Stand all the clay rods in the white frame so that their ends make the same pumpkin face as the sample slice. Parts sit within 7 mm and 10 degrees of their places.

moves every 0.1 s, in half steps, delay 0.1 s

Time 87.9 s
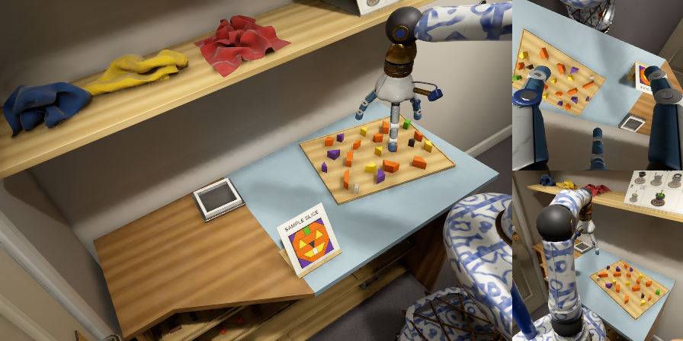C544 R567652433500600501406500465142t500418647i571541647m429541647e638588394

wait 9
R504502505
R521510530t500506500i495497500m505497500
R537518557t500512500i490494500m510494500
R543522566t500511500i490494500m510494500
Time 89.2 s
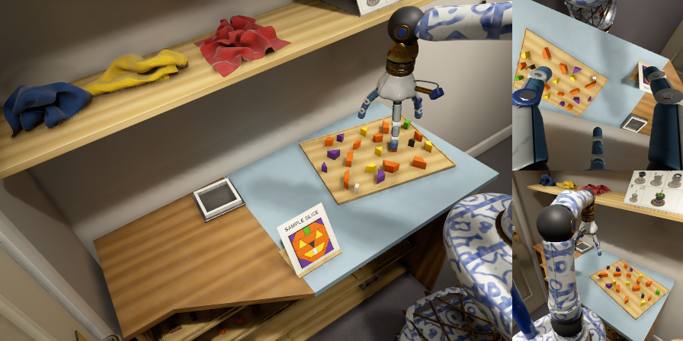C544 R570654438500600501406500465139t500422647i567539647m433539647e638588394

R539520558t500509499i491495499m509495499
R523512534t500506500i491495500m509495500
Rt500505500i490495500m510495500
Rt500506500i490494500m510494500
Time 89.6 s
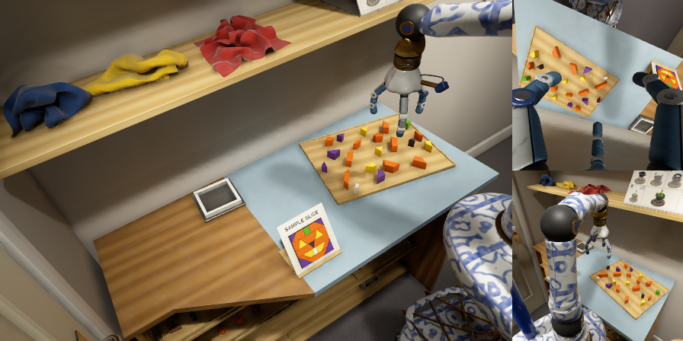C544 R576658448500600500406500465112t500434647i555532647m445532647e639588396

Rt500507500i490494500m510494500
Rt500508500i490494500m510494500
R500494500t500508500i490494498m510494498
R500482500t500508500i490494494m510494494e500484500
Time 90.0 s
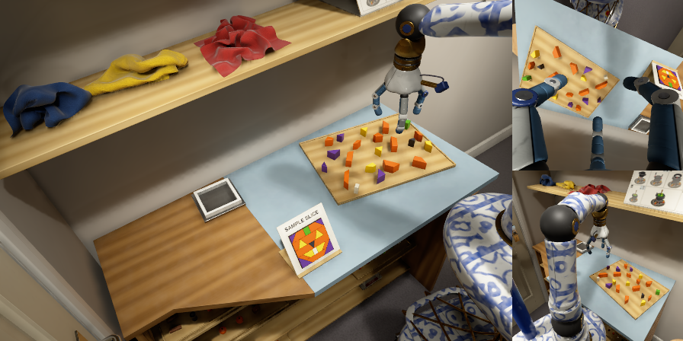C544 R576657448500600501406500465087t500443647i542524647m458524647e639588396

R500468500t500508500i490494490m510494490e500466500
R500458500t500508500i489494488m511494488e500458500
R500456500t500511495i490494492m510494492e500458500
R500464500t500512491i491495496m509495496e500458500
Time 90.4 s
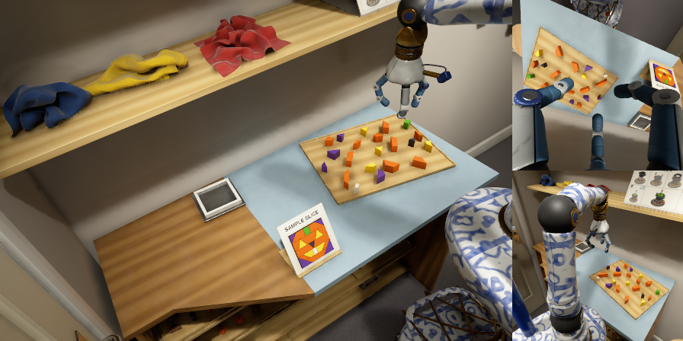C544 R576648448500600501406500465054t500456646i527515634m473515634e639579396

R502480501t500511488i492495499m508495499e500474500
Rt500512490i495497499m505497499
Rt500509495i496498500m504498500
Rt500507498i498499500m502499500
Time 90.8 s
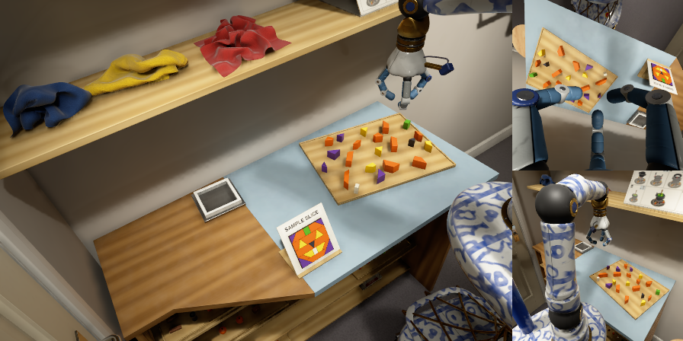C544 R576646448500600501406500465033t500471633i519511633m481511633e639576396

Rt500505500
Rt500505500
Ri499499499m501499499
R500504500501500498500t500504499i496498498m504498498
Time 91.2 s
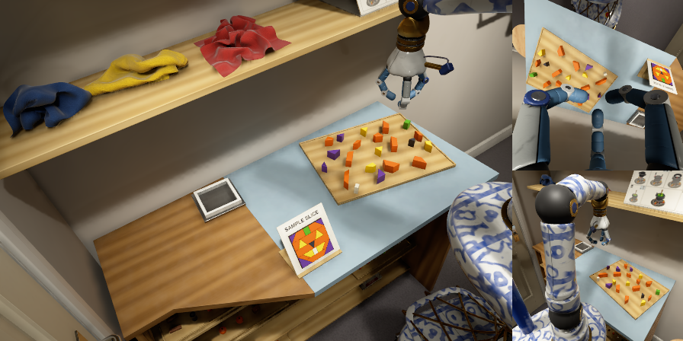C544 R576646448500600501406500465027t500477633i518510633m482510633e639576396

R503516502500502493500t500501500i501500500m499500500
R507530504500504486500i501501501m499501501
R511546509500504481500i502501501m498501501
R516560512502506475500e466510531
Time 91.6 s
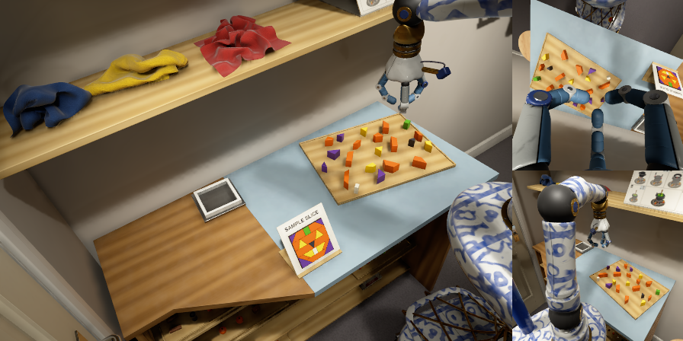C544 R578651449508600501406507467025t500479633i518510632m482510632e636577397

R523572512501506469500e464514546
R528582516497506467500e463520555
R534588514497506467500e464526565
R536592514497506467500e470532576
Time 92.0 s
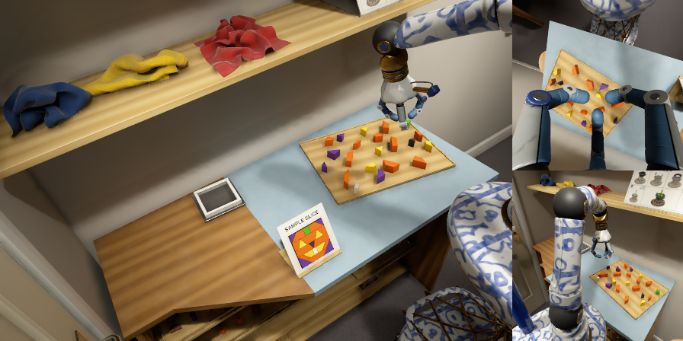C544 R583667452530595499409529471026t500479633i518510633m482510633e628580406

R537592512497504472500e482538588
R535588508494502480500e499542594
R532580506494500487500e516546598
R525570506495500497500e535550598
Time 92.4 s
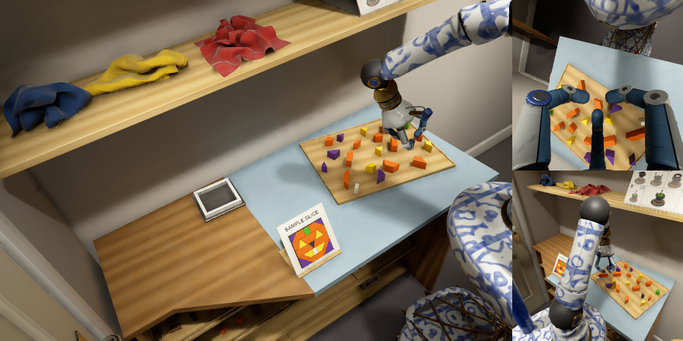C544 R593689454549587494416546472026t500479633i518510633m482510633e625591431

R516556505497502505500e553554596
R507540507499506513500e568556586
R497526512500508522500e580556575
R490510520503512528500e589556564
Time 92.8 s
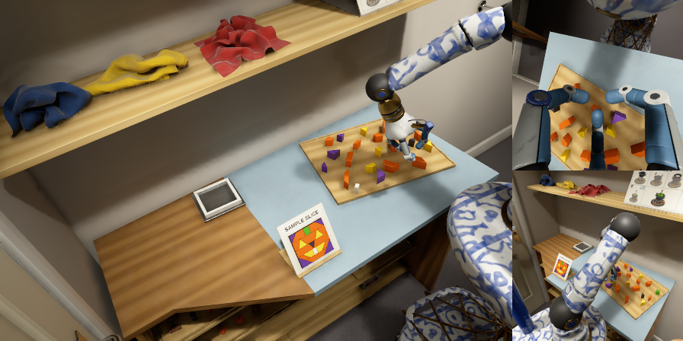C544 R594699456541591492411538474026t500479633i518510633m482510633e639603450

R488494526507514533500e595552551
R490482531510516533500e594550539
R492474535510518533500e588546525
R495470535509518530500e579540515
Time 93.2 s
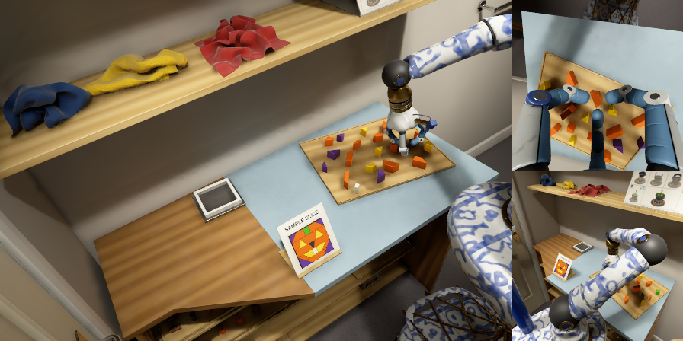C544 R591696463516599495402516488026t500479633i518510633m482510633e659614459

R498470532508516524500e564532508
R502474527509514520500e550526503
R501482520506510513500e532518502
R501490510503504507500e514508500
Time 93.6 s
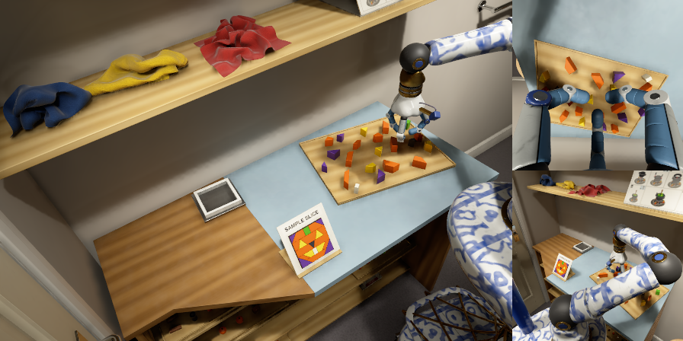C544 R591691469502600499400502498026t500479633i518510633m482510633e669619460

Re504502500
hold
hold
hold
R501500498
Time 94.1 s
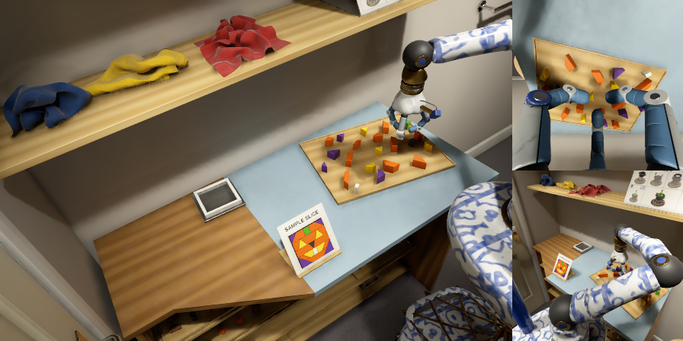C544 R591690470500600500400500499026t500479633i518510633m482510633e671621460

R503500499 B500500501
R506498502500502500500 B501501502
R509498501 B502502503
R512500500500502500500 B502502504
R513500501500502500500 B502503506
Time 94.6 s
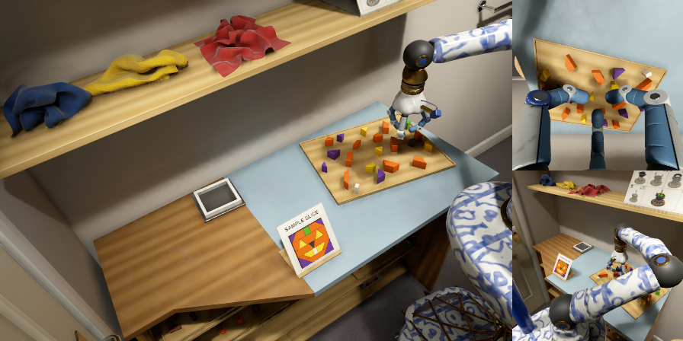C544 R591690470500600500400500499026t500479633i518510633m482510633e672620460

R518500502500502500500 B503503507
R519500503500504500500 B504504508
R524500504500504500500 B504504509
R525500502500504500500 B505505509
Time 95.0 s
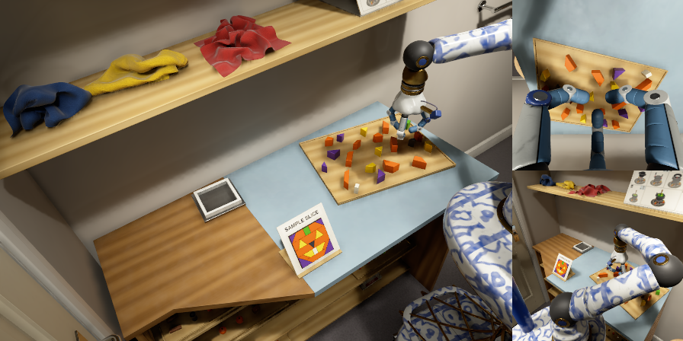C544 R591690470500600500400500500026t500479633i518510633m482510633e672620460

R529498503500504500500e525506493 B505506511
R530500506498504499500 B505506512
R534500504498506499500 B506506513
R536498504500506500500 B507507514
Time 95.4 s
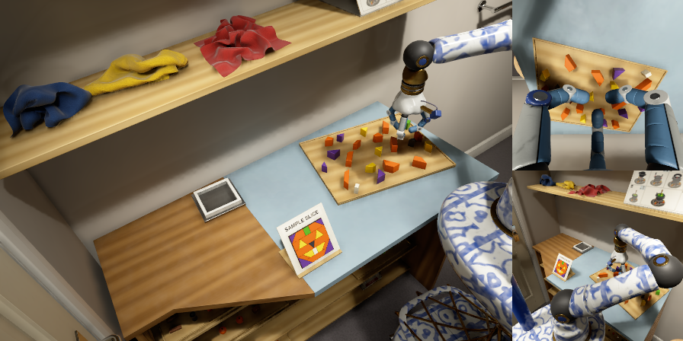C544 R591690470500600500400500499026t500479633i518510633m482510633e672620460

R536500505501506498500 B507508515
R539500505501506498500 B507508516
R544500506500508500500e539504482 B508508517
R546500506500508500500e542508482 B508508517
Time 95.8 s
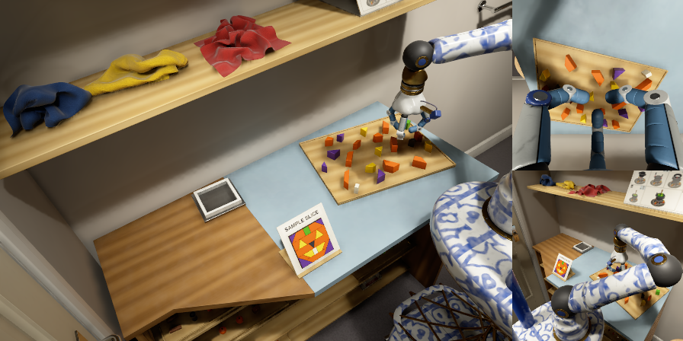C544 R591690470500600500400500499026t500479633i518510633m482510633e671620458

R549500507498508499500 B508509518
R549498504498508499500 B509510519
R550500506500508500500 B510510520
R553500507500508500500 B510510521
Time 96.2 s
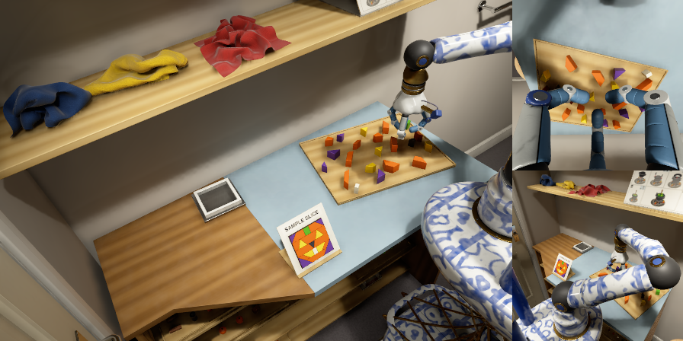C544 R591690470500600500400500500026t500479633i518510633m482510633e671621457

R557500506500508500500 B510511521
R555500506500508497500e546508472 B510511522
R555500507500508497500e545510471 B510511523
R558500508500510500500e548508467 B510511523
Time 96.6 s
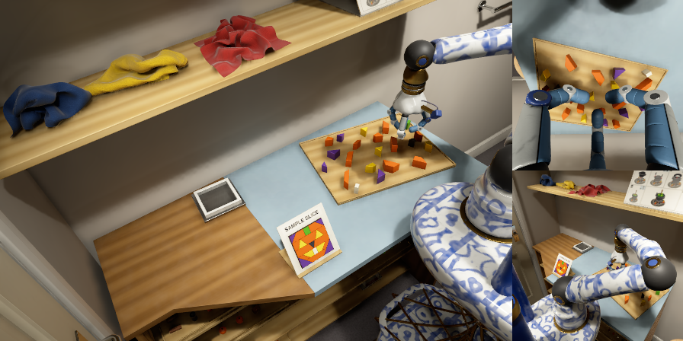C544 R591690470500600500400500499026t500479633i518510633m482510633e671622453

R559498507500510500500e548506463 B510512522
R561500507499510499500e547506462 B511512523
R559500507499510498500e545508460 B511512524
R562500508500510500500e546510458 B511512524
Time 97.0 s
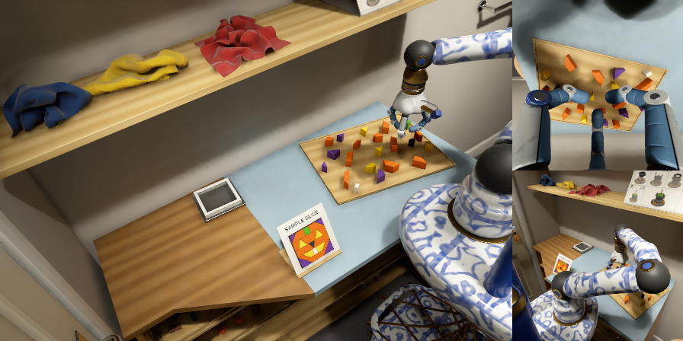C544 R591690470499600500400499500026t500479633i518510633m482510633e670624449

R562500506502510499500e545510458 B511512524
R565500508500510497500 B511512525
R563500507499510498500 B511512525
R563498509500510500500 B512513525
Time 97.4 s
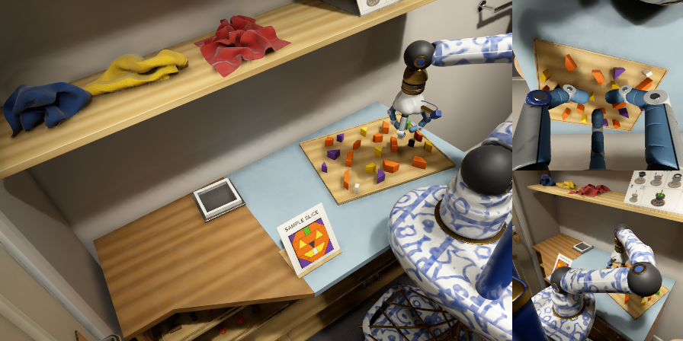C544 R591690470500600500400500500026t500479633i518510633m482510633e668626443

R563498507502510499500 B512513524
R562500507501510497500e539516457 B511512524
R564500507499508498500e535518458 B511512525
R561500507500510500500 B511512524
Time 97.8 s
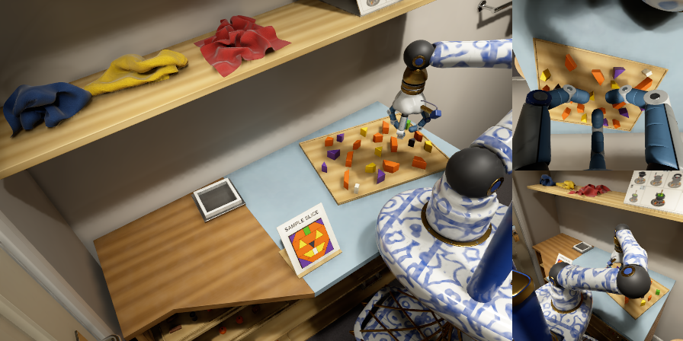C544 R591690470500600500400500500026t500479633i518510633m482510633e666629438

R560500507500510500500 B511512524
R561500507499510498500 B511512524
R559500509499510498500 B511512523
R558500508502510499500 B511512523
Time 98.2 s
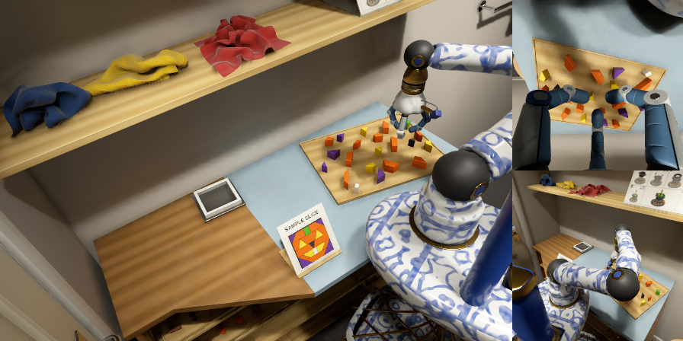C544 R591690470499600500400499500026t500479633i518510633m482510633e662632430

R559500506502508499500e525516461 B510511523
R555498505499508498500 B510511522
R555500506499508498500 B510511522
R553500506502508499500 B510511521
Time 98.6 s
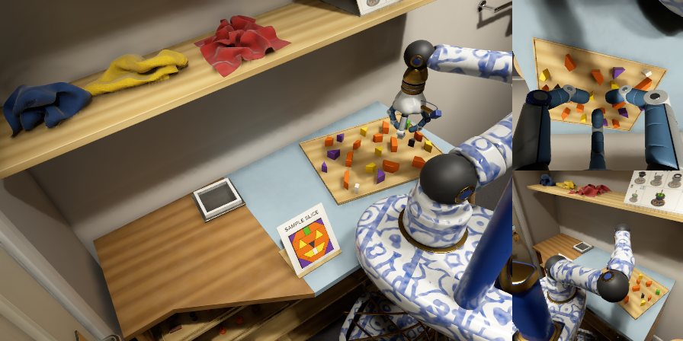C544 R591690470499600500400499500026t500479633i518510633m482510633e658635424

R552500507500508500500 B509510520
R550500508499508498500 B509510520
R550500507499508498500e515510471 B509510519
R544498505502508499500e515512471 B508509518
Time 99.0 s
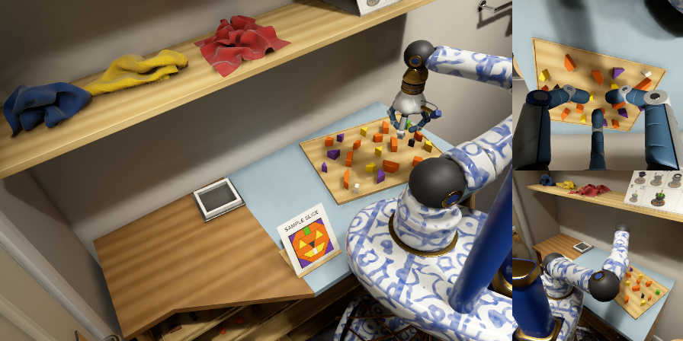C544 R591690470500600500400500500026t500479633i518510633m482510633e653637418

R544498504502508499500e514510472 B508508518
R544500505499508498500 B508508517
R540500506499506498500 B507508515
R537500506500506500500 B507508515
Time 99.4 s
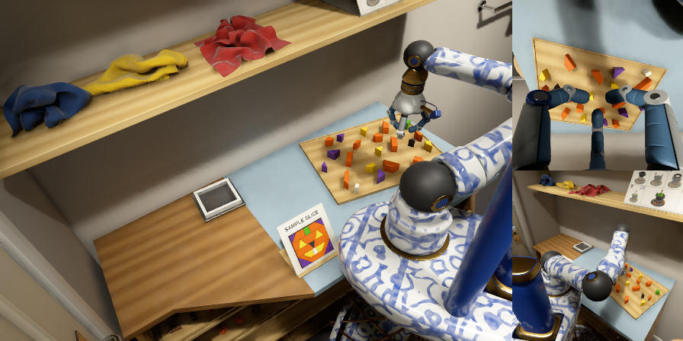C544 R591690470500600500400500500026t500479633i518510633m482510633e649639414

R534500503500506500500 B507507514
R530500504500504500500 B506506513
R530500505500504500500 B505505511
R530500503500504498500 B505505510
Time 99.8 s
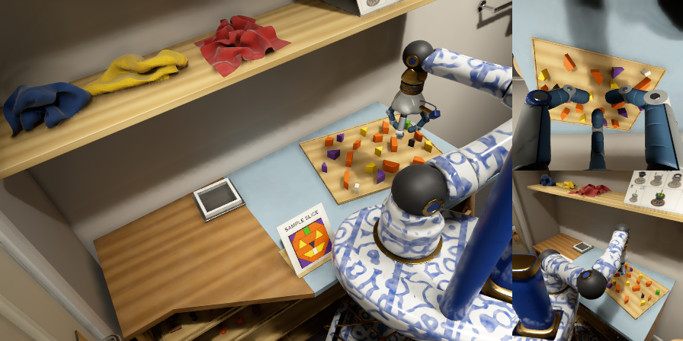C544 R590690470499600500400499500026t500479633i518510633m482510633e646640411

R523500503500504498500 B505505510
R519500504500504500500 B504505509
R519500502 B503504507
R518500500502502500500 B503503506
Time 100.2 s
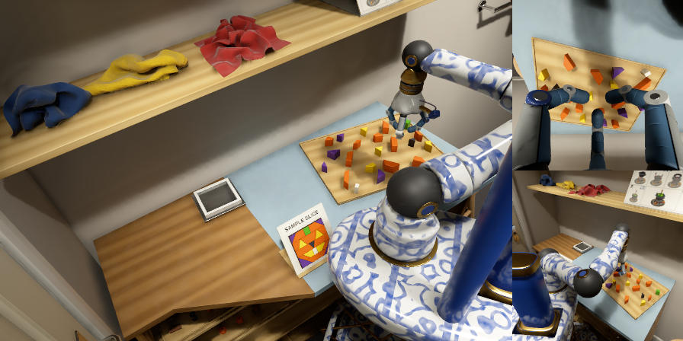C544 R590690470500600500400500500026t500479633i518510633m482510633e644640410

R513500501e503508495 B502502505
R509500502500502500500 B502502504
R507500503 B502502503
R502498502 B501501502
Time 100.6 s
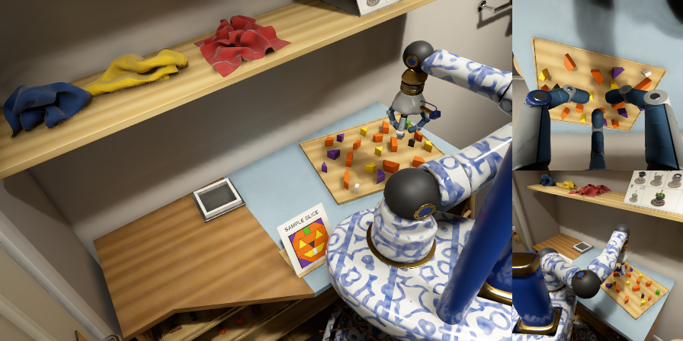C544 R591690470499600500400499500026t500479633i518510633m482510633e643641409

R502498500
hold
hold
hold
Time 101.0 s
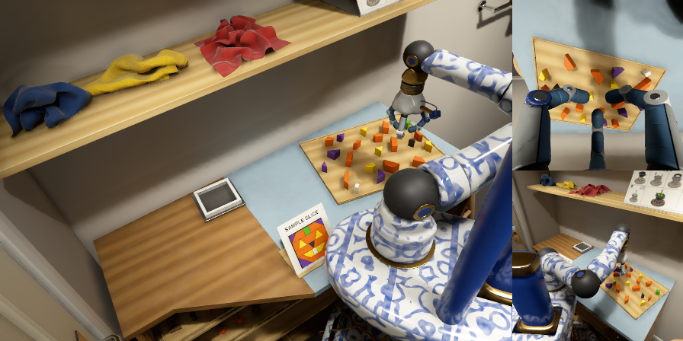C544 R591690470500600500400500500026t500479633i518510633m482510633e643641408

E491500
E469500
E437500
E405500
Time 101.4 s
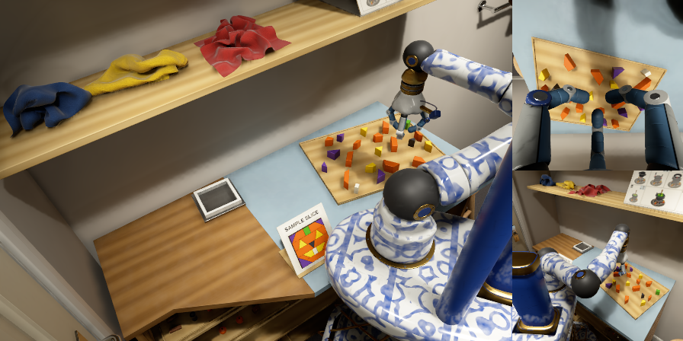C544 R591690470500600500400500500026t500479633i518510633m482510633e643641408

E379500
E363500
E359500
E369500
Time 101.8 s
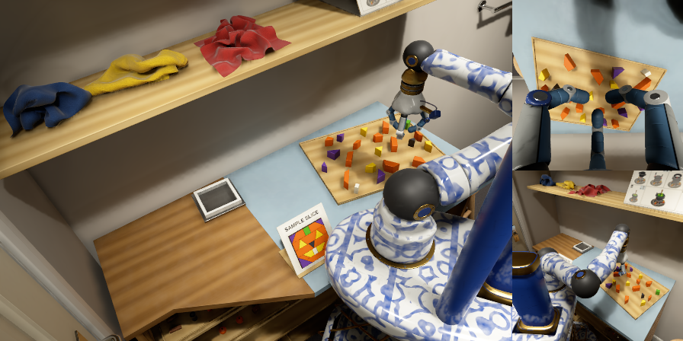C544 R591690470500600500400500500026t500479633i518510633m482510633e643641409

E391500
E422500
hold
hold
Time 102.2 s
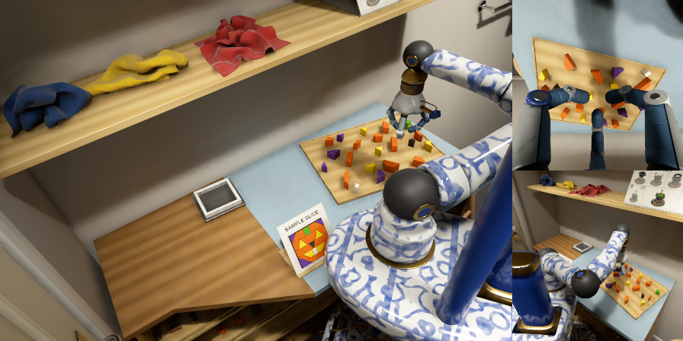C544 R591690470500600500400500500026t500479633i518510633m482510633e643641409

hold
hold
hold
hold
hold
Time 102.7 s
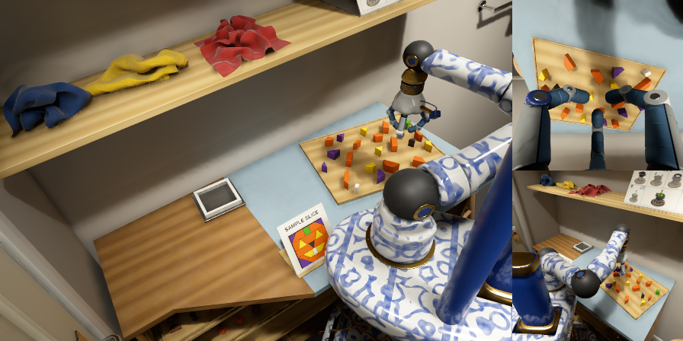C544 R591690470500600500400500500026t500479633i518510633m482510633e643641409

R480498505500506500500t500501500
R455500510500514500500
R436508521500518500500
R423516529500522500500e466492567
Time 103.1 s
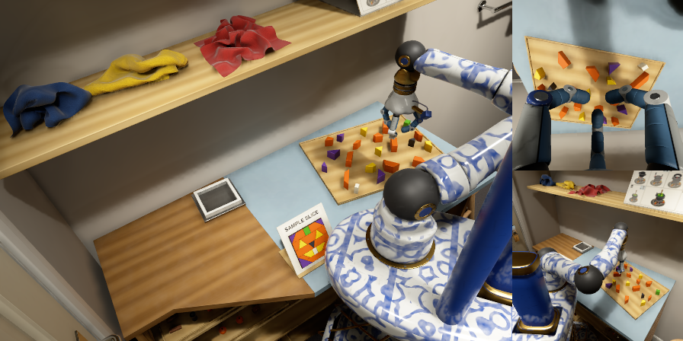C544 R584690471500600500400500507026t500479633i518510633m482510633e641639412

R420524537500522500500e459500576
R421534544500522500500e453500576
R424540547500522500500e450504573
R427542550502522501500e448516570
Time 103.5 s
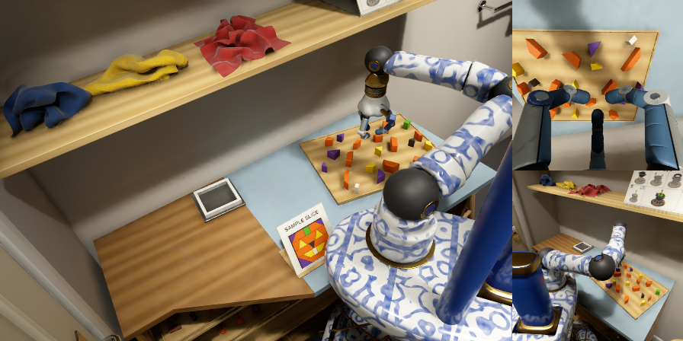C544 R565698481501600499403501525025t500479633i518510633m482510633e629638432

R429546550502522501500e447522566
R433548551502522501500
R438546549502522501500
R446542543504520501500
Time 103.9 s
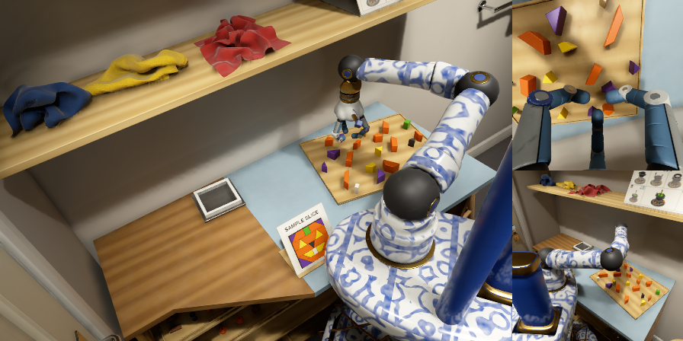C544 R550708492501600499409501541025t500479633i518510633m482510633e616642446

R459532534504518501500e464520531
R472522525502514501500e475520522
R486512513502508501500
hold
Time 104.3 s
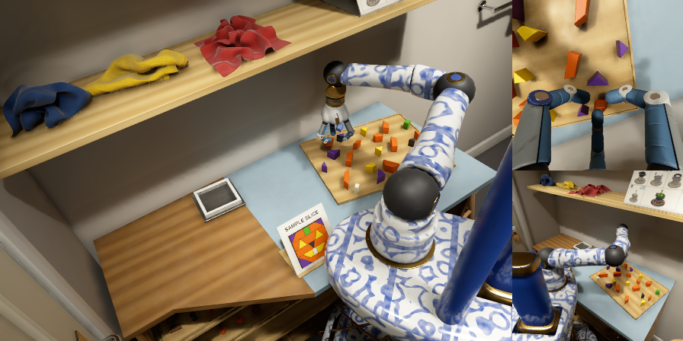C544 R543713498501600500414500551025t500479633i518510633m482510633e610645451

R500500500
hold
R500504500
R502526492500498500500
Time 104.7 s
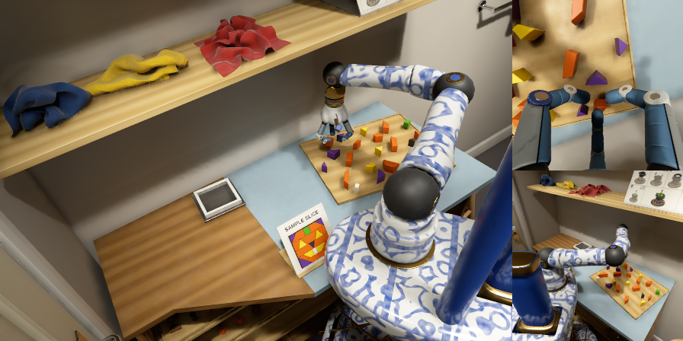C544 R543714498500600501414500551025t500479633i518510633m482510633e610645451

R504550487500496500500
R503554488500496500500e509528498
R502544494499496502500e506528500
R501532498e504518499
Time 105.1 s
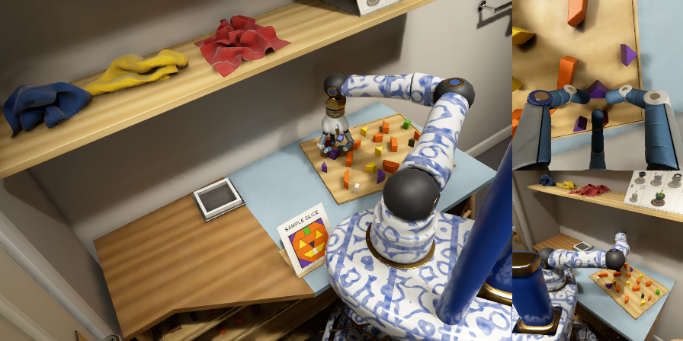C544 R544725496500600500412500548025t500479633i518510633m482510633e611651451

R500520500e502512501
R501510498
hold
hold
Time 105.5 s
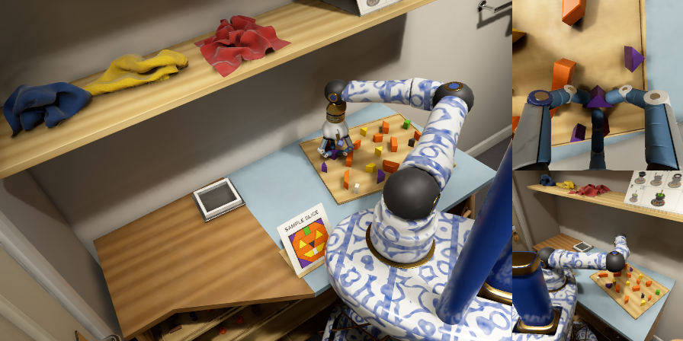C544 R544728496500600500412499548025t500479633i518510633m482510633e611653451

Rt500503500i497499500m503499500
Rt500505500i496498500m504498500
Ri496497500m504497500
Rt500504500i496497500m504497500
Rt500504500i496497500m504497500
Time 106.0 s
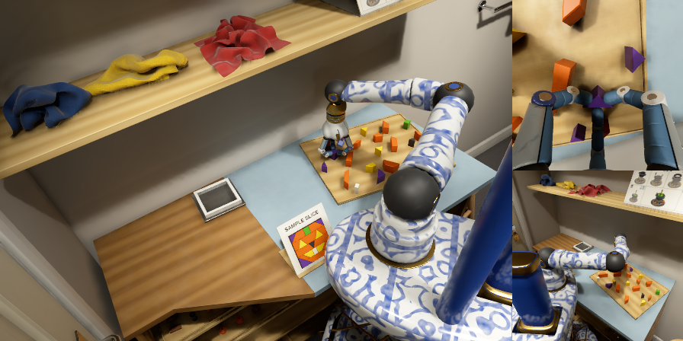C544 R544727496500600500412499548017t500484633i515508633m485508633e611653451

Rt500500499i499500499m501500499
R500498500t500501498i497499497m503499497
R500490500
R500476500t500501499i498499498m502499499
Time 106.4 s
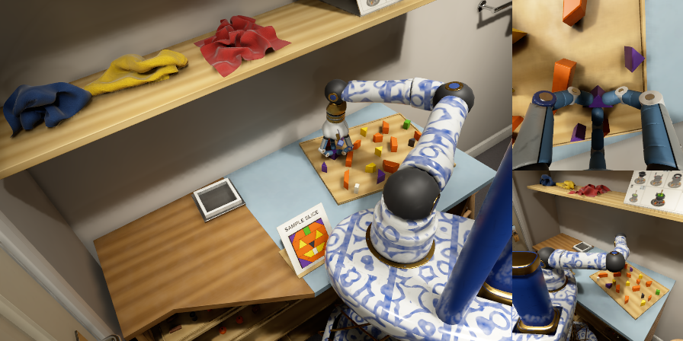C544 R544727496500600500412499548015t500484632i514508633m486508632e611652451

R500462500i498499499
R500454500e501480496
R499456502e501482496
R500466500e499484498
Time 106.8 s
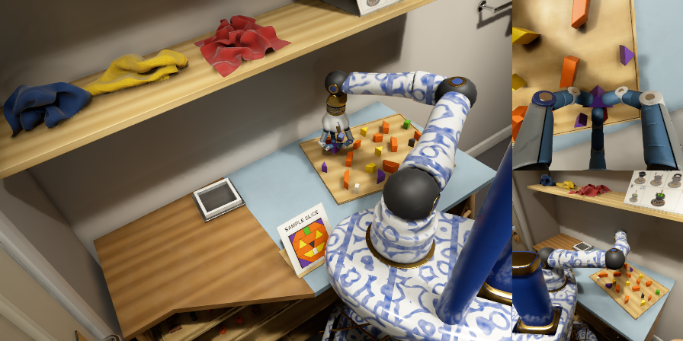C544 R544717496500600501412499548015t500484632i514508632m486508632e612647450

R500480500e498490499
hold
hold
hold
R478496489500502500500
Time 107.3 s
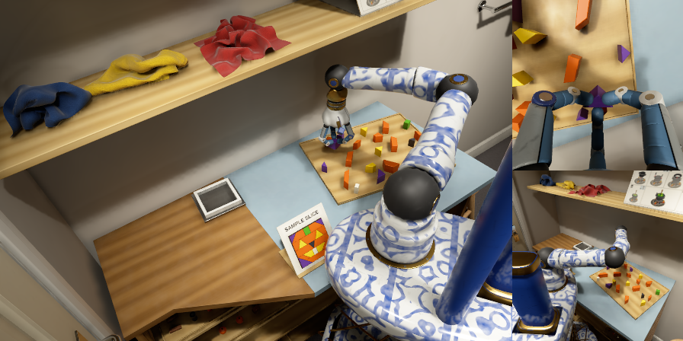C544 R544715496500600500412499548015t500484632i514508632m486508632e612646450

R454492480500506500500
R429488471501508498500e460490522
R413486462500508500500e448490527
R404484457500508500500e437490530
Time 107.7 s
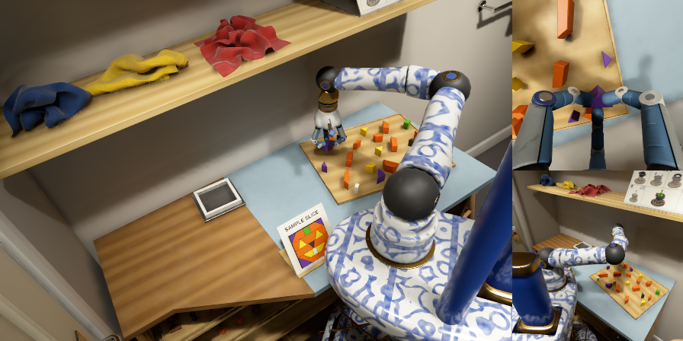C544 R535713492500600501414500551015t500484632i514508632m486508632e606644453

R402484457500508500500e429490529
R400486456499508502500m502498499e426490526
R400488456499508502500e422492523
R400490456500510500500e415494521
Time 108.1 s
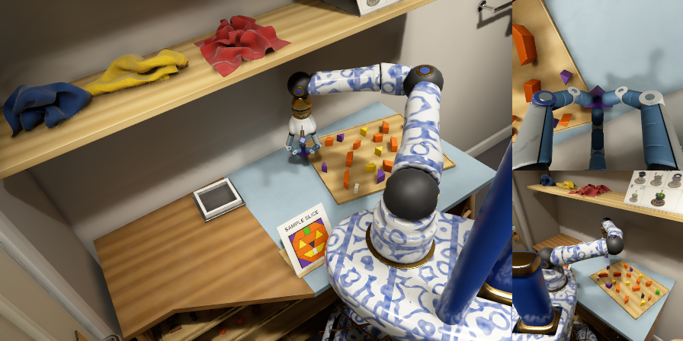C544 R513710482500600501418500557015t500484632i514508632m486508633e591642460

R398492456500510500500i498499499e412494516
R398492456499508502500e409496511
R400492456499508502500e411498505
R402494457499508502500e408500500
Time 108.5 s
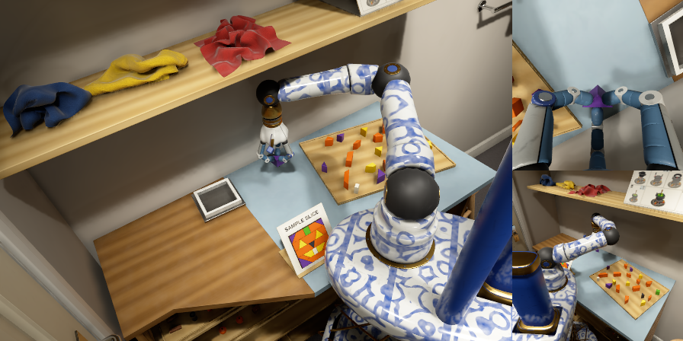C544 R491708473500600501422500562015t500484632i514508632m486507633e571640463

R400496456499508502500e408500494
R398498456499508502500e401504488
R400500456500508500500e401508482
R400500456502508501500e403504474
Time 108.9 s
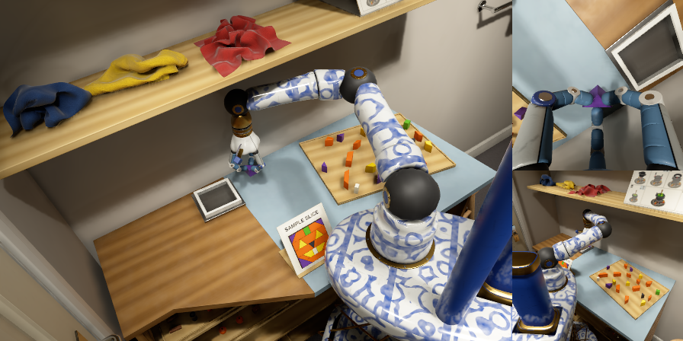C544 R465707462500600500427500568015t500484632i514507632m486507633e543641461

R402500457501510502500e405510470
R409500461501508502500
R416502465501508502500
R435504473501508502500
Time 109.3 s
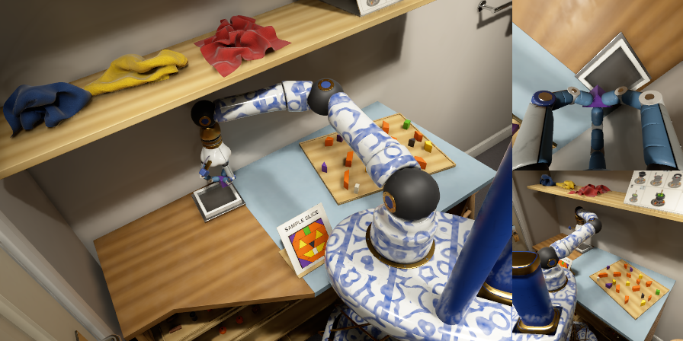C544 R447707454501600500431500572015t500484632i514507632m486507633e528643455

R454502480
R478500491499502502500
R494500498
hold
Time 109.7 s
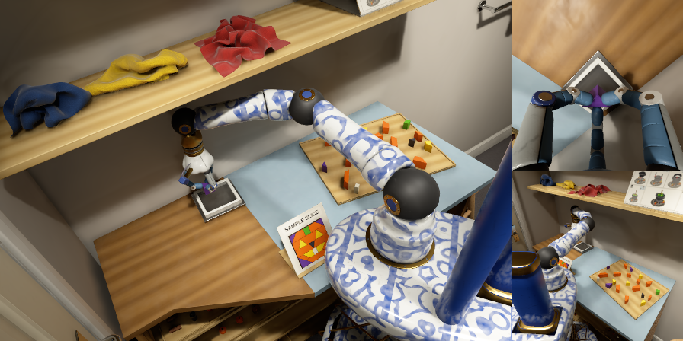C544 R436708449500600500434500575015t500484632i514507632m486507633e517644449

R502500501502500501500
hold
hold
R495516488
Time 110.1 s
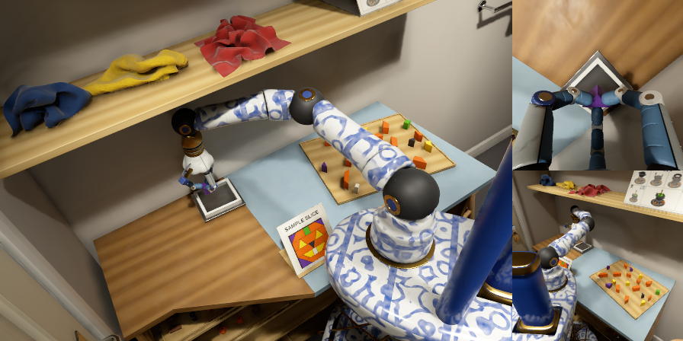C544 R436708449500600500434500575015t500484632i514507632m486507633e517644449

R492532477502500499500
R494542479e488524497
R497542489e494524500
R499540496e498520501
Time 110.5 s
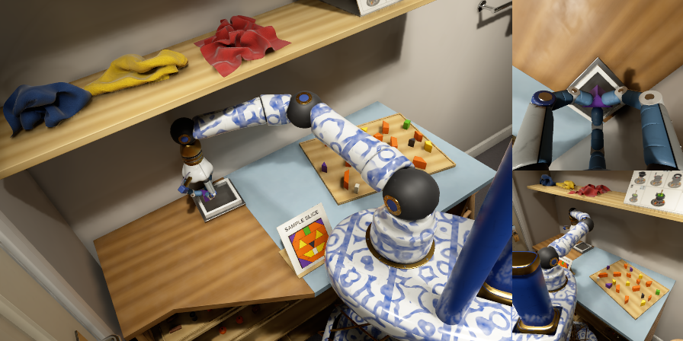C544 R435715445501600501434499575015t500484632i514507632m486507633e515648448

R501536498e497522503
R501536498
R500534500
R499524498
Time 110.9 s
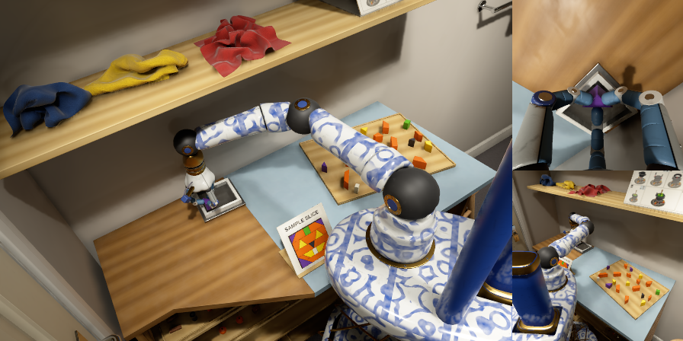C544 R435723445501600501434499575015t500484632i514507632m486507633e515651449

R499510496
R499502496
R499500498
hold
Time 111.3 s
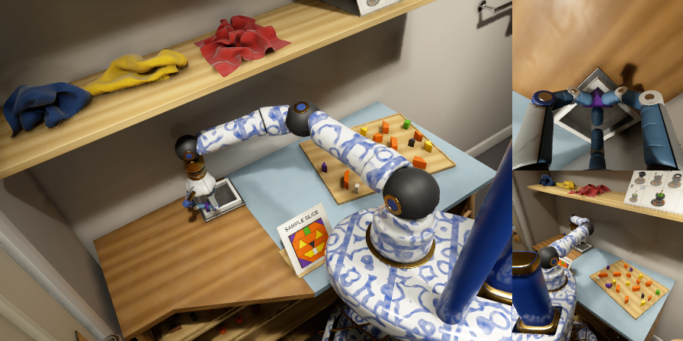C544 R434726444500600502434499575015t500484632i514507632m486507633e514653448

Ri499499500m501499499
Rt500501500
Rt500499500i501500500m499500500
Rt500498500i501501500m499501500
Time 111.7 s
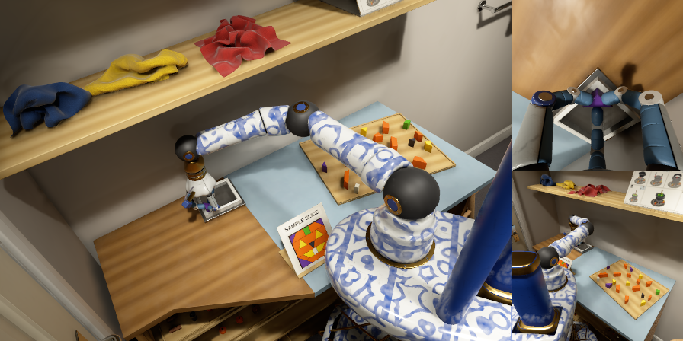C544 R434726444500600501434499575015t500484633i514507633m486507633e514653448

Rt500497500i502502500m498502500
Rt500497500i503502500m497502500
Rt500497500i503502500m497502500
hold
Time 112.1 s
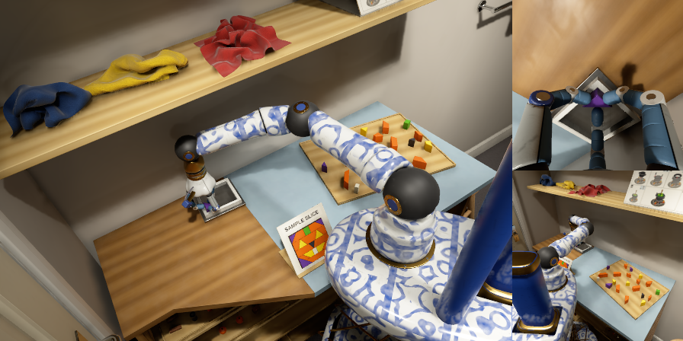C544 R434726444500600501434499575021t500481633i516509633m484509633e514653448

hold
hold
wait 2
R500476500t500496500i503502500m497502500
R506454500500502500500
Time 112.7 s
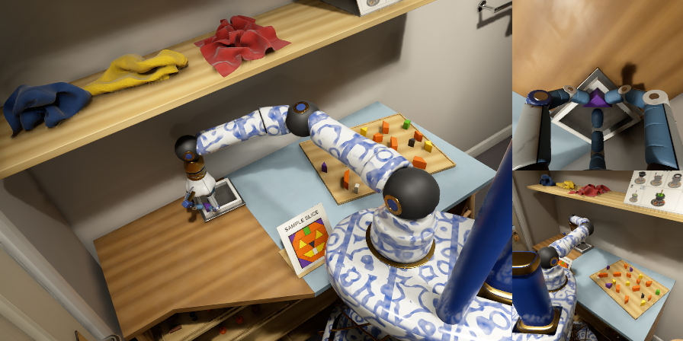C544 R434726444500600501434499575025t500479633i518510633m482510633e514653448

R530442503500512500500m497502500e529464515
R558442509500524500500e556466531
R583462514500530500500
R601484517501532498500
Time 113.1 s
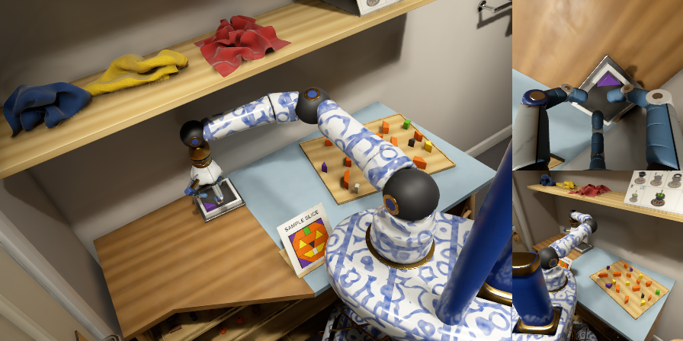C544 R443714445500600502443498582032t500476632i521512633m479512633e521646452

R608494517499532498500e598478537
R608494517498532499500e599484531
R608496517498534499500e600482523
R606498516496532499500e600482515
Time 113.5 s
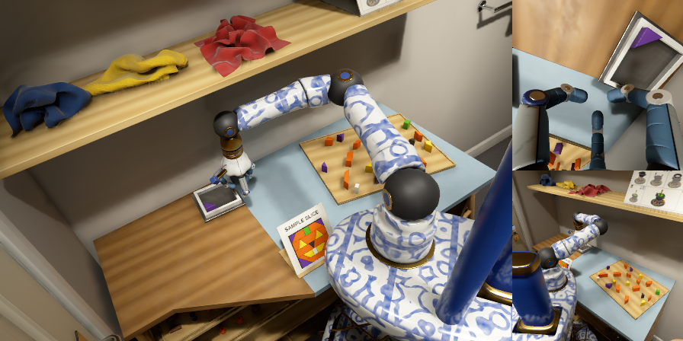C544 R469712449499600503468497595032t500476632i521512633m479512633e549638461

R606500516497532497500e602480507
R608500517499532498500e600484500
R608500515499532498500e606486493
R606502516498532499500e606484485
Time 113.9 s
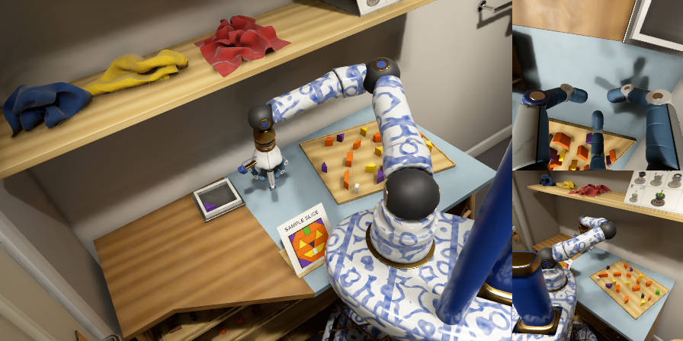C544 R493712453500600502492498600032t500476632i521512633m479512633e572635461

R606502516498532499500e604488478
R608504517499532498500e604492472
R606504516499532498500e600494465
R606504516500532500500e599492454
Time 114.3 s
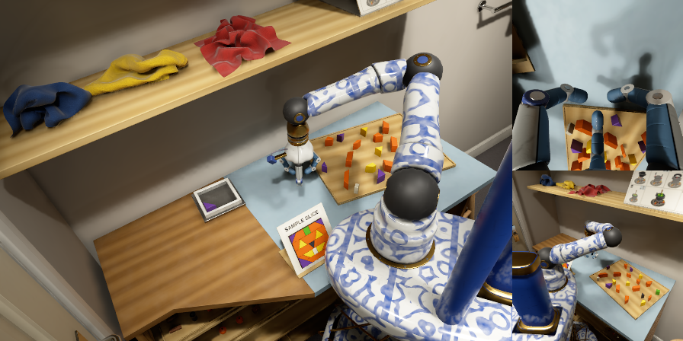C544 R516713456500600501516499599032t500476632i521512633m479512633e595632455

R608504517500532500500e597490445
R604504516499532498500e590494443
R597506516499530498500e579498442
R586506513498528499500e566498444
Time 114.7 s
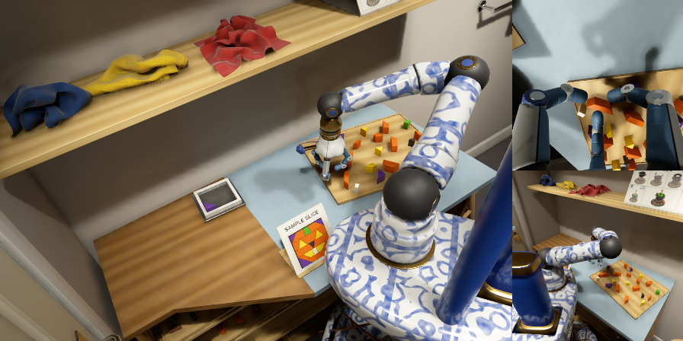C544 R539714460500600501539499592032t500476632i521512633m479512633e616631442

R568504509500526500500e547498453
R548502508501520498500e530498467
R526500505501512498500
hold
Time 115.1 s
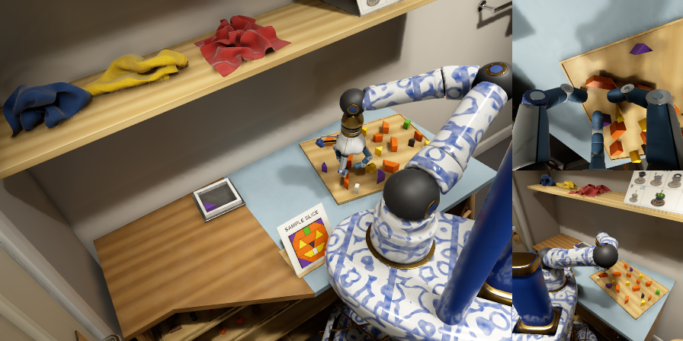C544 R550715462500600501553499585032t500476632i521512633m479512633e624631434

hold
hold
R492528498
R484554497499498498500
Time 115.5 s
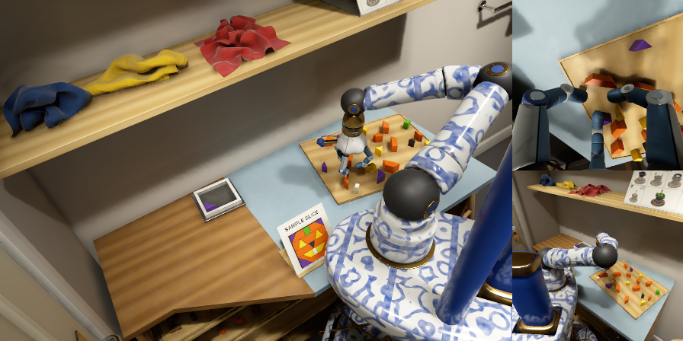C544 R550715462500600501553499585032t500476632i521512633m479512633e624631434

R485550500e483528530
R492536500e492526519
R496530499
R498526499
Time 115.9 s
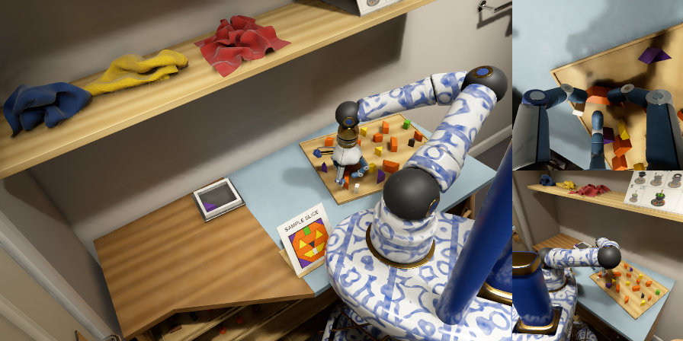C544 R548727461501600500552499585032t500476632i521512633m479512633e621637441

R500518500
R500508500
hold
hold
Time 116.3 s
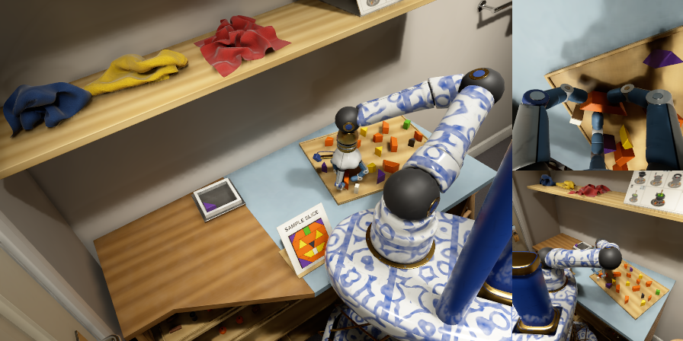C544 R547729461501600500552499585032t500476632i521512633m479512633e620638441

Rt500504500i497498500m503499500
Rt500506500i495497500m504497500
Rt500506500m504497500
Rt500504500i495497500m504497500
Rt500503500i495497500m505498500
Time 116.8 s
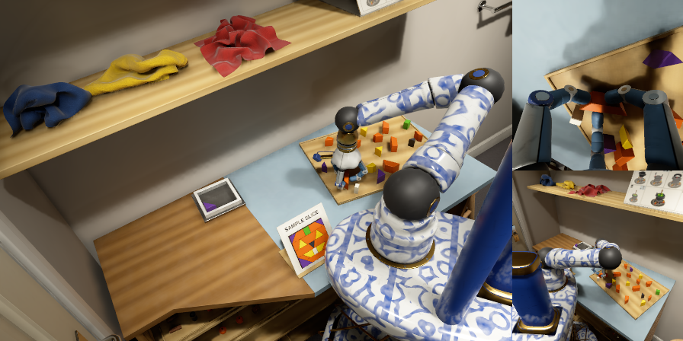C544 R547729461501600500552499585023t500481633i517509633m482510633e620638441

Rt500503500i495497500m505498500
Rt500499500i498499499m502499499
Rt500501498i496499496m504498496
R500500500
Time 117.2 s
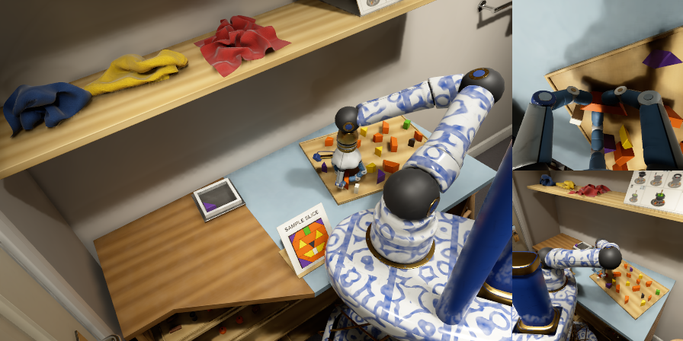C544 R547729461501600500552499585018t500482633i514507634m484509633e620638441

R500488500i496499497m504498497
R500476500m503498498
R501462498e505484489
R500454500
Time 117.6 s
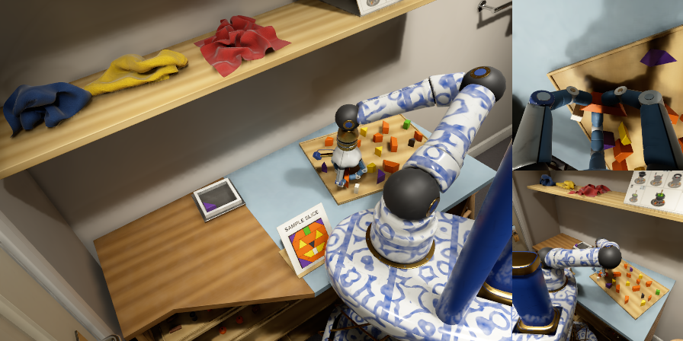C544 R547727461501600501552499585017t500483632i514507632m484508632e620636440

R500456500
R500466500
R500480500
hold
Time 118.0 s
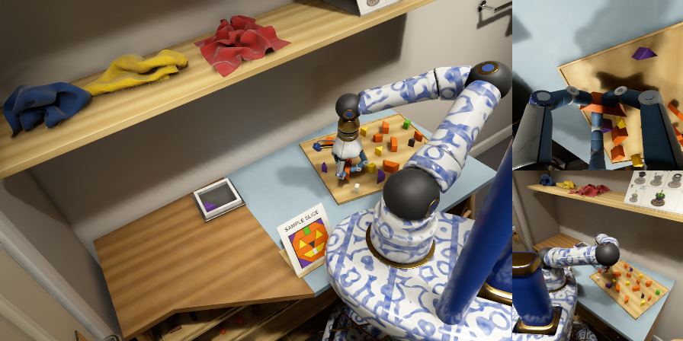C544 R547717461501600501552499585017t500483632i514507632m484508632e621631437

hold
hold
R488498499500488500500
R473494498500478500500
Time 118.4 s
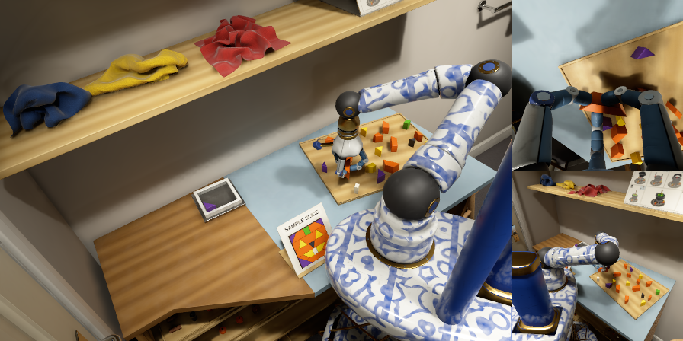C544 R547717461501600500551499586017t500483632i514507632m484508632e621631437

R459492498500472500500e473508528
R449490496500466500500e465510534
R443490494500464500500e460506536
R441490495499464502500
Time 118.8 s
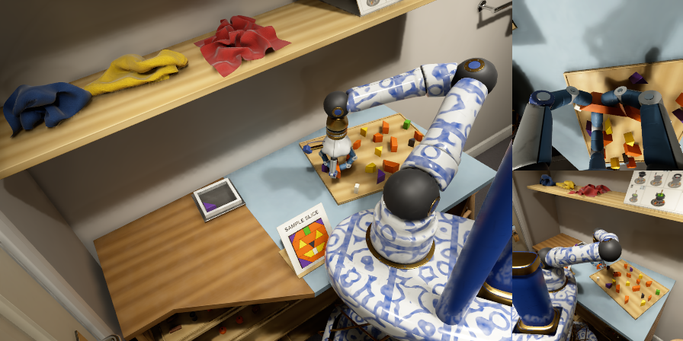C544 R536715460501600501526499596017t500483632i514507632m484508632e613632445

R441490495499464502500
R443492494500466500500i497500498
R443492494502466501500e447508530
R441492495502464501500e450510529
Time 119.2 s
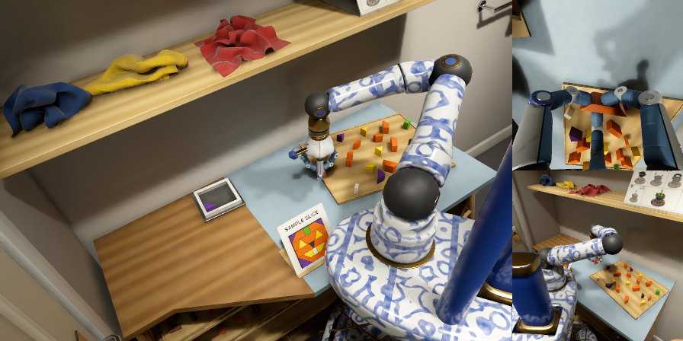C544 R525713459501600501503499600017t500483632i514507632m484508632e604632451

R441492495499464502500e448508527
R441492495499464502500i497500499m504497498e450506523
R443492496500464500500e446506522
R441494495502464501500e442510521
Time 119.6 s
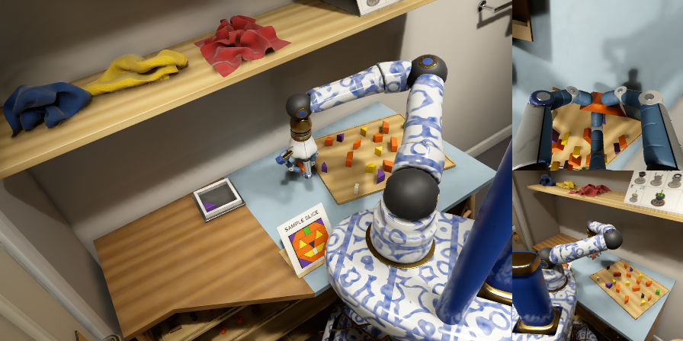C544 R512711458500600501475499597017t500483632i514507632m484508632e593634457

R441494495502466501500
R442494493500464500500
R442496493499464502500
R441496495499464502500e445512511
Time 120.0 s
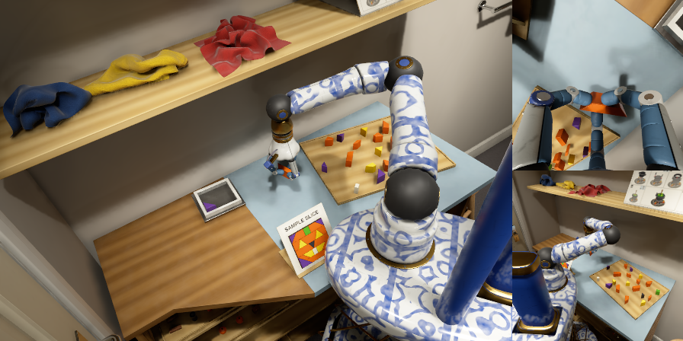C544 R497710457501600501447499585017t500483632i513507632m484508632e577636461

R441496495502464501500e443516510
R441496495502466501500
R443498496502466501500
R441498495500464500500
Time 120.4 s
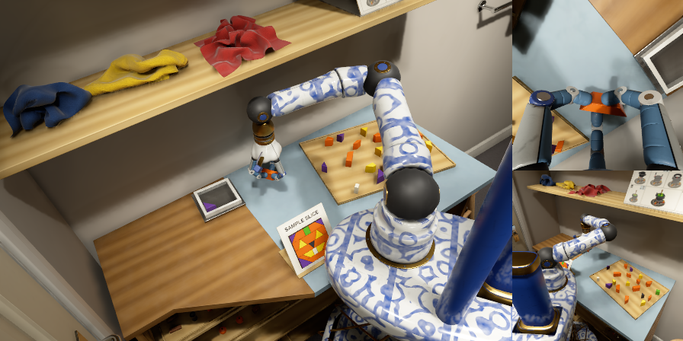C544 R484710456501600502426499567017t500483632i514507632m484508632e564638463

R442498493499464502500
R442498493501464502500e449512498
R441498495502464501500e445516496
R441500495502466501500e443516494
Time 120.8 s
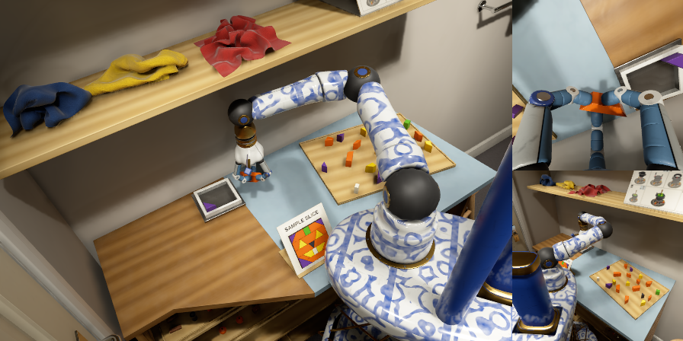C544 R472709455500600502412499547017t500483632i514507632m484508632e554640463

R441500495502466501500
R443500496502464501500
R442500493499464502500
R442500493499464502500
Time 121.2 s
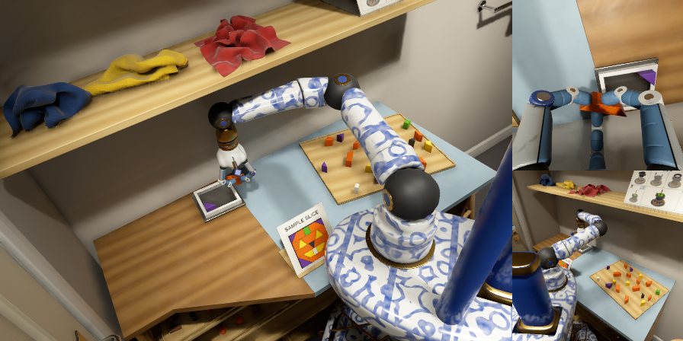C544 R459709454500600502402500521017t500483632i514507632m484508632e541643460

R445502494502466501500
R451502496502468501500e455514483
R461500497502472501500e465514486
R473500498502478501500
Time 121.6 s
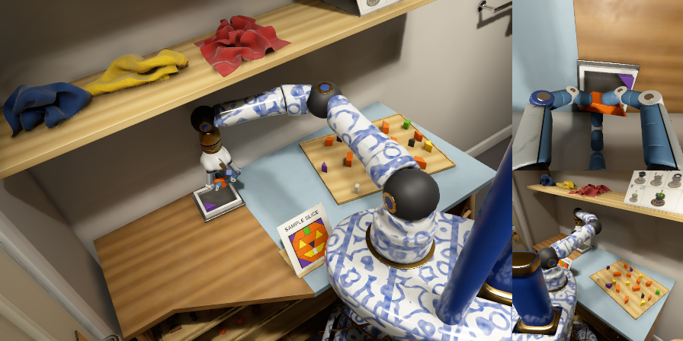C544 R446710453500600502400501494017t500483632i514507632m484508632e527646455

R488500499501488502500
hold
R500498500
R500498500500500500500
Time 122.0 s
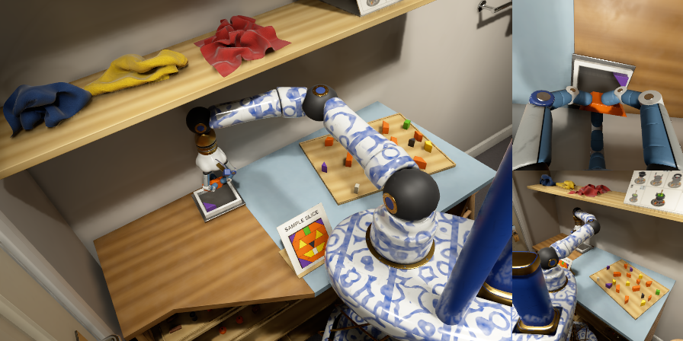C544 R445710453499600502401500488017t500483632i514507632m484508632e526646455

hold
R502502499
R509518490502500501500
R514534481
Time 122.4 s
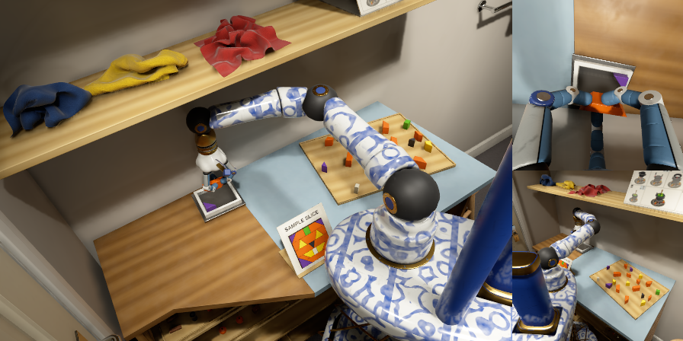C544 R445710452499600503401500488017t500483632i514507632m484508632e526646455

R511540482502500501500
R507542490e503520505
R504540495e501526504
R502538499i498501499
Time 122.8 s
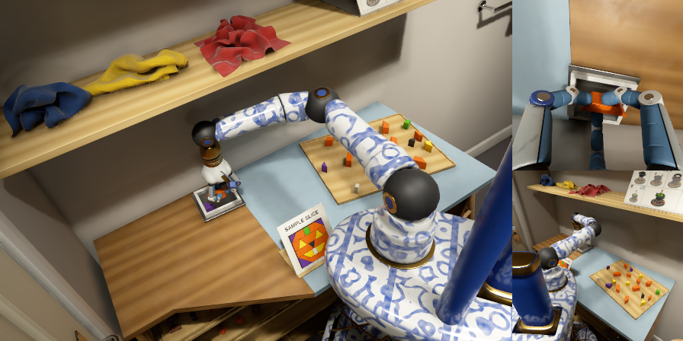C544 R447721449499600504401500488017t500483632i514507632m484508632e528650457

R502536501
R500534500
R499522498
R499510498
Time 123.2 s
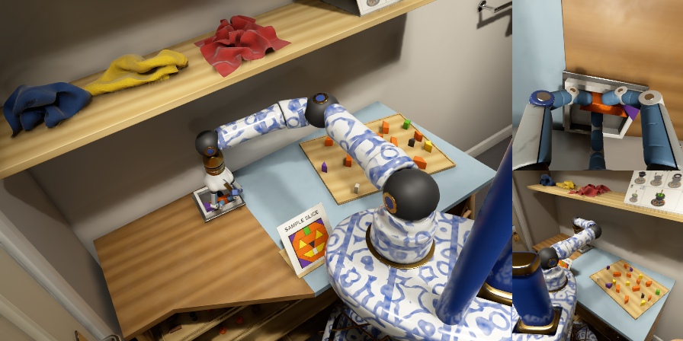C544 R447727449499600504401500488017t500483632i514507632m484508632e528653457

R499504496
hold
hold
Rm503498498
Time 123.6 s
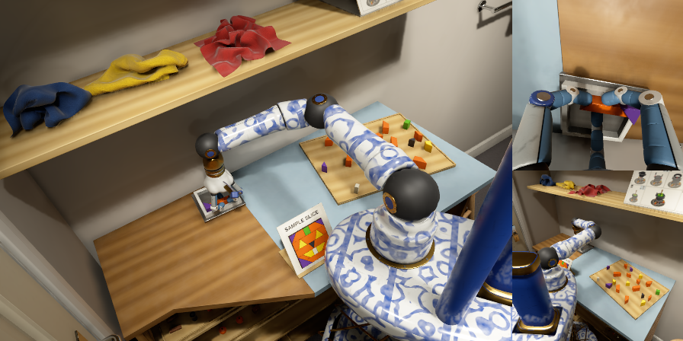C544 R447728449499600504401500488018t500483632i514507632m484508632e527654457

Rt500501500i499500500m501499500
Rt500499500i501500500m499500500
Rt500498500i501501500m499501500
Rt500497500i502501500m498501500
Rt500497500i503502500m498501500
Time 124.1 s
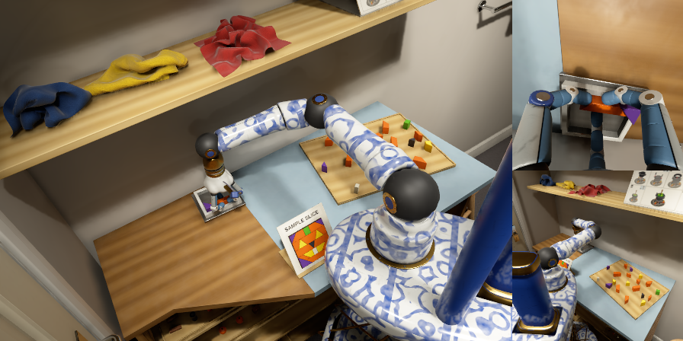C544 R447728449499600504401500488020t500482632i514507632m483509633e527654457

Rt500496500i504502500m497502500
Rt500498500i503502500
hold
Rt500499500i502502500
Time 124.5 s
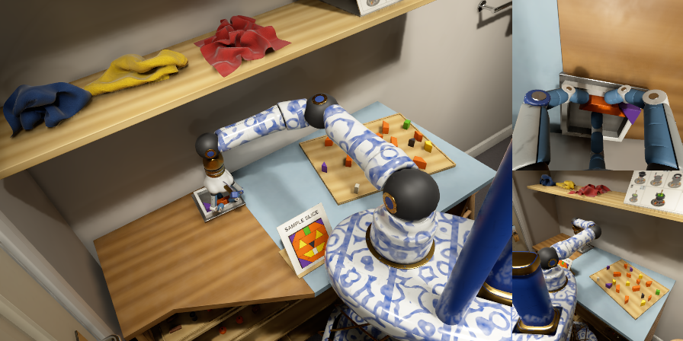C544 R447728449499600504401500488028t500478632i518510633m480510633e527654457

Rm500501500
hold
Ri501501500
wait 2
R500476500
R504450499t500503501i498499500m503499500e506480502
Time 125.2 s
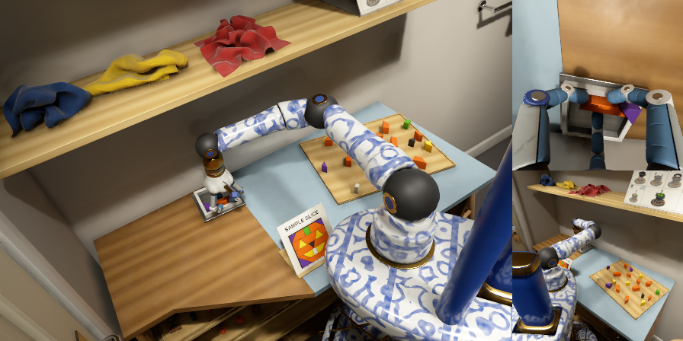C544 R447728449499600504401500488030t500477632i520512633m480511633e527654457

R524434503500494500500t500502500i497498499m503499499e524472509
R548432506499488498500t500502500i498499500m502499500e546464515
R576452510499486498500t500501499i498499499m502499499e570470523
R597478512498486499500t500502499i497498498m503498498e592482527
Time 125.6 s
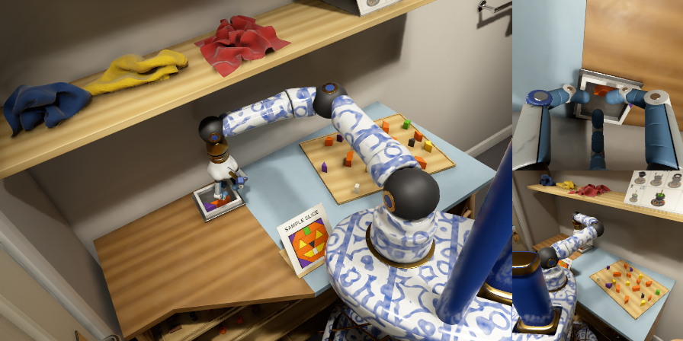C544 R455714449499600504402500482026t500479632i518510632m482511632e533647458

R606490514498486499500t500499500i499499500m501499500e603486524
R608494515499486498500t500500501i501500501m499500501e601492517
R609494513499486498500m498501501e605492510
R611496514497484497500i501501501e608494502
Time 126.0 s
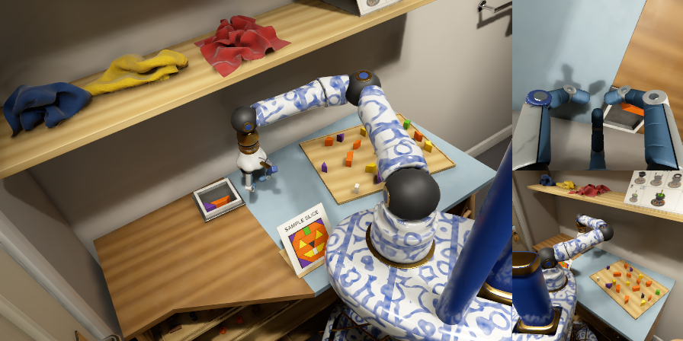C544 R481712453499600504405500470024t500479632i517510632m483510632e562643464

R608496515497484497500e604496495
R608498515499486498500e608498488
R609500513499486498500e610502480
R607500512497486497500e606504473
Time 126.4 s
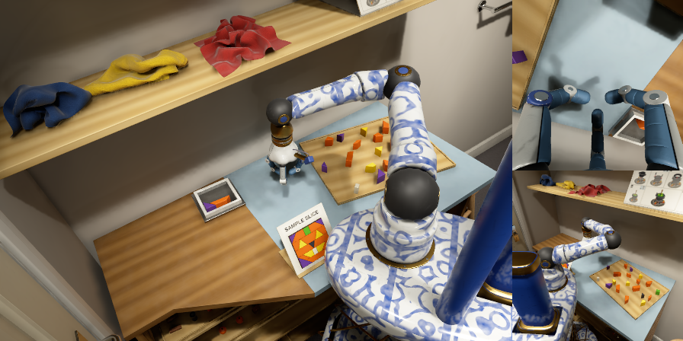C544 R502711456499600503408500461025t500480633i517510633m482510632e580643463

R609500513497486497500e609504463
R609502513499486498500e603506455
R607502512499486498500e603506447
R607502512498486499500e595508438
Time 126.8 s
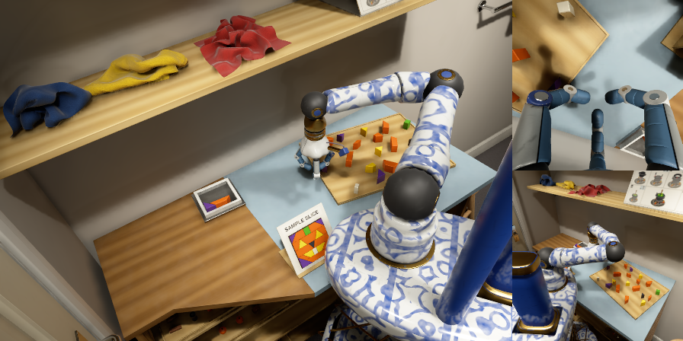C544 R528711459499600502413501450025t500480633i517510633m482510632e610644451

R608504515498486499500e591510431
R608504515499486498500e586516427
R607502512499486498500e577514422
R605504512501486498500e567510420
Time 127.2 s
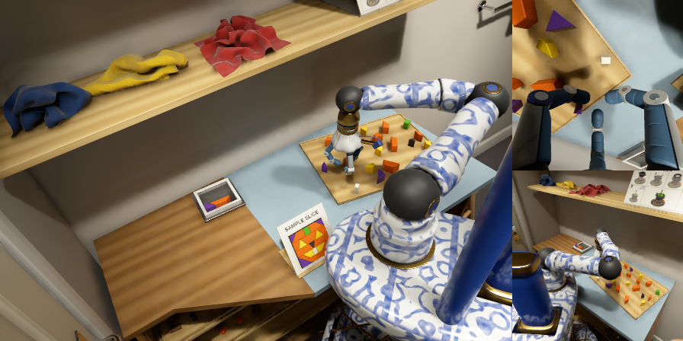C544 R552712462499600501419500441025t500480633i517510633m482510632e629648434

R599504512501486498500e555510424
R588504513499486498500e544510434
R570502510499488498500e529508450
R548502506501492498500
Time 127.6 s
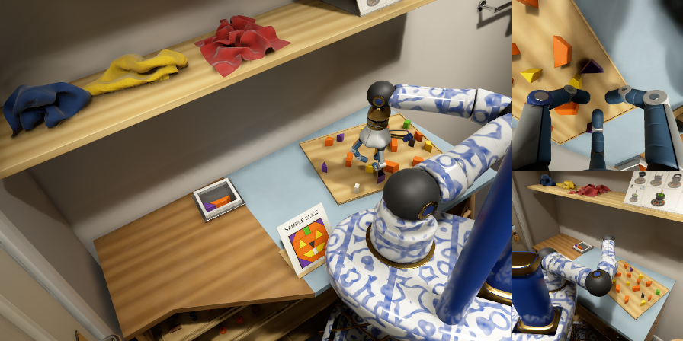C544 R572713464500600500426500433025t500480633i517510633m482510632e640650419

R526500503501496498500
R508500502
hold
hold
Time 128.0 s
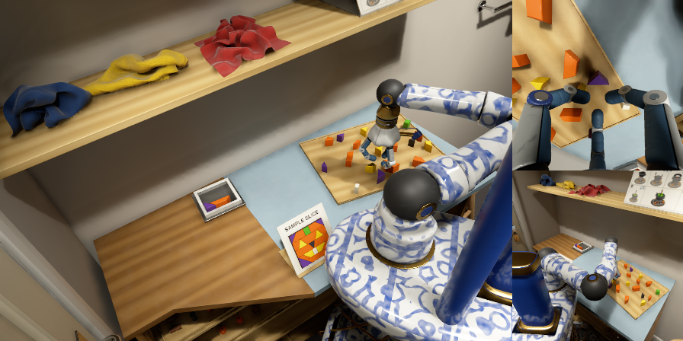C544 R575713465500600500427501431025t500480633i517510633m482510632e641650417

R505528497
R509554496
R509556496500498500500e509532490
R505548497e503530497
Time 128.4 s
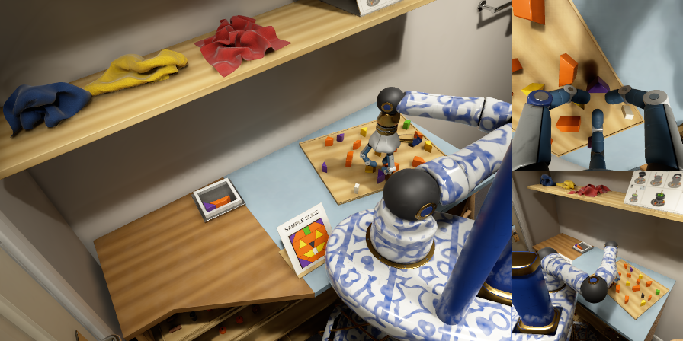C544 R576720464501600500427500431025t500480633i517510633m482510632e641653416

R502534499e500520500
R500522500e502514499
R500510500
hold
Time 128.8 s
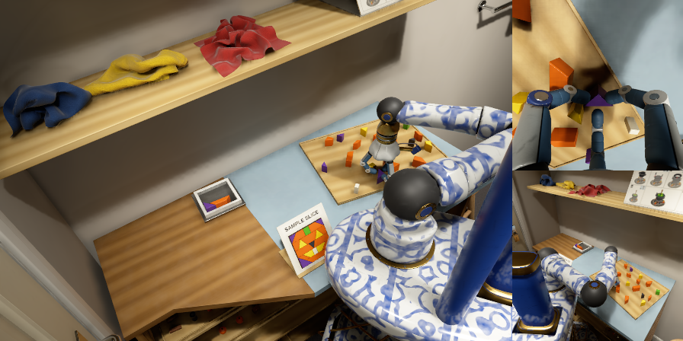C544 R577727464500600500428500431025t500480633i517510633m482510632e642658416

hold
Rt500503500i498498500m502499500
Rt500505500i496497500m504498500
Rt500505500i496497500m504498500
Rt500504500i495498500m504498500
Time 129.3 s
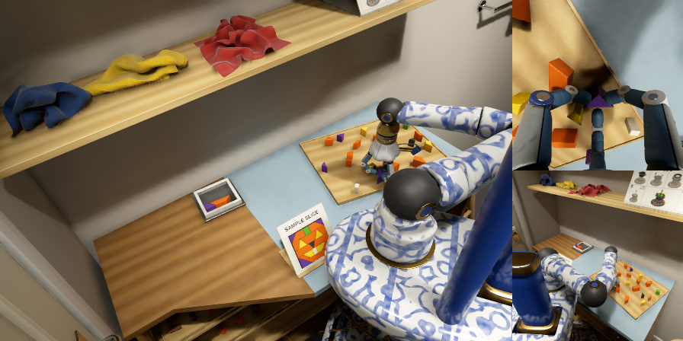C544 R577727464501600500428501431019t500483633i515508633m484509632e642658416

Rt500504500i495498500m504498500
Rt500500499i498499499m501499499
R500498500t500501498i497498497m502499498
R500490500
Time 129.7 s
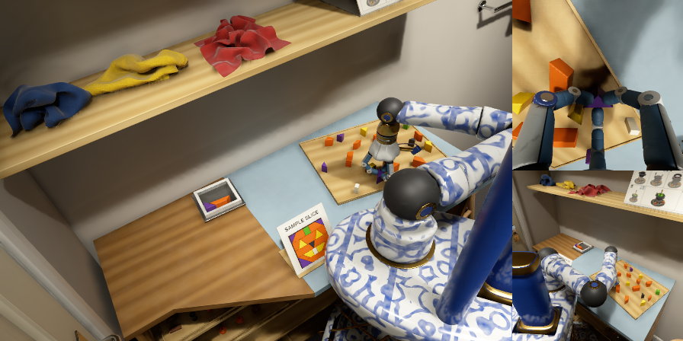C544 R577727464501600500428501431015t500484633i513507633m486508633e642658416

R500476500t500501499i498499498
R500462500
R500454500e501478496
R500456500e501482496
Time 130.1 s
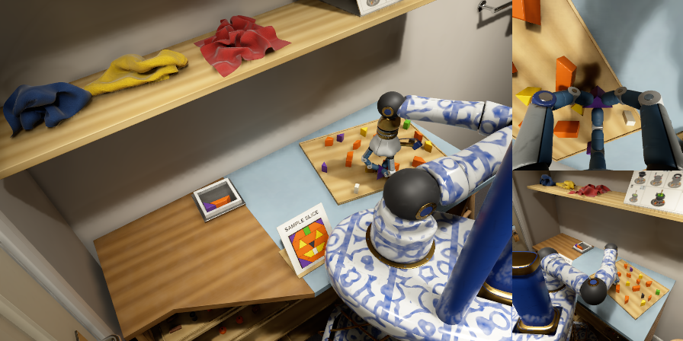C544 R577720464501600500428501431015t500484632i513507633m486508632e642653416

R500466500500500500500e498484499
R500480500
hold
hold
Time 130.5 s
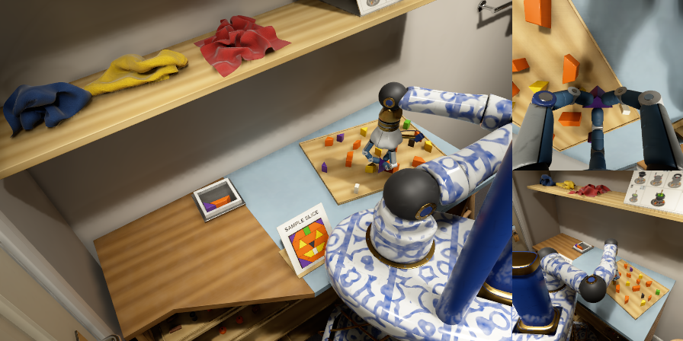C544 R577715464501600501428501431015t500484632i513507633m486508632e642651415

hold
R477498500
R451492496
R424488495500502500500e466490561
R408486494500502500500e453490576
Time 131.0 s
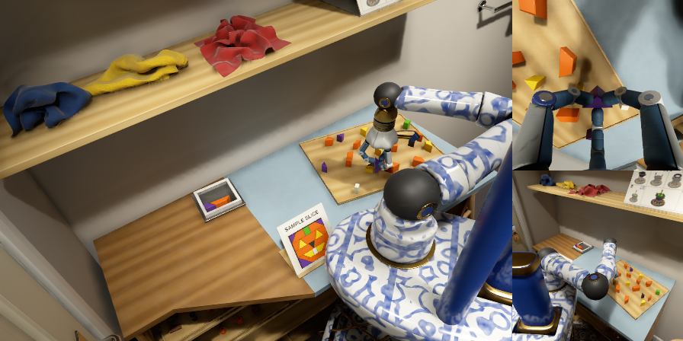C544 R570714463501600501428501431015t500484632i513507633m486508632e638649423

R398486493e440484583
R393486494e427484585
R392486491500502500500e420488583
R394488492e416488575
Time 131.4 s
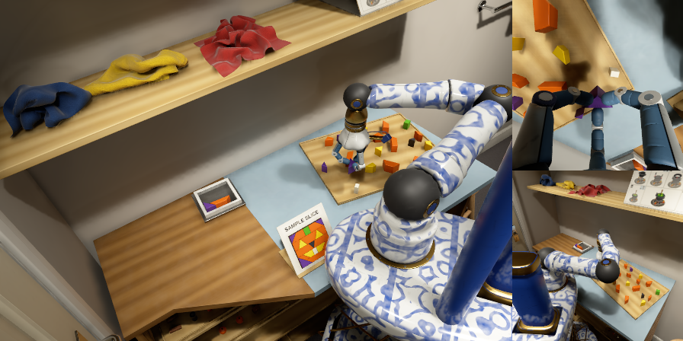C544 R547711462501600501427502432015t500484632i513507633m486508632e622646442

R396490493e410488567
R393492494e407490560
R394492492e401492552
R392492491499502502500e397492545
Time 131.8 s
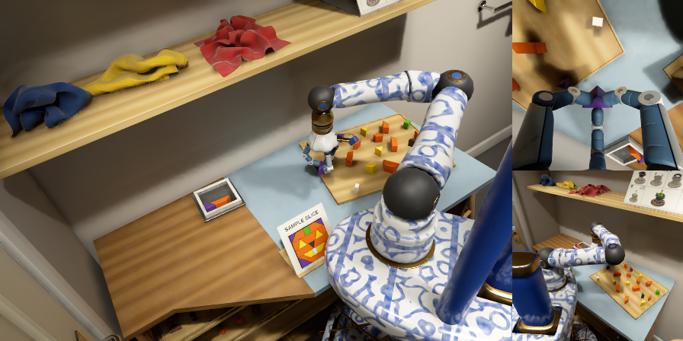C544 R523709460502600501427502432015t500484632i513507633m486508632e600643456

R393494494e398496537
R395496494e398498529
R393496494500500500500e396498522
R393496494e394502515
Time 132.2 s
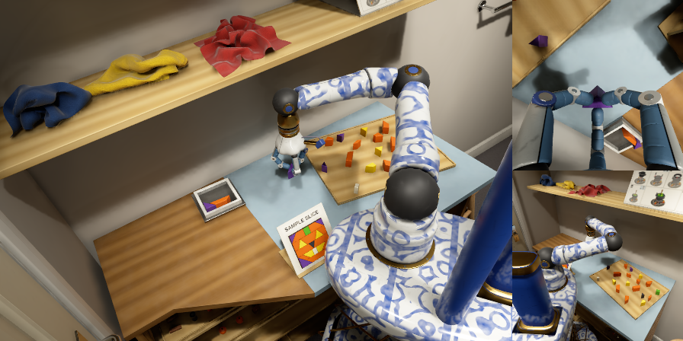C544 R502708459502600500426501433015t500484632i513507633m486508632e582642462

R393498494501502502500e394504507
R393500494501502502500e396504499
R393502494e394508492
R393502494e400508485
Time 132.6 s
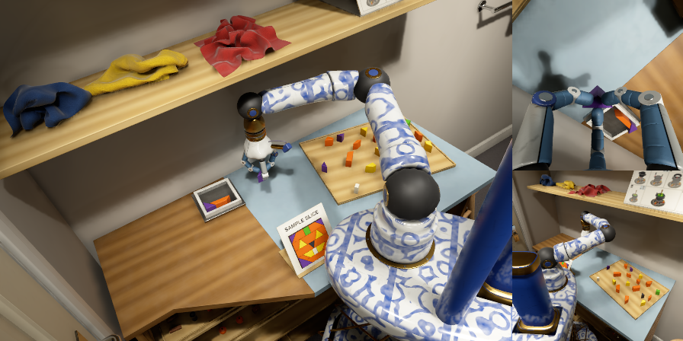C544 R475707457502600500425502434015t500484632i513507633m486508632e552643463

R402502494e410506480
R412502495501502502500e415510477
R432502497e435510479
R452502501
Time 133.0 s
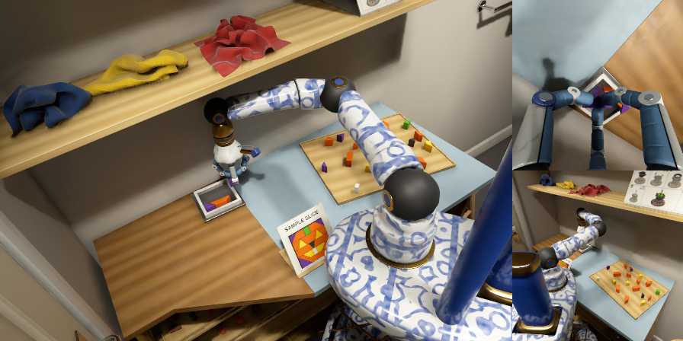C544 R457707456502600500425501434015t500484632i513507633m486508632e536645459

R475502501
hold
hold
hold
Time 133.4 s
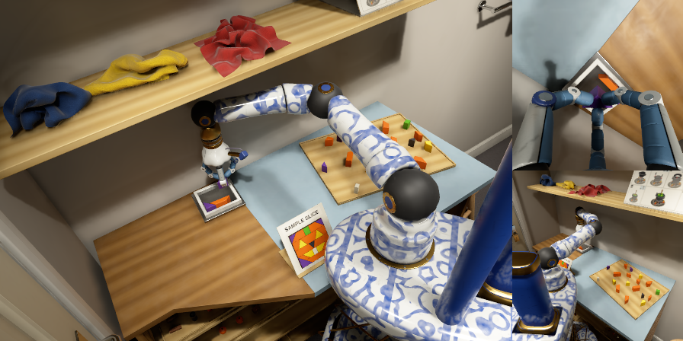C544 R450708455502600500425501434015t500484632i513507633m486508632e530645457

R516516496504502501500
R528534491506502502500
R523536492
R512530495
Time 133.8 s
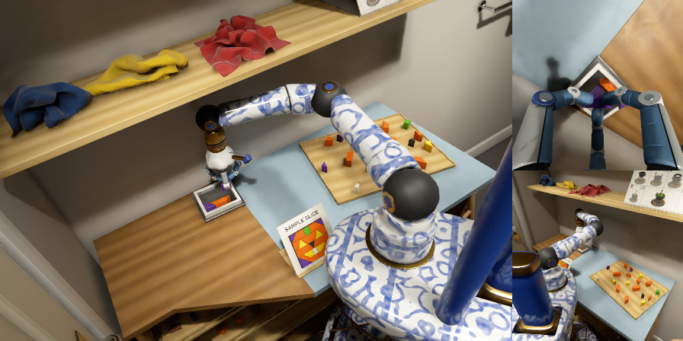C544 R453713454501600503424502435015t500484632i513507633m486508632e534646459

R505522497e503518505
R502514501
R502506501
R500502500
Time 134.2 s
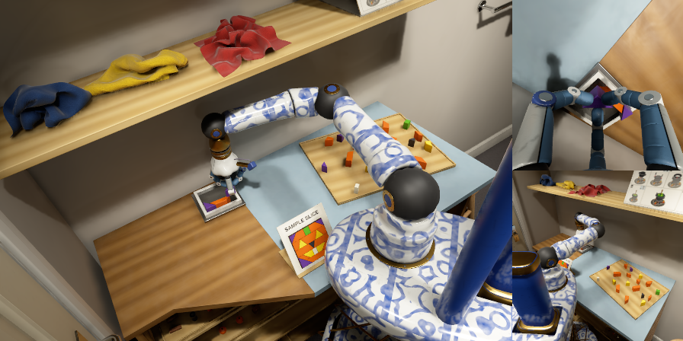C544 R454717454501600503424502435015t500484632i513507633m486508632e535649459

hold
hold
R501500498
R501502498499500502500
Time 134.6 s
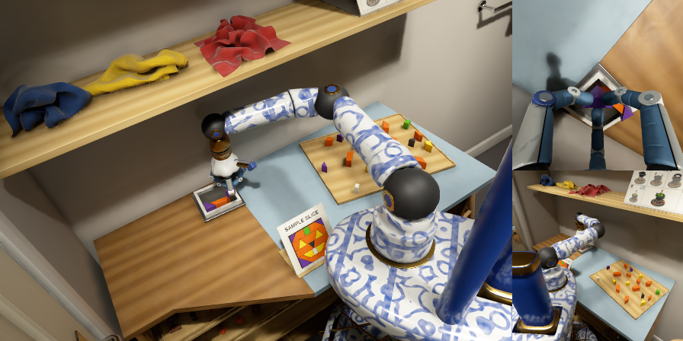C544 R454717454501600503424502435015t500484632i513507633m486508632e535649459

R500508500i499499499m502498499
R500514500
R500518500
R500518500
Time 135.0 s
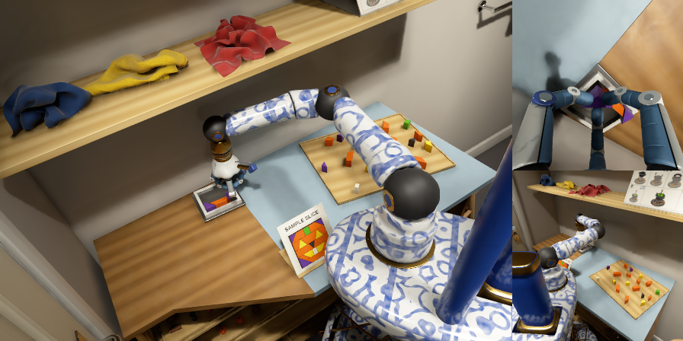C544 R454720454500600502424501435015t500484632i513507632m486508632e535650460

R500520500
R500522500
R500518500
R502510499
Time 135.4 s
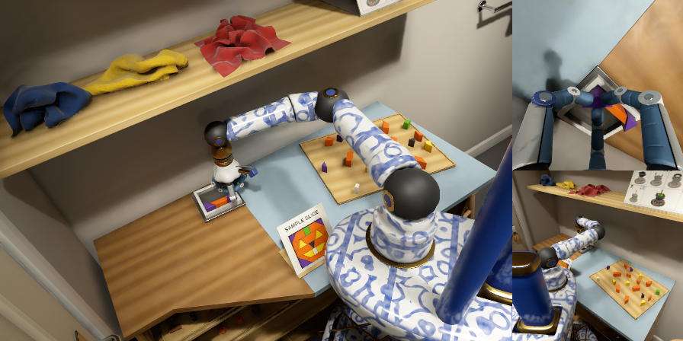C544 R454725454500600502424501435015t500484632i513507632m486508632e535652460

hold
hold
hold
Ri500500499m501499499
Rt500500501i499500500m501500500
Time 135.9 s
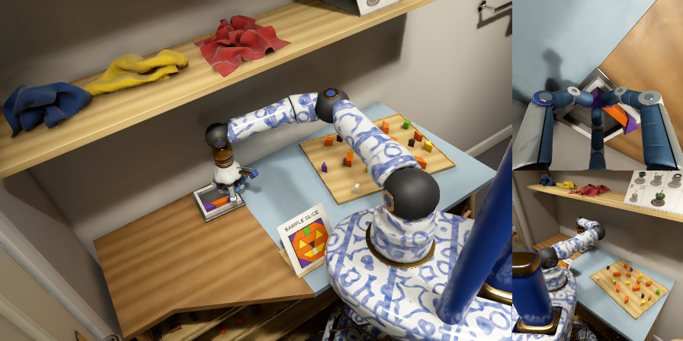C544 R455725454500600502424501435015t500484632i513507632m486508632e535652460

Rt500499500i501501500m499501500
Rt500498500i502501500m498501500
Rt500497500i503502500
Rt500498500
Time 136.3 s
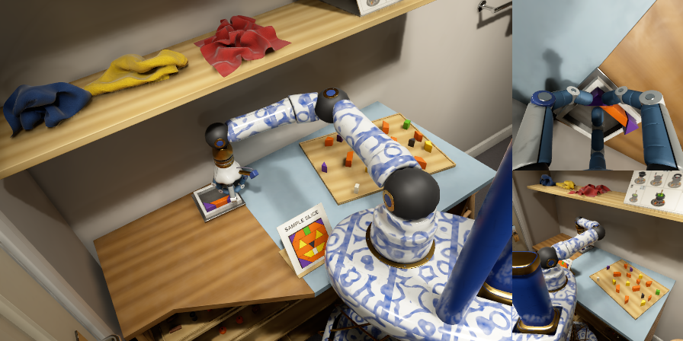C544 R455725454500600502424501435018t500483633i515508632m485508632e535652460

Rm499501500
hold
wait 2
R502478501e502496501
R506454502t500502500i498500500m502499500
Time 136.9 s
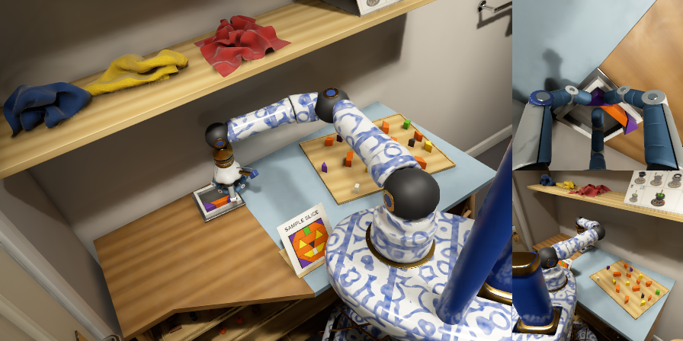C544 R455724454500600502424501435021t500481633i516509632m484509632e535652460

R530444511500506500500t500502499i497499499m502499499
R556446521500514500500t500501500i499500500m501499500
R580466532498518499500e582478518
R593484538498518499500e595490517
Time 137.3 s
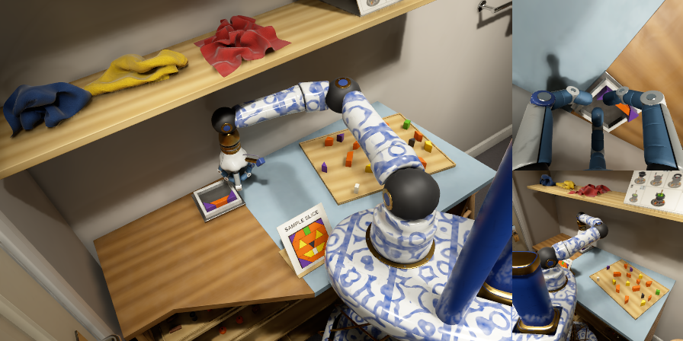C544 R463713457499600503420501440018t500483632i515509632m485509632e542646461

R600494537498518499500e600494513
R601494538498518499500e600494506
R601496538499516498500e594496500
R600500537499516498500e593496494
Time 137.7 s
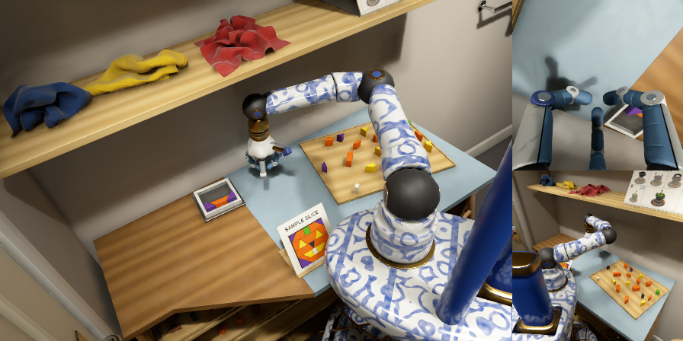C544 R485711465499600502413500451018t500483633i515509632m485508632e564644464

R599502539498518499500e593498488
R599500539498518499500e590498483
R600500537499518498500e588500478
R598504537499518498500
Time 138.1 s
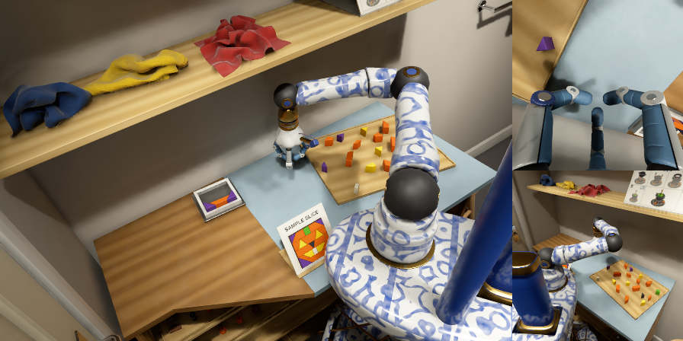C544 R507712474499600501407500463018t500483633i515509632m485508632e585644462

R590504535498516499500
R580502532500514500500
R564502525501514498500e546504478
R547502518501512498500
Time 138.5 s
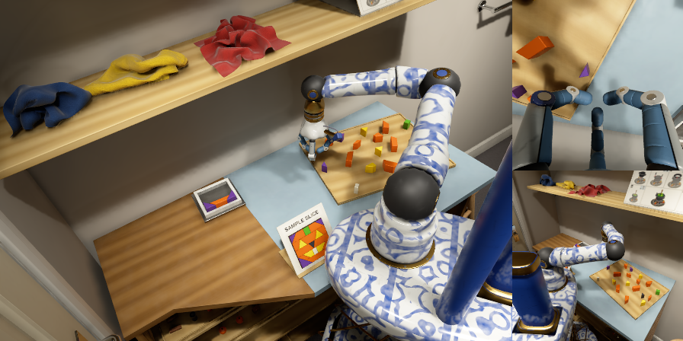C544 R528713481499600501403500476018t500483633i515509632m485508632e605644454

R524502509
R508500502
hold
hold
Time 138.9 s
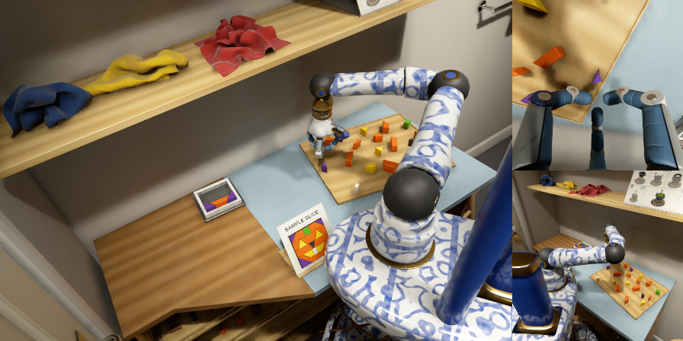C544 R531713483500600501402500479018t500483633i515509632m485508632e607644453

R504528495
R507554490
R505556491498500499500e501530504
R504548493e501532504
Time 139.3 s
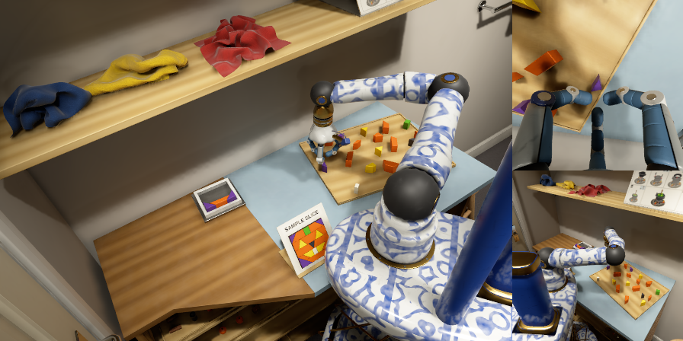C544 R532720481500600501402500479018t500483633i515509632m485508632e607646453

R501534496
R501522498
R500510500
hold
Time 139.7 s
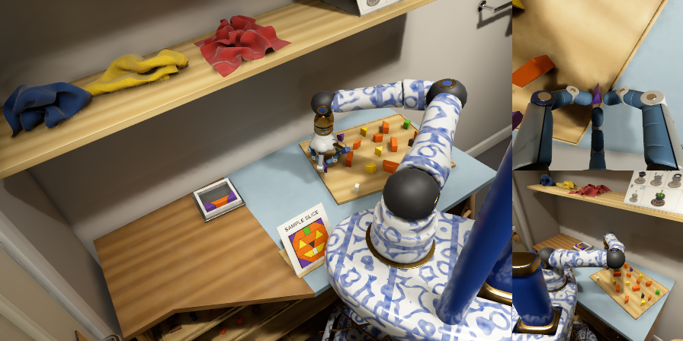C544 R532727481500600500402500479018t500483633i515509632m485508632e608651454

R500500500
Rt500505500i496498500m504498500
hold
Rt500505500i496497500m504498500
Rt500504500i496497500m504498500
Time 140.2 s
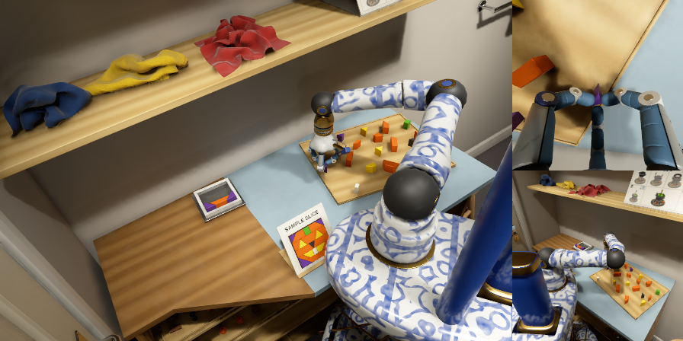C544 R532727481500600500402500479010t500488633i511507632m488507632e608651454

Rt500504500i496497500m504498500
R500500500501500498500t500500499i499499499m501499499
Rt500501498i498498497m502499497
hold
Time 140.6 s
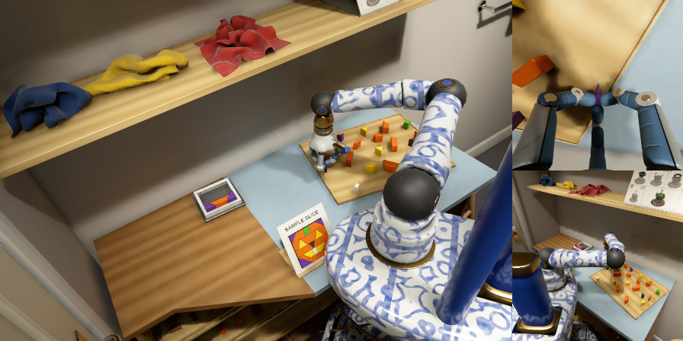C544 R532727481501600500402501479009t500488633i511506633m489506633e607651454

R500494500i498499498m502499498
R500482500
R500468500
R500456500e504478495
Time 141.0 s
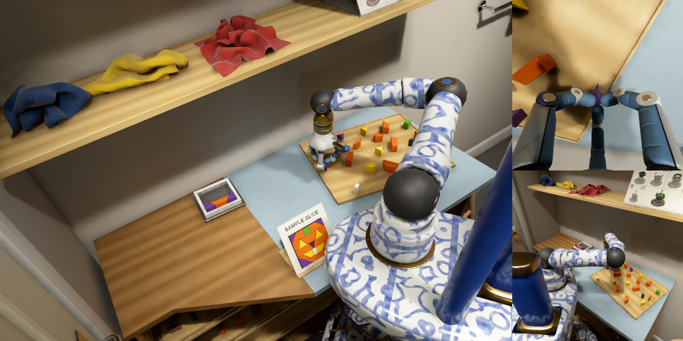C544 R532723481501600500402501479008t500488632i511507632m489506632e607648453

R500454500e504482495
R500460500e504482495
R500474500e503488497
R500488500
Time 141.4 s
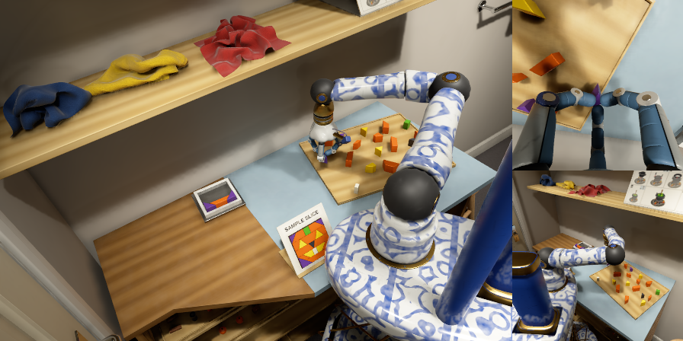C544 R532715481501600501402501479008t500488632i511507632m489506632e608645452

hold
R500500500
hold
R488496497500502500500
R467494492499506502500
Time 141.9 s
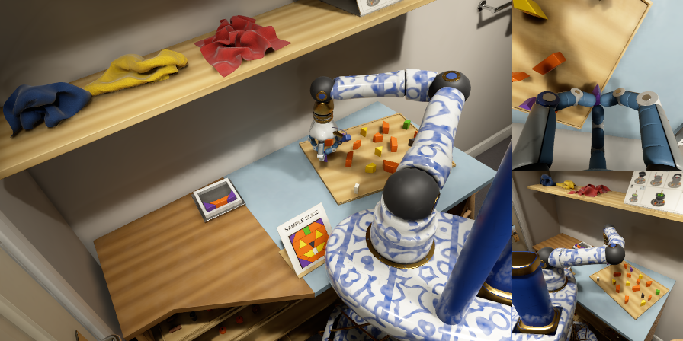C544 R531714480501600500402501479008t500488632i511507632m489506632e607644453

R440490485499510502500
R416486480499512502500e435490529
R403484476499514502500e424498532
R397484474499514502500e416498530
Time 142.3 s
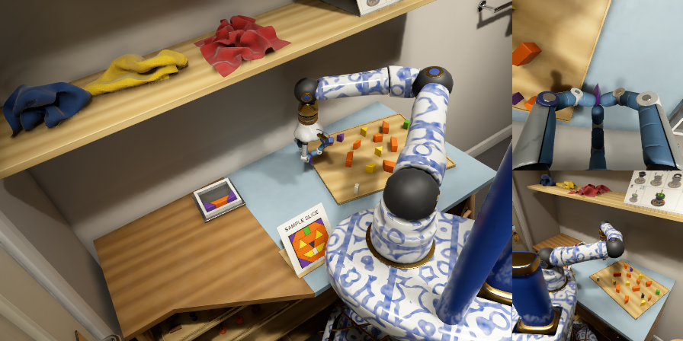C544 R517712477500600500401500487008t500488632i511507632m489506632e598643457

R395484474499514502500e412492524
R395486474499514502500e407492519
R395490474499514502500m501498499e404498514
R396490472499514504500e406500508
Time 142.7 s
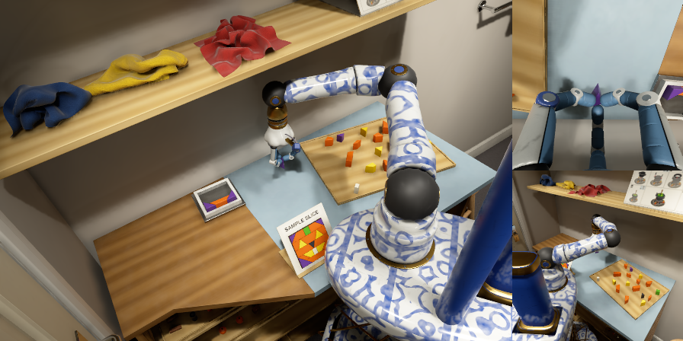C544 R494709471499600499400499498008t500488632i511507632m489506632e578642463

R394492471499516504500e406500502
R395494474499516504500e406500495
R393496475501514502500e403504488
R395496474501514502500e403506482
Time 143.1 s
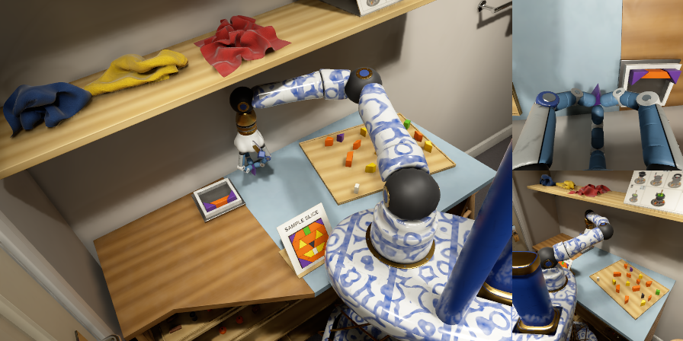C544 R467707464498600498401498511008t500488632i511507632m489506632e550642462

R395498474499514504500e403508476
R393500475499514504500e399512468
R399500475501514504500e406512464
R407502477501514502500e414514458
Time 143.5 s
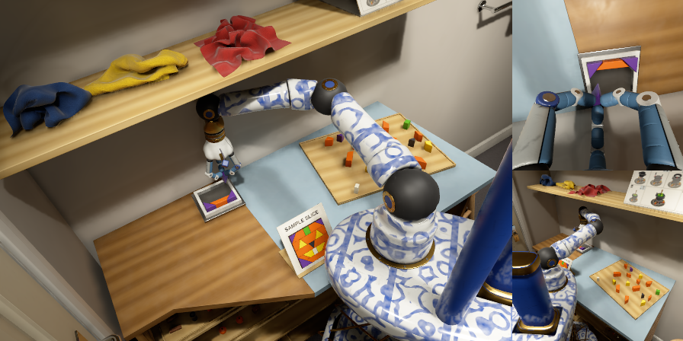C544 R444707458496600497402497522008t500488632i511507632m489506632e528644455

R422502481501512502500
R439502486501510504500
R465502492501508504500
R486500498
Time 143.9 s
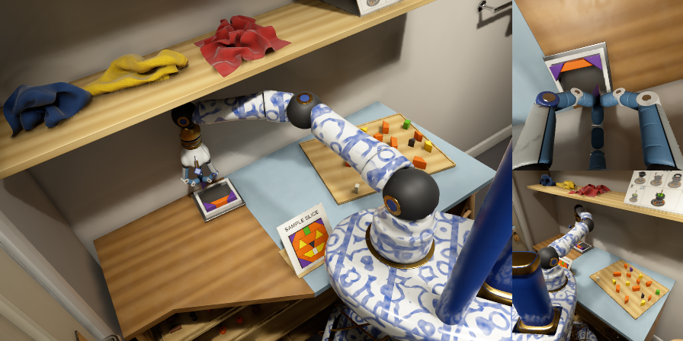C544 R430708455495600497405496530008t500488632i511507632m489506632e515646448

R498500501
hold
hold
R491518510501500498500
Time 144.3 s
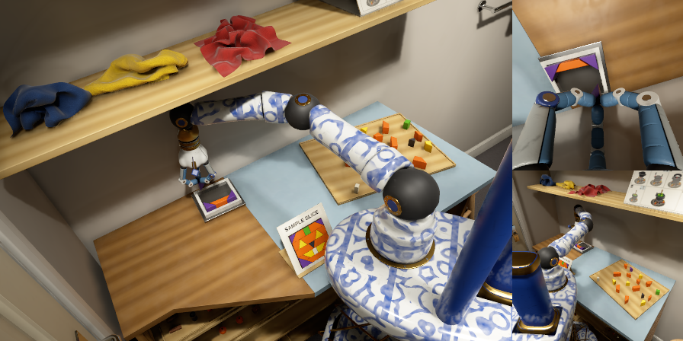C544 R430708455494600498405495530008t500488632i511507632m489506632e514646448

R482536518501500496500
R483544514
R493542508
R499540504
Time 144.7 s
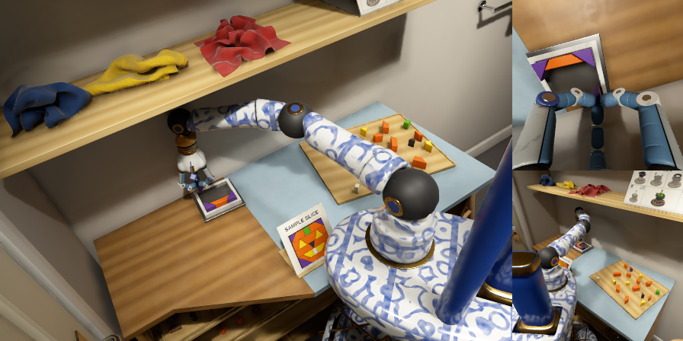C544 R427716458496600498405497530008t500488632i511507632m489506632e510651444

R498538501
R498536499
R500532500e499524502
R501524498
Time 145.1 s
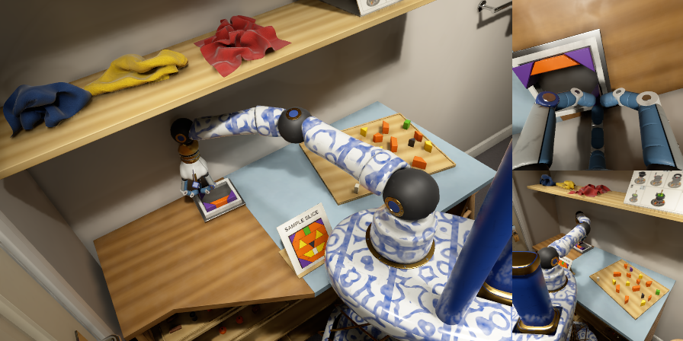C544 R427725458496600498405497530008t500488632i511507632m489506632e509656444

R499512498
R498502499
R498500499
hold
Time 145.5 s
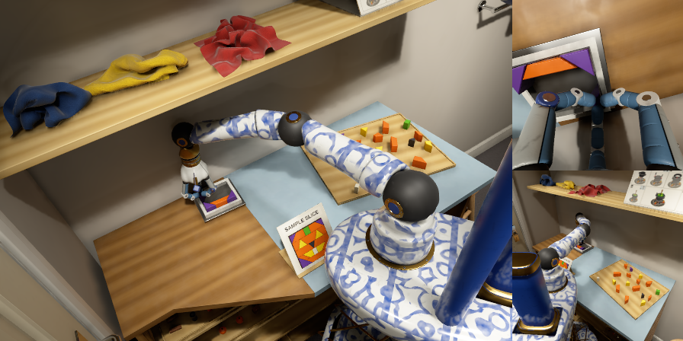C544 R427726458496600498405497530008t500488632i511507632m489506632e509657444

R498498499501500498500i499498499m500499500
Rt500501500i500499500
R500500500t500499500i501500500m499500500
Rt500498500i501501500m499501500
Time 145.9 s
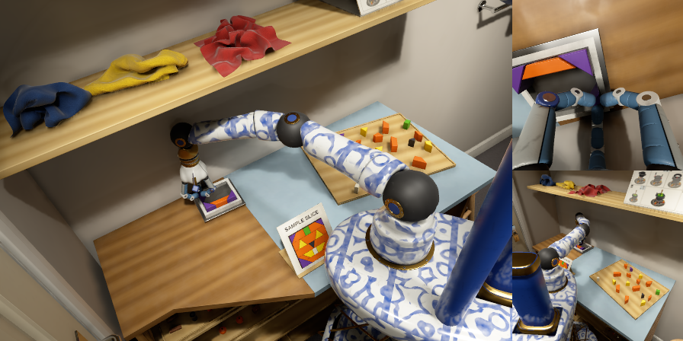C544 R426726458497600498405497530009t500488633i511506632m489506632e508657443

Rt500497500i502502500m498502500
Rt500496500i503502500m497502500
Rm497502500
Rm497502500
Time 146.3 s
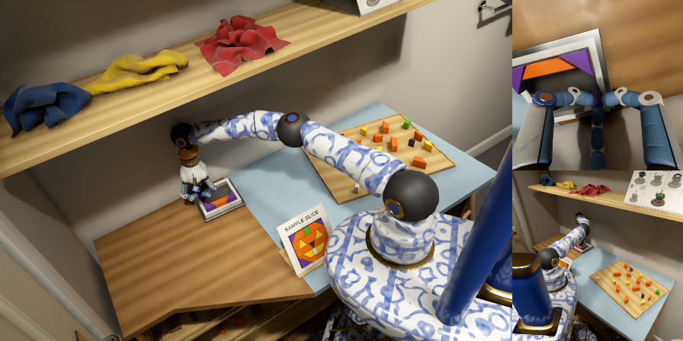C544 R426726458497600499405497530015t500484633i514508632m487507632e508657443

Rm497503500
Rm496503501
hold
Rm496503501
hold
Rm496504501
R501494502m496504502
R502490501500502500500t500497500i502501500m493505502
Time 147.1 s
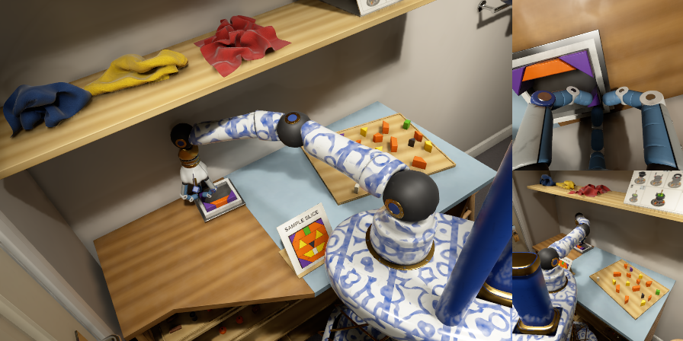C544 R427726457497600499405497530017t500483632i514509632m486508631e508657444

R502486499499514502500t500492500i508504500m488508501
R503484497499526504500t500486501i512507500m482512500
R505484497498532506500t500486503i515508505m477515505
R505482497498534506500t500487508i514508510m479513508
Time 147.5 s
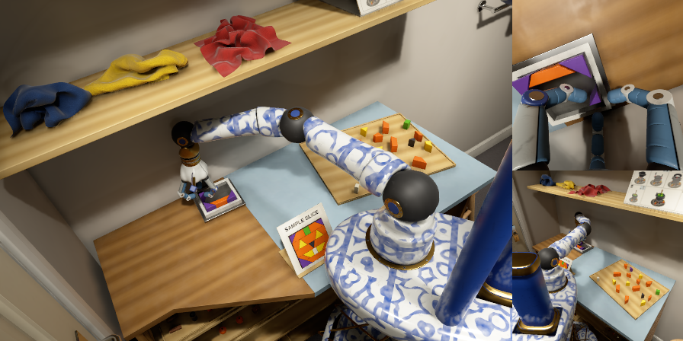C544 R427723456494600499411495545046t500470634i525515634m470518634e512654446

R504482495498534506500t500490508m482511508
R502484492496536505500t500493506m494503505e516490511
R501484490496534505500t500495503i501501501m506496502e510494509
R499486489496534505500t500499501m510493501e510492507
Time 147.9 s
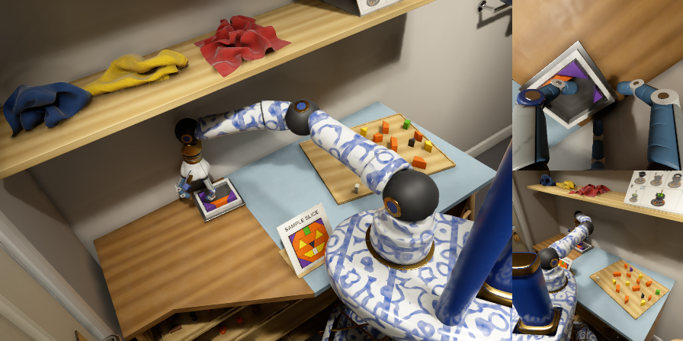C544 R428720455489599500426492567071t500459643i535520642m457526642e515651449

R496490486496534505500t500500499m509494500e509492505
R494492486496532505500t500501499e503494503
R494494486496532505500t500501499
R494494486496534505500
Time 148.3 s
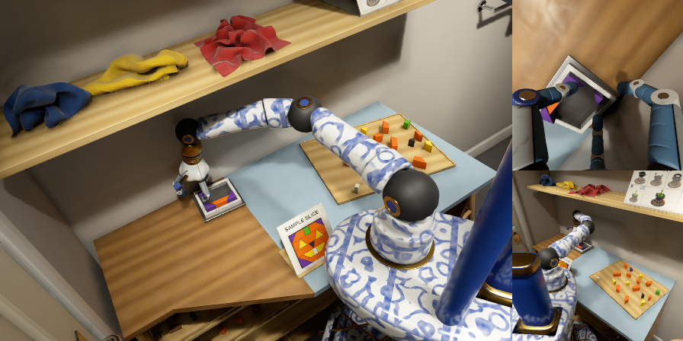C544 R426718452485599501446491584064t500460642i534520642m465520642e516649449

R494494486496532505500
R495496488496530505500
R496498493496526505500
R497496495496520505500
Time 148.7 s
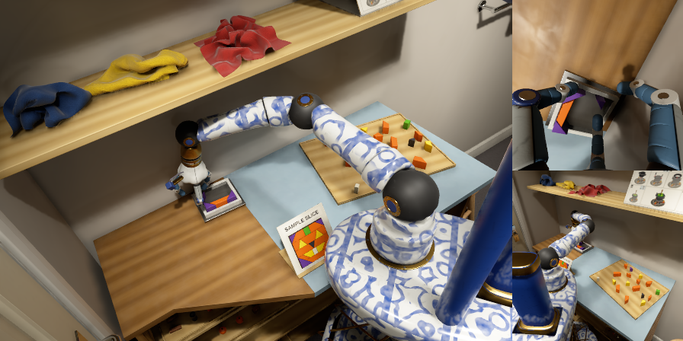C544 R425717450482598502465492593064t500460642i534520642m465520642e517647449

R497498495497512503500
hold
hold
R500498500
hold
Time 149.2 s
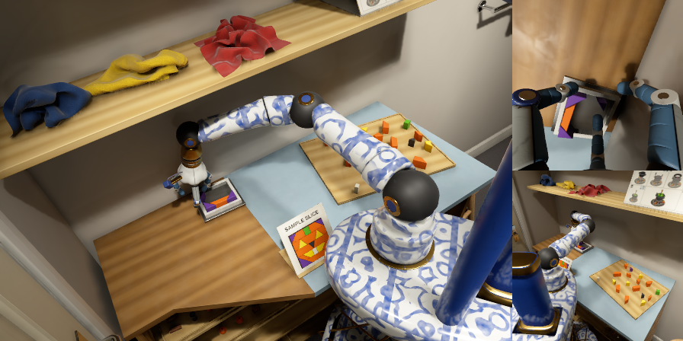C544 R424717449480598502472493596064t500460642i534520642m465520642e518647450

hold
R499522498e498518501
R499544498e493532502
R499546498
R501538498
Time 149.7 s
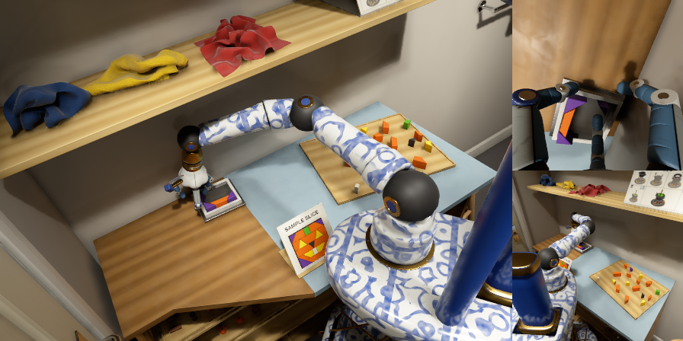C544 R424723449481598502472493596064t500460642i534520642m465520642e517651450

R501530498
R500518500
R498508501
R495502503
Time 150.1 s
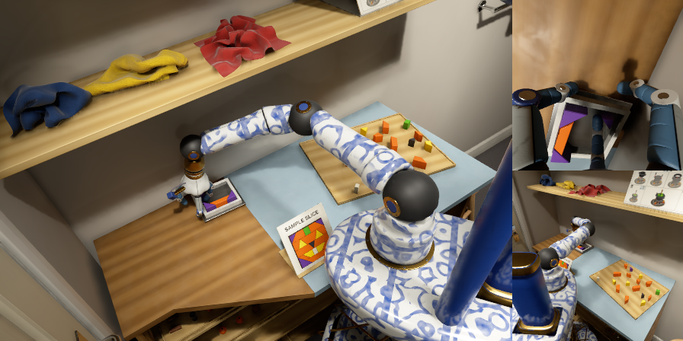C544 R424728448480598502472493596064t500460642i534520642m465520642e516653450

R494500507
R495500509
R495500509
R493500508
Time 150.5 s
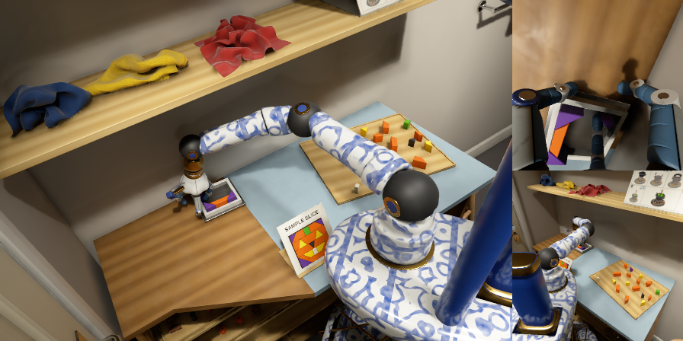C544 R423729450480598502472493596064t500460642i534520642m465520642e515654449

R493500508
R495498509
R495498509
R495500511
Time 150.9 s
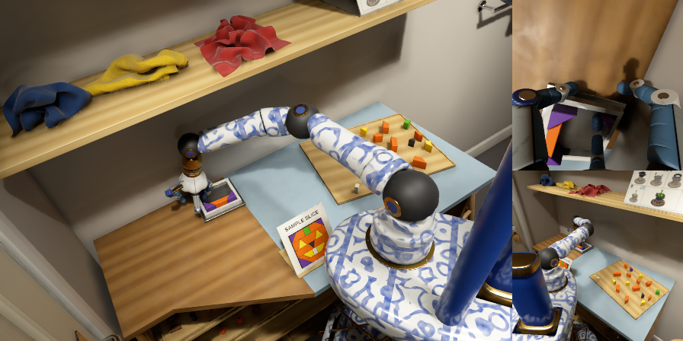C544 R422728452481598502472493596064t500460642i534520642m465520642e514655448

R495500511
R495498509
R496498505
R499500502
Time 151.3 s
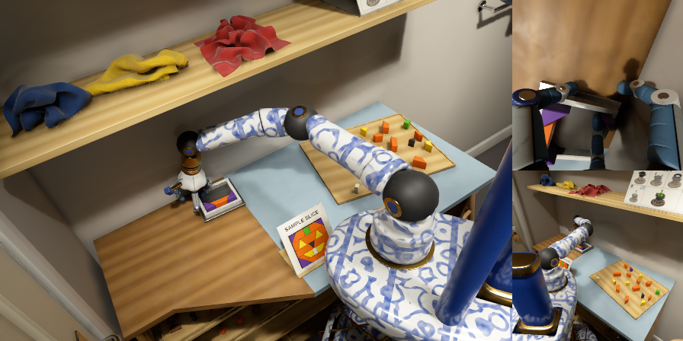C544 R421728454481598502472493596064t500460642i534520642m465520642e513655447

R504498499
R509492496
R509480496
R507466498e509484505
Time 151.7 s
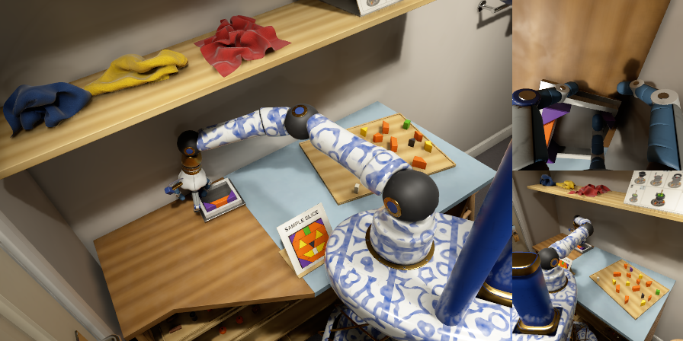C544 R422727454480598502472492596064t500460642i534520642m465520642e515653449

R504458499e508482502
R502458501e504480499
R501474498e498492499
Re498498499
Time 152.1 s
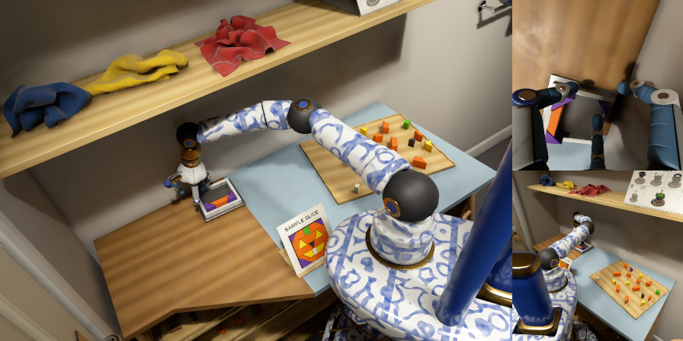C544 R422720453480598502472492596064t500460642i534520642m465520642e516650449

R500500500
hold
R500502500
R498518499
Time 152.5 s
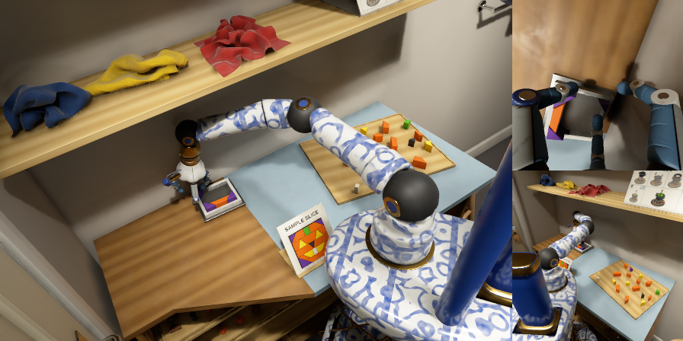C544 R422719453480598502472493596064t500460642i534520642m465520642e516650449

R494536498501500498500
R494542498
R498536499
R502524501
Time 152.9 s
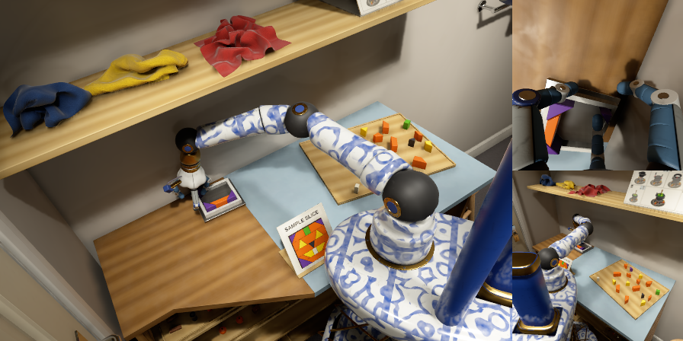C544 R421727453481598502472493596064t500460642i534520642m465520642e514654448

R500514500
R494506507
R491500510
R494498507
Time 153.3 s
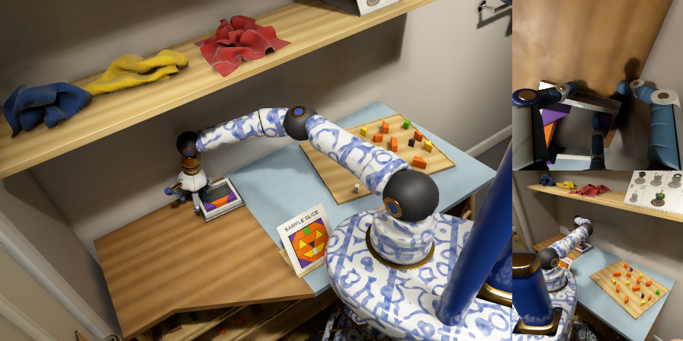C544 R421729454481598502472493596064t500460642i534520642m465520642e512655447

hold
hold
hold
R504498499
R511494497m501501499
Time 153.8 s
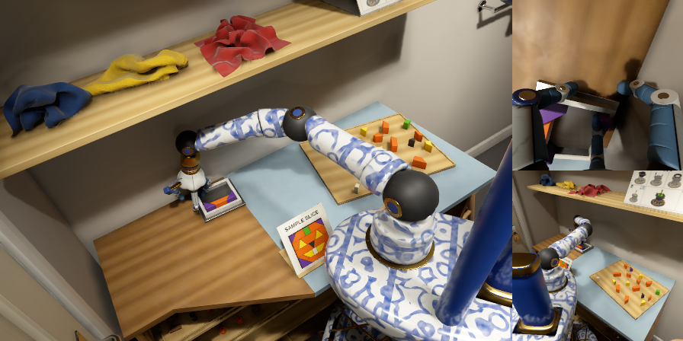C544 R421728454481598502472493596064t500460642i534520642m465520642e513655447

R511480497e512494510
R507464498
R504458499
R502458499
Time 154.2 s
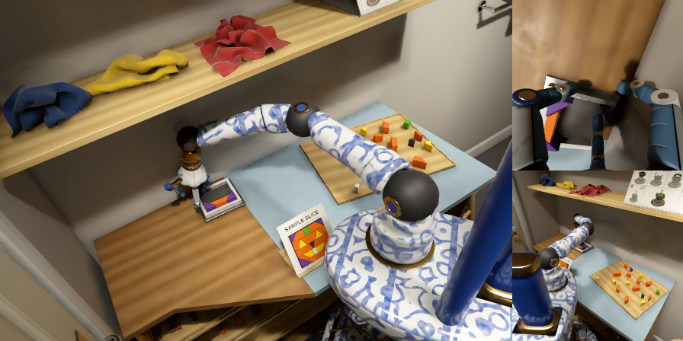C544 R422722454481598502472492596063t500460642i534520642m466520641e515652449

R501474498
R500492500
hold
hold
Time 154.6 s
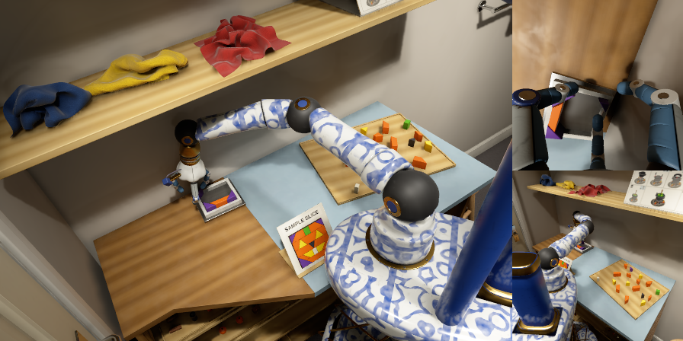C544 R423719454481598502472493596063t500460642i534520642m466520641e515650448

R506478502
R519462506t500502498i498498497m502498497
R552466515t500506494i493496490m507495491e554478530
R584482527500502500500t500512491i490494491m510494492e583480545
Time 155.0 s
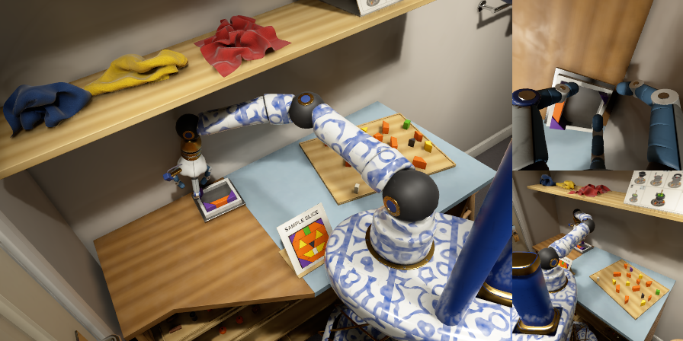C544 R426714455481598502472492596060t500462640i533519640m467519639e517647449

R601488534496510499500i490495494m510494495e595478544
R604490535495520496500i491495499m509495499e592478535
R602492536493524494500t500502499i490494499m510494499e588478526
R601494538493524494500t500503500i496497500m505497500e586484521
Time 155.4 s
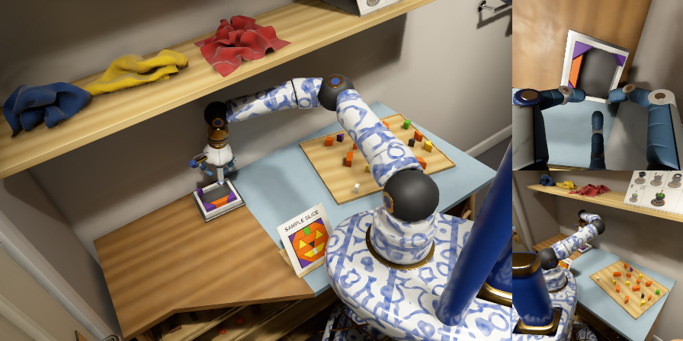C544 R450711463482598503484495599031t500473632i519511633m481511633e542641460

R602496542495524494500t500505500i495497500m504498500e585488516
R599498546495526494500t500506500m502499500
R599500548493526494500i498499500
R599500548493524494500t500504500e577492502
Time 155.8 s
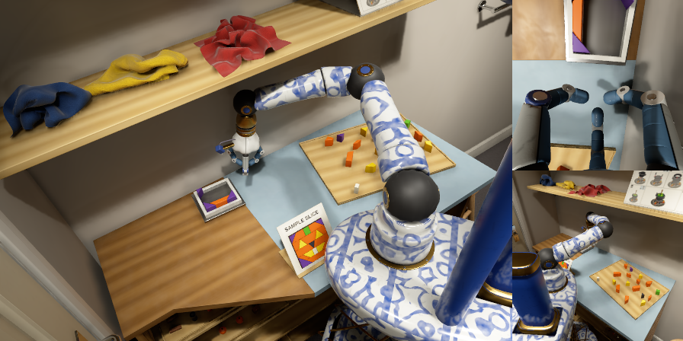C544 R472710473486599502503498600021t500479633i515509633m485509633e561637462

R599500548495524494500t500500499i499499499m501499499e578496498
R596502549497524495500t500501499i497498498m503498498e573496494
R594502550497526495500t500502500i499500500m501500500e567494490
R596502551495526494500t500502500i499499499m501499499e564494487
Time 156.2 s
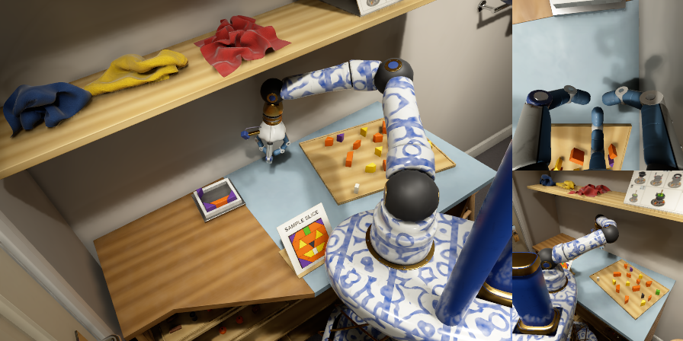C544 R491711482489599502519500598018t500480632i513508632m486508632e574637461

R596502551495524494500i499499500m501499500e558496486
R596502551498524493500t500501501i501501501m499501501e556498485
R594502550500524494500e550500485
R593502552499524496500e546500484
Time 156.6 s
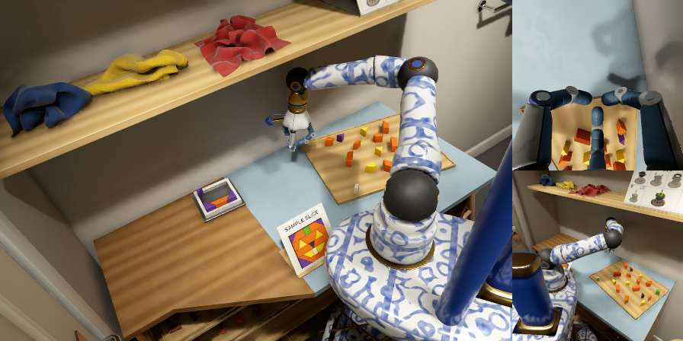C544 R515711495493600501540502592017t500482633i514508632m486508632e591636457

R593504552497524495500e542500483
R595504553497526495500e536500485
R593504552500526494500e533504487
R591502552500524494500e526504489
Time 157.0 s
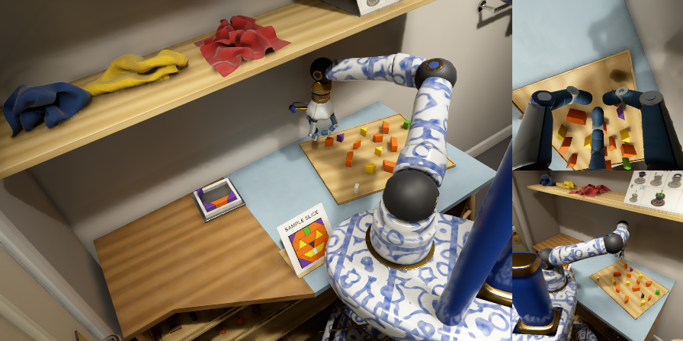C544 R534712505496600500555502584017t500483633i514509633m486509633e598636455

R588502549499524496500e522502490
R577502543501522496500e516506494
R561502534502520494500
R543502525501516496500
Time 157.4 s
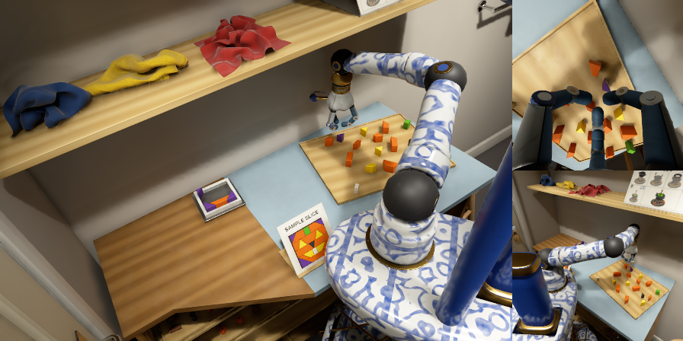C544 R552712515499600501569500573018t500483633i514509633m486509633e603638453

R521500512501508498500
hold
hold
hold
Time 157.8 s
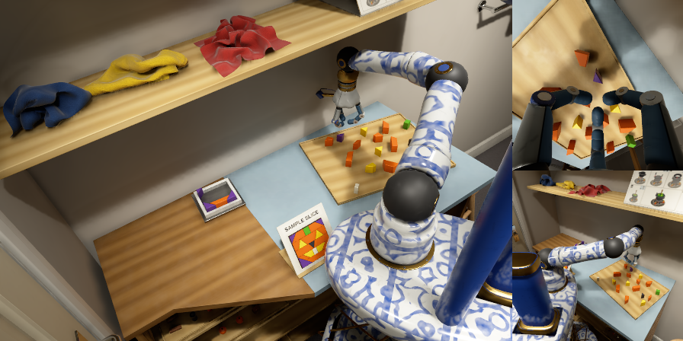C544 R556713517500600501572500569018t500483633i514509633m486509633e604638452

hold
R492528500500502500500
R485554502501504498500e489530516
R487556502501504498500
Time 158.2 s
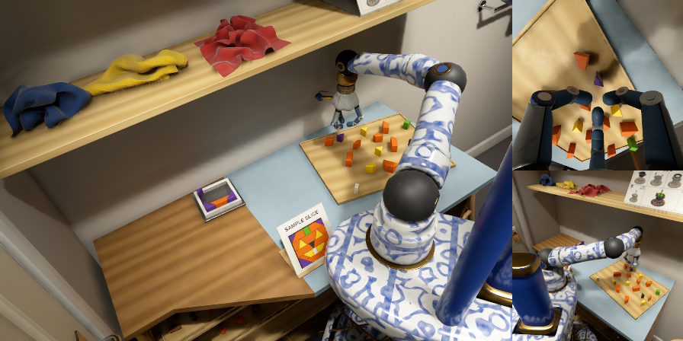C544 R555719517501600501573499568018t500483633i514509633m486509633e603641454

R492548500500504500500
R496534499
R498520499
R500510500
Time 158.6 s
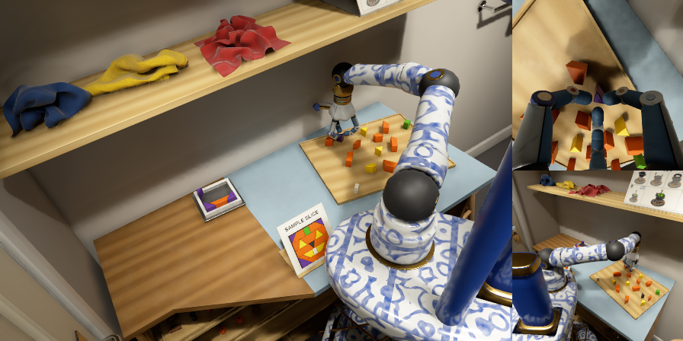C544 R554727518501600500575499567018t500483633i514509633m486509633e602644455

hold
hold
Rt500503500i498498500m502498500
Rt500505500i496497500m504497500
Rt500505500i496497500m504497500
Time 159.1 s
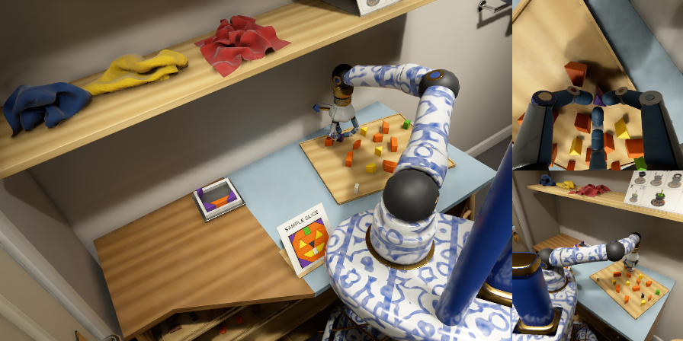C544 R554727518501600501575499567013t500485633i513507633m487507633e602645455

Rt500505500i495497500m505498500
Rt500505500i495497500m505498500
Rt500501498i498499498m502499498
R500500500t500501497i497499497m503498497
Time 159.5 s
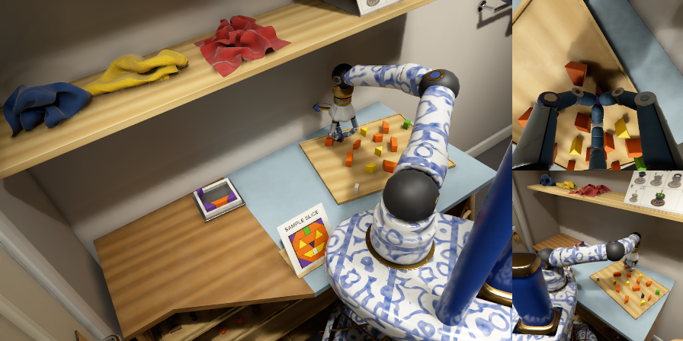C544 R554727518501600501575499567008t500488634i510506634m489506634e602644455

R500490500
R500476500
R500462500e504488495
R500454500
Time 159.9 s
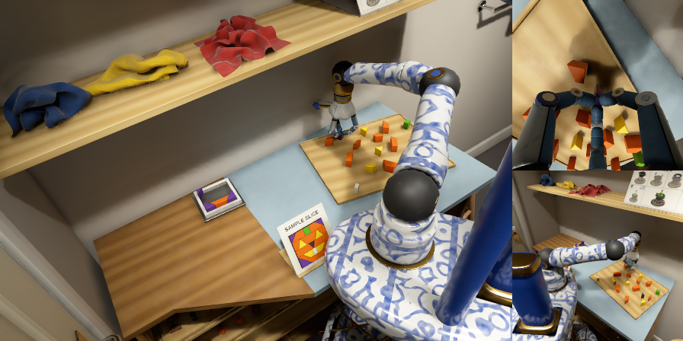C544 R554722518501600501575499567008t500488632i510506633m489506633e602642455

R500456500
R500464500
R500480500
hold
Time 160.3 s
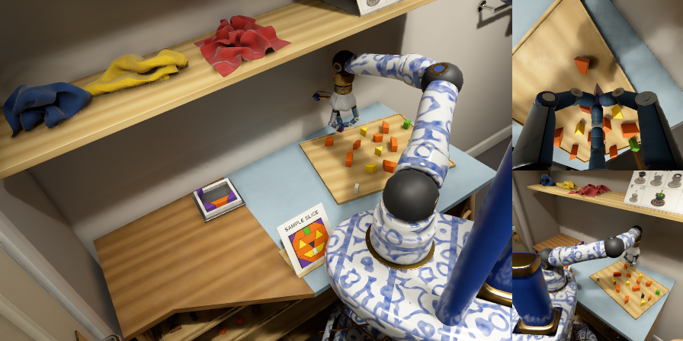C544 R554714518501600501575499567008t500488632i510506633m489506633e602638454

hold
R490498493500488500500
R477496485500476500500
R465494477500470500500
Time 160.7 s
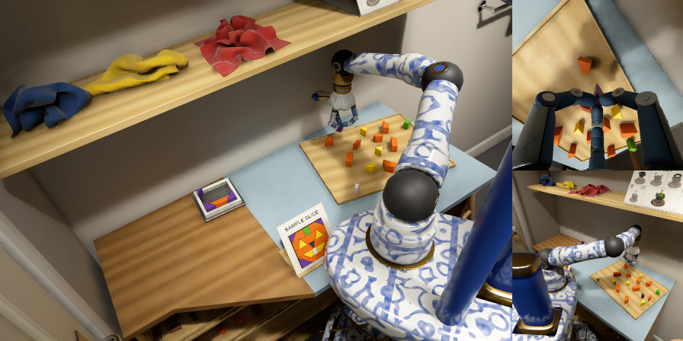C544 R551714516501600501568499573008t500488632i510506633m489506633e602638454

R456494473500466500500e493500504
R451494469500464500500e490502505
R451492469500464500500e488498505
R451492469499464502500
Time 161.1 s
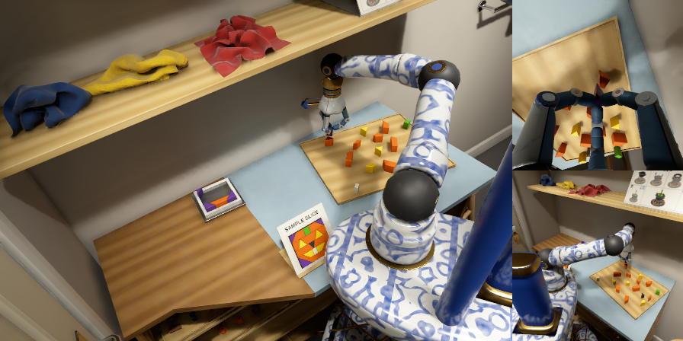C544 R541713510501600501546498589008t500488632i510506633m489506633e600637454

R449492468499462502500t500501500i498498498m504499497
R449494468500462500500
R449494468500464500500
R449494468500464500500e481504509
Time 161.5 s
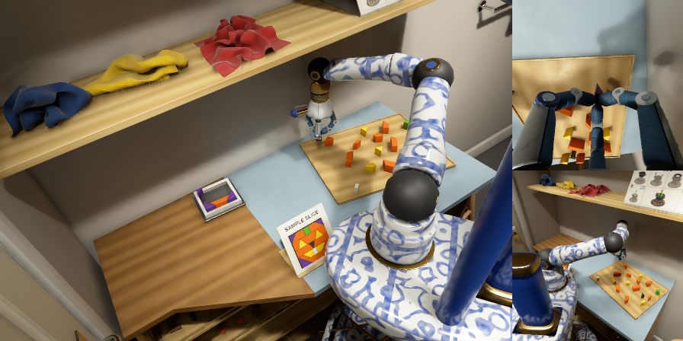C544 R529711503500600502519498598008t500487633i511505633m490505632e595636456

R451492469500464500500
R451492469499462502500
R448494470499462502500
R448494470500462500500e469506512
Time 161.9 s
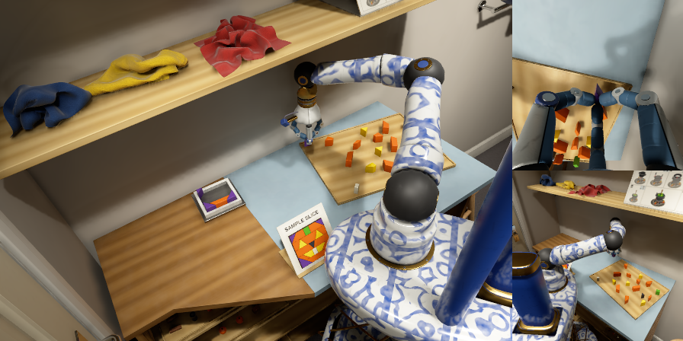C544 R520710497499600502494498600008t500487633i511505633m490505632e592636457

R450494471500464500500
R448496470500464500500
R448496470500464500500
R448494470499464502500
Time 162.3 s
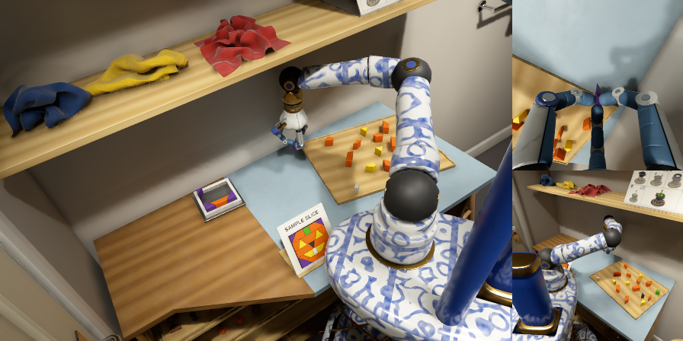C544 R508709490500600502466498594008t500487633i511505633m490505632e585637460

R450494471499464502500e466508509
R448496470502462501500e462510510
R448496472502462501500e460506507
R448496472500462500500e457504506
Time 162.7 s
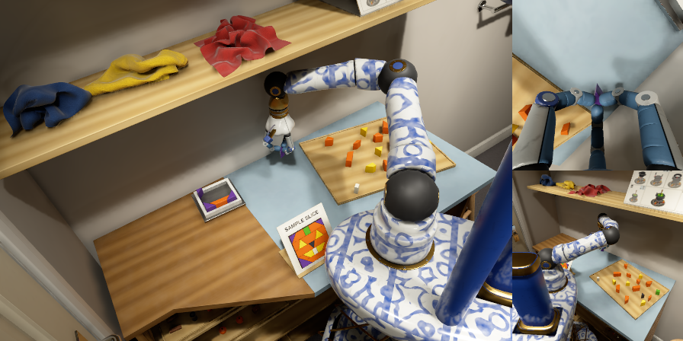C544 R495708483499600502438497579008t500487633i511505633m490505632e575638462

R448496472500464500500e457508506
R447496474502464501500
R447498474502464501500
R445498474502462501500
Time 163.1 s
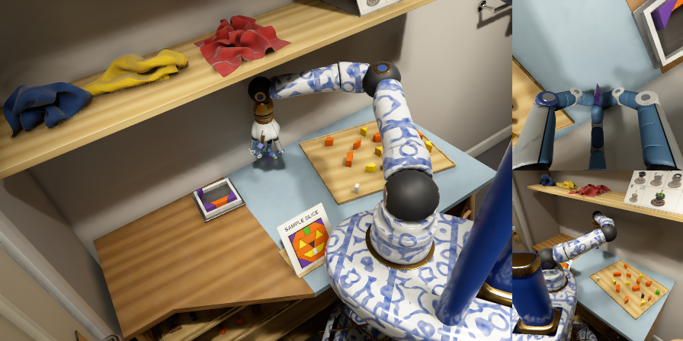C544 R483707477499600502419497558008t500487633i511505633m490505632e564639463

R445498474502462501500
R447498474500464500500e454512499
R447498476500464500500t500502499i497499499m502499499e451514498
R447500476502464501500e449510496
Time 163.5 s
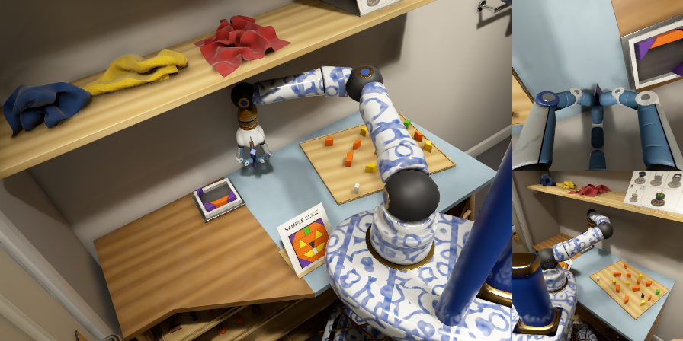C544 R473707472498600502407498536008t500487633i511505633m490505632e556640462

R445500476502462501500e452508492
R446500478501462502500e448508491
R445500480502464501500e449510489
R449502481502466501500
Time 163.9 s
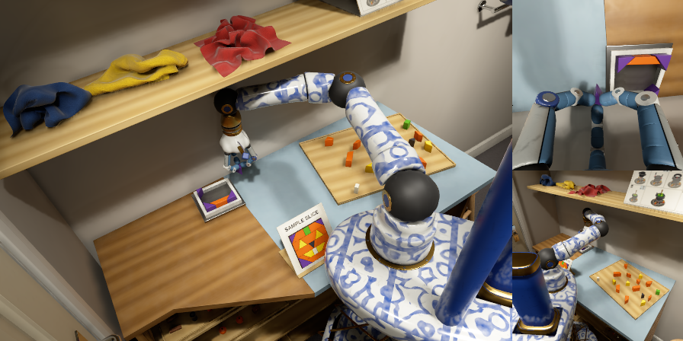C544 R459707467498600503400498505008t500487633i511505633m489505633e542643460

R453502484502466501500
R464502489502470501500
R474500490502476501500
R487500496
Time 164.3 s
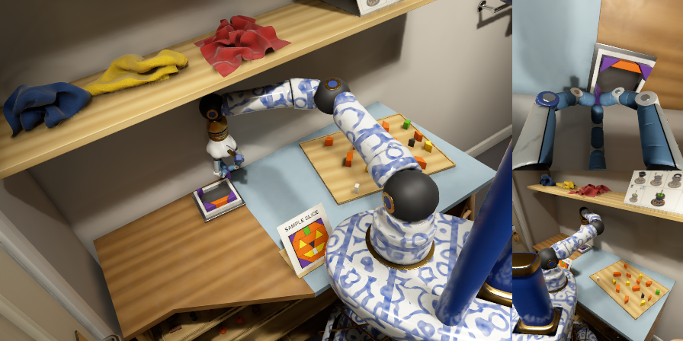C544 R451708464497600503402498482008t500488633i511505633m489505633e533644458

hold
R502500501499500502500
hold
R500498500500500500500
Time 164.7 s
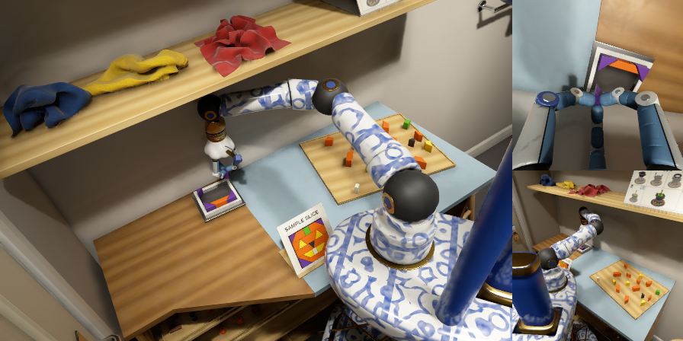C544 R450708464497600503402497480008t500488633i511505633m489505633e534644458

hold
R499502502
R494518513496500499500
R488534521494500498500
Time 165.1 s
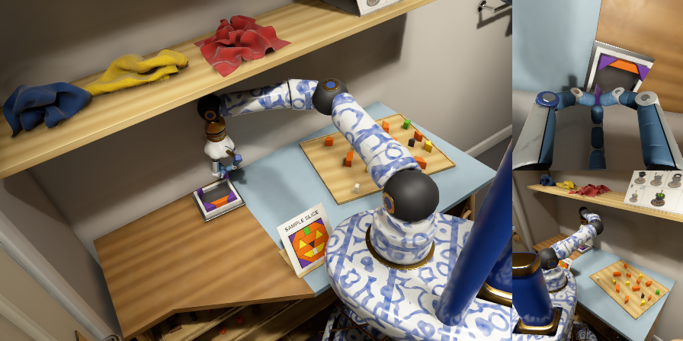C544 R450708464497600503402498480008t500488633i511505633m489505633e533644458

R488544519496500501500e487532500
R495542511e493534504
R499538504
R499538502
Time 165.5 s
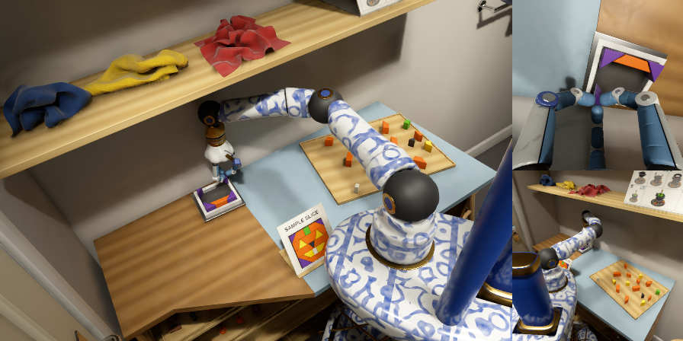C544 R448718468497600500402497480008t500488633i511505633m489505633e530652458

R500536500
R500534500
R502524501
R502510501
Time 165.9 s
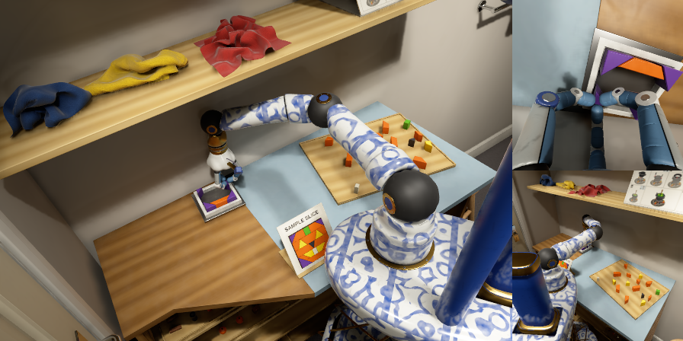C544 R448725468497600500402497480008t500488633i511505633m489505633e530654458

R504502501
hold
R502500501
Ri498499498m502500499
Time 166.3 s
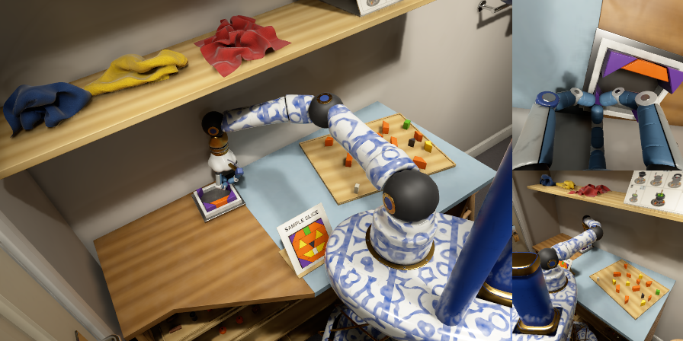C544 R449726468497600500402497480008t500488633i511505633m489505633e531655458

Rt500501500i499500500m501500500
Rt500499500i501500500m499500500
Rt500498500i501501500m499501500
Rt500497500i502501500m498501500
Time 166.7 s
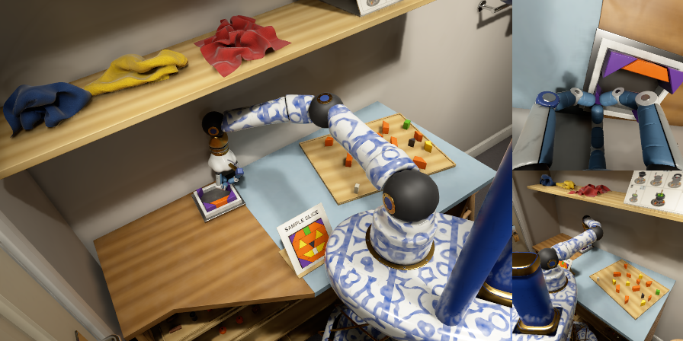C544 R449726468497600500402497480009t500487633i511506633m489506633e531655458

Rt500496500i504503500m496503500
hold
hold
hold
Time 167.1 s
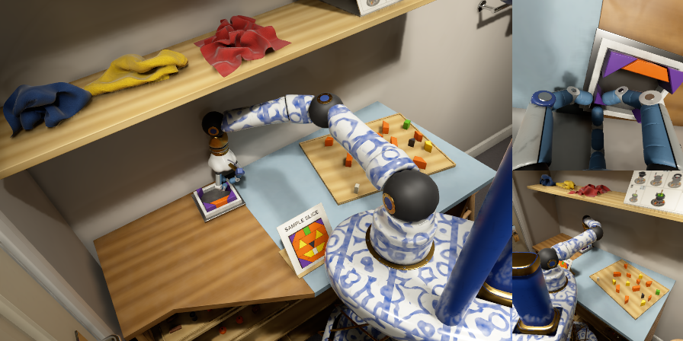C544 R449726468497600500402497480018t500483633i515508633m485508633e531655458

hold
R500496500
R501494498
R501490498
R503488497501498498500t500498500i502501500m498501500
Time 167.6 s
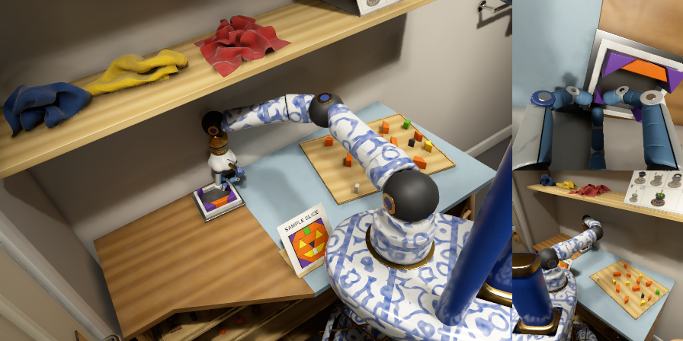C544 R449725468497600500402497480018t500483633i515509633m485509633e531654458

R503486497503484497500t500492500i506504500m493504500
R501486496503472497500t500487500i511506500m489506500e492496498
R501488496506468495500t500486502i514508504m486508504e497496497
R503488497506466495500t500487507i514508509m486508509e497492497
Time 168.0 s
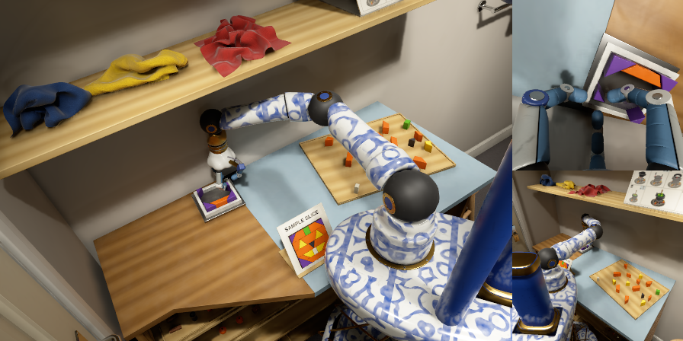C544 R449722467499600502406500467037t500473633i523513633m477513633e530653458

R503486497506464495500t500490508e497490497
R505486497504466495500e497488497
R507488496504468493500t500497502e499490498
R507490496504466493500t500496502e496496499
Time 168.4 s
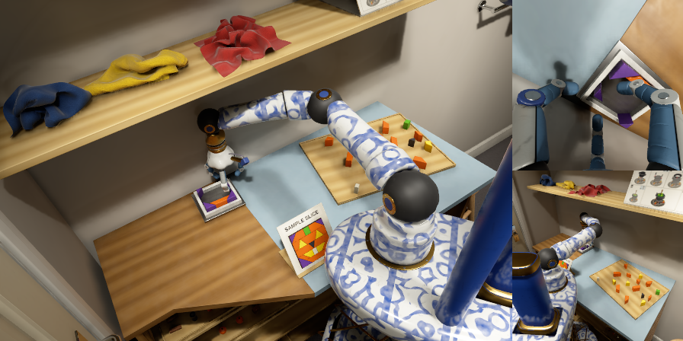C544 R450719467502600506418505443063t500461642i534520642m465520642e530651457

R509492498504466493500t500499500
R511494499504466493500t500501499
R513494498504468493500
R513494500502468492500
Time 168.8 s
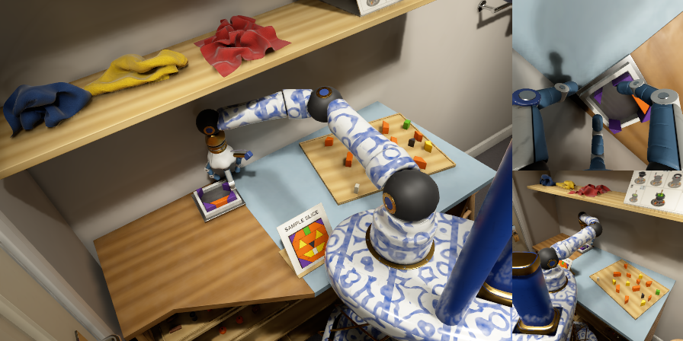C544 R453718466506599511438512422063t500460642i535520642m465520642e530648457

R513496500502466492500
R513498500502466492500
R513496500503468490500e502502501
R511496499503470490500e500502500
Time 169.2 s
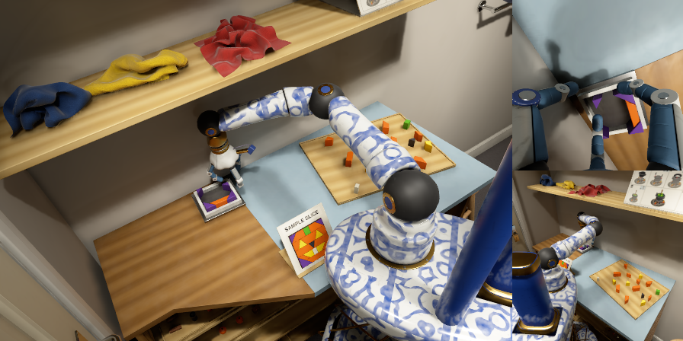C544 R456717466509599514461517409063t500461642i535520642m465520642e531647457

R507498498502474492500
R504498499500480494500
R502498499499488496500
hold
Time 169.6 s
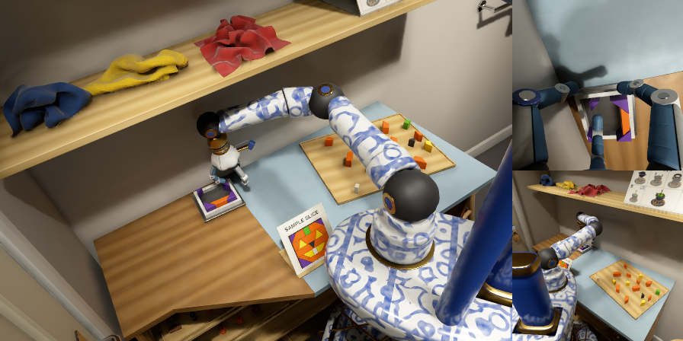C544 R457717466511598516476519405063t500461641i535520642m465520642e531647457

hold
R502524501499500502500
R502546501499498502500
R500548500
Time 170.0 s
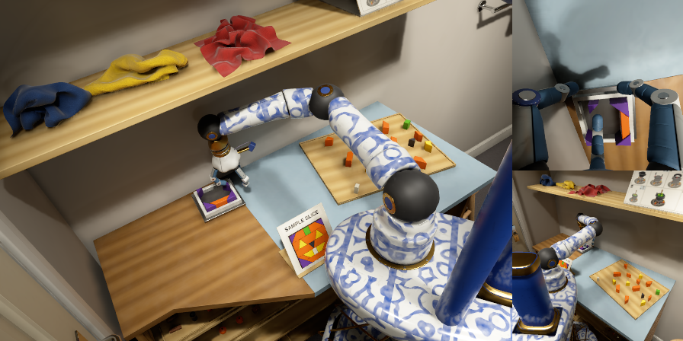C544 R457720466511598516477518404063t500461641i535520642m465520642e531647457

R501540498e497528503
R500526500
R501518502
R500508508
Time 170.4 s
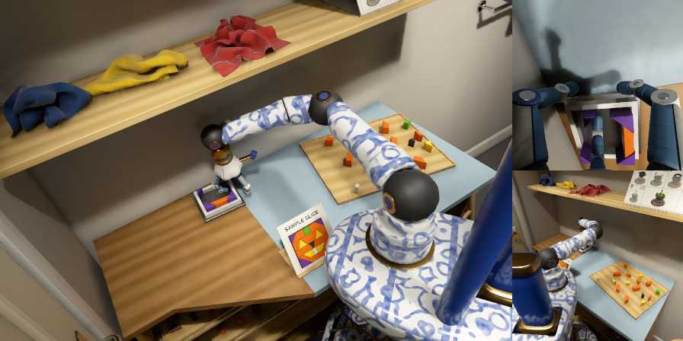C544 R457728466511598516477518404063t500461641i535520642m465520642e531652458

R498502514
R498500514
R496500513
R497500512
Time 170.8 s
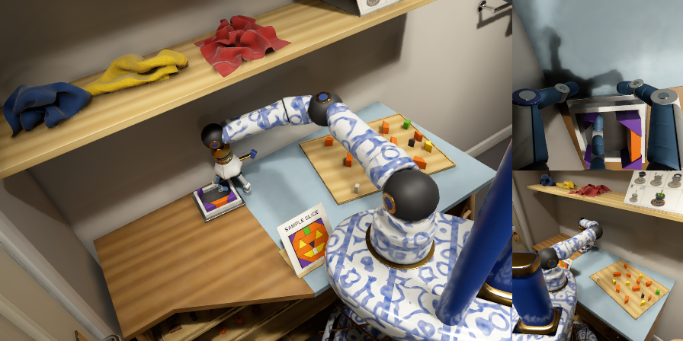C544 R456729469510598516477518404063t500461641i535520642m465521642e530653458

R497500512
R494500513
R494502513
R495502511
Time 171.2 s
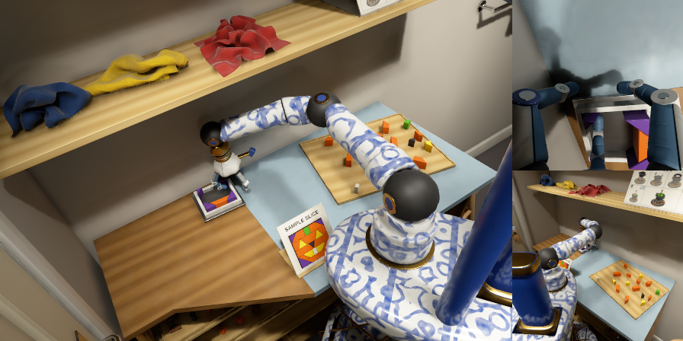C544 R455729472510598516477518404064t500461641i535520642m465521642e529653457

R495500509m500498500
R496500507
hold
hold
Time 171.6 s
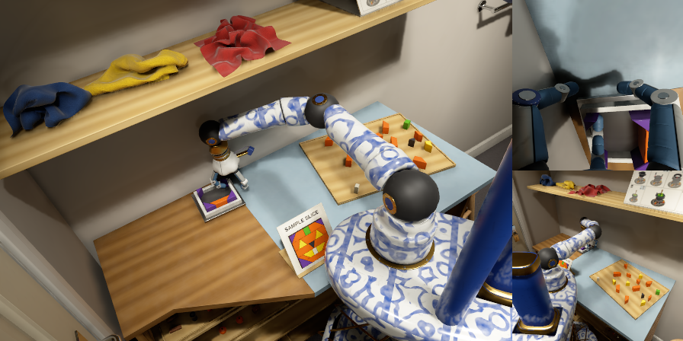C544 R454729473510598516478518404063t500461641i535520642m465521642e528654457

R500498500m500498501
R499496496
R498494491
R496480491m500498500
R496466491m500500499
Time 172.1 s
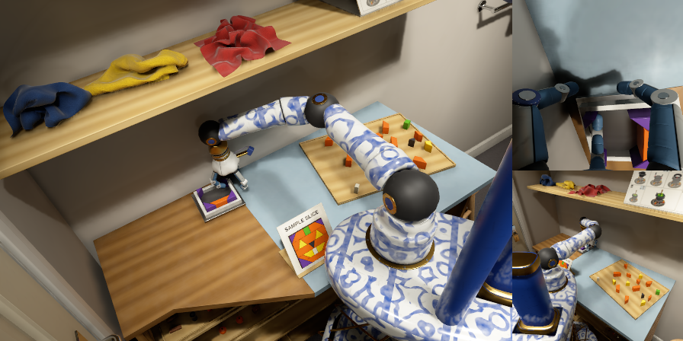C544 R454728472510598516477518404063t500461641i535520642m465519643e528652456

R499458496m500501499e502484499
R500458500e504486499
R500474500
R500490500
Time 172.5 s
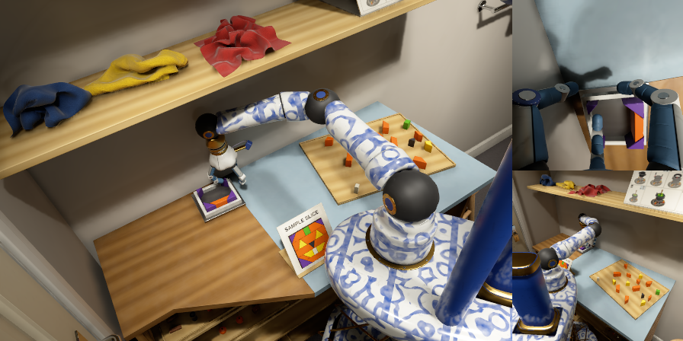C544 R454719471510598516477518404063t500461642i535520642m465519642e528649456

hold
hold
R506480500499508502500
R518464501501514504500t500501499i498499497m503499497
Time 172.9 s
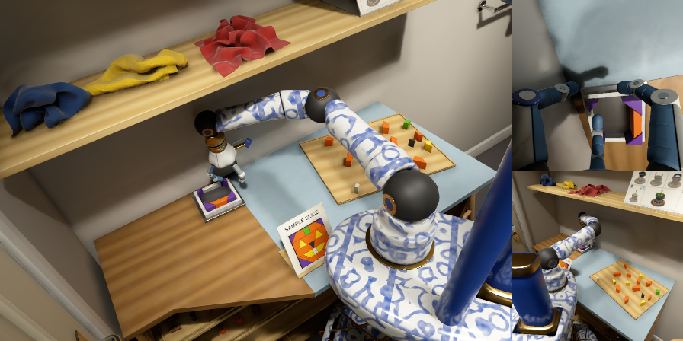C544 R454719471510598516477518404063t500461641i535520642m465520642e528649456

R553470503499520504500t500506495i493496491m507496491
R584484506498524506500t500512491i490494491m510494491e585484529
R598492506498524506500i490495494m510495495e604488528
R602494507496524505500i491495498m509495498e606486521
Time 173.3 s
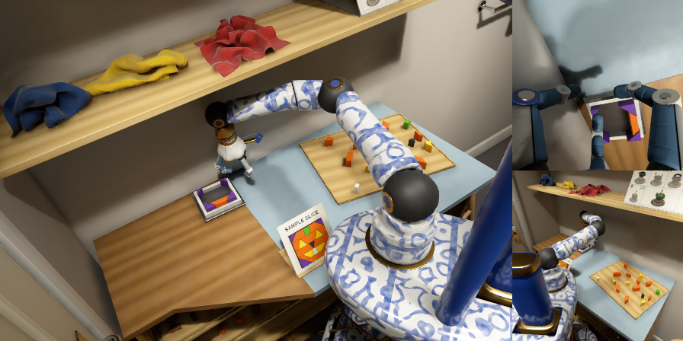C544 R467713472508599515461517410044t500470635i526515634m474515633e546643461

R605494506495526503500t500502499i495497499m505497499e604488514
R605494506497526503500t500503500i496497500m504497500e605488506
R603496505497524503500t500505500i497498500m503498500e602490499
R603496505495526503500t500502500i499500500m501500500e602496492
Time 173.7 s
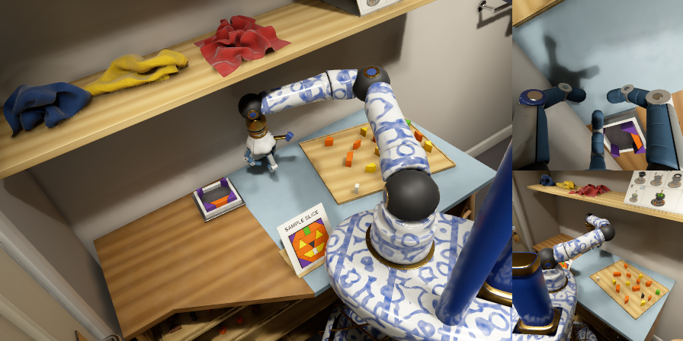C544 R490712473506599512444514418030t500475633i519511633m481511633e569640463

R604498507495526503500t500502499i498499499m502499499
R604500507497526503500t500501500i499500500m501500500
R603500505497526503500i499499500m501499500e600498471
R603500505495526503500t500501499i498499499m502499499e597504466
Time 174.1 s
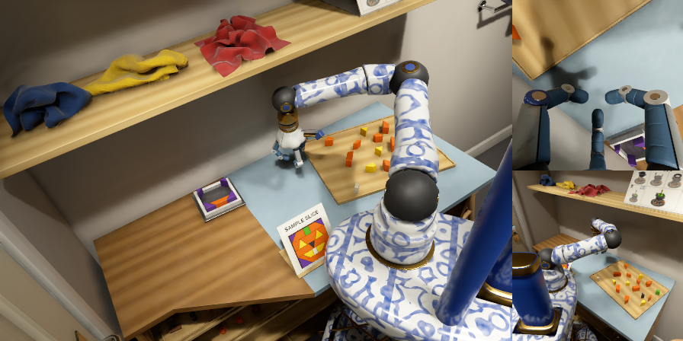C544 R512711474505599509429510431026t500477632i517510632m483510632e592639458

R605500506495526503500t500501500i500499500m500499500e593502459
R605502506497524503500t500502499i498499499m502499499e594502450
R600502506497524503500t500502501i501500501m499500501e587504446
R602502507495526503500t500501500i498499500m502499500e579504442
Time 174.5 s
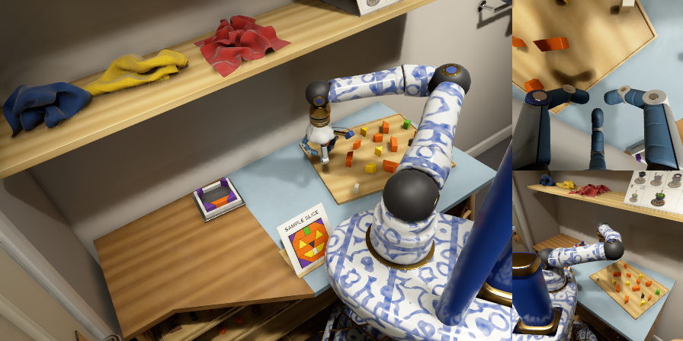C544 R535711475503600506416506445023t500479632i516509632m484509632e614640447

R600502506496526501500t500501501i501501501m499501501e574506440
R601504504496524501500
R594504505498524501500
R586504506498524501500
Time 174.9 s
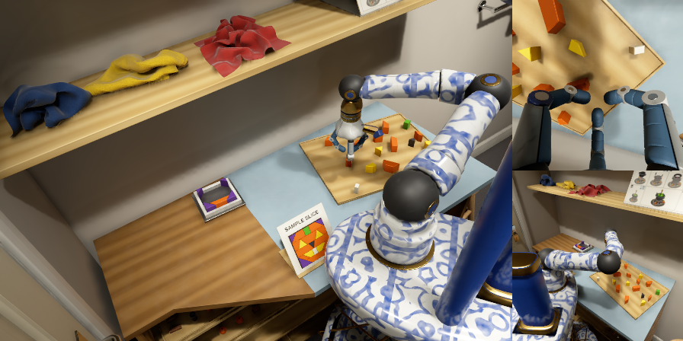C544 R558712476501600503407502462023t500480633i517510633m483510633e629641433

R565502504496520501500e533506460
R547502503496516501500e520508475
R525500501498510499500e510504486
Re504498495
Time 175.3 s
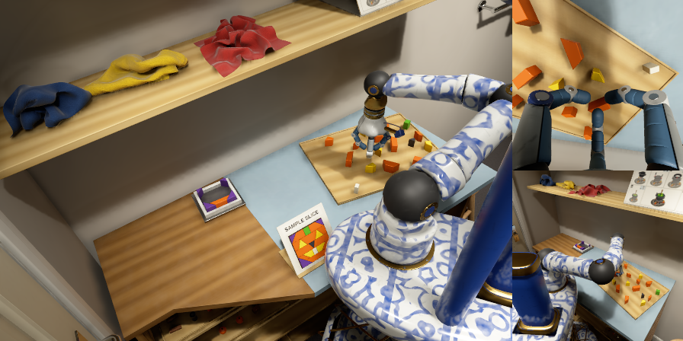C544 R570713477500600500403500475023t500480633i517510633m483510633e634642427

hold
hold
R504528495500498500500
R507556490
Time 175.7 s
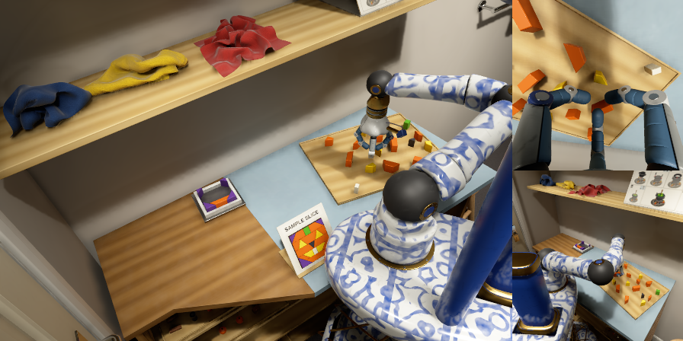C544 R571713477500600500403500476023t500480633i517510633m483510633e634643426

R507558492501498498500e511530497
R504548493e506528502
R501534498e506520500
R500520500502500501500
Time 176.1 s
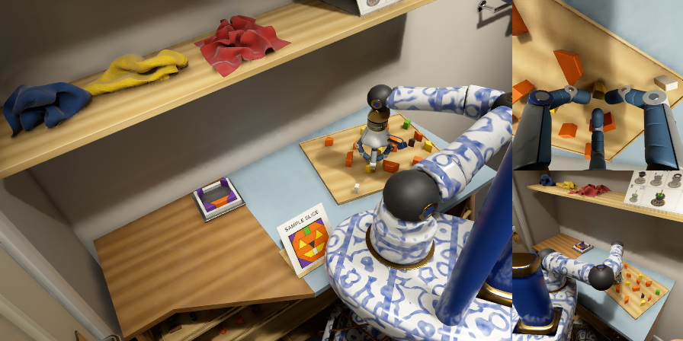C544 R573724475501600500403501475023t500480633i517510633m483510633e635647426

R500510500
hold
hold
Rt500503500i497499500m502498500
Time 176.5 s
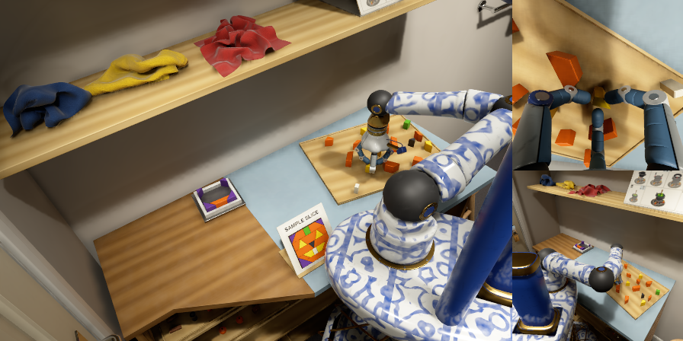C544 R573727475501600501403501475023t500480633i517510633m483510633e636649426

Rt500505500i496497500m504497500
Rt500505500i496497500m504497500
Rt500505500i496497500m505498500
Rt500504500i495497500m505498500
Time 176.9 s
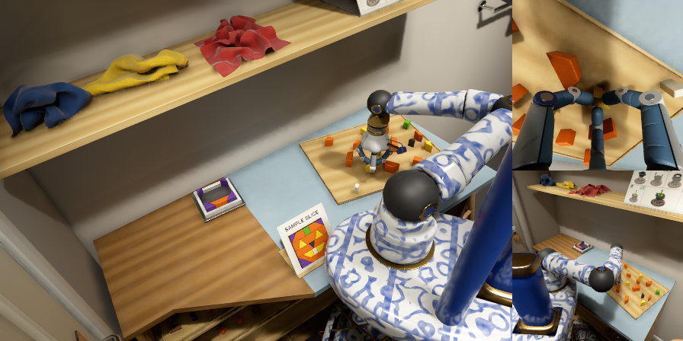C544 R573727475501600501403501475014t500485633i514508633m487507633e636649426

Rt500500499i498499499m501500499
R500498500t500501498i497498497m503498497
R500490500
R500476500i498499498m503499498
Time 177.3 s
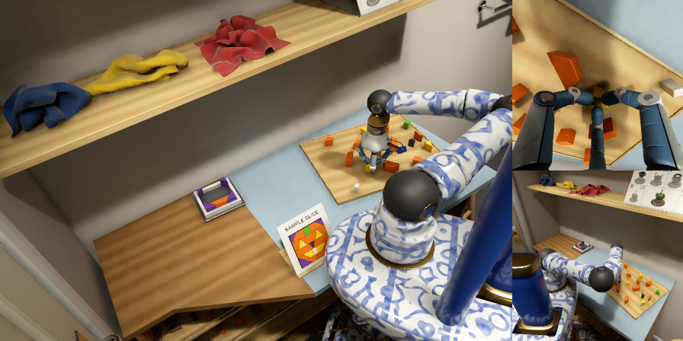C544 R573726475501600501403501475014t500485633i513507633m487507633e636648426

R500462500
R500454500
R500456500e500482494
R498466499
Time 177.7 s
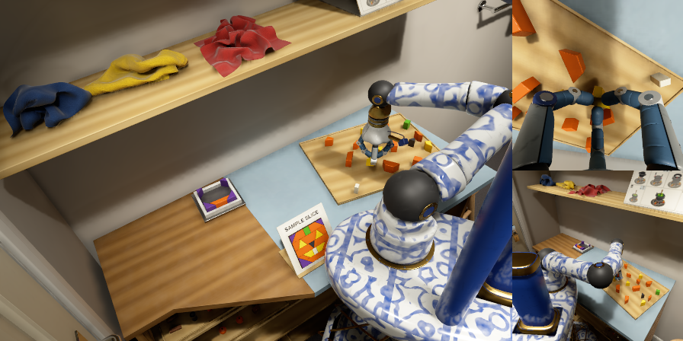C544 R573717475501600501403501475014t500485633i513507633m487507633e635643425

R500482500
R500494500
hold
hold
R478496498
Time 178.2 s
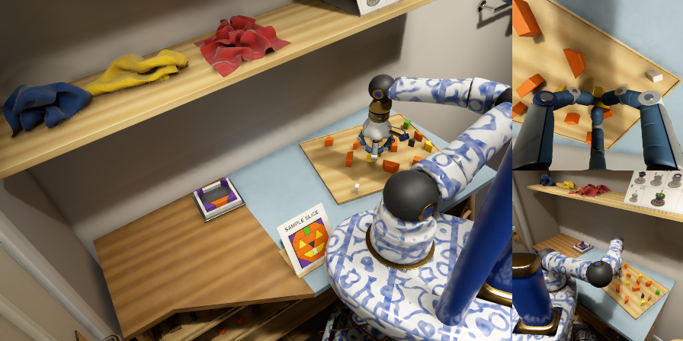C544 R573715475501600501403501475014t500485633i513507633m487507633e635642424

R452492492
R426490489e466492544
R408488486e454492557
R399486483500502500500e442490564
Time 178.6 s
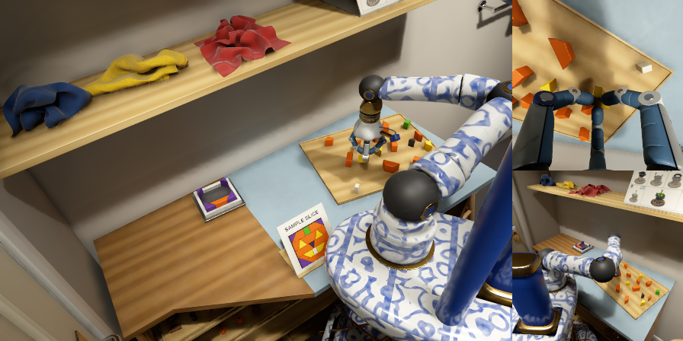C544 R560713473501600501403501475014t500485633i513507633m487507633e628640434

R396486484e433486564
R396488484e428488560
R396488484e421490558
R396490484m502498498e418492553
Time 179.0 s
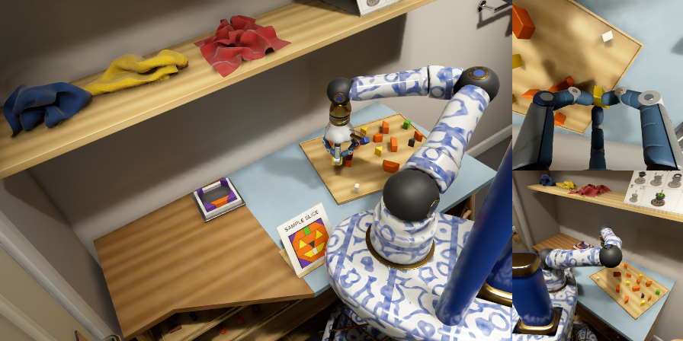C544 R540710470501600502403502476014t500485633i513507633m487507633e616638444

R394490484502502501500e411492549
R397492482e410494543
R397494482e406496537
R396494484e404498530
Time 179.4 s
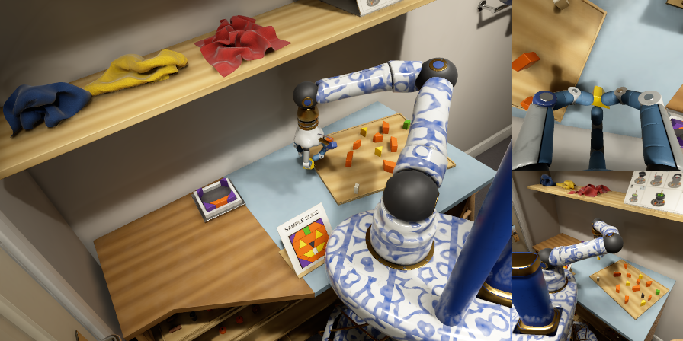C544 R514708466502600502403502477014t500485633i513507632m487506633e590635458

R394494484501500502500e399502525
R396494484e401502517
R396496484e399502510
R394498484502502501500e396508505
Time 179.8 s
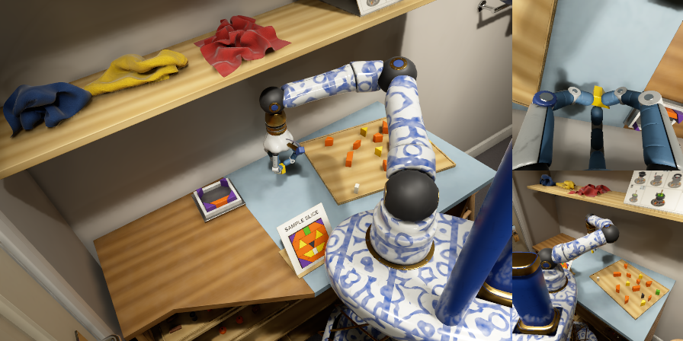C544 R494707463502600502403502477014t500485633i513507632m487506633e573635461

R396498484e399508498
R396500486e401508490
R394500486e401512484
R396502484503502503500e402514478
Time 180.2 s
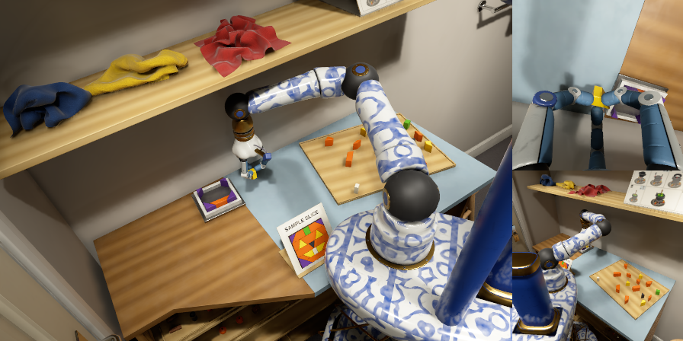C544 R470707460502600502402503478014t500485633i513507632m487506633e550637461

R396502484e402518471
R404502487e408520467
R414504489e417520463
R433502493
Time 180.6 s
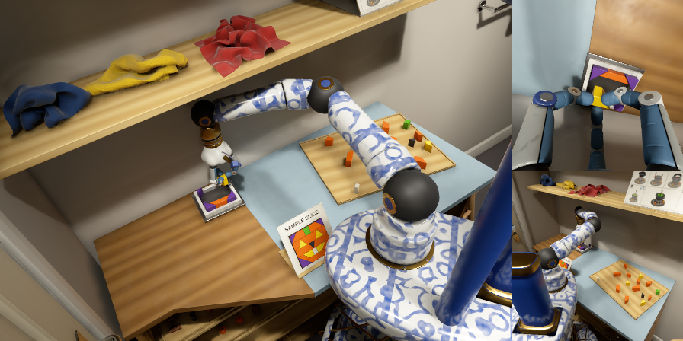C544 R447707456502600503402502479014t500485633i513507632m487506633e528641454

R452502494
R476500497502500501500
R494500500
hold
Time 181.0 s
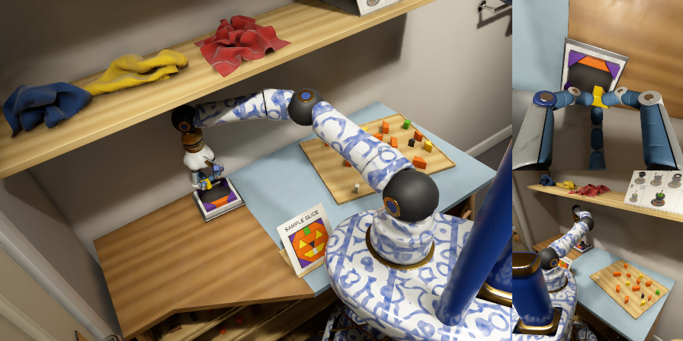C544 R436708454502600504402503479014t500485633i513507632m487506633e516643448

R502500501501500502500
R500500500
hold
hold
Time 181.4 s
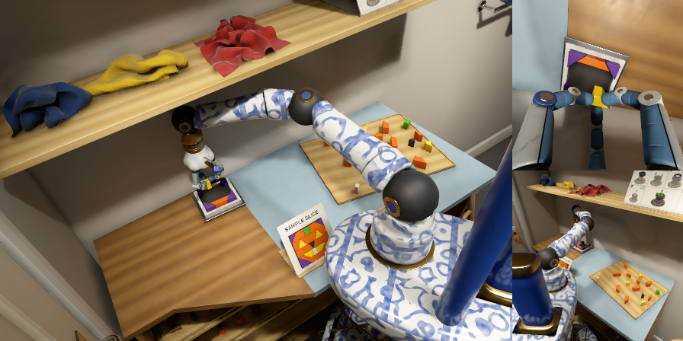C544 R436708455501600504402502479014t500485633i513507632m487506633e517643448

hold
R506516495503502503500
R509536490507502506500
R509542490t500502498i499499500m503499498
R506542493e508520509
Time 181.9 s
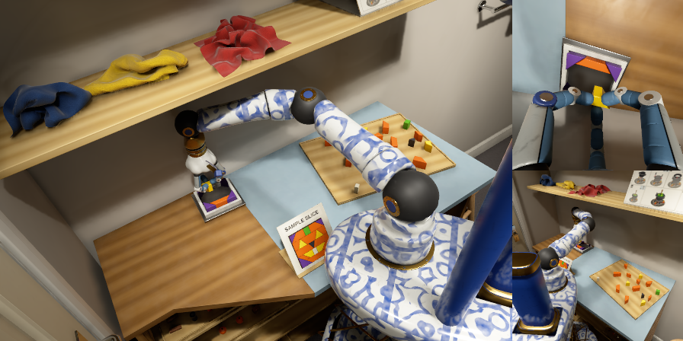C544 R437712454499600507402500480014t500485633i513507632m487506633e519644450

R502540499e500526506
R500538500
R500530500
R501526498
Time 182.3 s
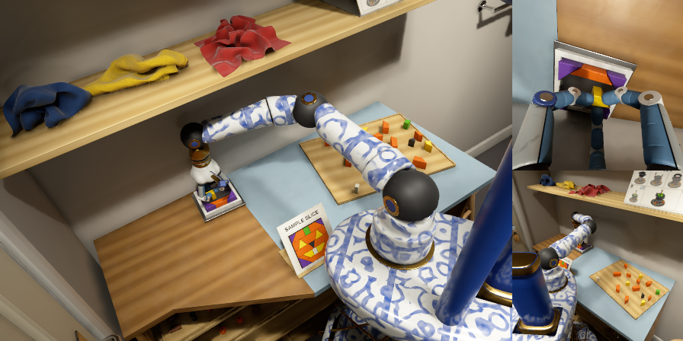C544 R438722453498600507402500480013t500485632i514508633m487507632e519649451

R500516500
R500508500
Ri498498498
R500500500500502500500t500501500i498498499
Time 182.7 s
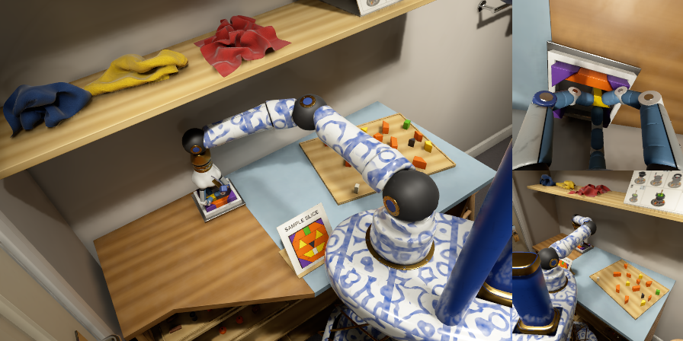C544 R438725453498600507402500480013t500485632i514508633m487507632e519650451

R500500500i499500500m501500500
Rt500499500i500501500m499500500
Ri501501500m498501500
Rt500497500i502501500
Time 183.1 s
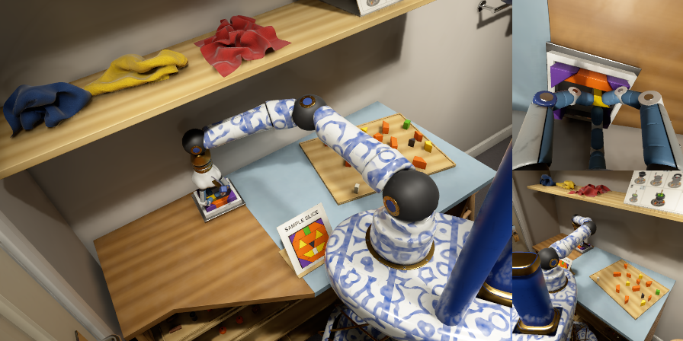C544 R438725453498600507402500481014t500485632i513508633m487506632e519650451

Ri503501500m498502500
Ri502501499
hold
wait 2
R502476501t500498500i501501500m498501500
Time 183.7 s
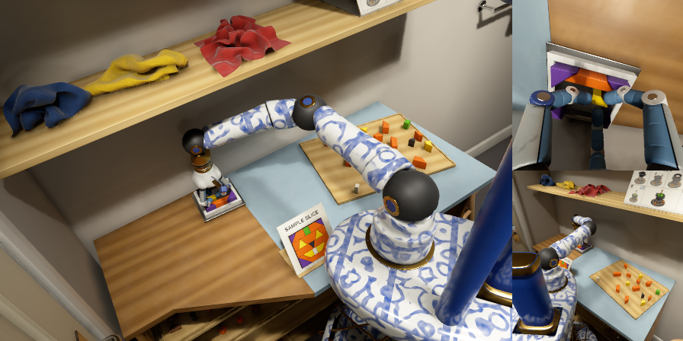C544 R438725453498600507402500481019t500482632i516509632m485508632e519650451

R508452502
R533444508500502500500e535468514
R562450516498506499500m499501500e562470529
R587466523498508499500e584472535
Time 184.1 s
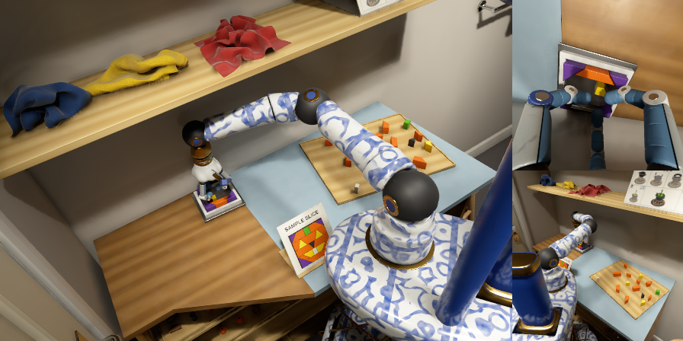C544 R443716454498600507402499482023t500481632i517510633m483509632e527643454

R601484525498510499500e598476535
R605494524498510499500e602482530
R607494527496508499500e600484523
R609494528496508499500e604484516
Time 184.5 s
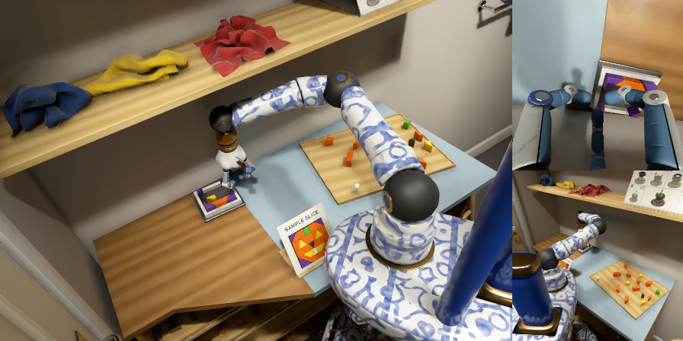C544 R461712459498600507401498488023t500480632i517510633m483510632e543639460

R607494527499510498500e602484507
R609496528499510498500e602488501
R609496528496508499500e604492495
R607496525496508499500e601492488
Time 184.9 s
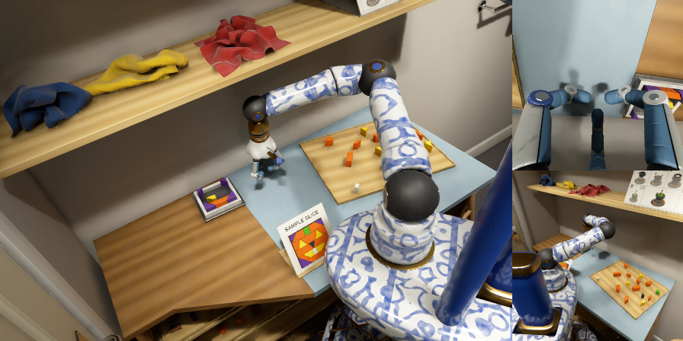C544 R485711465498600506400498495023t500480632i517510633m483510632e567636462

R607496525499510498500e597492480
R607496527499510498500e597494474
R605498526496508499500e592496469
R607498527498508499500e592500462
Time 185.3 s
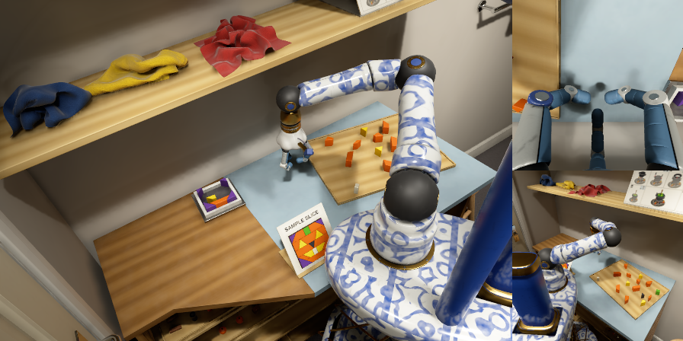C544 R512710471499600505400498502023t500480632i517510633m483510632e595634456

R607498527499508498500e585500458
R605500526499510498500e580500455
R605500526498510499500e575502451
R605500526498508499500e571504448
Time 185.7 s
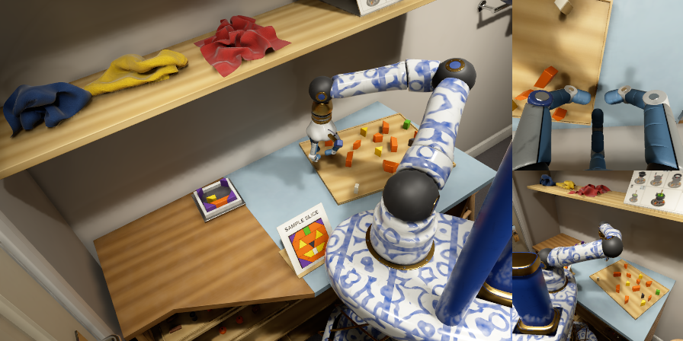C544 R535710477499600504400499509023t500480632i517510633m483510632e613635445

R607500527499508498500e563504448
R605502526499508498500e557506448
R603502526499508498500e550506450
R605502526501510498500e546508451
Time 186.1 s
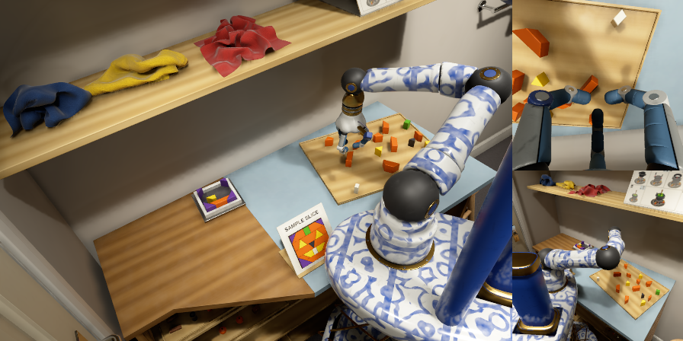C544 R556710482499600503401499514023t500480632i517510633m483510632e624636436

R605504526501510498500e541510454
R605504526498508499500e533510458
R605504526498508499500e528510462
R605504526501508498500e525510466
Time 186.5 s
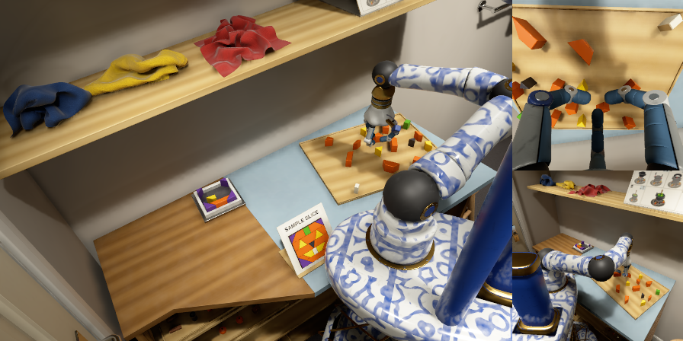C544 R579711488499600502402499520023t500480632i517510633m483510632e633639426

R605504526501510498500e518508474
R605504526499510498500e514510479
R603504526499508498500e511510484
R597504524501508498500e510514488
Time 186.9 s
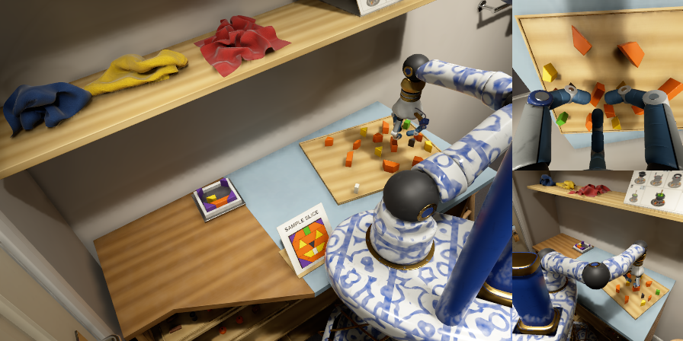C544 R606712494499600500404499528023t500480632i517510633m483510632e638642419

R585504523501508498500
R567502520501506498500
R546502513501506496500
R523500507
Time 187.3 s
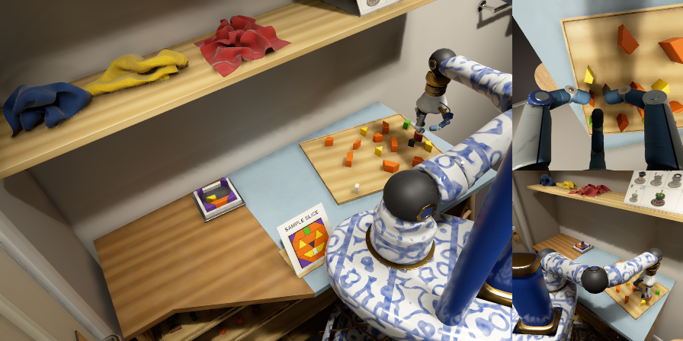C544 R623713498499600500406500533023t500480632i517510633m483510632e639644419

hold
R499500502
R500500500500500500500
hold
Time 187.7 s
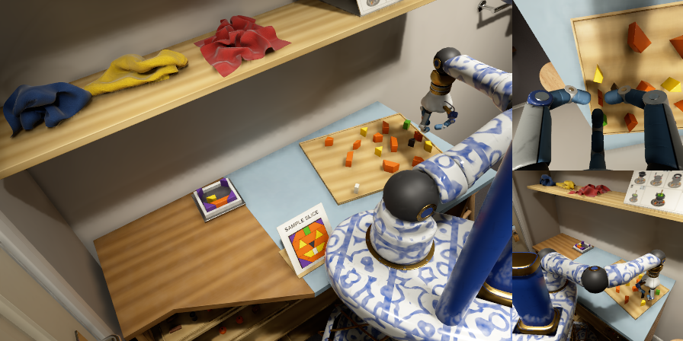C544 R625713499501600500406501534023t500480632i517510633m483510632e639644419

R498504499
R500528494
R500552485e511530491
R502556486
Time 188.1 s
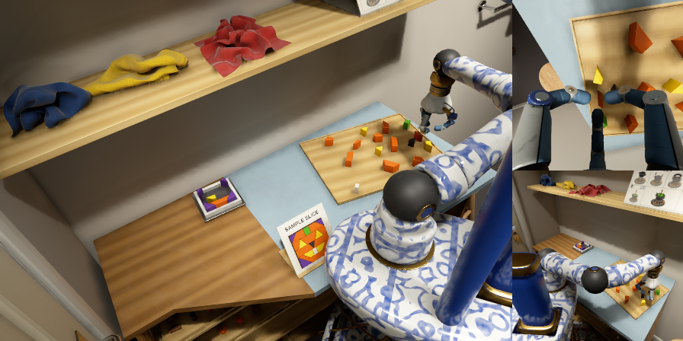C544 R625715498501600500406501534023t500480632i517510633m483510632e639645418

R500546492
R499534496
R501522498
R500510500
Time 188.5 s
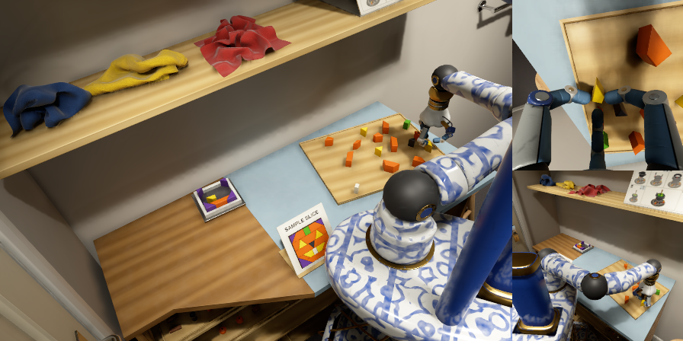C544 R625726496501600500406500534023t500480632i517510633m483510632e641650417

hold
hold
Rt500505500i496497500m504498500
hold
Rt500505500i496498500m504498500
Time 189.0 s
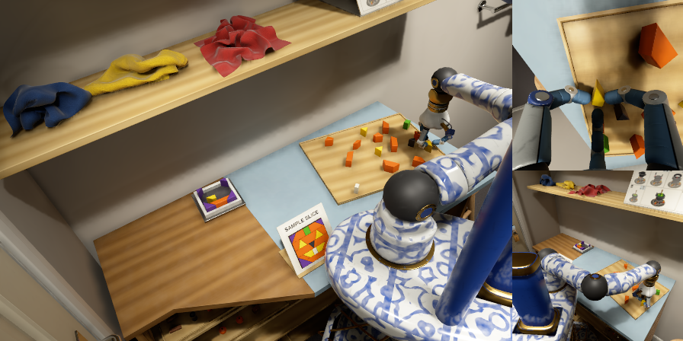C544 R625727496501600500406500534019t500483632i515509633m484509633e641650417

Rt500504500i495498500m504497500
Rt500499500i500500499m504497500
Rt500500499i499499499m501500499
Rt500502499i497498498m502499498
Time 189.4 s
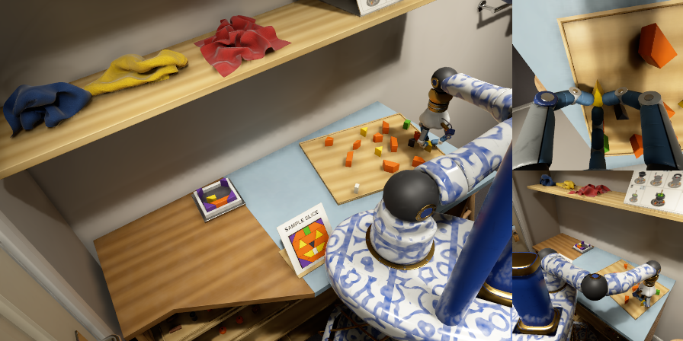C544 R625727496501600500406500534014t500485633i513508633m487507633e641650417

hold
R500494500t500502499
R500484500
R500470500e499488498
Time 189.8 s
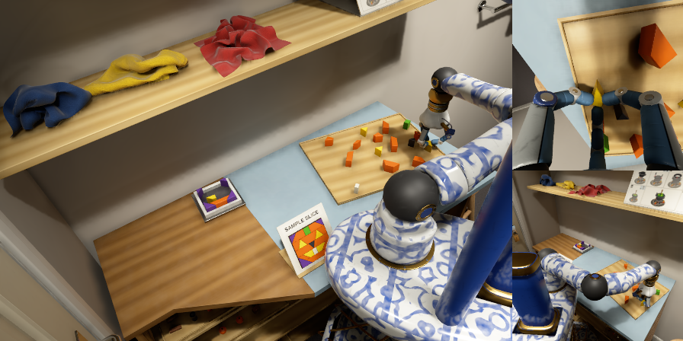C544 R625726496501600500406500534014t500485633i513508633m487507633e641649417

R500456500e499484498
R500452500e499480498
R500460500e498482499
R500472500
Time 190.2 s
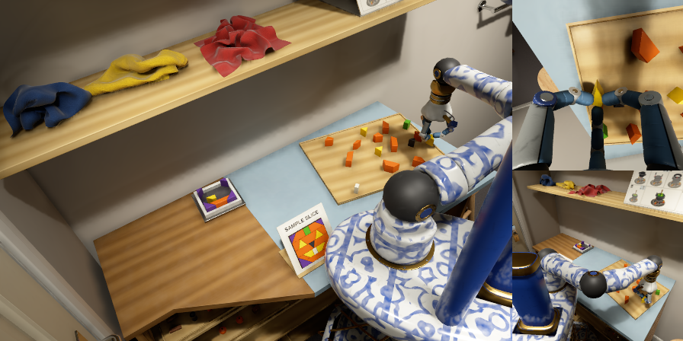C544 R625717496501600501406500534014t500485633i513508633m487507633e640646416

R500486500
hold
hold
R476498495500490500500
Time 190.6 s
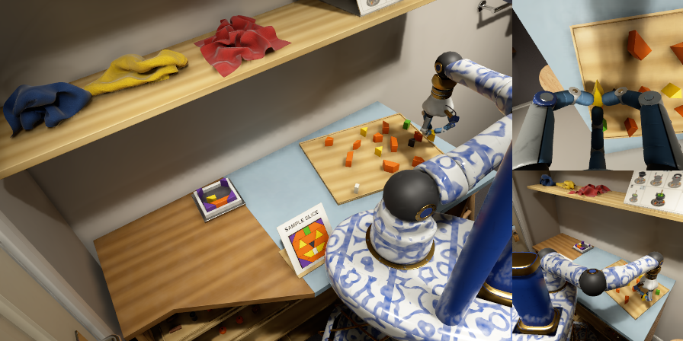C544 R625715496501600500406500534014t500485633i513508633m487507633e640645416

R451494488500478500500
R426490481500470500500
R409488478499468502500e494490507
R399488475498466501500e492496514
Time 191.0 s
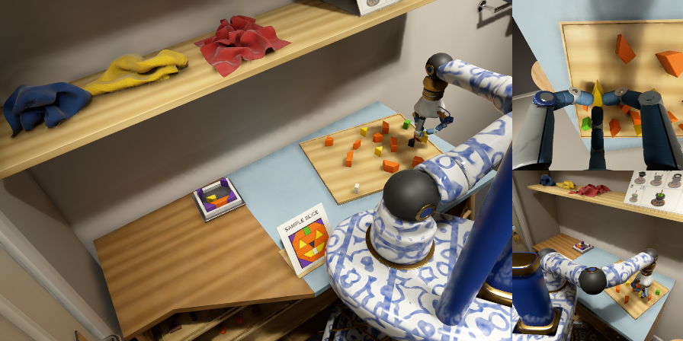C544 R616714494501600501402501520014t500485633i513508633m487507633e640643416

R395488474498466501500e488494521
R395488474499466502500e484490525
R395488474499466502500e484492527
R395488474499466502500e477492535
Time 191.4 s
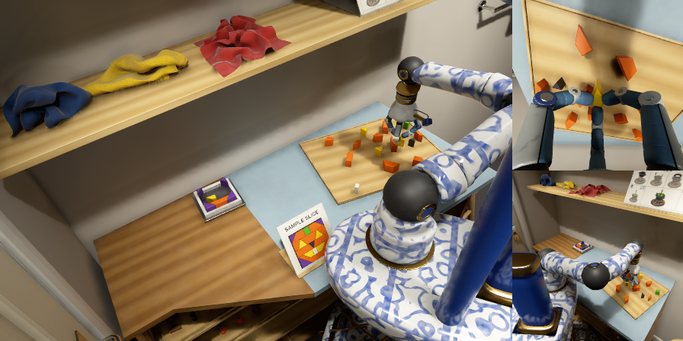C544 R590711487501600501400501491014t500485633i513508633m487507633e636640422

R395490474499466502500e471494542
R395490474499464502500e468496545
R397492474499466502500i498498499e463496548
R395492474499466504500e456496552
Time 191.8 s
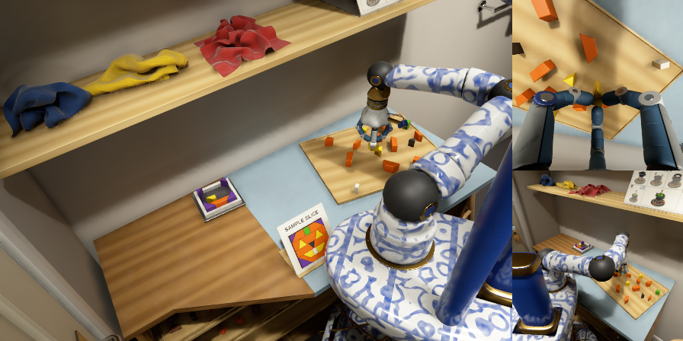C544 R570709482500600501405501468014t500485633i513508633m487507633e631639429

R395492474499466504500e451498552
R395494474499466502500e444500557
R397494474499466502500e438498555
R395494474499466502500e432498553
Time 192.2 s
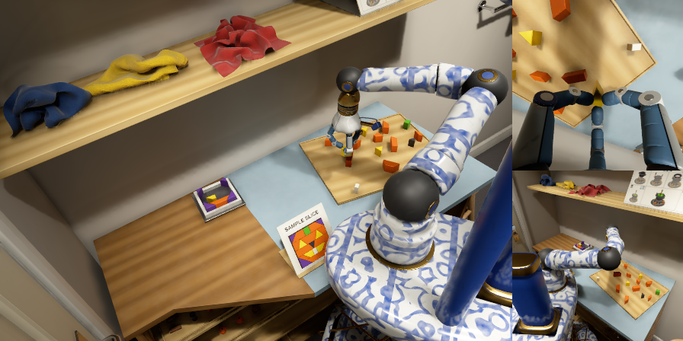C544 R543707476499600500418500442014t500485633i513508633m487507633e616637444

R397496474501466502500e427502552
R397496474501466502500e419504549
R397498474499466502500e416502544
R395498474499466502500e411506541
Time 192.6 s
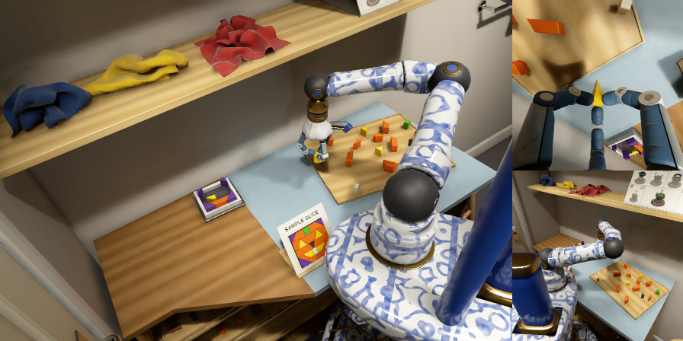C544 R520706470499600500436499423014t500485633i513508633m487507633e598638455

R395498474501466502500e409504534
R395500474501466502500e404508528
R395500474501466502500e404510522
R395502474501466502500e399512516
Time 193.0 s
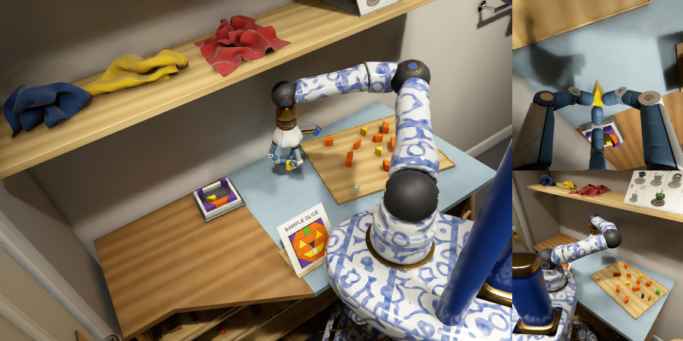C544 R500706465499600500456499410014t500485633i513508633m487507633e582638461

R395502474501466502500e399512510
R397502474501466502500e401512502
R397504474501466502500e402512494
R395504474503466503500e400514487
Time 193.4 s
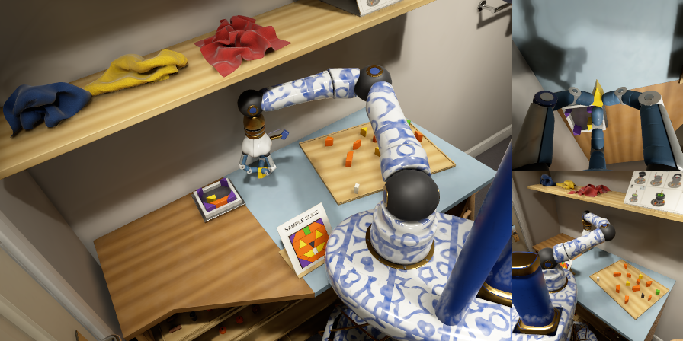C544 R474707458498600500484499401014t500485633i513508633m487507633e553642463

R397502476503466503500e401516482
R402502478501466502500i498497499m503500499
R414504479501468502500
R434504483503474503500
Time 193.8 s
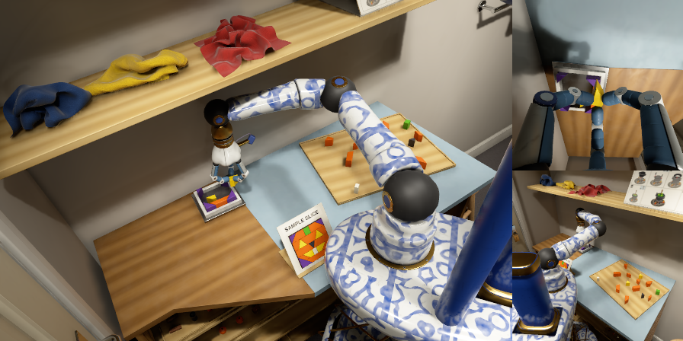C544 R451708453498600500510500401013t500485633i513508633m488507633e532645457

R453502490503478503500
R476500497501488502500
hold
hold
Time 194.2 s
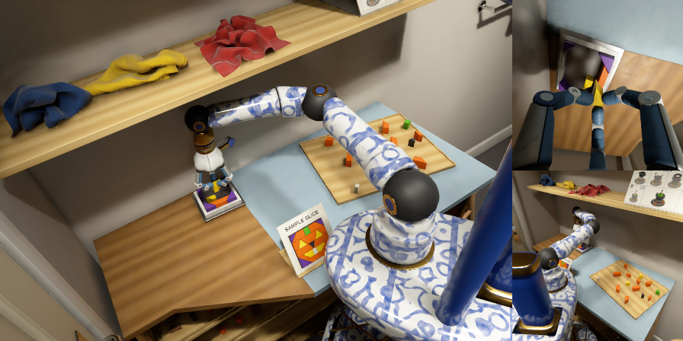C544 R443708451497600500523501403013t500485633i514507633m488507633e526645454

hold
R507516519497504497500
R513534535492508491500e495528503
R512544531494506492500e495532503
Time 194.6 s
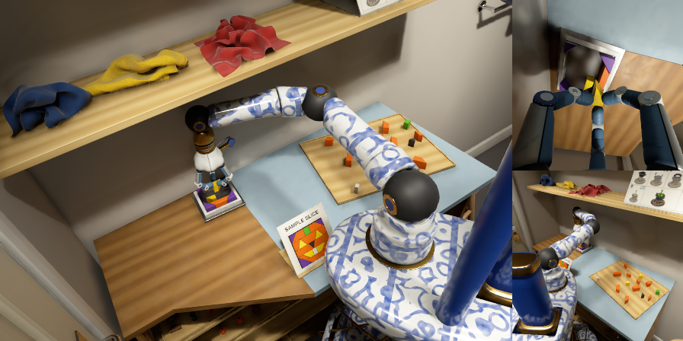C544 R444710453499600499521499402013t500485633i514507633m488507633e526648455

R508544515e501526504
R505540506e501524504
R501536502i497498498m501499499
R500534500
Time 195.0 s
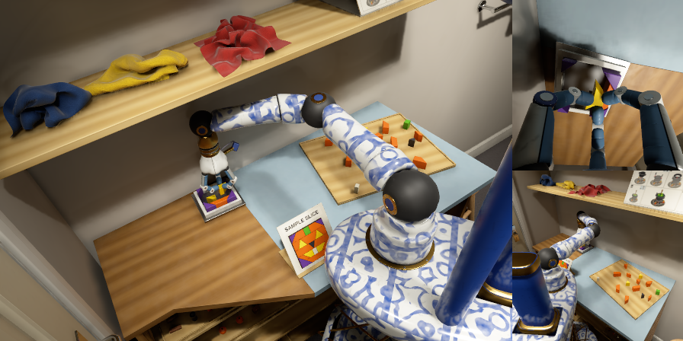C544 R445719457501600497519497402013t500485633i514507633m488507633e526653455

R500528500
R500518500
R500510500
hold
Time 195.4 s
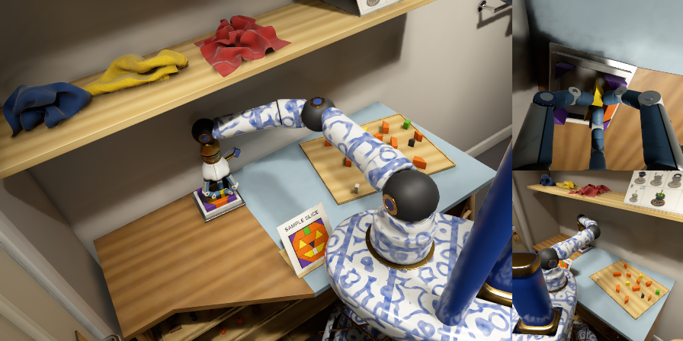C544 R445725457501600497519497402013t500485633i514507633m488507633e525655456

Ri498499499
R500500500t500501500i499500500m500500499
Rt500499500i501500500m499500500
Rt500498500i501501500m499501500
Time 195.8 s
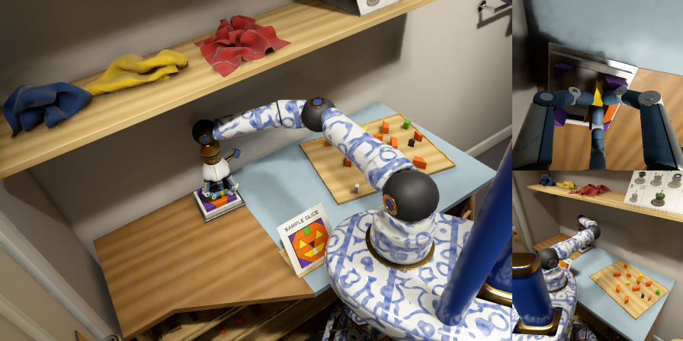C544 R445726457501600497519497402014t500485633i513508633m487507632e525656456

Rt500497500i503501500m497502500
hold
hold
Ri500501499
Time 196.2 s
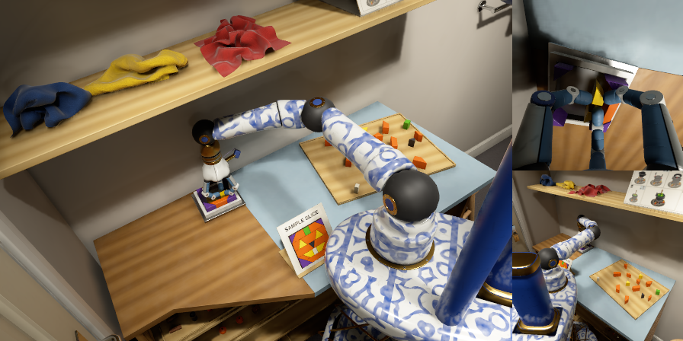C544 R445726457501600497519497402019t500482633i516508633m485509632e525656456

hold
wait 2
R500476500t500499499i501500500m499501500
R506452500500502500500
R534442497500512500500t500499500
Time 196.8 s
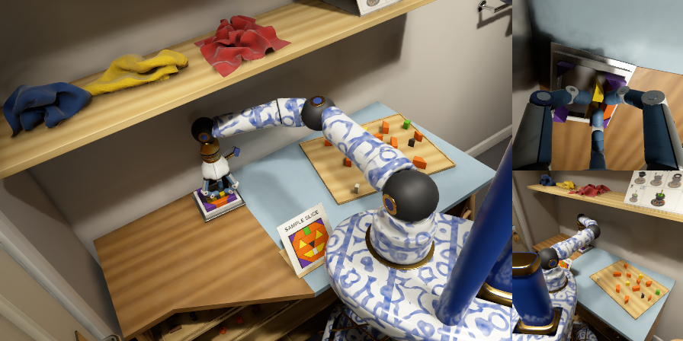C544 R445722457501600497519497402021t500482632i516509632m484509632e525654456

R565446498500524500500e566466525
R590462499501530498500e589474530
R602484499501530498500e596482528
R609492496501532498500e606482523
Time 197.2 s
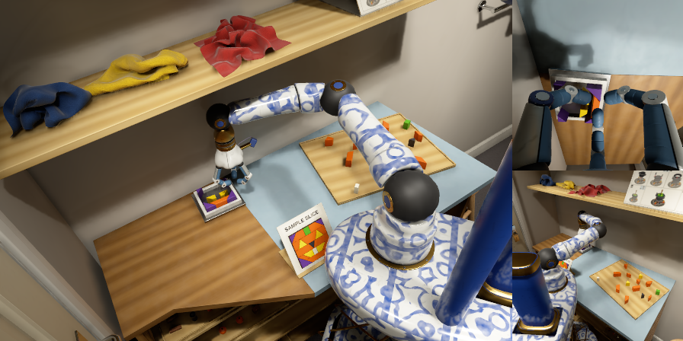C544 R461713456500600498501498400022t500481633i516509632m483510632e539647460

R613494498499532498500e606482514
R611494497499530498500e605480506
R611496497499532498500e607482498
R611498497499532498500e603484490
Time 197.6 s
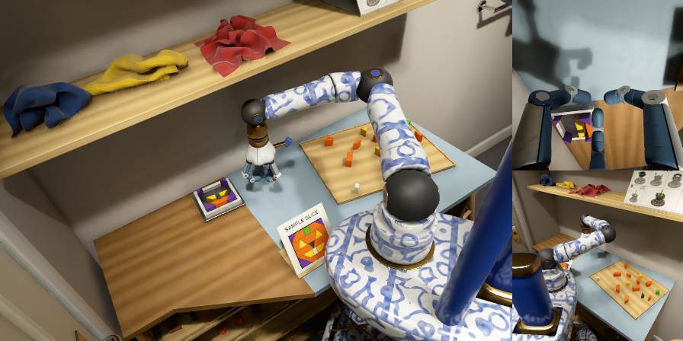C544 R485711456500600499478499402022t500481633i516509632m483510632e563643464

R611500497499532498500e607486483
R611500497501532498500e607488475
R611500497501532498500e610490465
R611502497499530498500e608492457
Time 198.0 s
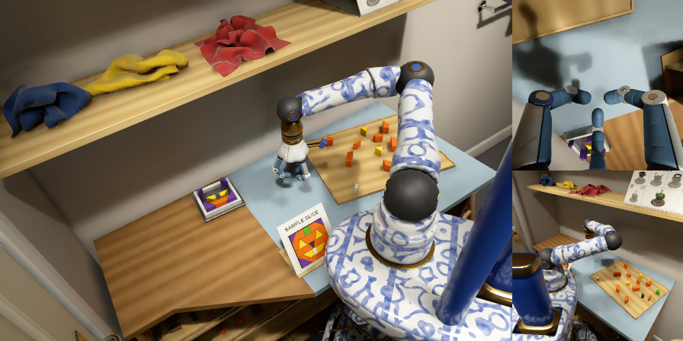C544 R509711455500600500455500411022t500481633i516509632m483510632e587639460

R611502497499530498500e607494448
R609502496501532498500e603496438
R609504498501532498500e600496429
R601504498498530499500e586498427
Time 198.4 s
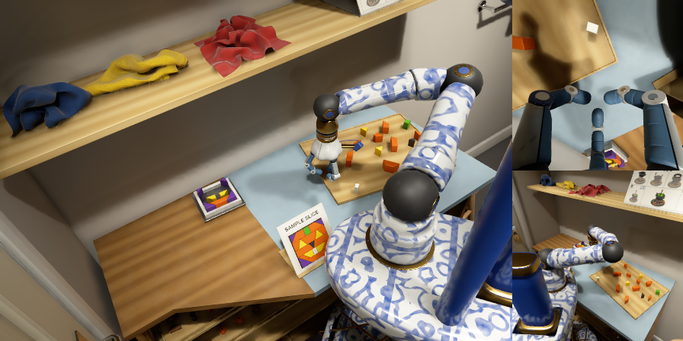C544 R537712454500600501433500426022t500481633i516509632m483510632e617638444

R590504497498528499500e575500428
R571504498501524498500e557500440
R551502498501520498500e536498456
R525500499501512498500
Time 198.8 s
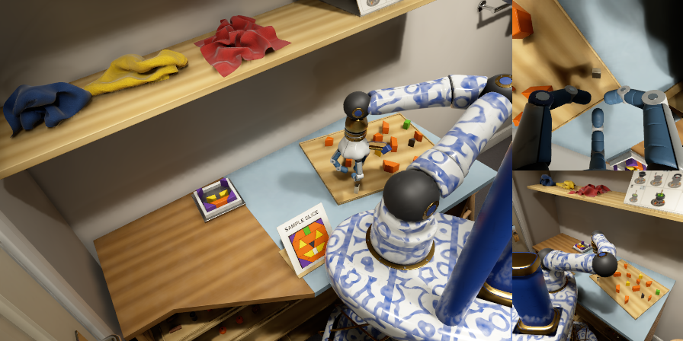C544 R553713454500600501420500440022t500481633i516509632m483510632e630638430

hold
hold
hold
R507528498
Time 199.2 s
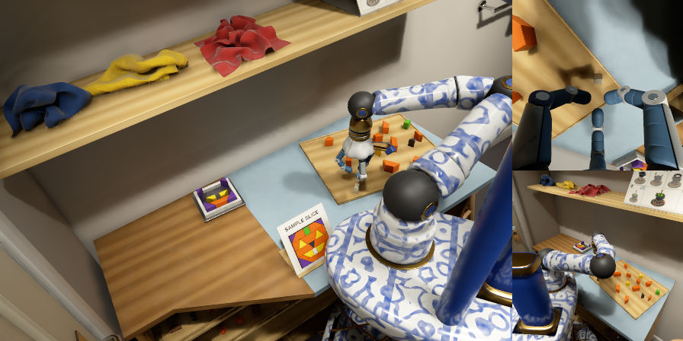C544 R554713454500600501419501441022t500481633i516509632m483510632e630638430

R512554495
R510556495e508532502
R506546495500498500500e503528505
R503534497e503522505
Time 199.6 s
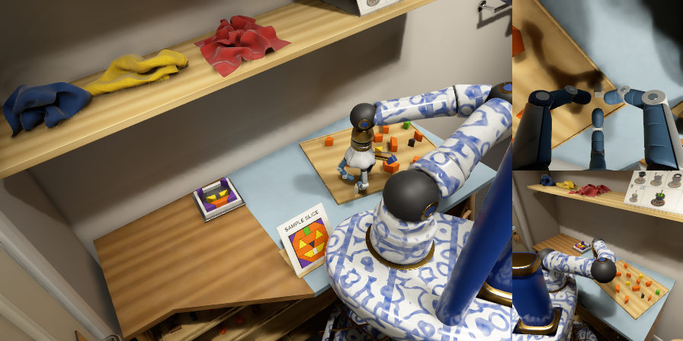C544 R556724453500600500420500441022t500481633i516509632m483510632e632644430

R501520498
R500510500
hold
hold
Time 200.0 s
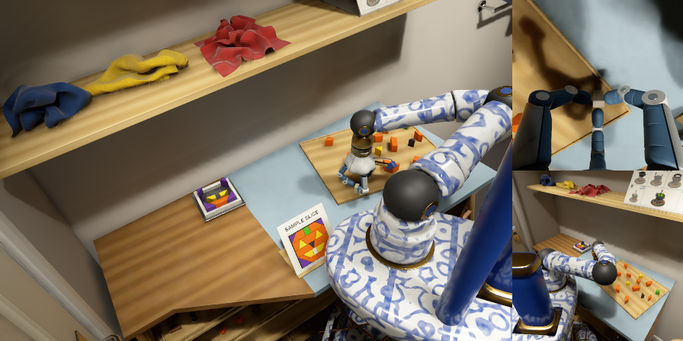C544 R556727453500600500420500440022t500481633i516509632m483510632e632645431

Rt500503500i498499500m502499500
Rt500505500i496498500m504497500
Rt500505500i496498500
Rt500504500i496498500m504497500
Rt500504500i496498500m504498500
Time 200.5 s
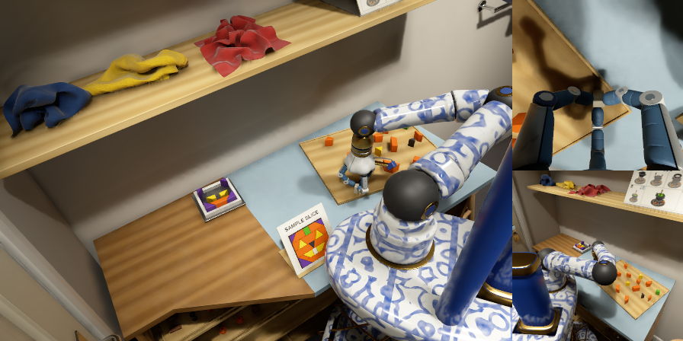C544 R556727453500600500420500440014t500485633i514508633m486508633e632645431

Rt500500499i498499499m502499499
R500498500t500501498i498499497m502499497
R500490500
R500478500t500501499i498499498m502499498
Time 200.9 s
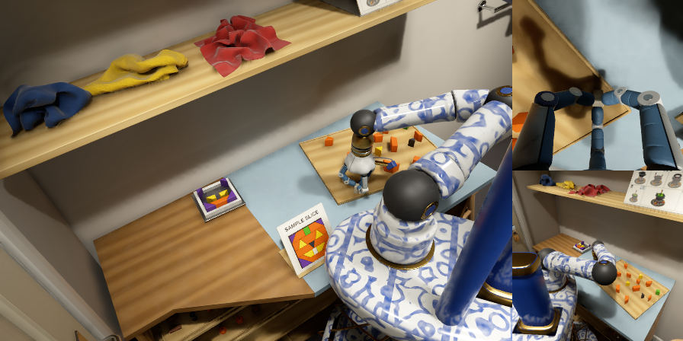C544 R556727453500600500420500440013t500486632i513507633m487507633e632645431

R500462500i498499499m502499499
R500454500e499476489
R500456500e501482490
R500464500
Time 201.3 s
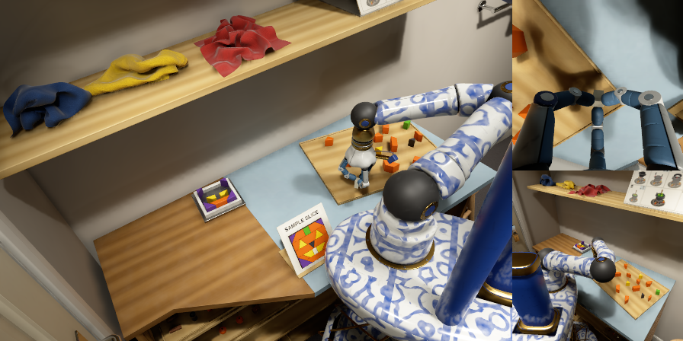C544 R556718453500600501420501440013t500486632i513507632m487507632e632640428

R500480500
hold
hold
R477496500500492500500
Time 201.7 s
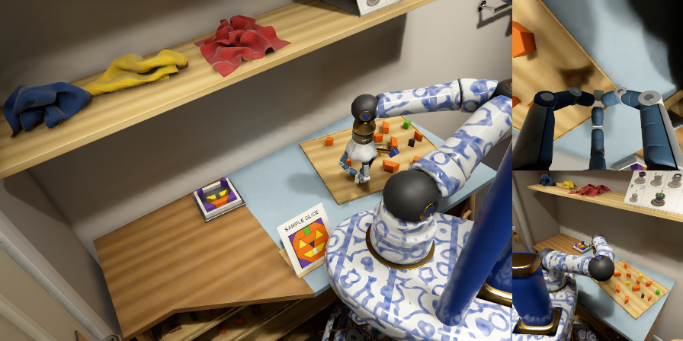C544 R556715453500600501420501440013t500486632i513507632m487507632e632638428

R450492500500484500500
R423488498500482500500e444496565
R407486498502480501500e426496576
R398486499502478501500e413494577
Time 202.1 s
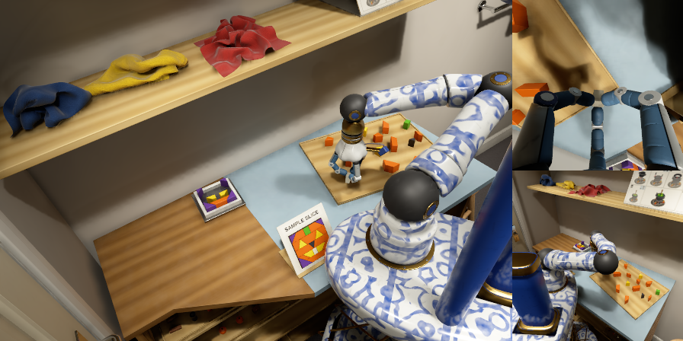C544 R543713453500600501427501432013t500486632i513507632m487507632e620637441

R392486498501476502500e403492570
R392486498501476502500e401496561
R390488497501478502500e397498553
R392490498501478502500e395502544
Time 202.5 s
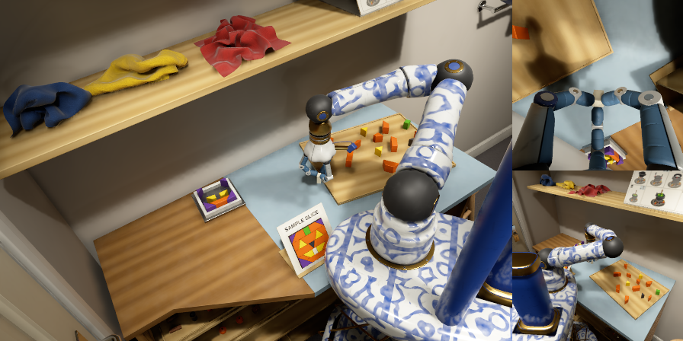C544 R520710452500600502440501420013t500486632i513507632m487507632e597635455

R392492498501478502500e396504536
R392492498501478502500e394504527
R392494498501476502500e394508519
R392496498501476502500e397508512
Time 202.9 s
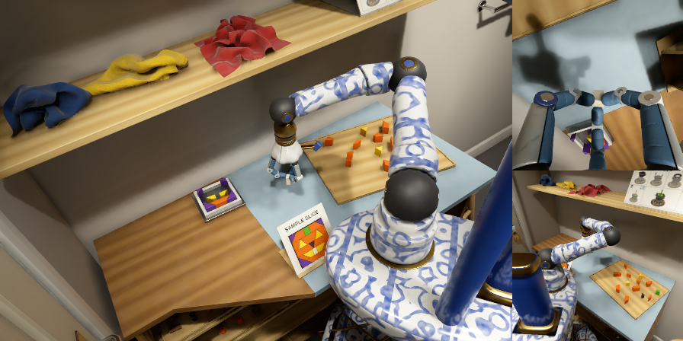C544 R495708452500600502455502411013t500486632i513507632m487507632e573636462

R392496500503478503500e396512505
R392498500504478501500e399512498
R392498500504478501500e396514491
R394500500503478503500
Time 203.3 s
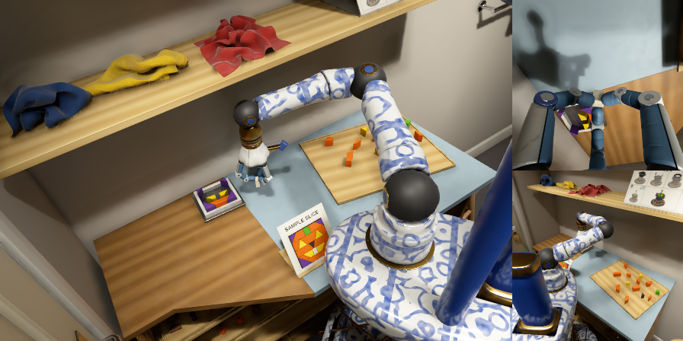C544 R471707451499600503472503404013t500486632i513507632m487507632e549639461

R396502501501478502500
R400502500503478503500e412516472
R411504499503480503500e421520471
R431502501503482503500e441514474
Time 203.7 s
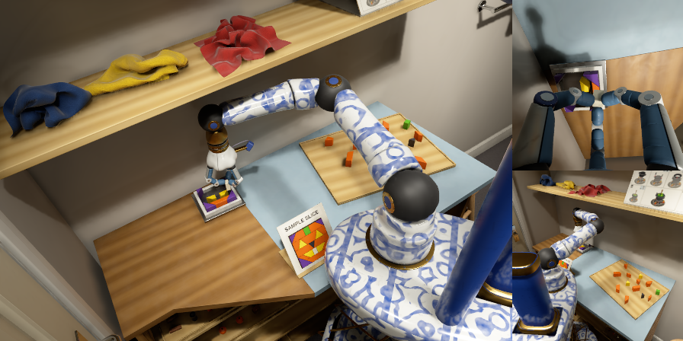C544 R451707451499600503486503401013t500486632i513507632m487507632e533642457

R451502502503484503500e460508480
R476502503e480504490
Re496500499
R499498502
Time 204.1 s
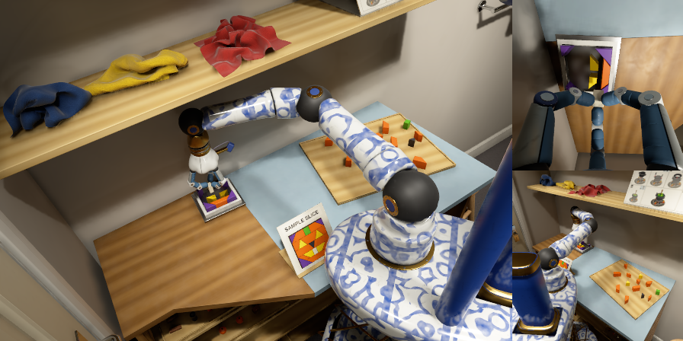C544 R439708451498600504497504400013t500486632i513507632m487507632e522644452

hold
R503504503
R514518510
R522532517498502501500
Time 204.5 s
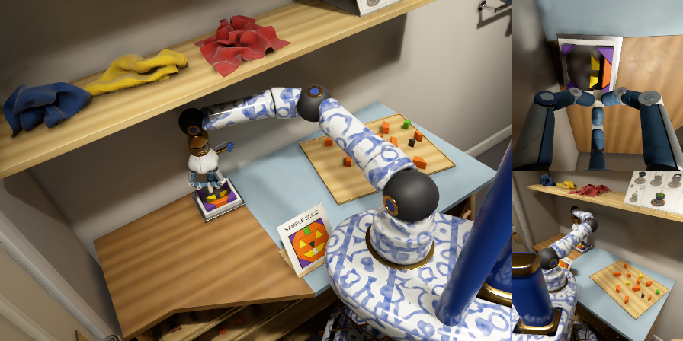C544 R440709451497600505497505400013t500486632i513507632m487507632e523644453

R518534516
R512530510e512518510
R505522506e505516506
R501514502e503512503
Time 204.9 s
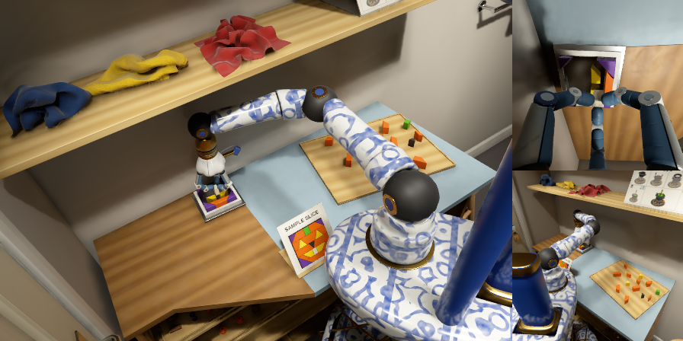C544 R443715454496600504496504400013t500486632i513507632m487507632e526647455

R500508500
hold
hold
R500498500
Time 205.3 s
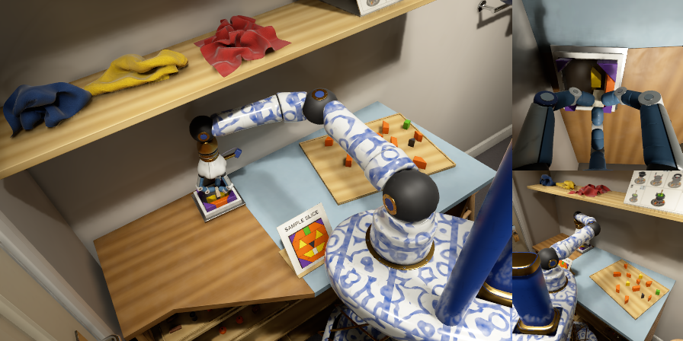C544 R443717454496600504496504400013t500486632i513507632m487507632e526649455

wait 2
R501500498
R501502498
R500508500500502500500
R500516500
R500518500
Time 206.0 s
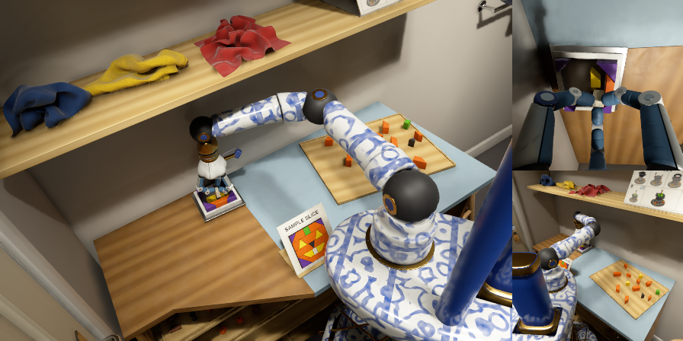C544 R443719454496600504495504400013t500486632i513507632m487507632e526650455

R500518500
R501520498
R501522498
R500516500
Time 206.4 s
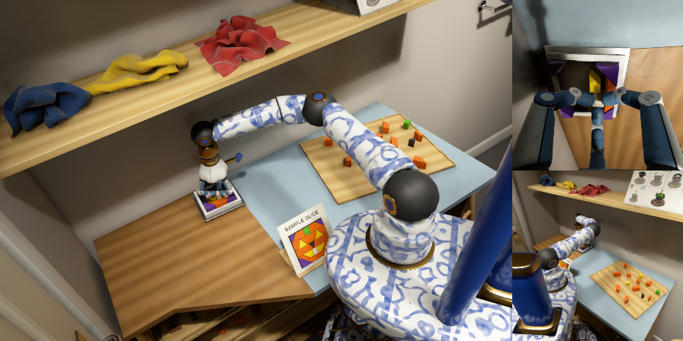C544 R443722454496600504495504400013t500486632i513507632m487507632e526651455

R500508500
hold
hold
hold
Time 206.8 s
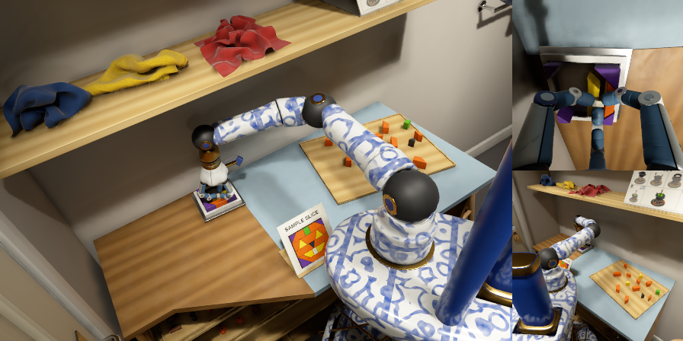C544 R443725454496600504495504400013t500486632i513507632m487507632e526652456

Rt500501500i499500500m501500500
Rt500501500i499500500m501500500
Rt500499500i501500500m499500500
Rt500497500i502501500m498501500
hold
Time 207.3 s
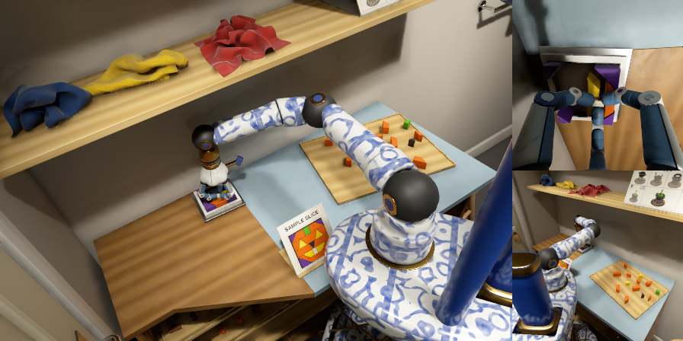C544 R443725454496600504495504400013t500486632i513507632m487507632e526652456

Rt500498500
Rt500499500
Rt500499500
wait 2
R502478501t500498500i502501500m498501500
R508454502499502502500e513480504
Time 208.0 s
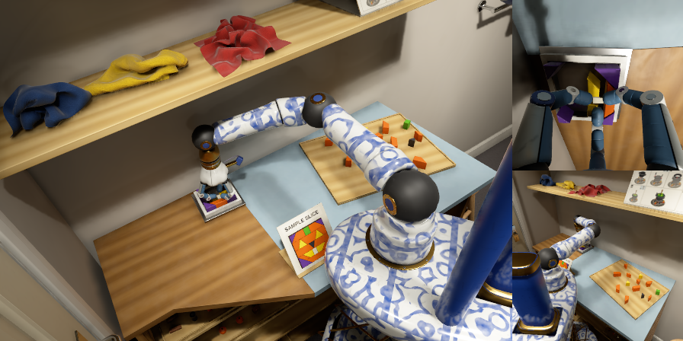C544 R443724454496600504495503400018t500483632i515508633m485508632e526651456

R532446511499512502500i501501500m499501500e533476514
R558450521498524499500e558472521
R581468528498530499500e578472525
R597486532498530499500e595478526
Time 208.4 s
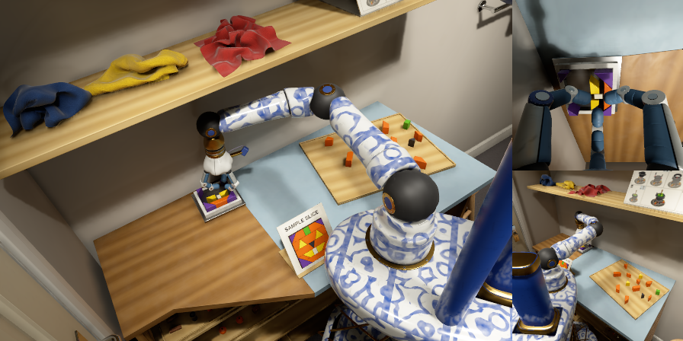C544 R450714456496600504486503401021t500481632i516509633m484509632e534646458

R604492537496532499500e598484522
R602494536496532499500e596488515
R601496534499530498500e591488508
R603496534499530498500e598488501
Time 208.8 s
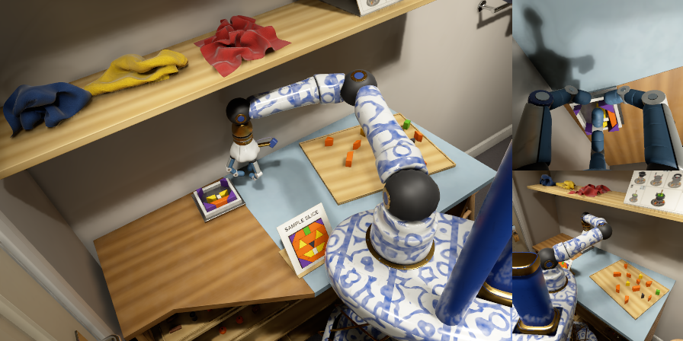C544 R474712464496600504460502408021t500481632i516509633m484509632e560642463

R603494534496532499500e593490496
R603496534496532499500e593490490
R602496536496532499500e590492485
R602496536499532498500e587492480
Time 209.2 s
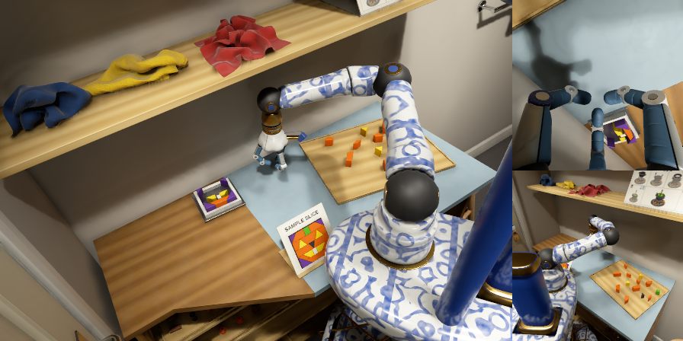C544 R497711472497600503440500420021t500481632i516509633m484509632e582639461

R601496534499530498500e583492474
R599498533498530499500e580492469
R601498534498532499500e577496466
R601498534499530498500e571498464
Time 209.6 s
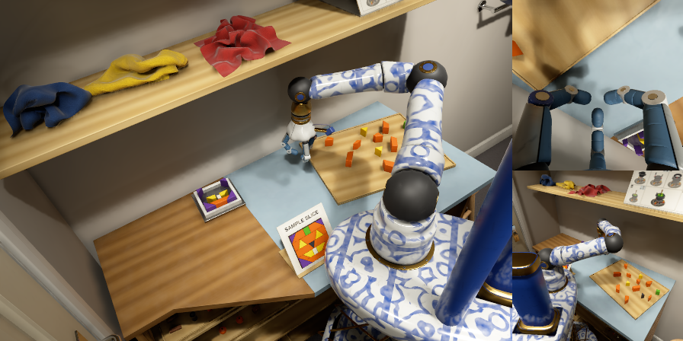C544 R519710479497600503422499437021t500481632i516509633m484509632e601638454

R598500535499530498500e565498463
R600500535498532499500e561500462
R601500534498530499500e557502460
R599502533499530498500
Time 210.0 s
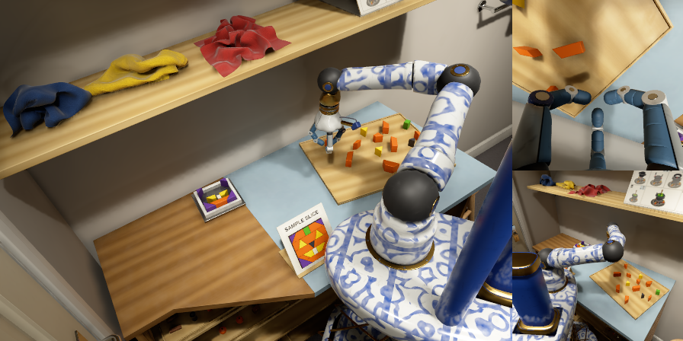C544 R539710486498600502411499454021t500481632i516509633m484509632e612638448

R598502535499530498500
R600502535499530498500e540500464
R601502534501532498500e537506465
R601502534501532498500e532506468
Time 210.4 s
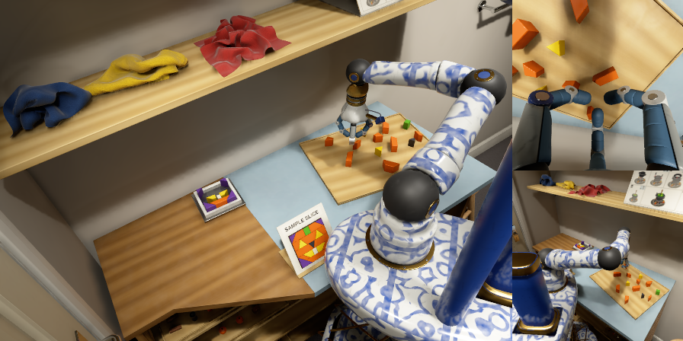C544 R561711494499600501403499476021t500481632i516509633m484509632e622638439

R599504533499530498500e526508474
R598504535499530498500
R600504535501532498500
R599504533501530498500
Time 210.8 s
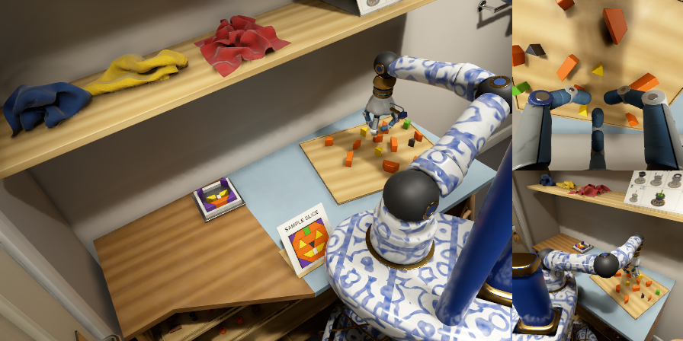C544 R586711502499600500400499503021t500481632i516509633m484509632e629640432

R598504535501530498500e511514491
R598504535501530498500e507516498
R593504531501530498500e501510502
R581504528501528498500e498512506
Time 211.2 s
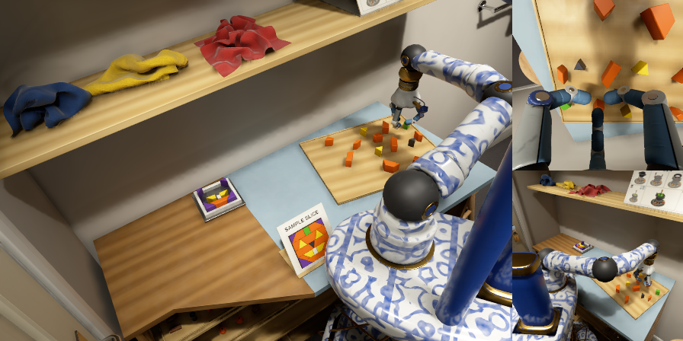C544 R608712509499600500403499526021t500481632i516509633m484509632e631643432

R564502525501524496500
R547502518501520496500
R522502509501512498500
hold
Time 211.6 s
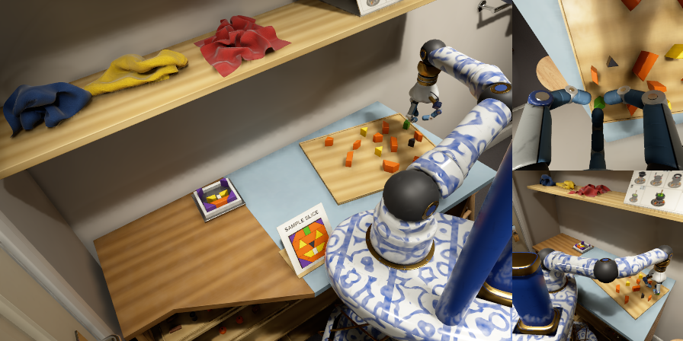C544 R621713514500600500409500542021t500481632i516509633m484509632e630645433

hold
R500498500
hold
hold
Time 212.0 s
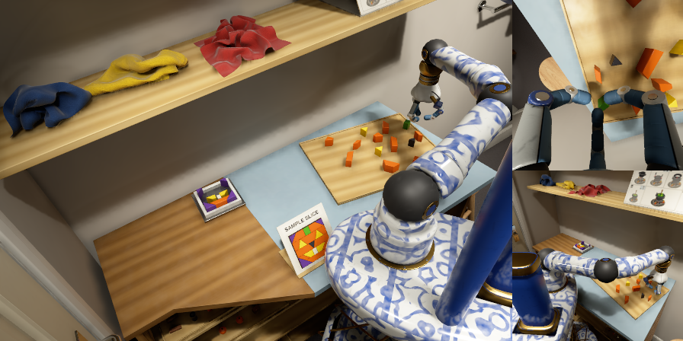C544 R621713514500600500410501543021t500481632i516509633m484509632e630645433

R499498502
hold
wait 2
R501528490
R501554482
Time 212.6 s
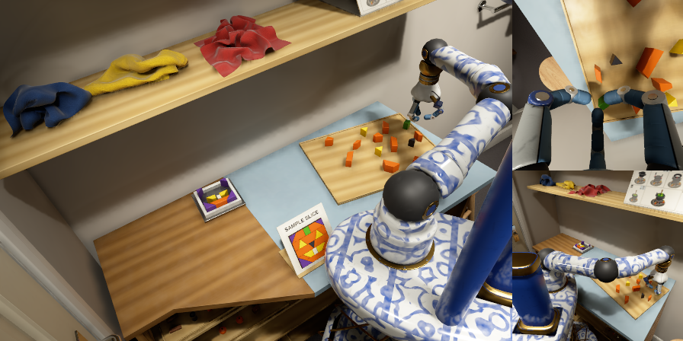C544 R621713514501600500410501543021t500481632i516509633m484509632e629645433

R501558484e514526487
R498548491e509524492
R499534496e505520497
R501520498
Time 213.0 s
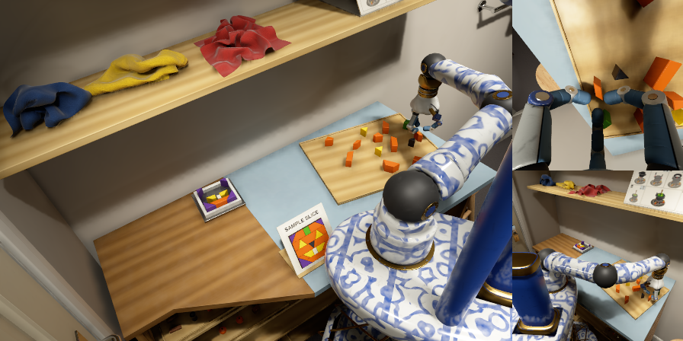C544 R622725511501600500409501542021t500481632i516509633m484509632e632651431

R500510500
hold
hold
Rt500503500i498499500m502499500
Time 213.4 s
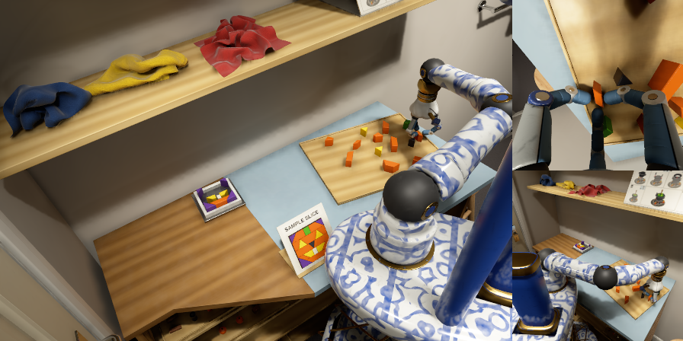C544 R622727511501600500409501542021t500481632i516509633m484509632e632651431

Rt500505500i496498500m504498500
Rt500505500i496498500m504498500
Rt500504500i496497500m504497500
Rt500504500i496497500m504497500
Rt500499500i500499500m504497500
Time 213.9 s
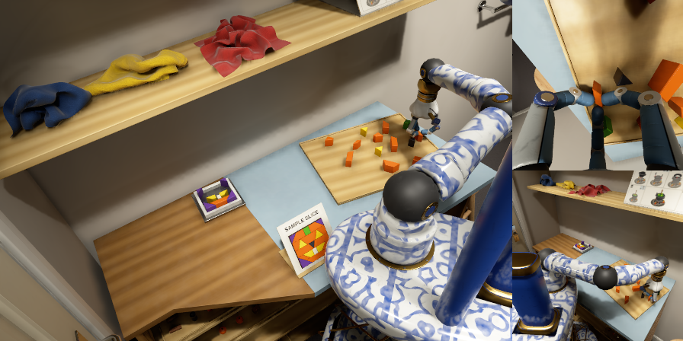C544 R622727511501600500409501542012t500486633i512507633m488507633e632651431

Rt500500499i498499498m501500499
Rt500502498i496498497m502500498
R500498500
R500488500t500502499i497498498
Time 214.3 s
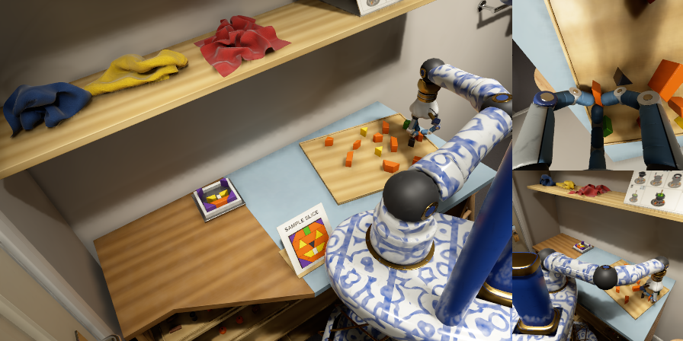C544 R622727511501600500409501542011t500486632i512507633m489506632e632651431

R500476500
R498462499
R500452500
R500456500e499482496
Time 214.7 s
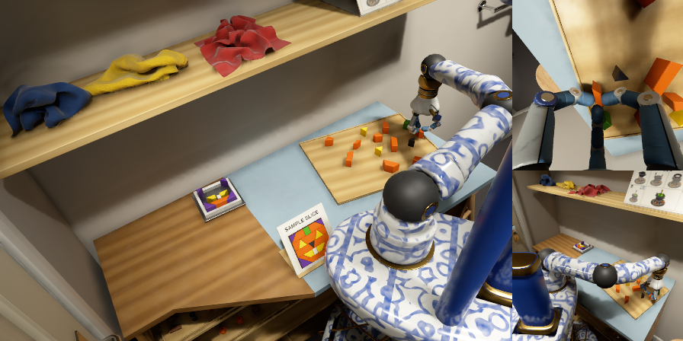C544 R621721511501600500409500542010t500486632i512507633m489506632e632647431

R500464500e499486498
R500482500500500500500e499490498
hold
hold
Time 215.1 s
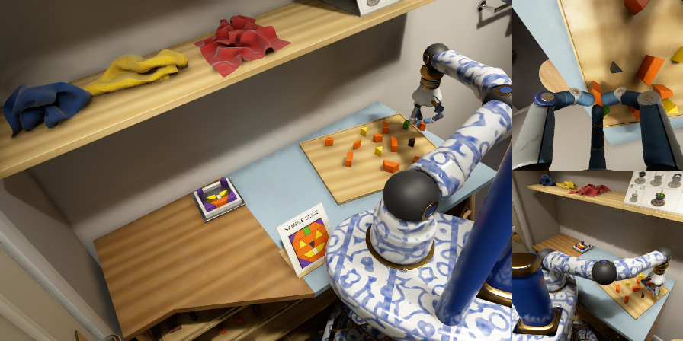C544 R622715511501600500409500542010t500486632i512507633m489506632e632645430

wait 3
R498500499
hold
hold
R500500500
hold
R488498497500498500500
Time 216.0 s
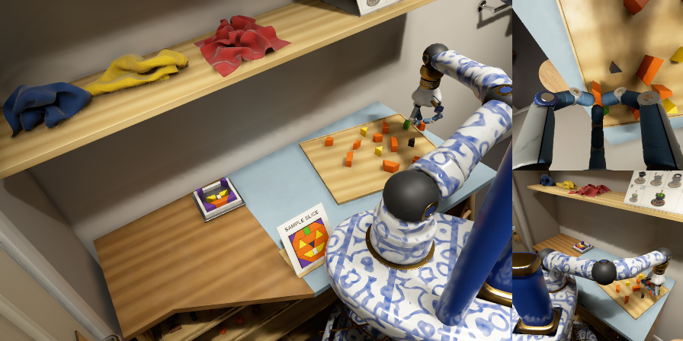C544 R621715511501600500409500542010t500486632i512507633m489506632e632645430

R467496490500492500500
R441492481500488500500e501490496
R418490474500488500500e501490496
R405488470500486500500e496484501
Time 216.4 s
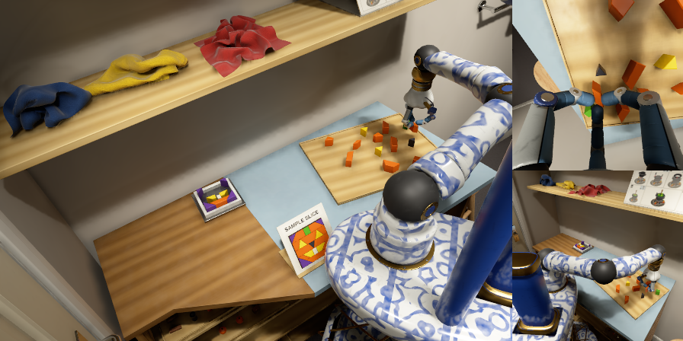C544 R609714507501600501407501536010t500486632i512507633m489506632e632642429

R397488468499486502500e490480505
R397488468498486501500e486484511
R395488467498484501500e482488518
R395488467499484502500i497497498m501500500e477486522
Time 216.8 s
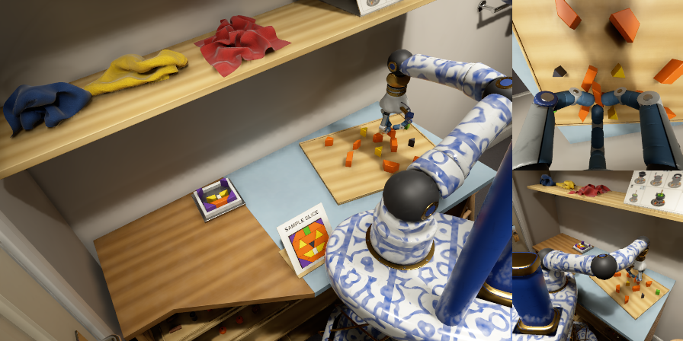C544 R587711500501600500403501525010t500486632i512507633m489506632e629638432

R396488470499486502500e474486526
R397488468498486501500e468488530
R395490467498486501500e463490535
R397492468499486502500e460494536
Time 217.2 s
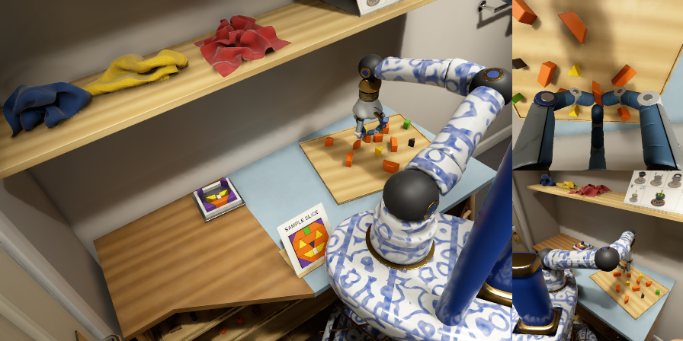C544 R564709493501600500401501514010t500486633i512507633m489506633e622635438

R397492468499486502500
R397492468498484501500
R395492467499484502500e442496541
R397494468499486502500e440500541
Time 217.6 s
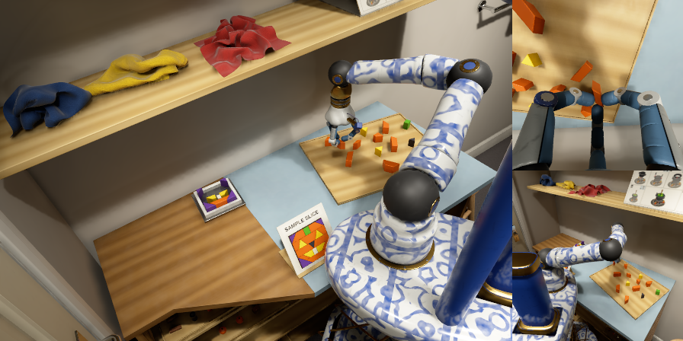C544 R543707487501600500400501504010t500486633i512507633m490506633e613633445

R397494468499486502500e432496539
R396496470499486502500e429496536
R397496468499486502500e423502536
R399496468499486502500e420506533
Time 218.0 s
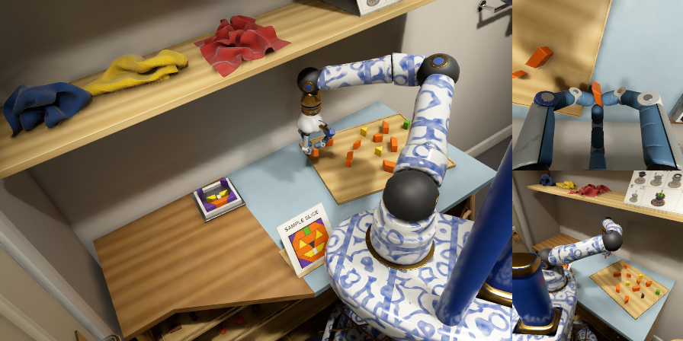C544 R520706480501600500400501493010t500486633i512507633m490506633e598632453

R397498468499484502500e414508529
R399500468500484500500e412506522
R397500468499486502500e407506519
R397500468499486502500e409508513
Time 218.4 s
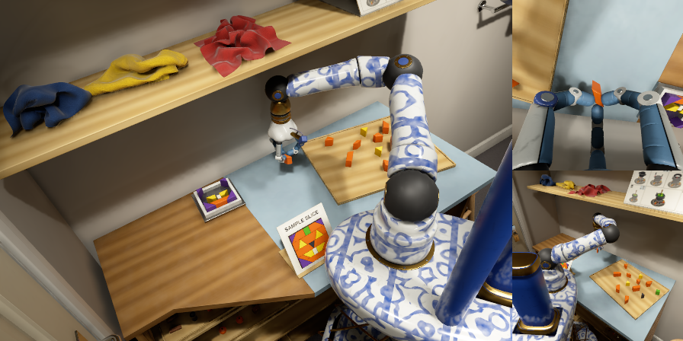C544 R497706473501600499402501482010t500486633i512507633m490506633e579634460

R397500468501486502500e407508506
R395502467501486502500e404514501
R397502468501486502500e404514495
R399502468499486502500e401514488
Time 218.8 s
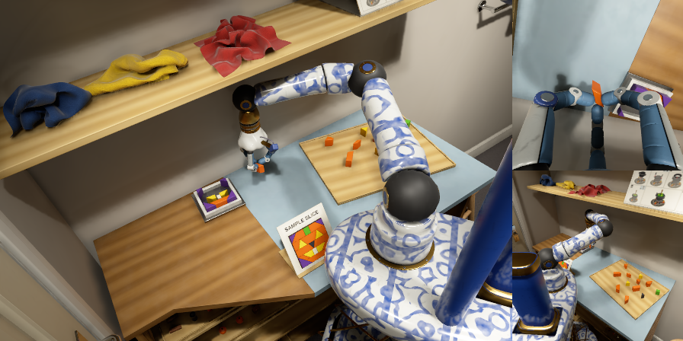C544 R471706465500600499405500470010t500486633i512507633m490506633e552637461

R397502468499484502500e401518482
R397504468501484502500e403518474
R397504468501486502500e402518465
R400504471501486502500e404522459
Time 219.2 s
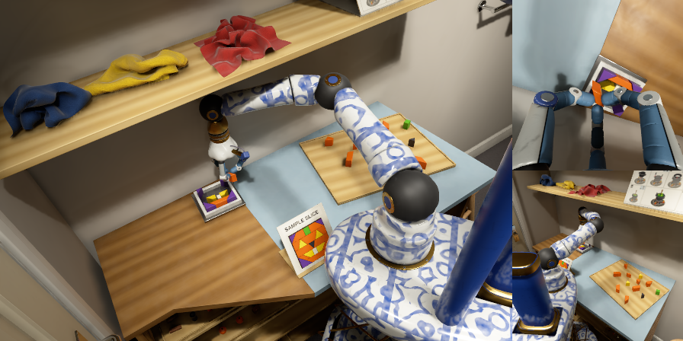C544 R448707458500600499409500459010t500486633i512507633m490506633e529641455

R408504473501486502500e411522455
R425502478501488502500e429516456
R442502483501490502500e444516463
R465500492501492502500e466508475
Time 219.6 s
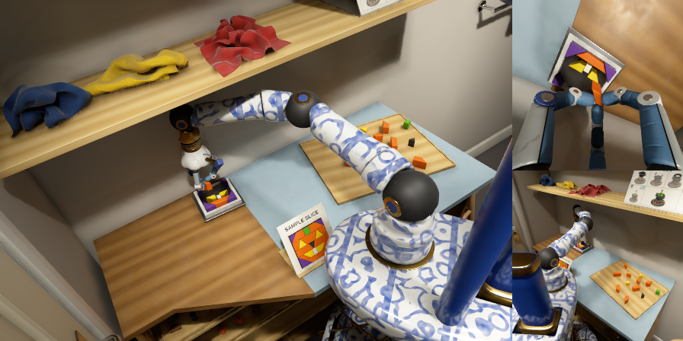C544 R431708452500600498413500451010t500486633i512507633m490506633e512645445

R486500498e490500491
hold
R502500501502500501500
hold
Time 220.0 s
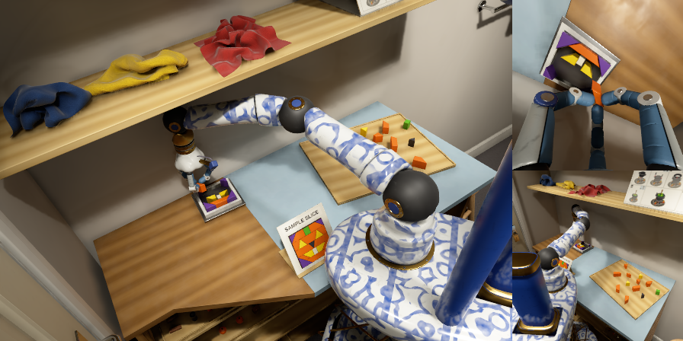C544 R429708452500600499414499449010t500486633i512507633m490506633e510645444

R506508500
R518524495499502502500
R521538494
R516544494
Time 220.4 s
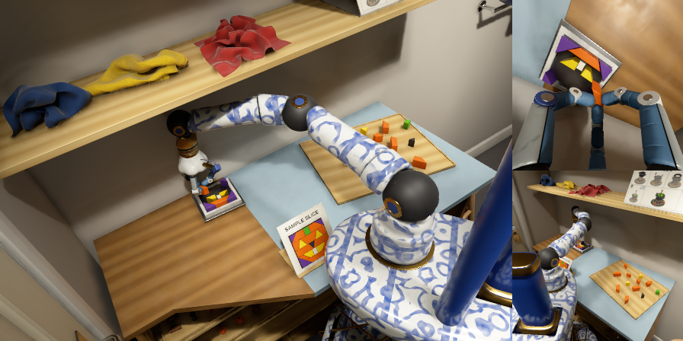C544 R432713451499600499413499450010t500486633i512507633m490506633e514646447

R507542496500500500500e505522510
R502538501e500526506
R502534501
R500528500
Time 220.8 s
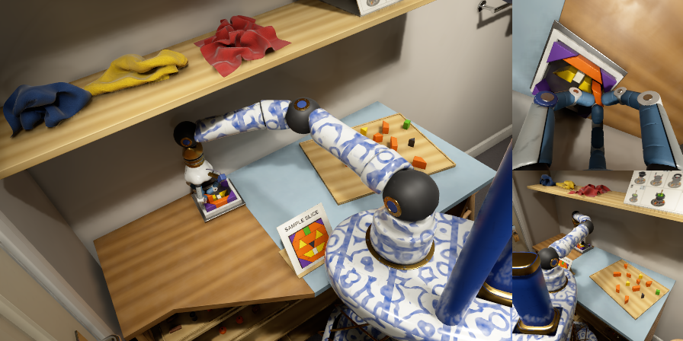C544 R433722451499600499413499450010t500486633i512507633m490506633e515651448

R500520500
R500512500
hold
hold
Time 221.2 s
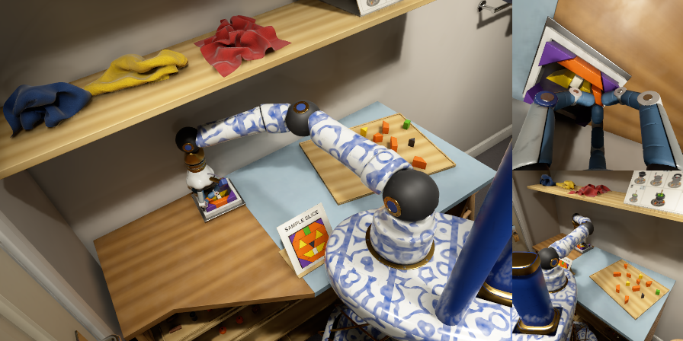C544 R433725451499600499413499450010t500486633i512507633m490506633e514652448

R500500500t500501500i499498499
Rt500501500i499500500m501500500
Rt500499500i501501500m499501500
Rt500498500i502501500m498501500
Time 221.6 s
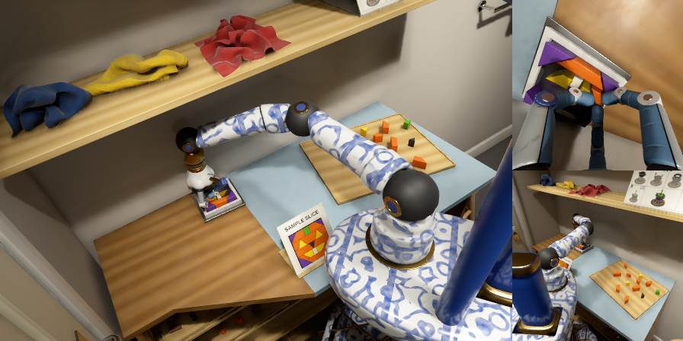C544 R433725451499600499413499450011t500486633i513507633m490506633e514652448

Rt500497500i503501500m497502500
Rm496502500
hold
Rt500499500i500500499
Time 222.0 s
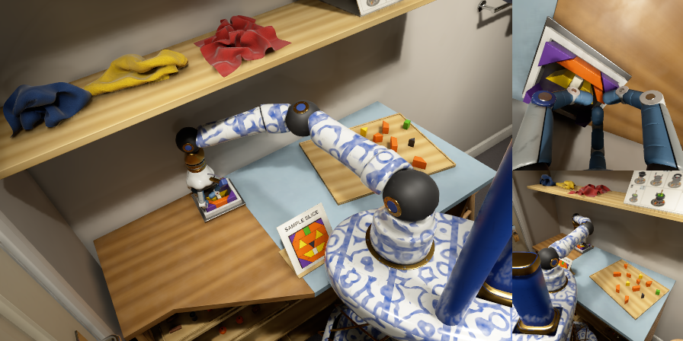C544 R433725451499600499413499450018t500483633i515508633m486508633e514652448

hold
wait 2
R502476501t500498500i502501500m498501500
R507454504
R532444513500504500500i501501500m499501500
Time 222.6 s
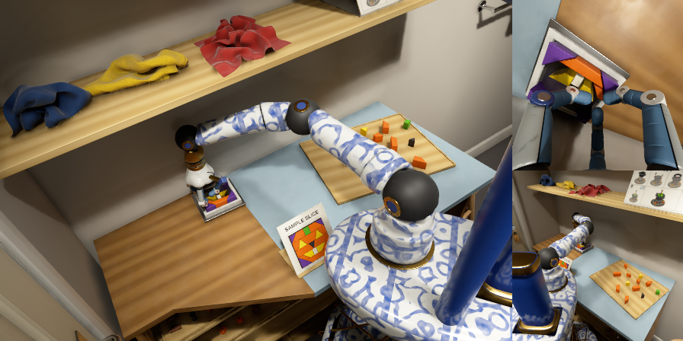C544 R434720451499600500413499450021t500481633i516509632m484509633e515649449

R557448525500510500500e558466531
R581466536501514498500e580474540
R594486542499514498500e590482541
R600492544498512499500e598480537
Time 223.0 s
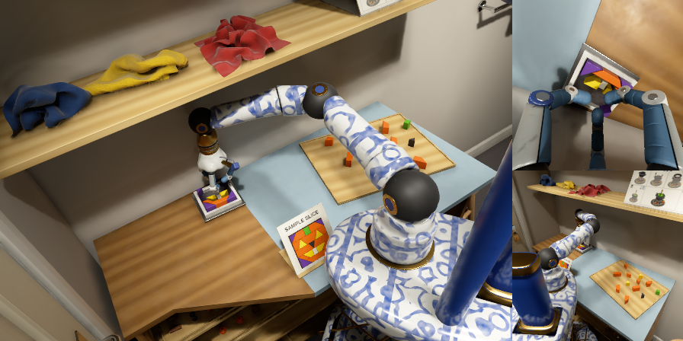C544 R450713458499600500409499458021t500481633i516509632m484509633e532643457

R602494544499512498500e600482529
R602494544499514498500e593488523
R602496544499514498500
R602496544499514498500
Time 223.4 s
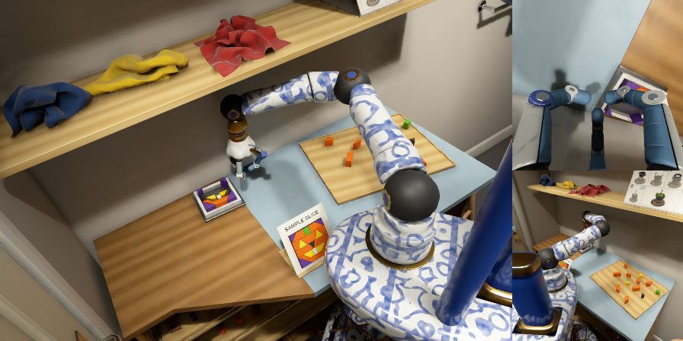C544 R469712466499600500406499466021t500481633i516509632m484509633e548640461

R600496544499512498500
R598498543500512500500e590494499
R598498543500514500500e589500495
R600500544499514498500e584496489
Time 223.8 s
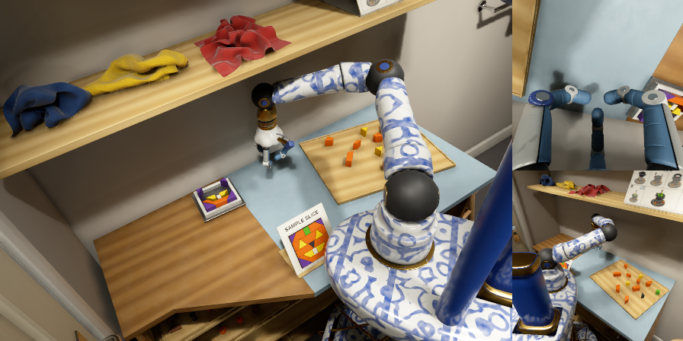C544 R494711477499600501403499477021t500481633i516509632m484509633e574637462

R598500543499512498500e577496485
R600502544501512498500e578498481
R600502544501514498500e573500480
R596500543499514498500e567498476
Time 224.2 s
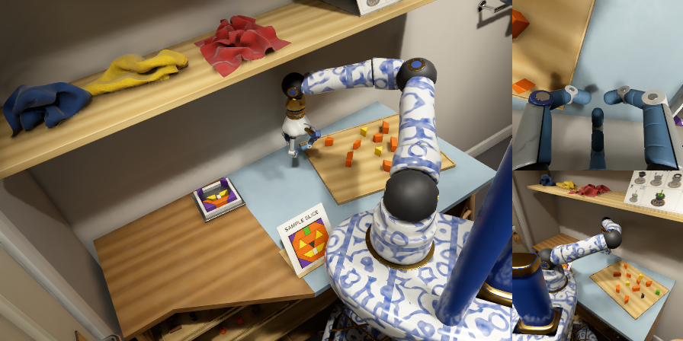C544 R514711486499600501401499485021t500481633i516509632m484509633e588637459

R596502543501512498500e561504476
R598502543501512498500
R600502544500514500500
R598504543500514500500
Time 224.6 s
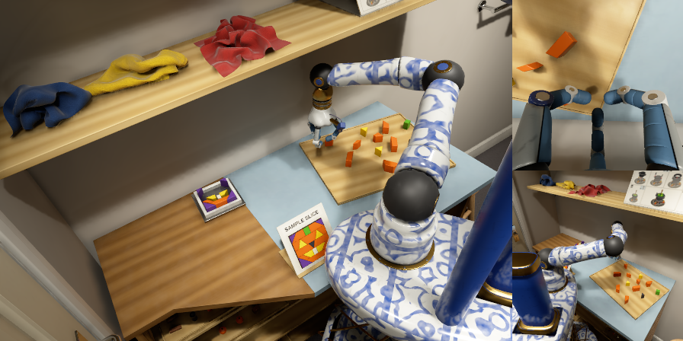C544 R538712496499600500400499496021t500481633i516509632m484509633e605637451

R598504543501514498500e545510476
R590504541501512498500
R579504536501512498500
R565504527501510498500
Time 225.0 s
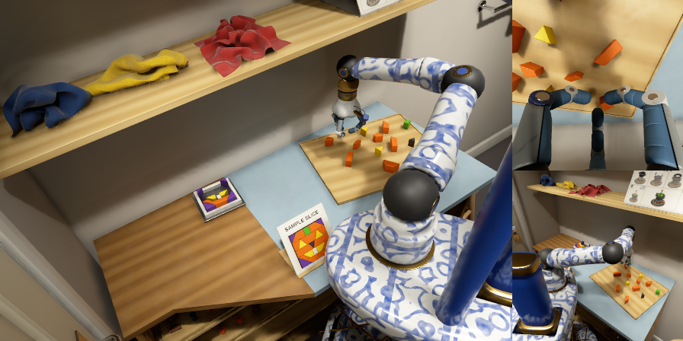C544 R558713505500600500400500506021t500481633i516509632m484509633e614639447

R544502519501508498500
R524500511
hold
hold
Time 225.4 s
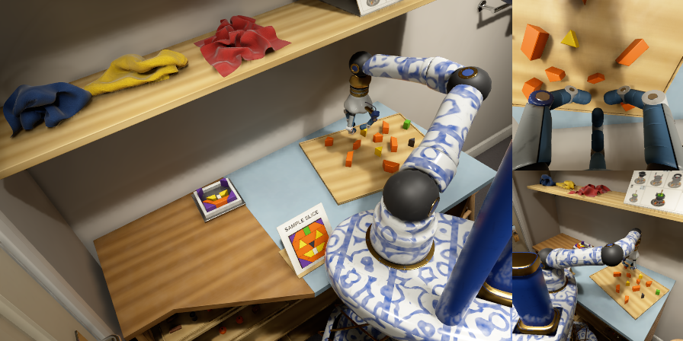C544 R565713508500600500400500510021t500481633i516509632m484509633e615639445

hold
R500528492e509516498
R504554485502500501500e516528496
R506556487e513528498
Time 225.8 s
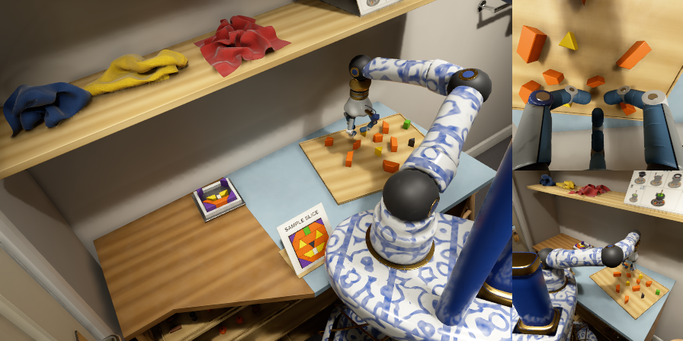C544 R565719506500600500400500510021t500481633i516509632m484509633e617642445

R502546492e506522502
R499536496e501514502
R500522500e499512504
R500510500
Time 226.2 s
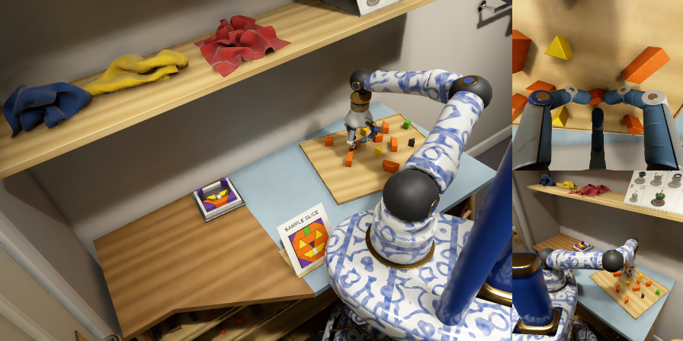C544 R566727505500600501400500510021t500481633i516509632m484509633e618646446

hold
hold
Rt500503500i498499500m502499500
Rt500506500i496498500m504497500
Ri496498500m504497500
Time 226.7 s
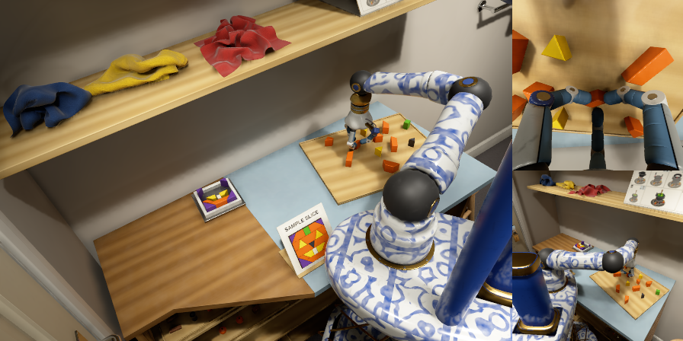C544 R565727505500600501400500510017t500484633i515508633m485508633e618646446

Rt500505500i496498500m505497500
Rt500504500i496498500m505498500
Rt500500499i499500500m501500499
Rt500501498i498499498m503498497
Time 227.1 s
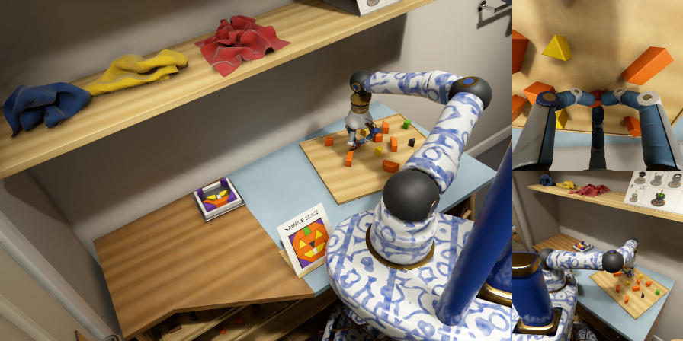C544 R565727505500600501400500510011t500487634i512507633m487508634e618646446

hold
R500498500
R500488500
R500474500
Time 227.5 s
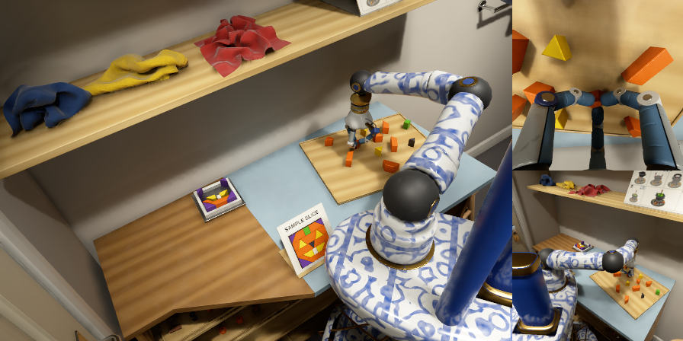C544 R565727505500600501400500510011t500487633i512506632m487507633e618646446

R501462498
R500454500
R500456500e499482496
R500464500e499488498
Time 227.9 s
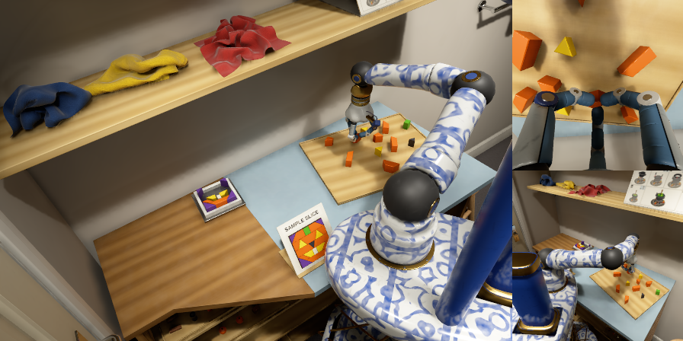C544 R565717505500600501400500510011t500487633i512506632m487507633e618641444

R500480500e499490498
Re500500500
hold
hold
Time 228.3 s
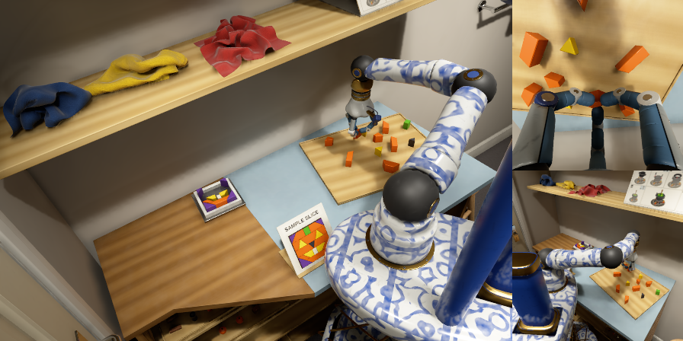C544 R566715505500600501400500510011t500487633i512506632m487507633e618640444

R478496491500496500500
R453492482500492500500i499500499m503497497
R431490474500490500500
R414488465500490500500e469490520
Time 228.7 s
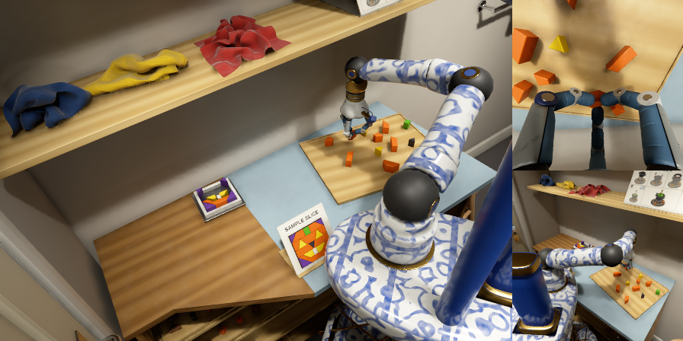C544 R556713502500600501400500505011t500486633i512506632m487507633e614638446

R407486462499490502500e462492524
R401486461499488502500e455492526
R401486461499488502500e450492527
R402488459499488502500e446494528
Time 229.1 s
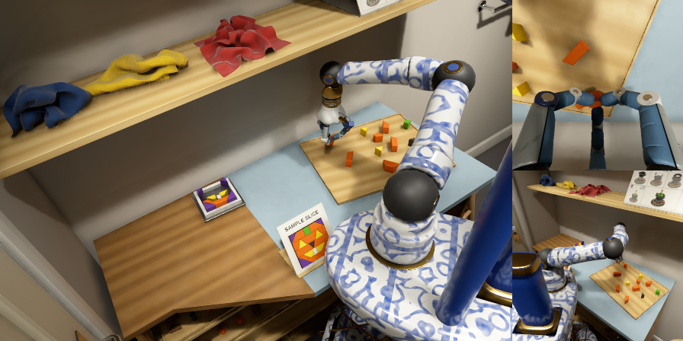C544 R535711493500600501400500496011t500486633i512506632m487507633e604636452

R403490461499488502500e442494527
R401492461499488502500e436494525
R401492461499488502500e433498524
R401492461499488502500e429502523
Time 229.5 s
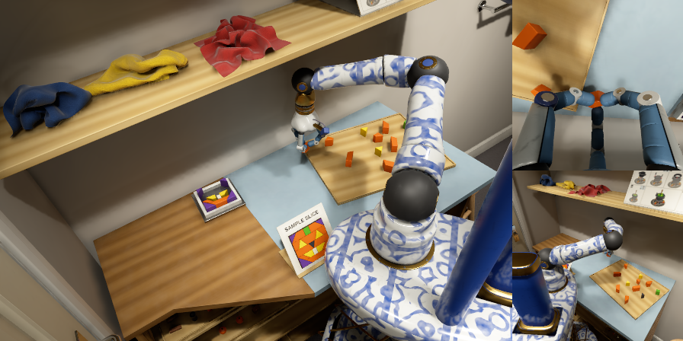C544 R515709486499600501401499488011t500486633i511506632m487507633e594635456

R401494461499490502500e425502520
R402496459501490502500e420502516
R402498459501488502500e419504512
R401498461499488504500e416506509
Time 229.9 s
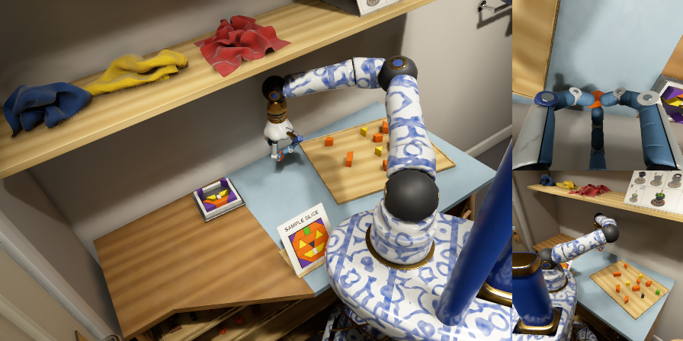C544 R491708475498600501402498479011t500486633i511506632m487507633e571635461

R401498461499488504500e415508504
R401498461501488502500i500501500m503497498e411510499
R403500461501490502500e412512493
R403502461501490502500e412512487
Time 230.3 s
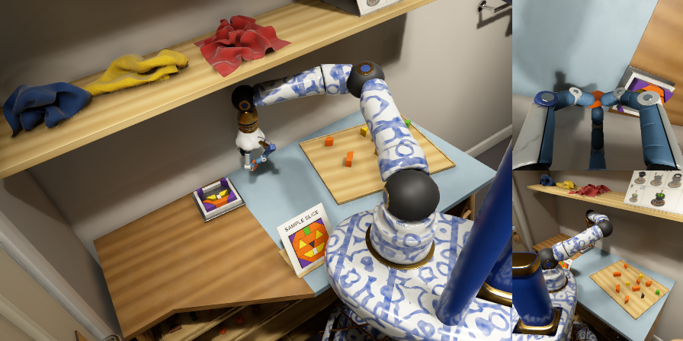C544 R469708467497600501405497470012t500486633i512507632m487507633e551637461

R409502463501488502500i498499499m503498498e415512484
R418502468501490502500e426512481
R436502475501492502500e445508482
R456502481501492502500e462508487
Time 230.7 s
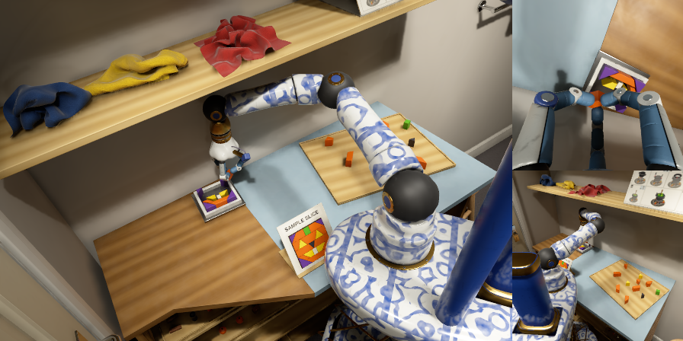C544 R452708460496600500407497464011t500486633i511507632m487507633e537639458

R478500489
hold
R500498500
hold
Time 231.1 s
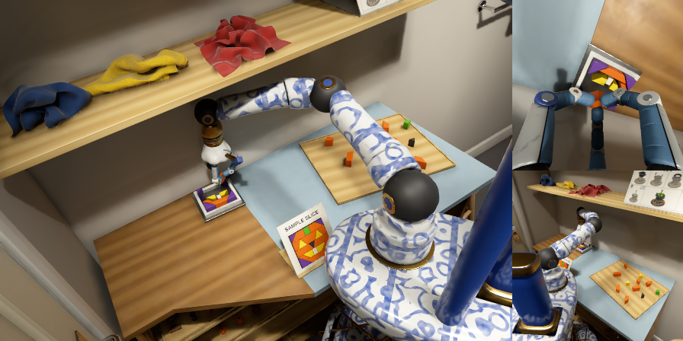C544 R448708458495600501408496461011t500486633i511507632m487507633e532640456

R501502498
R509516492499498498500
R517534486496496493500
R514542489
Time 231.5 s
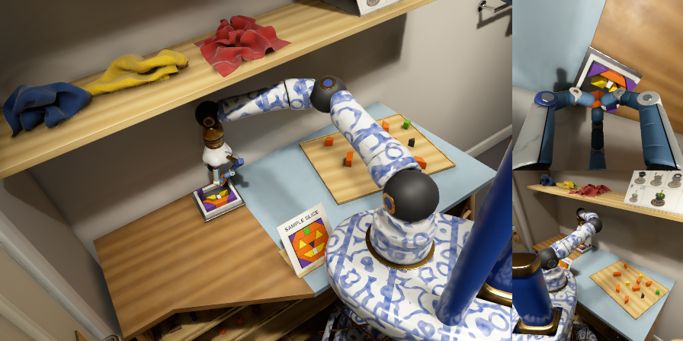C544 R449712457498600500408498460011t500486633i511507632m487507633e532642456

R508542494
R506540495e500526506
R502536499
R500530500
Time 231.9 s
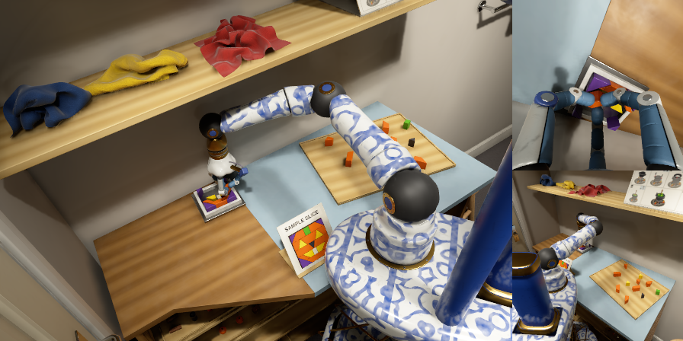C544 R451720456499600499409498460011t500486633i511507632m487507633e532645457

R500524500
R500516500
R500510500
hold
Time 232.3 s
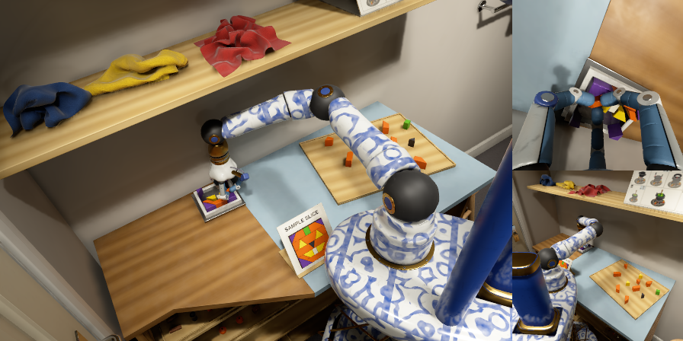C544 R451725456499600499408498460011t500486633i511507632m487507633e531648458

Ri499500500m502498499
Rt500501500i499500500m501499500
Rt500499500i501500500m499500500
Rt500498500i502501500m499501500
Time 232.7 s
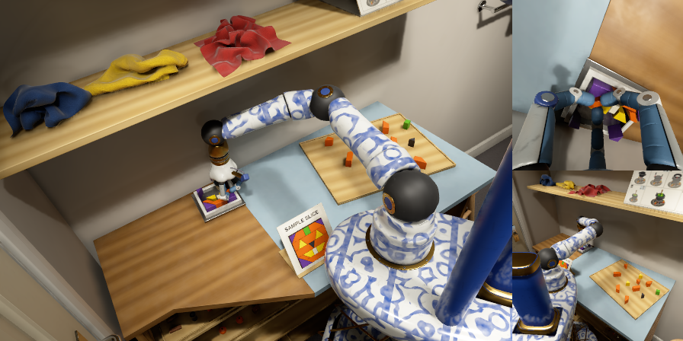C544 R451725456499600499408498460011t500486633i511507632m487507633e531648458

Rt500497500m498501500
Rt500497500i503502500
Rm499501500
hold
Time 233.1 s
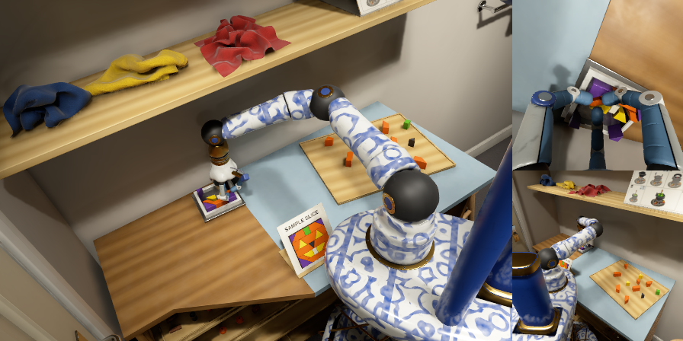C544 R451725456499600499408498460018t500483633i515509632m485508633e531648458

Ri501500501
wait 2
R500476500t500495500i504503500m495503500
R506452502t500493500i506504500m494504500
R533444510500502500500i505503500e535470508
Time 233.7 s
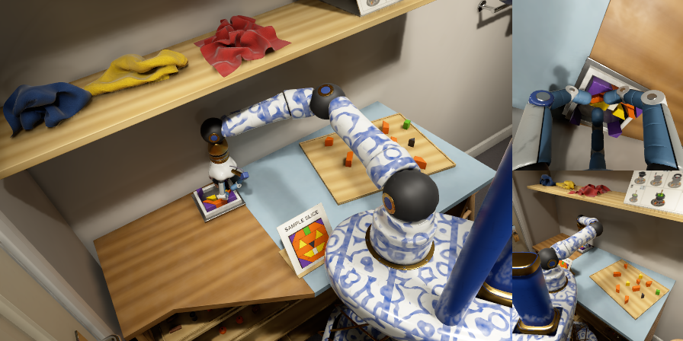C544 R451722456498600499408498460023t500480633i517510633m483510633e532647458

R563450520500504500500e564470517
R587466530501504498500e582474520
R599484531499506498500
R603492532499506498500
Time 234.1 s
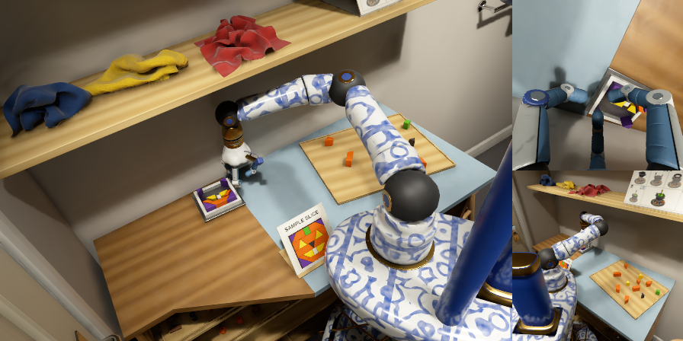C544 R468713461499600500407499463032t500476633i521512633m479512633e550639461

R605494533499504498500
R605496533500504500500e599490502
R605498533500506500500e599494496
R605498533499506498500e595492488
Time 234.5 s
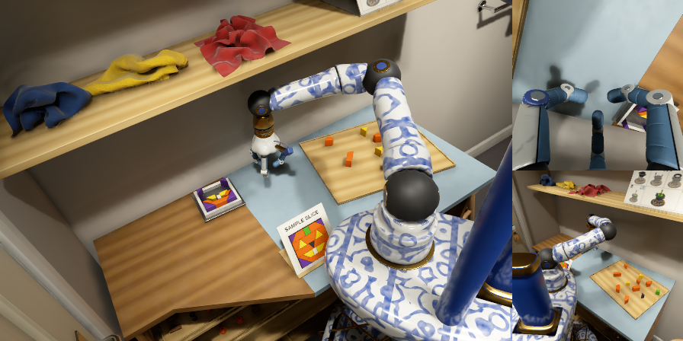C544 R488712468498600500406498466032t500476633i521512633m479512633e567636462

R603498532499506498500e592496483
R603500534501506498500e590498478
R605502533501506498500e587498473
R603502532e580498469
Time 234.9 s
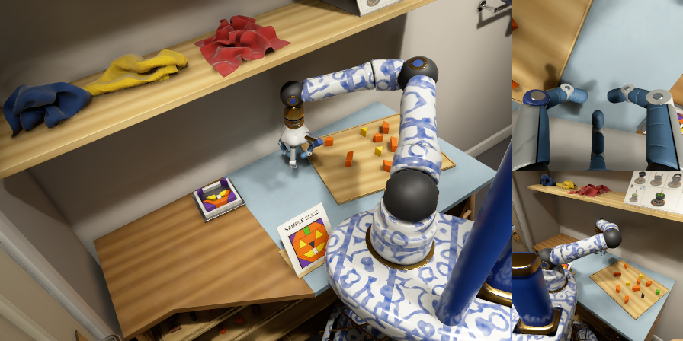C544 R515712476499600500404499471032t500476633i521512633m479512633e593635457

R601502532499504498500e577500466
R603502532501506498500e571502462
R601502532501506498500e568502459
R595502530501506498500e559504461
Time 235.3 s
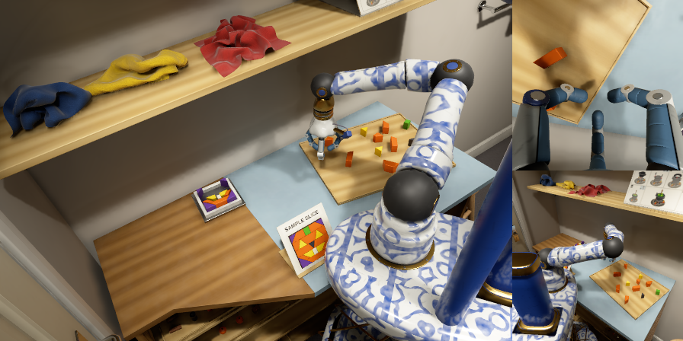C544 R535712482499600500403499474032t500476633i521512633m479512633e606636450

R584504527501504498500e547504466
R567504522501504498500e535502473
R547502516501504498500e524502482
R524500509
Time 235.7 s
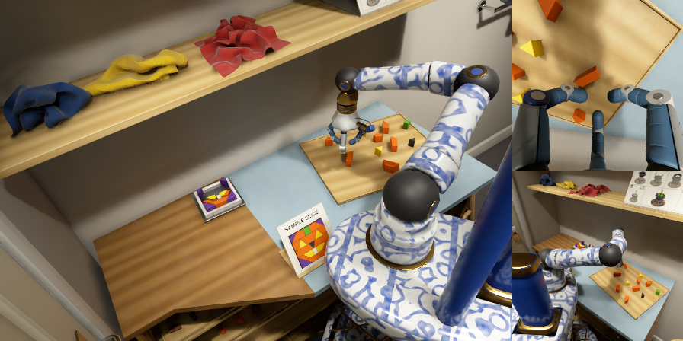C544 R552713487500600500403500477032t500476633i521512633m479512633e618637443

hold
hold
hold
R504528493
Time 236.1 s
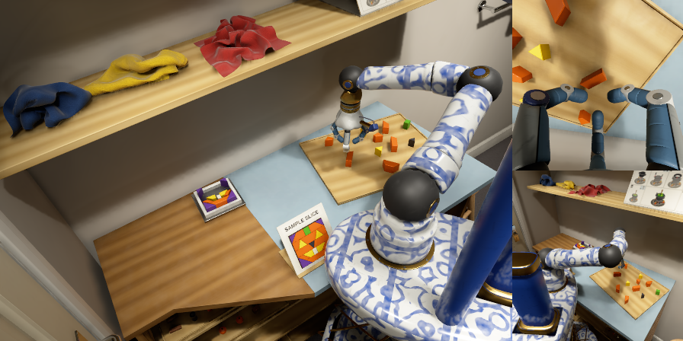C544 R554713488500600501403500478032t500476633i521512633m479512633e619637442

R508554486
R507556490500498500500
R504548493e505528504
R501534496
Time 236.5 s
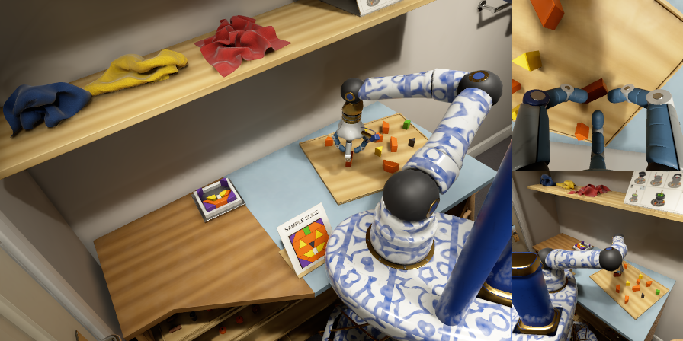C544 R555723486501600500403501477032t500476633i521512633m479512633e620640442

R502520501
R500510500
hold
hold
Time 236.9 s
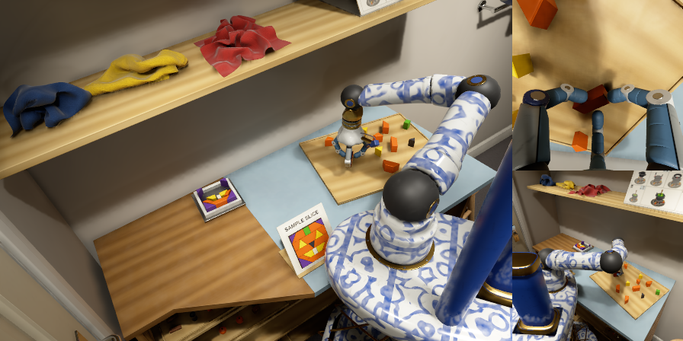C544 R555727486501600500403501477032t500476633i521512633m479512633e620643442

Rt500504500i497498500m503498500
Rt500507500i495497500m505497500
R500500500
Rt500504500i495497500m505497500
Rt500501500i495497500m505497500
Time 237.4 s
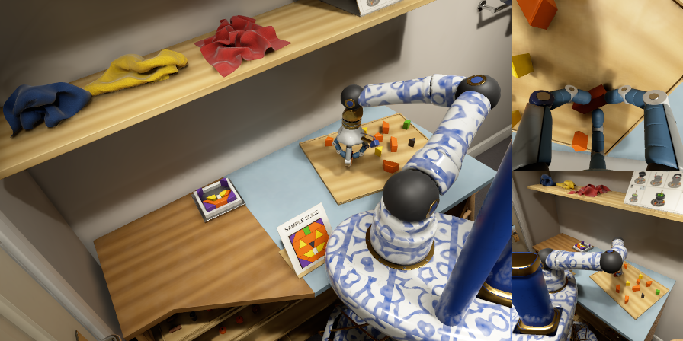C544 R555727486501600500403501477022t500482633i517509633m483510633e620643442

Rt500500498i498499498m503498497
R500498500
R500490500m502498497
R500476500m501498499
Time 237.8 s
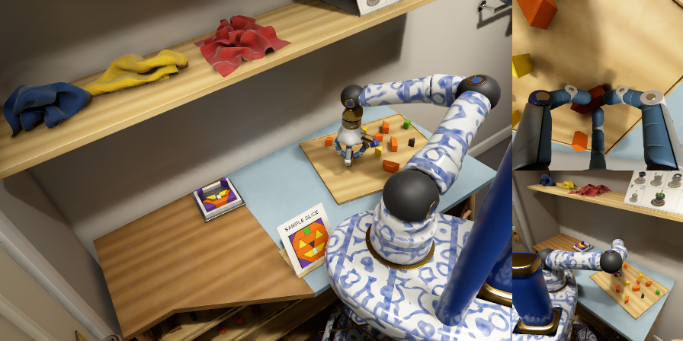C544 R555727486501600500403501477020t500480632i515508632m485510633e620643442

R500462500i499500500
R500452500e502482492
R500456500
R500466500
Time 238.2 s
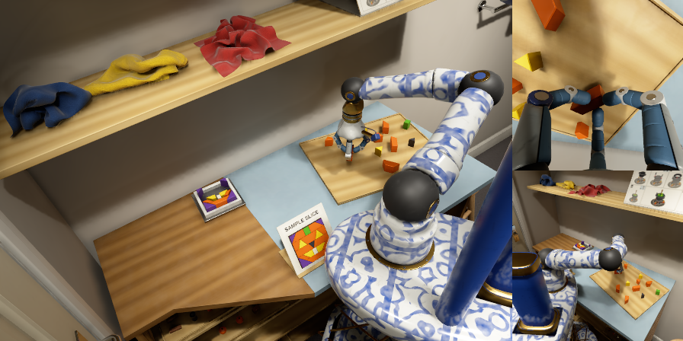C544 R555718486500600501403501477020t500480632i514508632m484509633e621639441

R500480500
hold
hold
hold
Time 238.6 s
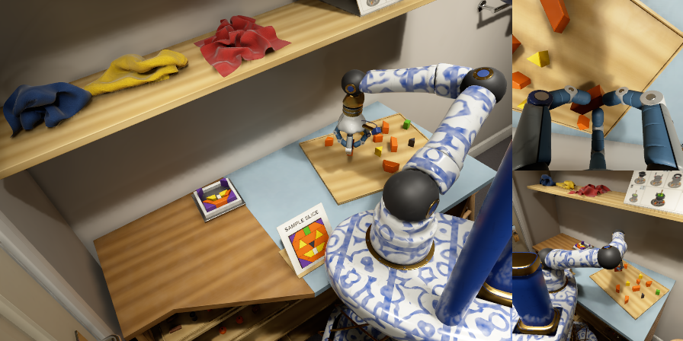C544 R555715486501600500403501477020t500480632i514508632m484509633e621637440

R479496494500506500500
R454492487500512500500
R429488479500514500500e462490529
R414486475499518502500e450490535
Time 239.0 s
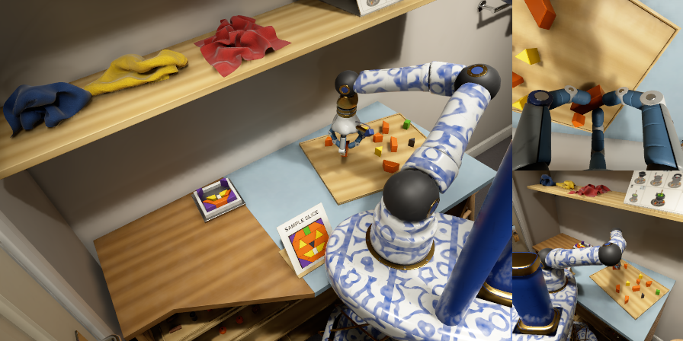C544 R548714484501600501402501483020t500480632i514508632m484509633e618636442

R404486472499518502500e441488537
R400486471499518502500e432490539
R398488470499520502500e427488537
R400488471499520502500e424488532
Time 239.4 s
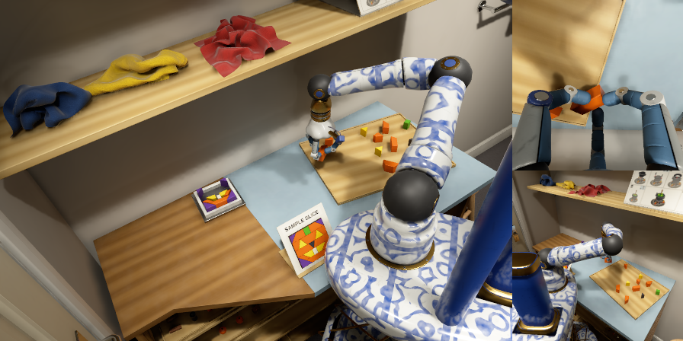C544 R527711478500600500400500497020t500480632i514508632m484509633e605633450

R400488471499518502500e421492529
R400490471499518502500e417494526
R400492471499520502500e414498523
R400494471499520502500
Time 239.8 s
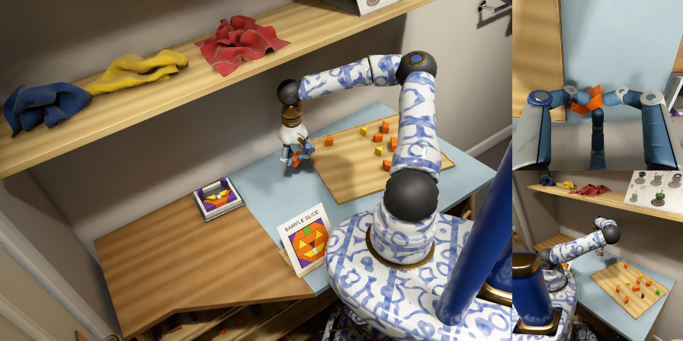C544 R504709471499600500401499512020t500480632i514508632m484509633e586631457

R398494470499518504500
R398494470501518504500
R400496473501518502500e410506503
R398496472499520502500e406514500
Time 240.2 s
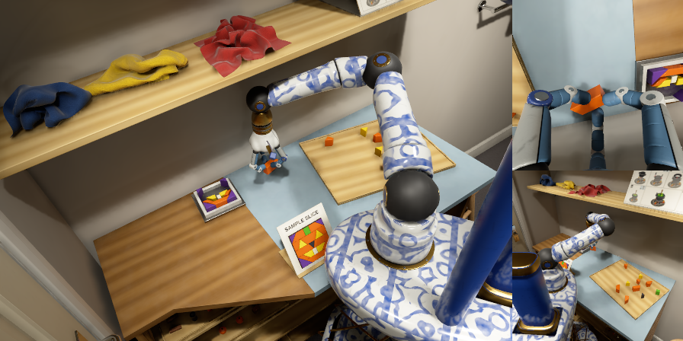C544 R479707464498600500404498528020t500480632i514508632m484509633e560631460

R400498471499520502500e409512492
R398500470501518502500e406512485
R400500471501518504500
R400502471499518504500
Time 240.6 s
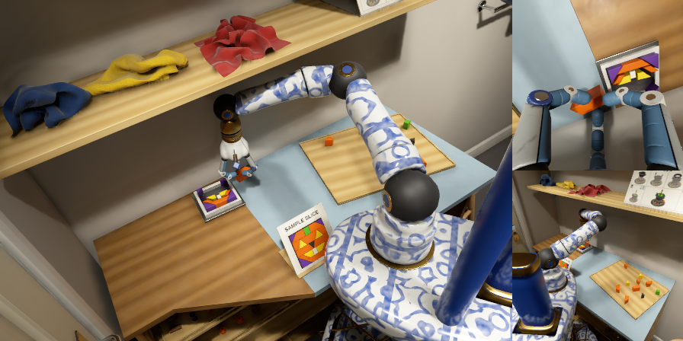C544 R459707458497600500408497540020t500480632i514508632m484509633e544633458

R405502474499518502500
R417502478501518502500e424520469
R437502482501516502500
R456502487501512502500
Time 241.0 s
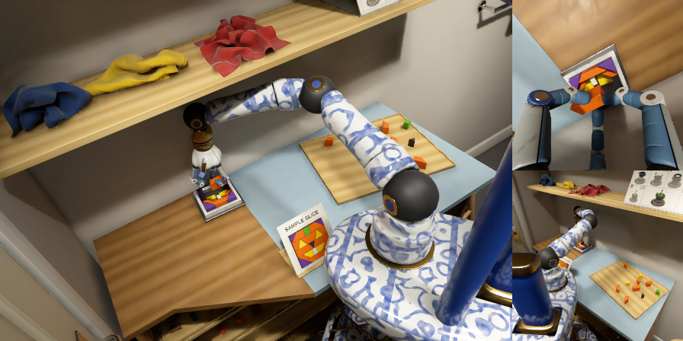C544 R439708453496600499415497553020t500480632i514508632m484509633e524637451

R477500493501506502500
R492500500
hold
R502500501499500502500
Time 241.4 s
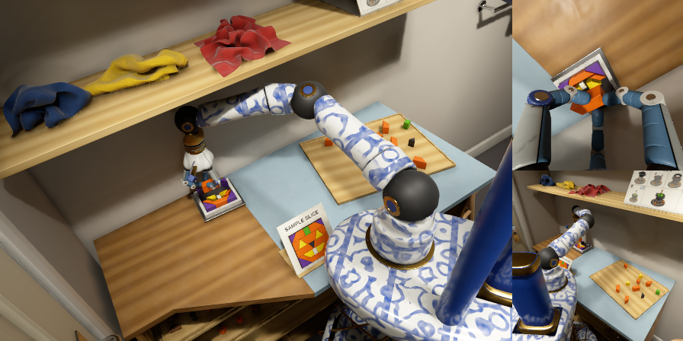C544 R435708451495600500417496556020t500480632i514508632m484509633e519638448

hold
R500498500
R497502503
R483516514502500501500
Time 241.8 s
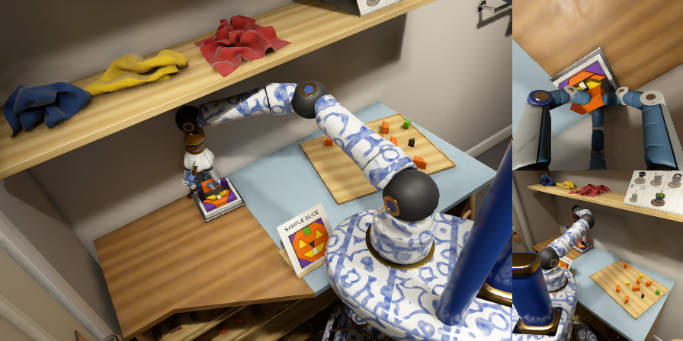C544 R435708451495600500417496556020t500480632i514508632m484509633e519638449

R470532523504502499500
R474542519
R486544511502500501500
R496540505
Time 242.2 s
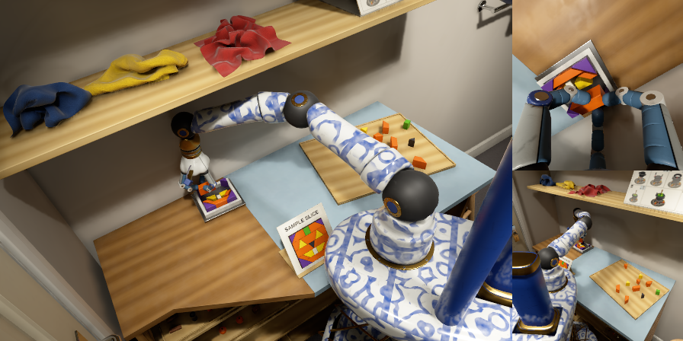C544 R430715455495600501418496557020t500480632i514508632m484509633e514643446

R499536502e501522504
R500530500e501520504
R500524500e499514502
R501514498e499508502
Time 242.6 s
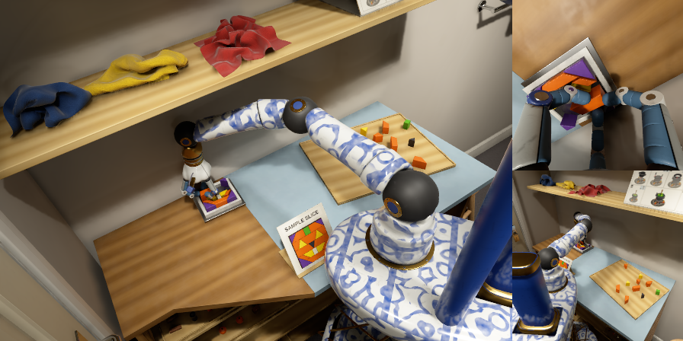C544 R430724456495600502418495557020t500480632i514508632m484509633e513649446

R502508494
R502504492
R502500492
R502498492
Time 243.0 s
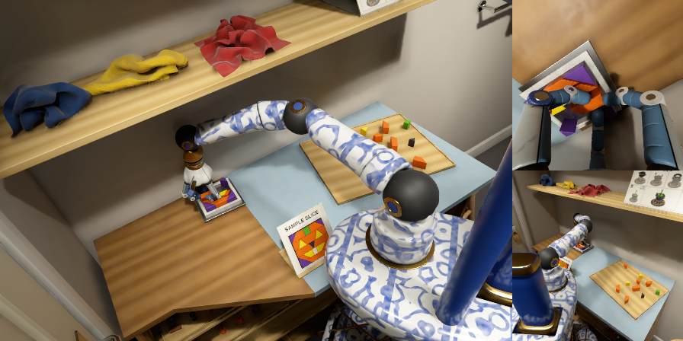C544 R430725454495600502418495557020t500480632i514508632m484509633e513649447

R504498493
R502500492
R502500494
R502498492
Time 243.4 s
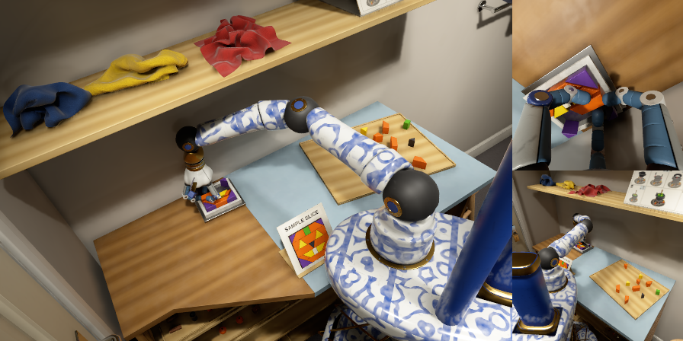C544 R430725453495600502418495557020t500480632i514508632m484509633e514648447

R502498492
hold
Rt500501500m501498499
Rm500499500
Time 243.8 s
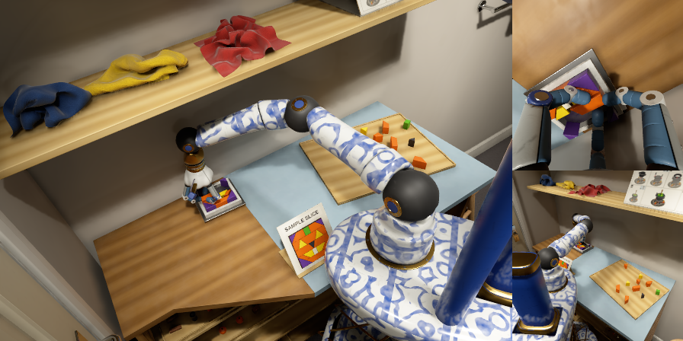C544 R431725452495600502418495557020t500480632i514508632m484509633e514648447

Rt500499500i501500500m499500500
Rt500498500i501501500m499501500
Rt500497500i502501500m498501500
Rt500498500i504502500m497502500
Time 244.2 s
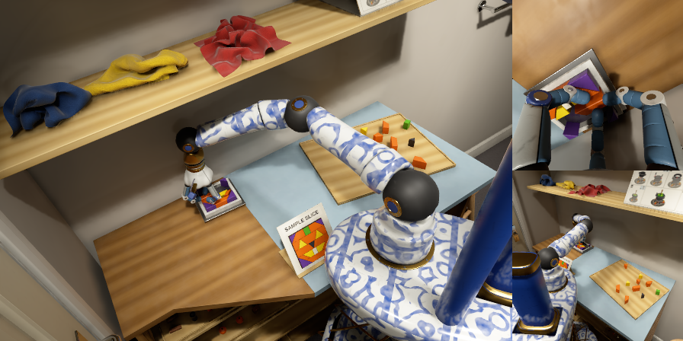C544 R431725452495600502418495557022t500479632i515509632m483510633e514648447

Ri504502501
hold
hold
hold
R502476501t500498500i502501500m498501500
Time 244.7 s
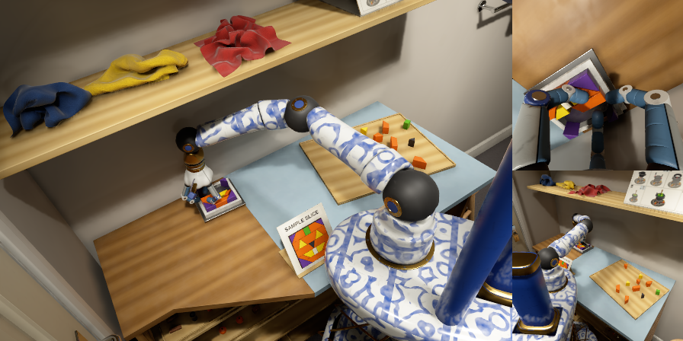C544 R431725452495600502418495557028t500478632i518511632m481511633e514648447

R508454502
R533446510500508500500i502501500
R560452517498516499500e556462529
R584468525498518499500e579466538
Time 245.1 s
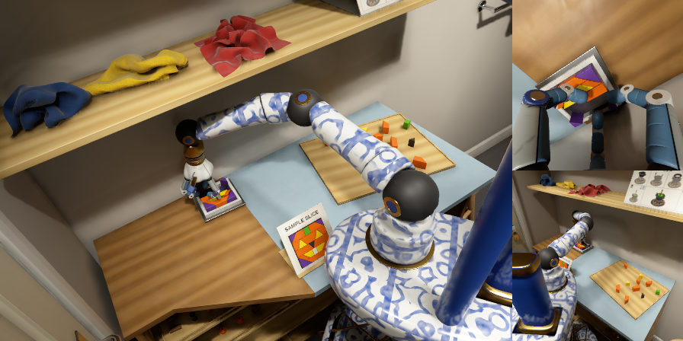C544 R435716453495600502420494560032t500476632i520512632m479512633e521640450

R598484529499520498500e591468537
R602492530497520497500e591470531
R602494528497520497500e593472525
R604496530499520498500e592474519
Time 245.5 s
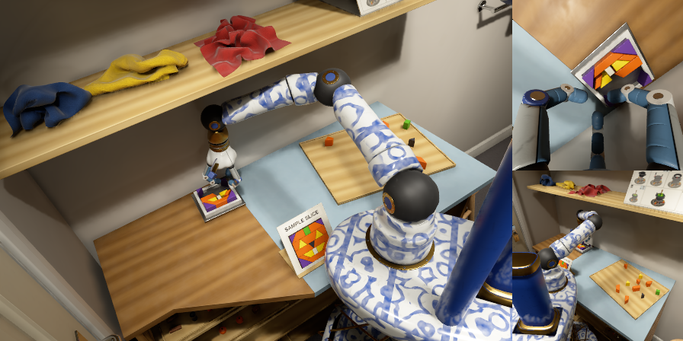C544 R456712459495600502430495571032t500476632i521512633m479512633e542633457

R604496530499520498500e595476511
R602496530496518499500e593478504
R604496530497520497500e592480500
R604496530497520497500e589482495
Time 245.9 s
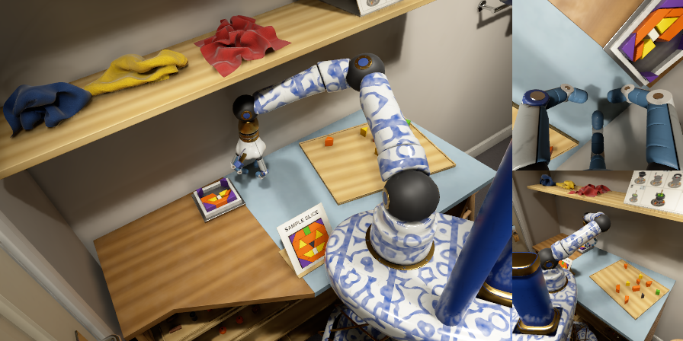C544 R479711466496600502441496581032t500476632i521512633m479512633e563627459

R602496530499520498500e589482488
R602496528499520498500e586484483
R602498528499518498500e583486478
R604500530499518498500e581488474
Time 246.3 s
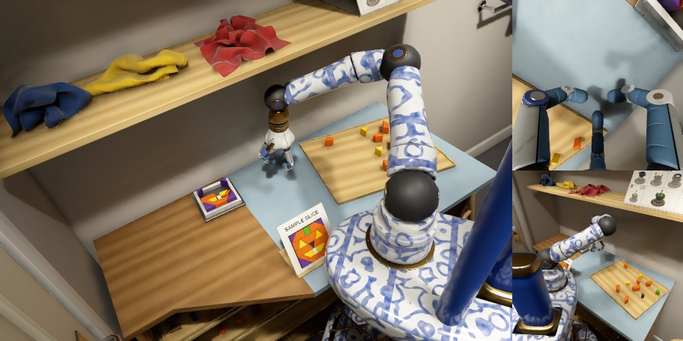C544 R502710472497600502454497589032t500476632i521512633m479512633e583624455

R602500530499520498500e577492472
R600500529498520499500
R599500531498518499500
R600502529499518498500e563496464
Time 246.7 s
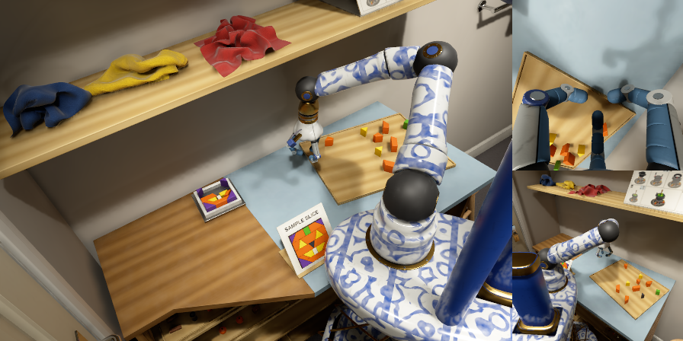C544 R522710478497600501466498594032t500476632i521512633m479512633e596622450

R600502529499520498500e558500465
R600502529499520498500e556502464
R602502530499520498500e552502463
R602502530501518498500e546504463
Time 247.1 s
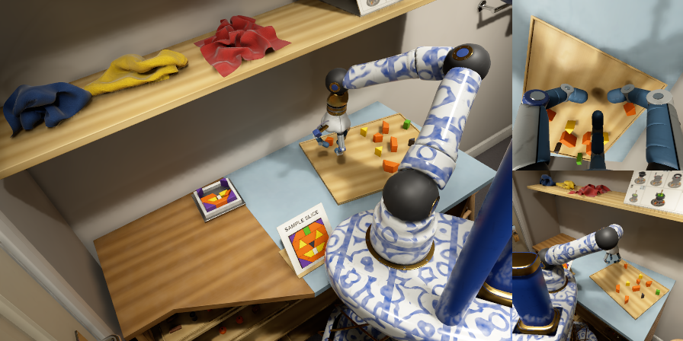C544 R544711484498600501480499598032t500476632i521512633m479512633e610622441

R602504530501518498500e542504464
R600504529499520498500e536506469
R600504529499520498500e533510472
R602504530501520498500e531510474
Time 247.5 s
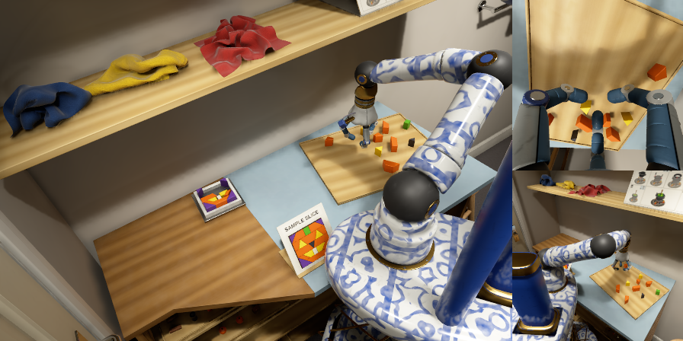C544 R570712492499600500496500600032t500476632i521512633m479512633e622624432

R600504529501518498500e525510478
R594504527501518498500e522512483
R582504526501518496500e516512488
R565504519501516496500e510510493
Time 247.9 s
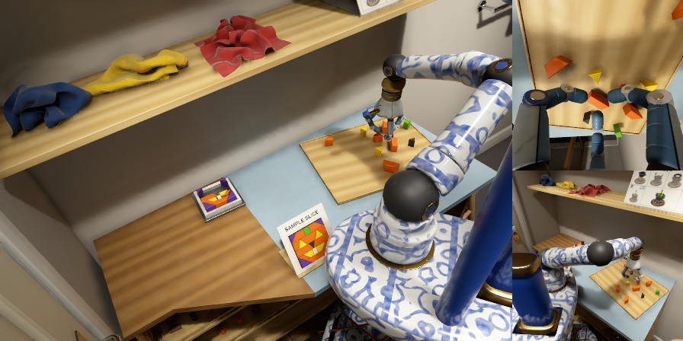C544 R591713498499600500510500599032t500476632i521512633m479512633e627627428

R546502513501512498500
R523500507
R508500502501502498500
hold
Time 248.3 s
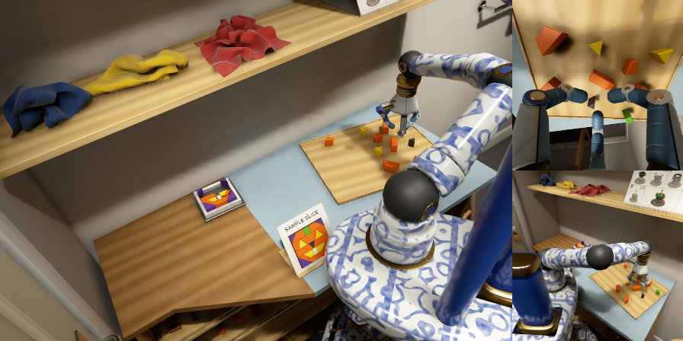C544 R600713500500600500517500598032t500476632i521512633m479512633e628628427

hold
R490526497
R483554493
R485556494e505526510
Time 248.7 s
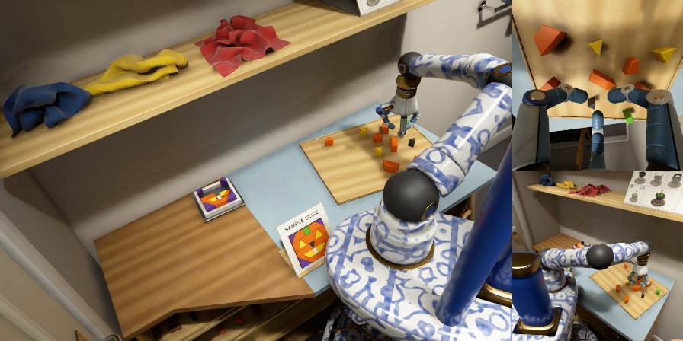C544 R599715500501600500518500598032t500476632i521512633m479512633e628629428

R493546496
R497534497
R498522499
R498510499
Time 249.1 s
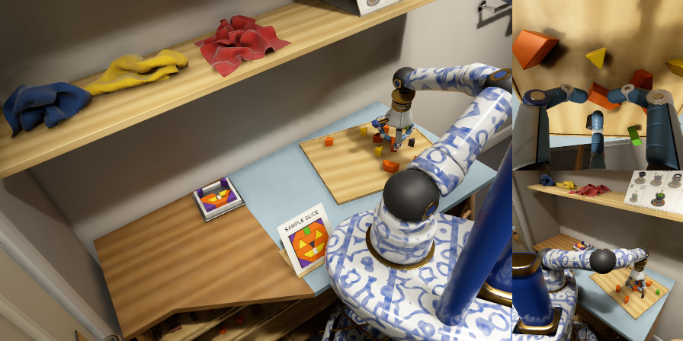C544 R597726499501600500518500598032t500476632i521512633m479512633e628634430

hold
hold
Rt500503500i498499500m503498499
Rt500506500i496498500m505497499
Ri496498500m504497500
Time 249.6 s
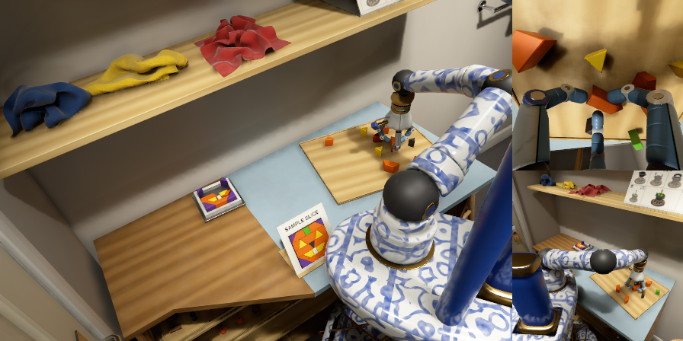C544 R597727499501600500518500598031t500476632i520512632m479512633e628634431

Ri496497500m504498500
Rt500503500i496497500m504498500
Ri496497500m504498500
Rt500499500i498500499m502499499
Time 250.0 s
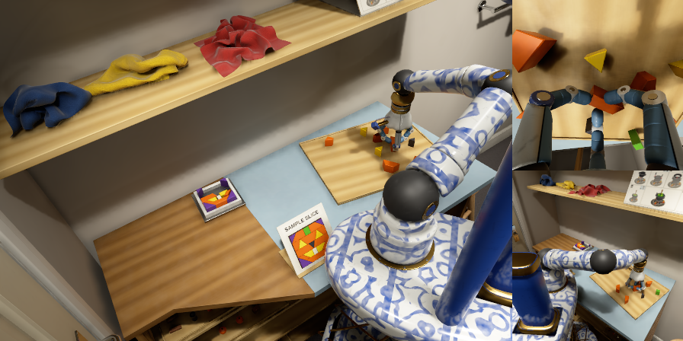C544 R597727499501600500518500598021t500482633i516509633m484509633e628634431

Rt500499499i497499498m503499498
R500500500t500500499
R500488500
R500476500
R500462500
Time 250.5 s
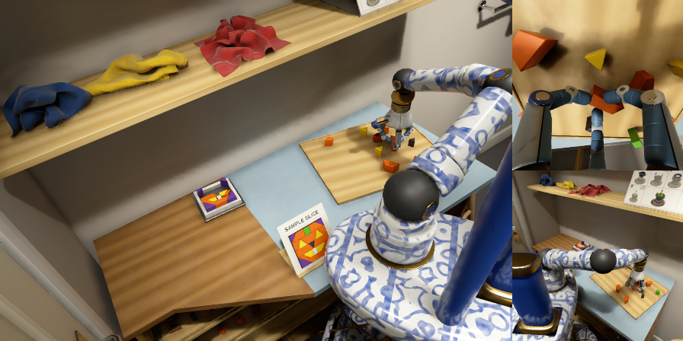C544 R597725499501600500518500598020t500482632i516508633m484509633e628633430

R500452500e500480487
R500454500e501484488
R502464501
R500480500
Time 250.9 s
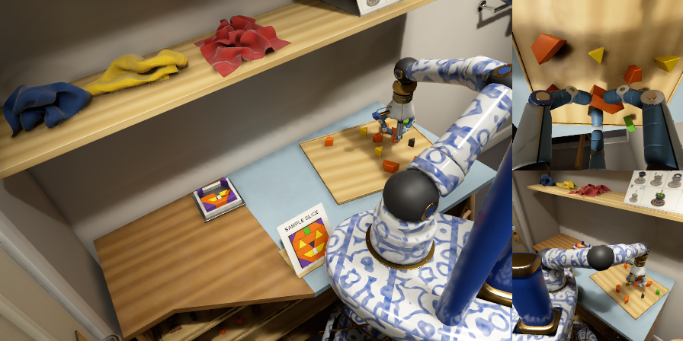C544 R597715499501600501518499598020t500482632i516508633m484509633e628628428

hold
R500500500
hold
R496500499500498500500
R481496494500488500500
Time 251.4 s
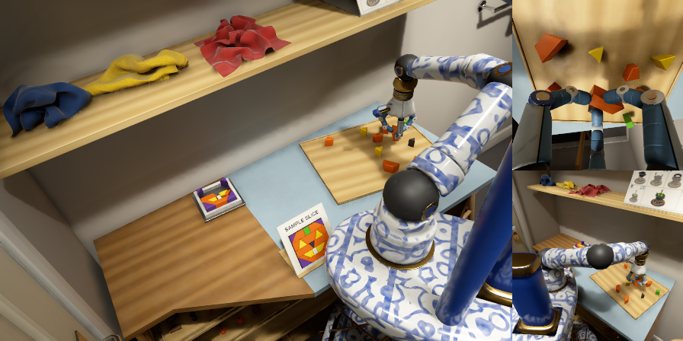C544 R597715499501600500517500598020t500482632i516508633m484509633e627628428

R462494489500478500500
R439492482500470500500
R421488477500466500500e486492513
R414488475500464500500e483494516
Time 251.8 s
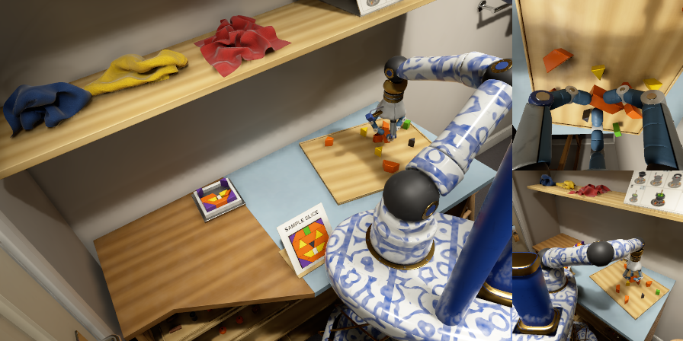C544 R587714496501600501499499600020t500482632i516508633m484509633e626626429

R412490474500464500500e477492520
R411488476499464502500e474492524
R411488476499464502500e471494527
R412490474500462500500e469496528
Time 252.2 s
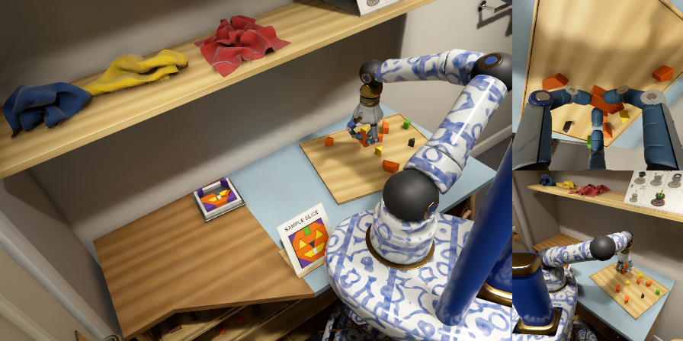C544 R564711490501600501468499595020t500482632i516508633m484509633e619624435

R410492474500462500500e464498531
R410492474499464502500e461500532
R410492474499464502500e456502535
R412492474500464500500e454504537
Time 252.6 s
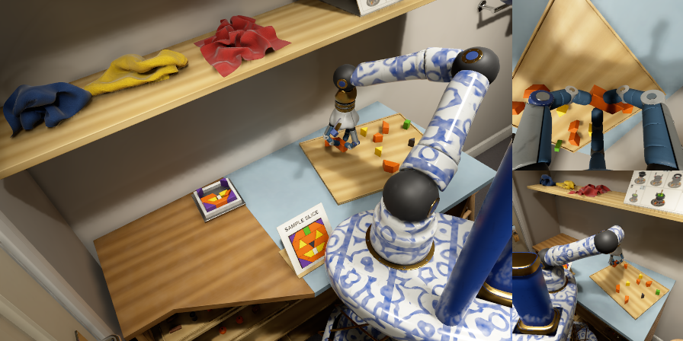C544 R544709484501600501443499582020t500482632i516508633m484509633e610624442

R412492474500464500500
R412494474500462500500
R410496474499462502500
R409496476499464502500e440512535
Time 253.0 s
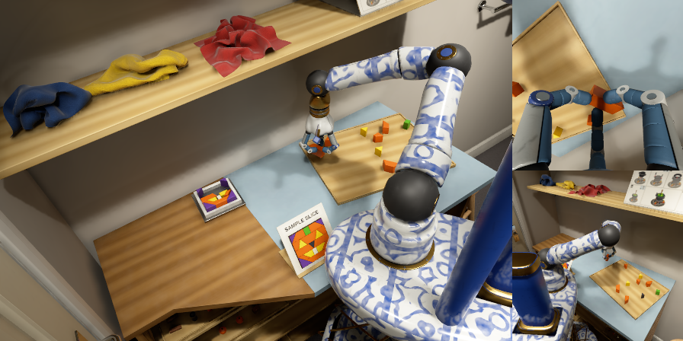C544 R527708479501600502424500565020t500482632i516508633m484509633e601624448

R411496476500464500500e436516533
R412496474500464500500e433514528
R410496474500464500500e428512525
R410498474502462501500e425512522
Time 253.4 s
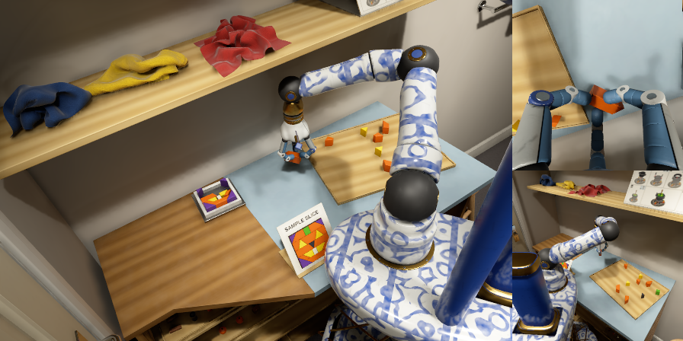C544 R504707473501600502408500538020t500482632i516508633m484509633e581627457

R410500474501462502500e424514517
R410498474499464502500e421516514
R412498474500464500500e420518510
R410500474502462501500e417518505
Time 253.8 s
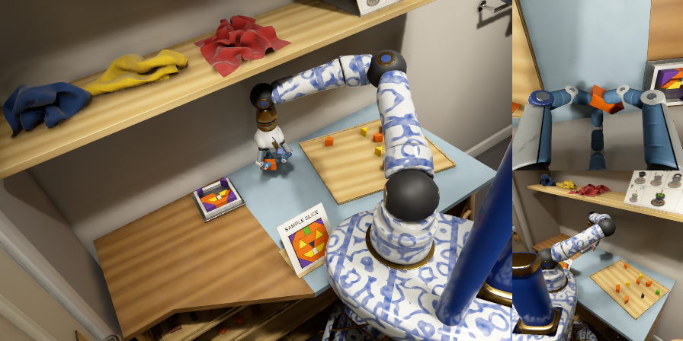C544 R484707467501600502401501510020t500482632i516508633m484509633e564630460

R410502474502462501500e416520501
R410502474500464500500
R411504476499464502500
R417502478501464502500
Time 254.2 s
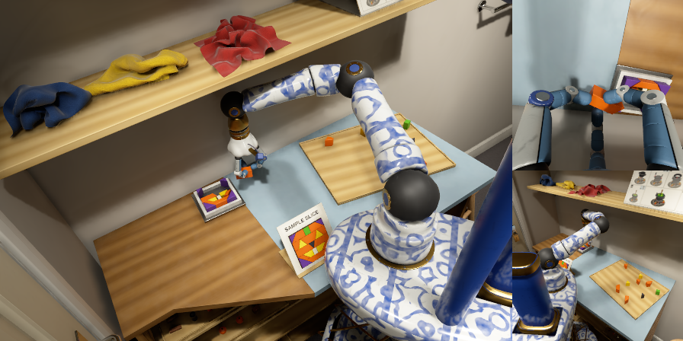C544 R464708462501600502402501482020t500482632i516508633m484509633e544635459

R427502479502466501500
R440502483502470501500e444522486
R458500488501476502500
R479500494501488502500
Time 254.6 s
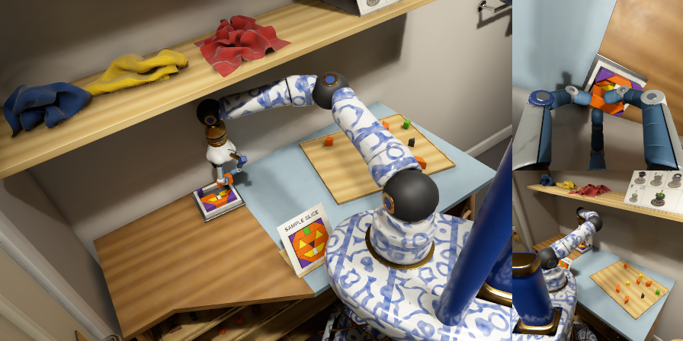C544 R451708458501600502408501460020t500482632i516508633m484509633e532639456

hold
hold
hold
hold
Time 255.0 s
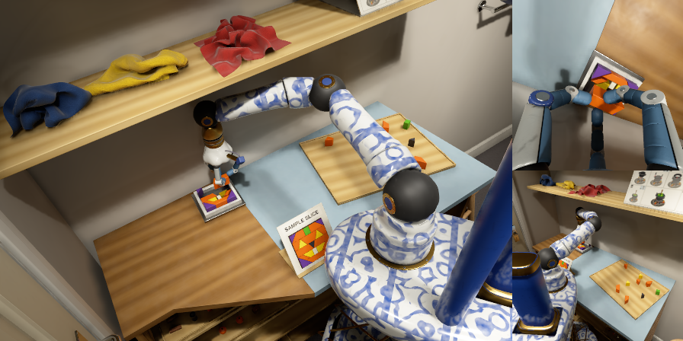C544 R450708458500600503409501459020t500482632i516508633m484509633e531639455

R494516519
R489534536
R489544530
R494544515
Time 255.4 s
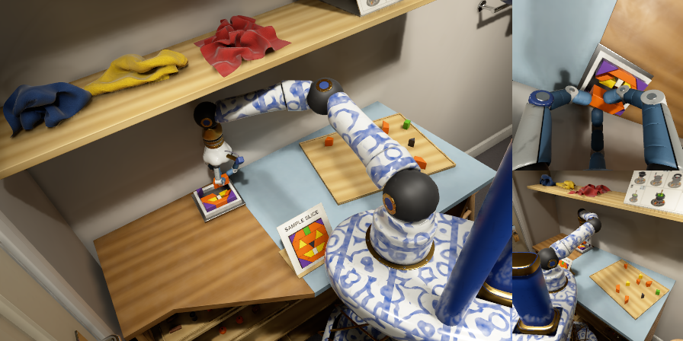C544 R448714463500600502409501459020t500482632i516508633m484509633e529643455

R498540506
R501536502502500501500
R501528498e499518504
R501524498
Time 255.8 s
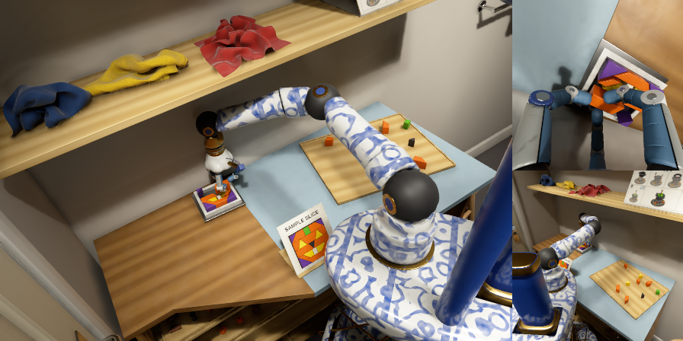C544 R448722464500600503409502459020t500482632i516508633m484509633e528646456

R502516499
R506508495
R506502493
R504500495
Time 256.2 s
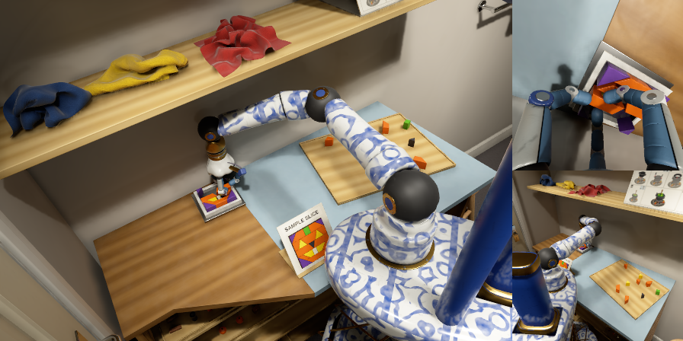C544 R449725463500600503409502459020t500482632i516508633m484509633e529648456

R504500495
R506500493
R506498493
R504498495
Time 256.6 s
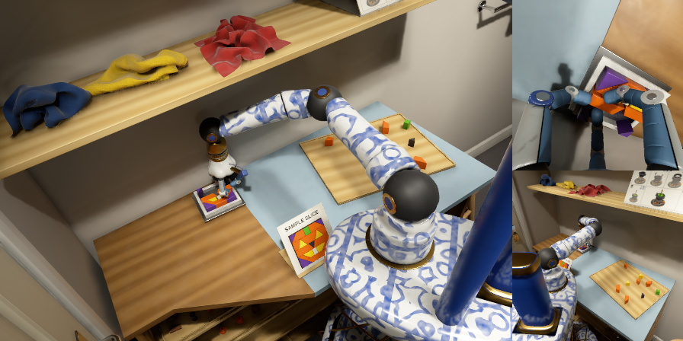C544 R450725462500600503409502459020t500482632i516508633m484509633e530648457

hold
hold
Rt500499500i499501498m501500498
Rt500497500i501502499m499501499
Rt500496501i503503500m497502500
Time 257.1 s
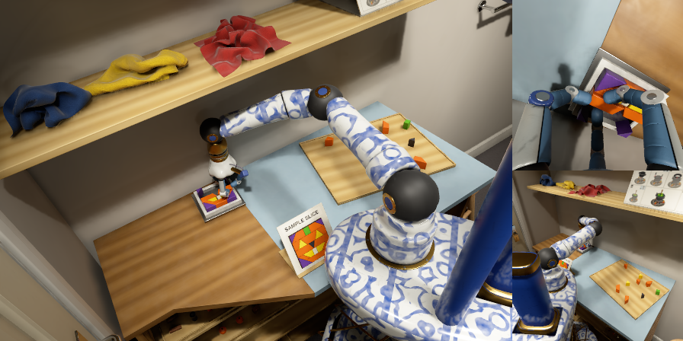C544 R450725461500600503409501459021t500482632i516508633m484509633e530647457

hold
hold
Rm499501500
hold
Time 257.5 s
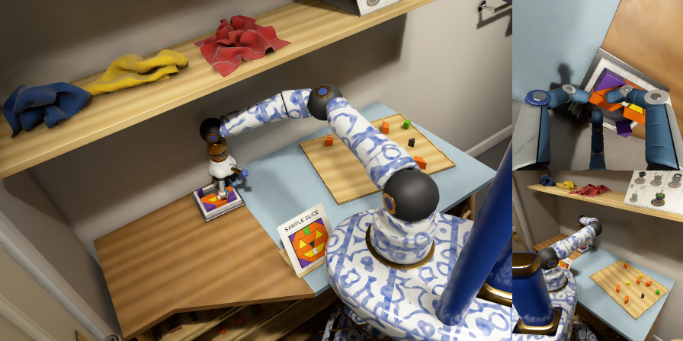C544 R450725461500600503409501459027t500478633i519511633m481510633e530647457

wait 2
R502476499
R508452502t500501500i499500500
R532446511501502498500t500503499i497498499m503499499e531472507
R561452526t500501500i499499500m501500500e556474516
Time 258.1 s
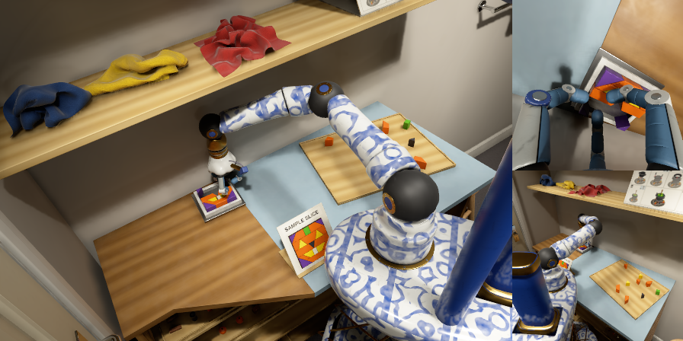C544 R452718462500600504409502459028t500478633i519511633m481511632e533643457

R584468535501502498500e577476520
R597484539501504498500
R601494540499504496500
R602494542499504496500
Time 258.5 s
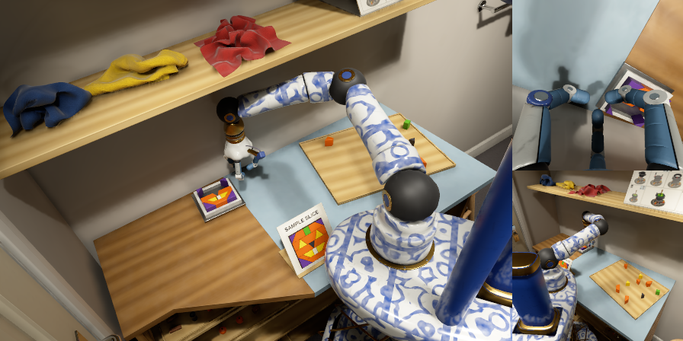C544 R468713468501600505408503461025t500479633i518510633m482511632e548638461

R602496542501504496500e591488504
R603496540501504498500e590492499
R601496540499504498500e587492494
R600496542499504496500e580492490
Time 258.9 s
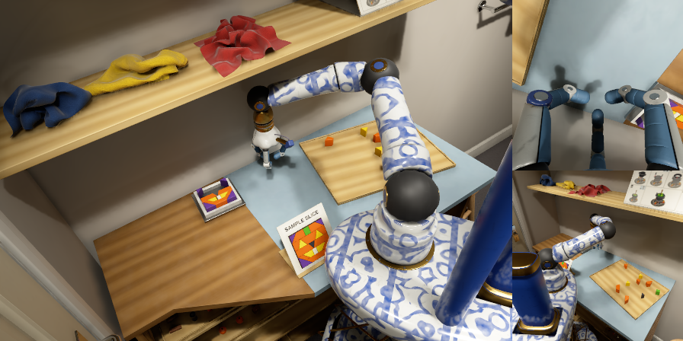C544 R493711478503600505407504464025t500479633i518510633m482511632e573635461

R600498542501504496500e579494486
R601500540e576494481
R603500540501504496500e573496478
R598498541e567496476
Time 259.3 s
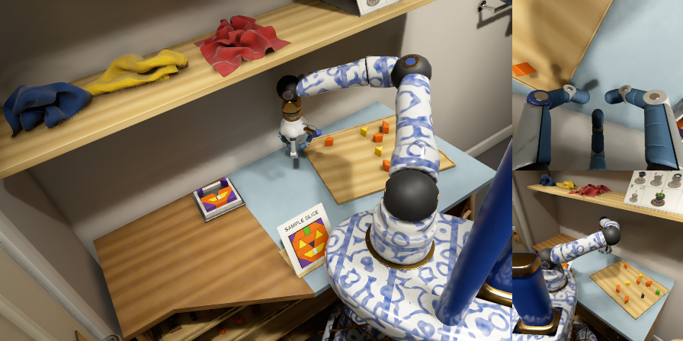C544 R513711486504600506406506466025t500479633i518510633m482511632e586634458

R598500541501504498500e564500475
R601502540501504496500e562504474
R603502540501504496500
R600502542503504497500
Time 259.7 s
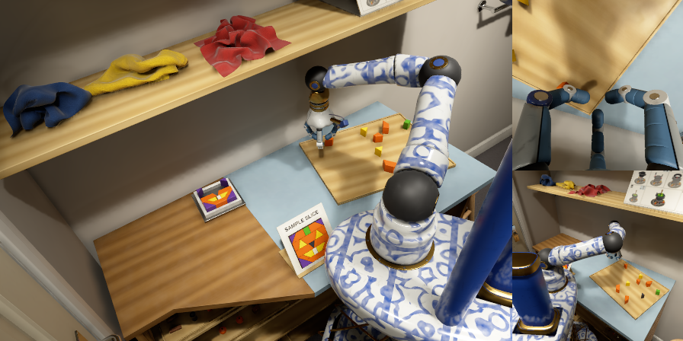C544 R538711496506600506405508469025t500479633i518510633m482511632e604634451

R598504541503504497500
R598504541e543510475
R600502542501504498500e540514476
R601504540502504499500e536512477
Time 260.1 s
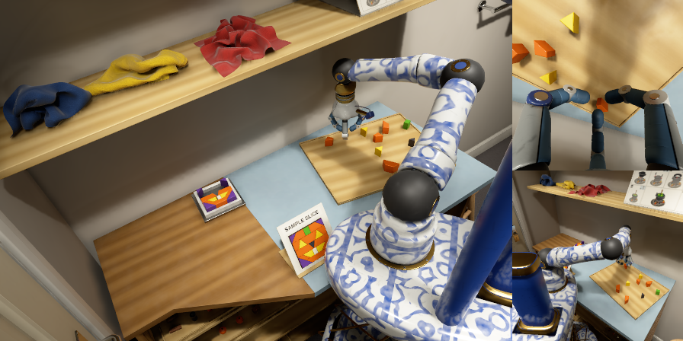C544 R561712506508599507405509472025t500479633i518510633m482511632e614636445

R593504538503504497500e528510481
R582502534503504497500e520510487
R565504527
R545504517501502498500
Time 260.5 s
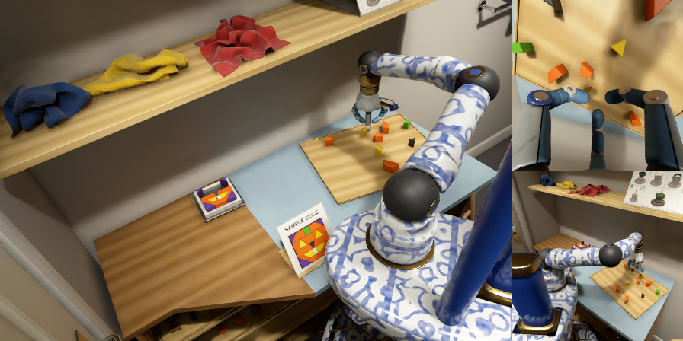C544 R579713513509599507404511474025t500479633i518510633m482511632e619638442

R524500509
hold
R500500500
R500500500
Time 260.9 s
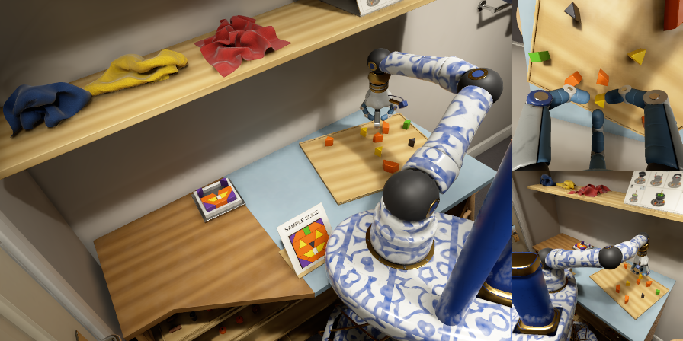C544 R585713515510599507404511475025t500479633i518510633m482511632e620638441

R500504500
R504526495
R507552490502500499500
R507556490e511526499
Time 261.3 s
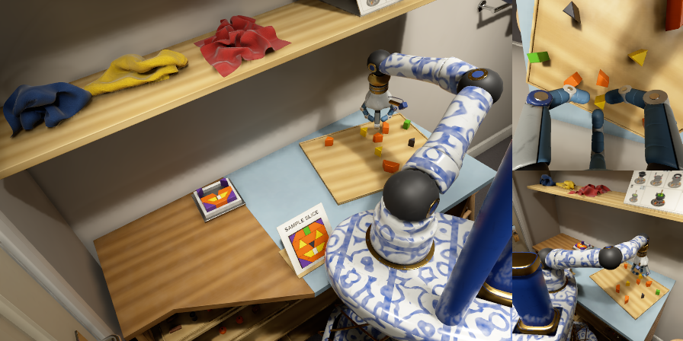C544 R585716515510599507404511475025t500479633i518510633m482511632e620639441

R502546492e508526500
R501534496e503520503
R501522498
R500510500
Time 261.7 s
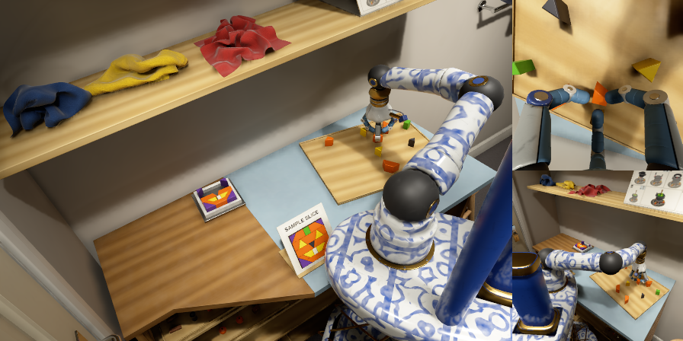C544 R586726513510599508404512475025t500479633i518510633m482511632e622644441

hold
hold
Rt500502500i497499500m502499500
Rt500505500i496498500m504497500
Ri495498500
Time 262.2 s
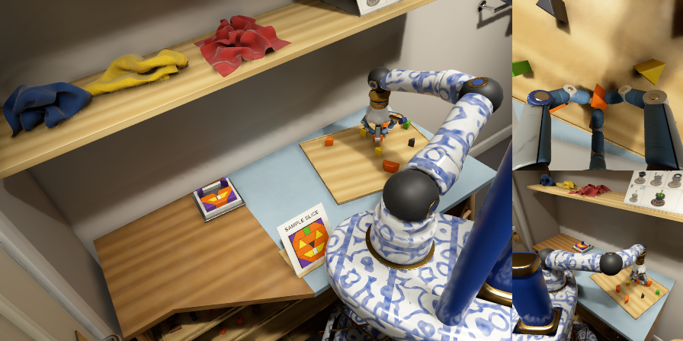C544 R586728513510599509404512475021t500481633i516509633m483510632e622645441

Rt500504500i496497500m504497500
Rt500504500i496497500m504498500
Rt500500499i498499499m501500499
R500498500t500500498i497499497m502499498
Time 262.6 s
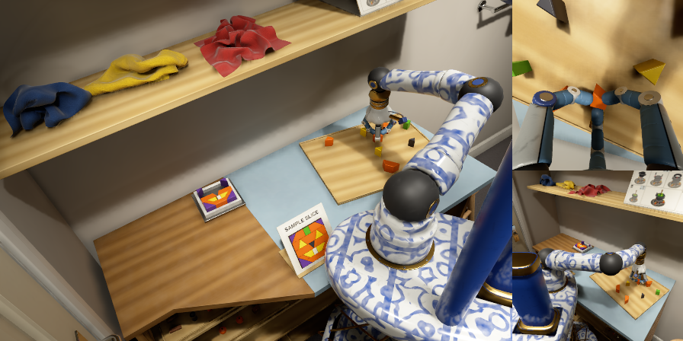C544 R586727513510599509404512475016t500484633i514508634m486508633e622645441

R500490500
R500476500i498499498
R500462500t500501500m502500499
R500452500e499480496
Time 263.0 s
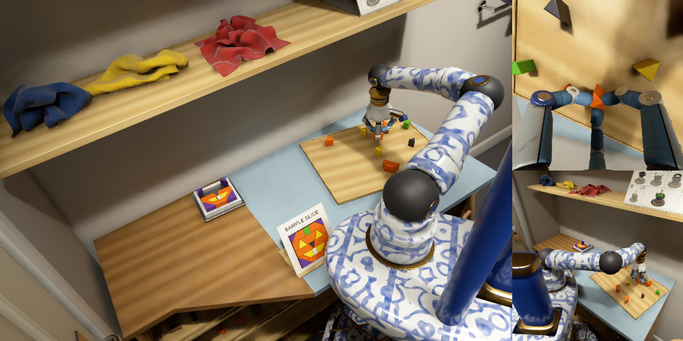C544 R587724513510599509404512475016t500483632i513508632m485507632e622643441

R500456500
R500466500
R500480500
hold
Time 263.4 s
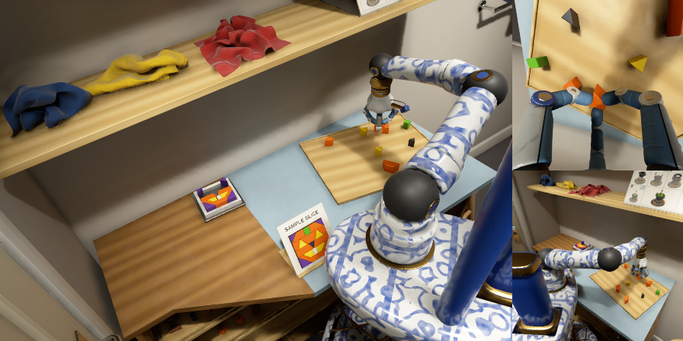C544 R586715513510599509404512475016t500484632i513508633m486507632e622639440

hold
hold
R479498492498492499500
R455494483498484499500
R431490474500480500500e490492505
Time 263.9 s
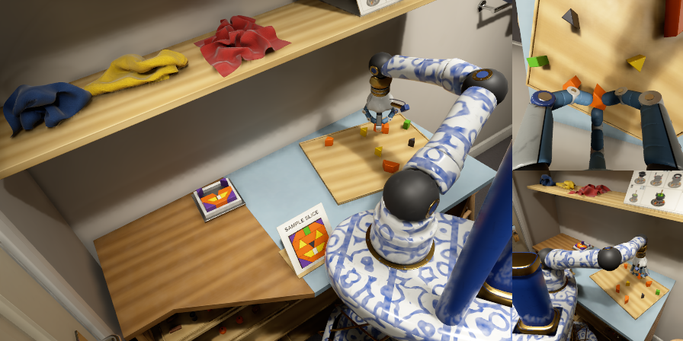C544 R583715512510599508405512471016t500484632i513508633m486507632e620637440

R414488467499476502500e484494512
R406488464498474501500e477490516
R402488463498474501500e471490521
R402488463499474502500m503500499e469492522
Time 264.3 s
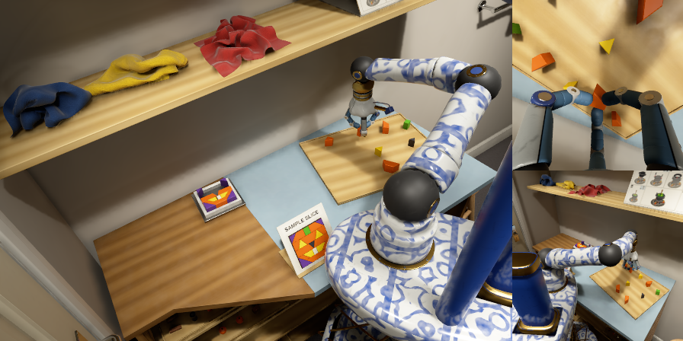C544 R567713506508599510411512457016t500484632i513508633m486507632e617636443

R402488463499474502500e464492523
R402488463499474502500e459494526
R402490463499474502500e454496528
R403492461499474502500e450496529
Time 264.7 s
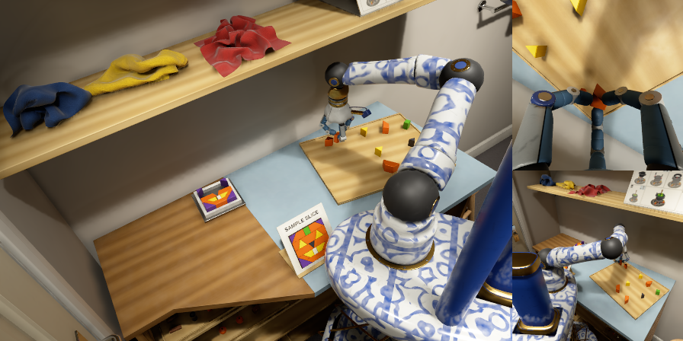C544 R542710497506599511423511438016t500484632i514508633m486508632e606633450

R402492463499476502500e446498528
R402492463499476502500e440500528
R403492461499474502500e436500527
R403494461499474502500e433500524
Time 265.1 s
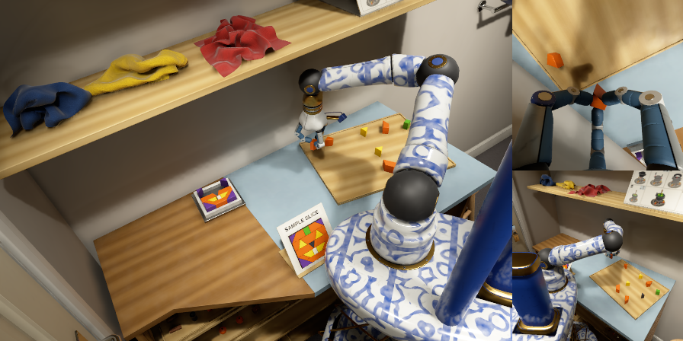C544 R523708490503599512434511426016t500484632i514508633m486508632e596633454

R402496463499474502500e429504523
R402494463502474501500e425506520
R404496464502474501500
R401498461501474502500
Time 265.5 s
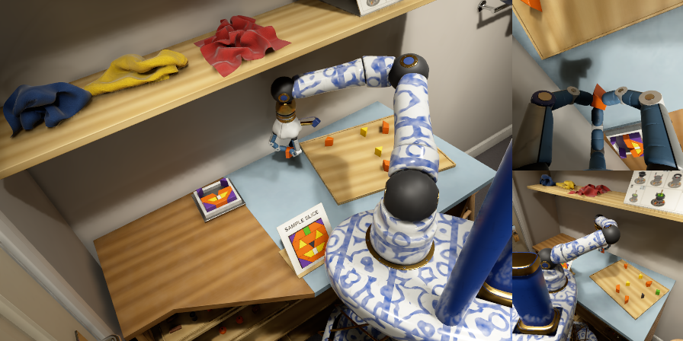C544 R501707481501599513450511414016t500484632i514508633m486508632e580633459

R402498463501474502500
R402498463502474501500e417512505
R403498461502476501500e416514501
R401500461501474502500e414510494
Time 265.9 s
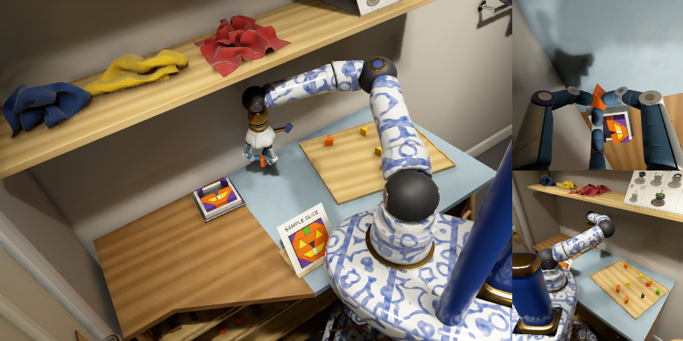C544 R479707473498599513468512406016t500484632i514508633m486508632e561635461

R402500463503474503500e415514490
R402500463504474501500e413514483
R402502463504476501500e413516477
R402504463504476501500e413516470
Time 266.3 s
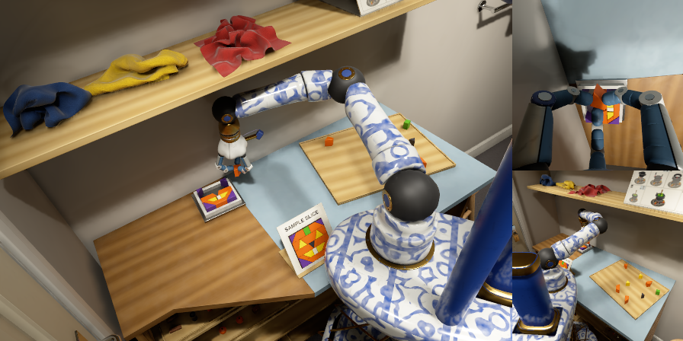C544 R457707465495599514487513402016t500484632i514508633m486508632e541638459

R402504463504474501500e414516465
R410504465504474501500e421518462
R421504471506476502500e433520464
R438502478505480504500e451510469
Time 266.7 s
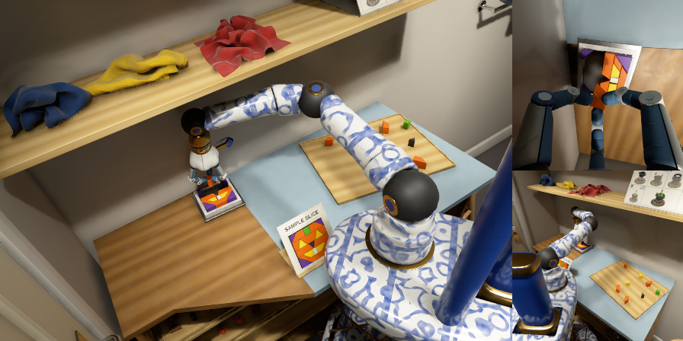C544 R436708456493599514507515401016t500484632i514508633m486508632e522642451

R455500483503484503500m503500498e463510477
R477498493e479506488
R492500498
hold
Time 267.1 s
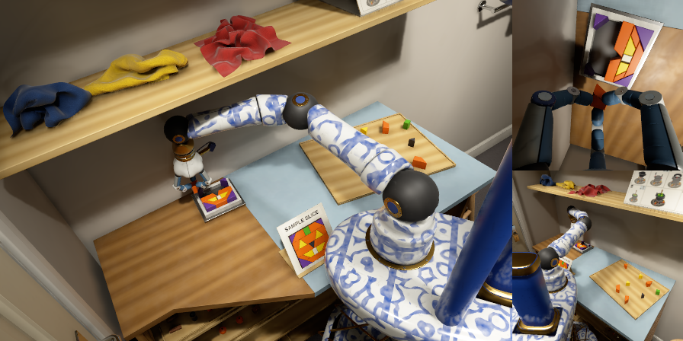C544 R426708453491598516518517403016t500484632i514508633m486508632e513644445

R501500502500498500500
R501498502
Rm502499499
hold
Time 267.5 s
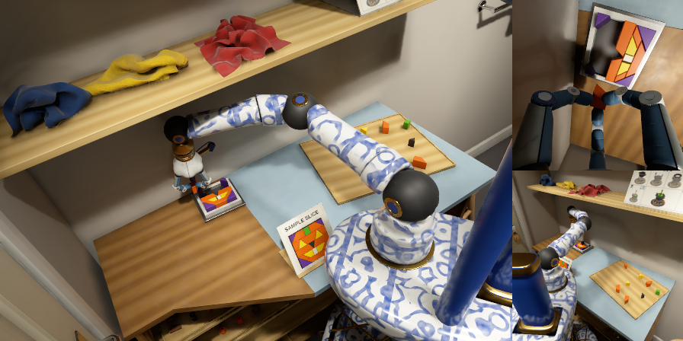C544 R426708453491598516519517403016t500484632i514508633m486508632e513644445

R500500500
R505510510501502498500
R513526527499504496500
R516538532497502495500
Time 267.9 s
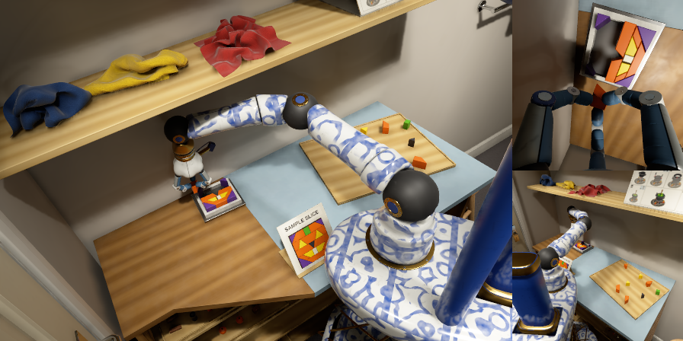C544 R426709453491598516518517403016t500484632i514508633m486508632e513644446

R510544522
R505542510m502500499
R501538502
R500530500
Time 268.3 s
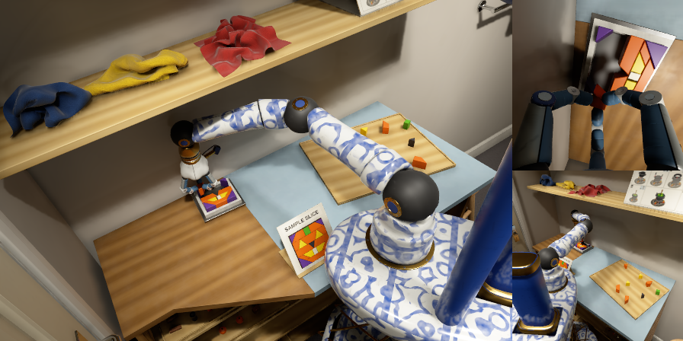C544 R429718458494599515518516403016t500484632i514508633m486508632e513649447

R500522500i497499498e501516502
R501516498e499514502
R499510498e498506499
R499504496e498502499
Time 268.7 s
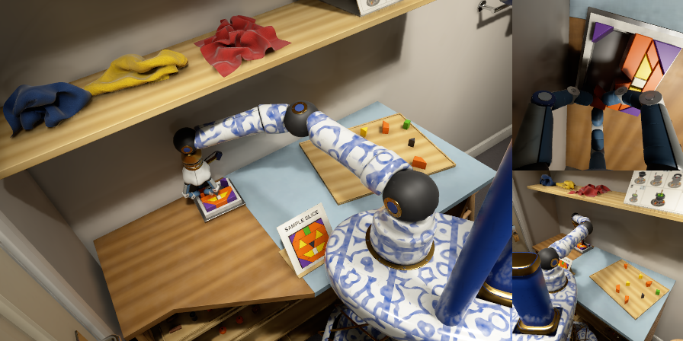C544 R429724458494599515518516403016t500484632i514508632m486508632e513652447

R499500496e496500499
R499500496e498502499
R497500495
hold
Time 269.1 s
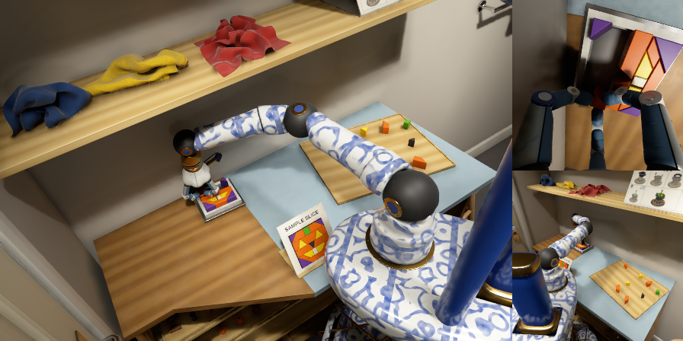C544 R428724458494599515518516403016t500484632i514508632m486508632e513652447

hold
Ri499499499m501500499
Ri499500500m501500500
Rt500499500i501501500m499501500
Rt500498500i502501500m498501500
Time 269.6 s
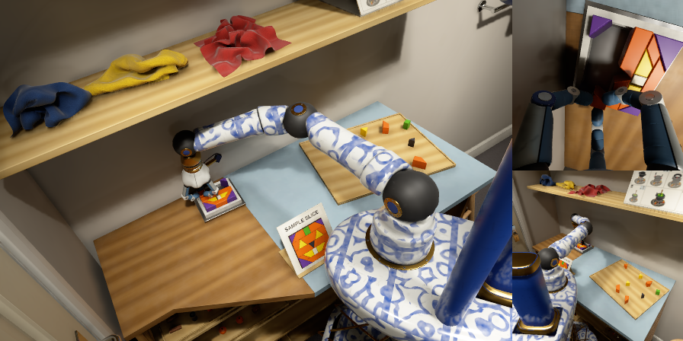C544 R428725457494599515518516403017t500484632i514508633m485508632e513652447

Rt500497500
Rt500498500i502501500
Rm499501500
hold
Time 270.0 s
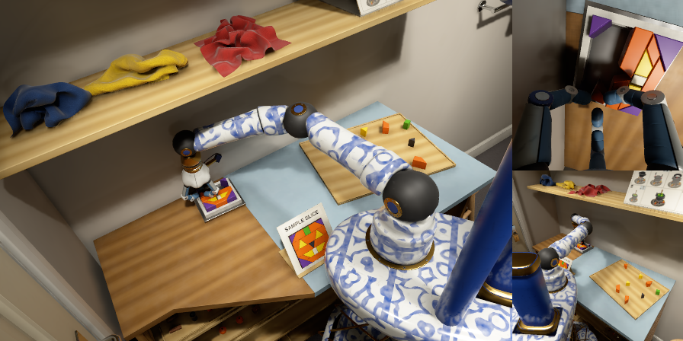C544 R428724457494599515518516403022t500481632i516509633m484509632e513652447

hold
R500478500
R506458502500502500500
R529448506498514501500t500502499i497499498m502499499
R552450513497528503500t500501500i499500500m501499500
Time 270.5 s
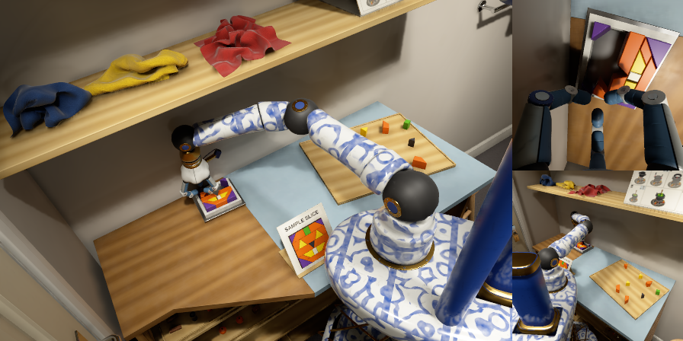C544 R429719457494599515516516403022t500481632i516509633m483509632e513650447

R575466522495534503500t500502499i498499499m502499499e570474539
R589484524493536502500t500501500e581482542
R595494526493536502500t500500501i500500501m500500501e586486540
R595496524495536503500e589482532
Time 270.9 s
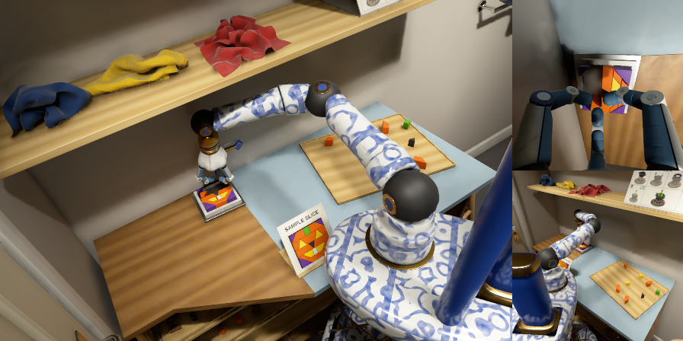C544 R449712463494599513487512402018t500483632i514509632m485508632e533642457

R595496524496536501500e586484525
R595494526494536500500e588486519
R595494526493536502500e590484514
R595496526494536500500e587488509
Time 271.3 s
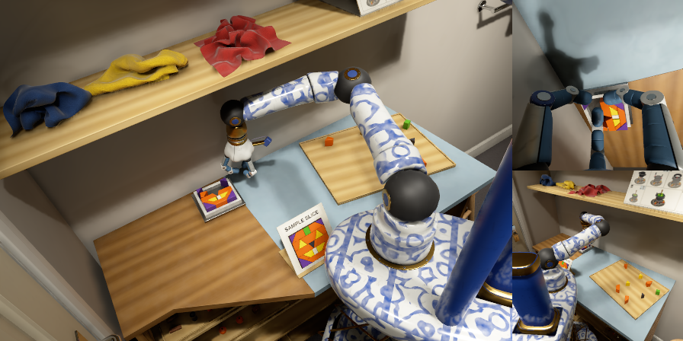C544 R470711468495599511460508409019t500482633i515509633m485509633e554638462

R595496526496536501500e584490504
R595498526496536501500
R595498526494536500500
R595498526494536500500
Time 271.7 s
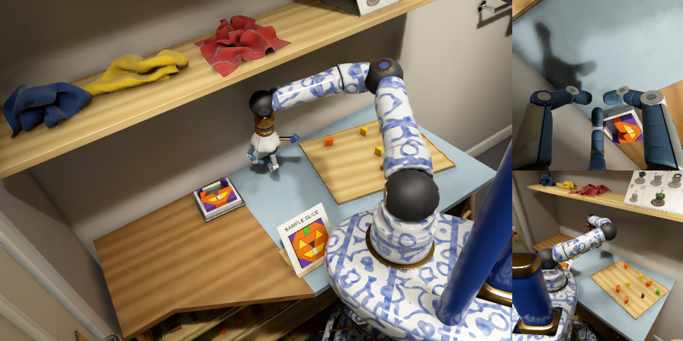C544 R491711473496599509437505423019t500482633i515509633m485509633e573635461

R593498523496536501500e582494484
R593500523496536501500e581498480
R593500525496536501500e580496475
R593500525496534499500e572496473
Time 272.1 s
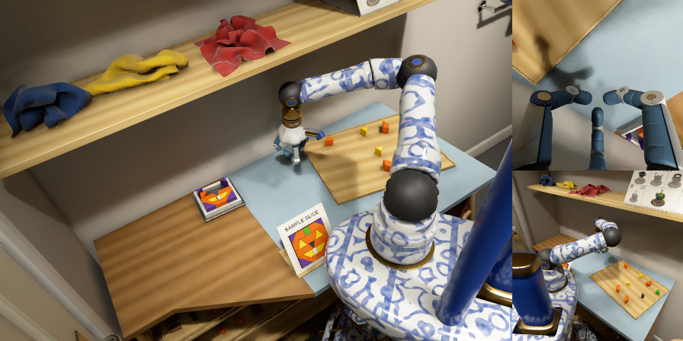C544 R511711479496600507418501443019t500482633i515509633m485509633e592634457

R593502525496534499500e569496470
R593502525496536501500e566494465
R593502525496536499500e563496464
R593502525496536499500e559498463
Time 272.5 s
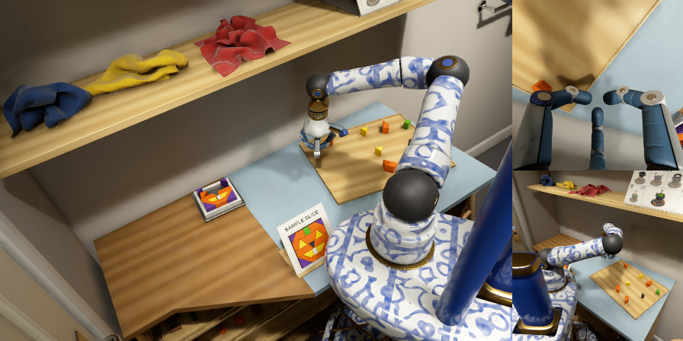C544 R529711483497600505407500463019t500482633i515509633m485509633e603633451

R593502525496536499500e555498462
R593502525498534499500e549498462
R593502525498534499500e544500463
R593504525496536499500e542502464
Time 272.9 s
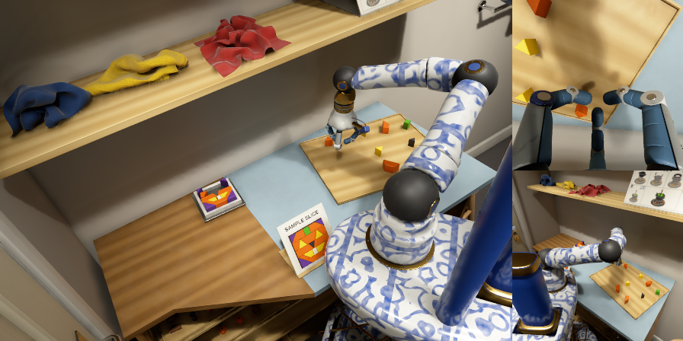C544 R553712489498600504400499493019t500482633i515509633m485509633e618633440

R591504524496536499500e534502468
R591504524499536498500e530500469
R585504523499534498500e527504472
R577502520499532498500
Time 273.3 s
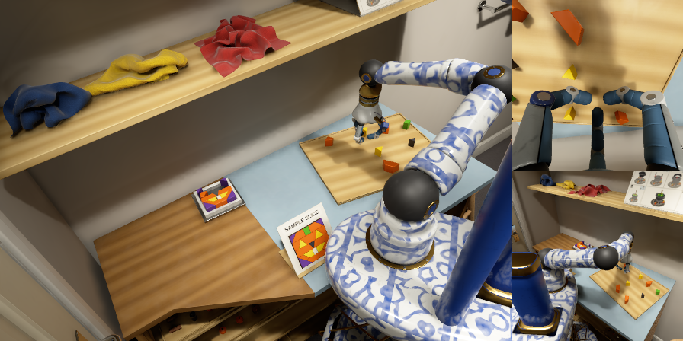C544 R571713494499600502402499517019t500482633i515509633m485509633e624634435

R560502515499528498500
R543502510498522499500
R523500507498514499500
hold
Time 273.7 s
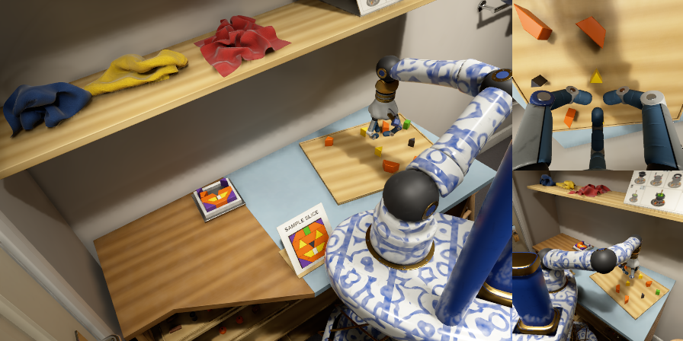C544 R583713497500600500407500536019t500482633i515509633m485509633e628634431

hold
hold
R500528492
R500554485502500499500e511524499
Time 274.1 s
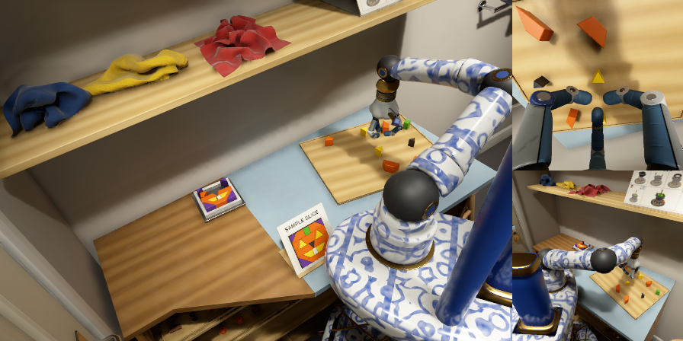C544 R583715496500600500407500537019t500482633i515509633m485509633e628635431

R500558485e510528501
R500548492e505522504
R499534496e500516506
R499520498e501512502
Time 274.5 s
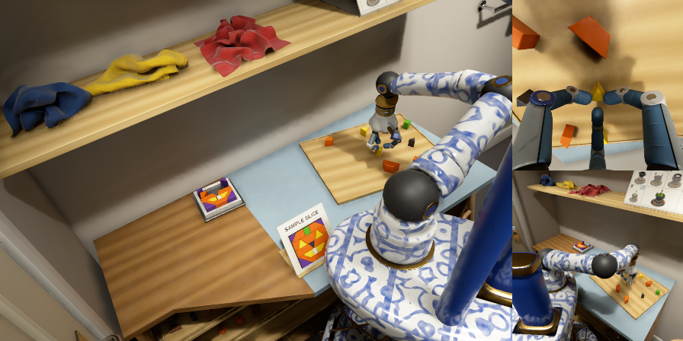C544 R583725495501600501407500537019t500482633i515509633m485509633e629639432

R500510500
hold
hold
Rt500503500i497498500m503499500
Rt500505500i495497500m504498500
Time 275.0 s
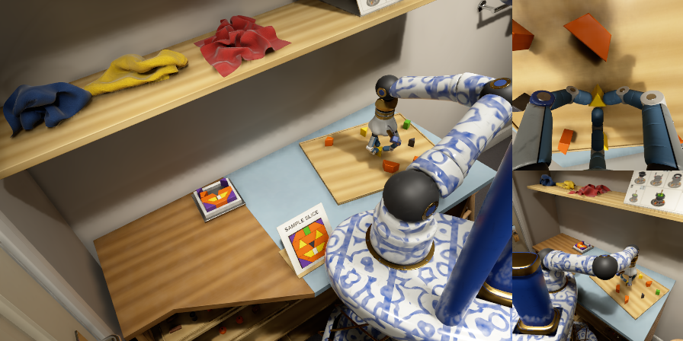C544 R583727494501600501407500537019t500482633i515509633m485509633e629641432

Rt500505500m504498500
Rt500505500i495497500m504497500
Rt500499500i500500499m502499500
Rt500501498i497498497m503498498
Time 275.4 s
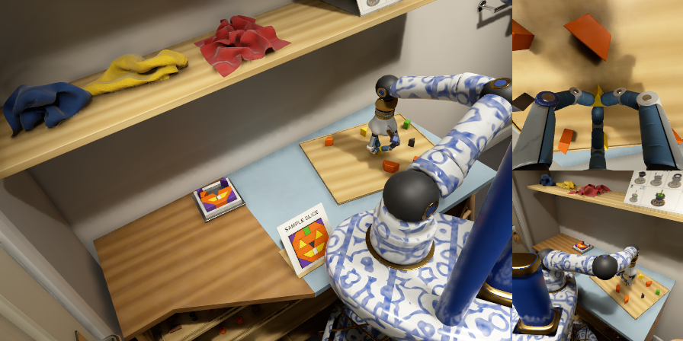C544 R583727494501600501407500537011t500487634i511507634m488507633e629640432

R500498500
R500488500i497498498m502499498
R500476500
R501464498
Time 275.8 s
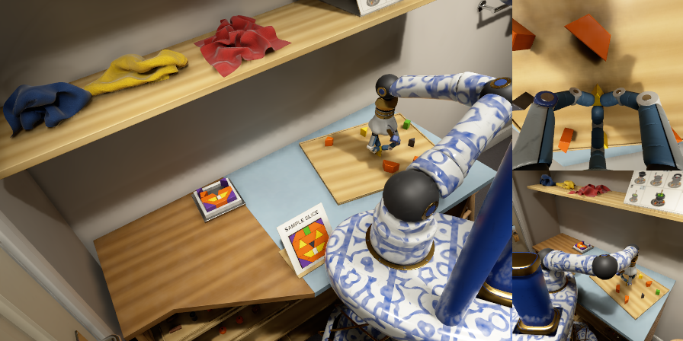C544 R583726495501600501407500537010t500486632i511506632m489506633e629639431

R501454498
R500454500e498480493
R500466500e499488496
R500482500e498494499
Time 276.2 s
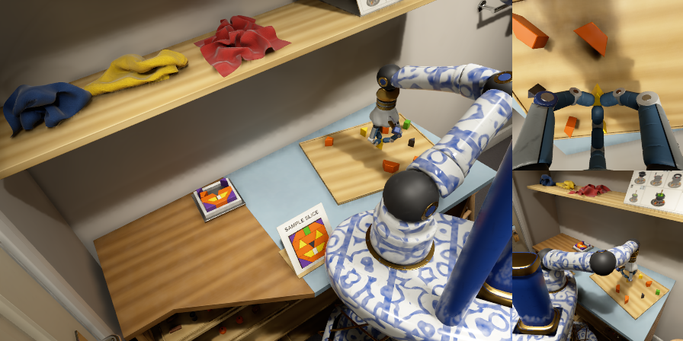C544 R583716494501600501407500537010t500486632i511506632m489506632e629634429

R500494500
hold
hold
R478496496500504500500
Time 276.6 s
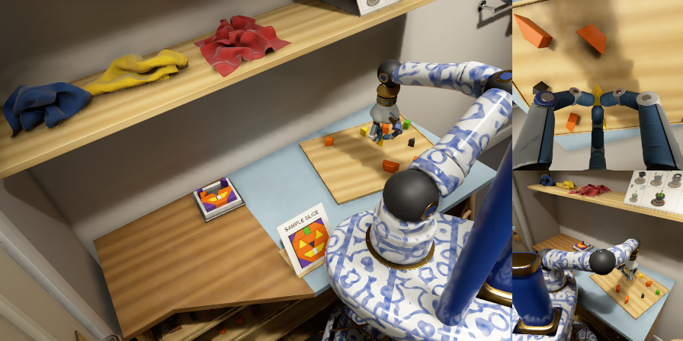C544 R583715494501600501407500537010t500486632i511506632m489506632e629634429

R453492488500508500500
R428490481500512500500e475486522
R409488478500514500500e466486532
R401488475500514500500e458482536
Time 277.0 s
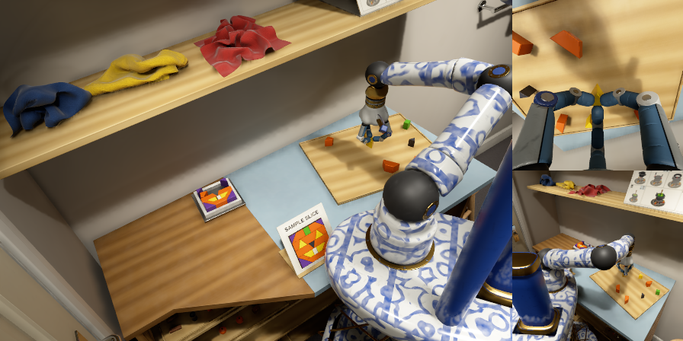C544 R571713491501600501410500543010t500486632i511506632m489506632e626632432

R397488474500514500500e453484538
R398488472499514502500
R398488472499514502500
R397488474499514502500e436486540
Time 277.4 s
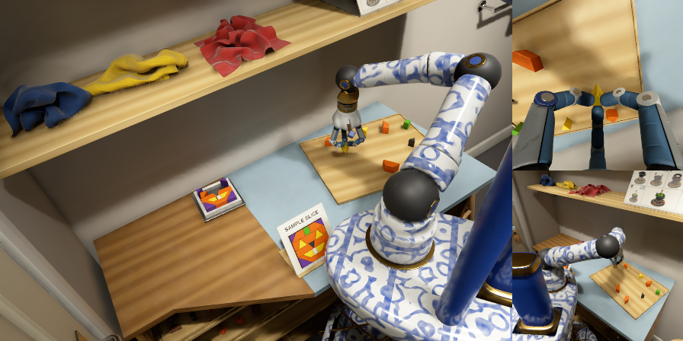C544 R549711486501600501415500553010t500486632i511506632m489506632e615628440

R395490474499514502500i499498499e434492539
R397492474499514502500e429494538
R399492475500514500500e425494534
R399492475500514500500e422496531
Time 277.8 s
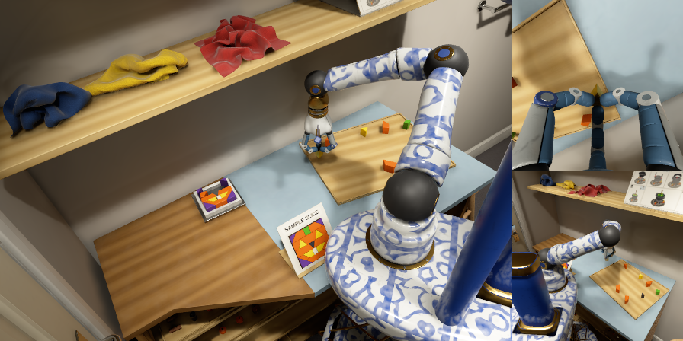C544 R523708479501600501423500563010t500486632i511506632m489506632e595624451

R397494474499514502500e419498526
R397494474501514502500e417498522
R395494474501514502500e413502520
R397496474499514502500e410504515
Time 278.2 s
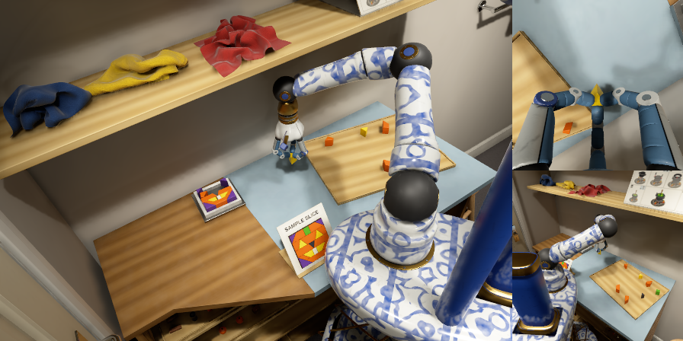C544 R499707474501600502430500571010t500486632i511506632m489506632e576624456

R399498475499514502500e410508509
R398498472502514501500e407510504
R398500472502514501500e406512500
R397500474501514502500e408514494
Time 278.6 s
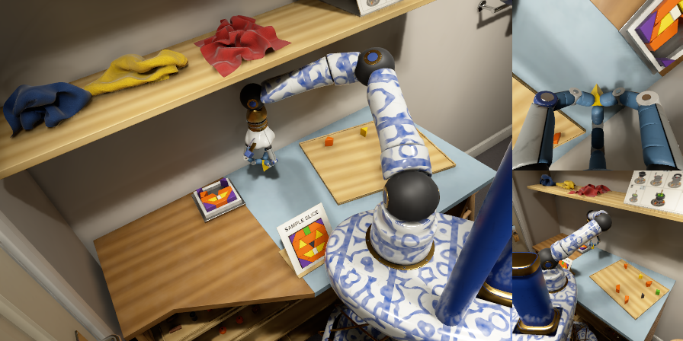C544 R480707468501600501437500578010t500486632i511506632m489506632e560626458

R397502474501514502500e405520489
R397502474501514502500e405522483
R397502474501514502500e403524476
R407502477501514502500e410524472
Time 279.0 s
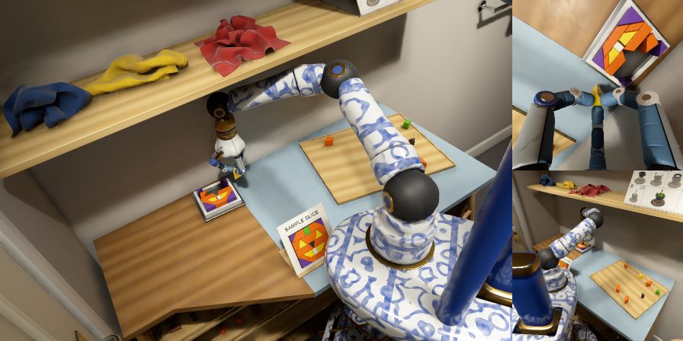C544 R454707462501600501447499585010t500486632i511506632m489506632e533631454

R414502479501514502500m501498498e420524468
R434502485501512502500e435522473
R451502488501508502500
R476500495502504501500
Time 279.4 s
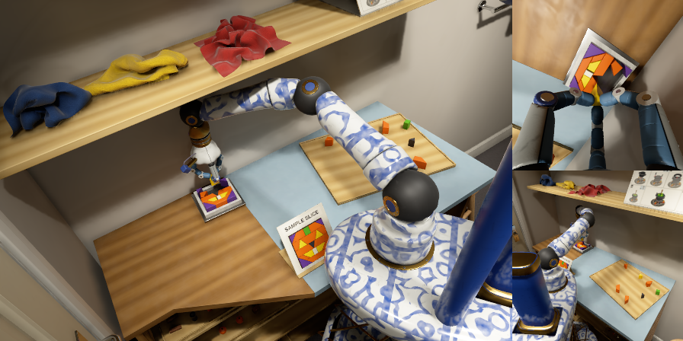C544 R439708458501600501455499589010t500486632i511506632m489506632e519636447

R494500500502502501500
hold
hold
R490518505503498503500
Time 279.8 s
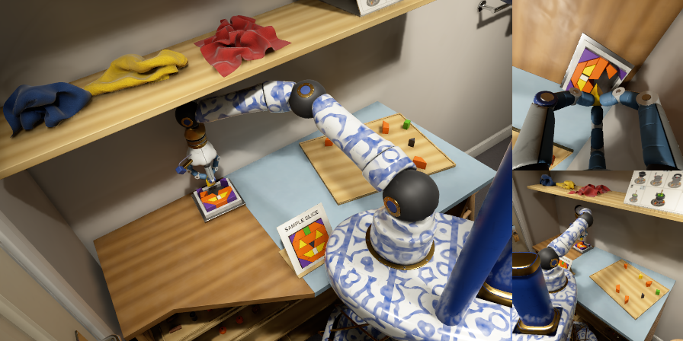C544 R438708458500600502456499590010t500486632i511506632m488506632e518636447

R481534509505498506500
R483542508
R492542506
R498542501
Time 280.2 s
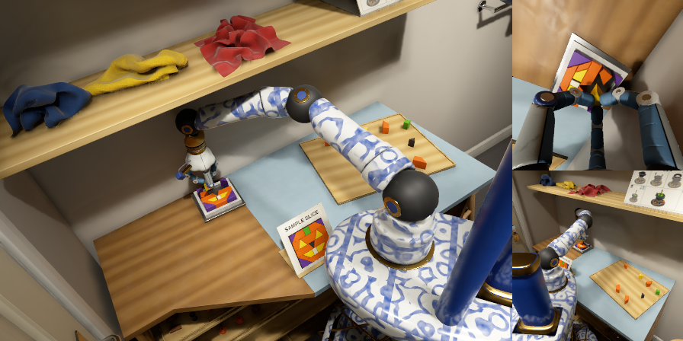C544 R435717460498600504455496589010t500486632i511506632m488506632e515641446

R500536500
R500530500
R500526500e499518504
R499516498e501516504
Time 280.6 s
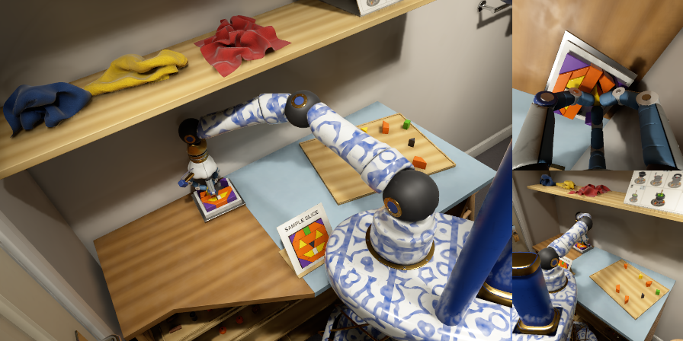C544 R434724460498600504455496589010t500486632i511506632m488506632e514645447

R497508495
R497504495
R495500496
R495498496
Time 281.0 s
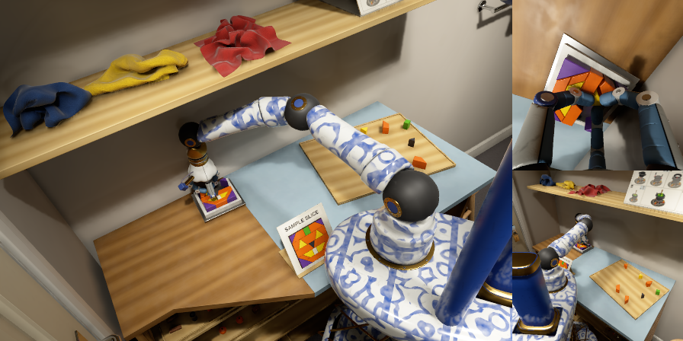C544 R434725459498600504455496589010t500486632i511506632m488506632e514646447

R497498495i498499499m502500499
R497500497
R497500497
hold
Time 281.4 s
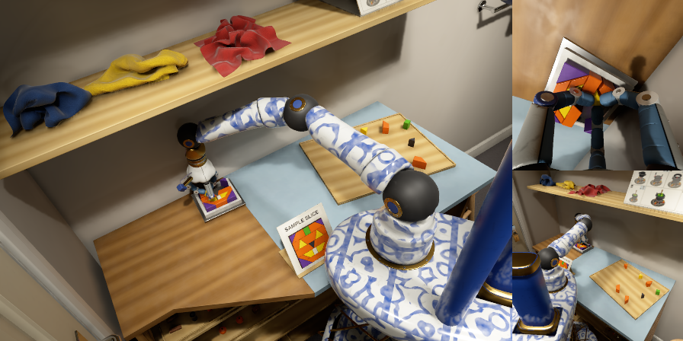C544 R433725458498600504455496589010t500486632i511506633m489506632e513646446

Rm501499500
Rt500501500i499500500m501500500
Rt500499500i501500500m499500500
Rt500498500i502501500m499501500
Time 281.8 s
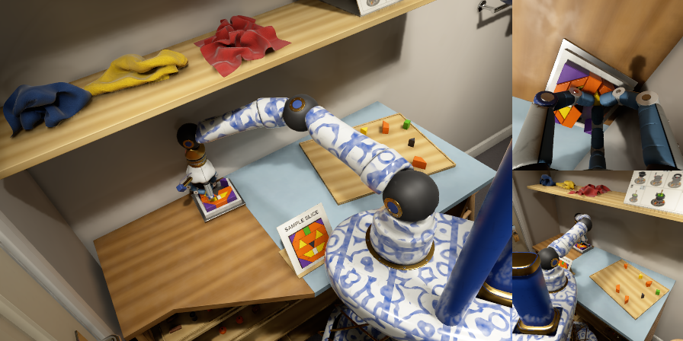C544 R433725458498600504455496589010t500486632i511506633m489506632e513646446

Rm498501500
Ri502502500
Rt500499500
Rm499501500
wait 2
R500476500t500495500i504503500m496503500
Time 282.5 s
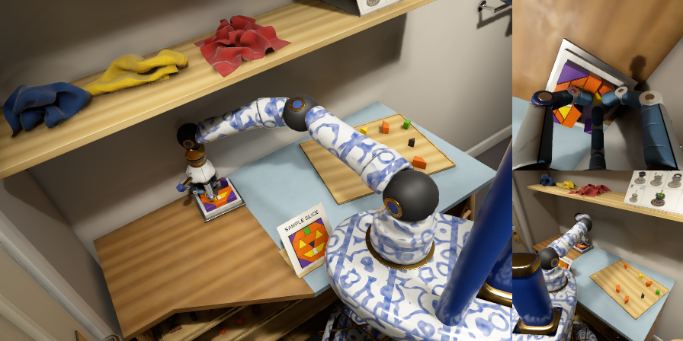C544 R433725458498600504455496589015t500484632i514508633m486508632e513646446

R506454502
R530446511498502499500
R556448523498504499500
R578466533498504499500i501500500e573464536
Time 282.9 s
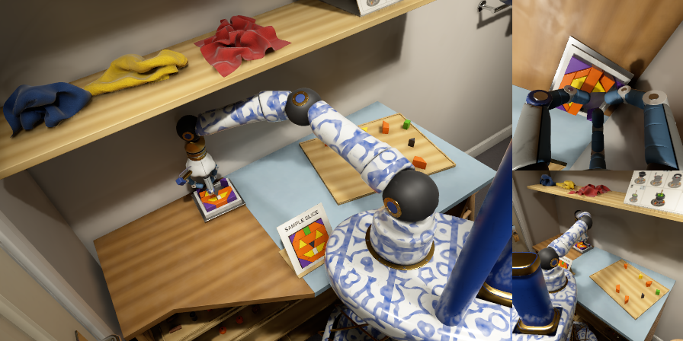C544 R437716460498600504456496590024t500479632i517511633m483510632e520638449

R591486537499506498500e585472537
R597494539499506498500e588476534
R597494539498504499500
R598494541498506499500
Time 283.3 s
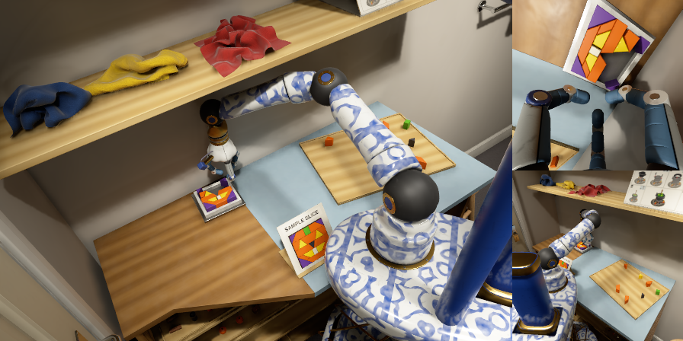C544 R454712467498600504459496591025t500479632i518510633m483511632e534633455

R596494543499506498500
R593496544499504498500e580488511
R595498546496504499500e583494510
R594498548496506499500e578494504
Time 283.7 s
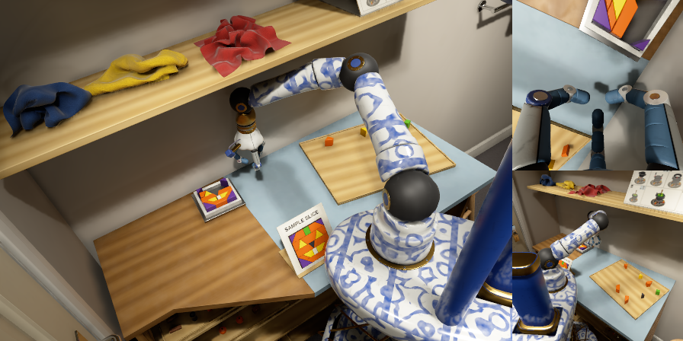C544 R478711477498600503463497593025t500479632i518510633m482511632e558628459

R592500548499506498500e571496500
R592500550501506498500e570498497
R589500551
R589502553498504499500
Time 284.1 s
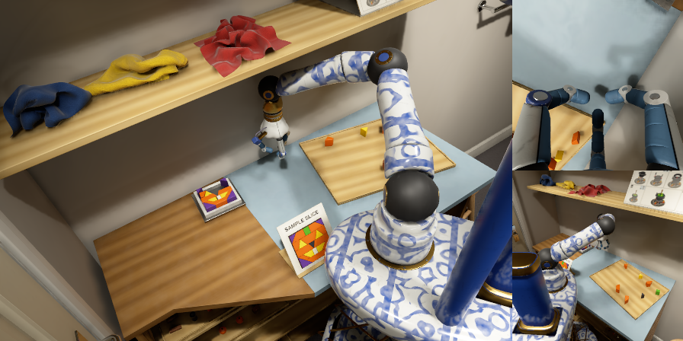C544 R496711487499600502467497594025t500479632i518510633m482511632e570627458

R589502553499506498500e556506493
R588502555499506498500e552510494
R588504555498506499500e548510493
R588504555500506500500e544510492
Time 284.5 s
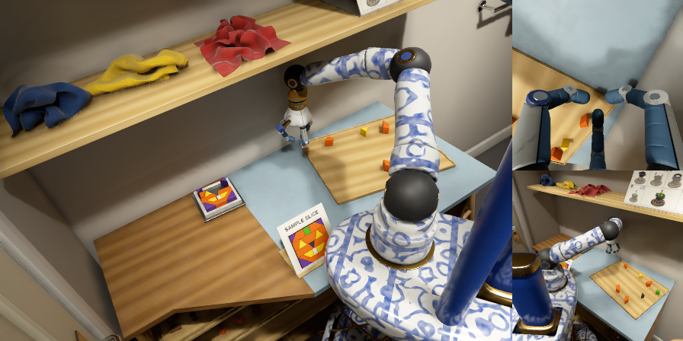C544 R516711498499600501470499595025t500479632i518510633m482511632e583628457

R586504554501504498500e537514494
R580504553501504498500e530516496
R570504547501506498500e524514497
R554502537
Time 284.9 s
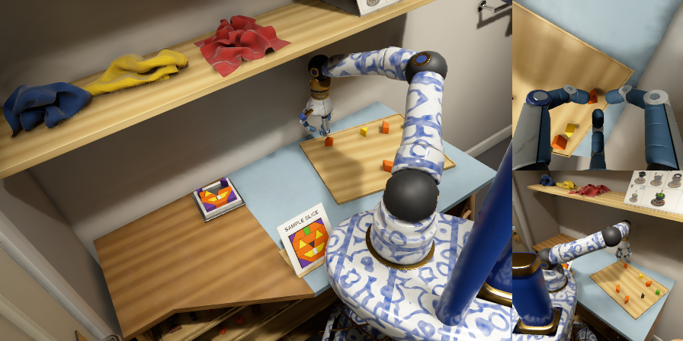C544 R537713512500600500474499597025t500479632i518510633m482511632e593632455

R540502526500504500500
R521500512
hold
R500500500
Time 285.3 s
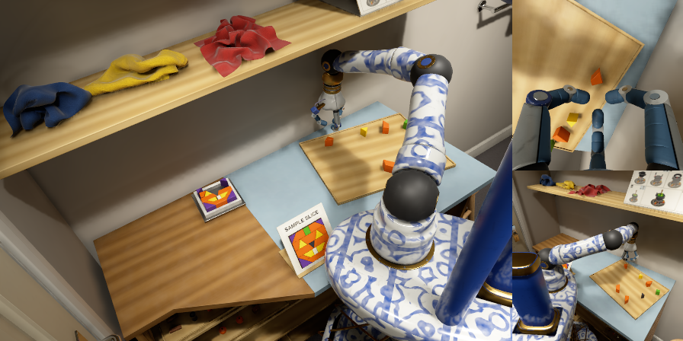C544 R544713516499600500476500597025t500479632i518510633m482511632e595633455

hold
R498504499
R493526494501498498500
R488550490
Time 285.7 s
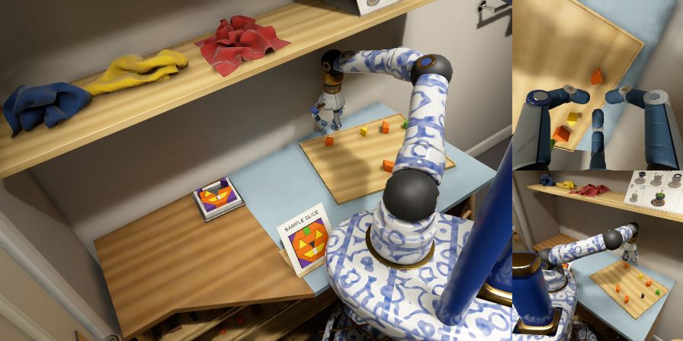C544 R544714516500600500476500597025t500479632i518510633m482511632e595634456

R488556490e497526510
R493548494e500526508
R497534497e498516506
R498520499e499510504
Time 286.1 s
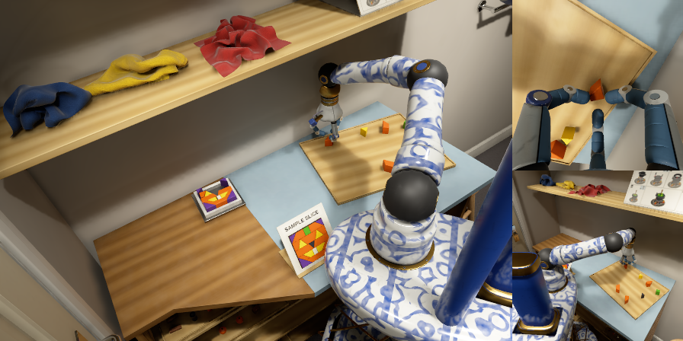C544 R542725515501600500476500597025t500479632i518510633m482511632e594639457

R501510498501500498500e502506501
hold
R500500500
hold
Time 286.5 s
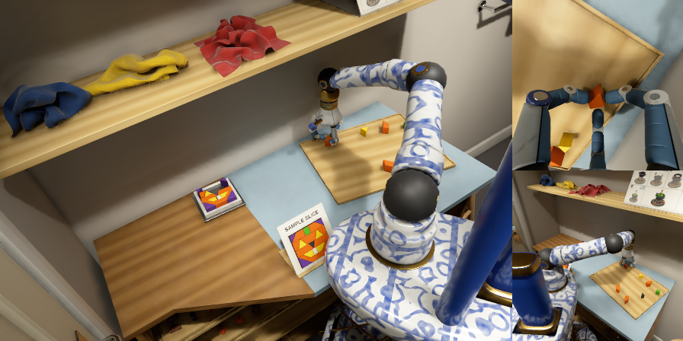C544 R542727515501600501476500597025t500479632i518510633m482511632e594640458

Rt500505500i496497500m504497500
hold
Rt500504500i495498500
Rt500504500i495498499m504498500
Ri495498500m504498501
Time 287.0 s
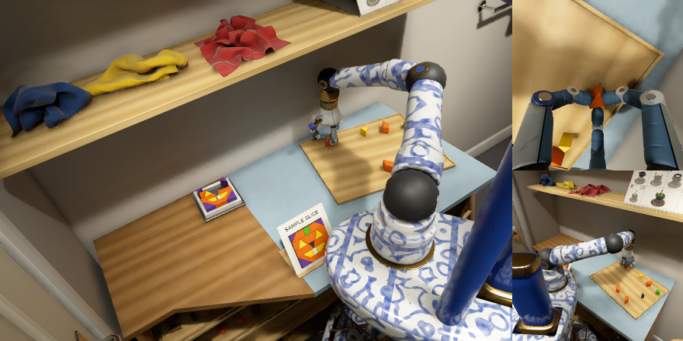C544 R542727515501600501476500597016t500484632i514508633m486508632e594640458

Rt500500499i499499499m501499499
Ri498498497m502498497
hold
R500494500t500501499i498499498m502499498
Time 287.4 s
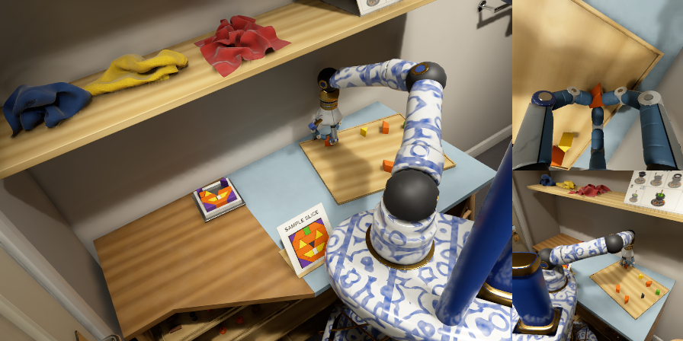C544 R542727515501600501476500597015t500483632i513507633m486508633e594640458

R500482500i499500499m501499499
R500468500
R500456500
R500454500
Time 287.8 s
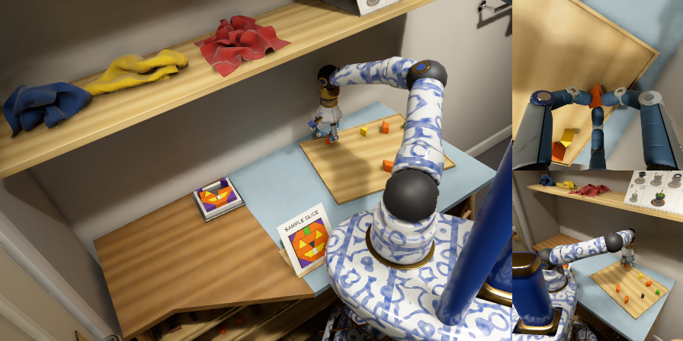C544 R542722515501600501476500597015t500483632i513507632m487508632e594636456

R500460500
R500472500
R500486500
R500496500
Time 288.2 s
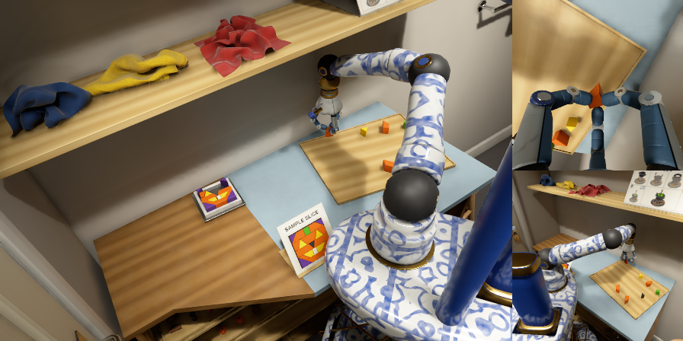C544 R542715515501600501476500597015t500483632i513507632m487508632e594633455

Rt500502499i500499501
hold
R490498493500502500500e502504501
R472496481499508502500i498499498m501498499
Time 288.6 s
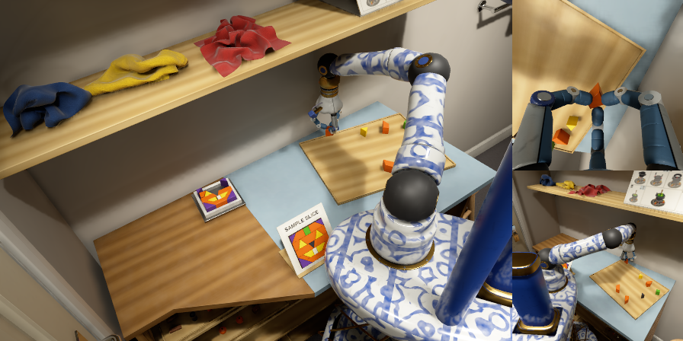C544 R542715514501600501476500597015t500483632i513507633m487508632e594633455

R451492469499514502500
R432490455500516500500
R420488447500516500500e466480503
R416486446499516502500e462482503
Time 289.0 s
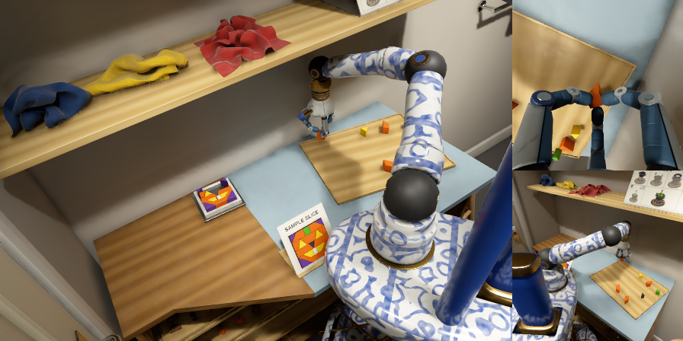C544 R532713508501600501484500599015t500483632i513507632m487508632e590630456

R412488443499518502500e457482504
R412488443499518502500e453484503
R410488445499518504500e447486503
R411488447499518504500e443488504
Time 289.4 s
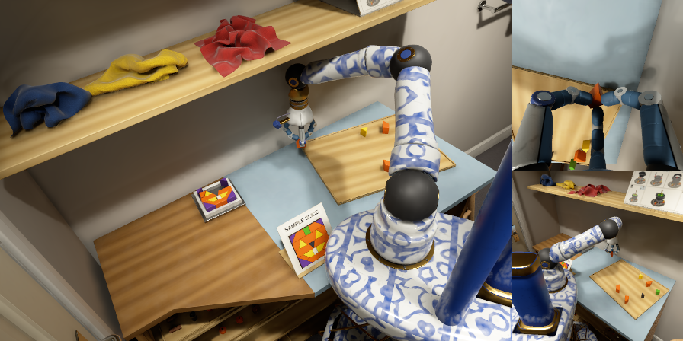C544 R510710494500600501499499600015t500483632i513507632m486508632e577625456

R411490447499518502500e439490503
R409492448498518501500i499499500e435496502
R408492450498516501500e431500501
R410494453499516502500e430500498
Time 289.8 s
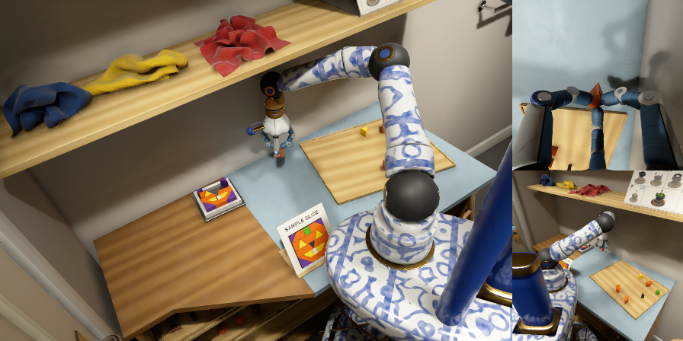C544 R490708483499600500513500599015t500483632i513507632m487508632e562623457

R407494454499518502500e426504495
R404496457499518502500e423508492
R409498461499516502500e426512489
R416500467501516502500e429514488
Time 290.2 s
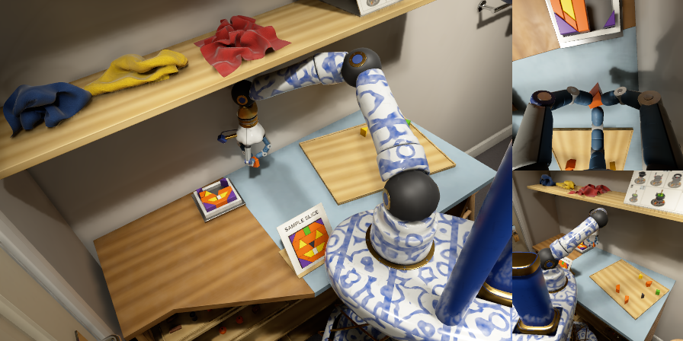C544 R472707474498600500525501597015t500483632i513507633m487508632e549624456

R428502475501514502500
R445502482499512502500
R465502490499510502500
R487500496
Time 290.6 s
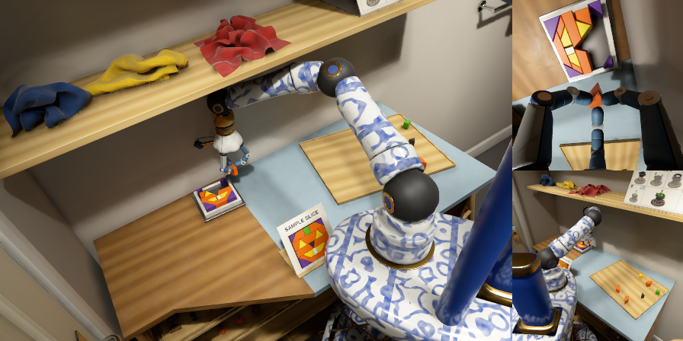C544 R455708468497600500536501593015t500483632i513507633m487508632e534628453

hold
hold
R480516498507504504500
R461536497513506506500
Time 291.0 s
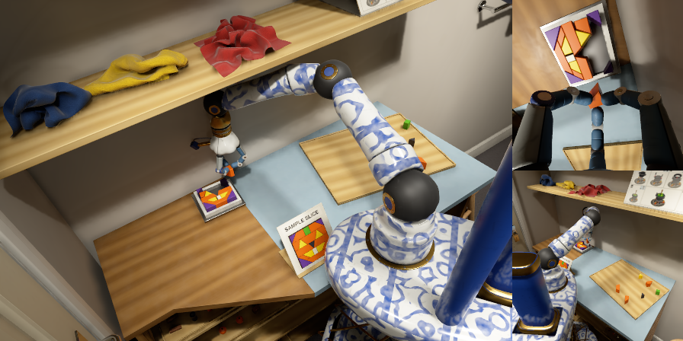C544 R453708468496600501538501592015t500483632i513507633m487508632e533628452

R465544498509504505500
R482544499e482528503
R494540500
R498536499m500499500
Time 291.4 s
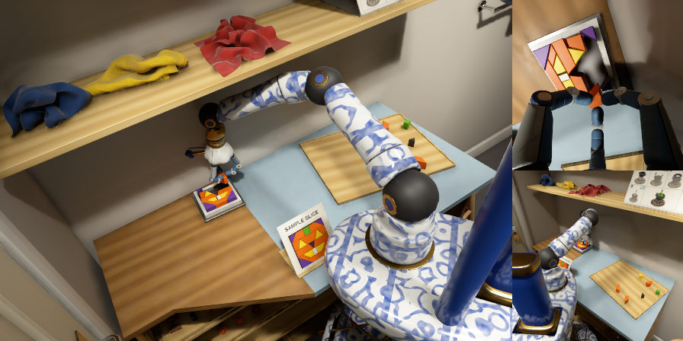C544 R447718467494600505540497591015t500483632i513507633m487508632e528633452

R501530498
R502524501
R502516501
R504510499
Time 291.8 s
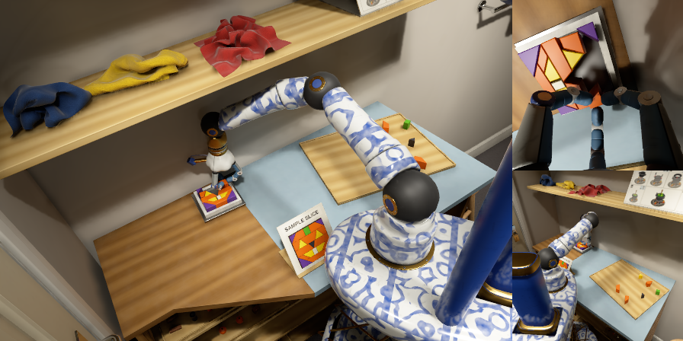C544 R447724467494600506540497591015t500484632i513507632m486508632e527635452

hold
R504500501
R506500500t500503498m501498499
hold
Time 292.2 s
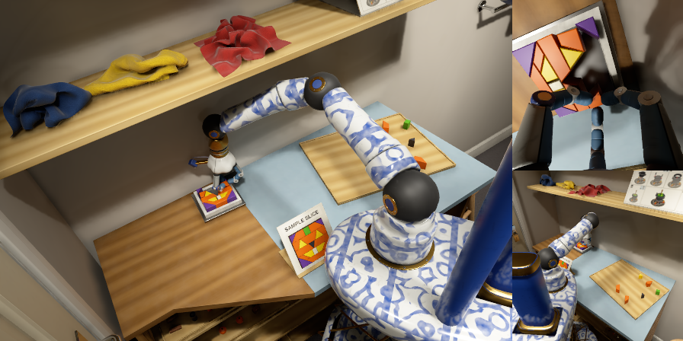C544 R448725467493600506540497591015t500484632i513507632m486508632e528636453

R502498499
Rt500501499m501499499
Rt500501500m500499500
Rt500499500i501500500m499500500
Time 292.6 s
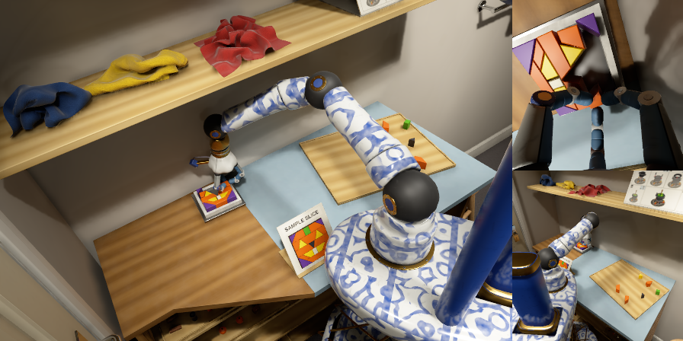C544 R448725467493600506540497591015t500484632i513507633m486508632e528635453

R500500500t500498500i501501500m499501500
Rt500497500i502501500m498501500
Rt500498500i503502500m498501500
hold
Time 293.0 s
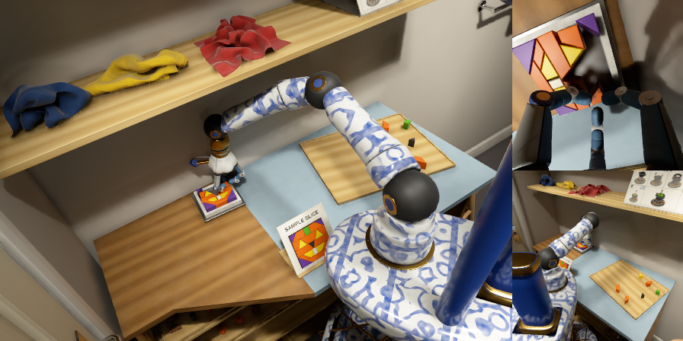C544 R448725467493600506540497591018t500482632i514507633m485508632e528635453

Rm499501500
Ri501501500
Rt500500501
hold
R500496500
R502476501
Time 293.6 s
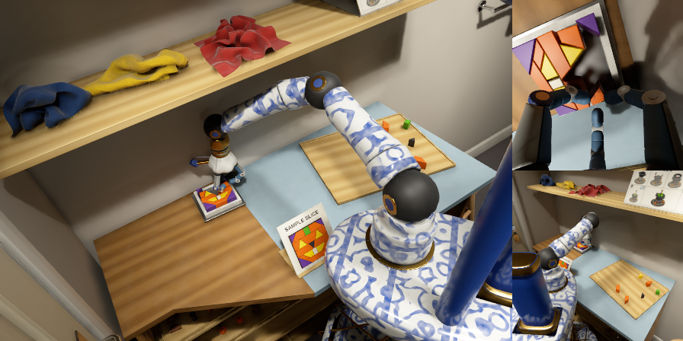C544 R448725467493600506540497591022t500481633i517509633m483509633e528635453

R508456502501498498500e513482500
R530446513501486498500t500502499i497499499m503499499
R557450527501474498500t500501500i499500500m501499500
R579466538501470498500t500502499i498499499m502499499
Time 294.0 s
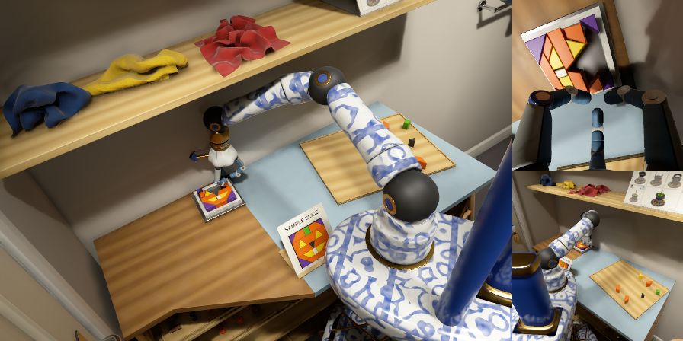C544 R451717468494600506536497593021t500481633i516509632m484509632e532631453

R592484541499468496500t500501500i500500501m500500501e580484519
R595494544499468496500t500500501e582492518
R597494547499468496500t500499500e583494514
R597494545499468496500e581496509
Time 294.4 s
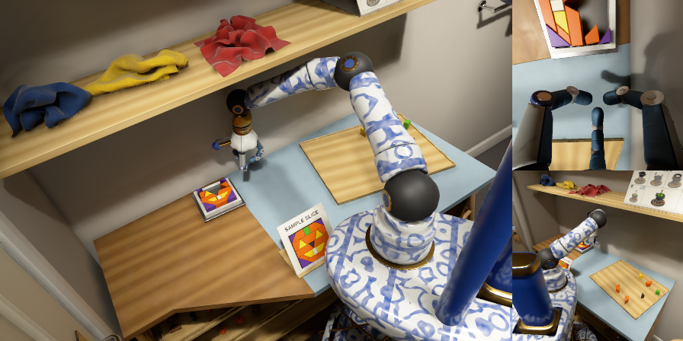C544 R473712478495600505510495599019t500483633i515509633m485509633e554626457

R597496545499468496500e580498505
R597496545499468496500e577500502
R593496544499468498500e573502498
R595498544501468498500e572504496
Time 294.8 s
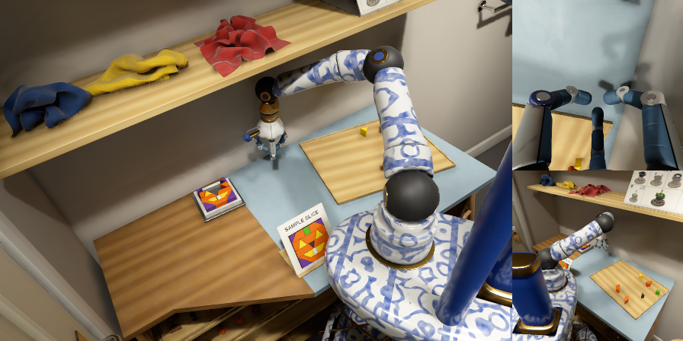C544 R492711487496600504488495599019t500482632i515509633m485509633e568625458

R597498545501468496500e569508493
R595500544499468496500
R595502544499468498500
R597500545499468498500
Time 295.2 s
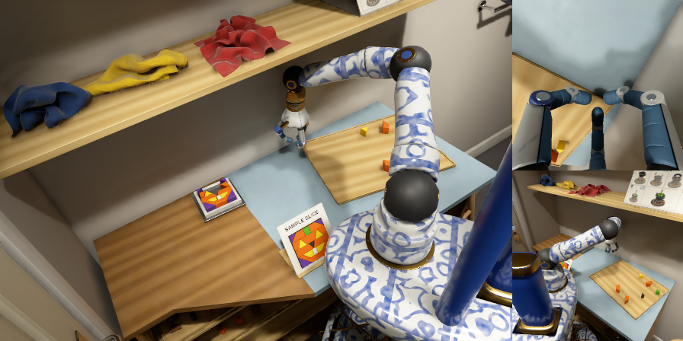C544 R513711497497600503464496593019t500482632i515509633m485509633e583627456

R597500545501468496500e555516489
R595502544501468496500e551522490
R595504544499468498500
R593504544499468498500
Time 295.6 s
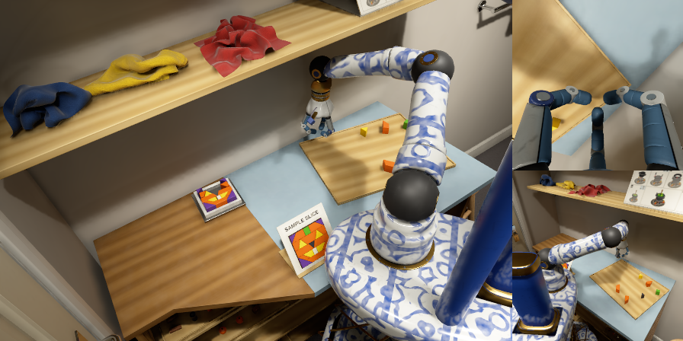C544 R537711508498600502439497580019t500482632i515509633m485509633e598632453

R595504545501468498500
R597504545501468498500e533524493
R595504544501466496500e529528494
R586504542501468496500
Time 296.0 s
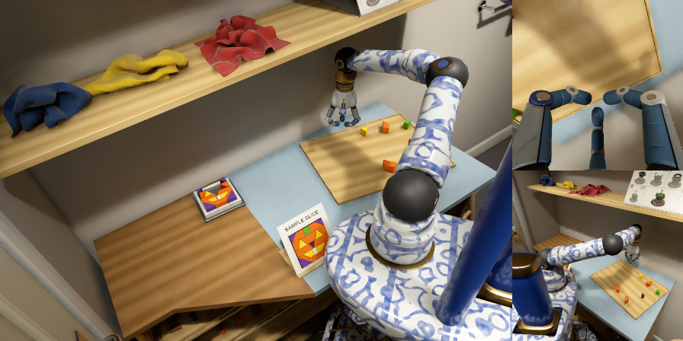C544 R556712517498600501424498565019t500482632i515509633m485509633e604635451

R579502538501470498500
R561502528501474498500
R544502521501480498500
R522500511501488498500
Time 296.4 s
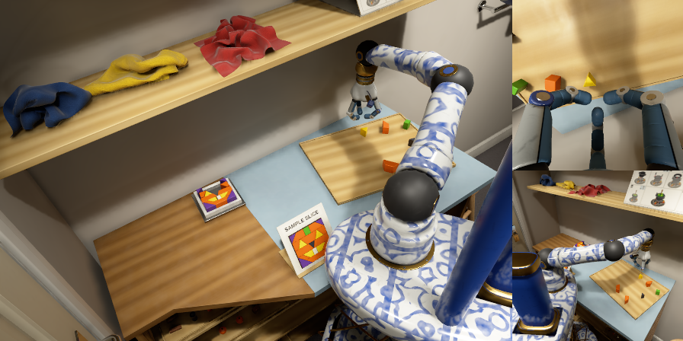C544 R575713525499600500410499544019t500482632i515509633m485509633e607640451

R506500502
hold
hold
R500528494501500498500
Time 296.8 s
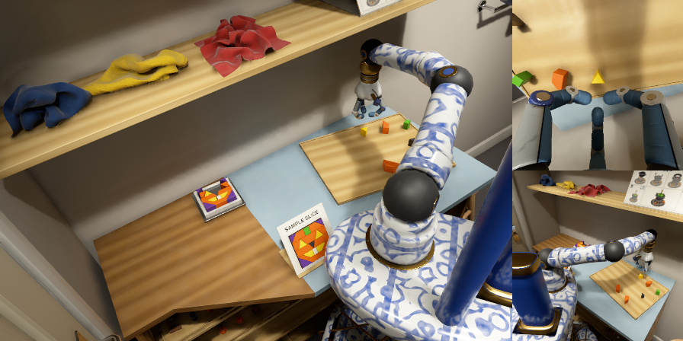C544 R577713526500600500409500541019t500482632i515509633m485509633e607640451

R500554485e513522500
R500556487e515528498
R500546492501498498500
R499536496
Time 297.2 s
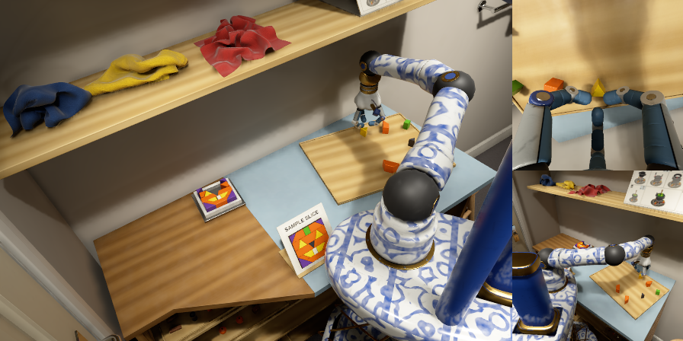C544 R577723524501600500409501540019t500482632i515509633m485509633e609644451

R498522499
R500510500
hold
hold
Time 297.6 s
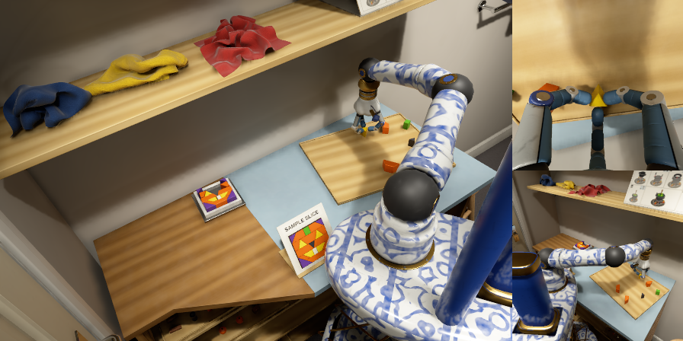C544 R577727523502600500408502540019t500482632i515509633m485509633e609646452

Rt500503500i497498499m503498499
Rt500505500i495497499m505497499
Rm505497500
Rt500504500i496497500m504498500
Rt500499500i499500500m501500500
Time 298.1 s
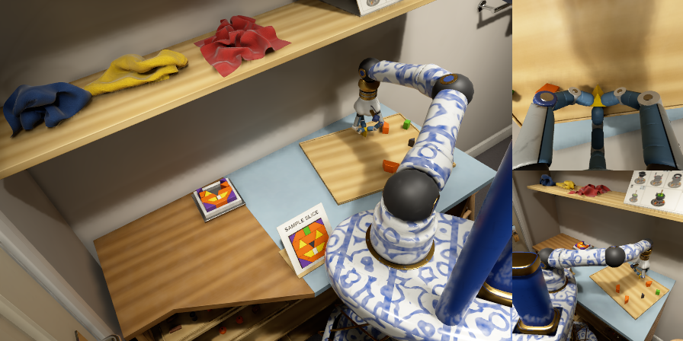C544 R577727523502600500408501540011t500486632i512507633m488507633e610646451

Rt500501499i498499498m502499498
R500498500
R500488500t500501499
R500476500i498499499m502499499
R500462500
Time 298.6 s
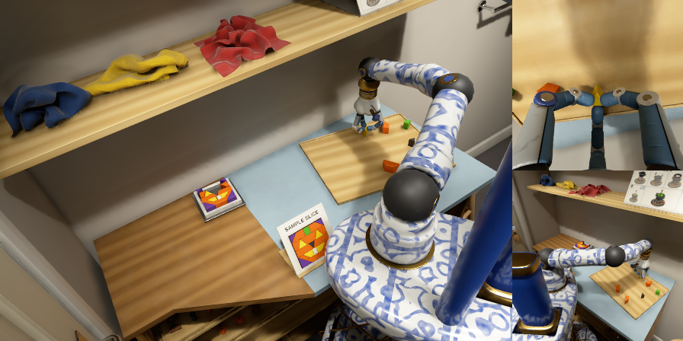C544 R577725523502600500408502540010t500486632i511506632m489506632e609645451

R500452500
R500456500e502486494
R500464500
R500480500
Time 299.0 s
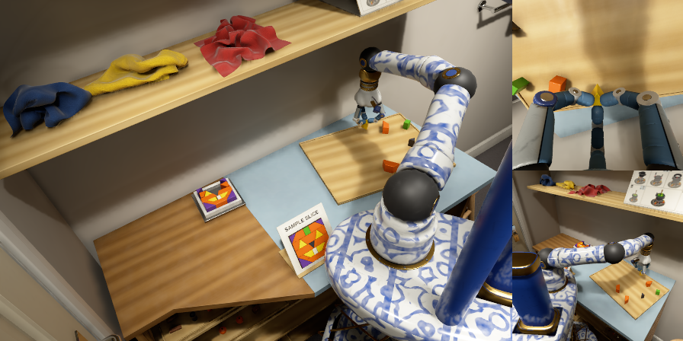C544 R577717523502600501408501540010t500486632i511506632m489506632e610641450

hold
Rt500501499
hold
R496500499
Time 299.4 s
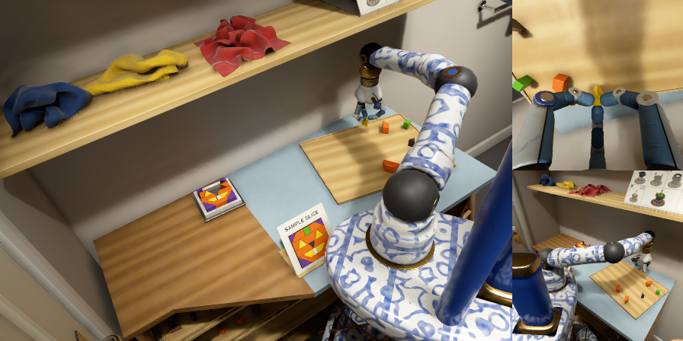C544 R577715523502600500408501540010t500486632i511506632m489506632e609640450

R480498490500504500500
R458494479500510500500
R434488468500512500500
R416486461499514502500
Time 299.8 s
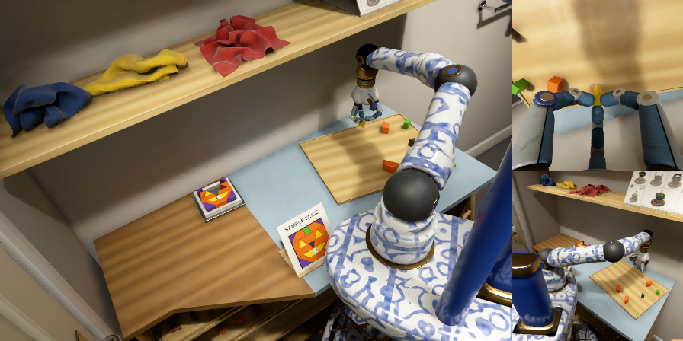C544 R572714521502600501410501543010t500486632i511506632m489506632e609639450

R407486456499516502500e477480506
R405486454500514500500e472482509
R403486455500514500500e466480511
R401488454499516502500e461482514
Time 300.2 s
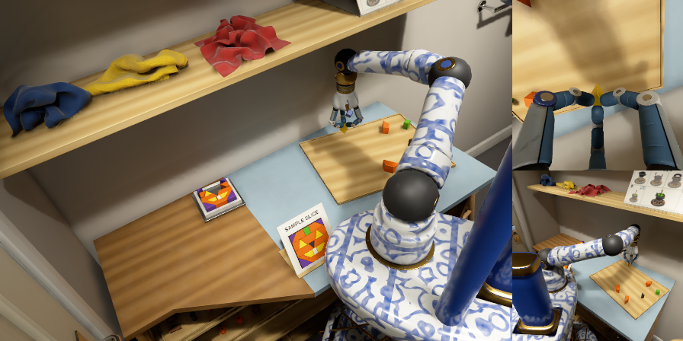C544 R550711511502600501416501554010t500486632i511506632m489506632e601632452

R403490453499516502500e456484514
R403490453499514502500e452486515
R403492455499514502500e446486515
R405492456500514500500e442488514
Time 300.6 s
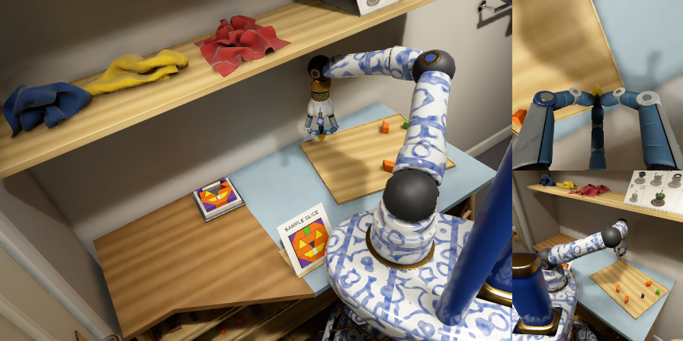C544 R528709500501600501423500564010t500486632i511506632m489506632e591628455

R405494454500514500500e440492514
R403494453499516502500
R403494453499516502500
R403496455499514502500
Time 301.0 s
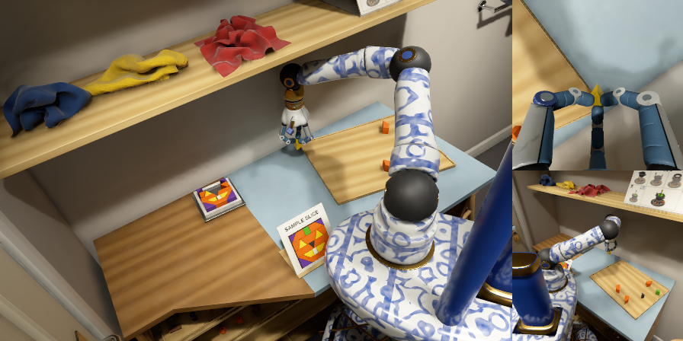C544 R509708492501600501430500571010t500486632i511506632m489506632e580627457

R401498454499514502500e425504507
R403498455500514500500e424508505
R403500453500514500500e421508500
R403500453499514502500e420508495
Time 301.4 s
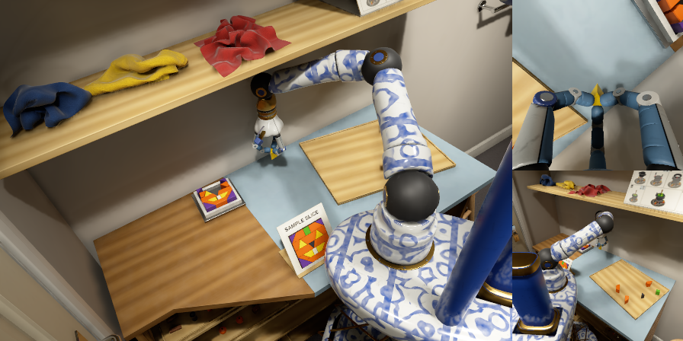C544 R487707482501600501438500579010t500486632i511506632m489506632e562627458

R405500456499516502500e419510491
R405500454501516502500e416512488
R408502457501514502500
R419502462501512502500
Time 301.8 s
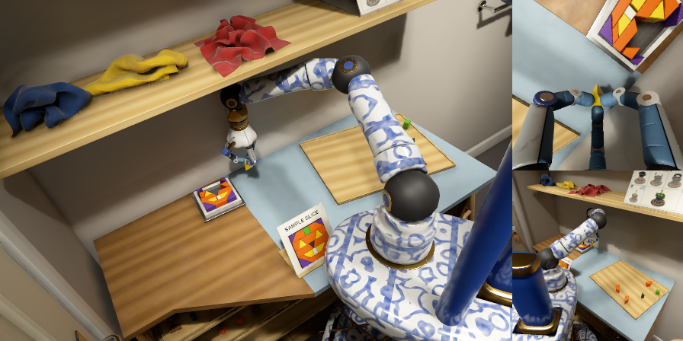C544 R463707470501600501449500586010t500486632i511506632m489506632e539630455

R438502469500512500500
R456502479500510500500
R476500489
hold
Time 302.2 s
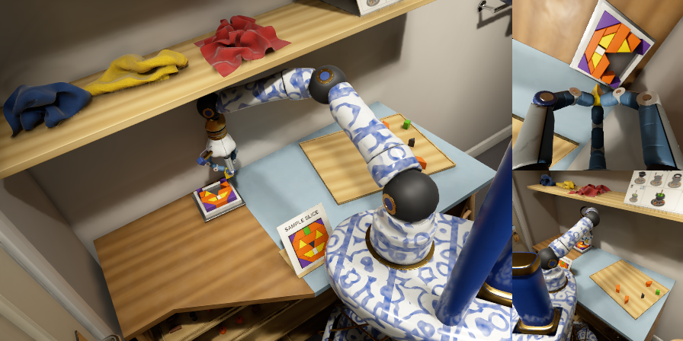C544 R451708464501600500456500590010t500486632i511506632m489506632e529632452

R500500500501500502500
hold
hold
R481516501
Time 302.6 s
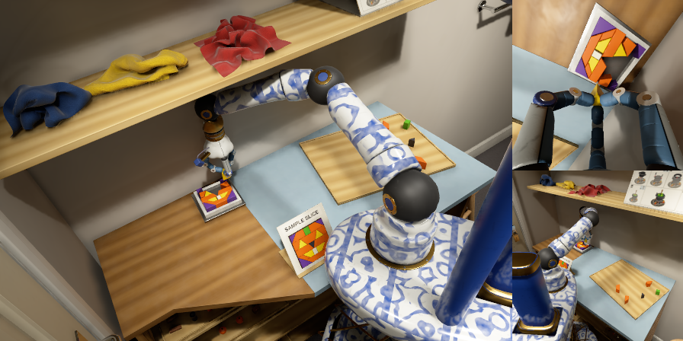C544 R450708464500600501457499590010t500486632i511506632m489506632e529631452

R462534501
R465544500499500502500e465542498
R482544499
R494540498
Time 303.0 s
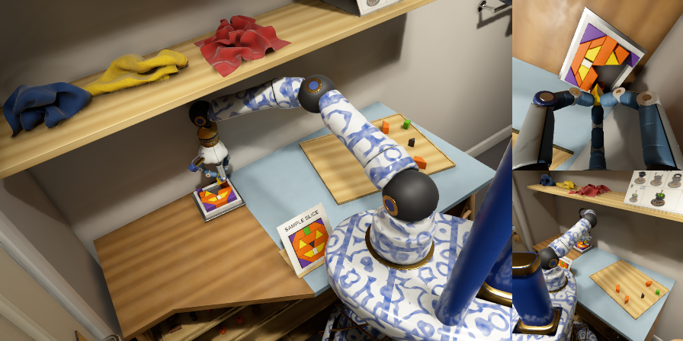C544 R444715464500600500457500590010t500486632i511506632m489506632e523639451

R496536499500500500500
R500532500
R502526501
R502516499
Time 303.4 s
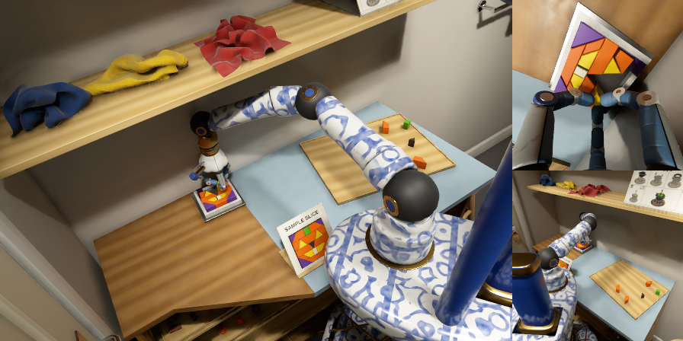C544 R444723464500600500457500590010t500486632i511506632m489506632e522642451

R504510499
R506504500
R506500500
R504498499
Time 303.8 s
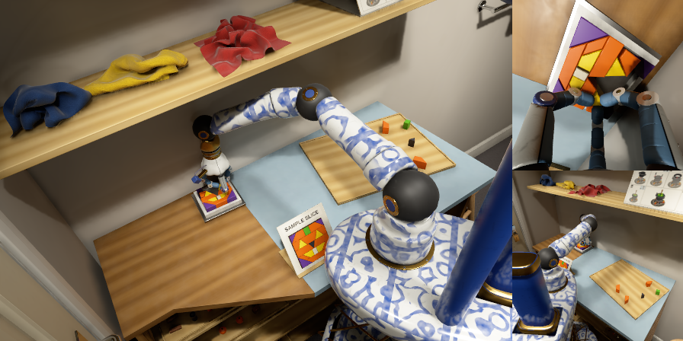C544 R444725464500600500457500590010t500486632i511506632m489506632e522643452

R504500499
hold
Ri499499500m501499500
hold
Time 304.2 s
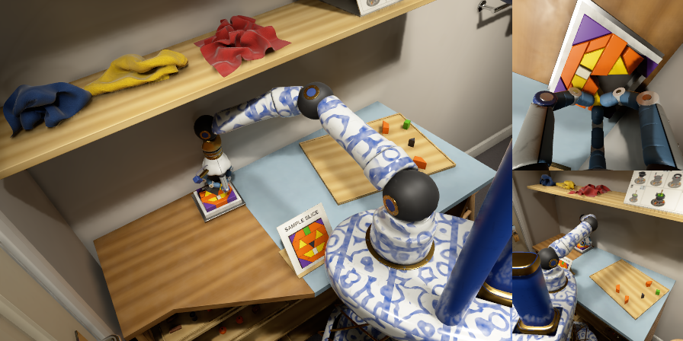C544 R445725464500600500457499590010t500486632i511506632m489506633e523642452

Rt500499500i501500500m499500500
Rt500498500i501501500m499501500
Ri502501499m498501499
Ri502501500m498502500
Ri502501500
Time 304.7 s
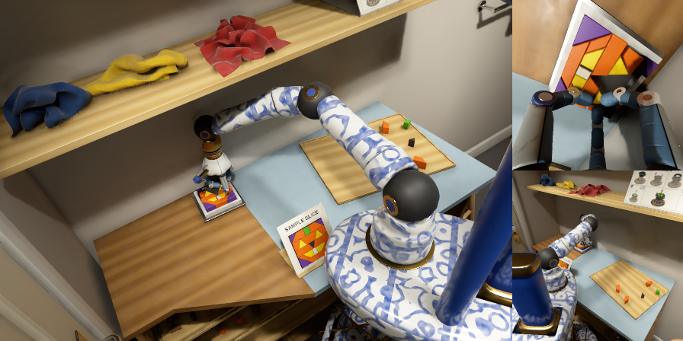C544 R445725464500600500457500590013t500484632i513507632m487507632e523642452

Rt500500501
hold
Rm499500500
hold
R500494500t500497500i502502500m497501500
R500476500t500492500i507504500m493504500
R506456500t500491500i508505500m492505500e512480501
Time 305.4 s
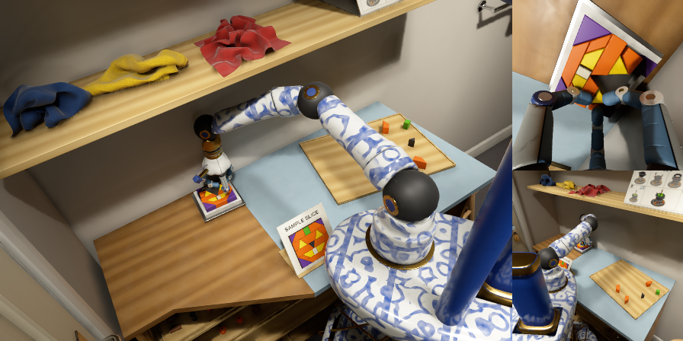C544 R445723464500600500457499590021t500481633i516509632m484509632e523641452

R534446504e537464509
R565448506502500499500e560452515
R590464507502498499500e582452520
R604484509501498498500e592458519
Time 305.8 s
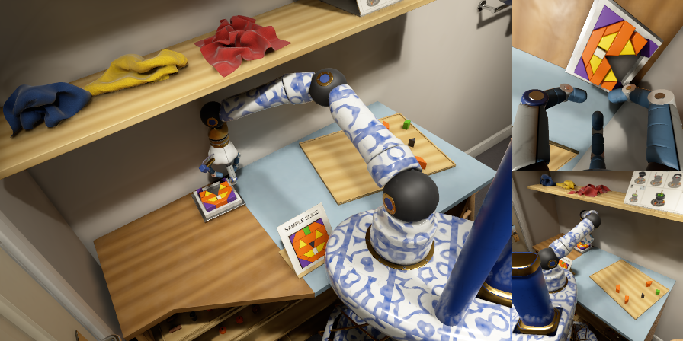C544 R458713465500600503456498590035t500475633i522513632m478513633e536631455

R608494509501498498500e594462513
R608494509e594464507
R610494509501500496500e592468500
R610496509e592470493
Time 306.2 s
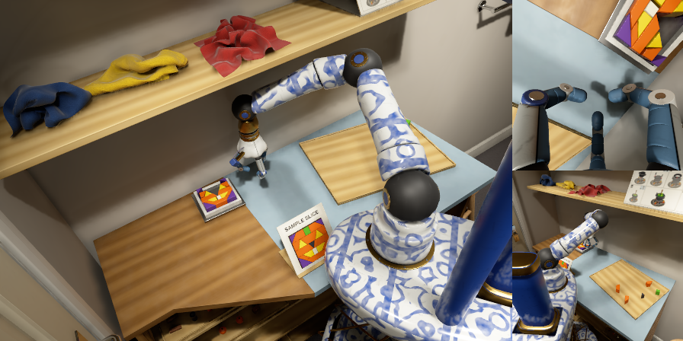C544 R481712467500600504455496589035t500475633i522513632m478513633e557623456

R610496509501498498500e593474488
R610498509501498498500e591476481
R610498509501498496500e588476476
R610500509e588478471
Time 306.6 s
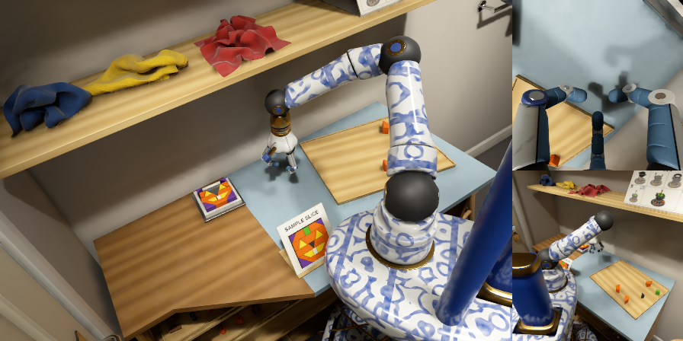C544 R502711469501600506454496589035t500475633i522513632m478513633e573618454

R610500509e585482464
R608500509501498498500e583486460
R608500509503498497500e579488456
R608502509e576490453
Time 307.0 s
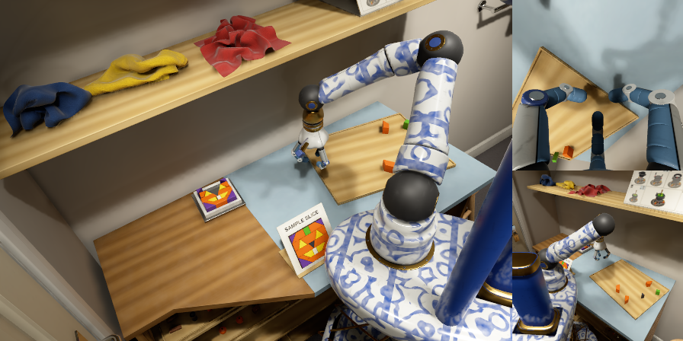C544 R526711470502600507453495588035t500475633i522513632m478513633e593614446

R608502509501500496500e573492448
R607502510501498496500e568496445
R608504509e565498442
R606504508502500499500e561500441
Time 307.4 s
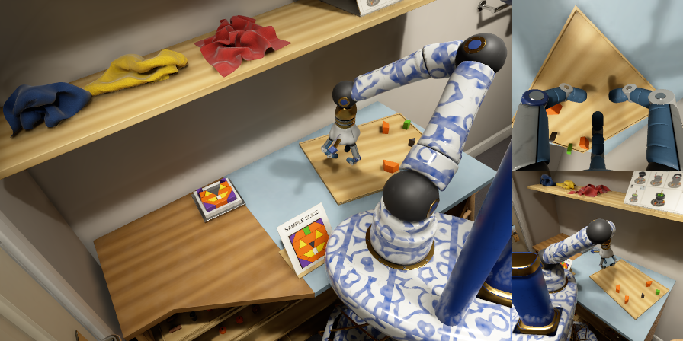C544 R554712473503600508452495587035t500475633i522513632m478513633e613612431

R606504508503500497500e555502439
R605504510503498497500e548504441
R597504510e543506446
R588502507503500497500e535508452
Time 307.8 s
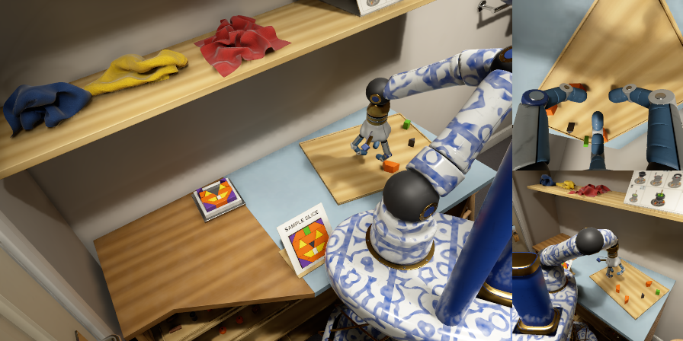C544 R574713474504599510451493587035t500475633i522513632m478513633e623613420

R569502506
R549502504
R524502503501500498500
hold
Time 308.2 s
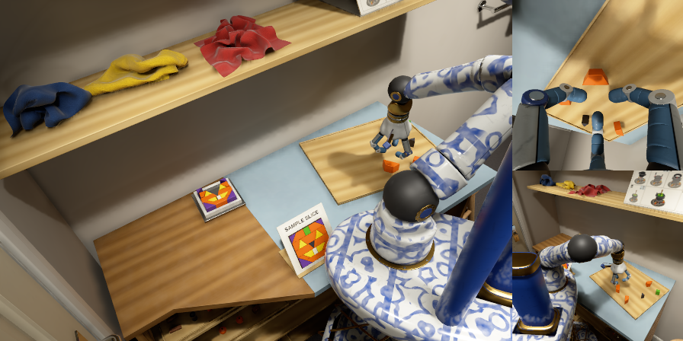C544 R588713475505599511451493587035t500475633i522513632m478513633e629615412

R500500500
hold
R498504499
R496526493500498500500
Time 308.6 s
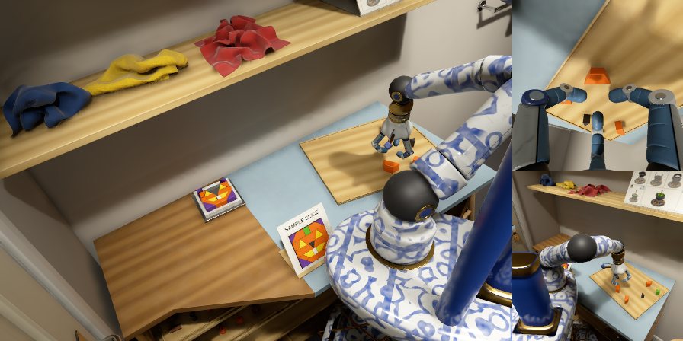C544 R588714475506599511451493587035t500475633i522513632m478513633e629615411

R493550488
R493556490500498500500e506526523
R494548492e506528521
R497534495501498498500e504520516
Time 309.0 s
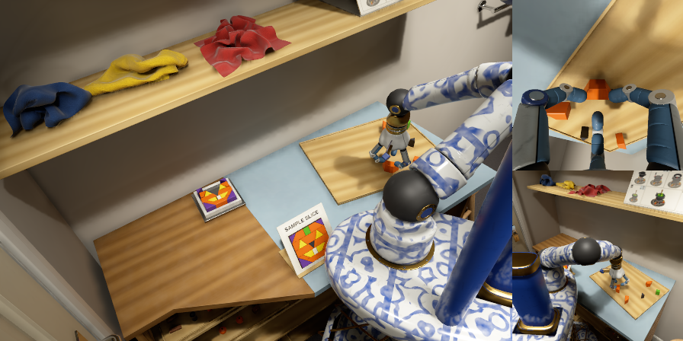C544 R587725473506599511449493586035t500475633i522513632m478513633e630620416

R498520499
R500510500
hold
hold
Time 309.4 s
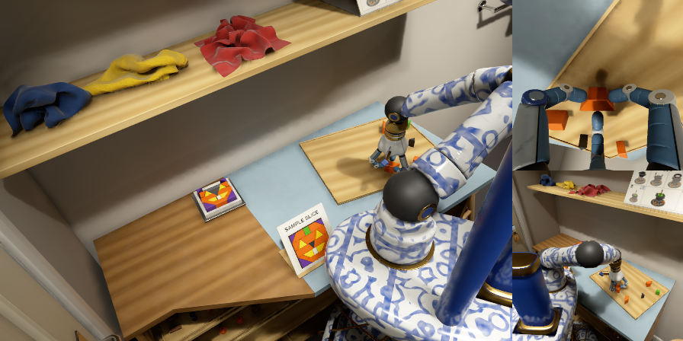C544 R587728473506599511449493586035t500475633i522513632m478513633e630621417

Rt500504500i498499500m502499500
Rt500507500i496498500m504497500
Ri496498500
Ri496497500m504498500
Rt500499499i499499499m502499499
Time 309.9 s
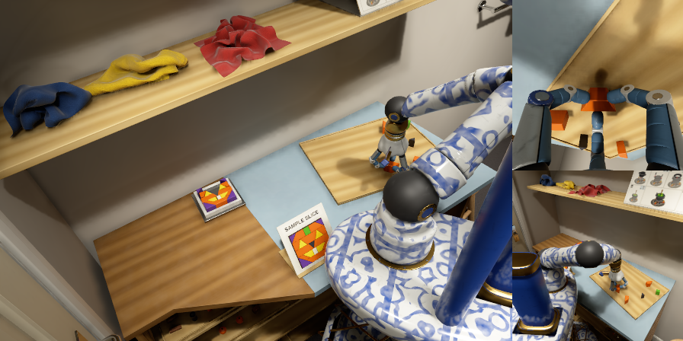C544 R587728473506599511449493586028t500480633i520512633m480511633e630621417

Rt500500498i498499498m502499498
R500498500
R500488500
R500476500i499499500
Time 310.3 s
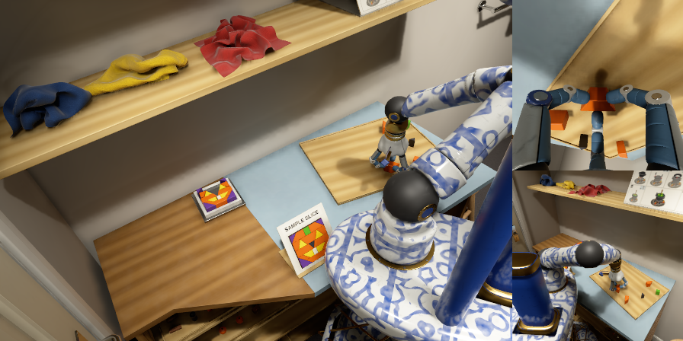C544 R587727473506599511449493586027t500479632i519511632m481511632e630621417

R500462500
R500452500
R500456500e498480479
R500466500
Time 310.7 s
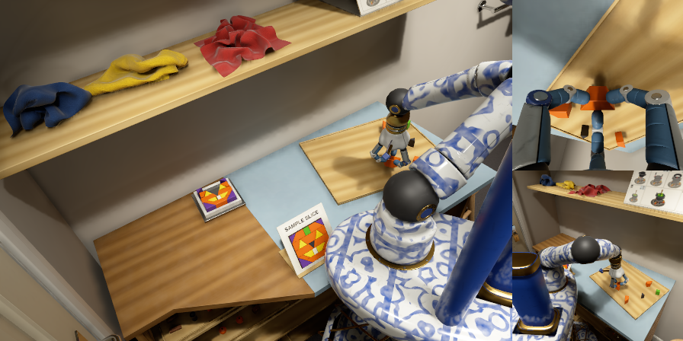C544 R587719473506599512449493586027t500479632i519511632m481511632e629615412

R499480502
hold
Rm501499500
hold
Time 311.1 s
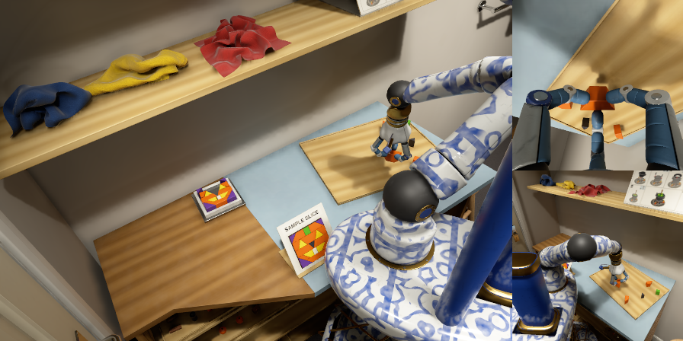C544 R587715473506599511449493586027t500479632i519511632m481511632e629614411

R496498499t500501500i498499499m502498499
R478496498499494502500
R456494495499488502500
R429490492500484500500e483496530
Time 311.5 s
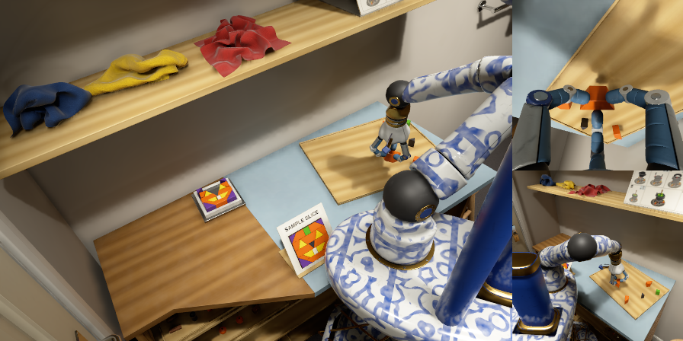C544 R585715473505599511447493585026t500479632i519511632m481510632e628614412

R411488491502482501500
R401488490501480502500
R397488489499480502500e460494551
R397488489499480502500e457500554
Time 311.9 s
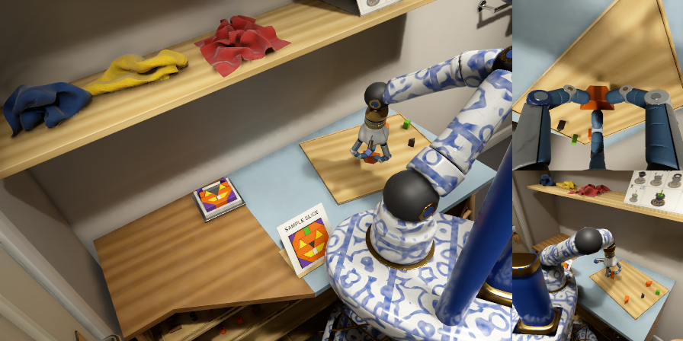C544 R563712471503599513435492575026t500479632i519510632m481510632e619612424

R397488489501480502500e451500554
R399490489501480502500
R399490489501480502500
R396490491501480502500e437506552
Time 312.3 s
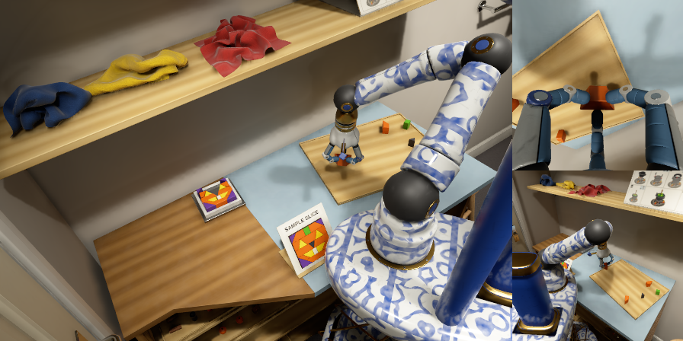C544 R540710468500599514424491565026t500479632i519510632m481510632e606611436

R397492489501480502500e435512552
R399494489501480502500
R399494489501480502500
R397494489501480502500e424514538
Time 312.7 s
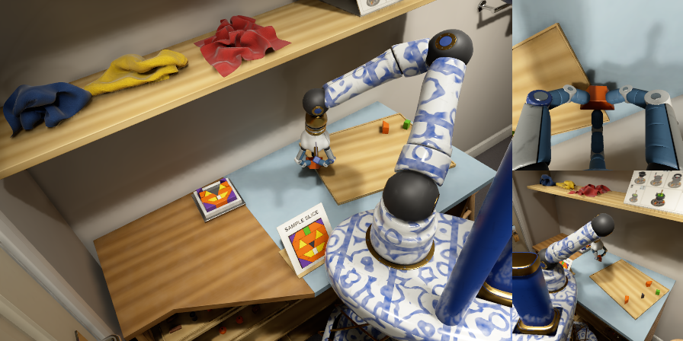C544 R517708466497599515415490552026t500479632i519510632m481510632e590613446

R397496489501480502500e423518536
R397496489503480503500e420520531
R396496491503480503500
R399498489503480503500
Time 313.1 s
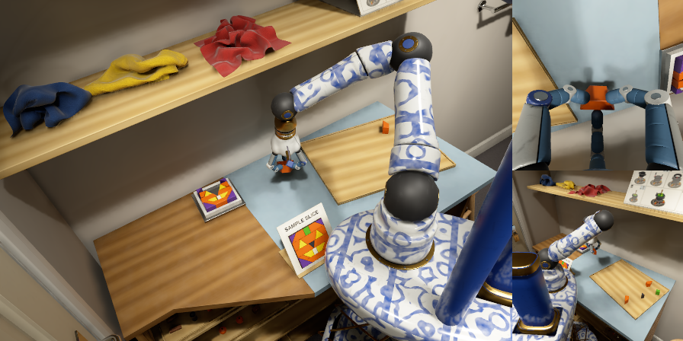C544 R494707464494599515408489539026t500479632i519510632m481510632e571617453

R399500489504480501500e415522513
R397500489504480501500e414528510
R396500491503480503500e415528504
R396500491505480504500e415526498
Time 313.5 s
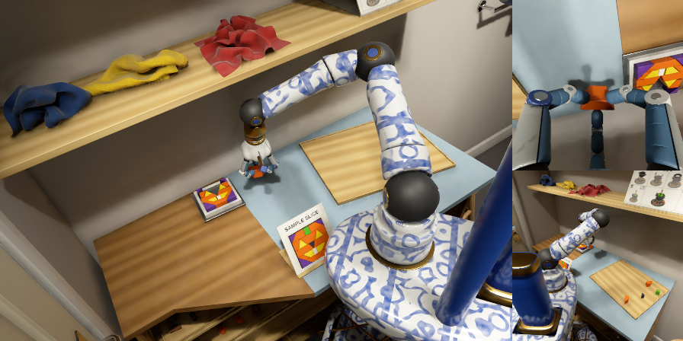C544 R474708462492598516404488526026t500479632i519510632m481510632e557621455

R399502489505480504500e416528494
R407502490504480501500e424528490
R417502492504482501500e431528486
R433502495505484504500
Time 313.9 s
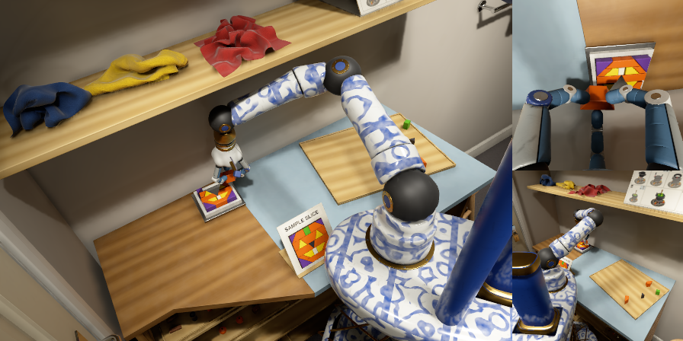C544 R449708459489598517401487509026t500479632i519510632m481510632e534630453

R453502497505488504500
R477498500503492503500
hold
hold
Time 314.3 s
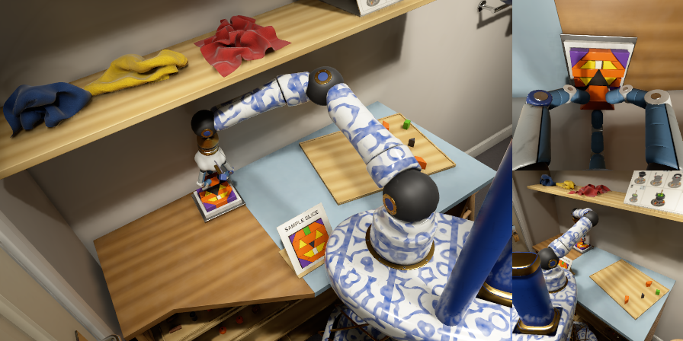C544 R441708458486597518401486501026t500479632i519510632m481510632e529631452

hold
R492518514504500501500
R484536527508500502500
R488544521508500502500
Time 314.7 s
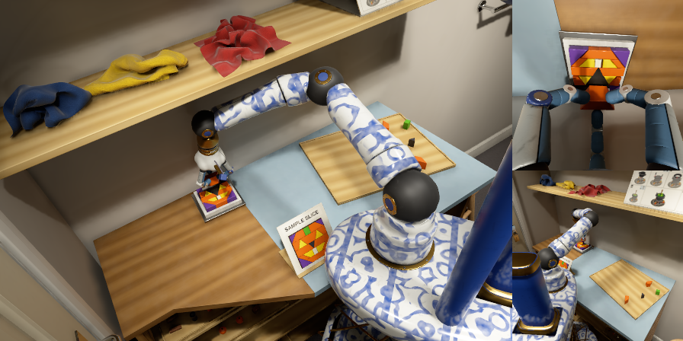C544 R440710460486597519401485500026t500479632i519510632m481510632e528632452

R494542513e492528506
R498540506
R499536502
R501524498
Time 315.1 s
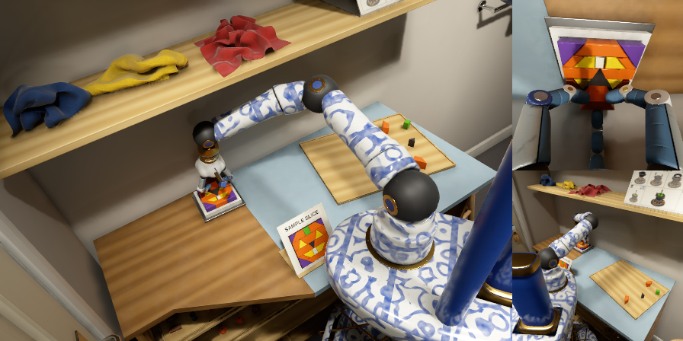C544 R438719463485596522401485500026t500479632i519510632m481510632e526638452

R501514498
R501508498
R501506496
R504504495
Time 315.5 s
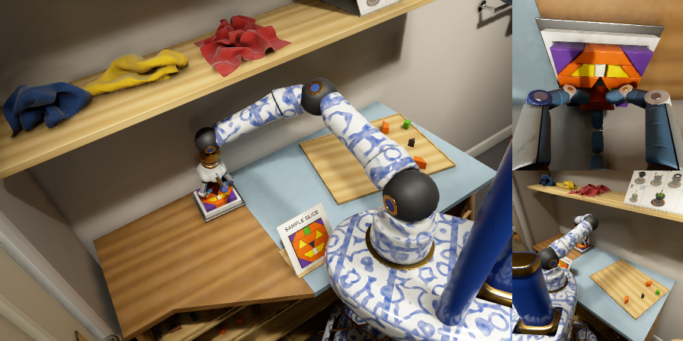C544 R438724463485596522401485500026t500479632i519510632m481510632e525639452

R504500495
hold
Ri499499499
R500500500t500501500m501500500
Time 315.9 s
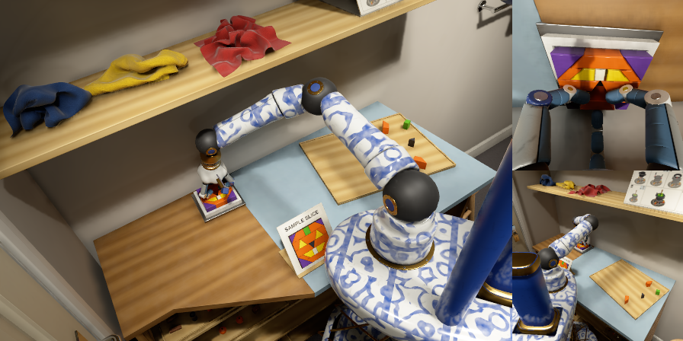C544 R438724462485596522401484500026t500479632i519510632m481510632e525639453

Rt500499500i501500500m499500500
Rt500498500i501501500m499501500
Rt500497500i502501500m498501500
hold
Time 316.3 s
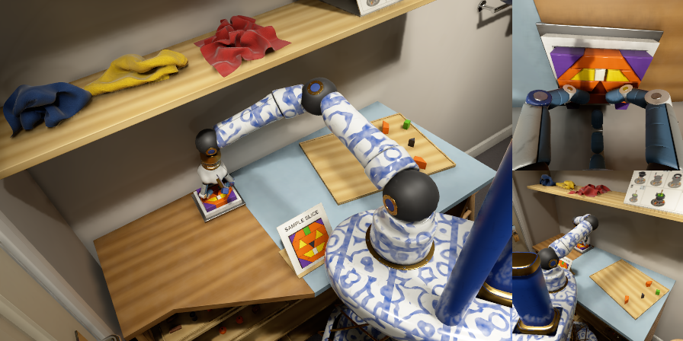C544 R438724462485596522401485500028t500478632i519511632m480511633e525639453

Ri501501500m499501500
hold
Ri500501501
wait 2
R500478500
R506456500498502499500t500503500i497498500m503499500
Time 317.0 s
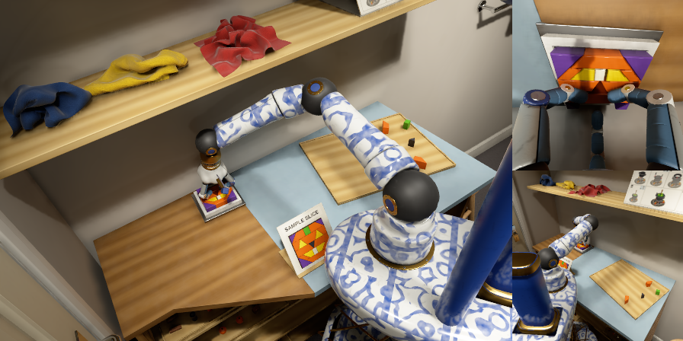C544 R438722462485596522401485500032t500476632i521512633m479512633e526638452

R533448508495514503500t500505500i495497500m505498500
R562454516493526504500e562464516
R584470520493534504500t500504500i495497500m504497500e577468520
R596488522491536504500m503498500e584470518
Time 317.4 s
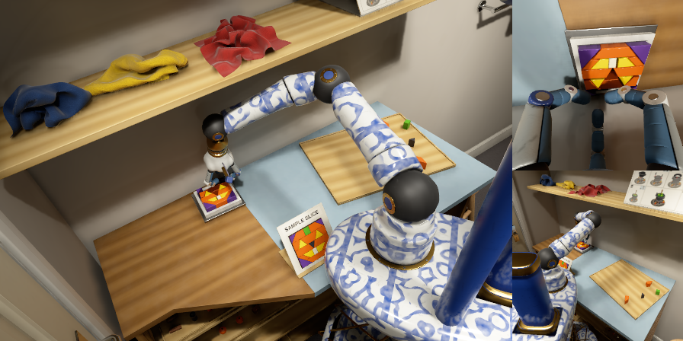C544 R450713465486597521403482517021t500481632i516509633m484510633e538630455

R602494523491536504500t500499500i499499499m501499499e590472514
R603494524491536504500t500500499i497498498m503498498e587476509
R602494523491536504500t500499500i499499500m501500500e589476503
R600496523491536504500t500502499i498499499m502499499e587476496
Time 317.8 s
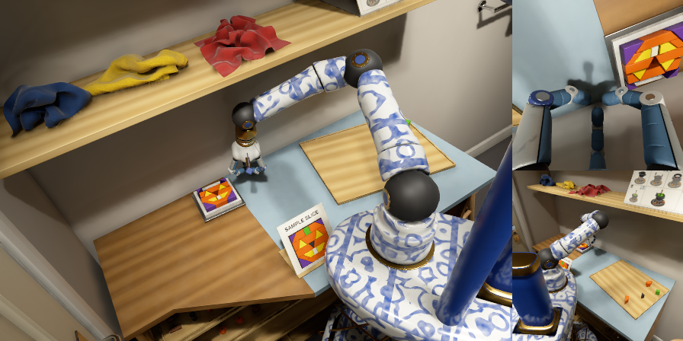C544 R470712469487597519411480540017t500482632i513508632m486508632e553625457

R603496524491536502500t500501500e586478492
R602496523491536502500t500502500e585482487
R600496523491536502500t500500501i501500501m499500501e582484482
R600496523491536502500t500501500i499500500m501499500e580484477
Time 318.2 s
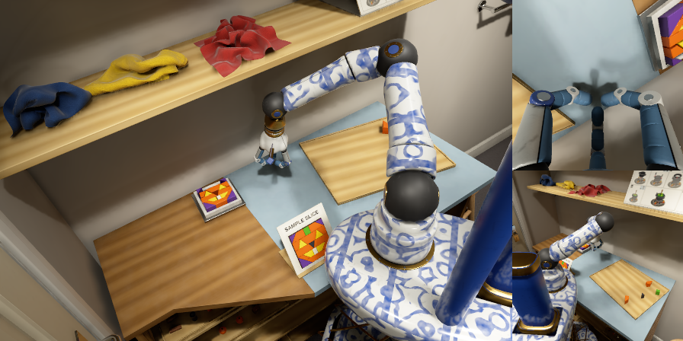C544 R492711474489598516426481564014t500483632i512507631m487508631e572620455

R600496523492534500500t500501500i502501501m499500501e576486474
R602498523492536500500e573488471
R600500523493536502500t500500501m499501501e570490466
R598500522493534502500e566492465
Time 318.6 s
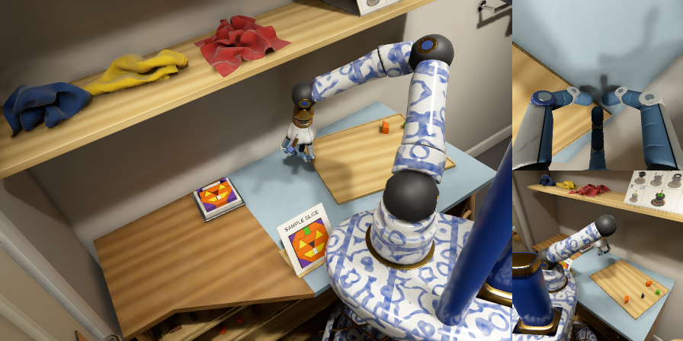C544 R517710479491599513449484585015t500484632i514508632m486508632e594617447

R600498523494536500500e563494464
R600500523492536500500e556496464
R600502523494534500500e550498465
R598500522494536498500e546498463
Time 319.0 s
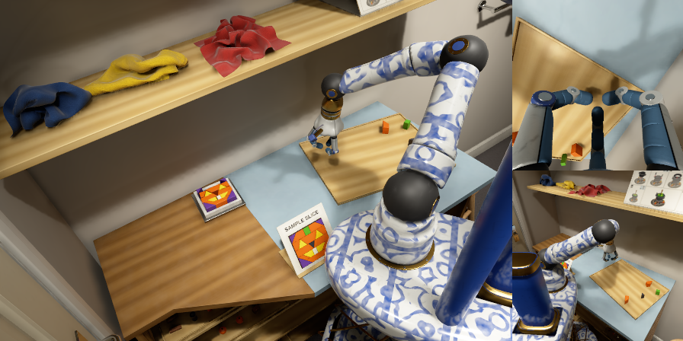C544 R537710484492599510471488595016t500484633i514508632m486508632e605616441

R600500523494536498500e544500465
R599502525494536498500e541502466
R601504525494536498500
R600504523494536498500
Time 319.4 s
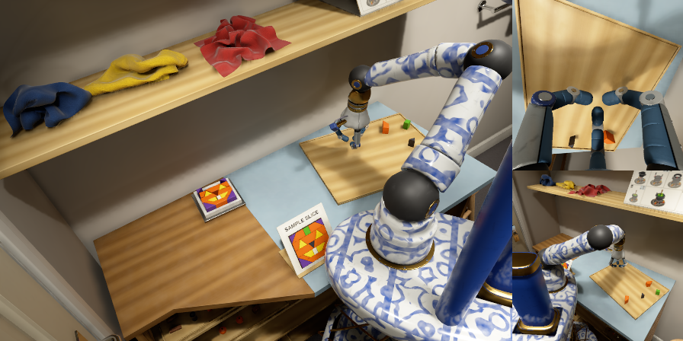C544 R562711489495600507501493600016t500484633i514508632m486508632e616616431

R600502523496536499500e529506473
R600502523496536499500e528510477
R600504523496536499500e524510482
R600506523497536497500e518512487
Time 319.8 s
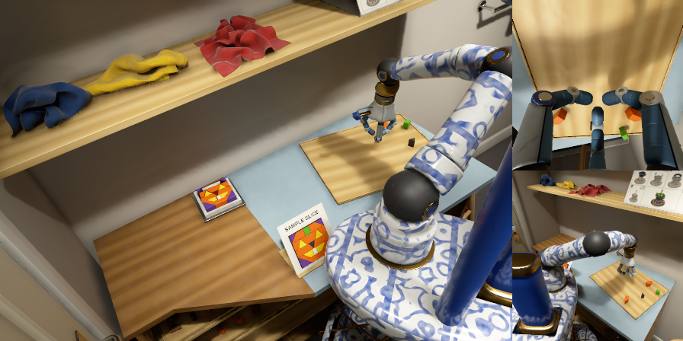C544 R582711494497600504526497597016t500484633i514508632m486508632e621618427

R598504522497536497500e515514492
R597504524497536497500e514516496
R591504522497534497500e510514501
R582504520497532497500e508514502
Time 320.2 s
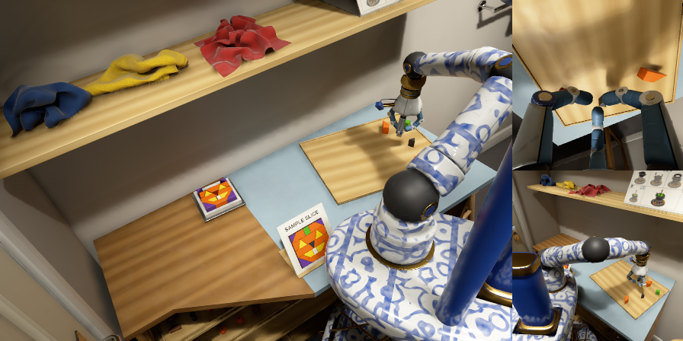C544 R603713499498600502551499586016t500484633i514508632m486508632e626621424

R564504515497528497500e505514506
R545502509499522498500
R523500507499514496500
hold
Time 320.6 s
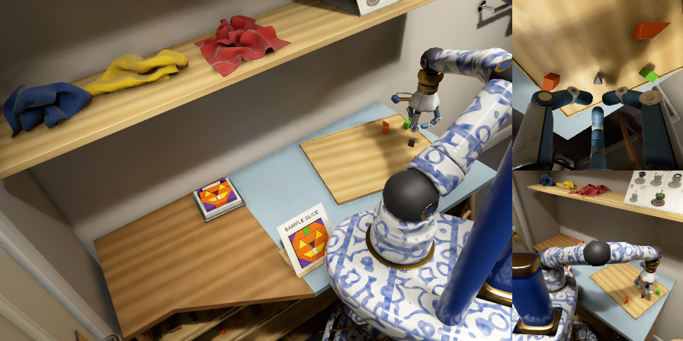C544 R617713501500600500567500574016t500484633i514508632m486508632e627624426

R500500500
hold
R498504499
R491526502
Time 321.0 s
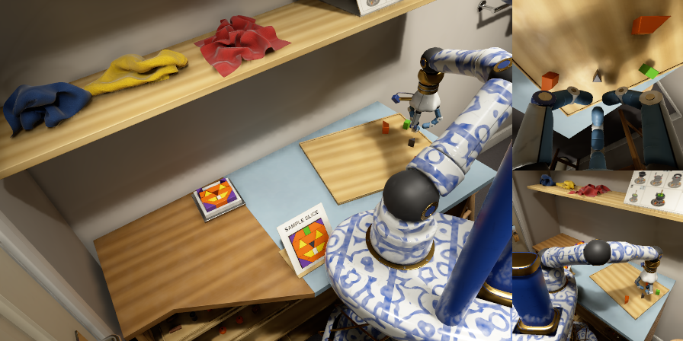C544 R617714501501600500567499574016t500484633i514508632m486508632e627624426

R485550502502500501500
R485556500e507528512
R492548500
R496532501
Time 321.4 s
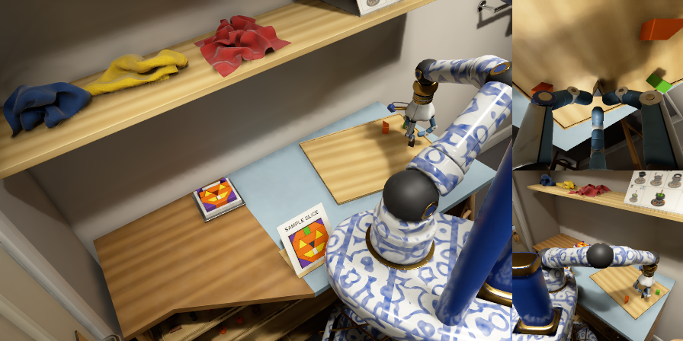C544 R614723502501600500567499574016t500484633i514508632m486508632e627628428

R498520499
R500510500
hold
R500500500
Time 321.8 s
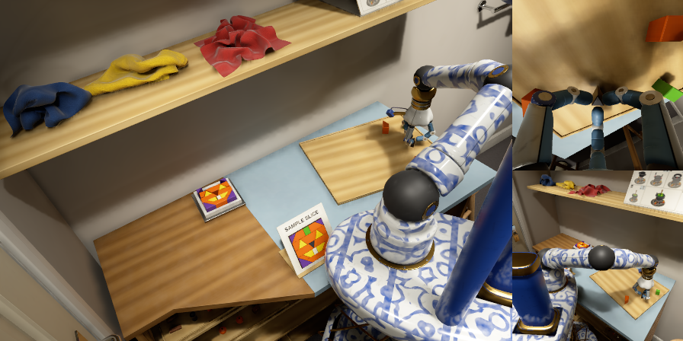C544 R614727502501600500567499574016t500484633i514508632m486508632e627630429

Rt500503500i498499500m502499500
Rt500506500i496498500m504498500
hold
Rt500505500i496498500m504497500
Rt500500499i500499500m502499500
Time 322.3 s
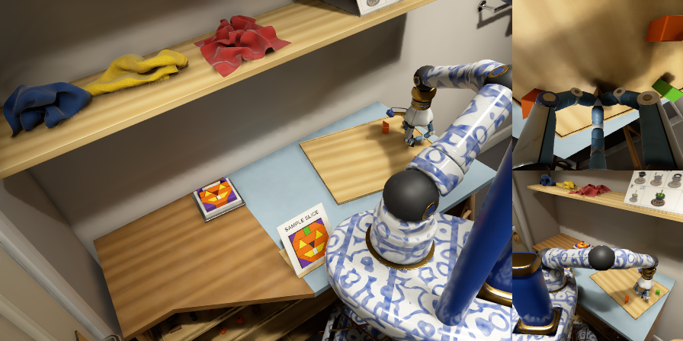C544 R614727502501600501567499574008t500489633i511506633m489506633e628630429

Rt500501498i498499498m502499498
R500498500
R500488500
R500476500
R500464500t500501500
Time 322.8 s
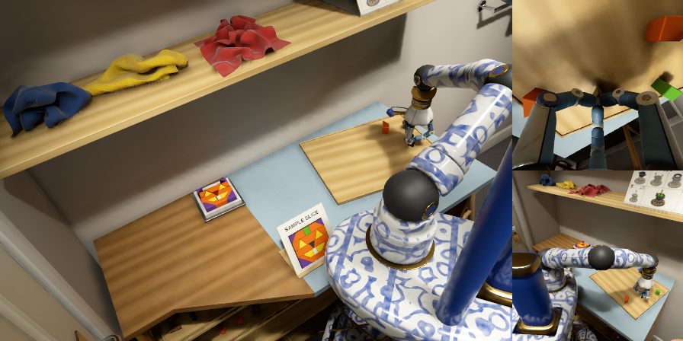C544 R614726502501600501567499574007t500489632i510506632m490506632e627630429

R500454500
R500456500e499484489
R500464500
R500480500
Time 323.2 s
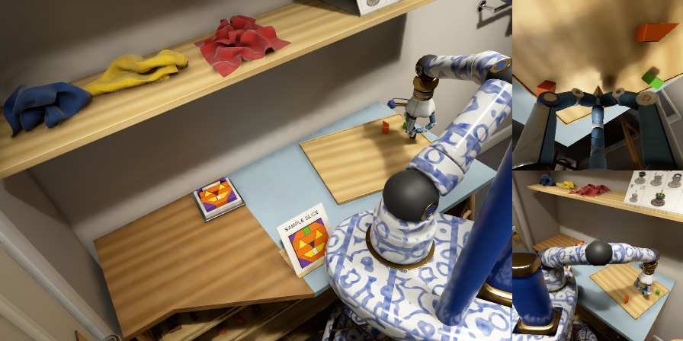C544 R614717502501600501567499574007t500489632i510506632m490506632e627625427

hold
Ri499499499
hold
R497500497
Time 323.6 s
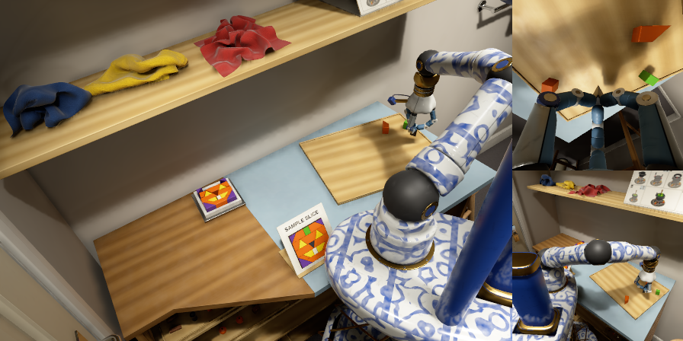C544 R614715502501600501567499574007t500489632i510506632m490506632e626624426

R479498494500490500500
R458494488500478500500
R432490482500470500500
R415488477500466500500e486482504
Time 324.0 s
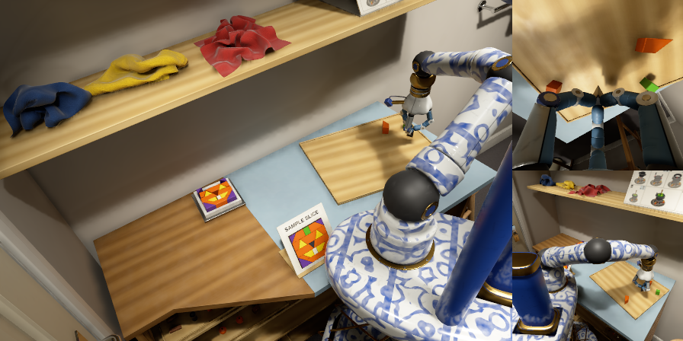C544 R609714500501600501561499579007t500489632i510506632m490506632e625622426

R405488474498464499500e484484506
R402488471498464499500e478484510
R402488473498464499500e475484514
R403488474498466501500e474486517
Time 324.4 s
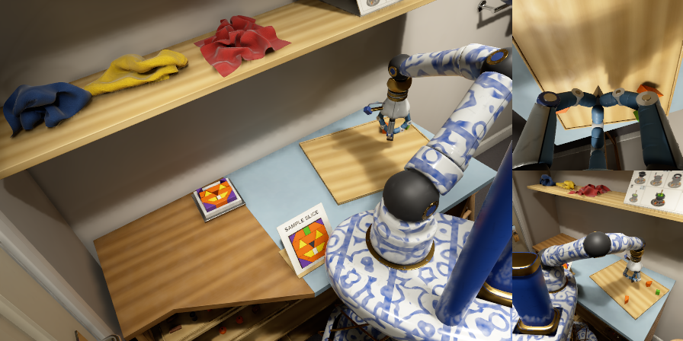C544 R589712495502600501538499593007t500489632i510506632m490506632e621618427

R402490473498464501500e473490521
R400490473499464502500e470492525
R402490473499464502500e467494528
R403492474498464499500e464496531
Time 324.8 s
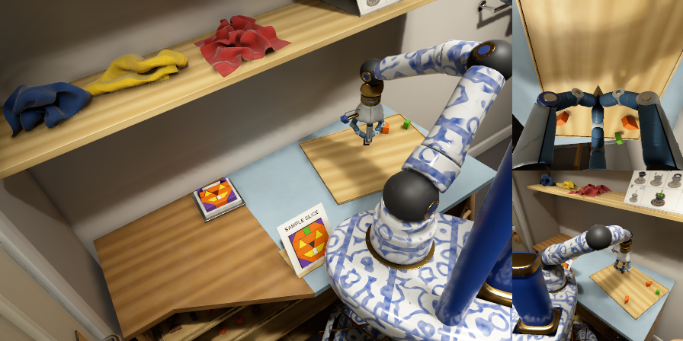C544 R567710489502600501511499599007t500489632i510506632m490506632e615615432

R402492473498464499500e459500534
R402492473498466501500e457502533
R402494471499466502500e453504534
R402494471500464500500e448506537
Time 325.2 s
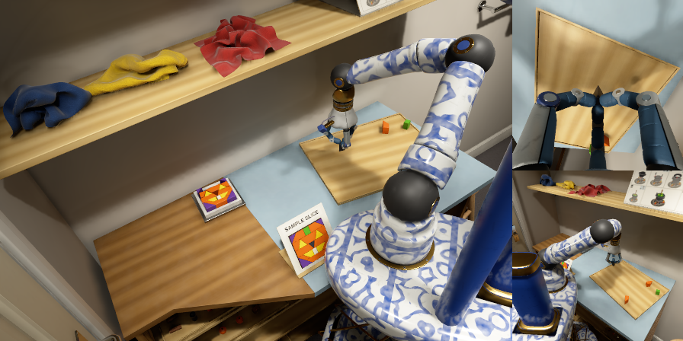C544 R545708483502600500484500599007t500489632i510506632m490506632e605615439

R403494474498464499500e443510538
R402496473498464501500e439512536
R402496473499464502500e436514535
R402496473500464500500e432514532
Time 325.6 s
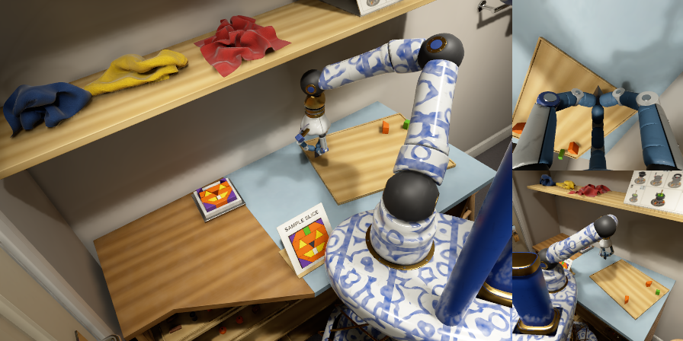C544 R521707477502600500455501589007t500489632i510506632m490506632e589617449

R402498473500464500500e426516531
R403498474499466502500e426518526
R402500473499466502500e420520523
R402500473499464502500e418522518
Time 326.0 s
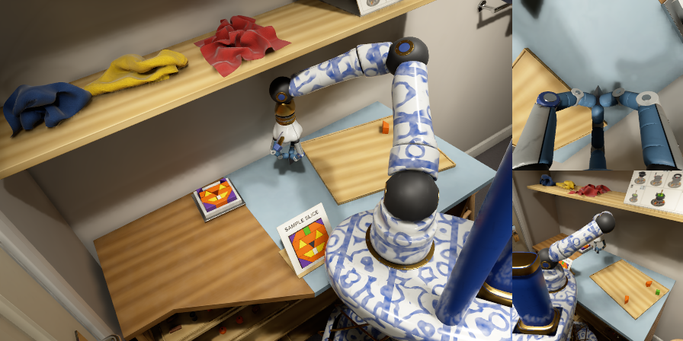C544 R499706471503600500432502574007t500489632i510506632m490506632e571621456

R400500473499464502500i499498499m500499500e415526513
R402500473500464500500e412526508
R404502472500464500500e414526502
R403504474499466502500t500502499i498499499e414528496
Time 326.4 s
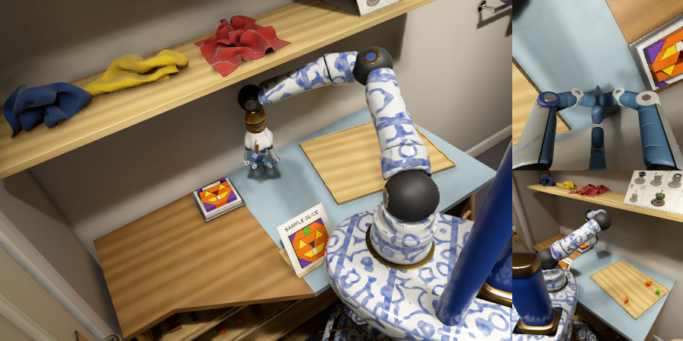C544 R477706465503600500415503552007t500489632i511505632m490505632e551627457

R402504473499466502500e411532491
R402504473499464502500
R409504476499466502500m501499499
R421502479499468502500
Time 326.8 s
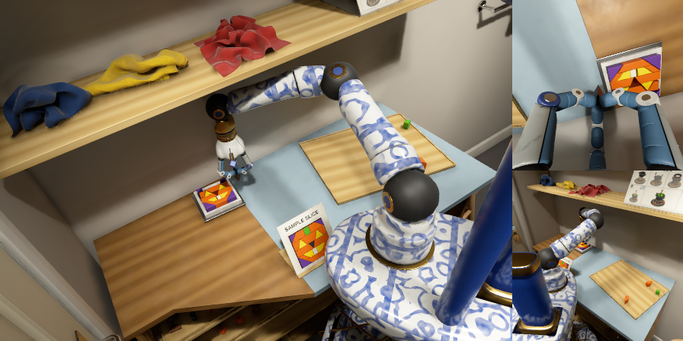C544 R458707460503600499405503530006t500490632i510506632m490506632e536632455

R439502482501472502500
R454502487502476501500
R476500495
R494500500499496502500
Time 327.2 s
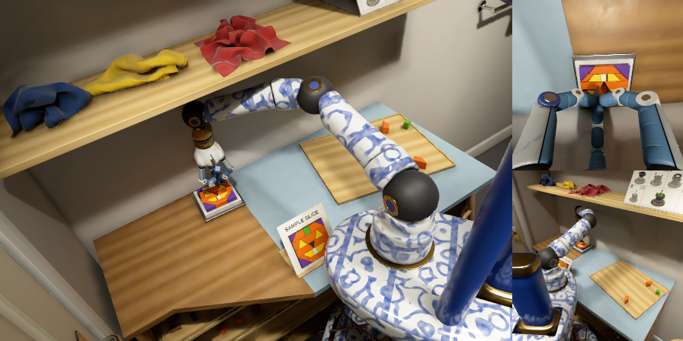C544 R443708455504600500400504509007t500490632i510506632m490506632e522637450

hold
hold
R491516508502500501500
R485534516504502501500e482528499
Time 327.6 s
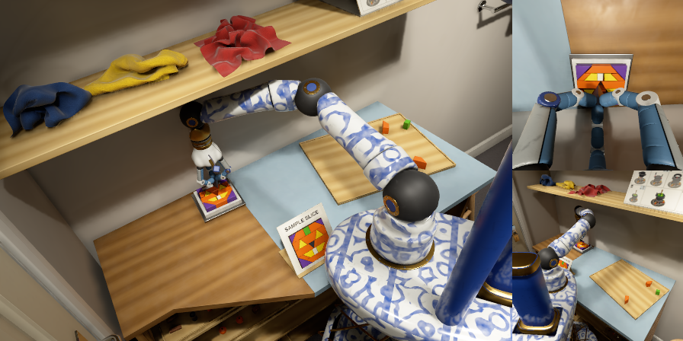C544 R442708456503600500400503507007t500490632i510506632m490506632e520638449

R487544515
R493542508t500501499m502500499
R499540502500500500500
R500536500
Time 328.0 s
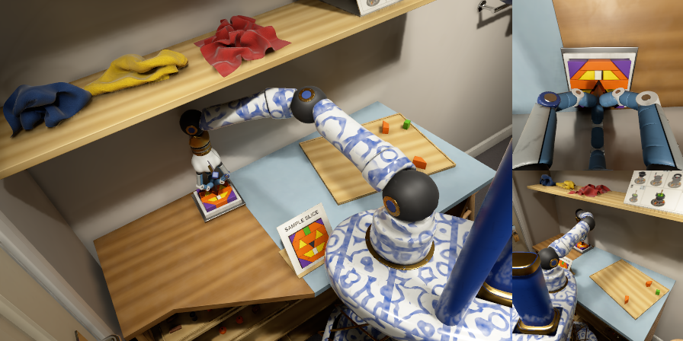C544 R440716458503600501400503508007t500490632i510506632m490506632e518643449

R500532500
R500526500
R500516500
R500510500
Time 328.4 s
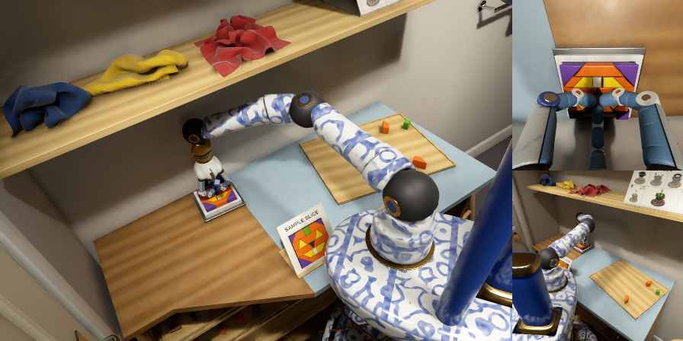C544 R440724458503600501400503508007t500489632i510506632m490506632e517647450

hold
Rt500501500
Rt500501500i499500500m501500500
Rt500499500i501500500m499500500
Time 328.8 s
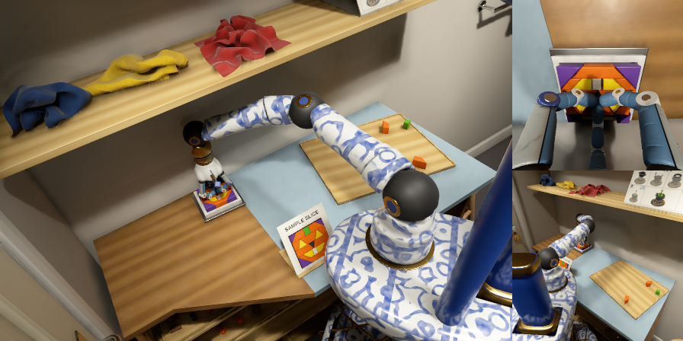C544 R440725458503600501400503508007t500490632i510506632m490506632e517647450

Rt500498500i501501500m499501500
Rt500497500i502501500m498501500
Rt500497500i501501500
hold
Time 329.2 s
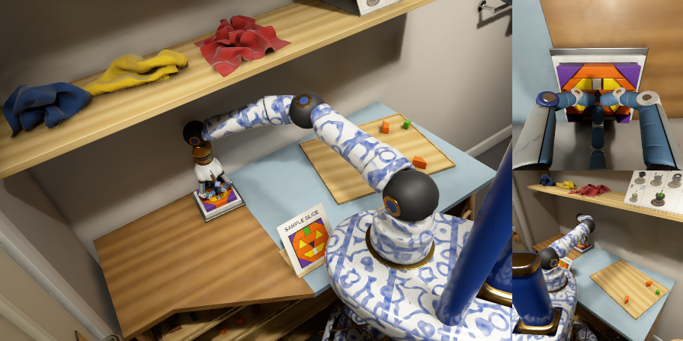C544 R440725458503600501400503508011t500486632i512507632m488507632e517647450

Rm499500500
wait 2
R500488500
R502476499t500497500i503502500m497501500
R512470495494500498500t500491500i508505500m493504500e510496507
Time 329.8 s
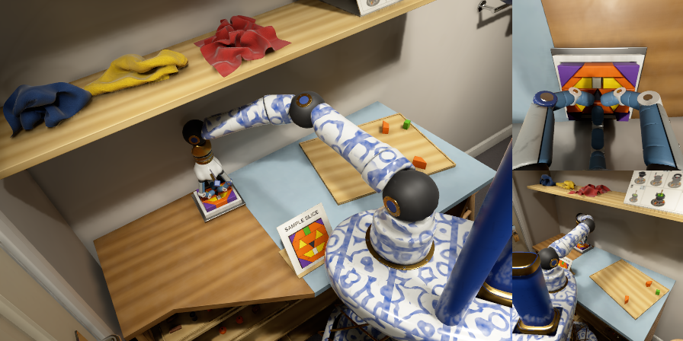C544 R440723458503600501400503508012t500486632i512507632m488507632e517646449

R521468492488500497500t500486501i512507500m488507500e516496511
R531478488485500496500t500485502i515508503m486509503
R534488485487498496500t500486506i516509509m484509509
R529494486488498497500t500484513i516509514m487508512
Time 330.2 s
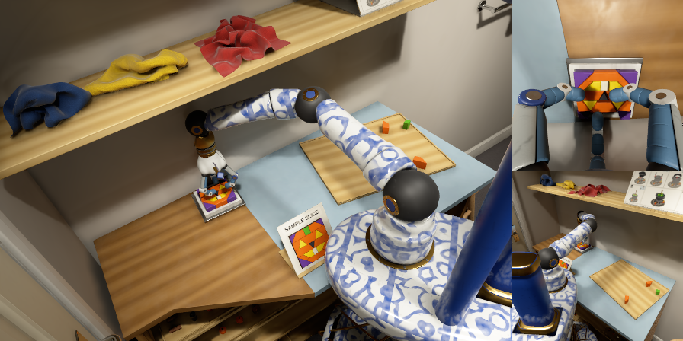C544 R445718456505600493400506508043t500470634i526515634m475515634e521645452

R522496490488500497500t500483511i514509510m488507509
R512498495t500483506i515509505m484509505
Rt500484501i515509501m483510502
Rt500483499i516509500m482510501
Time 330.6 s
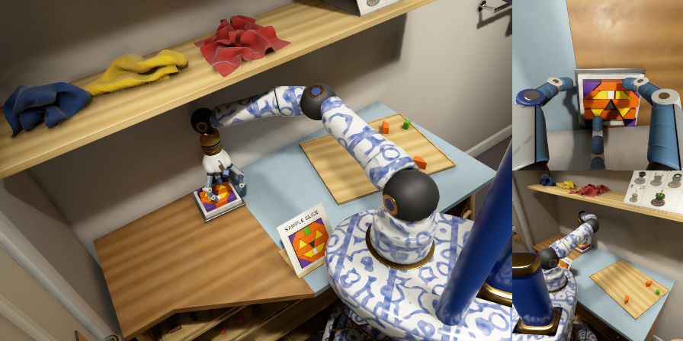C544 R449717454507599487401508507087t500449647i545526646m456525646e525644454

Rt500483500i516509500m484509500
Rt500486500i513508500m487508500
Rt500491500
Rt500493500m496502500
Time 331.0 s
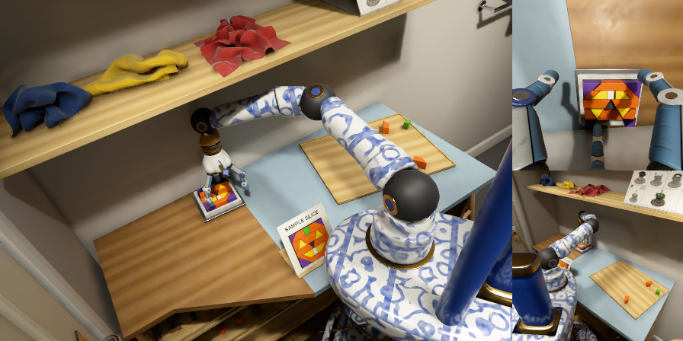C544 R449717454507599487401508507132t500427647i565538647m435538647e525644454

Ri501500500
Rt500499500
hold
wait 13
R500516500500498500500
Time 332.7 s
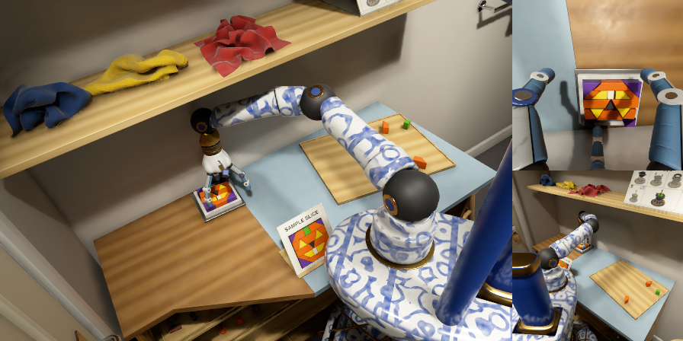C544 R449717454507599487401508507136t500424647i566538647m434538647e525644454

R498530499
R499532498500498500500
R503526497
R516516494e518506509
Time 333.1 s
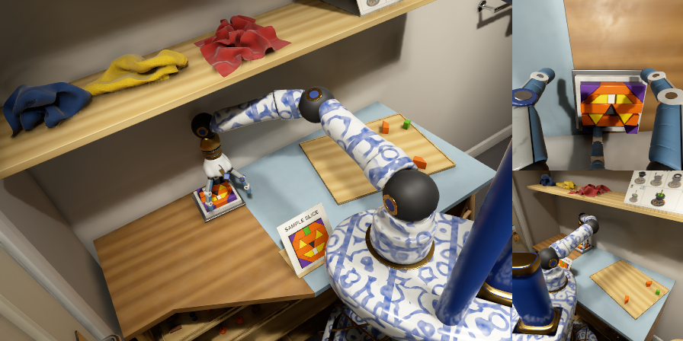C544 R449722454507599487400508505136t500424647i566538647m434538647e524646454

R527504493e529500515
R520498495
R504500499
R485500502
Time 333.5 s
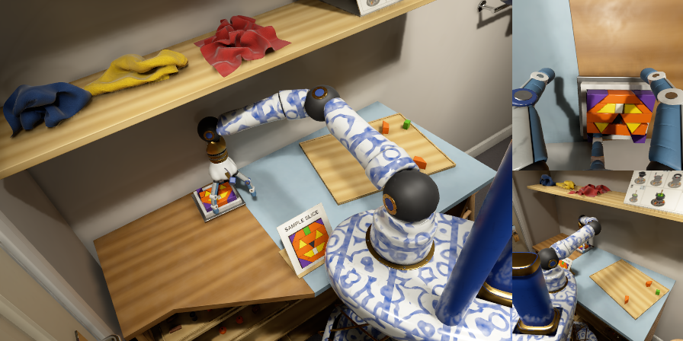C544 R453724453507599487400507505136t500424647i566538647m434539646e528647456

R468500501
R455500491
R447500480
R449500475
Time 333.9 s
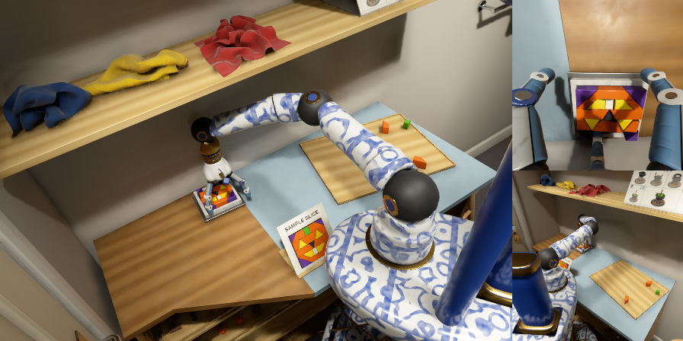C544 R445725451507599486400508505136t500424647i566538647m434538647e519649451

R453500474
R468498474
R484498475
R494498484
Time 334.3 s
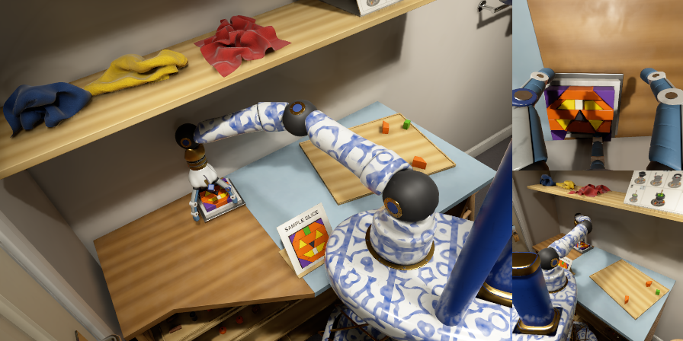C544 R437724446508599487400508505136t500424647i566538647m434538647e512650446

R499500496
R502500507
R507500512e506510508
R510500507e512504510
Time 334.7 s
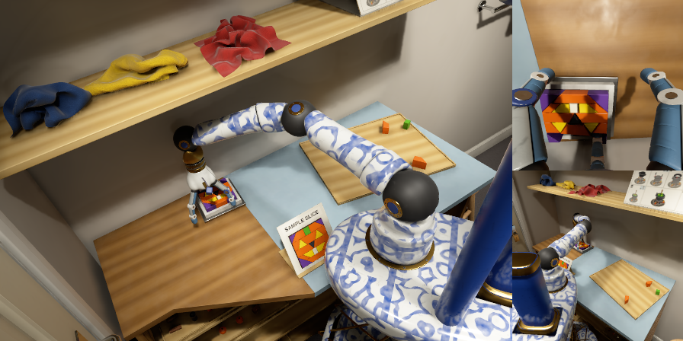C544 R436724445507599487400508505136t500424647i566538647m433538646e512650446

R515500500e516494511
Re508496507
R504498501
R504500509
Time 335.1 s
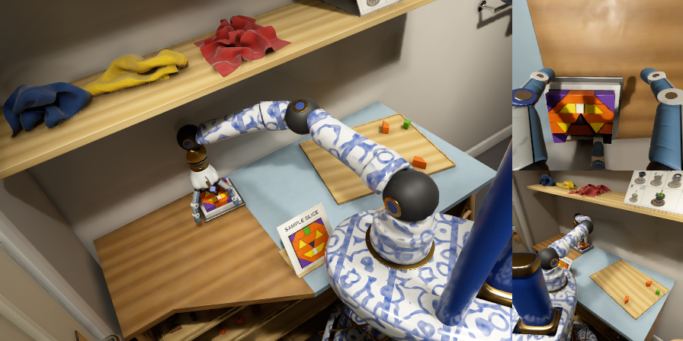C544 R439725446507599487400508505136t500424647i566538647m434540646e514650448

R510498515m500497500
R524498519
R534500518m499495501
R531500509m500494501
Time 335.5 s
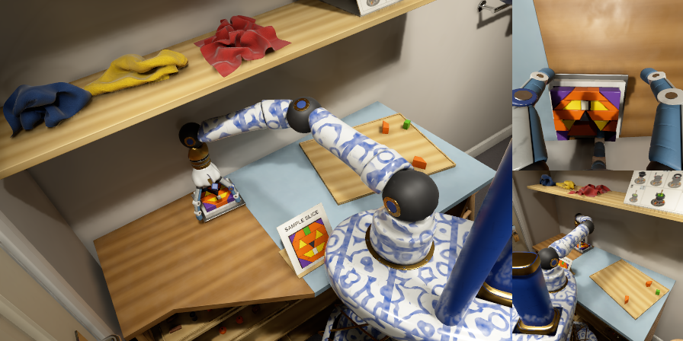C544 R441724449507599487400507504138t500424647i566538647m436547645e518649450

R521500498m499487503
R514500496m499483503
R510500501m500480504
R512500510m501478504
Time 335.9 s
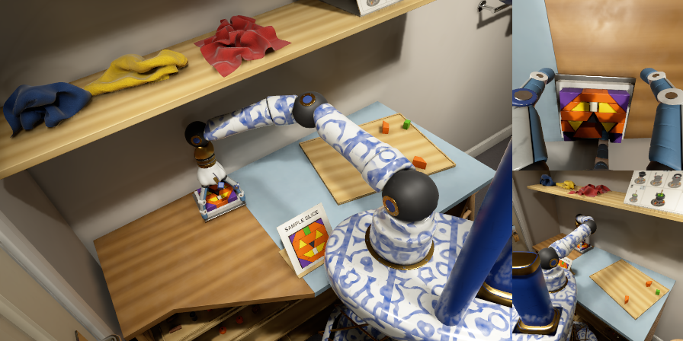C544 R444724448506599487400507503141t500424647i566538647m435553643e520648451

R516500517m502476505
R525500520m501484502
R532500518m501495501e532498518
R526500505m500497500e525500514
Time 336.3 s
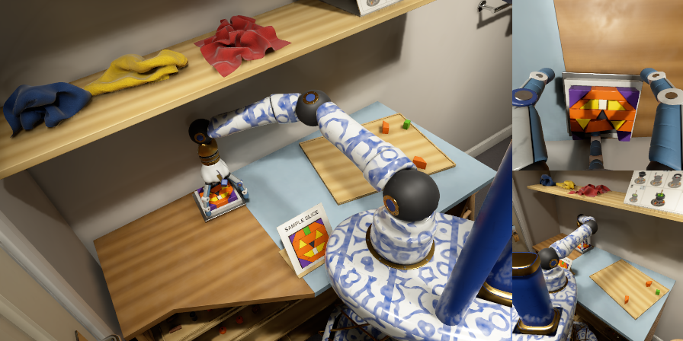C544 R447725452507599487400508505134t500424647i566538647m434532647e523647453

R514498496m499498500
R504500493m499499500
R501500498m501500500
R496498505m502500501
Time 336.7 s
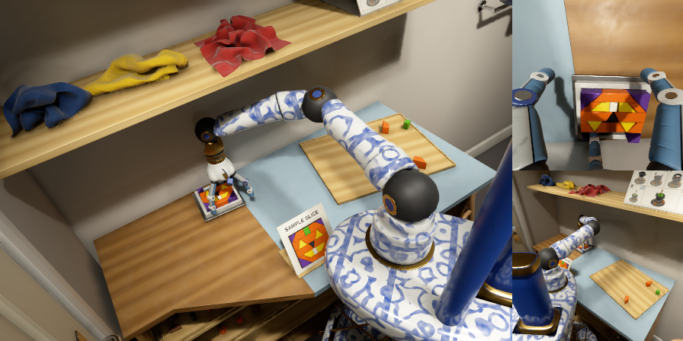C544 R451725452507599487400508505136t500424647i566538647m431532646e526647455

R495492511m503501501
R493478508m503505500
R494466505m502505500
R498474499m500504499
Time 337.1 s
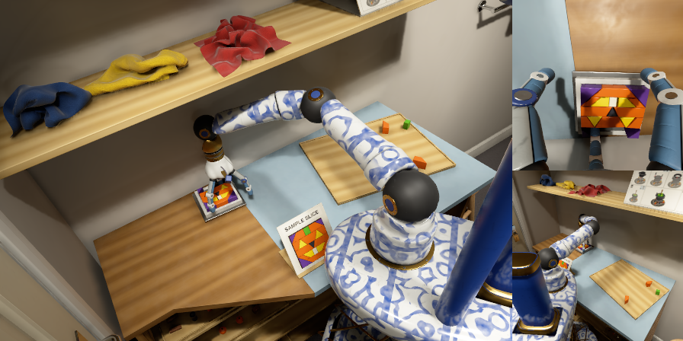C544 R450722453507599487400508505134t500424647i566538647m434534647e525646454

hold
hold
Rm500501500
R502496501
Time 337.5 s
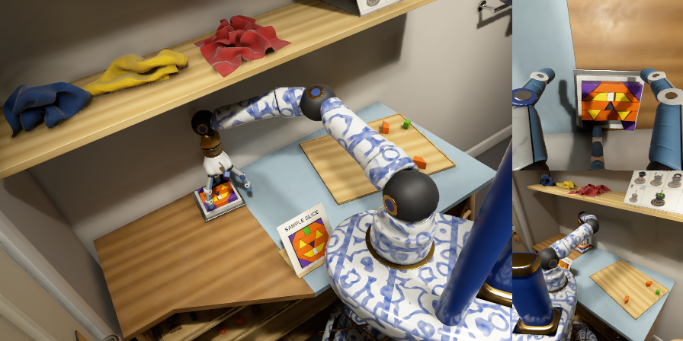C544 R449719453507599487400508505136t500424647i566538647m434537646e525645454

R507480504501506498500
R516464509502512499500t500503500i497499500m503498500
R546470522502514499500t500509500i493496500m508495500e545478517
R577484537503518497500t500512500i490494500m511494500e571480527
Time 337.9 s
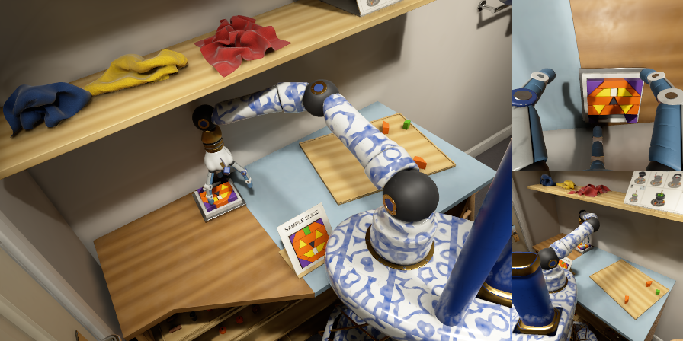C544 R454714456507599488401509513128t500428647i562536647m438536647e530640455

R591492545503520497500t500509500i490494500m510494500e582478526
R593494546501518496500t500506500i490494500m511494500e584478520
R595494546502518494500t500504500i490494500m511494500e581480515
R596494549504520495500t500505500i490494500m511494500e578480510
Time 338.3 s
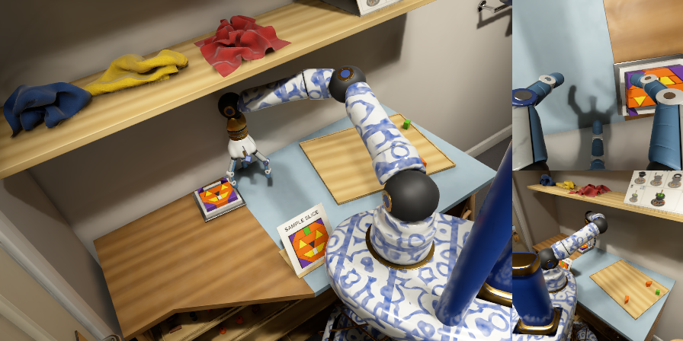C544 R472712465507599489404510525103t500438647i551530647m450529647e544637459

R595494546503520497500t500507500i490494500m510494500e580480505
R593494546503518497500t500508500i490494498m510494496e577482500
R593496546504518495500t500509500i490494494m510494492e572484496
R593496546504518495500t500509500i490494490m511494488e571486494
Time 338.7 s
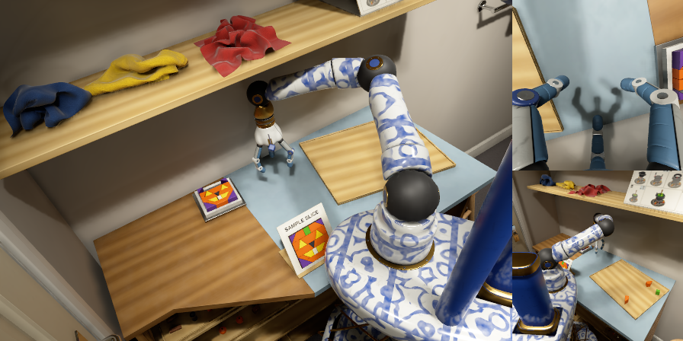C544 R493711475508599491409511539078t500446647i539522645m463521644e563632461

R595496546503520497500t500509499i489494488m510494490e570486489
R593498546503520497500t500511493i490495492m510494494e564488487
R593498546504518495500t500512489i492495496m503498498e560492486
R593498546504518495500t500512488i497498499m503498499
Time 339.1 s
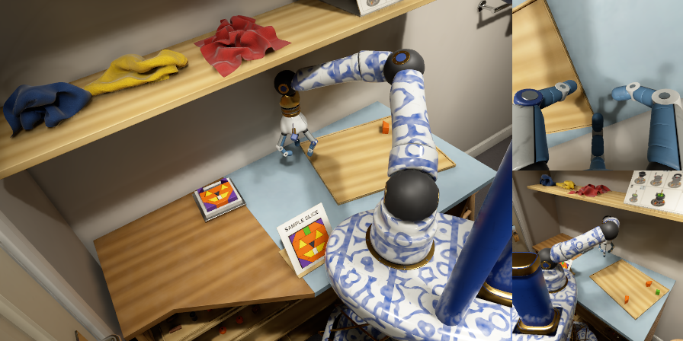C544 R517711487509599492417512554046t500462640i524514633m476514633e582629458

R595500546503518497500t500511493i497498500m503498500
R594500548505518497500t500508497i498499500
R593502546505520497500i499500500m501500500e549502483
R593502546503520497500t500495502i497498498m503499498e546508484
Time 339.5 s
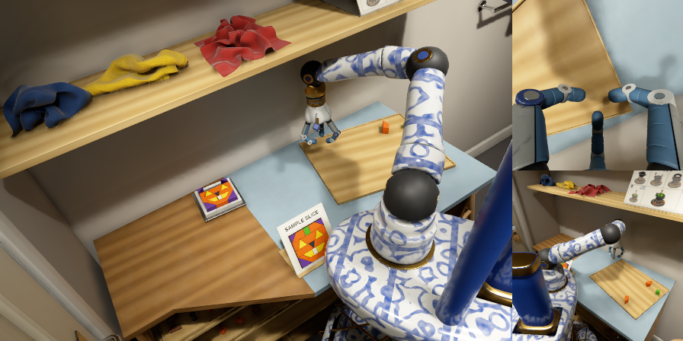C544 R538711497510599494426512566035t500474633i522513633m479512633e594628453

R591502545503518497500t500494501i499500500m500500499e538504484
R591502545505518497500t500501499e536504485
R593502546505520497500t500506498m499500501e533506487
R595504546505520497500i501500500e529508488
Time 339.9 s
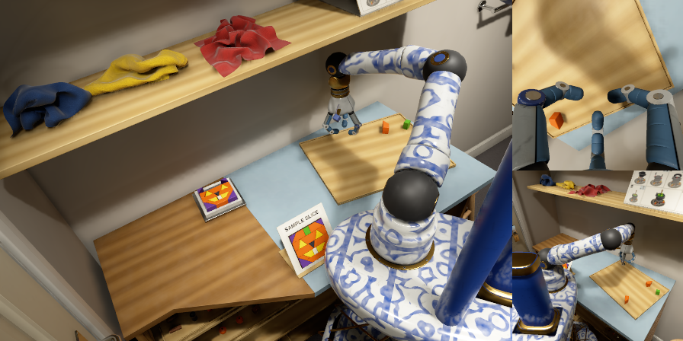C544 R556711506510599495435511575035t500471634i521512633m479512632e601629451

R592504548505518497500e523512492
R592502548506518495500e521514494
R591504545506518495500e518518497
R591506545507518498500
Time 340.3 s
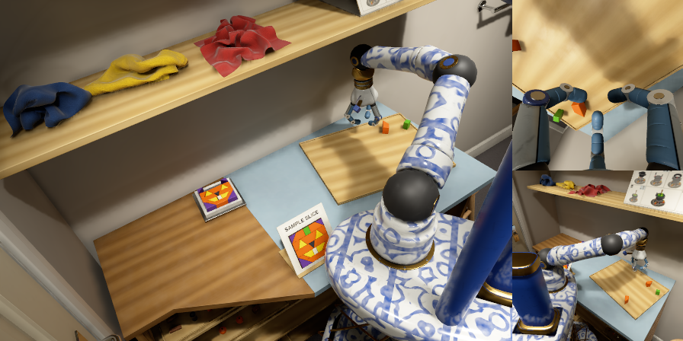C544 R577712516511599496447510584033t500475633i521512633m479512633e606632449

R587504544507518498500
R576504539505518497500
R558502529505516497500
R542502521505512497500
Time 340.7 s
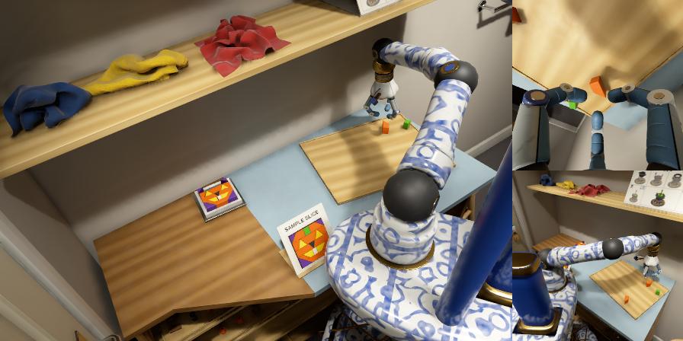C544 R595713525512599497459507591033t500475633i521512633m479512633e608636449

R522500511
R507500504
hold
hold
R493528494
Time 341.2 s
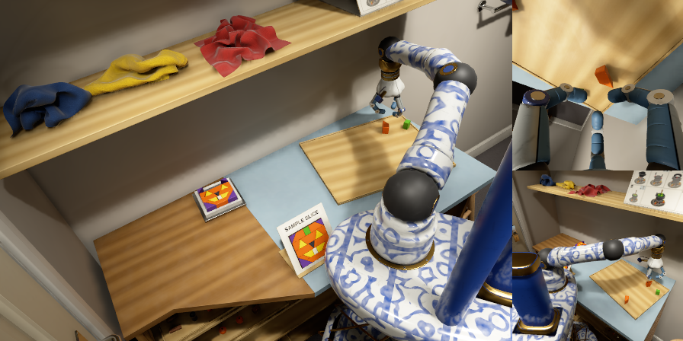C544 R599713527513599499463506593033t500475633i521512633m479512633e608637450

R489554488500502500500e510522501
R491556489e510524501
R494546492e508522502
R495534494
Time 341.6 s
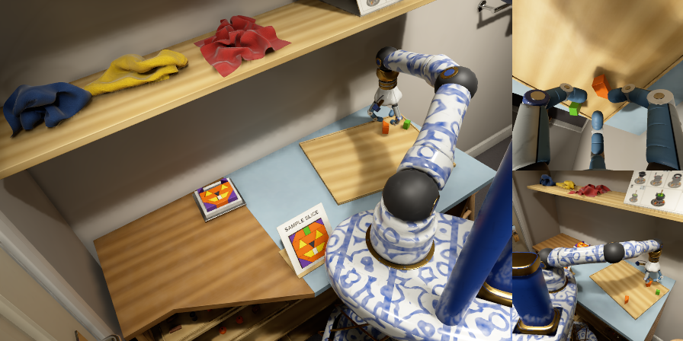C544 R598723525513599498464506593033t500475633i521512633m479512633e610642450

R498522499
hold
R500502500
Rt500502500i498499500m503499500
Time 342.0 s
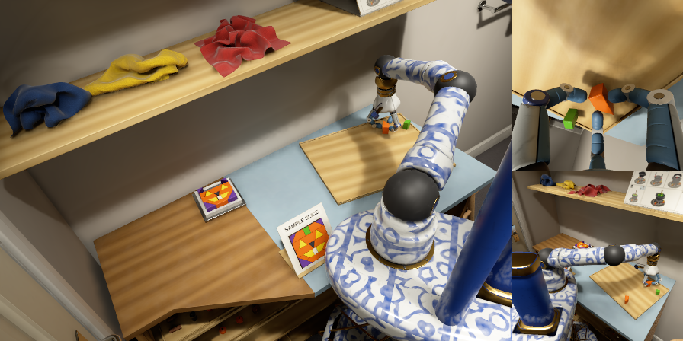C544 R597728525513599499464506593033t500475633i521512633m479512633e610644450

Rt500504500i496498500m504498500
Rt500504500i496498500m504497500
Rt500504500i496498500m504497500
Rt500504500i496498500m504497500
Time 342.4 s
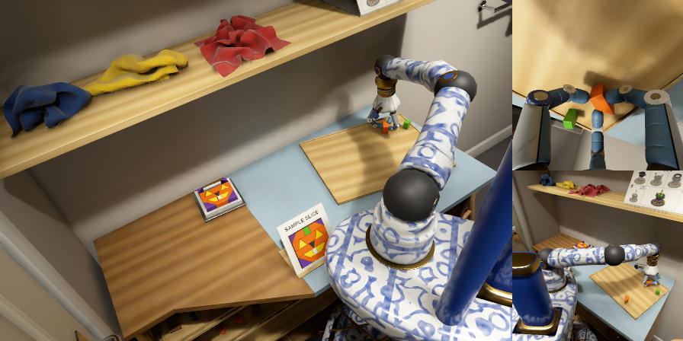C544 R597728525513599499464506593025t500479633i518510633m482510633e610644450

Rt500499499i499499499m501499499
R500498500t500500499i498499498m502499498
R500488500
R500476500t500501499
R500462500t500501499i498499499m502499499
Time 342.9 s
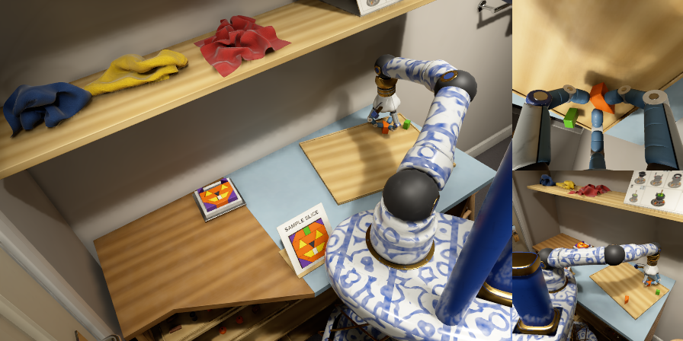C544 R597726525513599499464506593022t500479632i516509632m484509632e610642450

R500454500
R500456500t500502501i500500501m501500501
R500476500t500504501i497498501m503499501
Rt500504501i497498501m503498501
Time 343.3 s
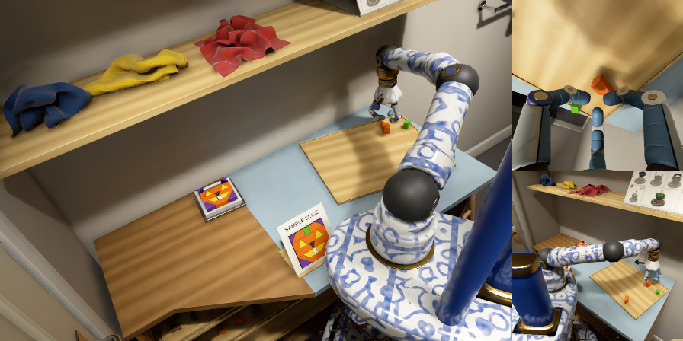C544 R597718525513599499463506593020t500480632i515509631m485508631e610638449

Rt500505500i496498500m504498500
R500500500t500504500i496498500m504498500
Rt500502500i499499500m502499500
R501494502500492500500t500492500i507504500m492504500
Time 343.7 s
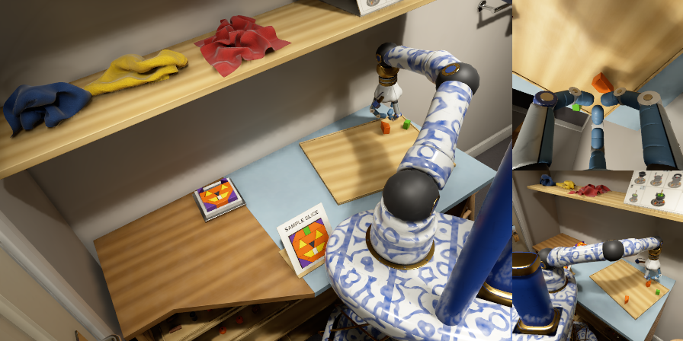C544 R597717525513599499464506593009t500487632i511506632m490506632e609638449

R505484506500478500500t500489500i511506500m489506500
R508480509500470500500
R508482509500470500500
R505488506500480500500
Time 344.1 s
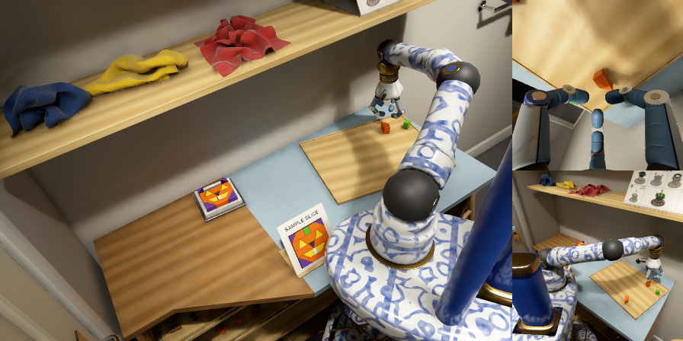C544 R598714526513599500451506587029t500477633i519511632m481511632e610637449

R501494502501492498500
hold
R500500500500500500500
R500500500
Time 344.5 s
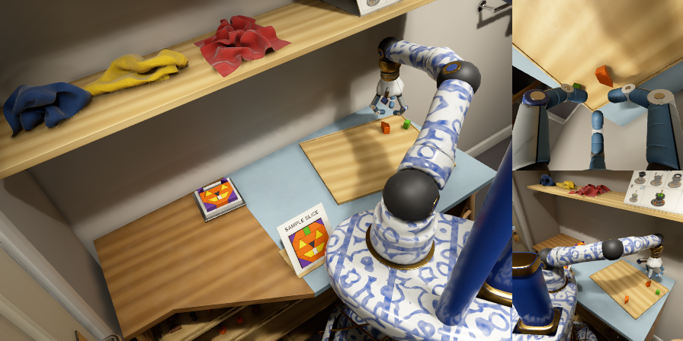C544 R599712527513599502443506582032t500476633i521512632m479512633e610636449

hold
hold
R496528493
R494554486e513522500
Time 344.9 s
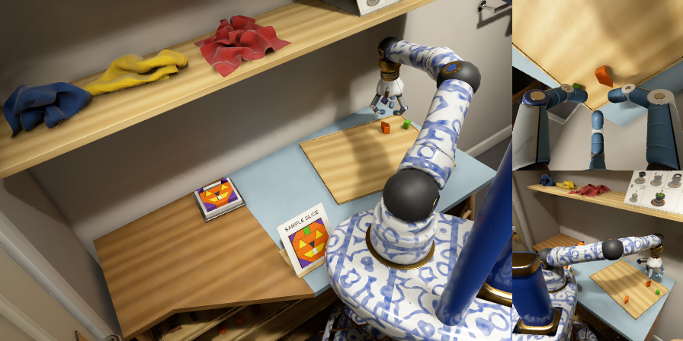C544 R599715527513599502443506582032t500476633i521512632m479512633e610637449

R495558488e513526500
R496548493e508522502
R497534495
R498522499
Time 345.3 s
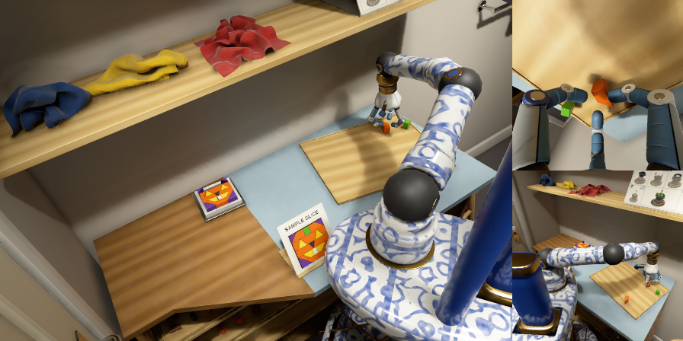C544 R598726525513599501443506582032t500476633i522512632m479512633e612642449

R500510500
hold
hold
Rt500504500i498499500m502499500
Rt500506500i496498500m504498500
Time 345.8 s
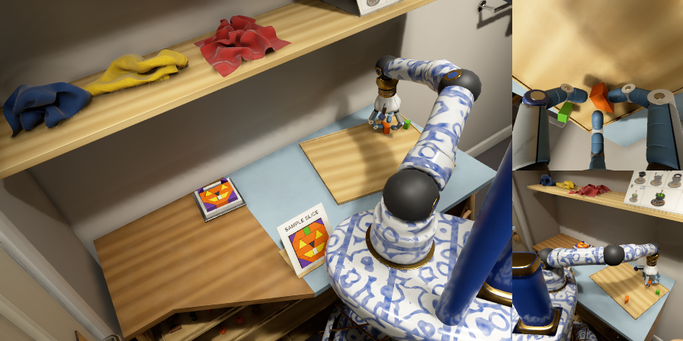C544 R598727525513599502443506582032t500476633i521512632m479512633e612642449

Rm504498500
Rt500504500i496498500m504498500
Rt500503500i496498500m504497500
Rt500498500i500499500m501500500
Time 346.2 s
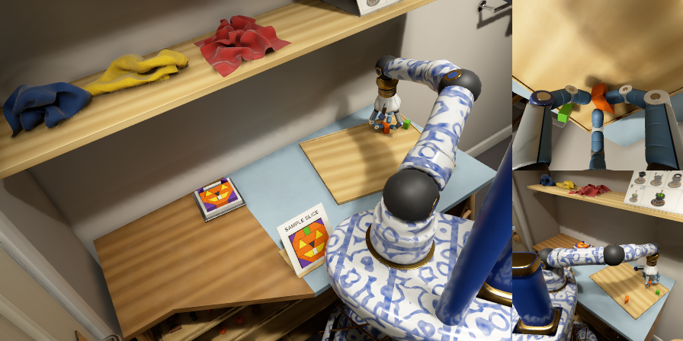C544 R598727525513599502443506582023t500482633i518511633m483510633e612642449

Rt500500499i498499499m502499498
Ri498499498
Rt500502499i497499498m503498498
R500488500i497499499
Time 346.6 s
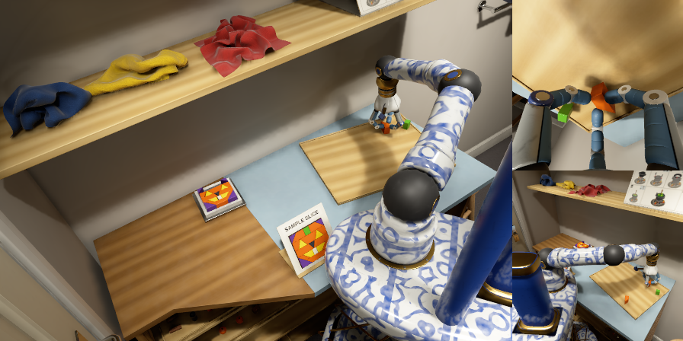C544 R598727525513599502443506582022t500481632i517510632m483509633e612642449

R500476500
R498462499
R500452500m503499499
R500454500
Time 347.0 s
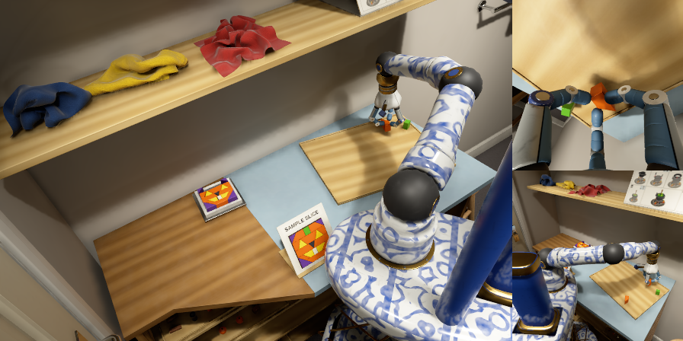C544 R598722525513599502443506582022t500481632i517510633m484509632e612639448

R500464500
R500482500
hold
R500498500e504508501
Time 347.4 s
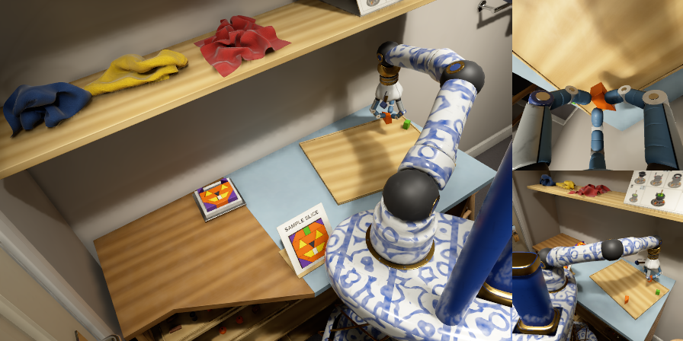C544 R598715525513599502443506582022t500481632i517510633m484509633e611635447

Re504508501
hold
R496500499500498500500
R479498492498490501500
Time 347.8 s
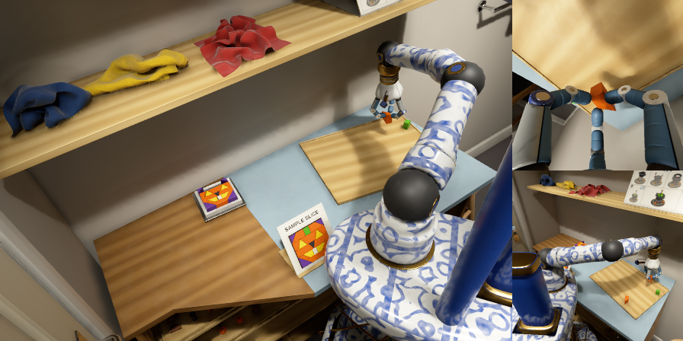C544 R598714525513599502443506582022t500481632i517510633m484509633e611636447

R457494483498482501500
R434490475498476501500
R418488468495472503500
R406488464495470503500e485484502
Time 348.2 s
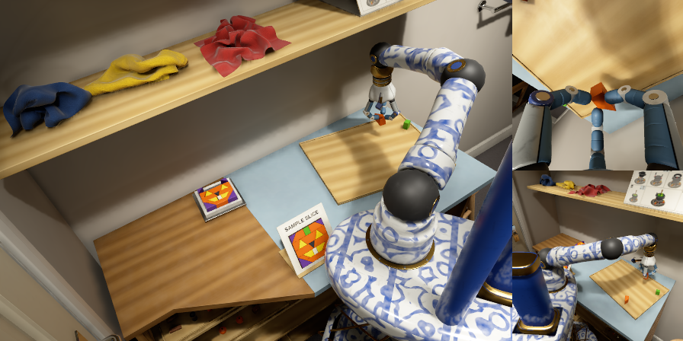C544 R589713522512599502433507574022t500481632i517510633m484509633e611633447

R402486463495470503500e482488505
R402486463495470503500e479488508
R404488464495470503500e474488511
R404490464495470503500e471492512
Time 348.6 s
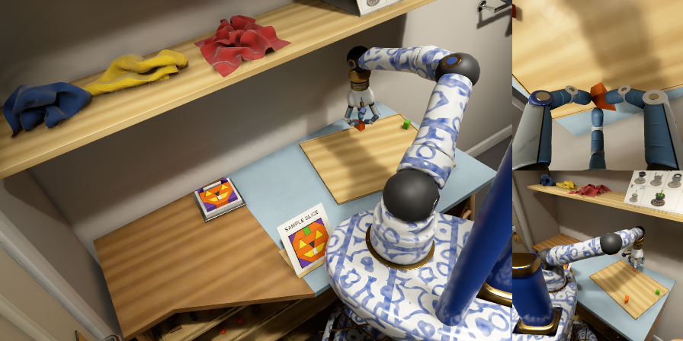C544 R568711514511599501418508557022t500481632i517510633m484509633e606630448

R402490463497470503500
R402490463497470503500
R402490463494468505500
R404490464495470503500e459504519
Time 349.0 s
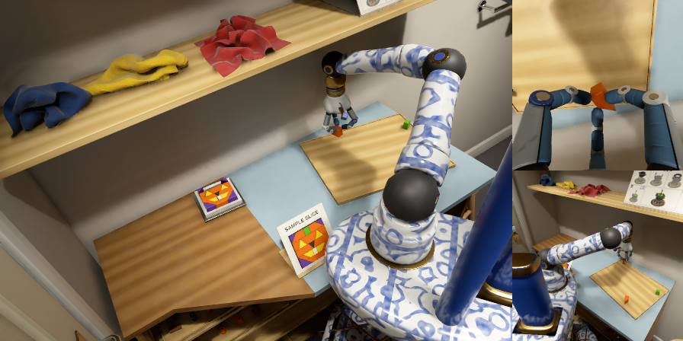C544 R546709506509600501407508536022t500481632i517510633m484509633e599627451

R404492464497470503500e456508521
R405494462497470503500i497498498e451504519
R405494462497470503500e447504518
R404494464497470503500e442508519
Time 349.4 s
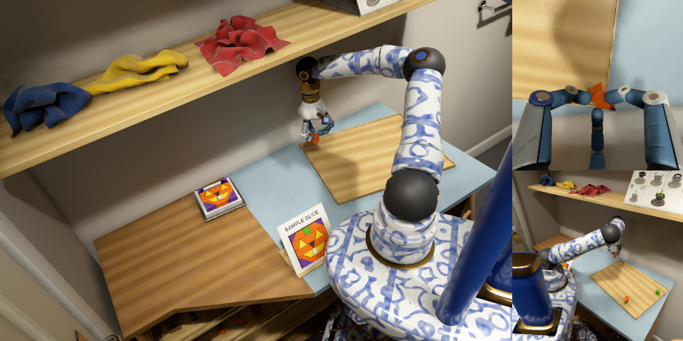C544 R525707497507600500401507513022t500481632i517510633m484509633e588628455

R404496464497470503500e441510516
R404498464499470504500e437512515
R402498463499470504500
R402498463499468504500
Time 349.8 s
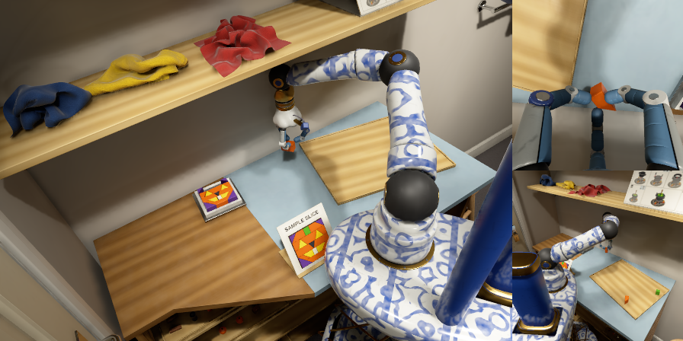C544 R503706489505600500401505490022t500481632i517510633m484509633e574630459

R404498464499470504500
R403498461499470504500
R404500464499470504500e425522499
R404502464498470506500e424526497
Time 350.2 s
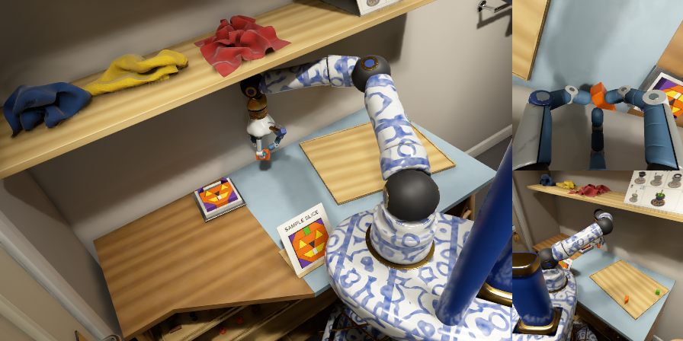C544 R479706480503600499407503464022t500481632i517510633m484509633e553634460

R404502464499470504500e422522490
R403502461501470504500e417520484
R403504461501470504500e415522477
R404504464501470504500
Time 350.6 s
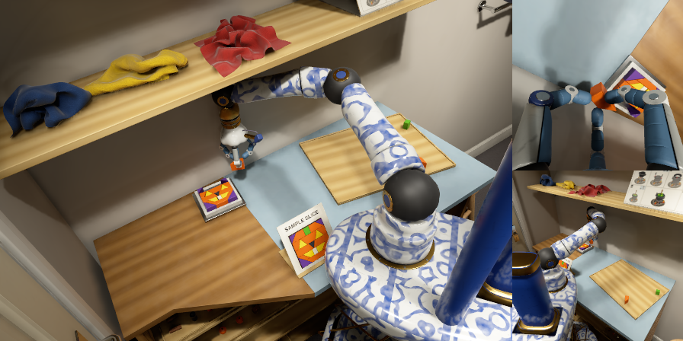C544 R457707472501600499418500443022t500481632i517510633m484509633e534639457

R406502466501470504500
R410502465501470504500
R419504470501472504500
R438504478501476504500
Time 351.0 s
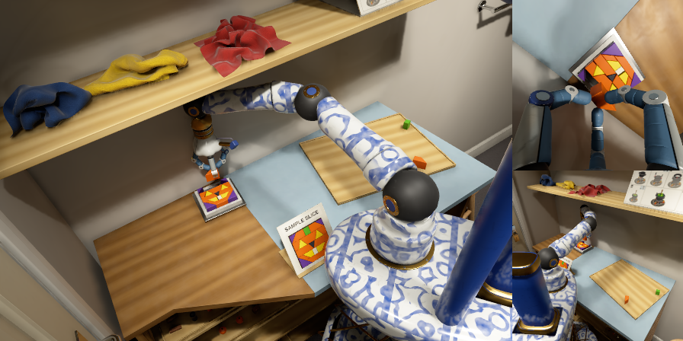C544 R439707465500600498431498428022t500481632i517510633m484509633e519643450

R457502483501482504500
R478498491501490502500i498497498m503500498
R492500498501496502500
R499500502
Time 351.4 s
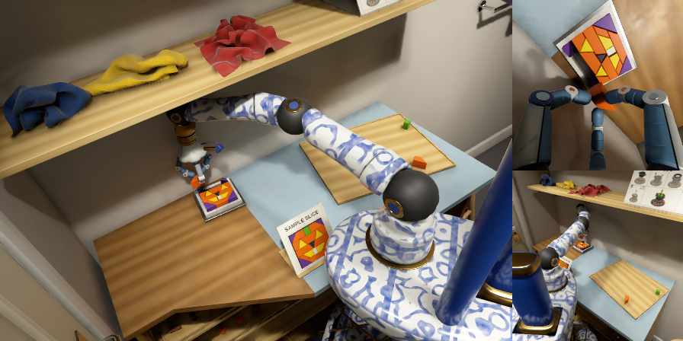C544 R429708461498600498442497419022t500481632i518509633m484509633e509646442

hold
hold
hold
R512512510513508504500
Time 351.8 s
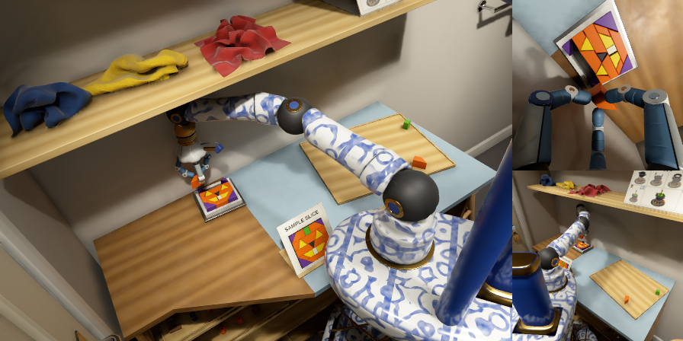C544 R429708461497600498442497418022t500481632i518509633m485510632e509645443

R523528515526516505500i496499498m501499500e544488534
R523532515517510505500
R511530512
R504526507
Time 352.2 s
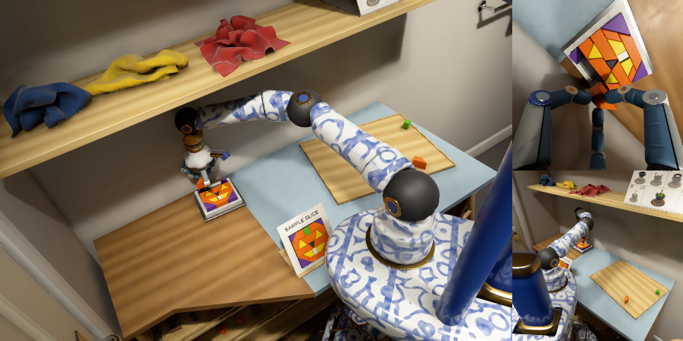C544 R432714464495599510437505423022t500481632i517509632m484510633e516645448

R499518502
R500508500
R500502500
hold
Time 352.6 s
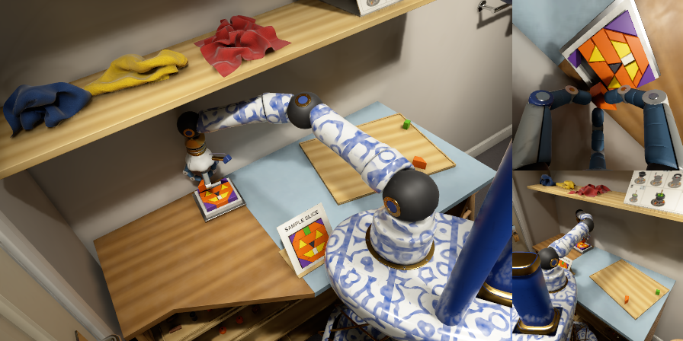C544 R432717465494599510437504423022t500481632i517509632m484510633e516646448

hold
R500506500
R499512502499498502500
R498514501
R499516502
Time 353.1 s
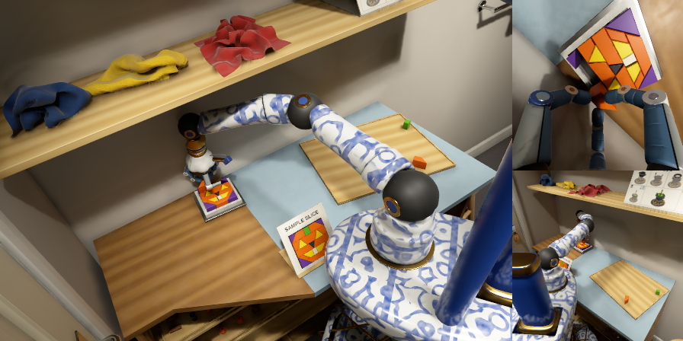C544 R432719465494599510437504422022t500481632i517509632m484509633e516647449

R499516502i497500498m503498498
R499516502
R498514499501500502500
R499512498
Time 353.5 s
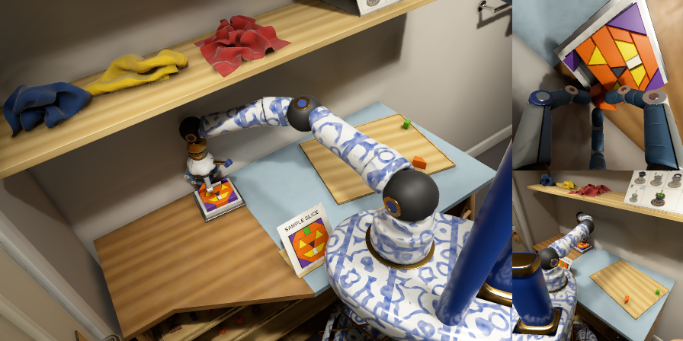C544 R432723465493599510437504422022t500481632i517509632m484509633e516649449

R498508499504500501500
R496504499
hold
hold
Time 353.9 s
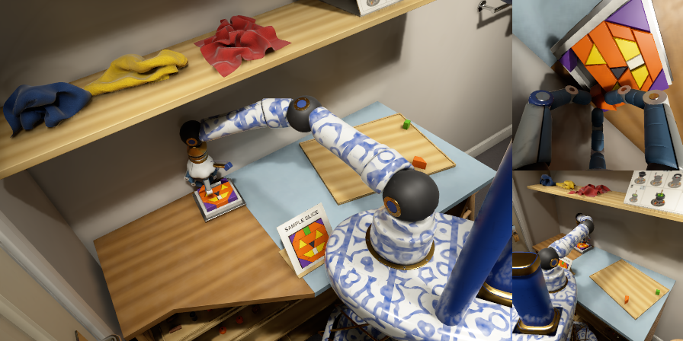C544 R431724465493599512437505422022t500481632i517510632m484509633e516649449

hold
Rt500501500i499499500m502499499
Rt500499500i500499500m501500500
Ri501501500m499501500
Rt500498500i502501500m498501500
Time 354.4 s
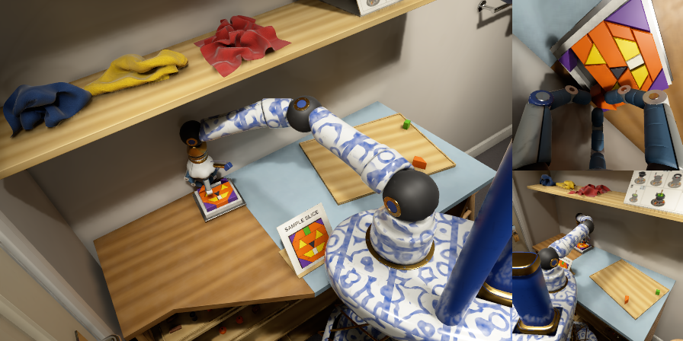C544 R431724465493599512437505422022t500481633i517509632m484509633e516649449

Rt500497500i502502500m496502500
hold
hold
hold
Rm500500499
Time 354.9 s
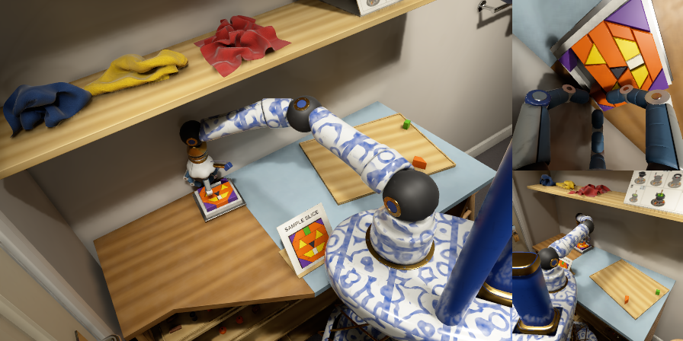C544 R431724465493599512437505422029t500478633i519511632m480511632e516649449

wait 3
R500478500t500498500i502501500m499501500
R506454500e513480504
R537448502499504502500t500499500
R569454508498510501500
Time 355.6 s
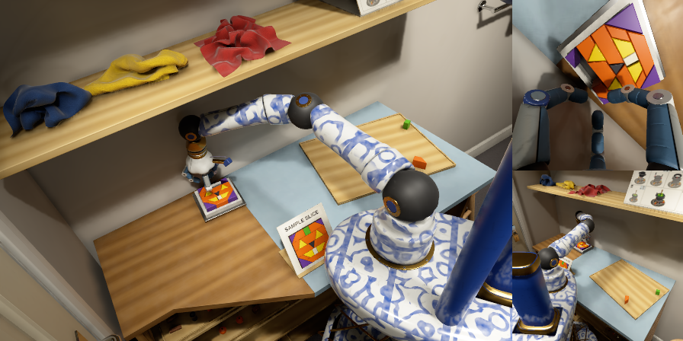C544 R432718465492599512437504422031t500476633i521512632m480512632e517647449

R591470510496514499500
R602486509496514499500e596470536
R608492509496512499500e601476532
R612494510494514498500e602474523
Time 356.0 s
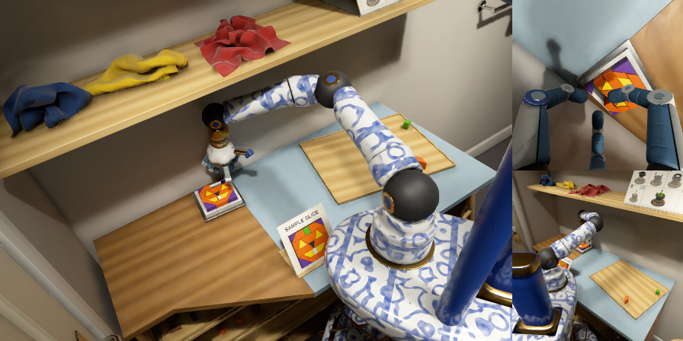C544 R456712467492599511429503429032t500476633i521512632m480512632e541636458

R610494509494514498500e597478516
R610494509495514496500e598478508
R607494510497514497500e596478501
R607496510496512499500e597480495
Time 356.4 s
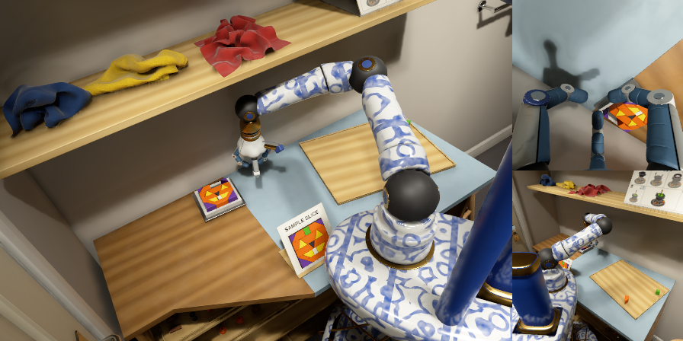C544 R479711469494599510422501437032t500476633i521512632m479512632e563631460

R609496511494512498500e600480487
R610496509495514496500e595486482
R608498509497514497500e594490477
R608498509496514499500
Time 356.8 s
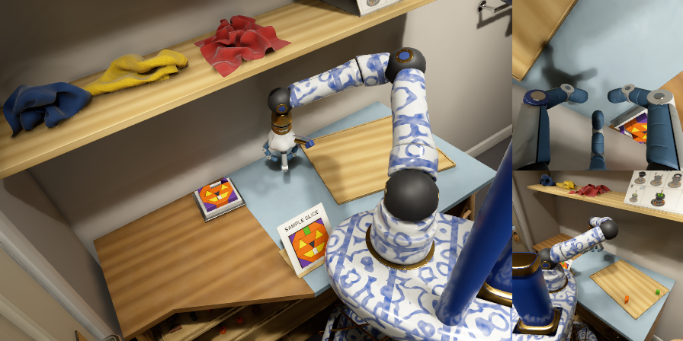C544 R503710471495600508417500445032t500476633i521512632m479512632e584627456

R609498511496514499500
R607500510497512497500e586494461
R608500509497512497500e584498456
R606500508496514499500e579498450
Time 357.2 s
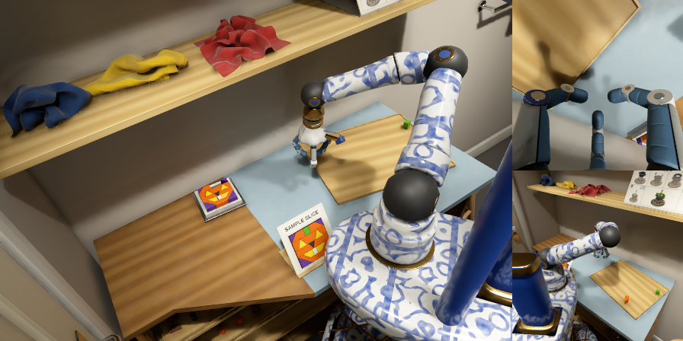C544 R527710473496600506412500453032t500476633i521512632m479512632e605626447

R607502510496514499500e574498445
R605502510497512497500e569500443
R605502510497514497500e563502441
R606502508497514497500e557502442
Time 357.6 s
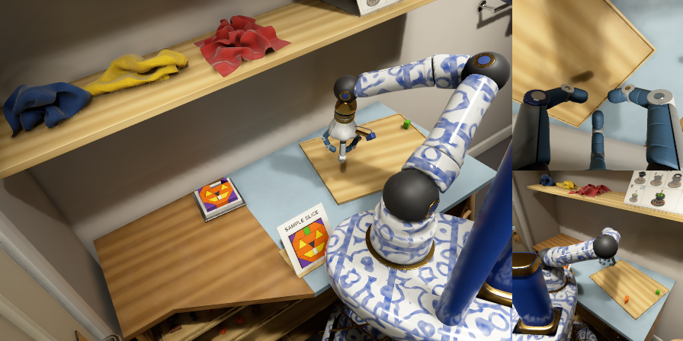C544 R551711475497600504407499463032t500476633i521512632m479512632e621626434

R608502509497512497500e553504440
R605502510499512498500e546506443
R605504510499514498500e542506441
R605504510499514498500e535506446
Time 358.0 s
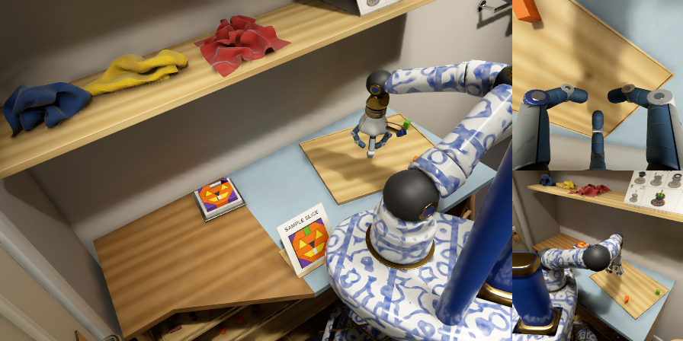C544 R575711477498600503404499472032t500476633i521512632m479512632e632627420

R604504509497512497500e529508452
R604504509497512497500e525508457
R597504510499514498500e519506462
R587504509499512498500e515508469
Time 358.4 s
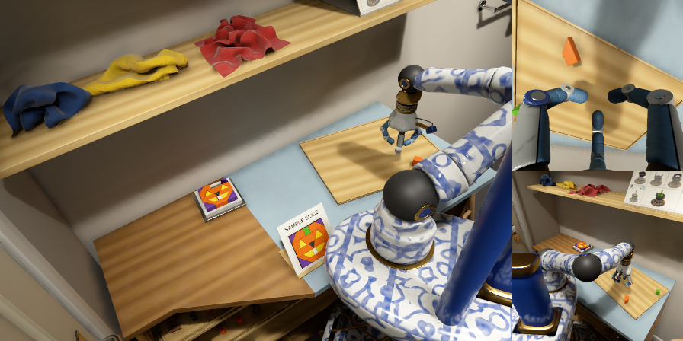C544 R595712479499600501402500481032t500476633i521512632m479512632e637629412

R567502505499510498500e510508480
R549502504499508498500
R526500503501506498500
hold
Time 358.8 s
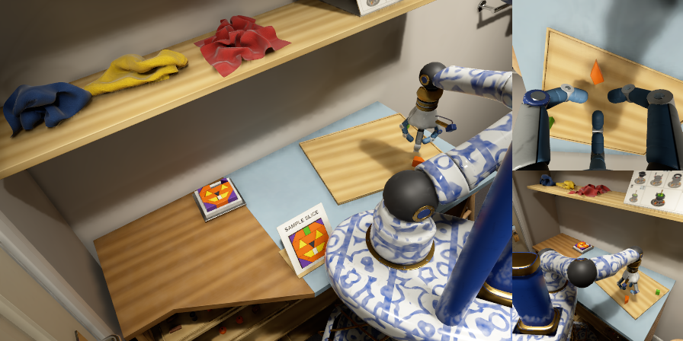C544 R609713480500600500401500488032t500476633i521512632m479512632e640631407

R500500500501500498500
hold
R500504500
R504528495
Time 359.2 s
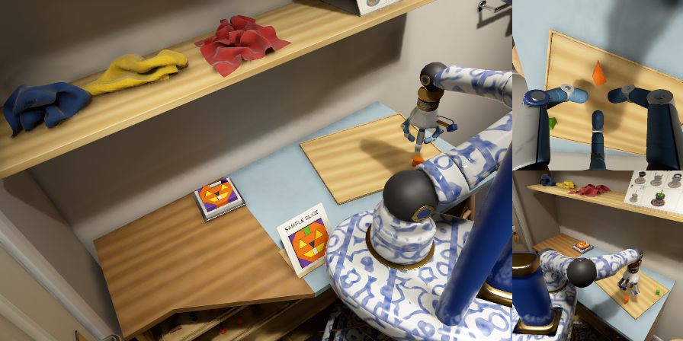C544 R609713480501600500401501488032t500476633i521512632m479512632e640631407

R505552489500498500500
R505556491e510528501
R504548495501498498500e509528505
R501534496
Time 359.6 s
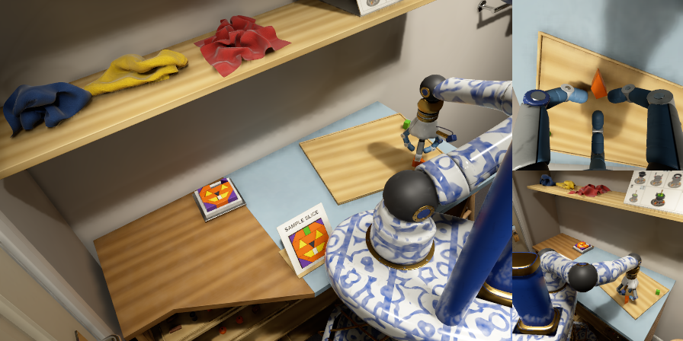C544 R611724478501600500401501487032t500476633i521512632m480512632e642636408

R501520498
R500510500
hold
hold
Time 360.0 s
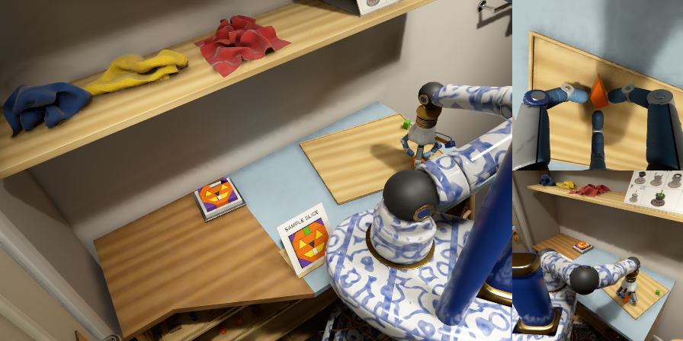C544 R610727478502600500401502487032t500476633i521512632m480512632e642637408

Rt500503500i498499500m502499500
Rt500505500i496498500m504497500
Rt500505500
Rt500504500i496498500m504497500
Rt500503500i496498500m504498500
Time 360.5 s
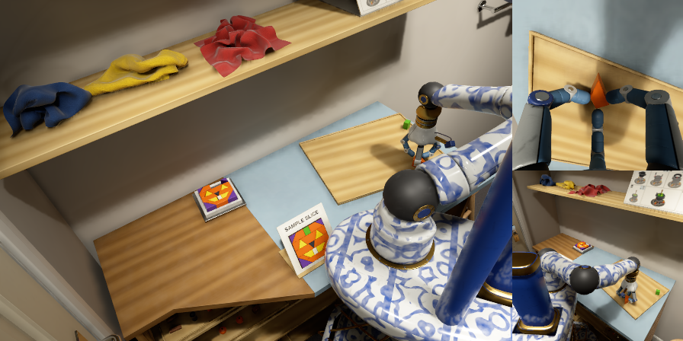C544 R610727478502600500401502487023t500481633i518510632m483510632e642637408

Rt500498500i501500500m504498500
Rt500500499i498498499m502499499
Ri497499498m502499498
R500498500t500502499i496498498m502499498
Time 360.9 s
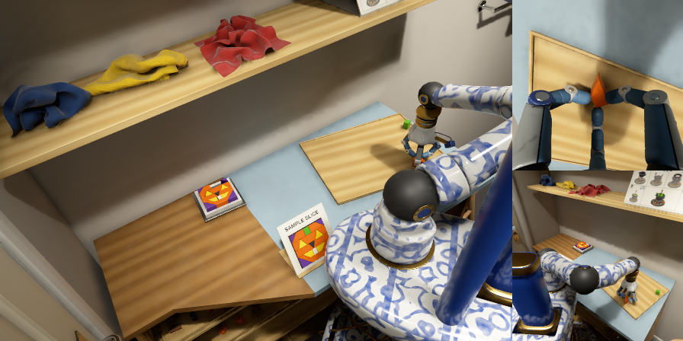C544 R610727478502600500401502487022t500481633i518510633m485508633e642637408

R500488500i497498499
R500476500
R501462498
R501454498e497482489
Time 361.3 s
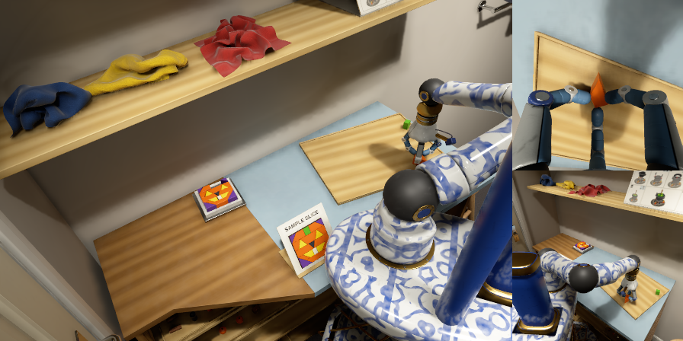C544 R611722478502600500401502487021t500481633i517510633m485508632e641634407

R500456500
R499466502
R499480502
hold
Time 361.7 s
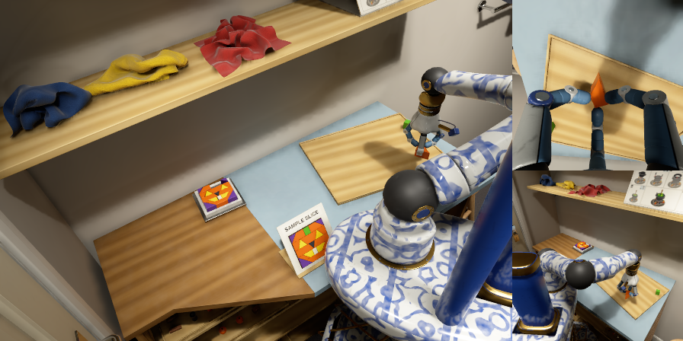C544 R610715478502600500401502487021t500481633i517510633m485508632e640631405

hold
hold
R478498498500494500500
R452494494500488500500
R425490493500486500500e489492524
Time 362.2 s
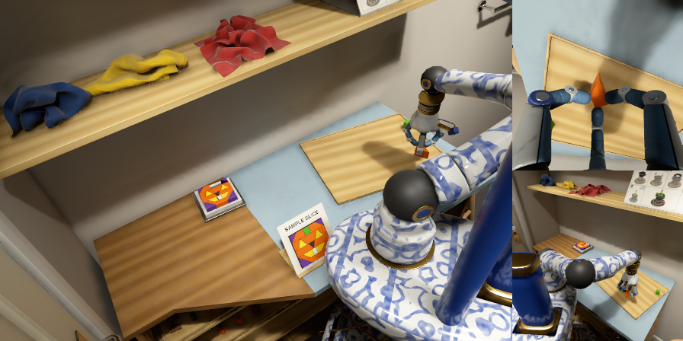C544 R607714477502600500401502484021t500481633i517510633m485508632e639630407

R407488492499484502500e484492533
R398488491499482502500i497497498m502500500e478490541
R395488490502482501500e474488545
R395488490501482502500e468488551
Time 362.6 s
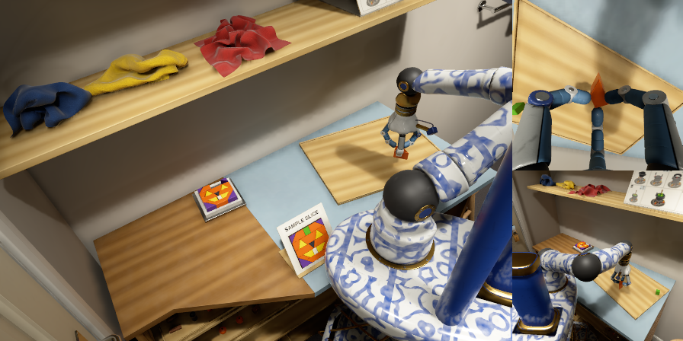C544 R589712476501600501404501473021t500481633i517510633m485508632e636628413

R395488490499482502500e463490556
R394490492499482502500e457492560
R394490492499482502500e453494561
R393490490499482502500e447494562
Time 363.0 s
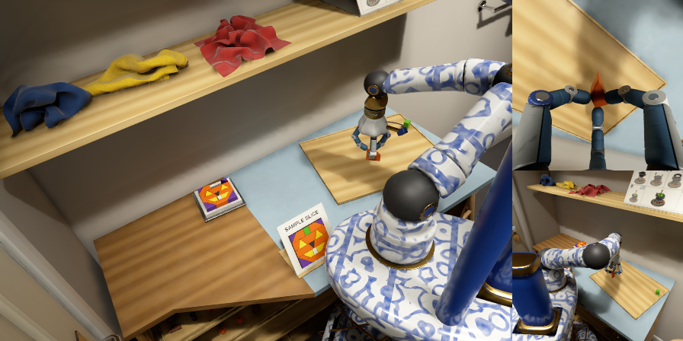C544 R563709474501600502409501458021t500481633i517510633m485509633e625625429

R395492490502482501500e441496560
R395492490502482501500e436498561
R395492490499482502500e431500559
R395494490499482502500e426502553
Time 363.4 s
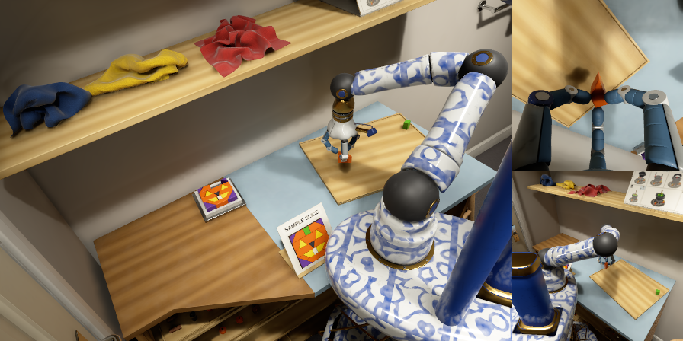C544 R542708472501600503415502447021t500481633i517510633m485509633e614624440

R395496490501482502500e421504550
R395496490501482502500m501499499e416506546
R395496490501482502500e413508541
R395496490502482501500e408510536
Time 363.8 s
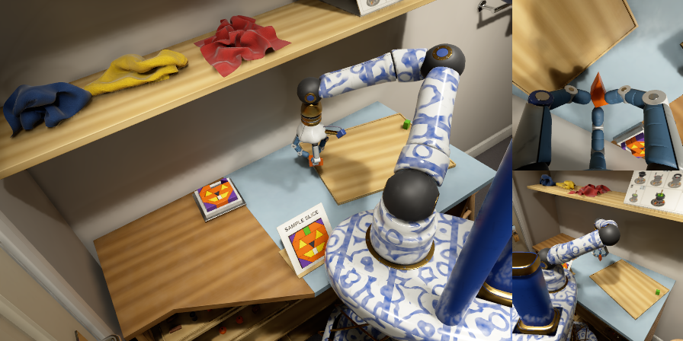C544 R516707469500600503424502435021t500481633i517510633m485509633e590625453

R395498490502484501500e408514531
R394498492501482502500e405514524
R394500492501482502500e406512516
R395500490502482501500e403518511
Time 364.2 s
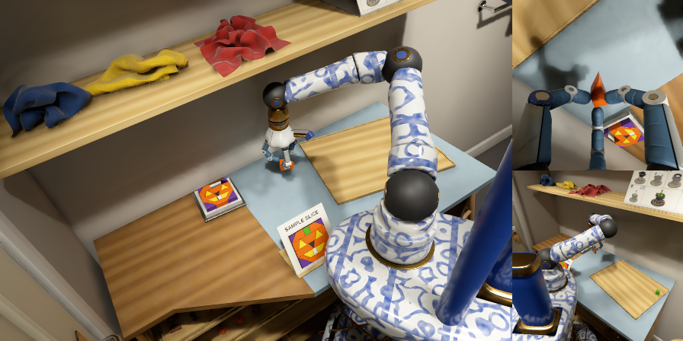C544 R495706468500600503433502426021t500480633i517510633m485509633e574627458

R395500490502482501500e403522505
R395502490503482503500e404522499
R396504493503482503500e404524493
R394502492504482501500e401524484
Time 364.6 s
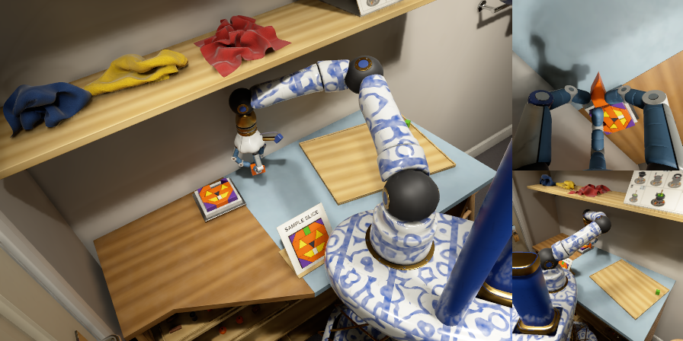C544 R468707465499600504445503417021t500480633i517510633m485509633e546633459

R394504492502482501500e401526475
R402504492501484502500e406528473
R414502494503484503500e419526470
R433502495504486501500
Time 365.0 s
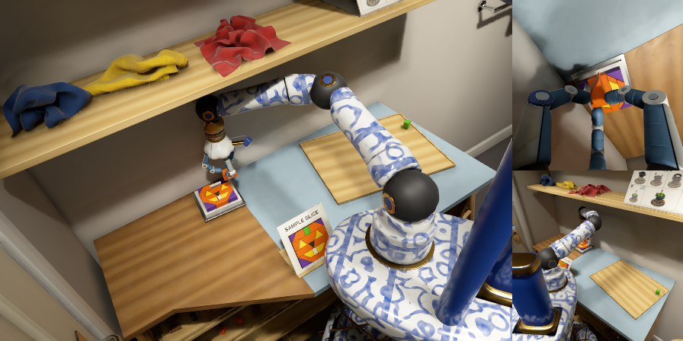C544 R446708463499600504456503410021t500480633i517510633m485509633e525640453

R451502498503490503500
R475500501503494503500
hold
hold
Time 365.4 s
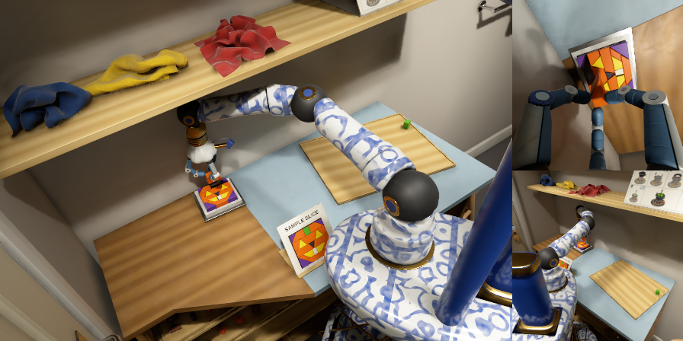C544 R437708462498600505462504407021t500480633i517510633m485509633e519641449

hold
hold
hold
R502516515499504502500
R503532526499506504500
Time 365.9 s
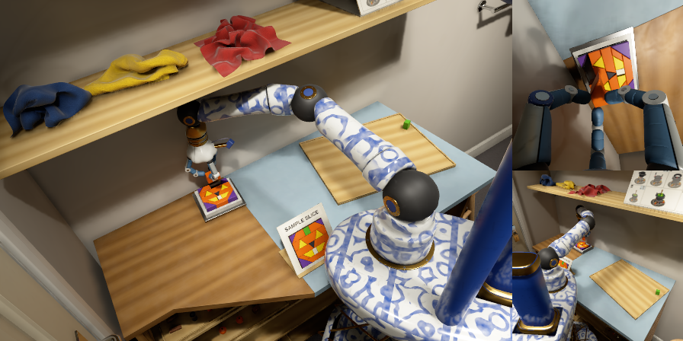C544 R437708463498600506462504408021t500480633i517510633m485509633e519642450

R503534524499504504500
R502530515
R502522509
R499516504
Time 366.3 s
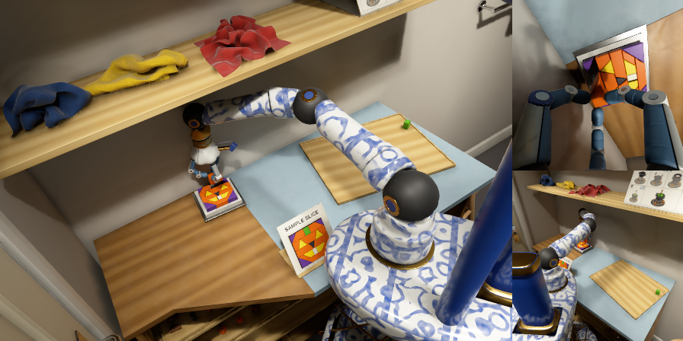C544 R437715467496600505460503409021t500480633i517510633m485509633e520645451

R500508500
hold
hold
R501506502498500501500
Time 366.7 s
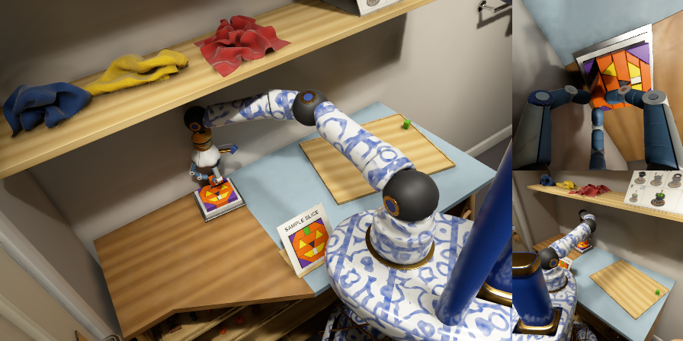C544 R437717468496600505460503409021t500480633i517510633m485509633e520646451

R501514502496500505500
R500520500
R498522499
R496522499e496518501
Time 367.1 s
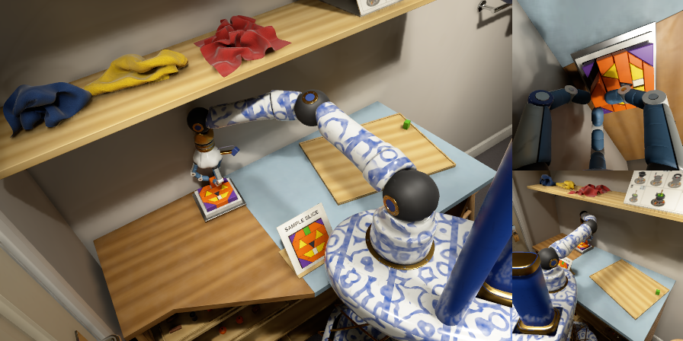C544 R437721468494600504460501409021t500480633i517510633m485509633e521648452

R496520499e496518501
R497514497
R495506496
hold
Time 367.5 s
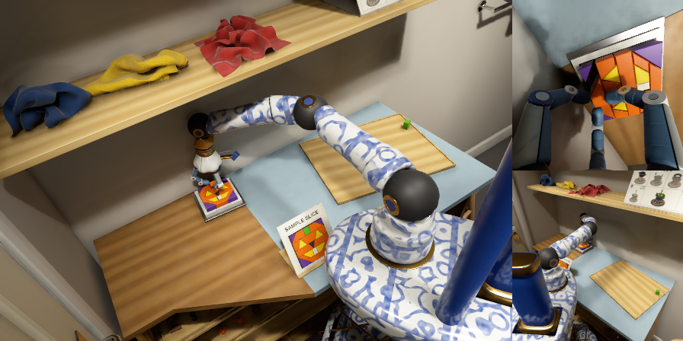C544 R437724468494600504459501409021t500480633i517510633m485509633e520651452

hold
R505500504
R511500505
R515500506498500499500
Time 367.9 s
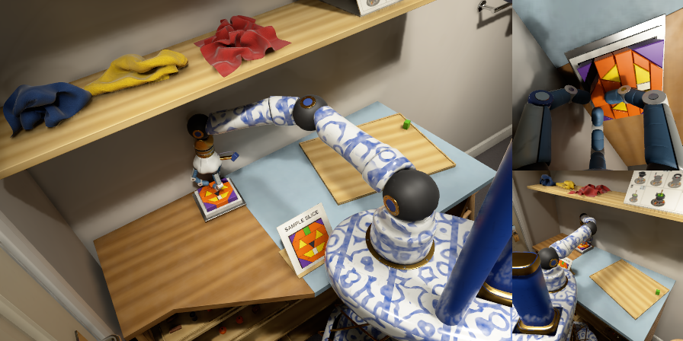C544 R437725468494600504459501409021t500480633i517510633m485508633e521651452

R515500506
R514500508
R513498506
R510500503
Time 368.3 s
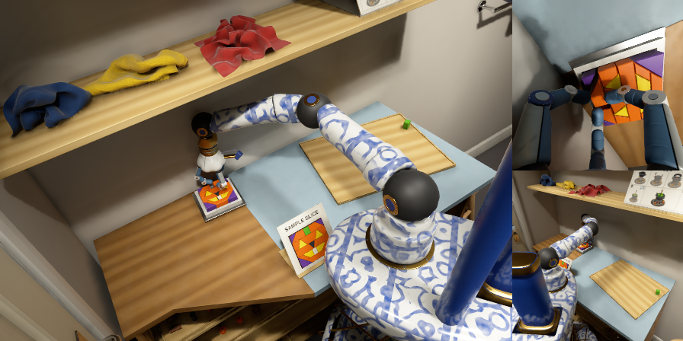C544 R440725469494600503460500409021t500480633i517510633m485509633e523650454

R506500502
R504500501
R502498501
hold
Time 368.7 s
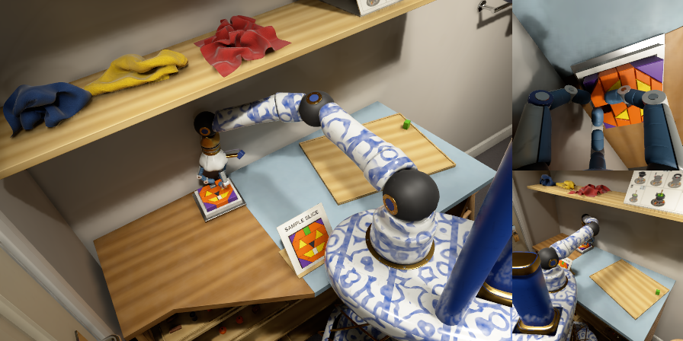C544 R441725470494600503460500409021t500480633i517510633m485508633e524650454

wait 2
R500500500t500501499i499499499m501499499
Rt500501500i499500500m501500500
Rt500499500i501501500m499501500
Rt500498500i502501500m498501500
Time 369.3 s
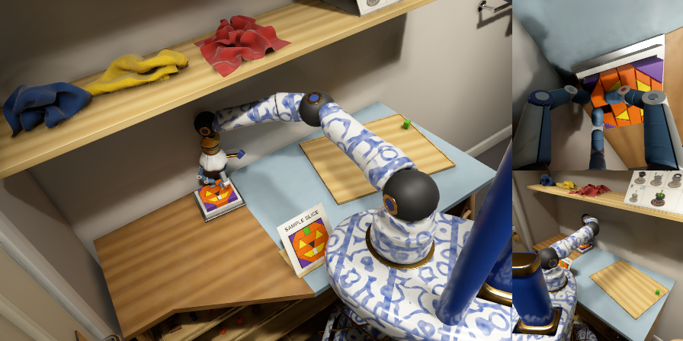C544 R441725470494600503460500409022t500480633i517510633m485509633e524650454

Rt500497500i503501500m497502500
Rt500498500i502501500m497502500
hold
hold
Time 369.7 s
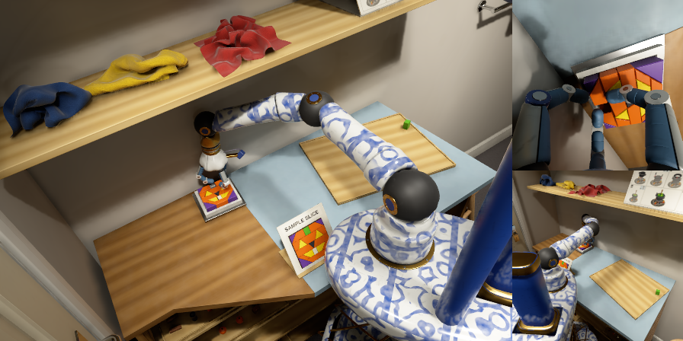C544 R441725470494600503460500409028t500478633i519511633m482511633e524650454

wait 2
R500476500
R506454502500502500500
R530446511498508499500e530472511
R558450521498516499500e556468521
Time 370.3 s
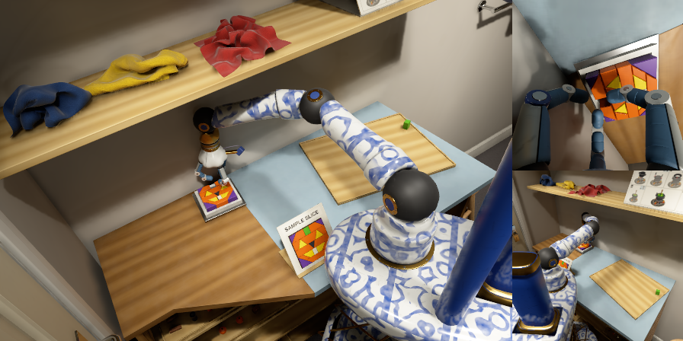C544 R442718470494600503458500409028t500478633i519511633m481511633e527645455

R581466530498520499500e578470527
R595484532496522499500e586478527
R600494535497522497500e588480521
R600496535497520497500e587482515
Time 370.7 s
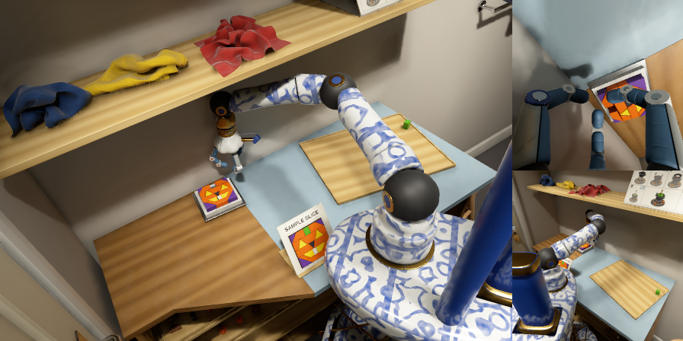C544 R461712477494600503445499417028t500478633i519511633m481511633e546639461

R598494535498520499500e586484511
R600494535498522499500e588484505
R601494534497522497500e584486499
R600494535497522497500e578488496
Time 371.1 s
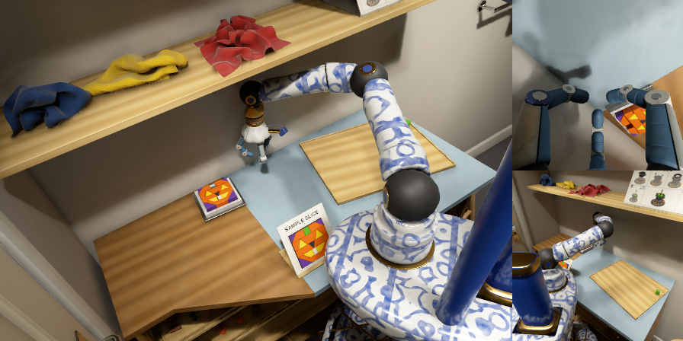C544 R483711484495600503432498427028t500478633i519511633m481511633e566636462

R600496535499520498500e578490491
R600498535499520498500e575490486
R598496535497522497500e572492483
R596496534497522497500e568494482
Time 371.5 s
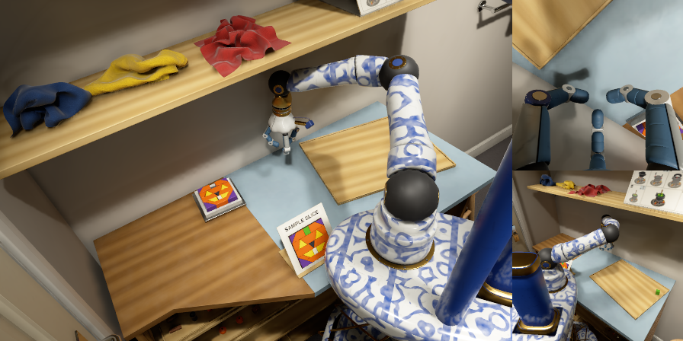C544 R505710492496600502421498439028t500478633i519511633m481511633e583634459

R598498535499520498500e566494480
R599500533498520499500e563496477
R599500533498522499500e557498477
R600500535499522498500e553498476
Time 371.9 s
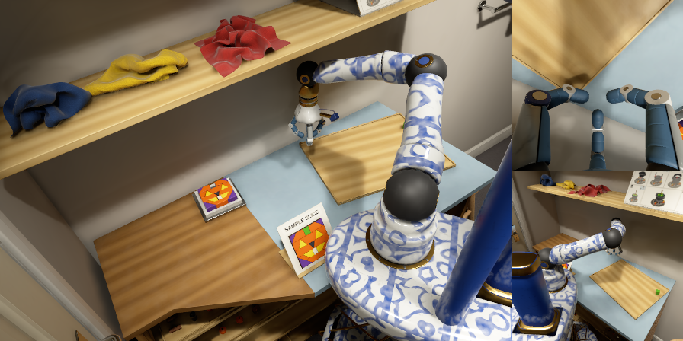C544 R527710499497600501412497452028t500478633i519511633m481511633e597633454

R598500535501520498500e546500478
R598500535501520498500e544504477
R598500535499520498500e540504478
R598502537499522498500e535506481
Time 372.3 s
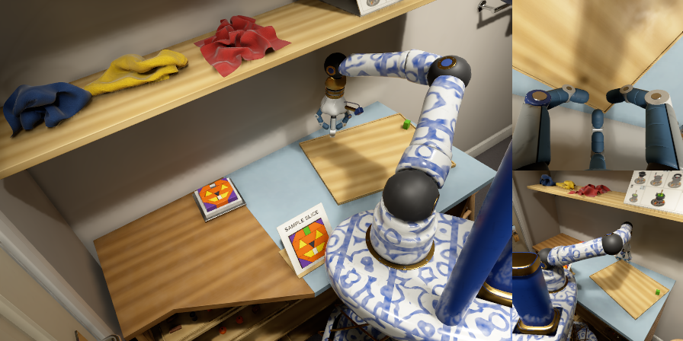C544 R549710507498600501406498467028t500478633i519511633m481511633e607634449

R596502534501522498500e530506484
R598504535501522498500e528508483
R598504535501520498500e522510488
R598502535499520498500e519516491
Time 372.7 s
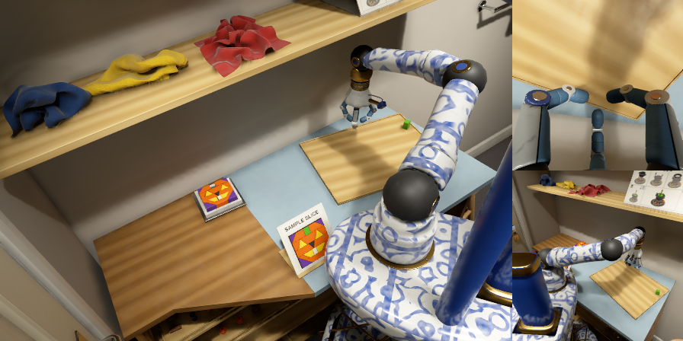C544 R568711514498600501402498481028t500478633i519511633m481511633e612635446

R598504535499522498500
R596504534501522498500
R598504535501520496500
R596504534501520496500
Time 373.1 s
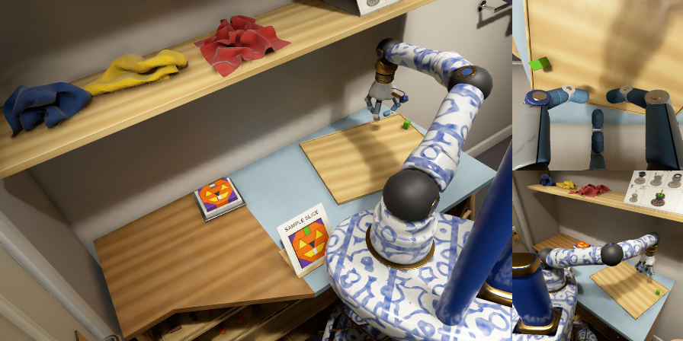C544 R593711523499600500400499499028t500478633i519511633m481511633e616639445

R590504533501520498500
R581504530501520498500
R564504523501518496500
R543502517501514496500
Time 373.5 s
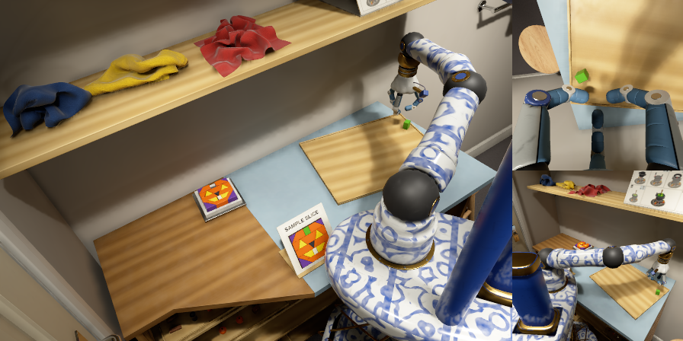C544 R610712528499600499401500513028t500478633i519511633m481511633e614643448

R520500510
R507500504
hold
hold
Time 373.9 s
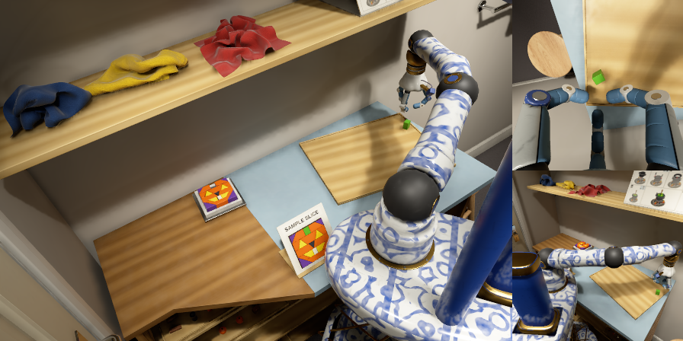C544 R616713531501600499402501519028t500478633i519511633m481511633e612645450

R498498501
hold
R499514496e510510495
R501540490e521520485
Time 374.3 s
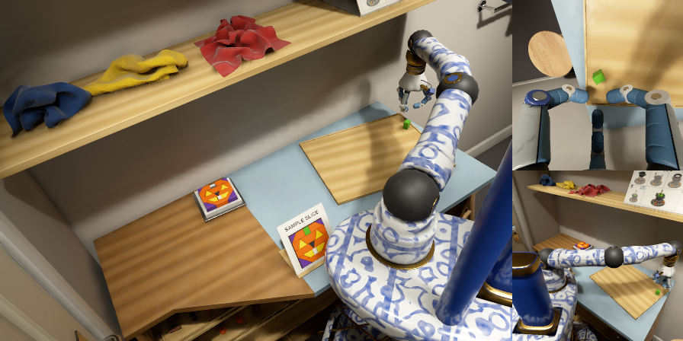C544 R616713531501600500402501519028t500478633i519511633m481511633e612645450

R503556488502498501500
R503554490
R502540494
R501528498
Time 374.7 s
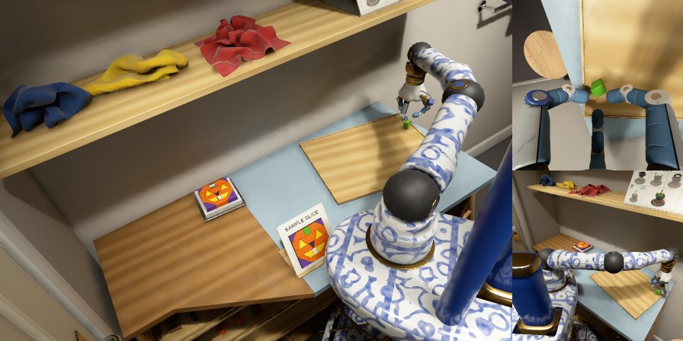C544 R617724528501600500402501518028t500478633i519511633m481511633e616651448

R500516500
hold
hold
Rt500504500i497498500m503498500
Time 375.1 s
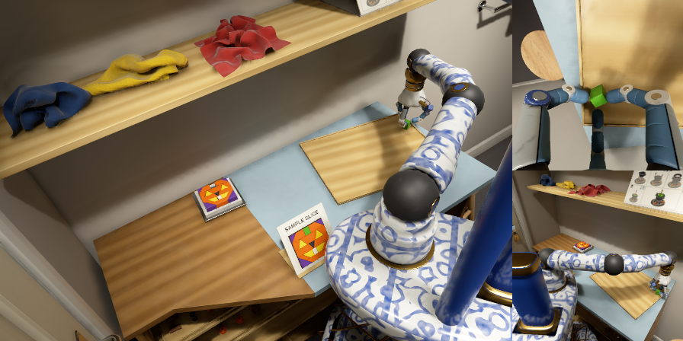C544 R617727528501600500402501518028t500478633i519511633m481511633e616652448

Rt500506500i495497500m505497500
Rt500506500
Rt500504500i495497500m505497500
Rt500499499i499499499m501499499
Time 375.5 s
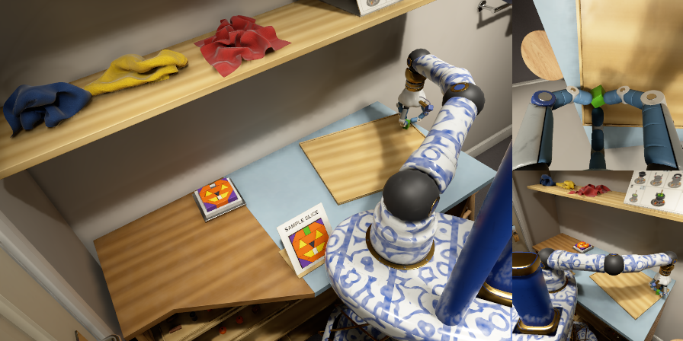C544 R617727528501600500402501518019t500483633i516509633m485509633e616652448

Rt500501498i497498497m503498497
R500498500
R500488500i498499499m502499498
R498476499
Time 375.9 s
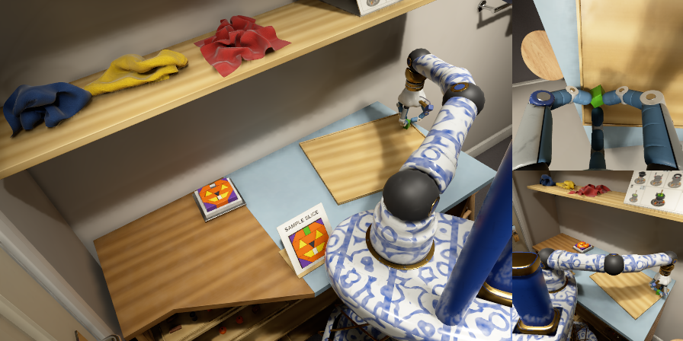C544 R617726528501600500402501518018t500482633i515508632m485508633e616651448

R500462500
R500452500
R500456500
R500466500
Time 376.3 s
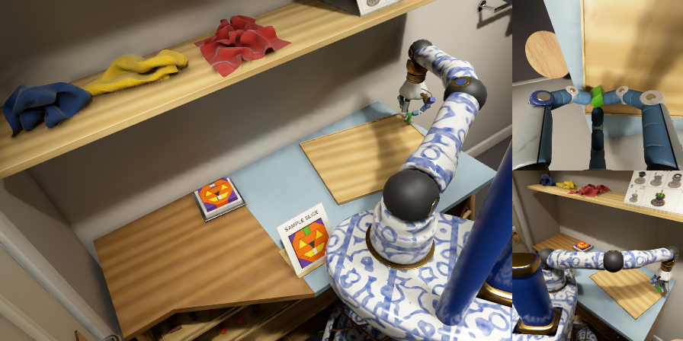C544 R617717528501600501402501518018t500482633i515508633m485508632e616646447

R500480500
hold
hold
hold
R479498492500494500500e509498492
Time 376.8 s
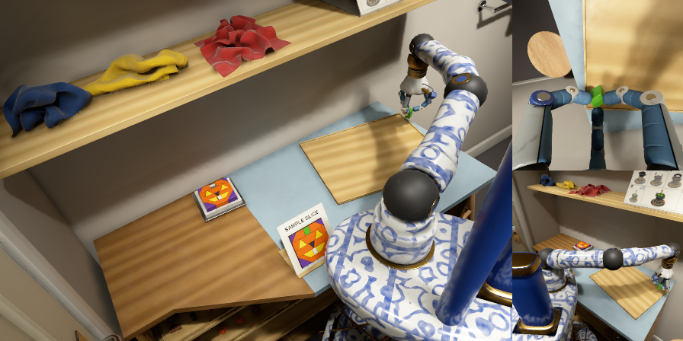C544 R617714528501600501402501518018t500482633i515508633m485508632e615645447

R455494483500490500500e515488486
R433490474500486500500e513476483
R415490469500484500500e509472484
R404488464500482500500e503472488
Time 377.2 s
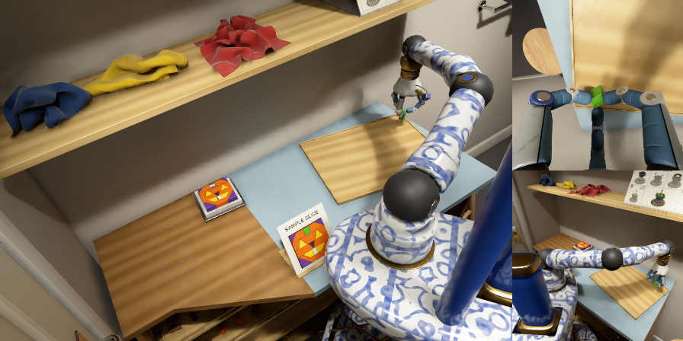C544 R608713525501600501401501511018t500482633i515508633m485508632e618642444

R404488464499482502500
R404488464499484502500
R402488463499484502500
R402490463499482502500i499499499m502498499e483484508
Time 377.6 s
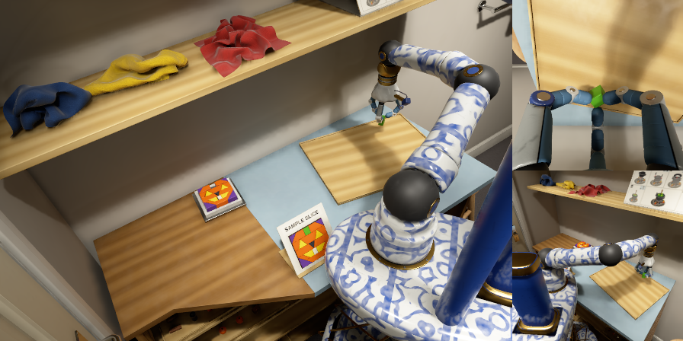C544 R584711516501600502400501497018t500482633i515508633m485508632e616634442

R400490465499482502500e480490511
R400490465498482501500e475488514
R402490463498482501500e470486516
R402490463499482502500e468488518
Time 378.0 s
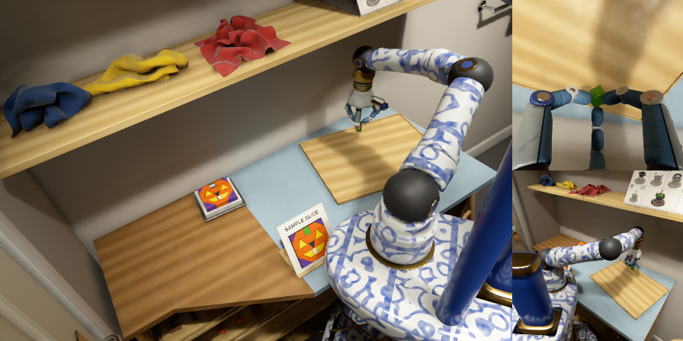C544 R565709509501600502401501485018t500482633i515508632m485508633e613631444

R402492463499484502500e463492520
R402494463500484500500e458494523
R402494465500482500500
R402494465499482502500
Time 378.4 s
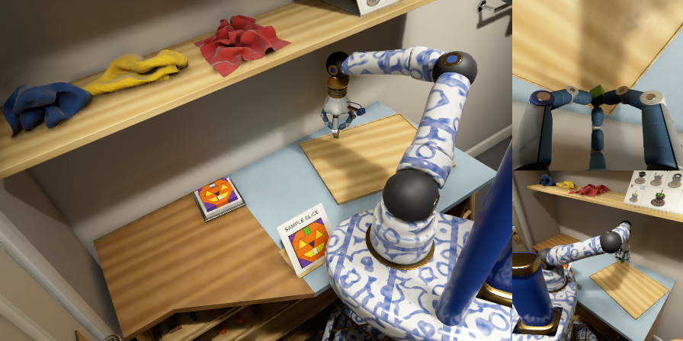C544 R543707501501600502404501472018t500482633i515508632m485508633e604629449

R404496464499484502500
R404496464500482500500e443500523
R402496463500482500500e439506524
R402498463500484500500e438506521
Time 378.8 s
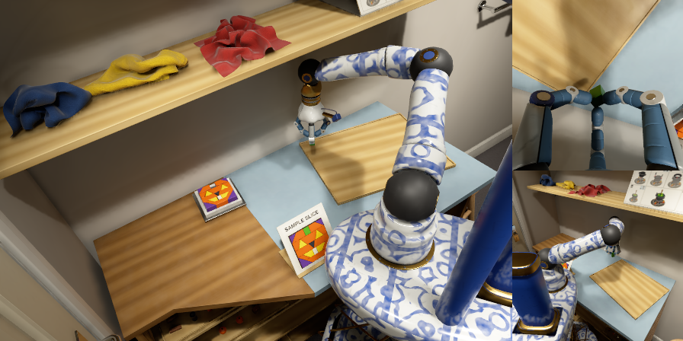C544 R519706493501600502410502457018t500482633i515508632m485508633e588628456

R404498464502484501500
R404498464501482502500
R404500466499482502500
R402500465500482500500e419514512
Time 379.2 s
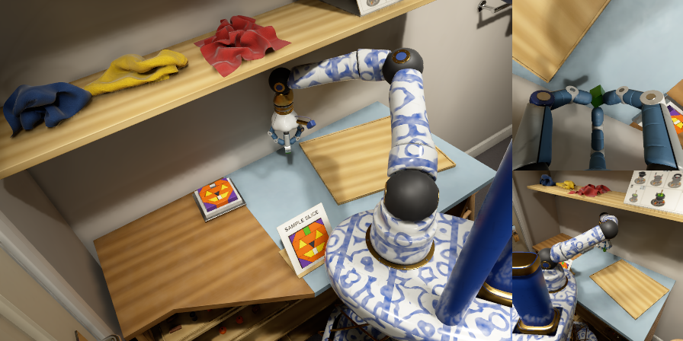C544 R497706485500600503416502446018t500482633i515508632m485508633e571629459

R402500463502484501500e419516508
R402502463502484501500e418514501
R404502464502482501500e416516496
R402502463501482502500
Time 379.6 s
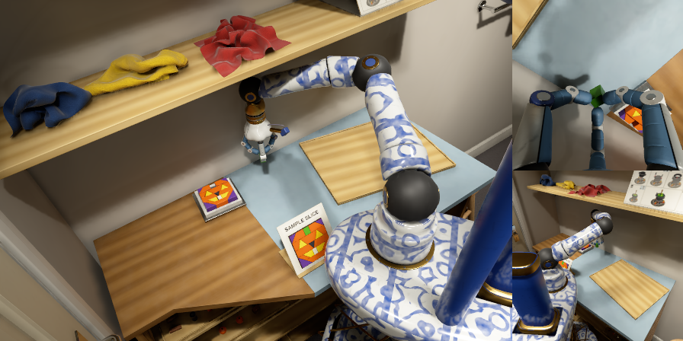C544 R476706477500600503424502435018t500482633i515508632m485508633e552633460

R402504463501482502500
R404504466502484501500
R406504466502484501500
R410504465502482501500e415526471
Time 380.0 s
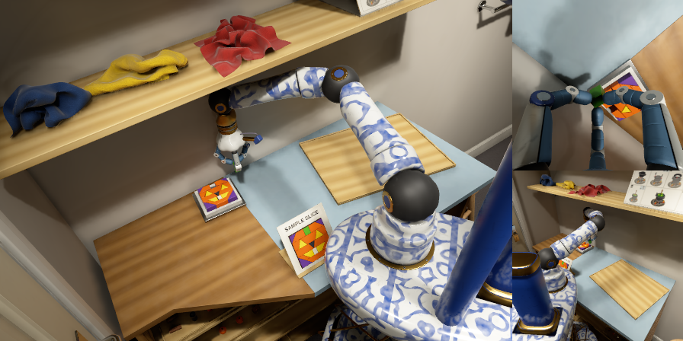C544 R457707470500600504432503427018t500482633i515508632m485508633e537635457

R419504470502484501500
R436502477501486502500
R454500485501488502500
R479500492
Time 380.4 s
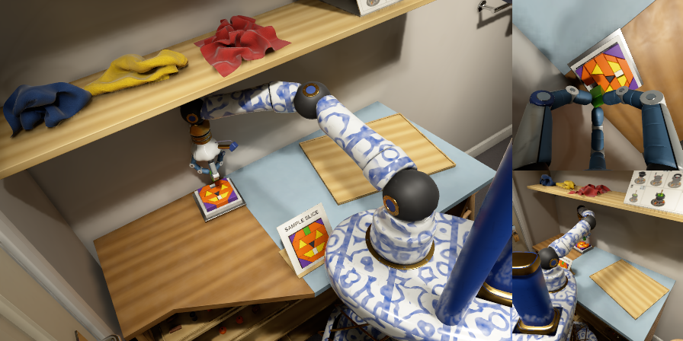C544 R439708463500600504441503419018t500482633i515508632m485508633e520640449

R494500498
hold
hold
R501516511502500499500
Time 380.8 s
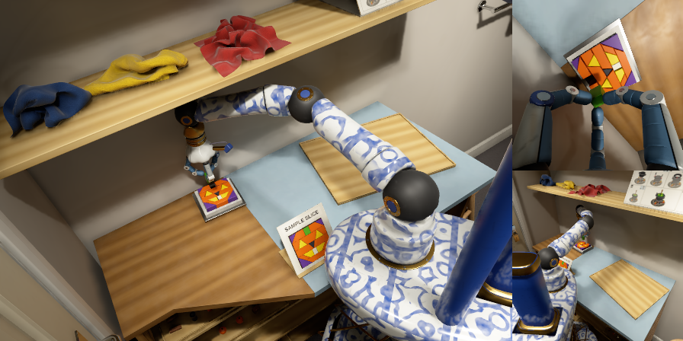C544 R436708462499600504443503418018t500482633i515508632m485508633e517641448

R502532521503502497500
R501534519
R500528513
R500522506
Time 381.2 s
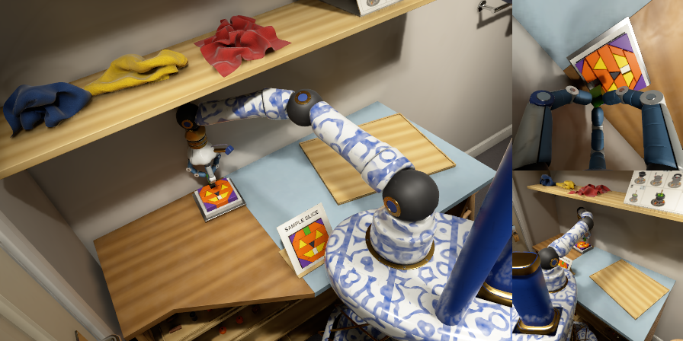C544 R436714466501600505443505418018t500482633i515508632m485508633e516645448

R499516504
R499508502
hold
hold
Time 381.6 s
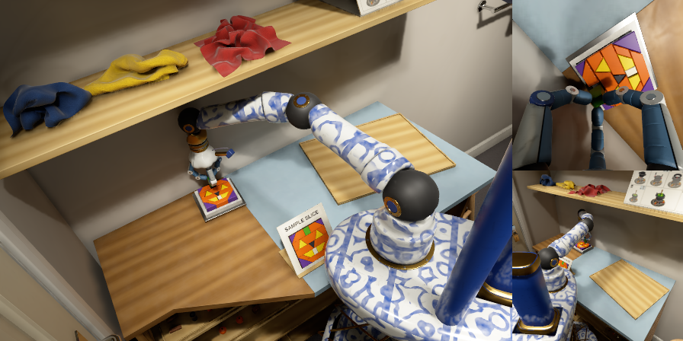C544 R436717466501600506443505418018t500482633i515508632m485508633e515646448

R500506500
R502512501
R502514501498500499500
R500514500e499516502
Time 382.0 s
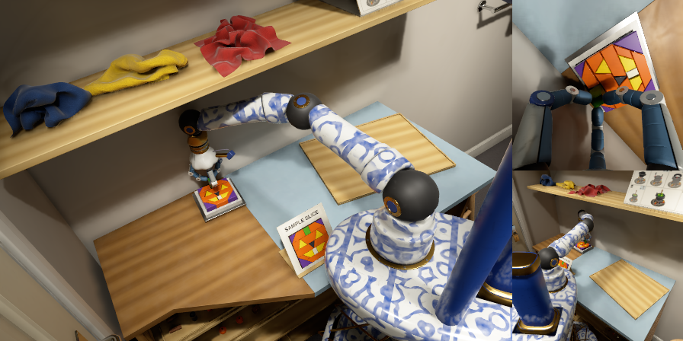C544 R437719467501600505443505418018t500482633i515508632m485508633e515647448

R500518500
R499518502
R499516502
R500514500
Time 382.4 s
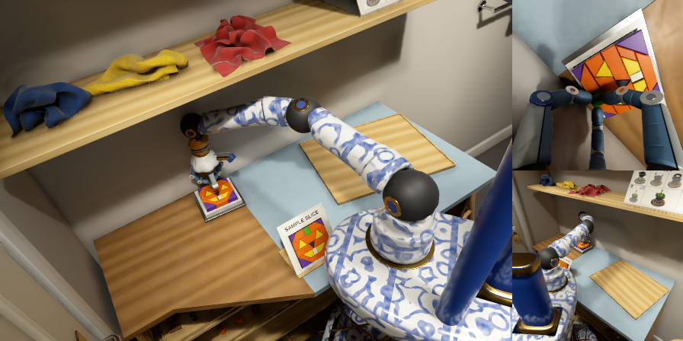C544 R436723467501600505443504418018t500482633i515508632m485508633e515650448

R500510500
R500504500
R500502500
hold
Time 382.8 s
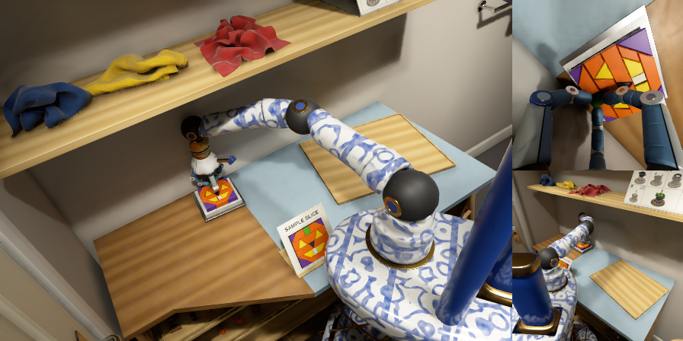C544 R436725467501600505443504418018t500482633i515508632m485508633e515650448

hold
hold
Rt500501499i499500500m501499499
Rt500500501i499500500m501500500
Rt500499500i501500500m499501500
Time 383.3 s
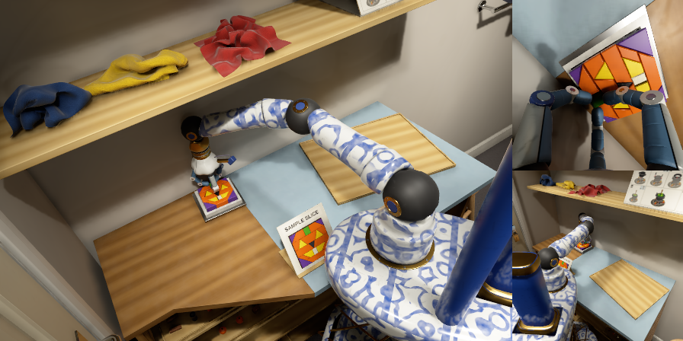C544 R436725467501600505443504418018t500482633i515508633m485508633e515650448

Rt500498500i502501500m498501500
Rt500498500i503502500m497502500
Rt500498500
hold
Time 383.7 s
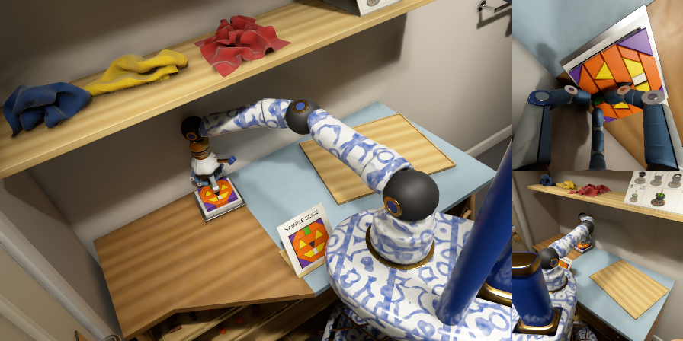C544 R436725467501600505443504418023t500480633i517509633m483510633e515650448

hold
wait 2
R502482499
R504460495500502500500
R508442486499514502500
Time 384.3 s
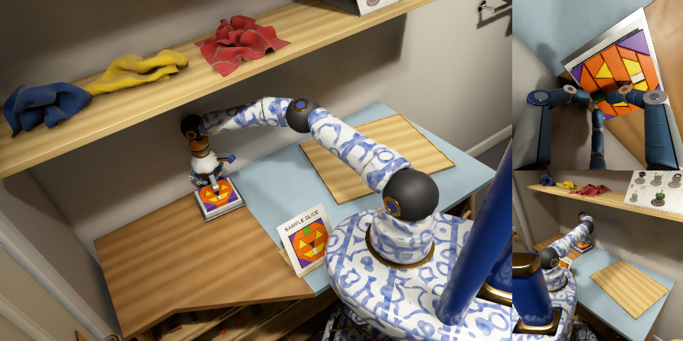C544 R437722467501600505442504418025t500479633i518510633m482510633e515649448

R516430475498526501500t500498500i502501500m498501500e523460507
R523428465496530501500t500492500i507504500m493504500
R527434456494532500500t500488502i511507502m489507502
R528440454494532500500t500487506i514508509m486508509
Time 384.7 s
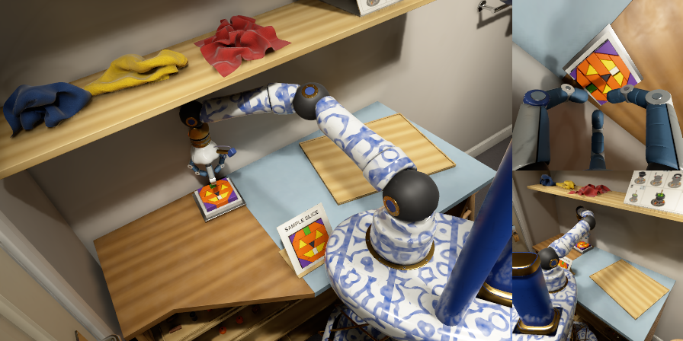C544 R440708460500600503428502431034t500474633i522512633m478513633e520640450

R527446458496530499500t500483513i513507512m487507512
R520458466496526499500t500482511i512507509m488507509
R516470475496520499500t500481506i516509505m484509505e516484503
R508484488496512499500t500486501i515509502m485509502
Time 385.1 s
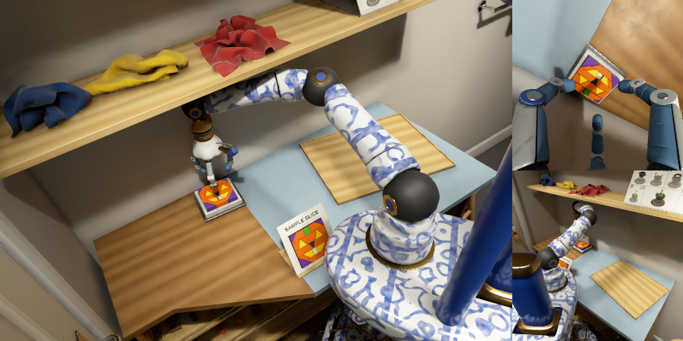C544 R446696451500600501414500448080t500450647i541523645m459524645e527630450

R503494497
Rt500495499
R500500500t500498500i502501500m498501500
hold
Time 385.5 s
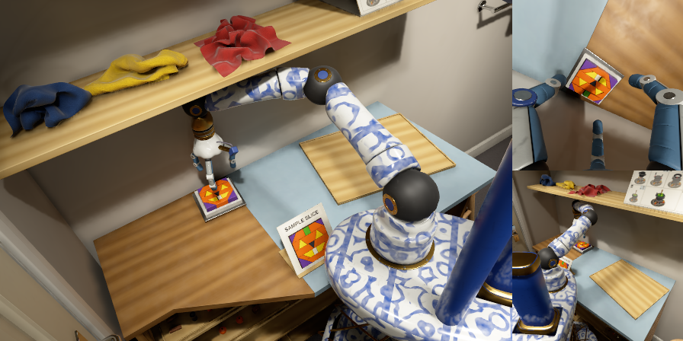C544 R446696451500600500413500450102t500441646i551530646m449530646e527630450

hold
hold
hold
hold
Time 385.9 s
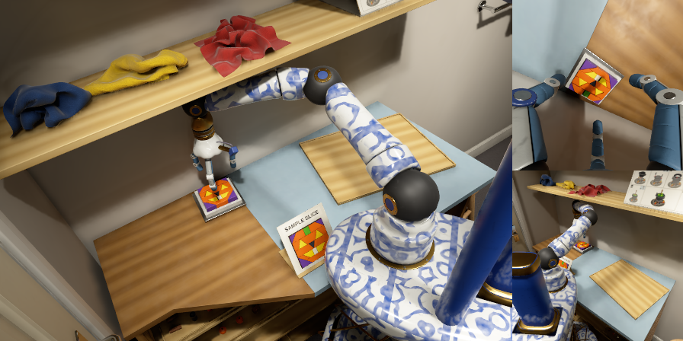C544 R446696451500600500413500450103t500440646i552530646m449530646e527630450

hold
hold
hold
hold
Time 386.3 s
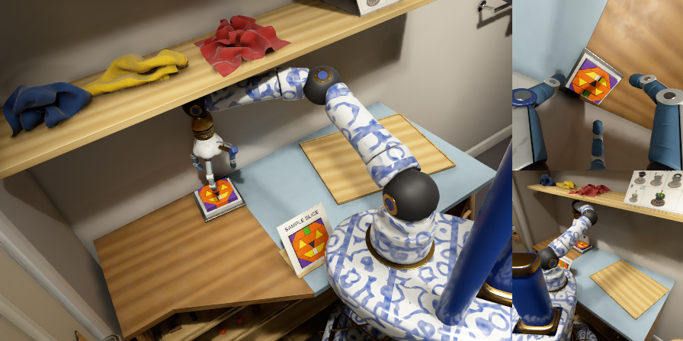C544 R446696451500600500413500450103t500440646i552530646m449530646e527630450

done
